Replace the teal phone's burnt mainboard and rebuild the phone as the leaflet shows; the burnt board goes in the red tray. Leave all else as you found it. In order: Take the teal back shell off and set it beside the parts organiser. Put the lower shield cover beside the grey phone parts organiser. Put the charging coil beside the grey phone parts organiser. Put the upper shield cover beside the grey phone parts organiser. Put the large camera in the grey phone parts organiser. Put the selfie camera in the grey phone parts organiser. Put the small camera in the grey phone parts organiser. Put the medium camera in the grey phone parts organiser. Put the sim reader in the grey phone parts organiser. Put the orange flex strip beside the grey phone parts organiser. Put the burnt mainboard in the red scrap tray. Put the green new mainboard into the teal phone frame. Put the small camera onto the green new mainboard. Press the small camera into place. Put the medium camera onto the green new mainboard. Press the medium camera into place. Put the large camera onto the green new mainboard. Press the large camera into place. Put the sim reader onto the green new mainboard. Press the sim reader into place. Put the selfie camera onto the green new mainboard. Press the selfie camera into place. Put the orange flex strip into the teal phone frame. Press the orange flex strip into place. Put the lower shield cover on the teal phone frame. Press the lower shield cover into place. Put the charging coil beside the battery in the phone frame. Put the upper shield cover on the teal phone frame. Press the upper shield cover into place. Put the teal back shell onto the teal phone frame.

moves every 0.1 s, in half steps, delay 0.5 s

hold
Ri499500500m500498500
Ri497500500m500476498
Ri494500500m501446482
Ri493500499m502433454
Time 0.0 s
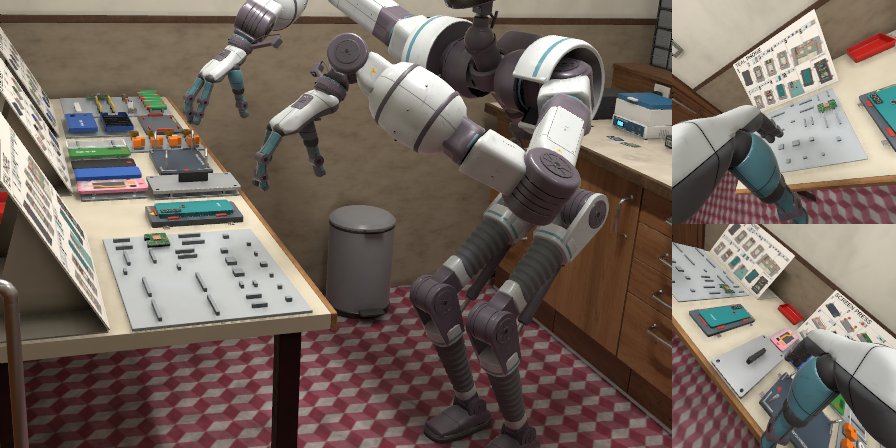C520 R437641824500600500422500438119t521486652i530630654m506630655e496562947 L485638693500600500579500562119t522514652i530370654m506370654e604634674

Rm502452448
Rm502479463
hold
Rm501498492
Ri499499500m500500494
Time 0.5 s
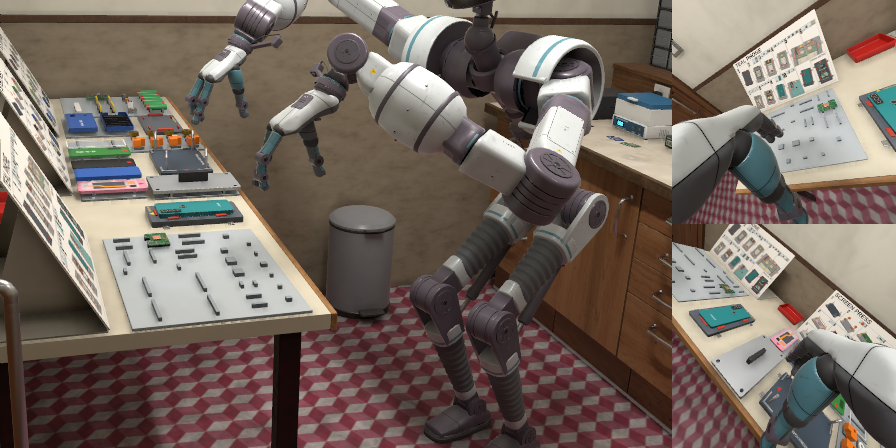C520 R437641824500600500422500438095t521486652i524628654m507575635e496562947 L485638693500600500579500562119t522514652i530370654m506370654e604634674

Rt500503501i499496500 L504500499
Rt500507501i500493500 L509500497
Rt500510501i500493499 L516500492
Rt500511501i500493499 L526500489
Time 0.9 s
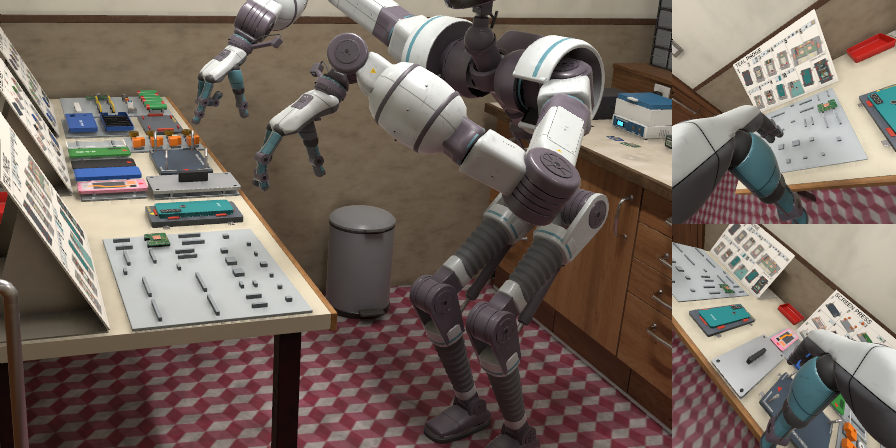C520 R437641824500600500422500438083t521486652i522625654m509554597e496562947 L485638693500600500579500562119t522514652i530370654m506370654e604634674

Rt500510500i500493499 L537500485
Rt500510500i500492500 L545500482
Rt500511500i500490496 L551500478
Rt500509498i501490490 L557500476
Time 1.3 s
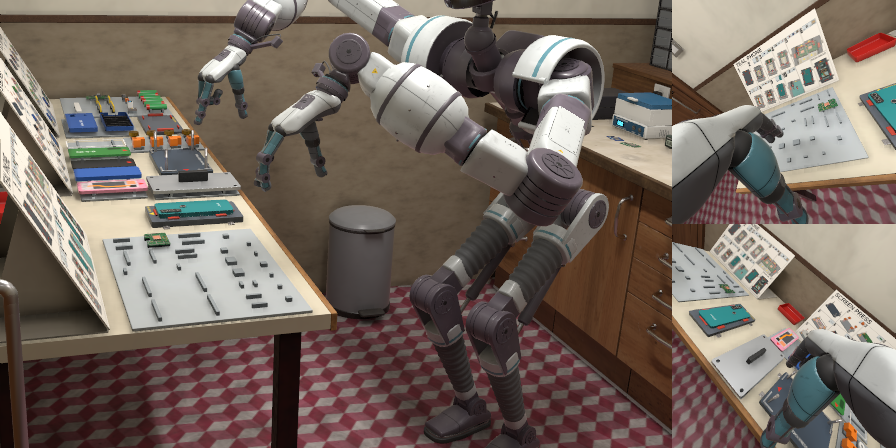C520 R437641824500600500422500438071t522493653i522616655m508555593e496562947 L487638692500600500579500562119t522514652i530370654m506370654e606634674

Rt500510493i500495494 L563500474
Rt501509490i500497495 L565500473e570490488
Rt501513499i501489497m500500498 L565500473
Rt499496505i500499497m500499500 L566500470
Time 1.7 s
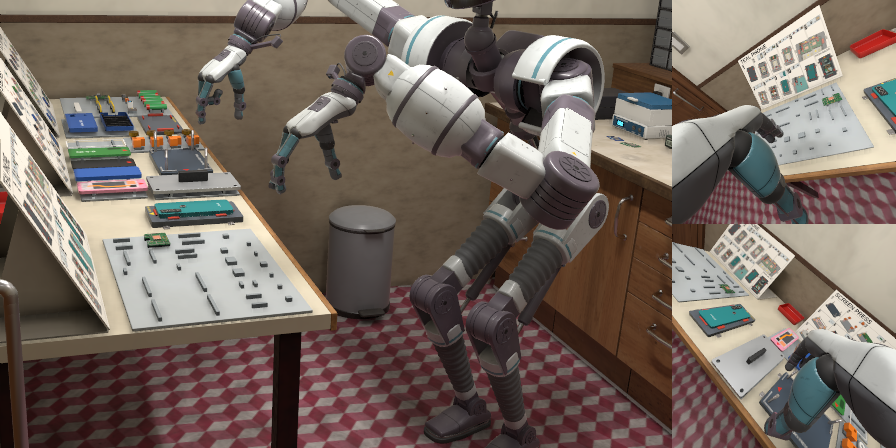C520 R437641824500600500422500438053t522506653i522605654m508555593e496562947 L496638689500600500579500562119t522514652i530370654m506370654e615635672

Rt499496503i500502498m500500501 L565500473
Rt501498492m500500501 L563498474
Rt501515493i501489498m500500498 L557500476
Rt500501496i500500499m501500500 L551500478
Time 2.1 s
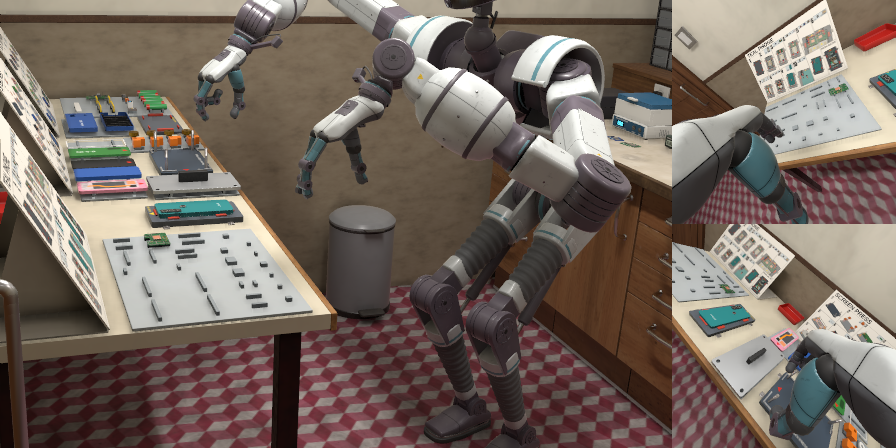C520 R437641824501600500422500438035t522519646i522596646m508555592e496562947 L510638683500600500579500562119t522514652i530370654m506370654e630634669

Rt500498497i500502500m500500501 L546500480
Rm500500501 L538500482
L530500487
L519502493
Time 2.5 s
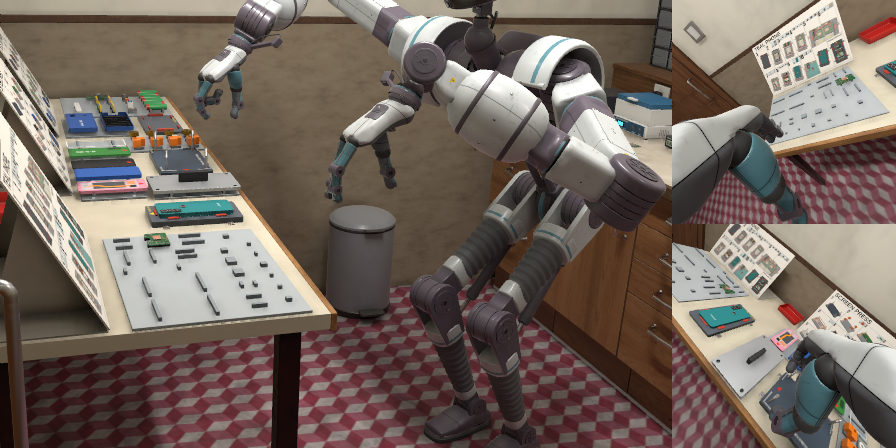C520 R437641824500600500422500438033t523521645i523595643m508554592e496562947 L523638677500600500579500562119t522514652i530370654m506370654e645633669

L511500494
hold
hold
hold
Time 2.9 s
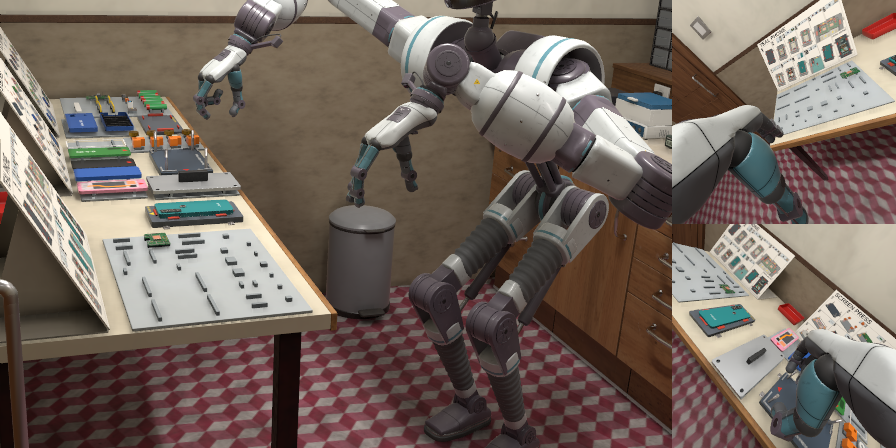C520 R437641824500600500422500438036t523519642i523597643m509554593e496562947 L531638673500600500579500562119t522514652i530370654m506370654e655631669

B501501500
B505505499
B510510497
B515515496
B519519495
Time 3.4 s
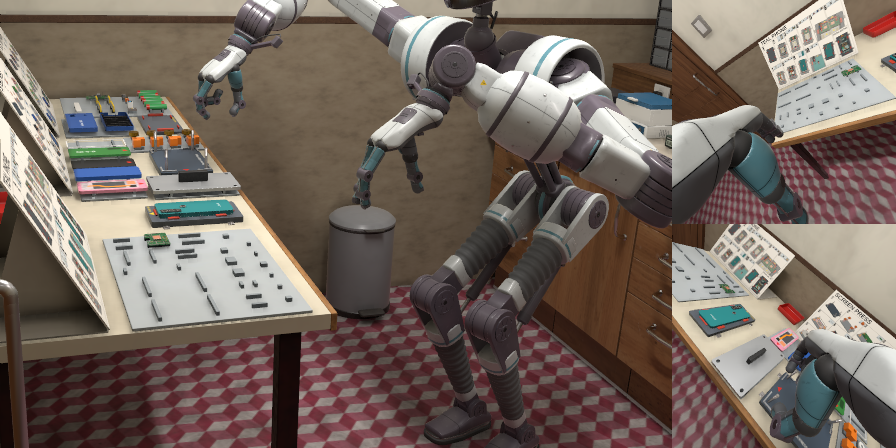C520 R437641824500600500422500438036t523519642i523597643m509554593e496562947 L533638673500600500579500562119t522514652i530370654m506370654e657631669

B523524494
B527527492
B530530491
B533533491
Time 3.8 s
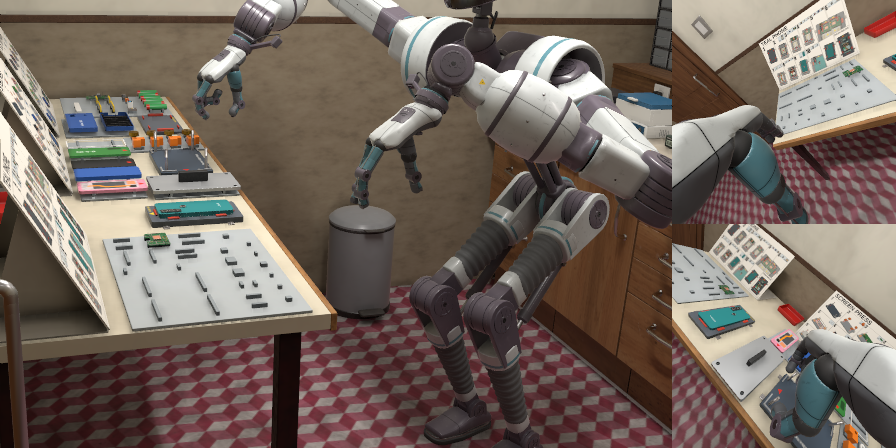C520 R436641821500600499421500439036t523519642i523597643m509554593e496562943 L531637668500600500579500561119t522514652i530370654m506370654e655631664

B535535491
B537537490
B537537490
B537537490
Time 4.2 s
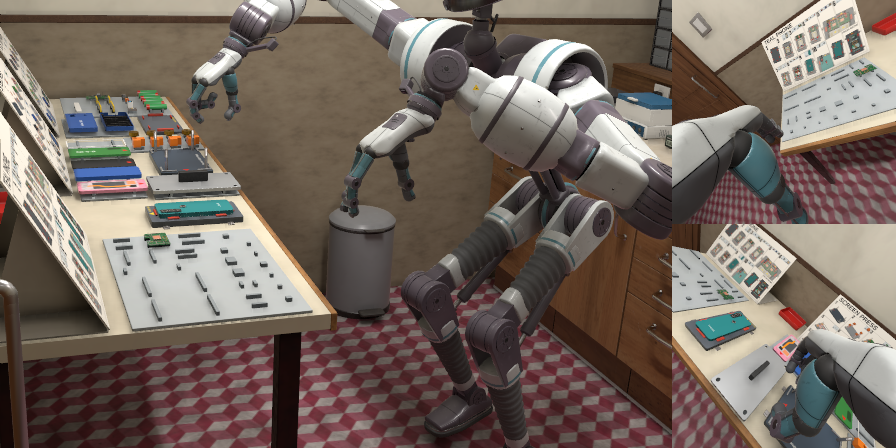C520 R434641809500600500420500440036t523519642i523597643m509554593e496562930 L525637655500600500580500559119t522514652i530370654m506370654e649631648

B537537490
B536536490
B534534490
B531531491
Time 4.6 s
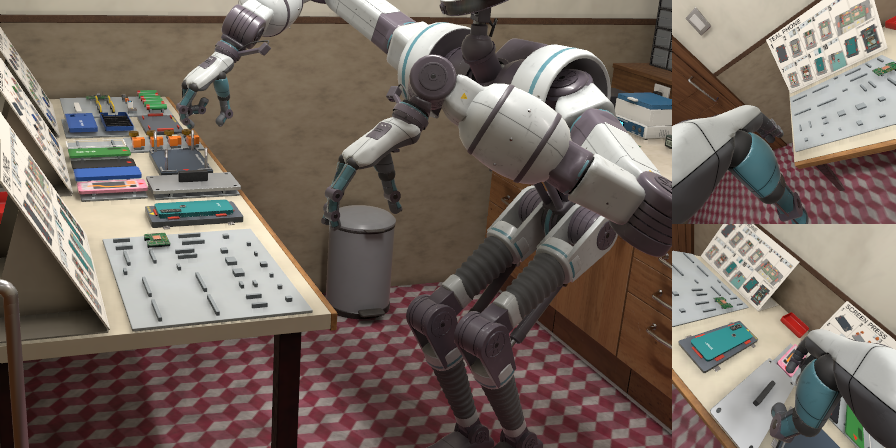C520 R430641792500600500418500443036t523519642i523597643m509554593e496562912 L517638636500600500582500557119t522514652i530370654m506370654e641631626

B528528492
B525525494
B521521495
B516517496
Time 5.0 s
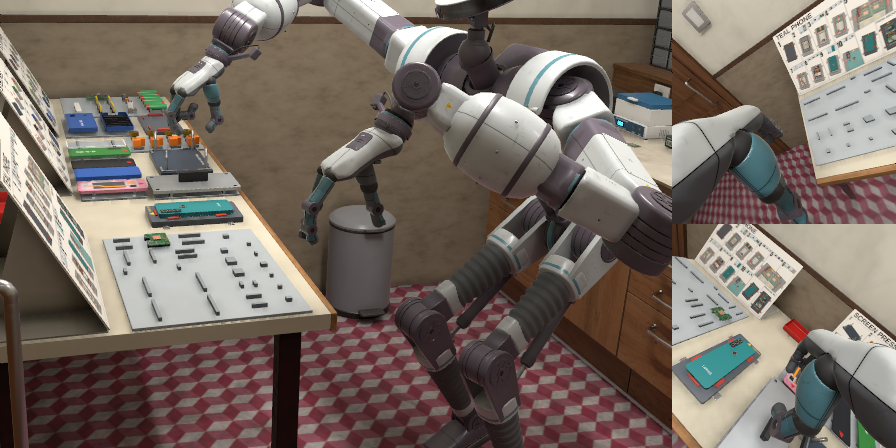C520 R426641777500600500416500445036t523519642i523597643m509554593e495562894 L508638617500600500584500555119t522514652i530370654m506370654e631631604

B512512496
B507507498
hold
hold
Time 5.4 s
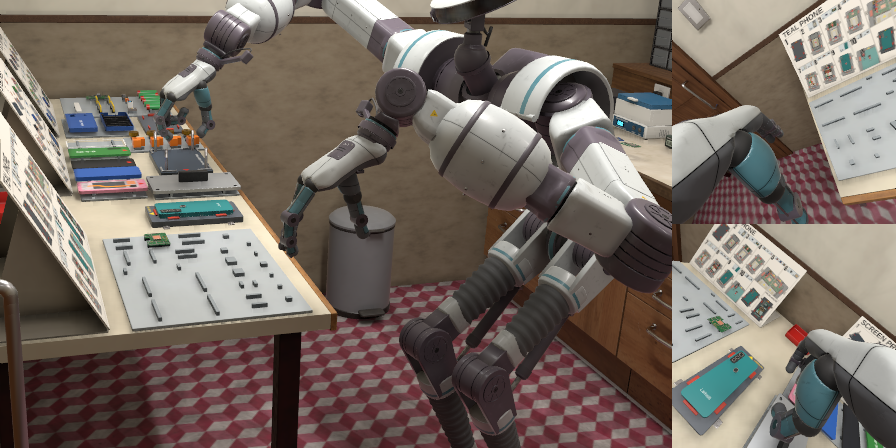C520 R423641765500600500415500447036t523519642i523597643m509554593e494562881 L502638604500600500585500553119t522514652i530370654m506370654e624631588

L501498504
hold
hold
hold
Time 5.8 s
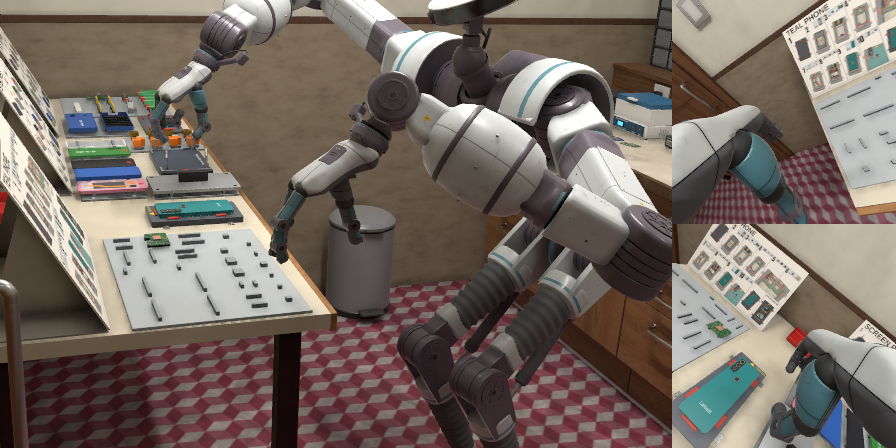C520 R422641762500600500415500447036t523519642i523597643m509554593e494562877 L499638600500600500585500552119t522514652i530370654m506370654e622631583

hold
R499500504
R498500507
R496500512
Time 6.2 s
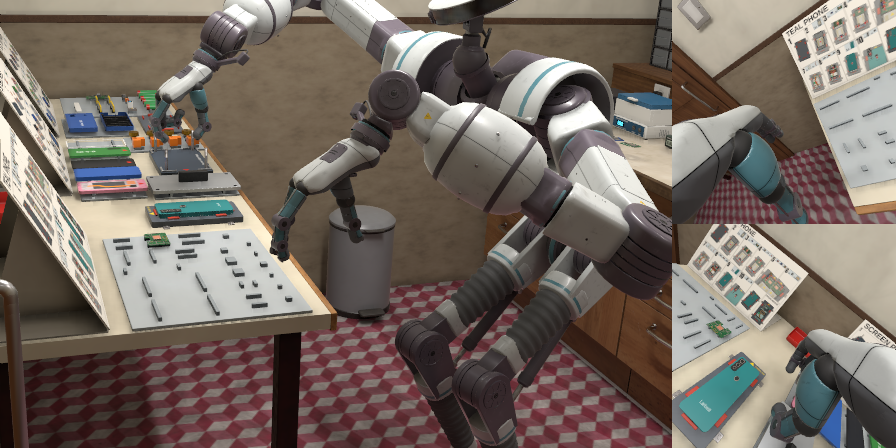C520 R422641762500600500415500447036t523519642i523597643m509554593e494562878 L500638601500600500585500552119t522514652i530370654m506370654e622631584

R495500515501502497500
R494502519
R493502522501502497500
R492502526501502496500
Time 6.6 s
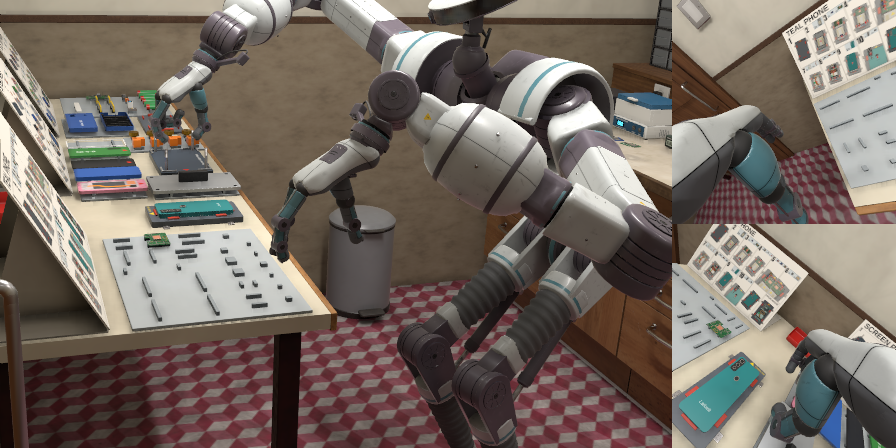C520 R422641763500600500415500447036t523519642i523597643m509554593e494563878 L500638601500600500585500552119t522514652i530370654m506370654e622631584

R492504531
R492506531501500496500
R494508530500500494500e510530522
R494508532500500494500e507538521
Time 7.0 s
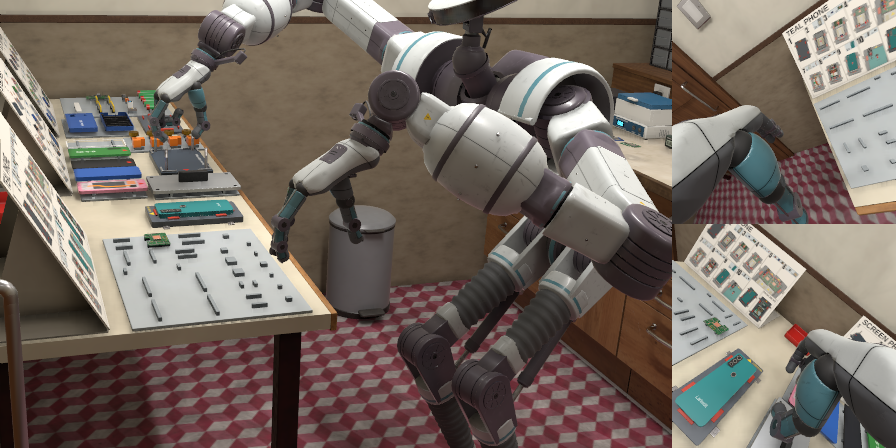C520 R420641767502600500414502448036t523519642i523597643m509554593e496565880 L500638601500600500585500552119t522514652i530370654m506370654e622631583

R494510532500500494500e507540521
R496514531499498492500e506538517
R497516529499496492500e505540515
R499516526499494490500e503544514
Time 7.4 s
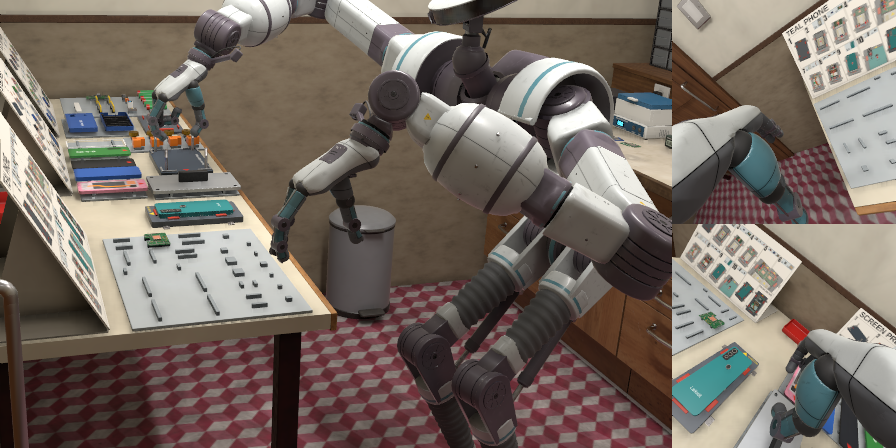C520 R419642773506600500414505449036t523519642i523597643m509554593e498571884 L500638601500600500585500552119t522514652i530370654m506370654e622631584

R502518523499494490500e500548513
R502520518499492490500e497550510
R503522514498490488500e494554508
R505522507496488489500e491556503
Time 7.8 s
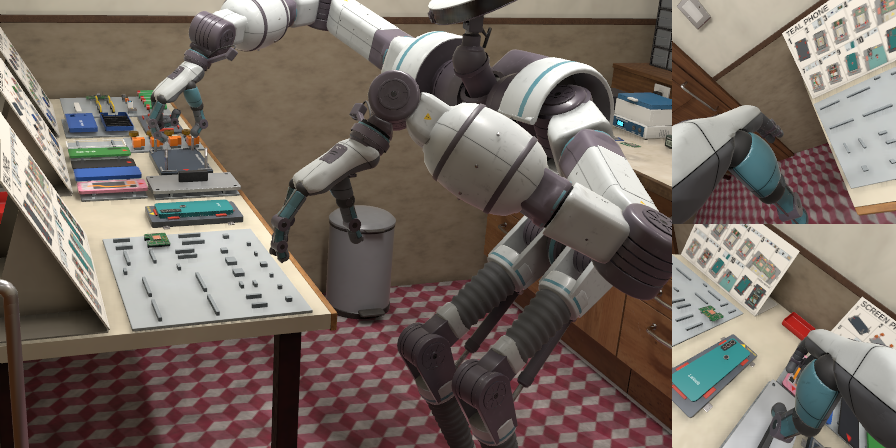C520 R418645779511599499415509447036t523519642i523597643m509554593e499580889 L500638601500600500585500552119t522514652i530370654m506370654e622631584

R504520501494486489500e490556501
R509522495494482489500e483560495
R509520488494480489500
R509518484494480489500
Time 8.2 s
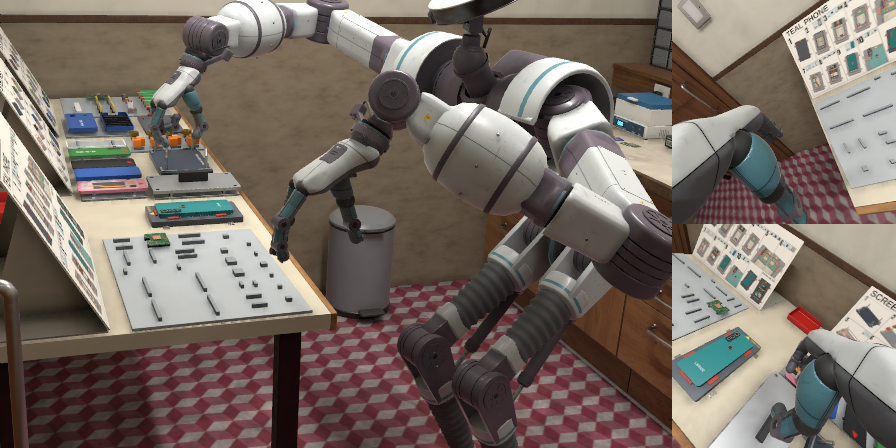C520 R419649783519598498420514442036t523519642i523597643m509554593e499590891 L500638601500600500585500552119t522514652i530370654m506370654e622631584

R510518480494478489500
R510516473494476489500
R510512469492476490500e469552477
R511510466493474492500e470536476
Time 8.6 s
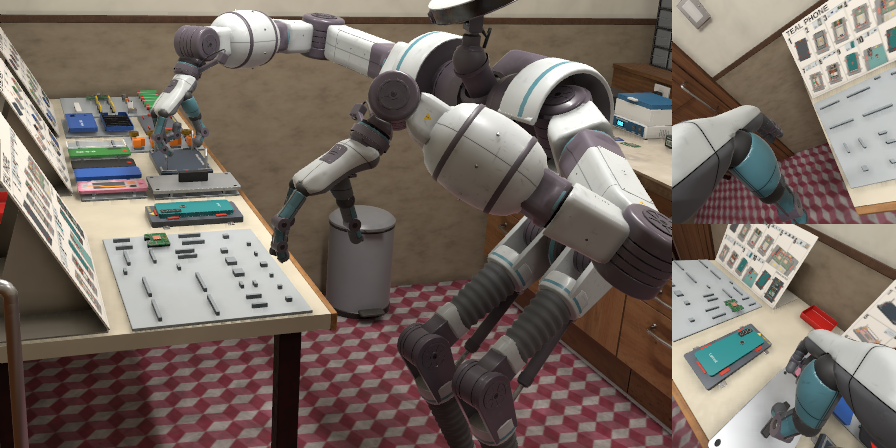C520 R421653782526596496429517432036t523519642i523597643m509554593e497601891 L500638601500600500585500552119t522514652i530370654m506370654e623631584

R513502459491470493500e467532471
R514502455491470493500e463532466
R511500458492470494500e465530466
R511496458492470496500e464524464
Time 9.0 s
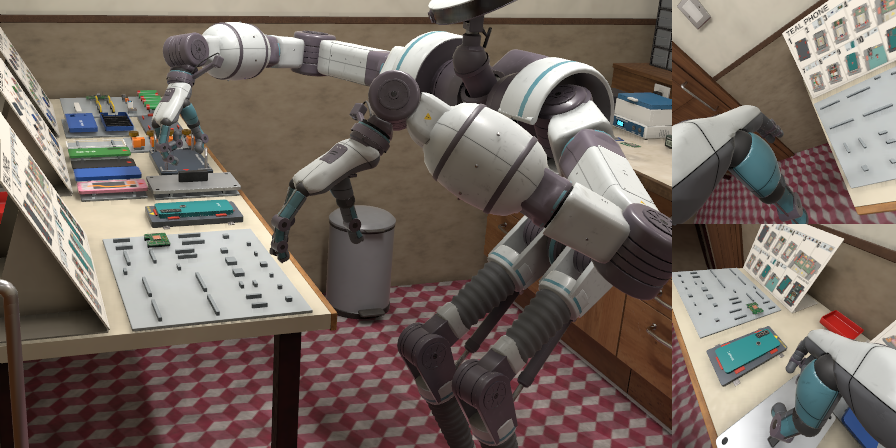C520 R423657777534594497442518420036t523519642i523597643m509554593e491612887 L500638601500600500585500552119t522514652i530370654m506370654e623631584

R513494457492472496500e463522460
R513490457492472496500e466516463
R511488458493472498500e465510461
R509486459493472498500e465506460
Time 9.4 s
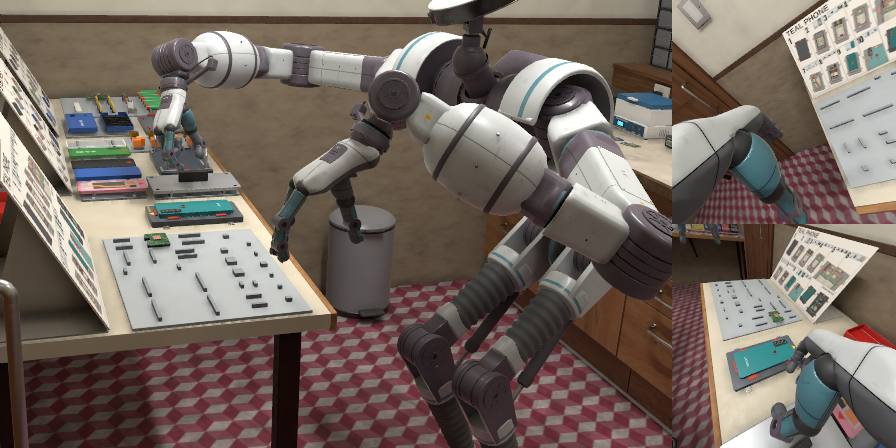C520 R426657768538592499462515409036t523519642i523597643m509554593e483619880 L500638601500600500585500552119t522514652i530370654m506370654e622631583

R511486460493474498500e467504461
R510486463494476500500e470500464
R510484467494476500500e473496467
R508482469494478500500e473492465
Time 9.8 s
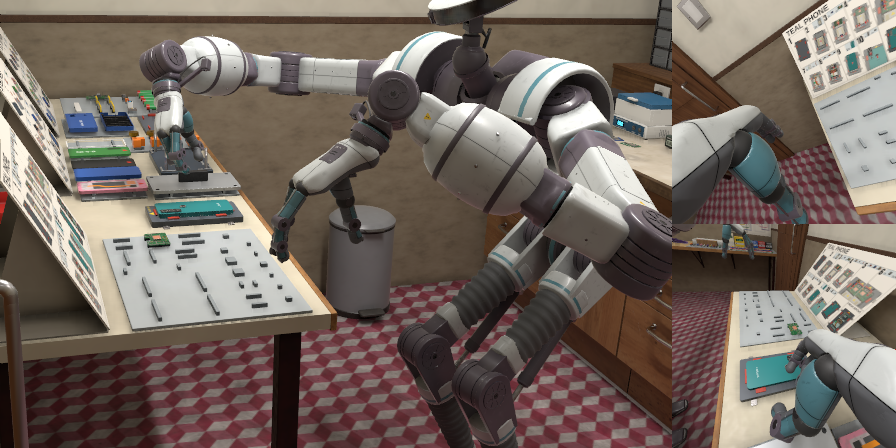C520 R429655759540592502483510402036t523519642i523597643m509554593e476622872 L500638601500600500585500552119t522514652i530370654m506370654e622631584

R509484471496480499500e476494468
R508484474496480501500e479496471
R507486476496482501500e479492471
R505486479496486501500e483490476
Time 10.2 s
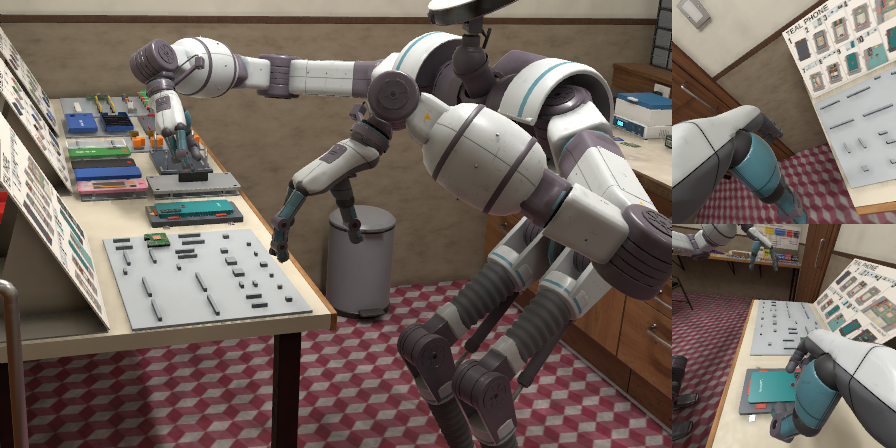C520 R431651752539592505502505400036t523519642i523597643m509554593e469622864 L500638601500600500585500552119t522514652i530370654m506370654e622631583

R506486481496488501500e487492481
R505488485498488501500e487492481
R503492490498490501500e491494486
R501494491e495498491
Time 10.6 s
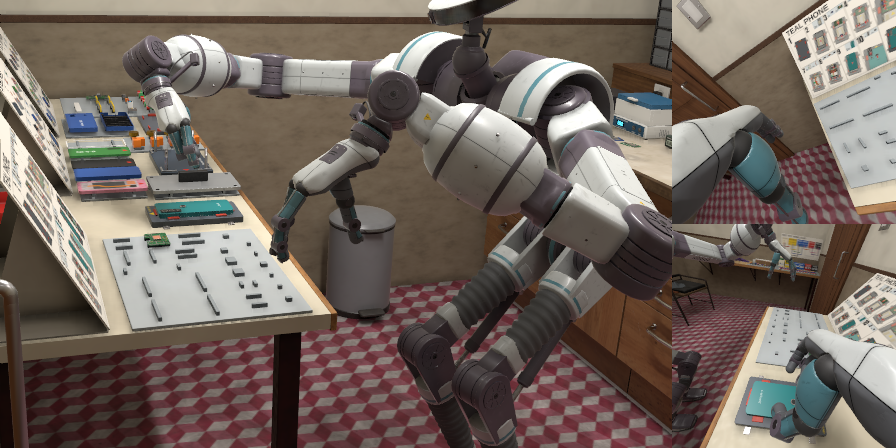C520 R432648746538592508516502401036t523519642i523597643m509554593e464621858 L500638601500600500585500552119t522514652i530370654m506370654e622631583

R502494493500496500500e495496493
hold
hold
hold
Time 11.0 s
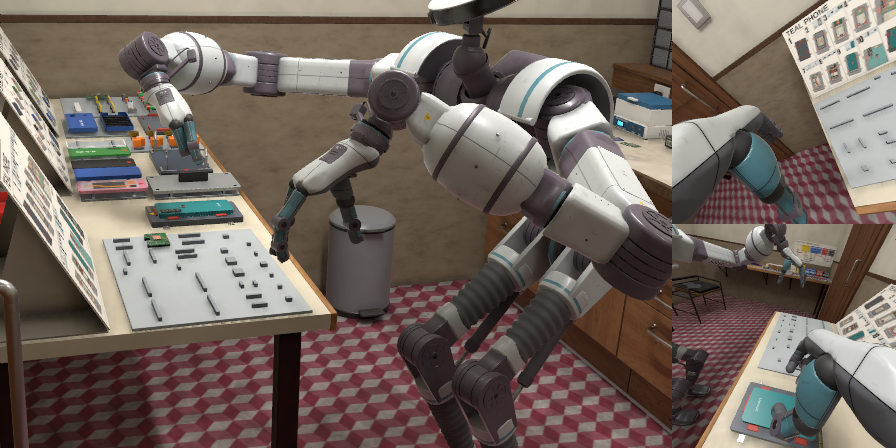C520 R433646743536593510525501403036t523519642i523597643m509554593e462619854 L500638601500600500585500552119t522514652i530370654m506370654e622631583

hold
hold
Rt499498504i499503504
R500504500497500499500
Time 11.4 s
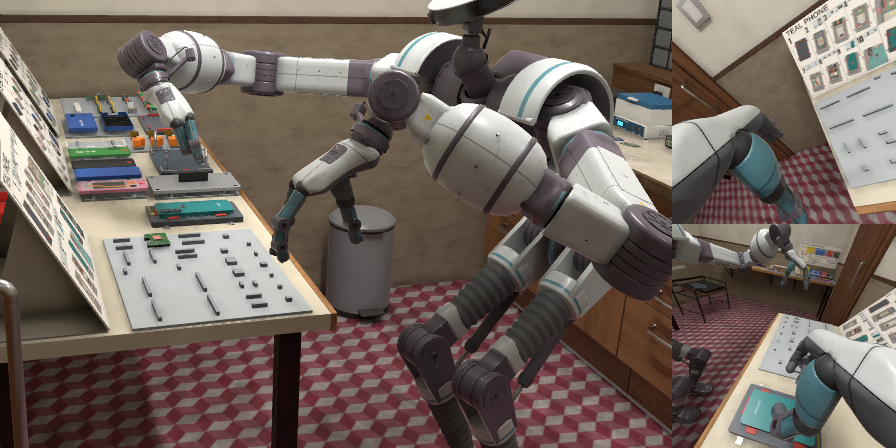C520 R433645742536593510527501404036t523519642i523597643m509554593e461619853 L500638601500600500585500552119t522514652i530370654m506370654e622631583

R501530502
R499562504
R500580506
R499582504
R501566504e506514506
R501548502497500499500e503506503
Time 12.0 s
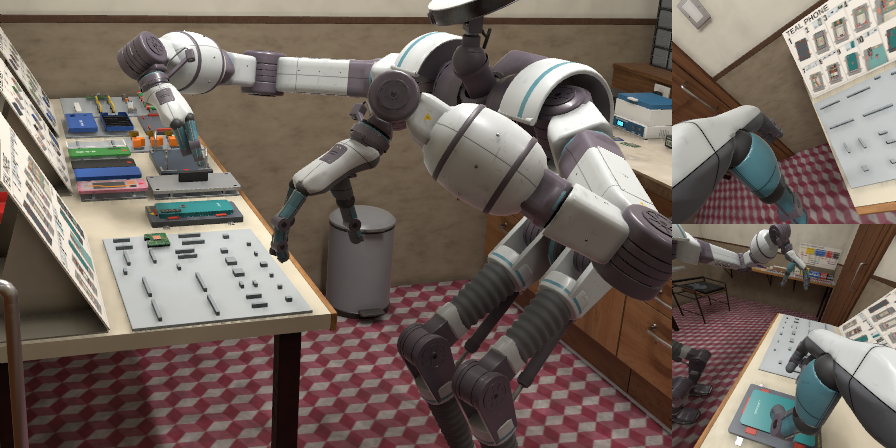C520 R433647742536593509527499404040t522517645i522600647m509554593e462620854 L500638601500600500585500552119t522514652i530370654m506370654e622631583

R501528502
R500518500
R500508500
R500506500
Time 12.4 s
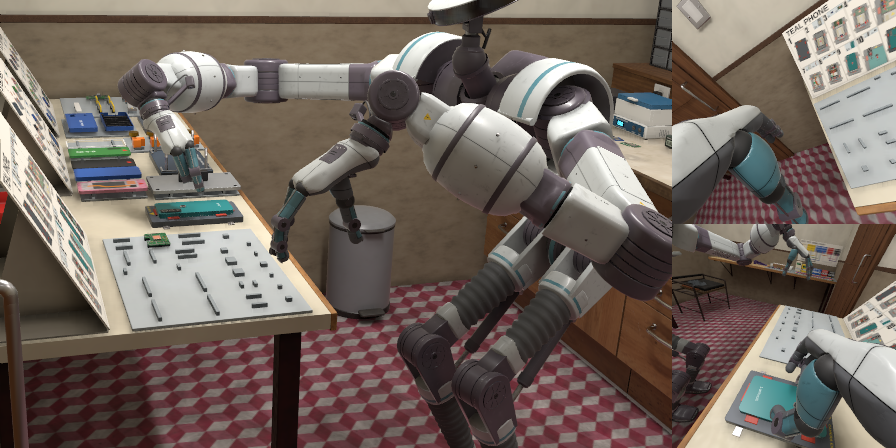C520 R433664743537592509527499404040t522517646i522600647m509554593e463624856 L500638601500600500585500552119t522514652i530370654m506370654e622631584

hold
R500502500
hold
hold
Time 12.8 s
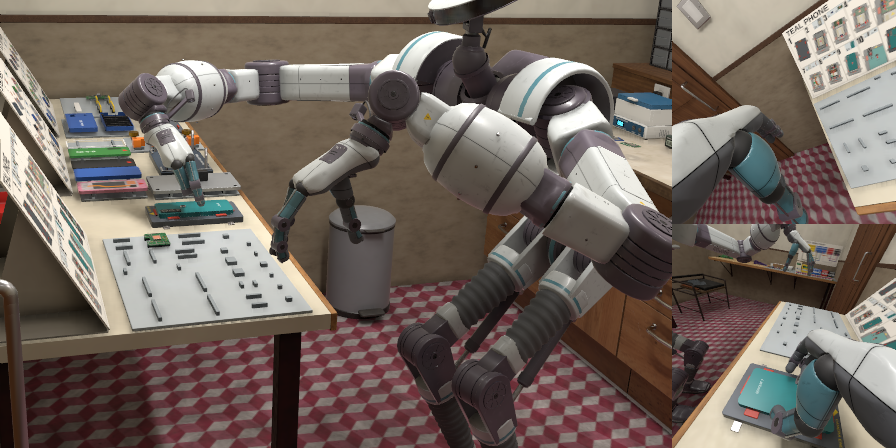C520 R434668743537592508527498404040t522517646i522600647m509554593e464625856 L500638601500600500585500552119t522514652i530370654m506370654e622631584

hold
R500506500503500501500
R500510500
R500512500
R500510500
R500506500
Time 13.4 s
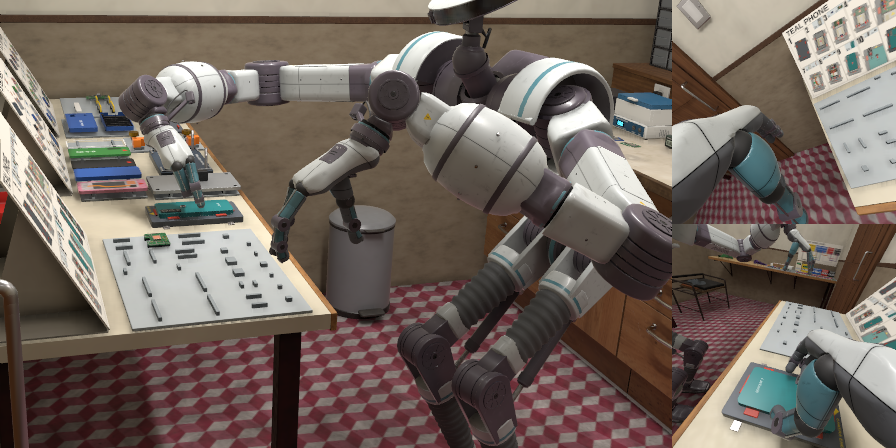C520 R434668743537592508527498404040t522517646i522600647m509554593e464625856 L500638601500600500585500552119t522514652i530370654m506370654e622631584

hold
hold
R500502500
R500504500
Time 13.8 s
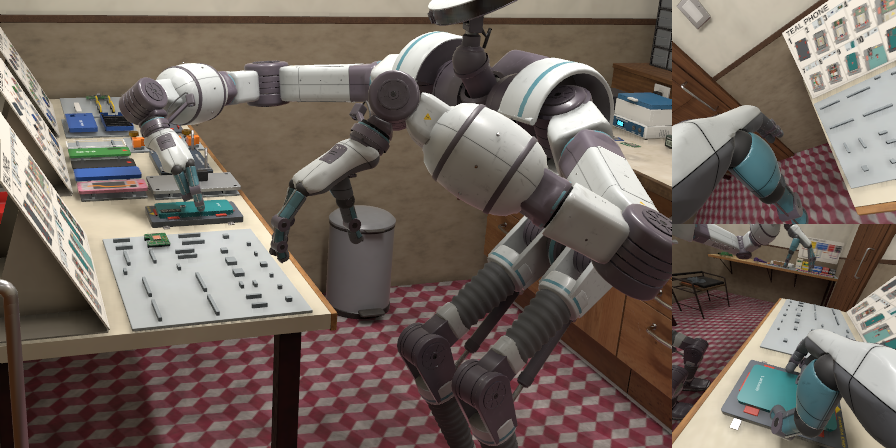C520 R434671743537593509527499404040t522517646i522600647m509554593e464626856 L500638601500600500585500552119t522514652i530370654m506370654e622631584

R500504500
hold
hold
R501504497t501503494i501497494
R501506497501498502500t502505492i502495492
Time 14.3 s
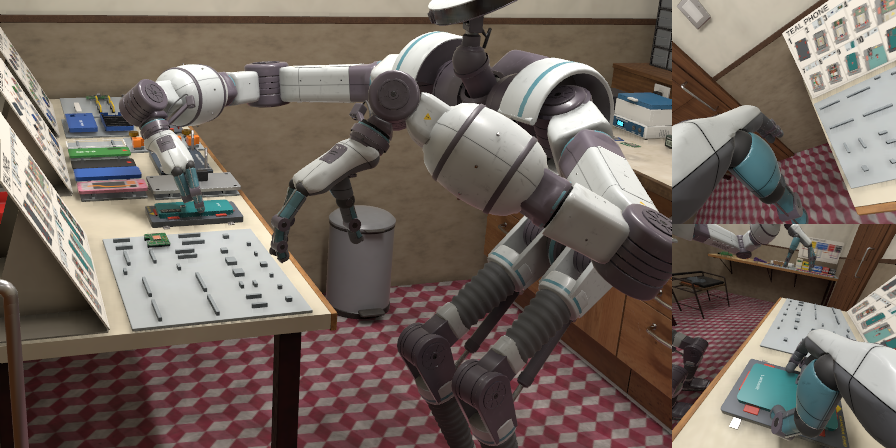C520 R434671743537593509527499404040t522517646i522600647m509554593e464626856 L500638601500600500585500552119t522514652i530370654m506370654e622631584

Rt501507495i500494499
R500500500500500500500t500516501i501483501m500500497
Rt501526499i503472498m500499496
Rt501527497i504472495m500500496
Rt502531493i505468491m500500496
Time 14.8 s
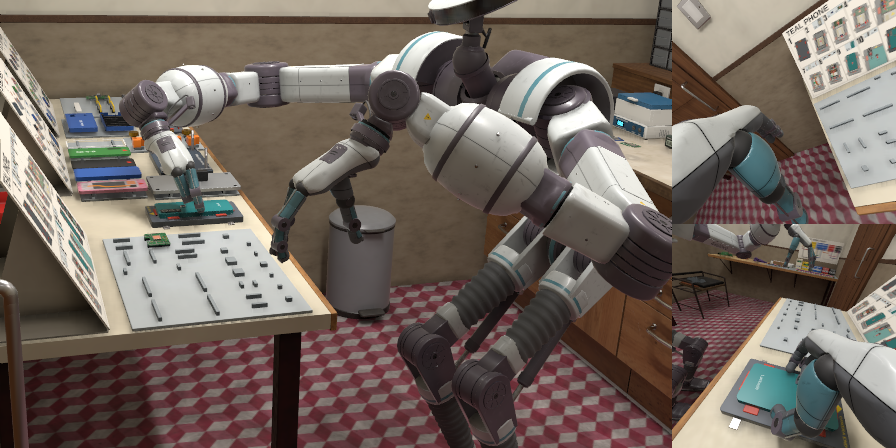C520 R434672743536593510527499404038t523518641i523600643m509554593e464626856 L500638601500600500585500552119t522514652i530370654m506370654e622631584

Rt502532492i505467490m500500496
Rt502533490i505467489m500500496
R500502500m500500496
R500498500m500500496
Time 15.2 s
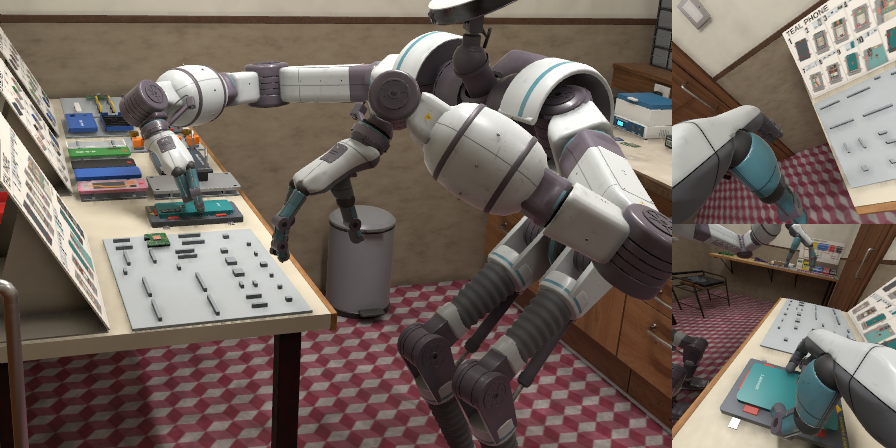C520 R434671743536593510527499404036t523519644i522598646m509554589e464626856 L500638601500600500585500552119t522514652i530370654m506370654e622631584

R500494500m500500496
R500492500
R500490500m500501498
R500486500
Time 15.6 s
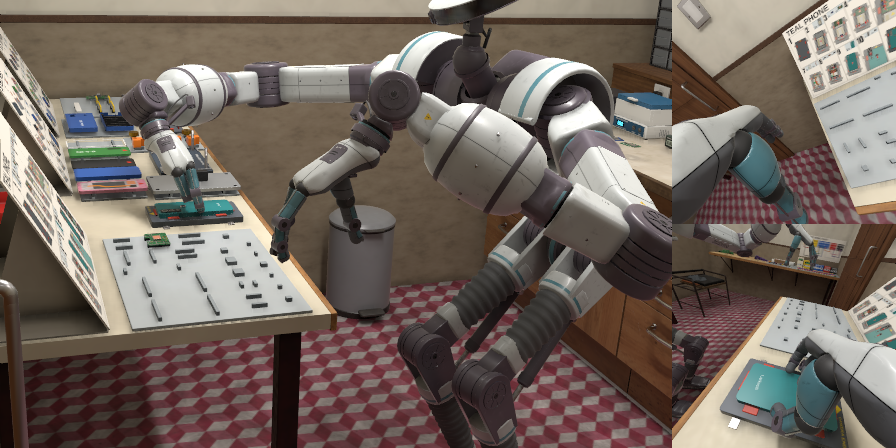C520 R434671743536593510527500404036t523520645i522598647m509554584e463626855 L500638601500600500585500552119t522514652i530370654m506370654e622631584

R500484500
R500492500m500501499
R500494500
R500490500
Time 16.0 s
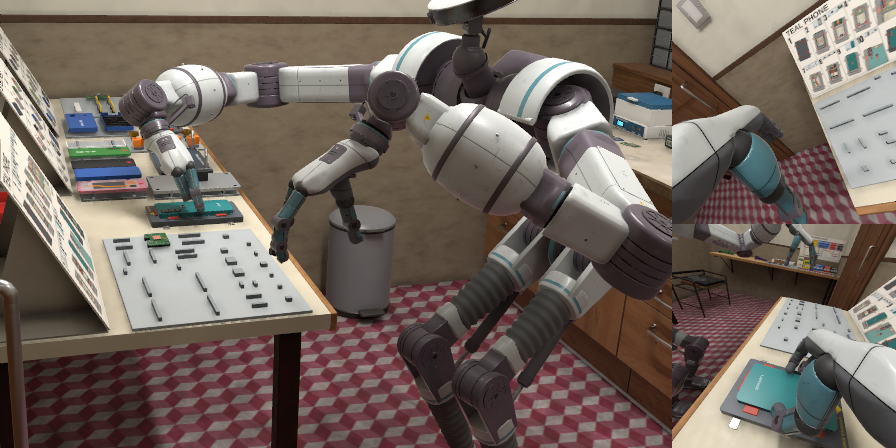C520 R434671743536593510527500404036t522520645i522598647m509554580e463626855 L499638601500600500585500552119t522514652i530370654m506370654e622631584

R502478495
R502470482
R504472450
R507480417e466502440
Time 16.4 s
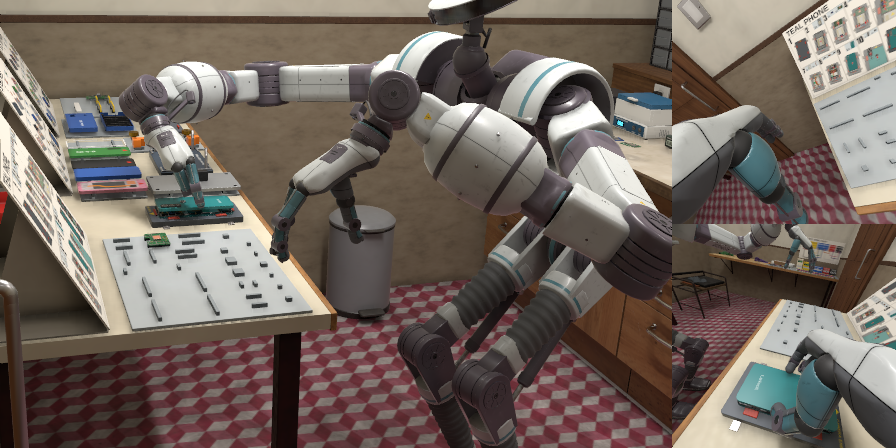C520 R434668743536593510527499404036t522520645i522598647m509556579e463626855 L500638601500600500585500552119t522514652i530370654m506370654e622631584

R510486395e460504423
R509490387e461508414
R511496386e464510411
R511498388e468508409
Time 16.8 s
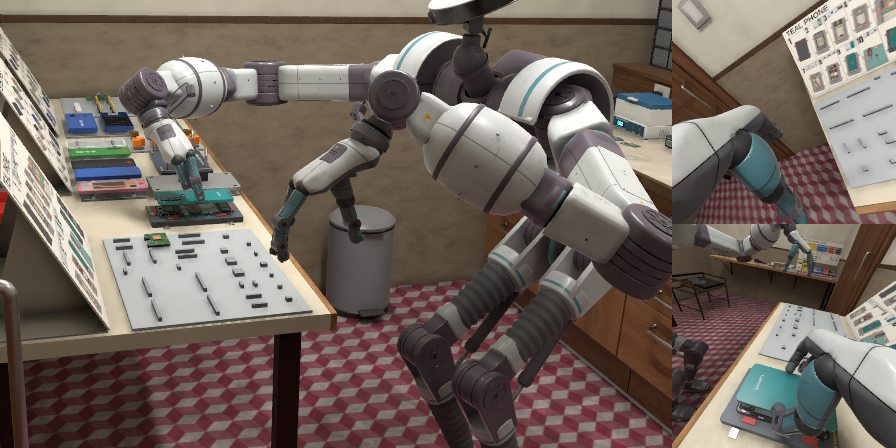C520 R434663738536593509527499404037t523520645i522598647m509556579e461625852 L500637601500600500585500552119t522514652i530370654m506370654e622631584

R509498389e472508408
R509500387498500501500e477508404
R511502388e481506403
R511502388e484504402
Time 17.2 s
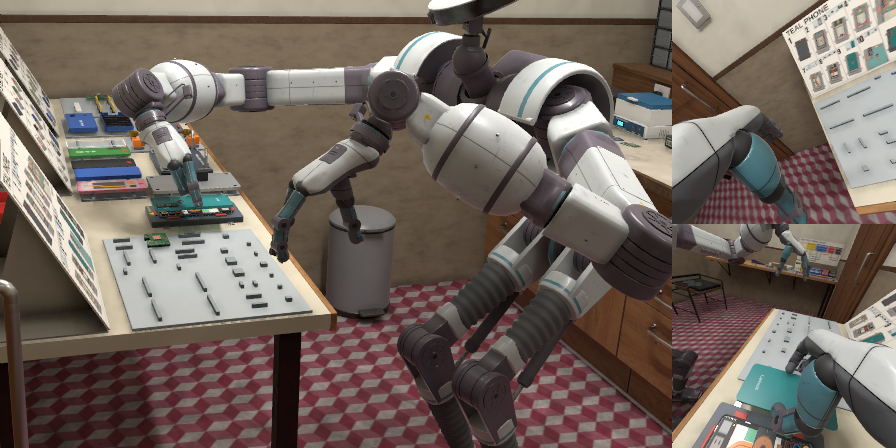C520 R436661715537592510527500404037t523520645i522598647m509556579e453627834 L500638601500600500585500552119t522514652i530370654m506370654e622631583

R511502388e488502400
R509504387e492500399
R509504389e496496398
R509506389e501498396
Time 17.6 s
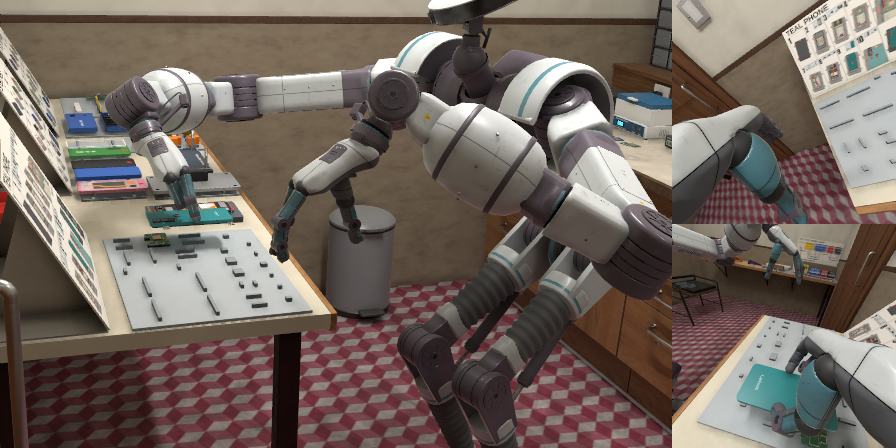C520 R438661691537592510528499404037t522520645i522598647m509556579e447628813 L500638601500600500585500552119t522514652i530370654m506370654e622631584

R511506388e507496394
R511510388498500501500e513496393
R510512390
R508518397
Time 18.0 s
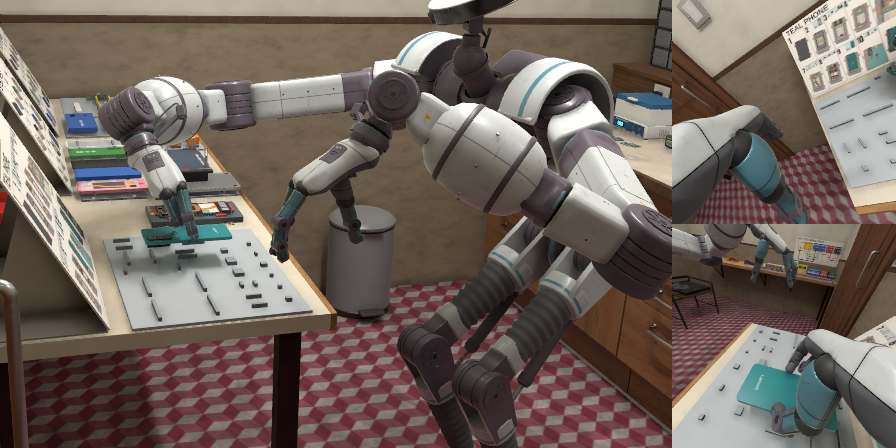C520 R440661667537592510528500404037t523520645i522598647m509556579e445628790 L500638601500600500585500552119t522514652i530370654m506370654e622631583

R506524421
R504526450
R499522479
R499514496
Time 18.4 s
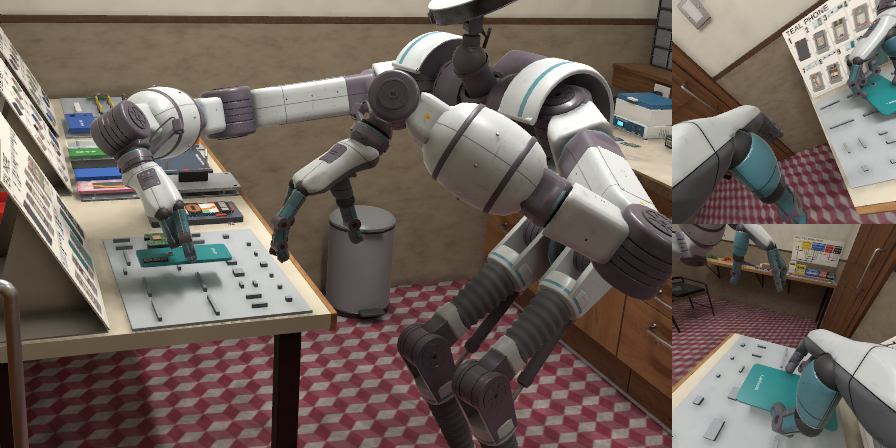C520 R442663643537592510528499404037t522520645i522598647m509556579e448627767 L500638601500600500585500552119t522514652i530370654m506370654e622631583

R499510503
R500508500
hold
hold
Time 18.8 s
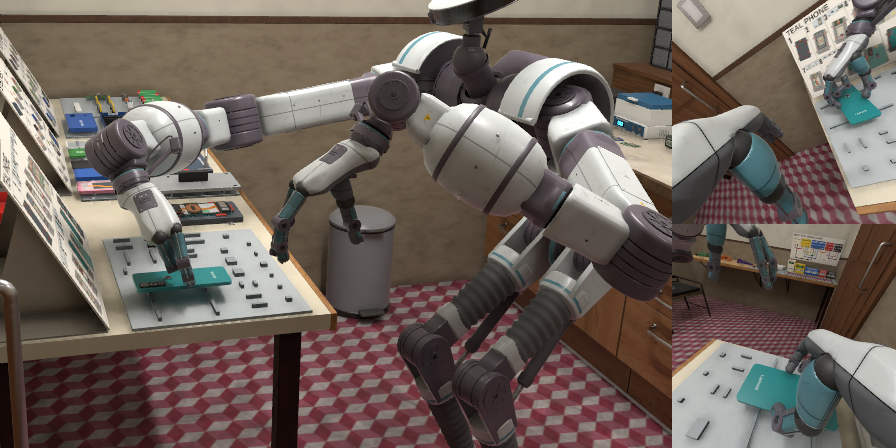C520 R443668630537592510528499404037t523520645i522598647m509556579e452629754 L500638601500600500585500552119t522514652i530370654m506370654e622631583

hold
R499500503
hold
hold
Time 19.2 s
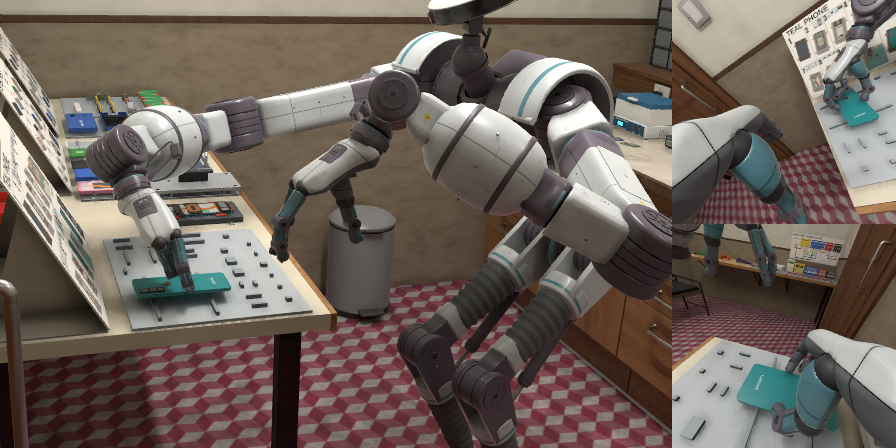C520 R443669630537593509528499404037t523520645i522598647m509556579e452630754 L500638601500600500585500552119t522514652i530370654m506370654e622631584

hold
R497506499
R494512500500498500500
R496514499
R497512499
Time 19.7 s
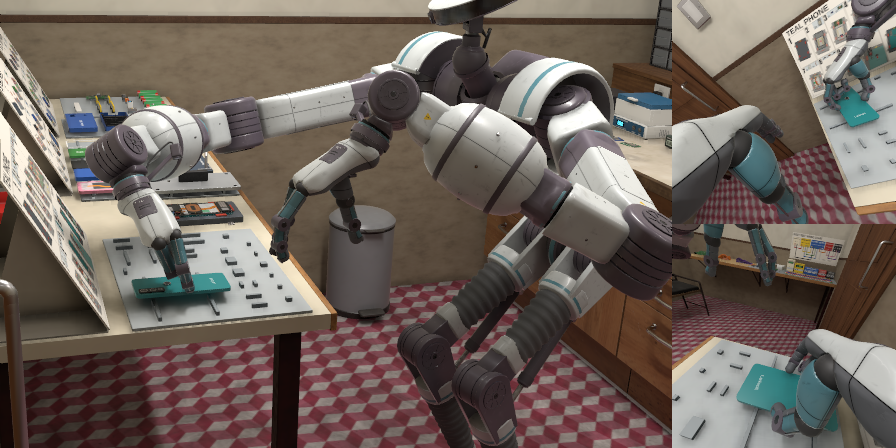C520 R443669631537593509528499404037t523520645i522598647m509556579e451630754 L500638601500600500585500552119t522514652i530370654m506370654e622631584

Re500498500
R500504500
hold
hold
hold
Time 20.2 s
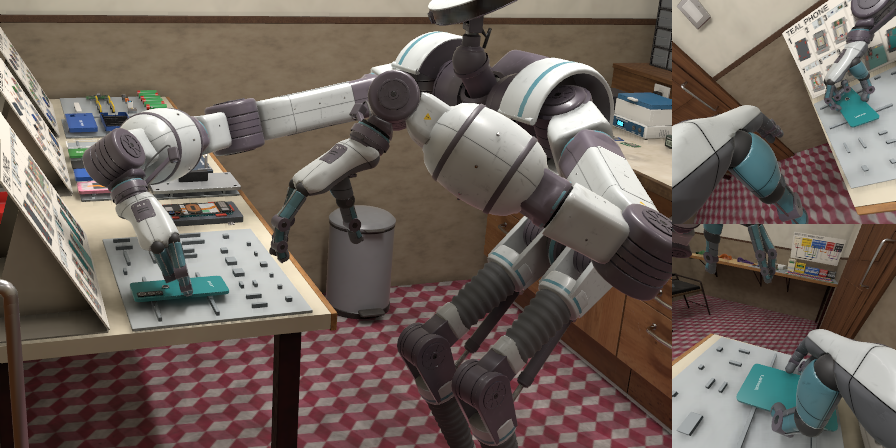C520 R442671631537593510529499404037t523520645i522598647m509556579e452631753 L500638601500600500585500552119t522514652i530370654m506370654e622631584

R500500500t500517496i502482496
R500498500t499500500i500501500
Rt500499501i500501501
Rt500500502i500501502
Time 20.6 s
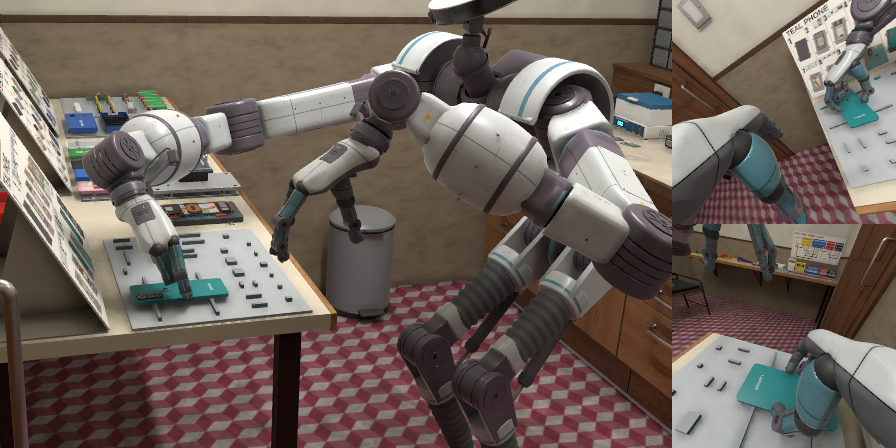C520 R442672631536593510529499404037t523520645i522598647m509556579e452630753 L500638601500600500585500552119t522514652i530370654m506370654e622631584

Rt500499503i499502503m500500501
Rt500498503i500502503m500499506
R500498500i500501502
R500496500m500499505
R500492500t499498500
R500488500t499498500
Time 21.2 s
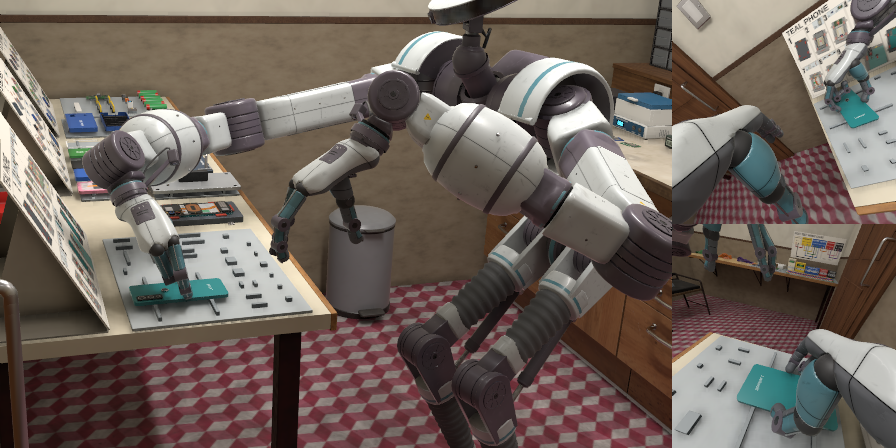C520 R442672631536593510529499404038t522519646i522600648m509556579e452630753 L500638601500600500585500552119t522514652i530370654m506370654e622631584

R500486500t500498500m500500504
R500490500t500498500m500500505
R500494500i500501500m500500505
Rm500500504
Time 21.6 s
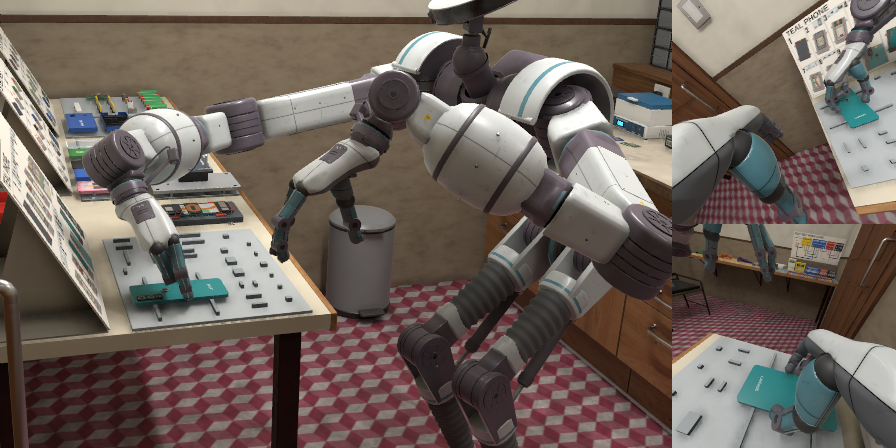C520 R442671631536593510529499404040t522518649i522601651m509555585e452630753 L500638601500600500585500552119t522514652i530370654m506370654e622631584

hold
hold
R500492511500504500500t501503495i501497494
R500482525501510502500t502507487i502493488
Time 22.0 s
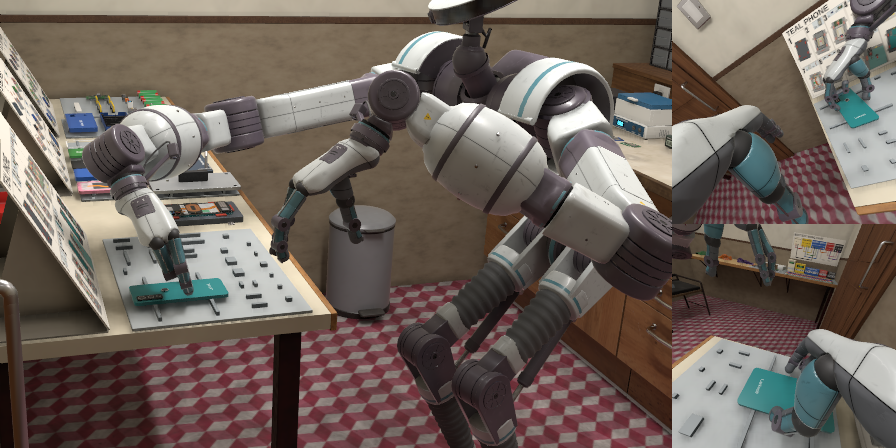C520 R442669631536593510529499404042t522515649i522601651m509554589e452629754 L500638601500600500585500552119t522514652i530370654m506370654e622631584

R499478558502518506500t502510485i502491486e472488590
R502482584502528506500t501510490i502491491e467484628
R501486606502534506500t501510496i502491496
R501492612503536508500t500508499i501491499
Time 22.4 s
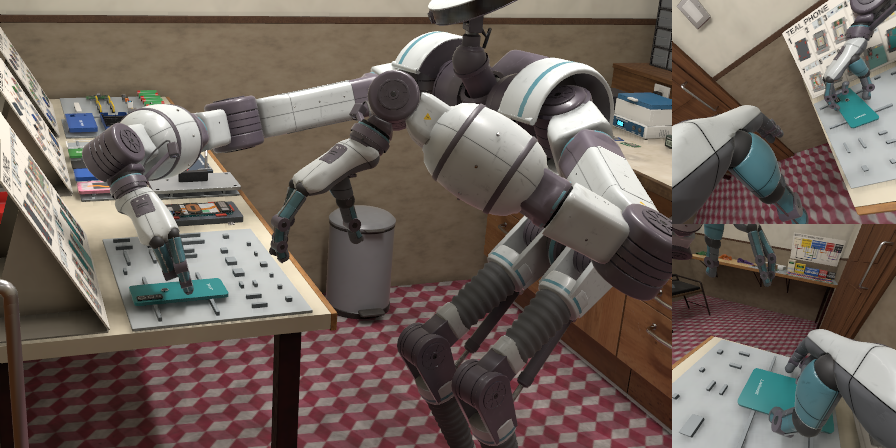C520 R442668631537593509528499404041t522516648i522601649m509554593e451629755 L500638601500600500585500552119t522514652i530370654m506370654e622631584

R501496612505538507500i501495500
R503498611504538505500t500497501i500498499e502476644
R503498611503536508500t501503498i502490497m500500498
R503496611503536508500t500499499i500499500m500500501
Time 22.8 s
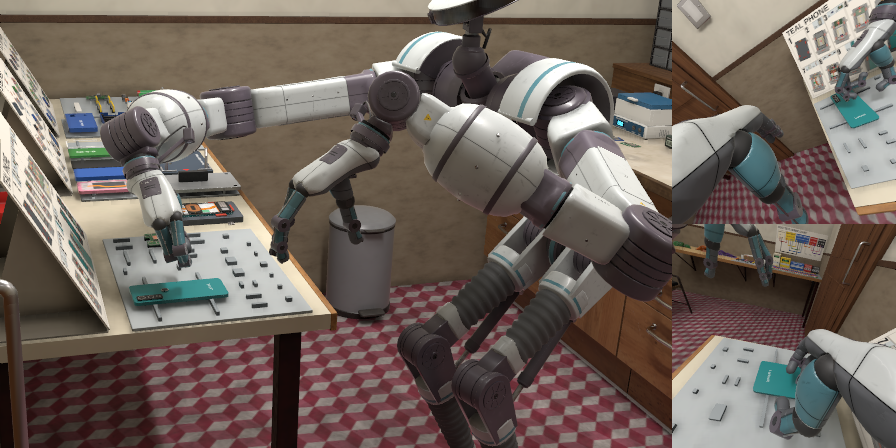C520 R442664647534594504509501400022t524528634i525589636m509554593e445626779 L500638601500600500585500552119t522514652i530370654m506370654e622631584

R503498611505536507500t500503499m500500501
R501500612505536507500
R503502609505536507500e537482610
R503502609505538507500e542480606
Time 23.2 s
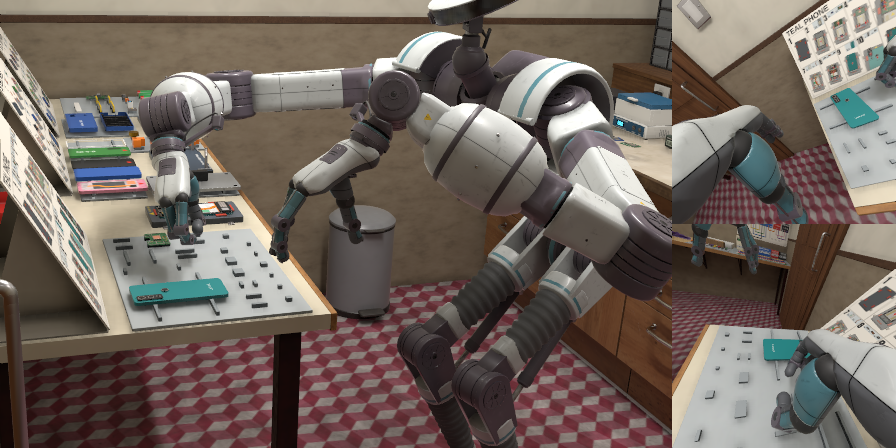C520 R443664671528596498481503402016t524531634i526581634m509554592e446622811 L500638601500600500585500552119t522514652i530370654m506370654e622631583

R503502609505538507500e546482600
R503506611505536507500e551488597
R503506611505536507500e556486593
R503506609505536507500
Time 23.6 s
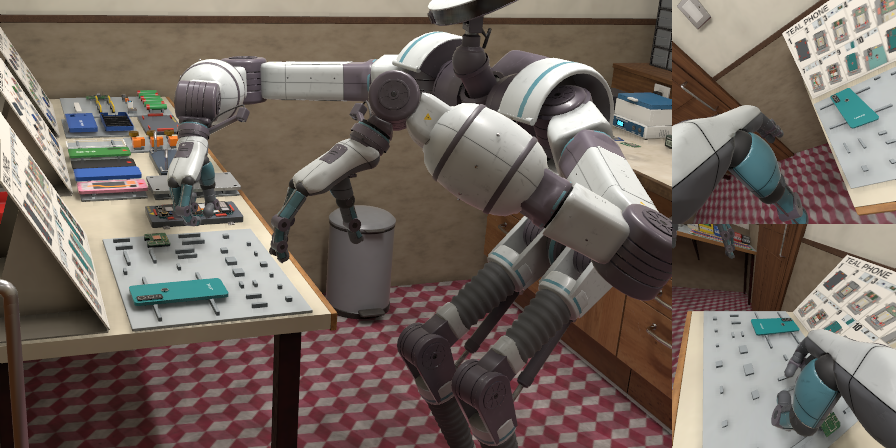C520 R443664694521597493455503411014t524534633i526582635m509554593e453618836 L500638601500600500585500552119t522514652i530370654m506370654e623631584

R503506609505536507500
R504510609506536506500
R504512607506536506500
R504516601505534507500
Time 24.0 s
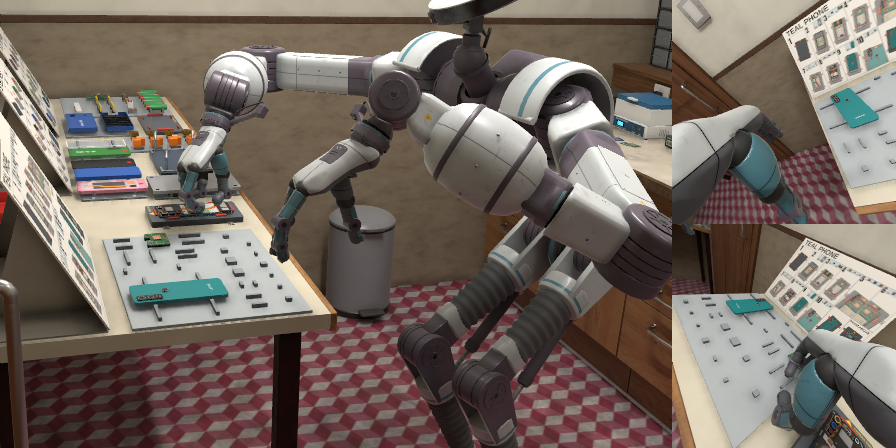C520 R444665718514599490432502427014t524534633i526582635m509554593e464615858 L500638601500600500585500552119t522514652i530370654m506370654e623631584

R501522576505526507500
R500526549504516505500
R499524522503508501500
R500516506
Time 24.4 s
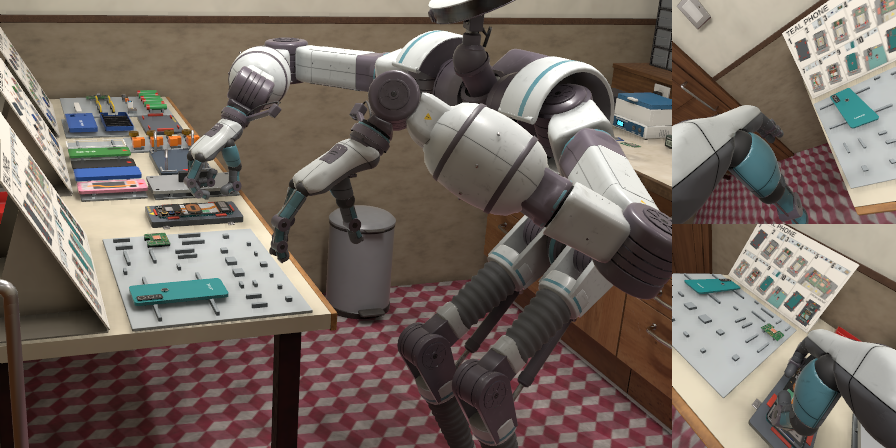C520 R444667741506599490415500448014t524534633i526582635m509554593e479612876 L500638601500600500585500552119t522514652i530370654m506370654e623631584

R500510500
R500506500
R500504500
hold
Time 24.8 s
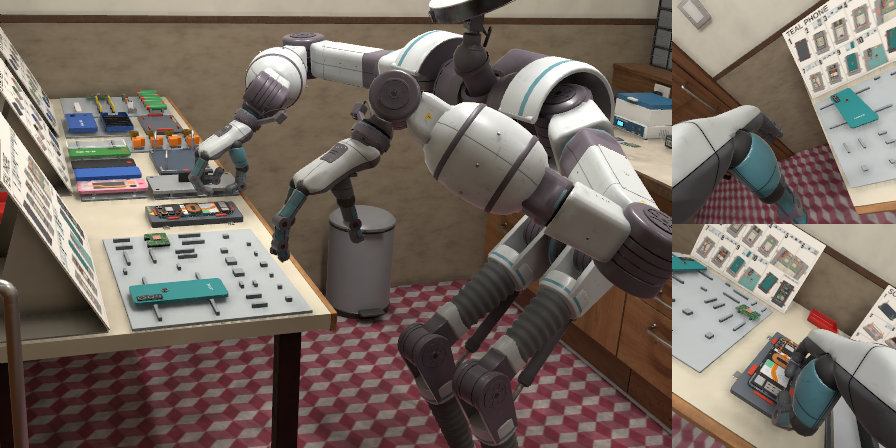C520 R445671753501600491408497460014t524534633i526582635m509554593e487611884 L500638601500600500585500552119t522514652i530370654m506370654e623631584

hold
R499500498
hold
hold
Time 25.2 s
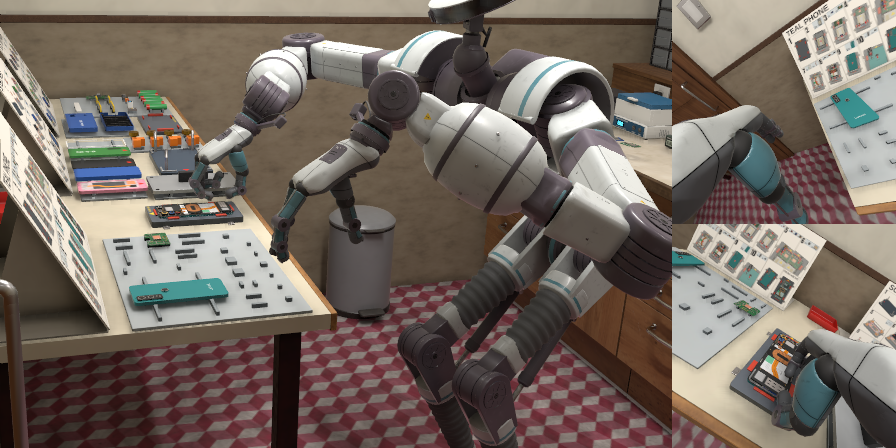C520 R445673753501600491408498461014t524534633i526582635m509554593e487611883 L500638601500600500585500552119t522514652i530370654m506370654e623631584

hold
R502506499502498499500
R504510499
R504512499
R502510499
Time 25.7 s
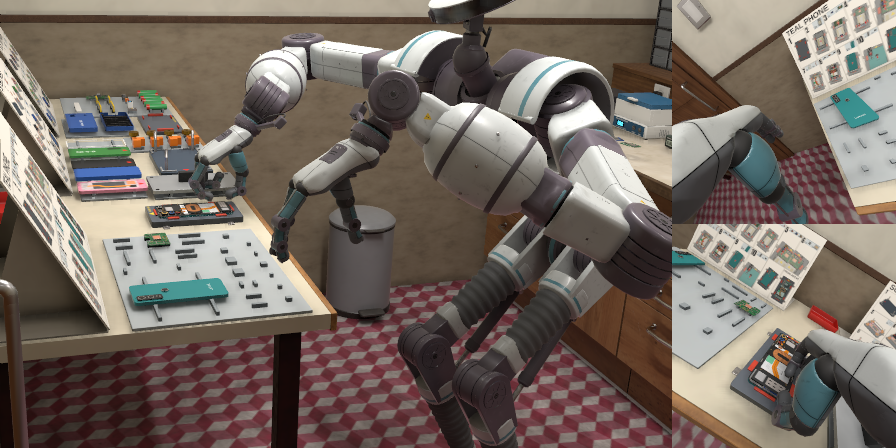C520 R445673753501600491408498461014t524534633i526582635m509554593e486612883 L500638601500600500585500552119t522514652i530370654m506370654e623631584

R500506500
hold
R500502500
hold
hold
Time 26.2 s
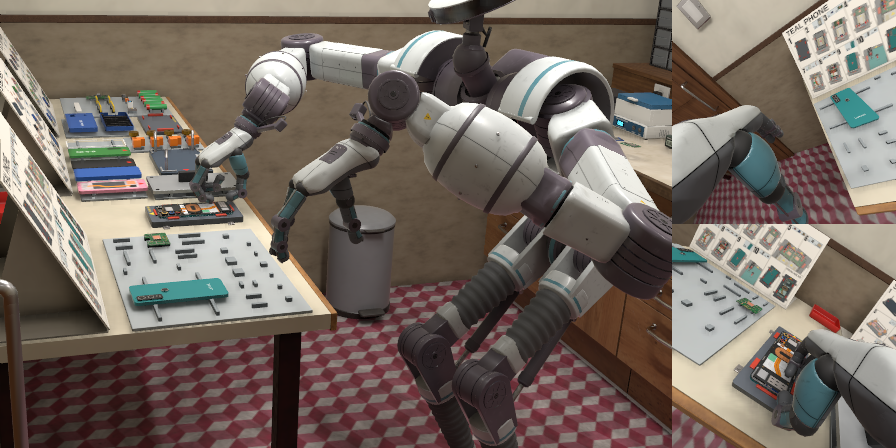C520 R445675753502600492408498460014t524534633i526582635m509554593e486612883 L500638601500600500585500552119t522514652i530370654m506370654e623631584

Rt500502500i500497500
Rt500504500i500496500
Ri501496500
Rt500503500i501496500
Ri500496501
Rt500499500i500501500
Ri500499499m500500499
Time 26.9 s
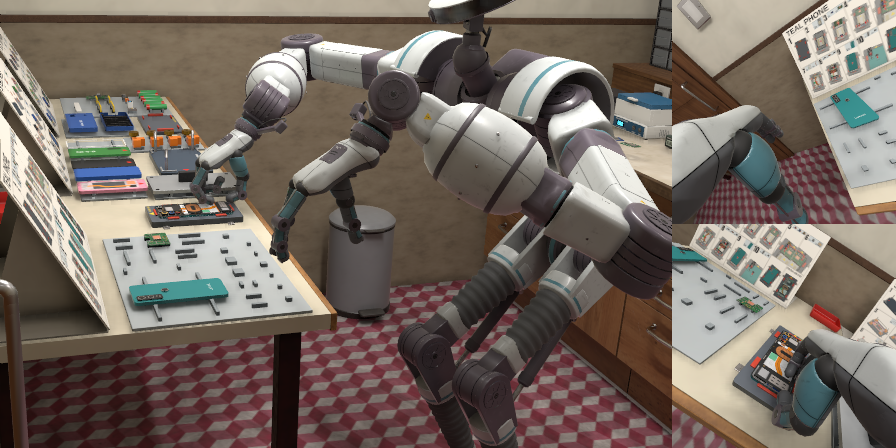C520 R445675753501600492408498460011t524536633i526580635m509554593e486612883 L500638601500600500585500552119t522514652i530370654m506370654e623631584

Rt500502498i500497498m500500496
Rt501504498i501495498
Rm500500496
Rt501504499i501494499m500500496
Rm500500496
Rm500500496
Rt500505498m500500496
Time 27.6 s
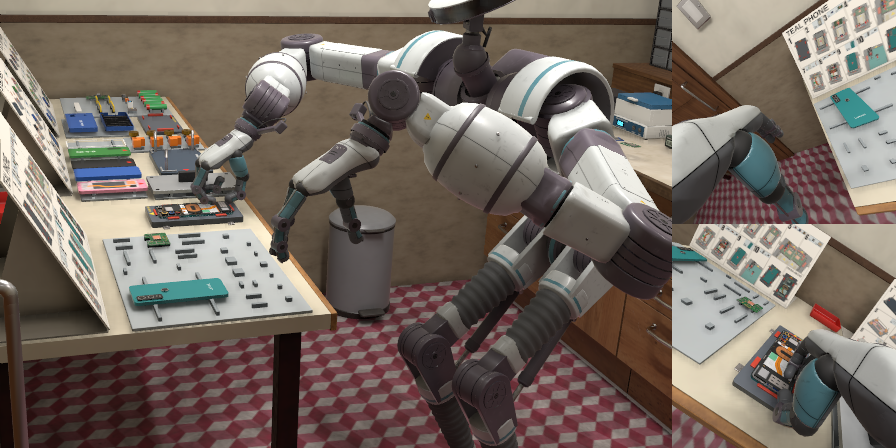C520 R445675753502600492408498460008t524538633i526578634m509554591e486612883 L500638601500600500585500552119t522514652i530370654m506370654e623631584

Rm500500496
hold
Rm500501497
R503500501
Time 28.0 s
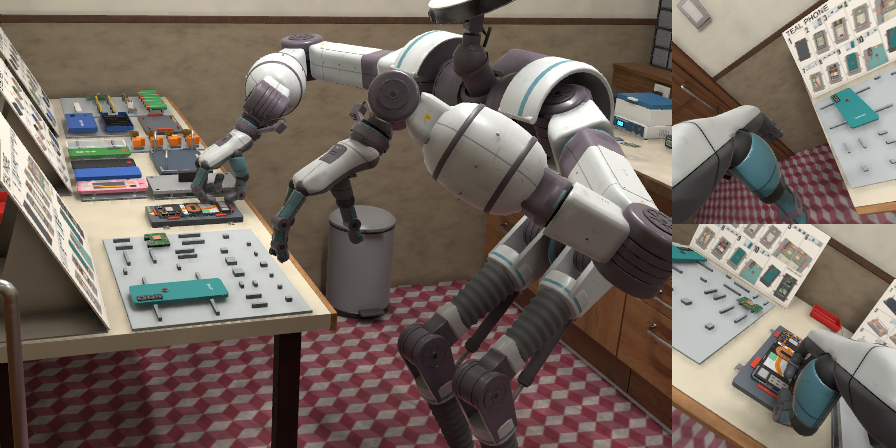C520 R445675753501600492409498460008t524537633i527577635m509554586e486612883 L500638601500600500585500552119t522514652i530370654m506370654e623631584

hold
hold
R500498500
R500496500
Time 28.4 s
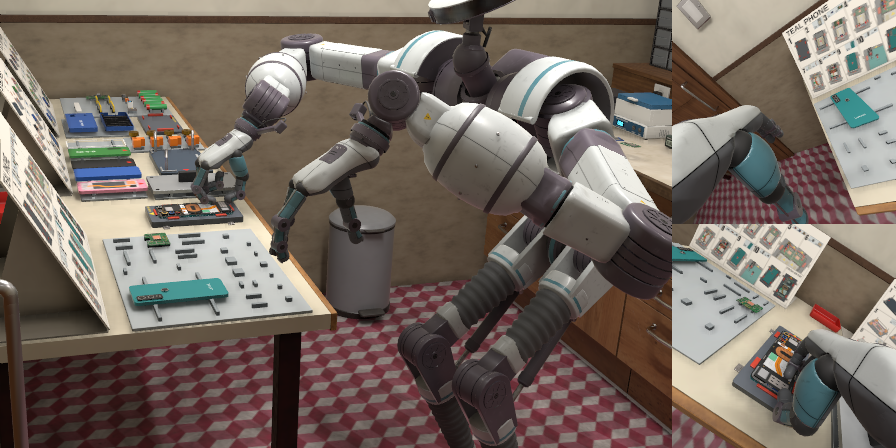C520 R445675753501600492409498460008t524537633i527577635m509555581e486612883 L500638601500600500585500552119t522514652i530370654m506370654e623631584

R500494500
R500492500
R500490500
R500484500
R499478498t500503498i500497498
R497472491t500502499m500500501
R491472463m500499503
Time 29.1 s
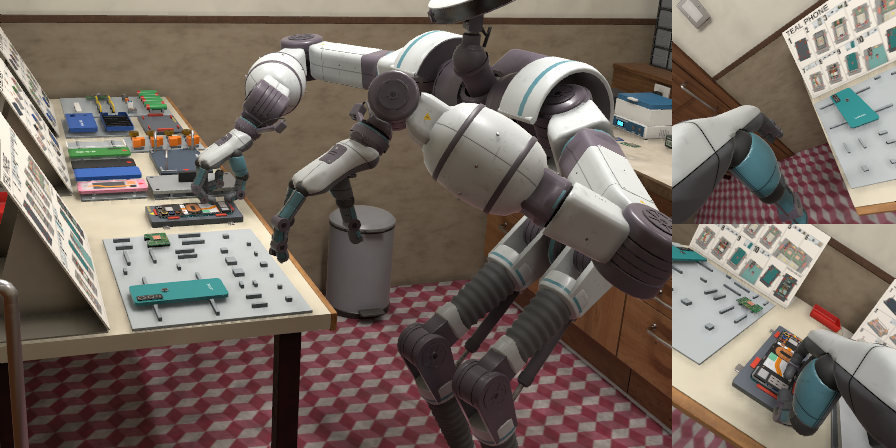C520 R445675753502600492409498460008t524537634i527577636m509556580e486612883 L499638601500600500585500552119t522514652i530370654m506370654e623631584

R483476434500498500500e440506443
R475484411e423512419
R472490402e421518407
R473498399i500498499m500500502e425520401
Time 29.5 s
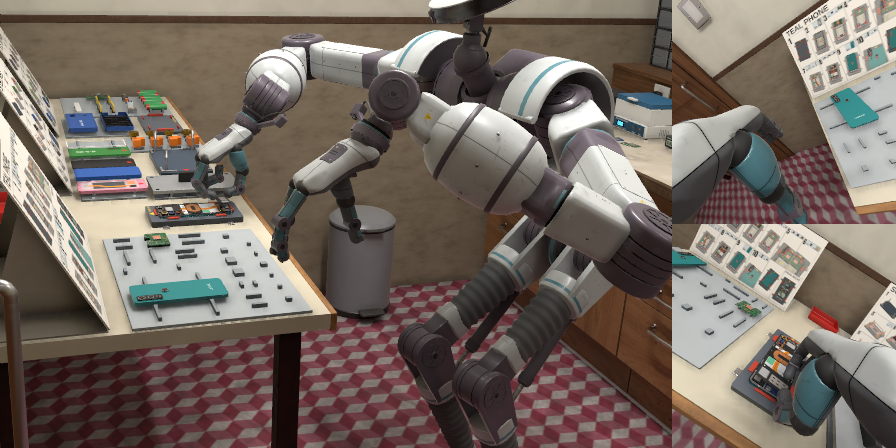C520 R445670752501600492408498460008t524538633i526576635m509556580e485612882 L500638601500600500585500552119t522514652i530370654m506370654e623631584

R474502403e434516402
R476508407e443512410
R478514412
R484520436
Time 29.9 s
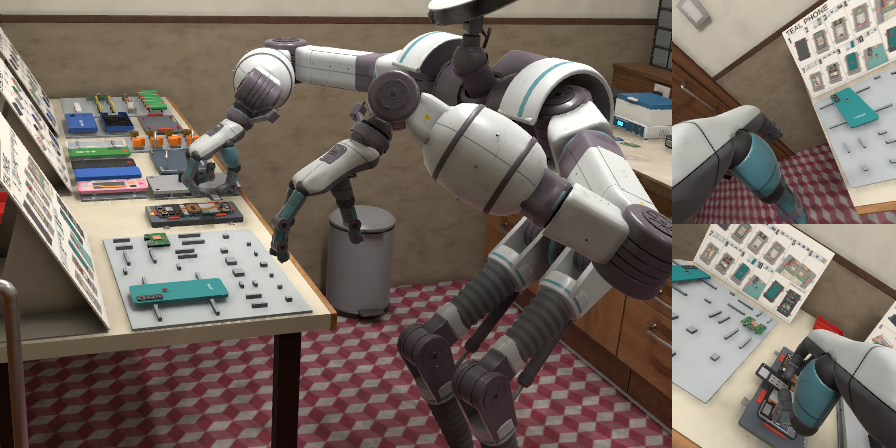C520 R440667735502600492409498459007t524537633i526576635m509555582e470614867 L500638601500600500585500552119t522514652i530370654m506370654e622631584

R490524461
R495522485
R499514498
R501510502
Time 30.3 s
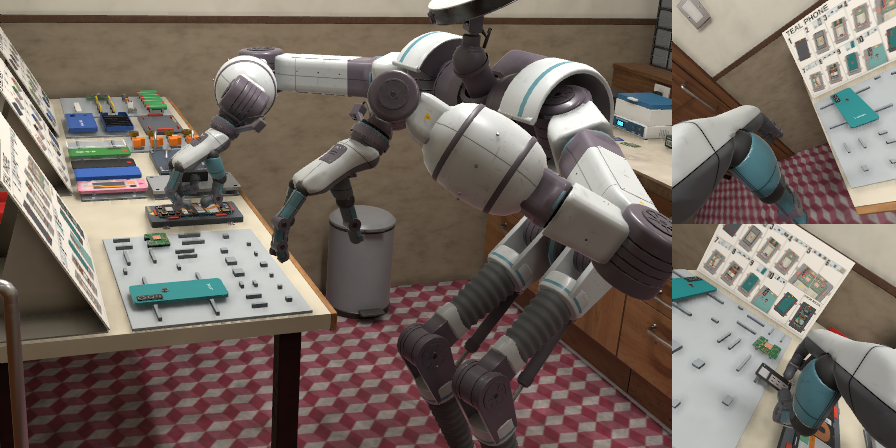C520 R434668715502600492409499459007t524537633i526576635m509555584e457617847 L500638601500600500585500552119t522514652i530370654m506370654e622631583

R500508500498498501500
hold
hold
R501500502
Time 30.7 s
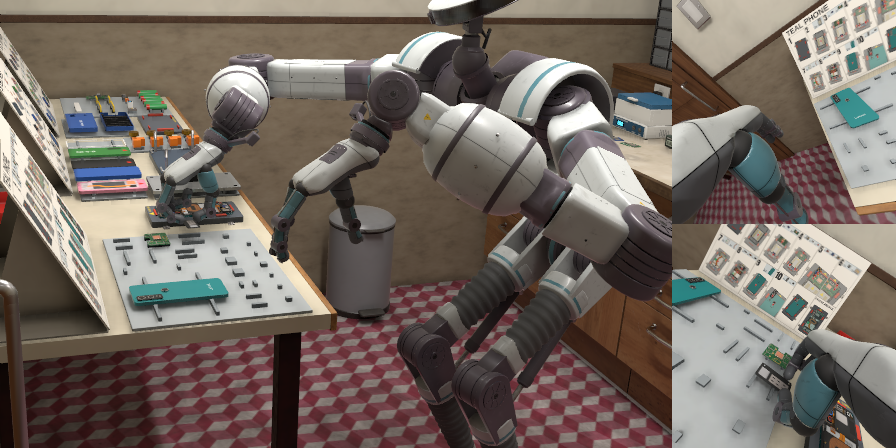C520 R433672710502600492409498459007t524537633i526576635m509555584e455620842 L500638601500600500585500552119t522514652i530370654m506370654e622631583

hold
hold
hold
R504508501500496500500
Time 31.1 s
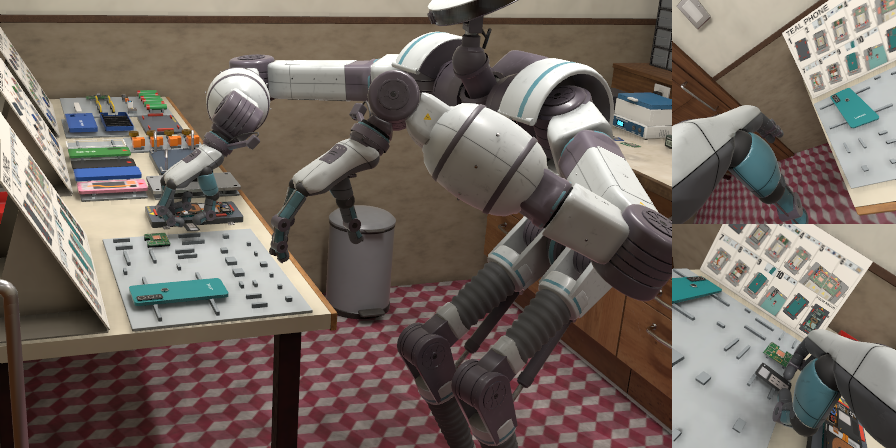C520 R433673710501600492409498458007t524537633i526576635m509555584e455621842 L500638601500600500585500552119t522514652i530370654m506370654e622631583

R509514501500492500500
R507518502
R503516501
R502512499
hold
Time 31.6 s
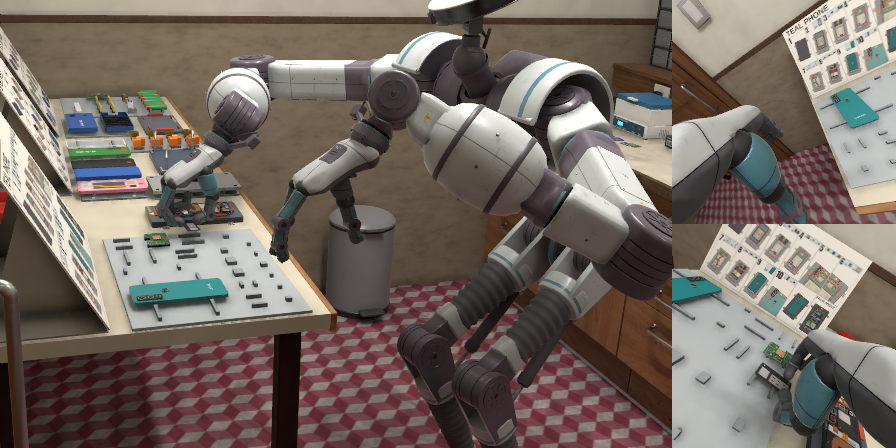C520 R433674710501600491410498457007t524537633i526576635m509555584e456621843 L500638601500600500585500552119t522514652i530370654m506370654e622631583

hold
R500500500
hold
hold
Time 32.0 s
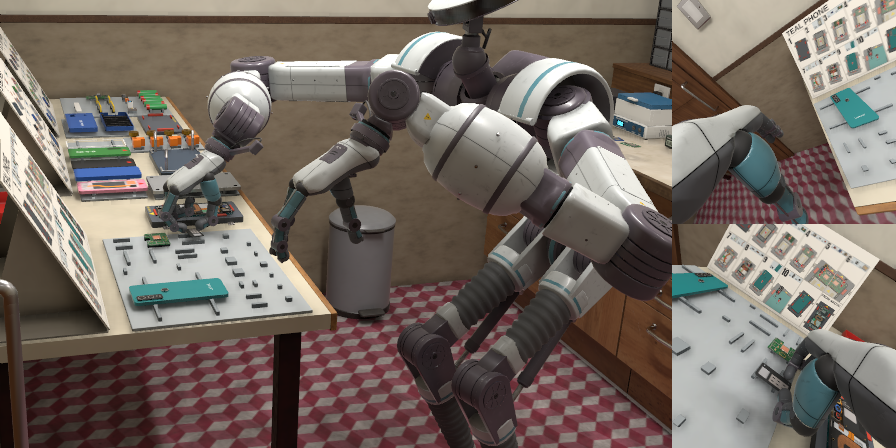C520 R434677710502600492411498455007t524537633i526576635m509555584e456622844 L500638601500600500585500552119t522514652i530370654m506370654e622631583

R500502500
R500504500
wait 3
Rt500501500i500499500
Rt500501500i500500501
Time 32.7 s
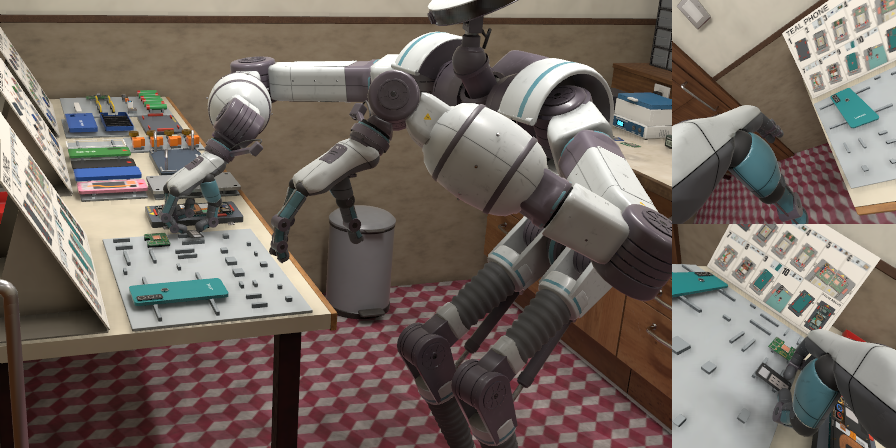C520 R434677710502600491411498455007t524537633i526576635m509555584e456622844 L500638601500600500585500552119t522514652i530370654m506370654e622631583

Rt500499500i500501500
hold
Rt500498500i500502500
Rt500497500i500503500
Rt500493501i499507500
Rt500491502i498511501m500500504
Rt500496500i498511501m500500506
Ri499508501m500500507
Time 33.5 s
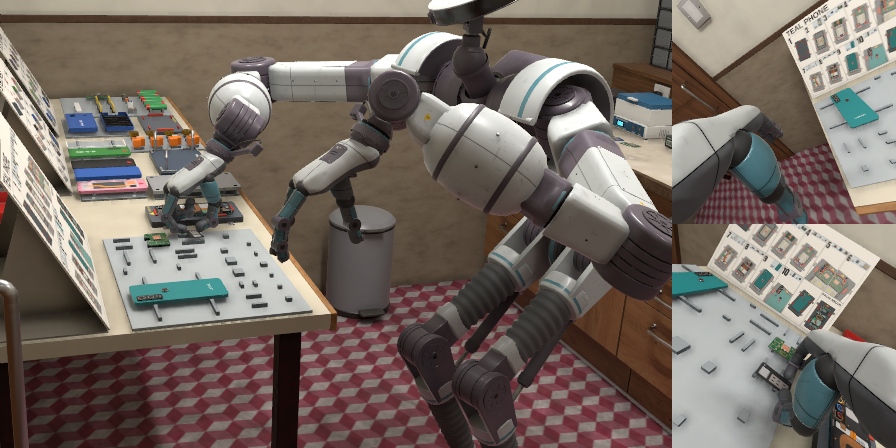C520 R434678710502600491411498455008t524537632i527577634m509555584e456622844 L500638601500600500585500552119t522514652i530370654m506370654e622631583

Ri499505501
Rt500501500
Ri500500501m500500501
R500502500i500499500m500500501
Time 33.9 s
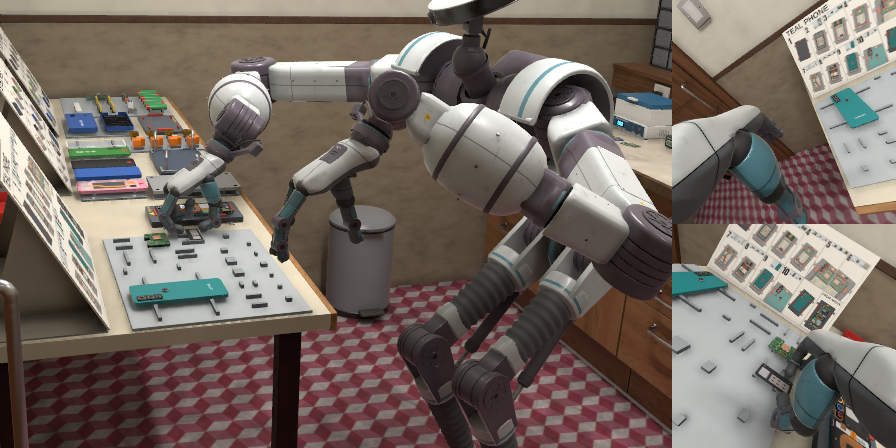C520 R434678710502600491411498455021t524529634i525586635m509554588e456622844 L500638601500600500585500552119t522514652i530370654m506370654e622631583

R500500500i500498500
R500494500i500497500
R501484502i500496500
R500470506e501482504
R499460528503498501500i500498500e510474528
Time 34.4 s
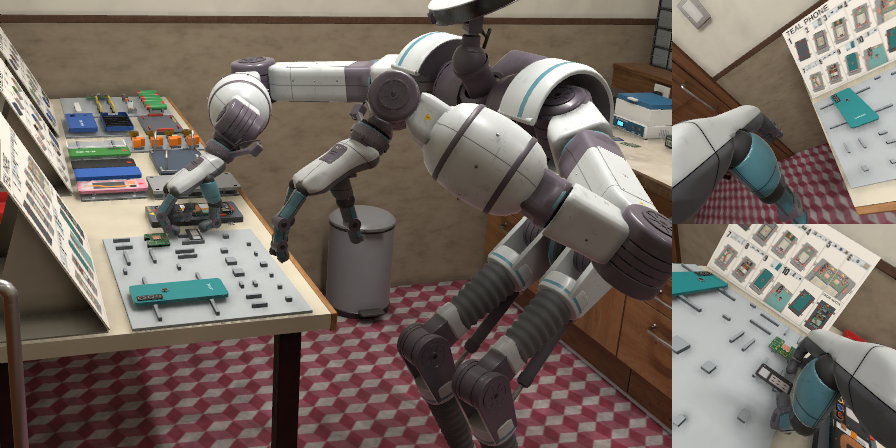C520 R434678710502600491411498455021t524531633i525590635m509554593e456622844 L500638601500600500585500552119t522514652i530370654m506370654e622631583

R496458561503496501500e528470560
R495468589504494501500
R496478603504494499500
R496496591504494499500
R497514563504496499500
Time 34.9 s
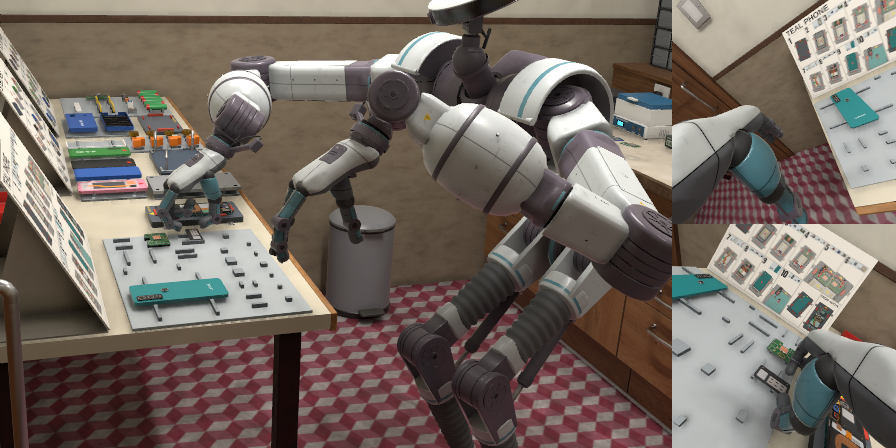C520 R434673711502600492411498455019t524531633i525586635m509554593e457619846 L500638601500600500585500552119t522514652i530370654m506370654e622631584

R497524533
R498520511
R499512503
R500508500
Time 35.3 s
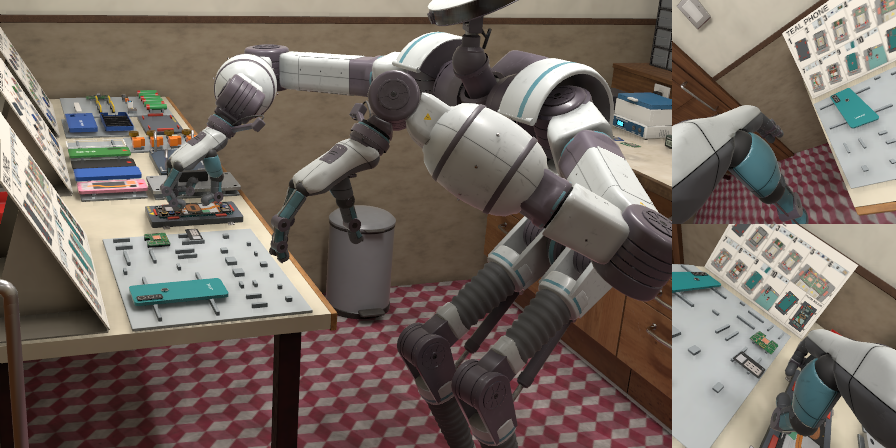C520 R434667730501600494413498451019t524531633i525586635m509554593e468615864 L500638601500600500585500552119t522514652i530370654m506370654e622631583

hold
R500504500
hold
hold
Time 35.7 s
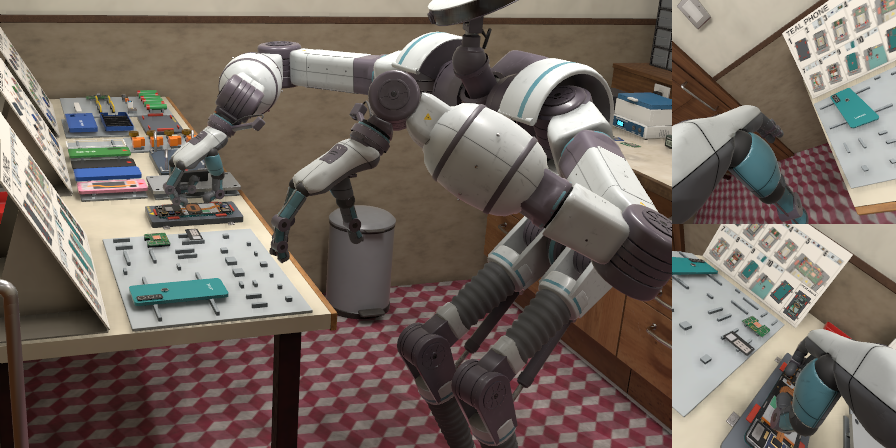C520 R433671736502600496413499450019t524531633i525586635m509554593e471615868 L500638601500600500585500552119t522514652i530370654m506370654e622631583

hold
hold
R501506502
R499512503
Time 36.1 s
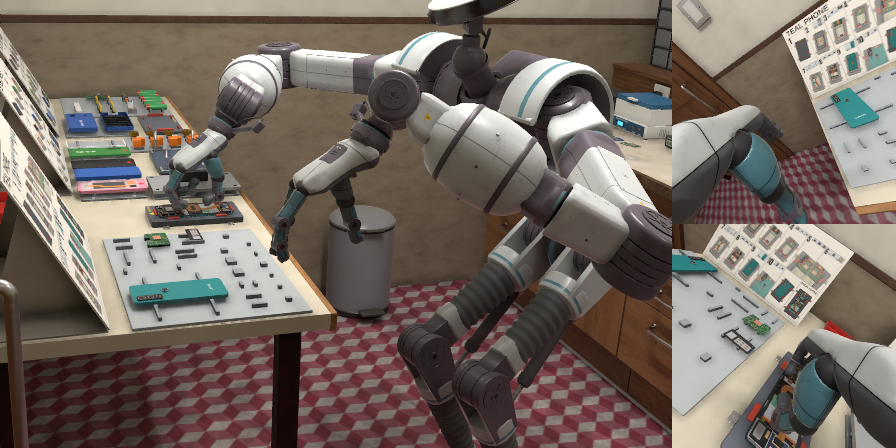C520 R433672737502600496413499450019t524531633i525586635m509554593e471616868 L500638601500600500585500552119t522514652i530370654m506370654e622631583

R499514503
R500512500
R500508500
R500504500
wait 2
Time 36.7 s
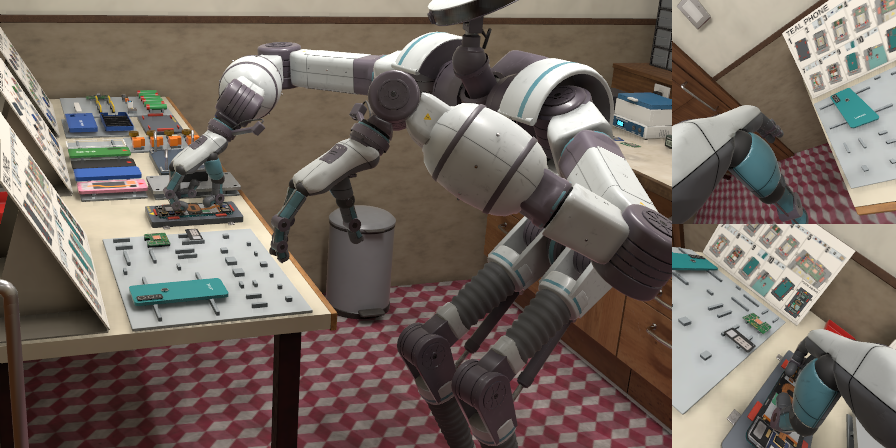C520 R433674737502600496413499450019t524531633i525586635m509554593e471616868 L500638601500600500585500552119t522514652i530370654m506370654e622631583

R500504500499500503500
R500504500498500505500
hold
Ri500501500
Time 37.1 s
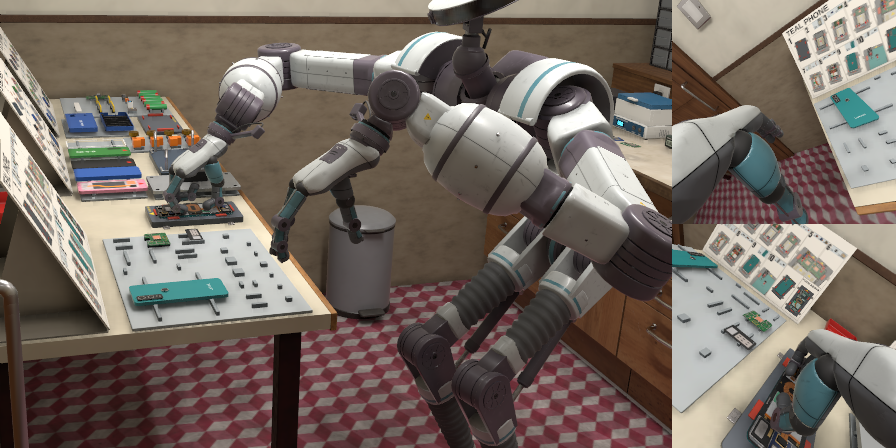C520 R433675737502600496413499450019t524531633i525585635m509554593e471616868 L500638601500600500585500552119t522514652i530370654m506370654e622631583

R500504500
hold
hold
R500504500501500497500t500499501
R500504500503500497500
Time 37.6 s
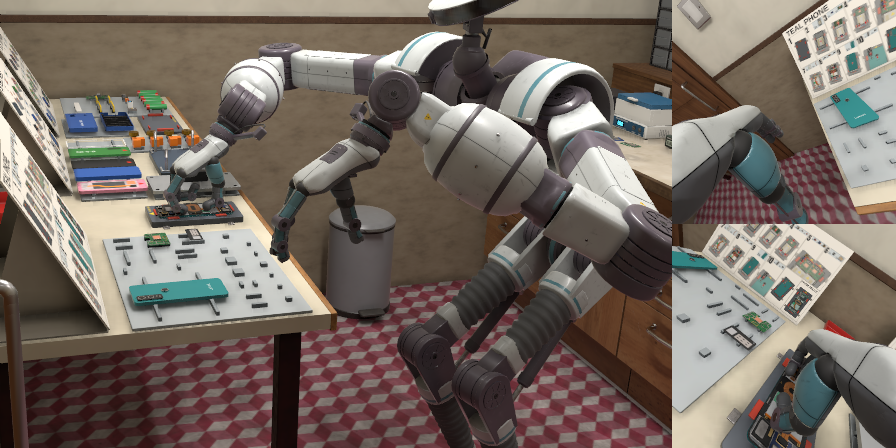C520 R433675737499600495413497450018t524531633i525586635m509554593e472617868 L500638601500600500585500552119t522514652i530370654m506370654e622631583

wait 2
Rt500501501i500499501
Rt500504501i501496501
Rt500504500
Rt500504500i501495500
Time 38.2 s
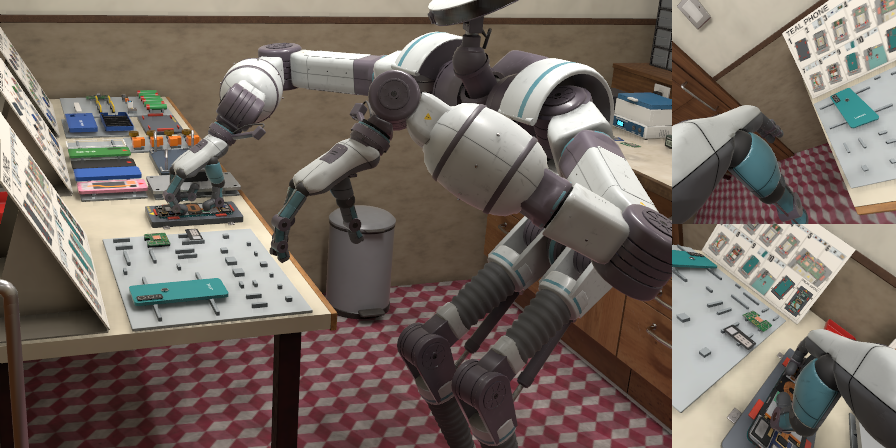C520 R433675737501600496413499450018t524531633i525586635m509554593e471617868 L500638601500600500585500552119t522514652i530370654m506370654e622631583

Ri500495500
Rt500502500i500495500
Ri499500500
Rt500499499i500499499
Rt500501499i501497499m500500497
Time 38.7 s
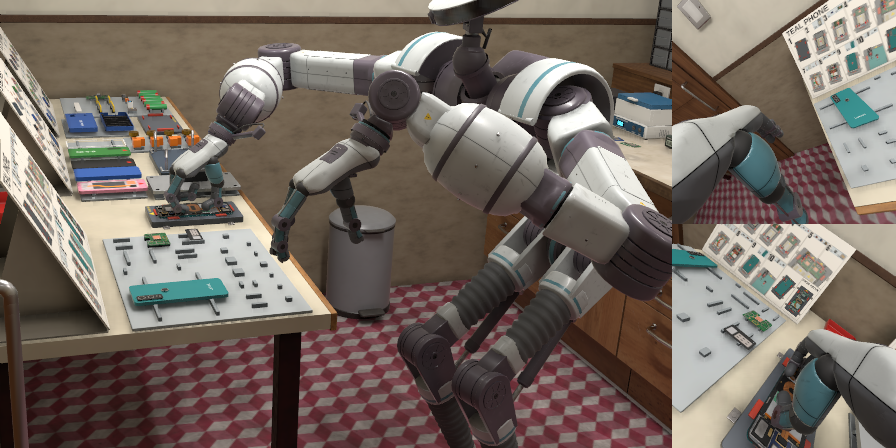C520 R433675737501600496413499450013t524535633i526582635m509554593e471617868 L500638601500600500585500552119t522514652i530370654m506370654e622631583

Rt500502498i501494498m500499496
Rt500503499
R502504499t501504499m500500496
Ri501494499m500500496
R503502501m500500496
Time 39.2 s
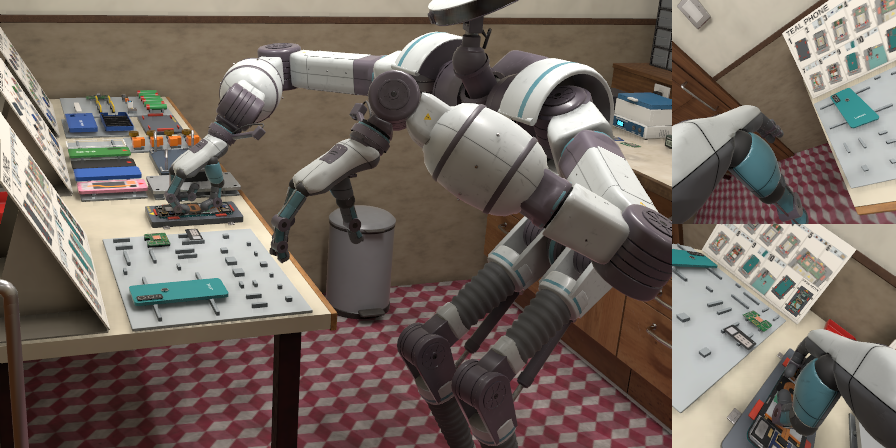C520 R433675737501600496413499450012t524535633i526581635m509554592e471617868 L500638601500600500585500552119t522514652i530370654m506370654e622631583

R503500501m500500496
hold
Ri501494498m500500496
hold
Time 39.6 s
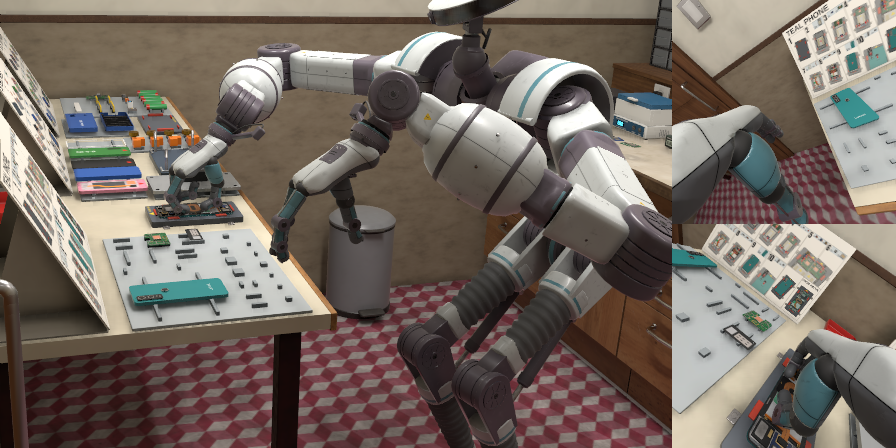C520 R433675737501600496413498450011t524536633i526581635m509554587e471617868 L500638601500600500585500552119t522514652i530370654m506370654e622631583

Rm500501497
R502500499
R500498500
R500496500
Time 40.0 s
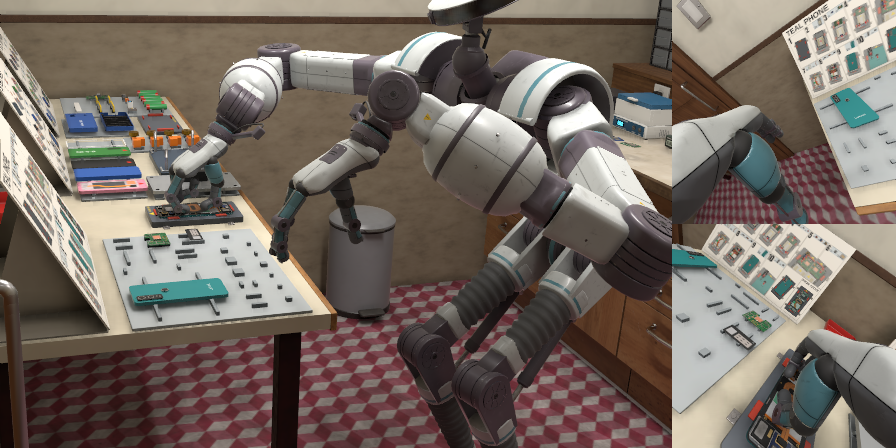C520 R433675737501600496413499450011t524536633i526581635m509554582e471617868 L500638601500600500585500552119t522514652i530370654m506370654e622631583

R500492500
R500490500t500502499i501496498m500501500
R499482496t500504499i501495499m500500501e497488497
R495472487
R482468460499498498500t500505498i501494498
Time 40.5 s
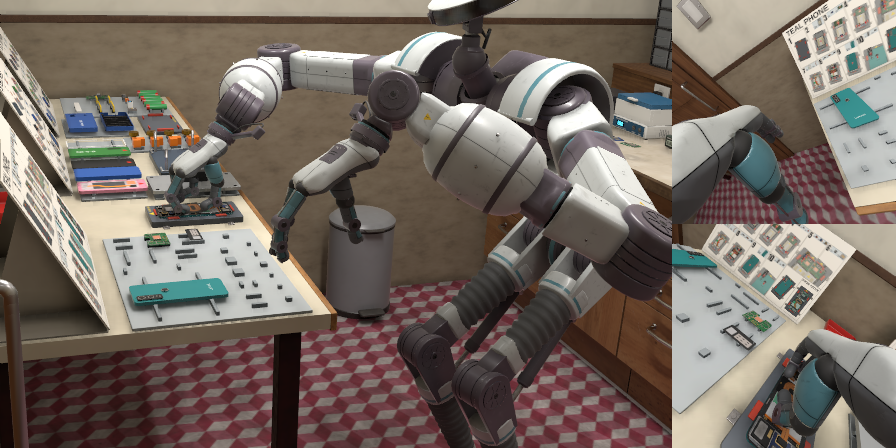C520 R433675737501600496413499450011t525536633i526580636m509555579e471616868 L500638601500600500585500552119t522514652i530370654m506370654e622631583

R467474431t500506498i501494497m500501499
R457484409
R455492401e442506402
R455494401e448502400
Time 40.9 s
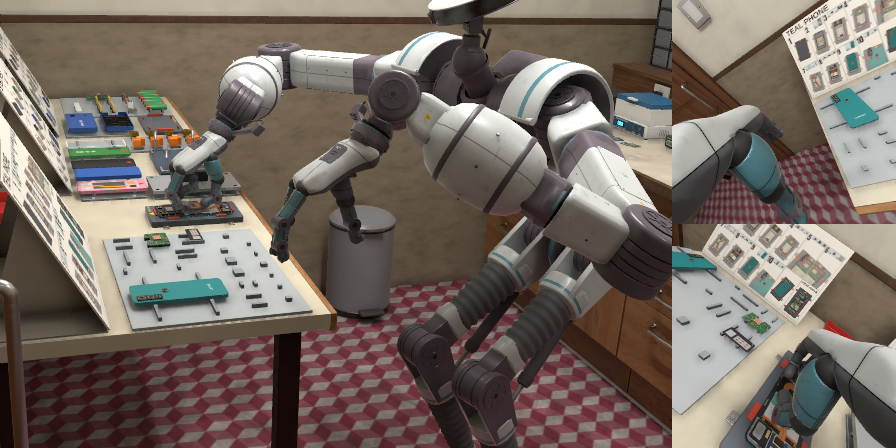C520 R433672736501600496413499450011t525535633i527579636m509555580e470615867 L500638601500600500585500552119t522514652i530370654m506370654e622631584

R455494401e453502404
R455500401e459508402
R453504402e465510400
R453508404e471508406
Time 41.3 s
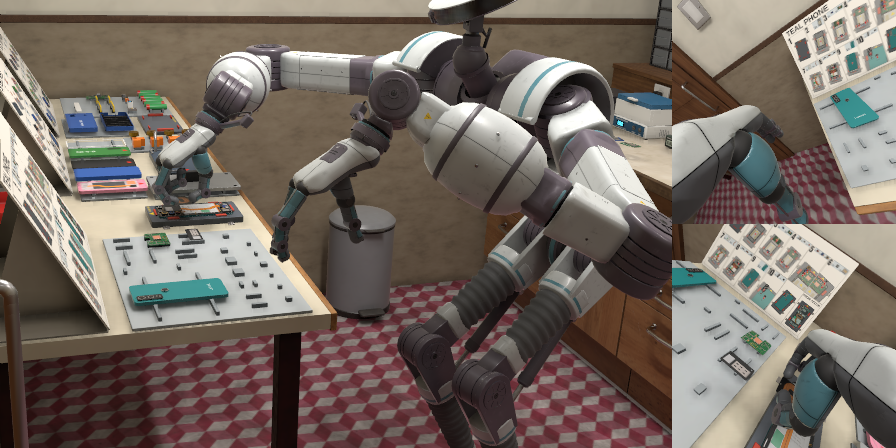C520 R426667721502600496414500449012t525535634i527579636m509556579e459616850 L500638601500600500585500552119t522514652i530370654m506370654e622631584

R459514413498498501500e478508412
R469522435
R480526461
R490524482
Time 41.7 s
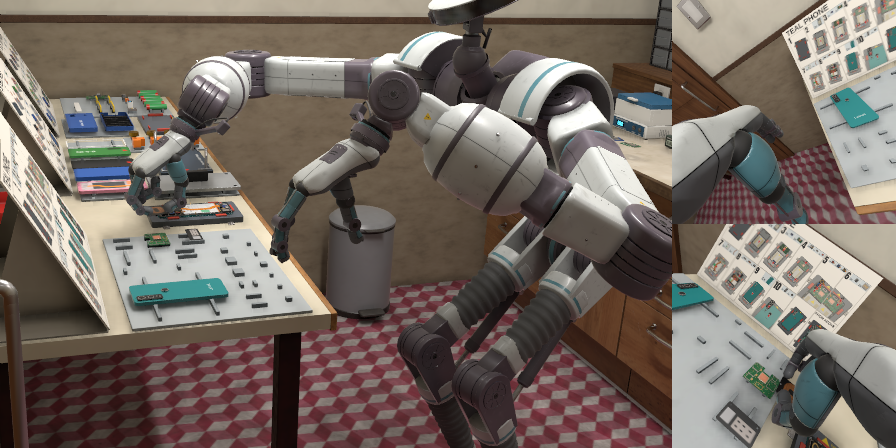C520 R416666700503600496414500449012t525535634i527579636m509556579e450617829 L500638601500600500585500552119t522514652i530370654m506370654e622631584

R496514495
R501508502501500502500
R501506502
R500506500
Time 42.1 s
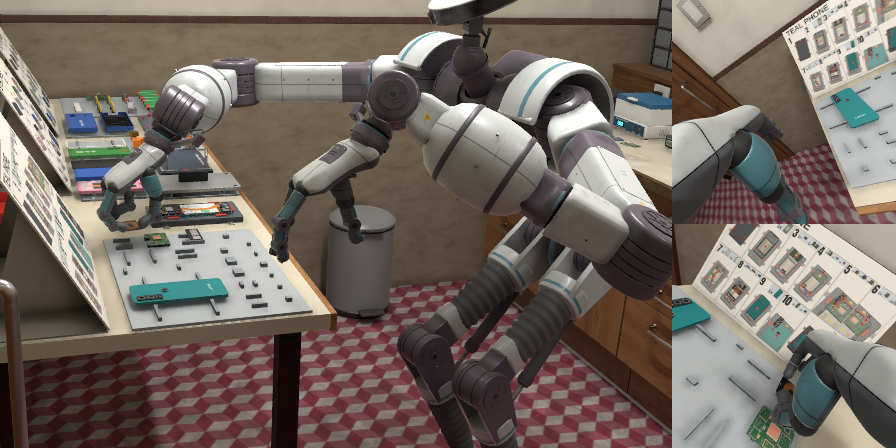C520 R408670684503600496414501449012t525535634i527579636m509556579e446619814 L500638601500600500585500552119t522514652i530370654m506370654e622631583

hold
hold
hold
hold
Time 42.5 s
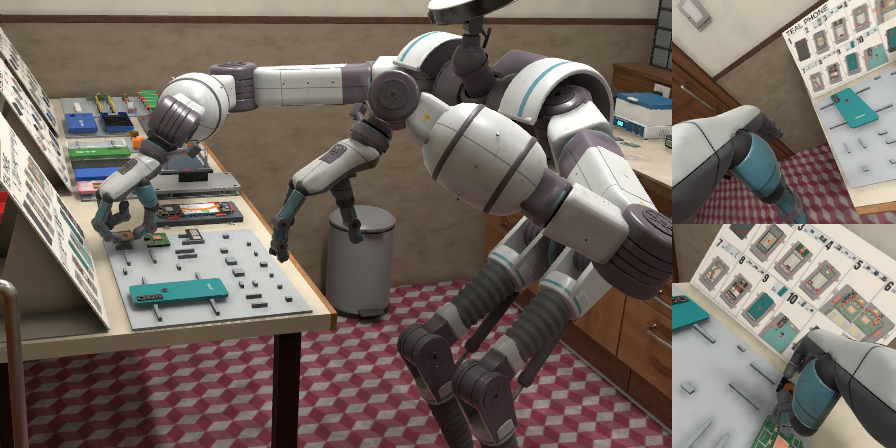C520 R407673682502600496414500449012t525535634i527579636m509556579e446621813 L500638601500600500585500552119t522514652i530370654m506370654e622631584

hold
R495508498500506500500
R492516496500512500500
R494518496500510500500
R499516496
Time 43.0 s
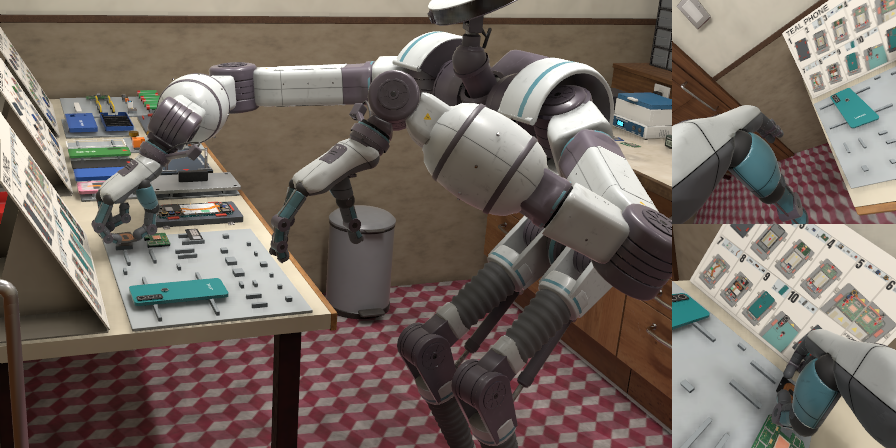C520 R407673682502600496414500449012t525535634i527579636m509556579e446621813 L500638601500600500585500552119t522514652i530370654m506370654e622631584

R500510500
R500506500
hold
hold
hold
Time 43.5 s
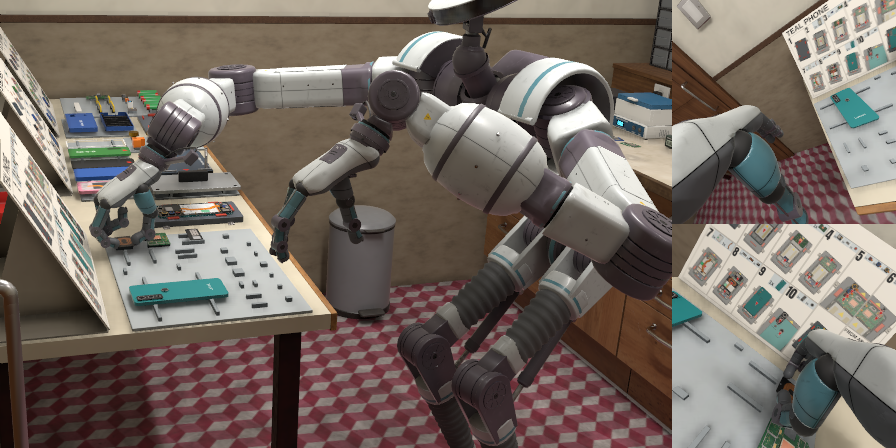C520 R406676682502600496411500454012t525535634i527579636m509556579e446622811 L500638601500600500585500552119t522514652i530370654m506370654e622631584

Rt500505498i500495498
Rt500501499i499501499m500499505
Rt500495499i499507499m500499510
Rt500493500i499509500m500500509
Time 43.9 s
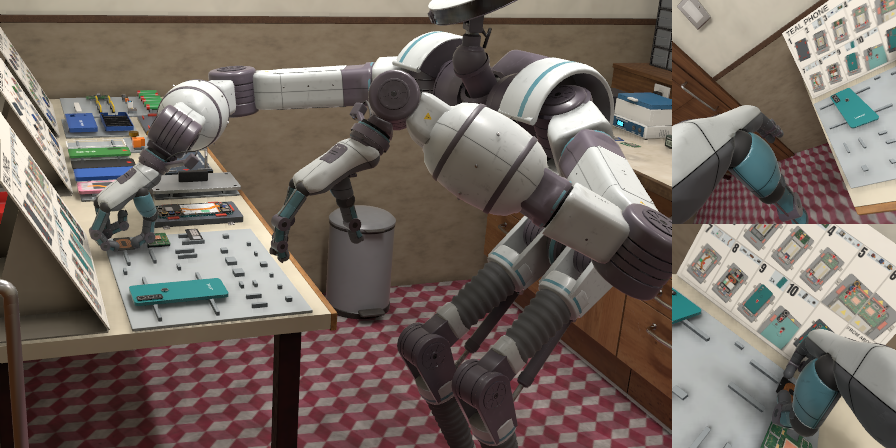C520 R406677682502600496411500454012t524535634i527579635m509556579e446623811 L500638601500600500585500552119t522514652i530370654m506370654e622631584

R500502500t501492501m500500508
Rt500496500m500499505
Rt500499500
Rt500501500
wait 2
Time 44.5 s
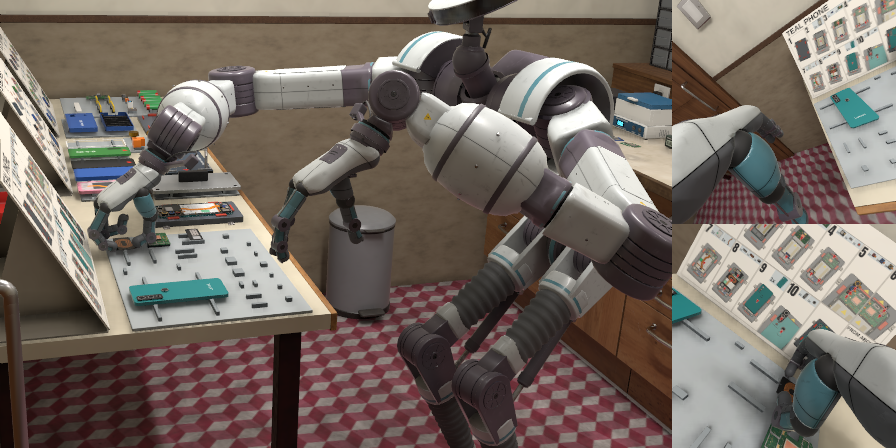C520 R406677682502600496411500454020t524530633i525586635m509555589e446623811 L500638601500600500585500552119t522514652i530370654m506370654e622631584

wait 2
R500498500
R500494500
R501484502
R502470506
R506462528e502476531
R514464563
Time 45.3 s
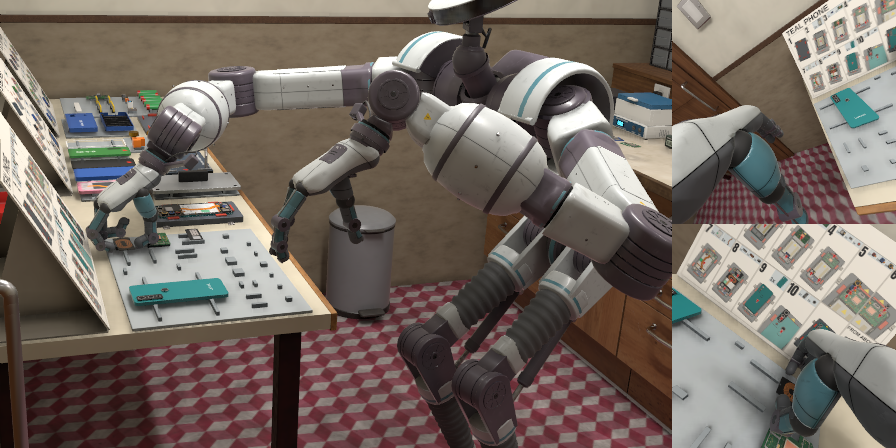C520 R406677682502600496411500454022t524528634i525588635m509554593e446623811 L500638601500600500585500552119t522514652i530370654m506370654e622631584

R519470591
R522476605
R523484608e534484609
R524490610
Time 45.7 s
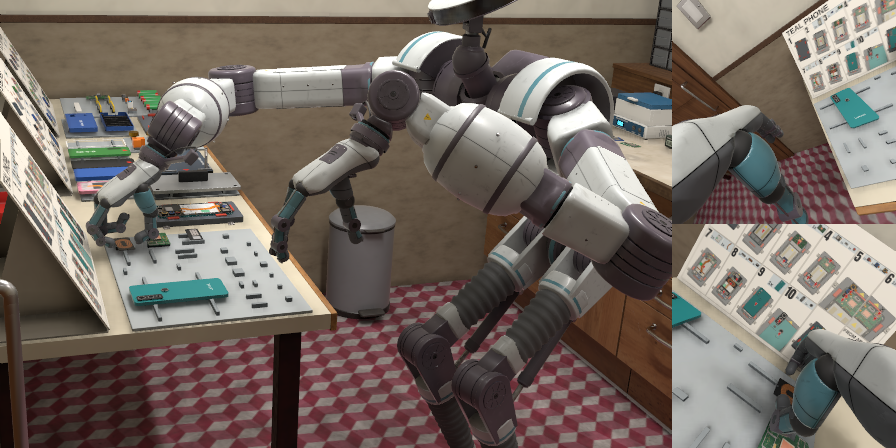C520 R406673683502600496411500454022t524528634i525588635m509554593e446620814 L500638601500600500585500552119t522514652i530370654m506370654e622631584

R524494610501498497500
R524498610
R523502608
R523508607
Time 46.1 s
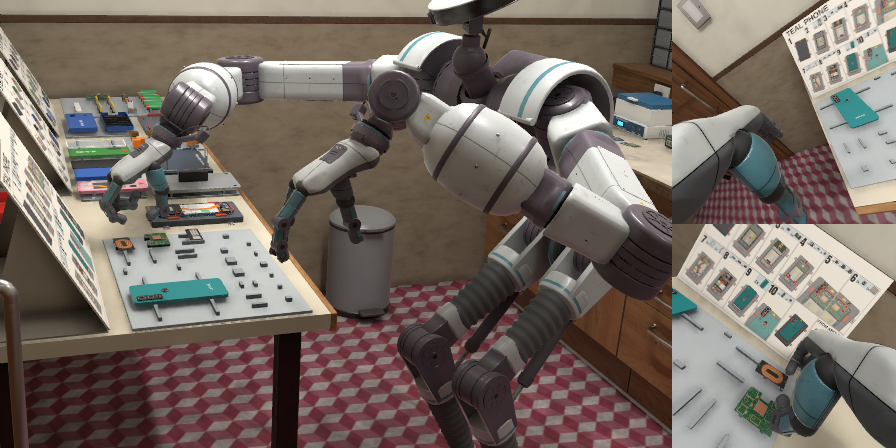C520 R410667702501600496411499454022t524528634i525588635m509554593e452617835 L500638601500600500585500552119t522514652i530370654m506370654e622631584

R519516589
R512526559
R506528530501500497500
R501522510
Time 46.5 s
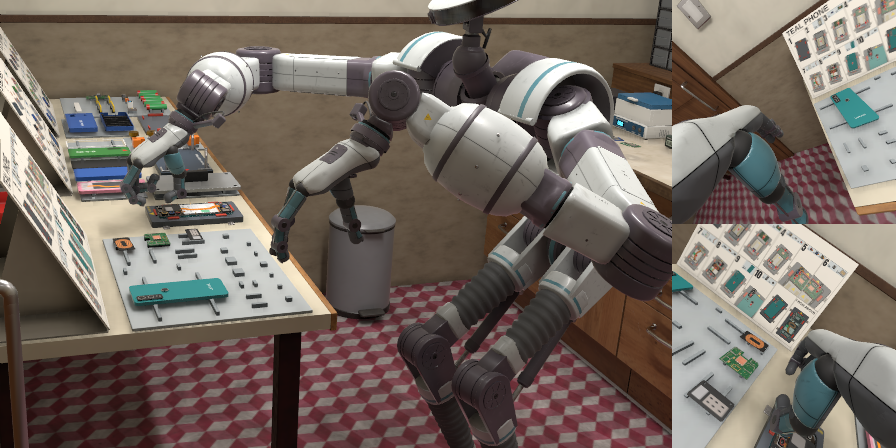C520 R416666725502600496412499453022t524528634i525588635m509554593e463615857 L500638601500600500585500552119t522514652i530370654m506370654e622631584

R499514503e500492500
R500508500e501496502
R500502500
R500504500
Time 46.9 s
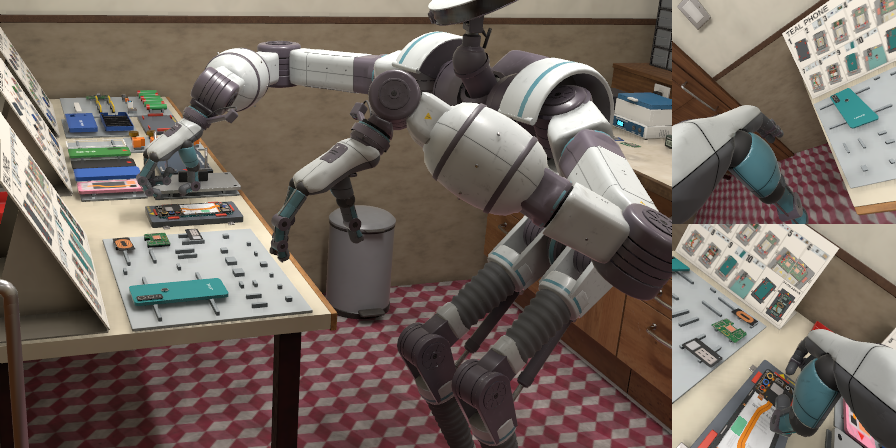C520 R420670741502600496412500453022t524528634i525588635m509554593e472615869 L500637601500600500585500552119t522514652i530370654m506370654e622631584

hold
hold
hold
hold
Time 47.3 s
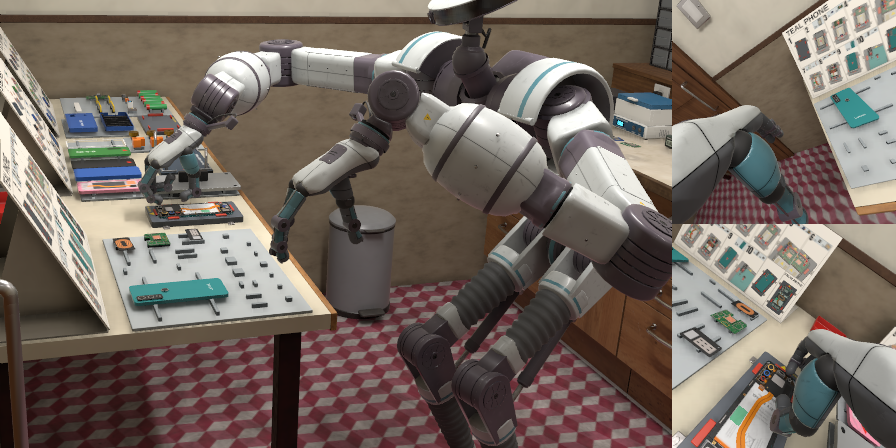C520 R420672742503600496412501453022t524528634i525588635m509554593e472615869 L500638601500600500585500552119t522514652i530370654m506370654e623631584

R500506500
R500514500
R500516500
R500512500
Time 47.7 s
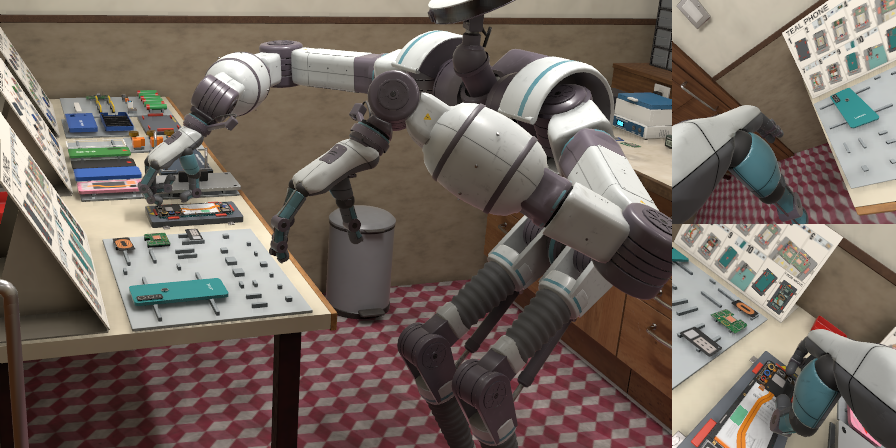C520 R419672742503600496412501453022t524528634i525588635m509554593e472615869 L500638601500600500585500552119t522514652i530370654m506370654e623631584

R500508500
hold
R500504500
hold
hold
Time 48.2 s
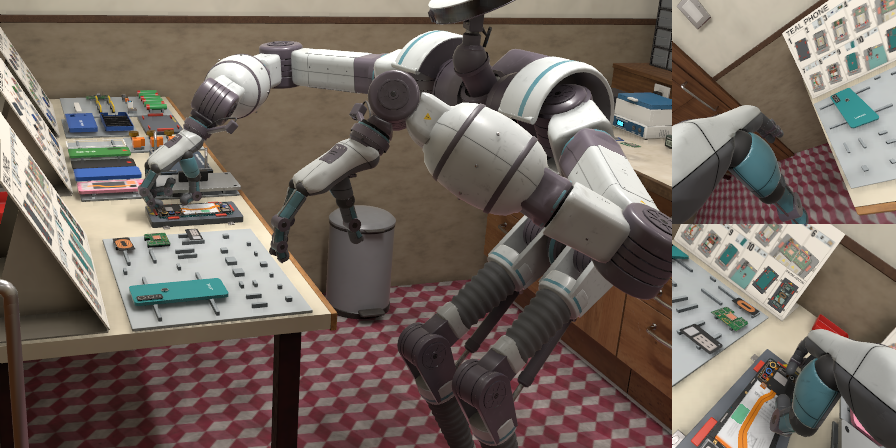C520 R419675742503600496412501453022t524528634i525588635m509554593e472615869 L500638601500600500585500552119t522514652i530370654m506370654e623631584

Rt500504500i500497501
Rt500505500i500495501
hold
Rt500503500i501495500
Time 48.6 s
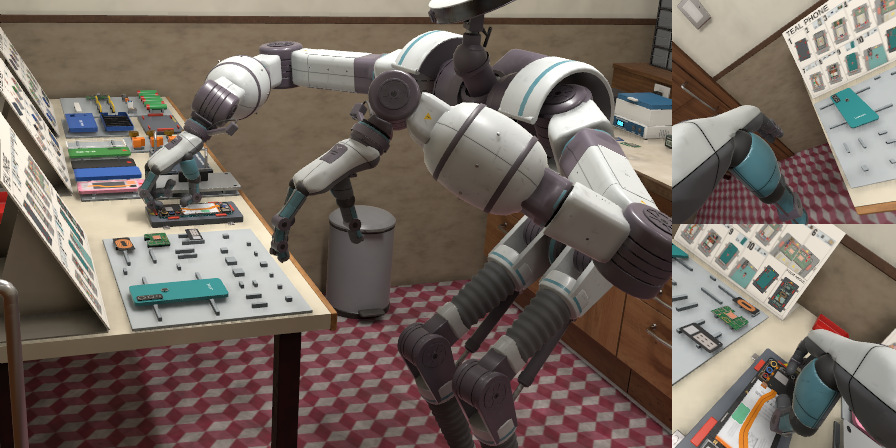C520 R419675742503600496412500453022t524528633i525587635m509554593e472616869 L500638601500600500585500552119t522514652i530370654m506370654e623631584

Ri500498500
Ri500500499
Rt500503500
Rt500504500
R500504500t500501499i500498500
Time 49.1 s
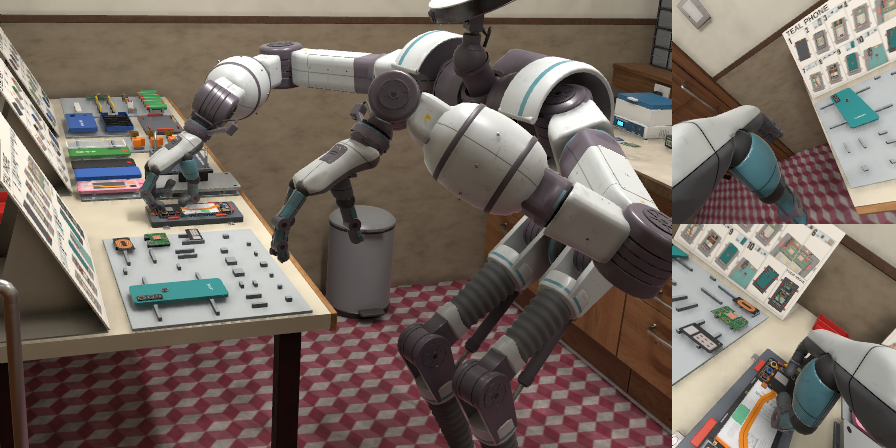C520 R419675742503600496412500453016t524532634i526583635m509554593e472616869 L500638601500600500585500552119t522514652i530370654m506370654e623631584

Rt501502499i501496499m500500497
Rm500500496
hold
R500502500t500503499m500500496
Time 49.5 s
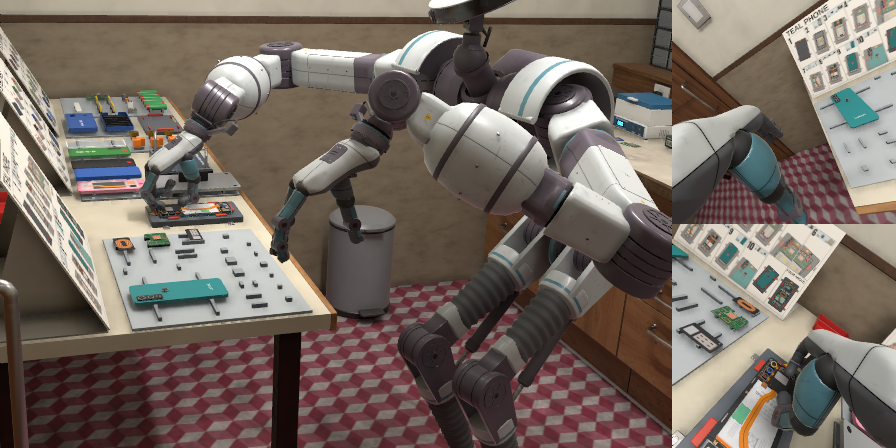C520 R420675742503600496412501453014t524534634i526583635m509554593e472616869 L500638601500600500585500552119t522514652i530370654m506370654e623631584

R500500500m500500496
hold
hold
R502498499
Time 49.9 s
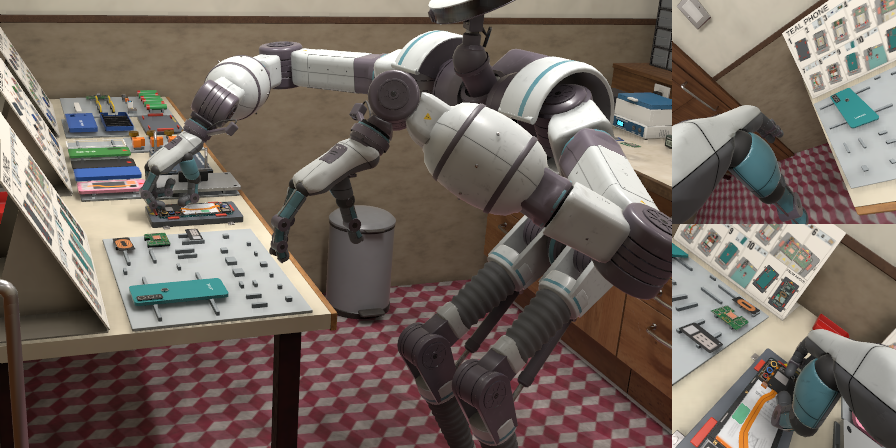C520 R419675742503600496412501453015t524533633i526583635m509554589e472616869 L500638601500600500585500552119t522514652i530370654m506370654e623631584

R502496499
R500492500
R500490500
R500492500
R500492500
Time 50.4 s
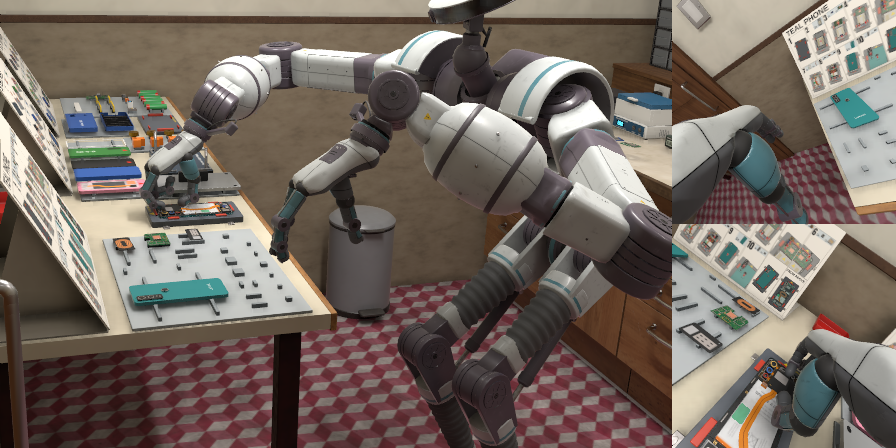C520 R419675742503600496412501453014t524533633i526583635m509554585e472616869 L500638601500600500585500552119t522514652i530370654m506370654e623631584

R501482496
R504470486
R513468453e471494466
R523478422e453500438
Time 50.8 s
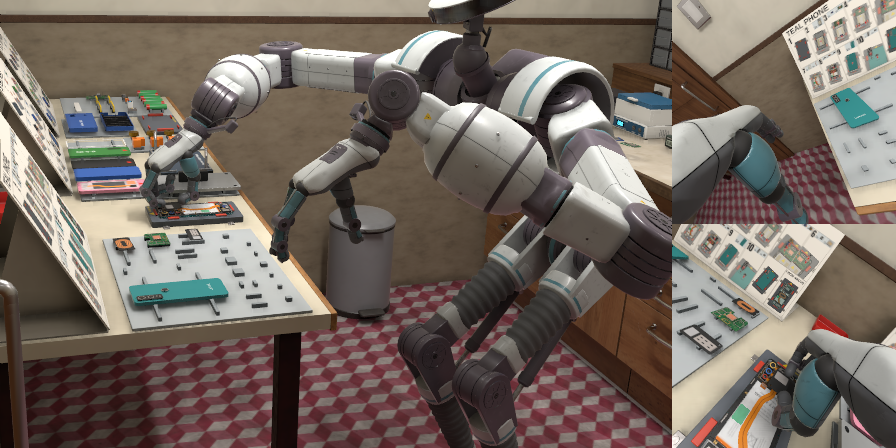C520 R420674742503600496412501453014t524533633i526582635m509554585e472615869 L500638601500600500585500552119t522514652i530370654m506370654e623631584

R528486399e443508416
R528492393500498500500e443508405
R530496392e446510400
R530498394e450510401
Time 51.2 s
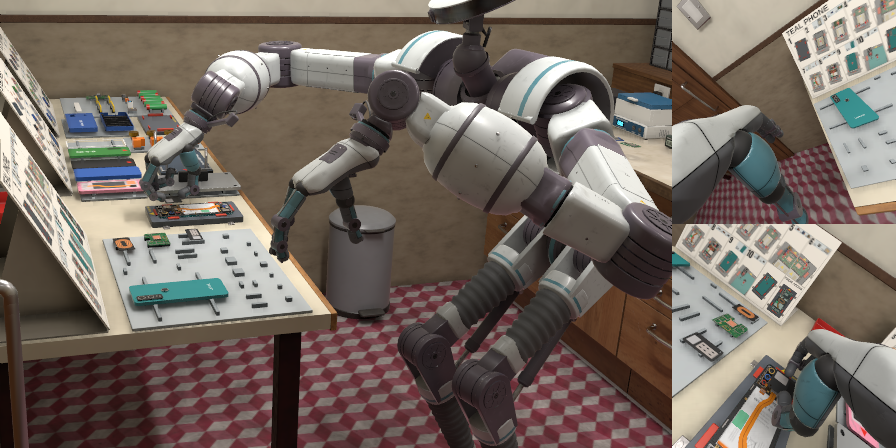C520 R421669738503600496412501453014t524533633i526582635m509554585e469614866 L500637601500600500585500552119t522514652i530370654m506370654e622631584

R532502393e455510397
R530504392e460510393
R529508395e467510393
R527514403e474512403
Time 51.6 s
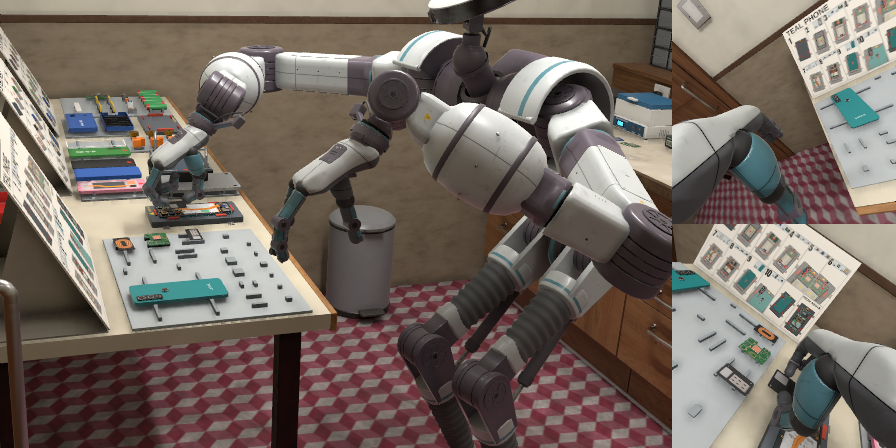C520 R427666716503600496412501452014t524533633i526582635m509554585e457616847 L500638601500600500585500552119t522514652i530370654m506370654e622631584

R521518427
R514524455498498501500
R506522481
R501514496
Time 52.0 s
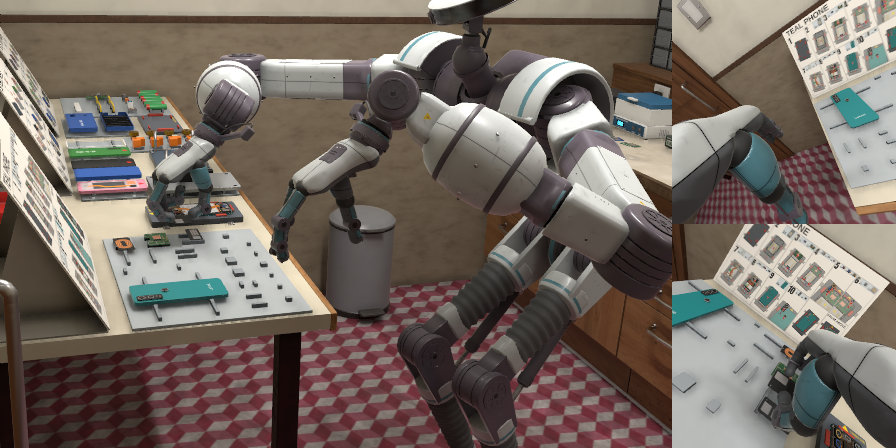C520 R433667693503600496412501452014t524533633i526582635m509554585e449618824 L500638601500600500585500552119t522514652i530370654m506370654e622631583

R500510500500500500500
R500508500
hold
hold
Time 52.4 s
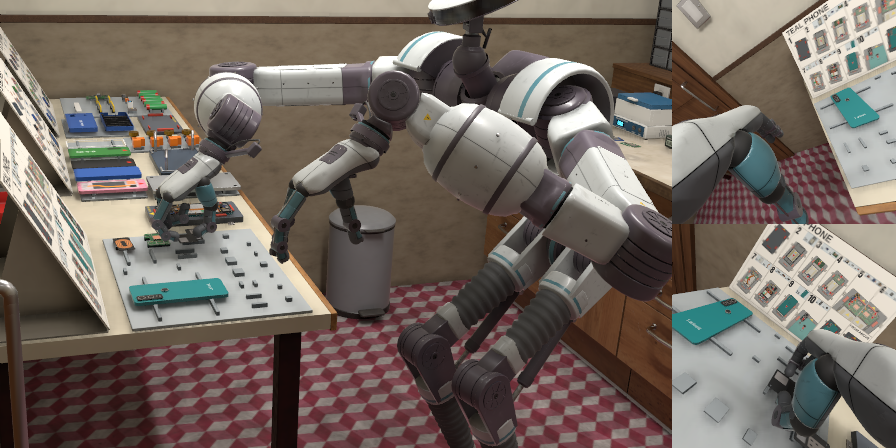C520 R436672682503600496412501452014t524533633i526582635m509554585e446621813 L500638601500600500585500552119t522514652i530370654m506370654e622631583

hold
hold
hold
R500508500500504500500
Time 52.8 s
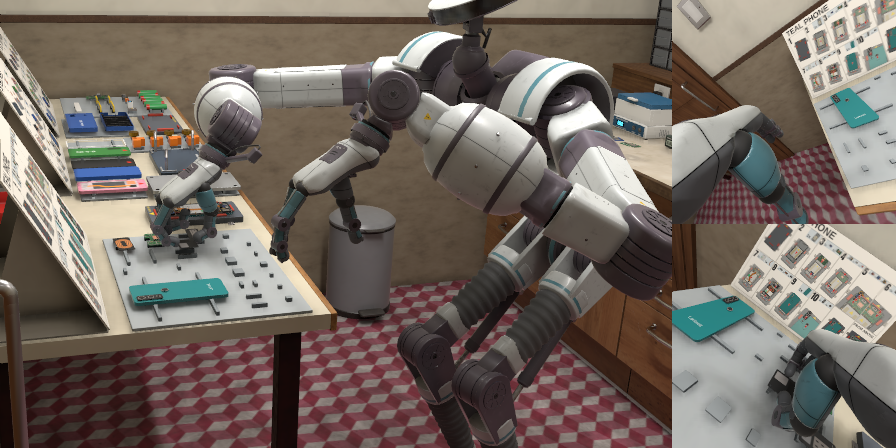C520 R436673682503600496412501452014t524533633i526582635m509554585e446622813 L500638601500600500585500552119t522514652i530370654m506370654e622631584

R499516498500506500500
R499518498
R500514500
R500510500t502503499m500501499
R500506500
hold
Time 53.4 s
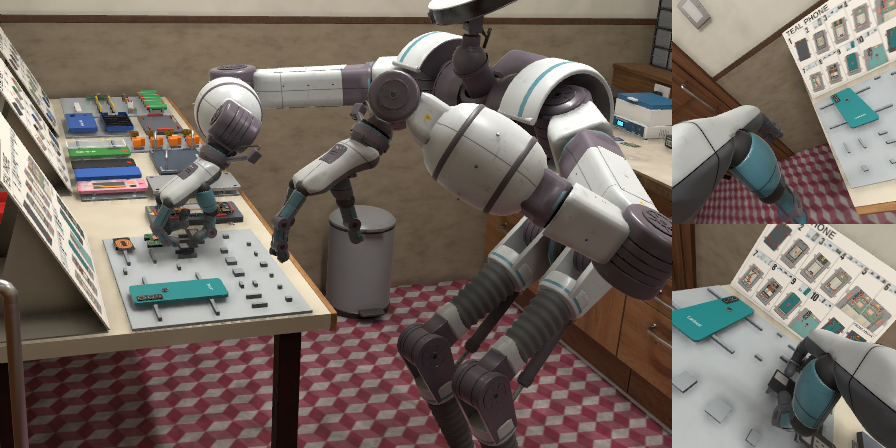C520 R436674682503600496412501453014t524533633i526582635m509554585e446623812 L500638601500600500585500552119t522514652i530370654m506370654e622631584

hold
Rt500502499i500498500
Rt499500500i500499500
Rt500499500i500501500
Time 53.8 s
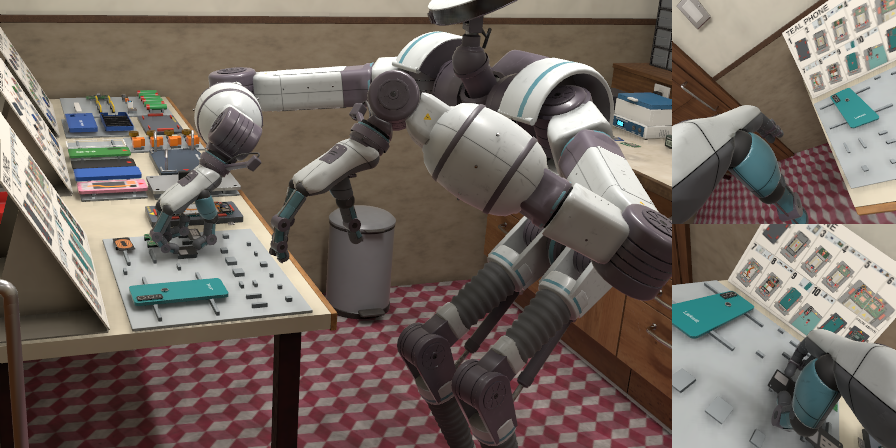C520 R436677682503600496411501454015t524533633i526582635m509555585e446624812 L500638601500600500585500552119t522514652i530370654m506370654e622631584

R500502500
Rt501498500i500502500
Ri500502500
Rt500496500i499504500
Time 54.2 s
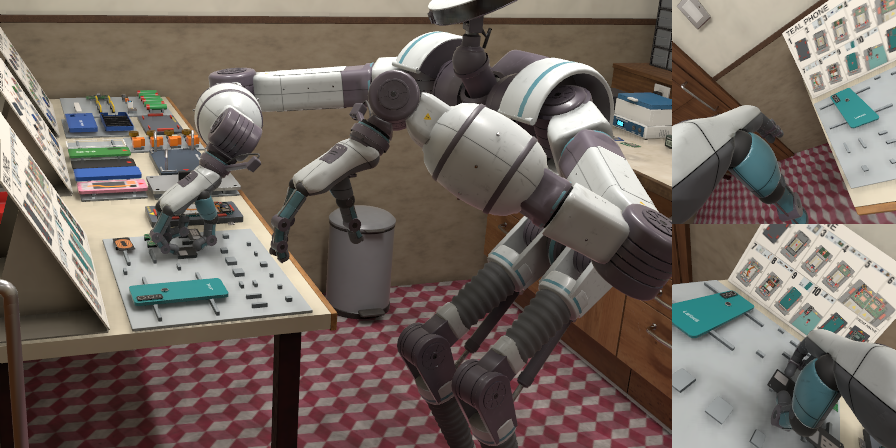C520 R436677682503600496411501454015t525533633i526582635m509555584e446624812 L500638601500600500585500552119t522514652i530370654m506370654e622631584

Rm500499504
Rm500499506
Rm500500506
Rm500500504
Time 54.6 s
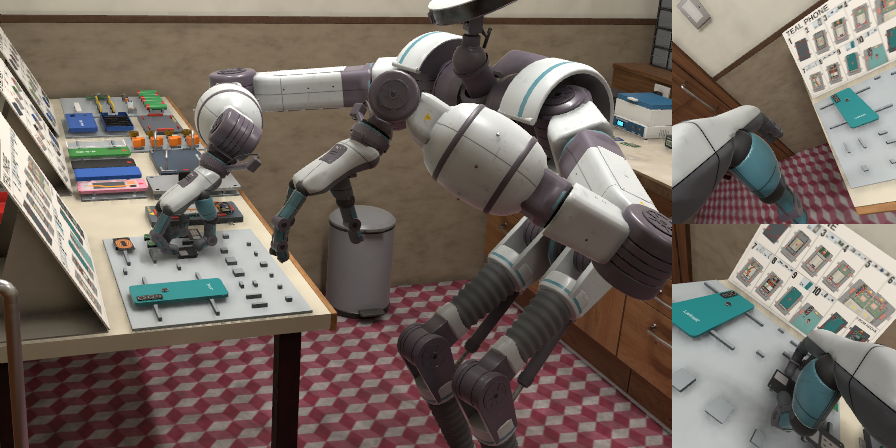C520 R436677682503600496411501454017t525532633i526584635m509555584e446624812 L500638601500600500585500552119t522514652i530370654m506370654e622631584

Rm500500503
Rm500500502
hold
R500498500
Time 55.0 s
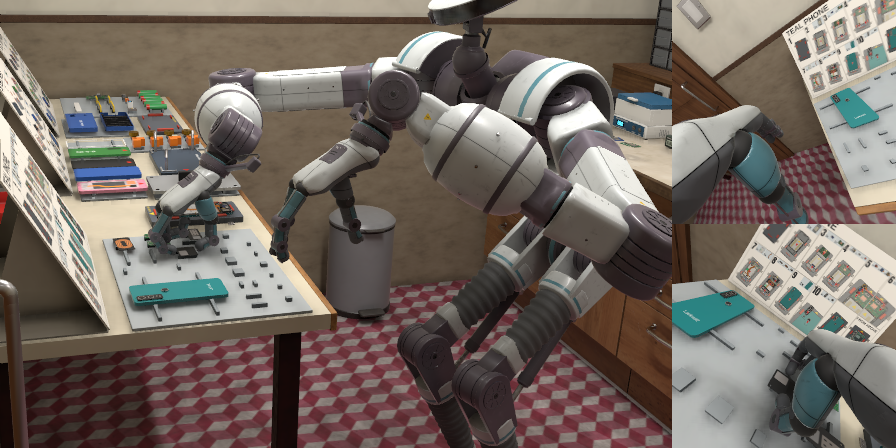C520 R436677682503600496411501454022t525528633i525587635m509554589e446624812 L500638601500600500585500552119t522514652i530370654m506370654e622631584

R500496500
R500492500
R500488500
R500486500e498486501
R500488500
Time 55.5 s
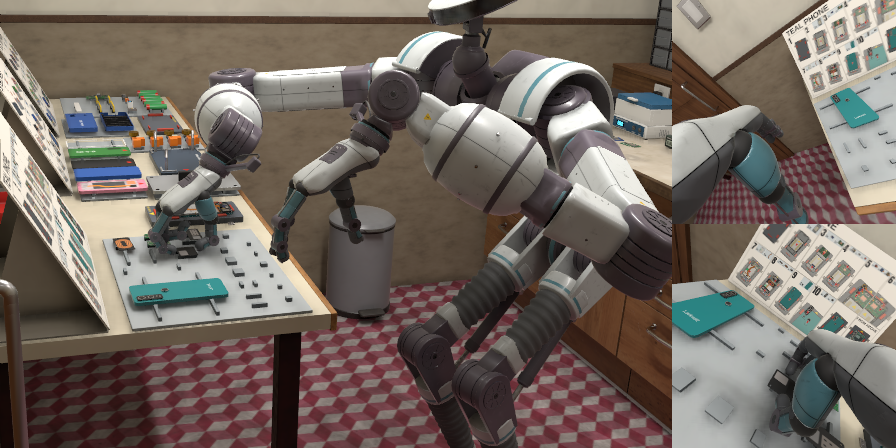C520 R436677682503600496411501454022t525528633i525587635m509554593e446624812 L500638601500600500585500552119t522514652i530370654m506370654e622631584

R500492500
hold
hold
hold
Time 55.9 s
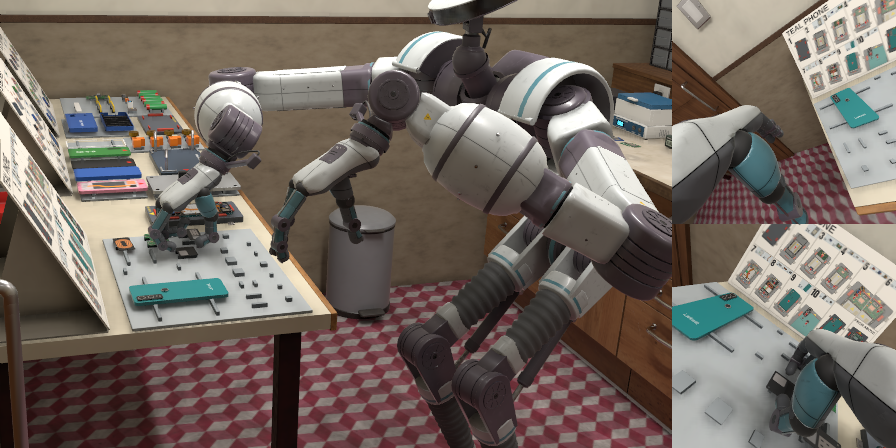C520 R436675682503600496411501454022t525528633i525587635m509554593e446623812 L500638601500600500585500552119t522514652i530370654m506370654e622631584

R498488505500496500500t499504500i500497500
R496478512499490498500t500507500i501493500
R490476525499480496500t500510500i501491501
R484482539498472494500t500499500i500499500
R481484547498466494500t500501499i500499499m500500498
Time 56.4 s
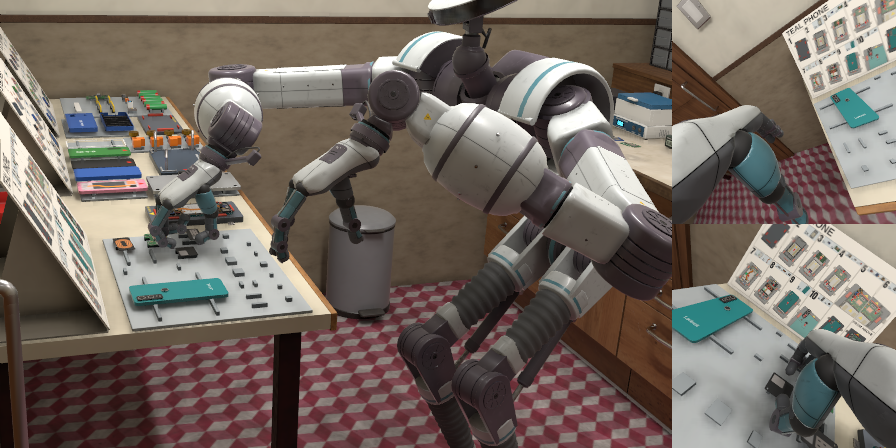C520 R436674682503600496411501454022t525528633i525587635m509554593e446622812 L500638601500600500585500552119t522514652i530370654m506370654e622631584

R479486550497464492500t500497500i500497500m500500501e519486572
R479490548497462492500t500503500m500500501e520486567
R479492548497462492500t500504500m500500501
R479494550497462492500
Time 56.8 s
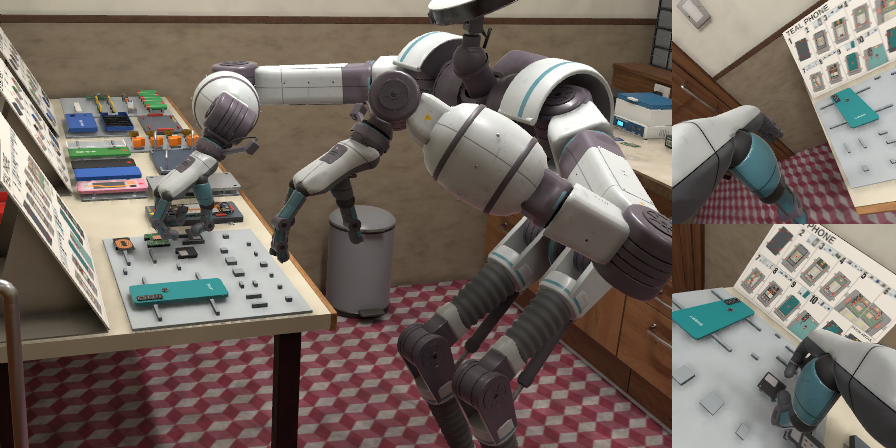C520 R434670686505600496418502442011t524536633i526580635m509554593e448620820 L500638601500600500585500552119t522514652i530370654m506370654e622631584

R477496550497462492500t500503500
R479496550497462492500t500502500
R479498548497462492500t500499499i500497499m500500499
R481500547497462492500t500499500i500499500m499500500
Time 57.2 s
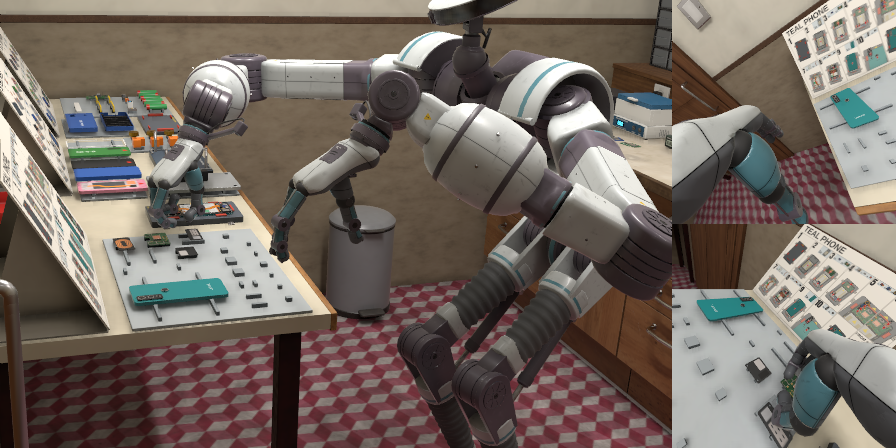C520 R430667697510599497437504422009t524536633i526577636m509554593e452618834 L500638601500600500585500552119t522514652i530370654m506370654e622631583

R479500548499462492500t500499500m499500500
R481500547499462492500t500503500i500498499m500500499e506504511
R481502547499462492500t500502500i500501500m501500500e505502507
R481502549499462492500e499502498
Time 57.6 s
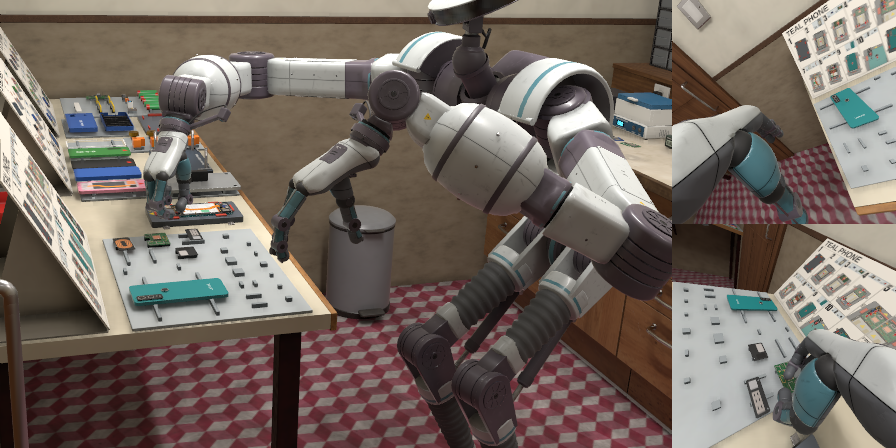C520 R426666707516599499462505408006t524539633i526577635m509554593e455618843 L500638601500600500585500552119t522514652i530370654m506370654e622631584

R481506547499462492500m500500501
R480510545500464494500
R481514543500466494500
R487520534500472494500
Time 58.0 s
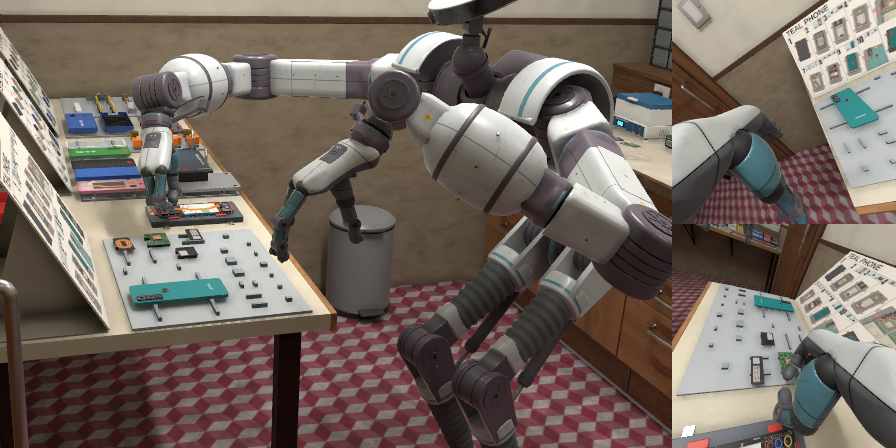C520 R422666718520598502489505401005t524539633i527575635m508554592e457619845 L500638601500600500585500552119t522514652i530370654m506370654e622631584

R491524522501482496500
R497522510502490499500
R499516504
R500510500
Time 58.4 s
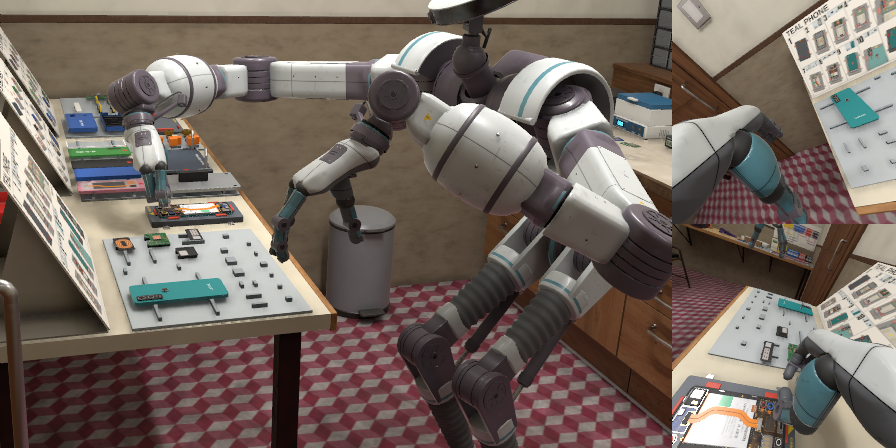C520 R418668728524597507516503401005t524540633i526577635m509554593e457621844 L500638601500600500585500552119t522514652i530370654m506370654e622631584

R500506500
R500504500
hold
hold
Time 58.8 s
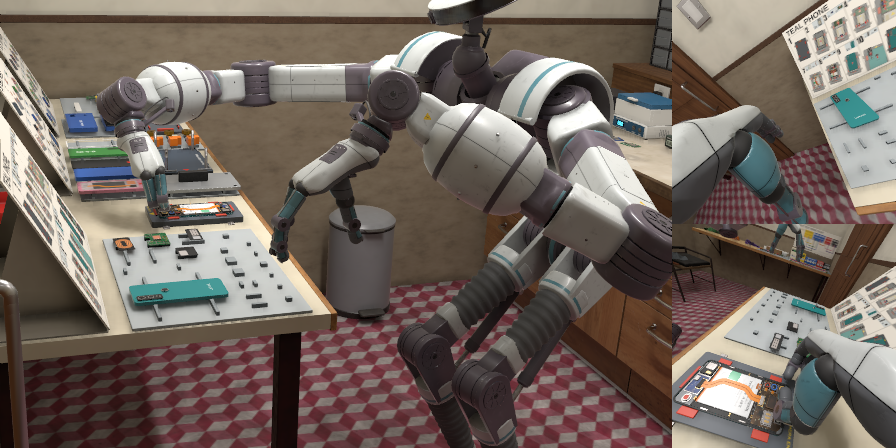C520 R417672731524597509525503403005t524540633i526577635m509554593e456623843 L500638601500600500585500552119t522514652i530370654m506370654e622631584

hold
hold
R500506500499502498500
R498512501
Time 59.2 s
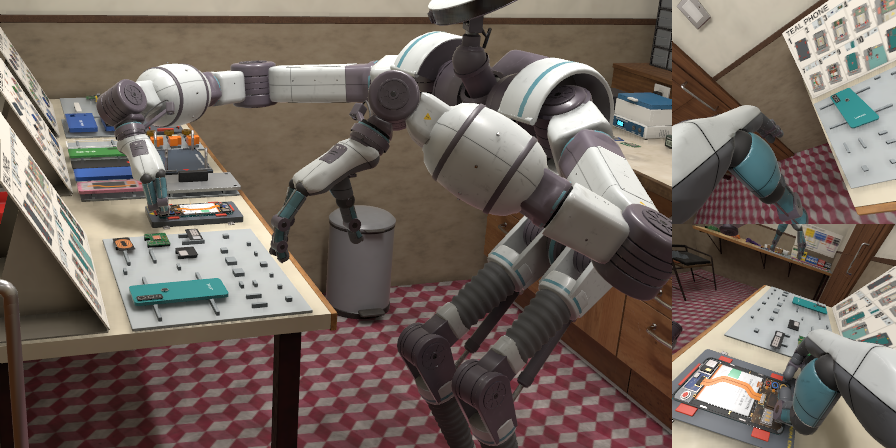C520 R417673731524597509525503403005t524540633i526577635m509554593e456624843 L500638601500600500585500552119t522514652i530370654m506370654e622631584

R498514501
R500510500
R500508500
hold
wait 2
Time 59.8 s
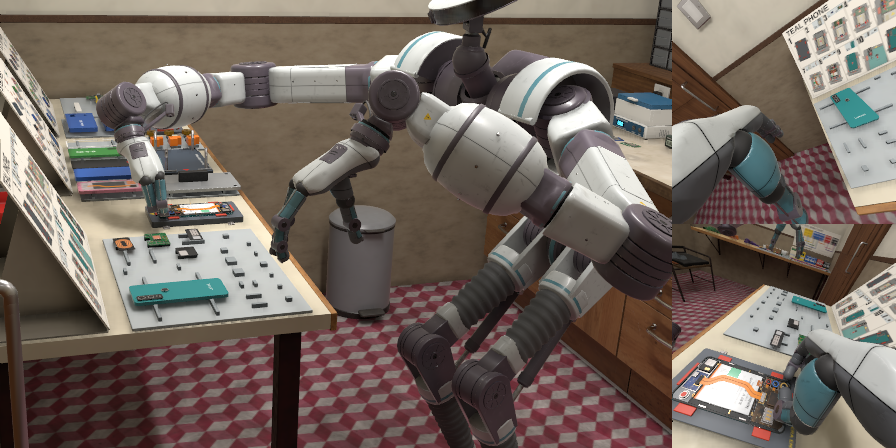C520 R417675731525596509524503403005t524540633i526577635m509554593e456625843 L500638601500600500585500552119t522514652i530370654m506370654e622631584

Rt499503501i500497500
Rt499504501i500495500
Rt500504501
Rt500503500i501495500
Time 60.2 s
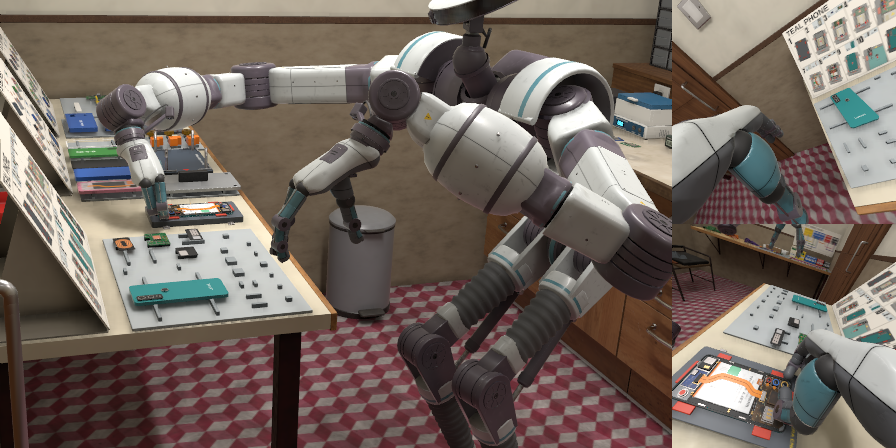C520 R417676731525596509524503403005t525540632i526577635m509554593e456625843 L500638601500600500585500552119t522514652i530370654m506370654e622631584

Rt500498500i500499500
Rt500504498i501494497m500500498
Rt501510495i502489494m500499496
Rt502515492i503485491
Rm500500496
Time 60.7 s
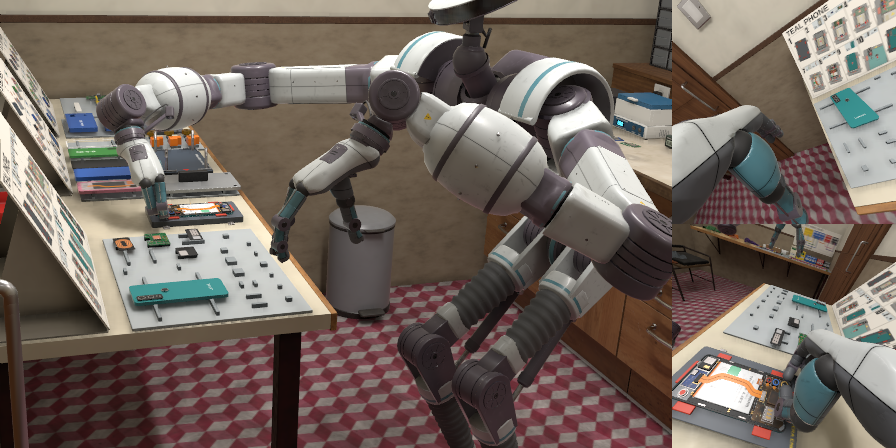C520 R417676731525596509524503403000t524544633i527573636m509554593e456625843 L500638601500600500585500552119t522514652i530370654m506370654e622631584

Rt502516492i503484491m500500496
Rm500500496
Rm500500496
hold
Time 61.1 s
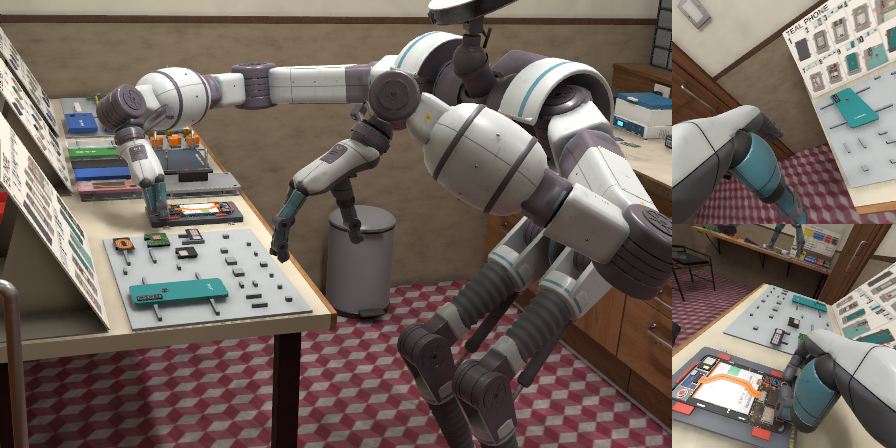C520 R417676731525596509524503403000t524543633i527572636m509554590e456625843 L500638601500600500585500552119t522514652i530370654m506370654e622631584

Rm500500496
hold
Rm500501497
hold
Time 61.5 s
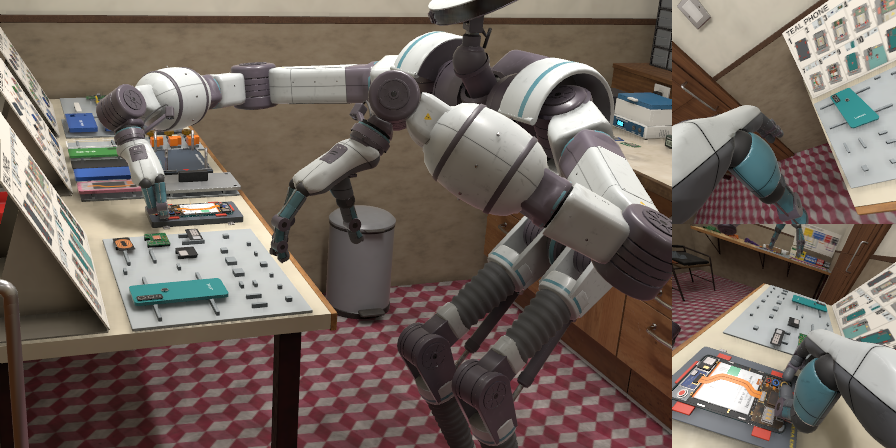C520 R417676731525596509524503403000t524544633i527572636m509554585e456625843 L500638601500600500585500552119t522514652i530370654m506370654e622631584

hold
Rm500501498
hold
hold
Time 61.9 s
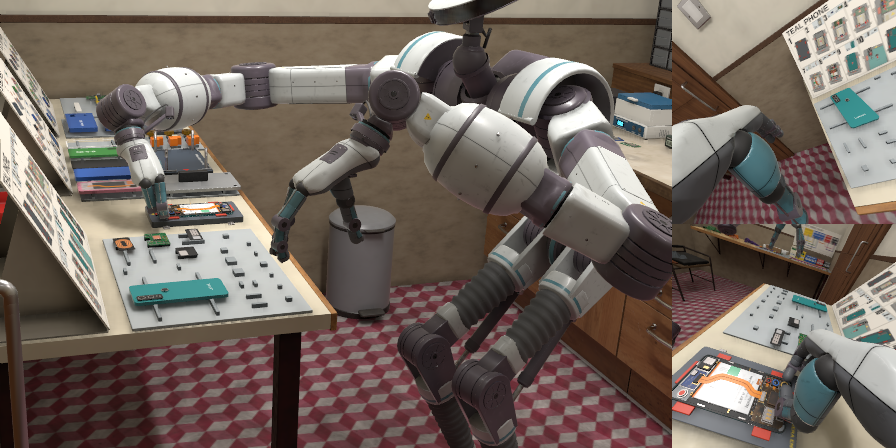C520 R417676731525596509524503403000t524544633i527572636m509554581e456625843 L500638601500600500585500552119t522514652i530370654m506370654e622631584

R501500502
R501498502
R501496502
R501494502
R500490500
R500488500
R500492500t502512494i503487492
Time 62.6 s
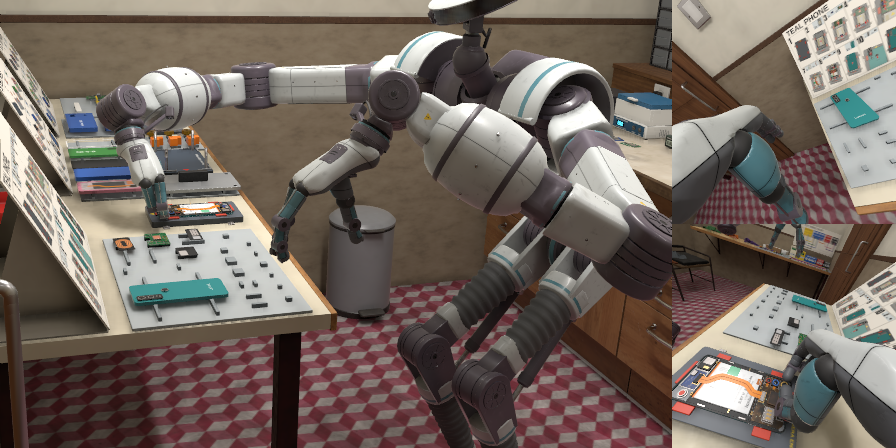C520 R417676731525596509524503403000t524544633i527572636m509556578e456625843 L500638601500600500585500552119t522514652i530370654m506370654e622631584

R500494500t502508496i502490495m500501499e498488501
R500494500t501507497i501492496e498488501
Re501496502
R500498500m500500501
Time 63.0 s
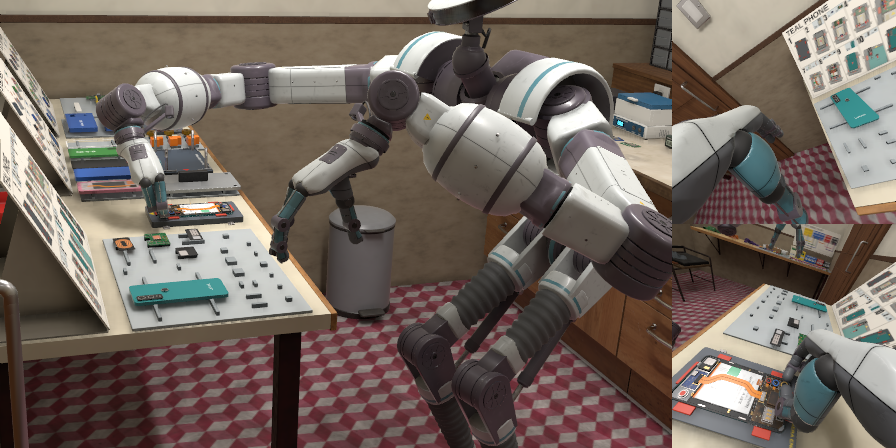C520 R417674731525596509524503403000t524544633i527572636m509556578e456624843 L500638601500600500585500552119t522514652i530370654m506370654e622631584

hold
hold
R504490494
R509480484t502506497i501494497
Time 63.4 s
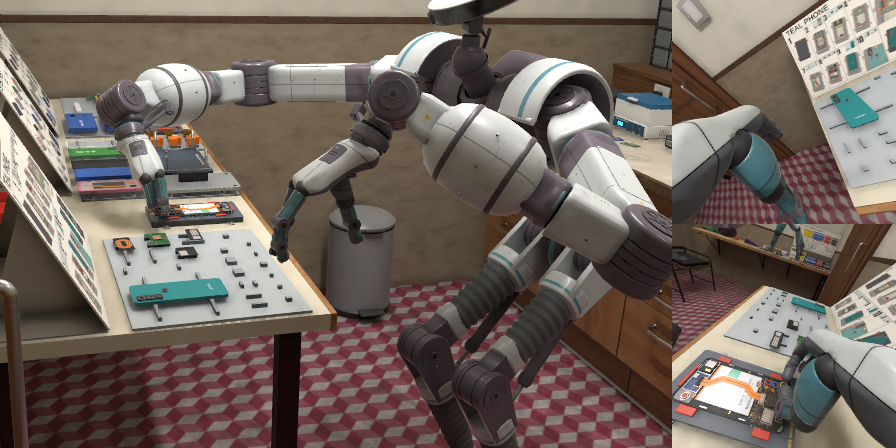C520 R417673731525596509524503403000t524544633i528572636m509556577e456623843 L500638601500600500585500552119t522514652i530370654m506370654e622631583

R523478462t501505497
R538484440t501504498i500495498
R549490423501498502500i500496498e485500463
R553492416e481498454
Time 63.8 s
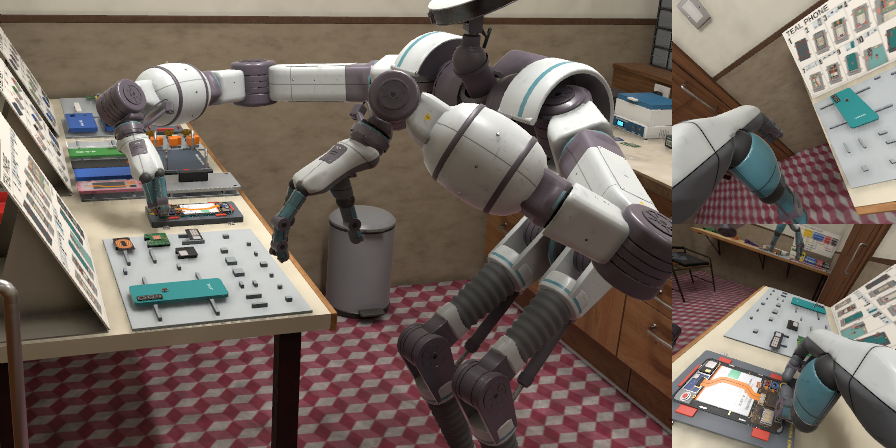C520 R417673731525596509524503403000t524544634i527572636m509556578e456623843 L500638601500600500585500552119t522514652i530370654m506370654e622631584

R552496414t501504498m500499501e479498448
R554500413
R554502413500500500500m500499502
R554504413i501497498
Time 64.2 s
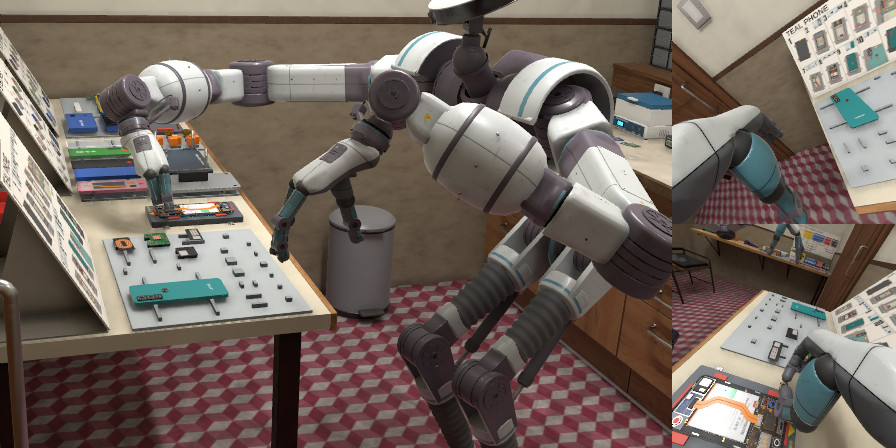C520 R423669721525596509524503403001t524543634i527572636m509556578e454623837 L500638601500600500585500552119t522514652i530370654m506370654e622631584

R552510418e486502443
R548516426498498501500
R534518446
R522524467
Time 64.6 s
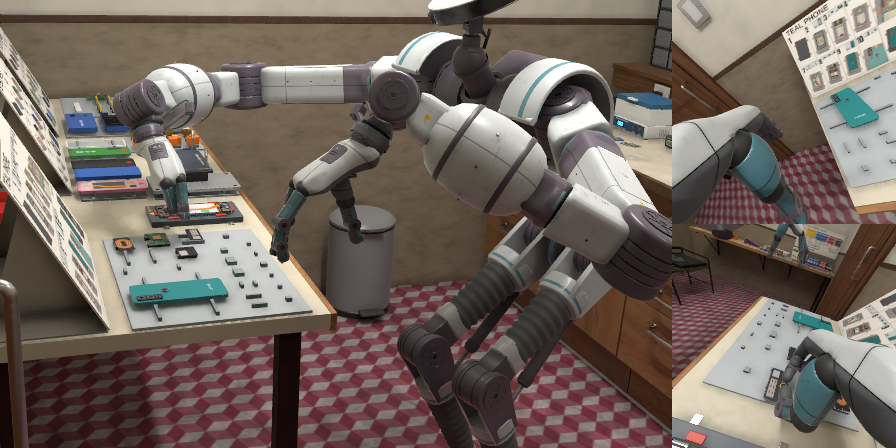C520 R434668703524597510525504403000t524543633i527572636m509555579e449623825 L500638601500600500585500552119t522514652i530370654m506370654e622631583

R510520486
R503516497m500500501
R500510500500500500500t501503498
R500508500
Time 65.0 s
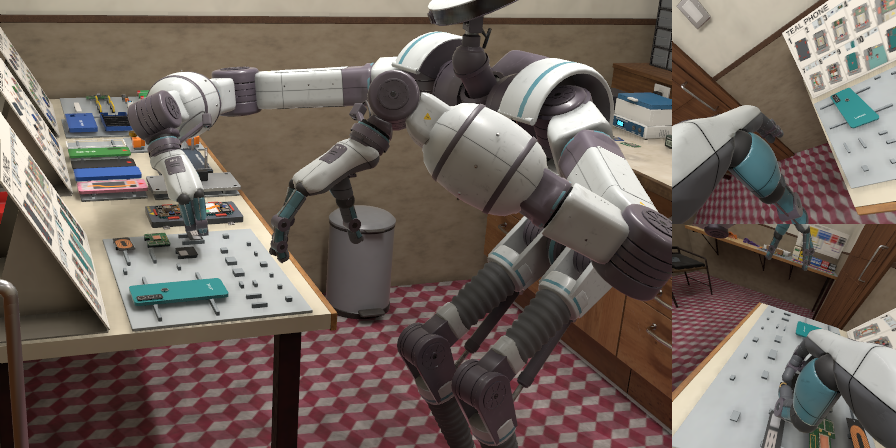C520 R445670686524597510526504403000t524543633i527572636m509555580e447625814 L500638601500600500585500552119t522514652i530370654m506370654e622631584

hold
hold
hold
hold
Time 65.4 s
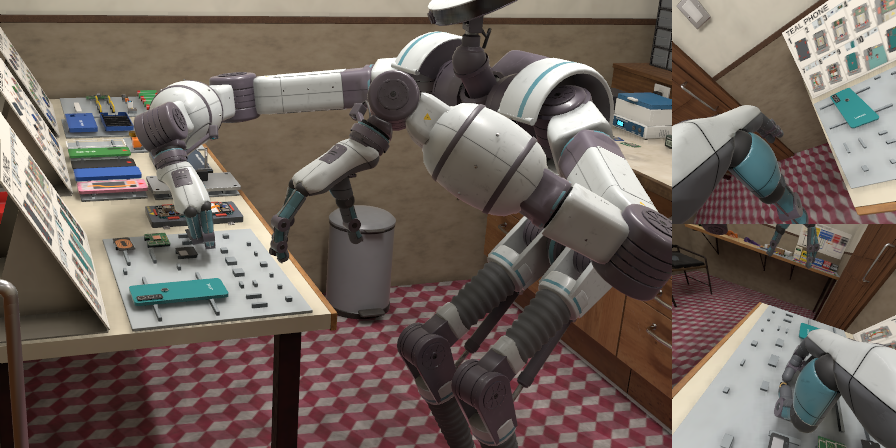C520 R446674683524597510526504403000t524543633i527572636m509555581e447627812 L500638601500600500585500552119t522514652i530370654m506370654e622631584

hold
R499508498
R499514496
R499516498
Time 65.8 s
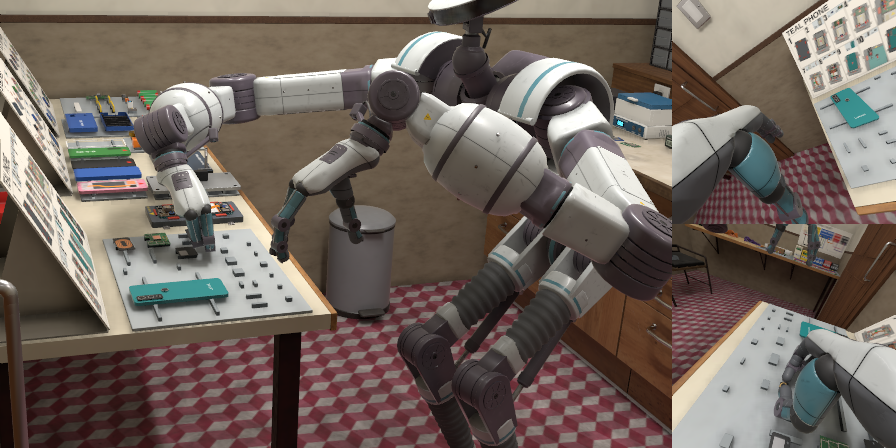C520 R446675683524597510526504403000t525543633i527572636m509555581e447627812 L500638601500600500585500552119t522514652i530370654m506370654e622631584

R497512499498502501500
R500508500
hold
R500502500
hold
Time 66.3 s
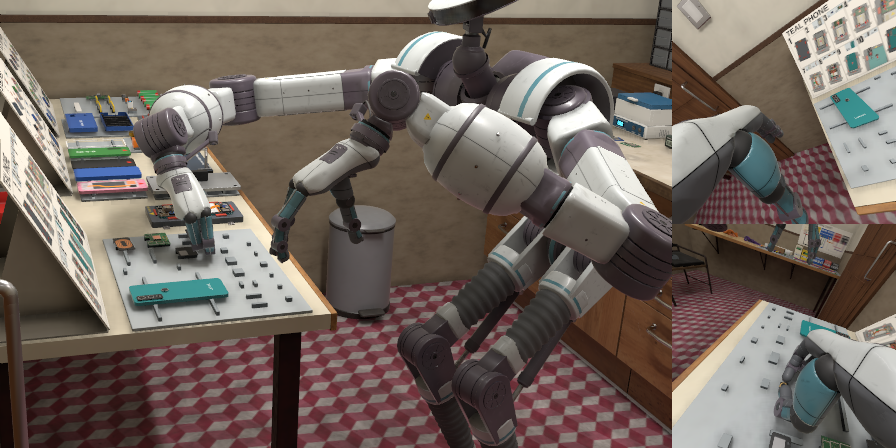C520 R446677683524597510526504403000t525543633i527572636m509555581e447628812 L500638601500600500585500552119t522514652i530370654m506370654e622631584

hold
hold
hold
R501502502
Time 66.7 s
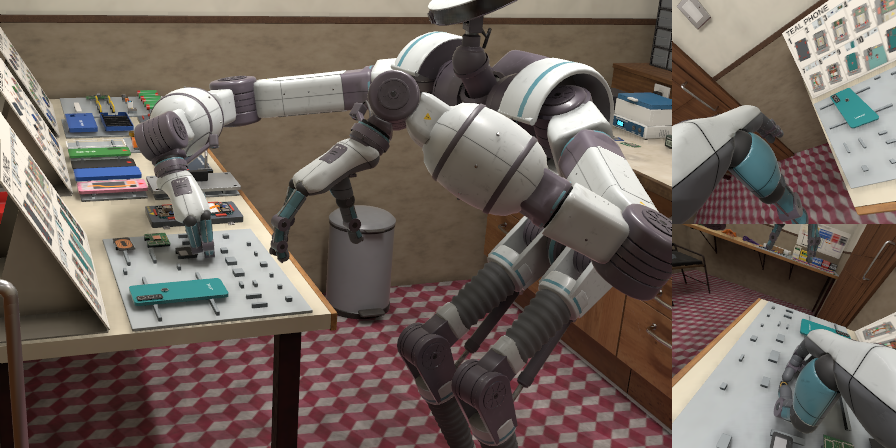C520 R446678683524597509525503403000t525543633i527572636m509555581e447629812 L500638601500600500585500552119t522514652i530370654m506370654e622631584

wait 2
Rt500504499
Rt500505498i500496498m500500499
Rt500506498i500495498m500500498
Rt500503499i500497499m500500499
R500500500t501500500i501500500m500500501
Rt500499500
Ri500501500
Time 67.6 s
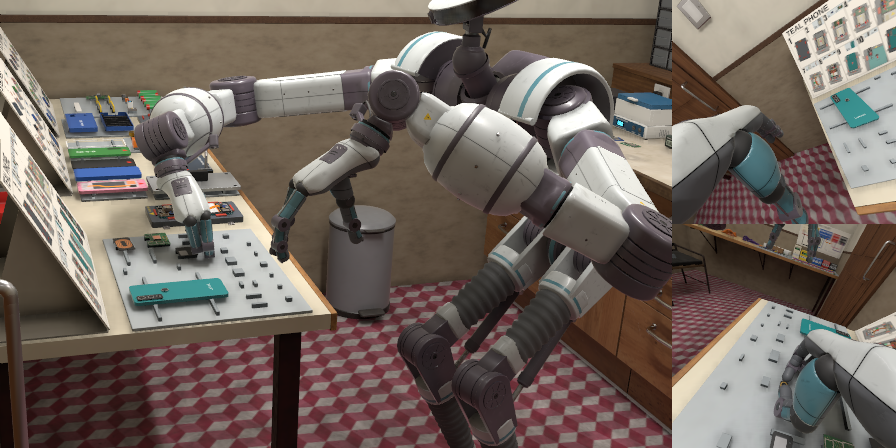C520 R446678683524597509525503403000t525543633i527572635m509555581e447629812 L500638601500600500585500552119t522514652i530370654m506370654e622631584

Rt500498500i500502500
Rt500498500i499504500m500499505
R500498500m500500507
R500496500m500500508
R500486500m500500506
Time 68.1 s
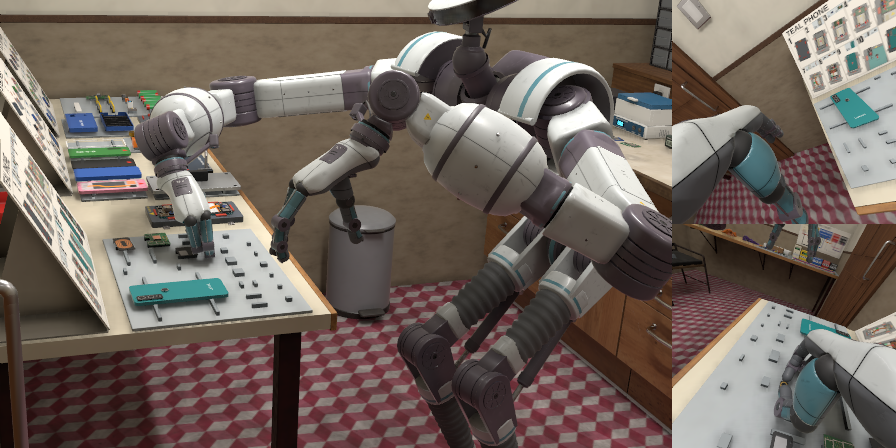C520 R446678683524597509525503403000t525543633i528572635m509555581e447629812 L500638601500600500585500552119t522514652i530370654m506370654e622631583

R498472501m500500504e497482499
R491462516m500500503e499476515
R475460543497500499500e505482538
R459468570496502499500e512490564
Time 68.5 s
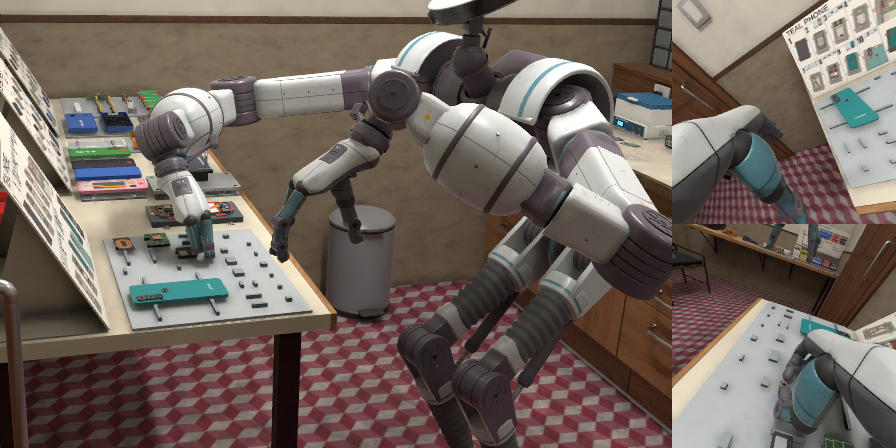C520 R446678683524597509525503403004t525541633i527576635m509555587e447629812 L500638601500600500585500552119t522514652i530370654m506370654e622631583

R450476586494502500500e518494576
R448484593494502500500e522494579
R447488591494504500500e523490577
R447492591494504502500
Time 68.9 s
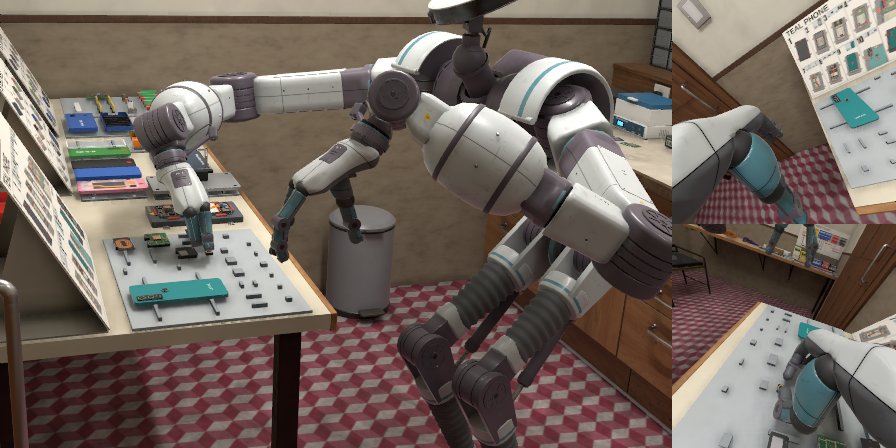C520 R445672685523597509525503403004t525540633i527576636m509554592e447625816 L500638601500600500585500552119t522514652i530370654m506370654e622631584

R447494591494502502500
R446496593496502501500
R446500593496502501500e526494556
R447504591496502499500e528494554
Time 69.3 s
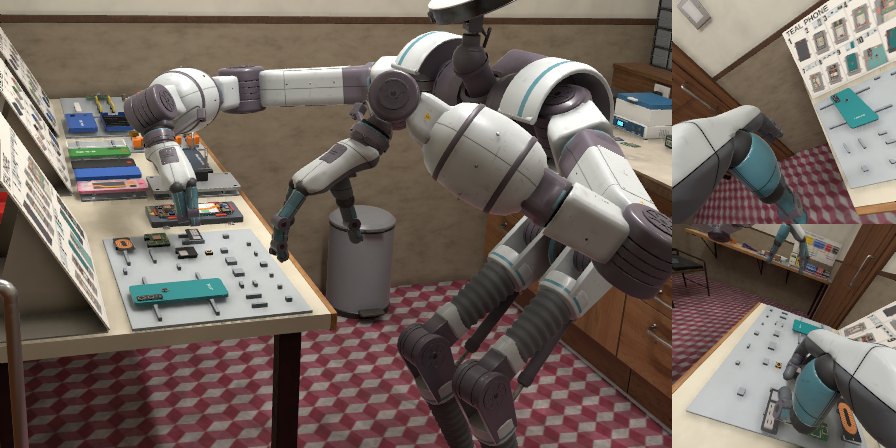C520 R435667703523597504523498403004t525540633i527576636m509554593e452623833 L500638601500600500585500552119t522514652i530370654m506370654e622631584

R450510588496502499500e525494546
R459518572496502501500
R472524546
R485526524
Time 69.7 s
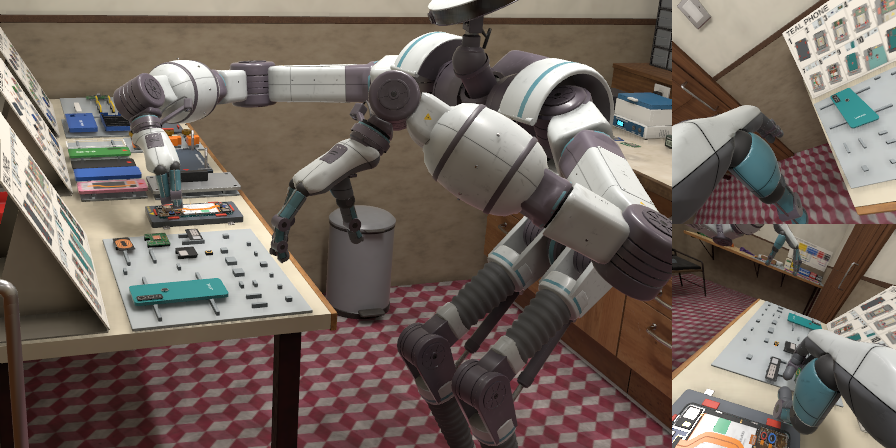C520 R423666723522598499521494402004t525540633i527576636m509555593e458623847 L500638601500600500585500552119t522514652i530370654m506370654e622631583

R496520508500500500500
R500512500
R500508500
R500506500
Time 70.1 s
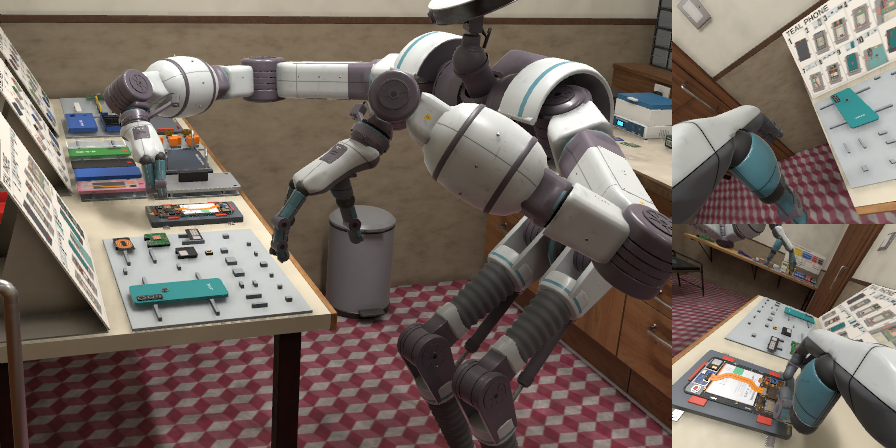C520 R414669739521598495519490402004t525540633i527576636m509554593e462623855 L500638601500600500585500552119t522514652i530370654m506370654e622631584

hold
hold
hold
hold
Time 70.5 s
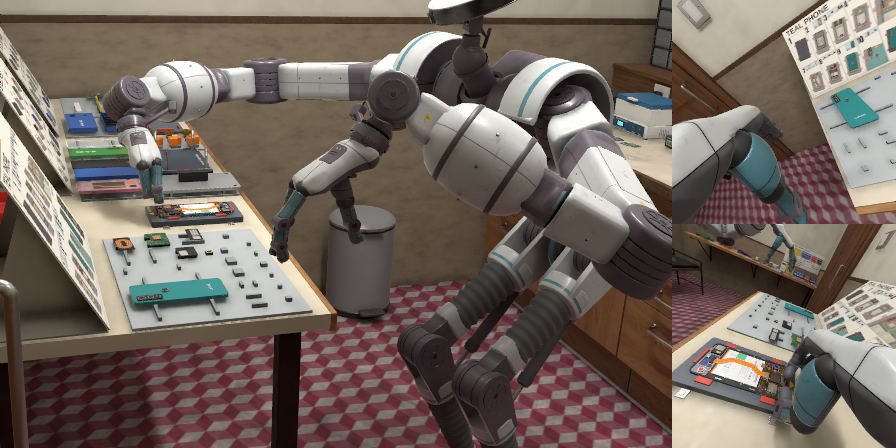C520 R412672741521598494519490402004t525540633i527576636m509555593e463624855 L500638601500600500585500552119t522514652i530370654m506370654e622631584

hold
R502506499
R501512497
R502514499
R500512500
R500508500
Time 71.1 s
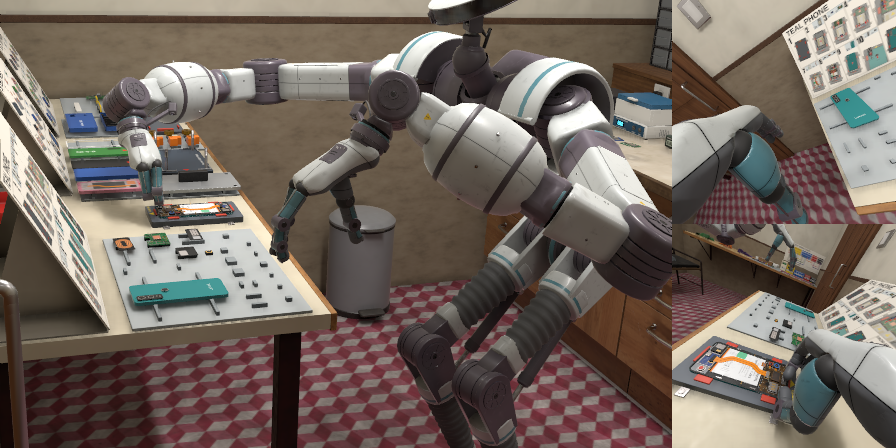C520 R412673741521598495519490402004t525540633i527576636m509554593e463624855 L500638601500600500585500552119t522514652i530370654m506370654e622631584

hold
Rt499500501
hold
hold
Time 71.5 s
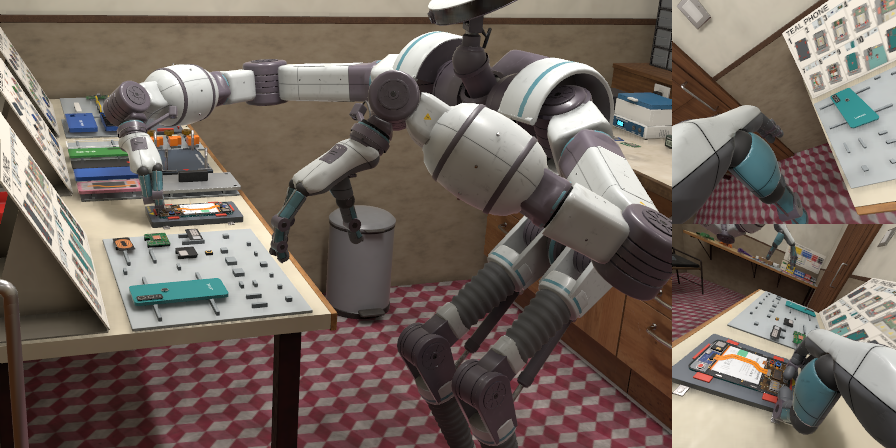C520 R413675741521598495519490402004t525541633i527576636m509554593e463625855 L500638601500600500585500552119t522514652i530370654m506370654e622631584

R500502500t499503501i500496500
R500500500t499504500i500495500
Rt500504500i501495500
Rt500504500i501495500
Ri501495500
Rt500503500i500495500
Rt500504500i500500499
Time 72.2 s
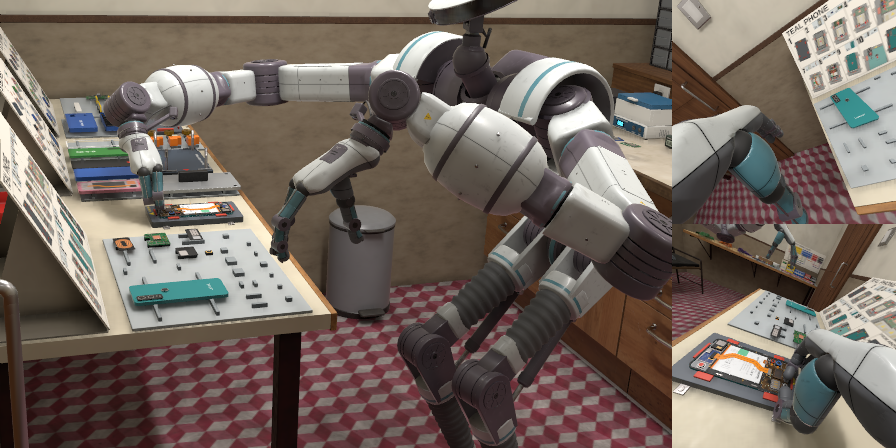C520 R413675741521598495519491402002t524542633i527574636m509554593e463625855 L500638601500600500585500552119t522514652i530370654m506370654e622631584

Rt500501499i500498498m500500499
R498504501t501502498i501496497m500500496
R499506498
R498506501t501503498i501495498m500500496
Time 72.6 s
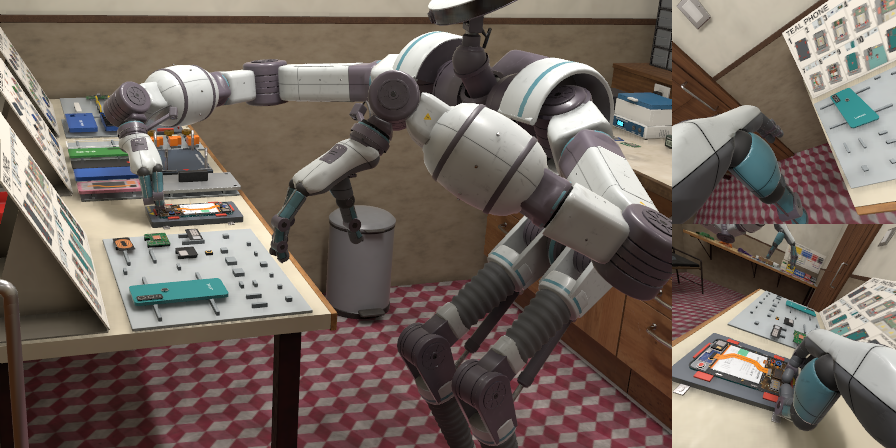C520 R413675741521598495519490402000t524546633i528569636m509555593e463625855 L500638601500600500585500552119t522514652i530370654m506370654e622631584

R498508501t500503499m500500496
Rm500500496
hold
Rm500500496
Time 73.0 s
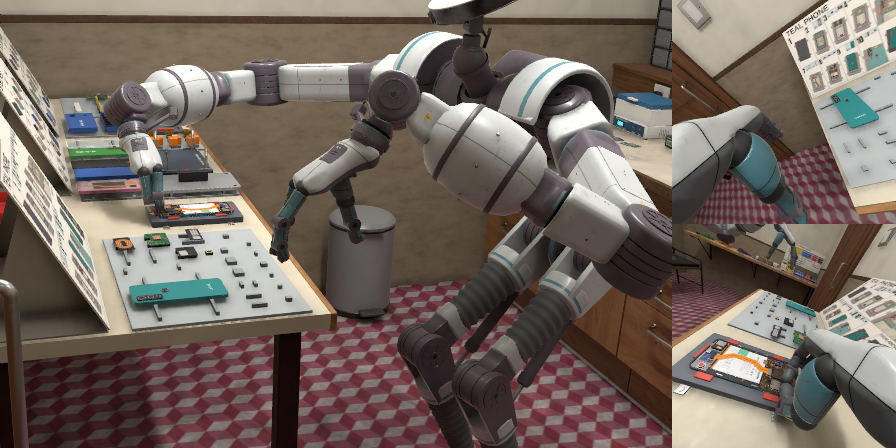C520 R413675741521598495519490402000t524546633i527569636m509555590e463625855 L500638601500600500585500552119t522514652i530370654m506370654e622631584

hold
Rt500504499i501494498m500500497
Rt500508497i501491496
Rt501510495i502489494m500501498
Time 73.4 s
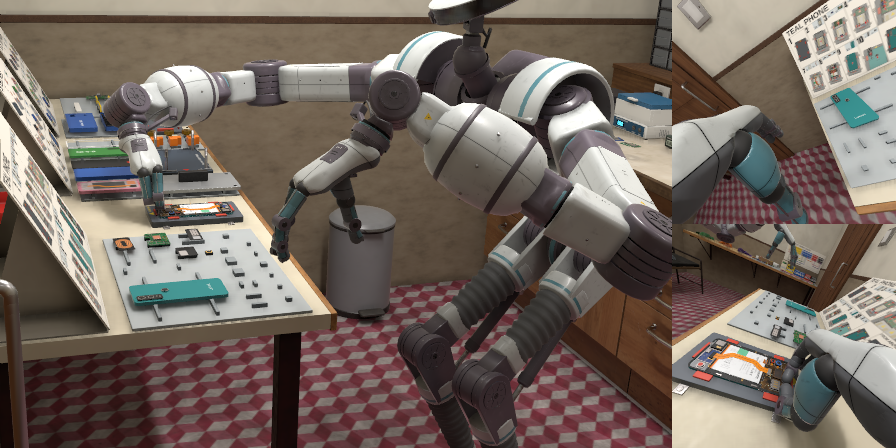C520 R413676741521598494519490402000t524546633i528569636m509555586e463625855 L500638601500600500585500552119t522514652i530370654m506370654e622631584

Rm500501498
hold
Rm500500499
hold
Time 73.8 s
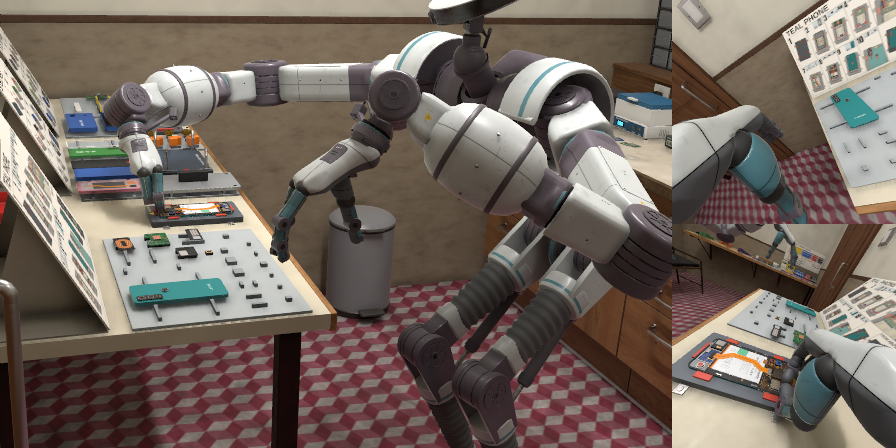C520 R413676741521598494519490402000t524546633i528569636m509555582e463625855 L500638601500600500585500552119t522514652i530370654m506370654e622631584

hold
hold
hold
R501506502
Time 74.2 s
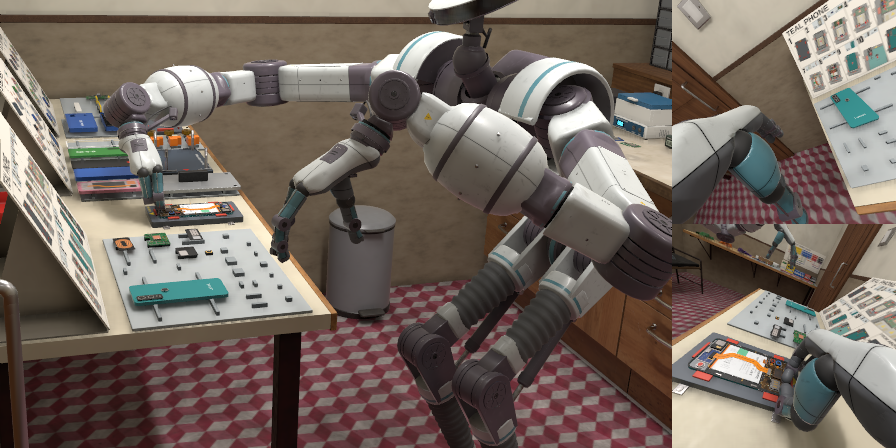C520 R413676741521598494519490402000t525546633i528569636m509556580e463625855 L500638601500600500585500552119t522514652i530370654m506370654e622631584

R501502502
R501498502500500500500
R501494502
R501492502
R500490500
R500492500
R500494500
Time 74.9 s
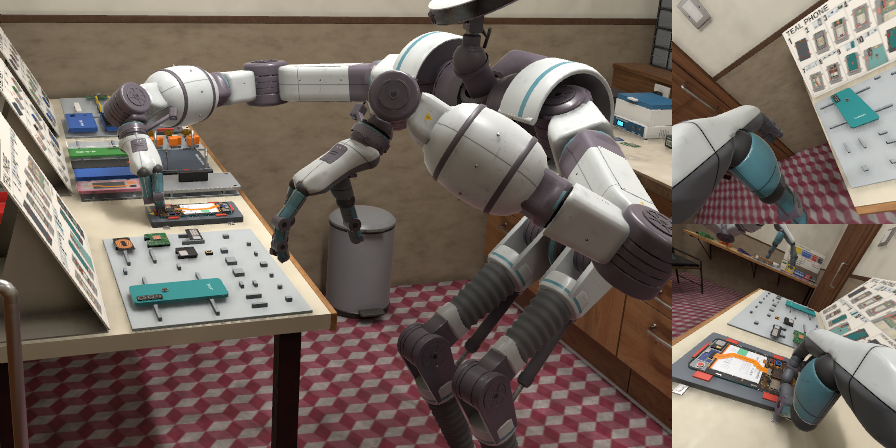C520 R413676741521598495519490402000t525546633i528569636m509556579e463625855 L500638601500600500585500552119t522514652i530370654m506370654e622631584

R500494500
R500492500
R500494500
R500496500
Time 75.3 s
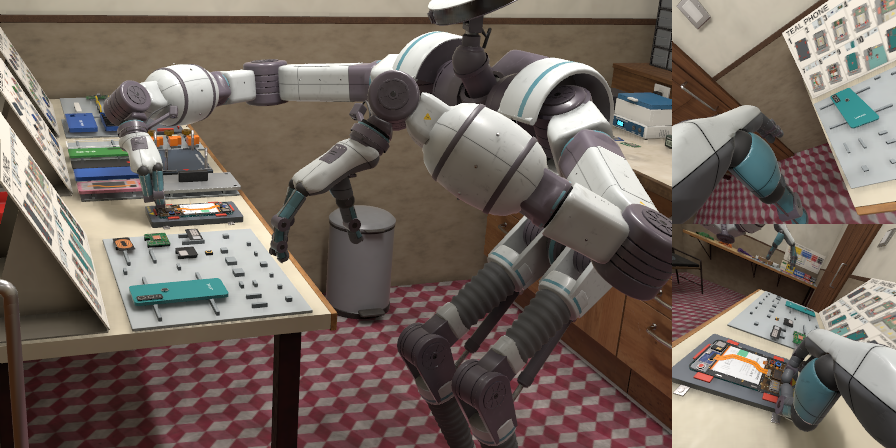C520 R413674741521598494519490402000t524546633i528569636m509556579e463625855 L500638601500600500585500552119t522514652i530370654m506370654e622631584

hold
hold
hold
R506492494t501508496i501490494m500500499
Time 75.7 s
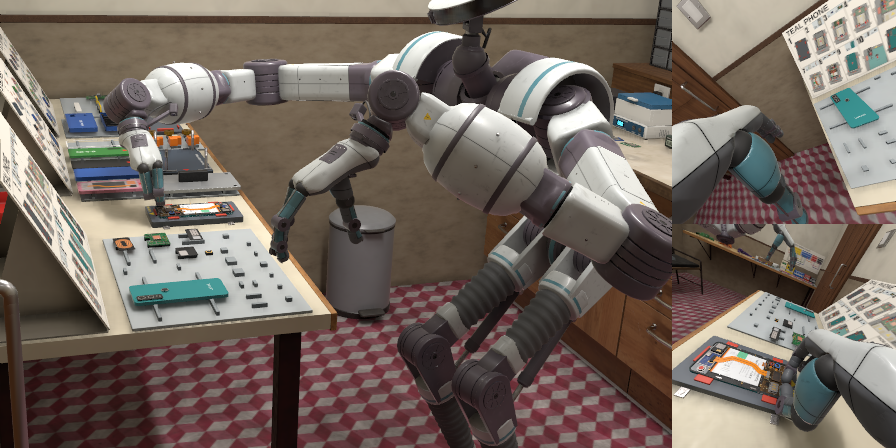C520 R413673741521598494519490402000t524546633i528569636m509556579e463624855 L500638601500600500585500552119t522514652i530370654m506370654e622631584

R515482482i501491495e497488499
R531480462t501507497i501492495
R546484444i502492496
R558490429t502506497
R564492422i501493496e484500472
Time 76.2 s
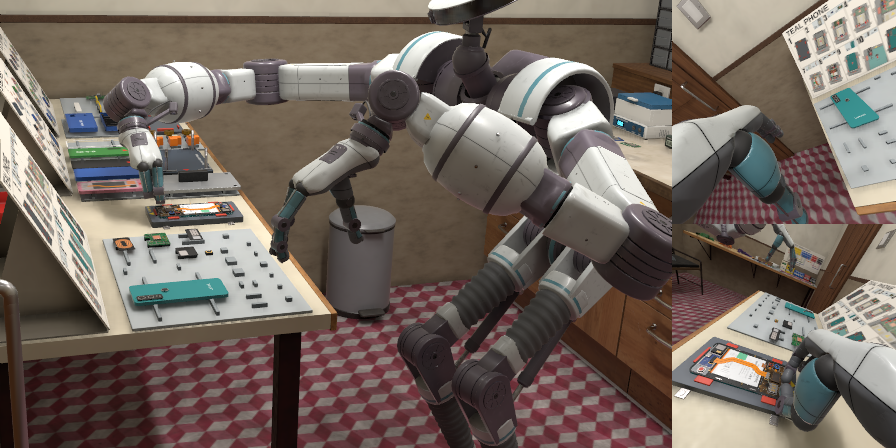C520 R413672741521598494519490402000t524546633i528569636m509556579e463624855 L500638601500600500585500552119t522514652i530370654m506370654e622631584

R567496419t501506497e483500470
R567496419e480502462
R565498420i501494497
R565500420498498501500
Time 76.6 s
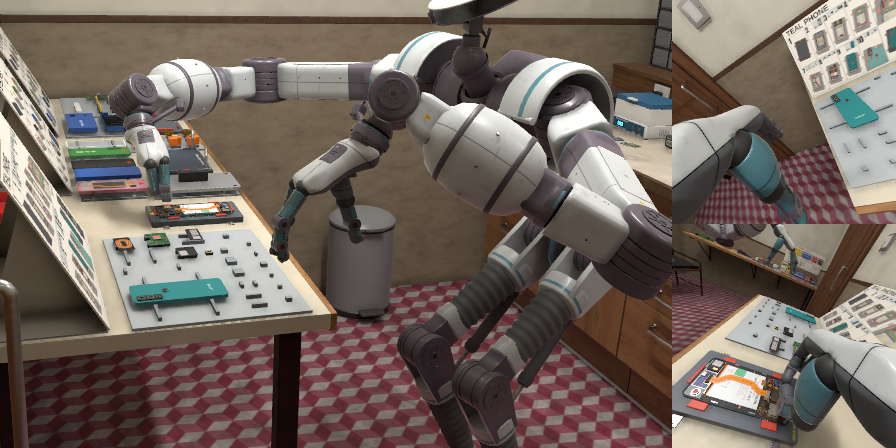C520 R420669732521598495519491402000t524546633i528568636m509556579e461624852 L500638601500600500585500552119t522514652i530370654m506370654e622631583

R567502419
R567502419e479504448
R565504420e479498446
R566506422
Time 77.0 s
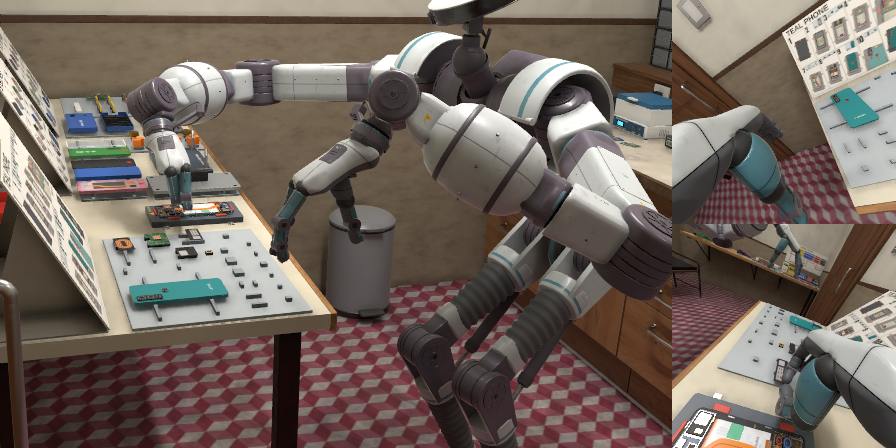C520 R434668714521598495520491402000t524545633i527568636m509556579e457624844 L500638601500600500585500552119t522514652i530370654m506370654e622631583

R564510422
R558512429
R543518447
R529522467
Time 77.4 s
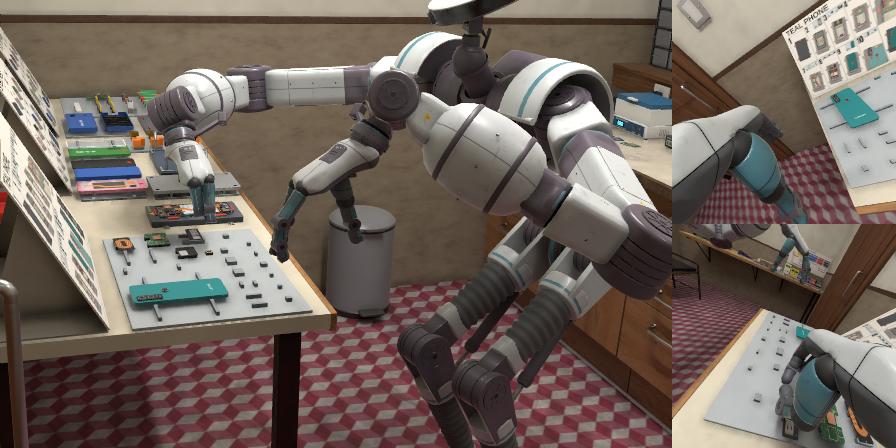C520 R449668697521598495520491403000t524545633i527568636m509556579e452625833 L500638601500600500585500552119t522514652i530370654m506370654e622631584

R514520485e498502488
R505514496e499498498
R498508501e501500502
R499508503501500502500e501504502
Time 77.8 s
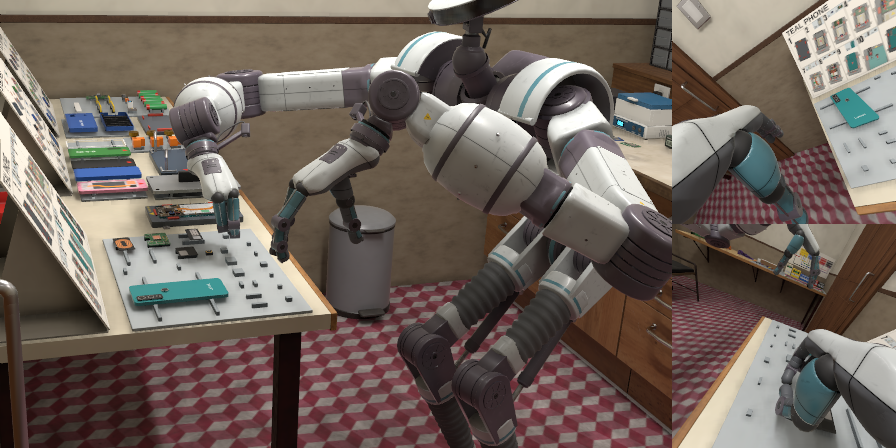C520 R461670681521598495521491403000t524545633i527568636m509556579e449628820 L500638601500600500585500552119t522514652i530370654m506370654e622631583

hold
R500502500
hold
hold
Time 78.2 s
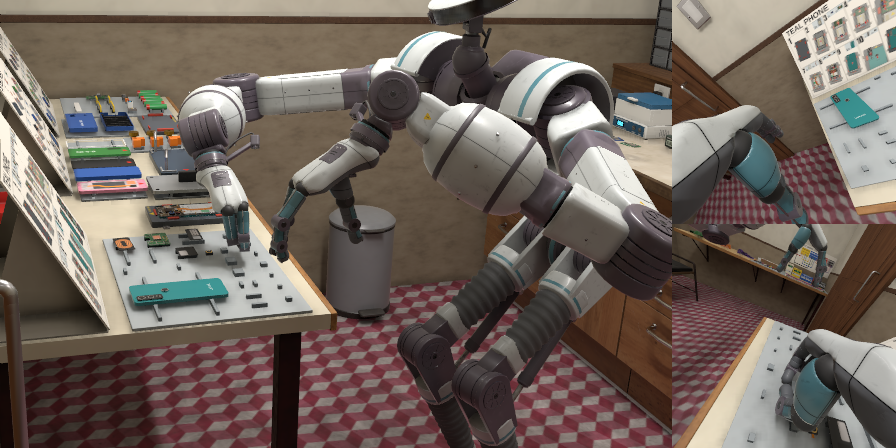C520 R464674678521598495520490403000t524545633i527568636m509556579e448629819 L500638601500600500585500552119t522514652i530370654m506370654e622631584

hold
R502506499499498498500
R502512499
R500514500
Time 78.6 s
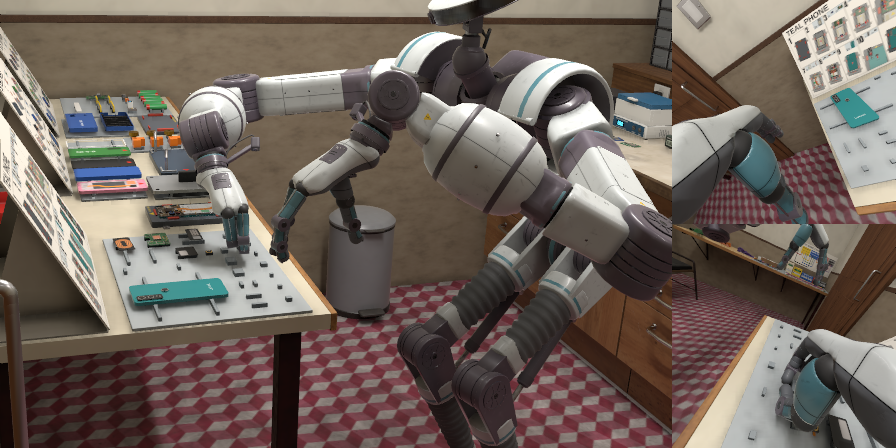C520 R464675678520598495521491403000t524545633i527568636m509556579e449629819 L500638601500600500585500552119t522514652i530370654m506370654e622631583

R500512500
R500508500
R500504500
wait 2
R500502500
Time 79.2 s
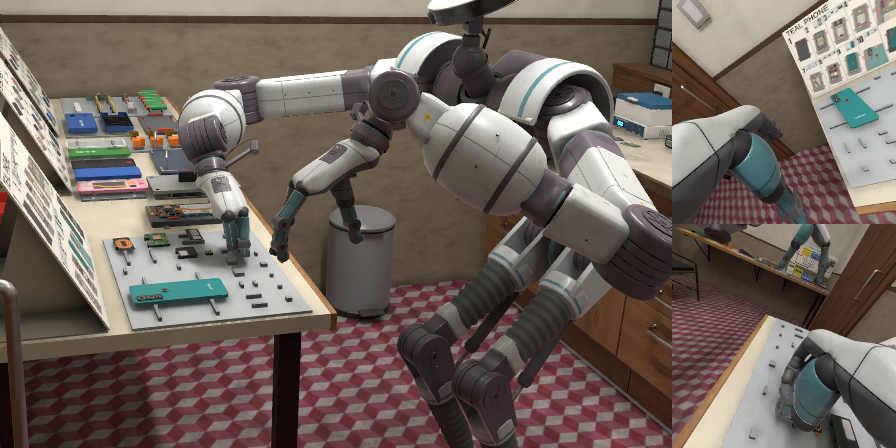C520 R464677678521598495521490403000t524545633i527568636m509556579e449631819 L500638601500600500585500552119t522514652i530370654m506370654e622631583

R500504500
hold
hold
hold
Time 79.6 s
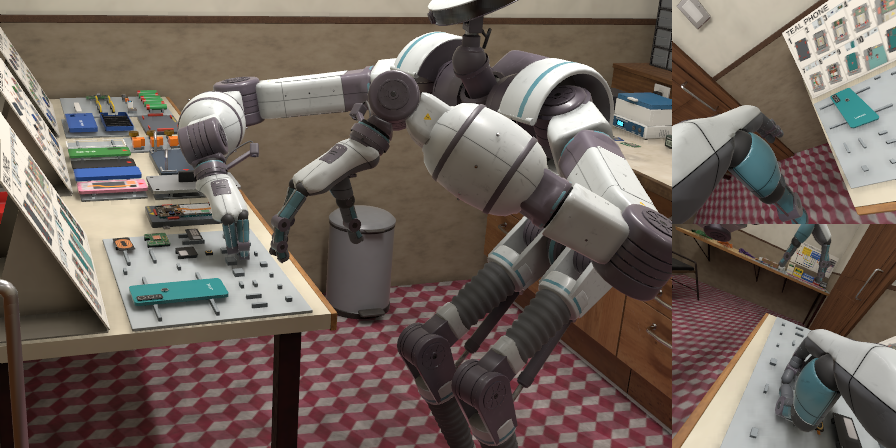C520 R464678678521598495521490403000t524545633i527568636m509556579e449631819 L500638601500600500585500552119t522514652i530370654m506370654e622631583

R500502500t501503499i501497499
Rt500500501i500499500
R500500500t500499500i500501500
hold
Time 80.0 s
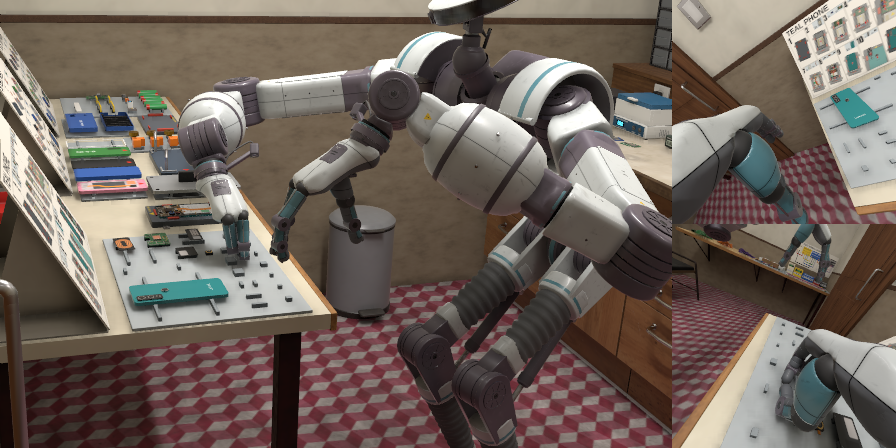C520 R464678678521598495521490403000t524545633i527568636m509556579e449631819 L500638601500600500585500552119t522514652i530370654m506370654e622631583

Rt500498500i500502500
Rt500495500i499506500m500499506
R500498500t500496500m500500507
R500492500t500498500m500500507
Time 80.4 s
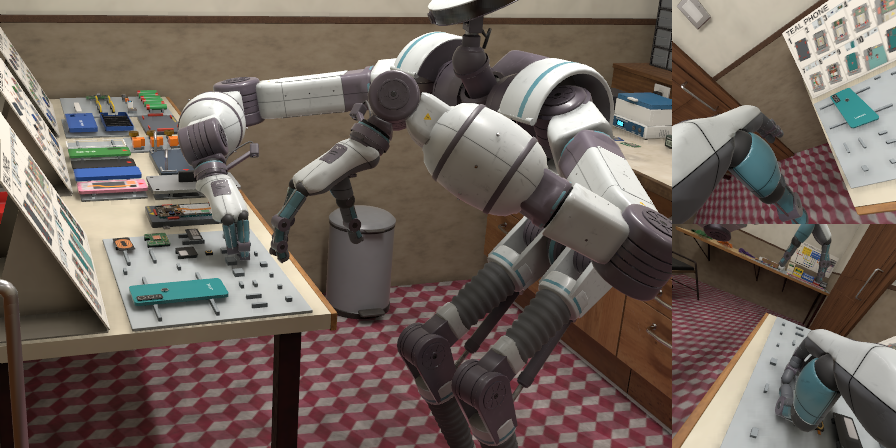C520 R464678678521598495521490403000t524545634i527568636m509556579e449631819 L500638601500600500585500552119t522514652i530370654m506370654e622631583

R501480502m500500507
R496466506m500500507
R480460526i500501499m500500503e502476525
R461462552503500501500m500500502
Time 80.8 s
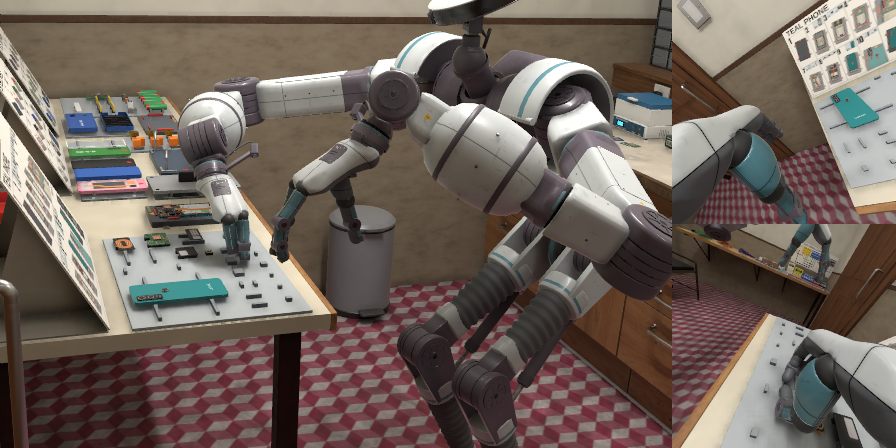C520 R464678678521598495521490403002t524541634i527573636m509555583e449631819 L500638601500600500585500552119t522514652i530370654m506370654e622631583

R446472574504500501500m500500502
R440482583504500501500
R436486584505500502500m500500501e518480562
R436490584507500502500e517480555
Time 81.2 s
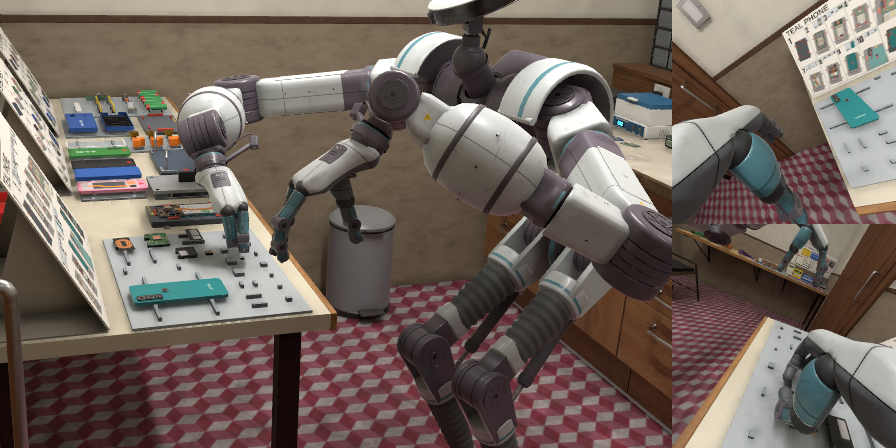C520 R462672680521598495521490403003t524541634i526575636m509555591e449628821 L500638601500600500585500552119t522514652i530370654m506370654e622631584

R436492584507500502500e518484551
R436496584507500502500e519488546
R436498584507500502500e520490546
R436500584507498502500e518490540
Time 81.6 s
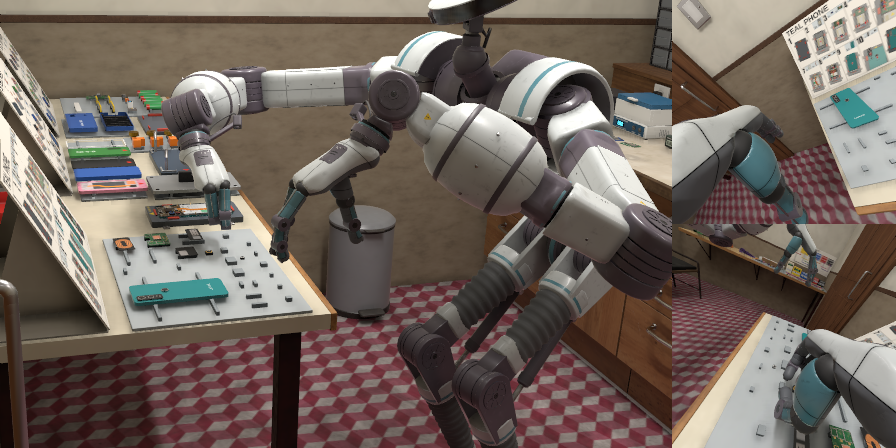C520 R450667697519598497521493403004t524541634i527575635m509555593e452624834 L500638601500600500585500552119t522514652i530370654m506370654e622631584

R439508581e516492535
R444514575506500500500e514494529
R458522555
R476526534503500501500
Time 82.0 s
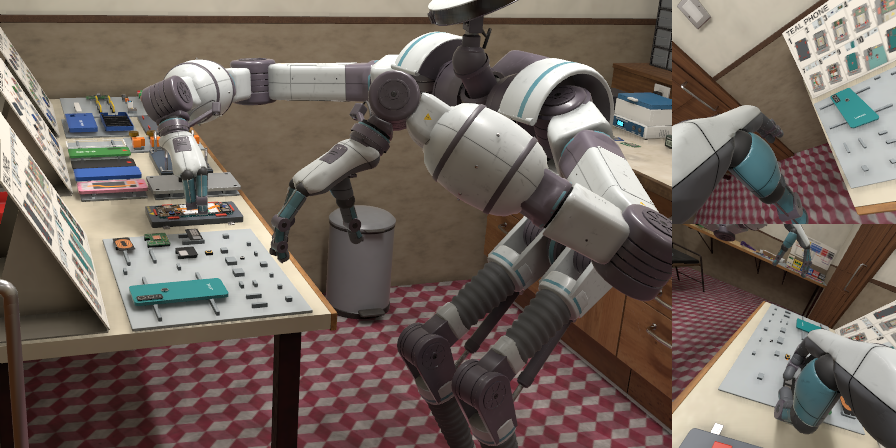C520 R437666716518598501521498402004t524541634i527576635m509555593e457622845 L500638601500600500585500552119t522514652i530370654m506370654e622631584

R490524514
R497514503503500501500
R499510498
hold
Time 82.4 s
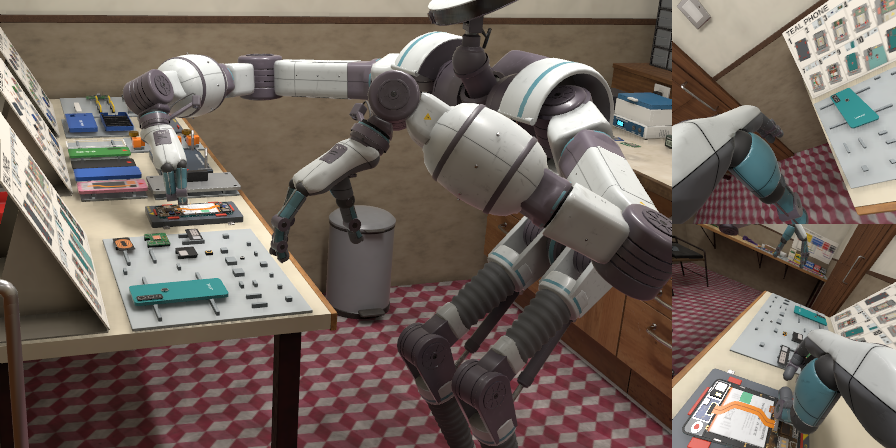C520 R425669731518598505521501402004t524541634i527576635m509555593e460620851 L500638601500600500585500552119t522514652i530370654m506370654e622631584

R500504500
hold
hold
hold
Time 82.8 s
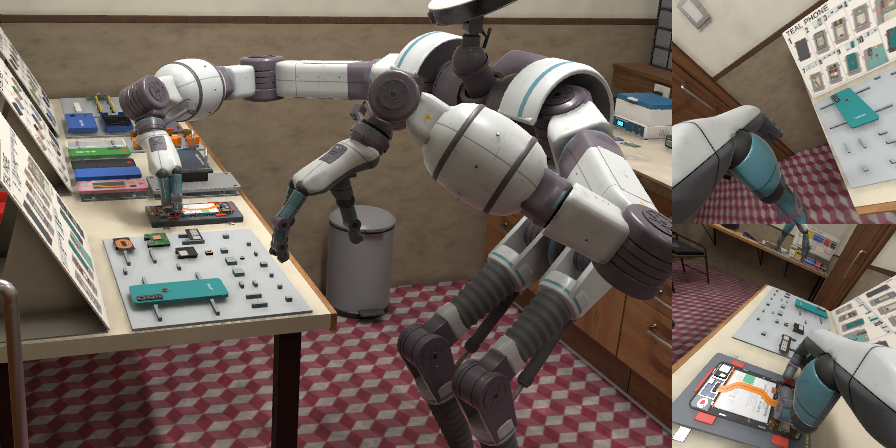C520 R424672733517598506522502402004t524541634i527576635m509555593e461622852 L500638601500600500585500552119t522514652i530370654m506370654e622631584

hold
R500506500
R500512500501500502500
R500514500
R500512500
hold
R502504499
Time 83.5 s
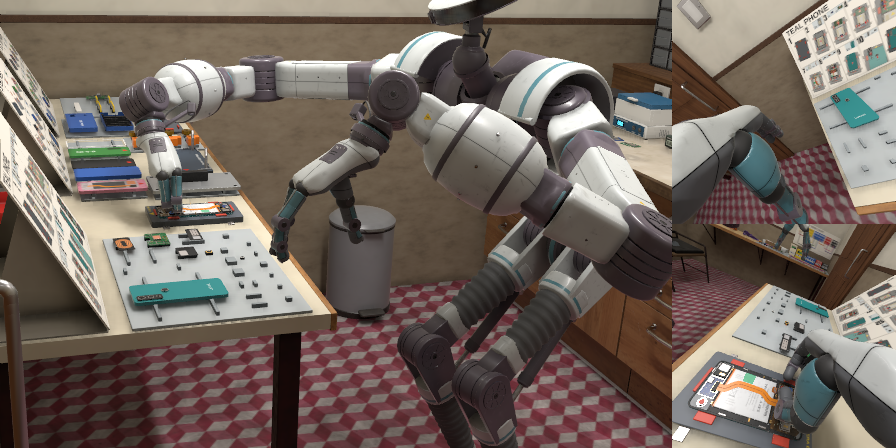C520 R424673733517598506522502402004t524541634i527576635m509555593e461622852 L500638601500600500585500552119t522514652i530370654m506370654e622631584

hold
Rt501501500
hold
hold
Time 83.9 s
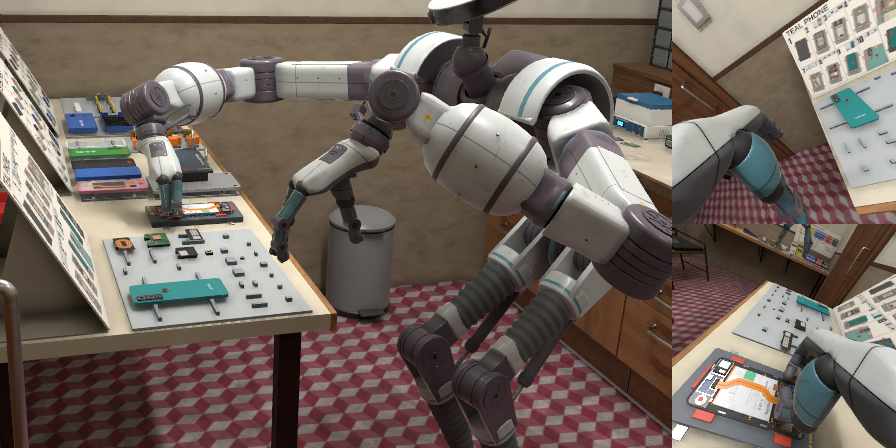C520 R423675733516599506521502402003t524541633i527576635m509555593e461623852 L500638601500600500585500552119t522514652i530370654m506370654e622631584

R500500500t501503500i501497500
R501498502t501505500i501495500
hold
Rt500504500i500495500
Rt500503500i500495500
Rt500503500i499500500
Rt500500499i500498499
Rt501502498i501497498m500500496
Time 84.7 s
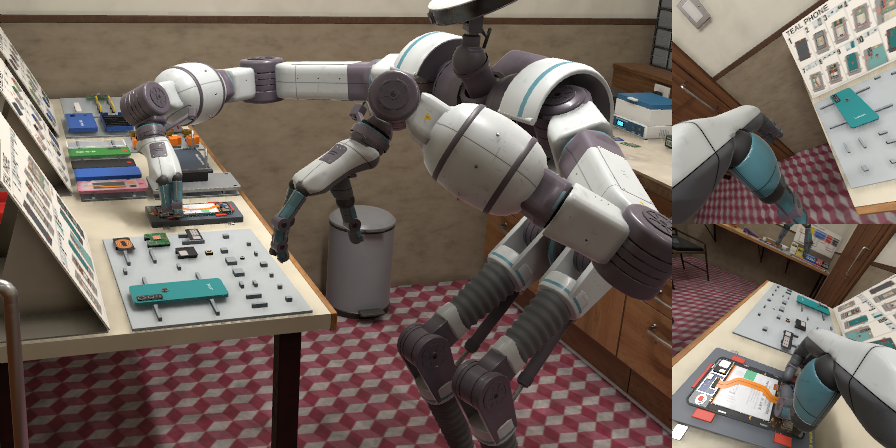C520 R424675733516598506522503402000t524545633i527571635m509555593e461623852 L500638601500600500585500552119t522514652i530370654m506370654e622631584

R500504500i501496498
R498506501t500503499i501495498m500500496
R498508501m500500496
R500510500m500500496
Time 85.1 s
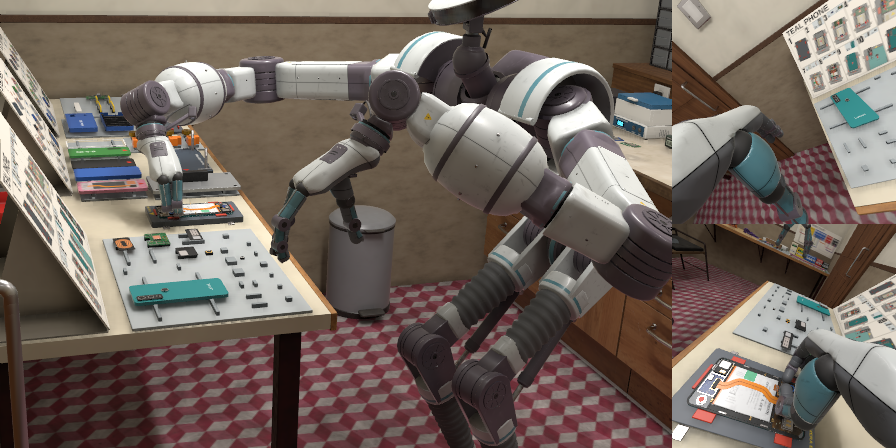C520 R424675733516599506522502402000t524547634i527571636m509555593e461622852 L500638601500600500585500552119t522514652i530370654m506370654e622631584

Rm500500496
Rm500500496
hold
Rm500500497
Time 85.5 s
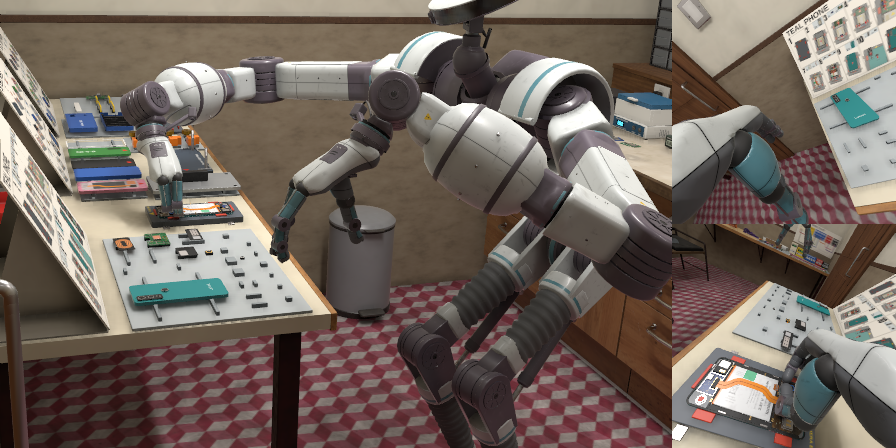C520 R424675733516599506521502402000t524546633i527570635m509555588e461623852 L500638601500600500585500552119t522514652i530370654m506370654e622631584

Rt501505498i501495498m500500499
Rt501509496i501491496
Rt501512494i502488494
Rm500501498
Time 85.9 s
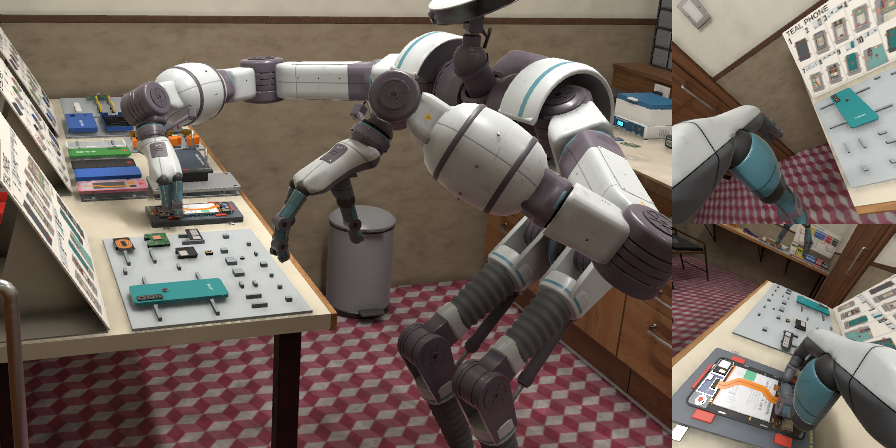C520 R424675733516599506521502402000t524546633i527570635m509555583e461623852 L500638601500600500585500552119t522514652i530370654m506370654e622631584

Rt502513494
hold
Rm500500499
hold
hold
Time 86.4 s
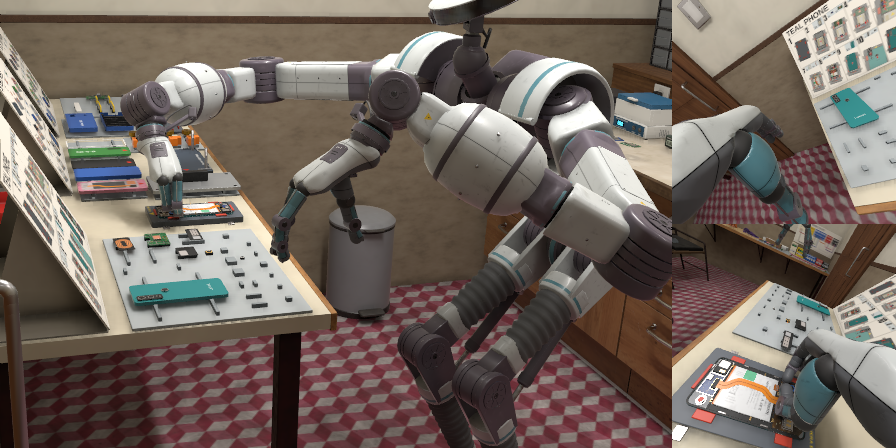C520 R424675733516599506521502402000t524546633i527570635m509555581e461623852 L500638601500600500585500552119t522514652i530370654m506370654e622631584

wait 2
R498504501
R498498501
R500496500
R500494500
R500492500
R500490500
R500492500
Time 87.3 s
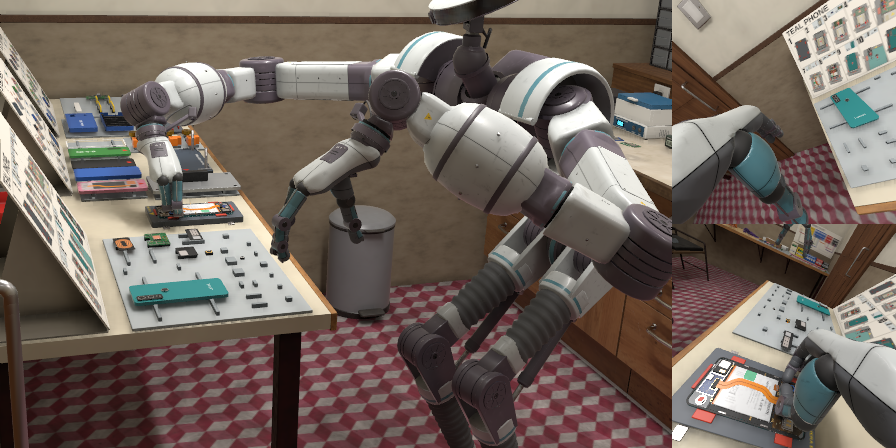C520 R424675733516599506522503402000t524546633i527570636m509556579e461623852 L500638601500600500585500552119t522514652i530370654m506370654e622631584

R500494500
R500494500
R500494500
hold
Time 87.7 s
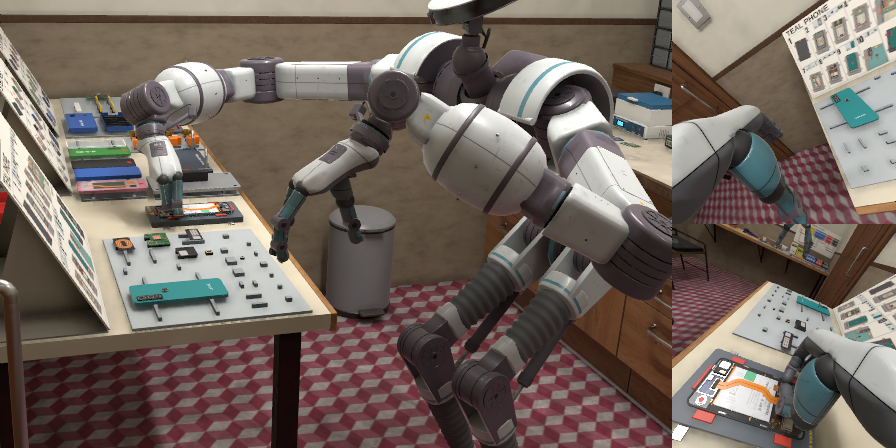C520 R424674733516599506521502402000t524546634i527570636m509556579e461622852 L500638601500600500585500552119t522514652i530370654m506370654e622631584

hold
hold
R504490494t502511494
R513480483t502510495i502490494
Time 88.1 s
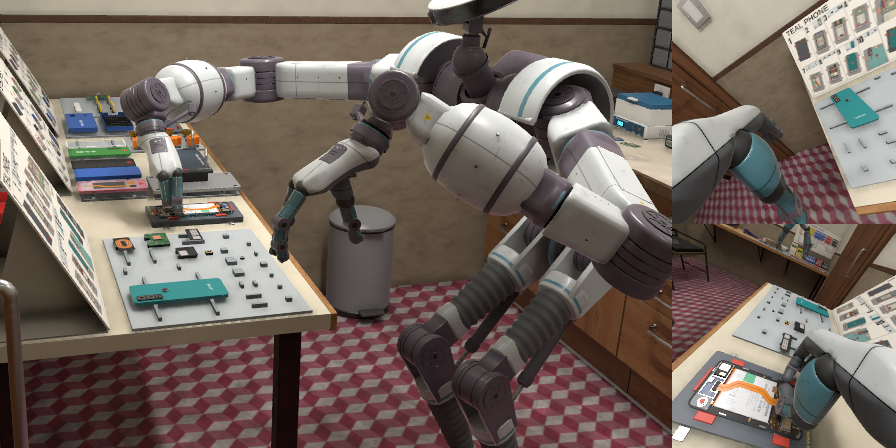C520 R424673733516599506522502402000t524546634i527570636m509556579e461622852 L500638601500600500585500552119t522514652i530370654m506370654e622631583

R530478460500498500500t502509495e490492482
R546484437i502491495e482494468
R559490420t502508495e480502461
R562500417500498500500t501508496i501492495e477506453
R562506419t501507496i501492495e478508450
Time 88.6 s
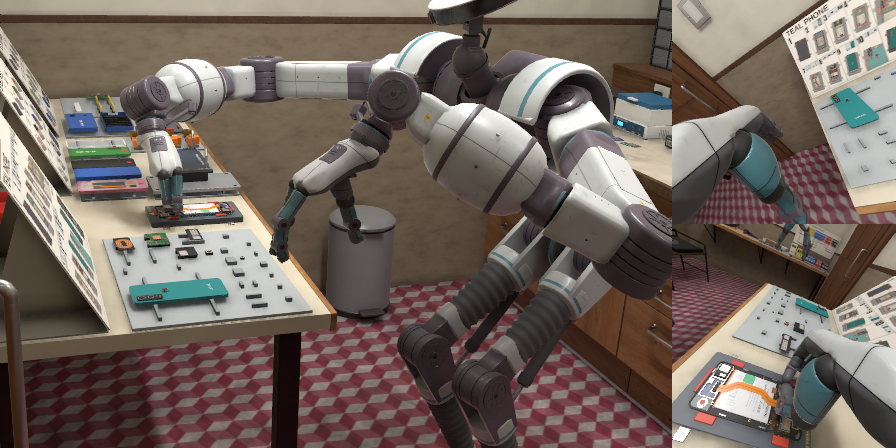C520 R424671732516598506521502402000t524546634i527570636m509556579e460622851 L500638601500600500585500552119t522514652i530370654m506370654e622631583

R557512422e479510448
R543520442e485508463
R528526465e492512477
R512520485
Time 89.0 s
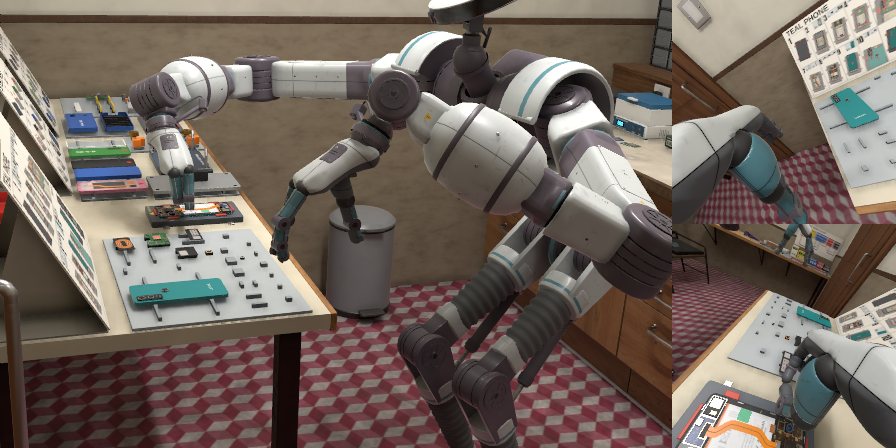C520 R435668718516598506523503403000t524546634i528570636m509556579e456621843 L500638601500600500585500552119t522514652i530370654m506370654e622631584

R503514497
R501510502
R500508500i501493497
hold
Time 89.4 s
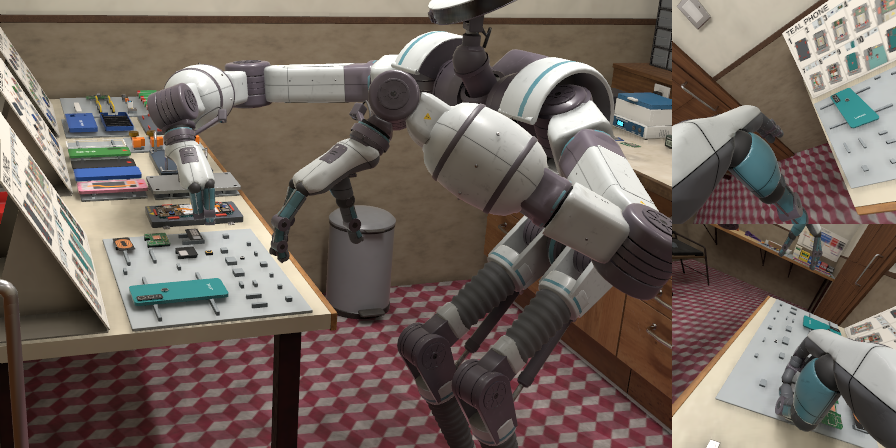C520 R445671704516598507523503403000t524546634i527569636m509556579e452623834 L500638601500600500585500552119t522514652i530370654m506370654e622631583

hold
hold
hold
hold
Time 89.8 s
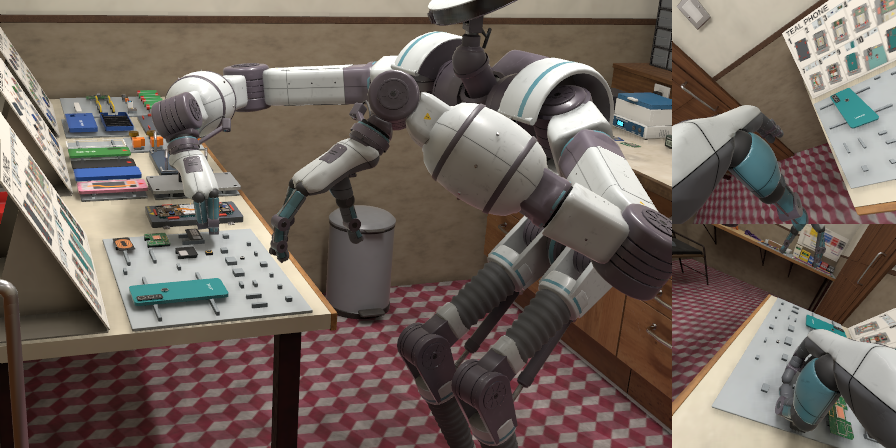C520 R446674703516598506523502403000t524546634i527569635m509556579e453625834 L500638601500600500585500552119t522514652i530370654m506370654e622631584

R502508499
R504516499
R502518499
R500514500
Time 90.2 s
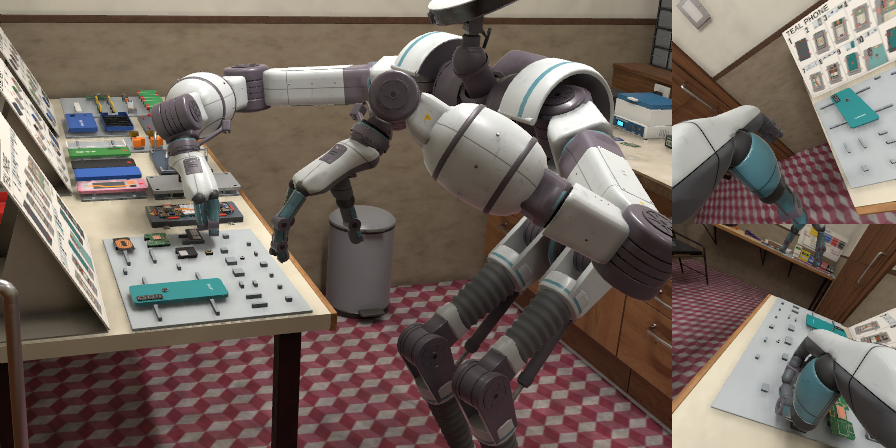C520 R446675703516598506523502403000t524546634i527569636m509556579e453625834 L500638601500600500585500552119t522514652i530370654m506370654e622631584

R500510500
hold
hold
hold
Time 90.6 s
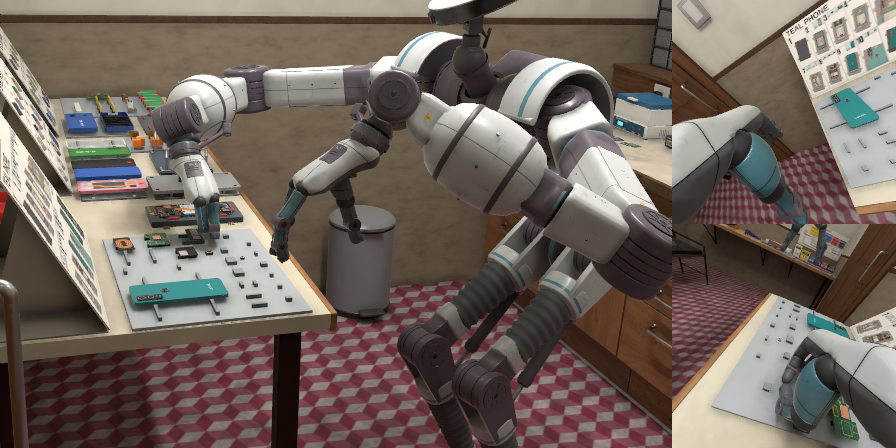C520 R447677703516598506523502403000t524546634i527569636m509556579e453626834 L500638601500600500585500552119t522514652i530370654m506370654e622631584

R500502500t501504498i501497498
Rt500501500i500499500
R500500500t500499500i500501500
hold
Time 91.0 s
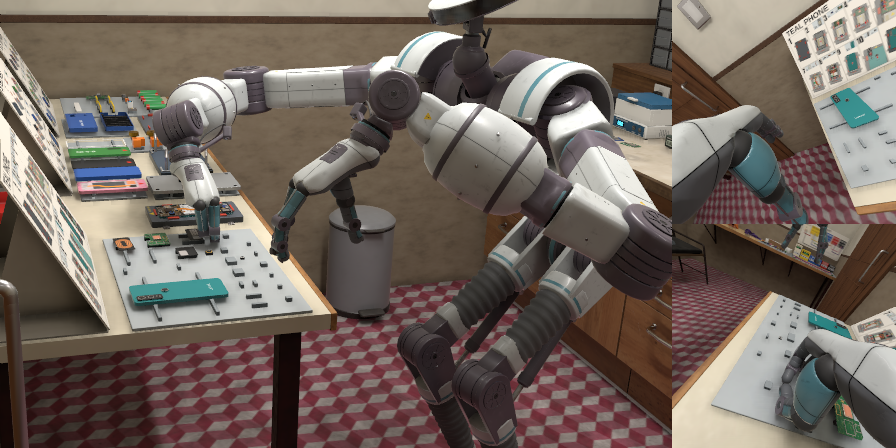C520 R447678703516599506523502403000t524546634i527569636m509556579e453626834 L500638601500600500585500552119t522514652i530370654m506370654e622631584

Rt500498500i500502500
Rt500496500i499505500m500499505
R500498500t500496500i499506500m500500507
R500492500m500500507
R500478500i500502499m500500507
R497466503500504500500i500500499m500499506
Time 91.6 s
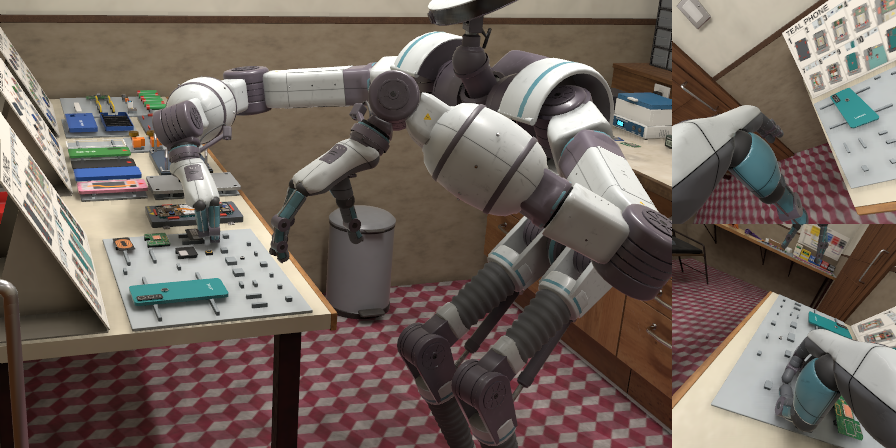C520 R447678703516598506523502403000t524545634i527570636m509556579e453626834 L500638601500600500585500552119t522514652i530370654m506370654e622631584

R491464510500516500500m500499505e505478521
R485472518500528500500e511474538
R481480526500534500500
R478486527500536500500m500500501
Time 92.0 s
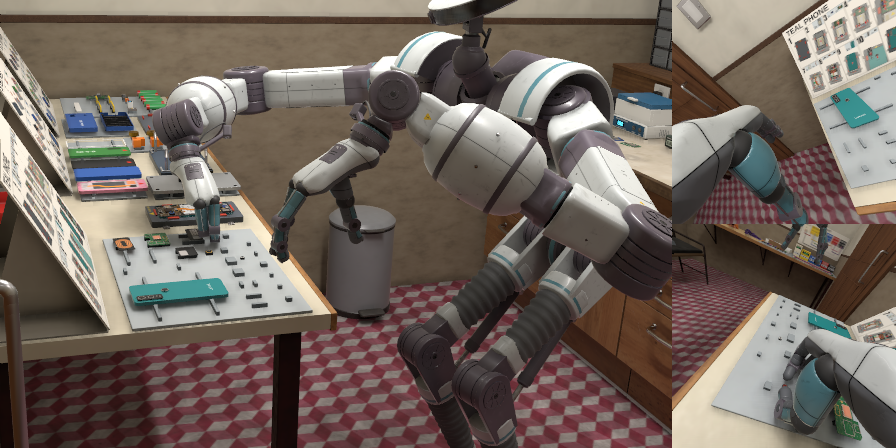C520 R447676703516598506523502403004t524541634i526576636m509555587e453626834 L500638601500600500585500552119t522514652i530370654m506370654e622631584

R477490525500538500500
R479494524501538502500
R481494526501538502500
R480494526499538503500
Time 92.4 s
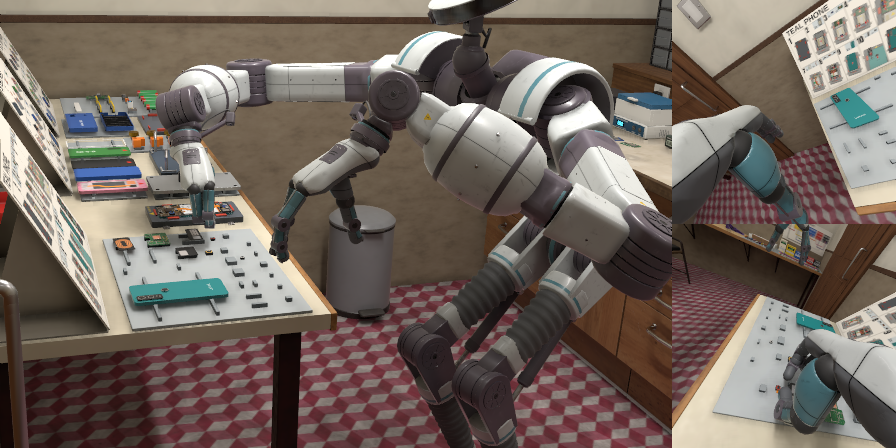C520 R444670706517599503506502400004t524540634i526576635m509554592e455621840 L500638601500600500585500552119t522514652i530370654m506370654e622631584

R478494527498538501500
R480496526500538500500
R479498524501538502500e516488526
R481498524501536502500e513484525
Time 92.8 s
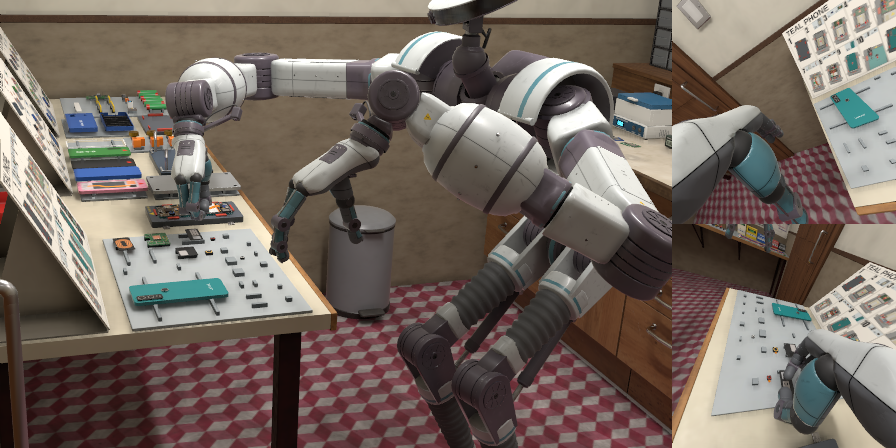C520 R439668711517599499478503403004t524540634i526576635m509554593e459619849 L500638601500600500585500552119t522514652i530370654m506370654e622631583

R479496524501536502500e512488523
R480498526500538500500e512500517
R477496525501538502500e510496518
R480502526501538502500
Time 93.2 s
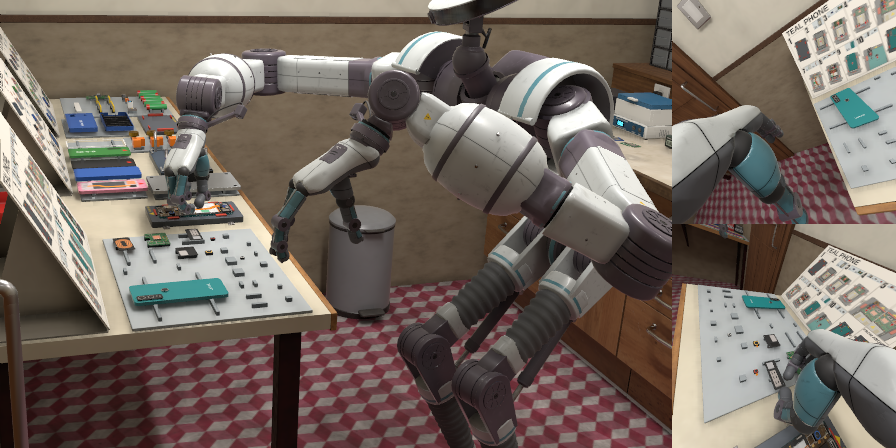C520 R435667717516599494451502413004t524540634i526576635m509554593e462617856 L500638601500600500585500552119t522514652i530370654m506370654e622631584

R481502524503538501500
R481500524501538502500
R481502524501538502500
R480504526500538500500
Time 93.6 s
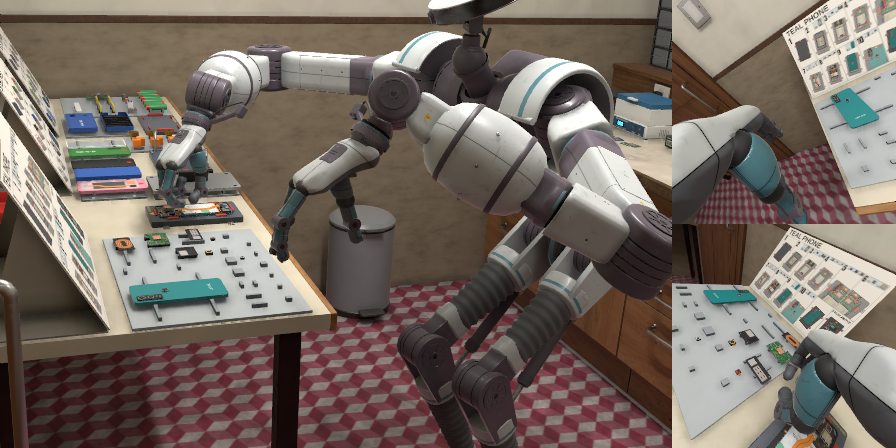C520 R430666722513599490429502430004t524540634i526576635m509554593e465616860 L500638601500600500585500552119t522514652i530370654m506370654e622631583

R481508524502536499500
R482512521503534501500
R486518515501526502500
R491524512501518502500
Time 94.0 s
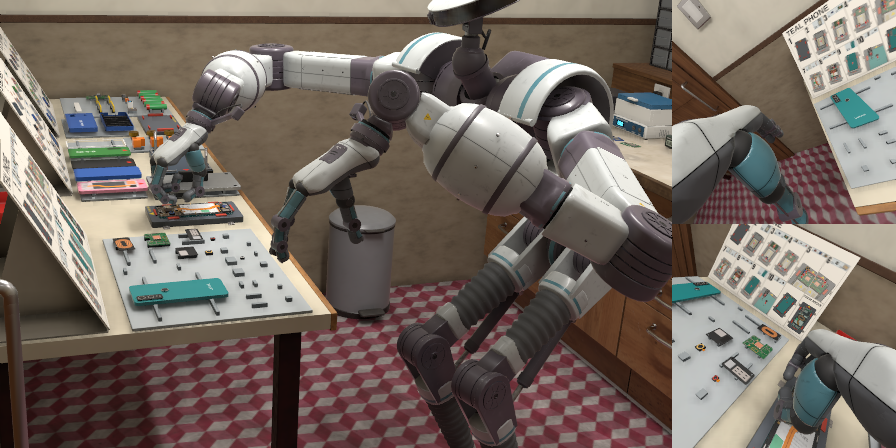C520 R426667727509599487412502452004t524540634i526576635m509554593e466616862 L500638601500600500585500552119t522514652i530370654m506370654e622632583

R496520506
R499514503502502499500
R500510500
R500508500
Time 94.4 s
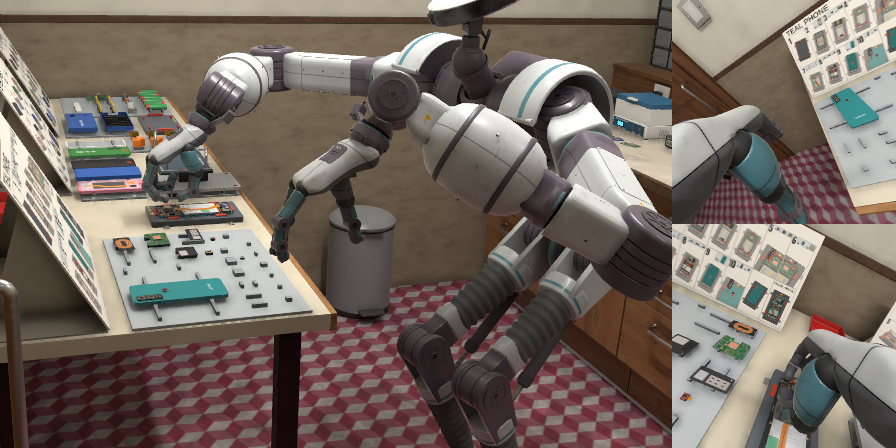C520 R422669732506599485403502475004t524540634i526576635m509554593e466617861 L500638601500600500585500552119t522514652i530370654m506370654e622632583

hold
R500502500
hold
hold
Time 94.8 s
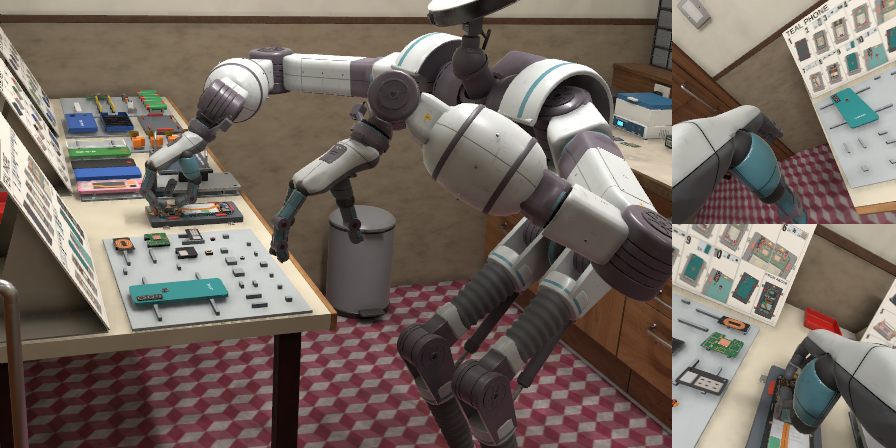C520 R421673733505599485402502479004t524540634i526576635m509554593e466618861 L500638601500600500585500552119t522514652i530370654m506370654e622632583

hold
R502506499
R504512499
R502514499
R500510500
R500506500e501494502
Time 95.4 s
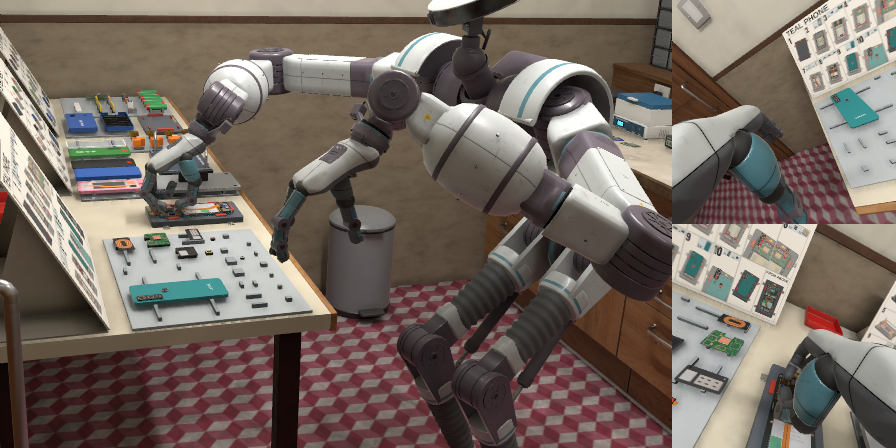C520 R421673732505599486402502479004t524540634i526576635m509554593e466618861 L500638601500600500585500552119t522514652i530370654m506370654e622632583

R500504500
hold
hold
hold
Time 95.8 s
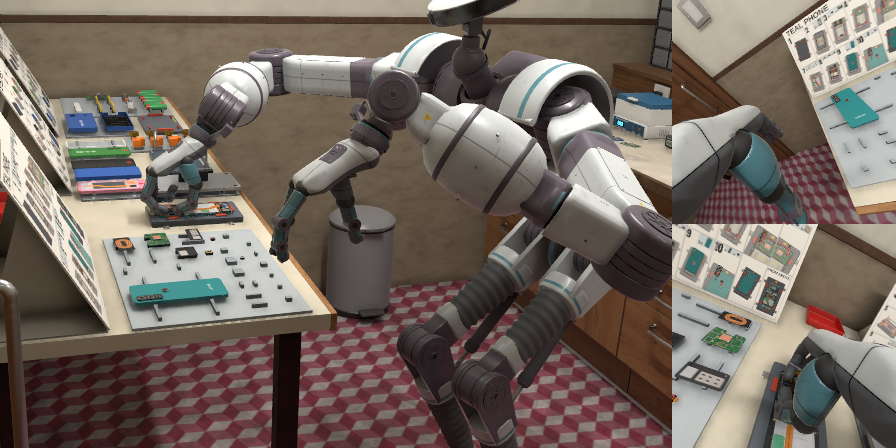C520 R421676732505599486402502479004t524541634i526576635m509554593e466619861 L500638601500600500585500552119t522514652i530370654m506370654e622632583

R500500500t500501500i500499500
R501498502t500505500i500495500
hold
Rt500504500i501495500
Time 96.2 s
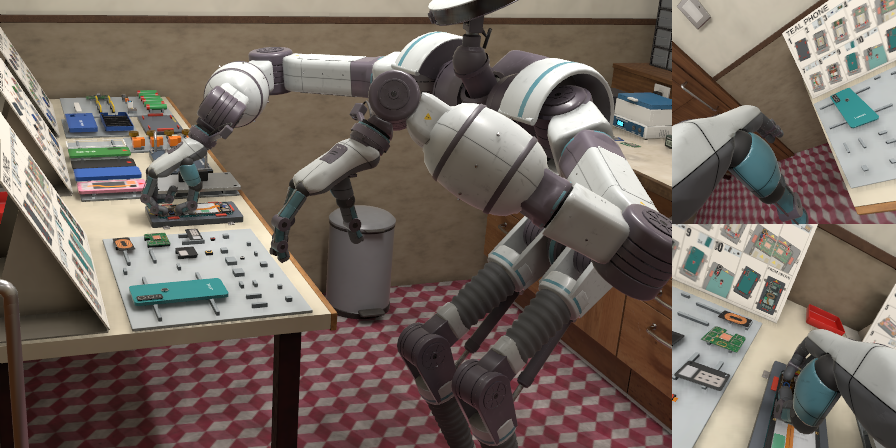C520 R421676732505599486402502479003t524541633i526576635m509554593e466618861 L500638601500600500585500552119t522514652i530370654m506370654e622631583

Rt500503500i500500499
Rt500499499i500499499
Rt501501498i501497498m500500497
Ri501496498m500499496
R500502500
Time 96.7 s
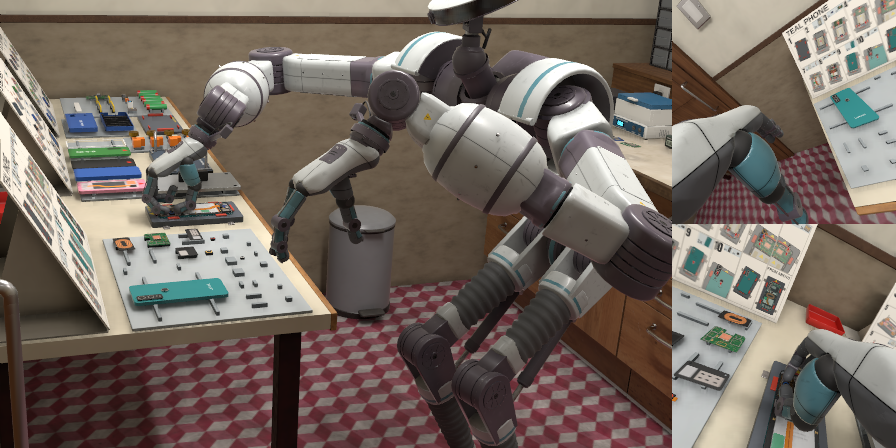C520 R421675733505599486402502479000t524545633i527572636m509554593e466618861 L500638601500600500585500552119t522514652i530370654m506370654e622631583

R502506499t500502499i500496499m500500496
R502508499m500500496
R502510499m500500496
Rm500500496
hold
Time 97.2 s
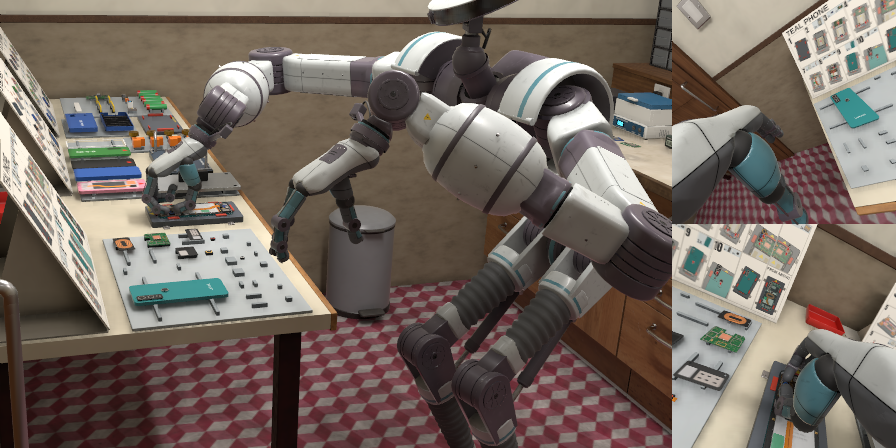C520 R421676733505599486402502479000t525545632i527572635m509553589e466618861 L500638601500600500585500552119t522514652i530370654m506370654e622631583

hold
Rt501506498i501494497m500501499
Rt501510496i502489495
Rt502513494i503487493m500501498
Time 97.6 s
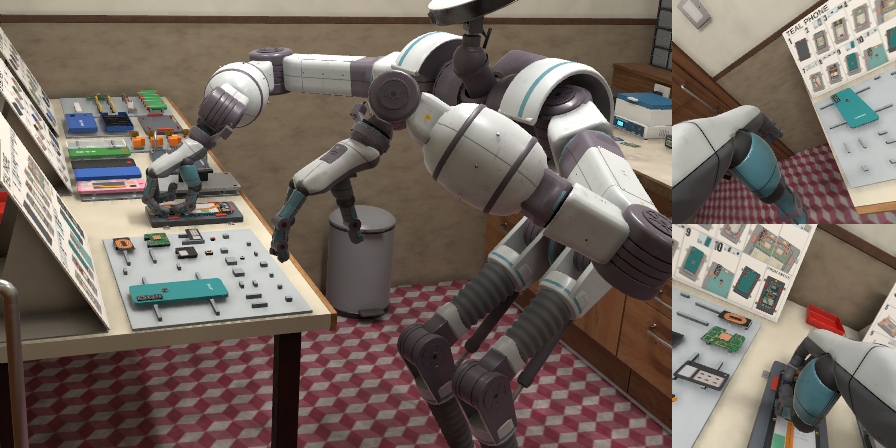C520 R421676733505599485402502479000t524545632i527572635m509554584e466618861 L500638601500600500585500552119t522514652i530370654m506370654e622631583

Rm500501498
Rm500501497
hold
R501508497
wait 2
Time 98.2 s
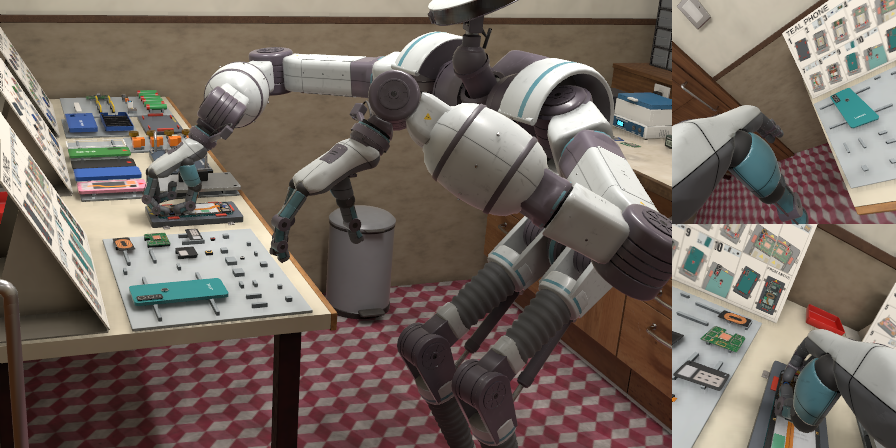C520 R421676733505599485402502479000t525545632i528572635m509555581e466618861 L500638601500600500585500552119t522514652i530370654m506370654e622631584

hold
R501504497
R499498498
R499496498
R501494497
R501492497
R501490497
R499492498
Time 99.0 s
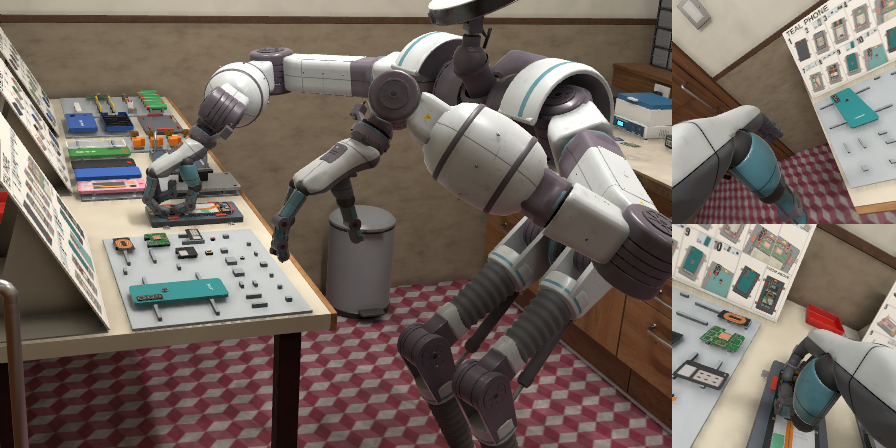C520 R421676733505599486402502479000t525545632i529572635m509556579e466618861 L500638601500600500585500552119t522514652i530370654m506370654e622631583

R499494498
R498494501
R500494500
hold
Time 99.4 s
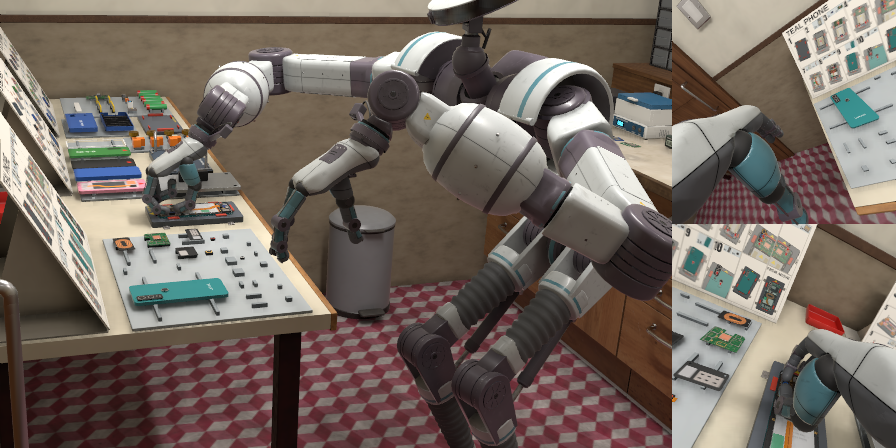C520 R421675733505599486402502479000t525545633i529572636m509556579e466618861 L500638601500600500585500552119t522514652i530370654m506370654e622631583

hold
hold
R508490497
R518478491t501511495i500488494
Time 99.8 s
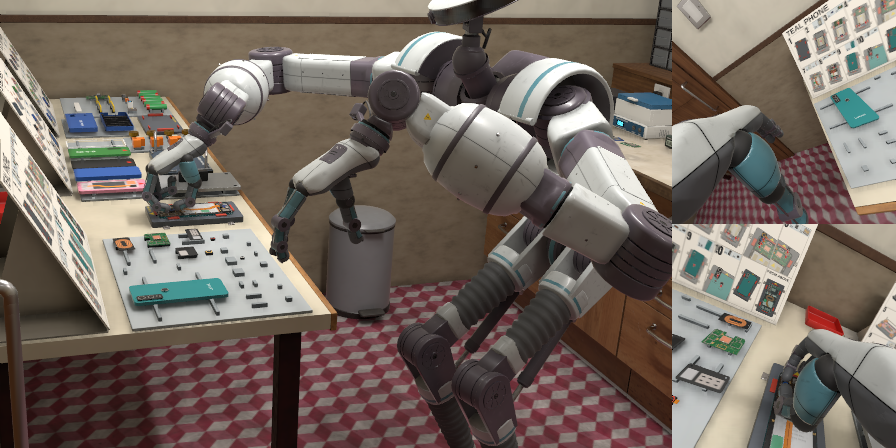C520 R421674732505599486402502479000t525545633i529572636m509556579e466618861 L500638601500600500585500552119t522514652i530370654m506370654e622631583

R543476478t501510496i500489495
R568482465501498502500t501509496i501490495
R586490455e477500464
R592494453i502491495e472498457
R595498452
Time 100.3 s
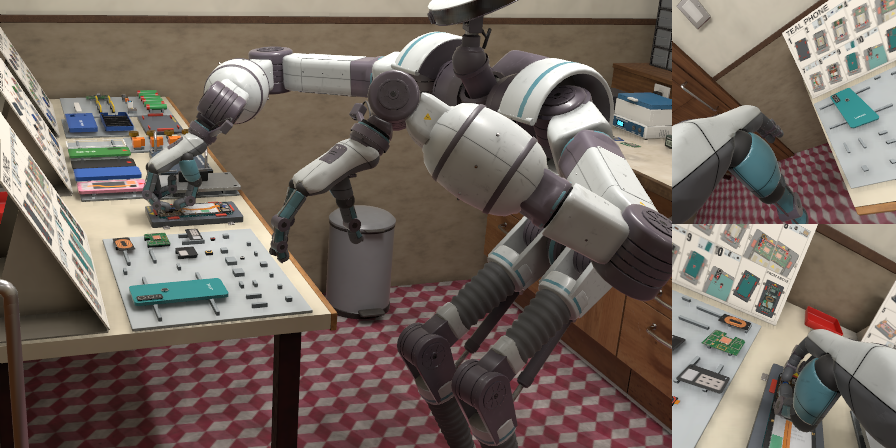C520 R422672732505599485402502479000t525545633i529572636m509556579e466617860 L500638601500600500585500552119t522514652i530370654m506370654e622631583

R595502452
R592508453
R585514457e470516432
R563520467
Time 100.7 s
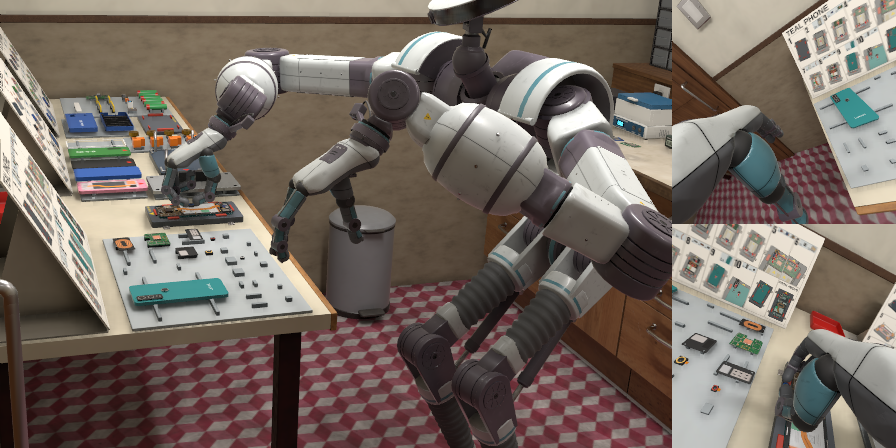C520 R437668724504599485402501478000t524545634i528571636m509556579e461618854 L500638601500600500585500552119t522514652i530370654m506370654e622631584

R539526480
R518524491
R506516498
R500508500
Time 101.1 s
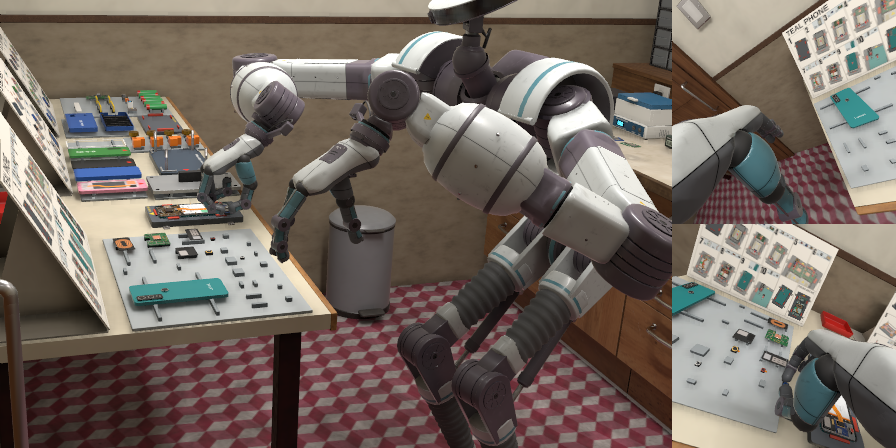C520 R457669714504599485402501478000t524545633i528571636m509556579e454621840 L500638601500600500585500552119t522514652i530370654m506370654e622631584

R500506500
R500504500
hold
hold
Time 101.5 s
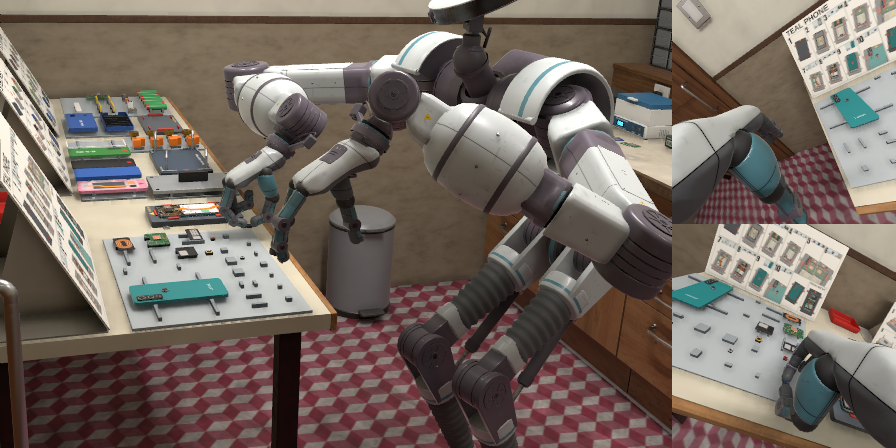C520 R465674711504599486402501478000t524545633i528571636m509556579e453624835 L500638601500600500585500552119t522514652i530370654m506370654e622631584

hold
hold
R498508501500498500500
R499514503500496500500i501492495
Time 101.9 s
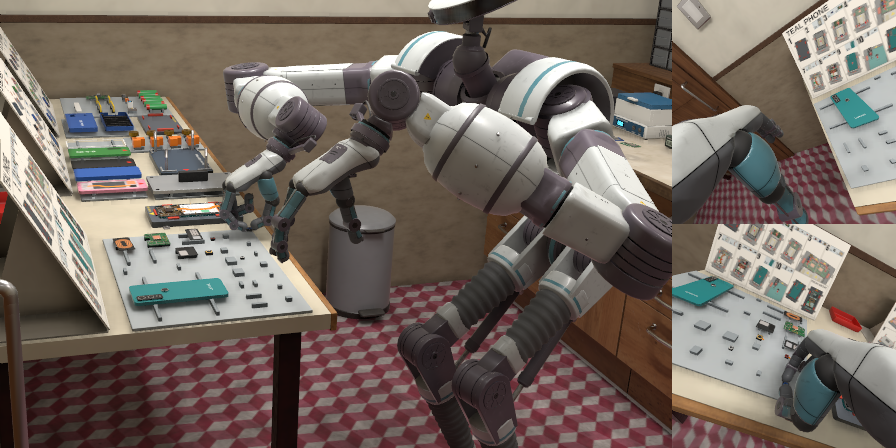C520 R465675711504599486403501478000t524545633i528571636m509556579e453625835 L500638601500600500585500552119t522514652i530370654m506370654e622631584

R501516502
R501514502
R500510500t502509496
R500506500
R500502500
hold
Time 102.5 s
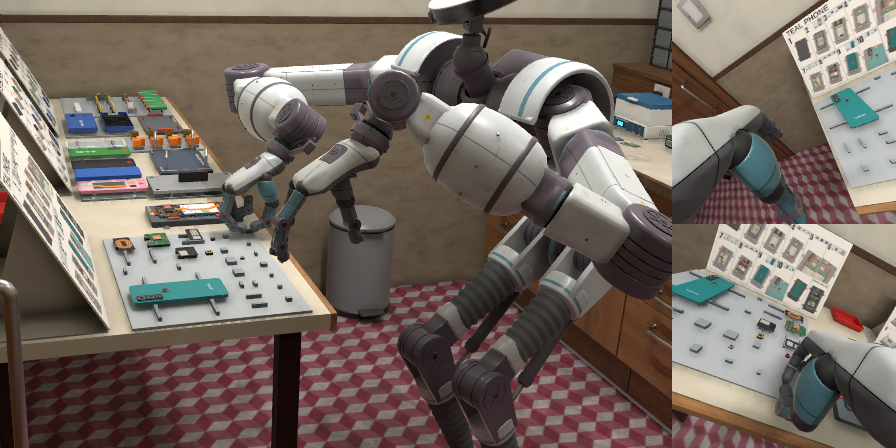C520 R465677711505599486403501476000t524545634i527571636m509556579e454626836 L500638601500600500585500552119t522514652i530370654m506370654e622631584

hold
R500500500t501504498i501496498
Rt500501500i500499500
Rt500499500i500501500
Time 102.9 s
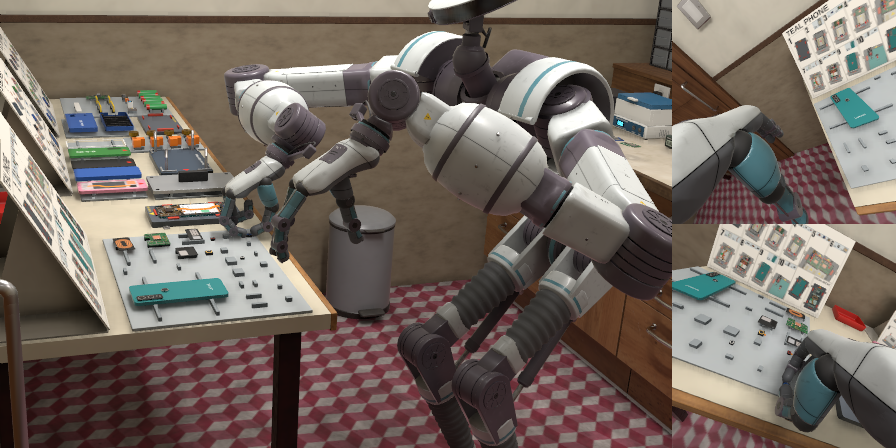C520 R465678711505599486403501476000t524545633i527571636m509556579e454626836 L500638601500600500585500552119t522514652i530370654m506370654e622631584

hold
Rt500498500i500502500
R500498500t500496500i499504500m500499504
R500496500t500496500i499505500m500499508
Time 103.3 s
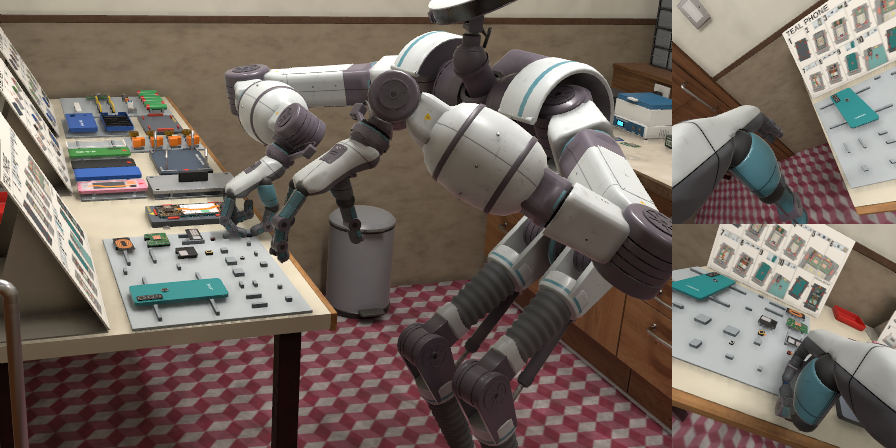C520 R465678711505599486403501476000t524545633i527571636m509556579e454626836 L500638601500600500585500552119t522514652i530370654m506370654e622631584

R500492500m500498509
R498480501m500500508e497484499
R495466504m500500506e498476505
R471460519e509472531
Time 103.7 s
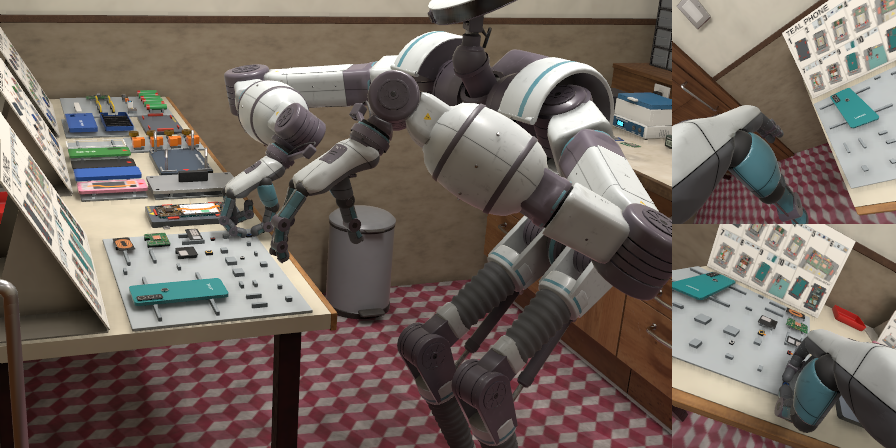C520 R465678711505599486403501476001t524543634i527573636m509556579e454626836 L500638601500600500585500552119t522514652i530370654m506370654e622631584

R445460536e521468554
R424468550502498499500
R414478558
R409488562
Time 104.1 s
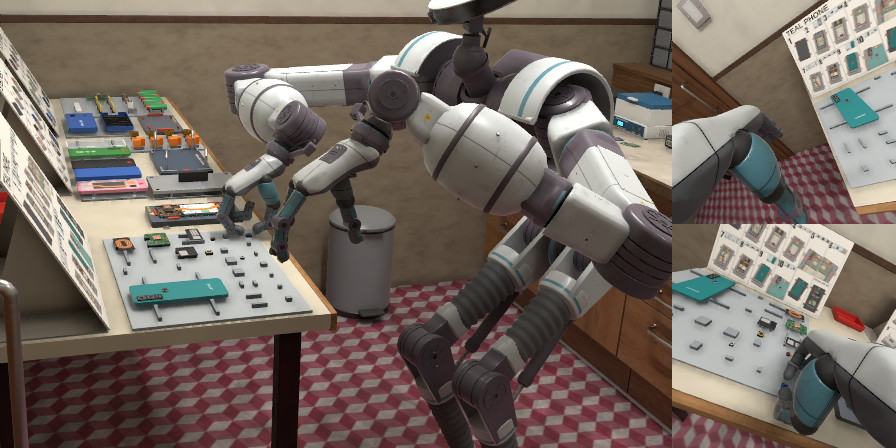C520 R464675711505599486403501476005t524540633i526577636m509554590e453624837 L500638601500600500585500552119t522514652i530370654m506370654e622631584

R409492560501500502500m500500501
R411496559e536484555
R412500558503498501500e533482552
R412504558
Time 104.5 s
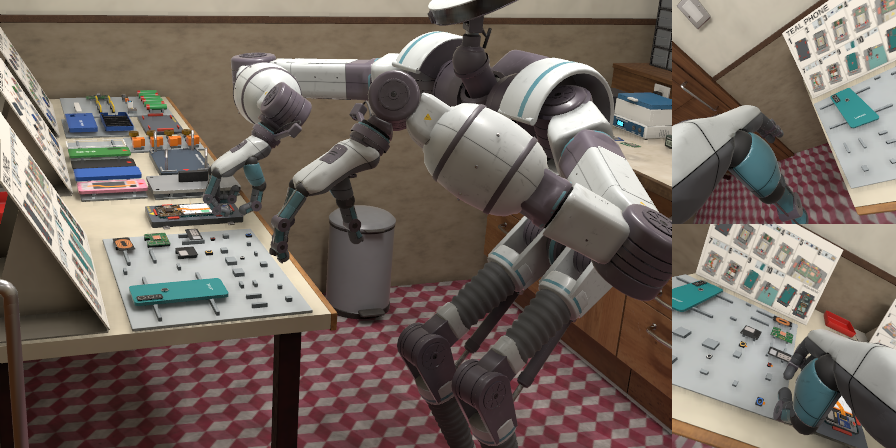C520 R452668719505599487403501475006t524539634i526577636m509554592e459618850 L500638601500600500585500552119t522514652i530370654m506370654e622631584

R419510554
R442520540
R466528523
R484526510
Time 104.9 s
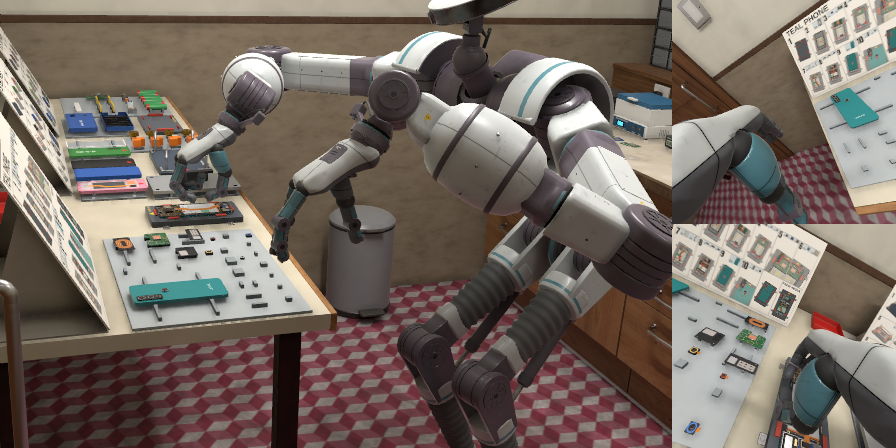C520 R433666732504599488403501475006t524539634i526577636m509554593e467615863 L500638601500600500585500552119t522514652i530370654m506370654e622631583

R496516501501500502500
R502510499
R502506499
R500504500
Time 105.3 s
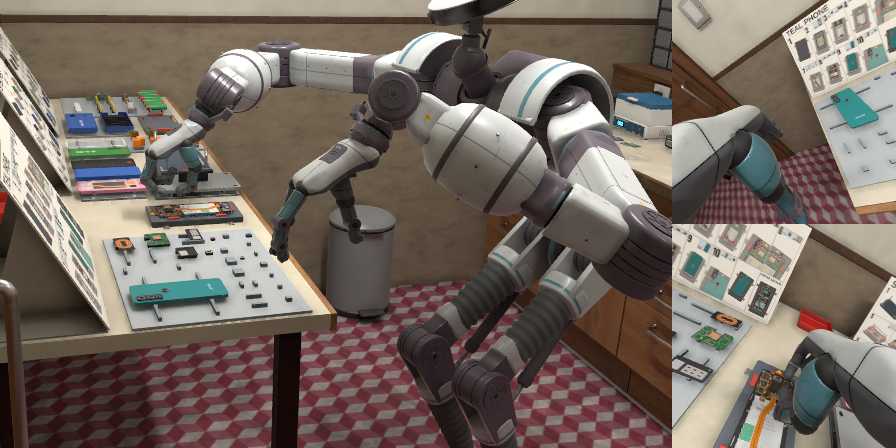C520 R418670742505599489403502474006t524540634i526577636m509554593e471615868 L500638601500600500585500552119t522514652i530370654m506370654e622631583

R500502500
hold
hold
hold
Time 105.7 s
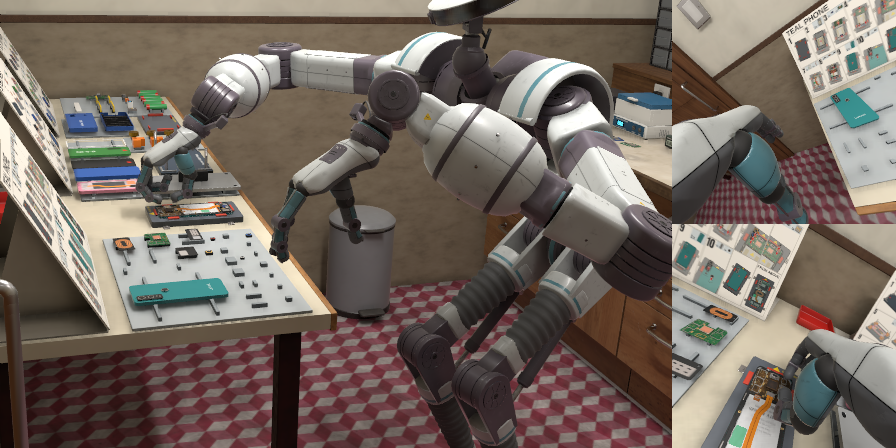C520 R417673743504599489403501474006t524540634i526577636m509554593e472616868 L500638601500600500585500552119t522514652i530370654m506370654e622631583

R502506499
R502510499
R502512499
R502510499
R500508500
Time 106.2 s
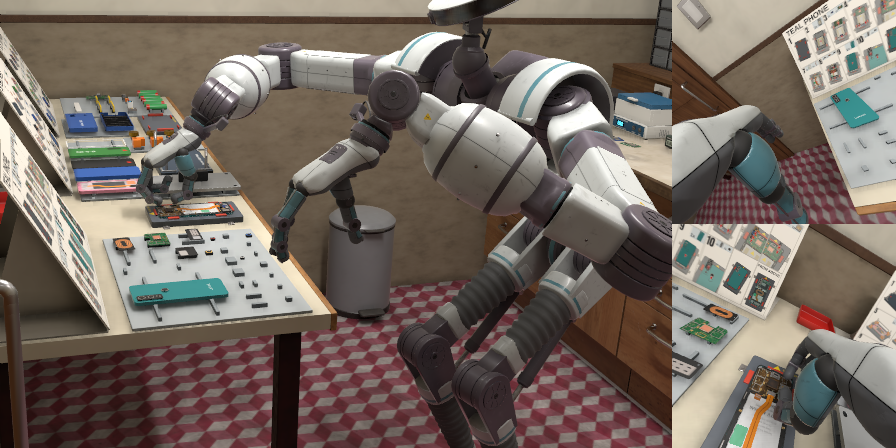C520 R417673743504599489403501474006t524540634i526577636m509554593e472616868 L500638601500600500585500552119t522514652i530370654m506370654e622631583

R500504500
hold
hold
Rt500503500i501496500
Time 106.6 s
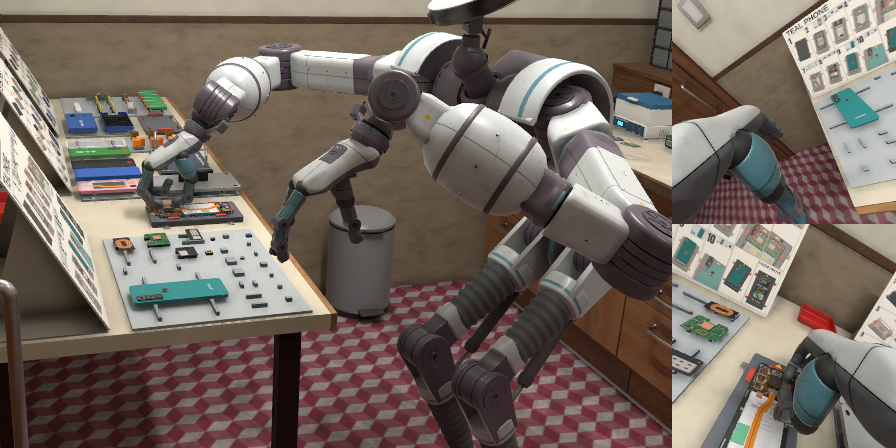C520 R418675743504599489403501474006t524540634i526577636m509554593e472617868 L500638601500600500585500552119t522514652i530370654m506370654e622631583

R500500500t500505500i501494500
hold
Rt500504500i500495500
Rt500503500i500500499
Rt500500499i500497498m500500499
Rt501501498i501495497m500500496
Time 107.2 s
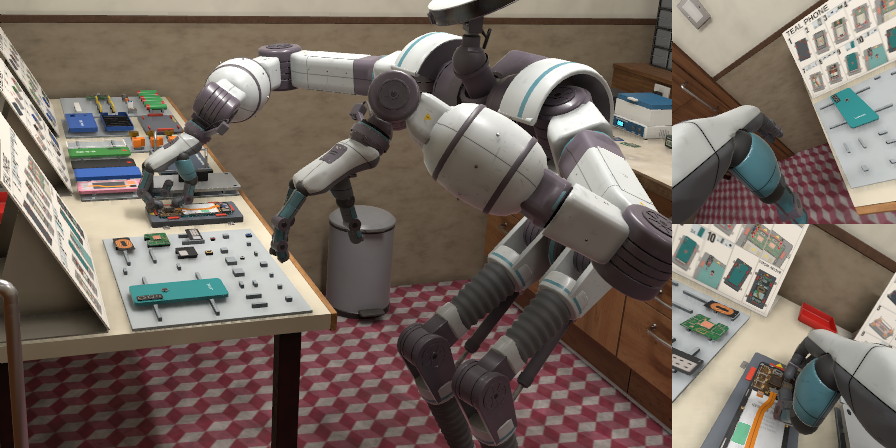C520 R417676743504599489403501474003t524541633i527575636m509554593e472617868 L500638601500600500585500552119t522514652i530370654m506370654e622631583

hold
R500504500t501503498m500500496
R502506499m500500496
R503508501m500500496
R503510501t500503499m500500496
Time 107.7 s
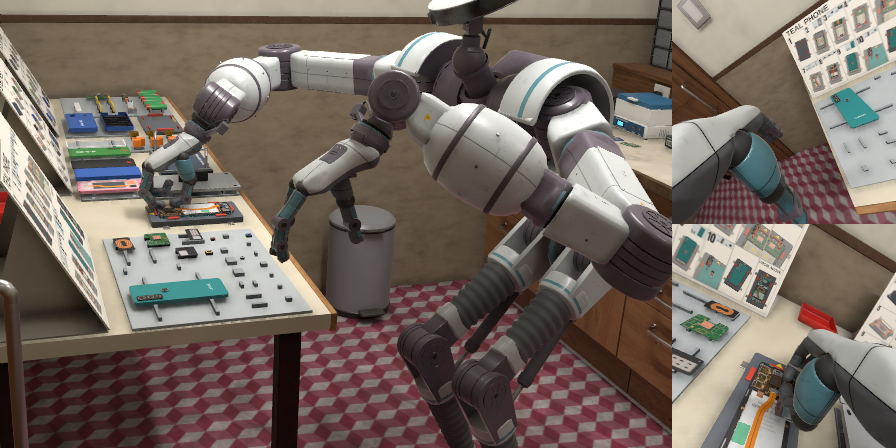C520 R417676743504599489403501474000t524544633i527573636m509554592e472617868 L500638601500600500585500552119t522514652i530370654m506370654e622631583

Rm500500496
hold
Rm500501497
hold
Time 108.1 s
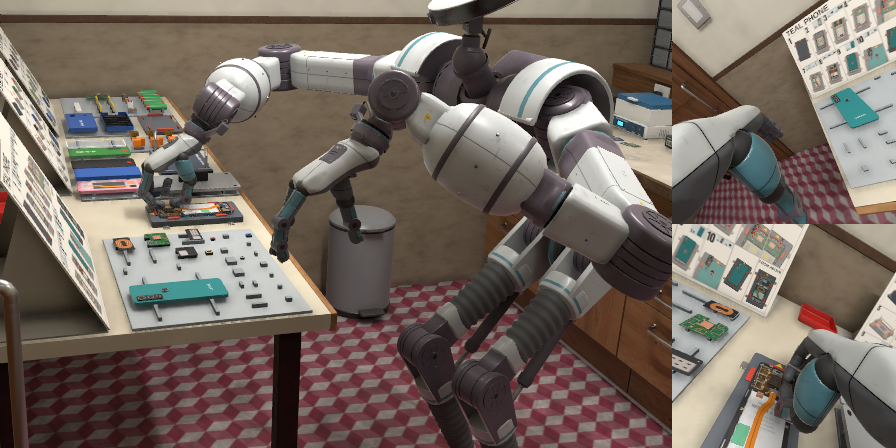C520 R417676743504599489403501474000t524543633i527572635m509554587e472617868 L500638601500600500585500552119t522514652i530370654m506370654e622631583

Rt501504498i501494498m500501499
Rt501509496i502490496m500500501
Rt502513494i503486494m499500500
Rm500500499
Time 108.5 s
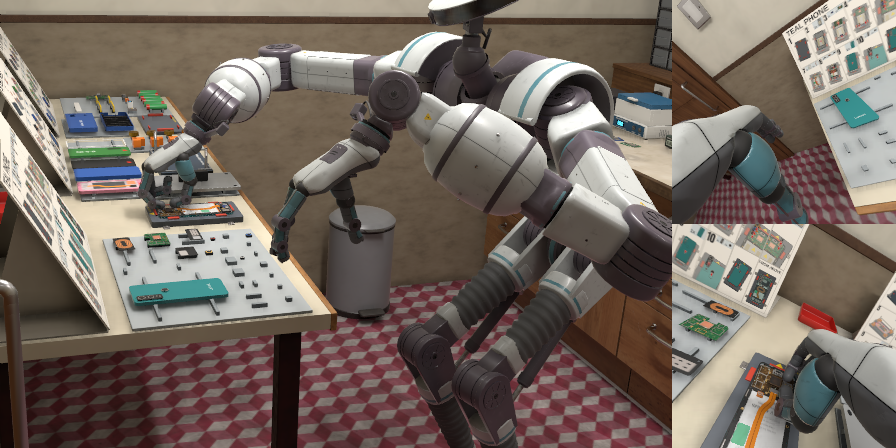C520 R417676743504599489403500474000t524543633i527572635m509555581e472617868 L500638601500600500585500552119t522514652i530370654m506370654e622631583

Rt501514494m500500498
Ri501486493
hold
hold
R502510499
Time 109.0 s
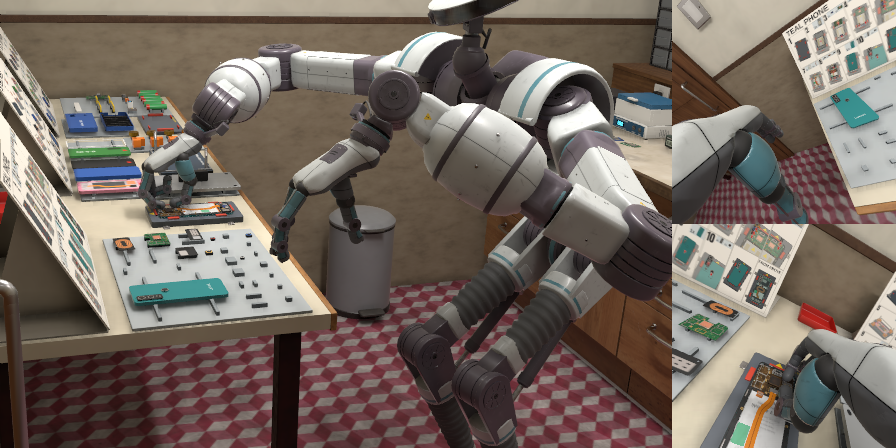C520 R417676743503599489403500474000t525543633i529572635m508555581e472617868 L500638601500600500585500552119t522514652i530370654m506370654e622631583

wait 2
R502504499
R500500500
R500498500
R500496500
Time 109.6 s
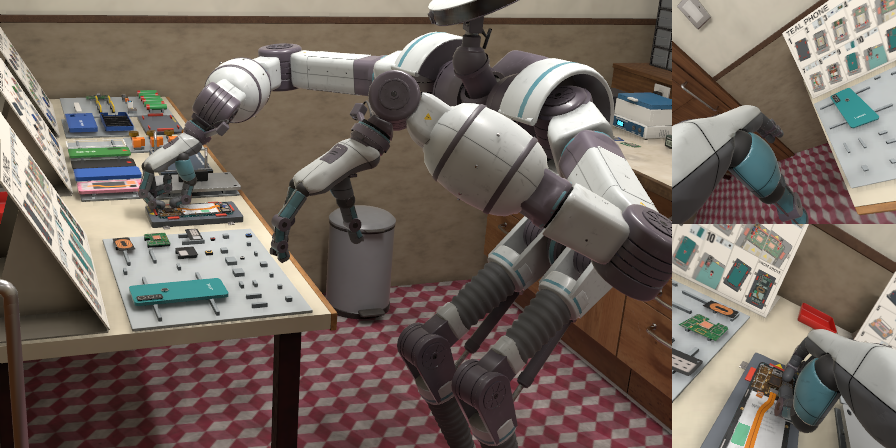C520 R417676743504599489403501474000t524544633i527572636m509555580e472617868 L500638601500600500585500552119t522514652i530370654m506370654e622631583

R500492500
R500490500
R502488499
R502494499
R500494500
R498494501
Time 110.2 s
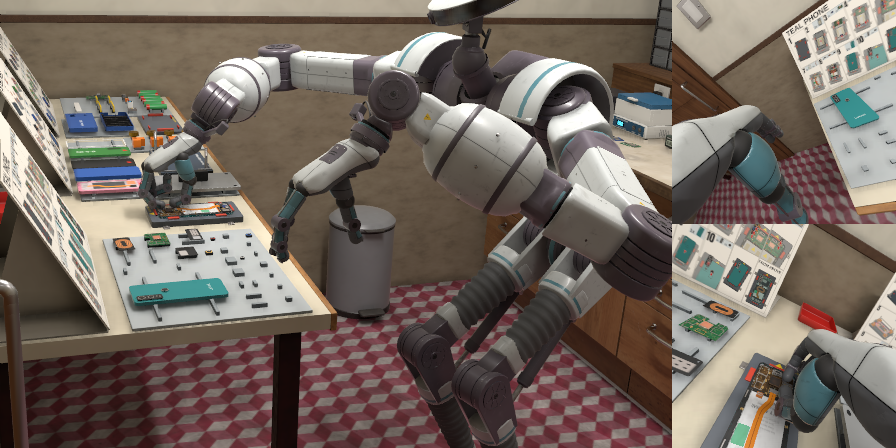C520 R417676743504599489403501474000t524544634i527572636m509555580e472617868 L500638601500600500585500552119t522514652i530370654m506370654e622631583

hold
hold
hold
R507490495t502512493i502488493m500501499
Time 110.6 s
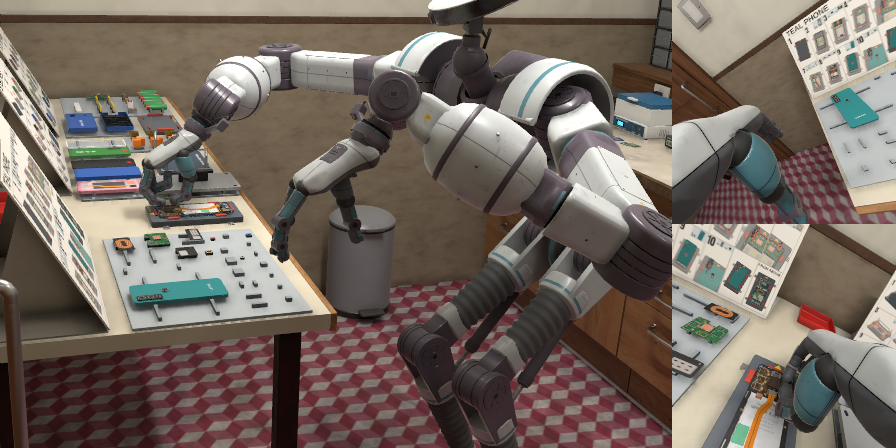C520 R417674742504599489403501474000t524544634i527572636m509555580e472616868 L500638601500600500585500552119t522514652i530370654m506370654e622631583

R517480488t502510494i502489494e494488494
R539478473i501490495
R559482458t502509495i501491495
R575488448t502508495
R583494441t502508496i502492496
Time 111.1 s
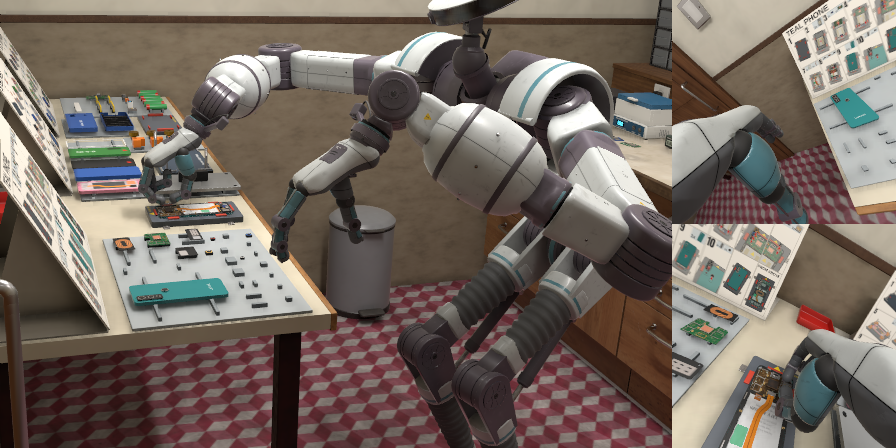C520 R417673743504599489403501474000t524544634i527572636m509555580e471616868 L500638601500600500585500552119t522514652i530370654m506370654e622631583

R585500440
R585504440502498499500t501508496i501493496e462508441
R582510444e463508437
R577514447e465512436
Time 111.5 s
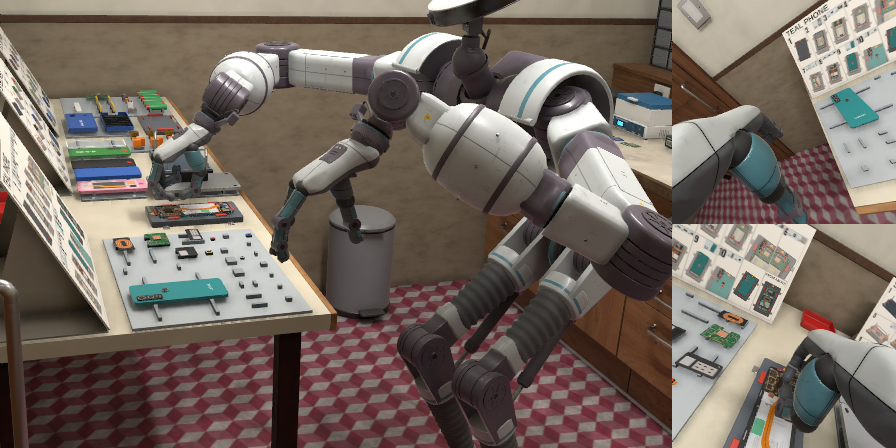C520 R427669736504599489403501474000t524543634i527572636m509556579e468616863 L500638601500600500585500552119t522514652i530370654m506370654e622631583

R557524463
R534526477500500500500
R513522489
R505514496
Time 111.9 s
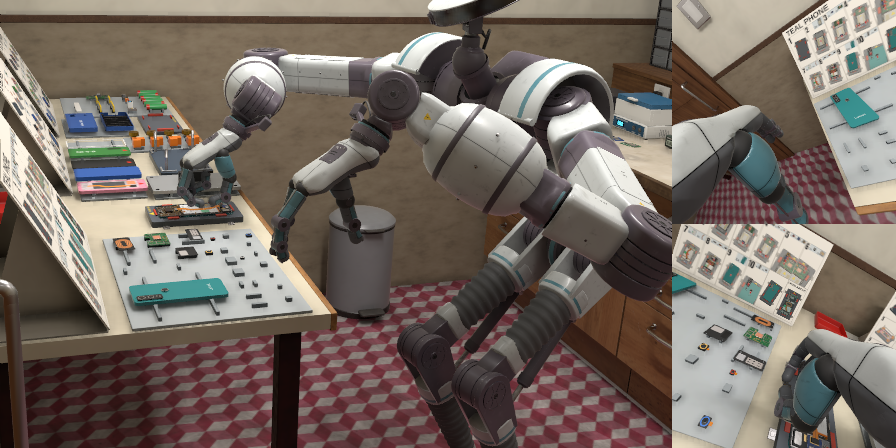C520 R445668723503599489404500473000t524543633i527571636m509556579e460618851 L500638601500600500585500552119t522514652i530370654m506370654e622631583

R500510500
hold
R498504501
hold
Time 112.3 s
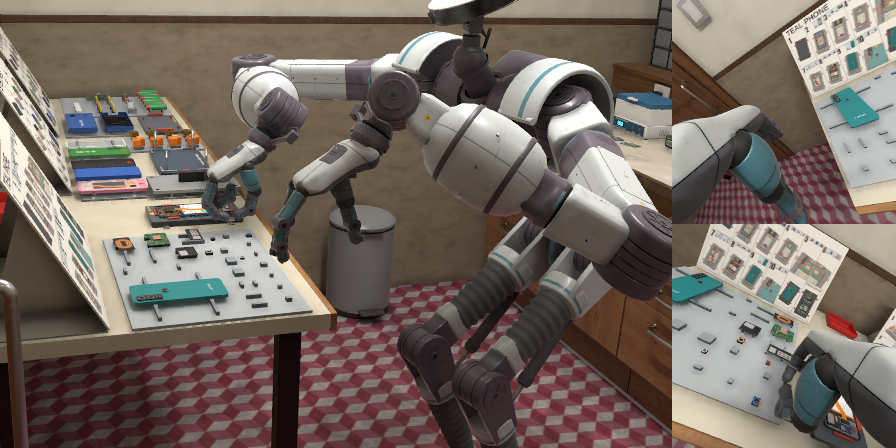C520 R456673716503599489404500473000t524543633i527572636m509556579e456622843 L500638601500600500585500552119t522514652i530370654m506370654e622631584

R500502500
hold
hold
R501506502500498500500
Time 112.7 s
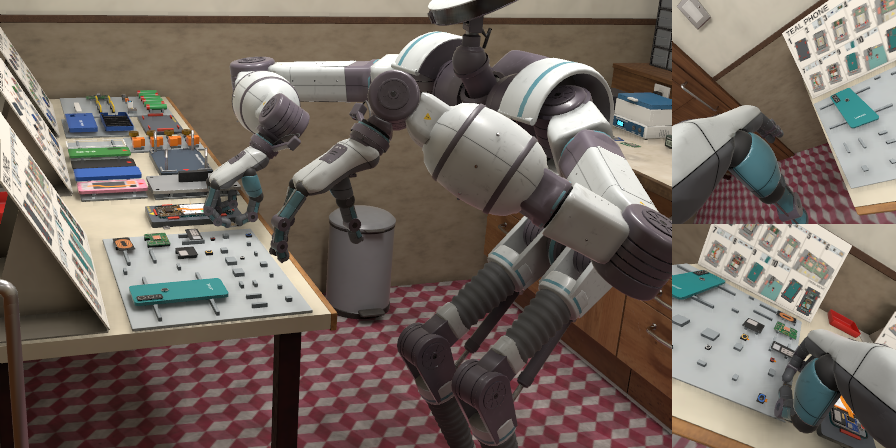C520 R456675716504599489404501473000t524543633i527572636m509556579e456622843 L500638601500600500585500552119t522514652i530370654m506370654e622631584

R501512502
R501516502
R500514500
R500510500
hold
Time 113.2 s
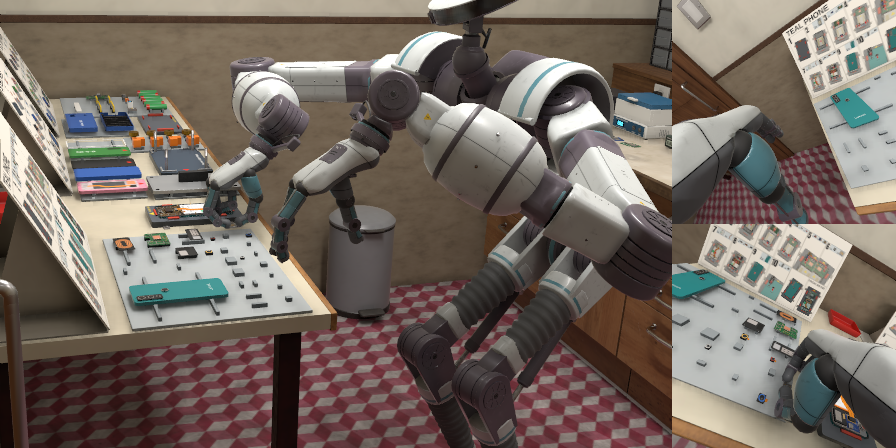C520 R456675716504599489404501473000t524543633i527572636m509556579e456623843 L500638601500600500585500552119t522514652i530370654m506370654e622631584

R500502500
hold
hold
Rt501504498i501497498
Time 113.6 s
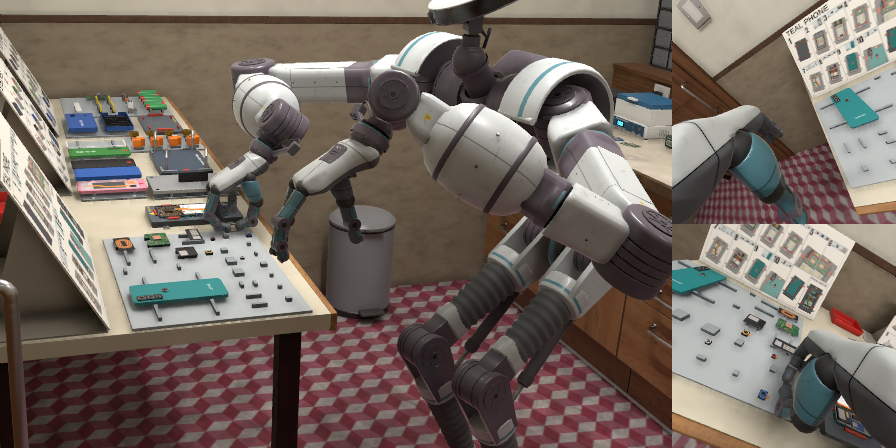C520 R456678716504599489404501473000t524543633i527572636m509556579e457624844 L500638601500600500585500552119t522514652i530370654m506370654e622631584

R500500500t500500501i500499500
Rt500499500i500501500
hold
Rt500498500i500502500
R500498500t500496500i499505500m500499506
R500496500t500497500m500500507
R500492500t500499500m500500507
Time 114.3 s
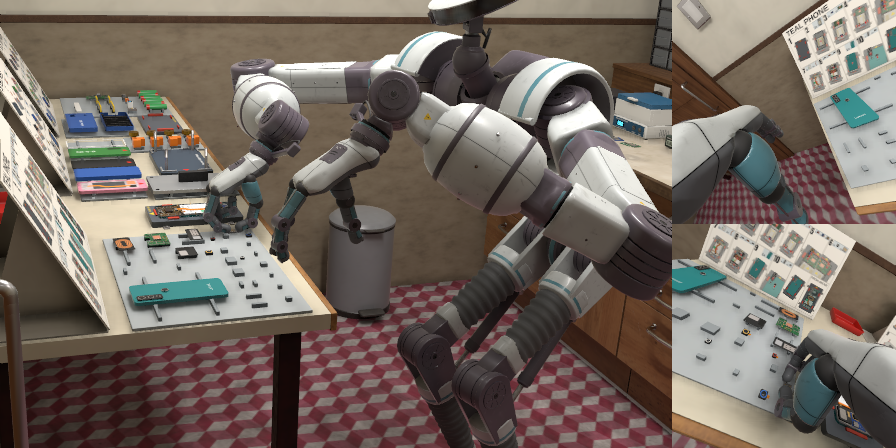C520 R456678716504599489404501473001t524543634i527572636m509556579e457624844 L500638601500600500585500552119t522514652i530370654m506370654e622631584

R500480500m500500507
R496468501500496500500m500499506
R487464507500486500500m500499505
R479468512500474500500
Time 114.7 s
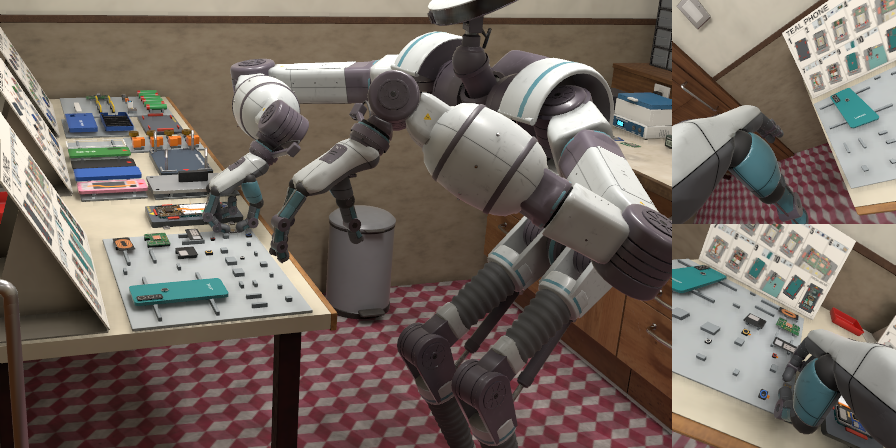C520 R456678716504599489404501473005t524540634i526575636m509555582e457624844 L500638601500600500585500552119t522514652i530370654m506370654e622631583

R472476518500468500500m500500502e526472550
R471484521500464500500
R471488521500464500500
R471492519499464498500
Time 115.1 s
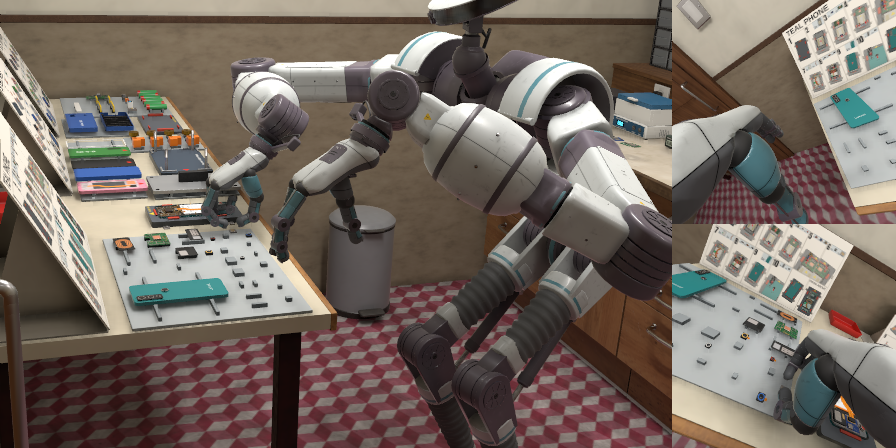C520 R455674717504599490405501470006t524540634i526577636m509555590e457621846 L500638601500600500585500552119t522514652i530370654m506370654e622631584

R471494519499464498500
R469494520500464500500
R471494519500462500500
R471494519499462498500
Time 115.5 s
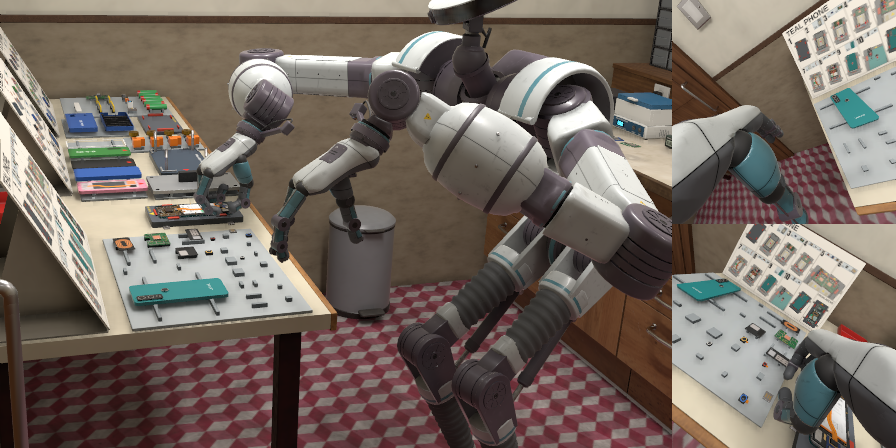C520 R450669720506599492414501448006t524540634i526577636m509554593e463617856 L500638601500600500585500552119t522514652i530370654m506370654e622631584

R471496519499464498500
R471498519500464500500
R471498519500464500500e505492507
R471498519500464500500
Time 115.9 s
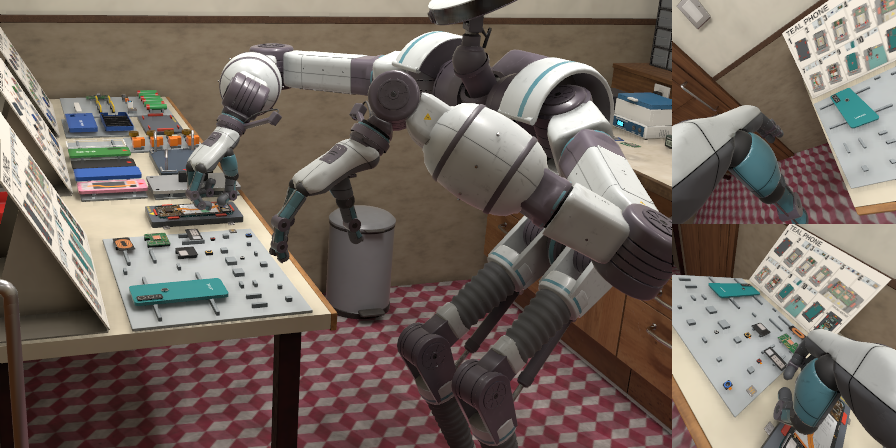C520 R444667724508600494431501427006t524540634i526577636m509555593e468615863 L500638601500600500585500552119t522514652i530370654m506370654e622631584

R471498519500464500500
R471500519502464499500
R471500519502464499500
R472502516499462498500
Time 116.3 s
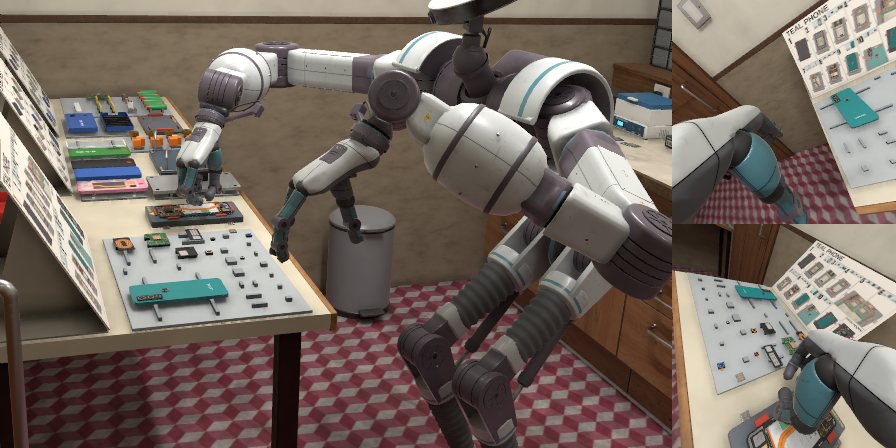C520 R438667728509600497454501411006t524540634i526577636m509555593e469614866 L500638601500600500585500552119t522514652i530370654m506370654e622631584

R472504518499462498500
R472504518500464500500
R472508516503466501500e483502476
R474512516502468499500e482502474
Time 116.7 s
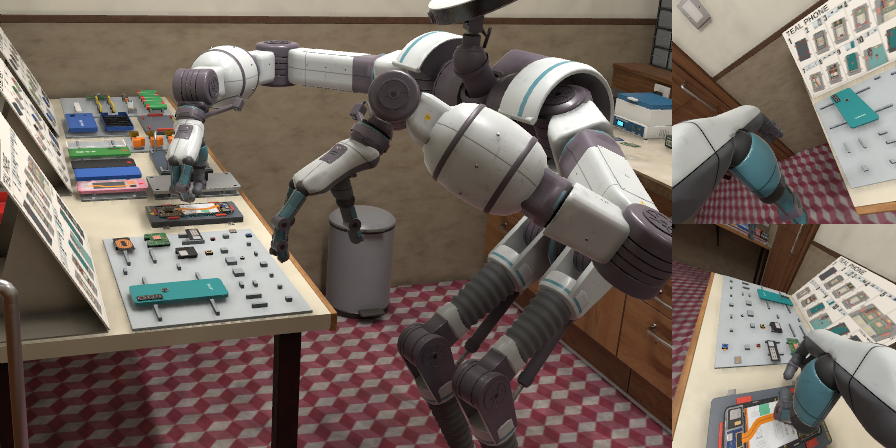C520 R431666733510600500479502402006t524540634i526577636m509555593e469614865 L500638601500600500585500552119t522514652i530370654m506370654e622631584

R481518513502474499500
R488524508502482499500
R493522505
R496514501
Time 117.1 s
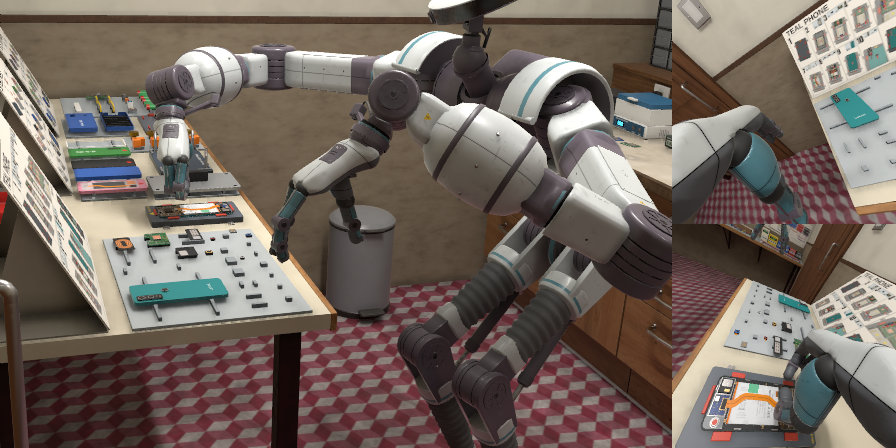C520 R425667737510599502506501400006t524540634i526577636m509555593e466616861 L500638601500600500585500552119t522514652i530370654m506370654e622631584

R500510500501500502500
R502506499
R502504499
R500502500
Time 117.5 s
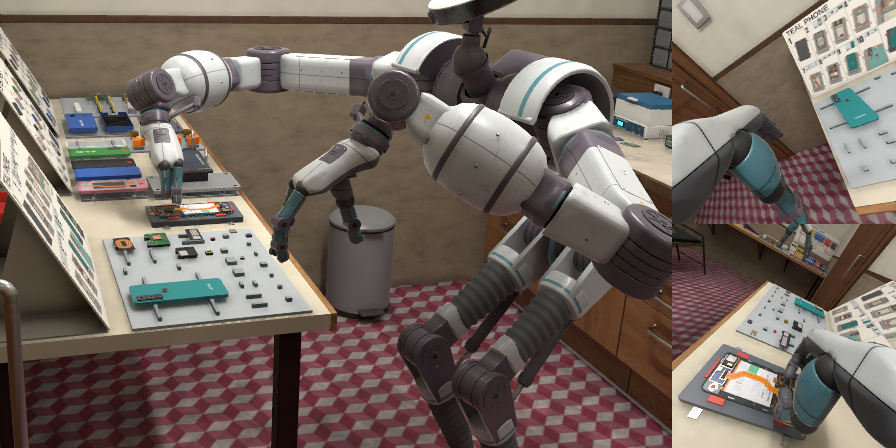C520 R422671739510599504523502403006t524540634i526577636m509555593e464618857 L500638601500600500585500552119t522514652i530370654m506370654e622631584

hold
hold
hold
R498506501
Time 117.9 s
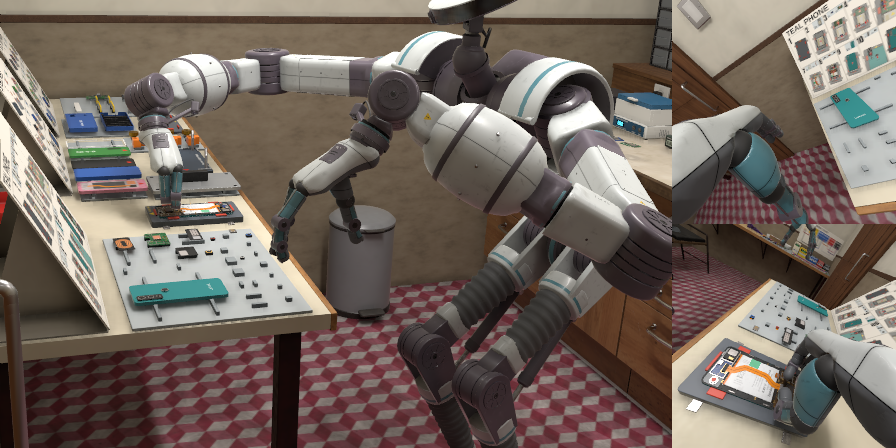C520 R421673739509599505523502403006t524540634i526577636m509555593e464618857 L500638601500600500585500552119t522514652i530370654m506370654e622631584

R498512501501500497500
R498514501
R500512500
R500508500
R500504500
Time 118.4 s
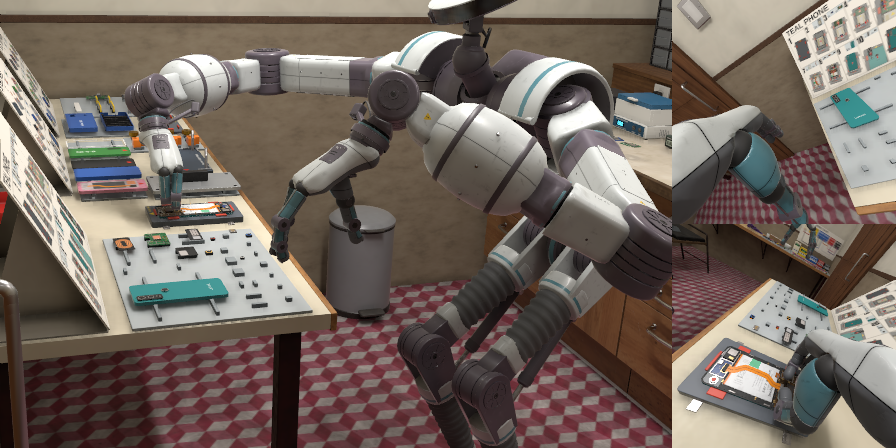C520 R421673739509599505523502403006t524540634i526577636m509555593e464618857 L500638601500600500585500552119t522514652i530370654m506370654e622631584

hold
hold
R500502500t500504500i500496500
R500500500t500505500i500495500
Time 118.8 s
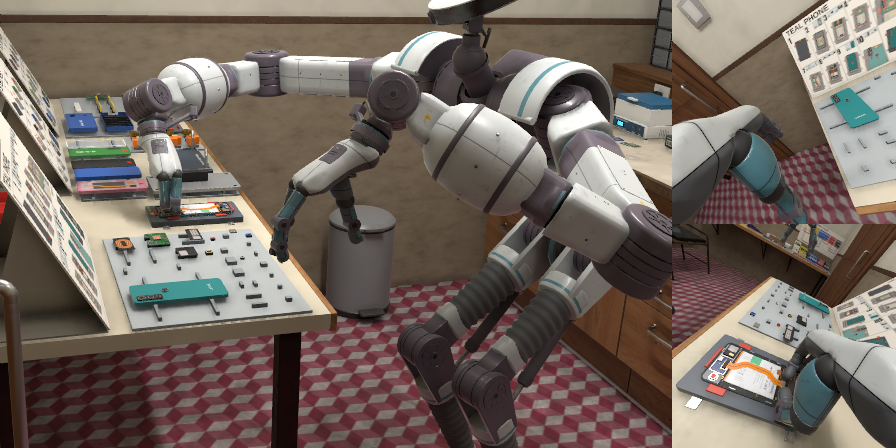C520 R421676739510599505523503403005t524540634i526577636m509555593e464619857 L500638601500600500585500552119t522514652i530370654m506370654e622631584

R500498500i501495500
Rt500504500i501495500
Rt500503500i501495500
Rt500500499i500498499m500500499
Rt500502497i500497497m500499496
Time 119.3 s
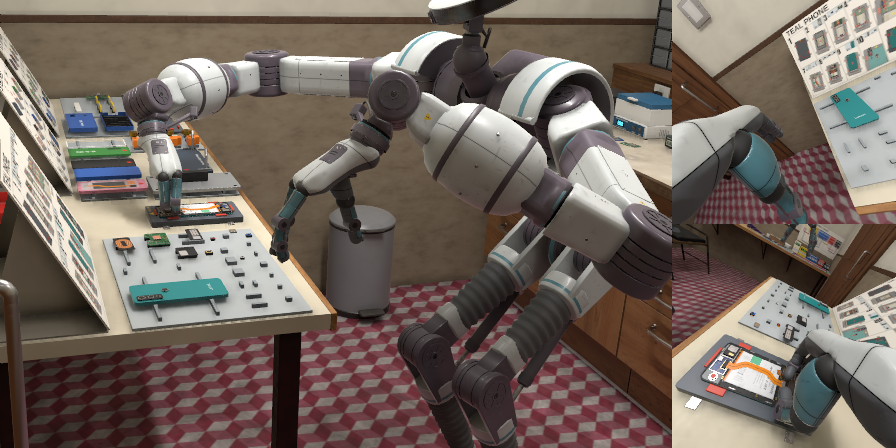C520 R421676739510599505523503403001t524543634i527574636m509555593e463619857 L500638601500600500585500552119t522514652i530370654m506370654e622631584

R501502502
R501504502t501505498i501495498m500500496
R501506502m500500496
R500506500m500500496
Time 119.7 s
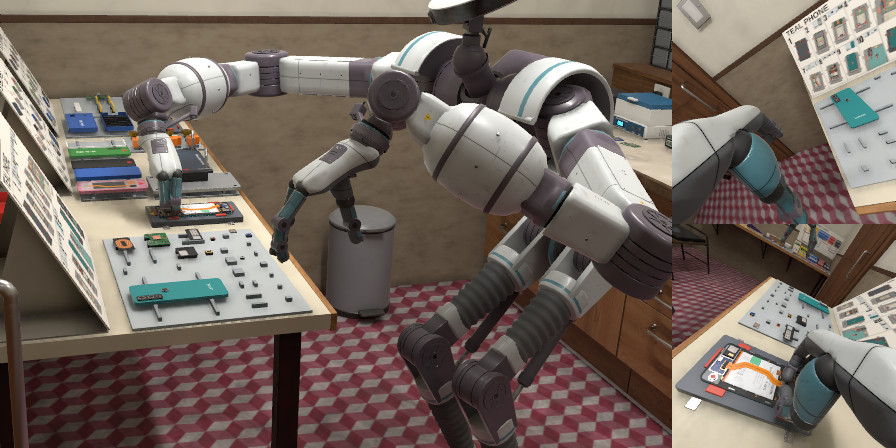C520 R421675739510599505523503403000t524544635i527571637m509555593e463619857 L500638601500600500585500552119t522514652i530370654m506370654e622631584

R500508500m500500496
R501510502m500500496
hold
Rm500501497
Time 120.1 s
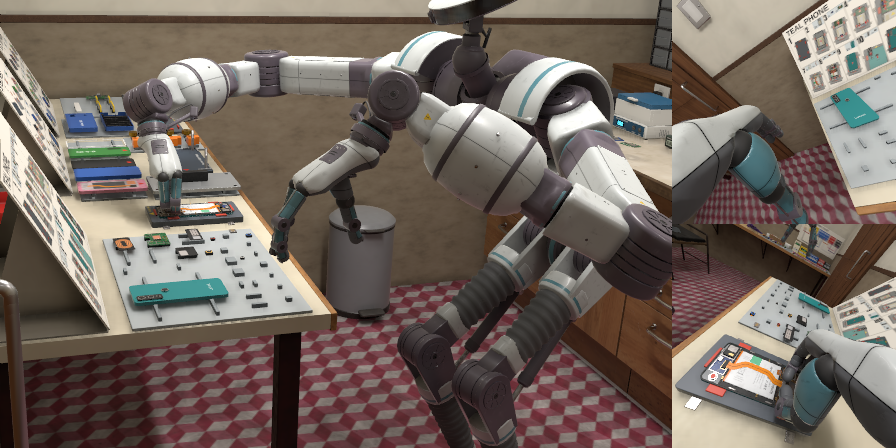C520 R421676739510599505523503403000t524544633i527572636m509554588e463619857 L500638601500600500585500552119t522514652i530370654m506370654e622631584

hold
Rt501506498i501494498m500501499
Rt501510496i502490496m500500501
Rt502514493i503486493m499500500
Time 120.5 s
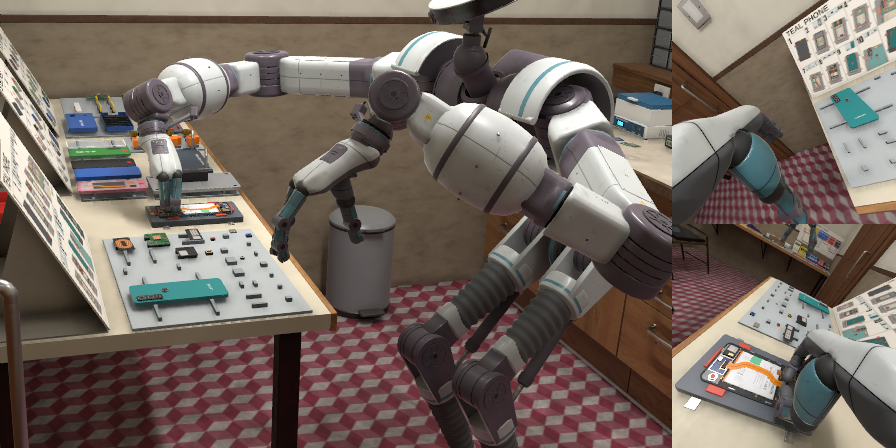C520 R421676739510599505523503403000t524544634i527571636m509554582e463619857 L500638601500600500585500552119t522514652i530370654m506370654e622631584

Rm500500499
R501510502500500500500m500501498
hold
Rm500500499
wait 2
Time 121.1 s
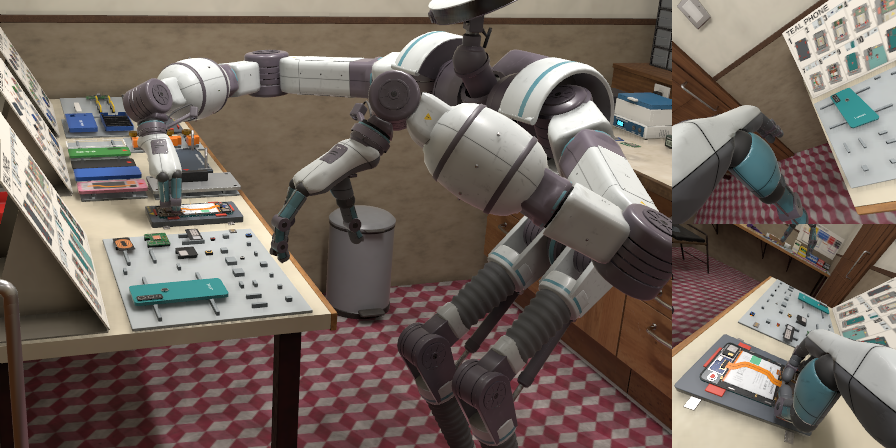C520 R421676739510599505523502403000t525544634i529571636m508555581e463619857 L500638601500600500585500552119t522514652i530370654m506370654e622631584

hold
R503508503
R503502501
R503498501
R503496501
R503494501
R503492501
R503490501
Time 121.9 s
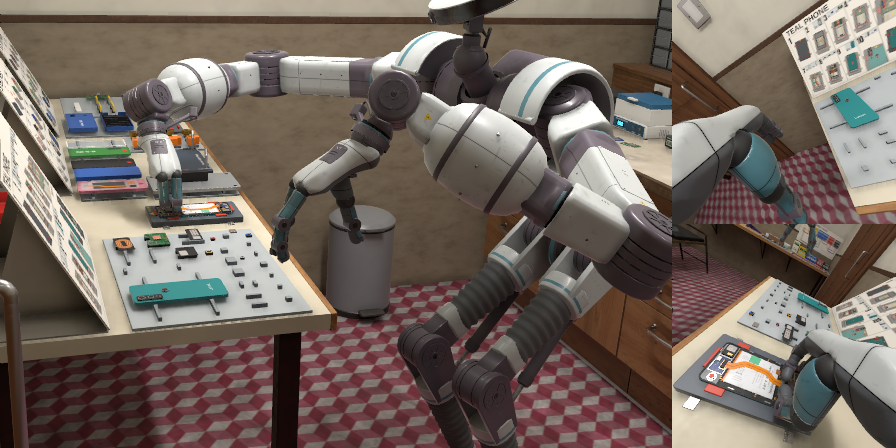C520 R421676739510599505522502403000t525544634i529571636m509556579e463619857 L500638601500600500585500552119t522514652i530370654m506370654e622631584

R503490501
R500494500
R500494500
R500494500
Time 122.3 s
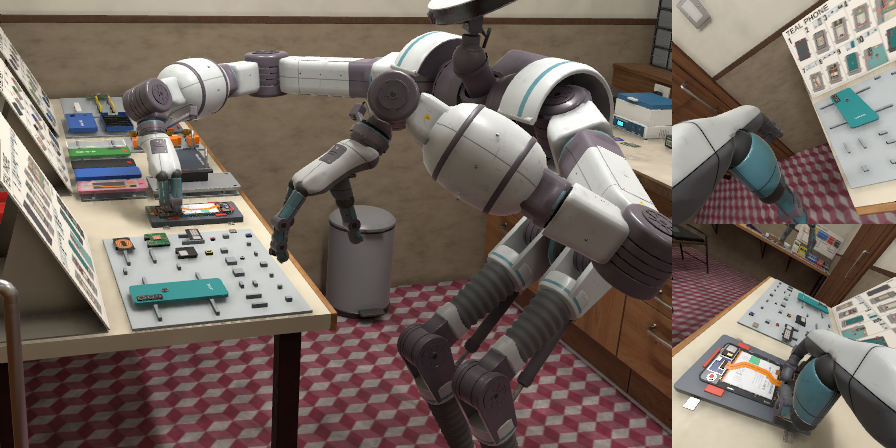C520 R421675739510599505522502403000t525544634i529571637m509556579e464619857 L499638601500600500585500552119t522514652i530370654m506370654e622631584

hold
hold
hold
R500488489
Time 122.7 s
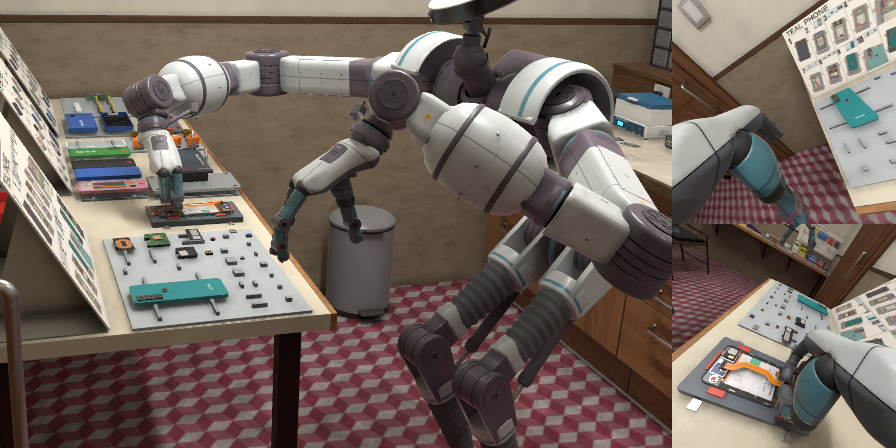C520 R421673739510599505523503403000t525544634i529571637m509556579e464619857 L500638601500600500585500552119t522514652i530370654m506370654e622631584

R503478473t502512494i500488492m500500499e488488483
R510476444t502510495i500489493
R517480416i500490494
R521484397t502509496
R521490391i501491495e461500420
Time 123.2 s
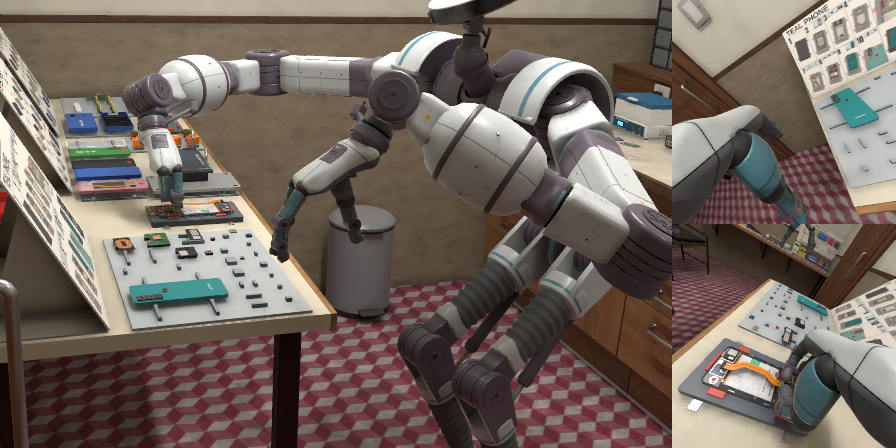C520 R421673739510599505523503403000t525544634i529571637m509556579e463619857 L500638601500600500585500552119t522514652i530370654m506370654e622631584

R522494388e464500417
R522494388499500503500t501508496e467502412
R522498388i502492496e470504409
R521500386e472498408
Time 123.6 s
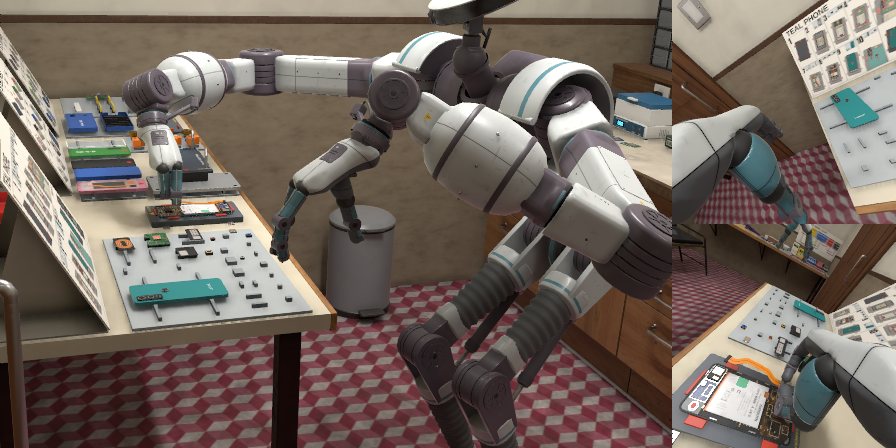C520 R424668725510599505523503403000t525544634i527571636m509556578e457618846 L500638601500600500585500552119t522514652i530370654m506370654e622631583

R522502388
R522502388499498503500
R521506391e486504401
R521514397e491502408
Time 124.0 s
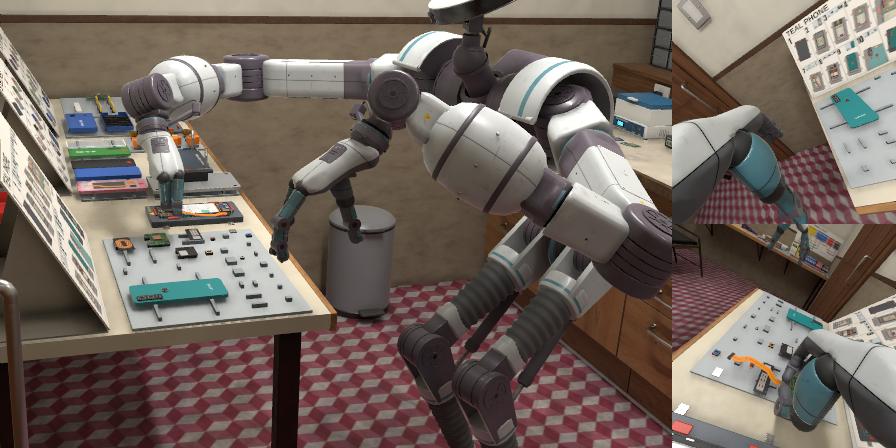C520 R428666702510599505523503403000t525544634i527571636m509556578e449618827 L500638601500600500585500552119t522514652i530370654m506370654e622631584

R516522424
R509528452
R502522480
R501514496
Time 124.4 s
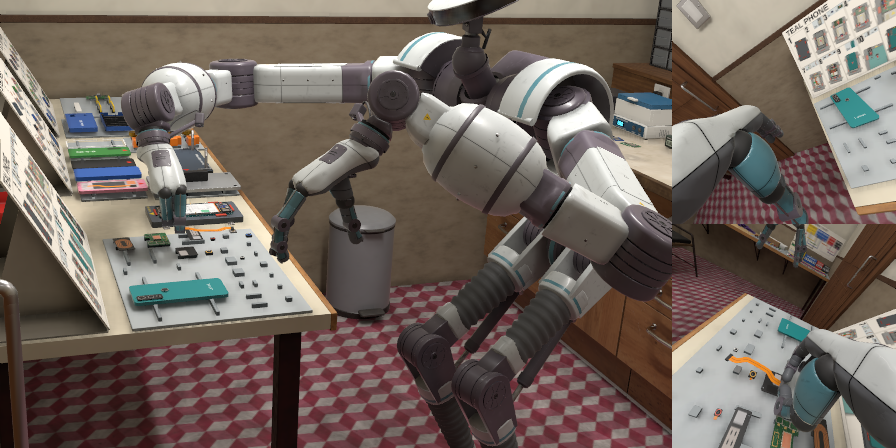C520 R432667678509599506524503403000t525544634i528571636m509556578e445619805 L500638601500600500585500552119t522514652i530370654m506370654e622631583

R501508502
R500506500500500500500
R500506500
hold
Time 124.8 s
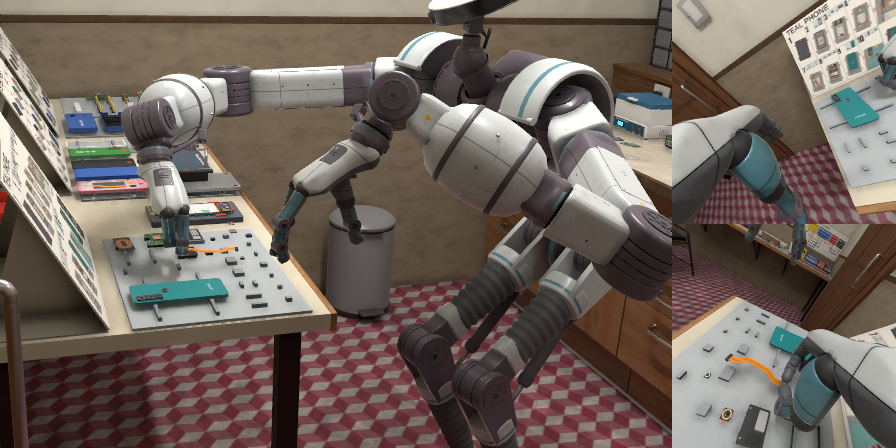C520 R435671663509599506524503403000t525544634i528571636m509556578e444621794 L500638601500600500585500552119t522514652i530370654m506370654e622631583

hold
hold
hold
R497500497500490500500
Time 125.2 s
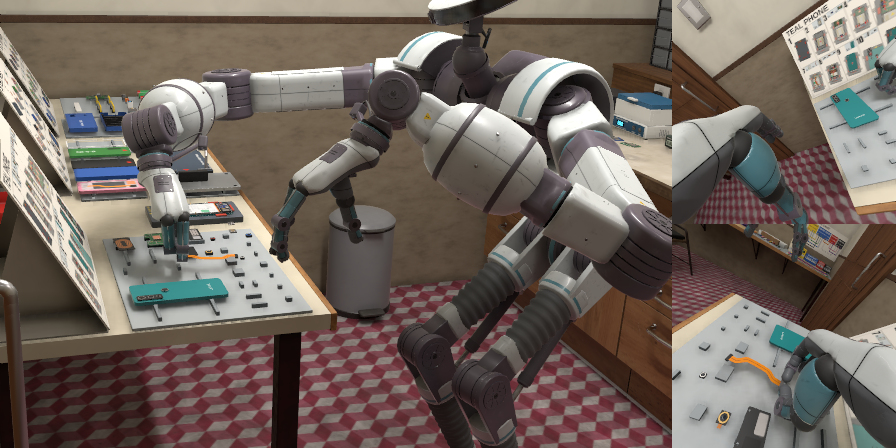C520 R435673663509599505524503403000t525544634i528571636m509556578e444621794 L500638601500600500585500552119t522514652i530370654m506370654e622631584

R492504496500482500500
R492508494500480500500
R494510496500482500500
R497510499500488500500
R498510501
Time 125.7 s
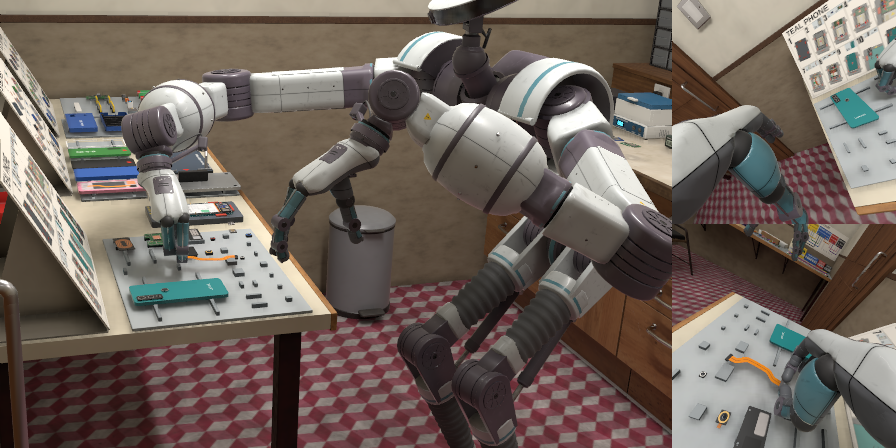C520 R435673663509599505525503403000t525544634i528571636m509556578e444622794 L500638601500600500585500552119t522514652i530370654m506370654e622631583

R500508500
hold
hold
hold
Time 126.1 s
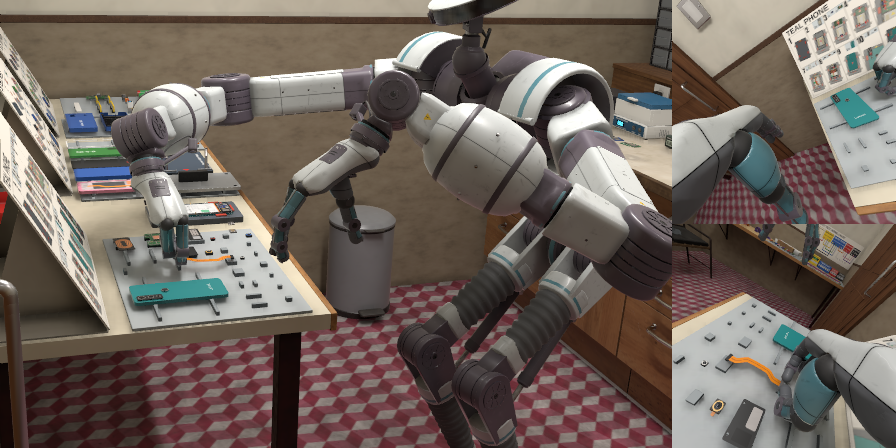C520 R434675662508599506538503407000t525544634i528571636m509556578e445624790 L500638601500600500585500552119t522514652i530370654m506370654e622631583

hold
R500502500e499494498
R500504500e499496498
Re500498500
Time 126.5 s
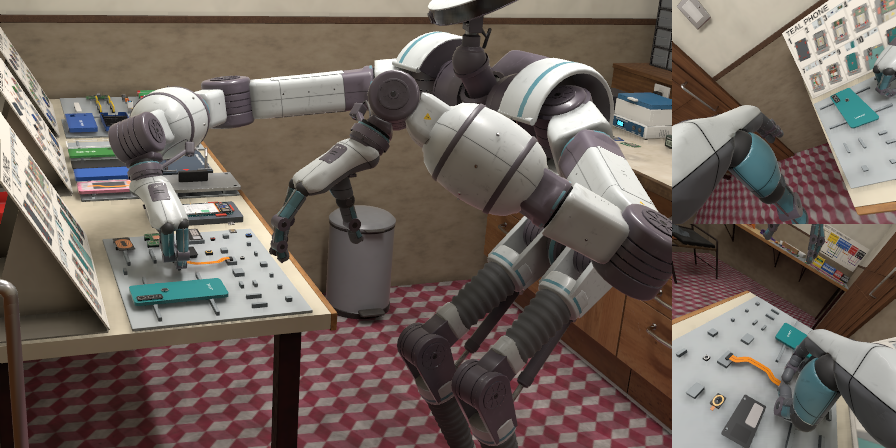C520 R434676662508599506539503408000t525544634i528571636m509556578e445625790 L500638601500600500585500552119t522514652i530370654m506370654e622631583

R500504500
hold
hold
R500502500t500504498i500496498
R500500500t500501500i500499500
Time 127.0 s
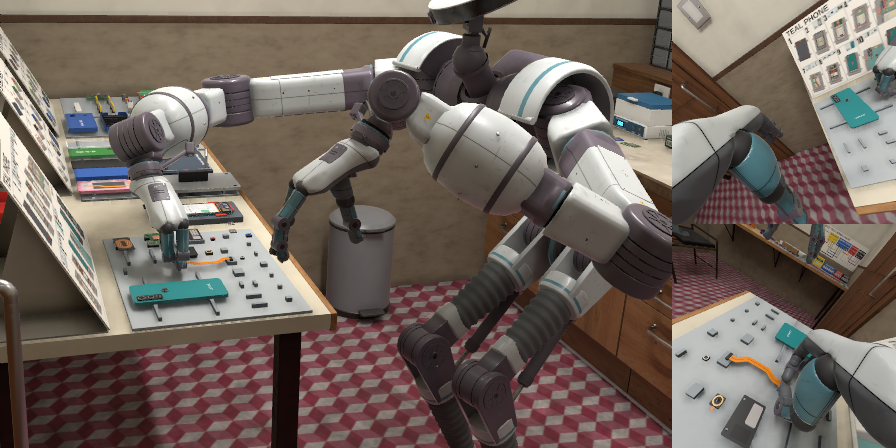C520 R434676662508599506538503408000t525544634i528571636m509556578e445624789 L500638601500600500585500552119t522514652i530370654m506370654e622631584

Rt500499500i500501500
hold
Rt500498500i500502500
Rt499496500i499505500m500499505
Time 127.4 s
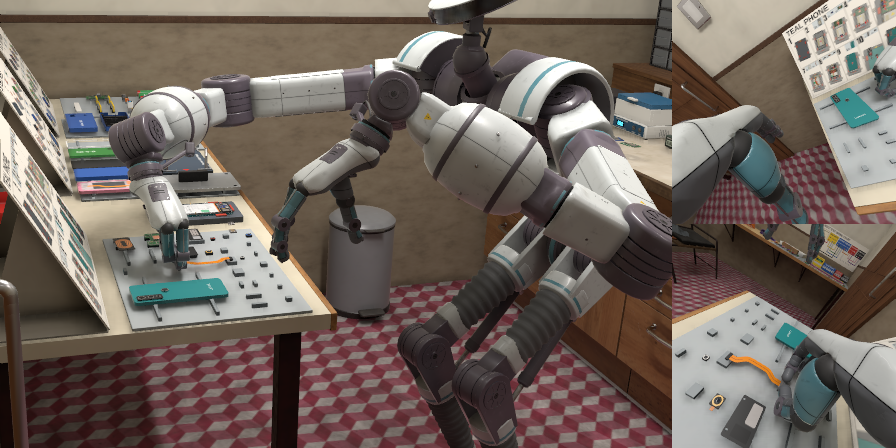C520 R434676662508600506538503408000t525544634i528571636m509556578e445624789 L500638601500600500585500552119t522514652i530370654m506370654e622631584

R500496500t499495499i499506499m500500507
R500492500m500500507
R499482504m500500508
R498472511500502500500m500500507
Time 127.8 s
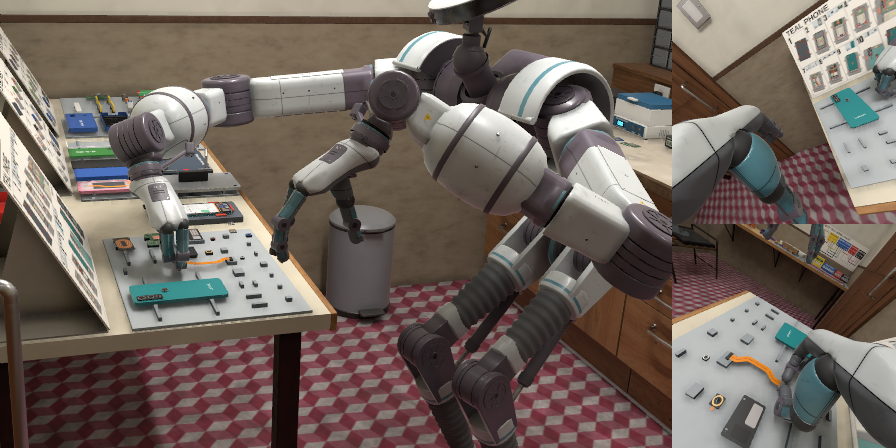C520 R434676662508599506538503408000t525543634i528572636m509556578e445624789 L500638601500600500585500552119t522514652i530370654m506370654e622631584

R492468539500504500500m500499506
R483472567499504498500t500501500m500500503e499488564
R479480590499506498500e503488586
R480484598499506498500e507490593
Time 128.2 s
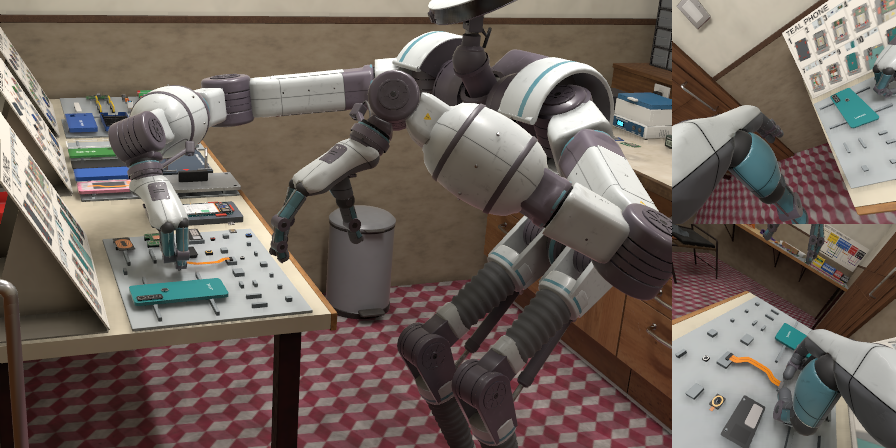C520 R434675662508599506538503408007t524538633i527577635m509555586e445623790 L500638601500600500585500552119t522514652i530370654m506370654e622631584

R478488601499506498500e512494595
R478492599499506498500e516496592
R478496599499506498500e519498589
R480496598499506498500e522496588
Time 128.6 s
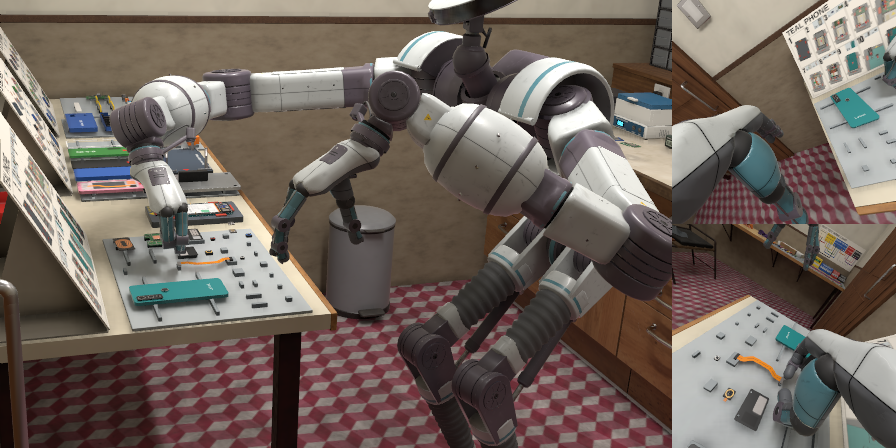C520 R431669672508600506536503407007t524538633i527578635m509554593e445620802 L500638601500600500585500552119t522514652i530370654m506370654e622631584

R478498601499506498500e525494582
R478498601499506498500
R478502601499506498500
R478504599500506500500
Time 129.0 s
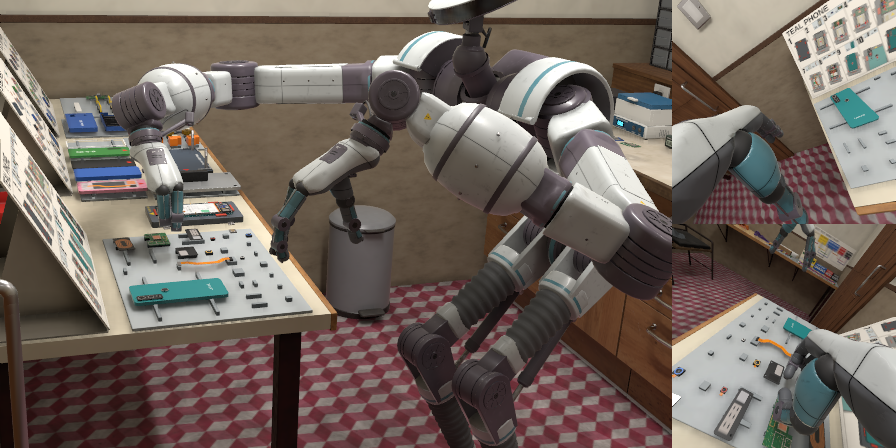C520 R427667693509600504532501405007t524539633i527578635m509555593e448619823 L500638601500600500585500552119t522514652i530370654m506370654e622631584

R480508594501506497500e532492567
R482512587501504497500
R485520565500504500500
R491526539
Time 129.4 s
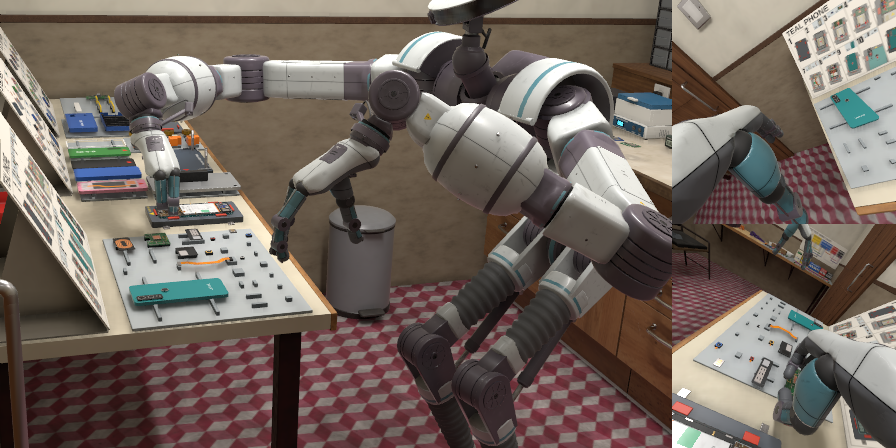C520 R423666715510600502527500404007t524539633i527578635m509555593e455619841 L500638601500600500585500552119t522514652i530370654m506370654e622631584

R495522517
R499514503
R499508498
R500506500
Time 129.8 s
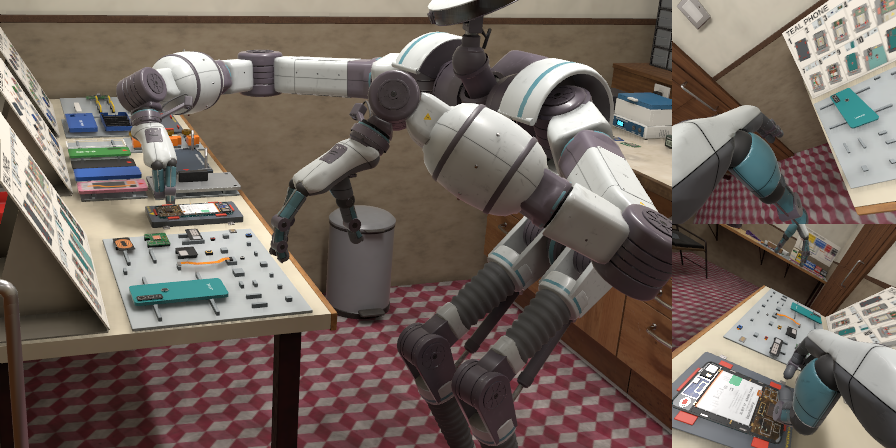C520 R419668734510599502523499403007t524539633i527578635m509555593e462618854 L500638601500600500585500552119t522514652i530370654m506370654e622631583

hold
R500502500
hold
hold
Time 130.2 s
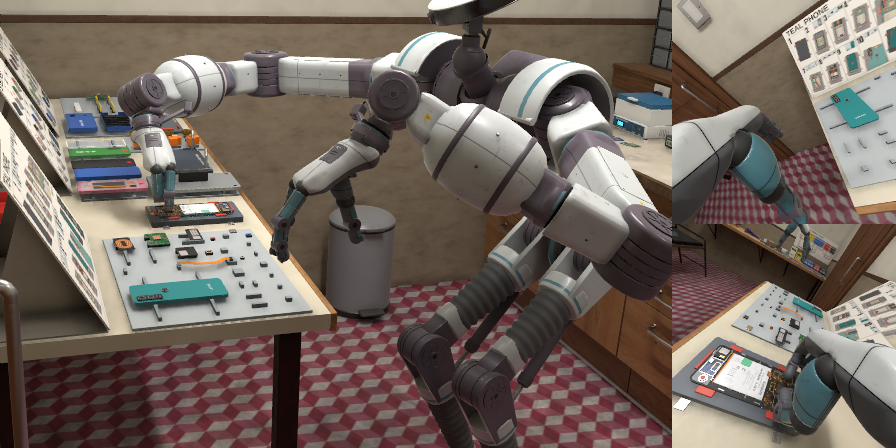C520 R418673737510599502523499403007t524539633i527578635m509555593e463619855 L500638601500600500585500552119t522514652i530370654m506370654e622631583

hold
R500506500
R502512499
R502514499499500498500
R500512500
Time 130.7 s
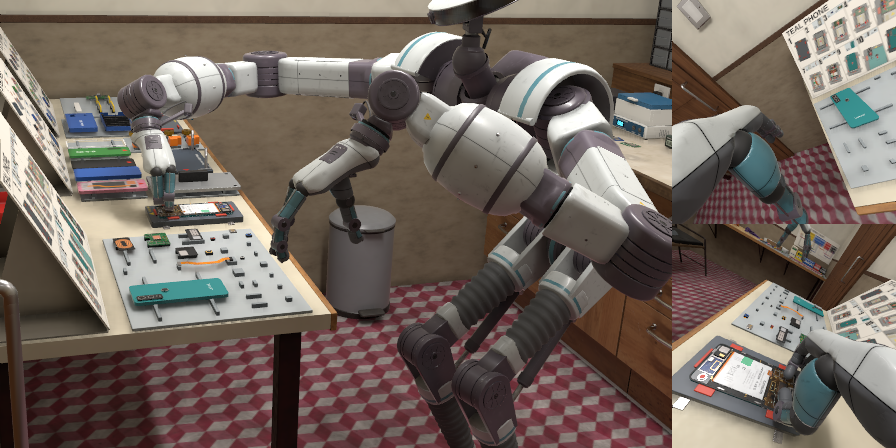C520 R418673737510599502523499403007t524539633i527578635m509555593e463620855 L500638601500600500585500552119t522514652i530370654m506370654e622631583

R500508500
R500504500
hold
hold
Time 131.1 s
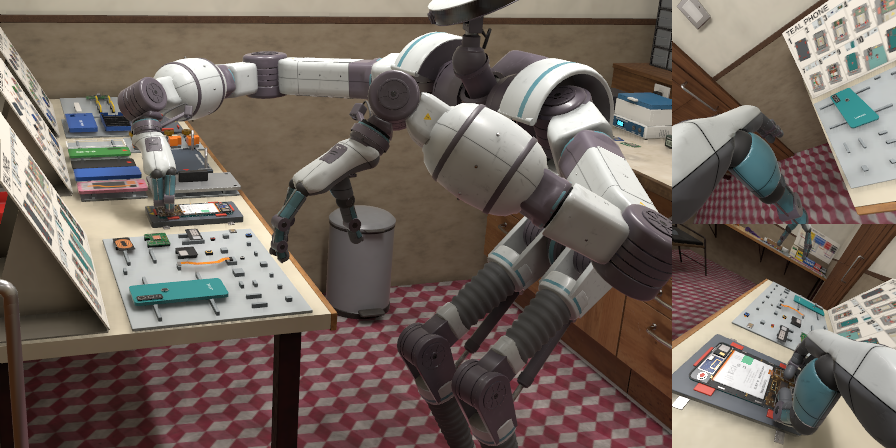C520 R418675737511599502523499403007t524539633i527578635m509555593e463620855 L500638601500600500585500552119t522514652i530370654m506370654e622631583

R500500500t500502500i500497500
R500498500t500504500i500496500
Ri500495500
Rt500499500i499500500
Rt500502499i500497499m500500499
Rt501505497i501495497m500499496
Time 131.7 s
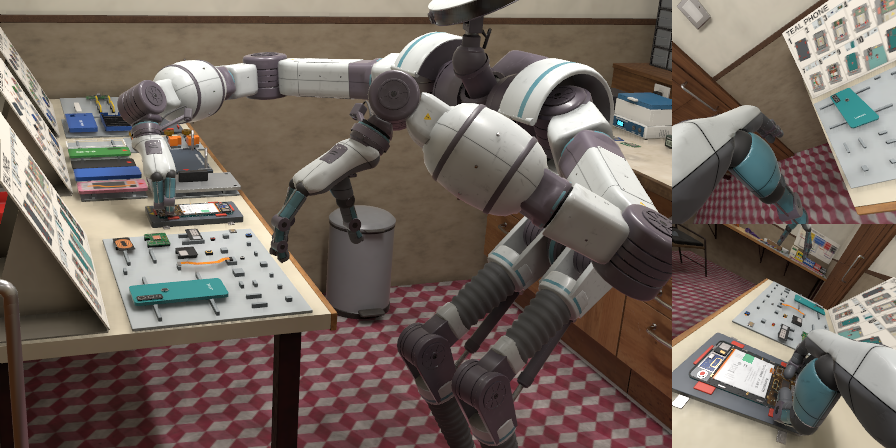C520 R418676737511599502523499403006t524539633i527577635m509555593e463621855 L500638601500600500585500552119t522514652i530370654m506370654e622631583

Rt501508496i501493496
Rm500500496
Ri502492496m500500496
Rt501509497m500500496
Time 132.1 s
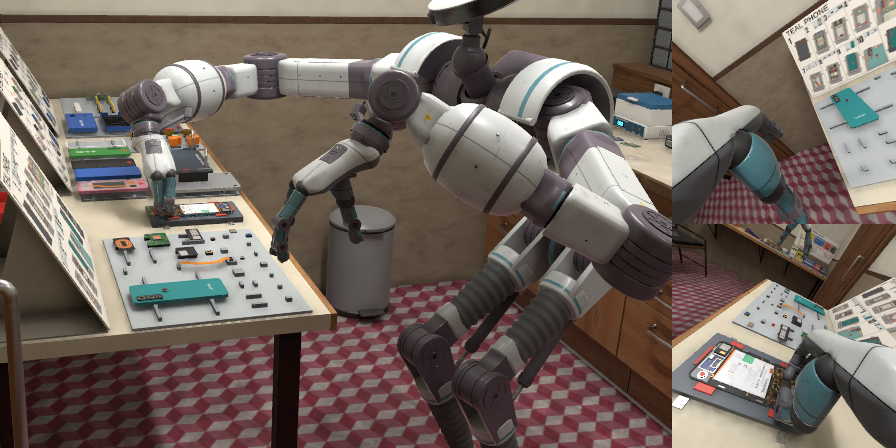C520 R418676737511599502523499403004t524540633i526575635m509555593e463621855 L500638601500600500585500552119t522514652i530370654m506370654e622631583

Rm500500496
R500496500m500500496
hold
R500494500m500500496
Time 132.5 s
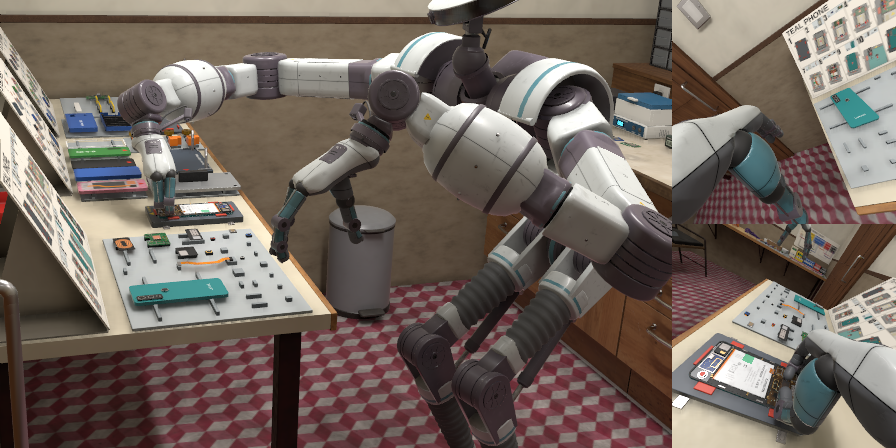C520 R418676737511599502523499403004t524540633i527575635m509554587e463621855 L500638601500600500585500552119t522514652i530370654m506370654e622631583

R500492500
R498480501
R489468500500504500500m500502498
R459460498500514500500e492482490
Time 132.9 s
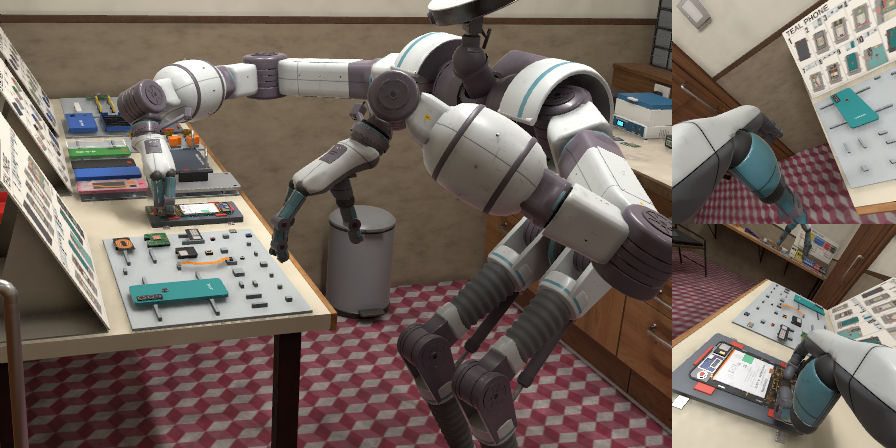C520 R418675737511599502522499403003t524541634i527575635m509554582e463620855 L500638601500600500585500552119t522514652i530370654m506370654e622631583

R427462496500524500500
R402470494500530500500
R394480493500534500500
R390484494501536502500e478492461
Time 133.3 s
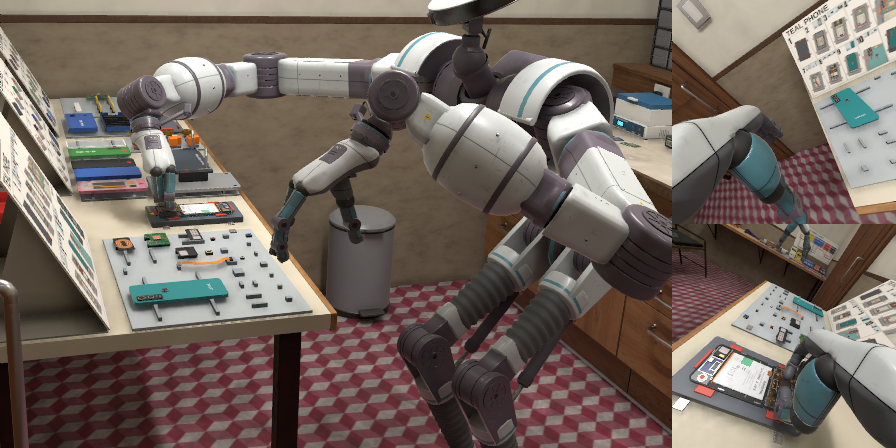C520 R417671737511599501521499402004t524541634i527575635m509555579e462619855 L500638601500600500585500552119t522514652i530370654m506370654e622631583

R390486494501536502500e480490461
R390488494501536502500e478490455
R389490492501536502500e478494450
R389494492501536504500e477492447
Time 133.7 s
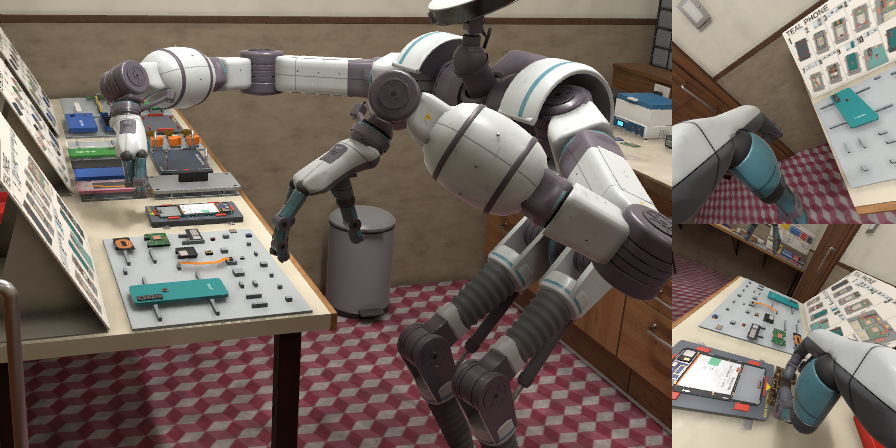C520 R398664736512599499501499400004t524541634i527575635m509556578e459617849 L500638601500600500585500552119t522514652i530370654m506370654e622631583

R389496492501536504500e477490442
R389498492501538504500e477492436
R389500492501538504500e477492428
R394506493501536504500e479494423
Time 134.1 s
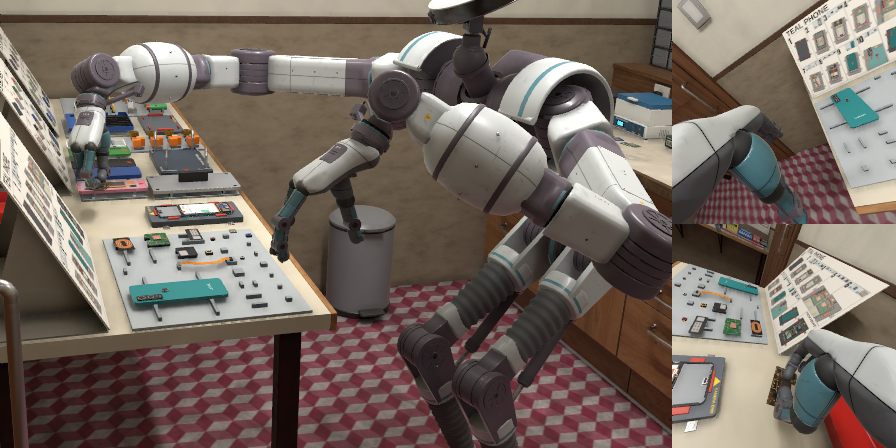C520 R375662735512599496475499403004t524541634i527575635m509556578e454616839 L500638601500600500585500552119t522514652i530370654m506370654e622631584

R400514493501532504500e481496416
R426524494501524504500
R454530497501516504500
R478526499
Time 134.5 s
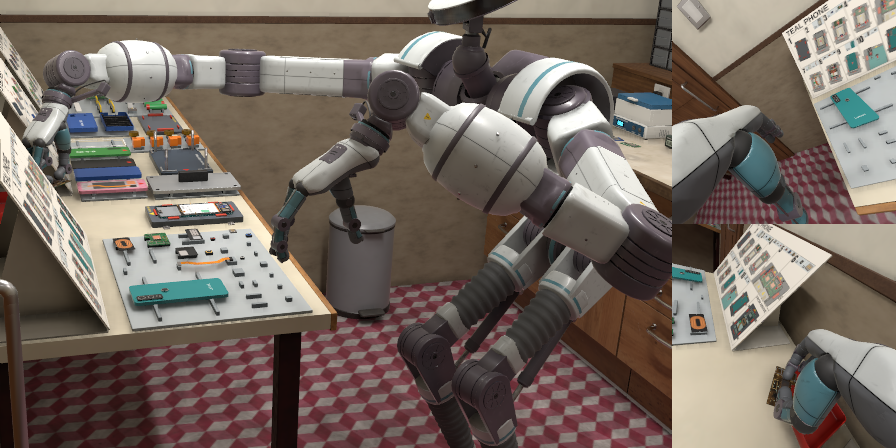C520 R351661734511599494450500413004t524541634i527575635m509556578e448614824 L500638601500600500585500552119t522514652i530370654m506370654e622631584

R494516500
R500510500
R500508500
hold
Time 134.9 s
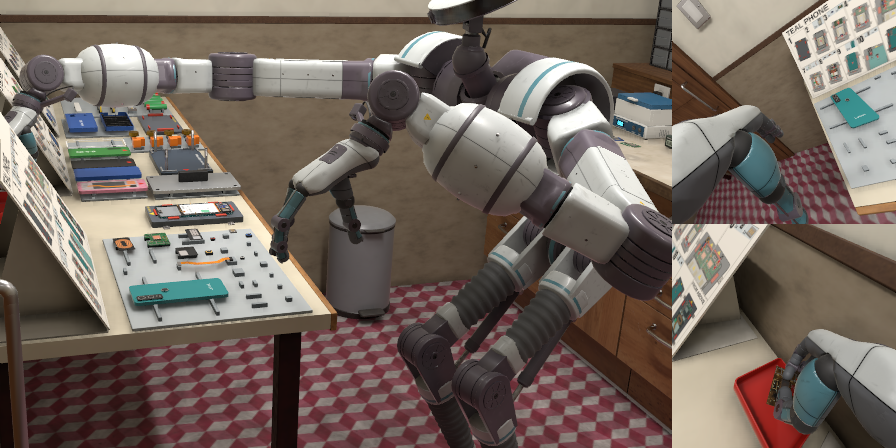C520 R335665733509599492435500424004t524541634i527575635m509556578e445614809 L500638601500600500585500552119t522514652i530370654m506370654e622631584

R500504500
hold
hold
hold
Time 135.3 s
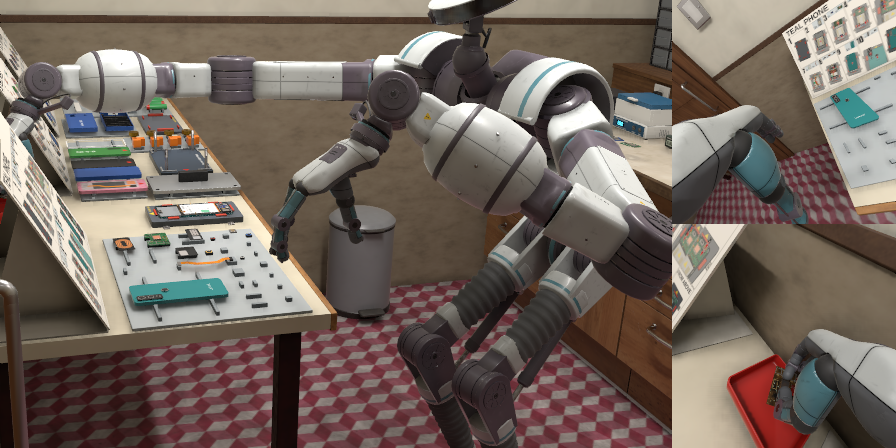C520 R334667733508599492435499424004t524541634i527575635m509556578e445615809 L500638601500600500585500552119t522514652i530370654m506370654e622631584

R501512502
R502524506500502500500
R503536508497502499500
R500536506
R501532502
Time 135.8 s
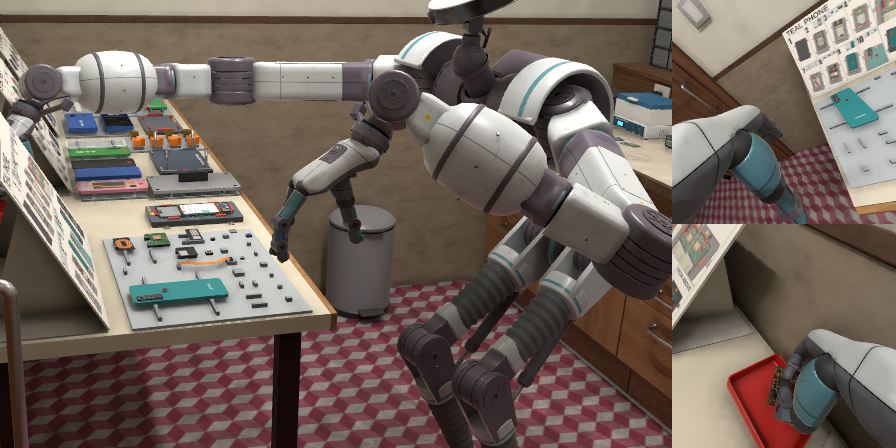C520 R334668733508599493435499424004t524541634i527575635m509556578e445616809 L500638601500600500585500552119t522514652i530370654m506370654e622631584

R500522500
R500514500
R500510500
R500506500
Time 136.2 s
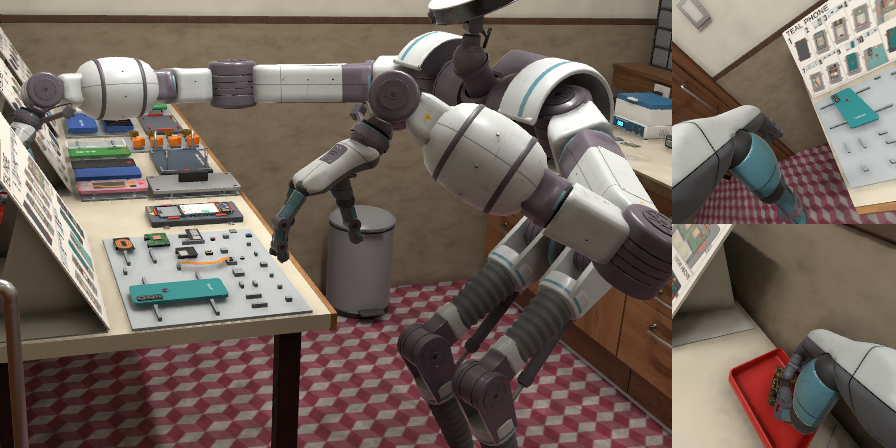C520 R334675734508599491434499425004t524541634i527575635m509556578e446619810 L500638601500600500585500552119t522514652i530370654m506370654e622631584

hold
hold
hold
R500502500t501504498i500496498
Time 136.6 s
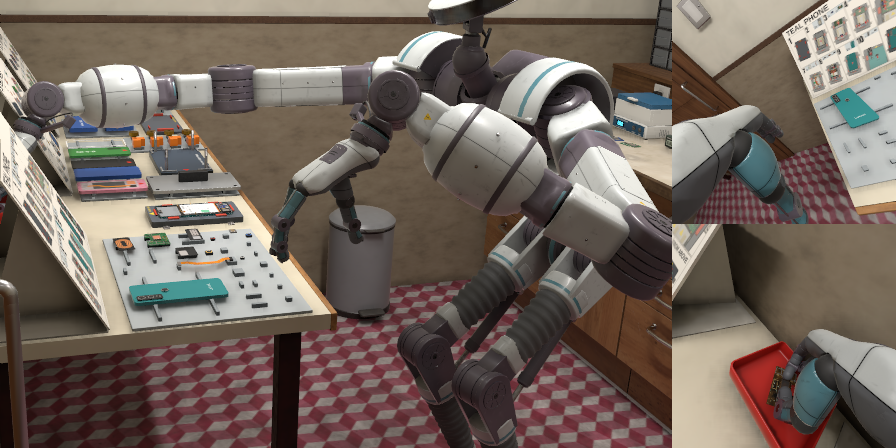C520 R334678734508599491434499425004t524541634i527575635m509556578e446621810 L500638601500600500585500552119t522514652i530370654m506370654e622631584

Rt500501500i500499500
Rt500499500i500501500
hold
R500500500t500498500i500502500
Rt500498500i500502500
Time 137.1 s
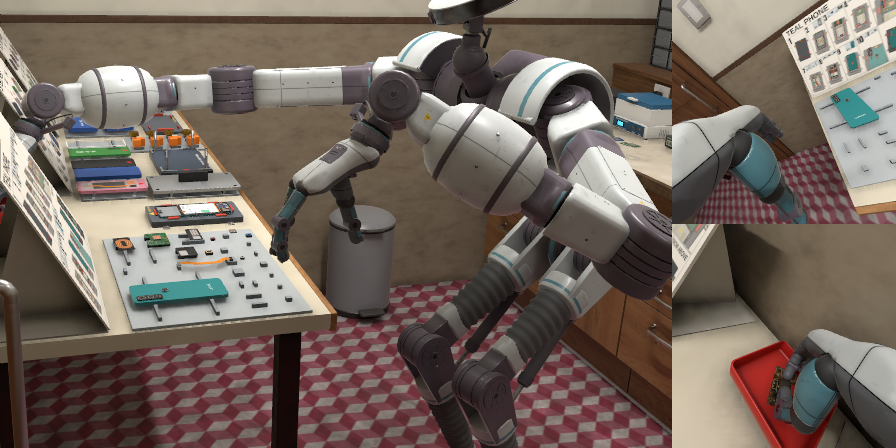C520 R334678734508599491434499425004t524541633i527575635m509556578e446621810 L500638601500600500585500552119t522514652i530370654m506370654e622631584

Rt500498500
hold
Rm500500502
Ri499500500m500499507
Rm500498509
Rm500498509
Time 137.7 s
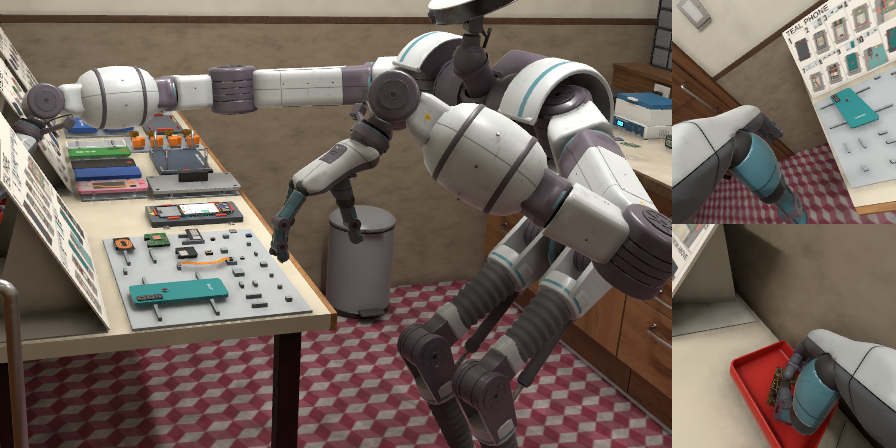C520 R334678734508599491434499425008t524539633i527578636m509556578e446621810 L500638601500600500585500552119t522514652i530370654m506370654e622631584

R500498500m500500503
R500496500m500500503
R500486500m500500503
R500472500m500500504e499480504
R508452497500498500500
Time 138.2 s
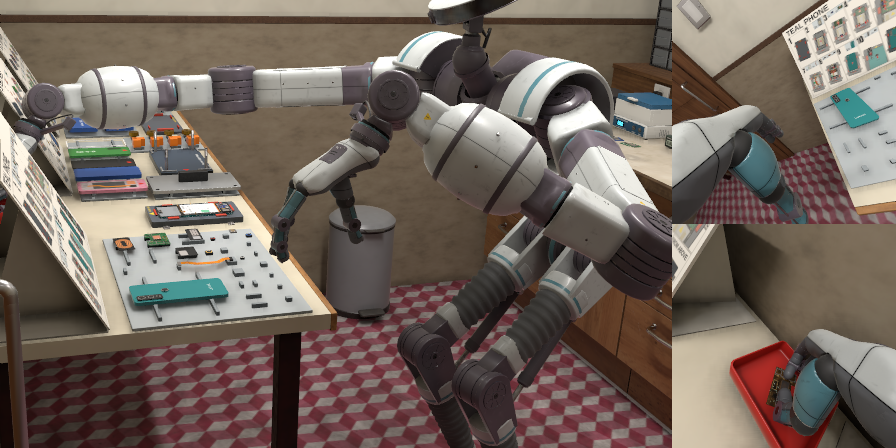C520 R334678734508599491434499425007t524538633i526578635m509554586e446621810 L500638601500600500585500552119t522514652i530370654m506370654e622631584

R518432491500494500500
R541436477500486500500
R568458463500476500500m500500501
R590482454500468500500e508498540
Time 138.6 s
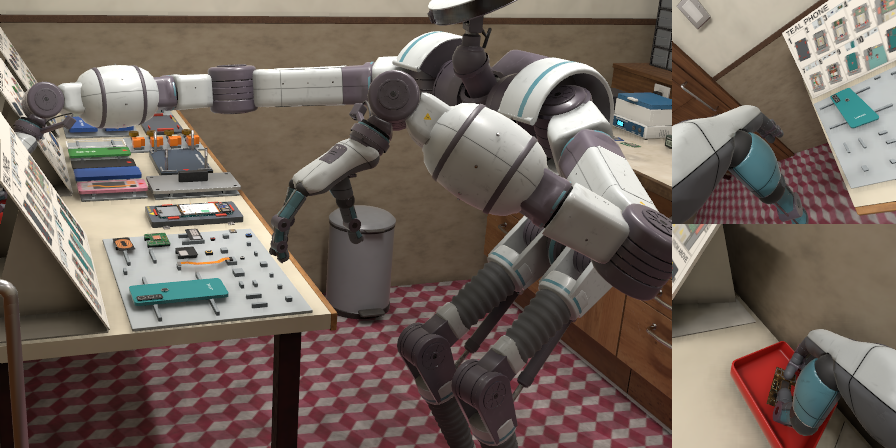C520 R334676734508599491434499425007t524538633i526578635m509554591e446619811 L500638601500600500585500552119t522514652i530370654m506370654e622631584

R597494451500464500500e505500532
R599498450499464498500e504500524
R598500448501464497500
R598502448499464498500
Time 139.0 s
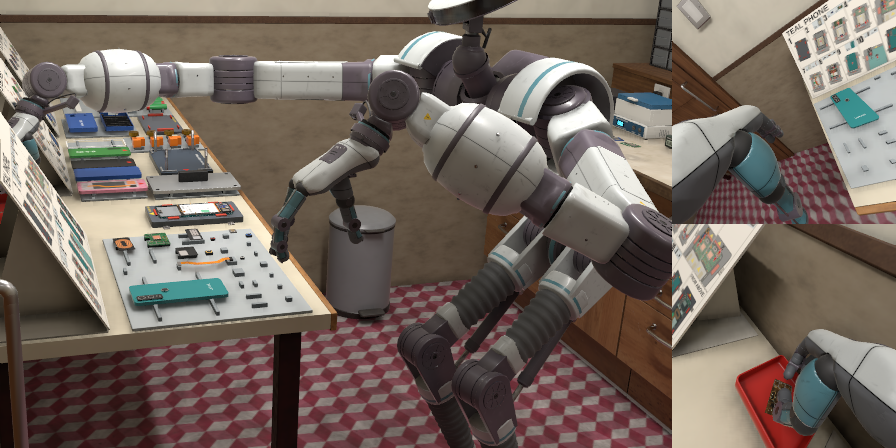C520 R341664731508599492440499420007t524538633i526578635m509554592e446615816 L500638601500600500585500552119t522514652i530370654m506370654e622631584

R598504448499464498500
R598506448499464498500
R600508446499464498500e497506491
R598510448501464497500e498504488
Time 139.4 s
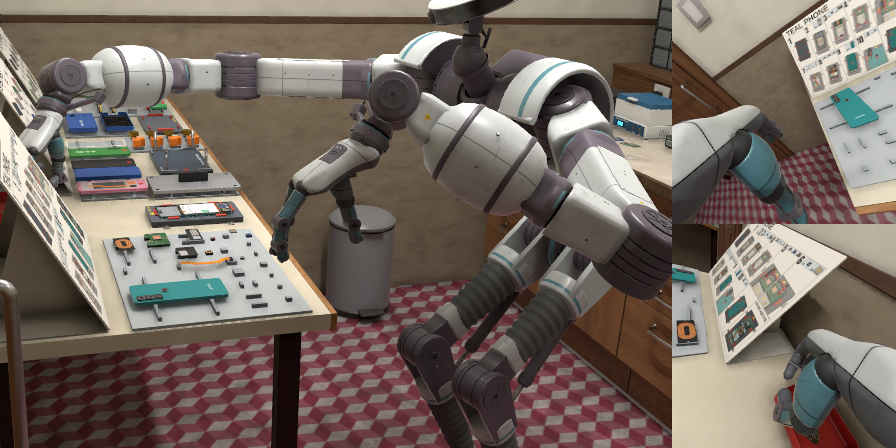C520 R361663721509599495461499408007t524538633i526578635m509554593e448615823 L500638601500600500585500552119t522514652i530370654m506370654e622631584

R598508448501464497500e499508485
R597514449499466498500e498516482
R593520450499466498500e496516478
R578524458499472498500e496516478
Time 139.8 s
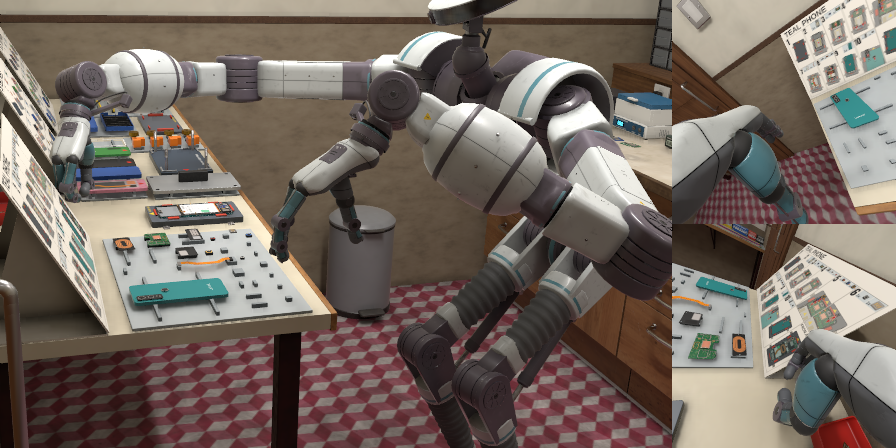C520 R382663710509600498487499401007t524538633i526578635m509554593e448617823 L500638601500600500585500552119t522514652i530370654m506370654e622631583

R555530470501480497500e498514482
R529528486502488499500
R511520494
R502510499
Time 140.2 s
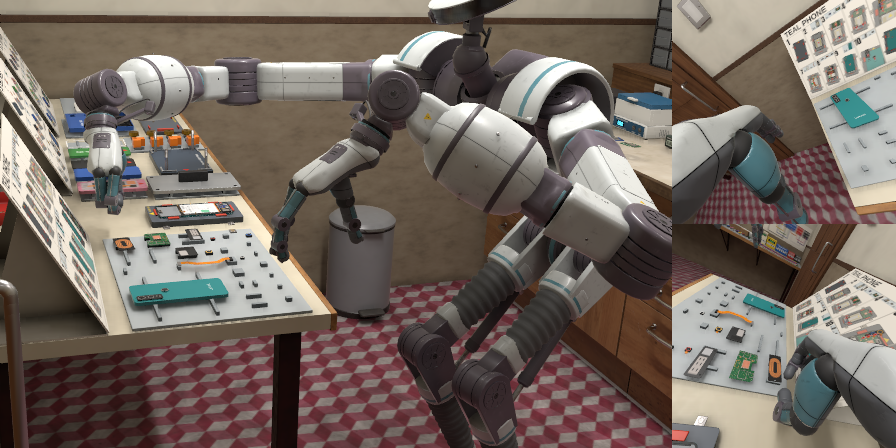C520 R403665699509600501512499401007t524538633i526578635m509554593e448619820 L500638601500600500585500552119t522514652i530370654m506370654e622631584

R500508500
R500506500
R500504500
hold
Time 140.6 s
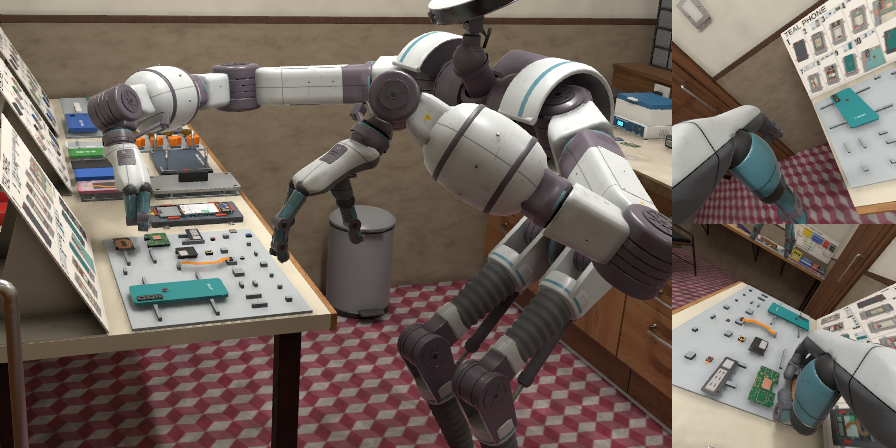C520 R413671694509600503525500403007t524538633i526578635m509554593e447622817 L500638601500600500585500552119t522514652i530370654m506370654e622631584

hold
hold
hold
R512502504497500499500
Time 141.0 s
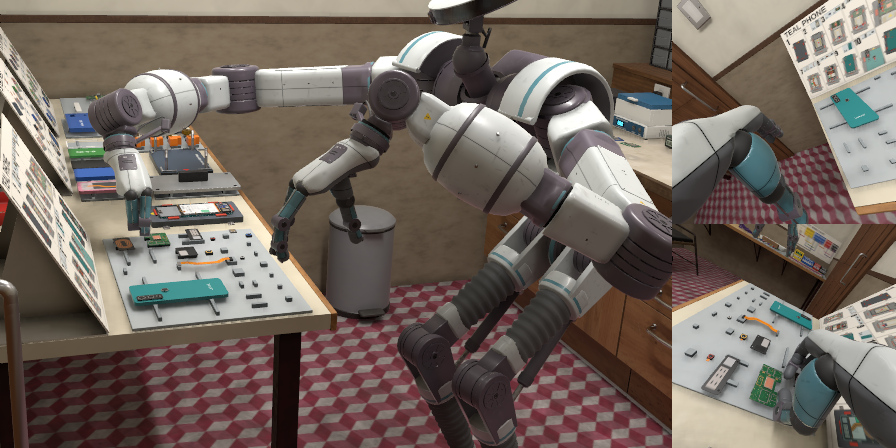C520 R413673694510600503525500403007t524538633i526578635m509554593e447622817 L500638601500600500585500552119t522514652i530370654m506370654e622631584

R524504507
R529508509
R525510506
R517514505
R505516502
R500512500
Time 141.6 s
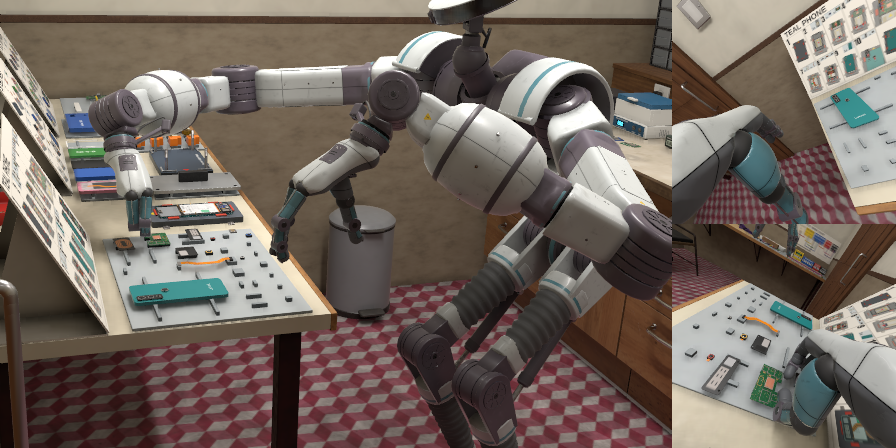C520 R414673694510599502525499403007t524538633i526578635m509554593e448623819 L500638601500600500585500552119t522514652i530370654m506370654e622631584

hold
hold
R500502500
Rt500501500
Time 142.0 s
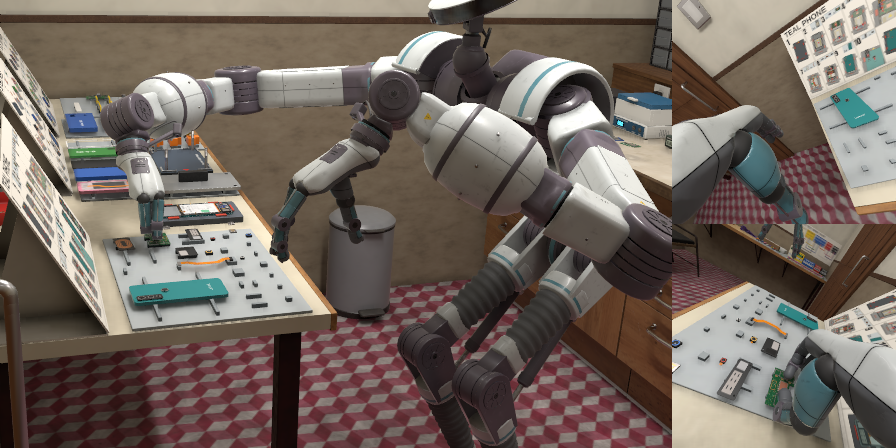C520 R419675696510600501525499403007t524538633i526578635m509554593e449624822 L500638601500600500585500552119t522514652i530370654m506370654e622631584

hold
Rt500502500i500498500
R500500500t500504500i501495500
R500498500t500504500
Rt500504500i501495500
Rt500501499i500498499m500500499
Rt501504497i501495497m500500497
Rt501507496i501492495m500499496
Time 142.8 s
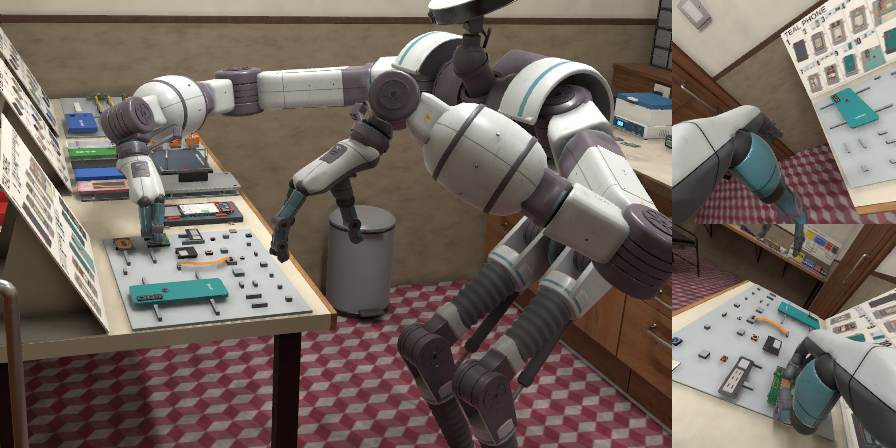C520 R419676696510599501525499403006t524539633i526577635m509554593e449625822 L500638601500600500585500552119t522514652i530370654m506370654e622631584

R500498500t501508496m500500496
R500492500t501510496i502491496m500500496
R500480500i502491496m500500496
R500470506500502500500m500500496e498480505
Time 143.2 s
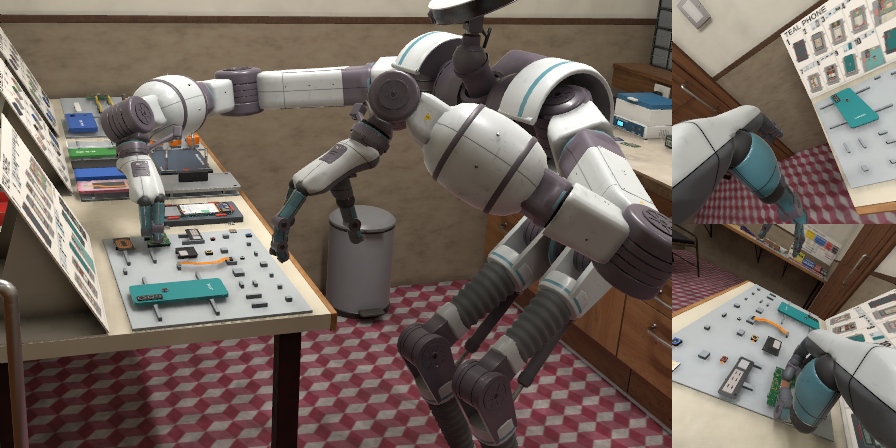C520 R419676696510599501525499403004t524540634i527575636m509554593e449625822 L500638601500600500585500552119t522514652i530370654m506370654e622631584

R499464532m500500496
R498460560
R496468584501500502500m500500496
R496480597501502504500e529486583
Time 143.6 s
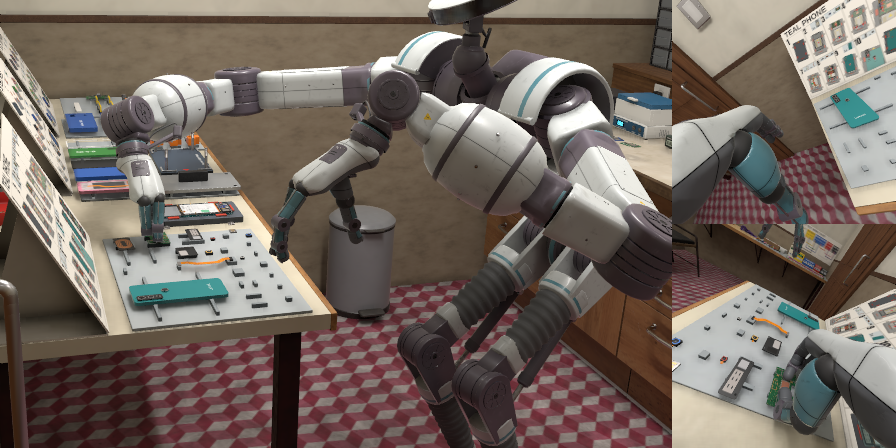C520 R419675696510599501525499403004t524540634i527574636m509554587e449624822 L500638601500600500585500552119t522514652i530370654m506370654e622631584

R495490601e531482582
R495494601501500502500m500501498
R496504597501500502500
R497512588503502501500
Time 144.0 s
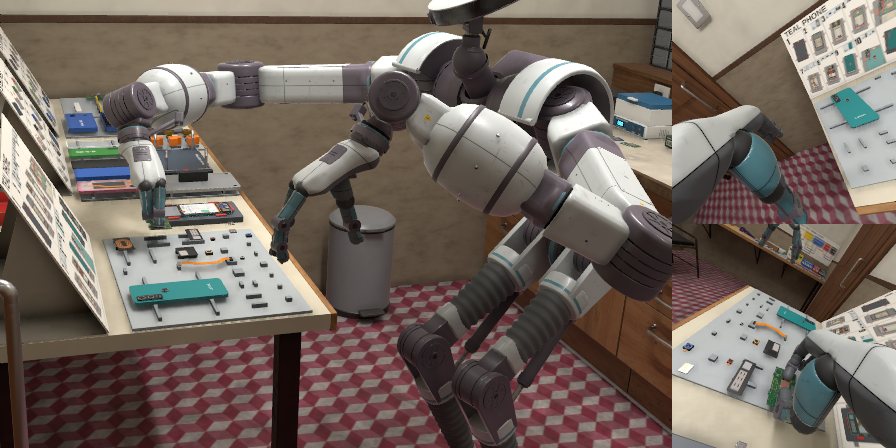C520 R418667704510600501524499403003t524540634i527574636m509554583e451620832 L500638601500600500585500552119t522514652i530370654m506370654e622631583

R497522563503502501500
R497528535
R498526513
R499516504
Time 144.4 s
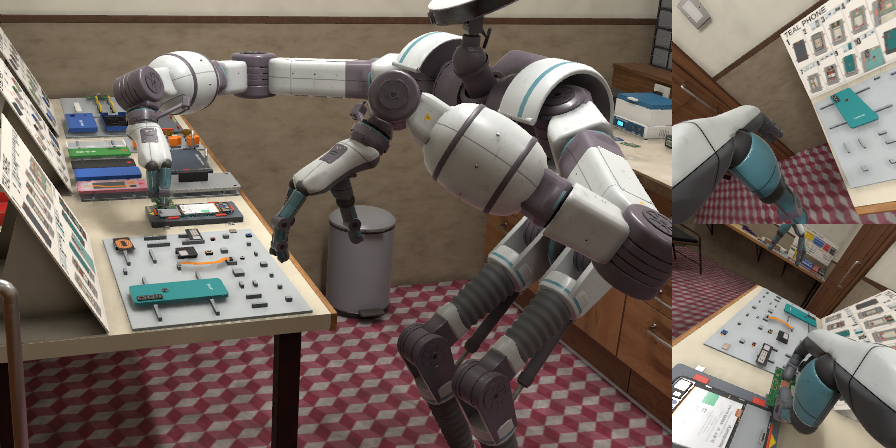C520 R418665726507600501523500403004t524540634i527574636m509555579e459618850 L500638601500600500585500552119t522514652i530370654m506370654e622631583

R500508500
R500506500
hold
R500502500
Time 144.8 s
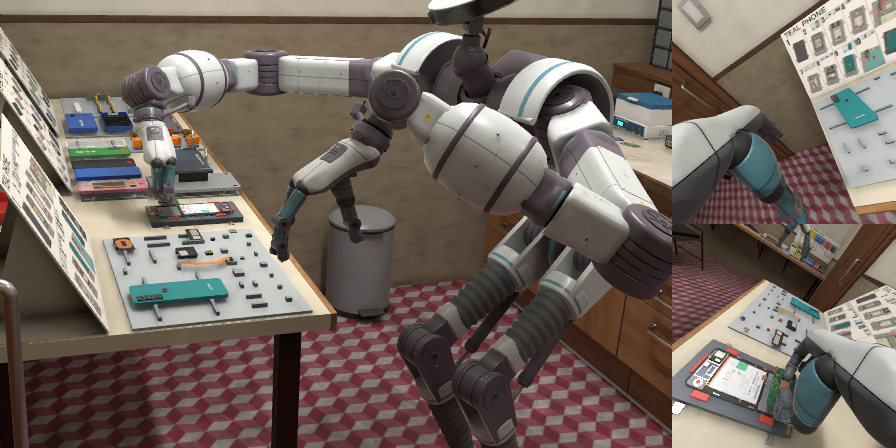C520 R417670737506600502522501402004t524540634i527574636m509555579e463619856 L500638601500600500585500552119t522514652i530370654m506370654e622631583

hold
hold
hold
R501508497502502506500
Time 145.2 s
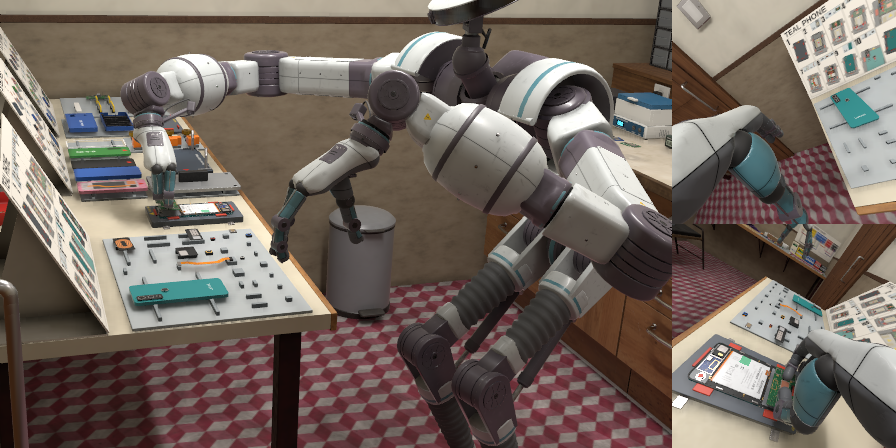C520 R417672738506600502522501402004t524540634i527574636m509555579e463619856 L500638601500600500585500552119t522514652i530370654m506370654e622631583

R503514497501504510500
R503514497501502508500
R502512499
R500510500
hold
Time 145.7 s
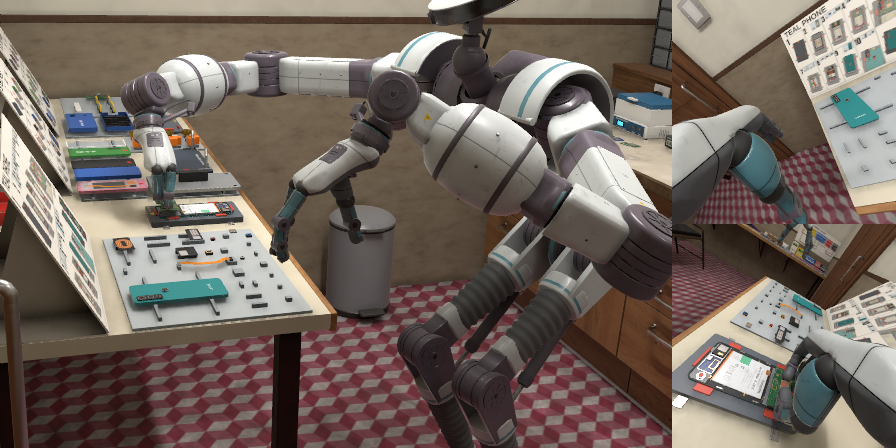C520 R417673738504600503521502402004t524540634i527574636m509555579e463619856 L500638601500600500585500552119t522514652i530370654m506370654e622631583

hold
hold
hold
hold
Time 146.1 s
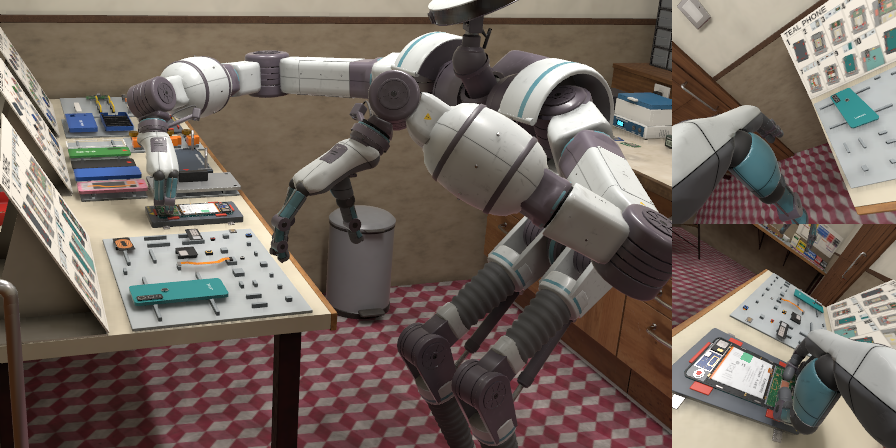C520 R417675737501600503520503402004t525540634i527574636m509555579e464620857 L500638601500600500585500552119t522514652i530370654m506370654e622631583

hold
R503504501
R504504501
R504504501
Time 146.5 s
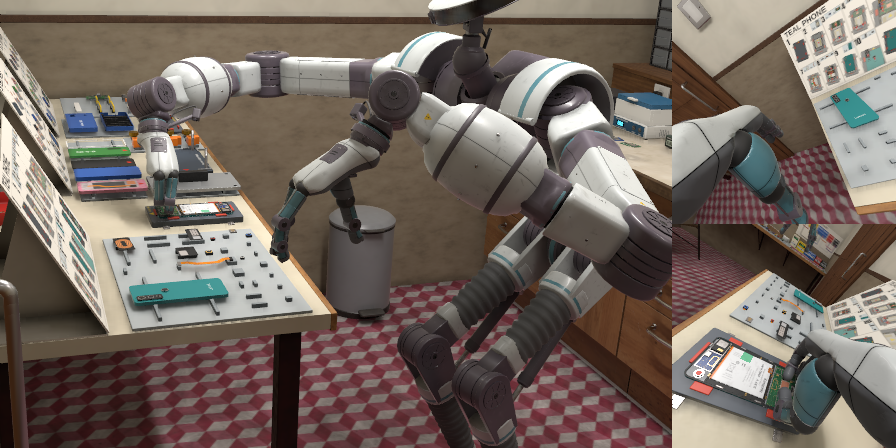C520 R417675737501600503520503402004t525540634i527574636m509555579e464620857 L500638601500600500585500552119t522514652i530370654m506370654e622631583

R506504500501500497500
R506504500501500496500
R504502499500498494500
R502502499499498492500
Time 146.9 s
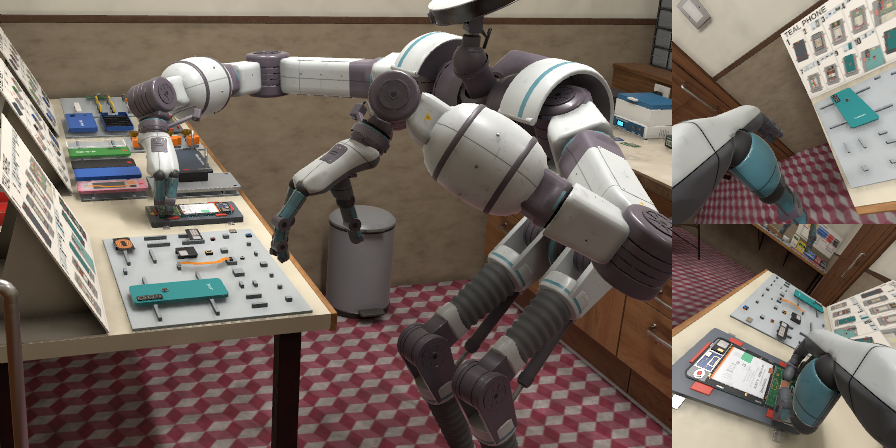C520 R418675737501600503520503402004t525540634i527574636m509555579e464620858 L500638601500600500585500552119t522514652i530370654m506370654e622631583

R500502500
R498502501
hold
hold
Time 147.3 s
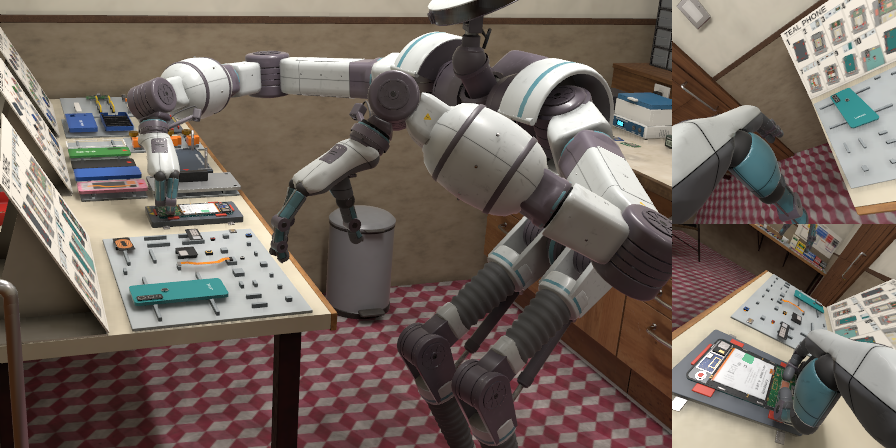C520 R418675737504600503521502402004t524540634i527574636m509555579e464620857 L500638601500600500585500552119t522514652i530370654m506370654e622631583

hold
R498500501t501506498i500495498
Rt500501500i500499500
Rt500499500i500501500
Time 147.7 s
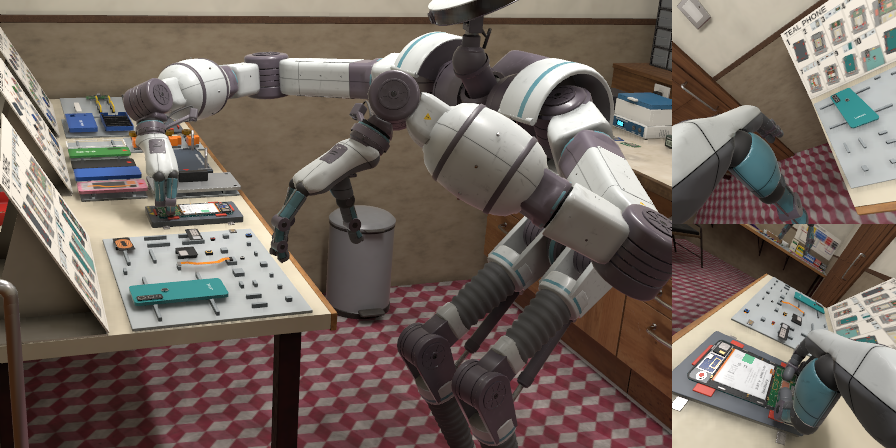C520 R418676737506600503521501402004t524540634i527574636m509555579e463620857 L500638601500600500585500552119t522514652i530370654m506370654e622631583

R501500502
Rt500498500i500502500
Rt500497500i500503500m500500501
R499498498t500496500i499505500
R499492498t500498500m500499506
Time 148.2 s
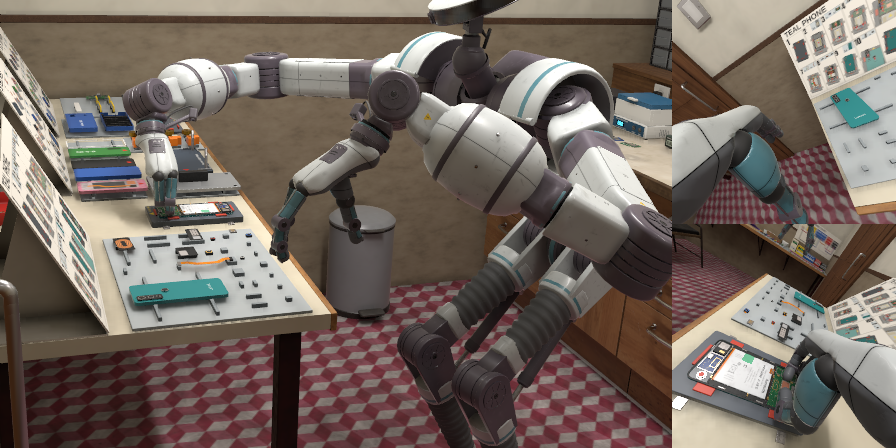C520 R418676737506600503521501402005t523540634i527574636m509555579e463620857 L500638601500600500585500552119t522514652i530370654m506370654e622631583

R501480497m500500507
R504470494t501501499m500500507
R518468472499500498500i500500499m500500507
R534470446499500496500m500500506
R546480426501500496500e478500463
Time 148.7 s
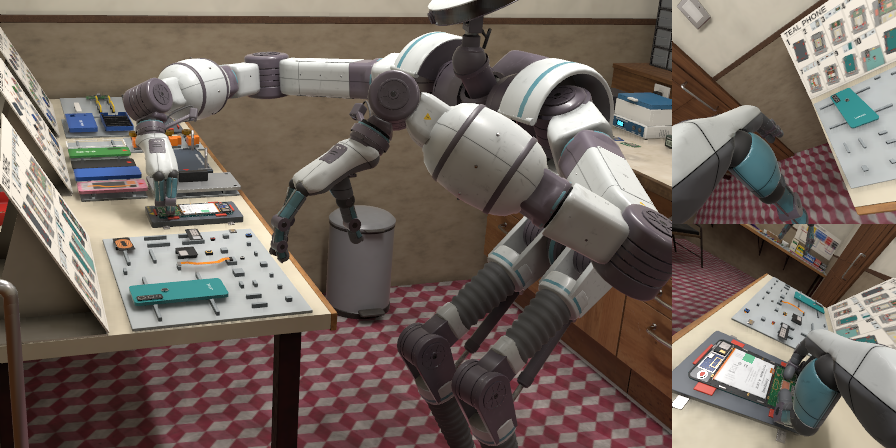C520 R418675737506600503521501402010t523536634i527579636m509555580e463620857 L500638601500600500585500552119t522514652i530370654m506370654e622631583

R552488418500500494500m500500502e473496454
R554496417498500494500
R552500418498500494500
R550506421498498494500
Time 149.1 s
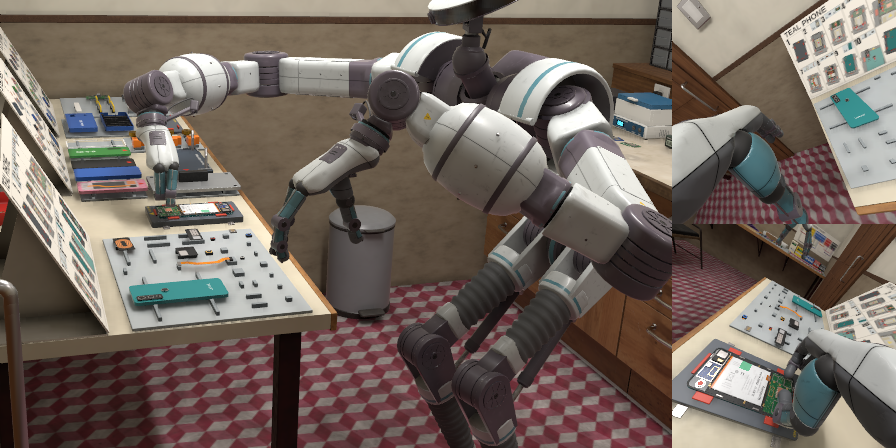C520 R421669734507600502521501402010t524537633i526580635m509554589e462620854 L500638601500600500585500552119t522514652i530370654m506370654e622631584

R548512426
R535522448499500498500e487510464
R519526470499500498500e493506481
R507522489
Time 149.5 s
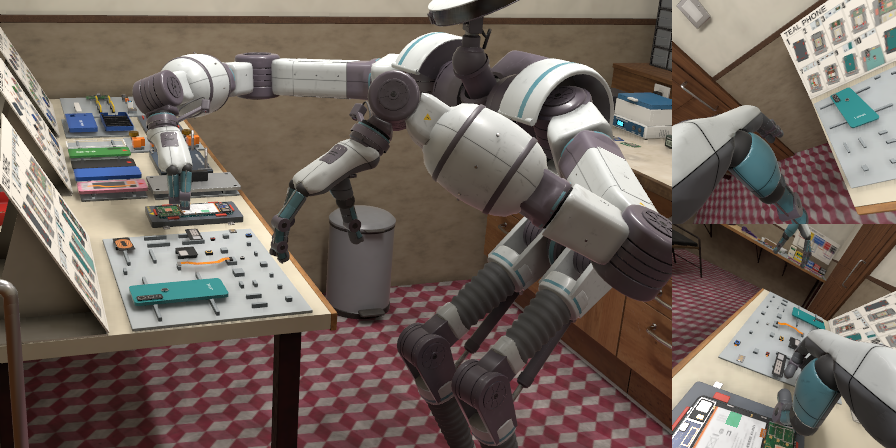C520 R432667716511599502521500402010t524537633i526580635m509554592e456620843 L500638601500600500585500552119t522514652i530370654m506370654e622631583

R502516499
R500510500
R500508500
hold
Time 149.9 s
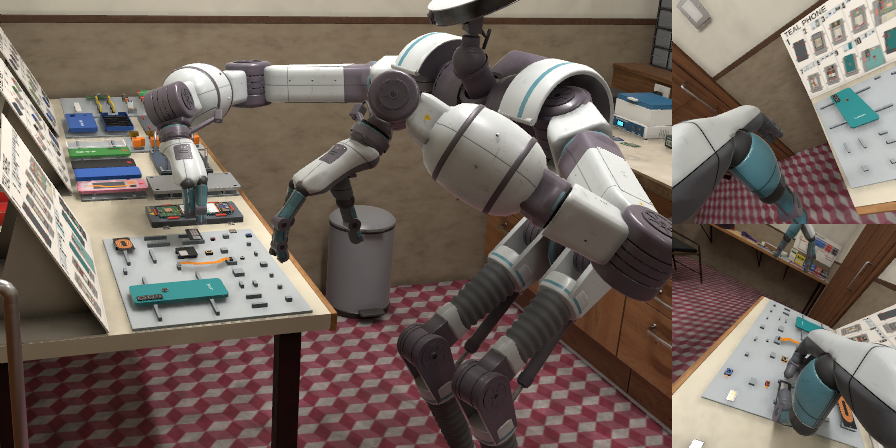C520 R441670703513599502522499402010t524537633i526580635m509554592e453623835 L500638601500600500585500552119t522514652i530370654m506370654e622631583

hold
R500500500
hold
hold
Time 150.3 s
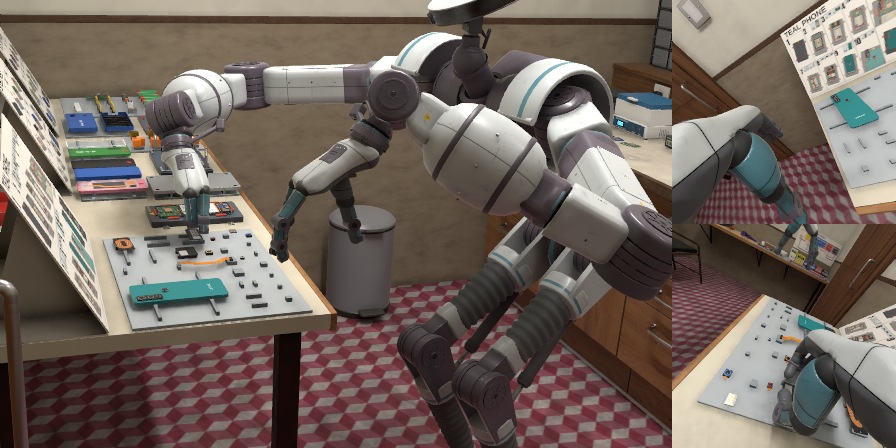C520 R441673702513599502522499402010t524537633i526580635m509554592e453624835 L500638601500600500585500552119t522514652i530370654m506370654e622631583

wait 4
R511502500
R520504503
R525510504
R521516505
R512522504
R504520501
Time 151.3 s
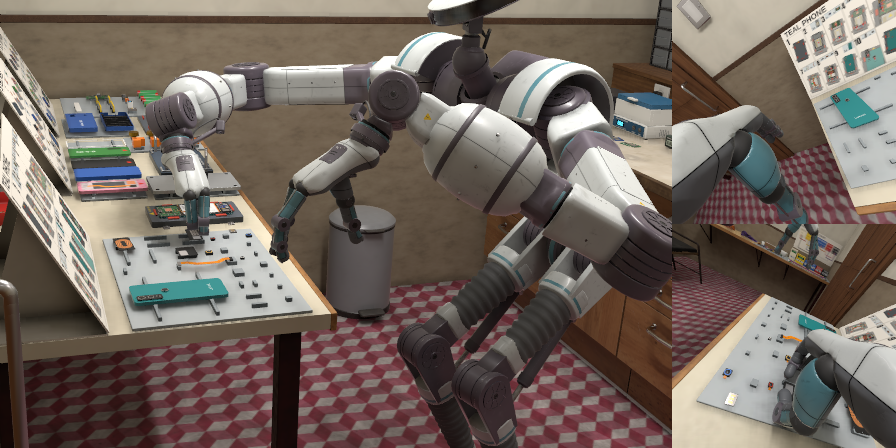C520 R442674702513599502522499402010t524537633i526580635m509554592e453624835 L500638601500600500585500552119t522514652i530370654m506370654e622631583

R500514500
R500506500
R500502500
hold
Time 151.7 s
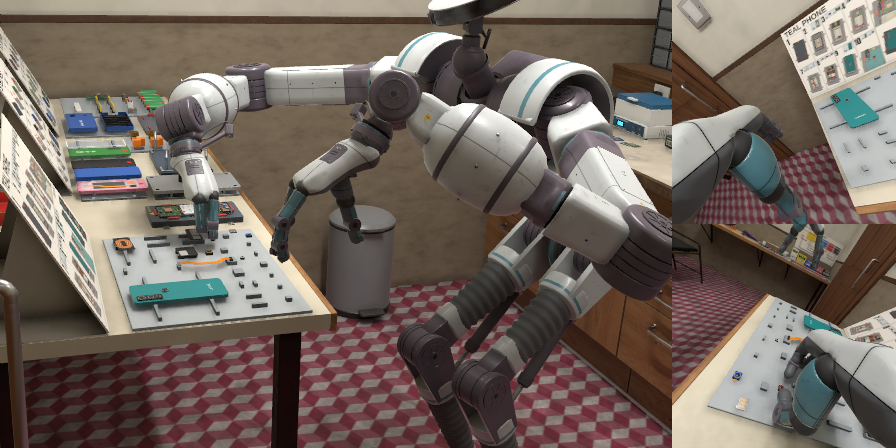C520 R446677703513599502522499402010t524537633i526580635m509554592e454625837 L500638601500600500585500552119t522514652i530370654m506370654e622631583

hold
R500502500
R500504500
hold
Rt500499501
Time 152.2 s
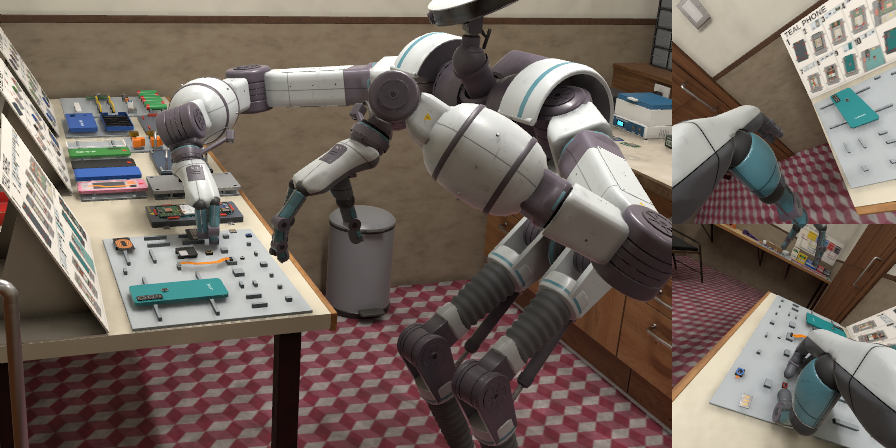C520 R446679703513599502522499402009t524537633i526580635m509554592e454626837 L500638601500600500585500552119t522514652i530370654m506370654e622631583

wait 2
R500500500t500502501i500497501
R500498500t500504501i500495501
R500498500
Rt500503500i501494500
Rt500503500i501494500
Ri501494500
Rt500503500i501494500
Rt500499499i500499499
R500500500t500502498i500497497m500500499
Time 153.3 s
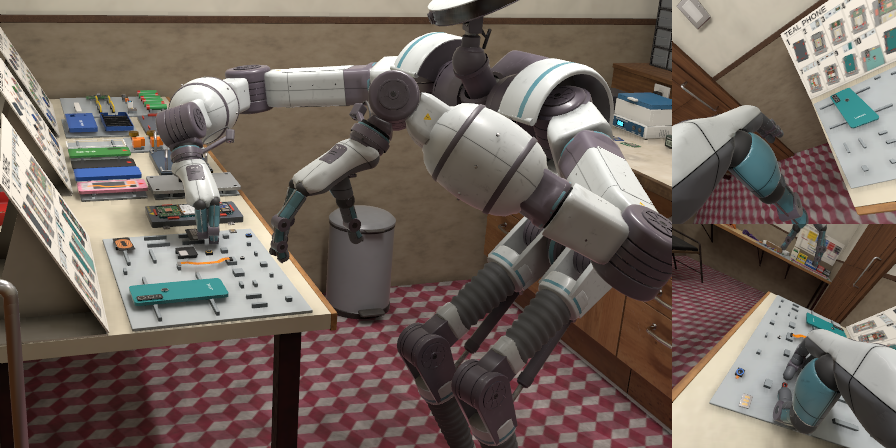C520 R446679703513599502522499402004t524541634i526575636m509554592e454626837 L500638601500600500585500552119t522514652i530370654m506370654e622631583

Rt500505497i501495496m500500496
R500498500t500508497i501494497
R500494500m500500496
R500482500i501493497m500500496
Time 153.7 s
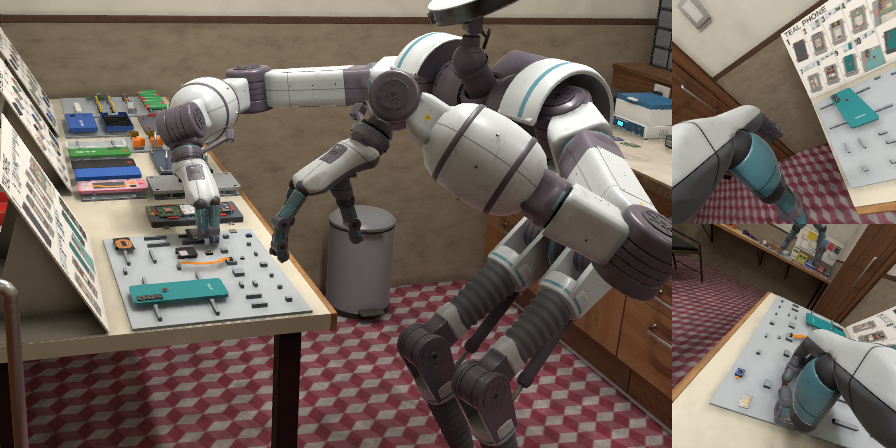C520 R446678703513599502522499402000t524542634i527570637m509554592e454626837 L500638601500600500585500552119t522514652i530370654m506370654e622631583

R499470503t501508496m500500496e498484501
R487460517m500500496e502478512
R473456537m500500496e509480525
R457462558e515484537
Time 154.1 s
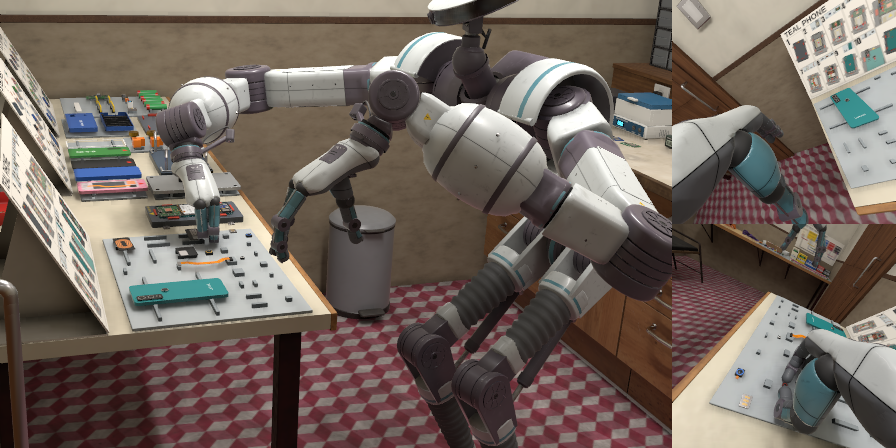C520 R446678703513599502522499402000t524542634i527570636m509554589e454626837 L500638601500600500585500552119t522514652i530370654m506370654e622631583

R446474570m500500496e518484545
R444486575501500497500e520488544
R442494576e522496543
R445500572m500501499e520496538
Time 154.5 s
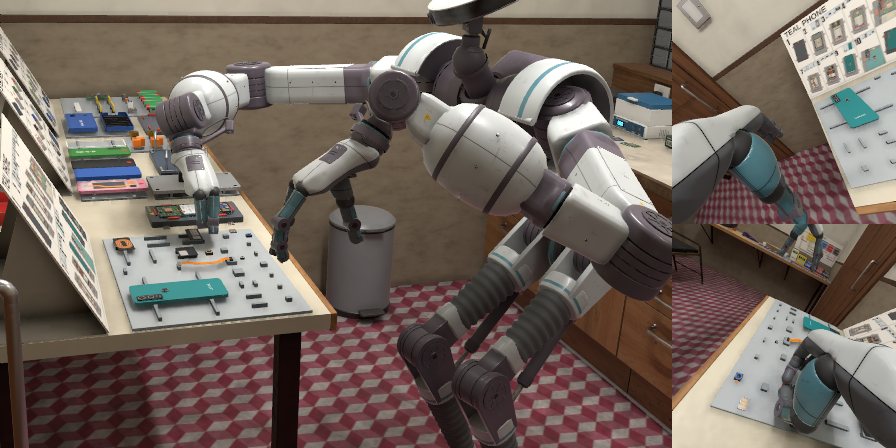C520 R444671705513599502522499402000t525542634i527570636m509554584e454622840 L500638601500600500585500552119t522514652i530370654m506370654e622631583

R451510566502502499500e518498532
R463518547e511498519
R480526526e505502509
R493524509e504508505
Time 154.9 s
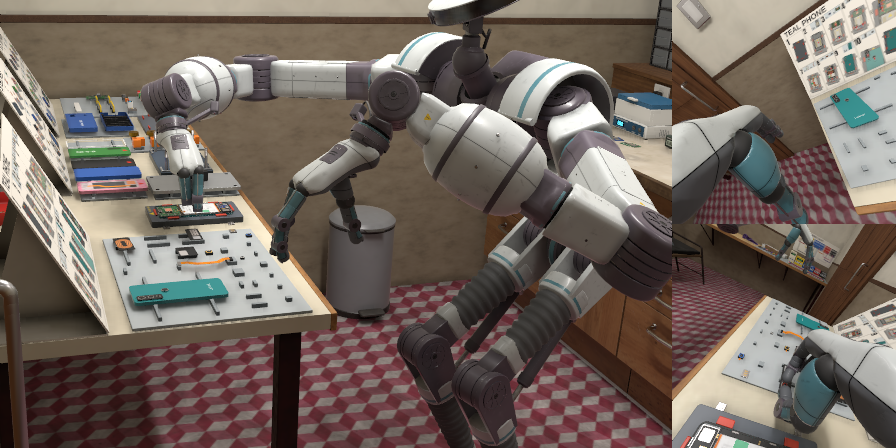C520 R433666720514599502522498402000t525542634i527570636m509554579e459620849 L500638601500600500585500552119t522514652i530370654m506370654e622631584

R499516503
R500510500
R500506500
R500504500
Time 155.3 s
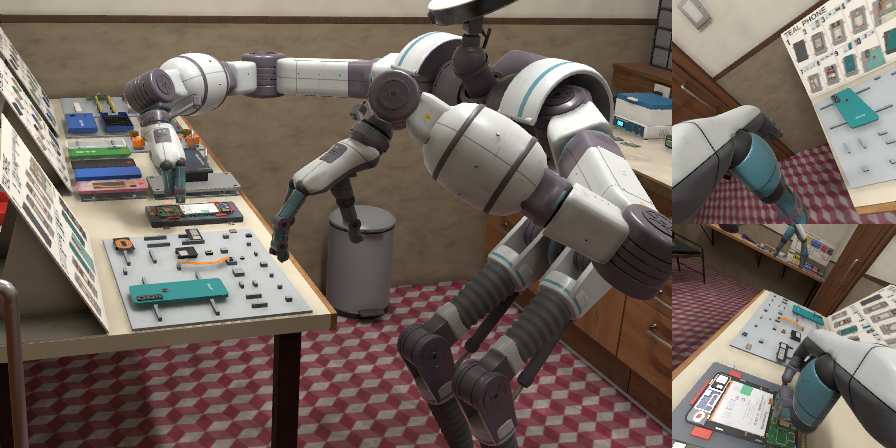C520 R424669732515599502521499402000t525542634i527570636m509555579e462620854 L500638601500600500585500552119t522514652i530370654m506370654e622631583

hold
hold
hold
hold
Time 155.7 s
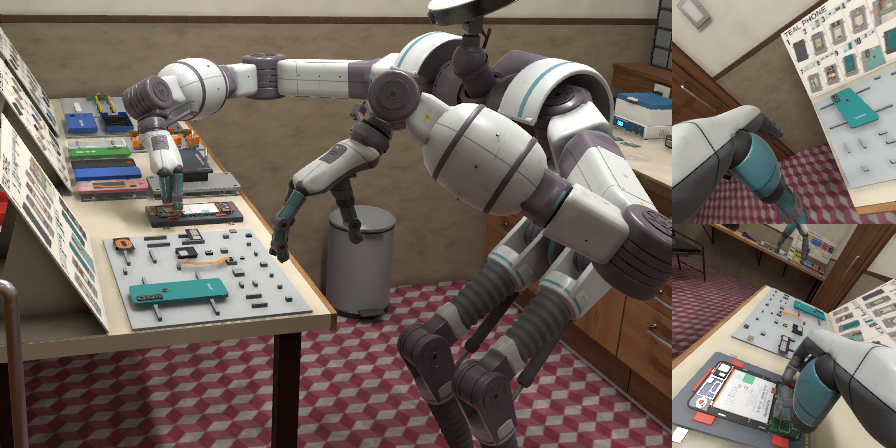C520 R424672733514599502521499402000t525542634i527570636m509555579e462621854 L500638601500600500585500552119t522514652i530370654m506370654e622631583

R501506497
R501512497501500502500
R501514497
R500512500
R500508500
hold
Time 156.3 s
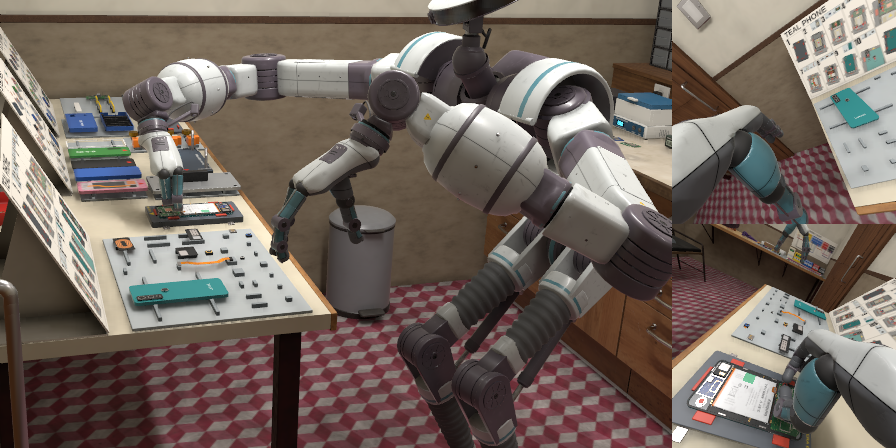C520 R424673733514599502521499402000t525542634i527570636m509555579e462621854 L500638601500600500585500552119t522514652i530370654m506370654e622631583

hold
Rt500506498i501494497
R500502500t500502499i500498499
R500500500t500499500i500501500
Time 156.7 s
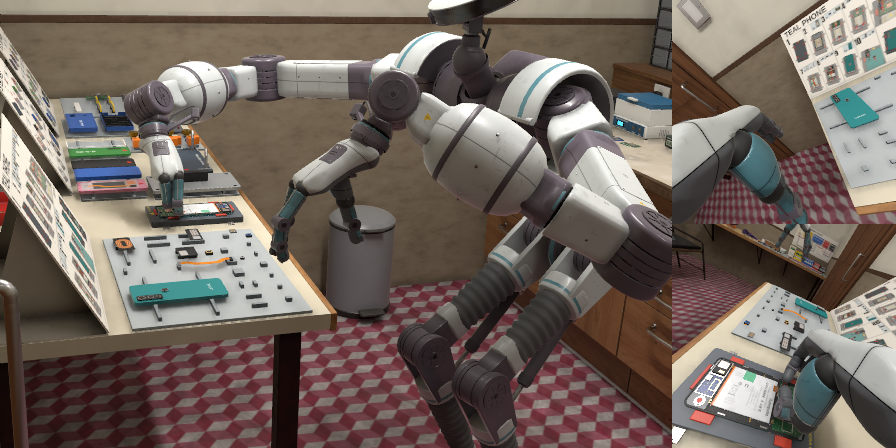C520 R424675733513599502521500402000t525542633i527570636m509555579e462622854 L500638601500600500585500552119t522514652i530370654m506370654e622631583

hold
R500496500t500499500i500502500
R500492500t500498500
R499490503t500497500i499504500m500499503
R498492507501498502500t500499500m500500507
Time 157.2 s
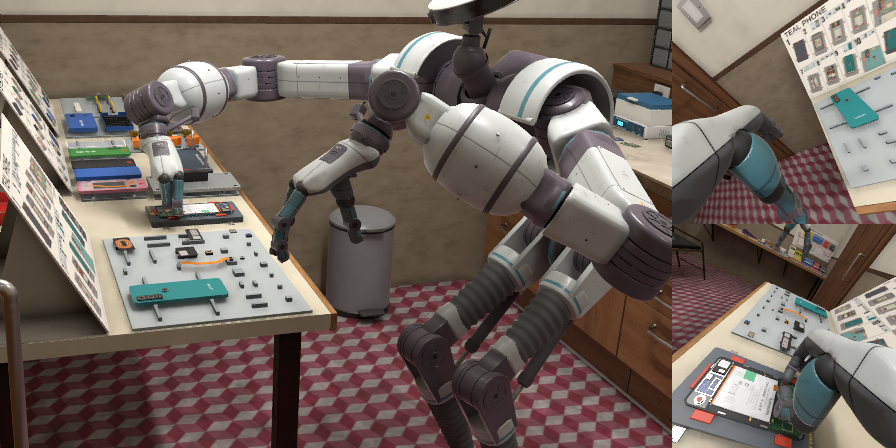C520 R424675733513599503521500402000t525542633i527570636m509555579e462622854 L500638601500600500585500552119t522514652i530370654m506370654e622631583

R495496515504498505500t500501500m500498509
R491500518506498506500t500502500i500501499m500499509
R493502515506500504500m500500507
R495502510503500503500
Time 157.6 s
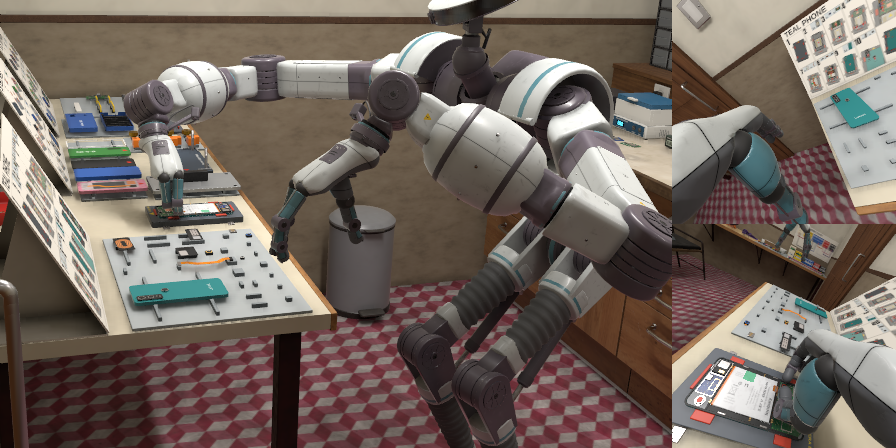C520 R424674733514599502521500402003t525540633i527572636m509555579e462621854 L500638601500600500585500552119t522514652i530370654m506370654e622631583

R499506504
R501510502
R500512500m500500501
R498512501
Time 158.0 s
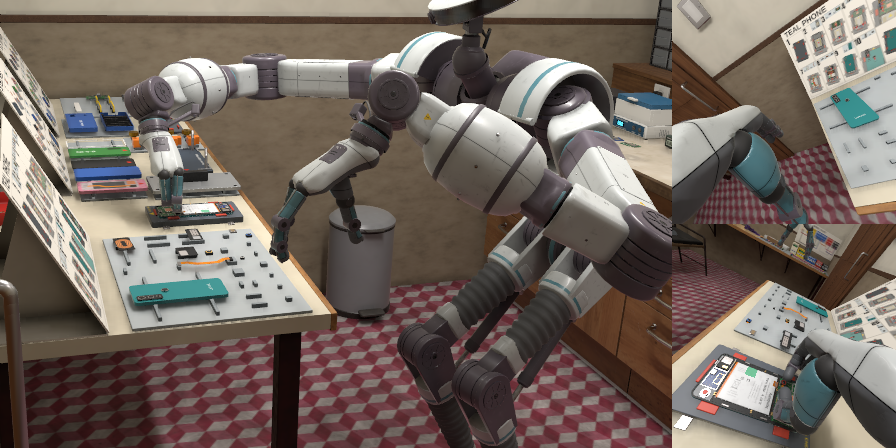C520 R422673736510599505522503403003t525541633i527575635m509553589e462621855 L500638601500600500585500552119t522514652i530370654m506370654e622631583

R498516501i500501501
R499518503
Ri499502503
hold
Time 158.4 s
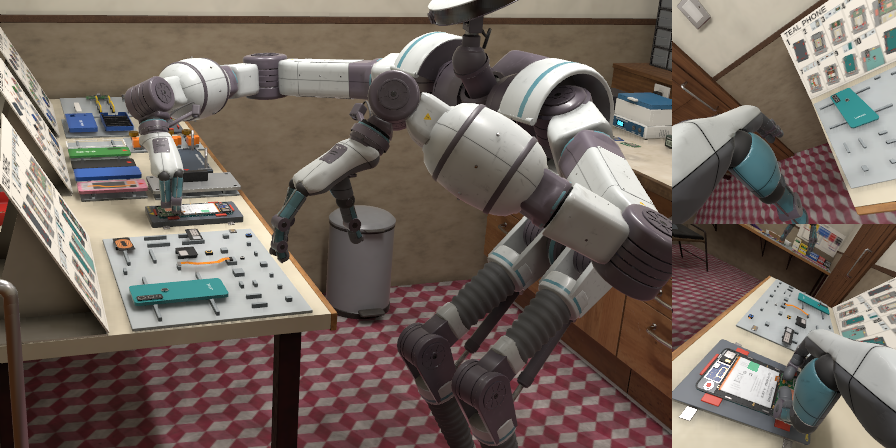C520 R422675737509599506522504403003t525541633i527575635m509554592e463621855 L500638601500600500585500552119t522514652i530370654m506370654e622631583

hold
R499508503t499496500i498508504
R501500502t500494500i498511504e497488499
R502486499t500495500i498512504e497486499
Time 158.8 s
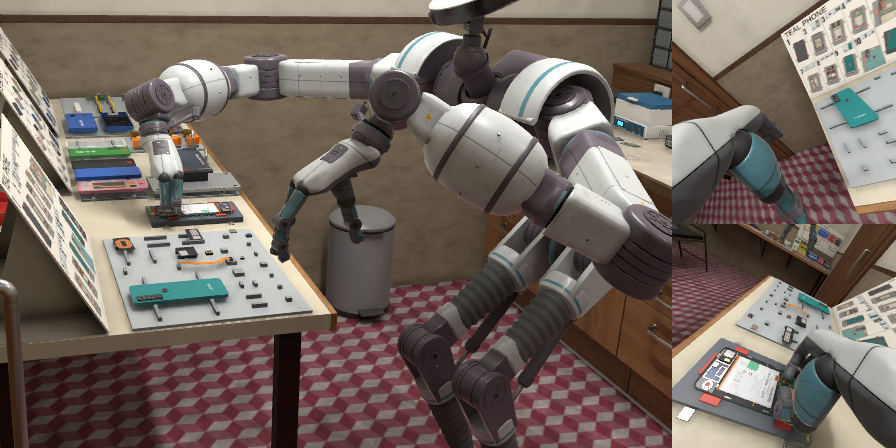C520 R422675737509599506522503402002t525541633i527574633m509554593e463621855 L500638601500600500585500552119t522514652i530370654m506370654e622631583

R508472493t500497500i498511503
R532466476501500497500i500502500
R560470460501500496500i501497498
R577478447498500494500i501495498
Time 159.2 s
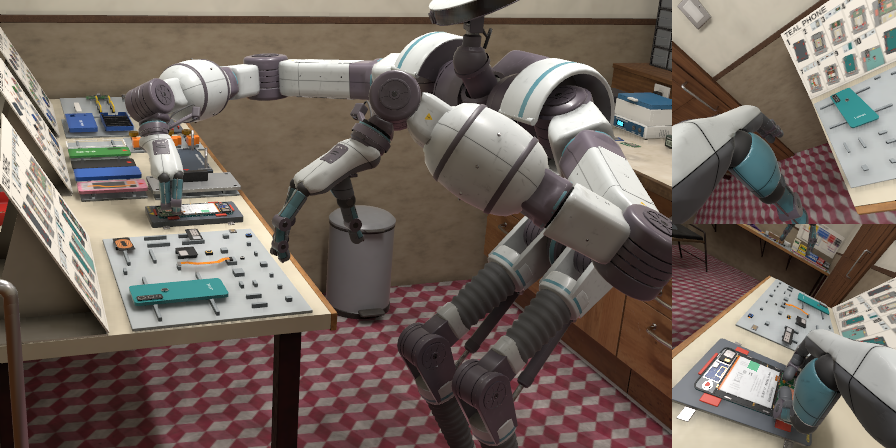C520 R422675737509599506522504403005t524539633i527575634m509554593e463620856 L500638601500600500585500552119t522514652i530370654m506370654e622631583

R583486441497500492500e489500481
R586494438499500492500e485498476
R587500440499500492500
R584508443497500492500
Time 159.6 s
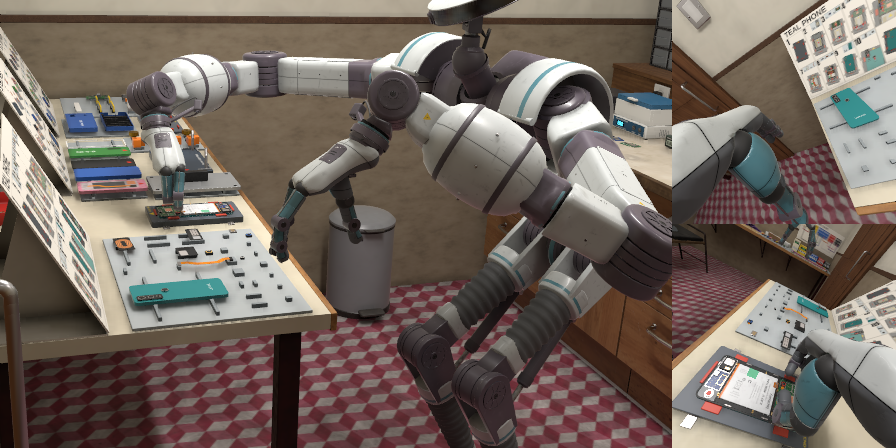C520 R427670734511599506522504403014t524535633i525586637m509554593e462619854 L500638601500600500585500552119t522514652i530370654m506370654e622631583

R577512447497500492500
R556522461498500494500
R534526475
R514522491
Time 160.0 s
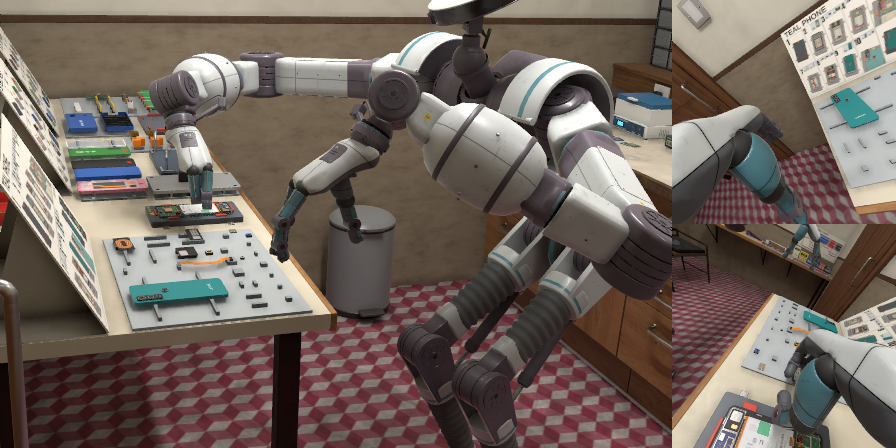C520 R445667721515599506522502403012t524535633i526581635m509554593e459619849 L500638601500600500585500552119t522514652i530370654m506370654e622632583

R504516499
R500510500e501496502
R500508500
hold
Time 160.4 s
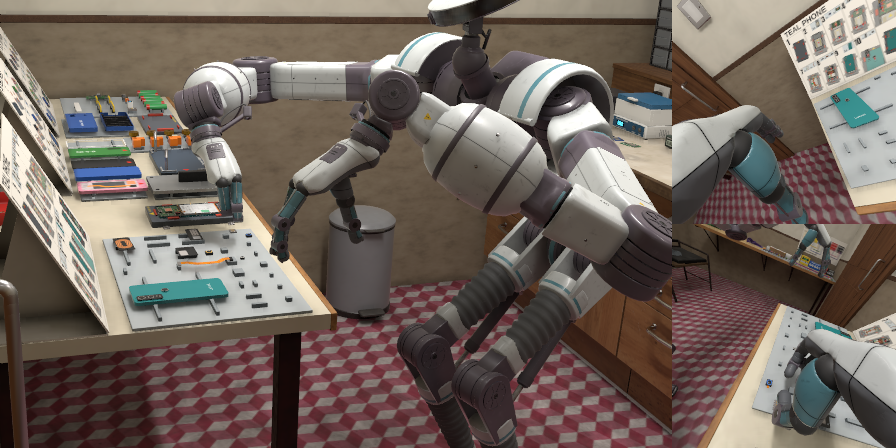C520 R459670711519598505522501403012t524535633i526581635m509554593e457623844 L500638601500600500585500552119t522514652i530370654m506370654e622631583

hold
R500500500
hold
hold
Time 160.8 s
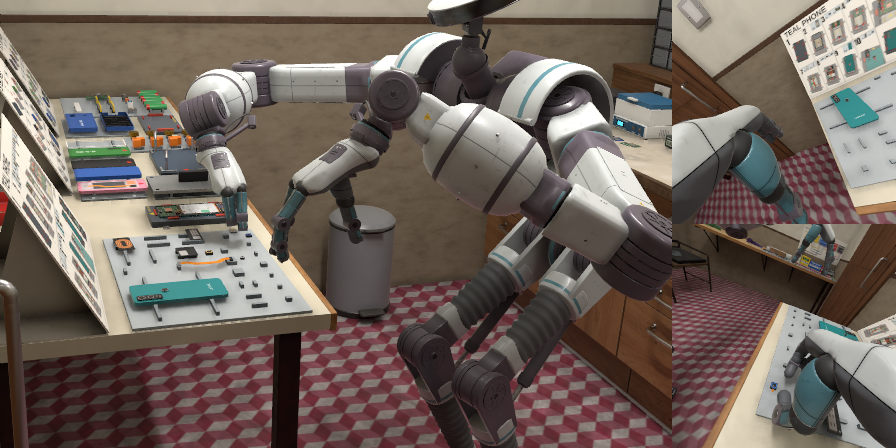C520 R460673710519598504522500402012t524535633i526581635m509554593e457623844 L500638601500600500585500552119t522514652i530370654m506370654e622631583

R511502500499500498500
R522506503
R525512504
R522516503498502501500
R513520500
R504520501
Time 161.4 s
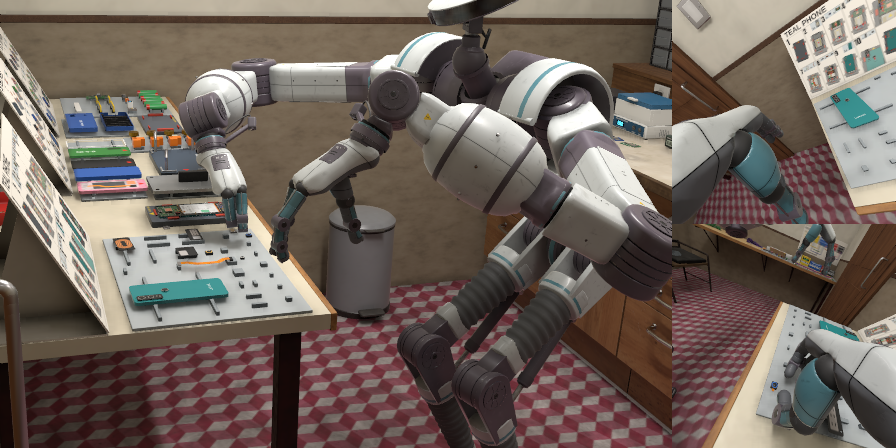C520 R460674710520598504522500402012t524535633i526581635m509554593e457623845 L500638601500600500585500552119t522514652i530370654m506370654e622631583

R500514500
R498508501
Rt500499500i500499500
Rt500501500i500497499m500500498
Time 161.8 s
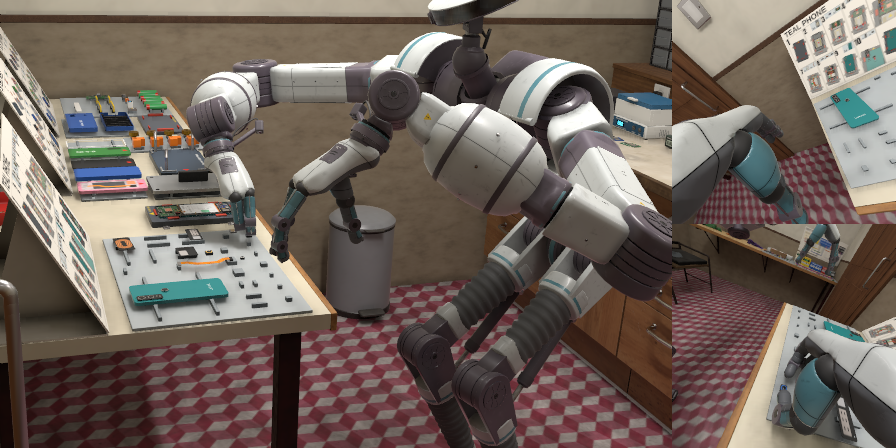C520 R465677711520598503521499402012t524535633i526581635m509554593e458624846 L500638601500600500585500552119t522514652i530370654m506370654e622631583

Rt500504499i501494498m500499496
Rt500505498
R500502500t499500501i500500501m500500502
R500498500t500502501i500499501
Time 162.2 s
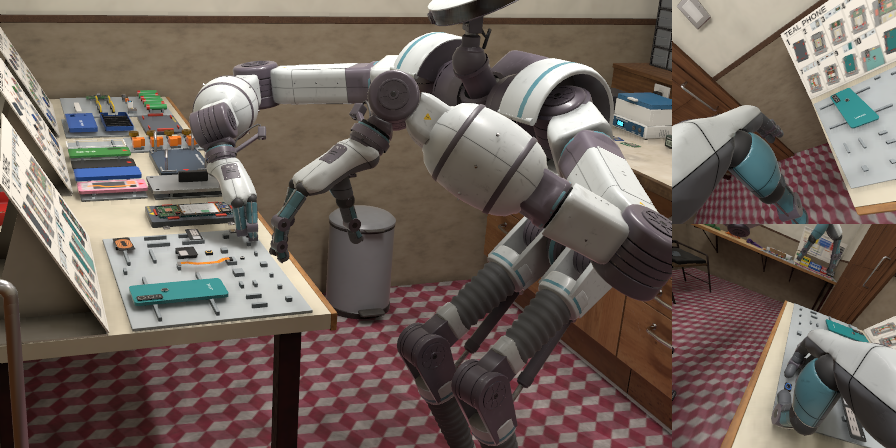C520 R466679711520598503521499402012t524535633i526581635m509554593e458625846 L500638601500600500585500552119t522514652i530370654m506370654e622631583

R500494500i500497502
R501494502t500503501
Rt500504500i501495500
Rt500504500i501494500
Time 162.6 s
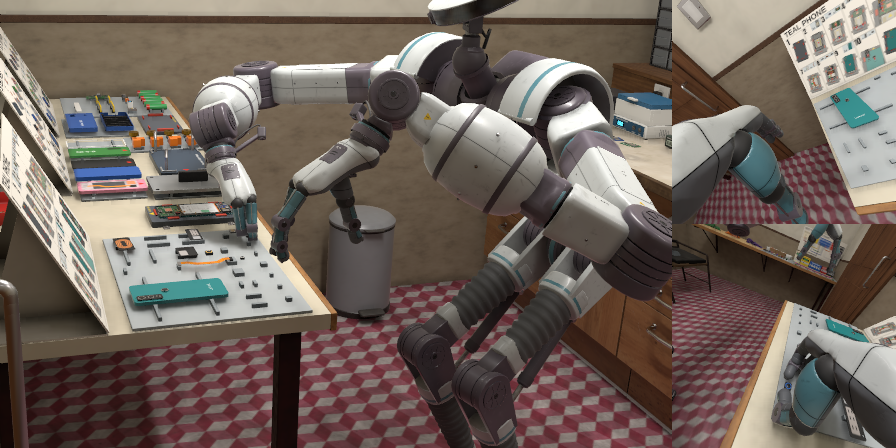C520 R465679711520598503521499402006t525538632i527576634m509553589e458625846 L500638601500600500585500552119t522514652i530370654m506370654e622631583

Rt500504500
Rt499504500i500495500
Rt500500499i500498499
Rt501503498i501496497m500500498
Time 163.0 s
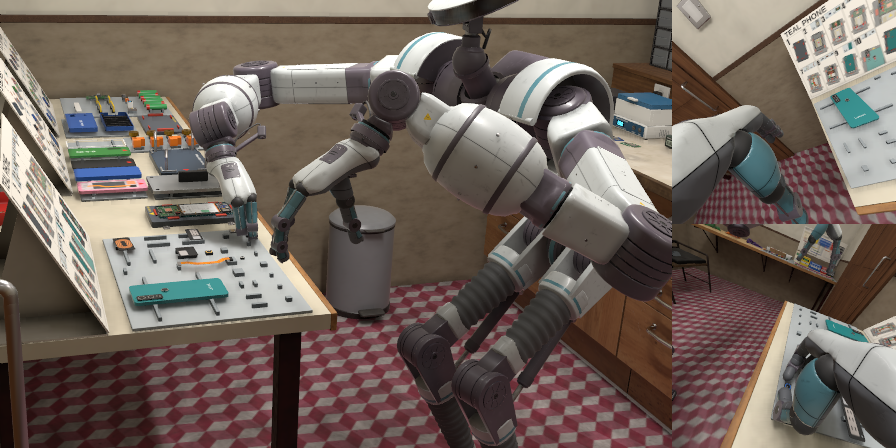C520 R466678711520598503521499402003t525540633i527574636m509554593e458625846 L500638601500600500585500552119t522514652i530370654m506370654e622631583

Rt501506497i501494496m500499496
R499498498t501507496
R499492498t501509496i501493496m500500496
R500478500i501493497m500500496
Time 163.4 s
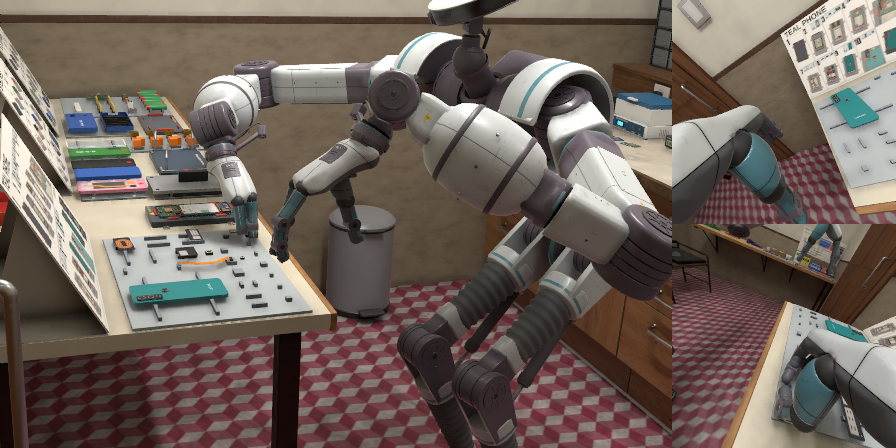C520 R466678711520598503521499402000t524543634i527569637m509554593e458625846 L500638601500600500585500552119t522514652i530370654m506370654e622631583

R495464504m500500496
R468456518m500500496
R435456531e506476517
R413464541m500500496e507476521
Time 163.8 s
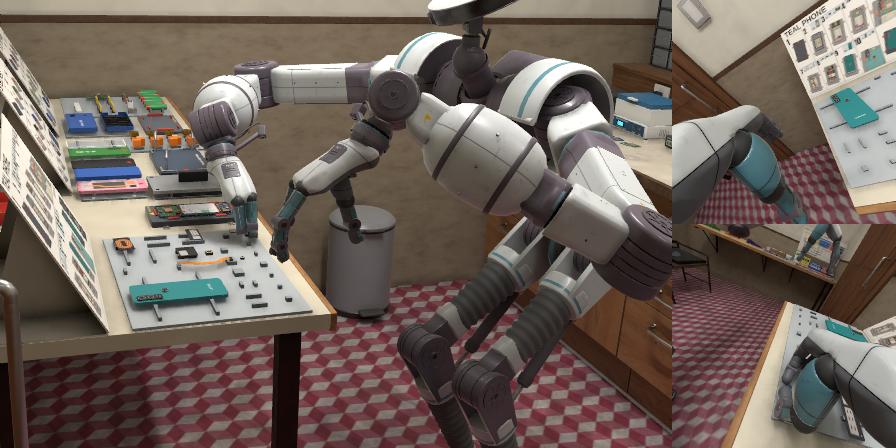C520 R466678711520598503521499402000t524542634i527569635m509553589e458625846 L500638601500600500585500552119t522514652i530370654m506370654e622631583

R403476549
R399488550501500497500
R399494550m500501498
R401504550502502499500
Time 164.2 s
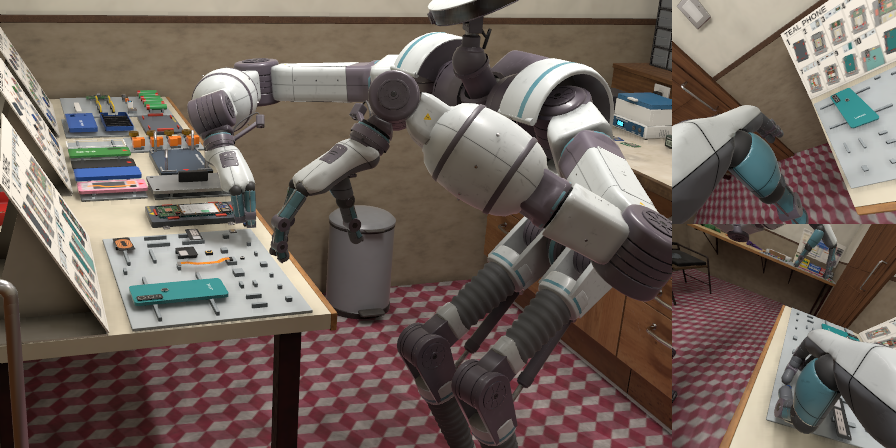C520 R461670713520598503521499402000t524542634i527569636m509554584e459621848 L500638601500600500585500552119t522514652i530370654m506370654e622631583

R408510545e499496498
R431522533m500501499
R458530519
R484528508
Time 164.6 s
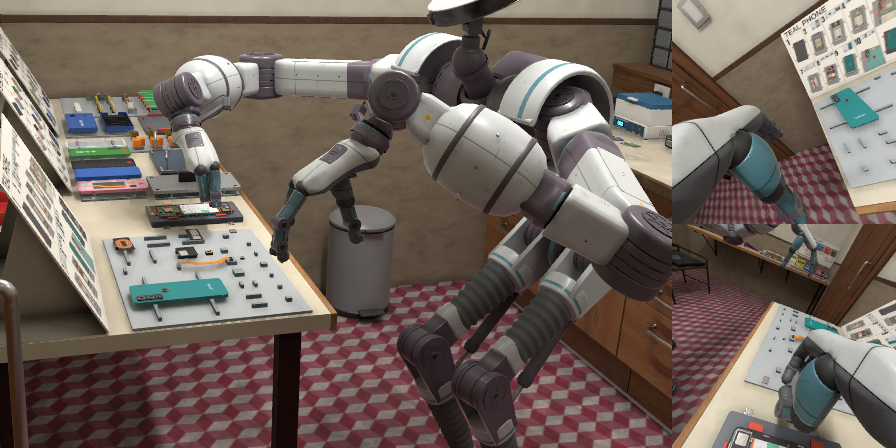C520 R440665724521598503521498402000t524542634i527569636m509554581e460620851 L500638601500600500585500552119t522514652i530370654m506370654e622632583

R496516501
R500508500
R500506500
R500504500
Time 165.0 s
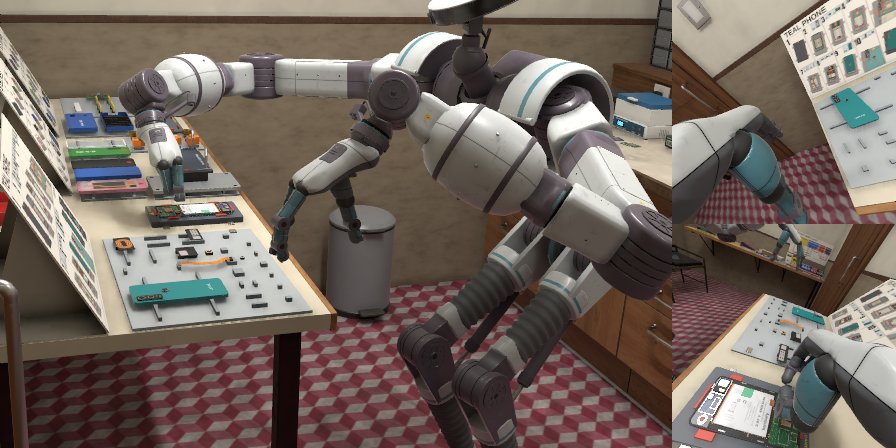C520 R423668732522598503520498402000t524542634i527569636m509555579e460621851 L500638601500600500585500552119t522514652i530370654m506370654e622631584

R500504500
hold
hold
hold
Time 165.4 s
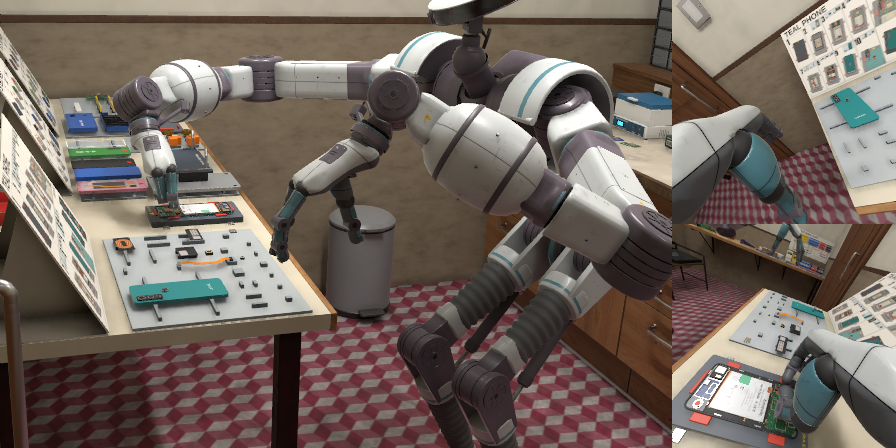C520 R422672733521598503520499402000t524542634i527569636m509555579e460622851 L500638601500600500585500552119t522514652i530370654m506370654e622631583

R502504495501500502500
R504512492
R502514495
R499512498
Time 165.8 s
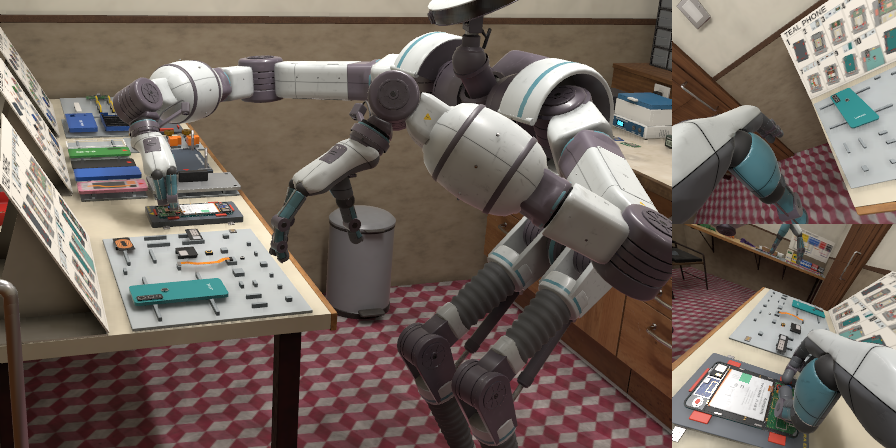C520 R422672733521598503520499402000t524542634i527569636m509555579e460622851 L500638601500600500585500552119t522514652i530370654m506370654e622631583

R500508500
R500506500
hold
hold
R500502500t501506498i501494497
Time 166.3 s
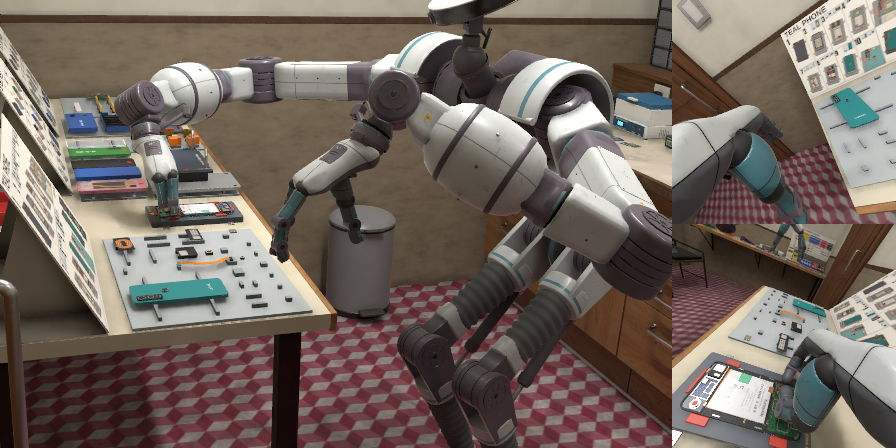C520 R422675732520598504520500402000t524542634i527569636m509555579e460623850 L500638601500600500585500552119t522514652i530370654m506370654e622631583

R500500500t500502499i500498499
Rt500499500i500501500
R500500500
R500496500t500499500i500502500
R500492500t500498500
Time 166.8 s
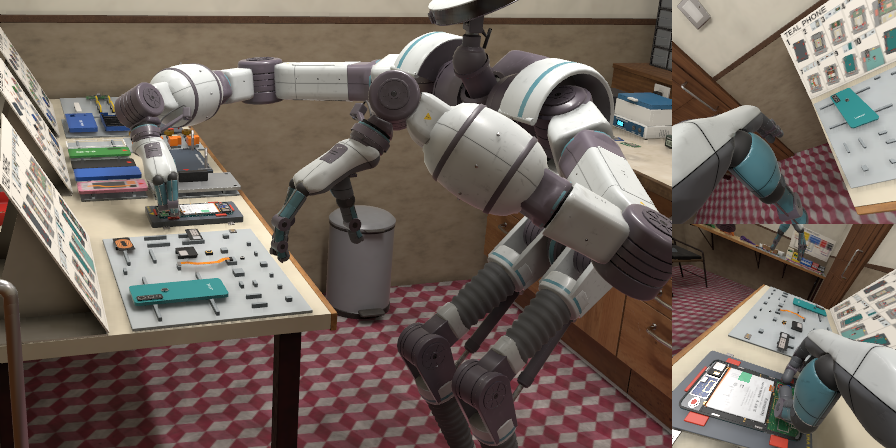C520 R422675732520598504520500402000t524542634i527569636m509555579e460623850 L500638601500600500585500552119t522514652i530370654m506370654e622631583

R497490503501500502500t500496500i499506500m500499505
R494494508502500506500t500498500m500498509
R490498514502500512500t500500499i499504499m500499510
R488500519503500516500t500502500i500501499m499500508
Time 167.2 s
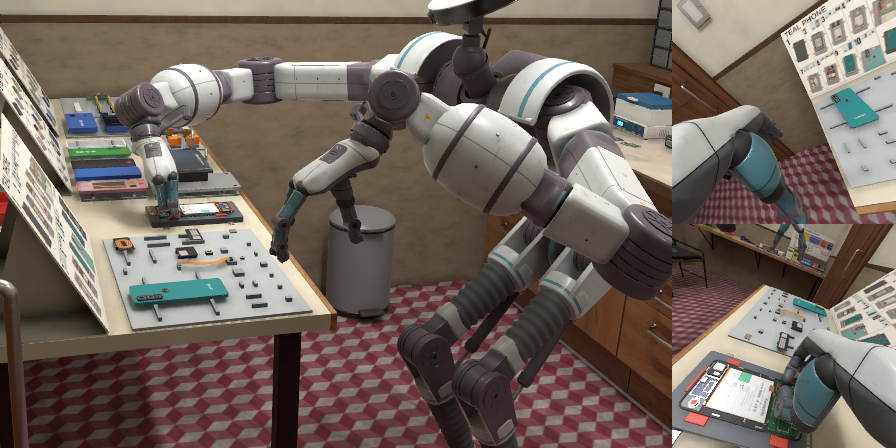C520 R422675732520598504520500402000t524542634i527570636m509555579e460623850 L500638601500600500585500552119t522514652i530370654m506370654e622631583

R490500519502500512500m499501505
R494500513503500508500
R498506505m500500502
R500510500
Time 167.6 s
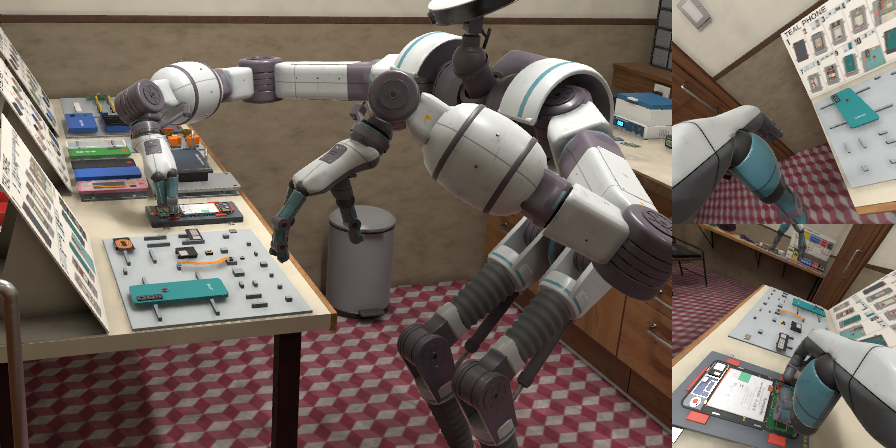C520 R421674733517598505520501402005t524539634i526575636m509554585e461622852 L500638601500600500585500552119t522514652i530370654m506370654e622631583

R499512498
R500514500
R498516501e500498500
R498518501
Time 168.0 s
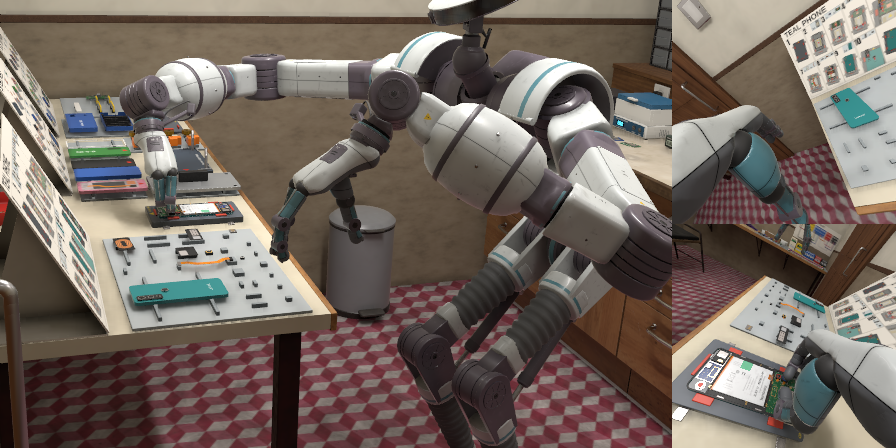C520 R419674736509599506520504402004t524541634i526576635m508554592e462621854 L500638601500600500585500552119t522514652i530370654m506370654e622631583

R499518503i499502503
R499518503
hold
Ri499503504
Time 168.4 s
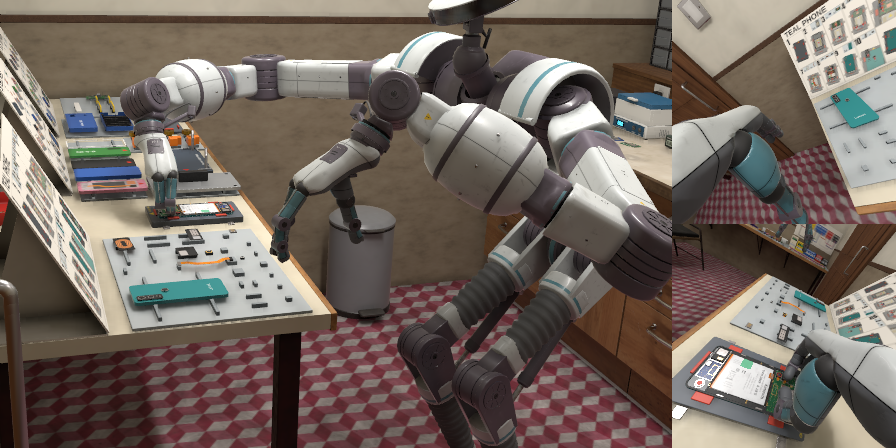C520 R419675736509599506520504402003t524541634i527574634m508554593e462621854 L500638601500600500585500552119t522514652i530370654m506370654e622631584

R499516503t500498500i499506504
R499508503t500493500i498511504
R501500502t500491501i497514504
R501486497t500494500i497514504
R504472488t500499500i498511503
R516466461499498498500i499503500
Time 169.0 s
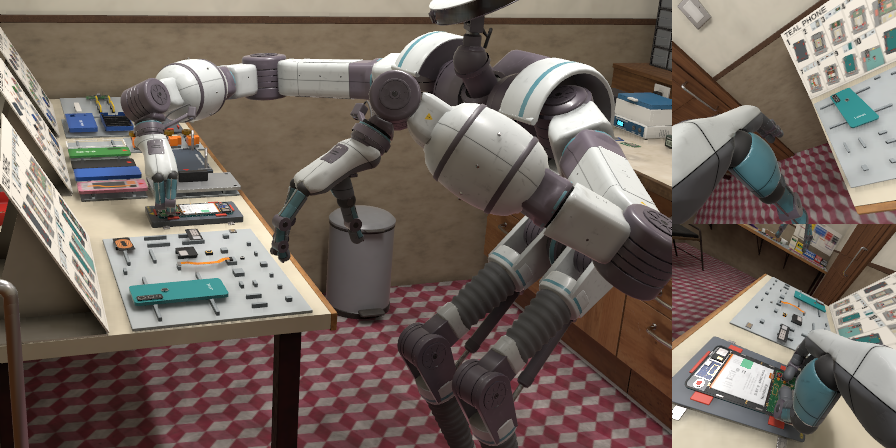C520 R419675736509599506520504402002t524541633i527574634m508554593e462621854 L500638601500600500585500552119t522514652i530370654m506370654e622631584

R529470432499498496500i501496498e474492456
R539482412501500496500i501494498
R540486403500500494500
R542492402498498494500i500497499
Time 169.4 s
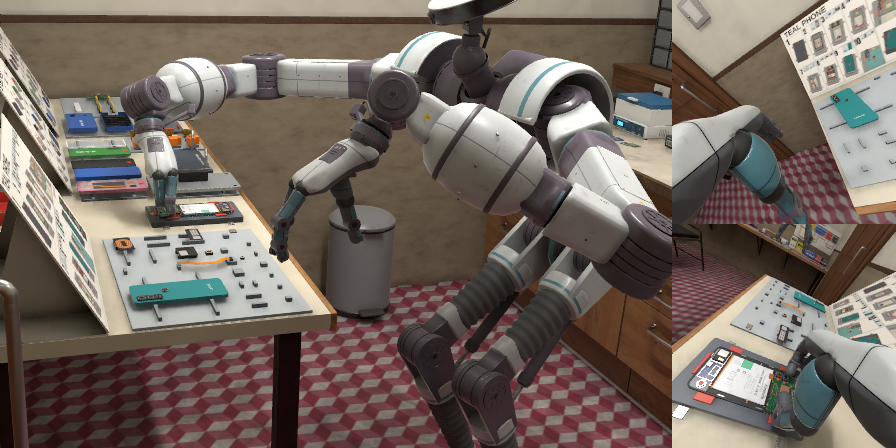C520 R419672735510599506520504402017t524533633i525588638m508554593e462620854 L499638601500600500585500552119t522514652i530370654m506370654e622631584

R542496402498498494500e473508429
R542500402498500494500e475506428
R542502402498500494500e476506426
R541510407498498494500e478510427
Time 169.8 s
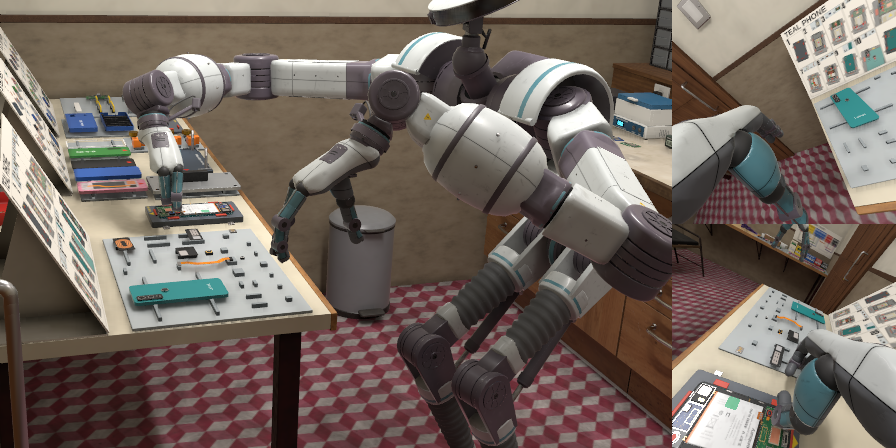C520 R427667718513599506521503402014t524534633i525584636m508554593e455620842 L500638601500600500585500552119t522514652i530370654m506370654e622631583

R537512413496498495500e484514429
R528520435e490516448
R516526462e496514470
R507524485
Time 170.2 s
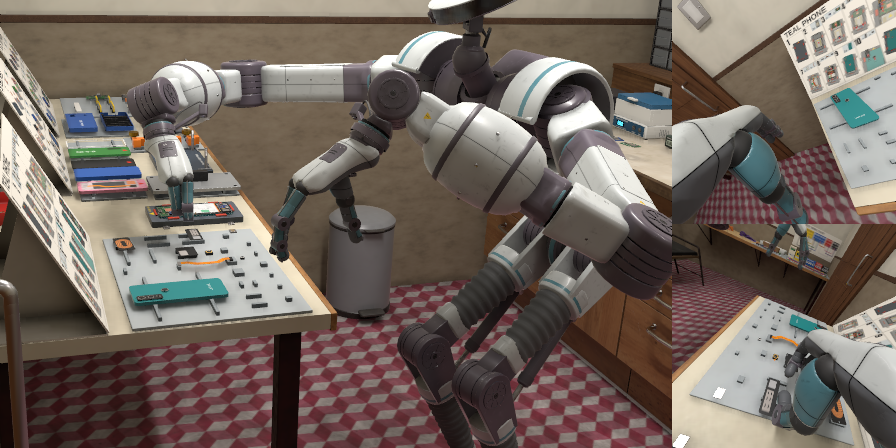C520 R436667698517598506522502402013t524534633i526582635m508554593e450622826 L500638601500600500585500552119t522514652i530370654m506370654e622631584

R502514495
R500508500499500498500
R501506502
R501506502500500500500
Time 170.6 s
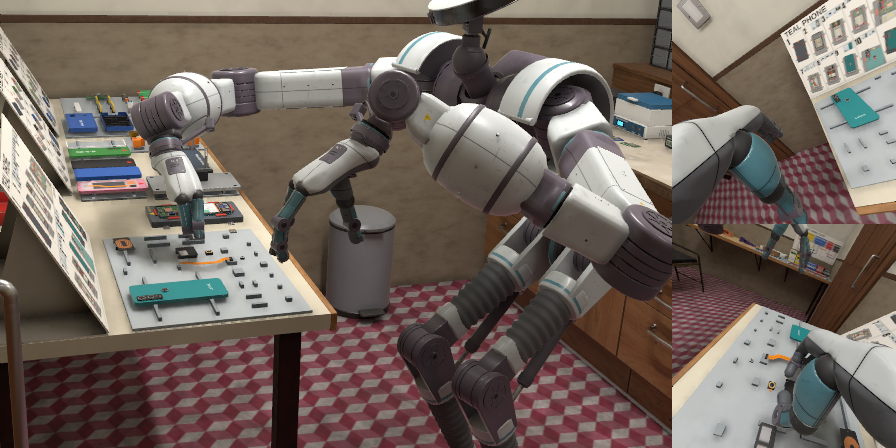C520 R442671683520598505523500403013t524534633i526582635m508554593e447625815 L500638601500600500585500552119t522514652i530370654m506370654e622631583

hold
hold
hold
hold
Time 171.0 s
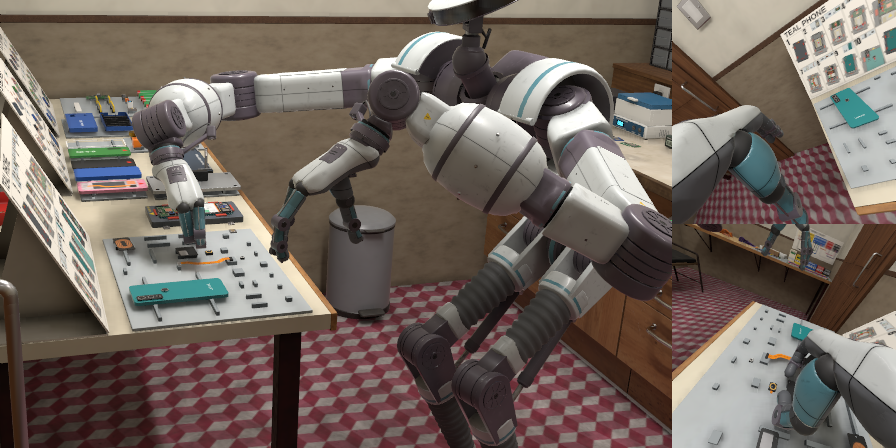C520 R443673682521598505523500403013t524534633i526582635m508554593e447626814 L500638601500600500585500552119t522514652i530370654m506370654e622631583

R511504502
R523506505500502500500
R525512506
R523516505
R513520502
R504518501
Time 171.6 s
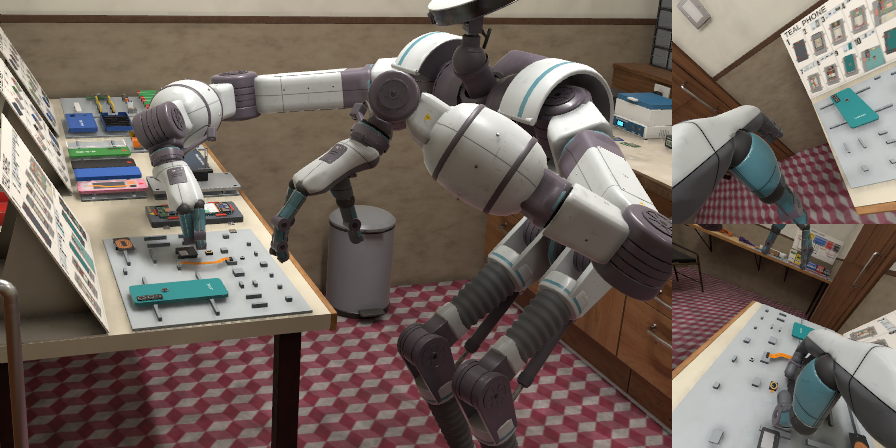C520 R443674683520598504523500403013t524534633i526582635m508554593e447626815 L500638601500600500585500552119t522514652i530370654m506370654e622631583

R500514500498500501500
hold
R500502500
hold
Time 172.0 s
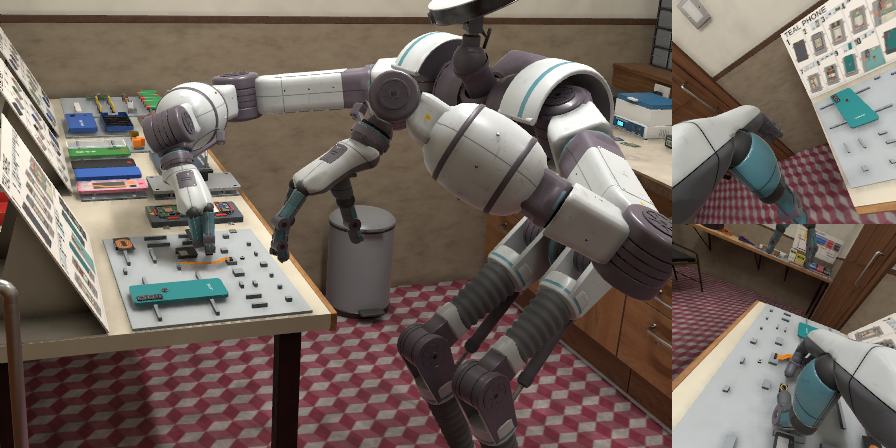C520 R448677684520598504522500402013t524534633i526582635m508554593e448628817 L500638601500600500585500552119t522514652i530370654m506370654e622631583

hold
R500498500t500502500i500497500
R500496500t500503500i501495500
R500496500t500503500
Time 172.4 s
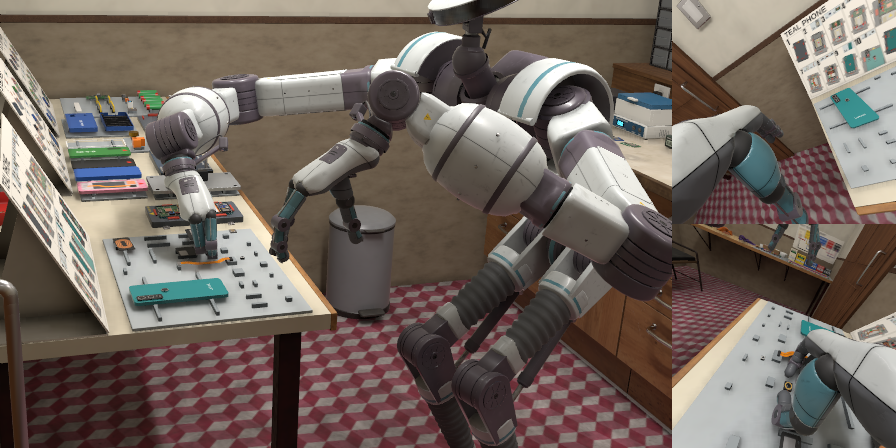C520 R448679684520598503522499402013t524535633i526582635m508554593e448629817 L500638601500600500585500552119t522514652i530370654m506370654e622631583

Rt500503500i501495500
Ri500495500
Rt500502500i500495500
Rt500503500i500495500
Rt500503500i501495500
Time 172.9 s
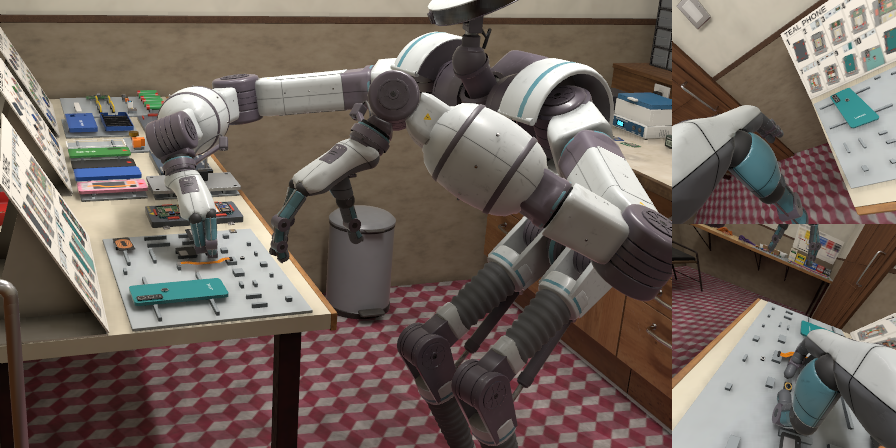C520 R448678684520598504522499402009t524537633i526578635m508554593e448629817 L500638601500600500585500552119t522514652i530370654m506370654e622631583

Rt500500499i500499500
R500500500t500502498i500497498m500500499
R500498500t501505497i501495496m500500496
R500494500t501507497i501494496e498490501
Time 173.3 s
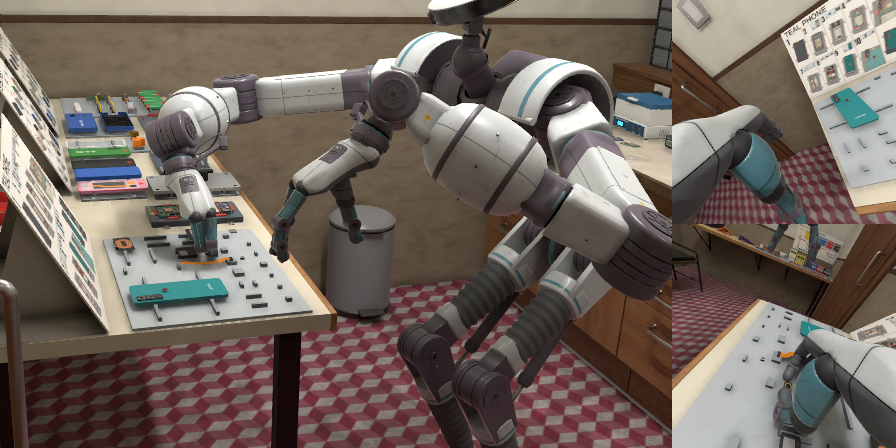C520 R448678684520598504522499402004t524539633i527573636m508554593e448629817 L500638601500600500585500552119t522514652i530370654m506370654e622631583

R500480500m500500496
R498466505t501509497i501493497m500500496
R482458528m500500496
R466458554m500500496
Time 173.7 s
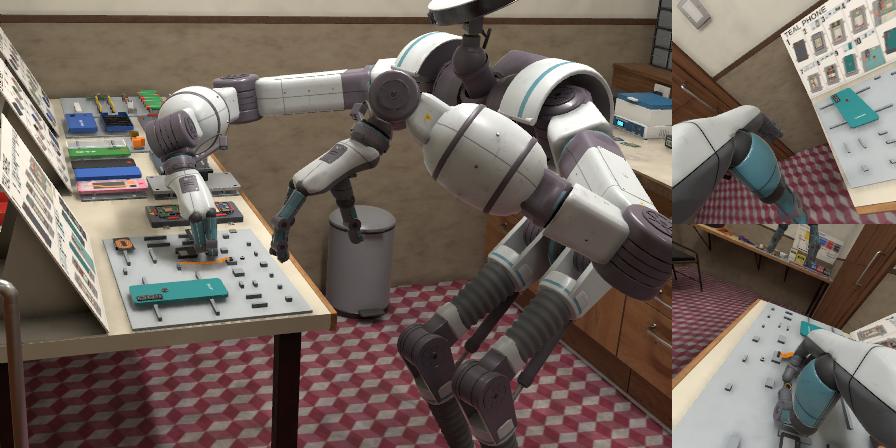C520 R448678684520598504522499402004t524539633i527572635m508554591e448628817 L500638601500600500585500552119t522514652i530370654m506370654e622631583

R453466576e513484555
R446478587501500497500m500500496e516480562
R443486590
R445492590m500500497
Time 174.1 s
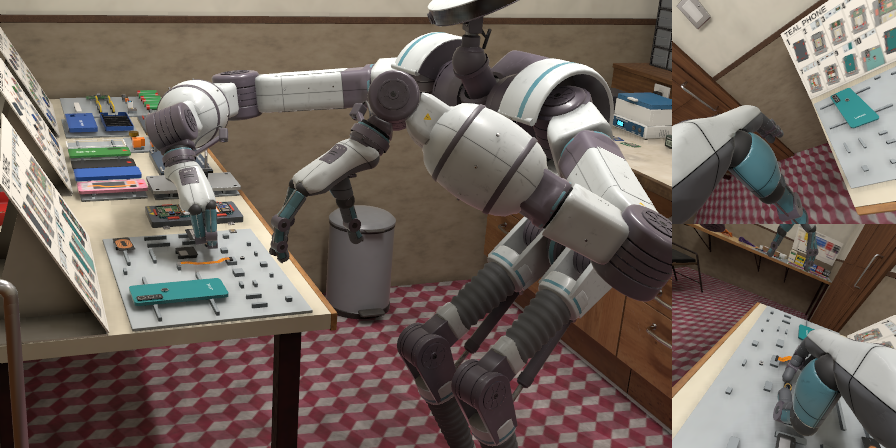C520 R447672686520598504522499402003t524539634i527572635m508554586e448625819 L500638601500600500585500552119t522514652i530370654m506370654e622631583

R444494588m500501497
R445500590502502499500e520490550
R446506587e521490548
R448512582e518494540
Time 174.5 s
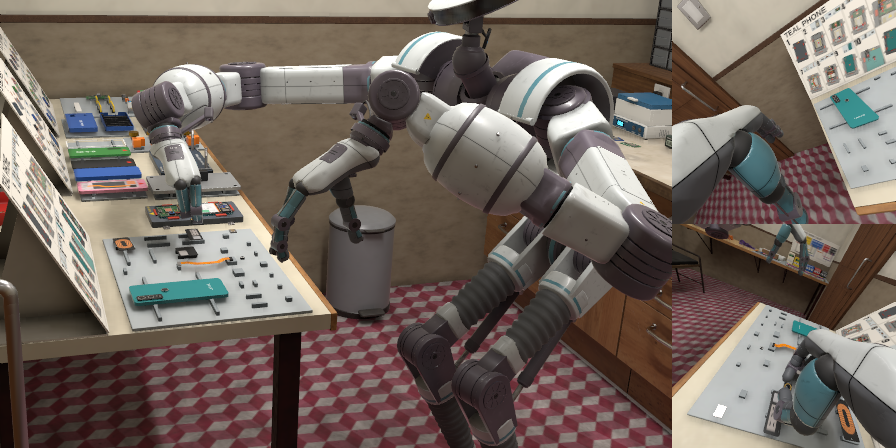C520 R436666704520598504522499402003t524539634i527572635m508554581e451622832 L500638601500600500585500552119t522514652i530370654m506370654e622631583

R464522559
R478528535
R489524512
R497516503
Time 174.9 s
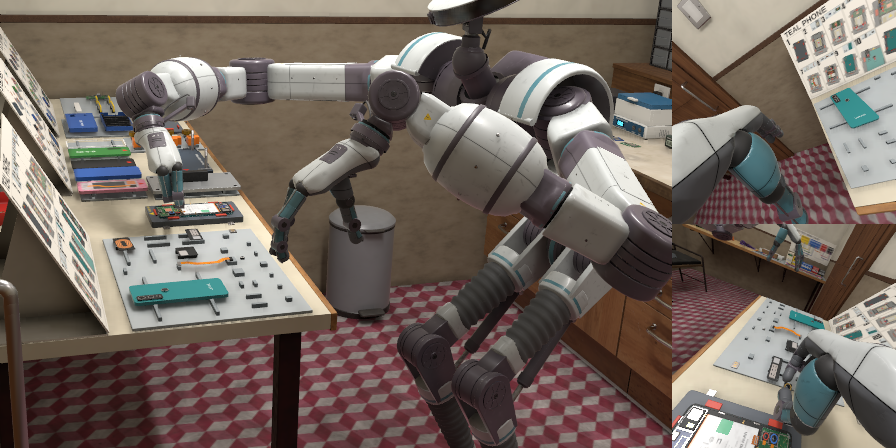C520 R424666722521598503521499402004t524539634i527572635m508555579e456621844 L500638601500600500585500552119t522514652i530370654m506370654e622631583

R500510500
R500506500
R499504498
hold
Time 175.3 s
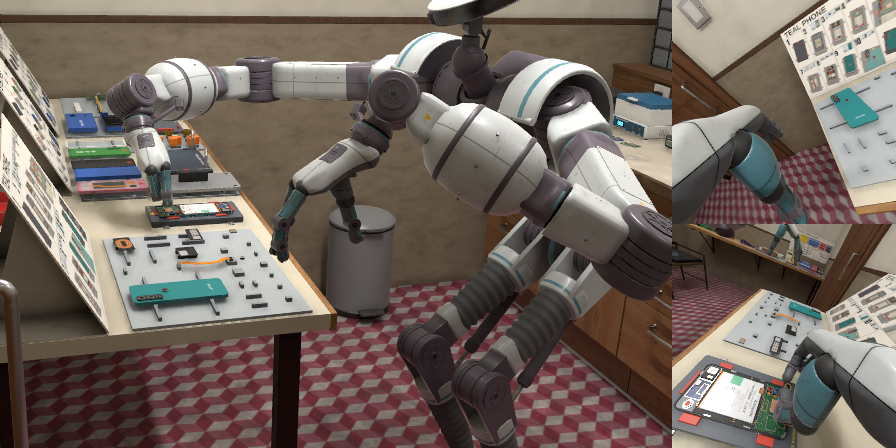C520 R418671732521598504521499402004t524539634i527572635m508555579e459622848 L500638601500600500585500552119t522514652i530370654m506370654e622631583

hold
hold
hold
R502506499498500501500
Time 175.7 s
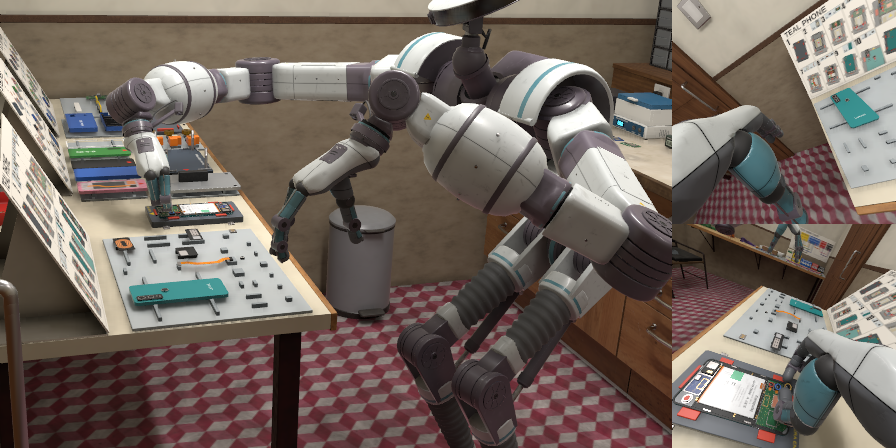C520 R418673732521598504521499402004t524539634i527572635m508555579e458623848 L500638601500600500585500552119t522514652i530370654m506370654e622631583

R501510497
R502512499
R500510500
R500508500
hold
R502504499
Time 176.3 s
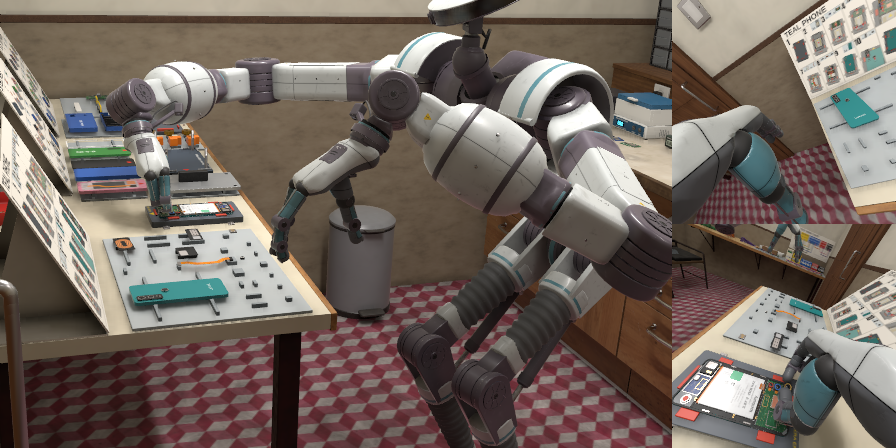C520 R419673731520598503521499402004t524539634i527572635m508555579e459623848 L500638601500600500585500552119t522514652i530370654m506370654e622631583

hold
hold
R500502500t501504498i501497498
R500500500t501500500i500499500
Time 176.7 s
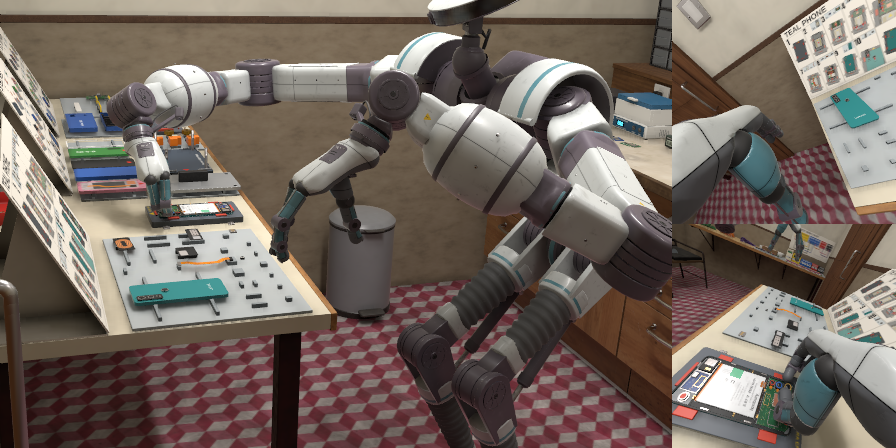C520 R418675731520598503521499402004t524539634i527572635m508555579e459624848 L500638601500600500585500552119t522514652i530370654m506370654e622631583

R500498500t500499500i500501500
Rt500499500
R500494500t500498500i500502500
R500490500t500499500i500504500m500499505
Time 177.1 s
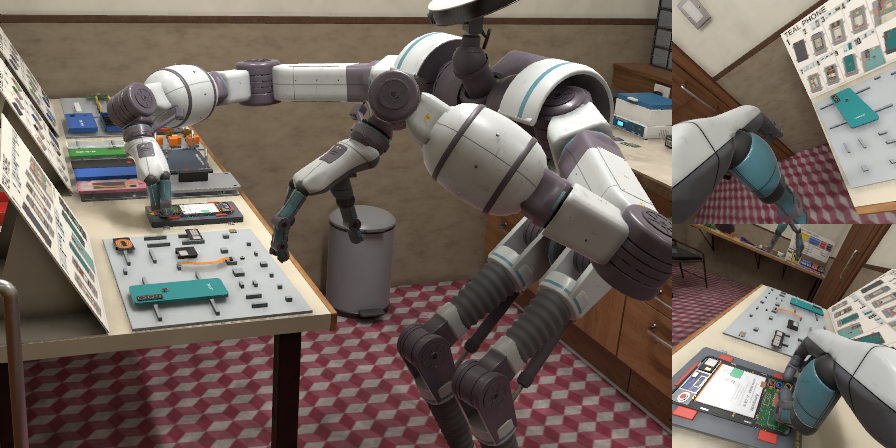C520 R418675731520598503521499402004t524539634i527572635m508555579e459624848 L500638601500600500585500552119t522514652i530370654m506370654e622631583

R497490503501500502500t500501500m500500507
R496494506502500506500t500502500m500501509
R492498513502498512500t500502500m500500508
R488500519503498516500m500500506
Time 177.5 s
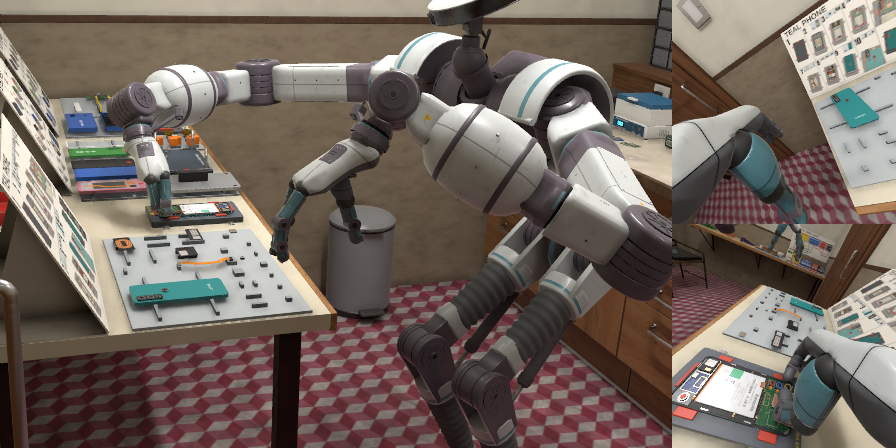C520 R418674731520598503521499402006t524538634i527573635m508555579e459624848 L500638601500600500585500552119t522514652i530370654m506370654e622631583

R489500517505500513500m500499504
R493500509503500508500t500501500
R495506504501500504500m500500502
R498510501m500500501
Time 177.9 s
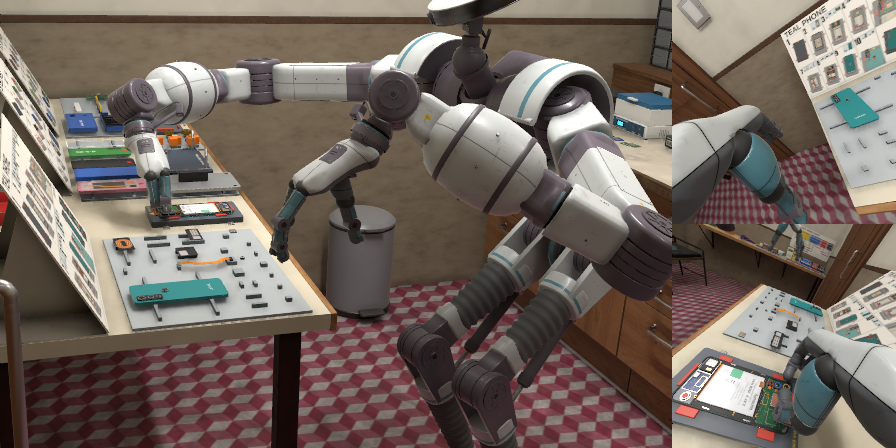C520 R417673732516599504522501402006t524539634i527576635m508555588e459623849 L500638601500600500585500552119t522514652i530370654m506370654e622631583

R500512500
R500512500
R500516500i499500501
R500518500i499501501
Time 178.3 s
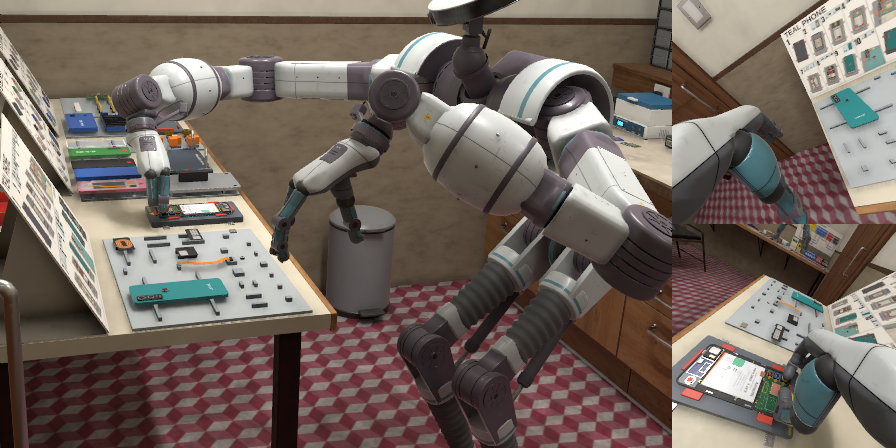C520 R415674735509599506522504402005t524540634i527576635m508554592e460622851 L500638601500600500585500552119t522514652i530370654m506370654e622631583

hold
R499516503i499503503
hold
hold
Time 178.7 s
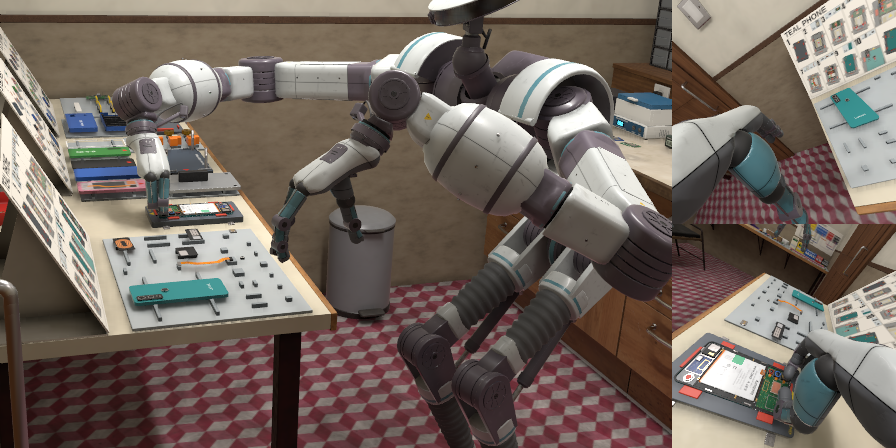C520 R415675735509599506521504402004t524540634i527575634m508554593e460622851 L500638601500600500585500552119t522514652i530370654m506370654e622631583

R499508503t500499499i498505504e501492502
R501498502t500499500i498505505
R503486501t500499500i498506505
R506476498500506500500
R513472495500518500500i500501500
R523476494500528500500i501498498
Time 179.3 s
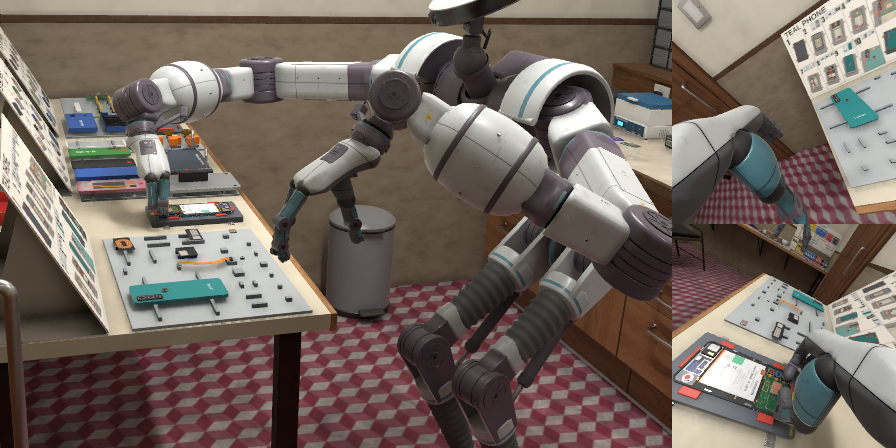C520 R415675735509599506521503402003t524540634i527574633m508554593e460622851 L500638601500600500585500552119t522514652i530370654m506370654e622631583

R529484492499532503500i501497497
R531490491498536501500
R531494491498536501500
R533494491498536501500
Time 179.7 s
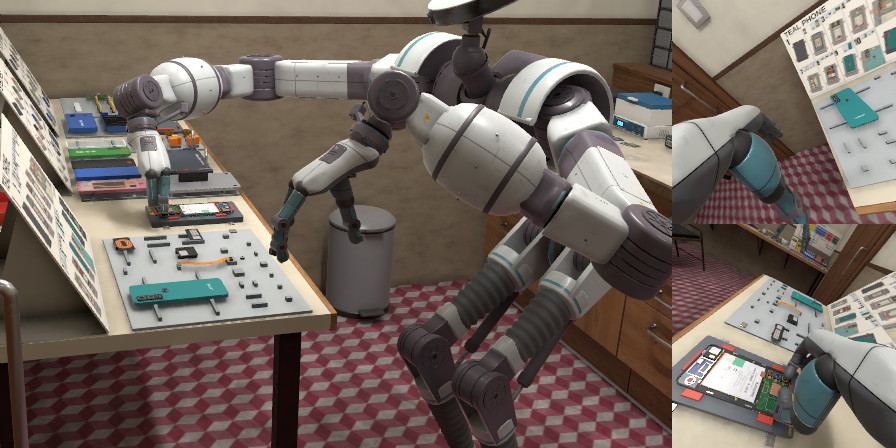C520 R416672735510599506518504402007t524540633i525580639m508554593e461620853 L499638601500600500585500552119t522514652i530370654m506370654e622631583

R533494491498538501500
R533496491498538501500e514484521
R533498491498536501500
R533498491498536501500
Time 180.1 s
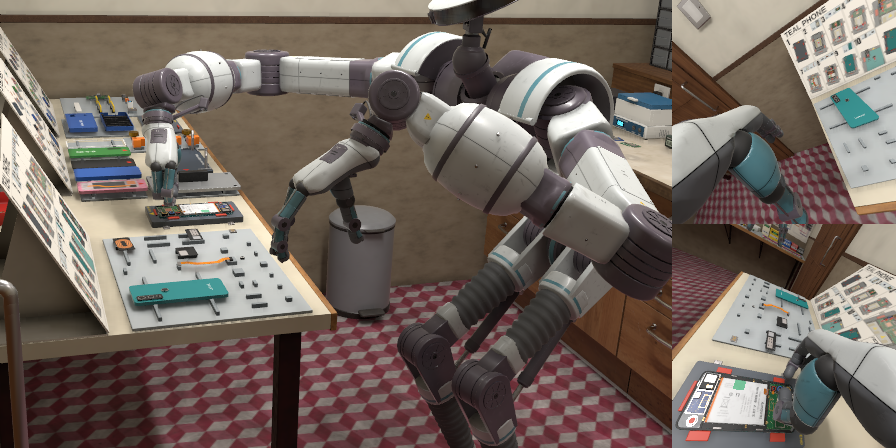C520 R422668733510599503493504400006t524539633i526577636m508554593e465618859 L500638601500600500585500552119t522514652i530370654m506370654e622631583

R533500491500538500500
R533500491500538500500
R533500491498536501500
R533500491498536501500
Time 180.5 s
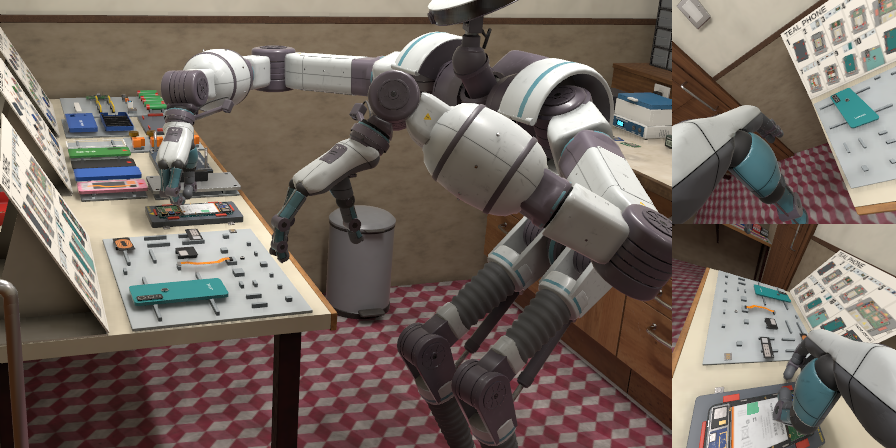C520 R429668731510599499466503406006t524539633i526577635m508554593e468616864 L500638601500600500585500552119t522514652i530370654m506370654e622632583

R533500491500536500500
R532500489500538500500
R533502491500538500500
R533504491498536501500e484502474
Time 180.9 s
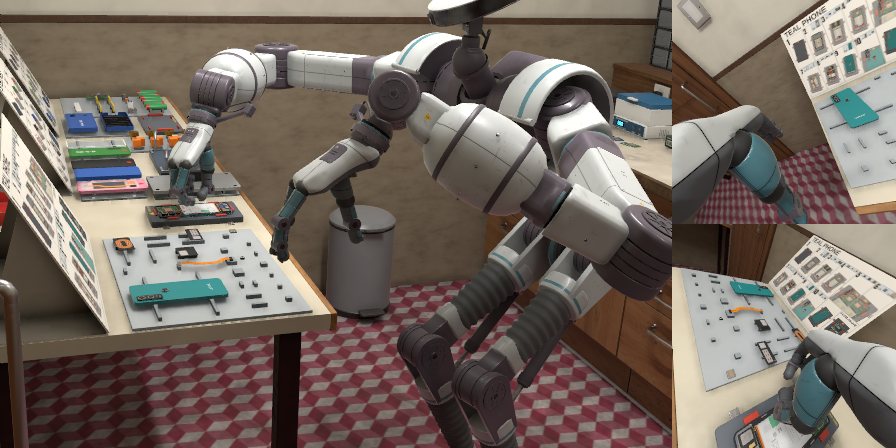C520 R436667728509599496442502419006t524539633i526577635m508554593e469616865 L500638601500600500585500552119t522514652i530370654m506370654e622632583

R533506491501536502500
R532506489501536502500
R534510488500536500500
R530512489500534500500
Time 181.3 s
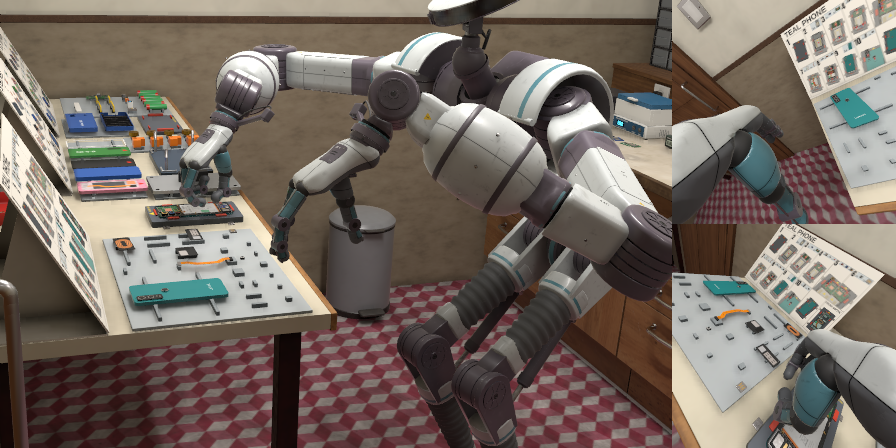C520 R443667726508599493422502437006t524539633i526577635m508554593e467617862 L500638601500600500585500552119t522514652i530370654m506370654e622632583

R523518494500526500500
R516522497500516500500
R508520499502508499500
R504516499
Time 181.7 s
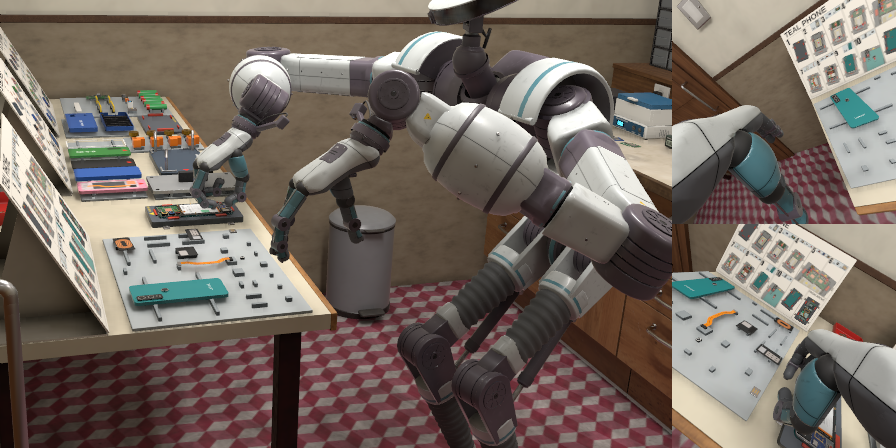C520 R450668724505599490408500460006t524539633i526577635m508554593e462619855 L500638601500600500585500552119t522514652i530370654m506370654e622631584

R499510498
R500506500
R500504500
hold
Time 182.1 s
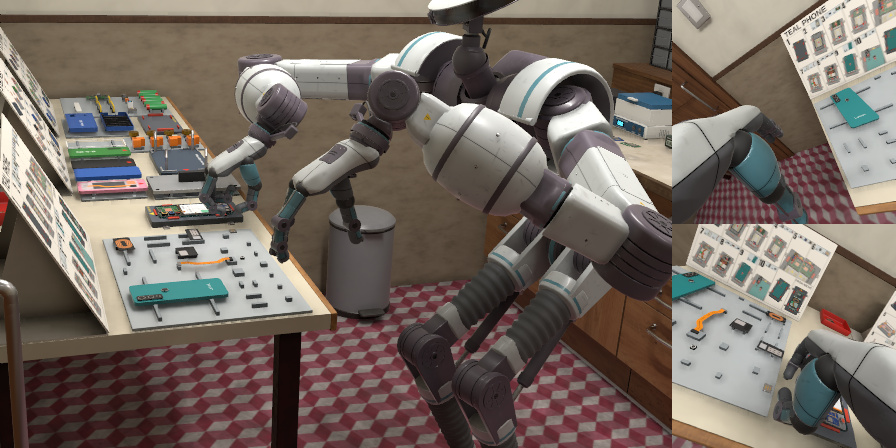C520 R454672723503599488403500477006t524539633i526577635m508554593e460622850 L500638601500600500585500552119t522514652i530370654m506370654e622631583

hold
hold
hold
R502502489e493496486
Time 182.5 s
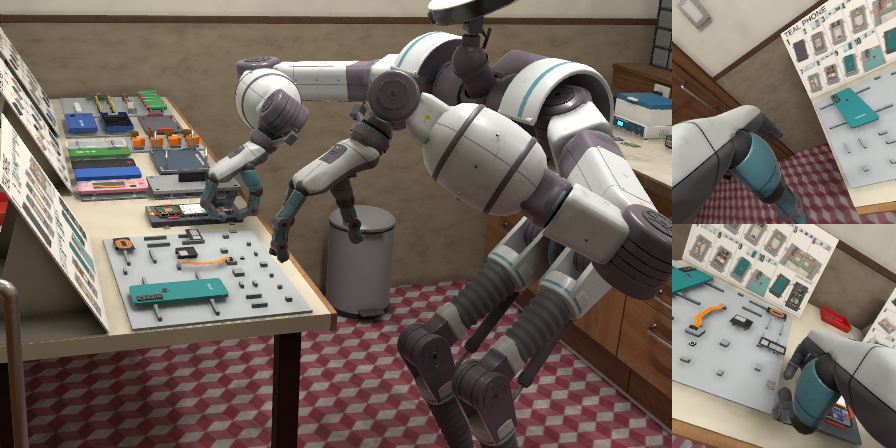C520 R455674723503599489403501477006t524539633i526577635m508554593e459623849 L500638601500600500585500552119t522514652i530370654m506370654e622631583

R505506477499500503500
R505510473
R507518476
R504518488
R503518497
R500512500
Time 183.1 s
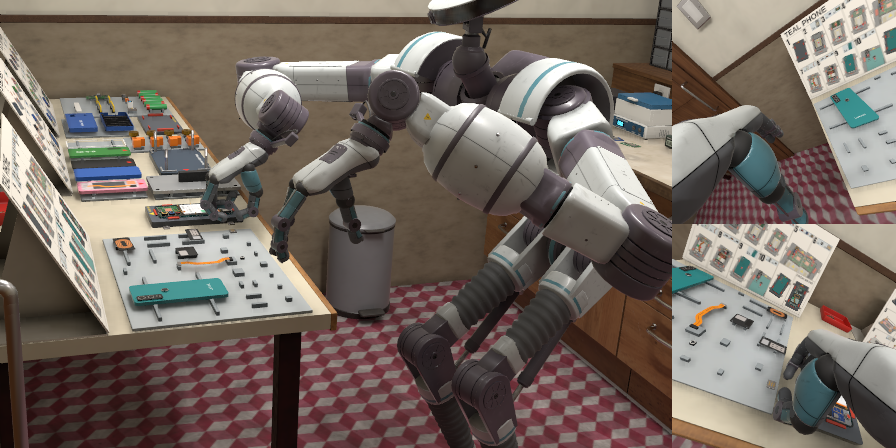C520 R455674721503599489403500477006t524539633i526577635m508554593e458623847 L500637601500600500585500552119t522514652i530370654m506370654e622631584

R500506500
hold
R500504500
hold
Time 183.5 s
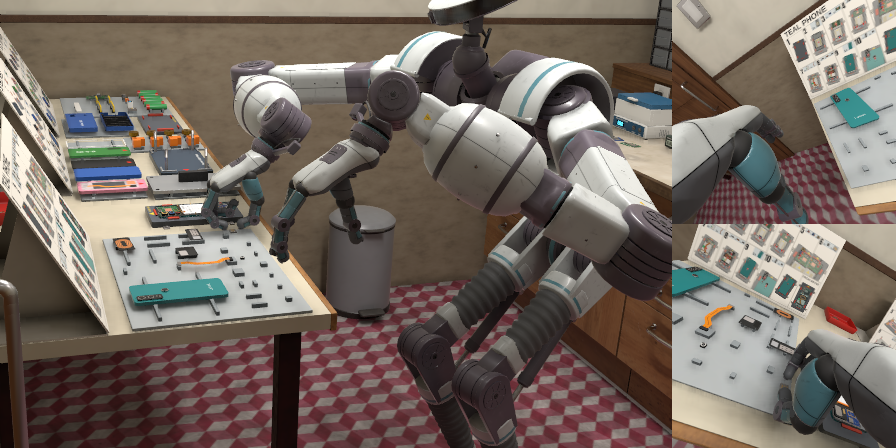C520 R456678717502599489403500477006t524539633i526577635m508554593e457625843 L500638601500600500585500552119t522514652i530370654m506370654e622631583

hold
R500500500t500502500i500496500
R500496500t500504500i500495500
Ri501495500
Rt500504500i501495500
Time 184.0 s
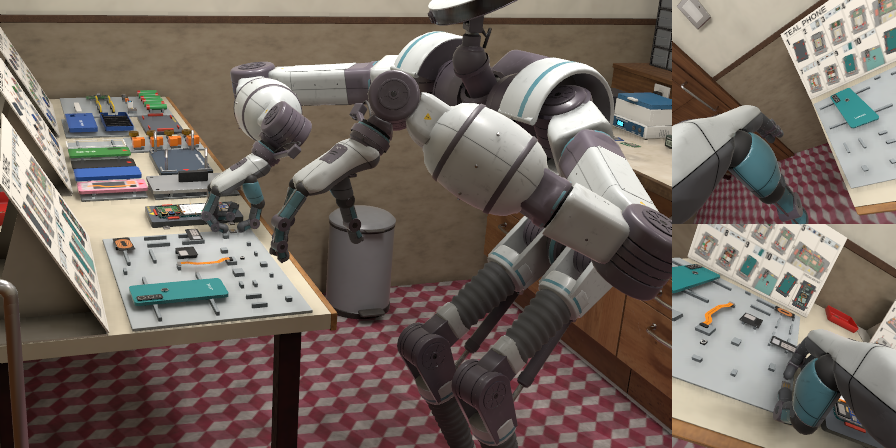C520 R456679717502599489403499477006t524539633i526577635m508554593e457626843 L500638601500600500585500552119t522514652i530370654m506370654e622631584

Rt500503500i501495500
Rt500499500i500499500
R500500500t500502498i500497498m500500499
Rt501504497i501495496m500499496
R500498500t501506496i501494496
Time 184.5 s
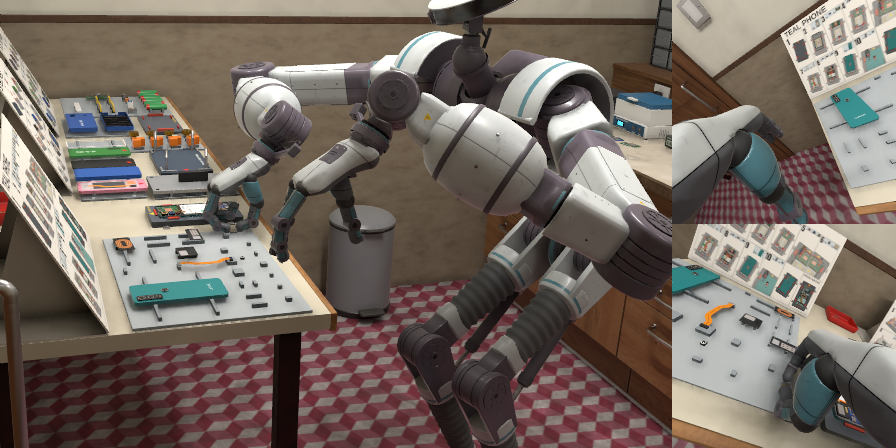C520 R456678717502599489403499477000t524543633i527572636m508554593e457626843 L500638601500600500585500552119t522514652i530370654m506370654e622631584

R500492500m500500496
R500478500t501508497i501493497m500500496
R495466504m500500496
R471458519m500500496e509472525
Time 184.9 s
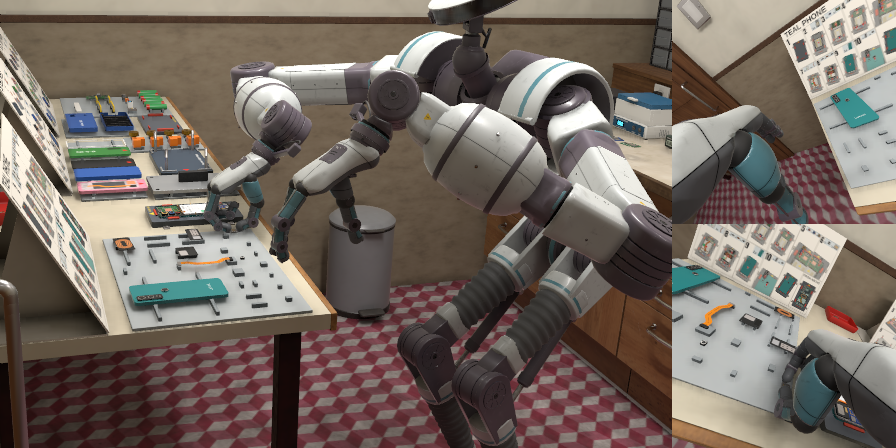C520 R456678717502599489403499477000t524542633i527571635m509554591e457626843 L500638601500600500585500552119t522514652i530370654m506370654e622631584

R443454537e521466548
R423464553500502500500m500500496e531468563
R412476558e536476566
R409488560m500500497e538480565
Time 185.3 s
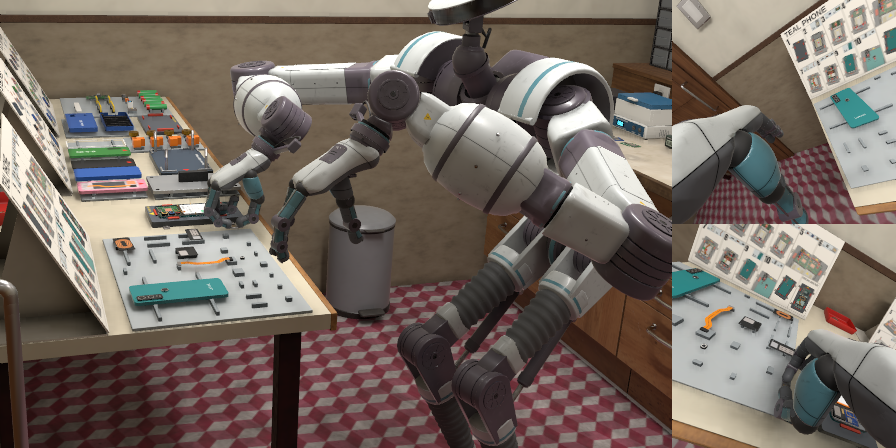C520 R456674717502599489403499477000t524542633i527571635m509554586e457624844 L500638601500600500585500552119t522514652i530370654m506370654e622631584

R407494560500502500500m500501498
R409502560
R418510556m500502498
R440520540
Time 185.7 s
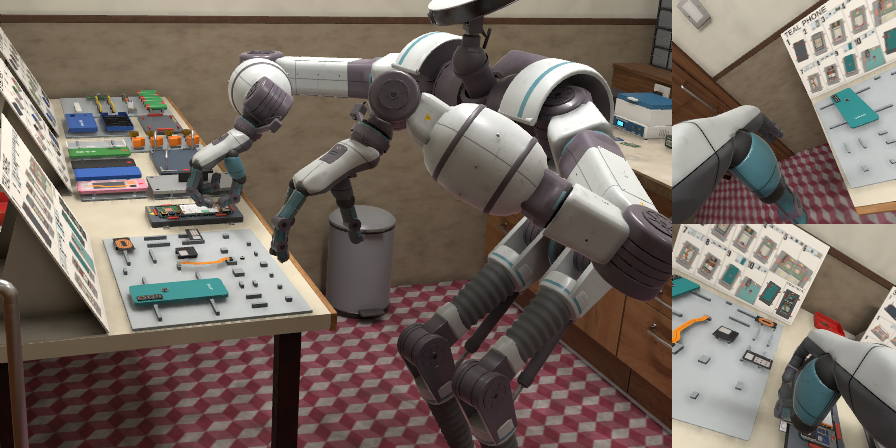C520 R441667727502599489403500478000t524542634i527571635m509554582e462618855 L500638601500600500585500552119t522514652i530370654m506370654e622631583

R464528523
R484526510
R495516504
R500508500
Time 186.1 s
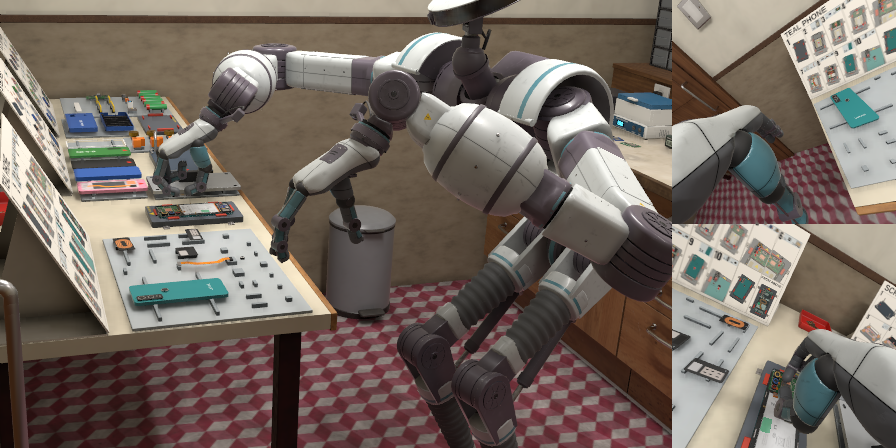C520 R422667740503599490402500478000t524542634i527571635m509555579e469616866 L500638601500600500585500552119t522514652i530370654m506370654e622632583

R502506499500502500500
hold
R500502500
R500502500
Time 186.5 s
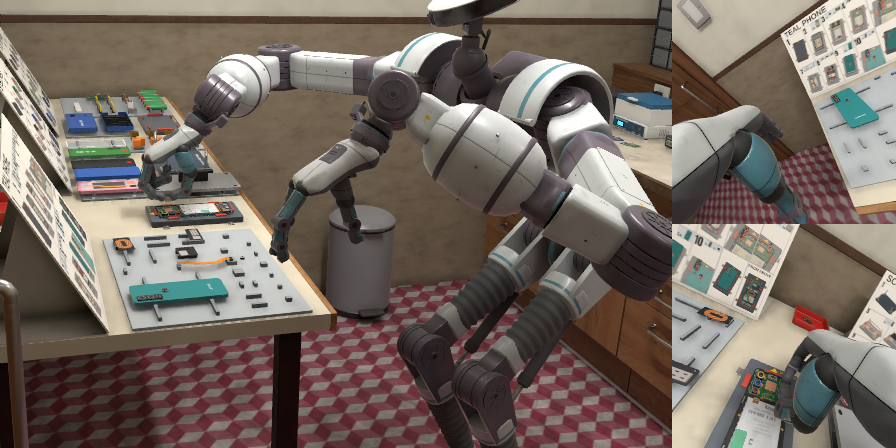C520 R417672743502599489402500478001t524542634i527571635m509556578e471617868 L500638601500600500585500552119t522514652i530370654m506370654e622632583

hold
hold
R500506500
R500512500498498501500
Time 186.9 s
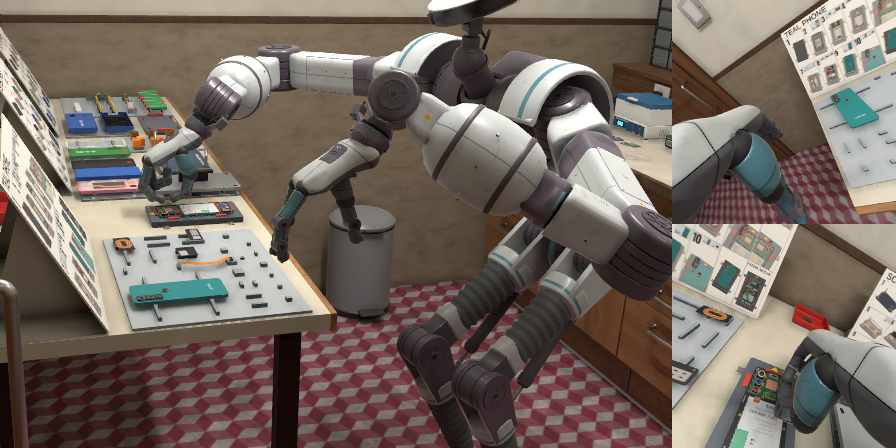C520 R417672743502599489402500479001t524542634i527571635m509556578e471617867 L500638601500600500585500552119t522514652i530370654m506370654e622632583

R500516500
R499514503500500500500
R498508501
R500504500
hold
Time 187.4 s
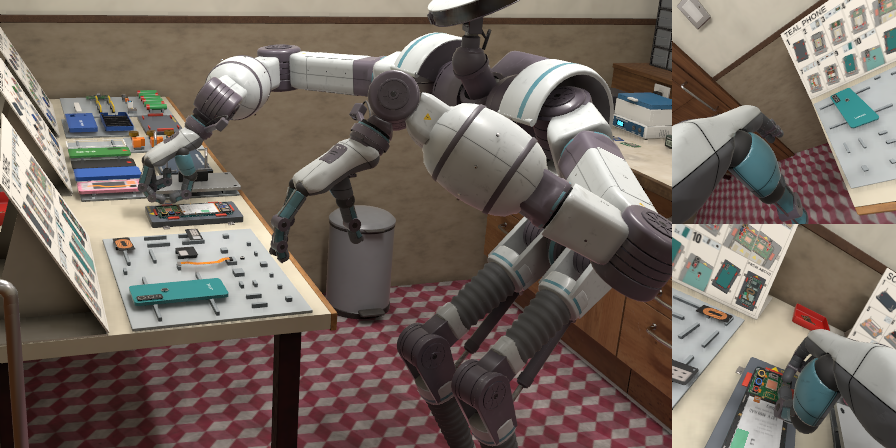C520 R417673743502599489402500479001t524542634i527571635m509556578e471618868 L500638601500600500585500552119t522514652i530370654m506370654e622632583

hold
R500502500t500504498i500497498
Rt500500501i500499500
R500500500t500499500i500501500
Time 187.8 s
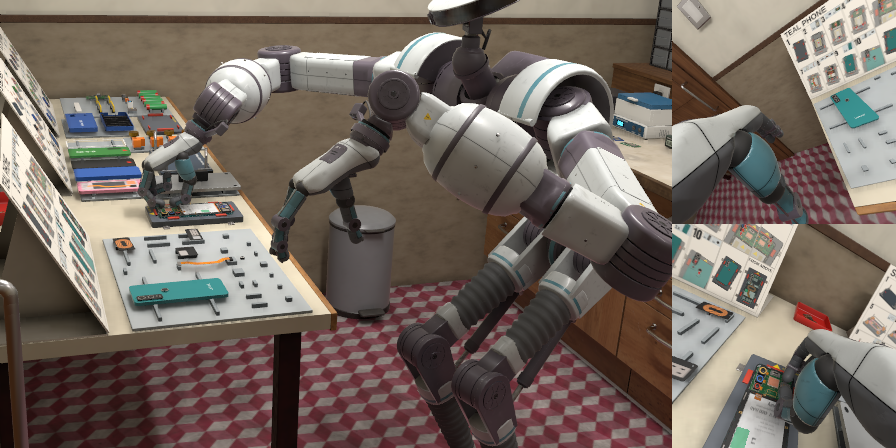C520 R417675743502599489402499479001t524542634i527571636m509556578e471618868 L500638601500600500585500552119t522514652i530370654m506370654e622632583

hold
R500496500t500498500i500502500
R500492500t500497500i499505500m500499506
R504490501t500498500m500499507
R508492504501500497500t500500499m500500507
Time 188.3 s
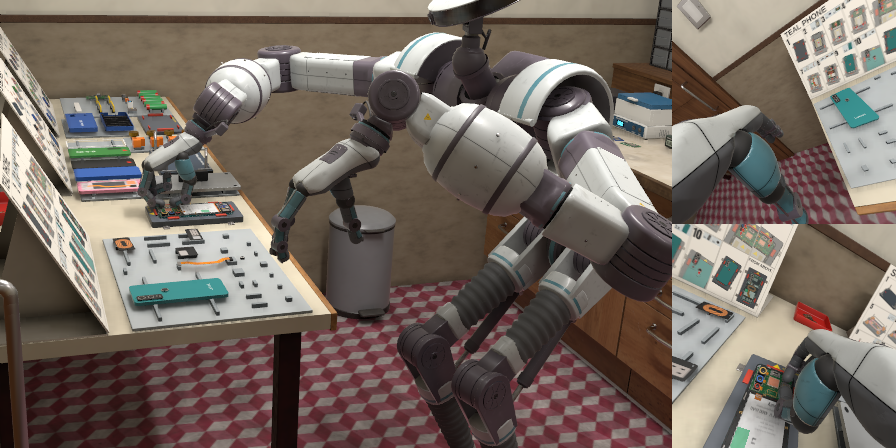C520 R417675743502599489402500479001t524542634i527571636m509556578e471618868 L500638601500600500585500552119t522514652i530370654m506370654e622632583

R515498507502500493500m500500507
R520500510502500493500t500501500m500500507e505486509
R518502509500500494500m500499506e507492508
R511502507501500496500m500500502e504494505
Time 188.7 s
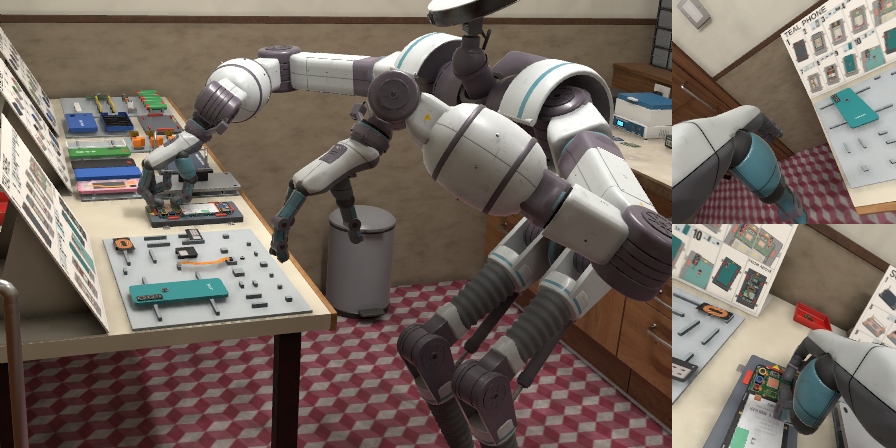C520 R417674743502599489402500479005t524539634i526575636m509555583e471618868 L500638601500600500585500552119t522514652i530370654m506370654e622632583

R506508504m500500501e503502501
R503510501m500500501e500502500
R500512500e501500502
R500514500
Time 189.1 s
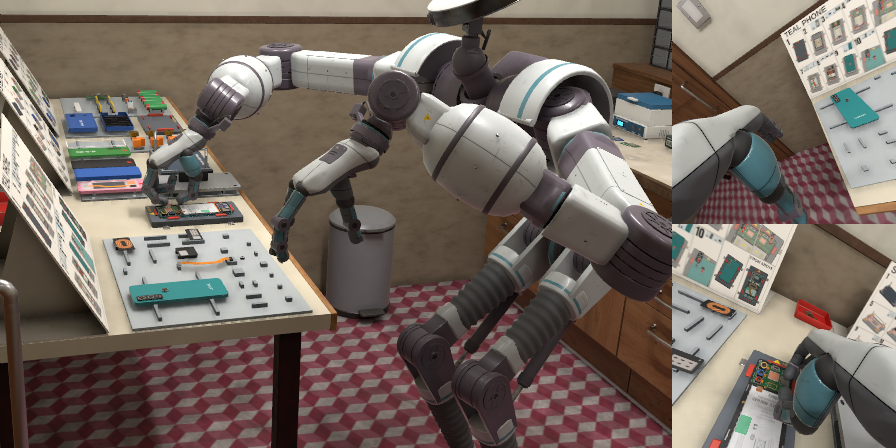C520 R421674745506599489402504479005t524540633i526576636m509555591e472616869 L500638601500600500585500552119t522514652i530370654m506370654e622631583

R500518500
R502520499
R502520499
hold
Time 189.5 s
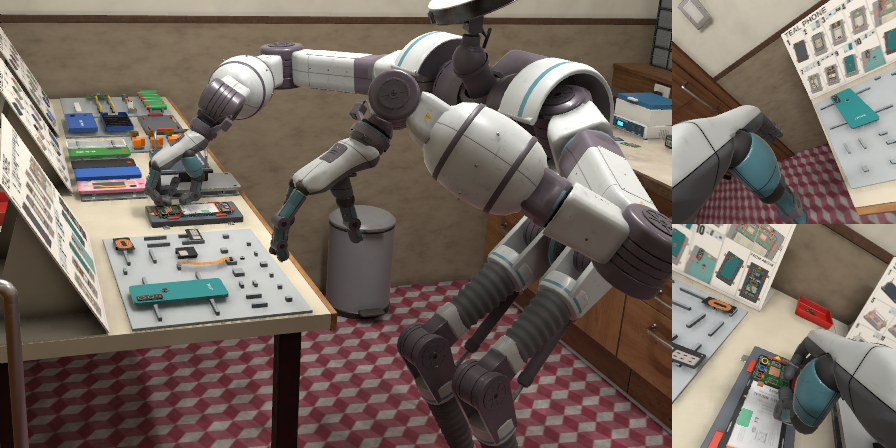C520 R421675745507599490402505479004t524540633i527576635m509554593e473616870 L500638601500600500585500552119t522514652i530370654m506370654e622632583

Ri500501502
hold
R503518501
R503508501t500501500i500501501
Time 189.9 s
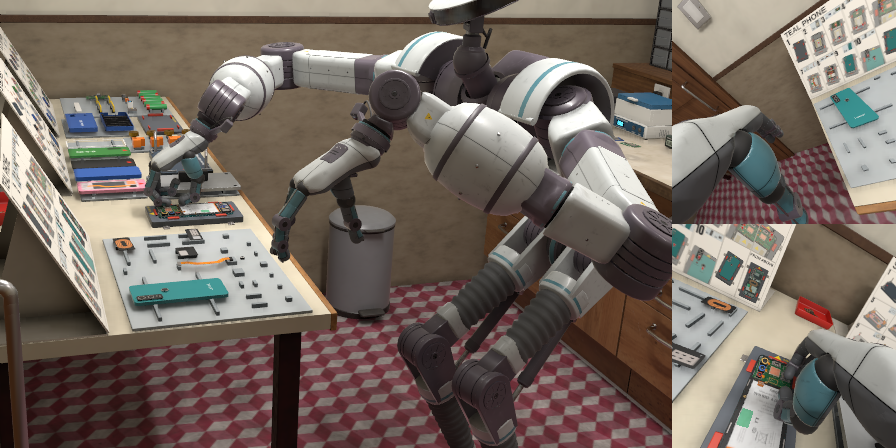C520 R421676745506599489402504479004t524541633i527576634m509554593e473616870 L500638601500600500585500552119t522514652i530370654m506370654e622631584

R502498499t500503499i500498500m500500498
R503484497501498497500t500505498i500495499m500499496
R506472492499494498500t501506498i501494498
R515470476500482500500t500498501i500501501m500500502
R523476458500472500500m500500503
R528484446498466501500
R529490443497462499500m500501501
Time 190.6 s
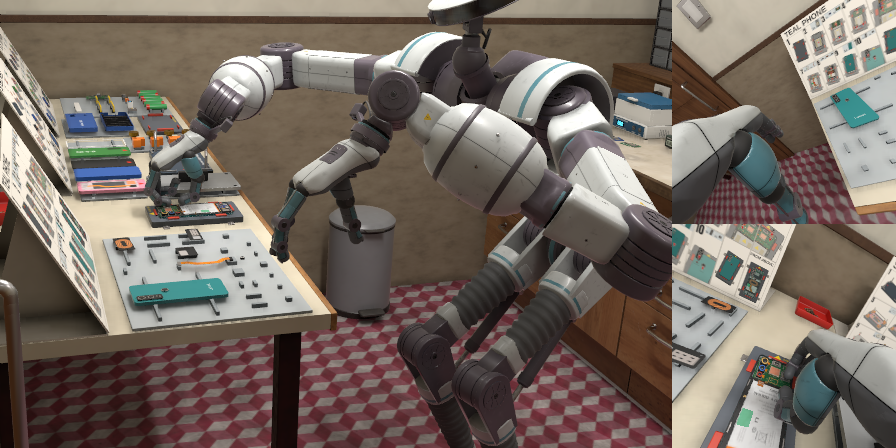C520 R421674745507599490402505478001t524543632i527574634m509554591e473616870 L499638601500600500585500552119t522514652i530370654m506370654e622631583

R529494445497462499500
R531494444498462501500e480498473
R531494444498462501500
R531494444497462499500
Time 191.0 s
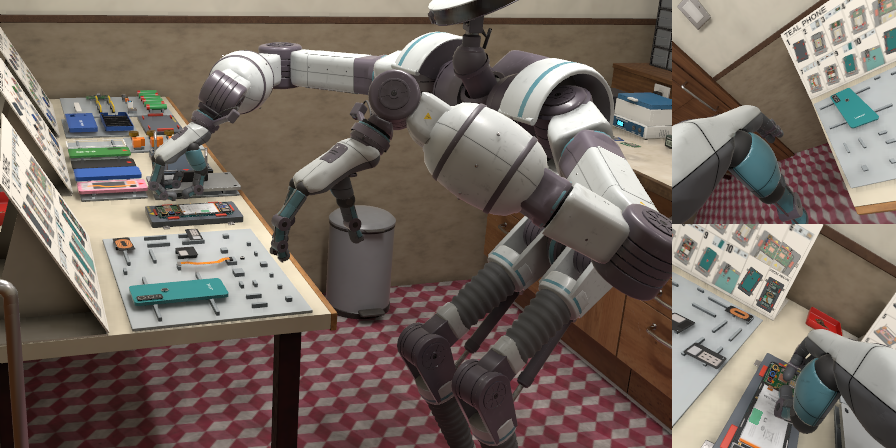C520 R426669737509599491408504461002t524542633i527575635m509554592e470616867 L500638601500600500585500552119t522514652i530370654m506370654e622631583

R529498445497464499500
R531498444497464499500
R531498444497462499500
R531498444498462501500e476506456
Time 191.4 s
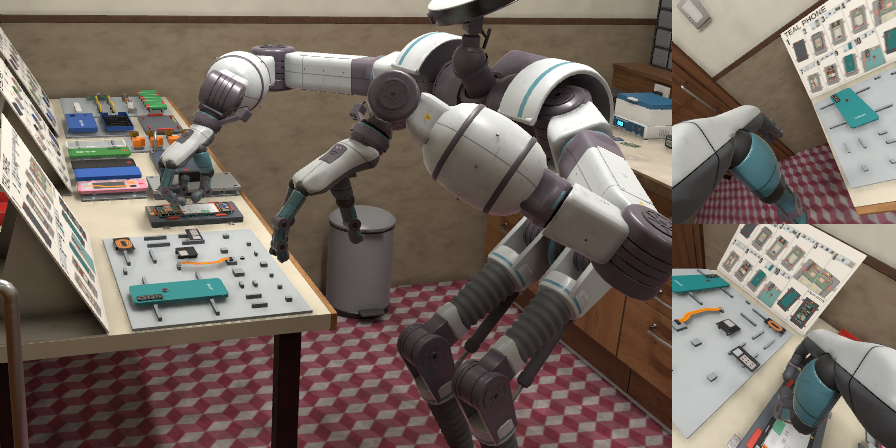C520 R433668726511599493423504437003t524541633i527575635m509555593e466616861 L500638601500600500585500552119t522514652i530370654m506370654e622631583

R531500444498464501500e476502456
R531500443497464499500e475502454
R531500444497462499500
R531502444497462499500
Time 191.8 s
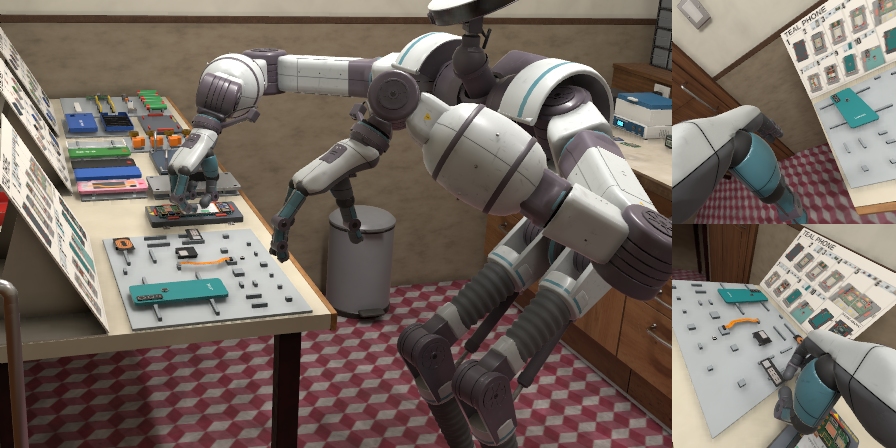C520 R439667714513599495443503418003t524541633i527575635m509555593e461618853 L500638601500600500585500552119t522514652i530370654m506370654e622631583

R531502444497462499500
R531504443498464501500
R531504443498464501500
R531506444497462499500e481510435
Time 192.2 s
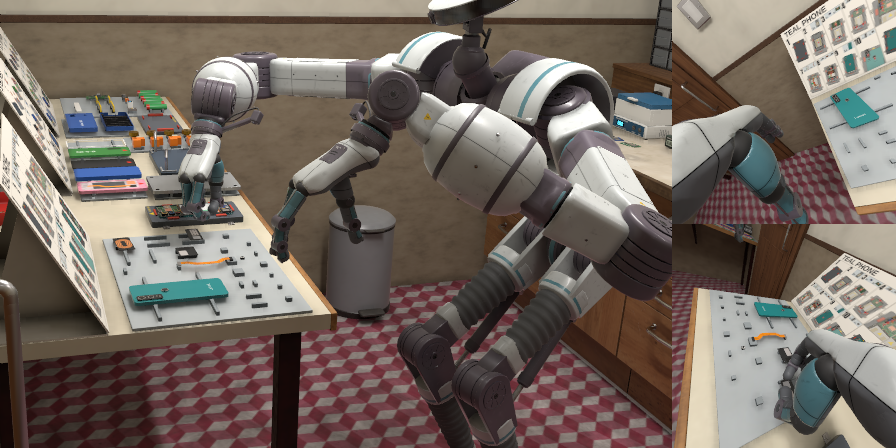C520 R446667702513599498468502405003t524541633i527575635m509555593e455619842 L500638601500600500585500552119t522514652i530370654m506370654e622631583

R532508446497464499500
R529510450498466501500
R522518460500474500500
R514522474500482500500
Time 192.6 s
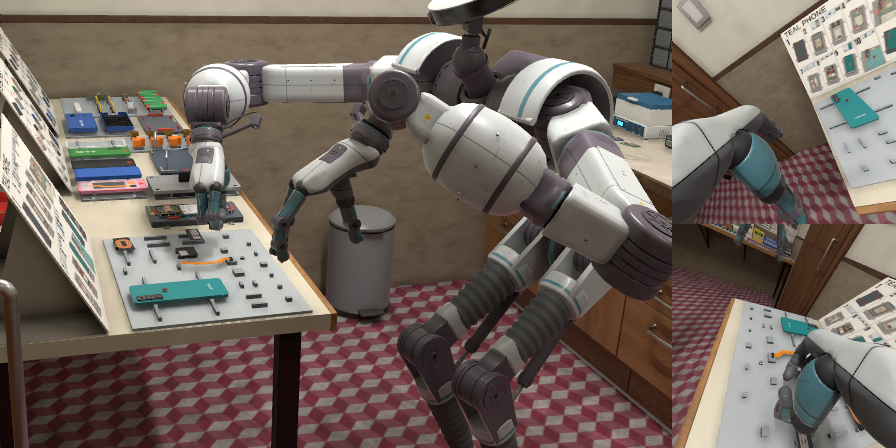C520 R453668690513599500495501400003t524541633i527575635m509555593e450622829 L500638601500600500585500552119t522514652i530370654m506370654e622631583

R509520488
R503514497
R500508500
R500508500
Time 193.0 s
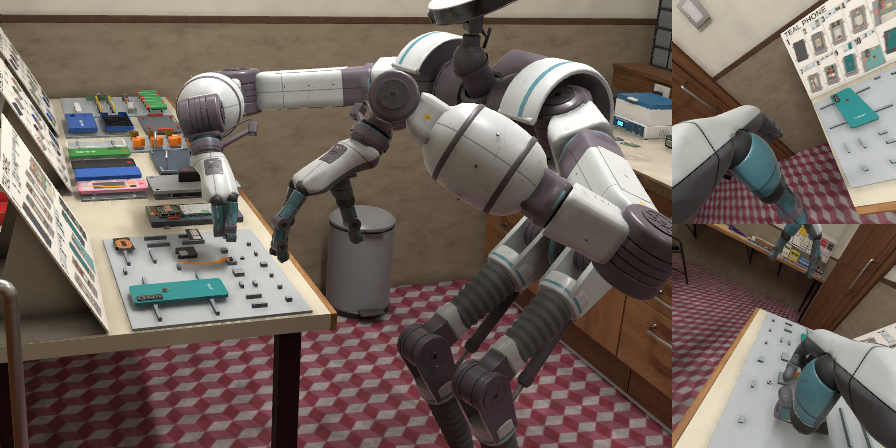C520 R458670679513599503520500402003t524541633i527575635m509555593e447625816 L500638601500600500585500552119t522514652i530370654m506370654e622631584

hold
hold
hold
hold
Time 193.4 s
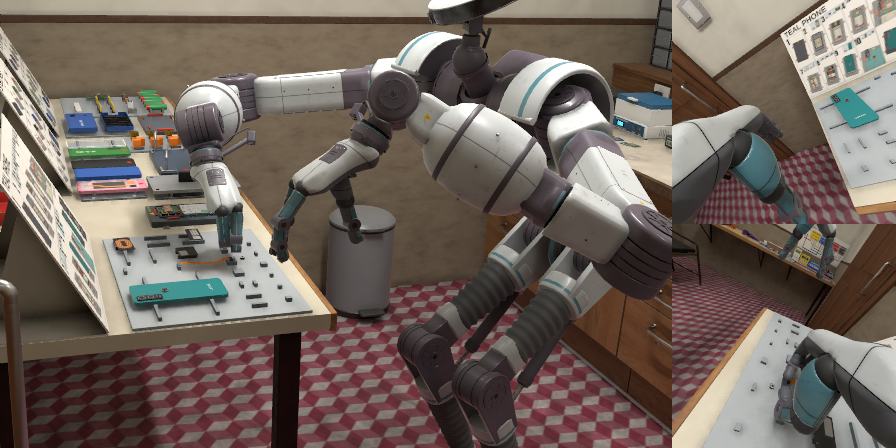C520 R459673678513599503523500403003t524541633i527575635m509555593e447627813 L500638601500600500585500552119t522514652i530370654m506370654e622631584

hold
R510504503
R518506504497500499500
R521512505
R518516504497500499500
R511520502e502504506
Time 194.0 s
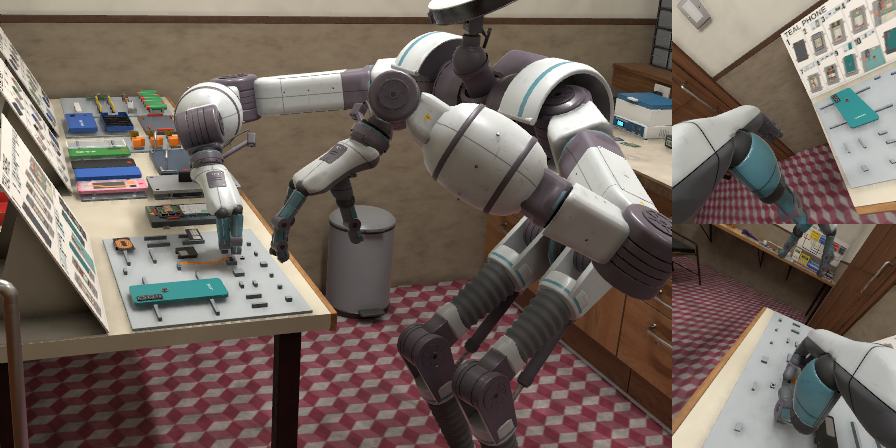C520 R459674678513599503523500403003t524541633i527575635m509555593e447628813 L500638601500600500585500552119t522514652i530370654m506370654e622631584

R504518501
R500512500
R500508500
hold
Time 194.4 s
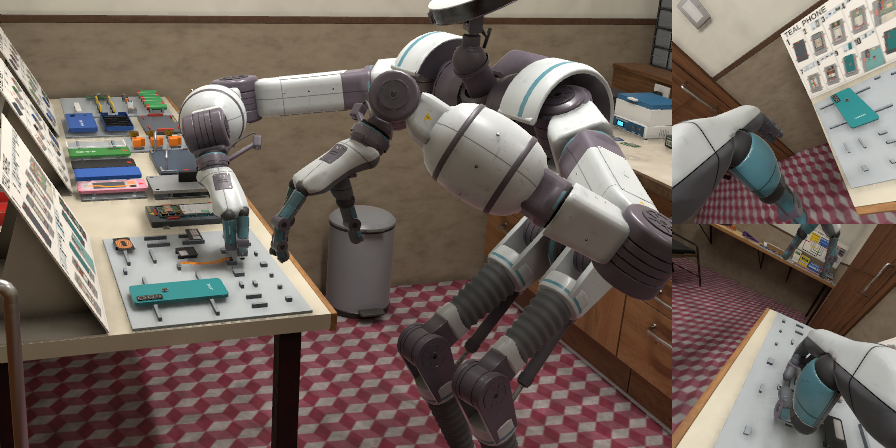C520 R463676679514599502523498403003t524541633i527575635m509555593e448629815 L500638601500600500585500552119t522514652i530370654m506370654e622631584

hold
R500500500t500503501i500497501
R500496500t500505501i500496501
Ri501495500
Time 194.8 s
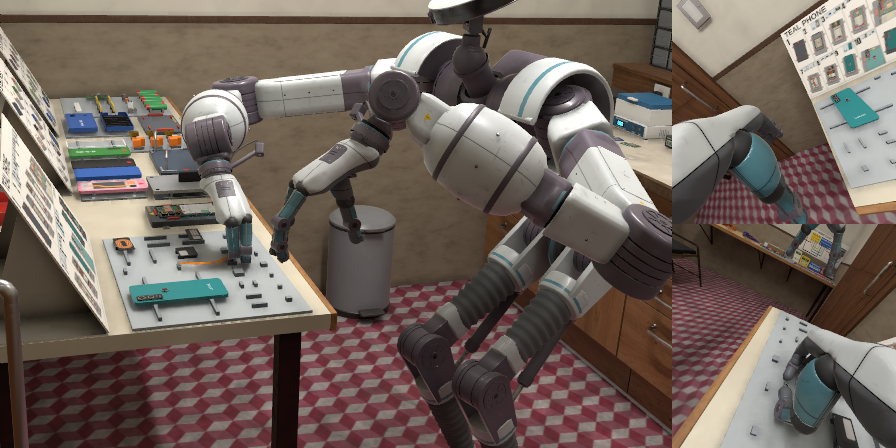C520 R464679679514599501523498403003t524541633i527575635m509555593e448630816 L500638601500600500585500552119t522514652i530370654m506370654e622631584

Rt500504500i501494500
Rt500504500i501495500
Rt499500500i500498500
R500498500t500502498i500498498m500500499
R500494500t501504496i501495496m500500496
R500480500t501507496i501494496
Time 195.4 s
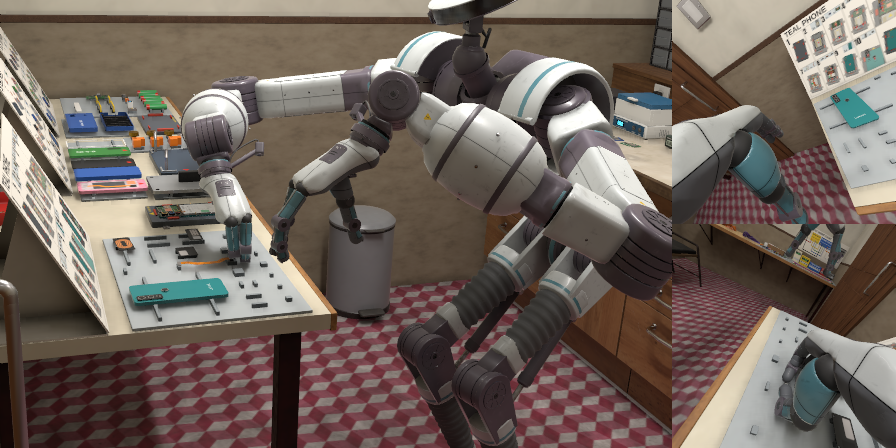C520 R464678679514599502523498403000t524546634i527570636m509555593e448630816 L500638601500600500585500552119t522514652i530370654m506370654e622631584

R498468505m500500496
R480460526i501493497m500500496
R457462551m500500496e507476549
R441470572m500500496e512476564
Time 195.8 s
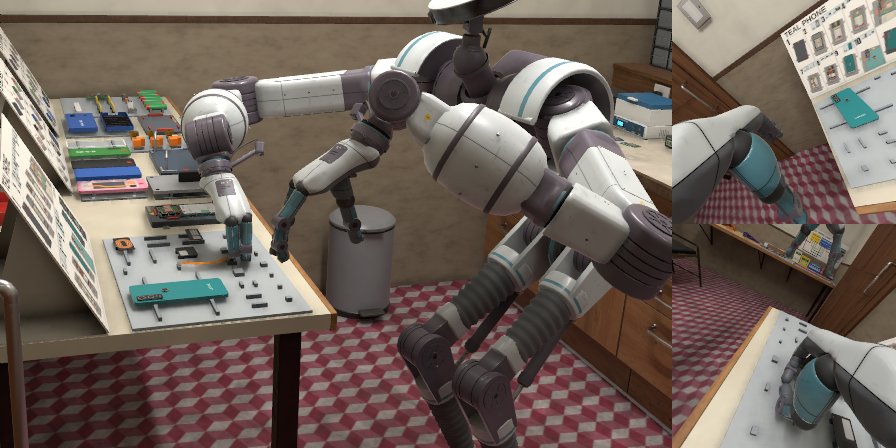C520 R464678679514599502523498403000t524546634i527569636m509555592e448630816 L500638601500600500585500552119t522514652i530370654m506370654e622631584

R435480580
R434488583i501493496m500500496
R434490583502500499500
R432492583m500500496e521486558
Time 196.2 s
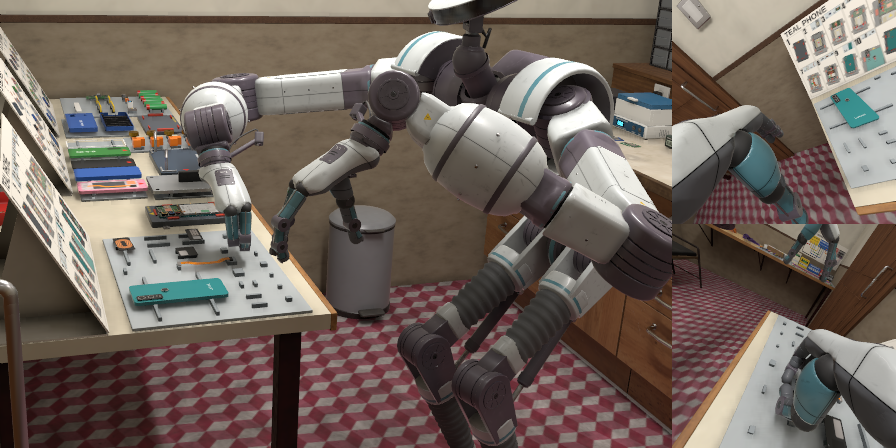C520 R461671682514599501523498403000t524546633i527568636m509555587e449626821 L500638601500600500585500552119t522514652i530370654m506370654e622631583

R432496583
R432496583
R432498583502502499500
R432500583e522492543
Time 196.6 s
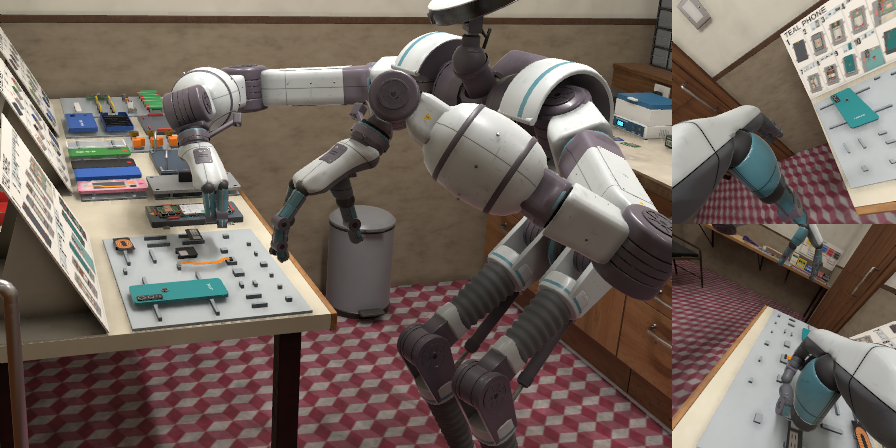C520 R447667700514599501523498403000t524546633i527568636m509555582e453624835 L500638601500600500585500552119t522514652i530370654m506370654e622631583

R434504583e520490539
R435506580e518494532
R439514574e512494523
R455520554e510500518
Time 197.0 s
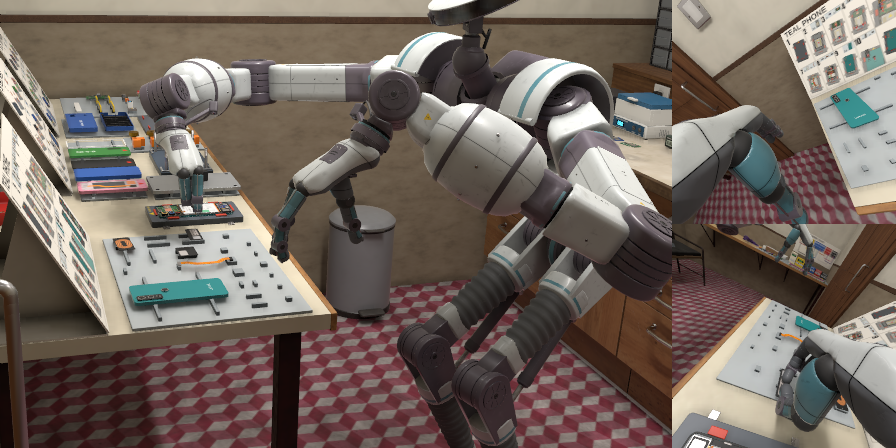C520 R433666717514599501523498403000t524546633i527568636m509555579e458623846 L500638601500600500585500552119t522514652i530370654m506370654e622631583

R473526533e505506507
R488524513
R497514503
R500508500
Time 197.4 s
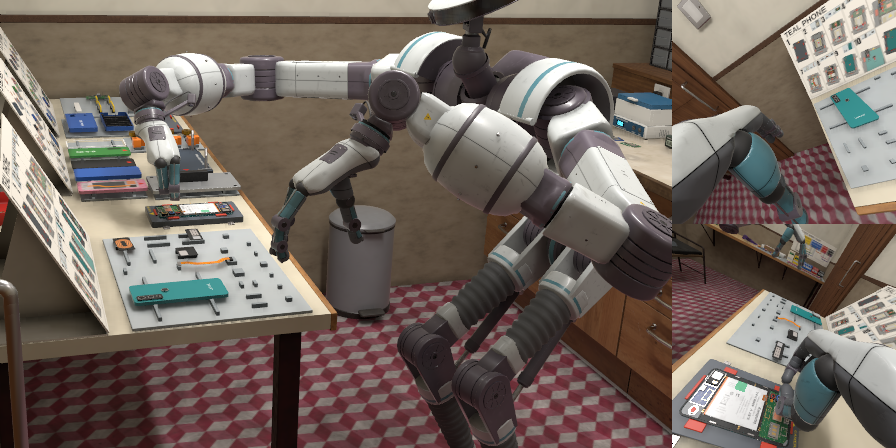C520 R419667735514599501522498402000t524546633i527568636m509555579e462621854 L500638601500600500585500552119t522514652i530370654m506370654e622631584

R500506500
hold
R500504500
hold
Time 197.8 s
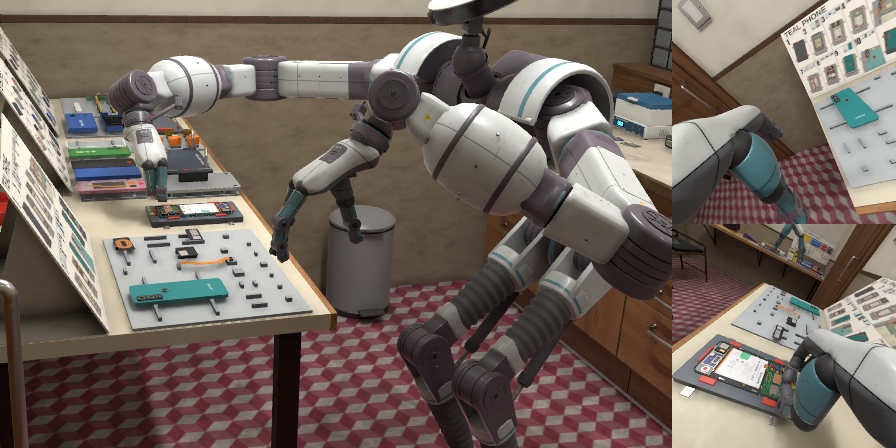C520 R414672741514599502522499402000t524546633i527568636m509555579e463622855 L500638601500600500585500552119t522514652i530370654m506370654e622631583

hold
hold
R499506496500502500500
R498510494501502502500
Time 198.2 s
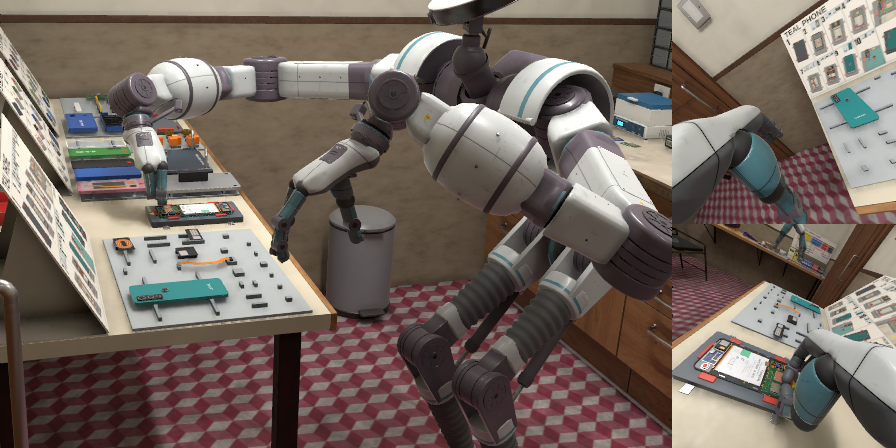C520 R414673741514599502522499402000t524546633i527568636m509555579e463622855 L500638601500600500585500552119t522514652i530370654m506370654e622631583

R499514496
R500512500
R500508500
R500506500
hold
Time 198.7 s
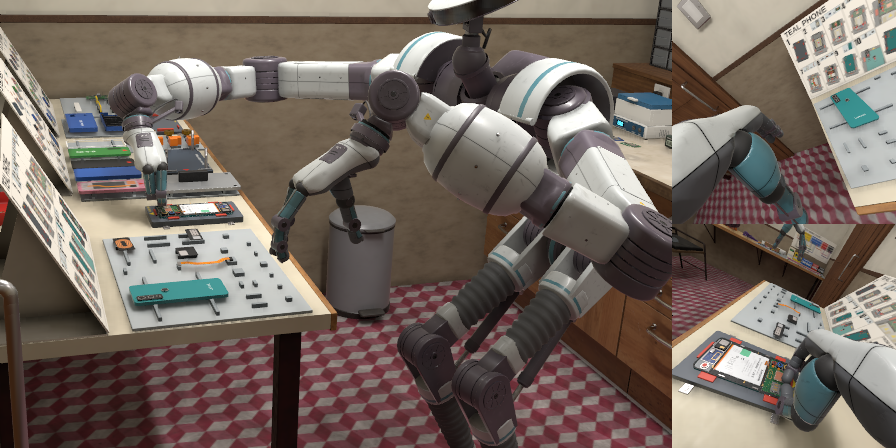C520 R413674741514599502521499402000t524546633i527568636m509555579e462623855 L500638601500600500585500552119t522514652i530370654m506370654e622631583

hold
R500502500t501504498i501497498
R500500500t500501500i500500501
Rt500499500i500501500
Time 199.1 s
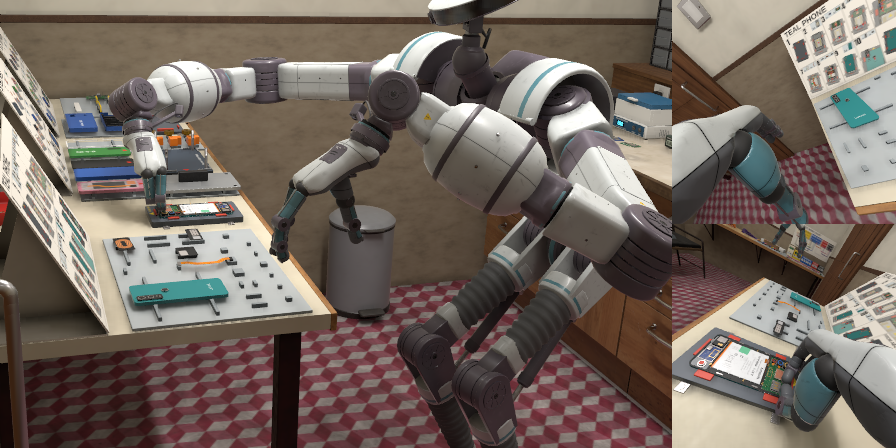C520 R413675741513599502521499402000t524545634i527568636m509555579e462623854 L500638601500600500585500552119t522514652i530370654m506370654e622631583

R500498500
R500496500t500498500i500502500
R500490500t500497500i499504500m500500502
R499490504t500496500i499506500m500499507
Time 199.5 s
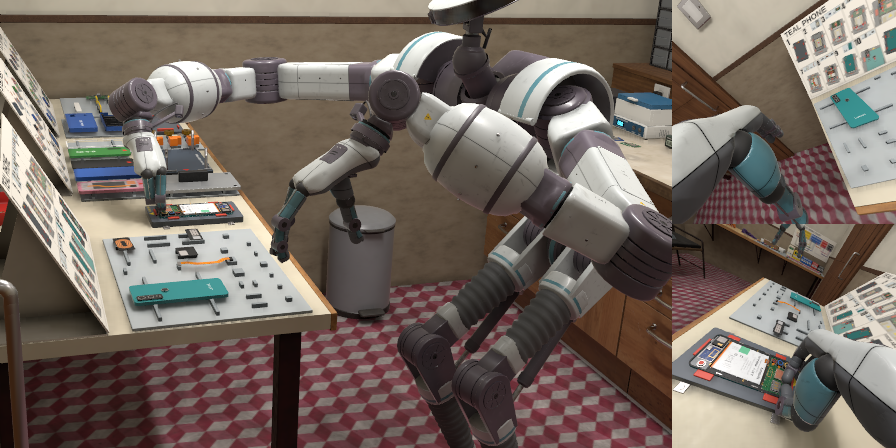C520 R413675741513599502521499402000t524545634i528568635m509555579e462623854 L500638601500600500585500552119t522514652i530370654m506370654e622631583

R496494508503500501500t500498500m500500507
R495498515506500504500m500500508
R491500518506500504500m500500507
R491500516504500505500
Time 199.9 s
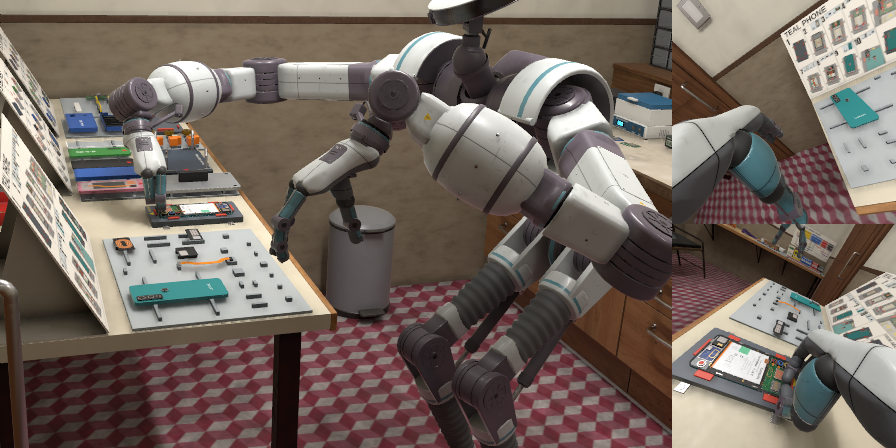C520 R413675741513599502521499402000t524544634i527570635m509555579e462623855 L500638601500600500585500552119t522514652i530370654m506370654e622631583

R493502511503500503500
R498506505m500500502
R501510502
R500512500
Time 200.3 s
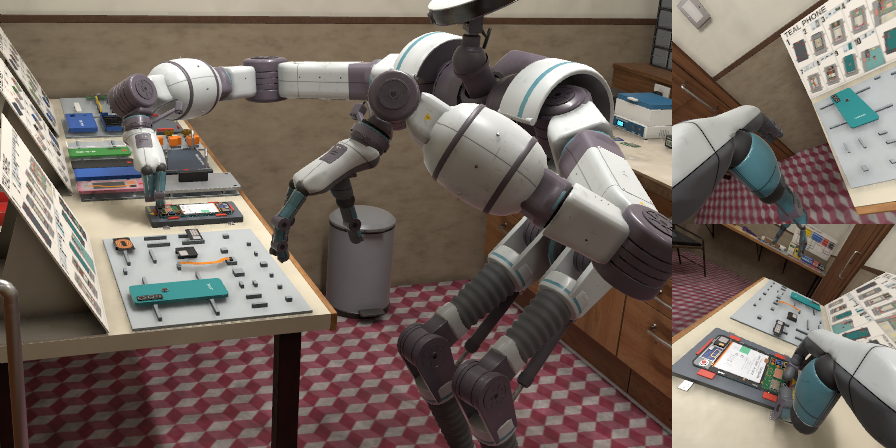C520 R412674743511599505521502402003t524541634i527575635m509554588e463622855 L500638601500600500585500552119t522514652i530370654m506370654e622631583

R500514500
R501518502
R501518502
R499518503
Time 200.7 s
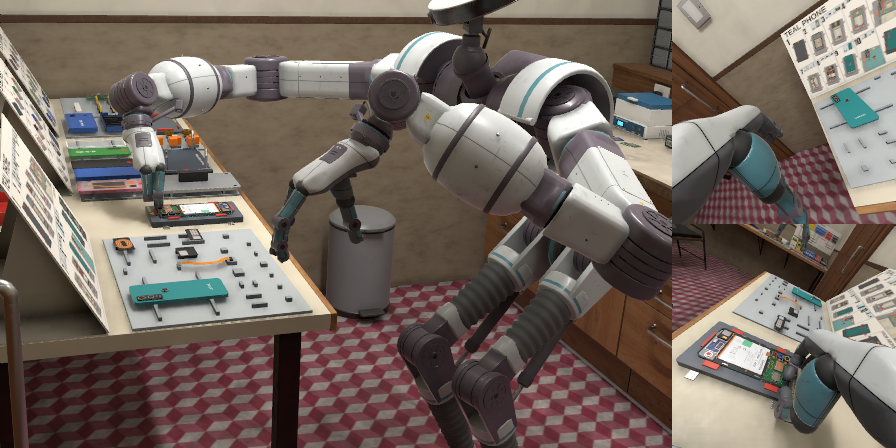C520 R411674745510599506521504402003t524541634i527575635m509554593e463622856 L500638601500600500585500552119t522514652i530370654m506370654e622631583

Ri499502503
R499516504i499503504
hold
Rt501498500i499506505
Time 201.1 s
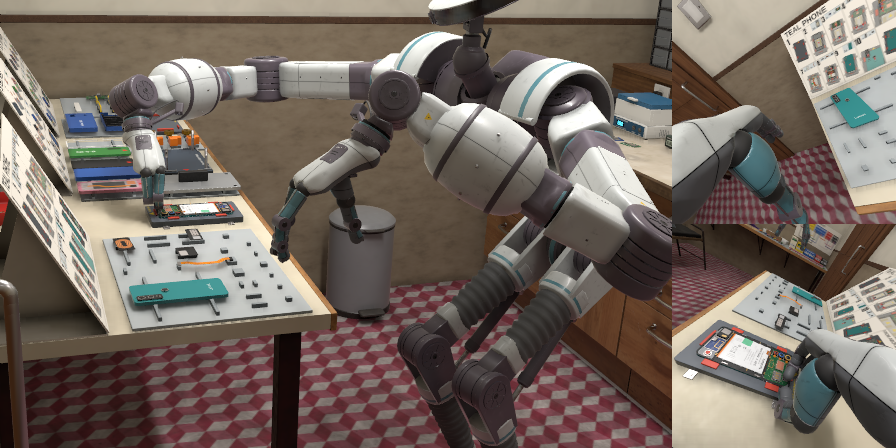C520 R411675745510599506521504402002t524541634i527574633m509554593e463623856 L500638601500600500585500552119t522514652i530370654m506370654e622631583

R499508503e501492502
R501500502i498507505
R501486497
R504474486t500500499i499506503
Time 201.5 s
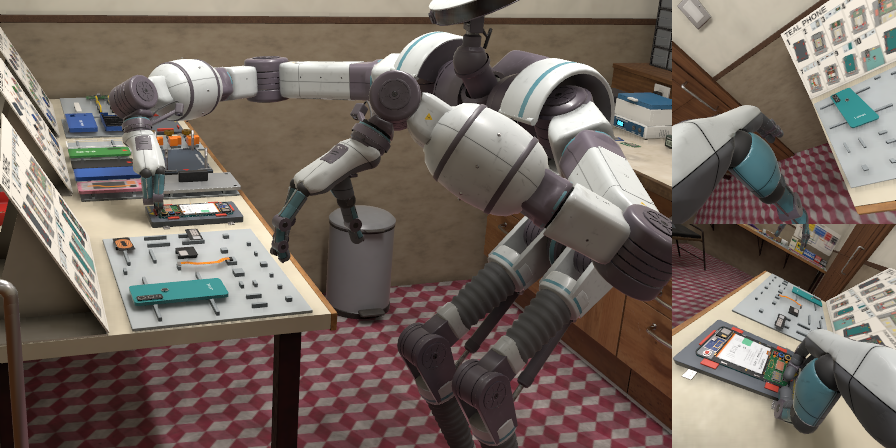C520 R411675745510599505521503402002t524541634i527574633m509554593e463623856 L500638601500600500585500552119t522514652i530370654m506370654e622631583

R512468456i500501500
R522470424498498501500i501497498
R527478403i501497497e471502447
R529486396e468500439
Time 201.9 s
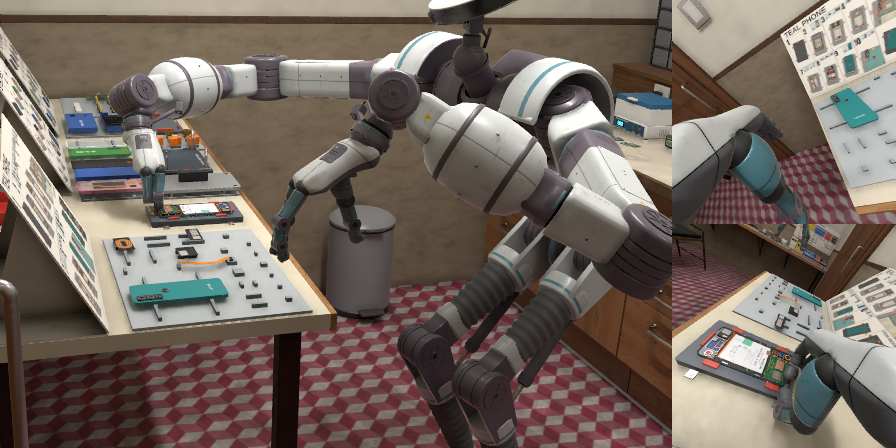C520 R411674745510599506521504402006t525539634i526578637m509554593e463621856 L500638601500600500585500552119t522514652i530370654m506370654e622631584

R530490394497500499500i500499499e468502433
R530492394496498499500e472506432
R531492396e473506429
R531496396e474506426
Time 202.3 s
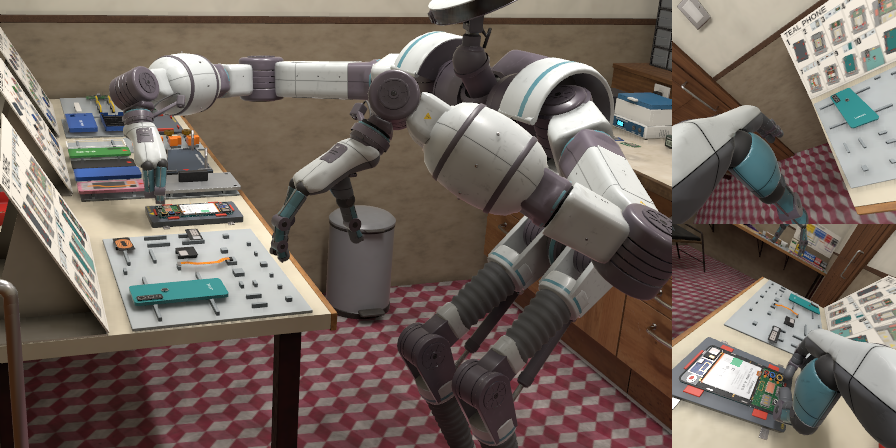C520 R415668731509599506522503402006t524539633i526578636m509554593e458622848 L500638601500600500585500552119t522514652i530370654m506370654e622631584

R530500394496500499500e477508423
R530498394e480508420
R529500395e483504421
R531504396496498501500e485508416
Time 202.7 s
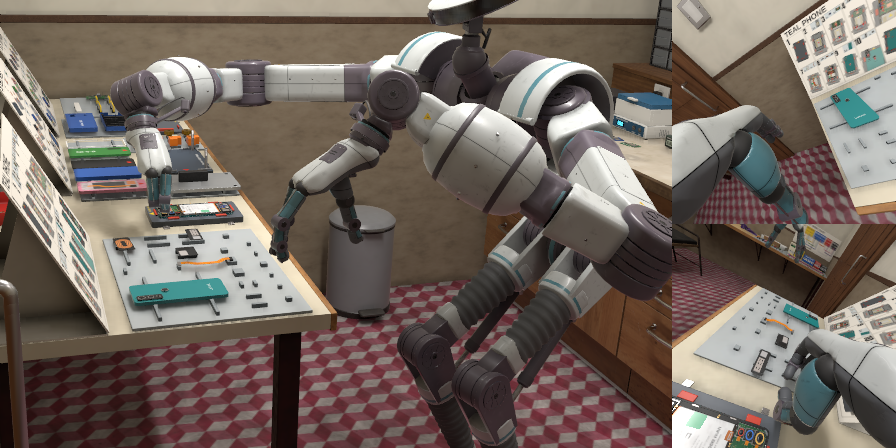C520 R421666708510599504523502403005t524540633i526577635m509554593e452622833 L500638601500600500585500552119t522514652i530370654m506370654e622631583

R530508398e489512415
R528514405496500499500e492508424
R520522429
R512524456
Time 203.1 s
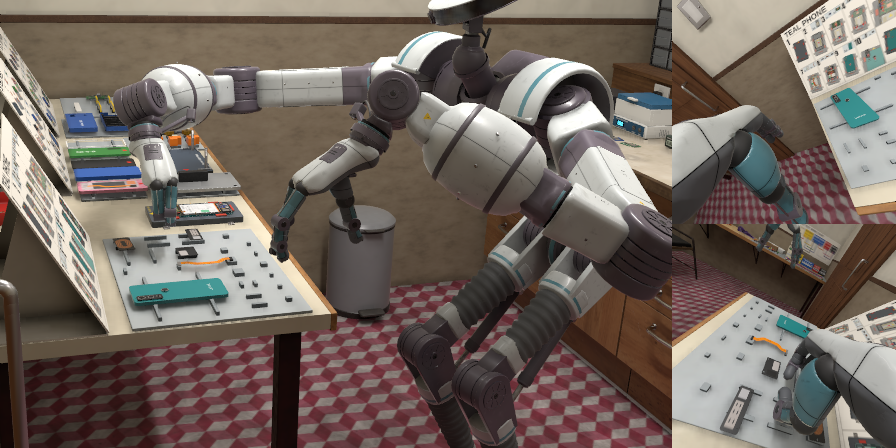C520 R428666686511599503523500403005t524540633i526577635m509554593e447623815 L500638601500600500585500552119t522514652i530370654m506370654e622631583

R504522482
R501516496
R501510502
R501506502
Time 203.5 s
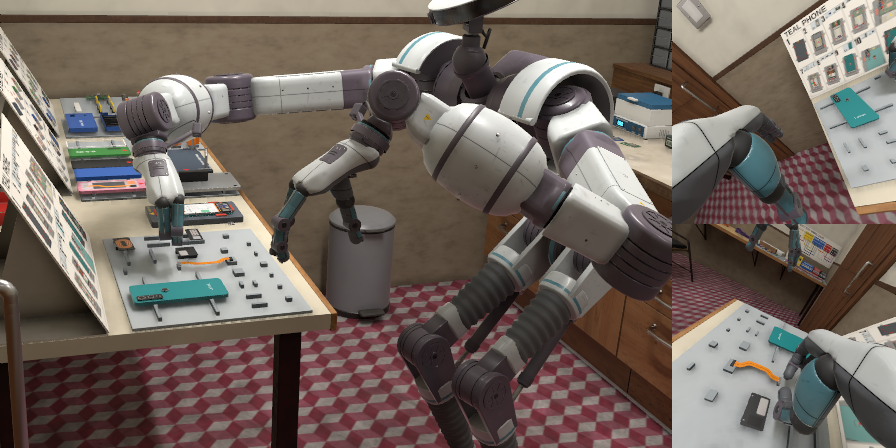C520 R433669666511599501524498403005t524540633i526577635m509554593e445625799 L500638601500600500585500552119t522514652i530370654m506370654e622631583

hold
R500502500
hold
hold
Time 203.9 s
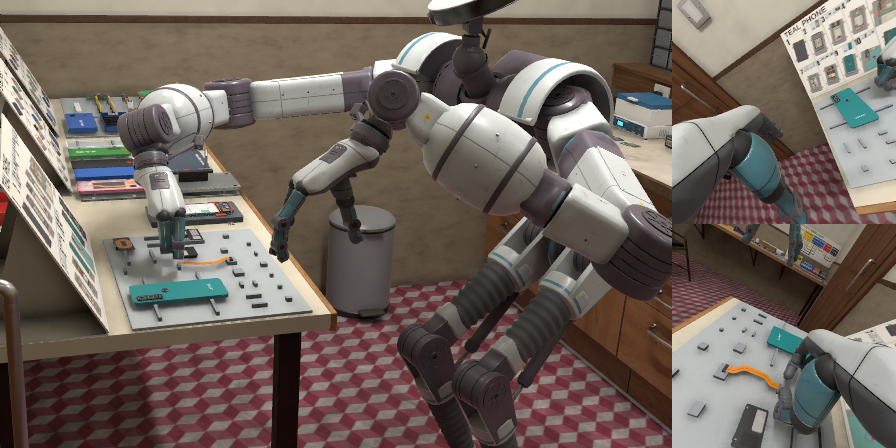C520 R434672663511599500523498403005t524540633i526577635m509554593e445627797 L500638601500600500585500552119t522514652i530370654m506370654e622631583

hold
R501506497498502501500
R501512496
R501516497498502501500
R499514498
R500510500
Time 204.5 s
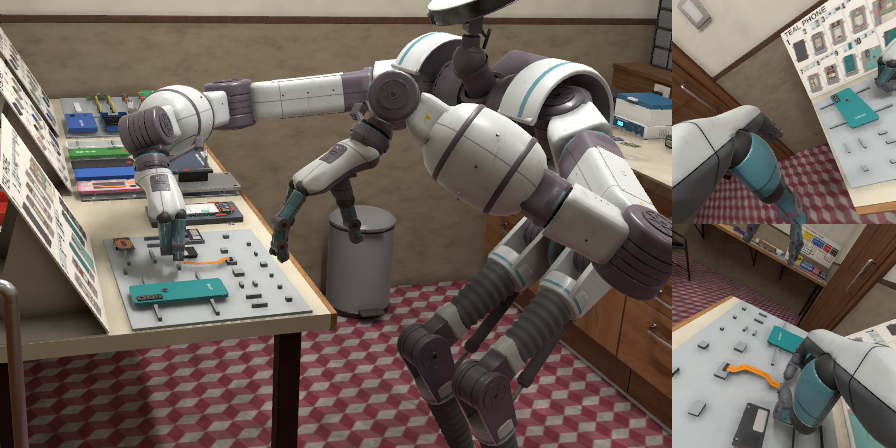C520 R434673663511599500523498403005t524540633i526577635m509554593e445628797 L500638601500600500585500552119t522514652i530370654m506370654e622631583

R500504500
hold
hold
Rt499502500i500497500
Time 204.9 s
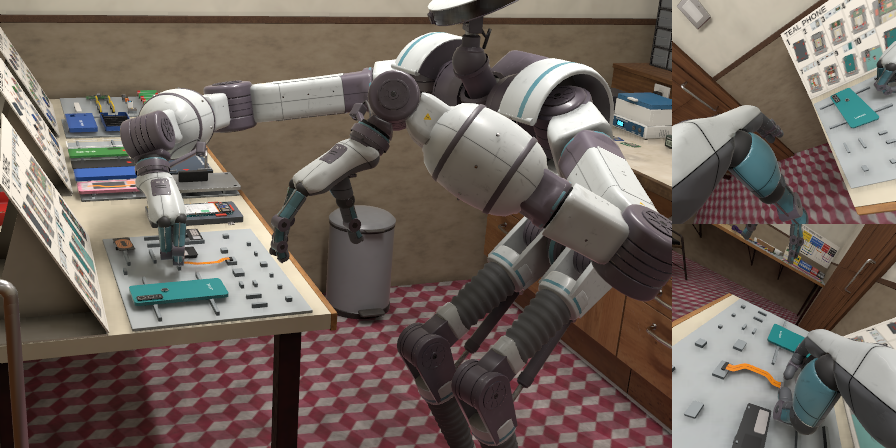C520 R434676663510599499522497403005t524540633i526577635m509554593e445629797 L500638601500600500585500552119t522514652i530370654m506370654e622631583

Rt500504500i501495500
hold
Rt500504500i500495500
Ri500495500
Rt500499500i500498500
Rt500500499i500498499m500500499
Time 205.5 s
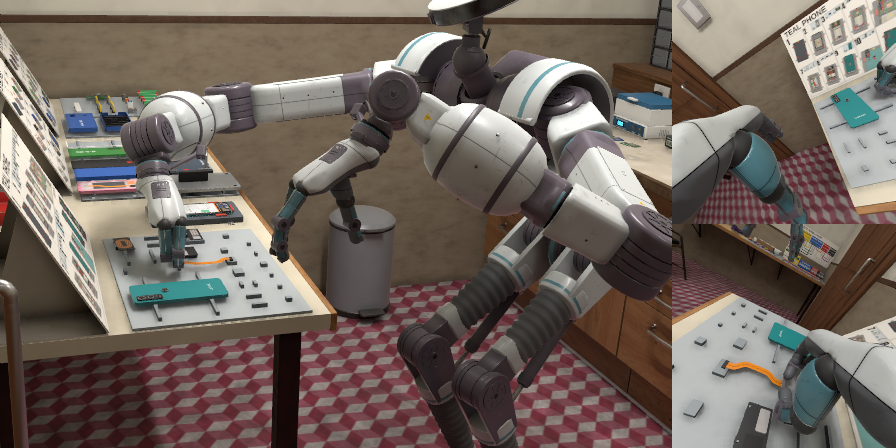C520 R434676663510599499522496403002t524541633i527575635m509554593e446630798 L500638601500600500585500552119t522514652i530370654m506370654e622631583

Rt501503497i501497497m500500496
Rt501506497i501495497
Rm500500496
Rt500507498m500500496
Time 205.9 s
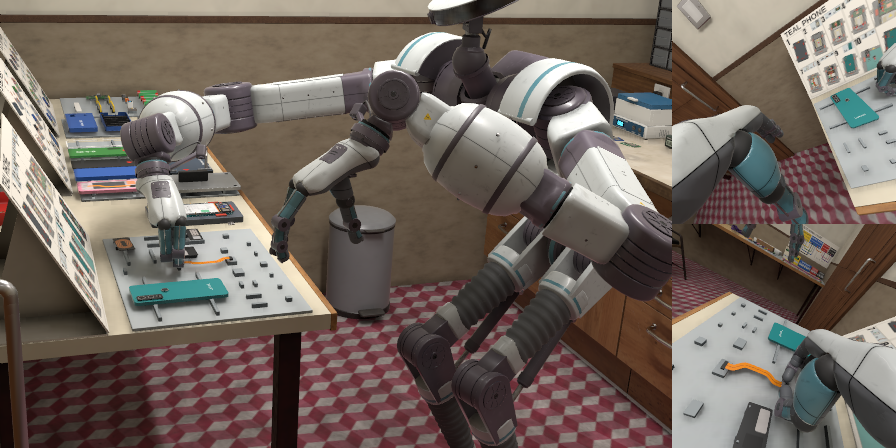C520 R434676663510599499522496403000t524543634i527571636m509554593e446630797 L500638601500600500585500552119t522514652i530370654m506370654e622631583

Ri501494497m500500496
Rm500500496
Rm500500496
hold
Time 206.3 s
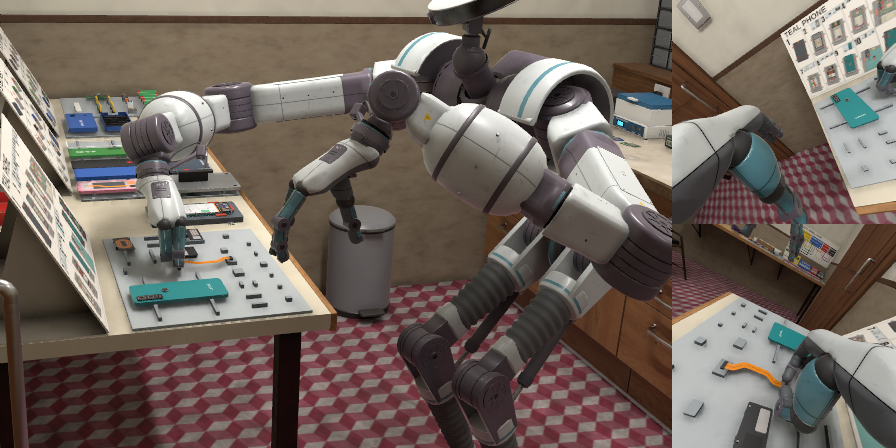C520 R434676663510599499522496403000t524543633i527571635m509554589e446630798 L500638601500600500585500552119t522514652i530370654m506370654e622631583

Rt501506497m500500496
hold
hold
R500498500m500501498
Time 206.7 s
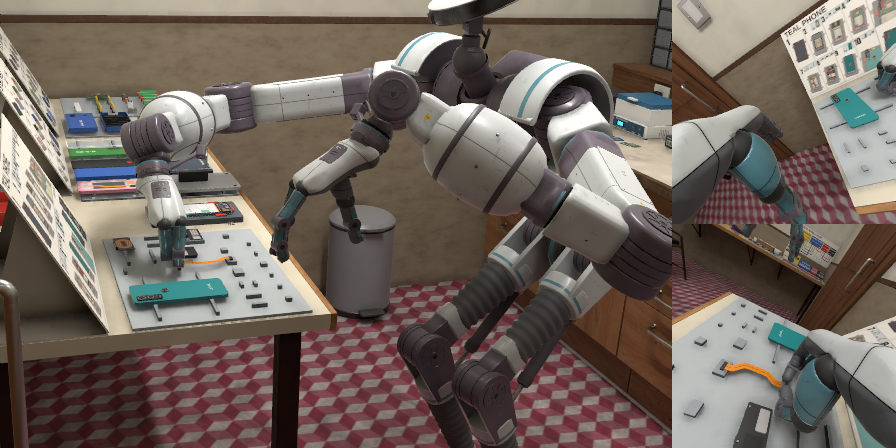C520 R434676663510599499522496403000t524543633i527571635m509554584e446630798 L500638601500600500585500552119t522514652i530370654m506370654e622631583

R500494500
R501482502
R499472509
R494468536e499480532
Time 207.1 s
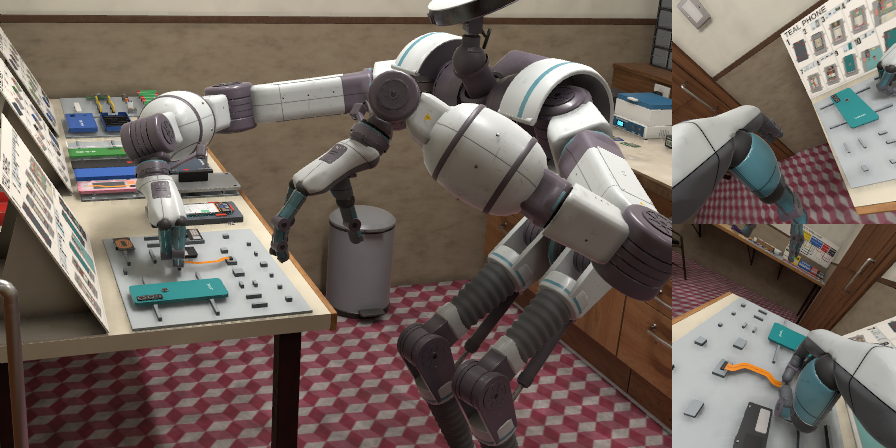C520 R434676663510599499522496403000t524543633i527571635m509554580e446630798 L500638601500600500585500552119t522514652i530370654m506370654e622631583

R488472568501502497500e502482561
R483478591e507488580
R482484600e512494587
R480490600e516494588
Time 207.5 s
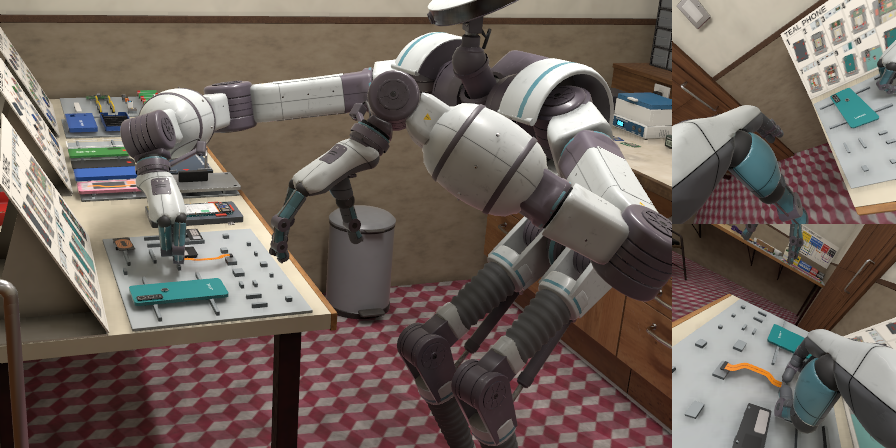C520 R434673663510599499522496403000t524543633i527571635m509555579e445628798 L500638601500600500585500552119t522514652i530370654m506370654e622631583

R480492600e520494586
R483496602e524496585
R481498602e526494584
R480498600e529494583
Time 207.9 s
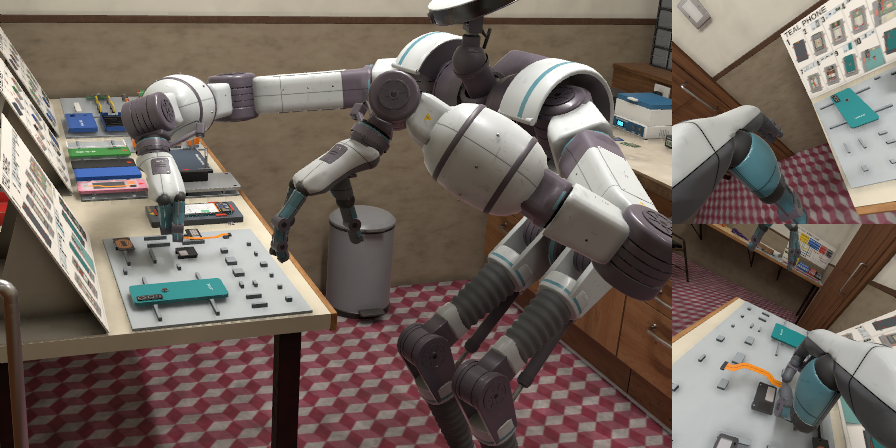C520 R431668681511599499521496402000t524543633i527571635m509555579e447625814 L500638601500600500585500552119t522514652i530370654m506370654e622631583

R481500602e529490577
R483502602
R482504600502502499500
R483508595
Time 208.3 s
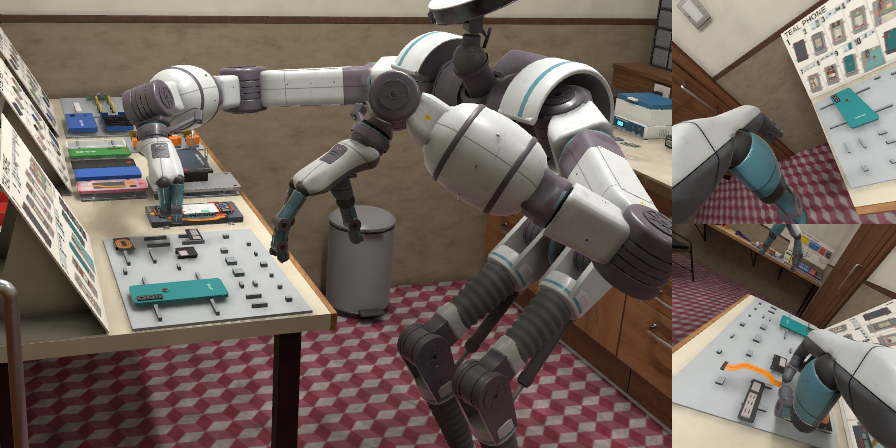C520 R427667702511599498521496402000t524543633i527571635m509555579e452624833 L500638601500600500585500552119t522514652i530370654m506370654e622631583

R484512588
R487520566
R491524541e514494523
R496522518
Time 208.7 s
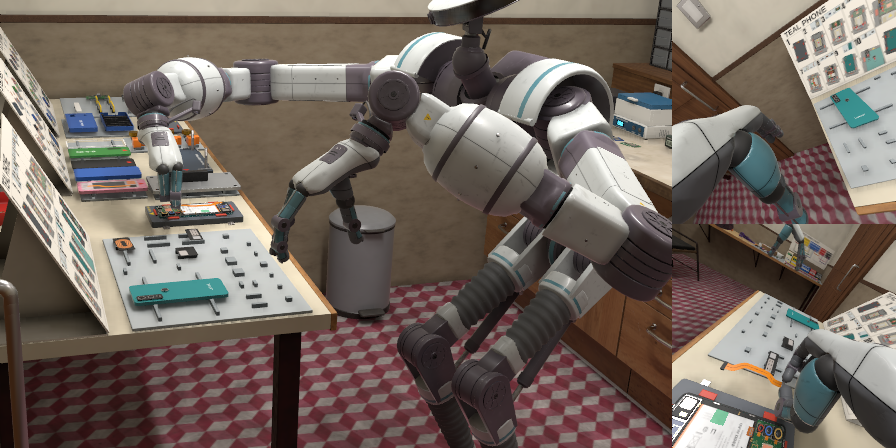C520 R424667724510599499520496402000t524543633i527571635m509555579e459623849 L500638601500600500585500552119t522514652i530370654m506370654e622631583

R498514505
R500510500
R499506498
hold
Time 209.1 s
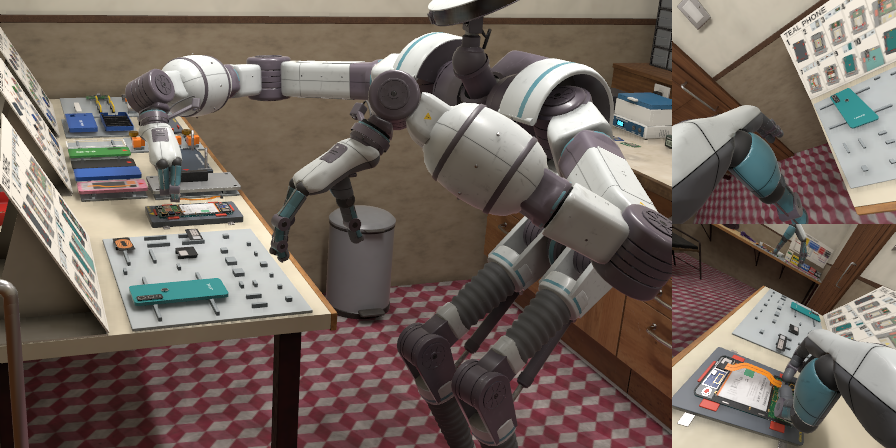C520 R421671739511599499520496402000t524543633i527571635m509555579e465622859 L500638601500600500585500552119t522514652i530370654m506370654e622631583

R500502500
hold
hold
hold
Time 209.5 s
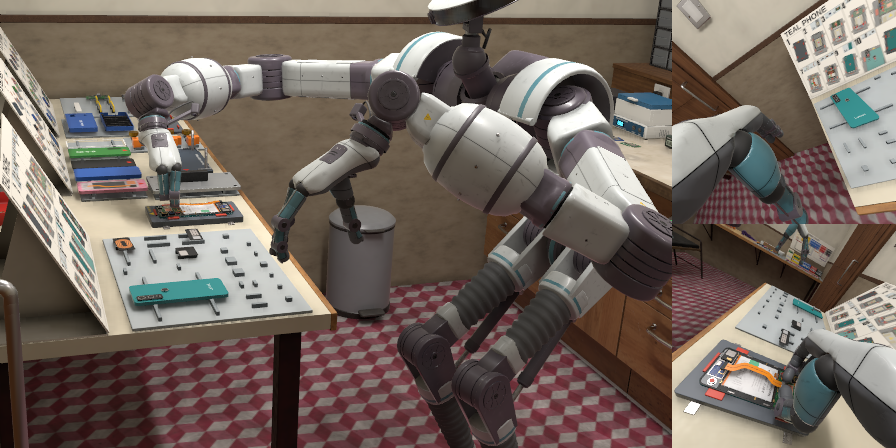C520 R421673739511599499520497402000t524543633i527571635m509555579e465622859 L500638601500600500585500552119t522514652i530370654m506370654e622631583

R501504497
R501510497500502500500
R501512497
R500510500
R500508500
hold
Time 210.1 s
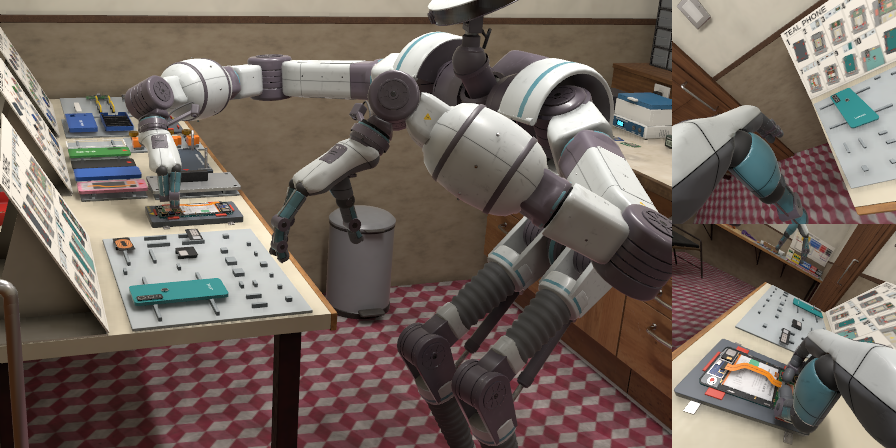C520 R421674739511599499520497402000t524543633i527571635m509555579e465622859 L500638601500600500585500552119t522514652i530370654m506370654e622631583

hold
R500502500t500503499i500497499
R500500500t500501500i500500501
Rt500499500i500501500
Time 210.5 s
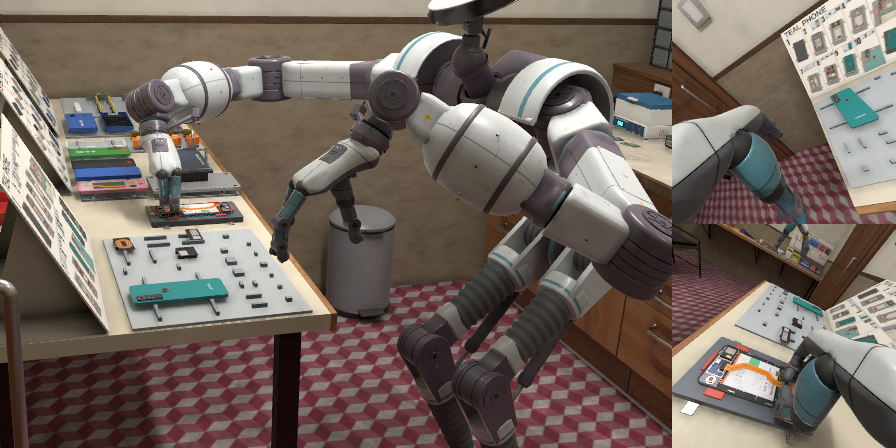C520 R421675739511599499519497402000t524543633i527571635m509555579e465623859 L500638601500600500585500552119t522514652i530370654m506370654e622631583

R500500500
Rt500498500i500502500
Rt500498500i500502500
R500498500t500495500i499506500m500500501
R500494500t500492500i498512500m500499507
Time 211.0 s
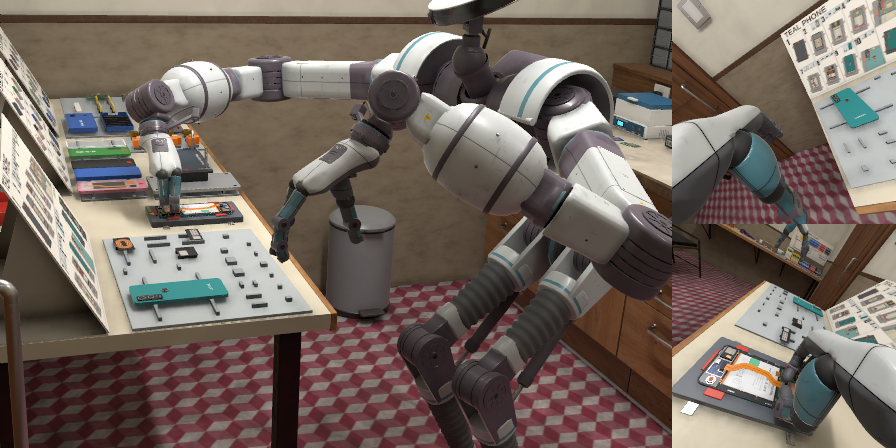C520 R421675739511599499519497402000t524543633i527571636m509555579e465623859 L500638601500600500585500552119t522514652i530370654m506370654e622631583

R500486500500504500500t500490501i498514499m500500507
R503480501499510498500t500489501i498512500m500500507
R508482504499520498500t500489501i499509500m500500507
R510486505500530500500t498489506i498509505m500500507
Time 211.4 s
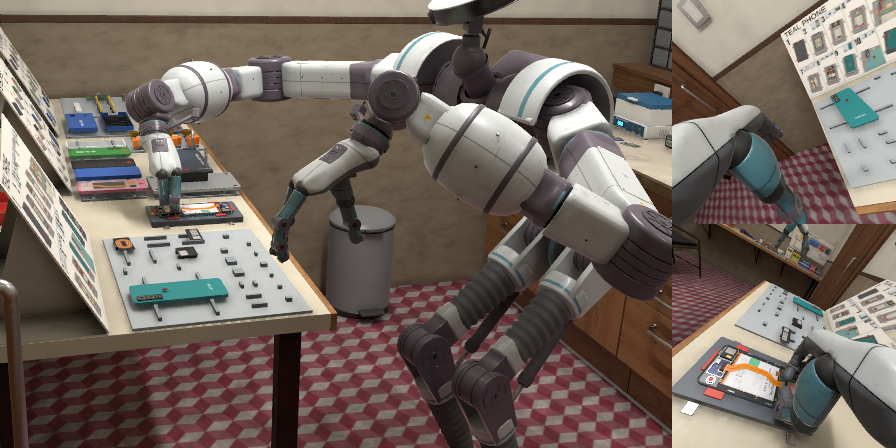C520 R421675739511599499519497402003t524540633i527573635m509555579e465623859 L500638601500600500585500552119t522514652i530370654m506370654e622631583

R510490505500536500500t498493505i498507506
R511492507500538500500
R513494506500538500500t501499501
R513492506500538500500
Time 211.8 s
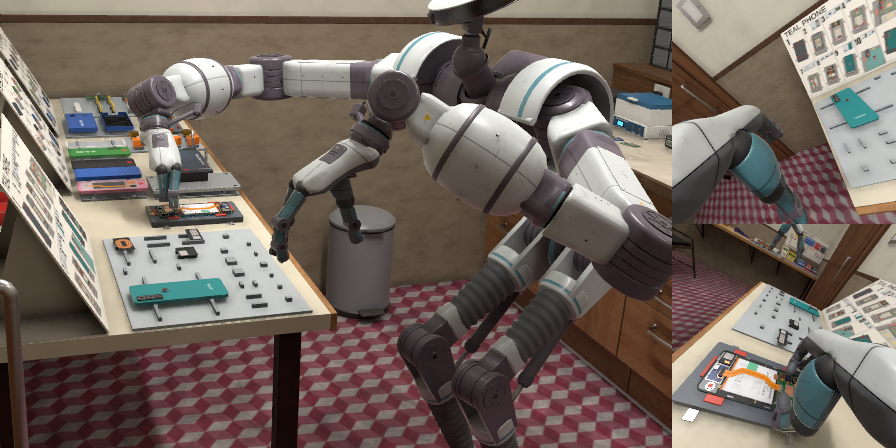C520 R422672739512599498512497401024t524527634i525589635m509554588e467622861 L500638601500600500585500552119t522514652i530370654m506370654e622631583

R513494506500538500500t499500500
R512494504500538500500t500500499
R510496505500538500500
R513496506500538500500t501500500e517484519
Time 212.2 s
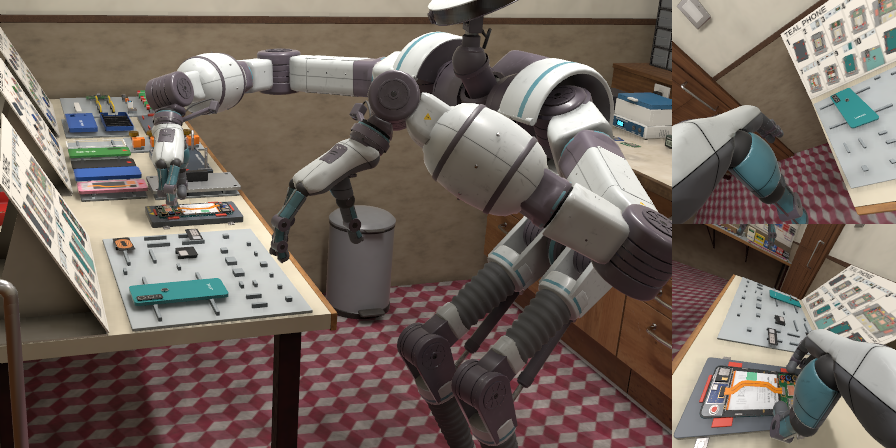C520 R424670740511599496484497401035t522520639i523596641m509555593e472619868 L500638601500600500585500552119t522514652i530370654m506370654e622631583

R513496506500538500500
R512494504500538500500
R512498504502538499500
R510498505502538499500
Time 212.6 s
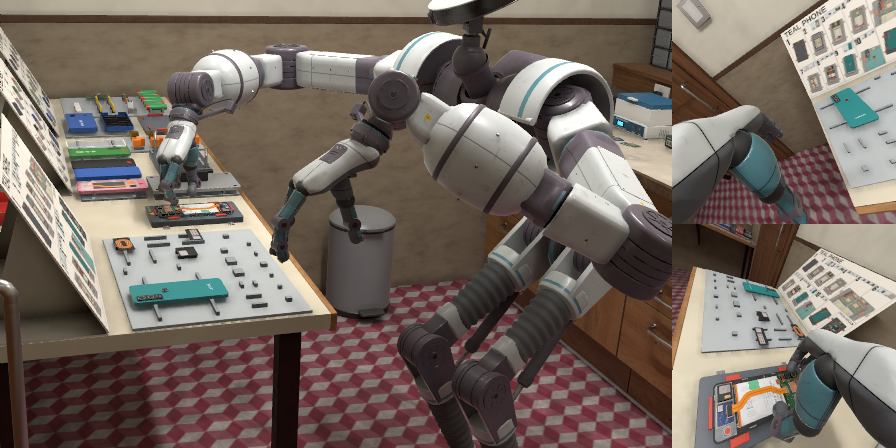C520 R427669741510599493457498410035t523520639i523596641m509555593e476617874 L500638601500600500585500552119t522514652i530370654m506370654e622631583

R513498506500538500500
R513498506500540500500
R513498506502540499500
R512500504502538499500
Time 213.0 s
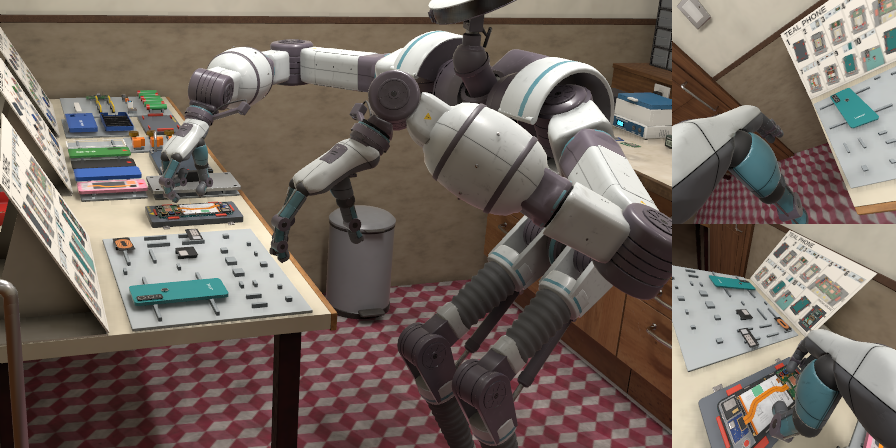C520 R429668742508599491434498425034t523521639i523596641m509555593e479615876 L500638601500600500585500552119t522514652i530370654m506370654e623631584

R512502504500536500500
R512504504500534500500
R510506503502528499500
R506510500502520499500
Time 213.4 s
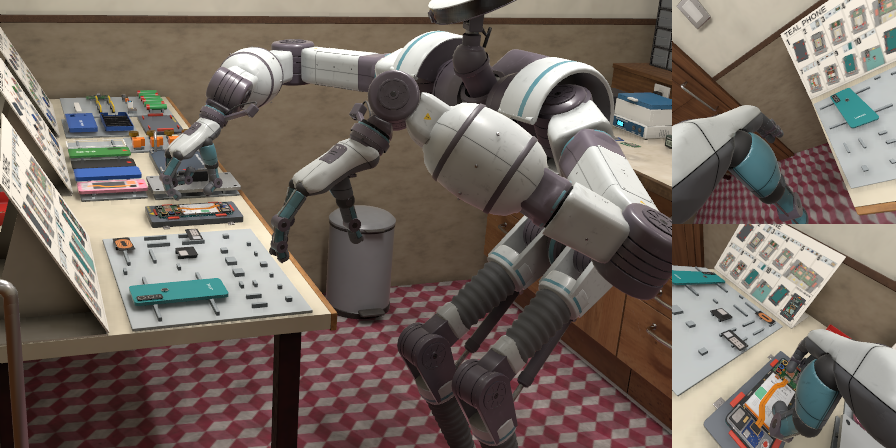C520 R432667743505599489415499448034t523521639i523596641m509555593e479615876 L500638601500600500585500552119t522514652i530370654m506370654e623631584

R502512499e492502490
R500512500e497496497
R501510502
R501508502
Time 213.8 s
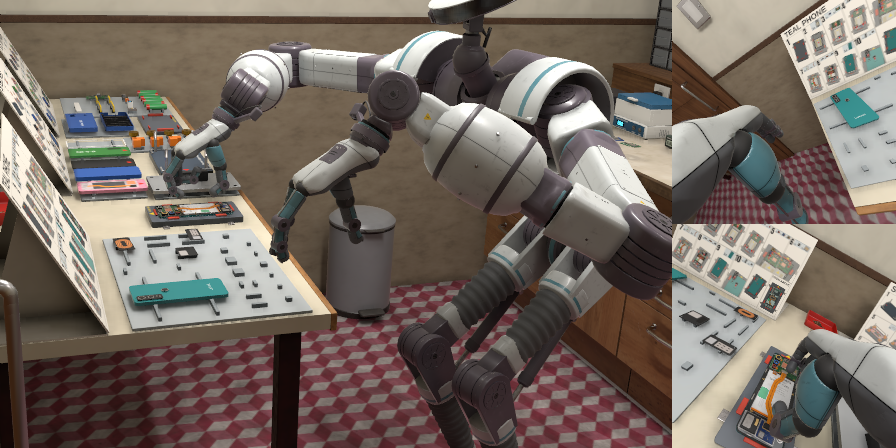C520 R434668744503599488405499470034t523521639i523596641m509555593e477616874 L500638601500600500585500552119t522514652i530370654m506370654e622631584

hold
R500502500
hold
hold
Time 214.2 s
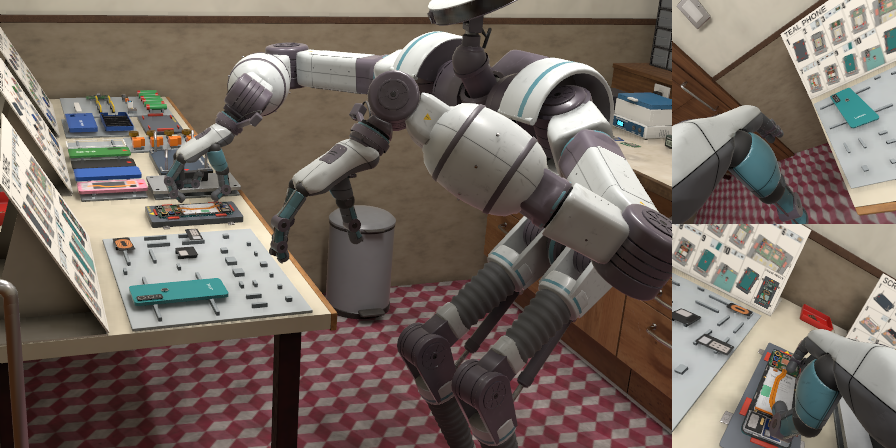C520 R434671744503599488403499474034t523521639i523596641m509555593e476616873 L500638601500600500585500552119t522514652i530370654m506370654e622631583

hold
R501506497502502499500
R501516497
R501524497
R499524498
R500530500
R500530500t500499501
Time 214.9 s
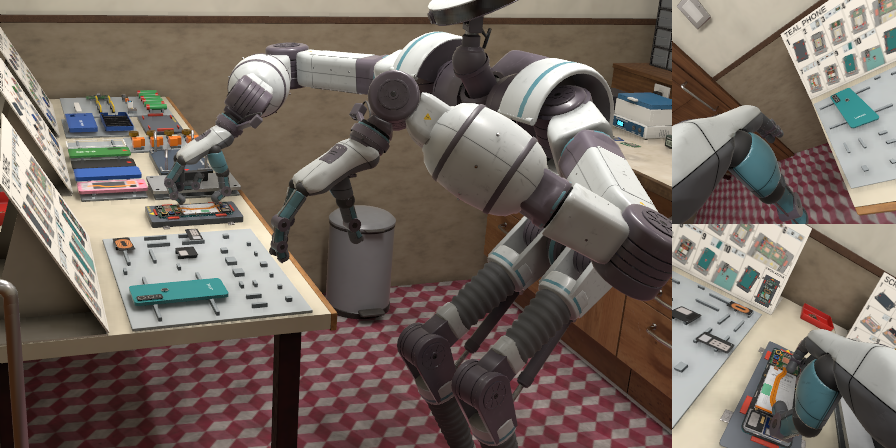C520 R434671744503599488403499474034t523521639i523596641m509555593e476617873 L500638601500600500585500552119t522514652i530370654m506370654e622631583

R499532498502500499500
R497534499t500498502
Ri500498501
R498530501503500497500t500498503
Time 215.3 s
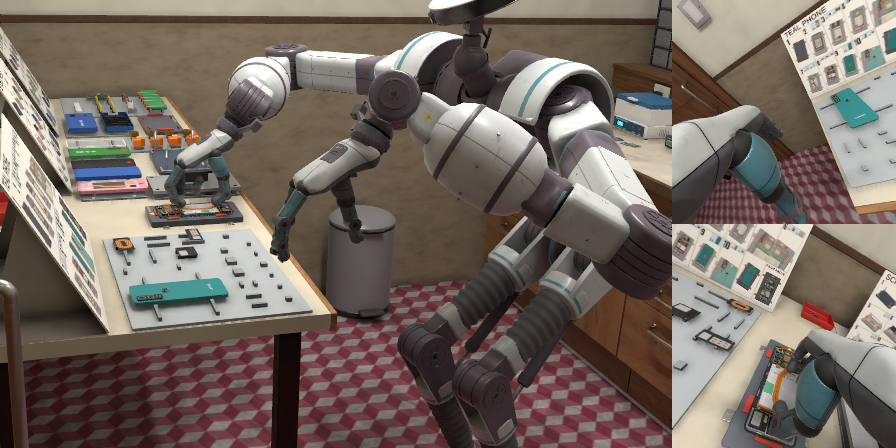C520 R435673744502599489403499475034t523521638i523597641m509555593e475618872 L500637601500600500585500552119t522514652i530370654m506370654e622631584

R497528499502498495500t500498503
R499526498502498495500t500498503i500498502
R500526500502500495500
R502526499502500495500t500499503
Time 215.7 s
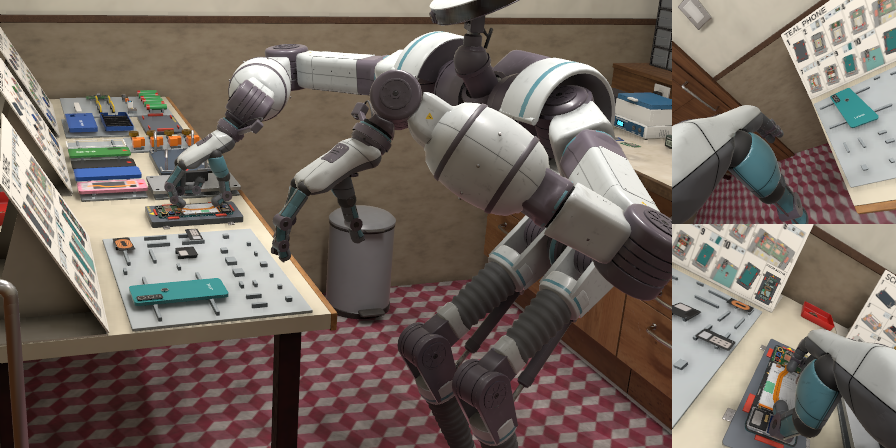C520 R435674744502599489403499475034t523521638i523597640m509555593e475618872 L500637601500600500585500552119t522514652i530370654m506370654e622631584

Ri500500502
R502528499
R502528499501498497500
hold
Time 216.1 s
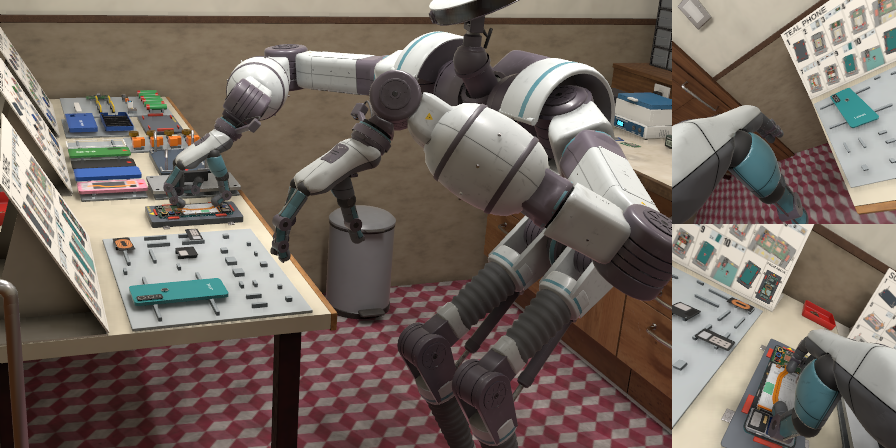C520 R434673744504599490403502475035t523520639i523595640m509555593e475618872 L500637601500600500585500552119t522514652i530370654m506370654e622631583

Ri499501502
R497502499t500499501
R500498500i499501503
R502496499
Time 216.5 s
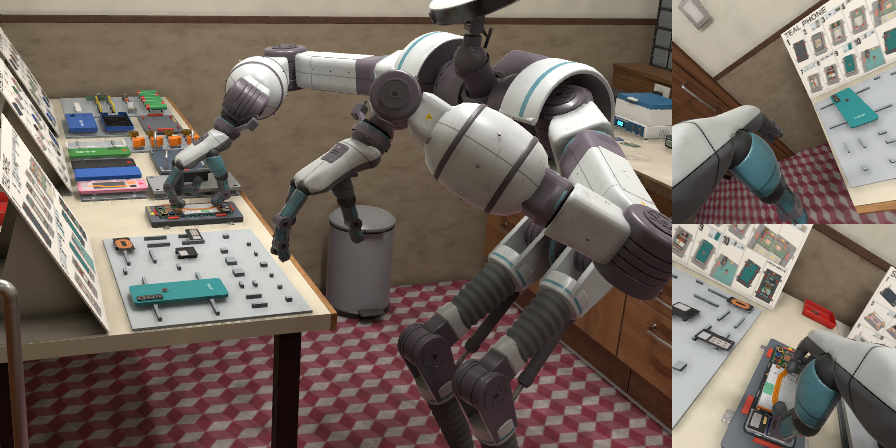C520 R434673744506599490403503475034t523520640i523595640m509555593e475618872 L500637601500600500585500552119t522514652i530370654m506370654e622631584

R504494501t500501499i500501501
R504492501i500501499
R503492501t500501499i500500498
R503496501499498503500
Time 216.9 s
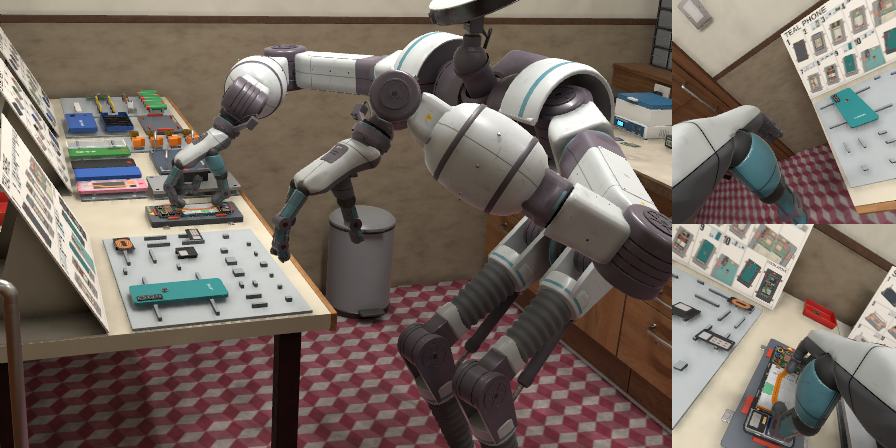C520 R434673744506599490403504474035t523519641i523595642m509555593e474618871 L500638601500600500585500552119t522514652i530370654m506370654e622631583

hold
hold
hold
hold
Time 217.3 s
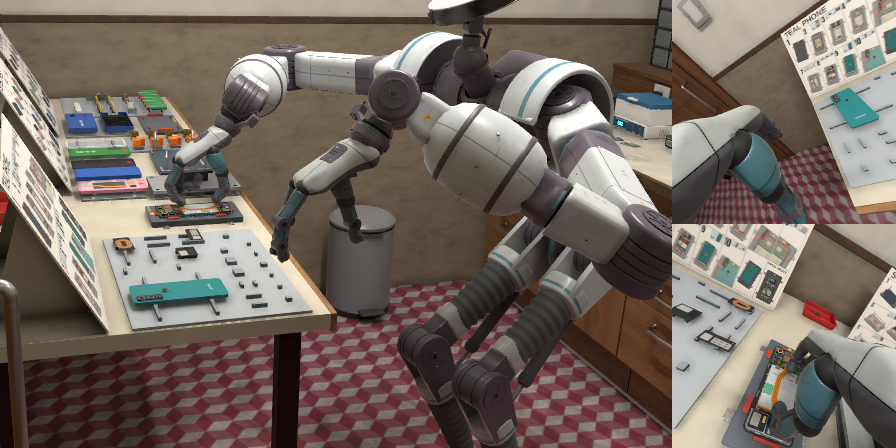C520 R435671744506599490403504474035t523520640i523596642m509555593e475617872 L500638601500600500585500552119t522514652i530370654m506370654e622631583

R499484498t501503494i501497494
R500470489t501506494i502493494
R502466457503500501500t501509495i502491496
R504476420503498503500t500510498i501490499
R505492394505496507500t500499499i500500499e427520396
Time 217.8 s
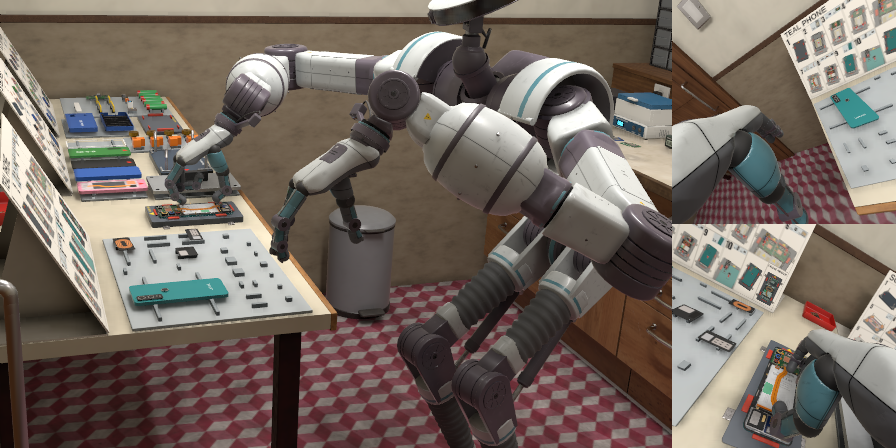C520 R435671744505599490404503473034t523520640i523596641m509555593e475617872 L500638601500600500585500552119t522514652i530370654m506370654e622631583

R505504388505496507500t500500499i500499499m500500497e430520385
R506512390505498507500t500495500i500498500m499500500e437524382
R507520400505498507500t500501500e449526386
R506530426504498505500t500504500m500500502
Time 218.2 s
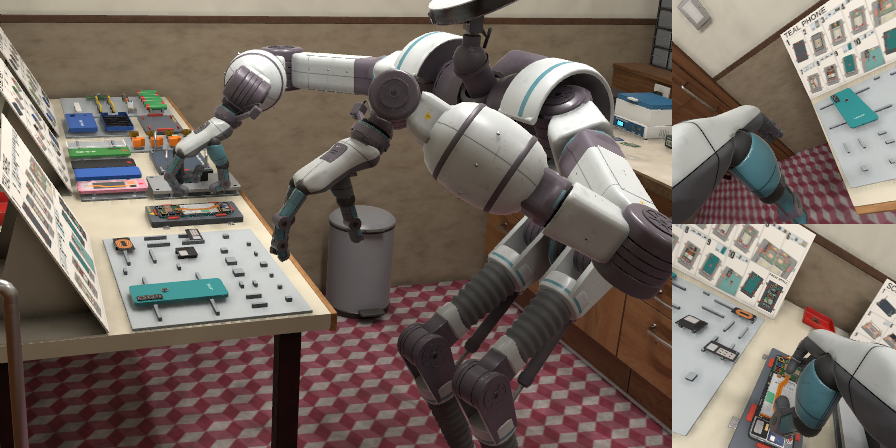C520 R435665736504599491404502473021t524529634i525586635m509555593e468619864 L500637601500600500585500552119t522514652i530370654m506370654e622631584

R504534456
R502528482t500504500i500499500
R501516496t501500500i500498500
R500508500t500502499i500496498m500500497
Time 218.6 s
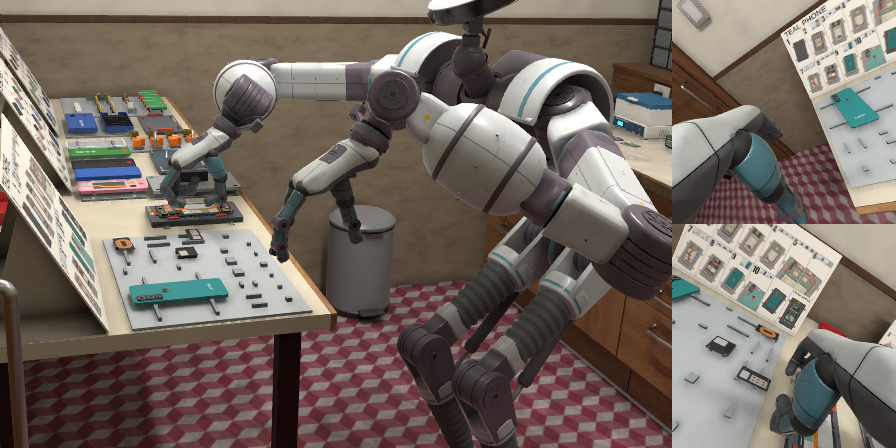C520 R436667713500600495404498471021t524527633i525584635m508555592e455624840 L500638601500600500585500552119t522514652i530370654m506370654e622631583

R500506500t500501500i500501500m500499500
R500506500i500499500
Ri500502501m500500502
hold
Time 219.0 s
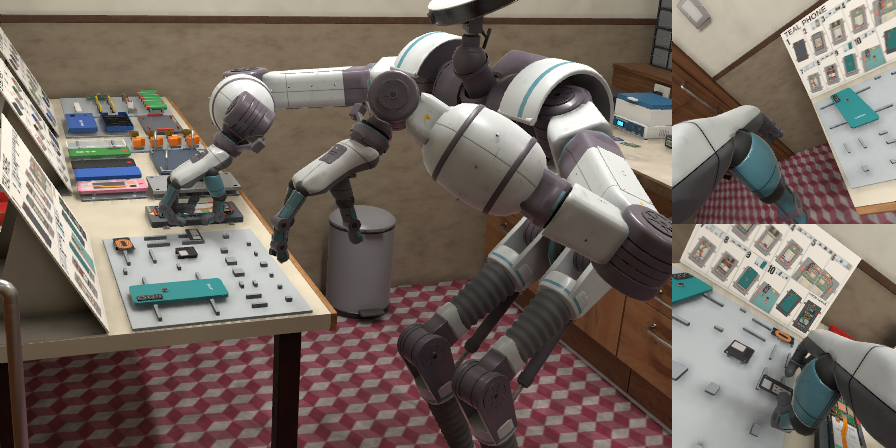C520 R436673707499600495404498470016t524532633i526583635m509555593e453627833 L500638601500600500585500552119t522514652i530370654m506370654e622631583

hold
hold
R502502495
R504504488501500502500
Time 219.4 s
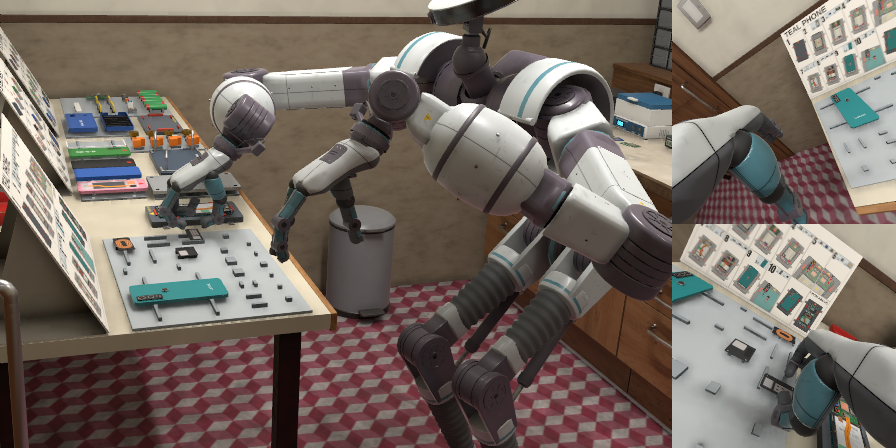C520 R436674707499600495405498470014t524533633i526582635m509554593e453628833 L500638601500600500585500552119t522514652i530370654m506370654e622631583

R505508485
R504510488
R504514492498500501500
R501514497
hold
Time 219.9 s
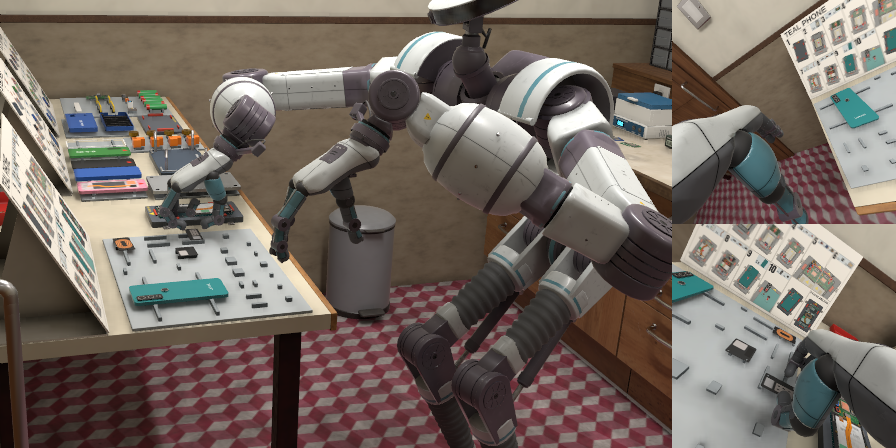C520 R437674706499600495405497470015t524533633i526583635m509554593e452628832 L500638601500600500585500552119t522514652i530370654m506370654e622631583

R500504500
R500502500
hold
hold
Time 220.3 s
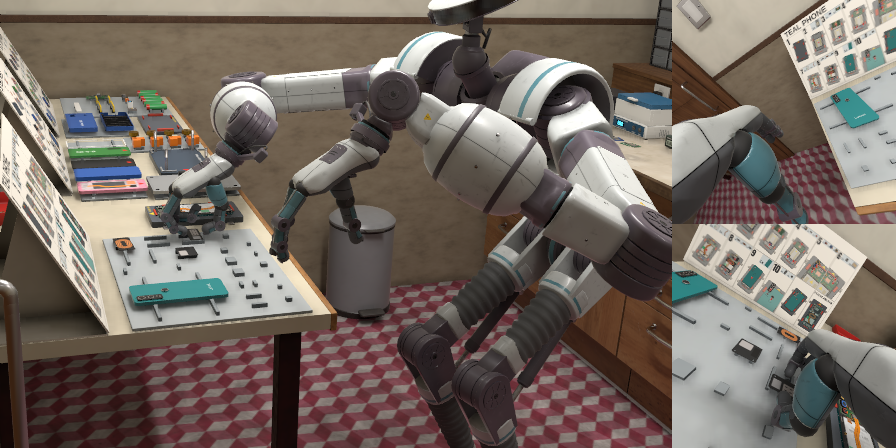C520 R437677704498600495405496470015t524533633i526583635m509554593e452630830 L500638601500600500585500552119t522514652i530370654m506370654e622631583

Rt500503500i500497500
Rt500505500i500495500
hold
Ri501495500
Ri501495500
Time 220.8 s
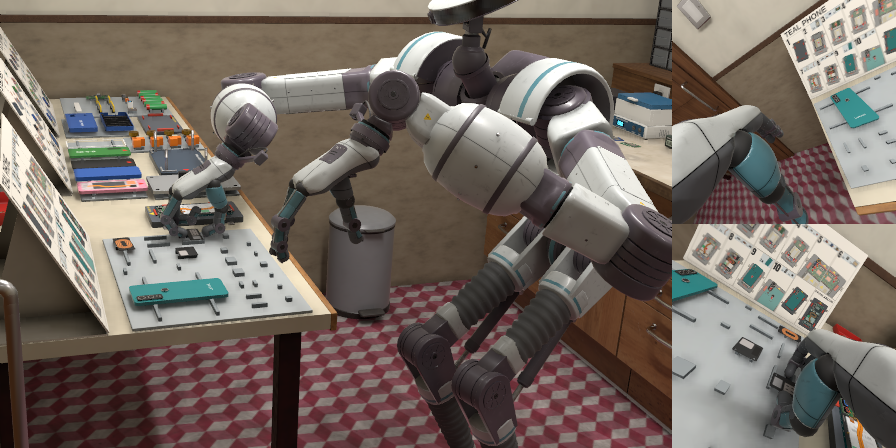C520 R437677704498600495405496471014t524533633i526583635m509554593e452630831 L500638601500600500585500552119t522514652i530370654m506370654e622631583

Rt500498500i500499500
Rt500500499i500499499m500500498
Rm500499496
Rt500504499i500497499
Rm500500496
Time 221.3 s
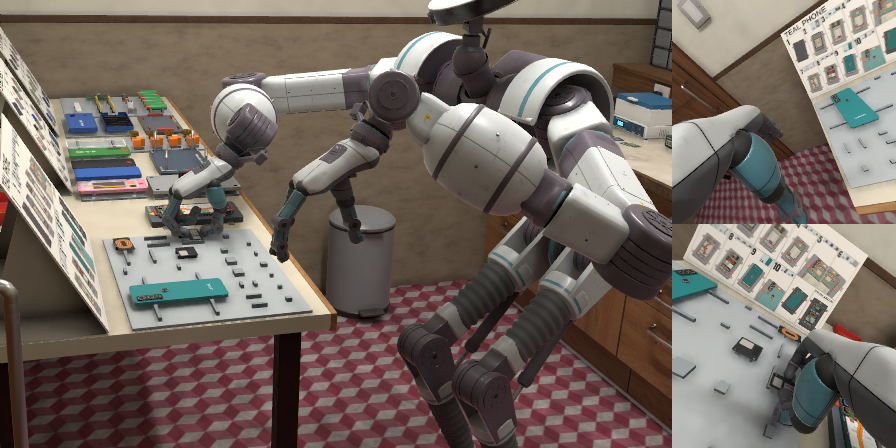C520 R437677704498600495405496471008t524538633i526577635m509554593e452630831 L500638601500600500585500552119t522514652i530370654m506370654e622631583

Rm500500496
R500502500i501496499
Rm500500497
Rt501503499m500501498
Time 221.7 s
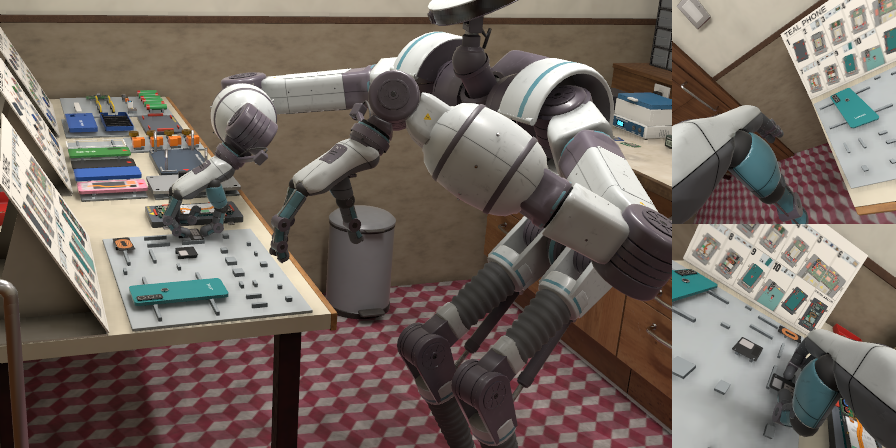C520 R437677704498600495405496471008t524537633i527576635m509554591e452630831 L500638601500600500585500552119t522514652i530370654m506370654e622631583

R500502500
R500500500
R500490500
R501474502e497482499
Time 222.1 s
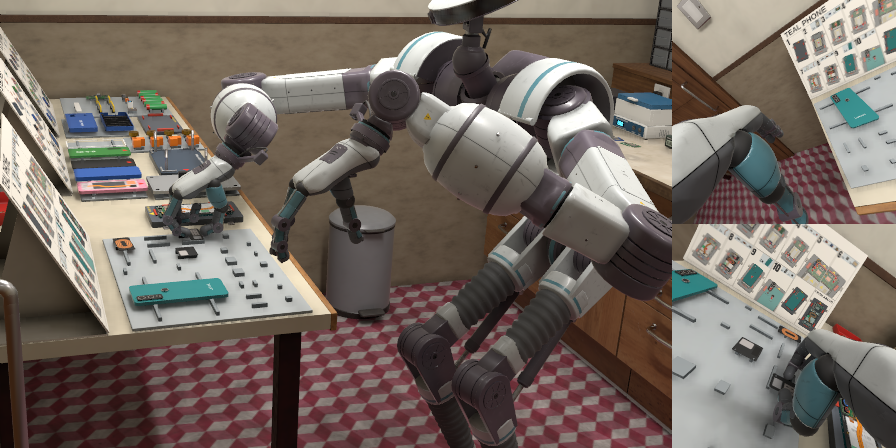C520 R437677704498600495405496471007t524538633i527576635m509554586e452630831 L500638601500600500585500552119t522514652i530370654m506370654e622631583

R504462518e501474515
R512458547
R518464574
R519470591
R523482600502502499500
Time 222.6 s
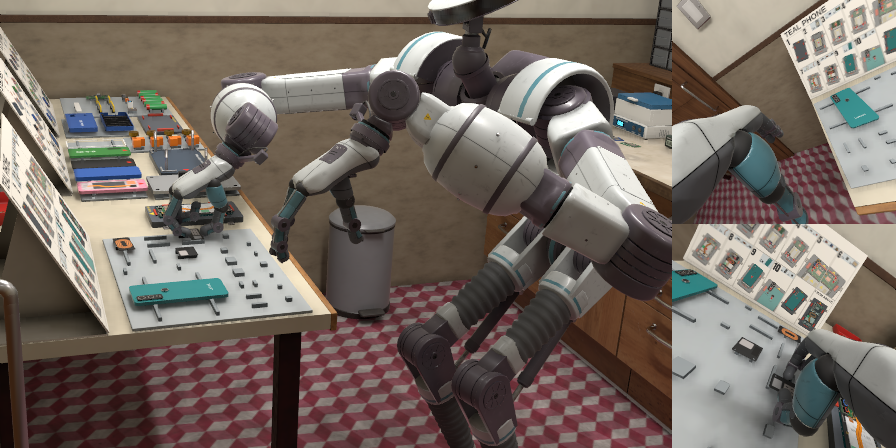C520 R437676704498600495405496471007t524537633i527576636m509555584e452629831 L500638601500600500585500552119t522514652i530370654m506370654e622631583

R523488602e553468602
R522498598
R521506596
R519516578
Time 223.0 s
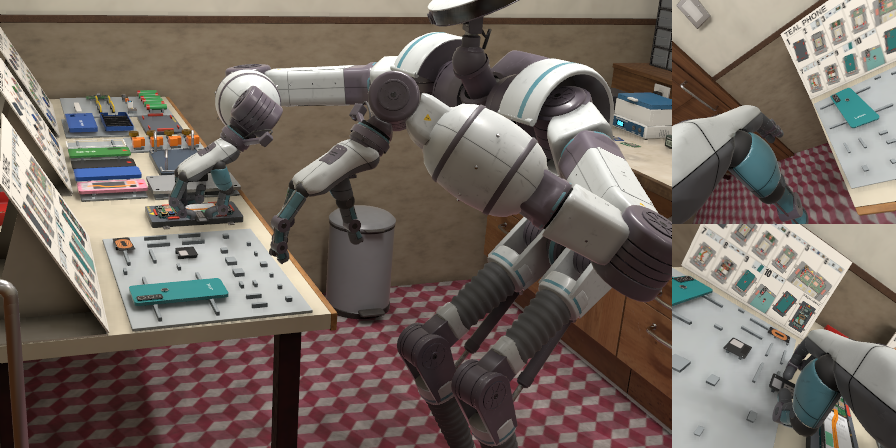C520 R440668715497600494405496471007t524537633i527576636m509555584e457624845 L500638601500600500585500552119t522514652i530370654m506370654e622631583

R512526551
R504530524
R500522506
R500512500
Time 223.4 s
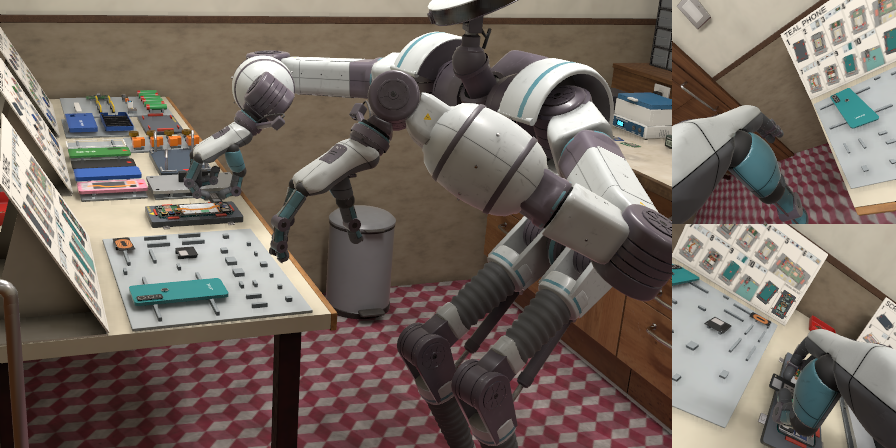C520 R445666737497600495404496471007t524537633i527576636m509555584e470618866 L500638601500600500585500552119t522514652i530370654m506370654e622631583

R500508500
hold
R500504500
hold
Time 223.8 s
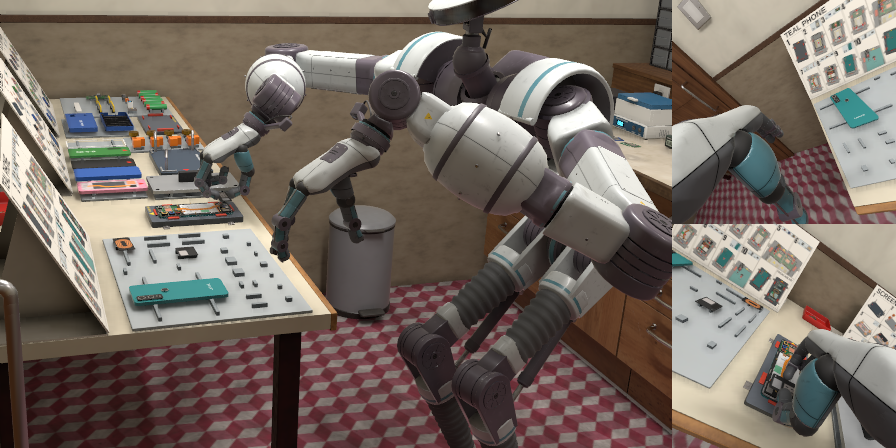C520 R447671746498600495404496471007t524537633i527576636m509555584e476617873 L500638601500600500585500552119t522514652i530370654m506370654e622631583

hold
hold
hold
R498504501
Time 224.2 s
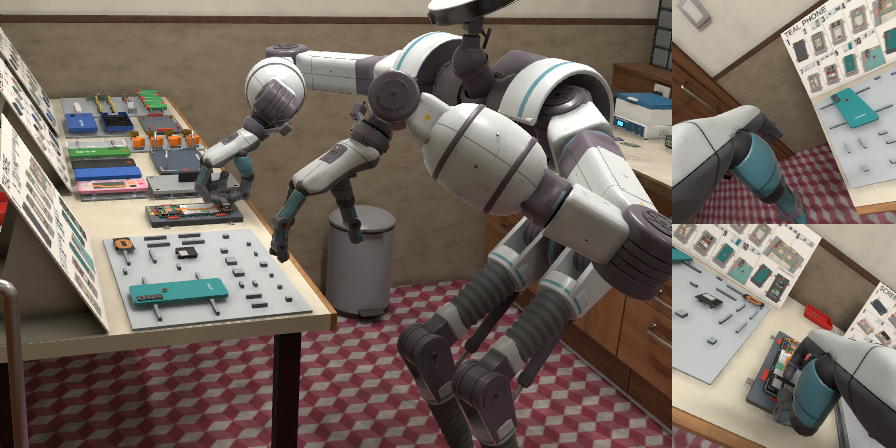C520 R447672746498600495404497471007t524537633i527576636m509555584e476618873 L500638601500600500585500552119t522514652i530370654m506370654e622631583

R496510499
R497512499
R500512500
R500508500
hold
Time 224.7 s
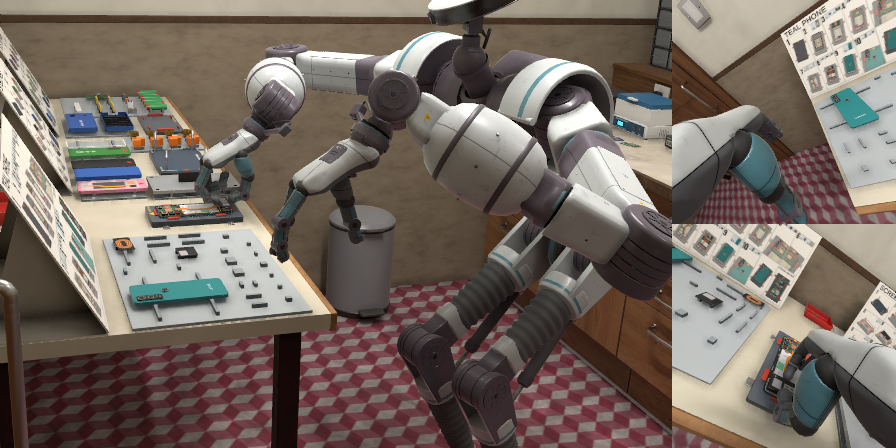C520 R447673746498600495404497471007t524537633i527576636m509555584e476618873 L500638601500600500585500552119t522514652i530370654m506370654e622631583

hold
hold
Rt501501500i500498499
Rt500501500i500500501
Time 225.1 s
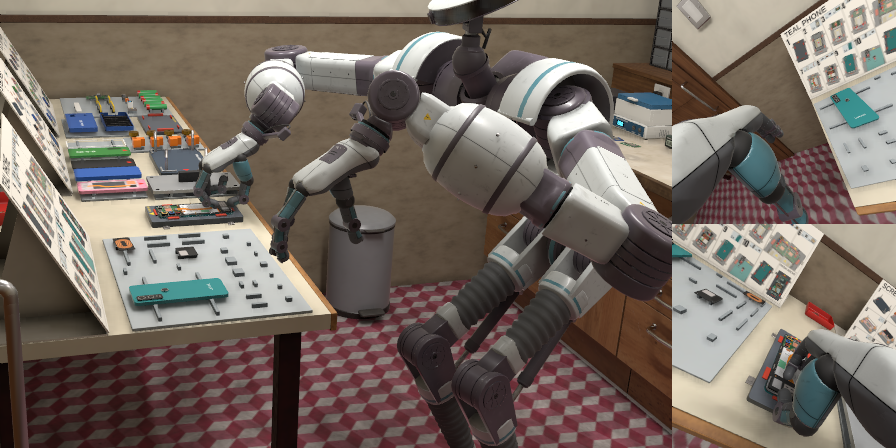C520 R447675746498600495404497471007t524537633i527576636m509555584e476618873 L500638601500600500585500552119t522514652i530370654m506370654e622631583

R500504500t500499500i500501500
hold
Rt500498500i500502500
Rt500497500i500502500
Rt500494501i499506500
Rt500494500
Rt500498500i499506501
Rt500501500
Rt500502500i500503501
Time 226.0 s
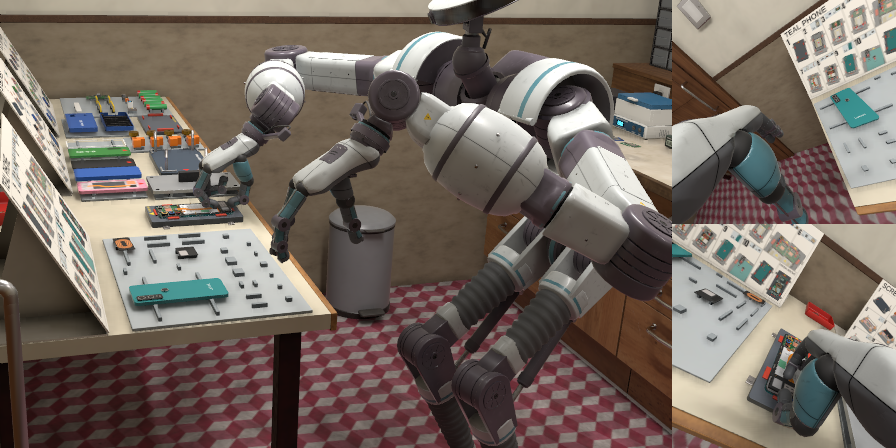C520 R447675746498600495404497471009t524536632i527577635m509555584e476619873 L500638601500600500585500552119t522514652i530370654m506370654e622631583

hold
Ri500502501
hold
R498498501
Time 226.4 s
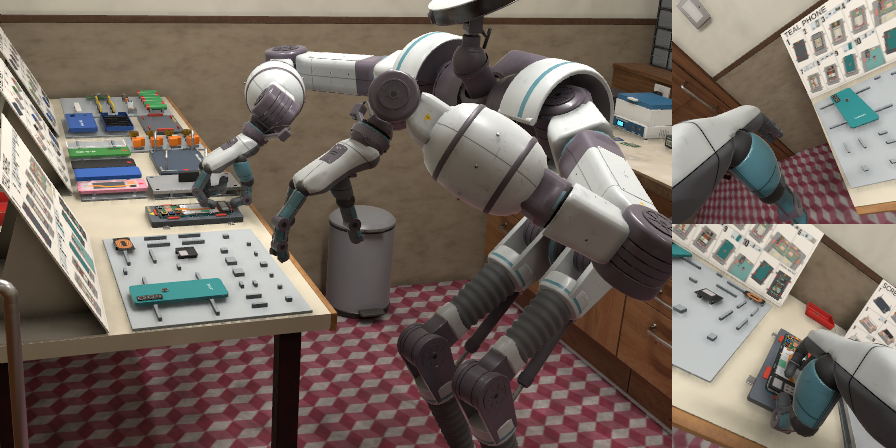C520 R447675746498600495404496471016t524532633i526582635m509555584e476619873 L500638601500600500585500552119t522514652i530370654m506370654e622631583

R498492501i499501501
R501488504499500498500i500499501
R505490509499498496500i500499500m500500504
R508494523497496492500m500500506
R512498540495492487500m500500506
R515500543493492486500m500500504
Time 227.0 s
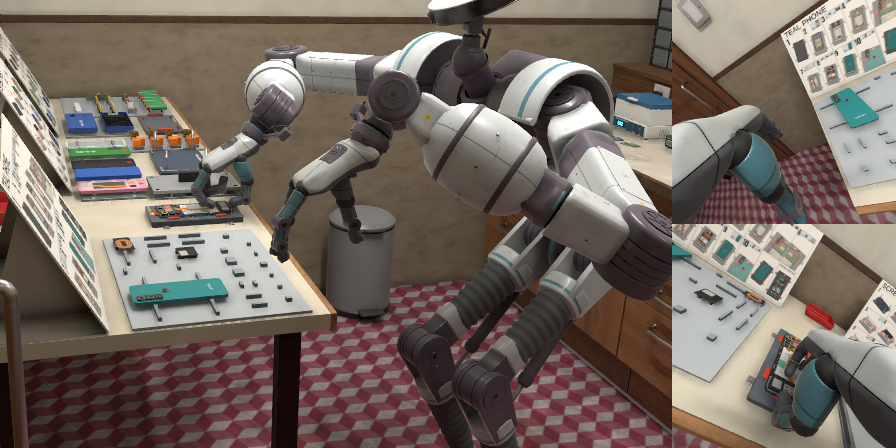C520 R447675746498600495404497471016t524533633i526584636m509555584e476618873 L500638601500600500585500552119t522514652i530370654m506370654e622631583

R511500532494494489500m500500503
R506500517498496494500
hold
hold
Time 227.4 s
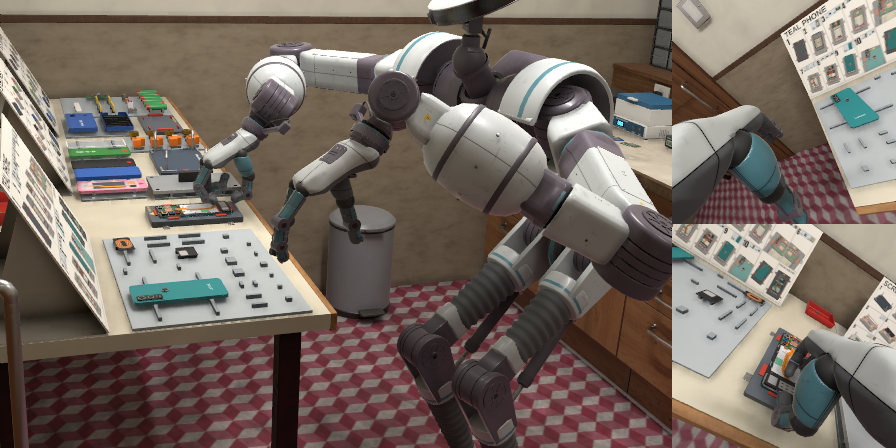C520 R449673751504600494405501468015t524533633i526583636m509555590e482615879 L500638601500600500585500552119t522514652i530370654m506370654e622631583

hold
hold
R506502487
R510502475500498500500
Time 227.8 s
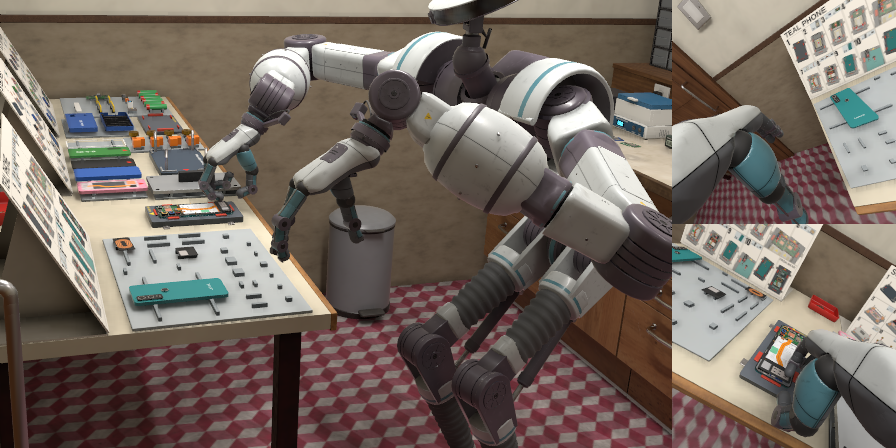C520 R451673755509599491406505465015t524533633i526583636m509554593e488612884 L500638601500600500585500552119t522514652i530370654m506370654e622631584

R508502476
R505502485
R504504492
R501508497
R500512500
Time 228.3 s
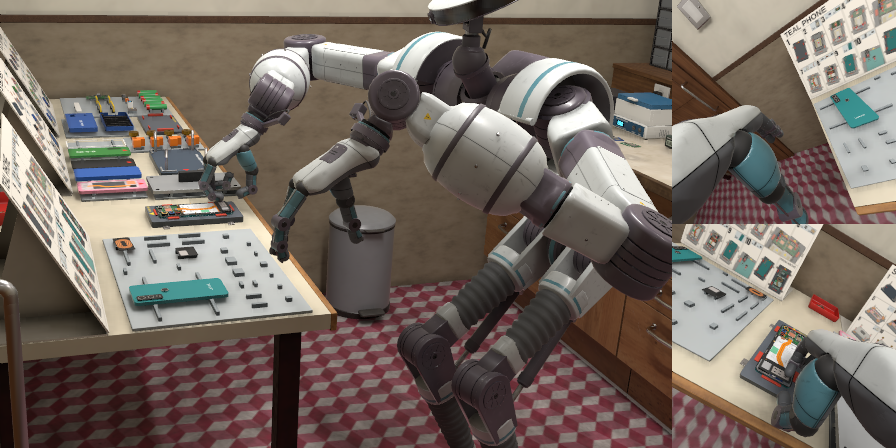C520 R452673753509599491406505465015t524533633i526583636m509555593e485613882 L500638601500600500585500552119t522514652i530370654m506370654e622631583

R500516500t500501501i499500500
R501518502
R503522501
Ri499502503
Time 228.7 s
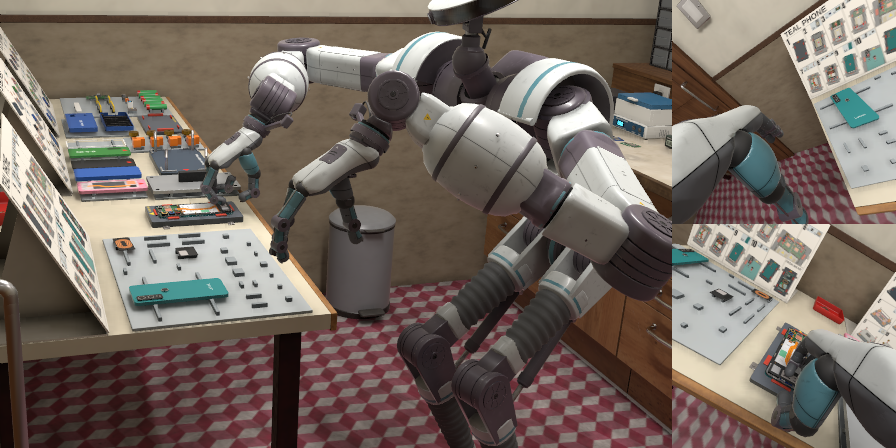C520 R452674750509599491407505465015t524533633i526583636m509555593e483615881 L500638601500600500585500552119t522514652i530370654m506370654e622631583

hold
R503518501i499503504
hold
R503516501t500497500i498506505
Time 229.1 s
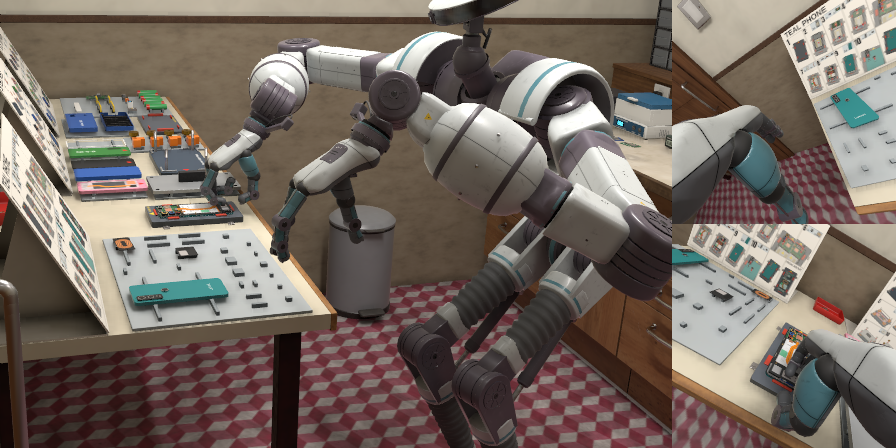C520 R452675750508599491407504465014t524534634i526581633m509555593e484615881 L500638601500600500585500552119t522514652i530370654m506370654e622631583

R503508501i498507505
R501498502i498507505
R497486499i498507505
R491474493i498507503
R475470471500500500500i500502500e470502470
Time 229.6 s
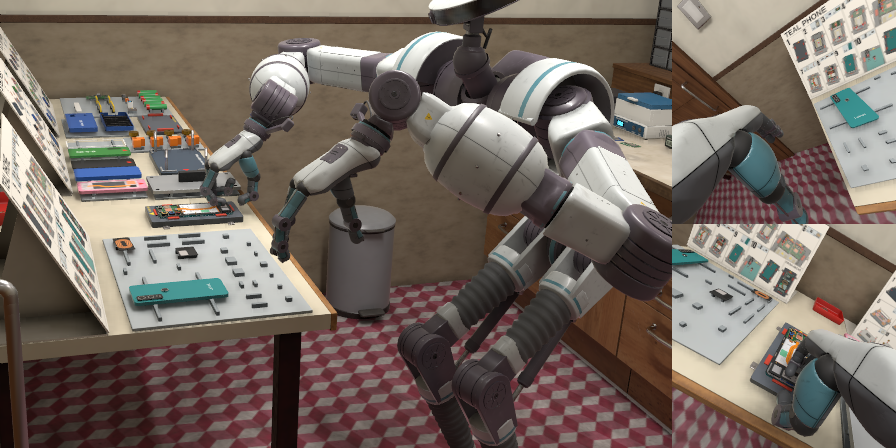C520 R452675750507599490407503465014t524534634i526582633m509555593e484615881 L500638601500600500585500552119t522514652i530370654m506370654e622631583

R458474447501500502500i501497497e448508448
R444482431503502501500i501496497
R439488422503502503500
R435490419501502504500
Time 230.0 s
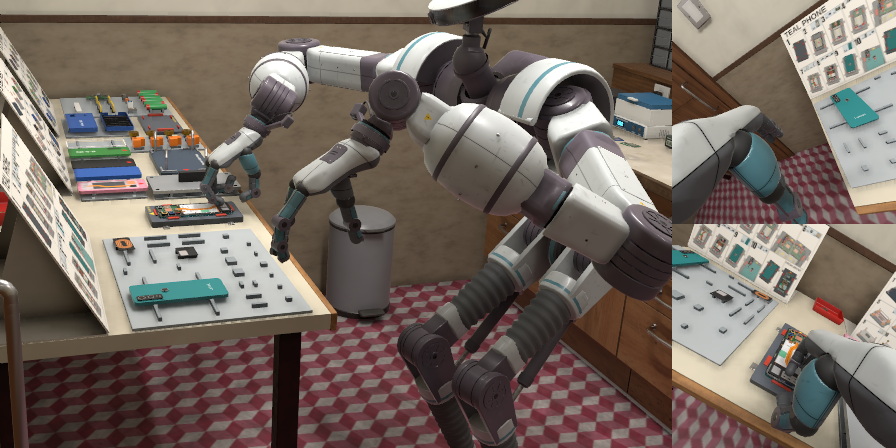C520 R452672750508599491407505465020t524531634i524589639m509555593e483615880 L500638601500600500585500552119t522514652i530370654m506370654e622631583

R436494421501502504500
R437496423501502504500e449516414
R436498421502502506500e452508419
R436498421
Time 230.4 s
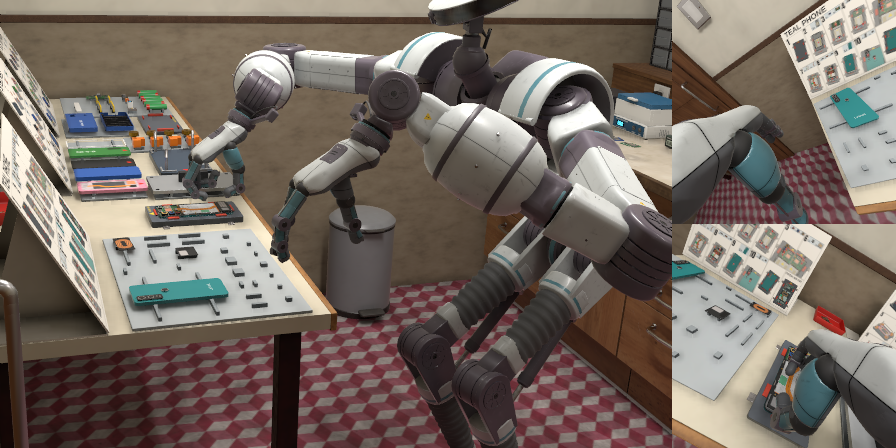C520 R441668737507599492406504465019t524531634i525586635m509555593e470618866 L500638601500600500585500552119t522514652i530370654m506370654e622631583

R438502420502502506500
R436502421
R437504423500500506500e471506419
R438508426500502506500e476506419
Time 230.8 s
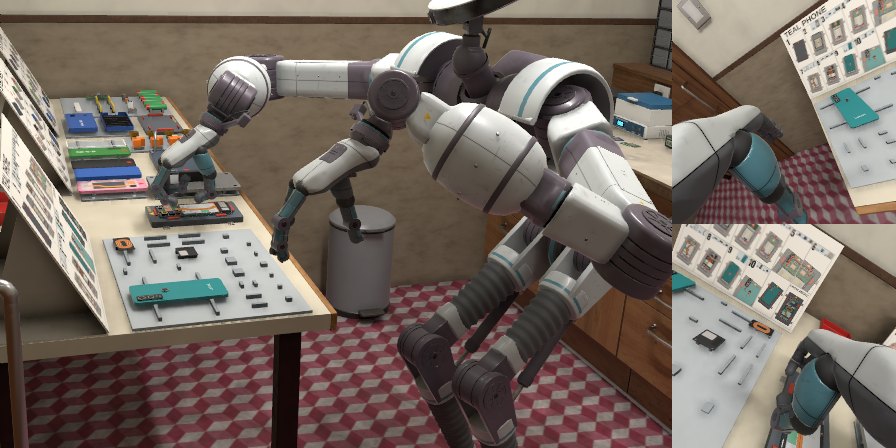C520 R427666720505600494406503467018t524531634i525586635m509555593e458621848 L500638601500600500585500552119t522514652i530370654m506370654e622631583

R444512431e480506426
R459522449
R472526469499500504500
R487522488
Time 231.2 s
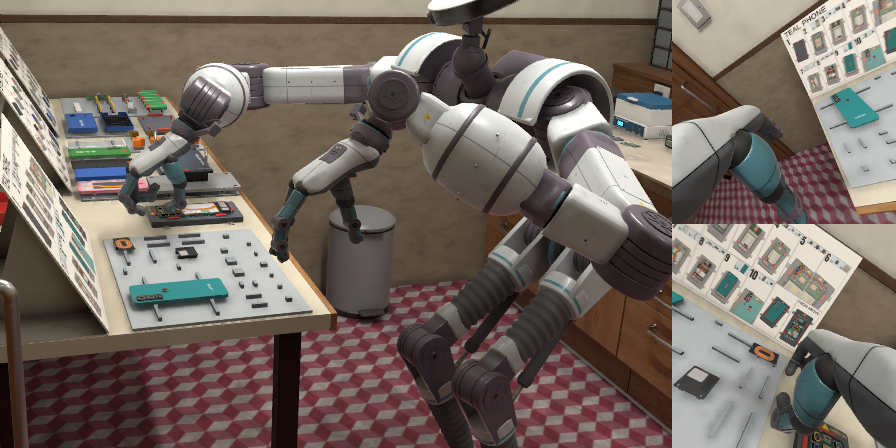C520 R413667703503600495406501467018t524531634i525586635m509555593e451624830 L500638601500600500585500552119t522514652i530370654m506370654e622631583

R496514499
R501510502
R501508502
R500504500
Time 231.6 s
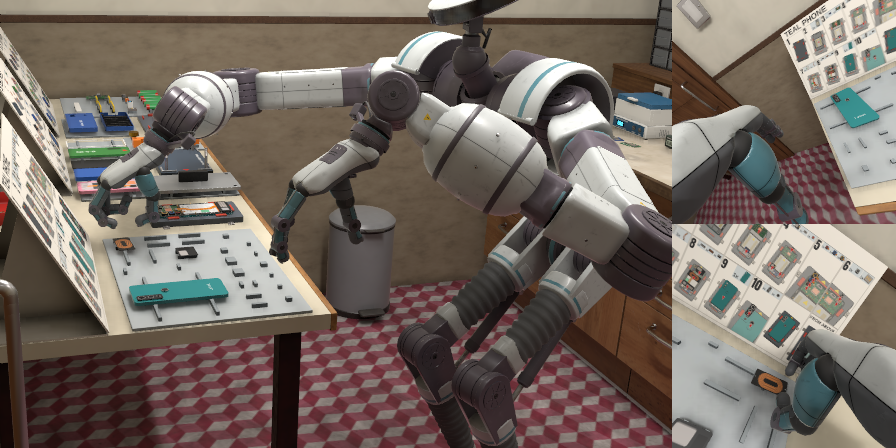C520 R404671691501600496405500468018t524531634i525586635m509555593e448625817 L500638601500600500585500552119t522514652i530370654m506370654e622631583

R500502500
hold
hold
hold
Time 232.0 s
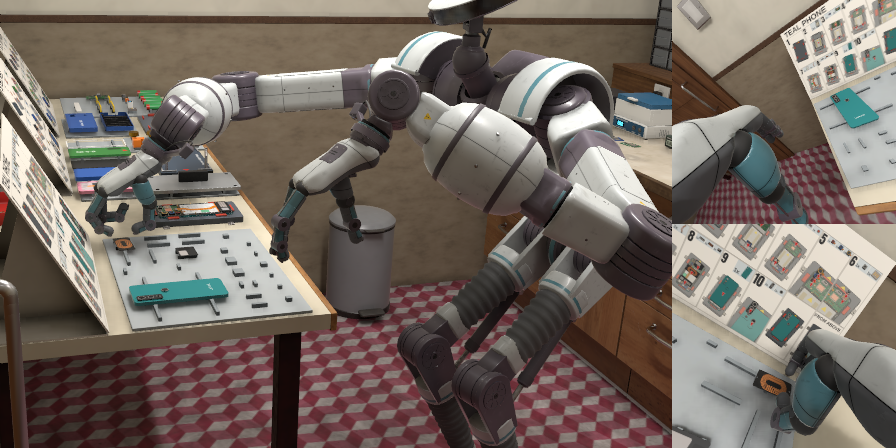C520 R403673691500600496405499468018t524531634i525586635m509555593e448627817 L500638601500600500585500552119t522514652i530370654m506370654e622631584

R497506499500492500500
R497514497499484503500
R497518497499488503500
R500516500
R500510500
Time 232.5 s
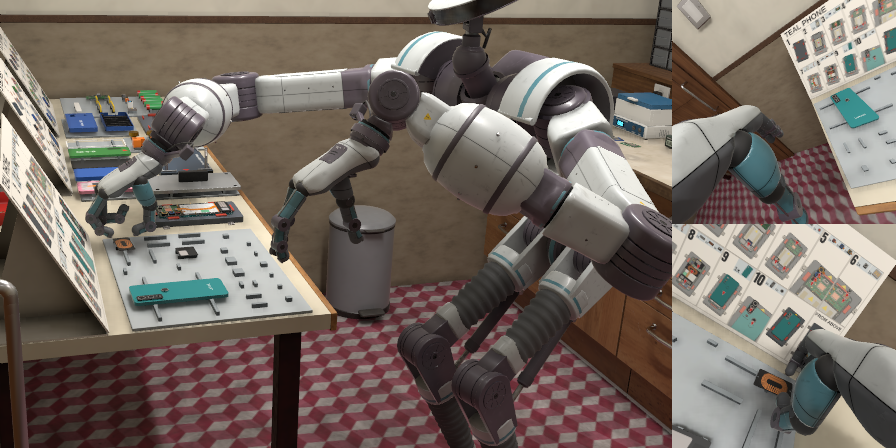C520 R403674691500600495405499468018t524531634i525586635m509555593e448627817 L500638601500600500585500552119t522514652i530370654m506370654e622631584

hold
hold
R500500500
hold
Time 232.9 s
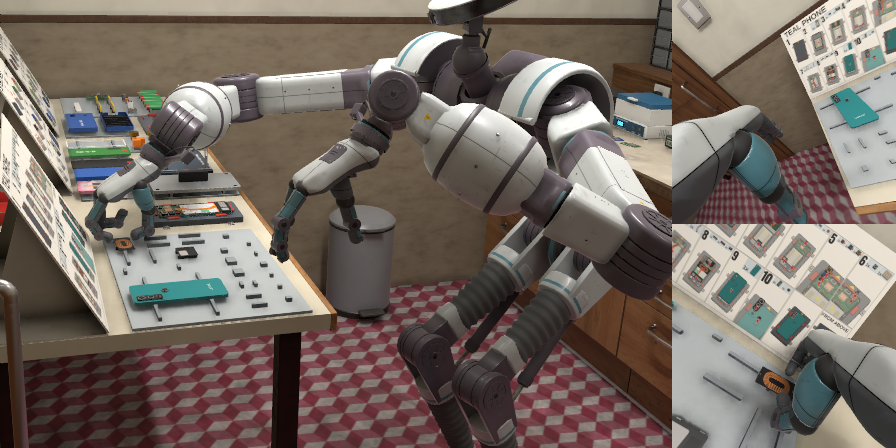C520 R403677691499600495408497461018t524531634i525586635m509555593e448628818 L500638601500600500585500552119t522514652i530370654m506370654e622631584

hold
Rt500502500i501496500
Rt500503500i501495500
Rt500503500i501495500
Rt500503500i500495500
Ri500495500
Rt500498499i500499499
Rt500500499i500498499m500500499
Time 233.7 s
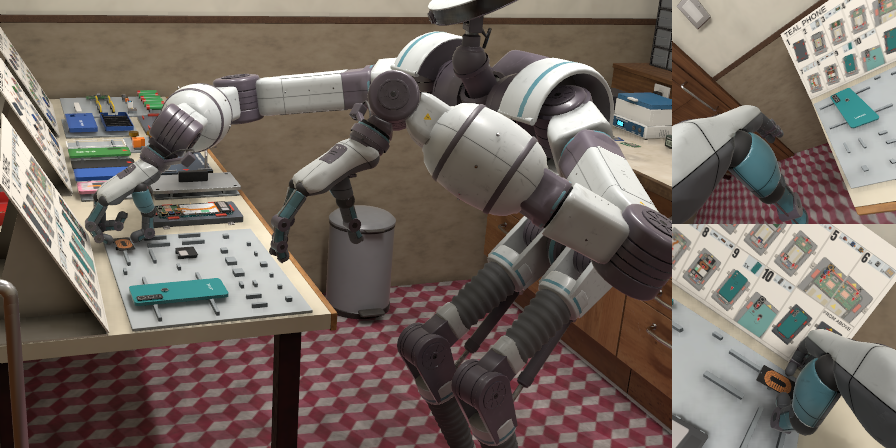C520 R403677691499600495408497461017t524532634i526584635m509555593e448629819 L500638601500600500585500552119t522514652i530370654m506370654e622631584

Rt500502498m500499496
Rt500504499i500498499
Ri500497499m500500496
Rm500500496
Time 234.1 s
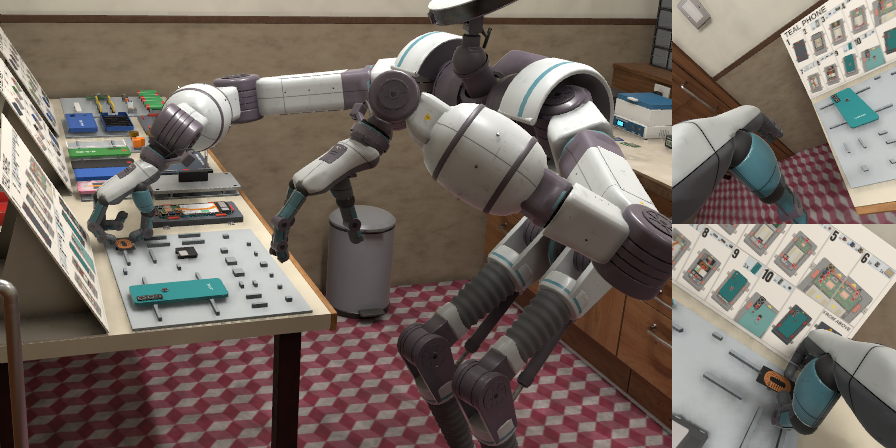C520 R403677691499600495408497461012t524535634i526579636m509555593e448629819 L500638601500600500585500552119t522514652i530370654m506370654e622631584

Ri501496499
Rm500500497
R500502500
hold
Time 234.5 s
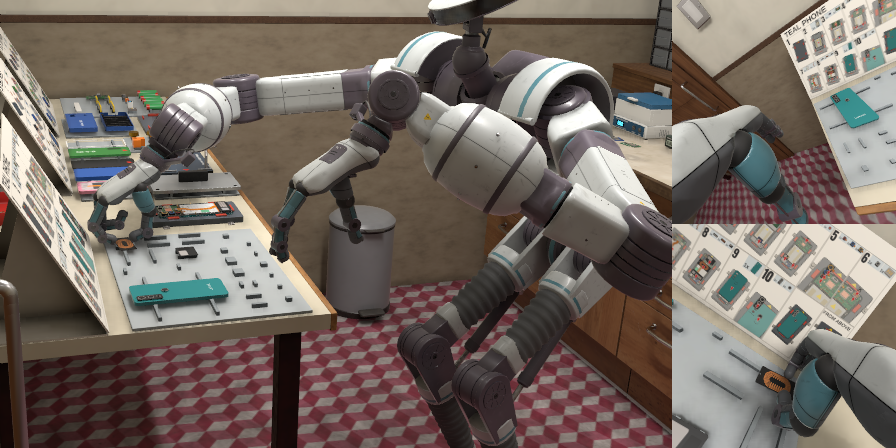C520 R403677691499600495408497461011t524535633i526579635m509554589e448629819 L500638601500600500585500552119t522514652i530370654m506370654e622631584

R500500500
R500488500
R501472504
R512462521e502476523
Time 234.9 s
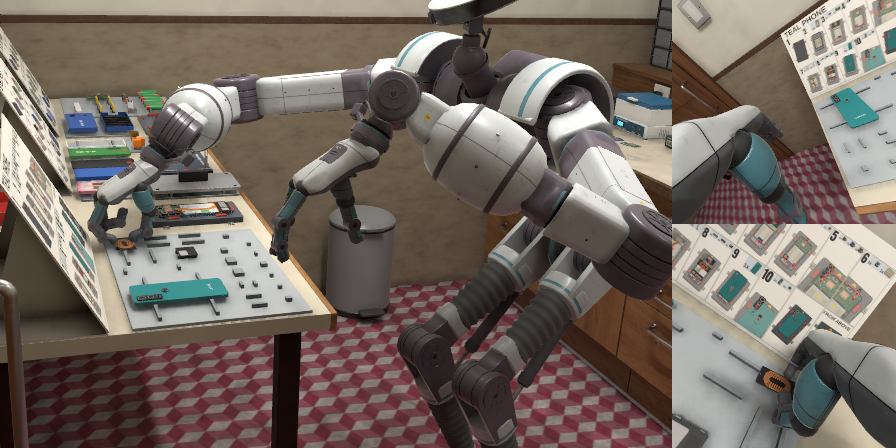C520 R403677691499600495408497461011t524535633i526579635m509554585e448629819 L500638601500600500585500552119t522514652i530370654m506370654e622631583

R528462554500502500500
R539466582500504500500
R545474597500504500500
R548484600502504499500e534482596
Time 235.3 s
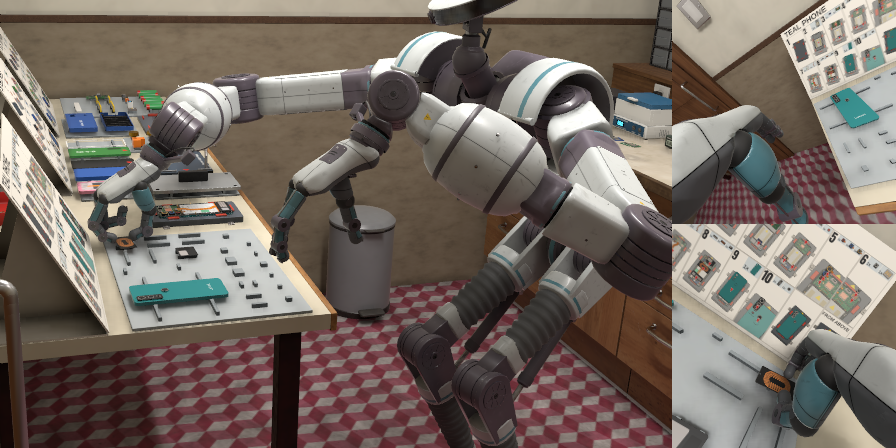C520 R403674691499600495408497461011t524535633i527578635m509554585e448628819 L500638601500600500585500552119t522514652i530370654m506370654e622631584

R550490599501504497500e539476599
R550492599501504497500
R549496604501504497500
R549502602501506497500
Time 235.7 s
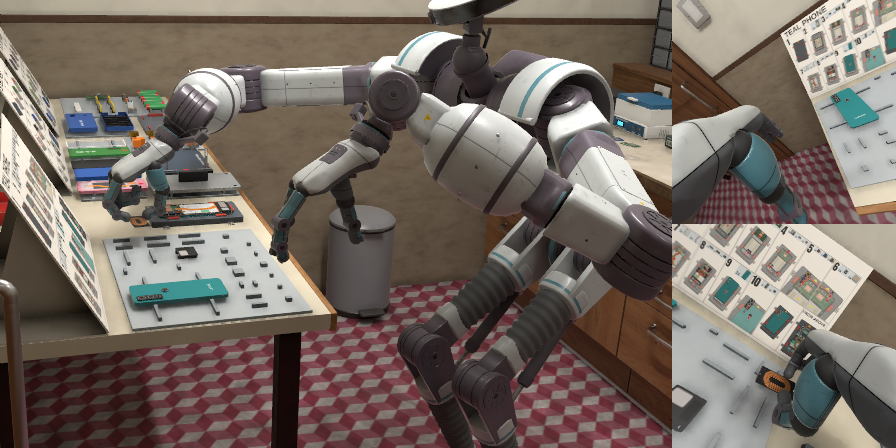C520 R410667706498600495407496463011t524535633i527578635m509554585e452624834 L500638601500600500585500552119t522514652i530370654m506370654e622631584

R547508598
R539518582502504499500
R528526556
R514528529
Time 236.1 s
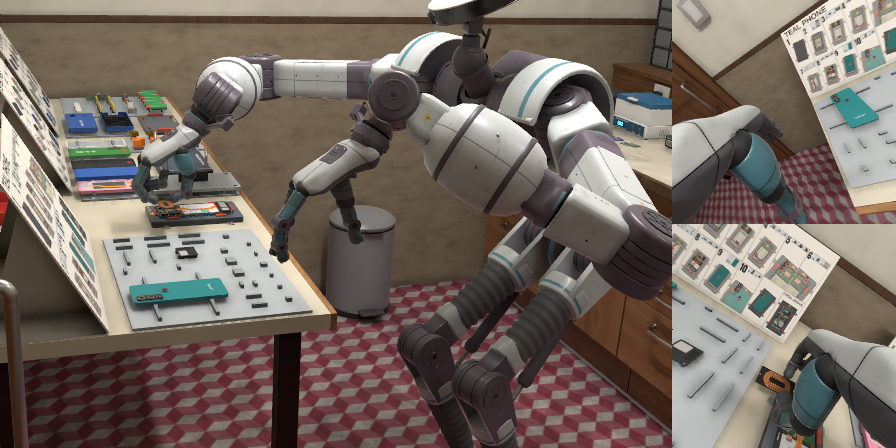C520 R421666727498600495406497466011t524535633i527578635m509554585e462620855 L500638601500600500585500552119t522514652i530370654m506370654e622631583

R503522509
R499514503
R500508500
R500506500
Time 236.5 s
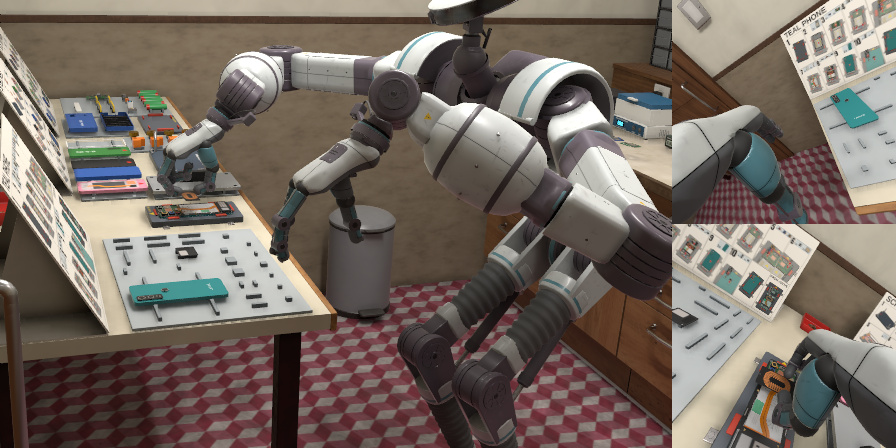C520 R430669744498600495405497469011t524535633i527578635m509554585e474617870 L500637601500600500585500552119t522514652i530370654m506370654e622631583

hold
hold
hold
hold
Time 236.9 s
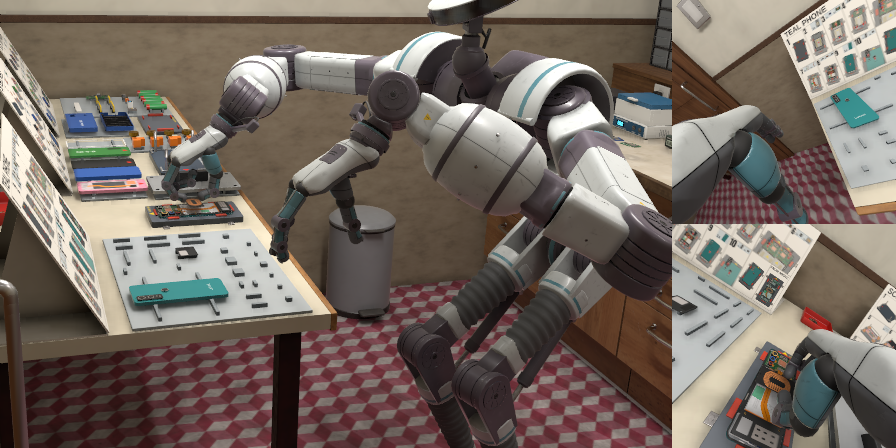C520 R430672746499600496405497469011t524535633i527578635m509554585e475618872 L500638601500600500585500552119t522514652i530370654m506370654e622631583

hold
R501506502500506500500
R499510503500510500500
R499512503
R498510501
R500506500
R500502500
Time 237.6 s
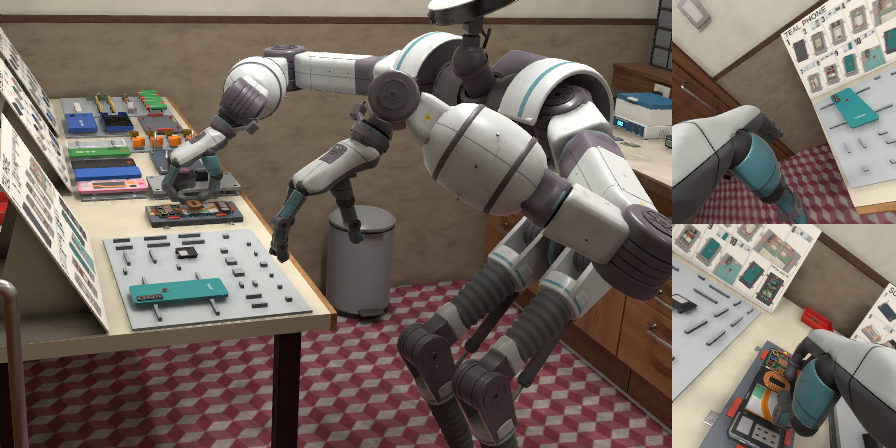C520 R430673746499600496405497469011t524535633i527578635m509554585e475618871 L500638601500600500585500552119t522514652i530370654m506370654e622631583

hold
hold
R500502500
R500504500
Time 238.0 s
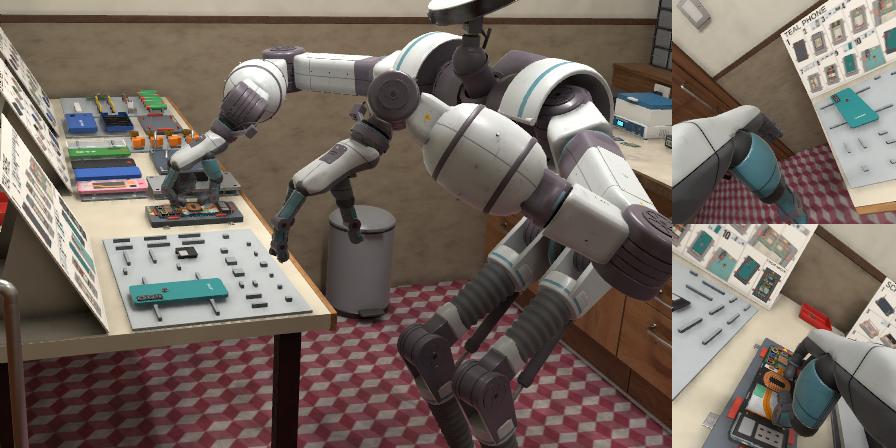C520 R430675746499600496404497473011t524535633i527578635m509554585e474619871 L500638601500600500585500552119t522514652i530370654m506370654e622631583

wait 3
Rt500501500i500498499
Rt501500500i500499500
R500504500t500499500i500501500
hold
Rt500498500i500502500
Rt500497500i500503500
Rt500493501i499507500
Rt500491502i498511501m500500504
Rt500492501i498510501m500500506
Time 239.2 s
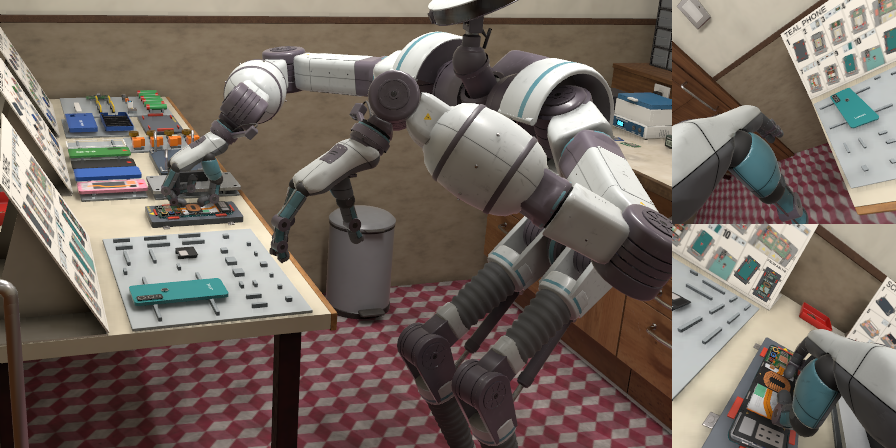C520 R430675746498600496404497473011t524535633i527579635m509554585e474619871 L500638601500600500585500552119t522514652i530370654m506370654e622631583

Rt500494500i499507500m500500506
Rt500496500i499504500m500500504
Rt500500501m500500503
Rt500501500i500498499m500500501
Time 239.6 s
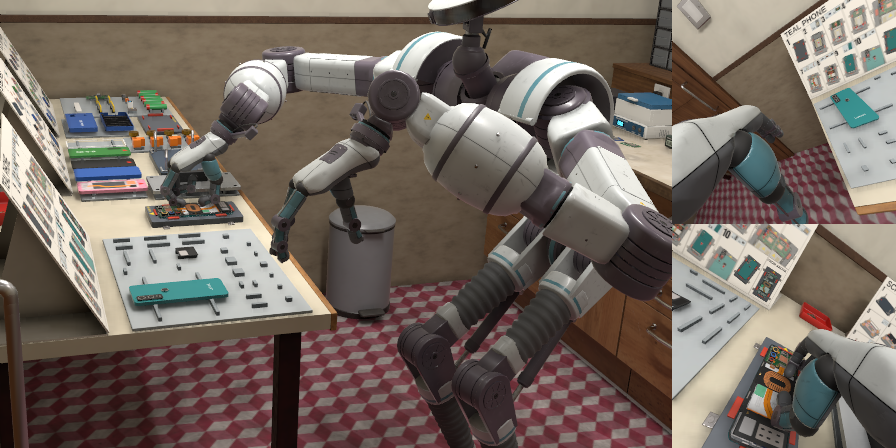C520 R430675746498600496404497473017t524531633i526583635m509554585e474619871 L500638601500600500585500552119t522514652i530370654m506370654e622631583

Rt500503500i501494499m500500497
Rt500504500i501494499
Rt500504500i500495500m500500496
R500500500t500505500i500496500m500500496
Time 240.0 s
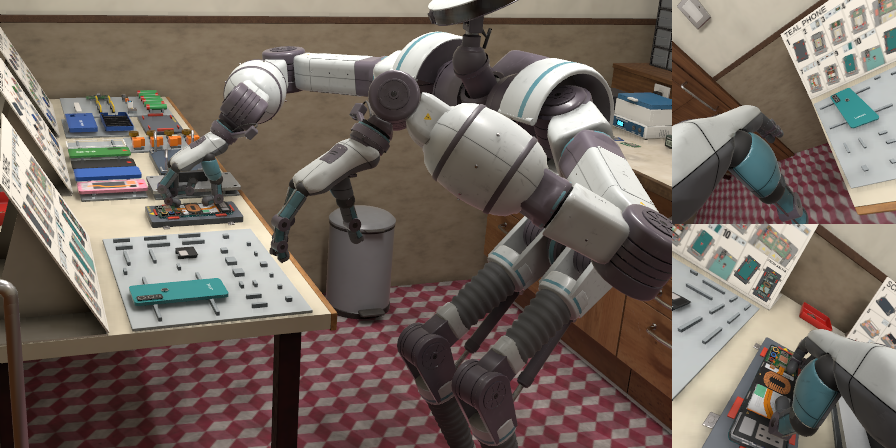C520 R430675746499600496404497473027t524525633i524592635m509554592e474619871 L500638601500600500585500552119t522514652i530370654m506370654e622631583

R500490500t500505499i500496499m500500496e499492498
R501486502497500499500t500499501i500503501m500500505e503490503
R506486506497498497500e508486512
R515494514495494493500
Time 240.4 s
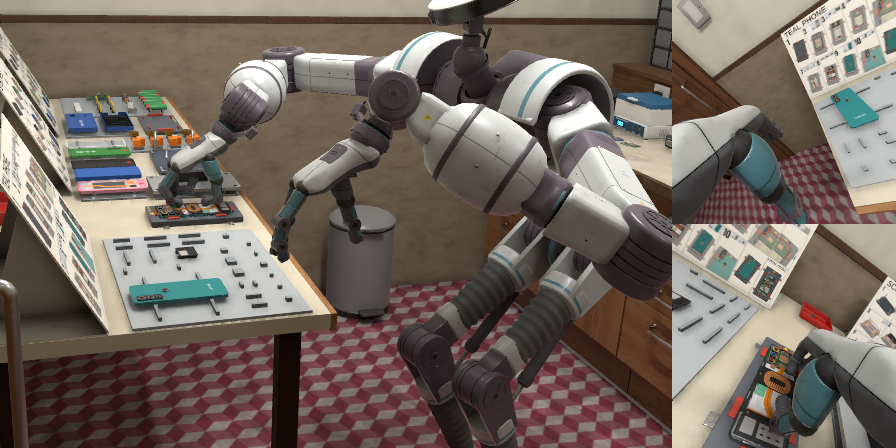C520 R430675746499600496404498473021t524528632i525586634m509554589e474619871 L500638601500600500585500552119t522514652i530370654m506370654e622631583

R524498521493490487500
R525502523493490487500
R519500519495492491500
R510500509498494494500
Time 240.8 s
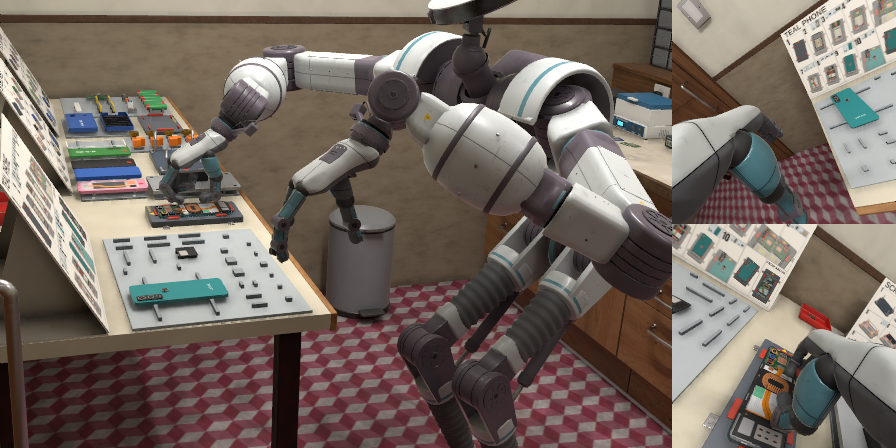C520 R431673747500600495404498472020t524530633i525586635m509554591e475617872 L500638601500600500585500552119t522514652i530370654m506370654e622631583

R503500503
R500500500499500498500
R500500500
hold
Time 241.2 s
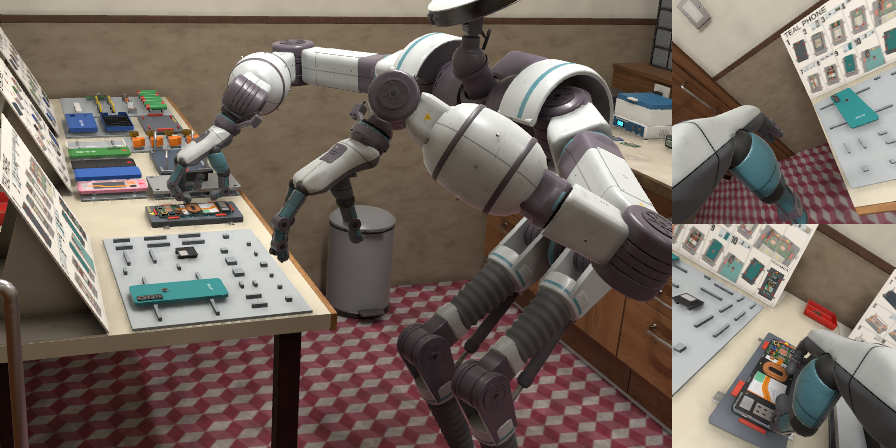C520 R436673751507599491406504466021t524529633i525588635m509554592e481615878 L500637601500600500585500552119t522514652i530370654m506370654e622632583

hold
R500504500
R500508500
R500508500
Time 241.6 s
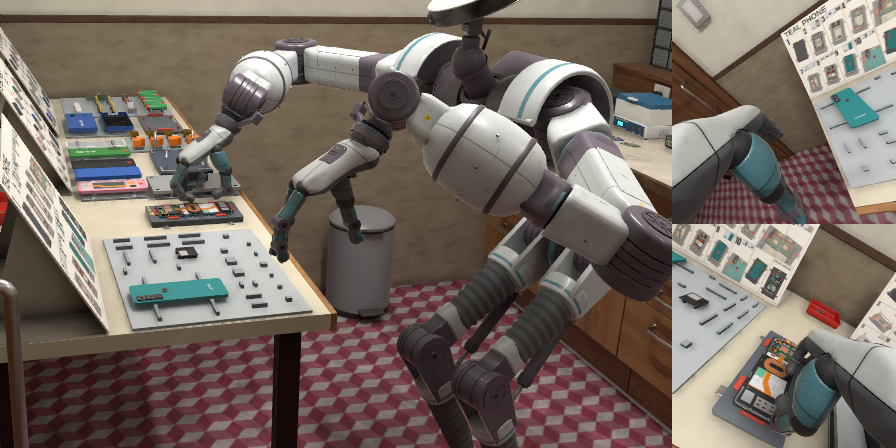C520 R436673751509599491406505465021t524529633i525588635m509554592e482614879 L500638601500600500585500552119t522514652i530370654m506370654e622632583

R500506500
R500504500
hold
Ri499500500
R497502499
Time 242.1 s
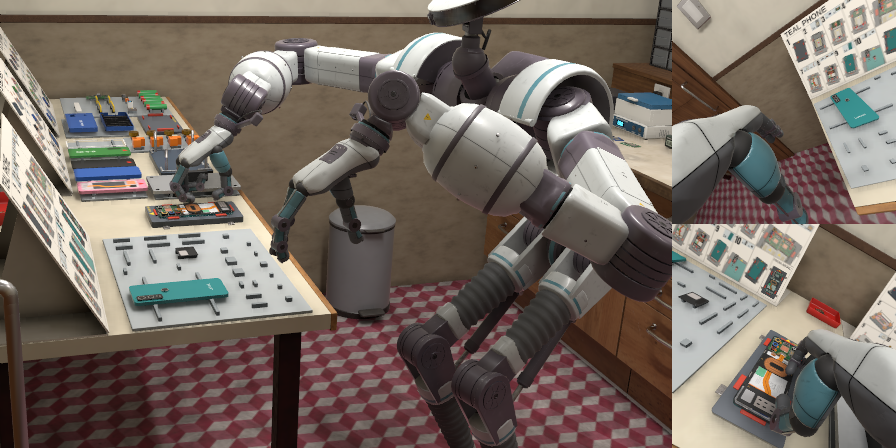C520 R436674751509599491406505465021t524529633i525588635m509554592e482614879 L500638601500600500585500552119t522514652i530370654m506370654e622632583

hold
hold
R498502501
hold
hold
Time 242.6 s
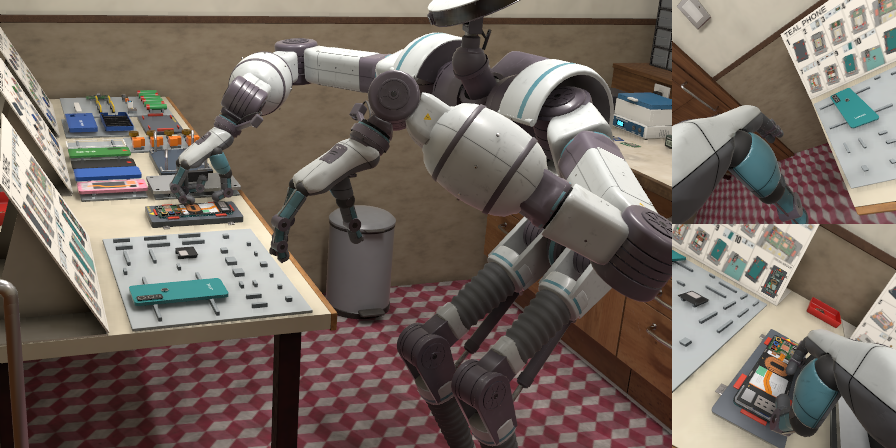C520 R436675751509599490406505465021t524529633i525587635m509554592e482615879 L500638601500600500585500552119t522514652i530370654m506370654e622632583

Ri500502501
R500500500
R499488498i499502501
R499474492
R500468464503500501500
R502472434503500503500i500499500
R500482409502500506500
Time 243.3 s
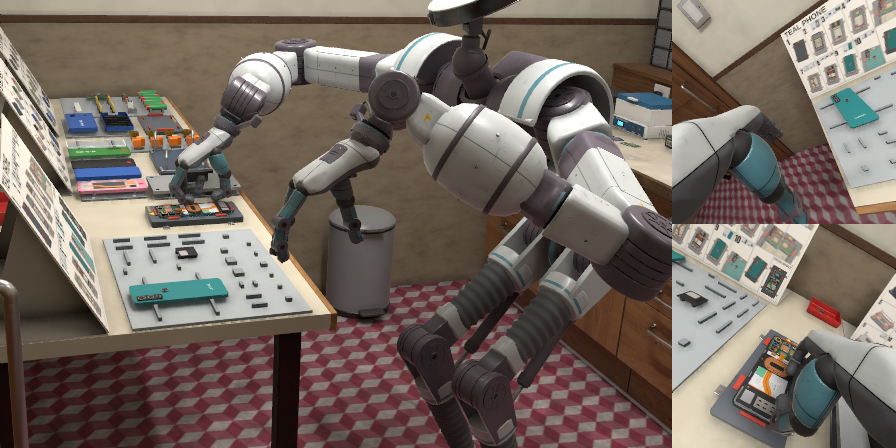C520 R436675751509599491406505465021t524529633i525587635m509554592e482615879 L500638601500600500585500552119t522514652i530370654m506370654e622632583

R498488399502500506500
R499492396502502506500e429520396
R501494396502502506500e435516394
R501498396502502506500e441516392
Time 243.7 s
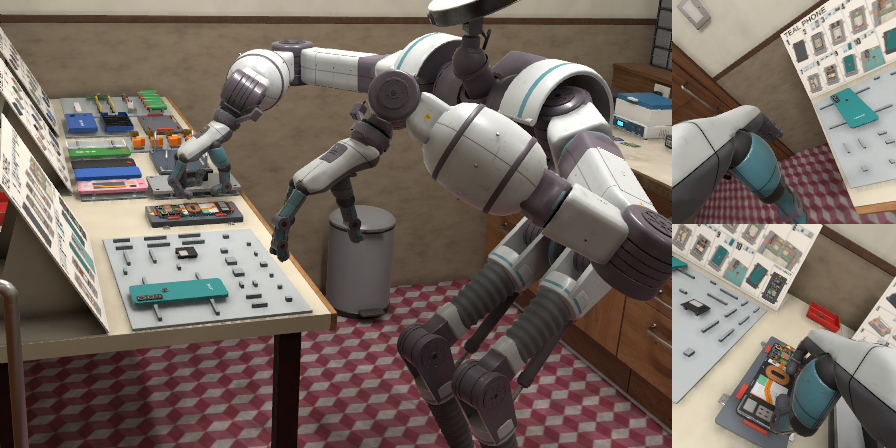C520 R436669744508599491406505465022t524529633i525589636m509554592e475616873 L500637601500600500585500552119t522514652i530370654m506370654e622632583

R502502397e449518391
R499502396502500506500e456516393
R500504398502502506500e462514386
R501508402502502506500e469514394
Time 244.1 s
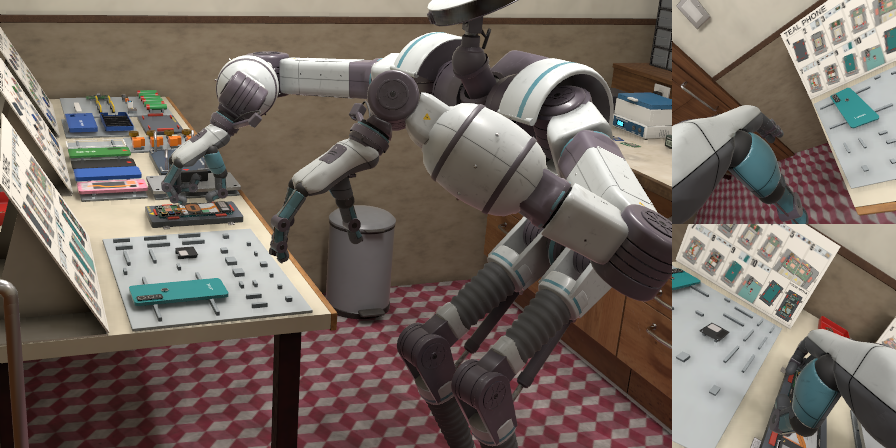C520 R435667722504600493406502466022t524528634i525588636m509554592e460621851 L500637601500600500585500552119t522514652i530370654m506370654e622631584

R502512408502500506500e477514404
R501520432e486512431
R501526460499500503500e495514462
R498520484
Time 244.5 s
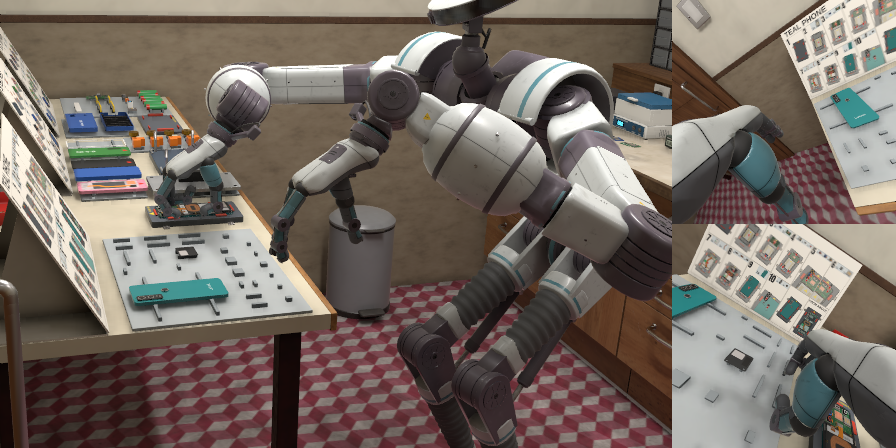C520 R435667700501600495406499467022t524528634i525588636m509554592e450624828 L500638601500600500585500552119t522514652i530370654m506370654e622631583

R501514497
R501508502
R500506500
R500504500
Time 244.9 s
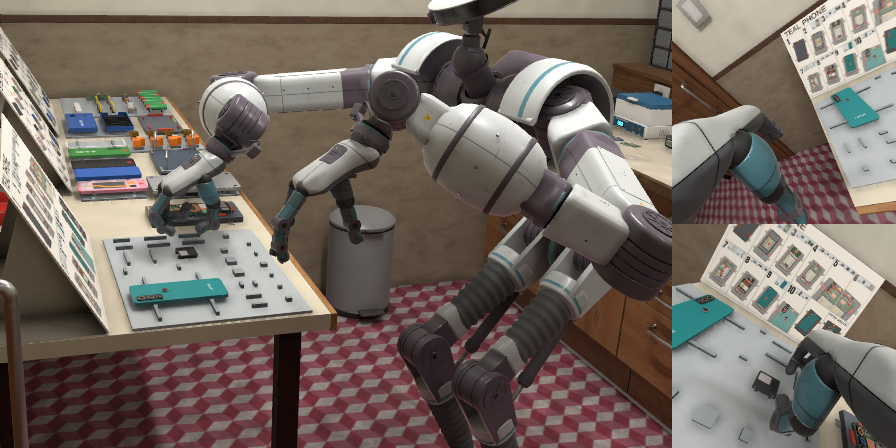C520 R435671685499600496406497467022t524528634i525588636m509554592e447627812 L500638601500600500585500552119t522514652i530370654m506370654e622631583

R500504500
hold
R500500500
hold
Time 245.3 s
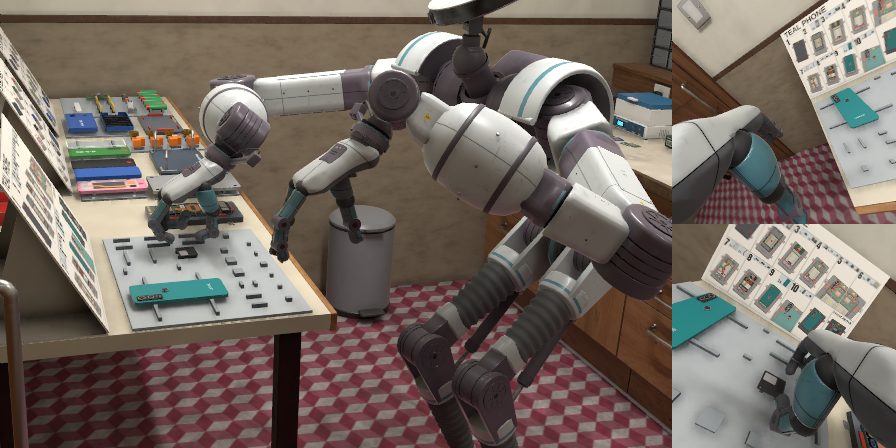C520 R435673685498600495405497467022t524528634i525588636m509554592e447628812 L500638601500600500585500552119t522514652i530370654m506370654e622631584

hold
R502502493
R505504485
R507508483501498502500
R506510487
R504514492
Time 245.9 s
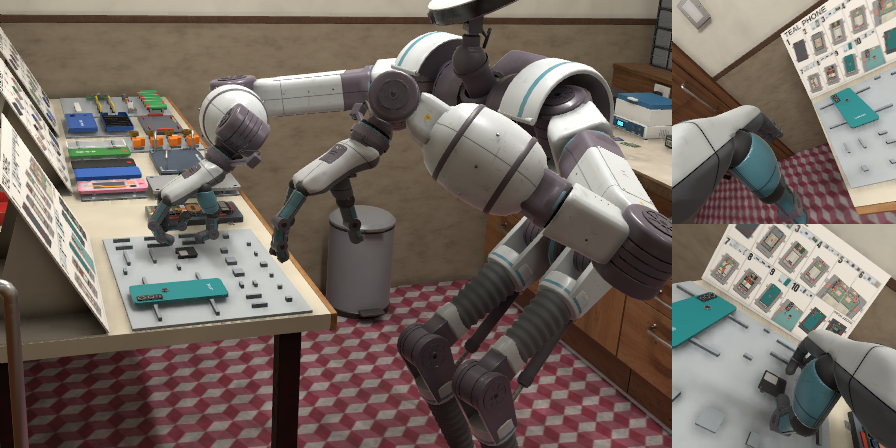C520 R435674685498600495406497467022t524528634i525588636m509554592e447628812 L500638601500600500585500552119t522514652i530370654m506370654e622631583

R501514497
R500510500
R500504500
hold
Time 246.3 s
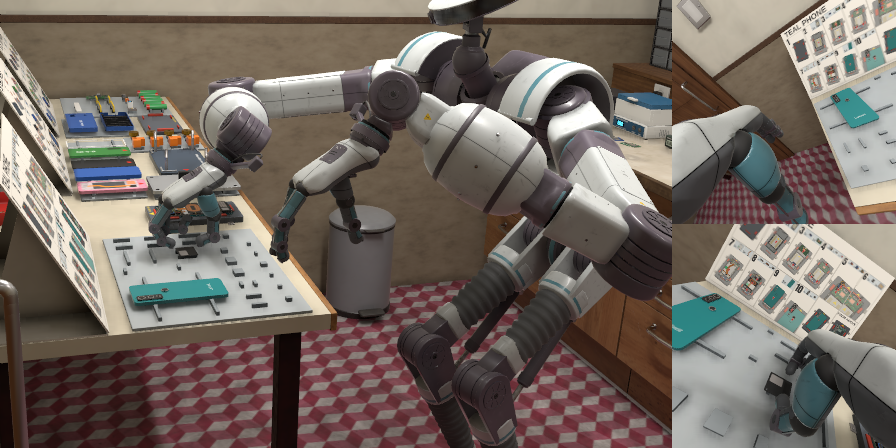C520 R436675682498600495406496467022t524528634i525588636m509554592e447629809 L500638601500600500585500552119t522514652i530370654m506370654e622631583

hold
Rt500504500i501496500
Rt500505500i501495500
Ri501495500
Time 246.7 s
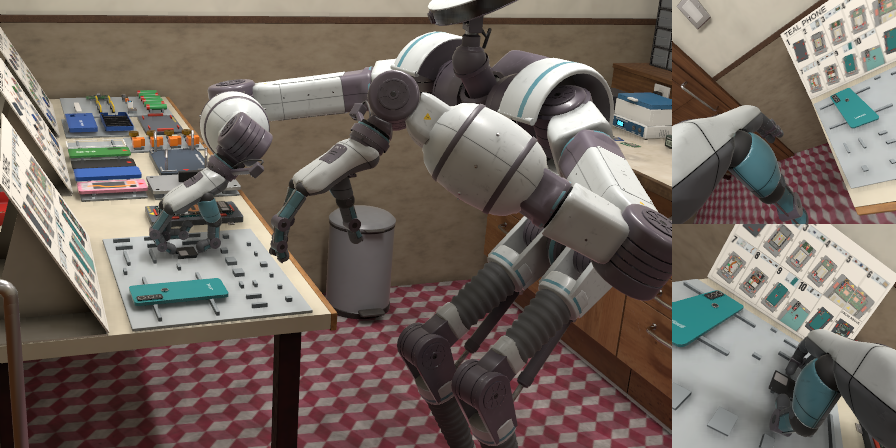C520 R436677681498600495406496467022t524528634i525588636m509554592e447631808 L500638601500600500585500552119t522514652i530370654m506370654e622631584

Ri501495500
Rt500498499i500499499
Rt500500499i500498499m500500499
Rt500501499i500498499m500500496
Rt500503499i500497499
Ri500496499m500500496
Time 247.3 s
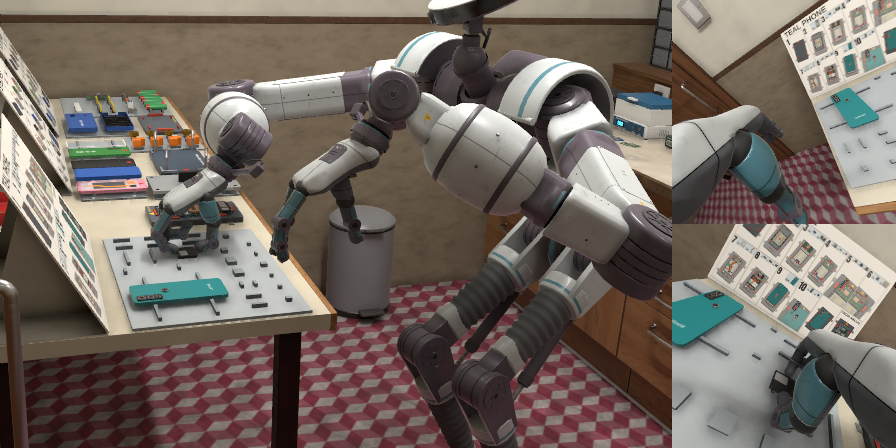C520 R436677681498600495406496467016t524532634i526583636m509554592e447631808 L500638601500600500585500552119t522514652i530370654m506370654e622631583

Rm500500496
R500502500
Rm500500497
hold
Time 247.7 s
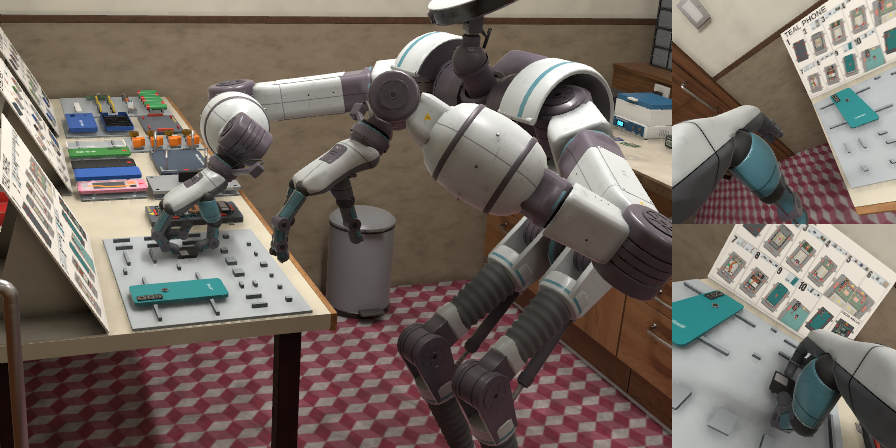C520 R436677681498600495406496467015t524532633i526582635m509554590e447631808 L500638601500600500585500552119t522514652i530370654m506370654e622631583

hold
hold
R500500500
R499488503
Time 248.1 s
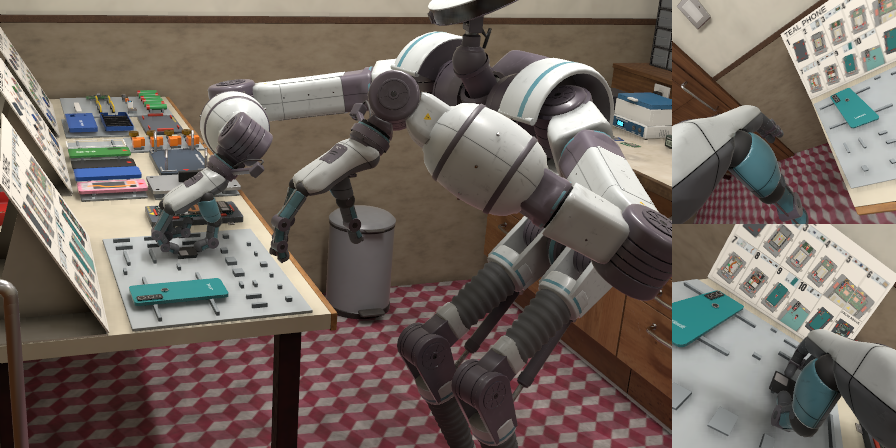C520 R436677681498600495406496467014t524533633i526582635m509554585e447631808 L500638601500600500585500552119t522514652i530370654m506370654e622631583

R499472504
R493460524e500476523
R485460558e506472559
R474466590499502498500e514474595
R469476604e523480607
R468484609e531482612
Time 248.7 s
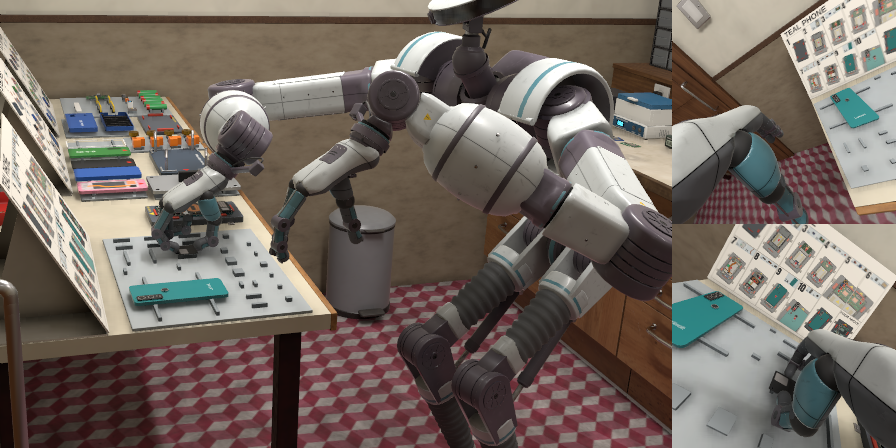C520 R436674682498600495406496467014t524533633i526582635m509554584e447630809 L500638601500600500585500552119t522514652i530370654m506370654e622631583

R471488610500502500500e538480614
R471492610e544478612
R469494611
R468500609499502498500
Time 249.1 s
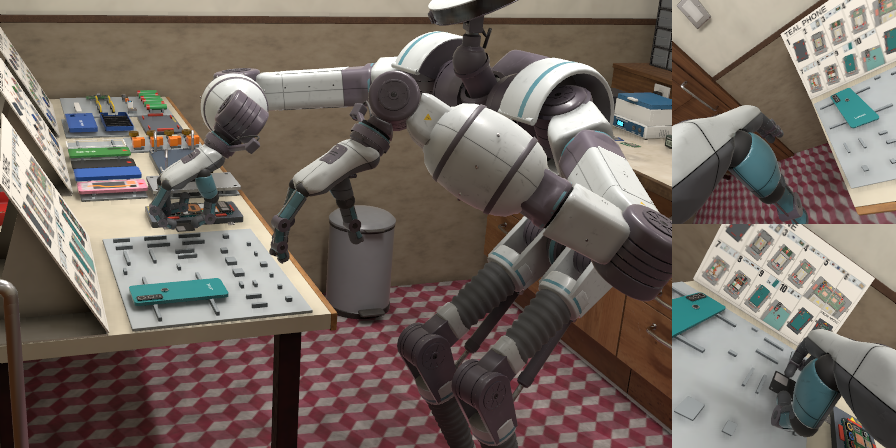C520 R432667698498600495406496467014t524533633i526582635m509554584e450624826 L500638601500600500585500552119t522514652i530370654m506370654e622631584

R470508606
R476518587
R485526558
R492526531502502499500
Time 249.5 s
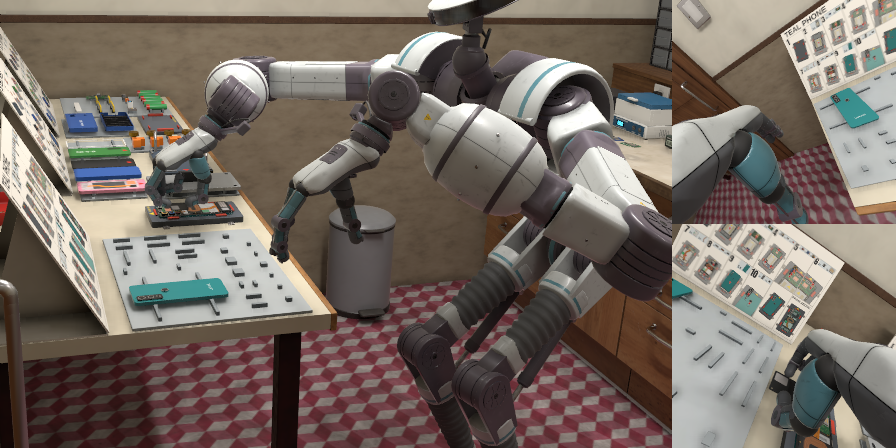C520 R425666722498600495405496468014t524533633i526582635m509554584e459620850 L500638601500600500585500552119t522514652i530370654m506370654e622631583

R495522510
R498512501500500500500
R500508500
hold
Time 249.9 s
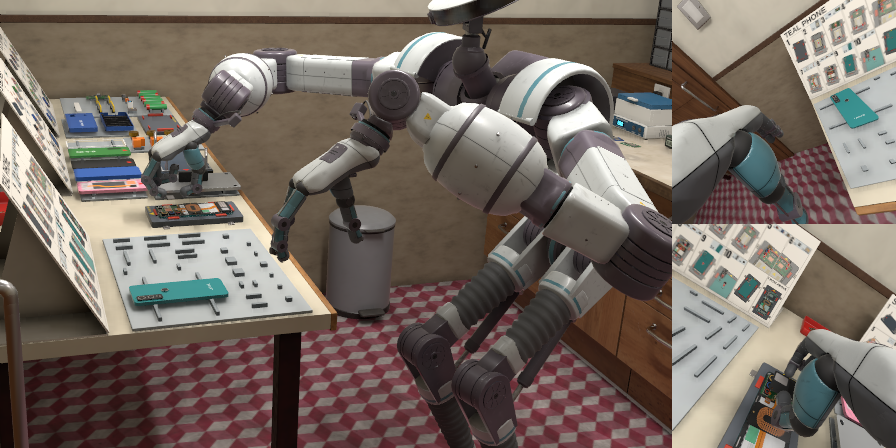C520 R420669740498600494405496469014t524533633i526582635m509554584e470618866 L500637601500600500585500552119t522514652i530370654m506370654e622631583

R500504500
hold
hold
hold
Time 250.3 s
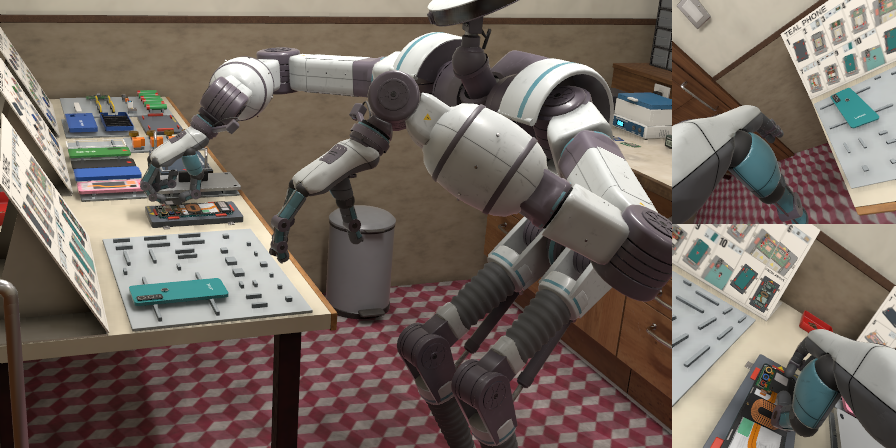C520 R420672742498600495405497469014t524533633i526582635m509554584e471619867 L500638601500600500585500552119t522514652i530370654m506370654e622631583

hold
R499506498
R497510499500498500500
R497512499e500496500
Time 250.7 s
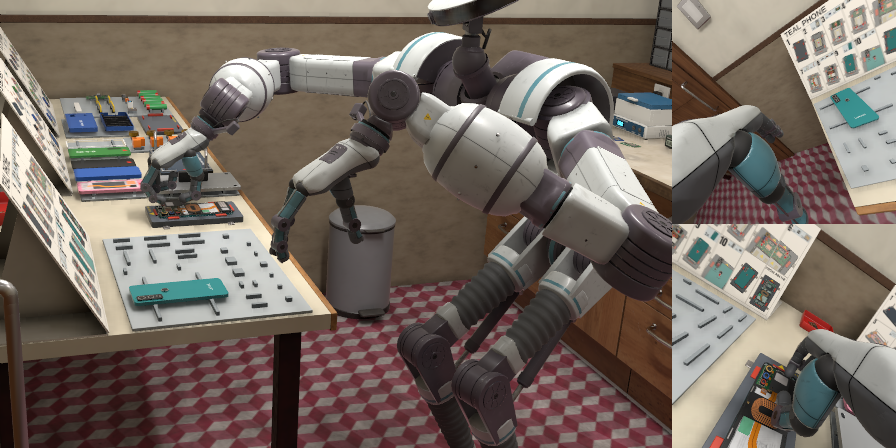C520 R420673742498600495405497469014t524533633i526582635m509554584e471619867 L500638601500600500585500552119t522514652i530370654m506370654e622631583

R498510501
R500508500
hold
hold
hold
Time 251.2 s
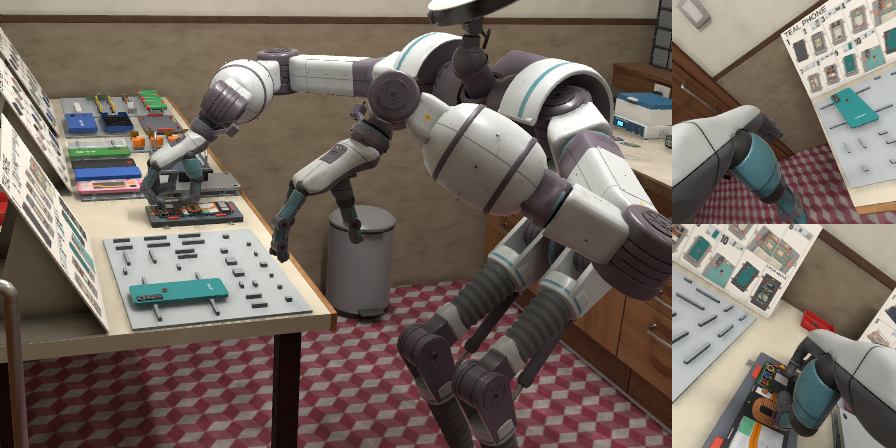C520 R419674741499600495405497468014t524533633i526582635m509554584e471619867 L500638601500600500585500552119t522514652i530370654m506370654e622631583

hold
Rt500501500
Ri500499500
Rt500499500i500501500
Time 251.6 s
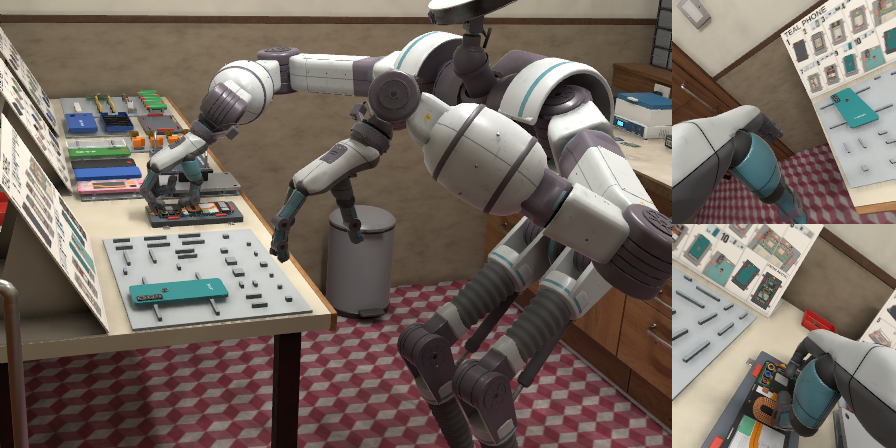C520 R419675742498600495405497468014t524533633i526581635m509554584e471619867 L500638601500600500585500552119t522514652i530370654m506370654e622631584

R500504500
Rt500498500i500502500
Rt500498500
Rt500496500i499504500
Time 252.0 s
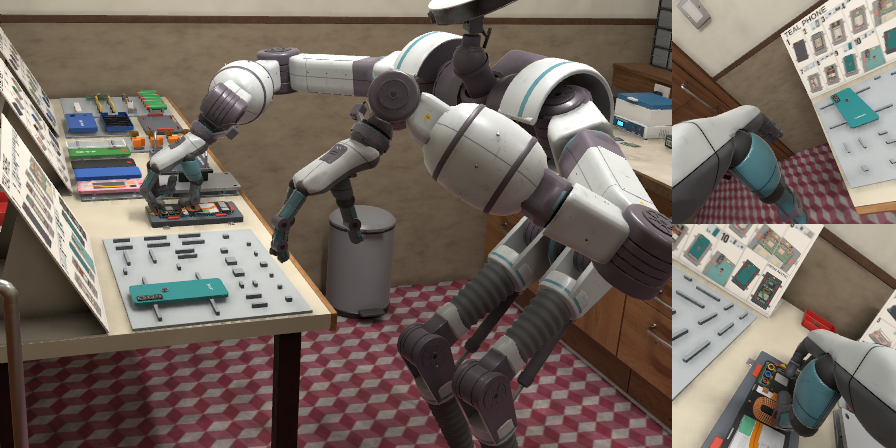C520 R419675741498600495405497468014t524533633i526581635m509554584e471619867 L500638601500600500585500552119t522514652i530370654m506370654e622631584

Rt500494501
Rt500494501
hold
Rt500496501
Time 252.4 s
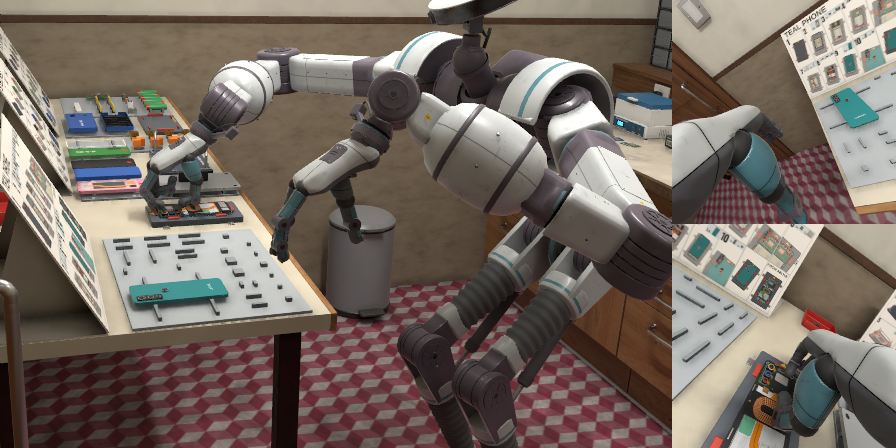C520 R419675741498600495405497468016t524532632i526583635m509554584e471619867 L500638601500600500585500552119t522514652i530370654m506370654e622631584

hold
hold
Rt501498502
Rt501499502
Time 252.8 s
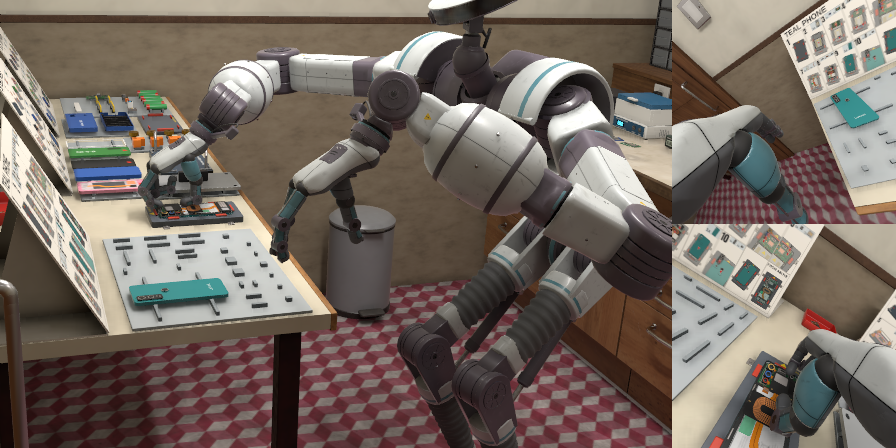C520 R419675741499600495405497468022t524528632i525586635m509554584e471619867 L500638601500600500585500552119t522514652i530370654m506370654e622631584

R500496500
R501492502
R504490505499498498500t500500501
R510490511498498494500t499502499i500501500m500500504
R518494521497496491500t499503499m500500506
R525500529495496487500m500500507
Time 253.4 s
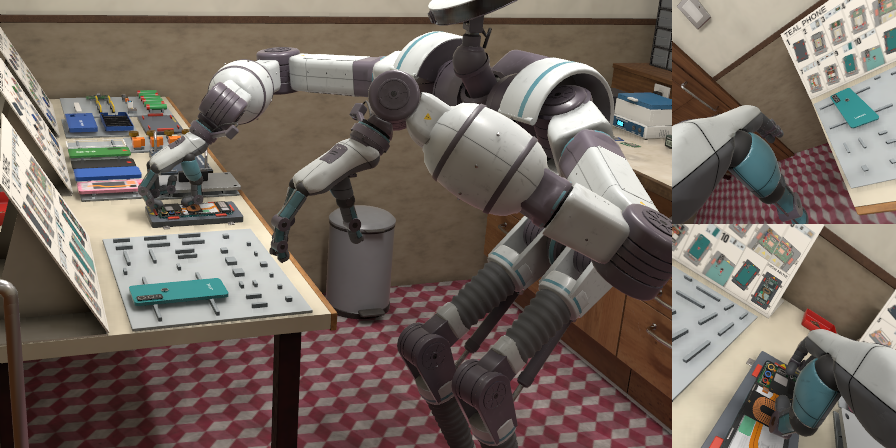C520 R420675742499600495405497468023t525526634i525586635m509554584e471619867 L500638601500600500585500552119t522514652i530370654m506370654e622631584

R521502524495496487500
R514502516497496491500m500500503
hold
R501500502
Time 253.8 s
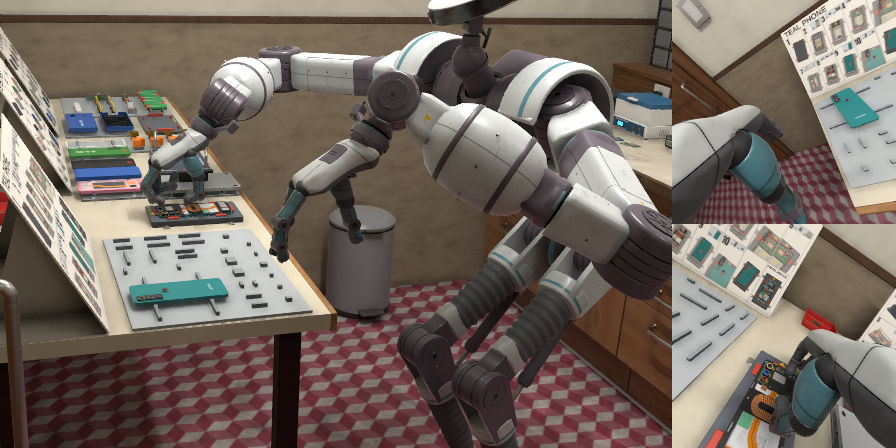C520 R422673744503600494406500467022t524528634i525587635m509554588e473618870 L500638601500600500585500552119t522514652i530370654m506370654e622631584

hold
hold
hold
R503500490
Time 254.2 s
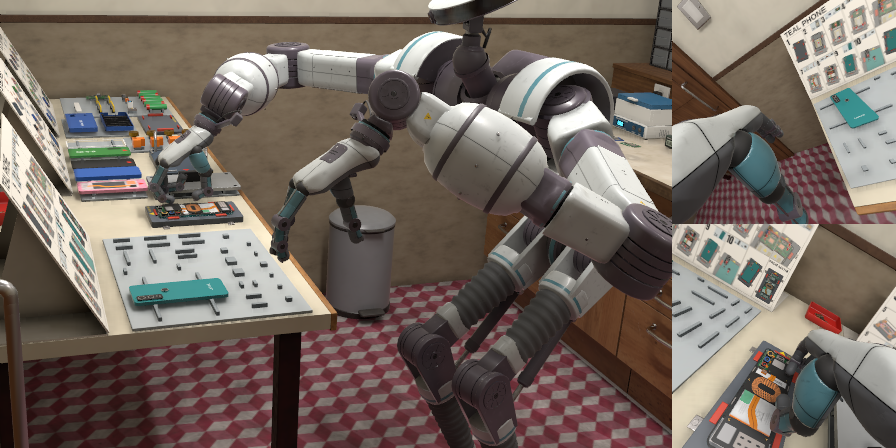C520 R426673747510599491407506464021t524529633i525587635m509554593e477616874 L500638601500600500585500552119t522514652i530370654m506370654e622631584

R505500483501502502500
R505500483
R504502488
R502506495
R501510497
R500512500
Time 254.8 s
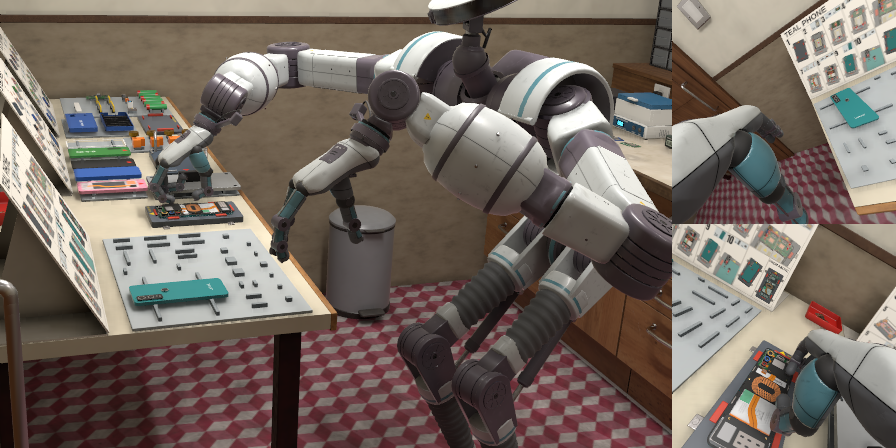C520 R426673746510599491407506464021t524529633i525587635m509554593e476617873 L500638601500600500585500552119t522514652i530370654m506370654e622631584

R500514500
R500516500
R502520499499500498500
Ri499502502
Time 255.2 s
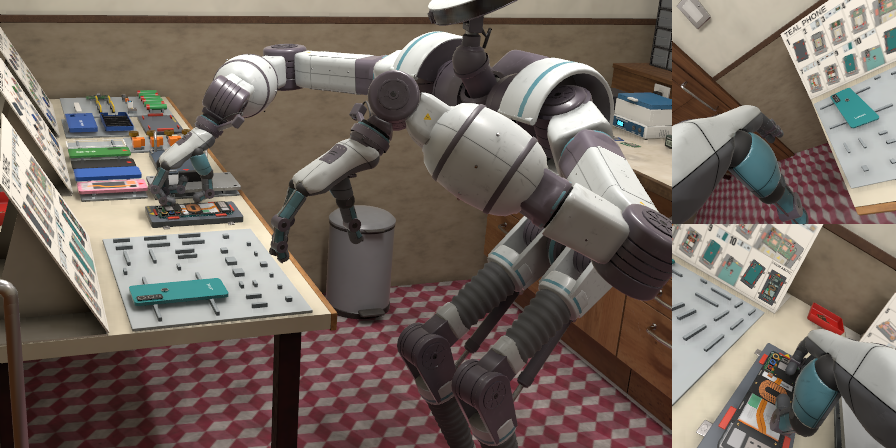C520 R427674744509599491406505465021t524529633i525587635m509554593e475617872 L500638601500600500585500552119t522514652i530370654m506370654e622631584

hold
Ri499503503
hold
Rt500497500i499506504
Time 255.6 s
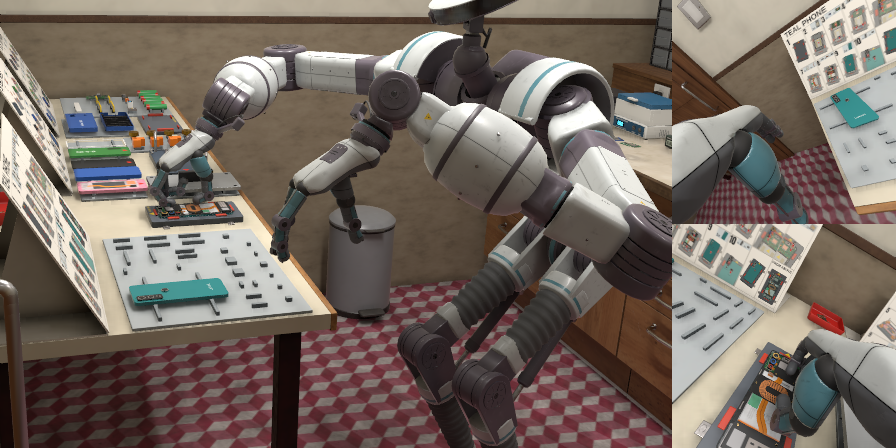C520 R426675744508599491406504465021t524529633i525586633m509554593e475618872 L500638601500600500585500552119t522514652i530370654m506370654e622631584

R503508501t500493501i498510505
R502500499t499488507i497516511
R499486498t496489513i496518514
R499478490501496497500t498494510i496517513
R502478463501484496500t496499506i496516509e478496474
R508476432499474492500t499501501e461498455
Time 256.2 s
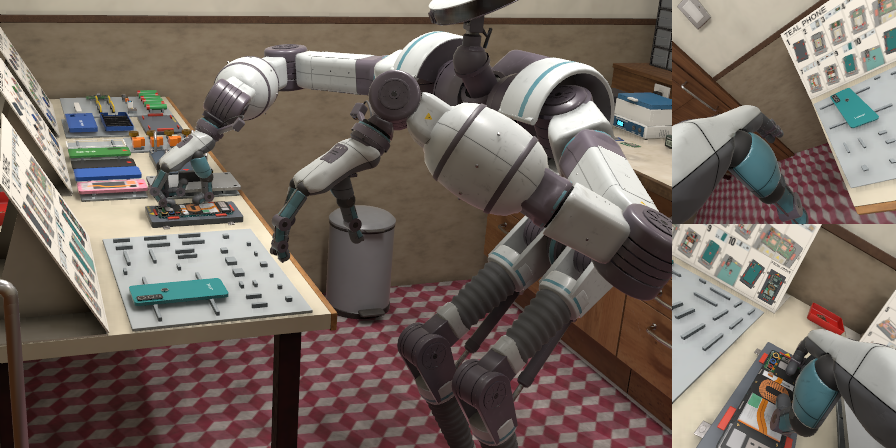C520 R426675744507599490406504465022t524528633i525587634m509554593e475618872 L500638601500600500585500552119t522514652i530370654m506370654e622631584

R509476412497468492500i500499500
R513480404495466493500t502500500i501492497
R513484404495464493500i502492497
R514488406494464494500i501495498
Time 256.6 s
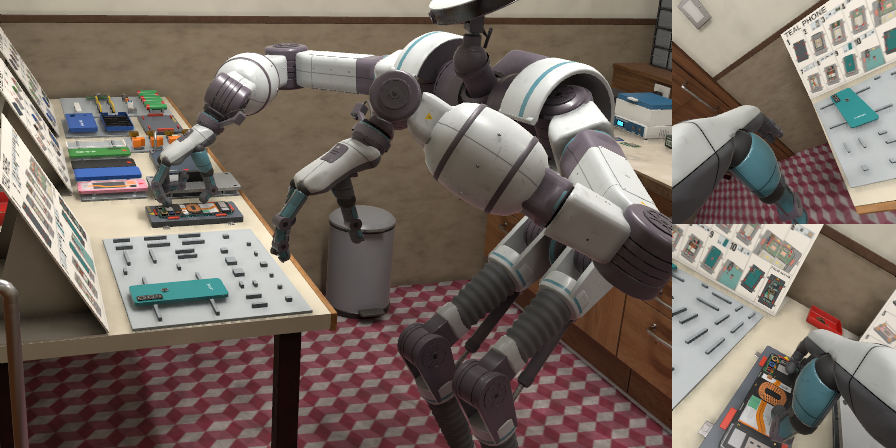C520 R427670743508599490407504463042t521516645i521603648m509554593e473617870 L500638601500600500585500552119t522514652i530370654m506370654e622631584

R511490405494464496500
R511492405494464496500e461510420
R513492404494464494500e464504422
R514492406494466494500
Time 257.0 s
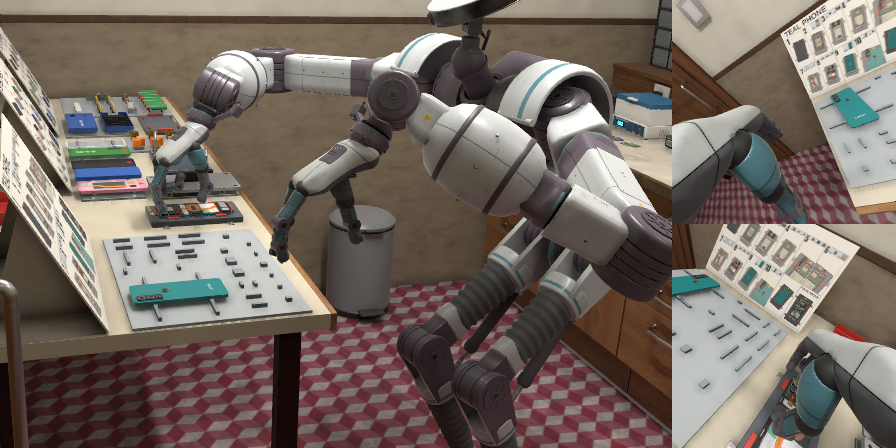C520 R429666724516598492419508442041t521517646i521603649m509554593e463619856 L500638601500600500585500552119t522514652i530370654m506370654e622632583

R514496406495466493500
R513496404495466493500
R513498404494464496500
R513498404494464496500e480512401
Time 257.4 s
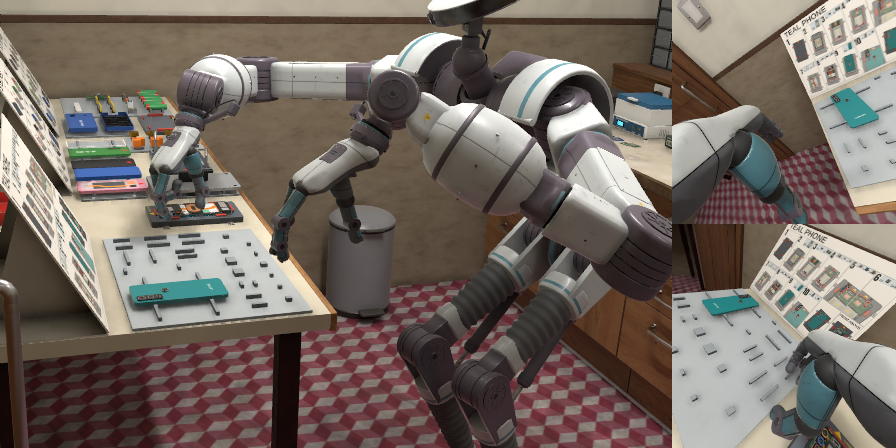C520 R432664704522597493438508422040t522517646i522600647m509554593e454621840 L500638601500600500585500552119t522514652i530370654m506370654e622631583

R513498404495466493500
R513498404495466493500
R515500404494464496500
R515502404494464496500
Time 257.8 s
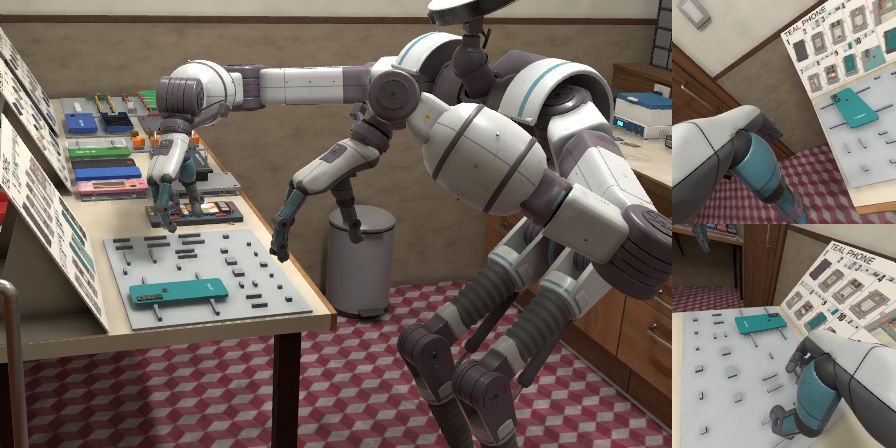C520 R435663684528596497461508408040t522517646i522600647m509554593e448625819 L500638601500600500585500552119t522514652i530370654m506370654e622631583

R515502404494466496500e506506379
R514504406496466495500e514502376
R514506408496466495500e521502374
R514514414496468495500e529504377
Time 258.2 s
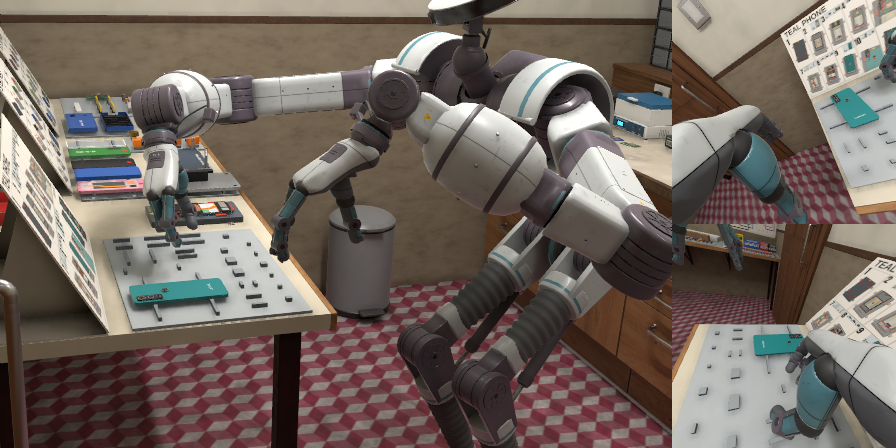C520 R438662663532595502487506401040t522517646i522600647m509554593e445628795 L500638601500600500585500552119t522514652i530370654m506370654e622631583

R509520435497476497500e528506405
R505524460497486499500e520506442
R502522482
R501514496
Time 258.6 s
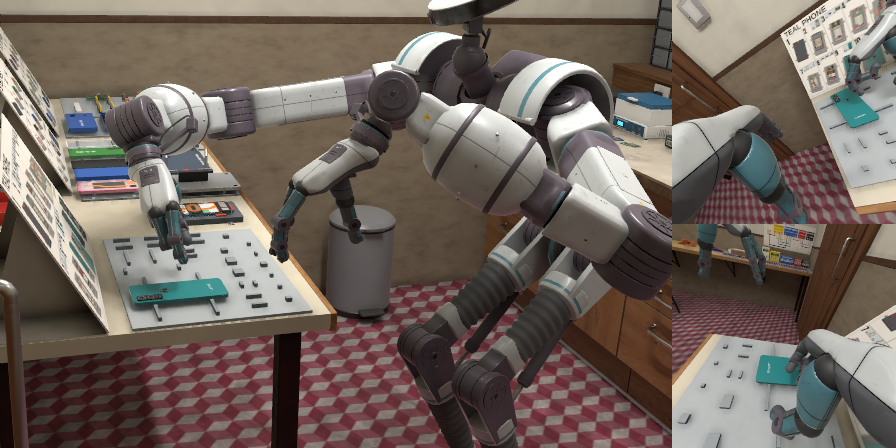C520 R441662643535593508514503401040t522517646i522600647m509554593e448629768 L500638601500600500585500552119t522514652i530370654m506370654e622631583

R500510500
R500508500
hold
R500502500
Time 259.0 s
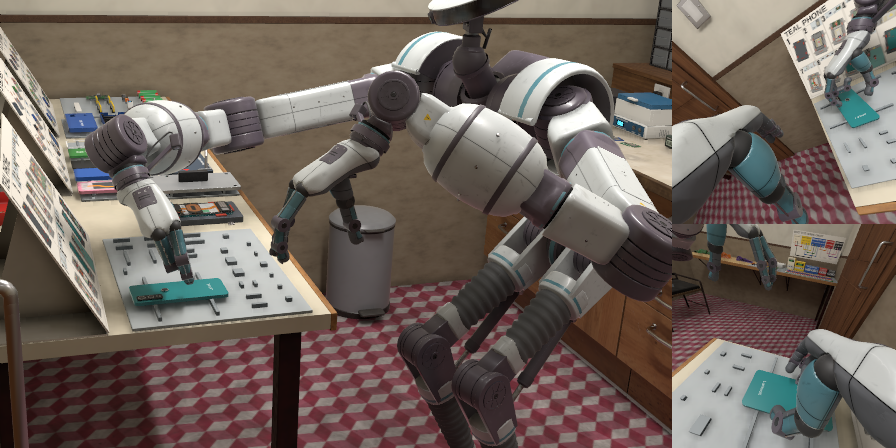C520 R443667631536593511529500404040t522517646i522600647m509554593e452630753 L500638601500600500585500552119t522514652i530370654m506370654e622631583

hold
hold
hold
R498506501497498499500
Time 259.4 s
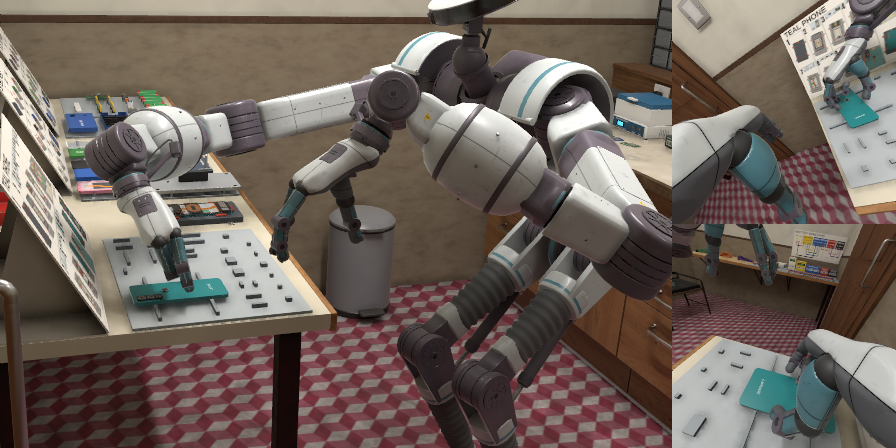C520 R443669631536593511529500404040t522517646i522600647m509554593e452631753 L500638601500600500585500552119t522514652i530370654m506370654e622631583

R496514499
R496518499497500499500
R497514499
R498508501
R500504500
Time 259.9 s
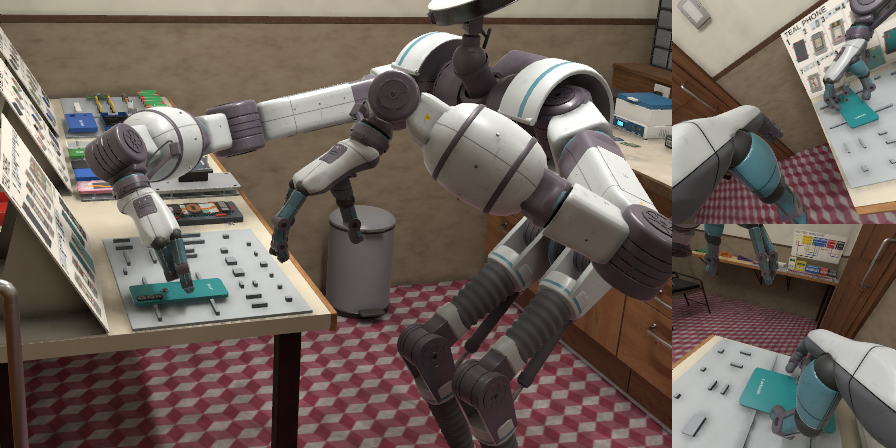C520 R442669631536593510529500404040t522517646i522600647m509554593e452632753 L500638601500600500585500552119t522514652i530370654m506370654e622631583

hold
hold
R503504501502500499500t500501497i500498497
R503508501t502504492i502495492
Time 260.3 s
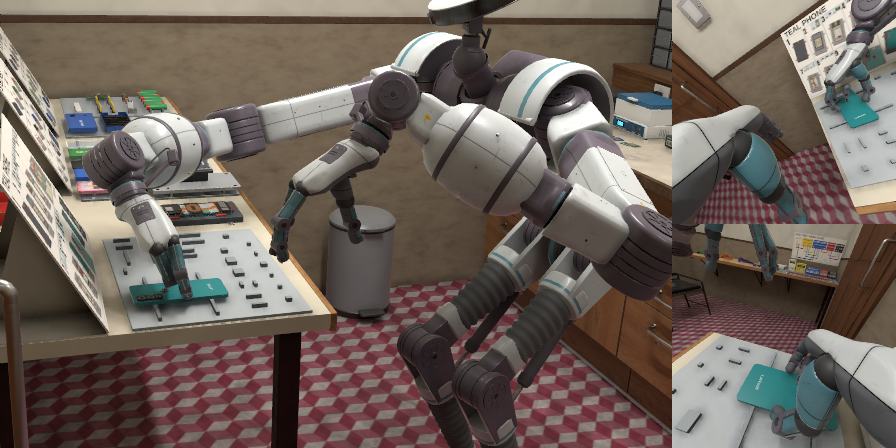C520 R442672631536593509529498404040t522517646i522600647m509554593e453634753 L500638601500600500585500552119t522514652i530370654m506370654e622631583

Rt502505492i502495492
Rt500506501i501494501m500500499
Rt499512503i501485503m500500496
Rt499517502i502480501
Rt500518498i502480497m500500496
Rt500518495i502480494m500500496
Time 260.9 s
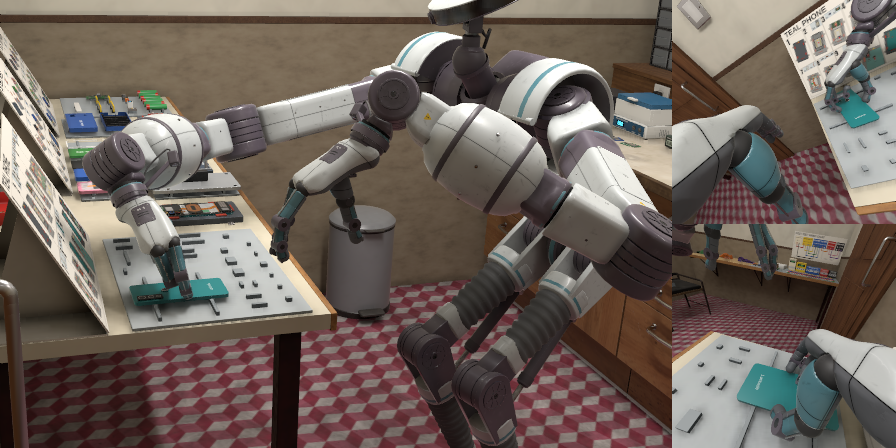C520 R442673631536593510529499404038t524518641i523600642m509554593e453634753 L500638601500600500585500552119t522514652i530370654m506370654e622631583

R500506500m500500496
R500500500500502500500m500500496
R498492501t500519496i503481495m500500496
R498478505
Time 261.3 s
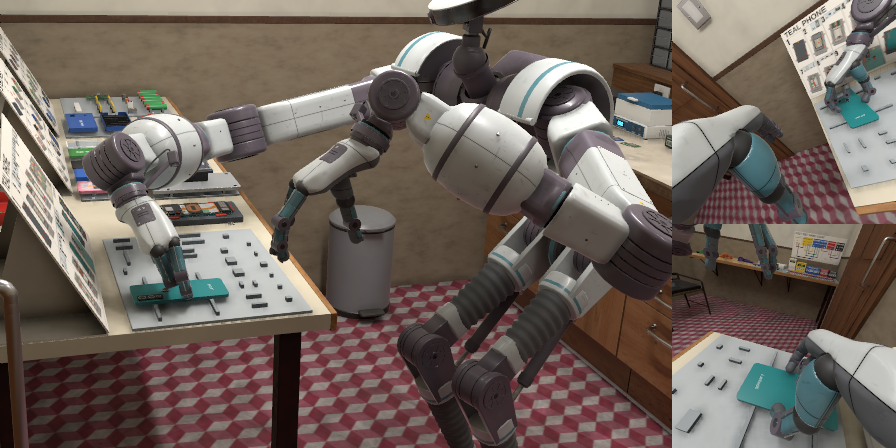C520 R442672631536593510529499404037t523519644i523599646m509554589e453634753 L500638601500600500585500552119t522514652i530370654m506370654e622631583

R498466513m500500496
R497464546e481486549
R494470580e474494583
R489478606t502519496m500502498e474502607
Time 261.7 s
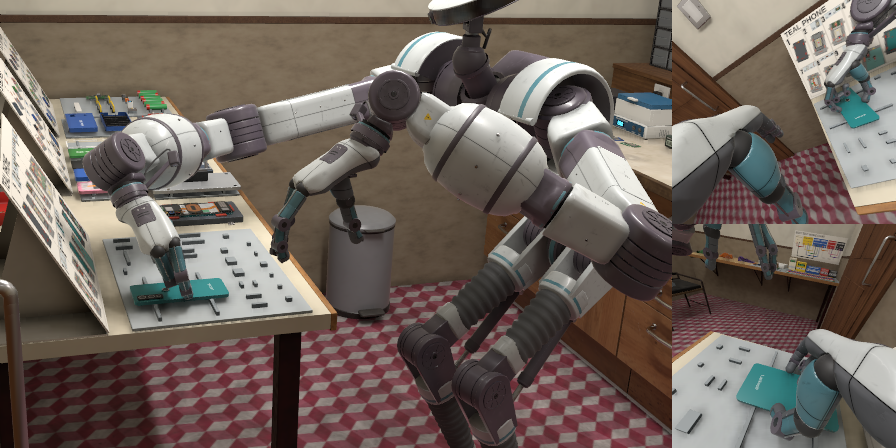C520 R442672631536593510528499404037t523518644i522598645m509554584e453634753 L500638601500600500585500552119t522514652i530370654m506370654e622631583

R489486614e480508611
R489490614e486504615
R491492613
R492494615
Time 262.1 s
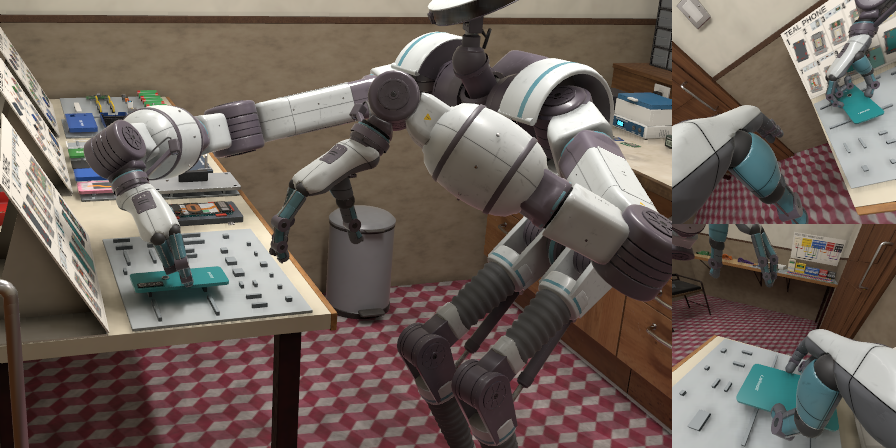C520 R442666637536593510528499404037t522518644i523598645m509554580e449631763 L500638600500600500585500552119t522514652i530370654m506370654e622631583

R490494616
R490496616e506498606
R490496616501500497500e509494605
R490496616e515494603
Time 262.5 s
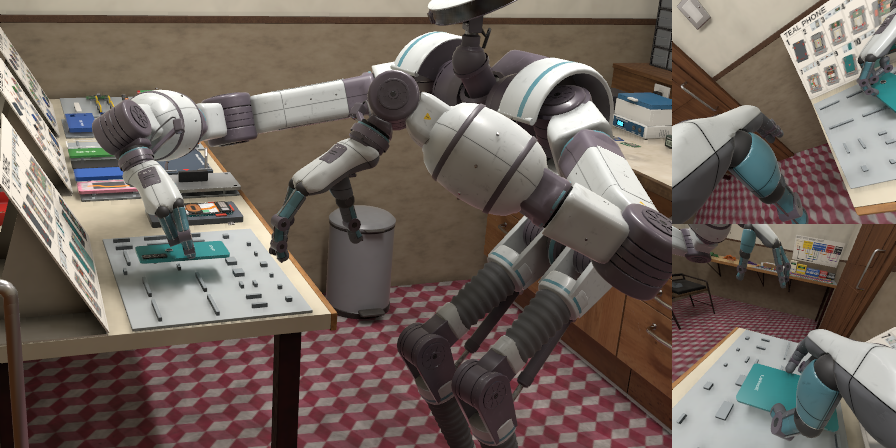C520 R440663661536593509528499404038t523518644i523598645m509556578e446633787 L500638601500600500585500552119t522514652i530370654m506370654e622631584

R489498614e521494601
R490500616502500499500
R490500616
R490502616
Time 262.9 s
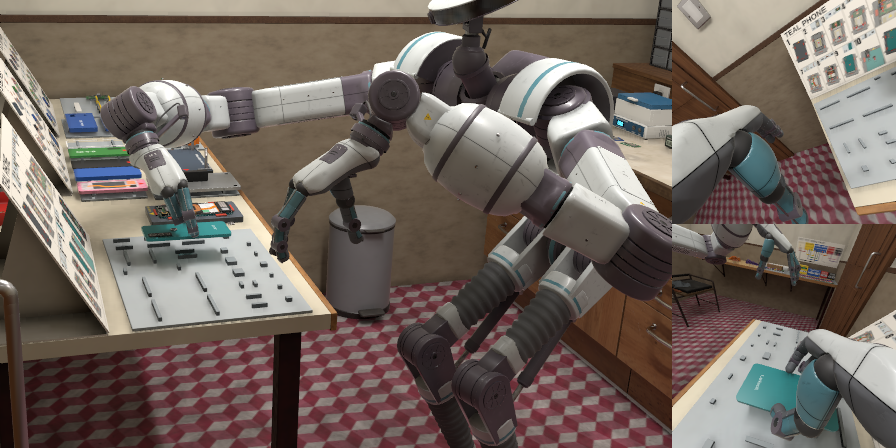C520 R438662685536593509528499404038t523518644i523598645m509556578e447633810 L500638601500600500585500552119t522514652i530370654m506370654e622631583

R489506614e534486592
R491508611e538482589
R492512605501500497500e539484580
R494520580
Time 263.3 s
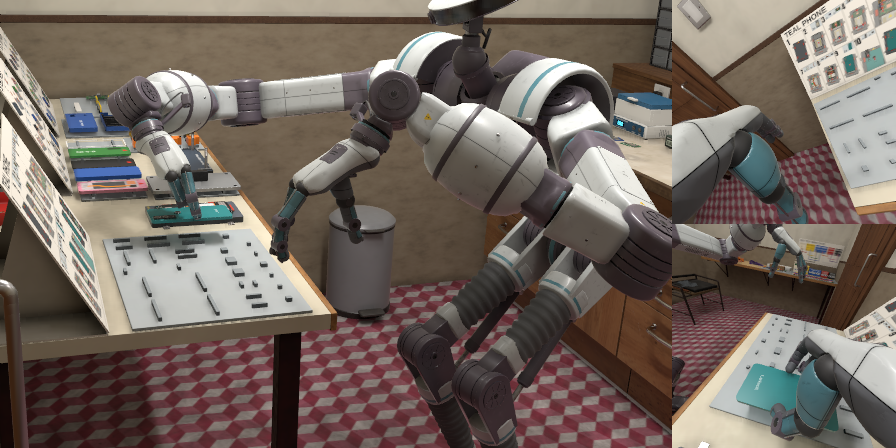C520 R436661709536593509528499404038t523518644i523598645m509556578e453632831 L500638601500600500585500552119t522514652i530370654m506370654e622631583

R495526553
R497522522
R498514505
R499510498
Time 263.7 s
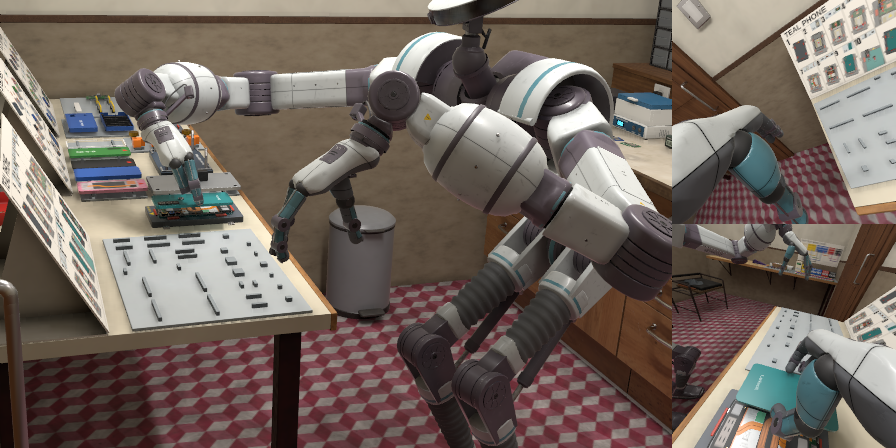C520 R435663733536593509527499404038t523518644i523598645m509556578e461629850 L500638601500600500585500552119t522514652i530370654m506370654e622631584

R500506500
R500504500
hold
hold
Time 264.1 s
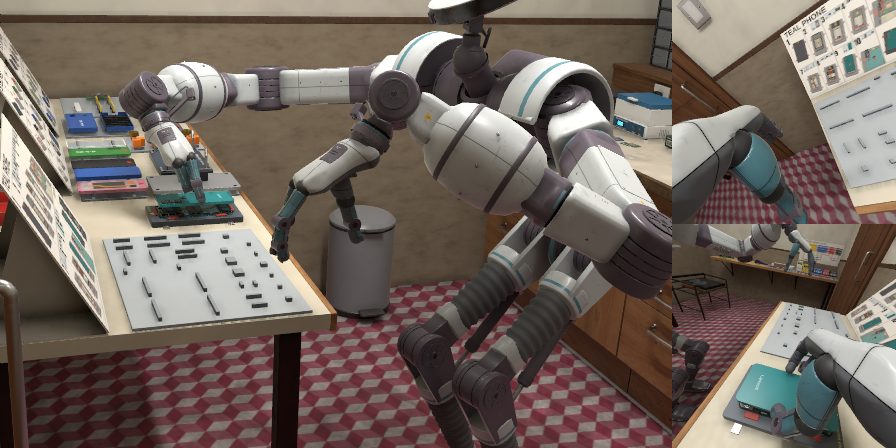C520 R434667743537592509527499404038t523518644i523598645m509556578e464629855 L500638601500600500585500552119t522514652i530370654m506370654e622631584

hold
hold
R498506501
R496512501500502500500
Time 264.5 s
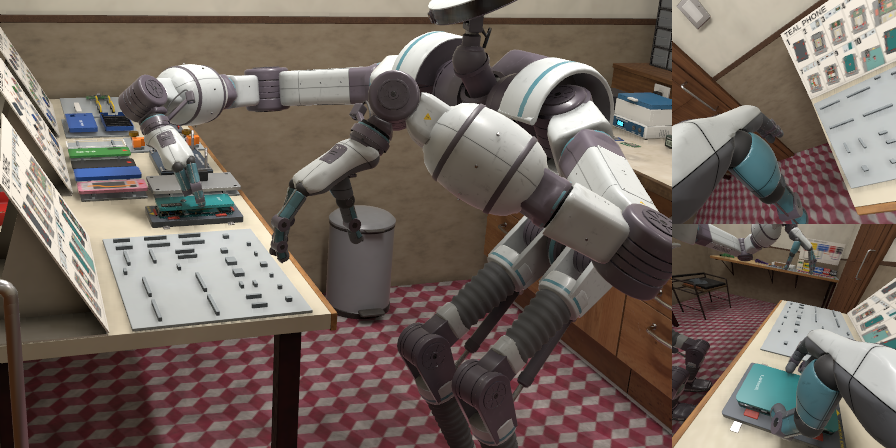C520 R434669743537592510527499404038t523518644i523598645m509556578e464629855 L500638601500600500585500552119t522514652i530370654m506370654e622631584

R498514501
R498512501
R500508500
hold
R500502500
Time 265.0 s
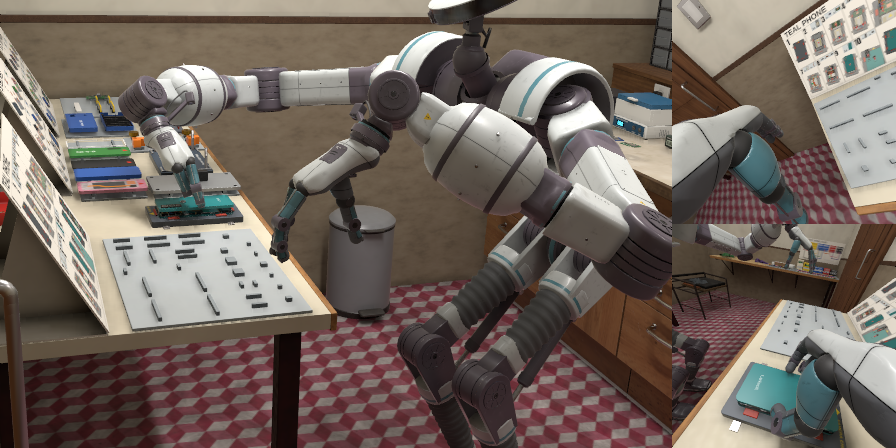C520 R434670743537592509527499404038t523518644i523598645m509556578e464630855 L500638601500600500585500552119t522514652i530370654m506370654e622631584

hold
hold
R500508500
R498516501
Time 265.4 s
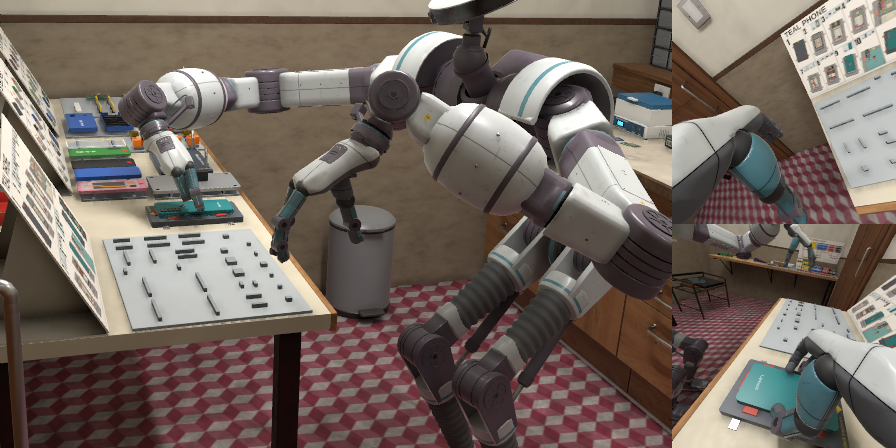C520 R434671743537592509527499404038t523518644i523598645m509556578e464630855 L500638601500600500585500552119t522514652i530370654m506370654e622631584

R498522501
R500526500500500500500
hold
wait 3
R498500501t500510499i501490499
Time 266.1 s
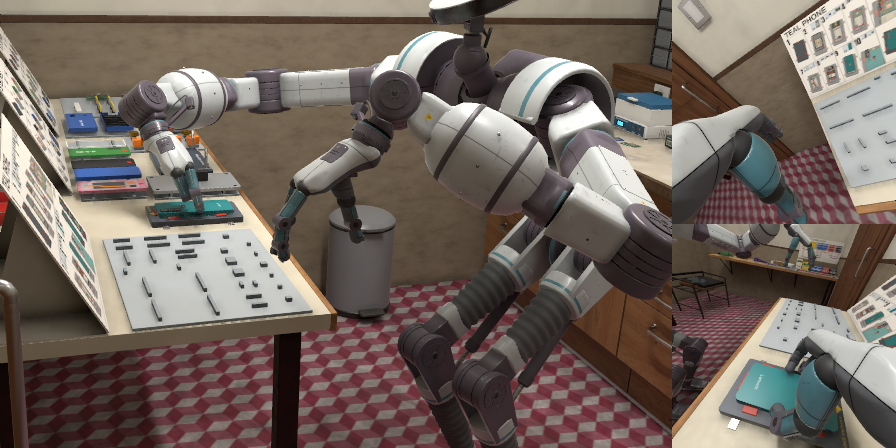C520 R433672743537593509527499404038t524518644i523598645m509556578e464631854 L500637601500600500585500552119t522514652i530370654m506370654e622631584

R499496503t500501500i500500501
R501494502t500499501i500501501
R501490502t500498502i500501502
R501478502t499498503i499501503
R502462499t499497506i499504507m500499505
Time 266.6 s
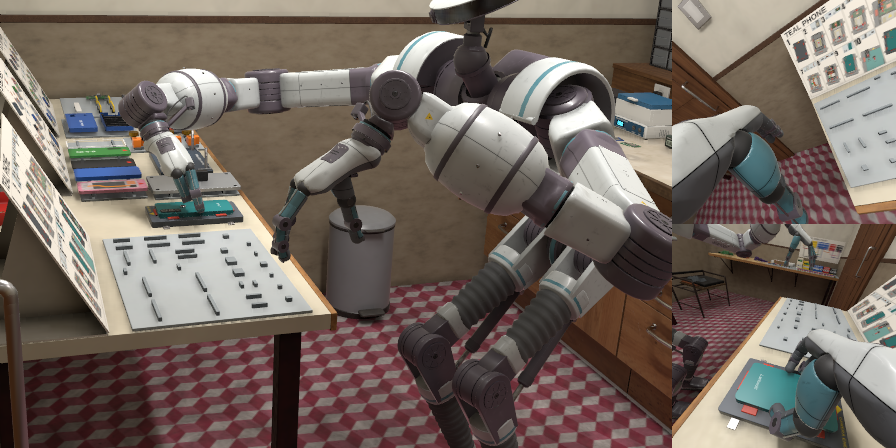C520 R433672743536593510527499404038t524518643i524598645m509556578e464631854 L500638601500600500585500552119t522514652i530370654m506370654e623631584

R509438501t497494507i499506507m500498509
R517418505t497492506i499509505m500499510
R529406511t498490503i499509502m500500508e503466514
R541406513t501492501m500500506e508462523
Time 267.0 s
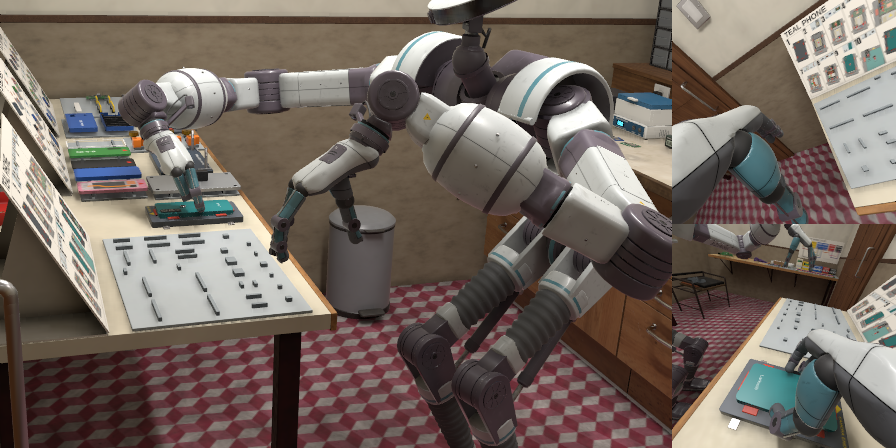C520 R433670743537593509527499404040t524517645i524599647m509556578e464630855 L500638601500600500585500552119t522514652i530370654m506370654e622631584

R548414517t502495500
R548426517t500498500i500501500
R536458511
R522490507
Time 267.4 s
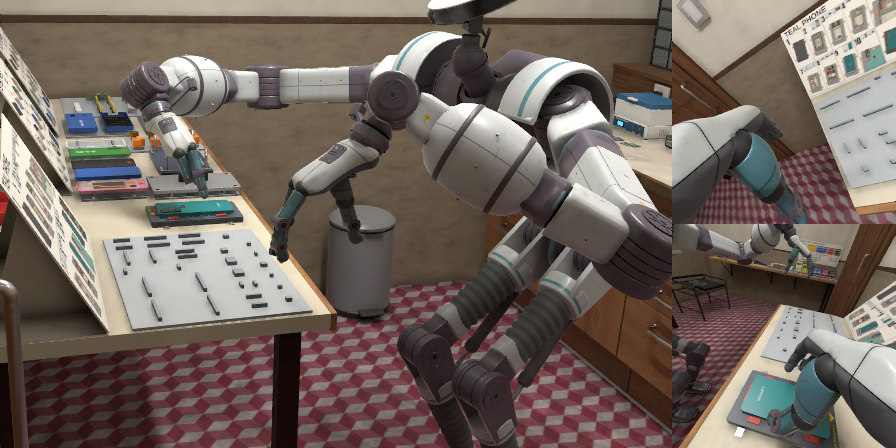C520 R436656744536593509527499404052t521509653i522608655m509554588e464625857 L500638601500600500585500552119t522514652i530370654m506370654e622631584

R510506503
hold
hold
hold
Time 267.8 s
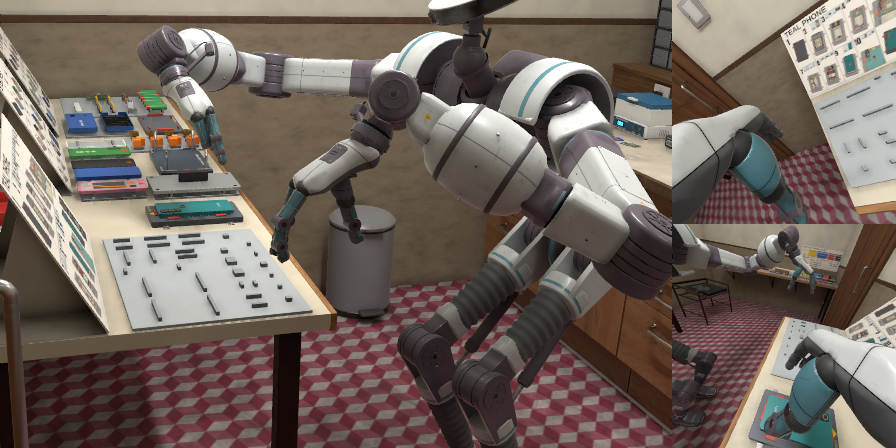C520 R446639747536593509527499404060t522503653i521613655m509554592e467620861 L500638601500600500585500552119t522514652i530370654m506370654e622631584

hold
hold
hold
hold
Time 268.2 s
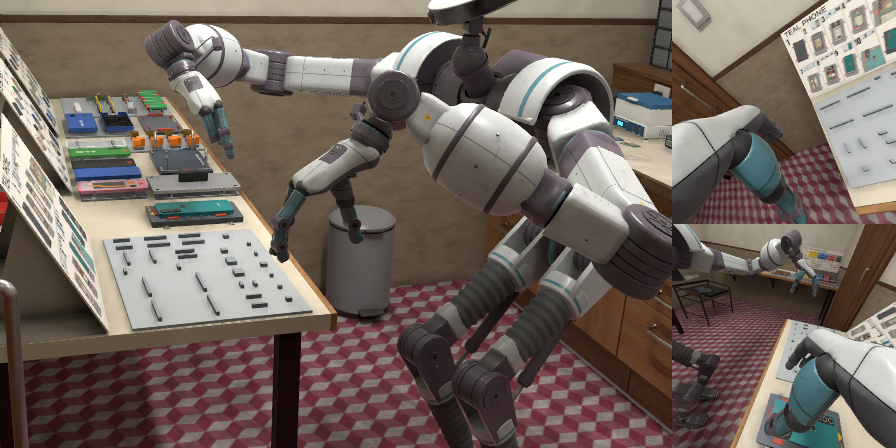C520 R448639748537593509527499404060t521503653i521613655m509554592e467620862 L500638601500600500585500552119t522514652i530370654m506370654e622631584

hold
hold
hold
hold
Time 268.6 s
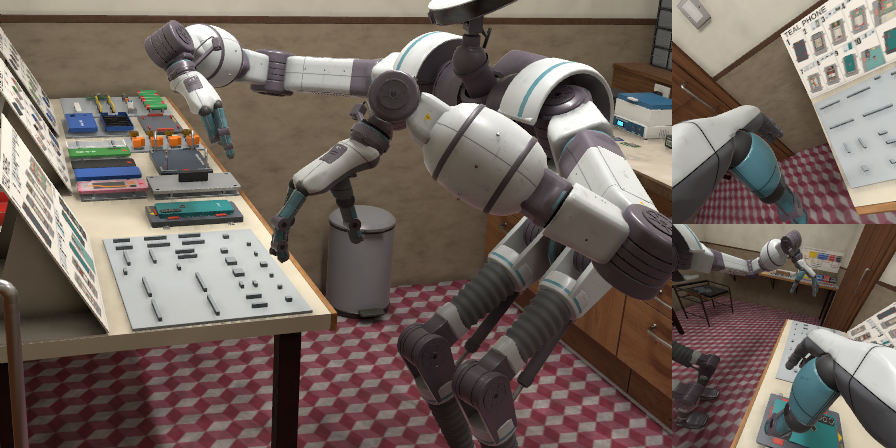C520 R448639748537593509527499404060t521503653i521613655m509554592e467620862 L500638601500600500585500552119t522514652i530370654m506370654e622631584

hold
hold
hold
hold
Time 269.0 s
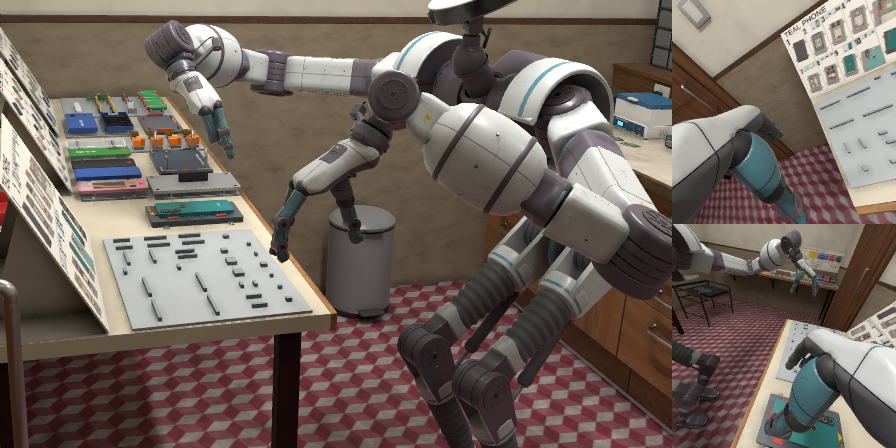C520 R448639748537592509527499404060t521503653i521613655m509554592e467620862 L500638601500600500585500552119t522514652i530370654m506370654e622631584

done
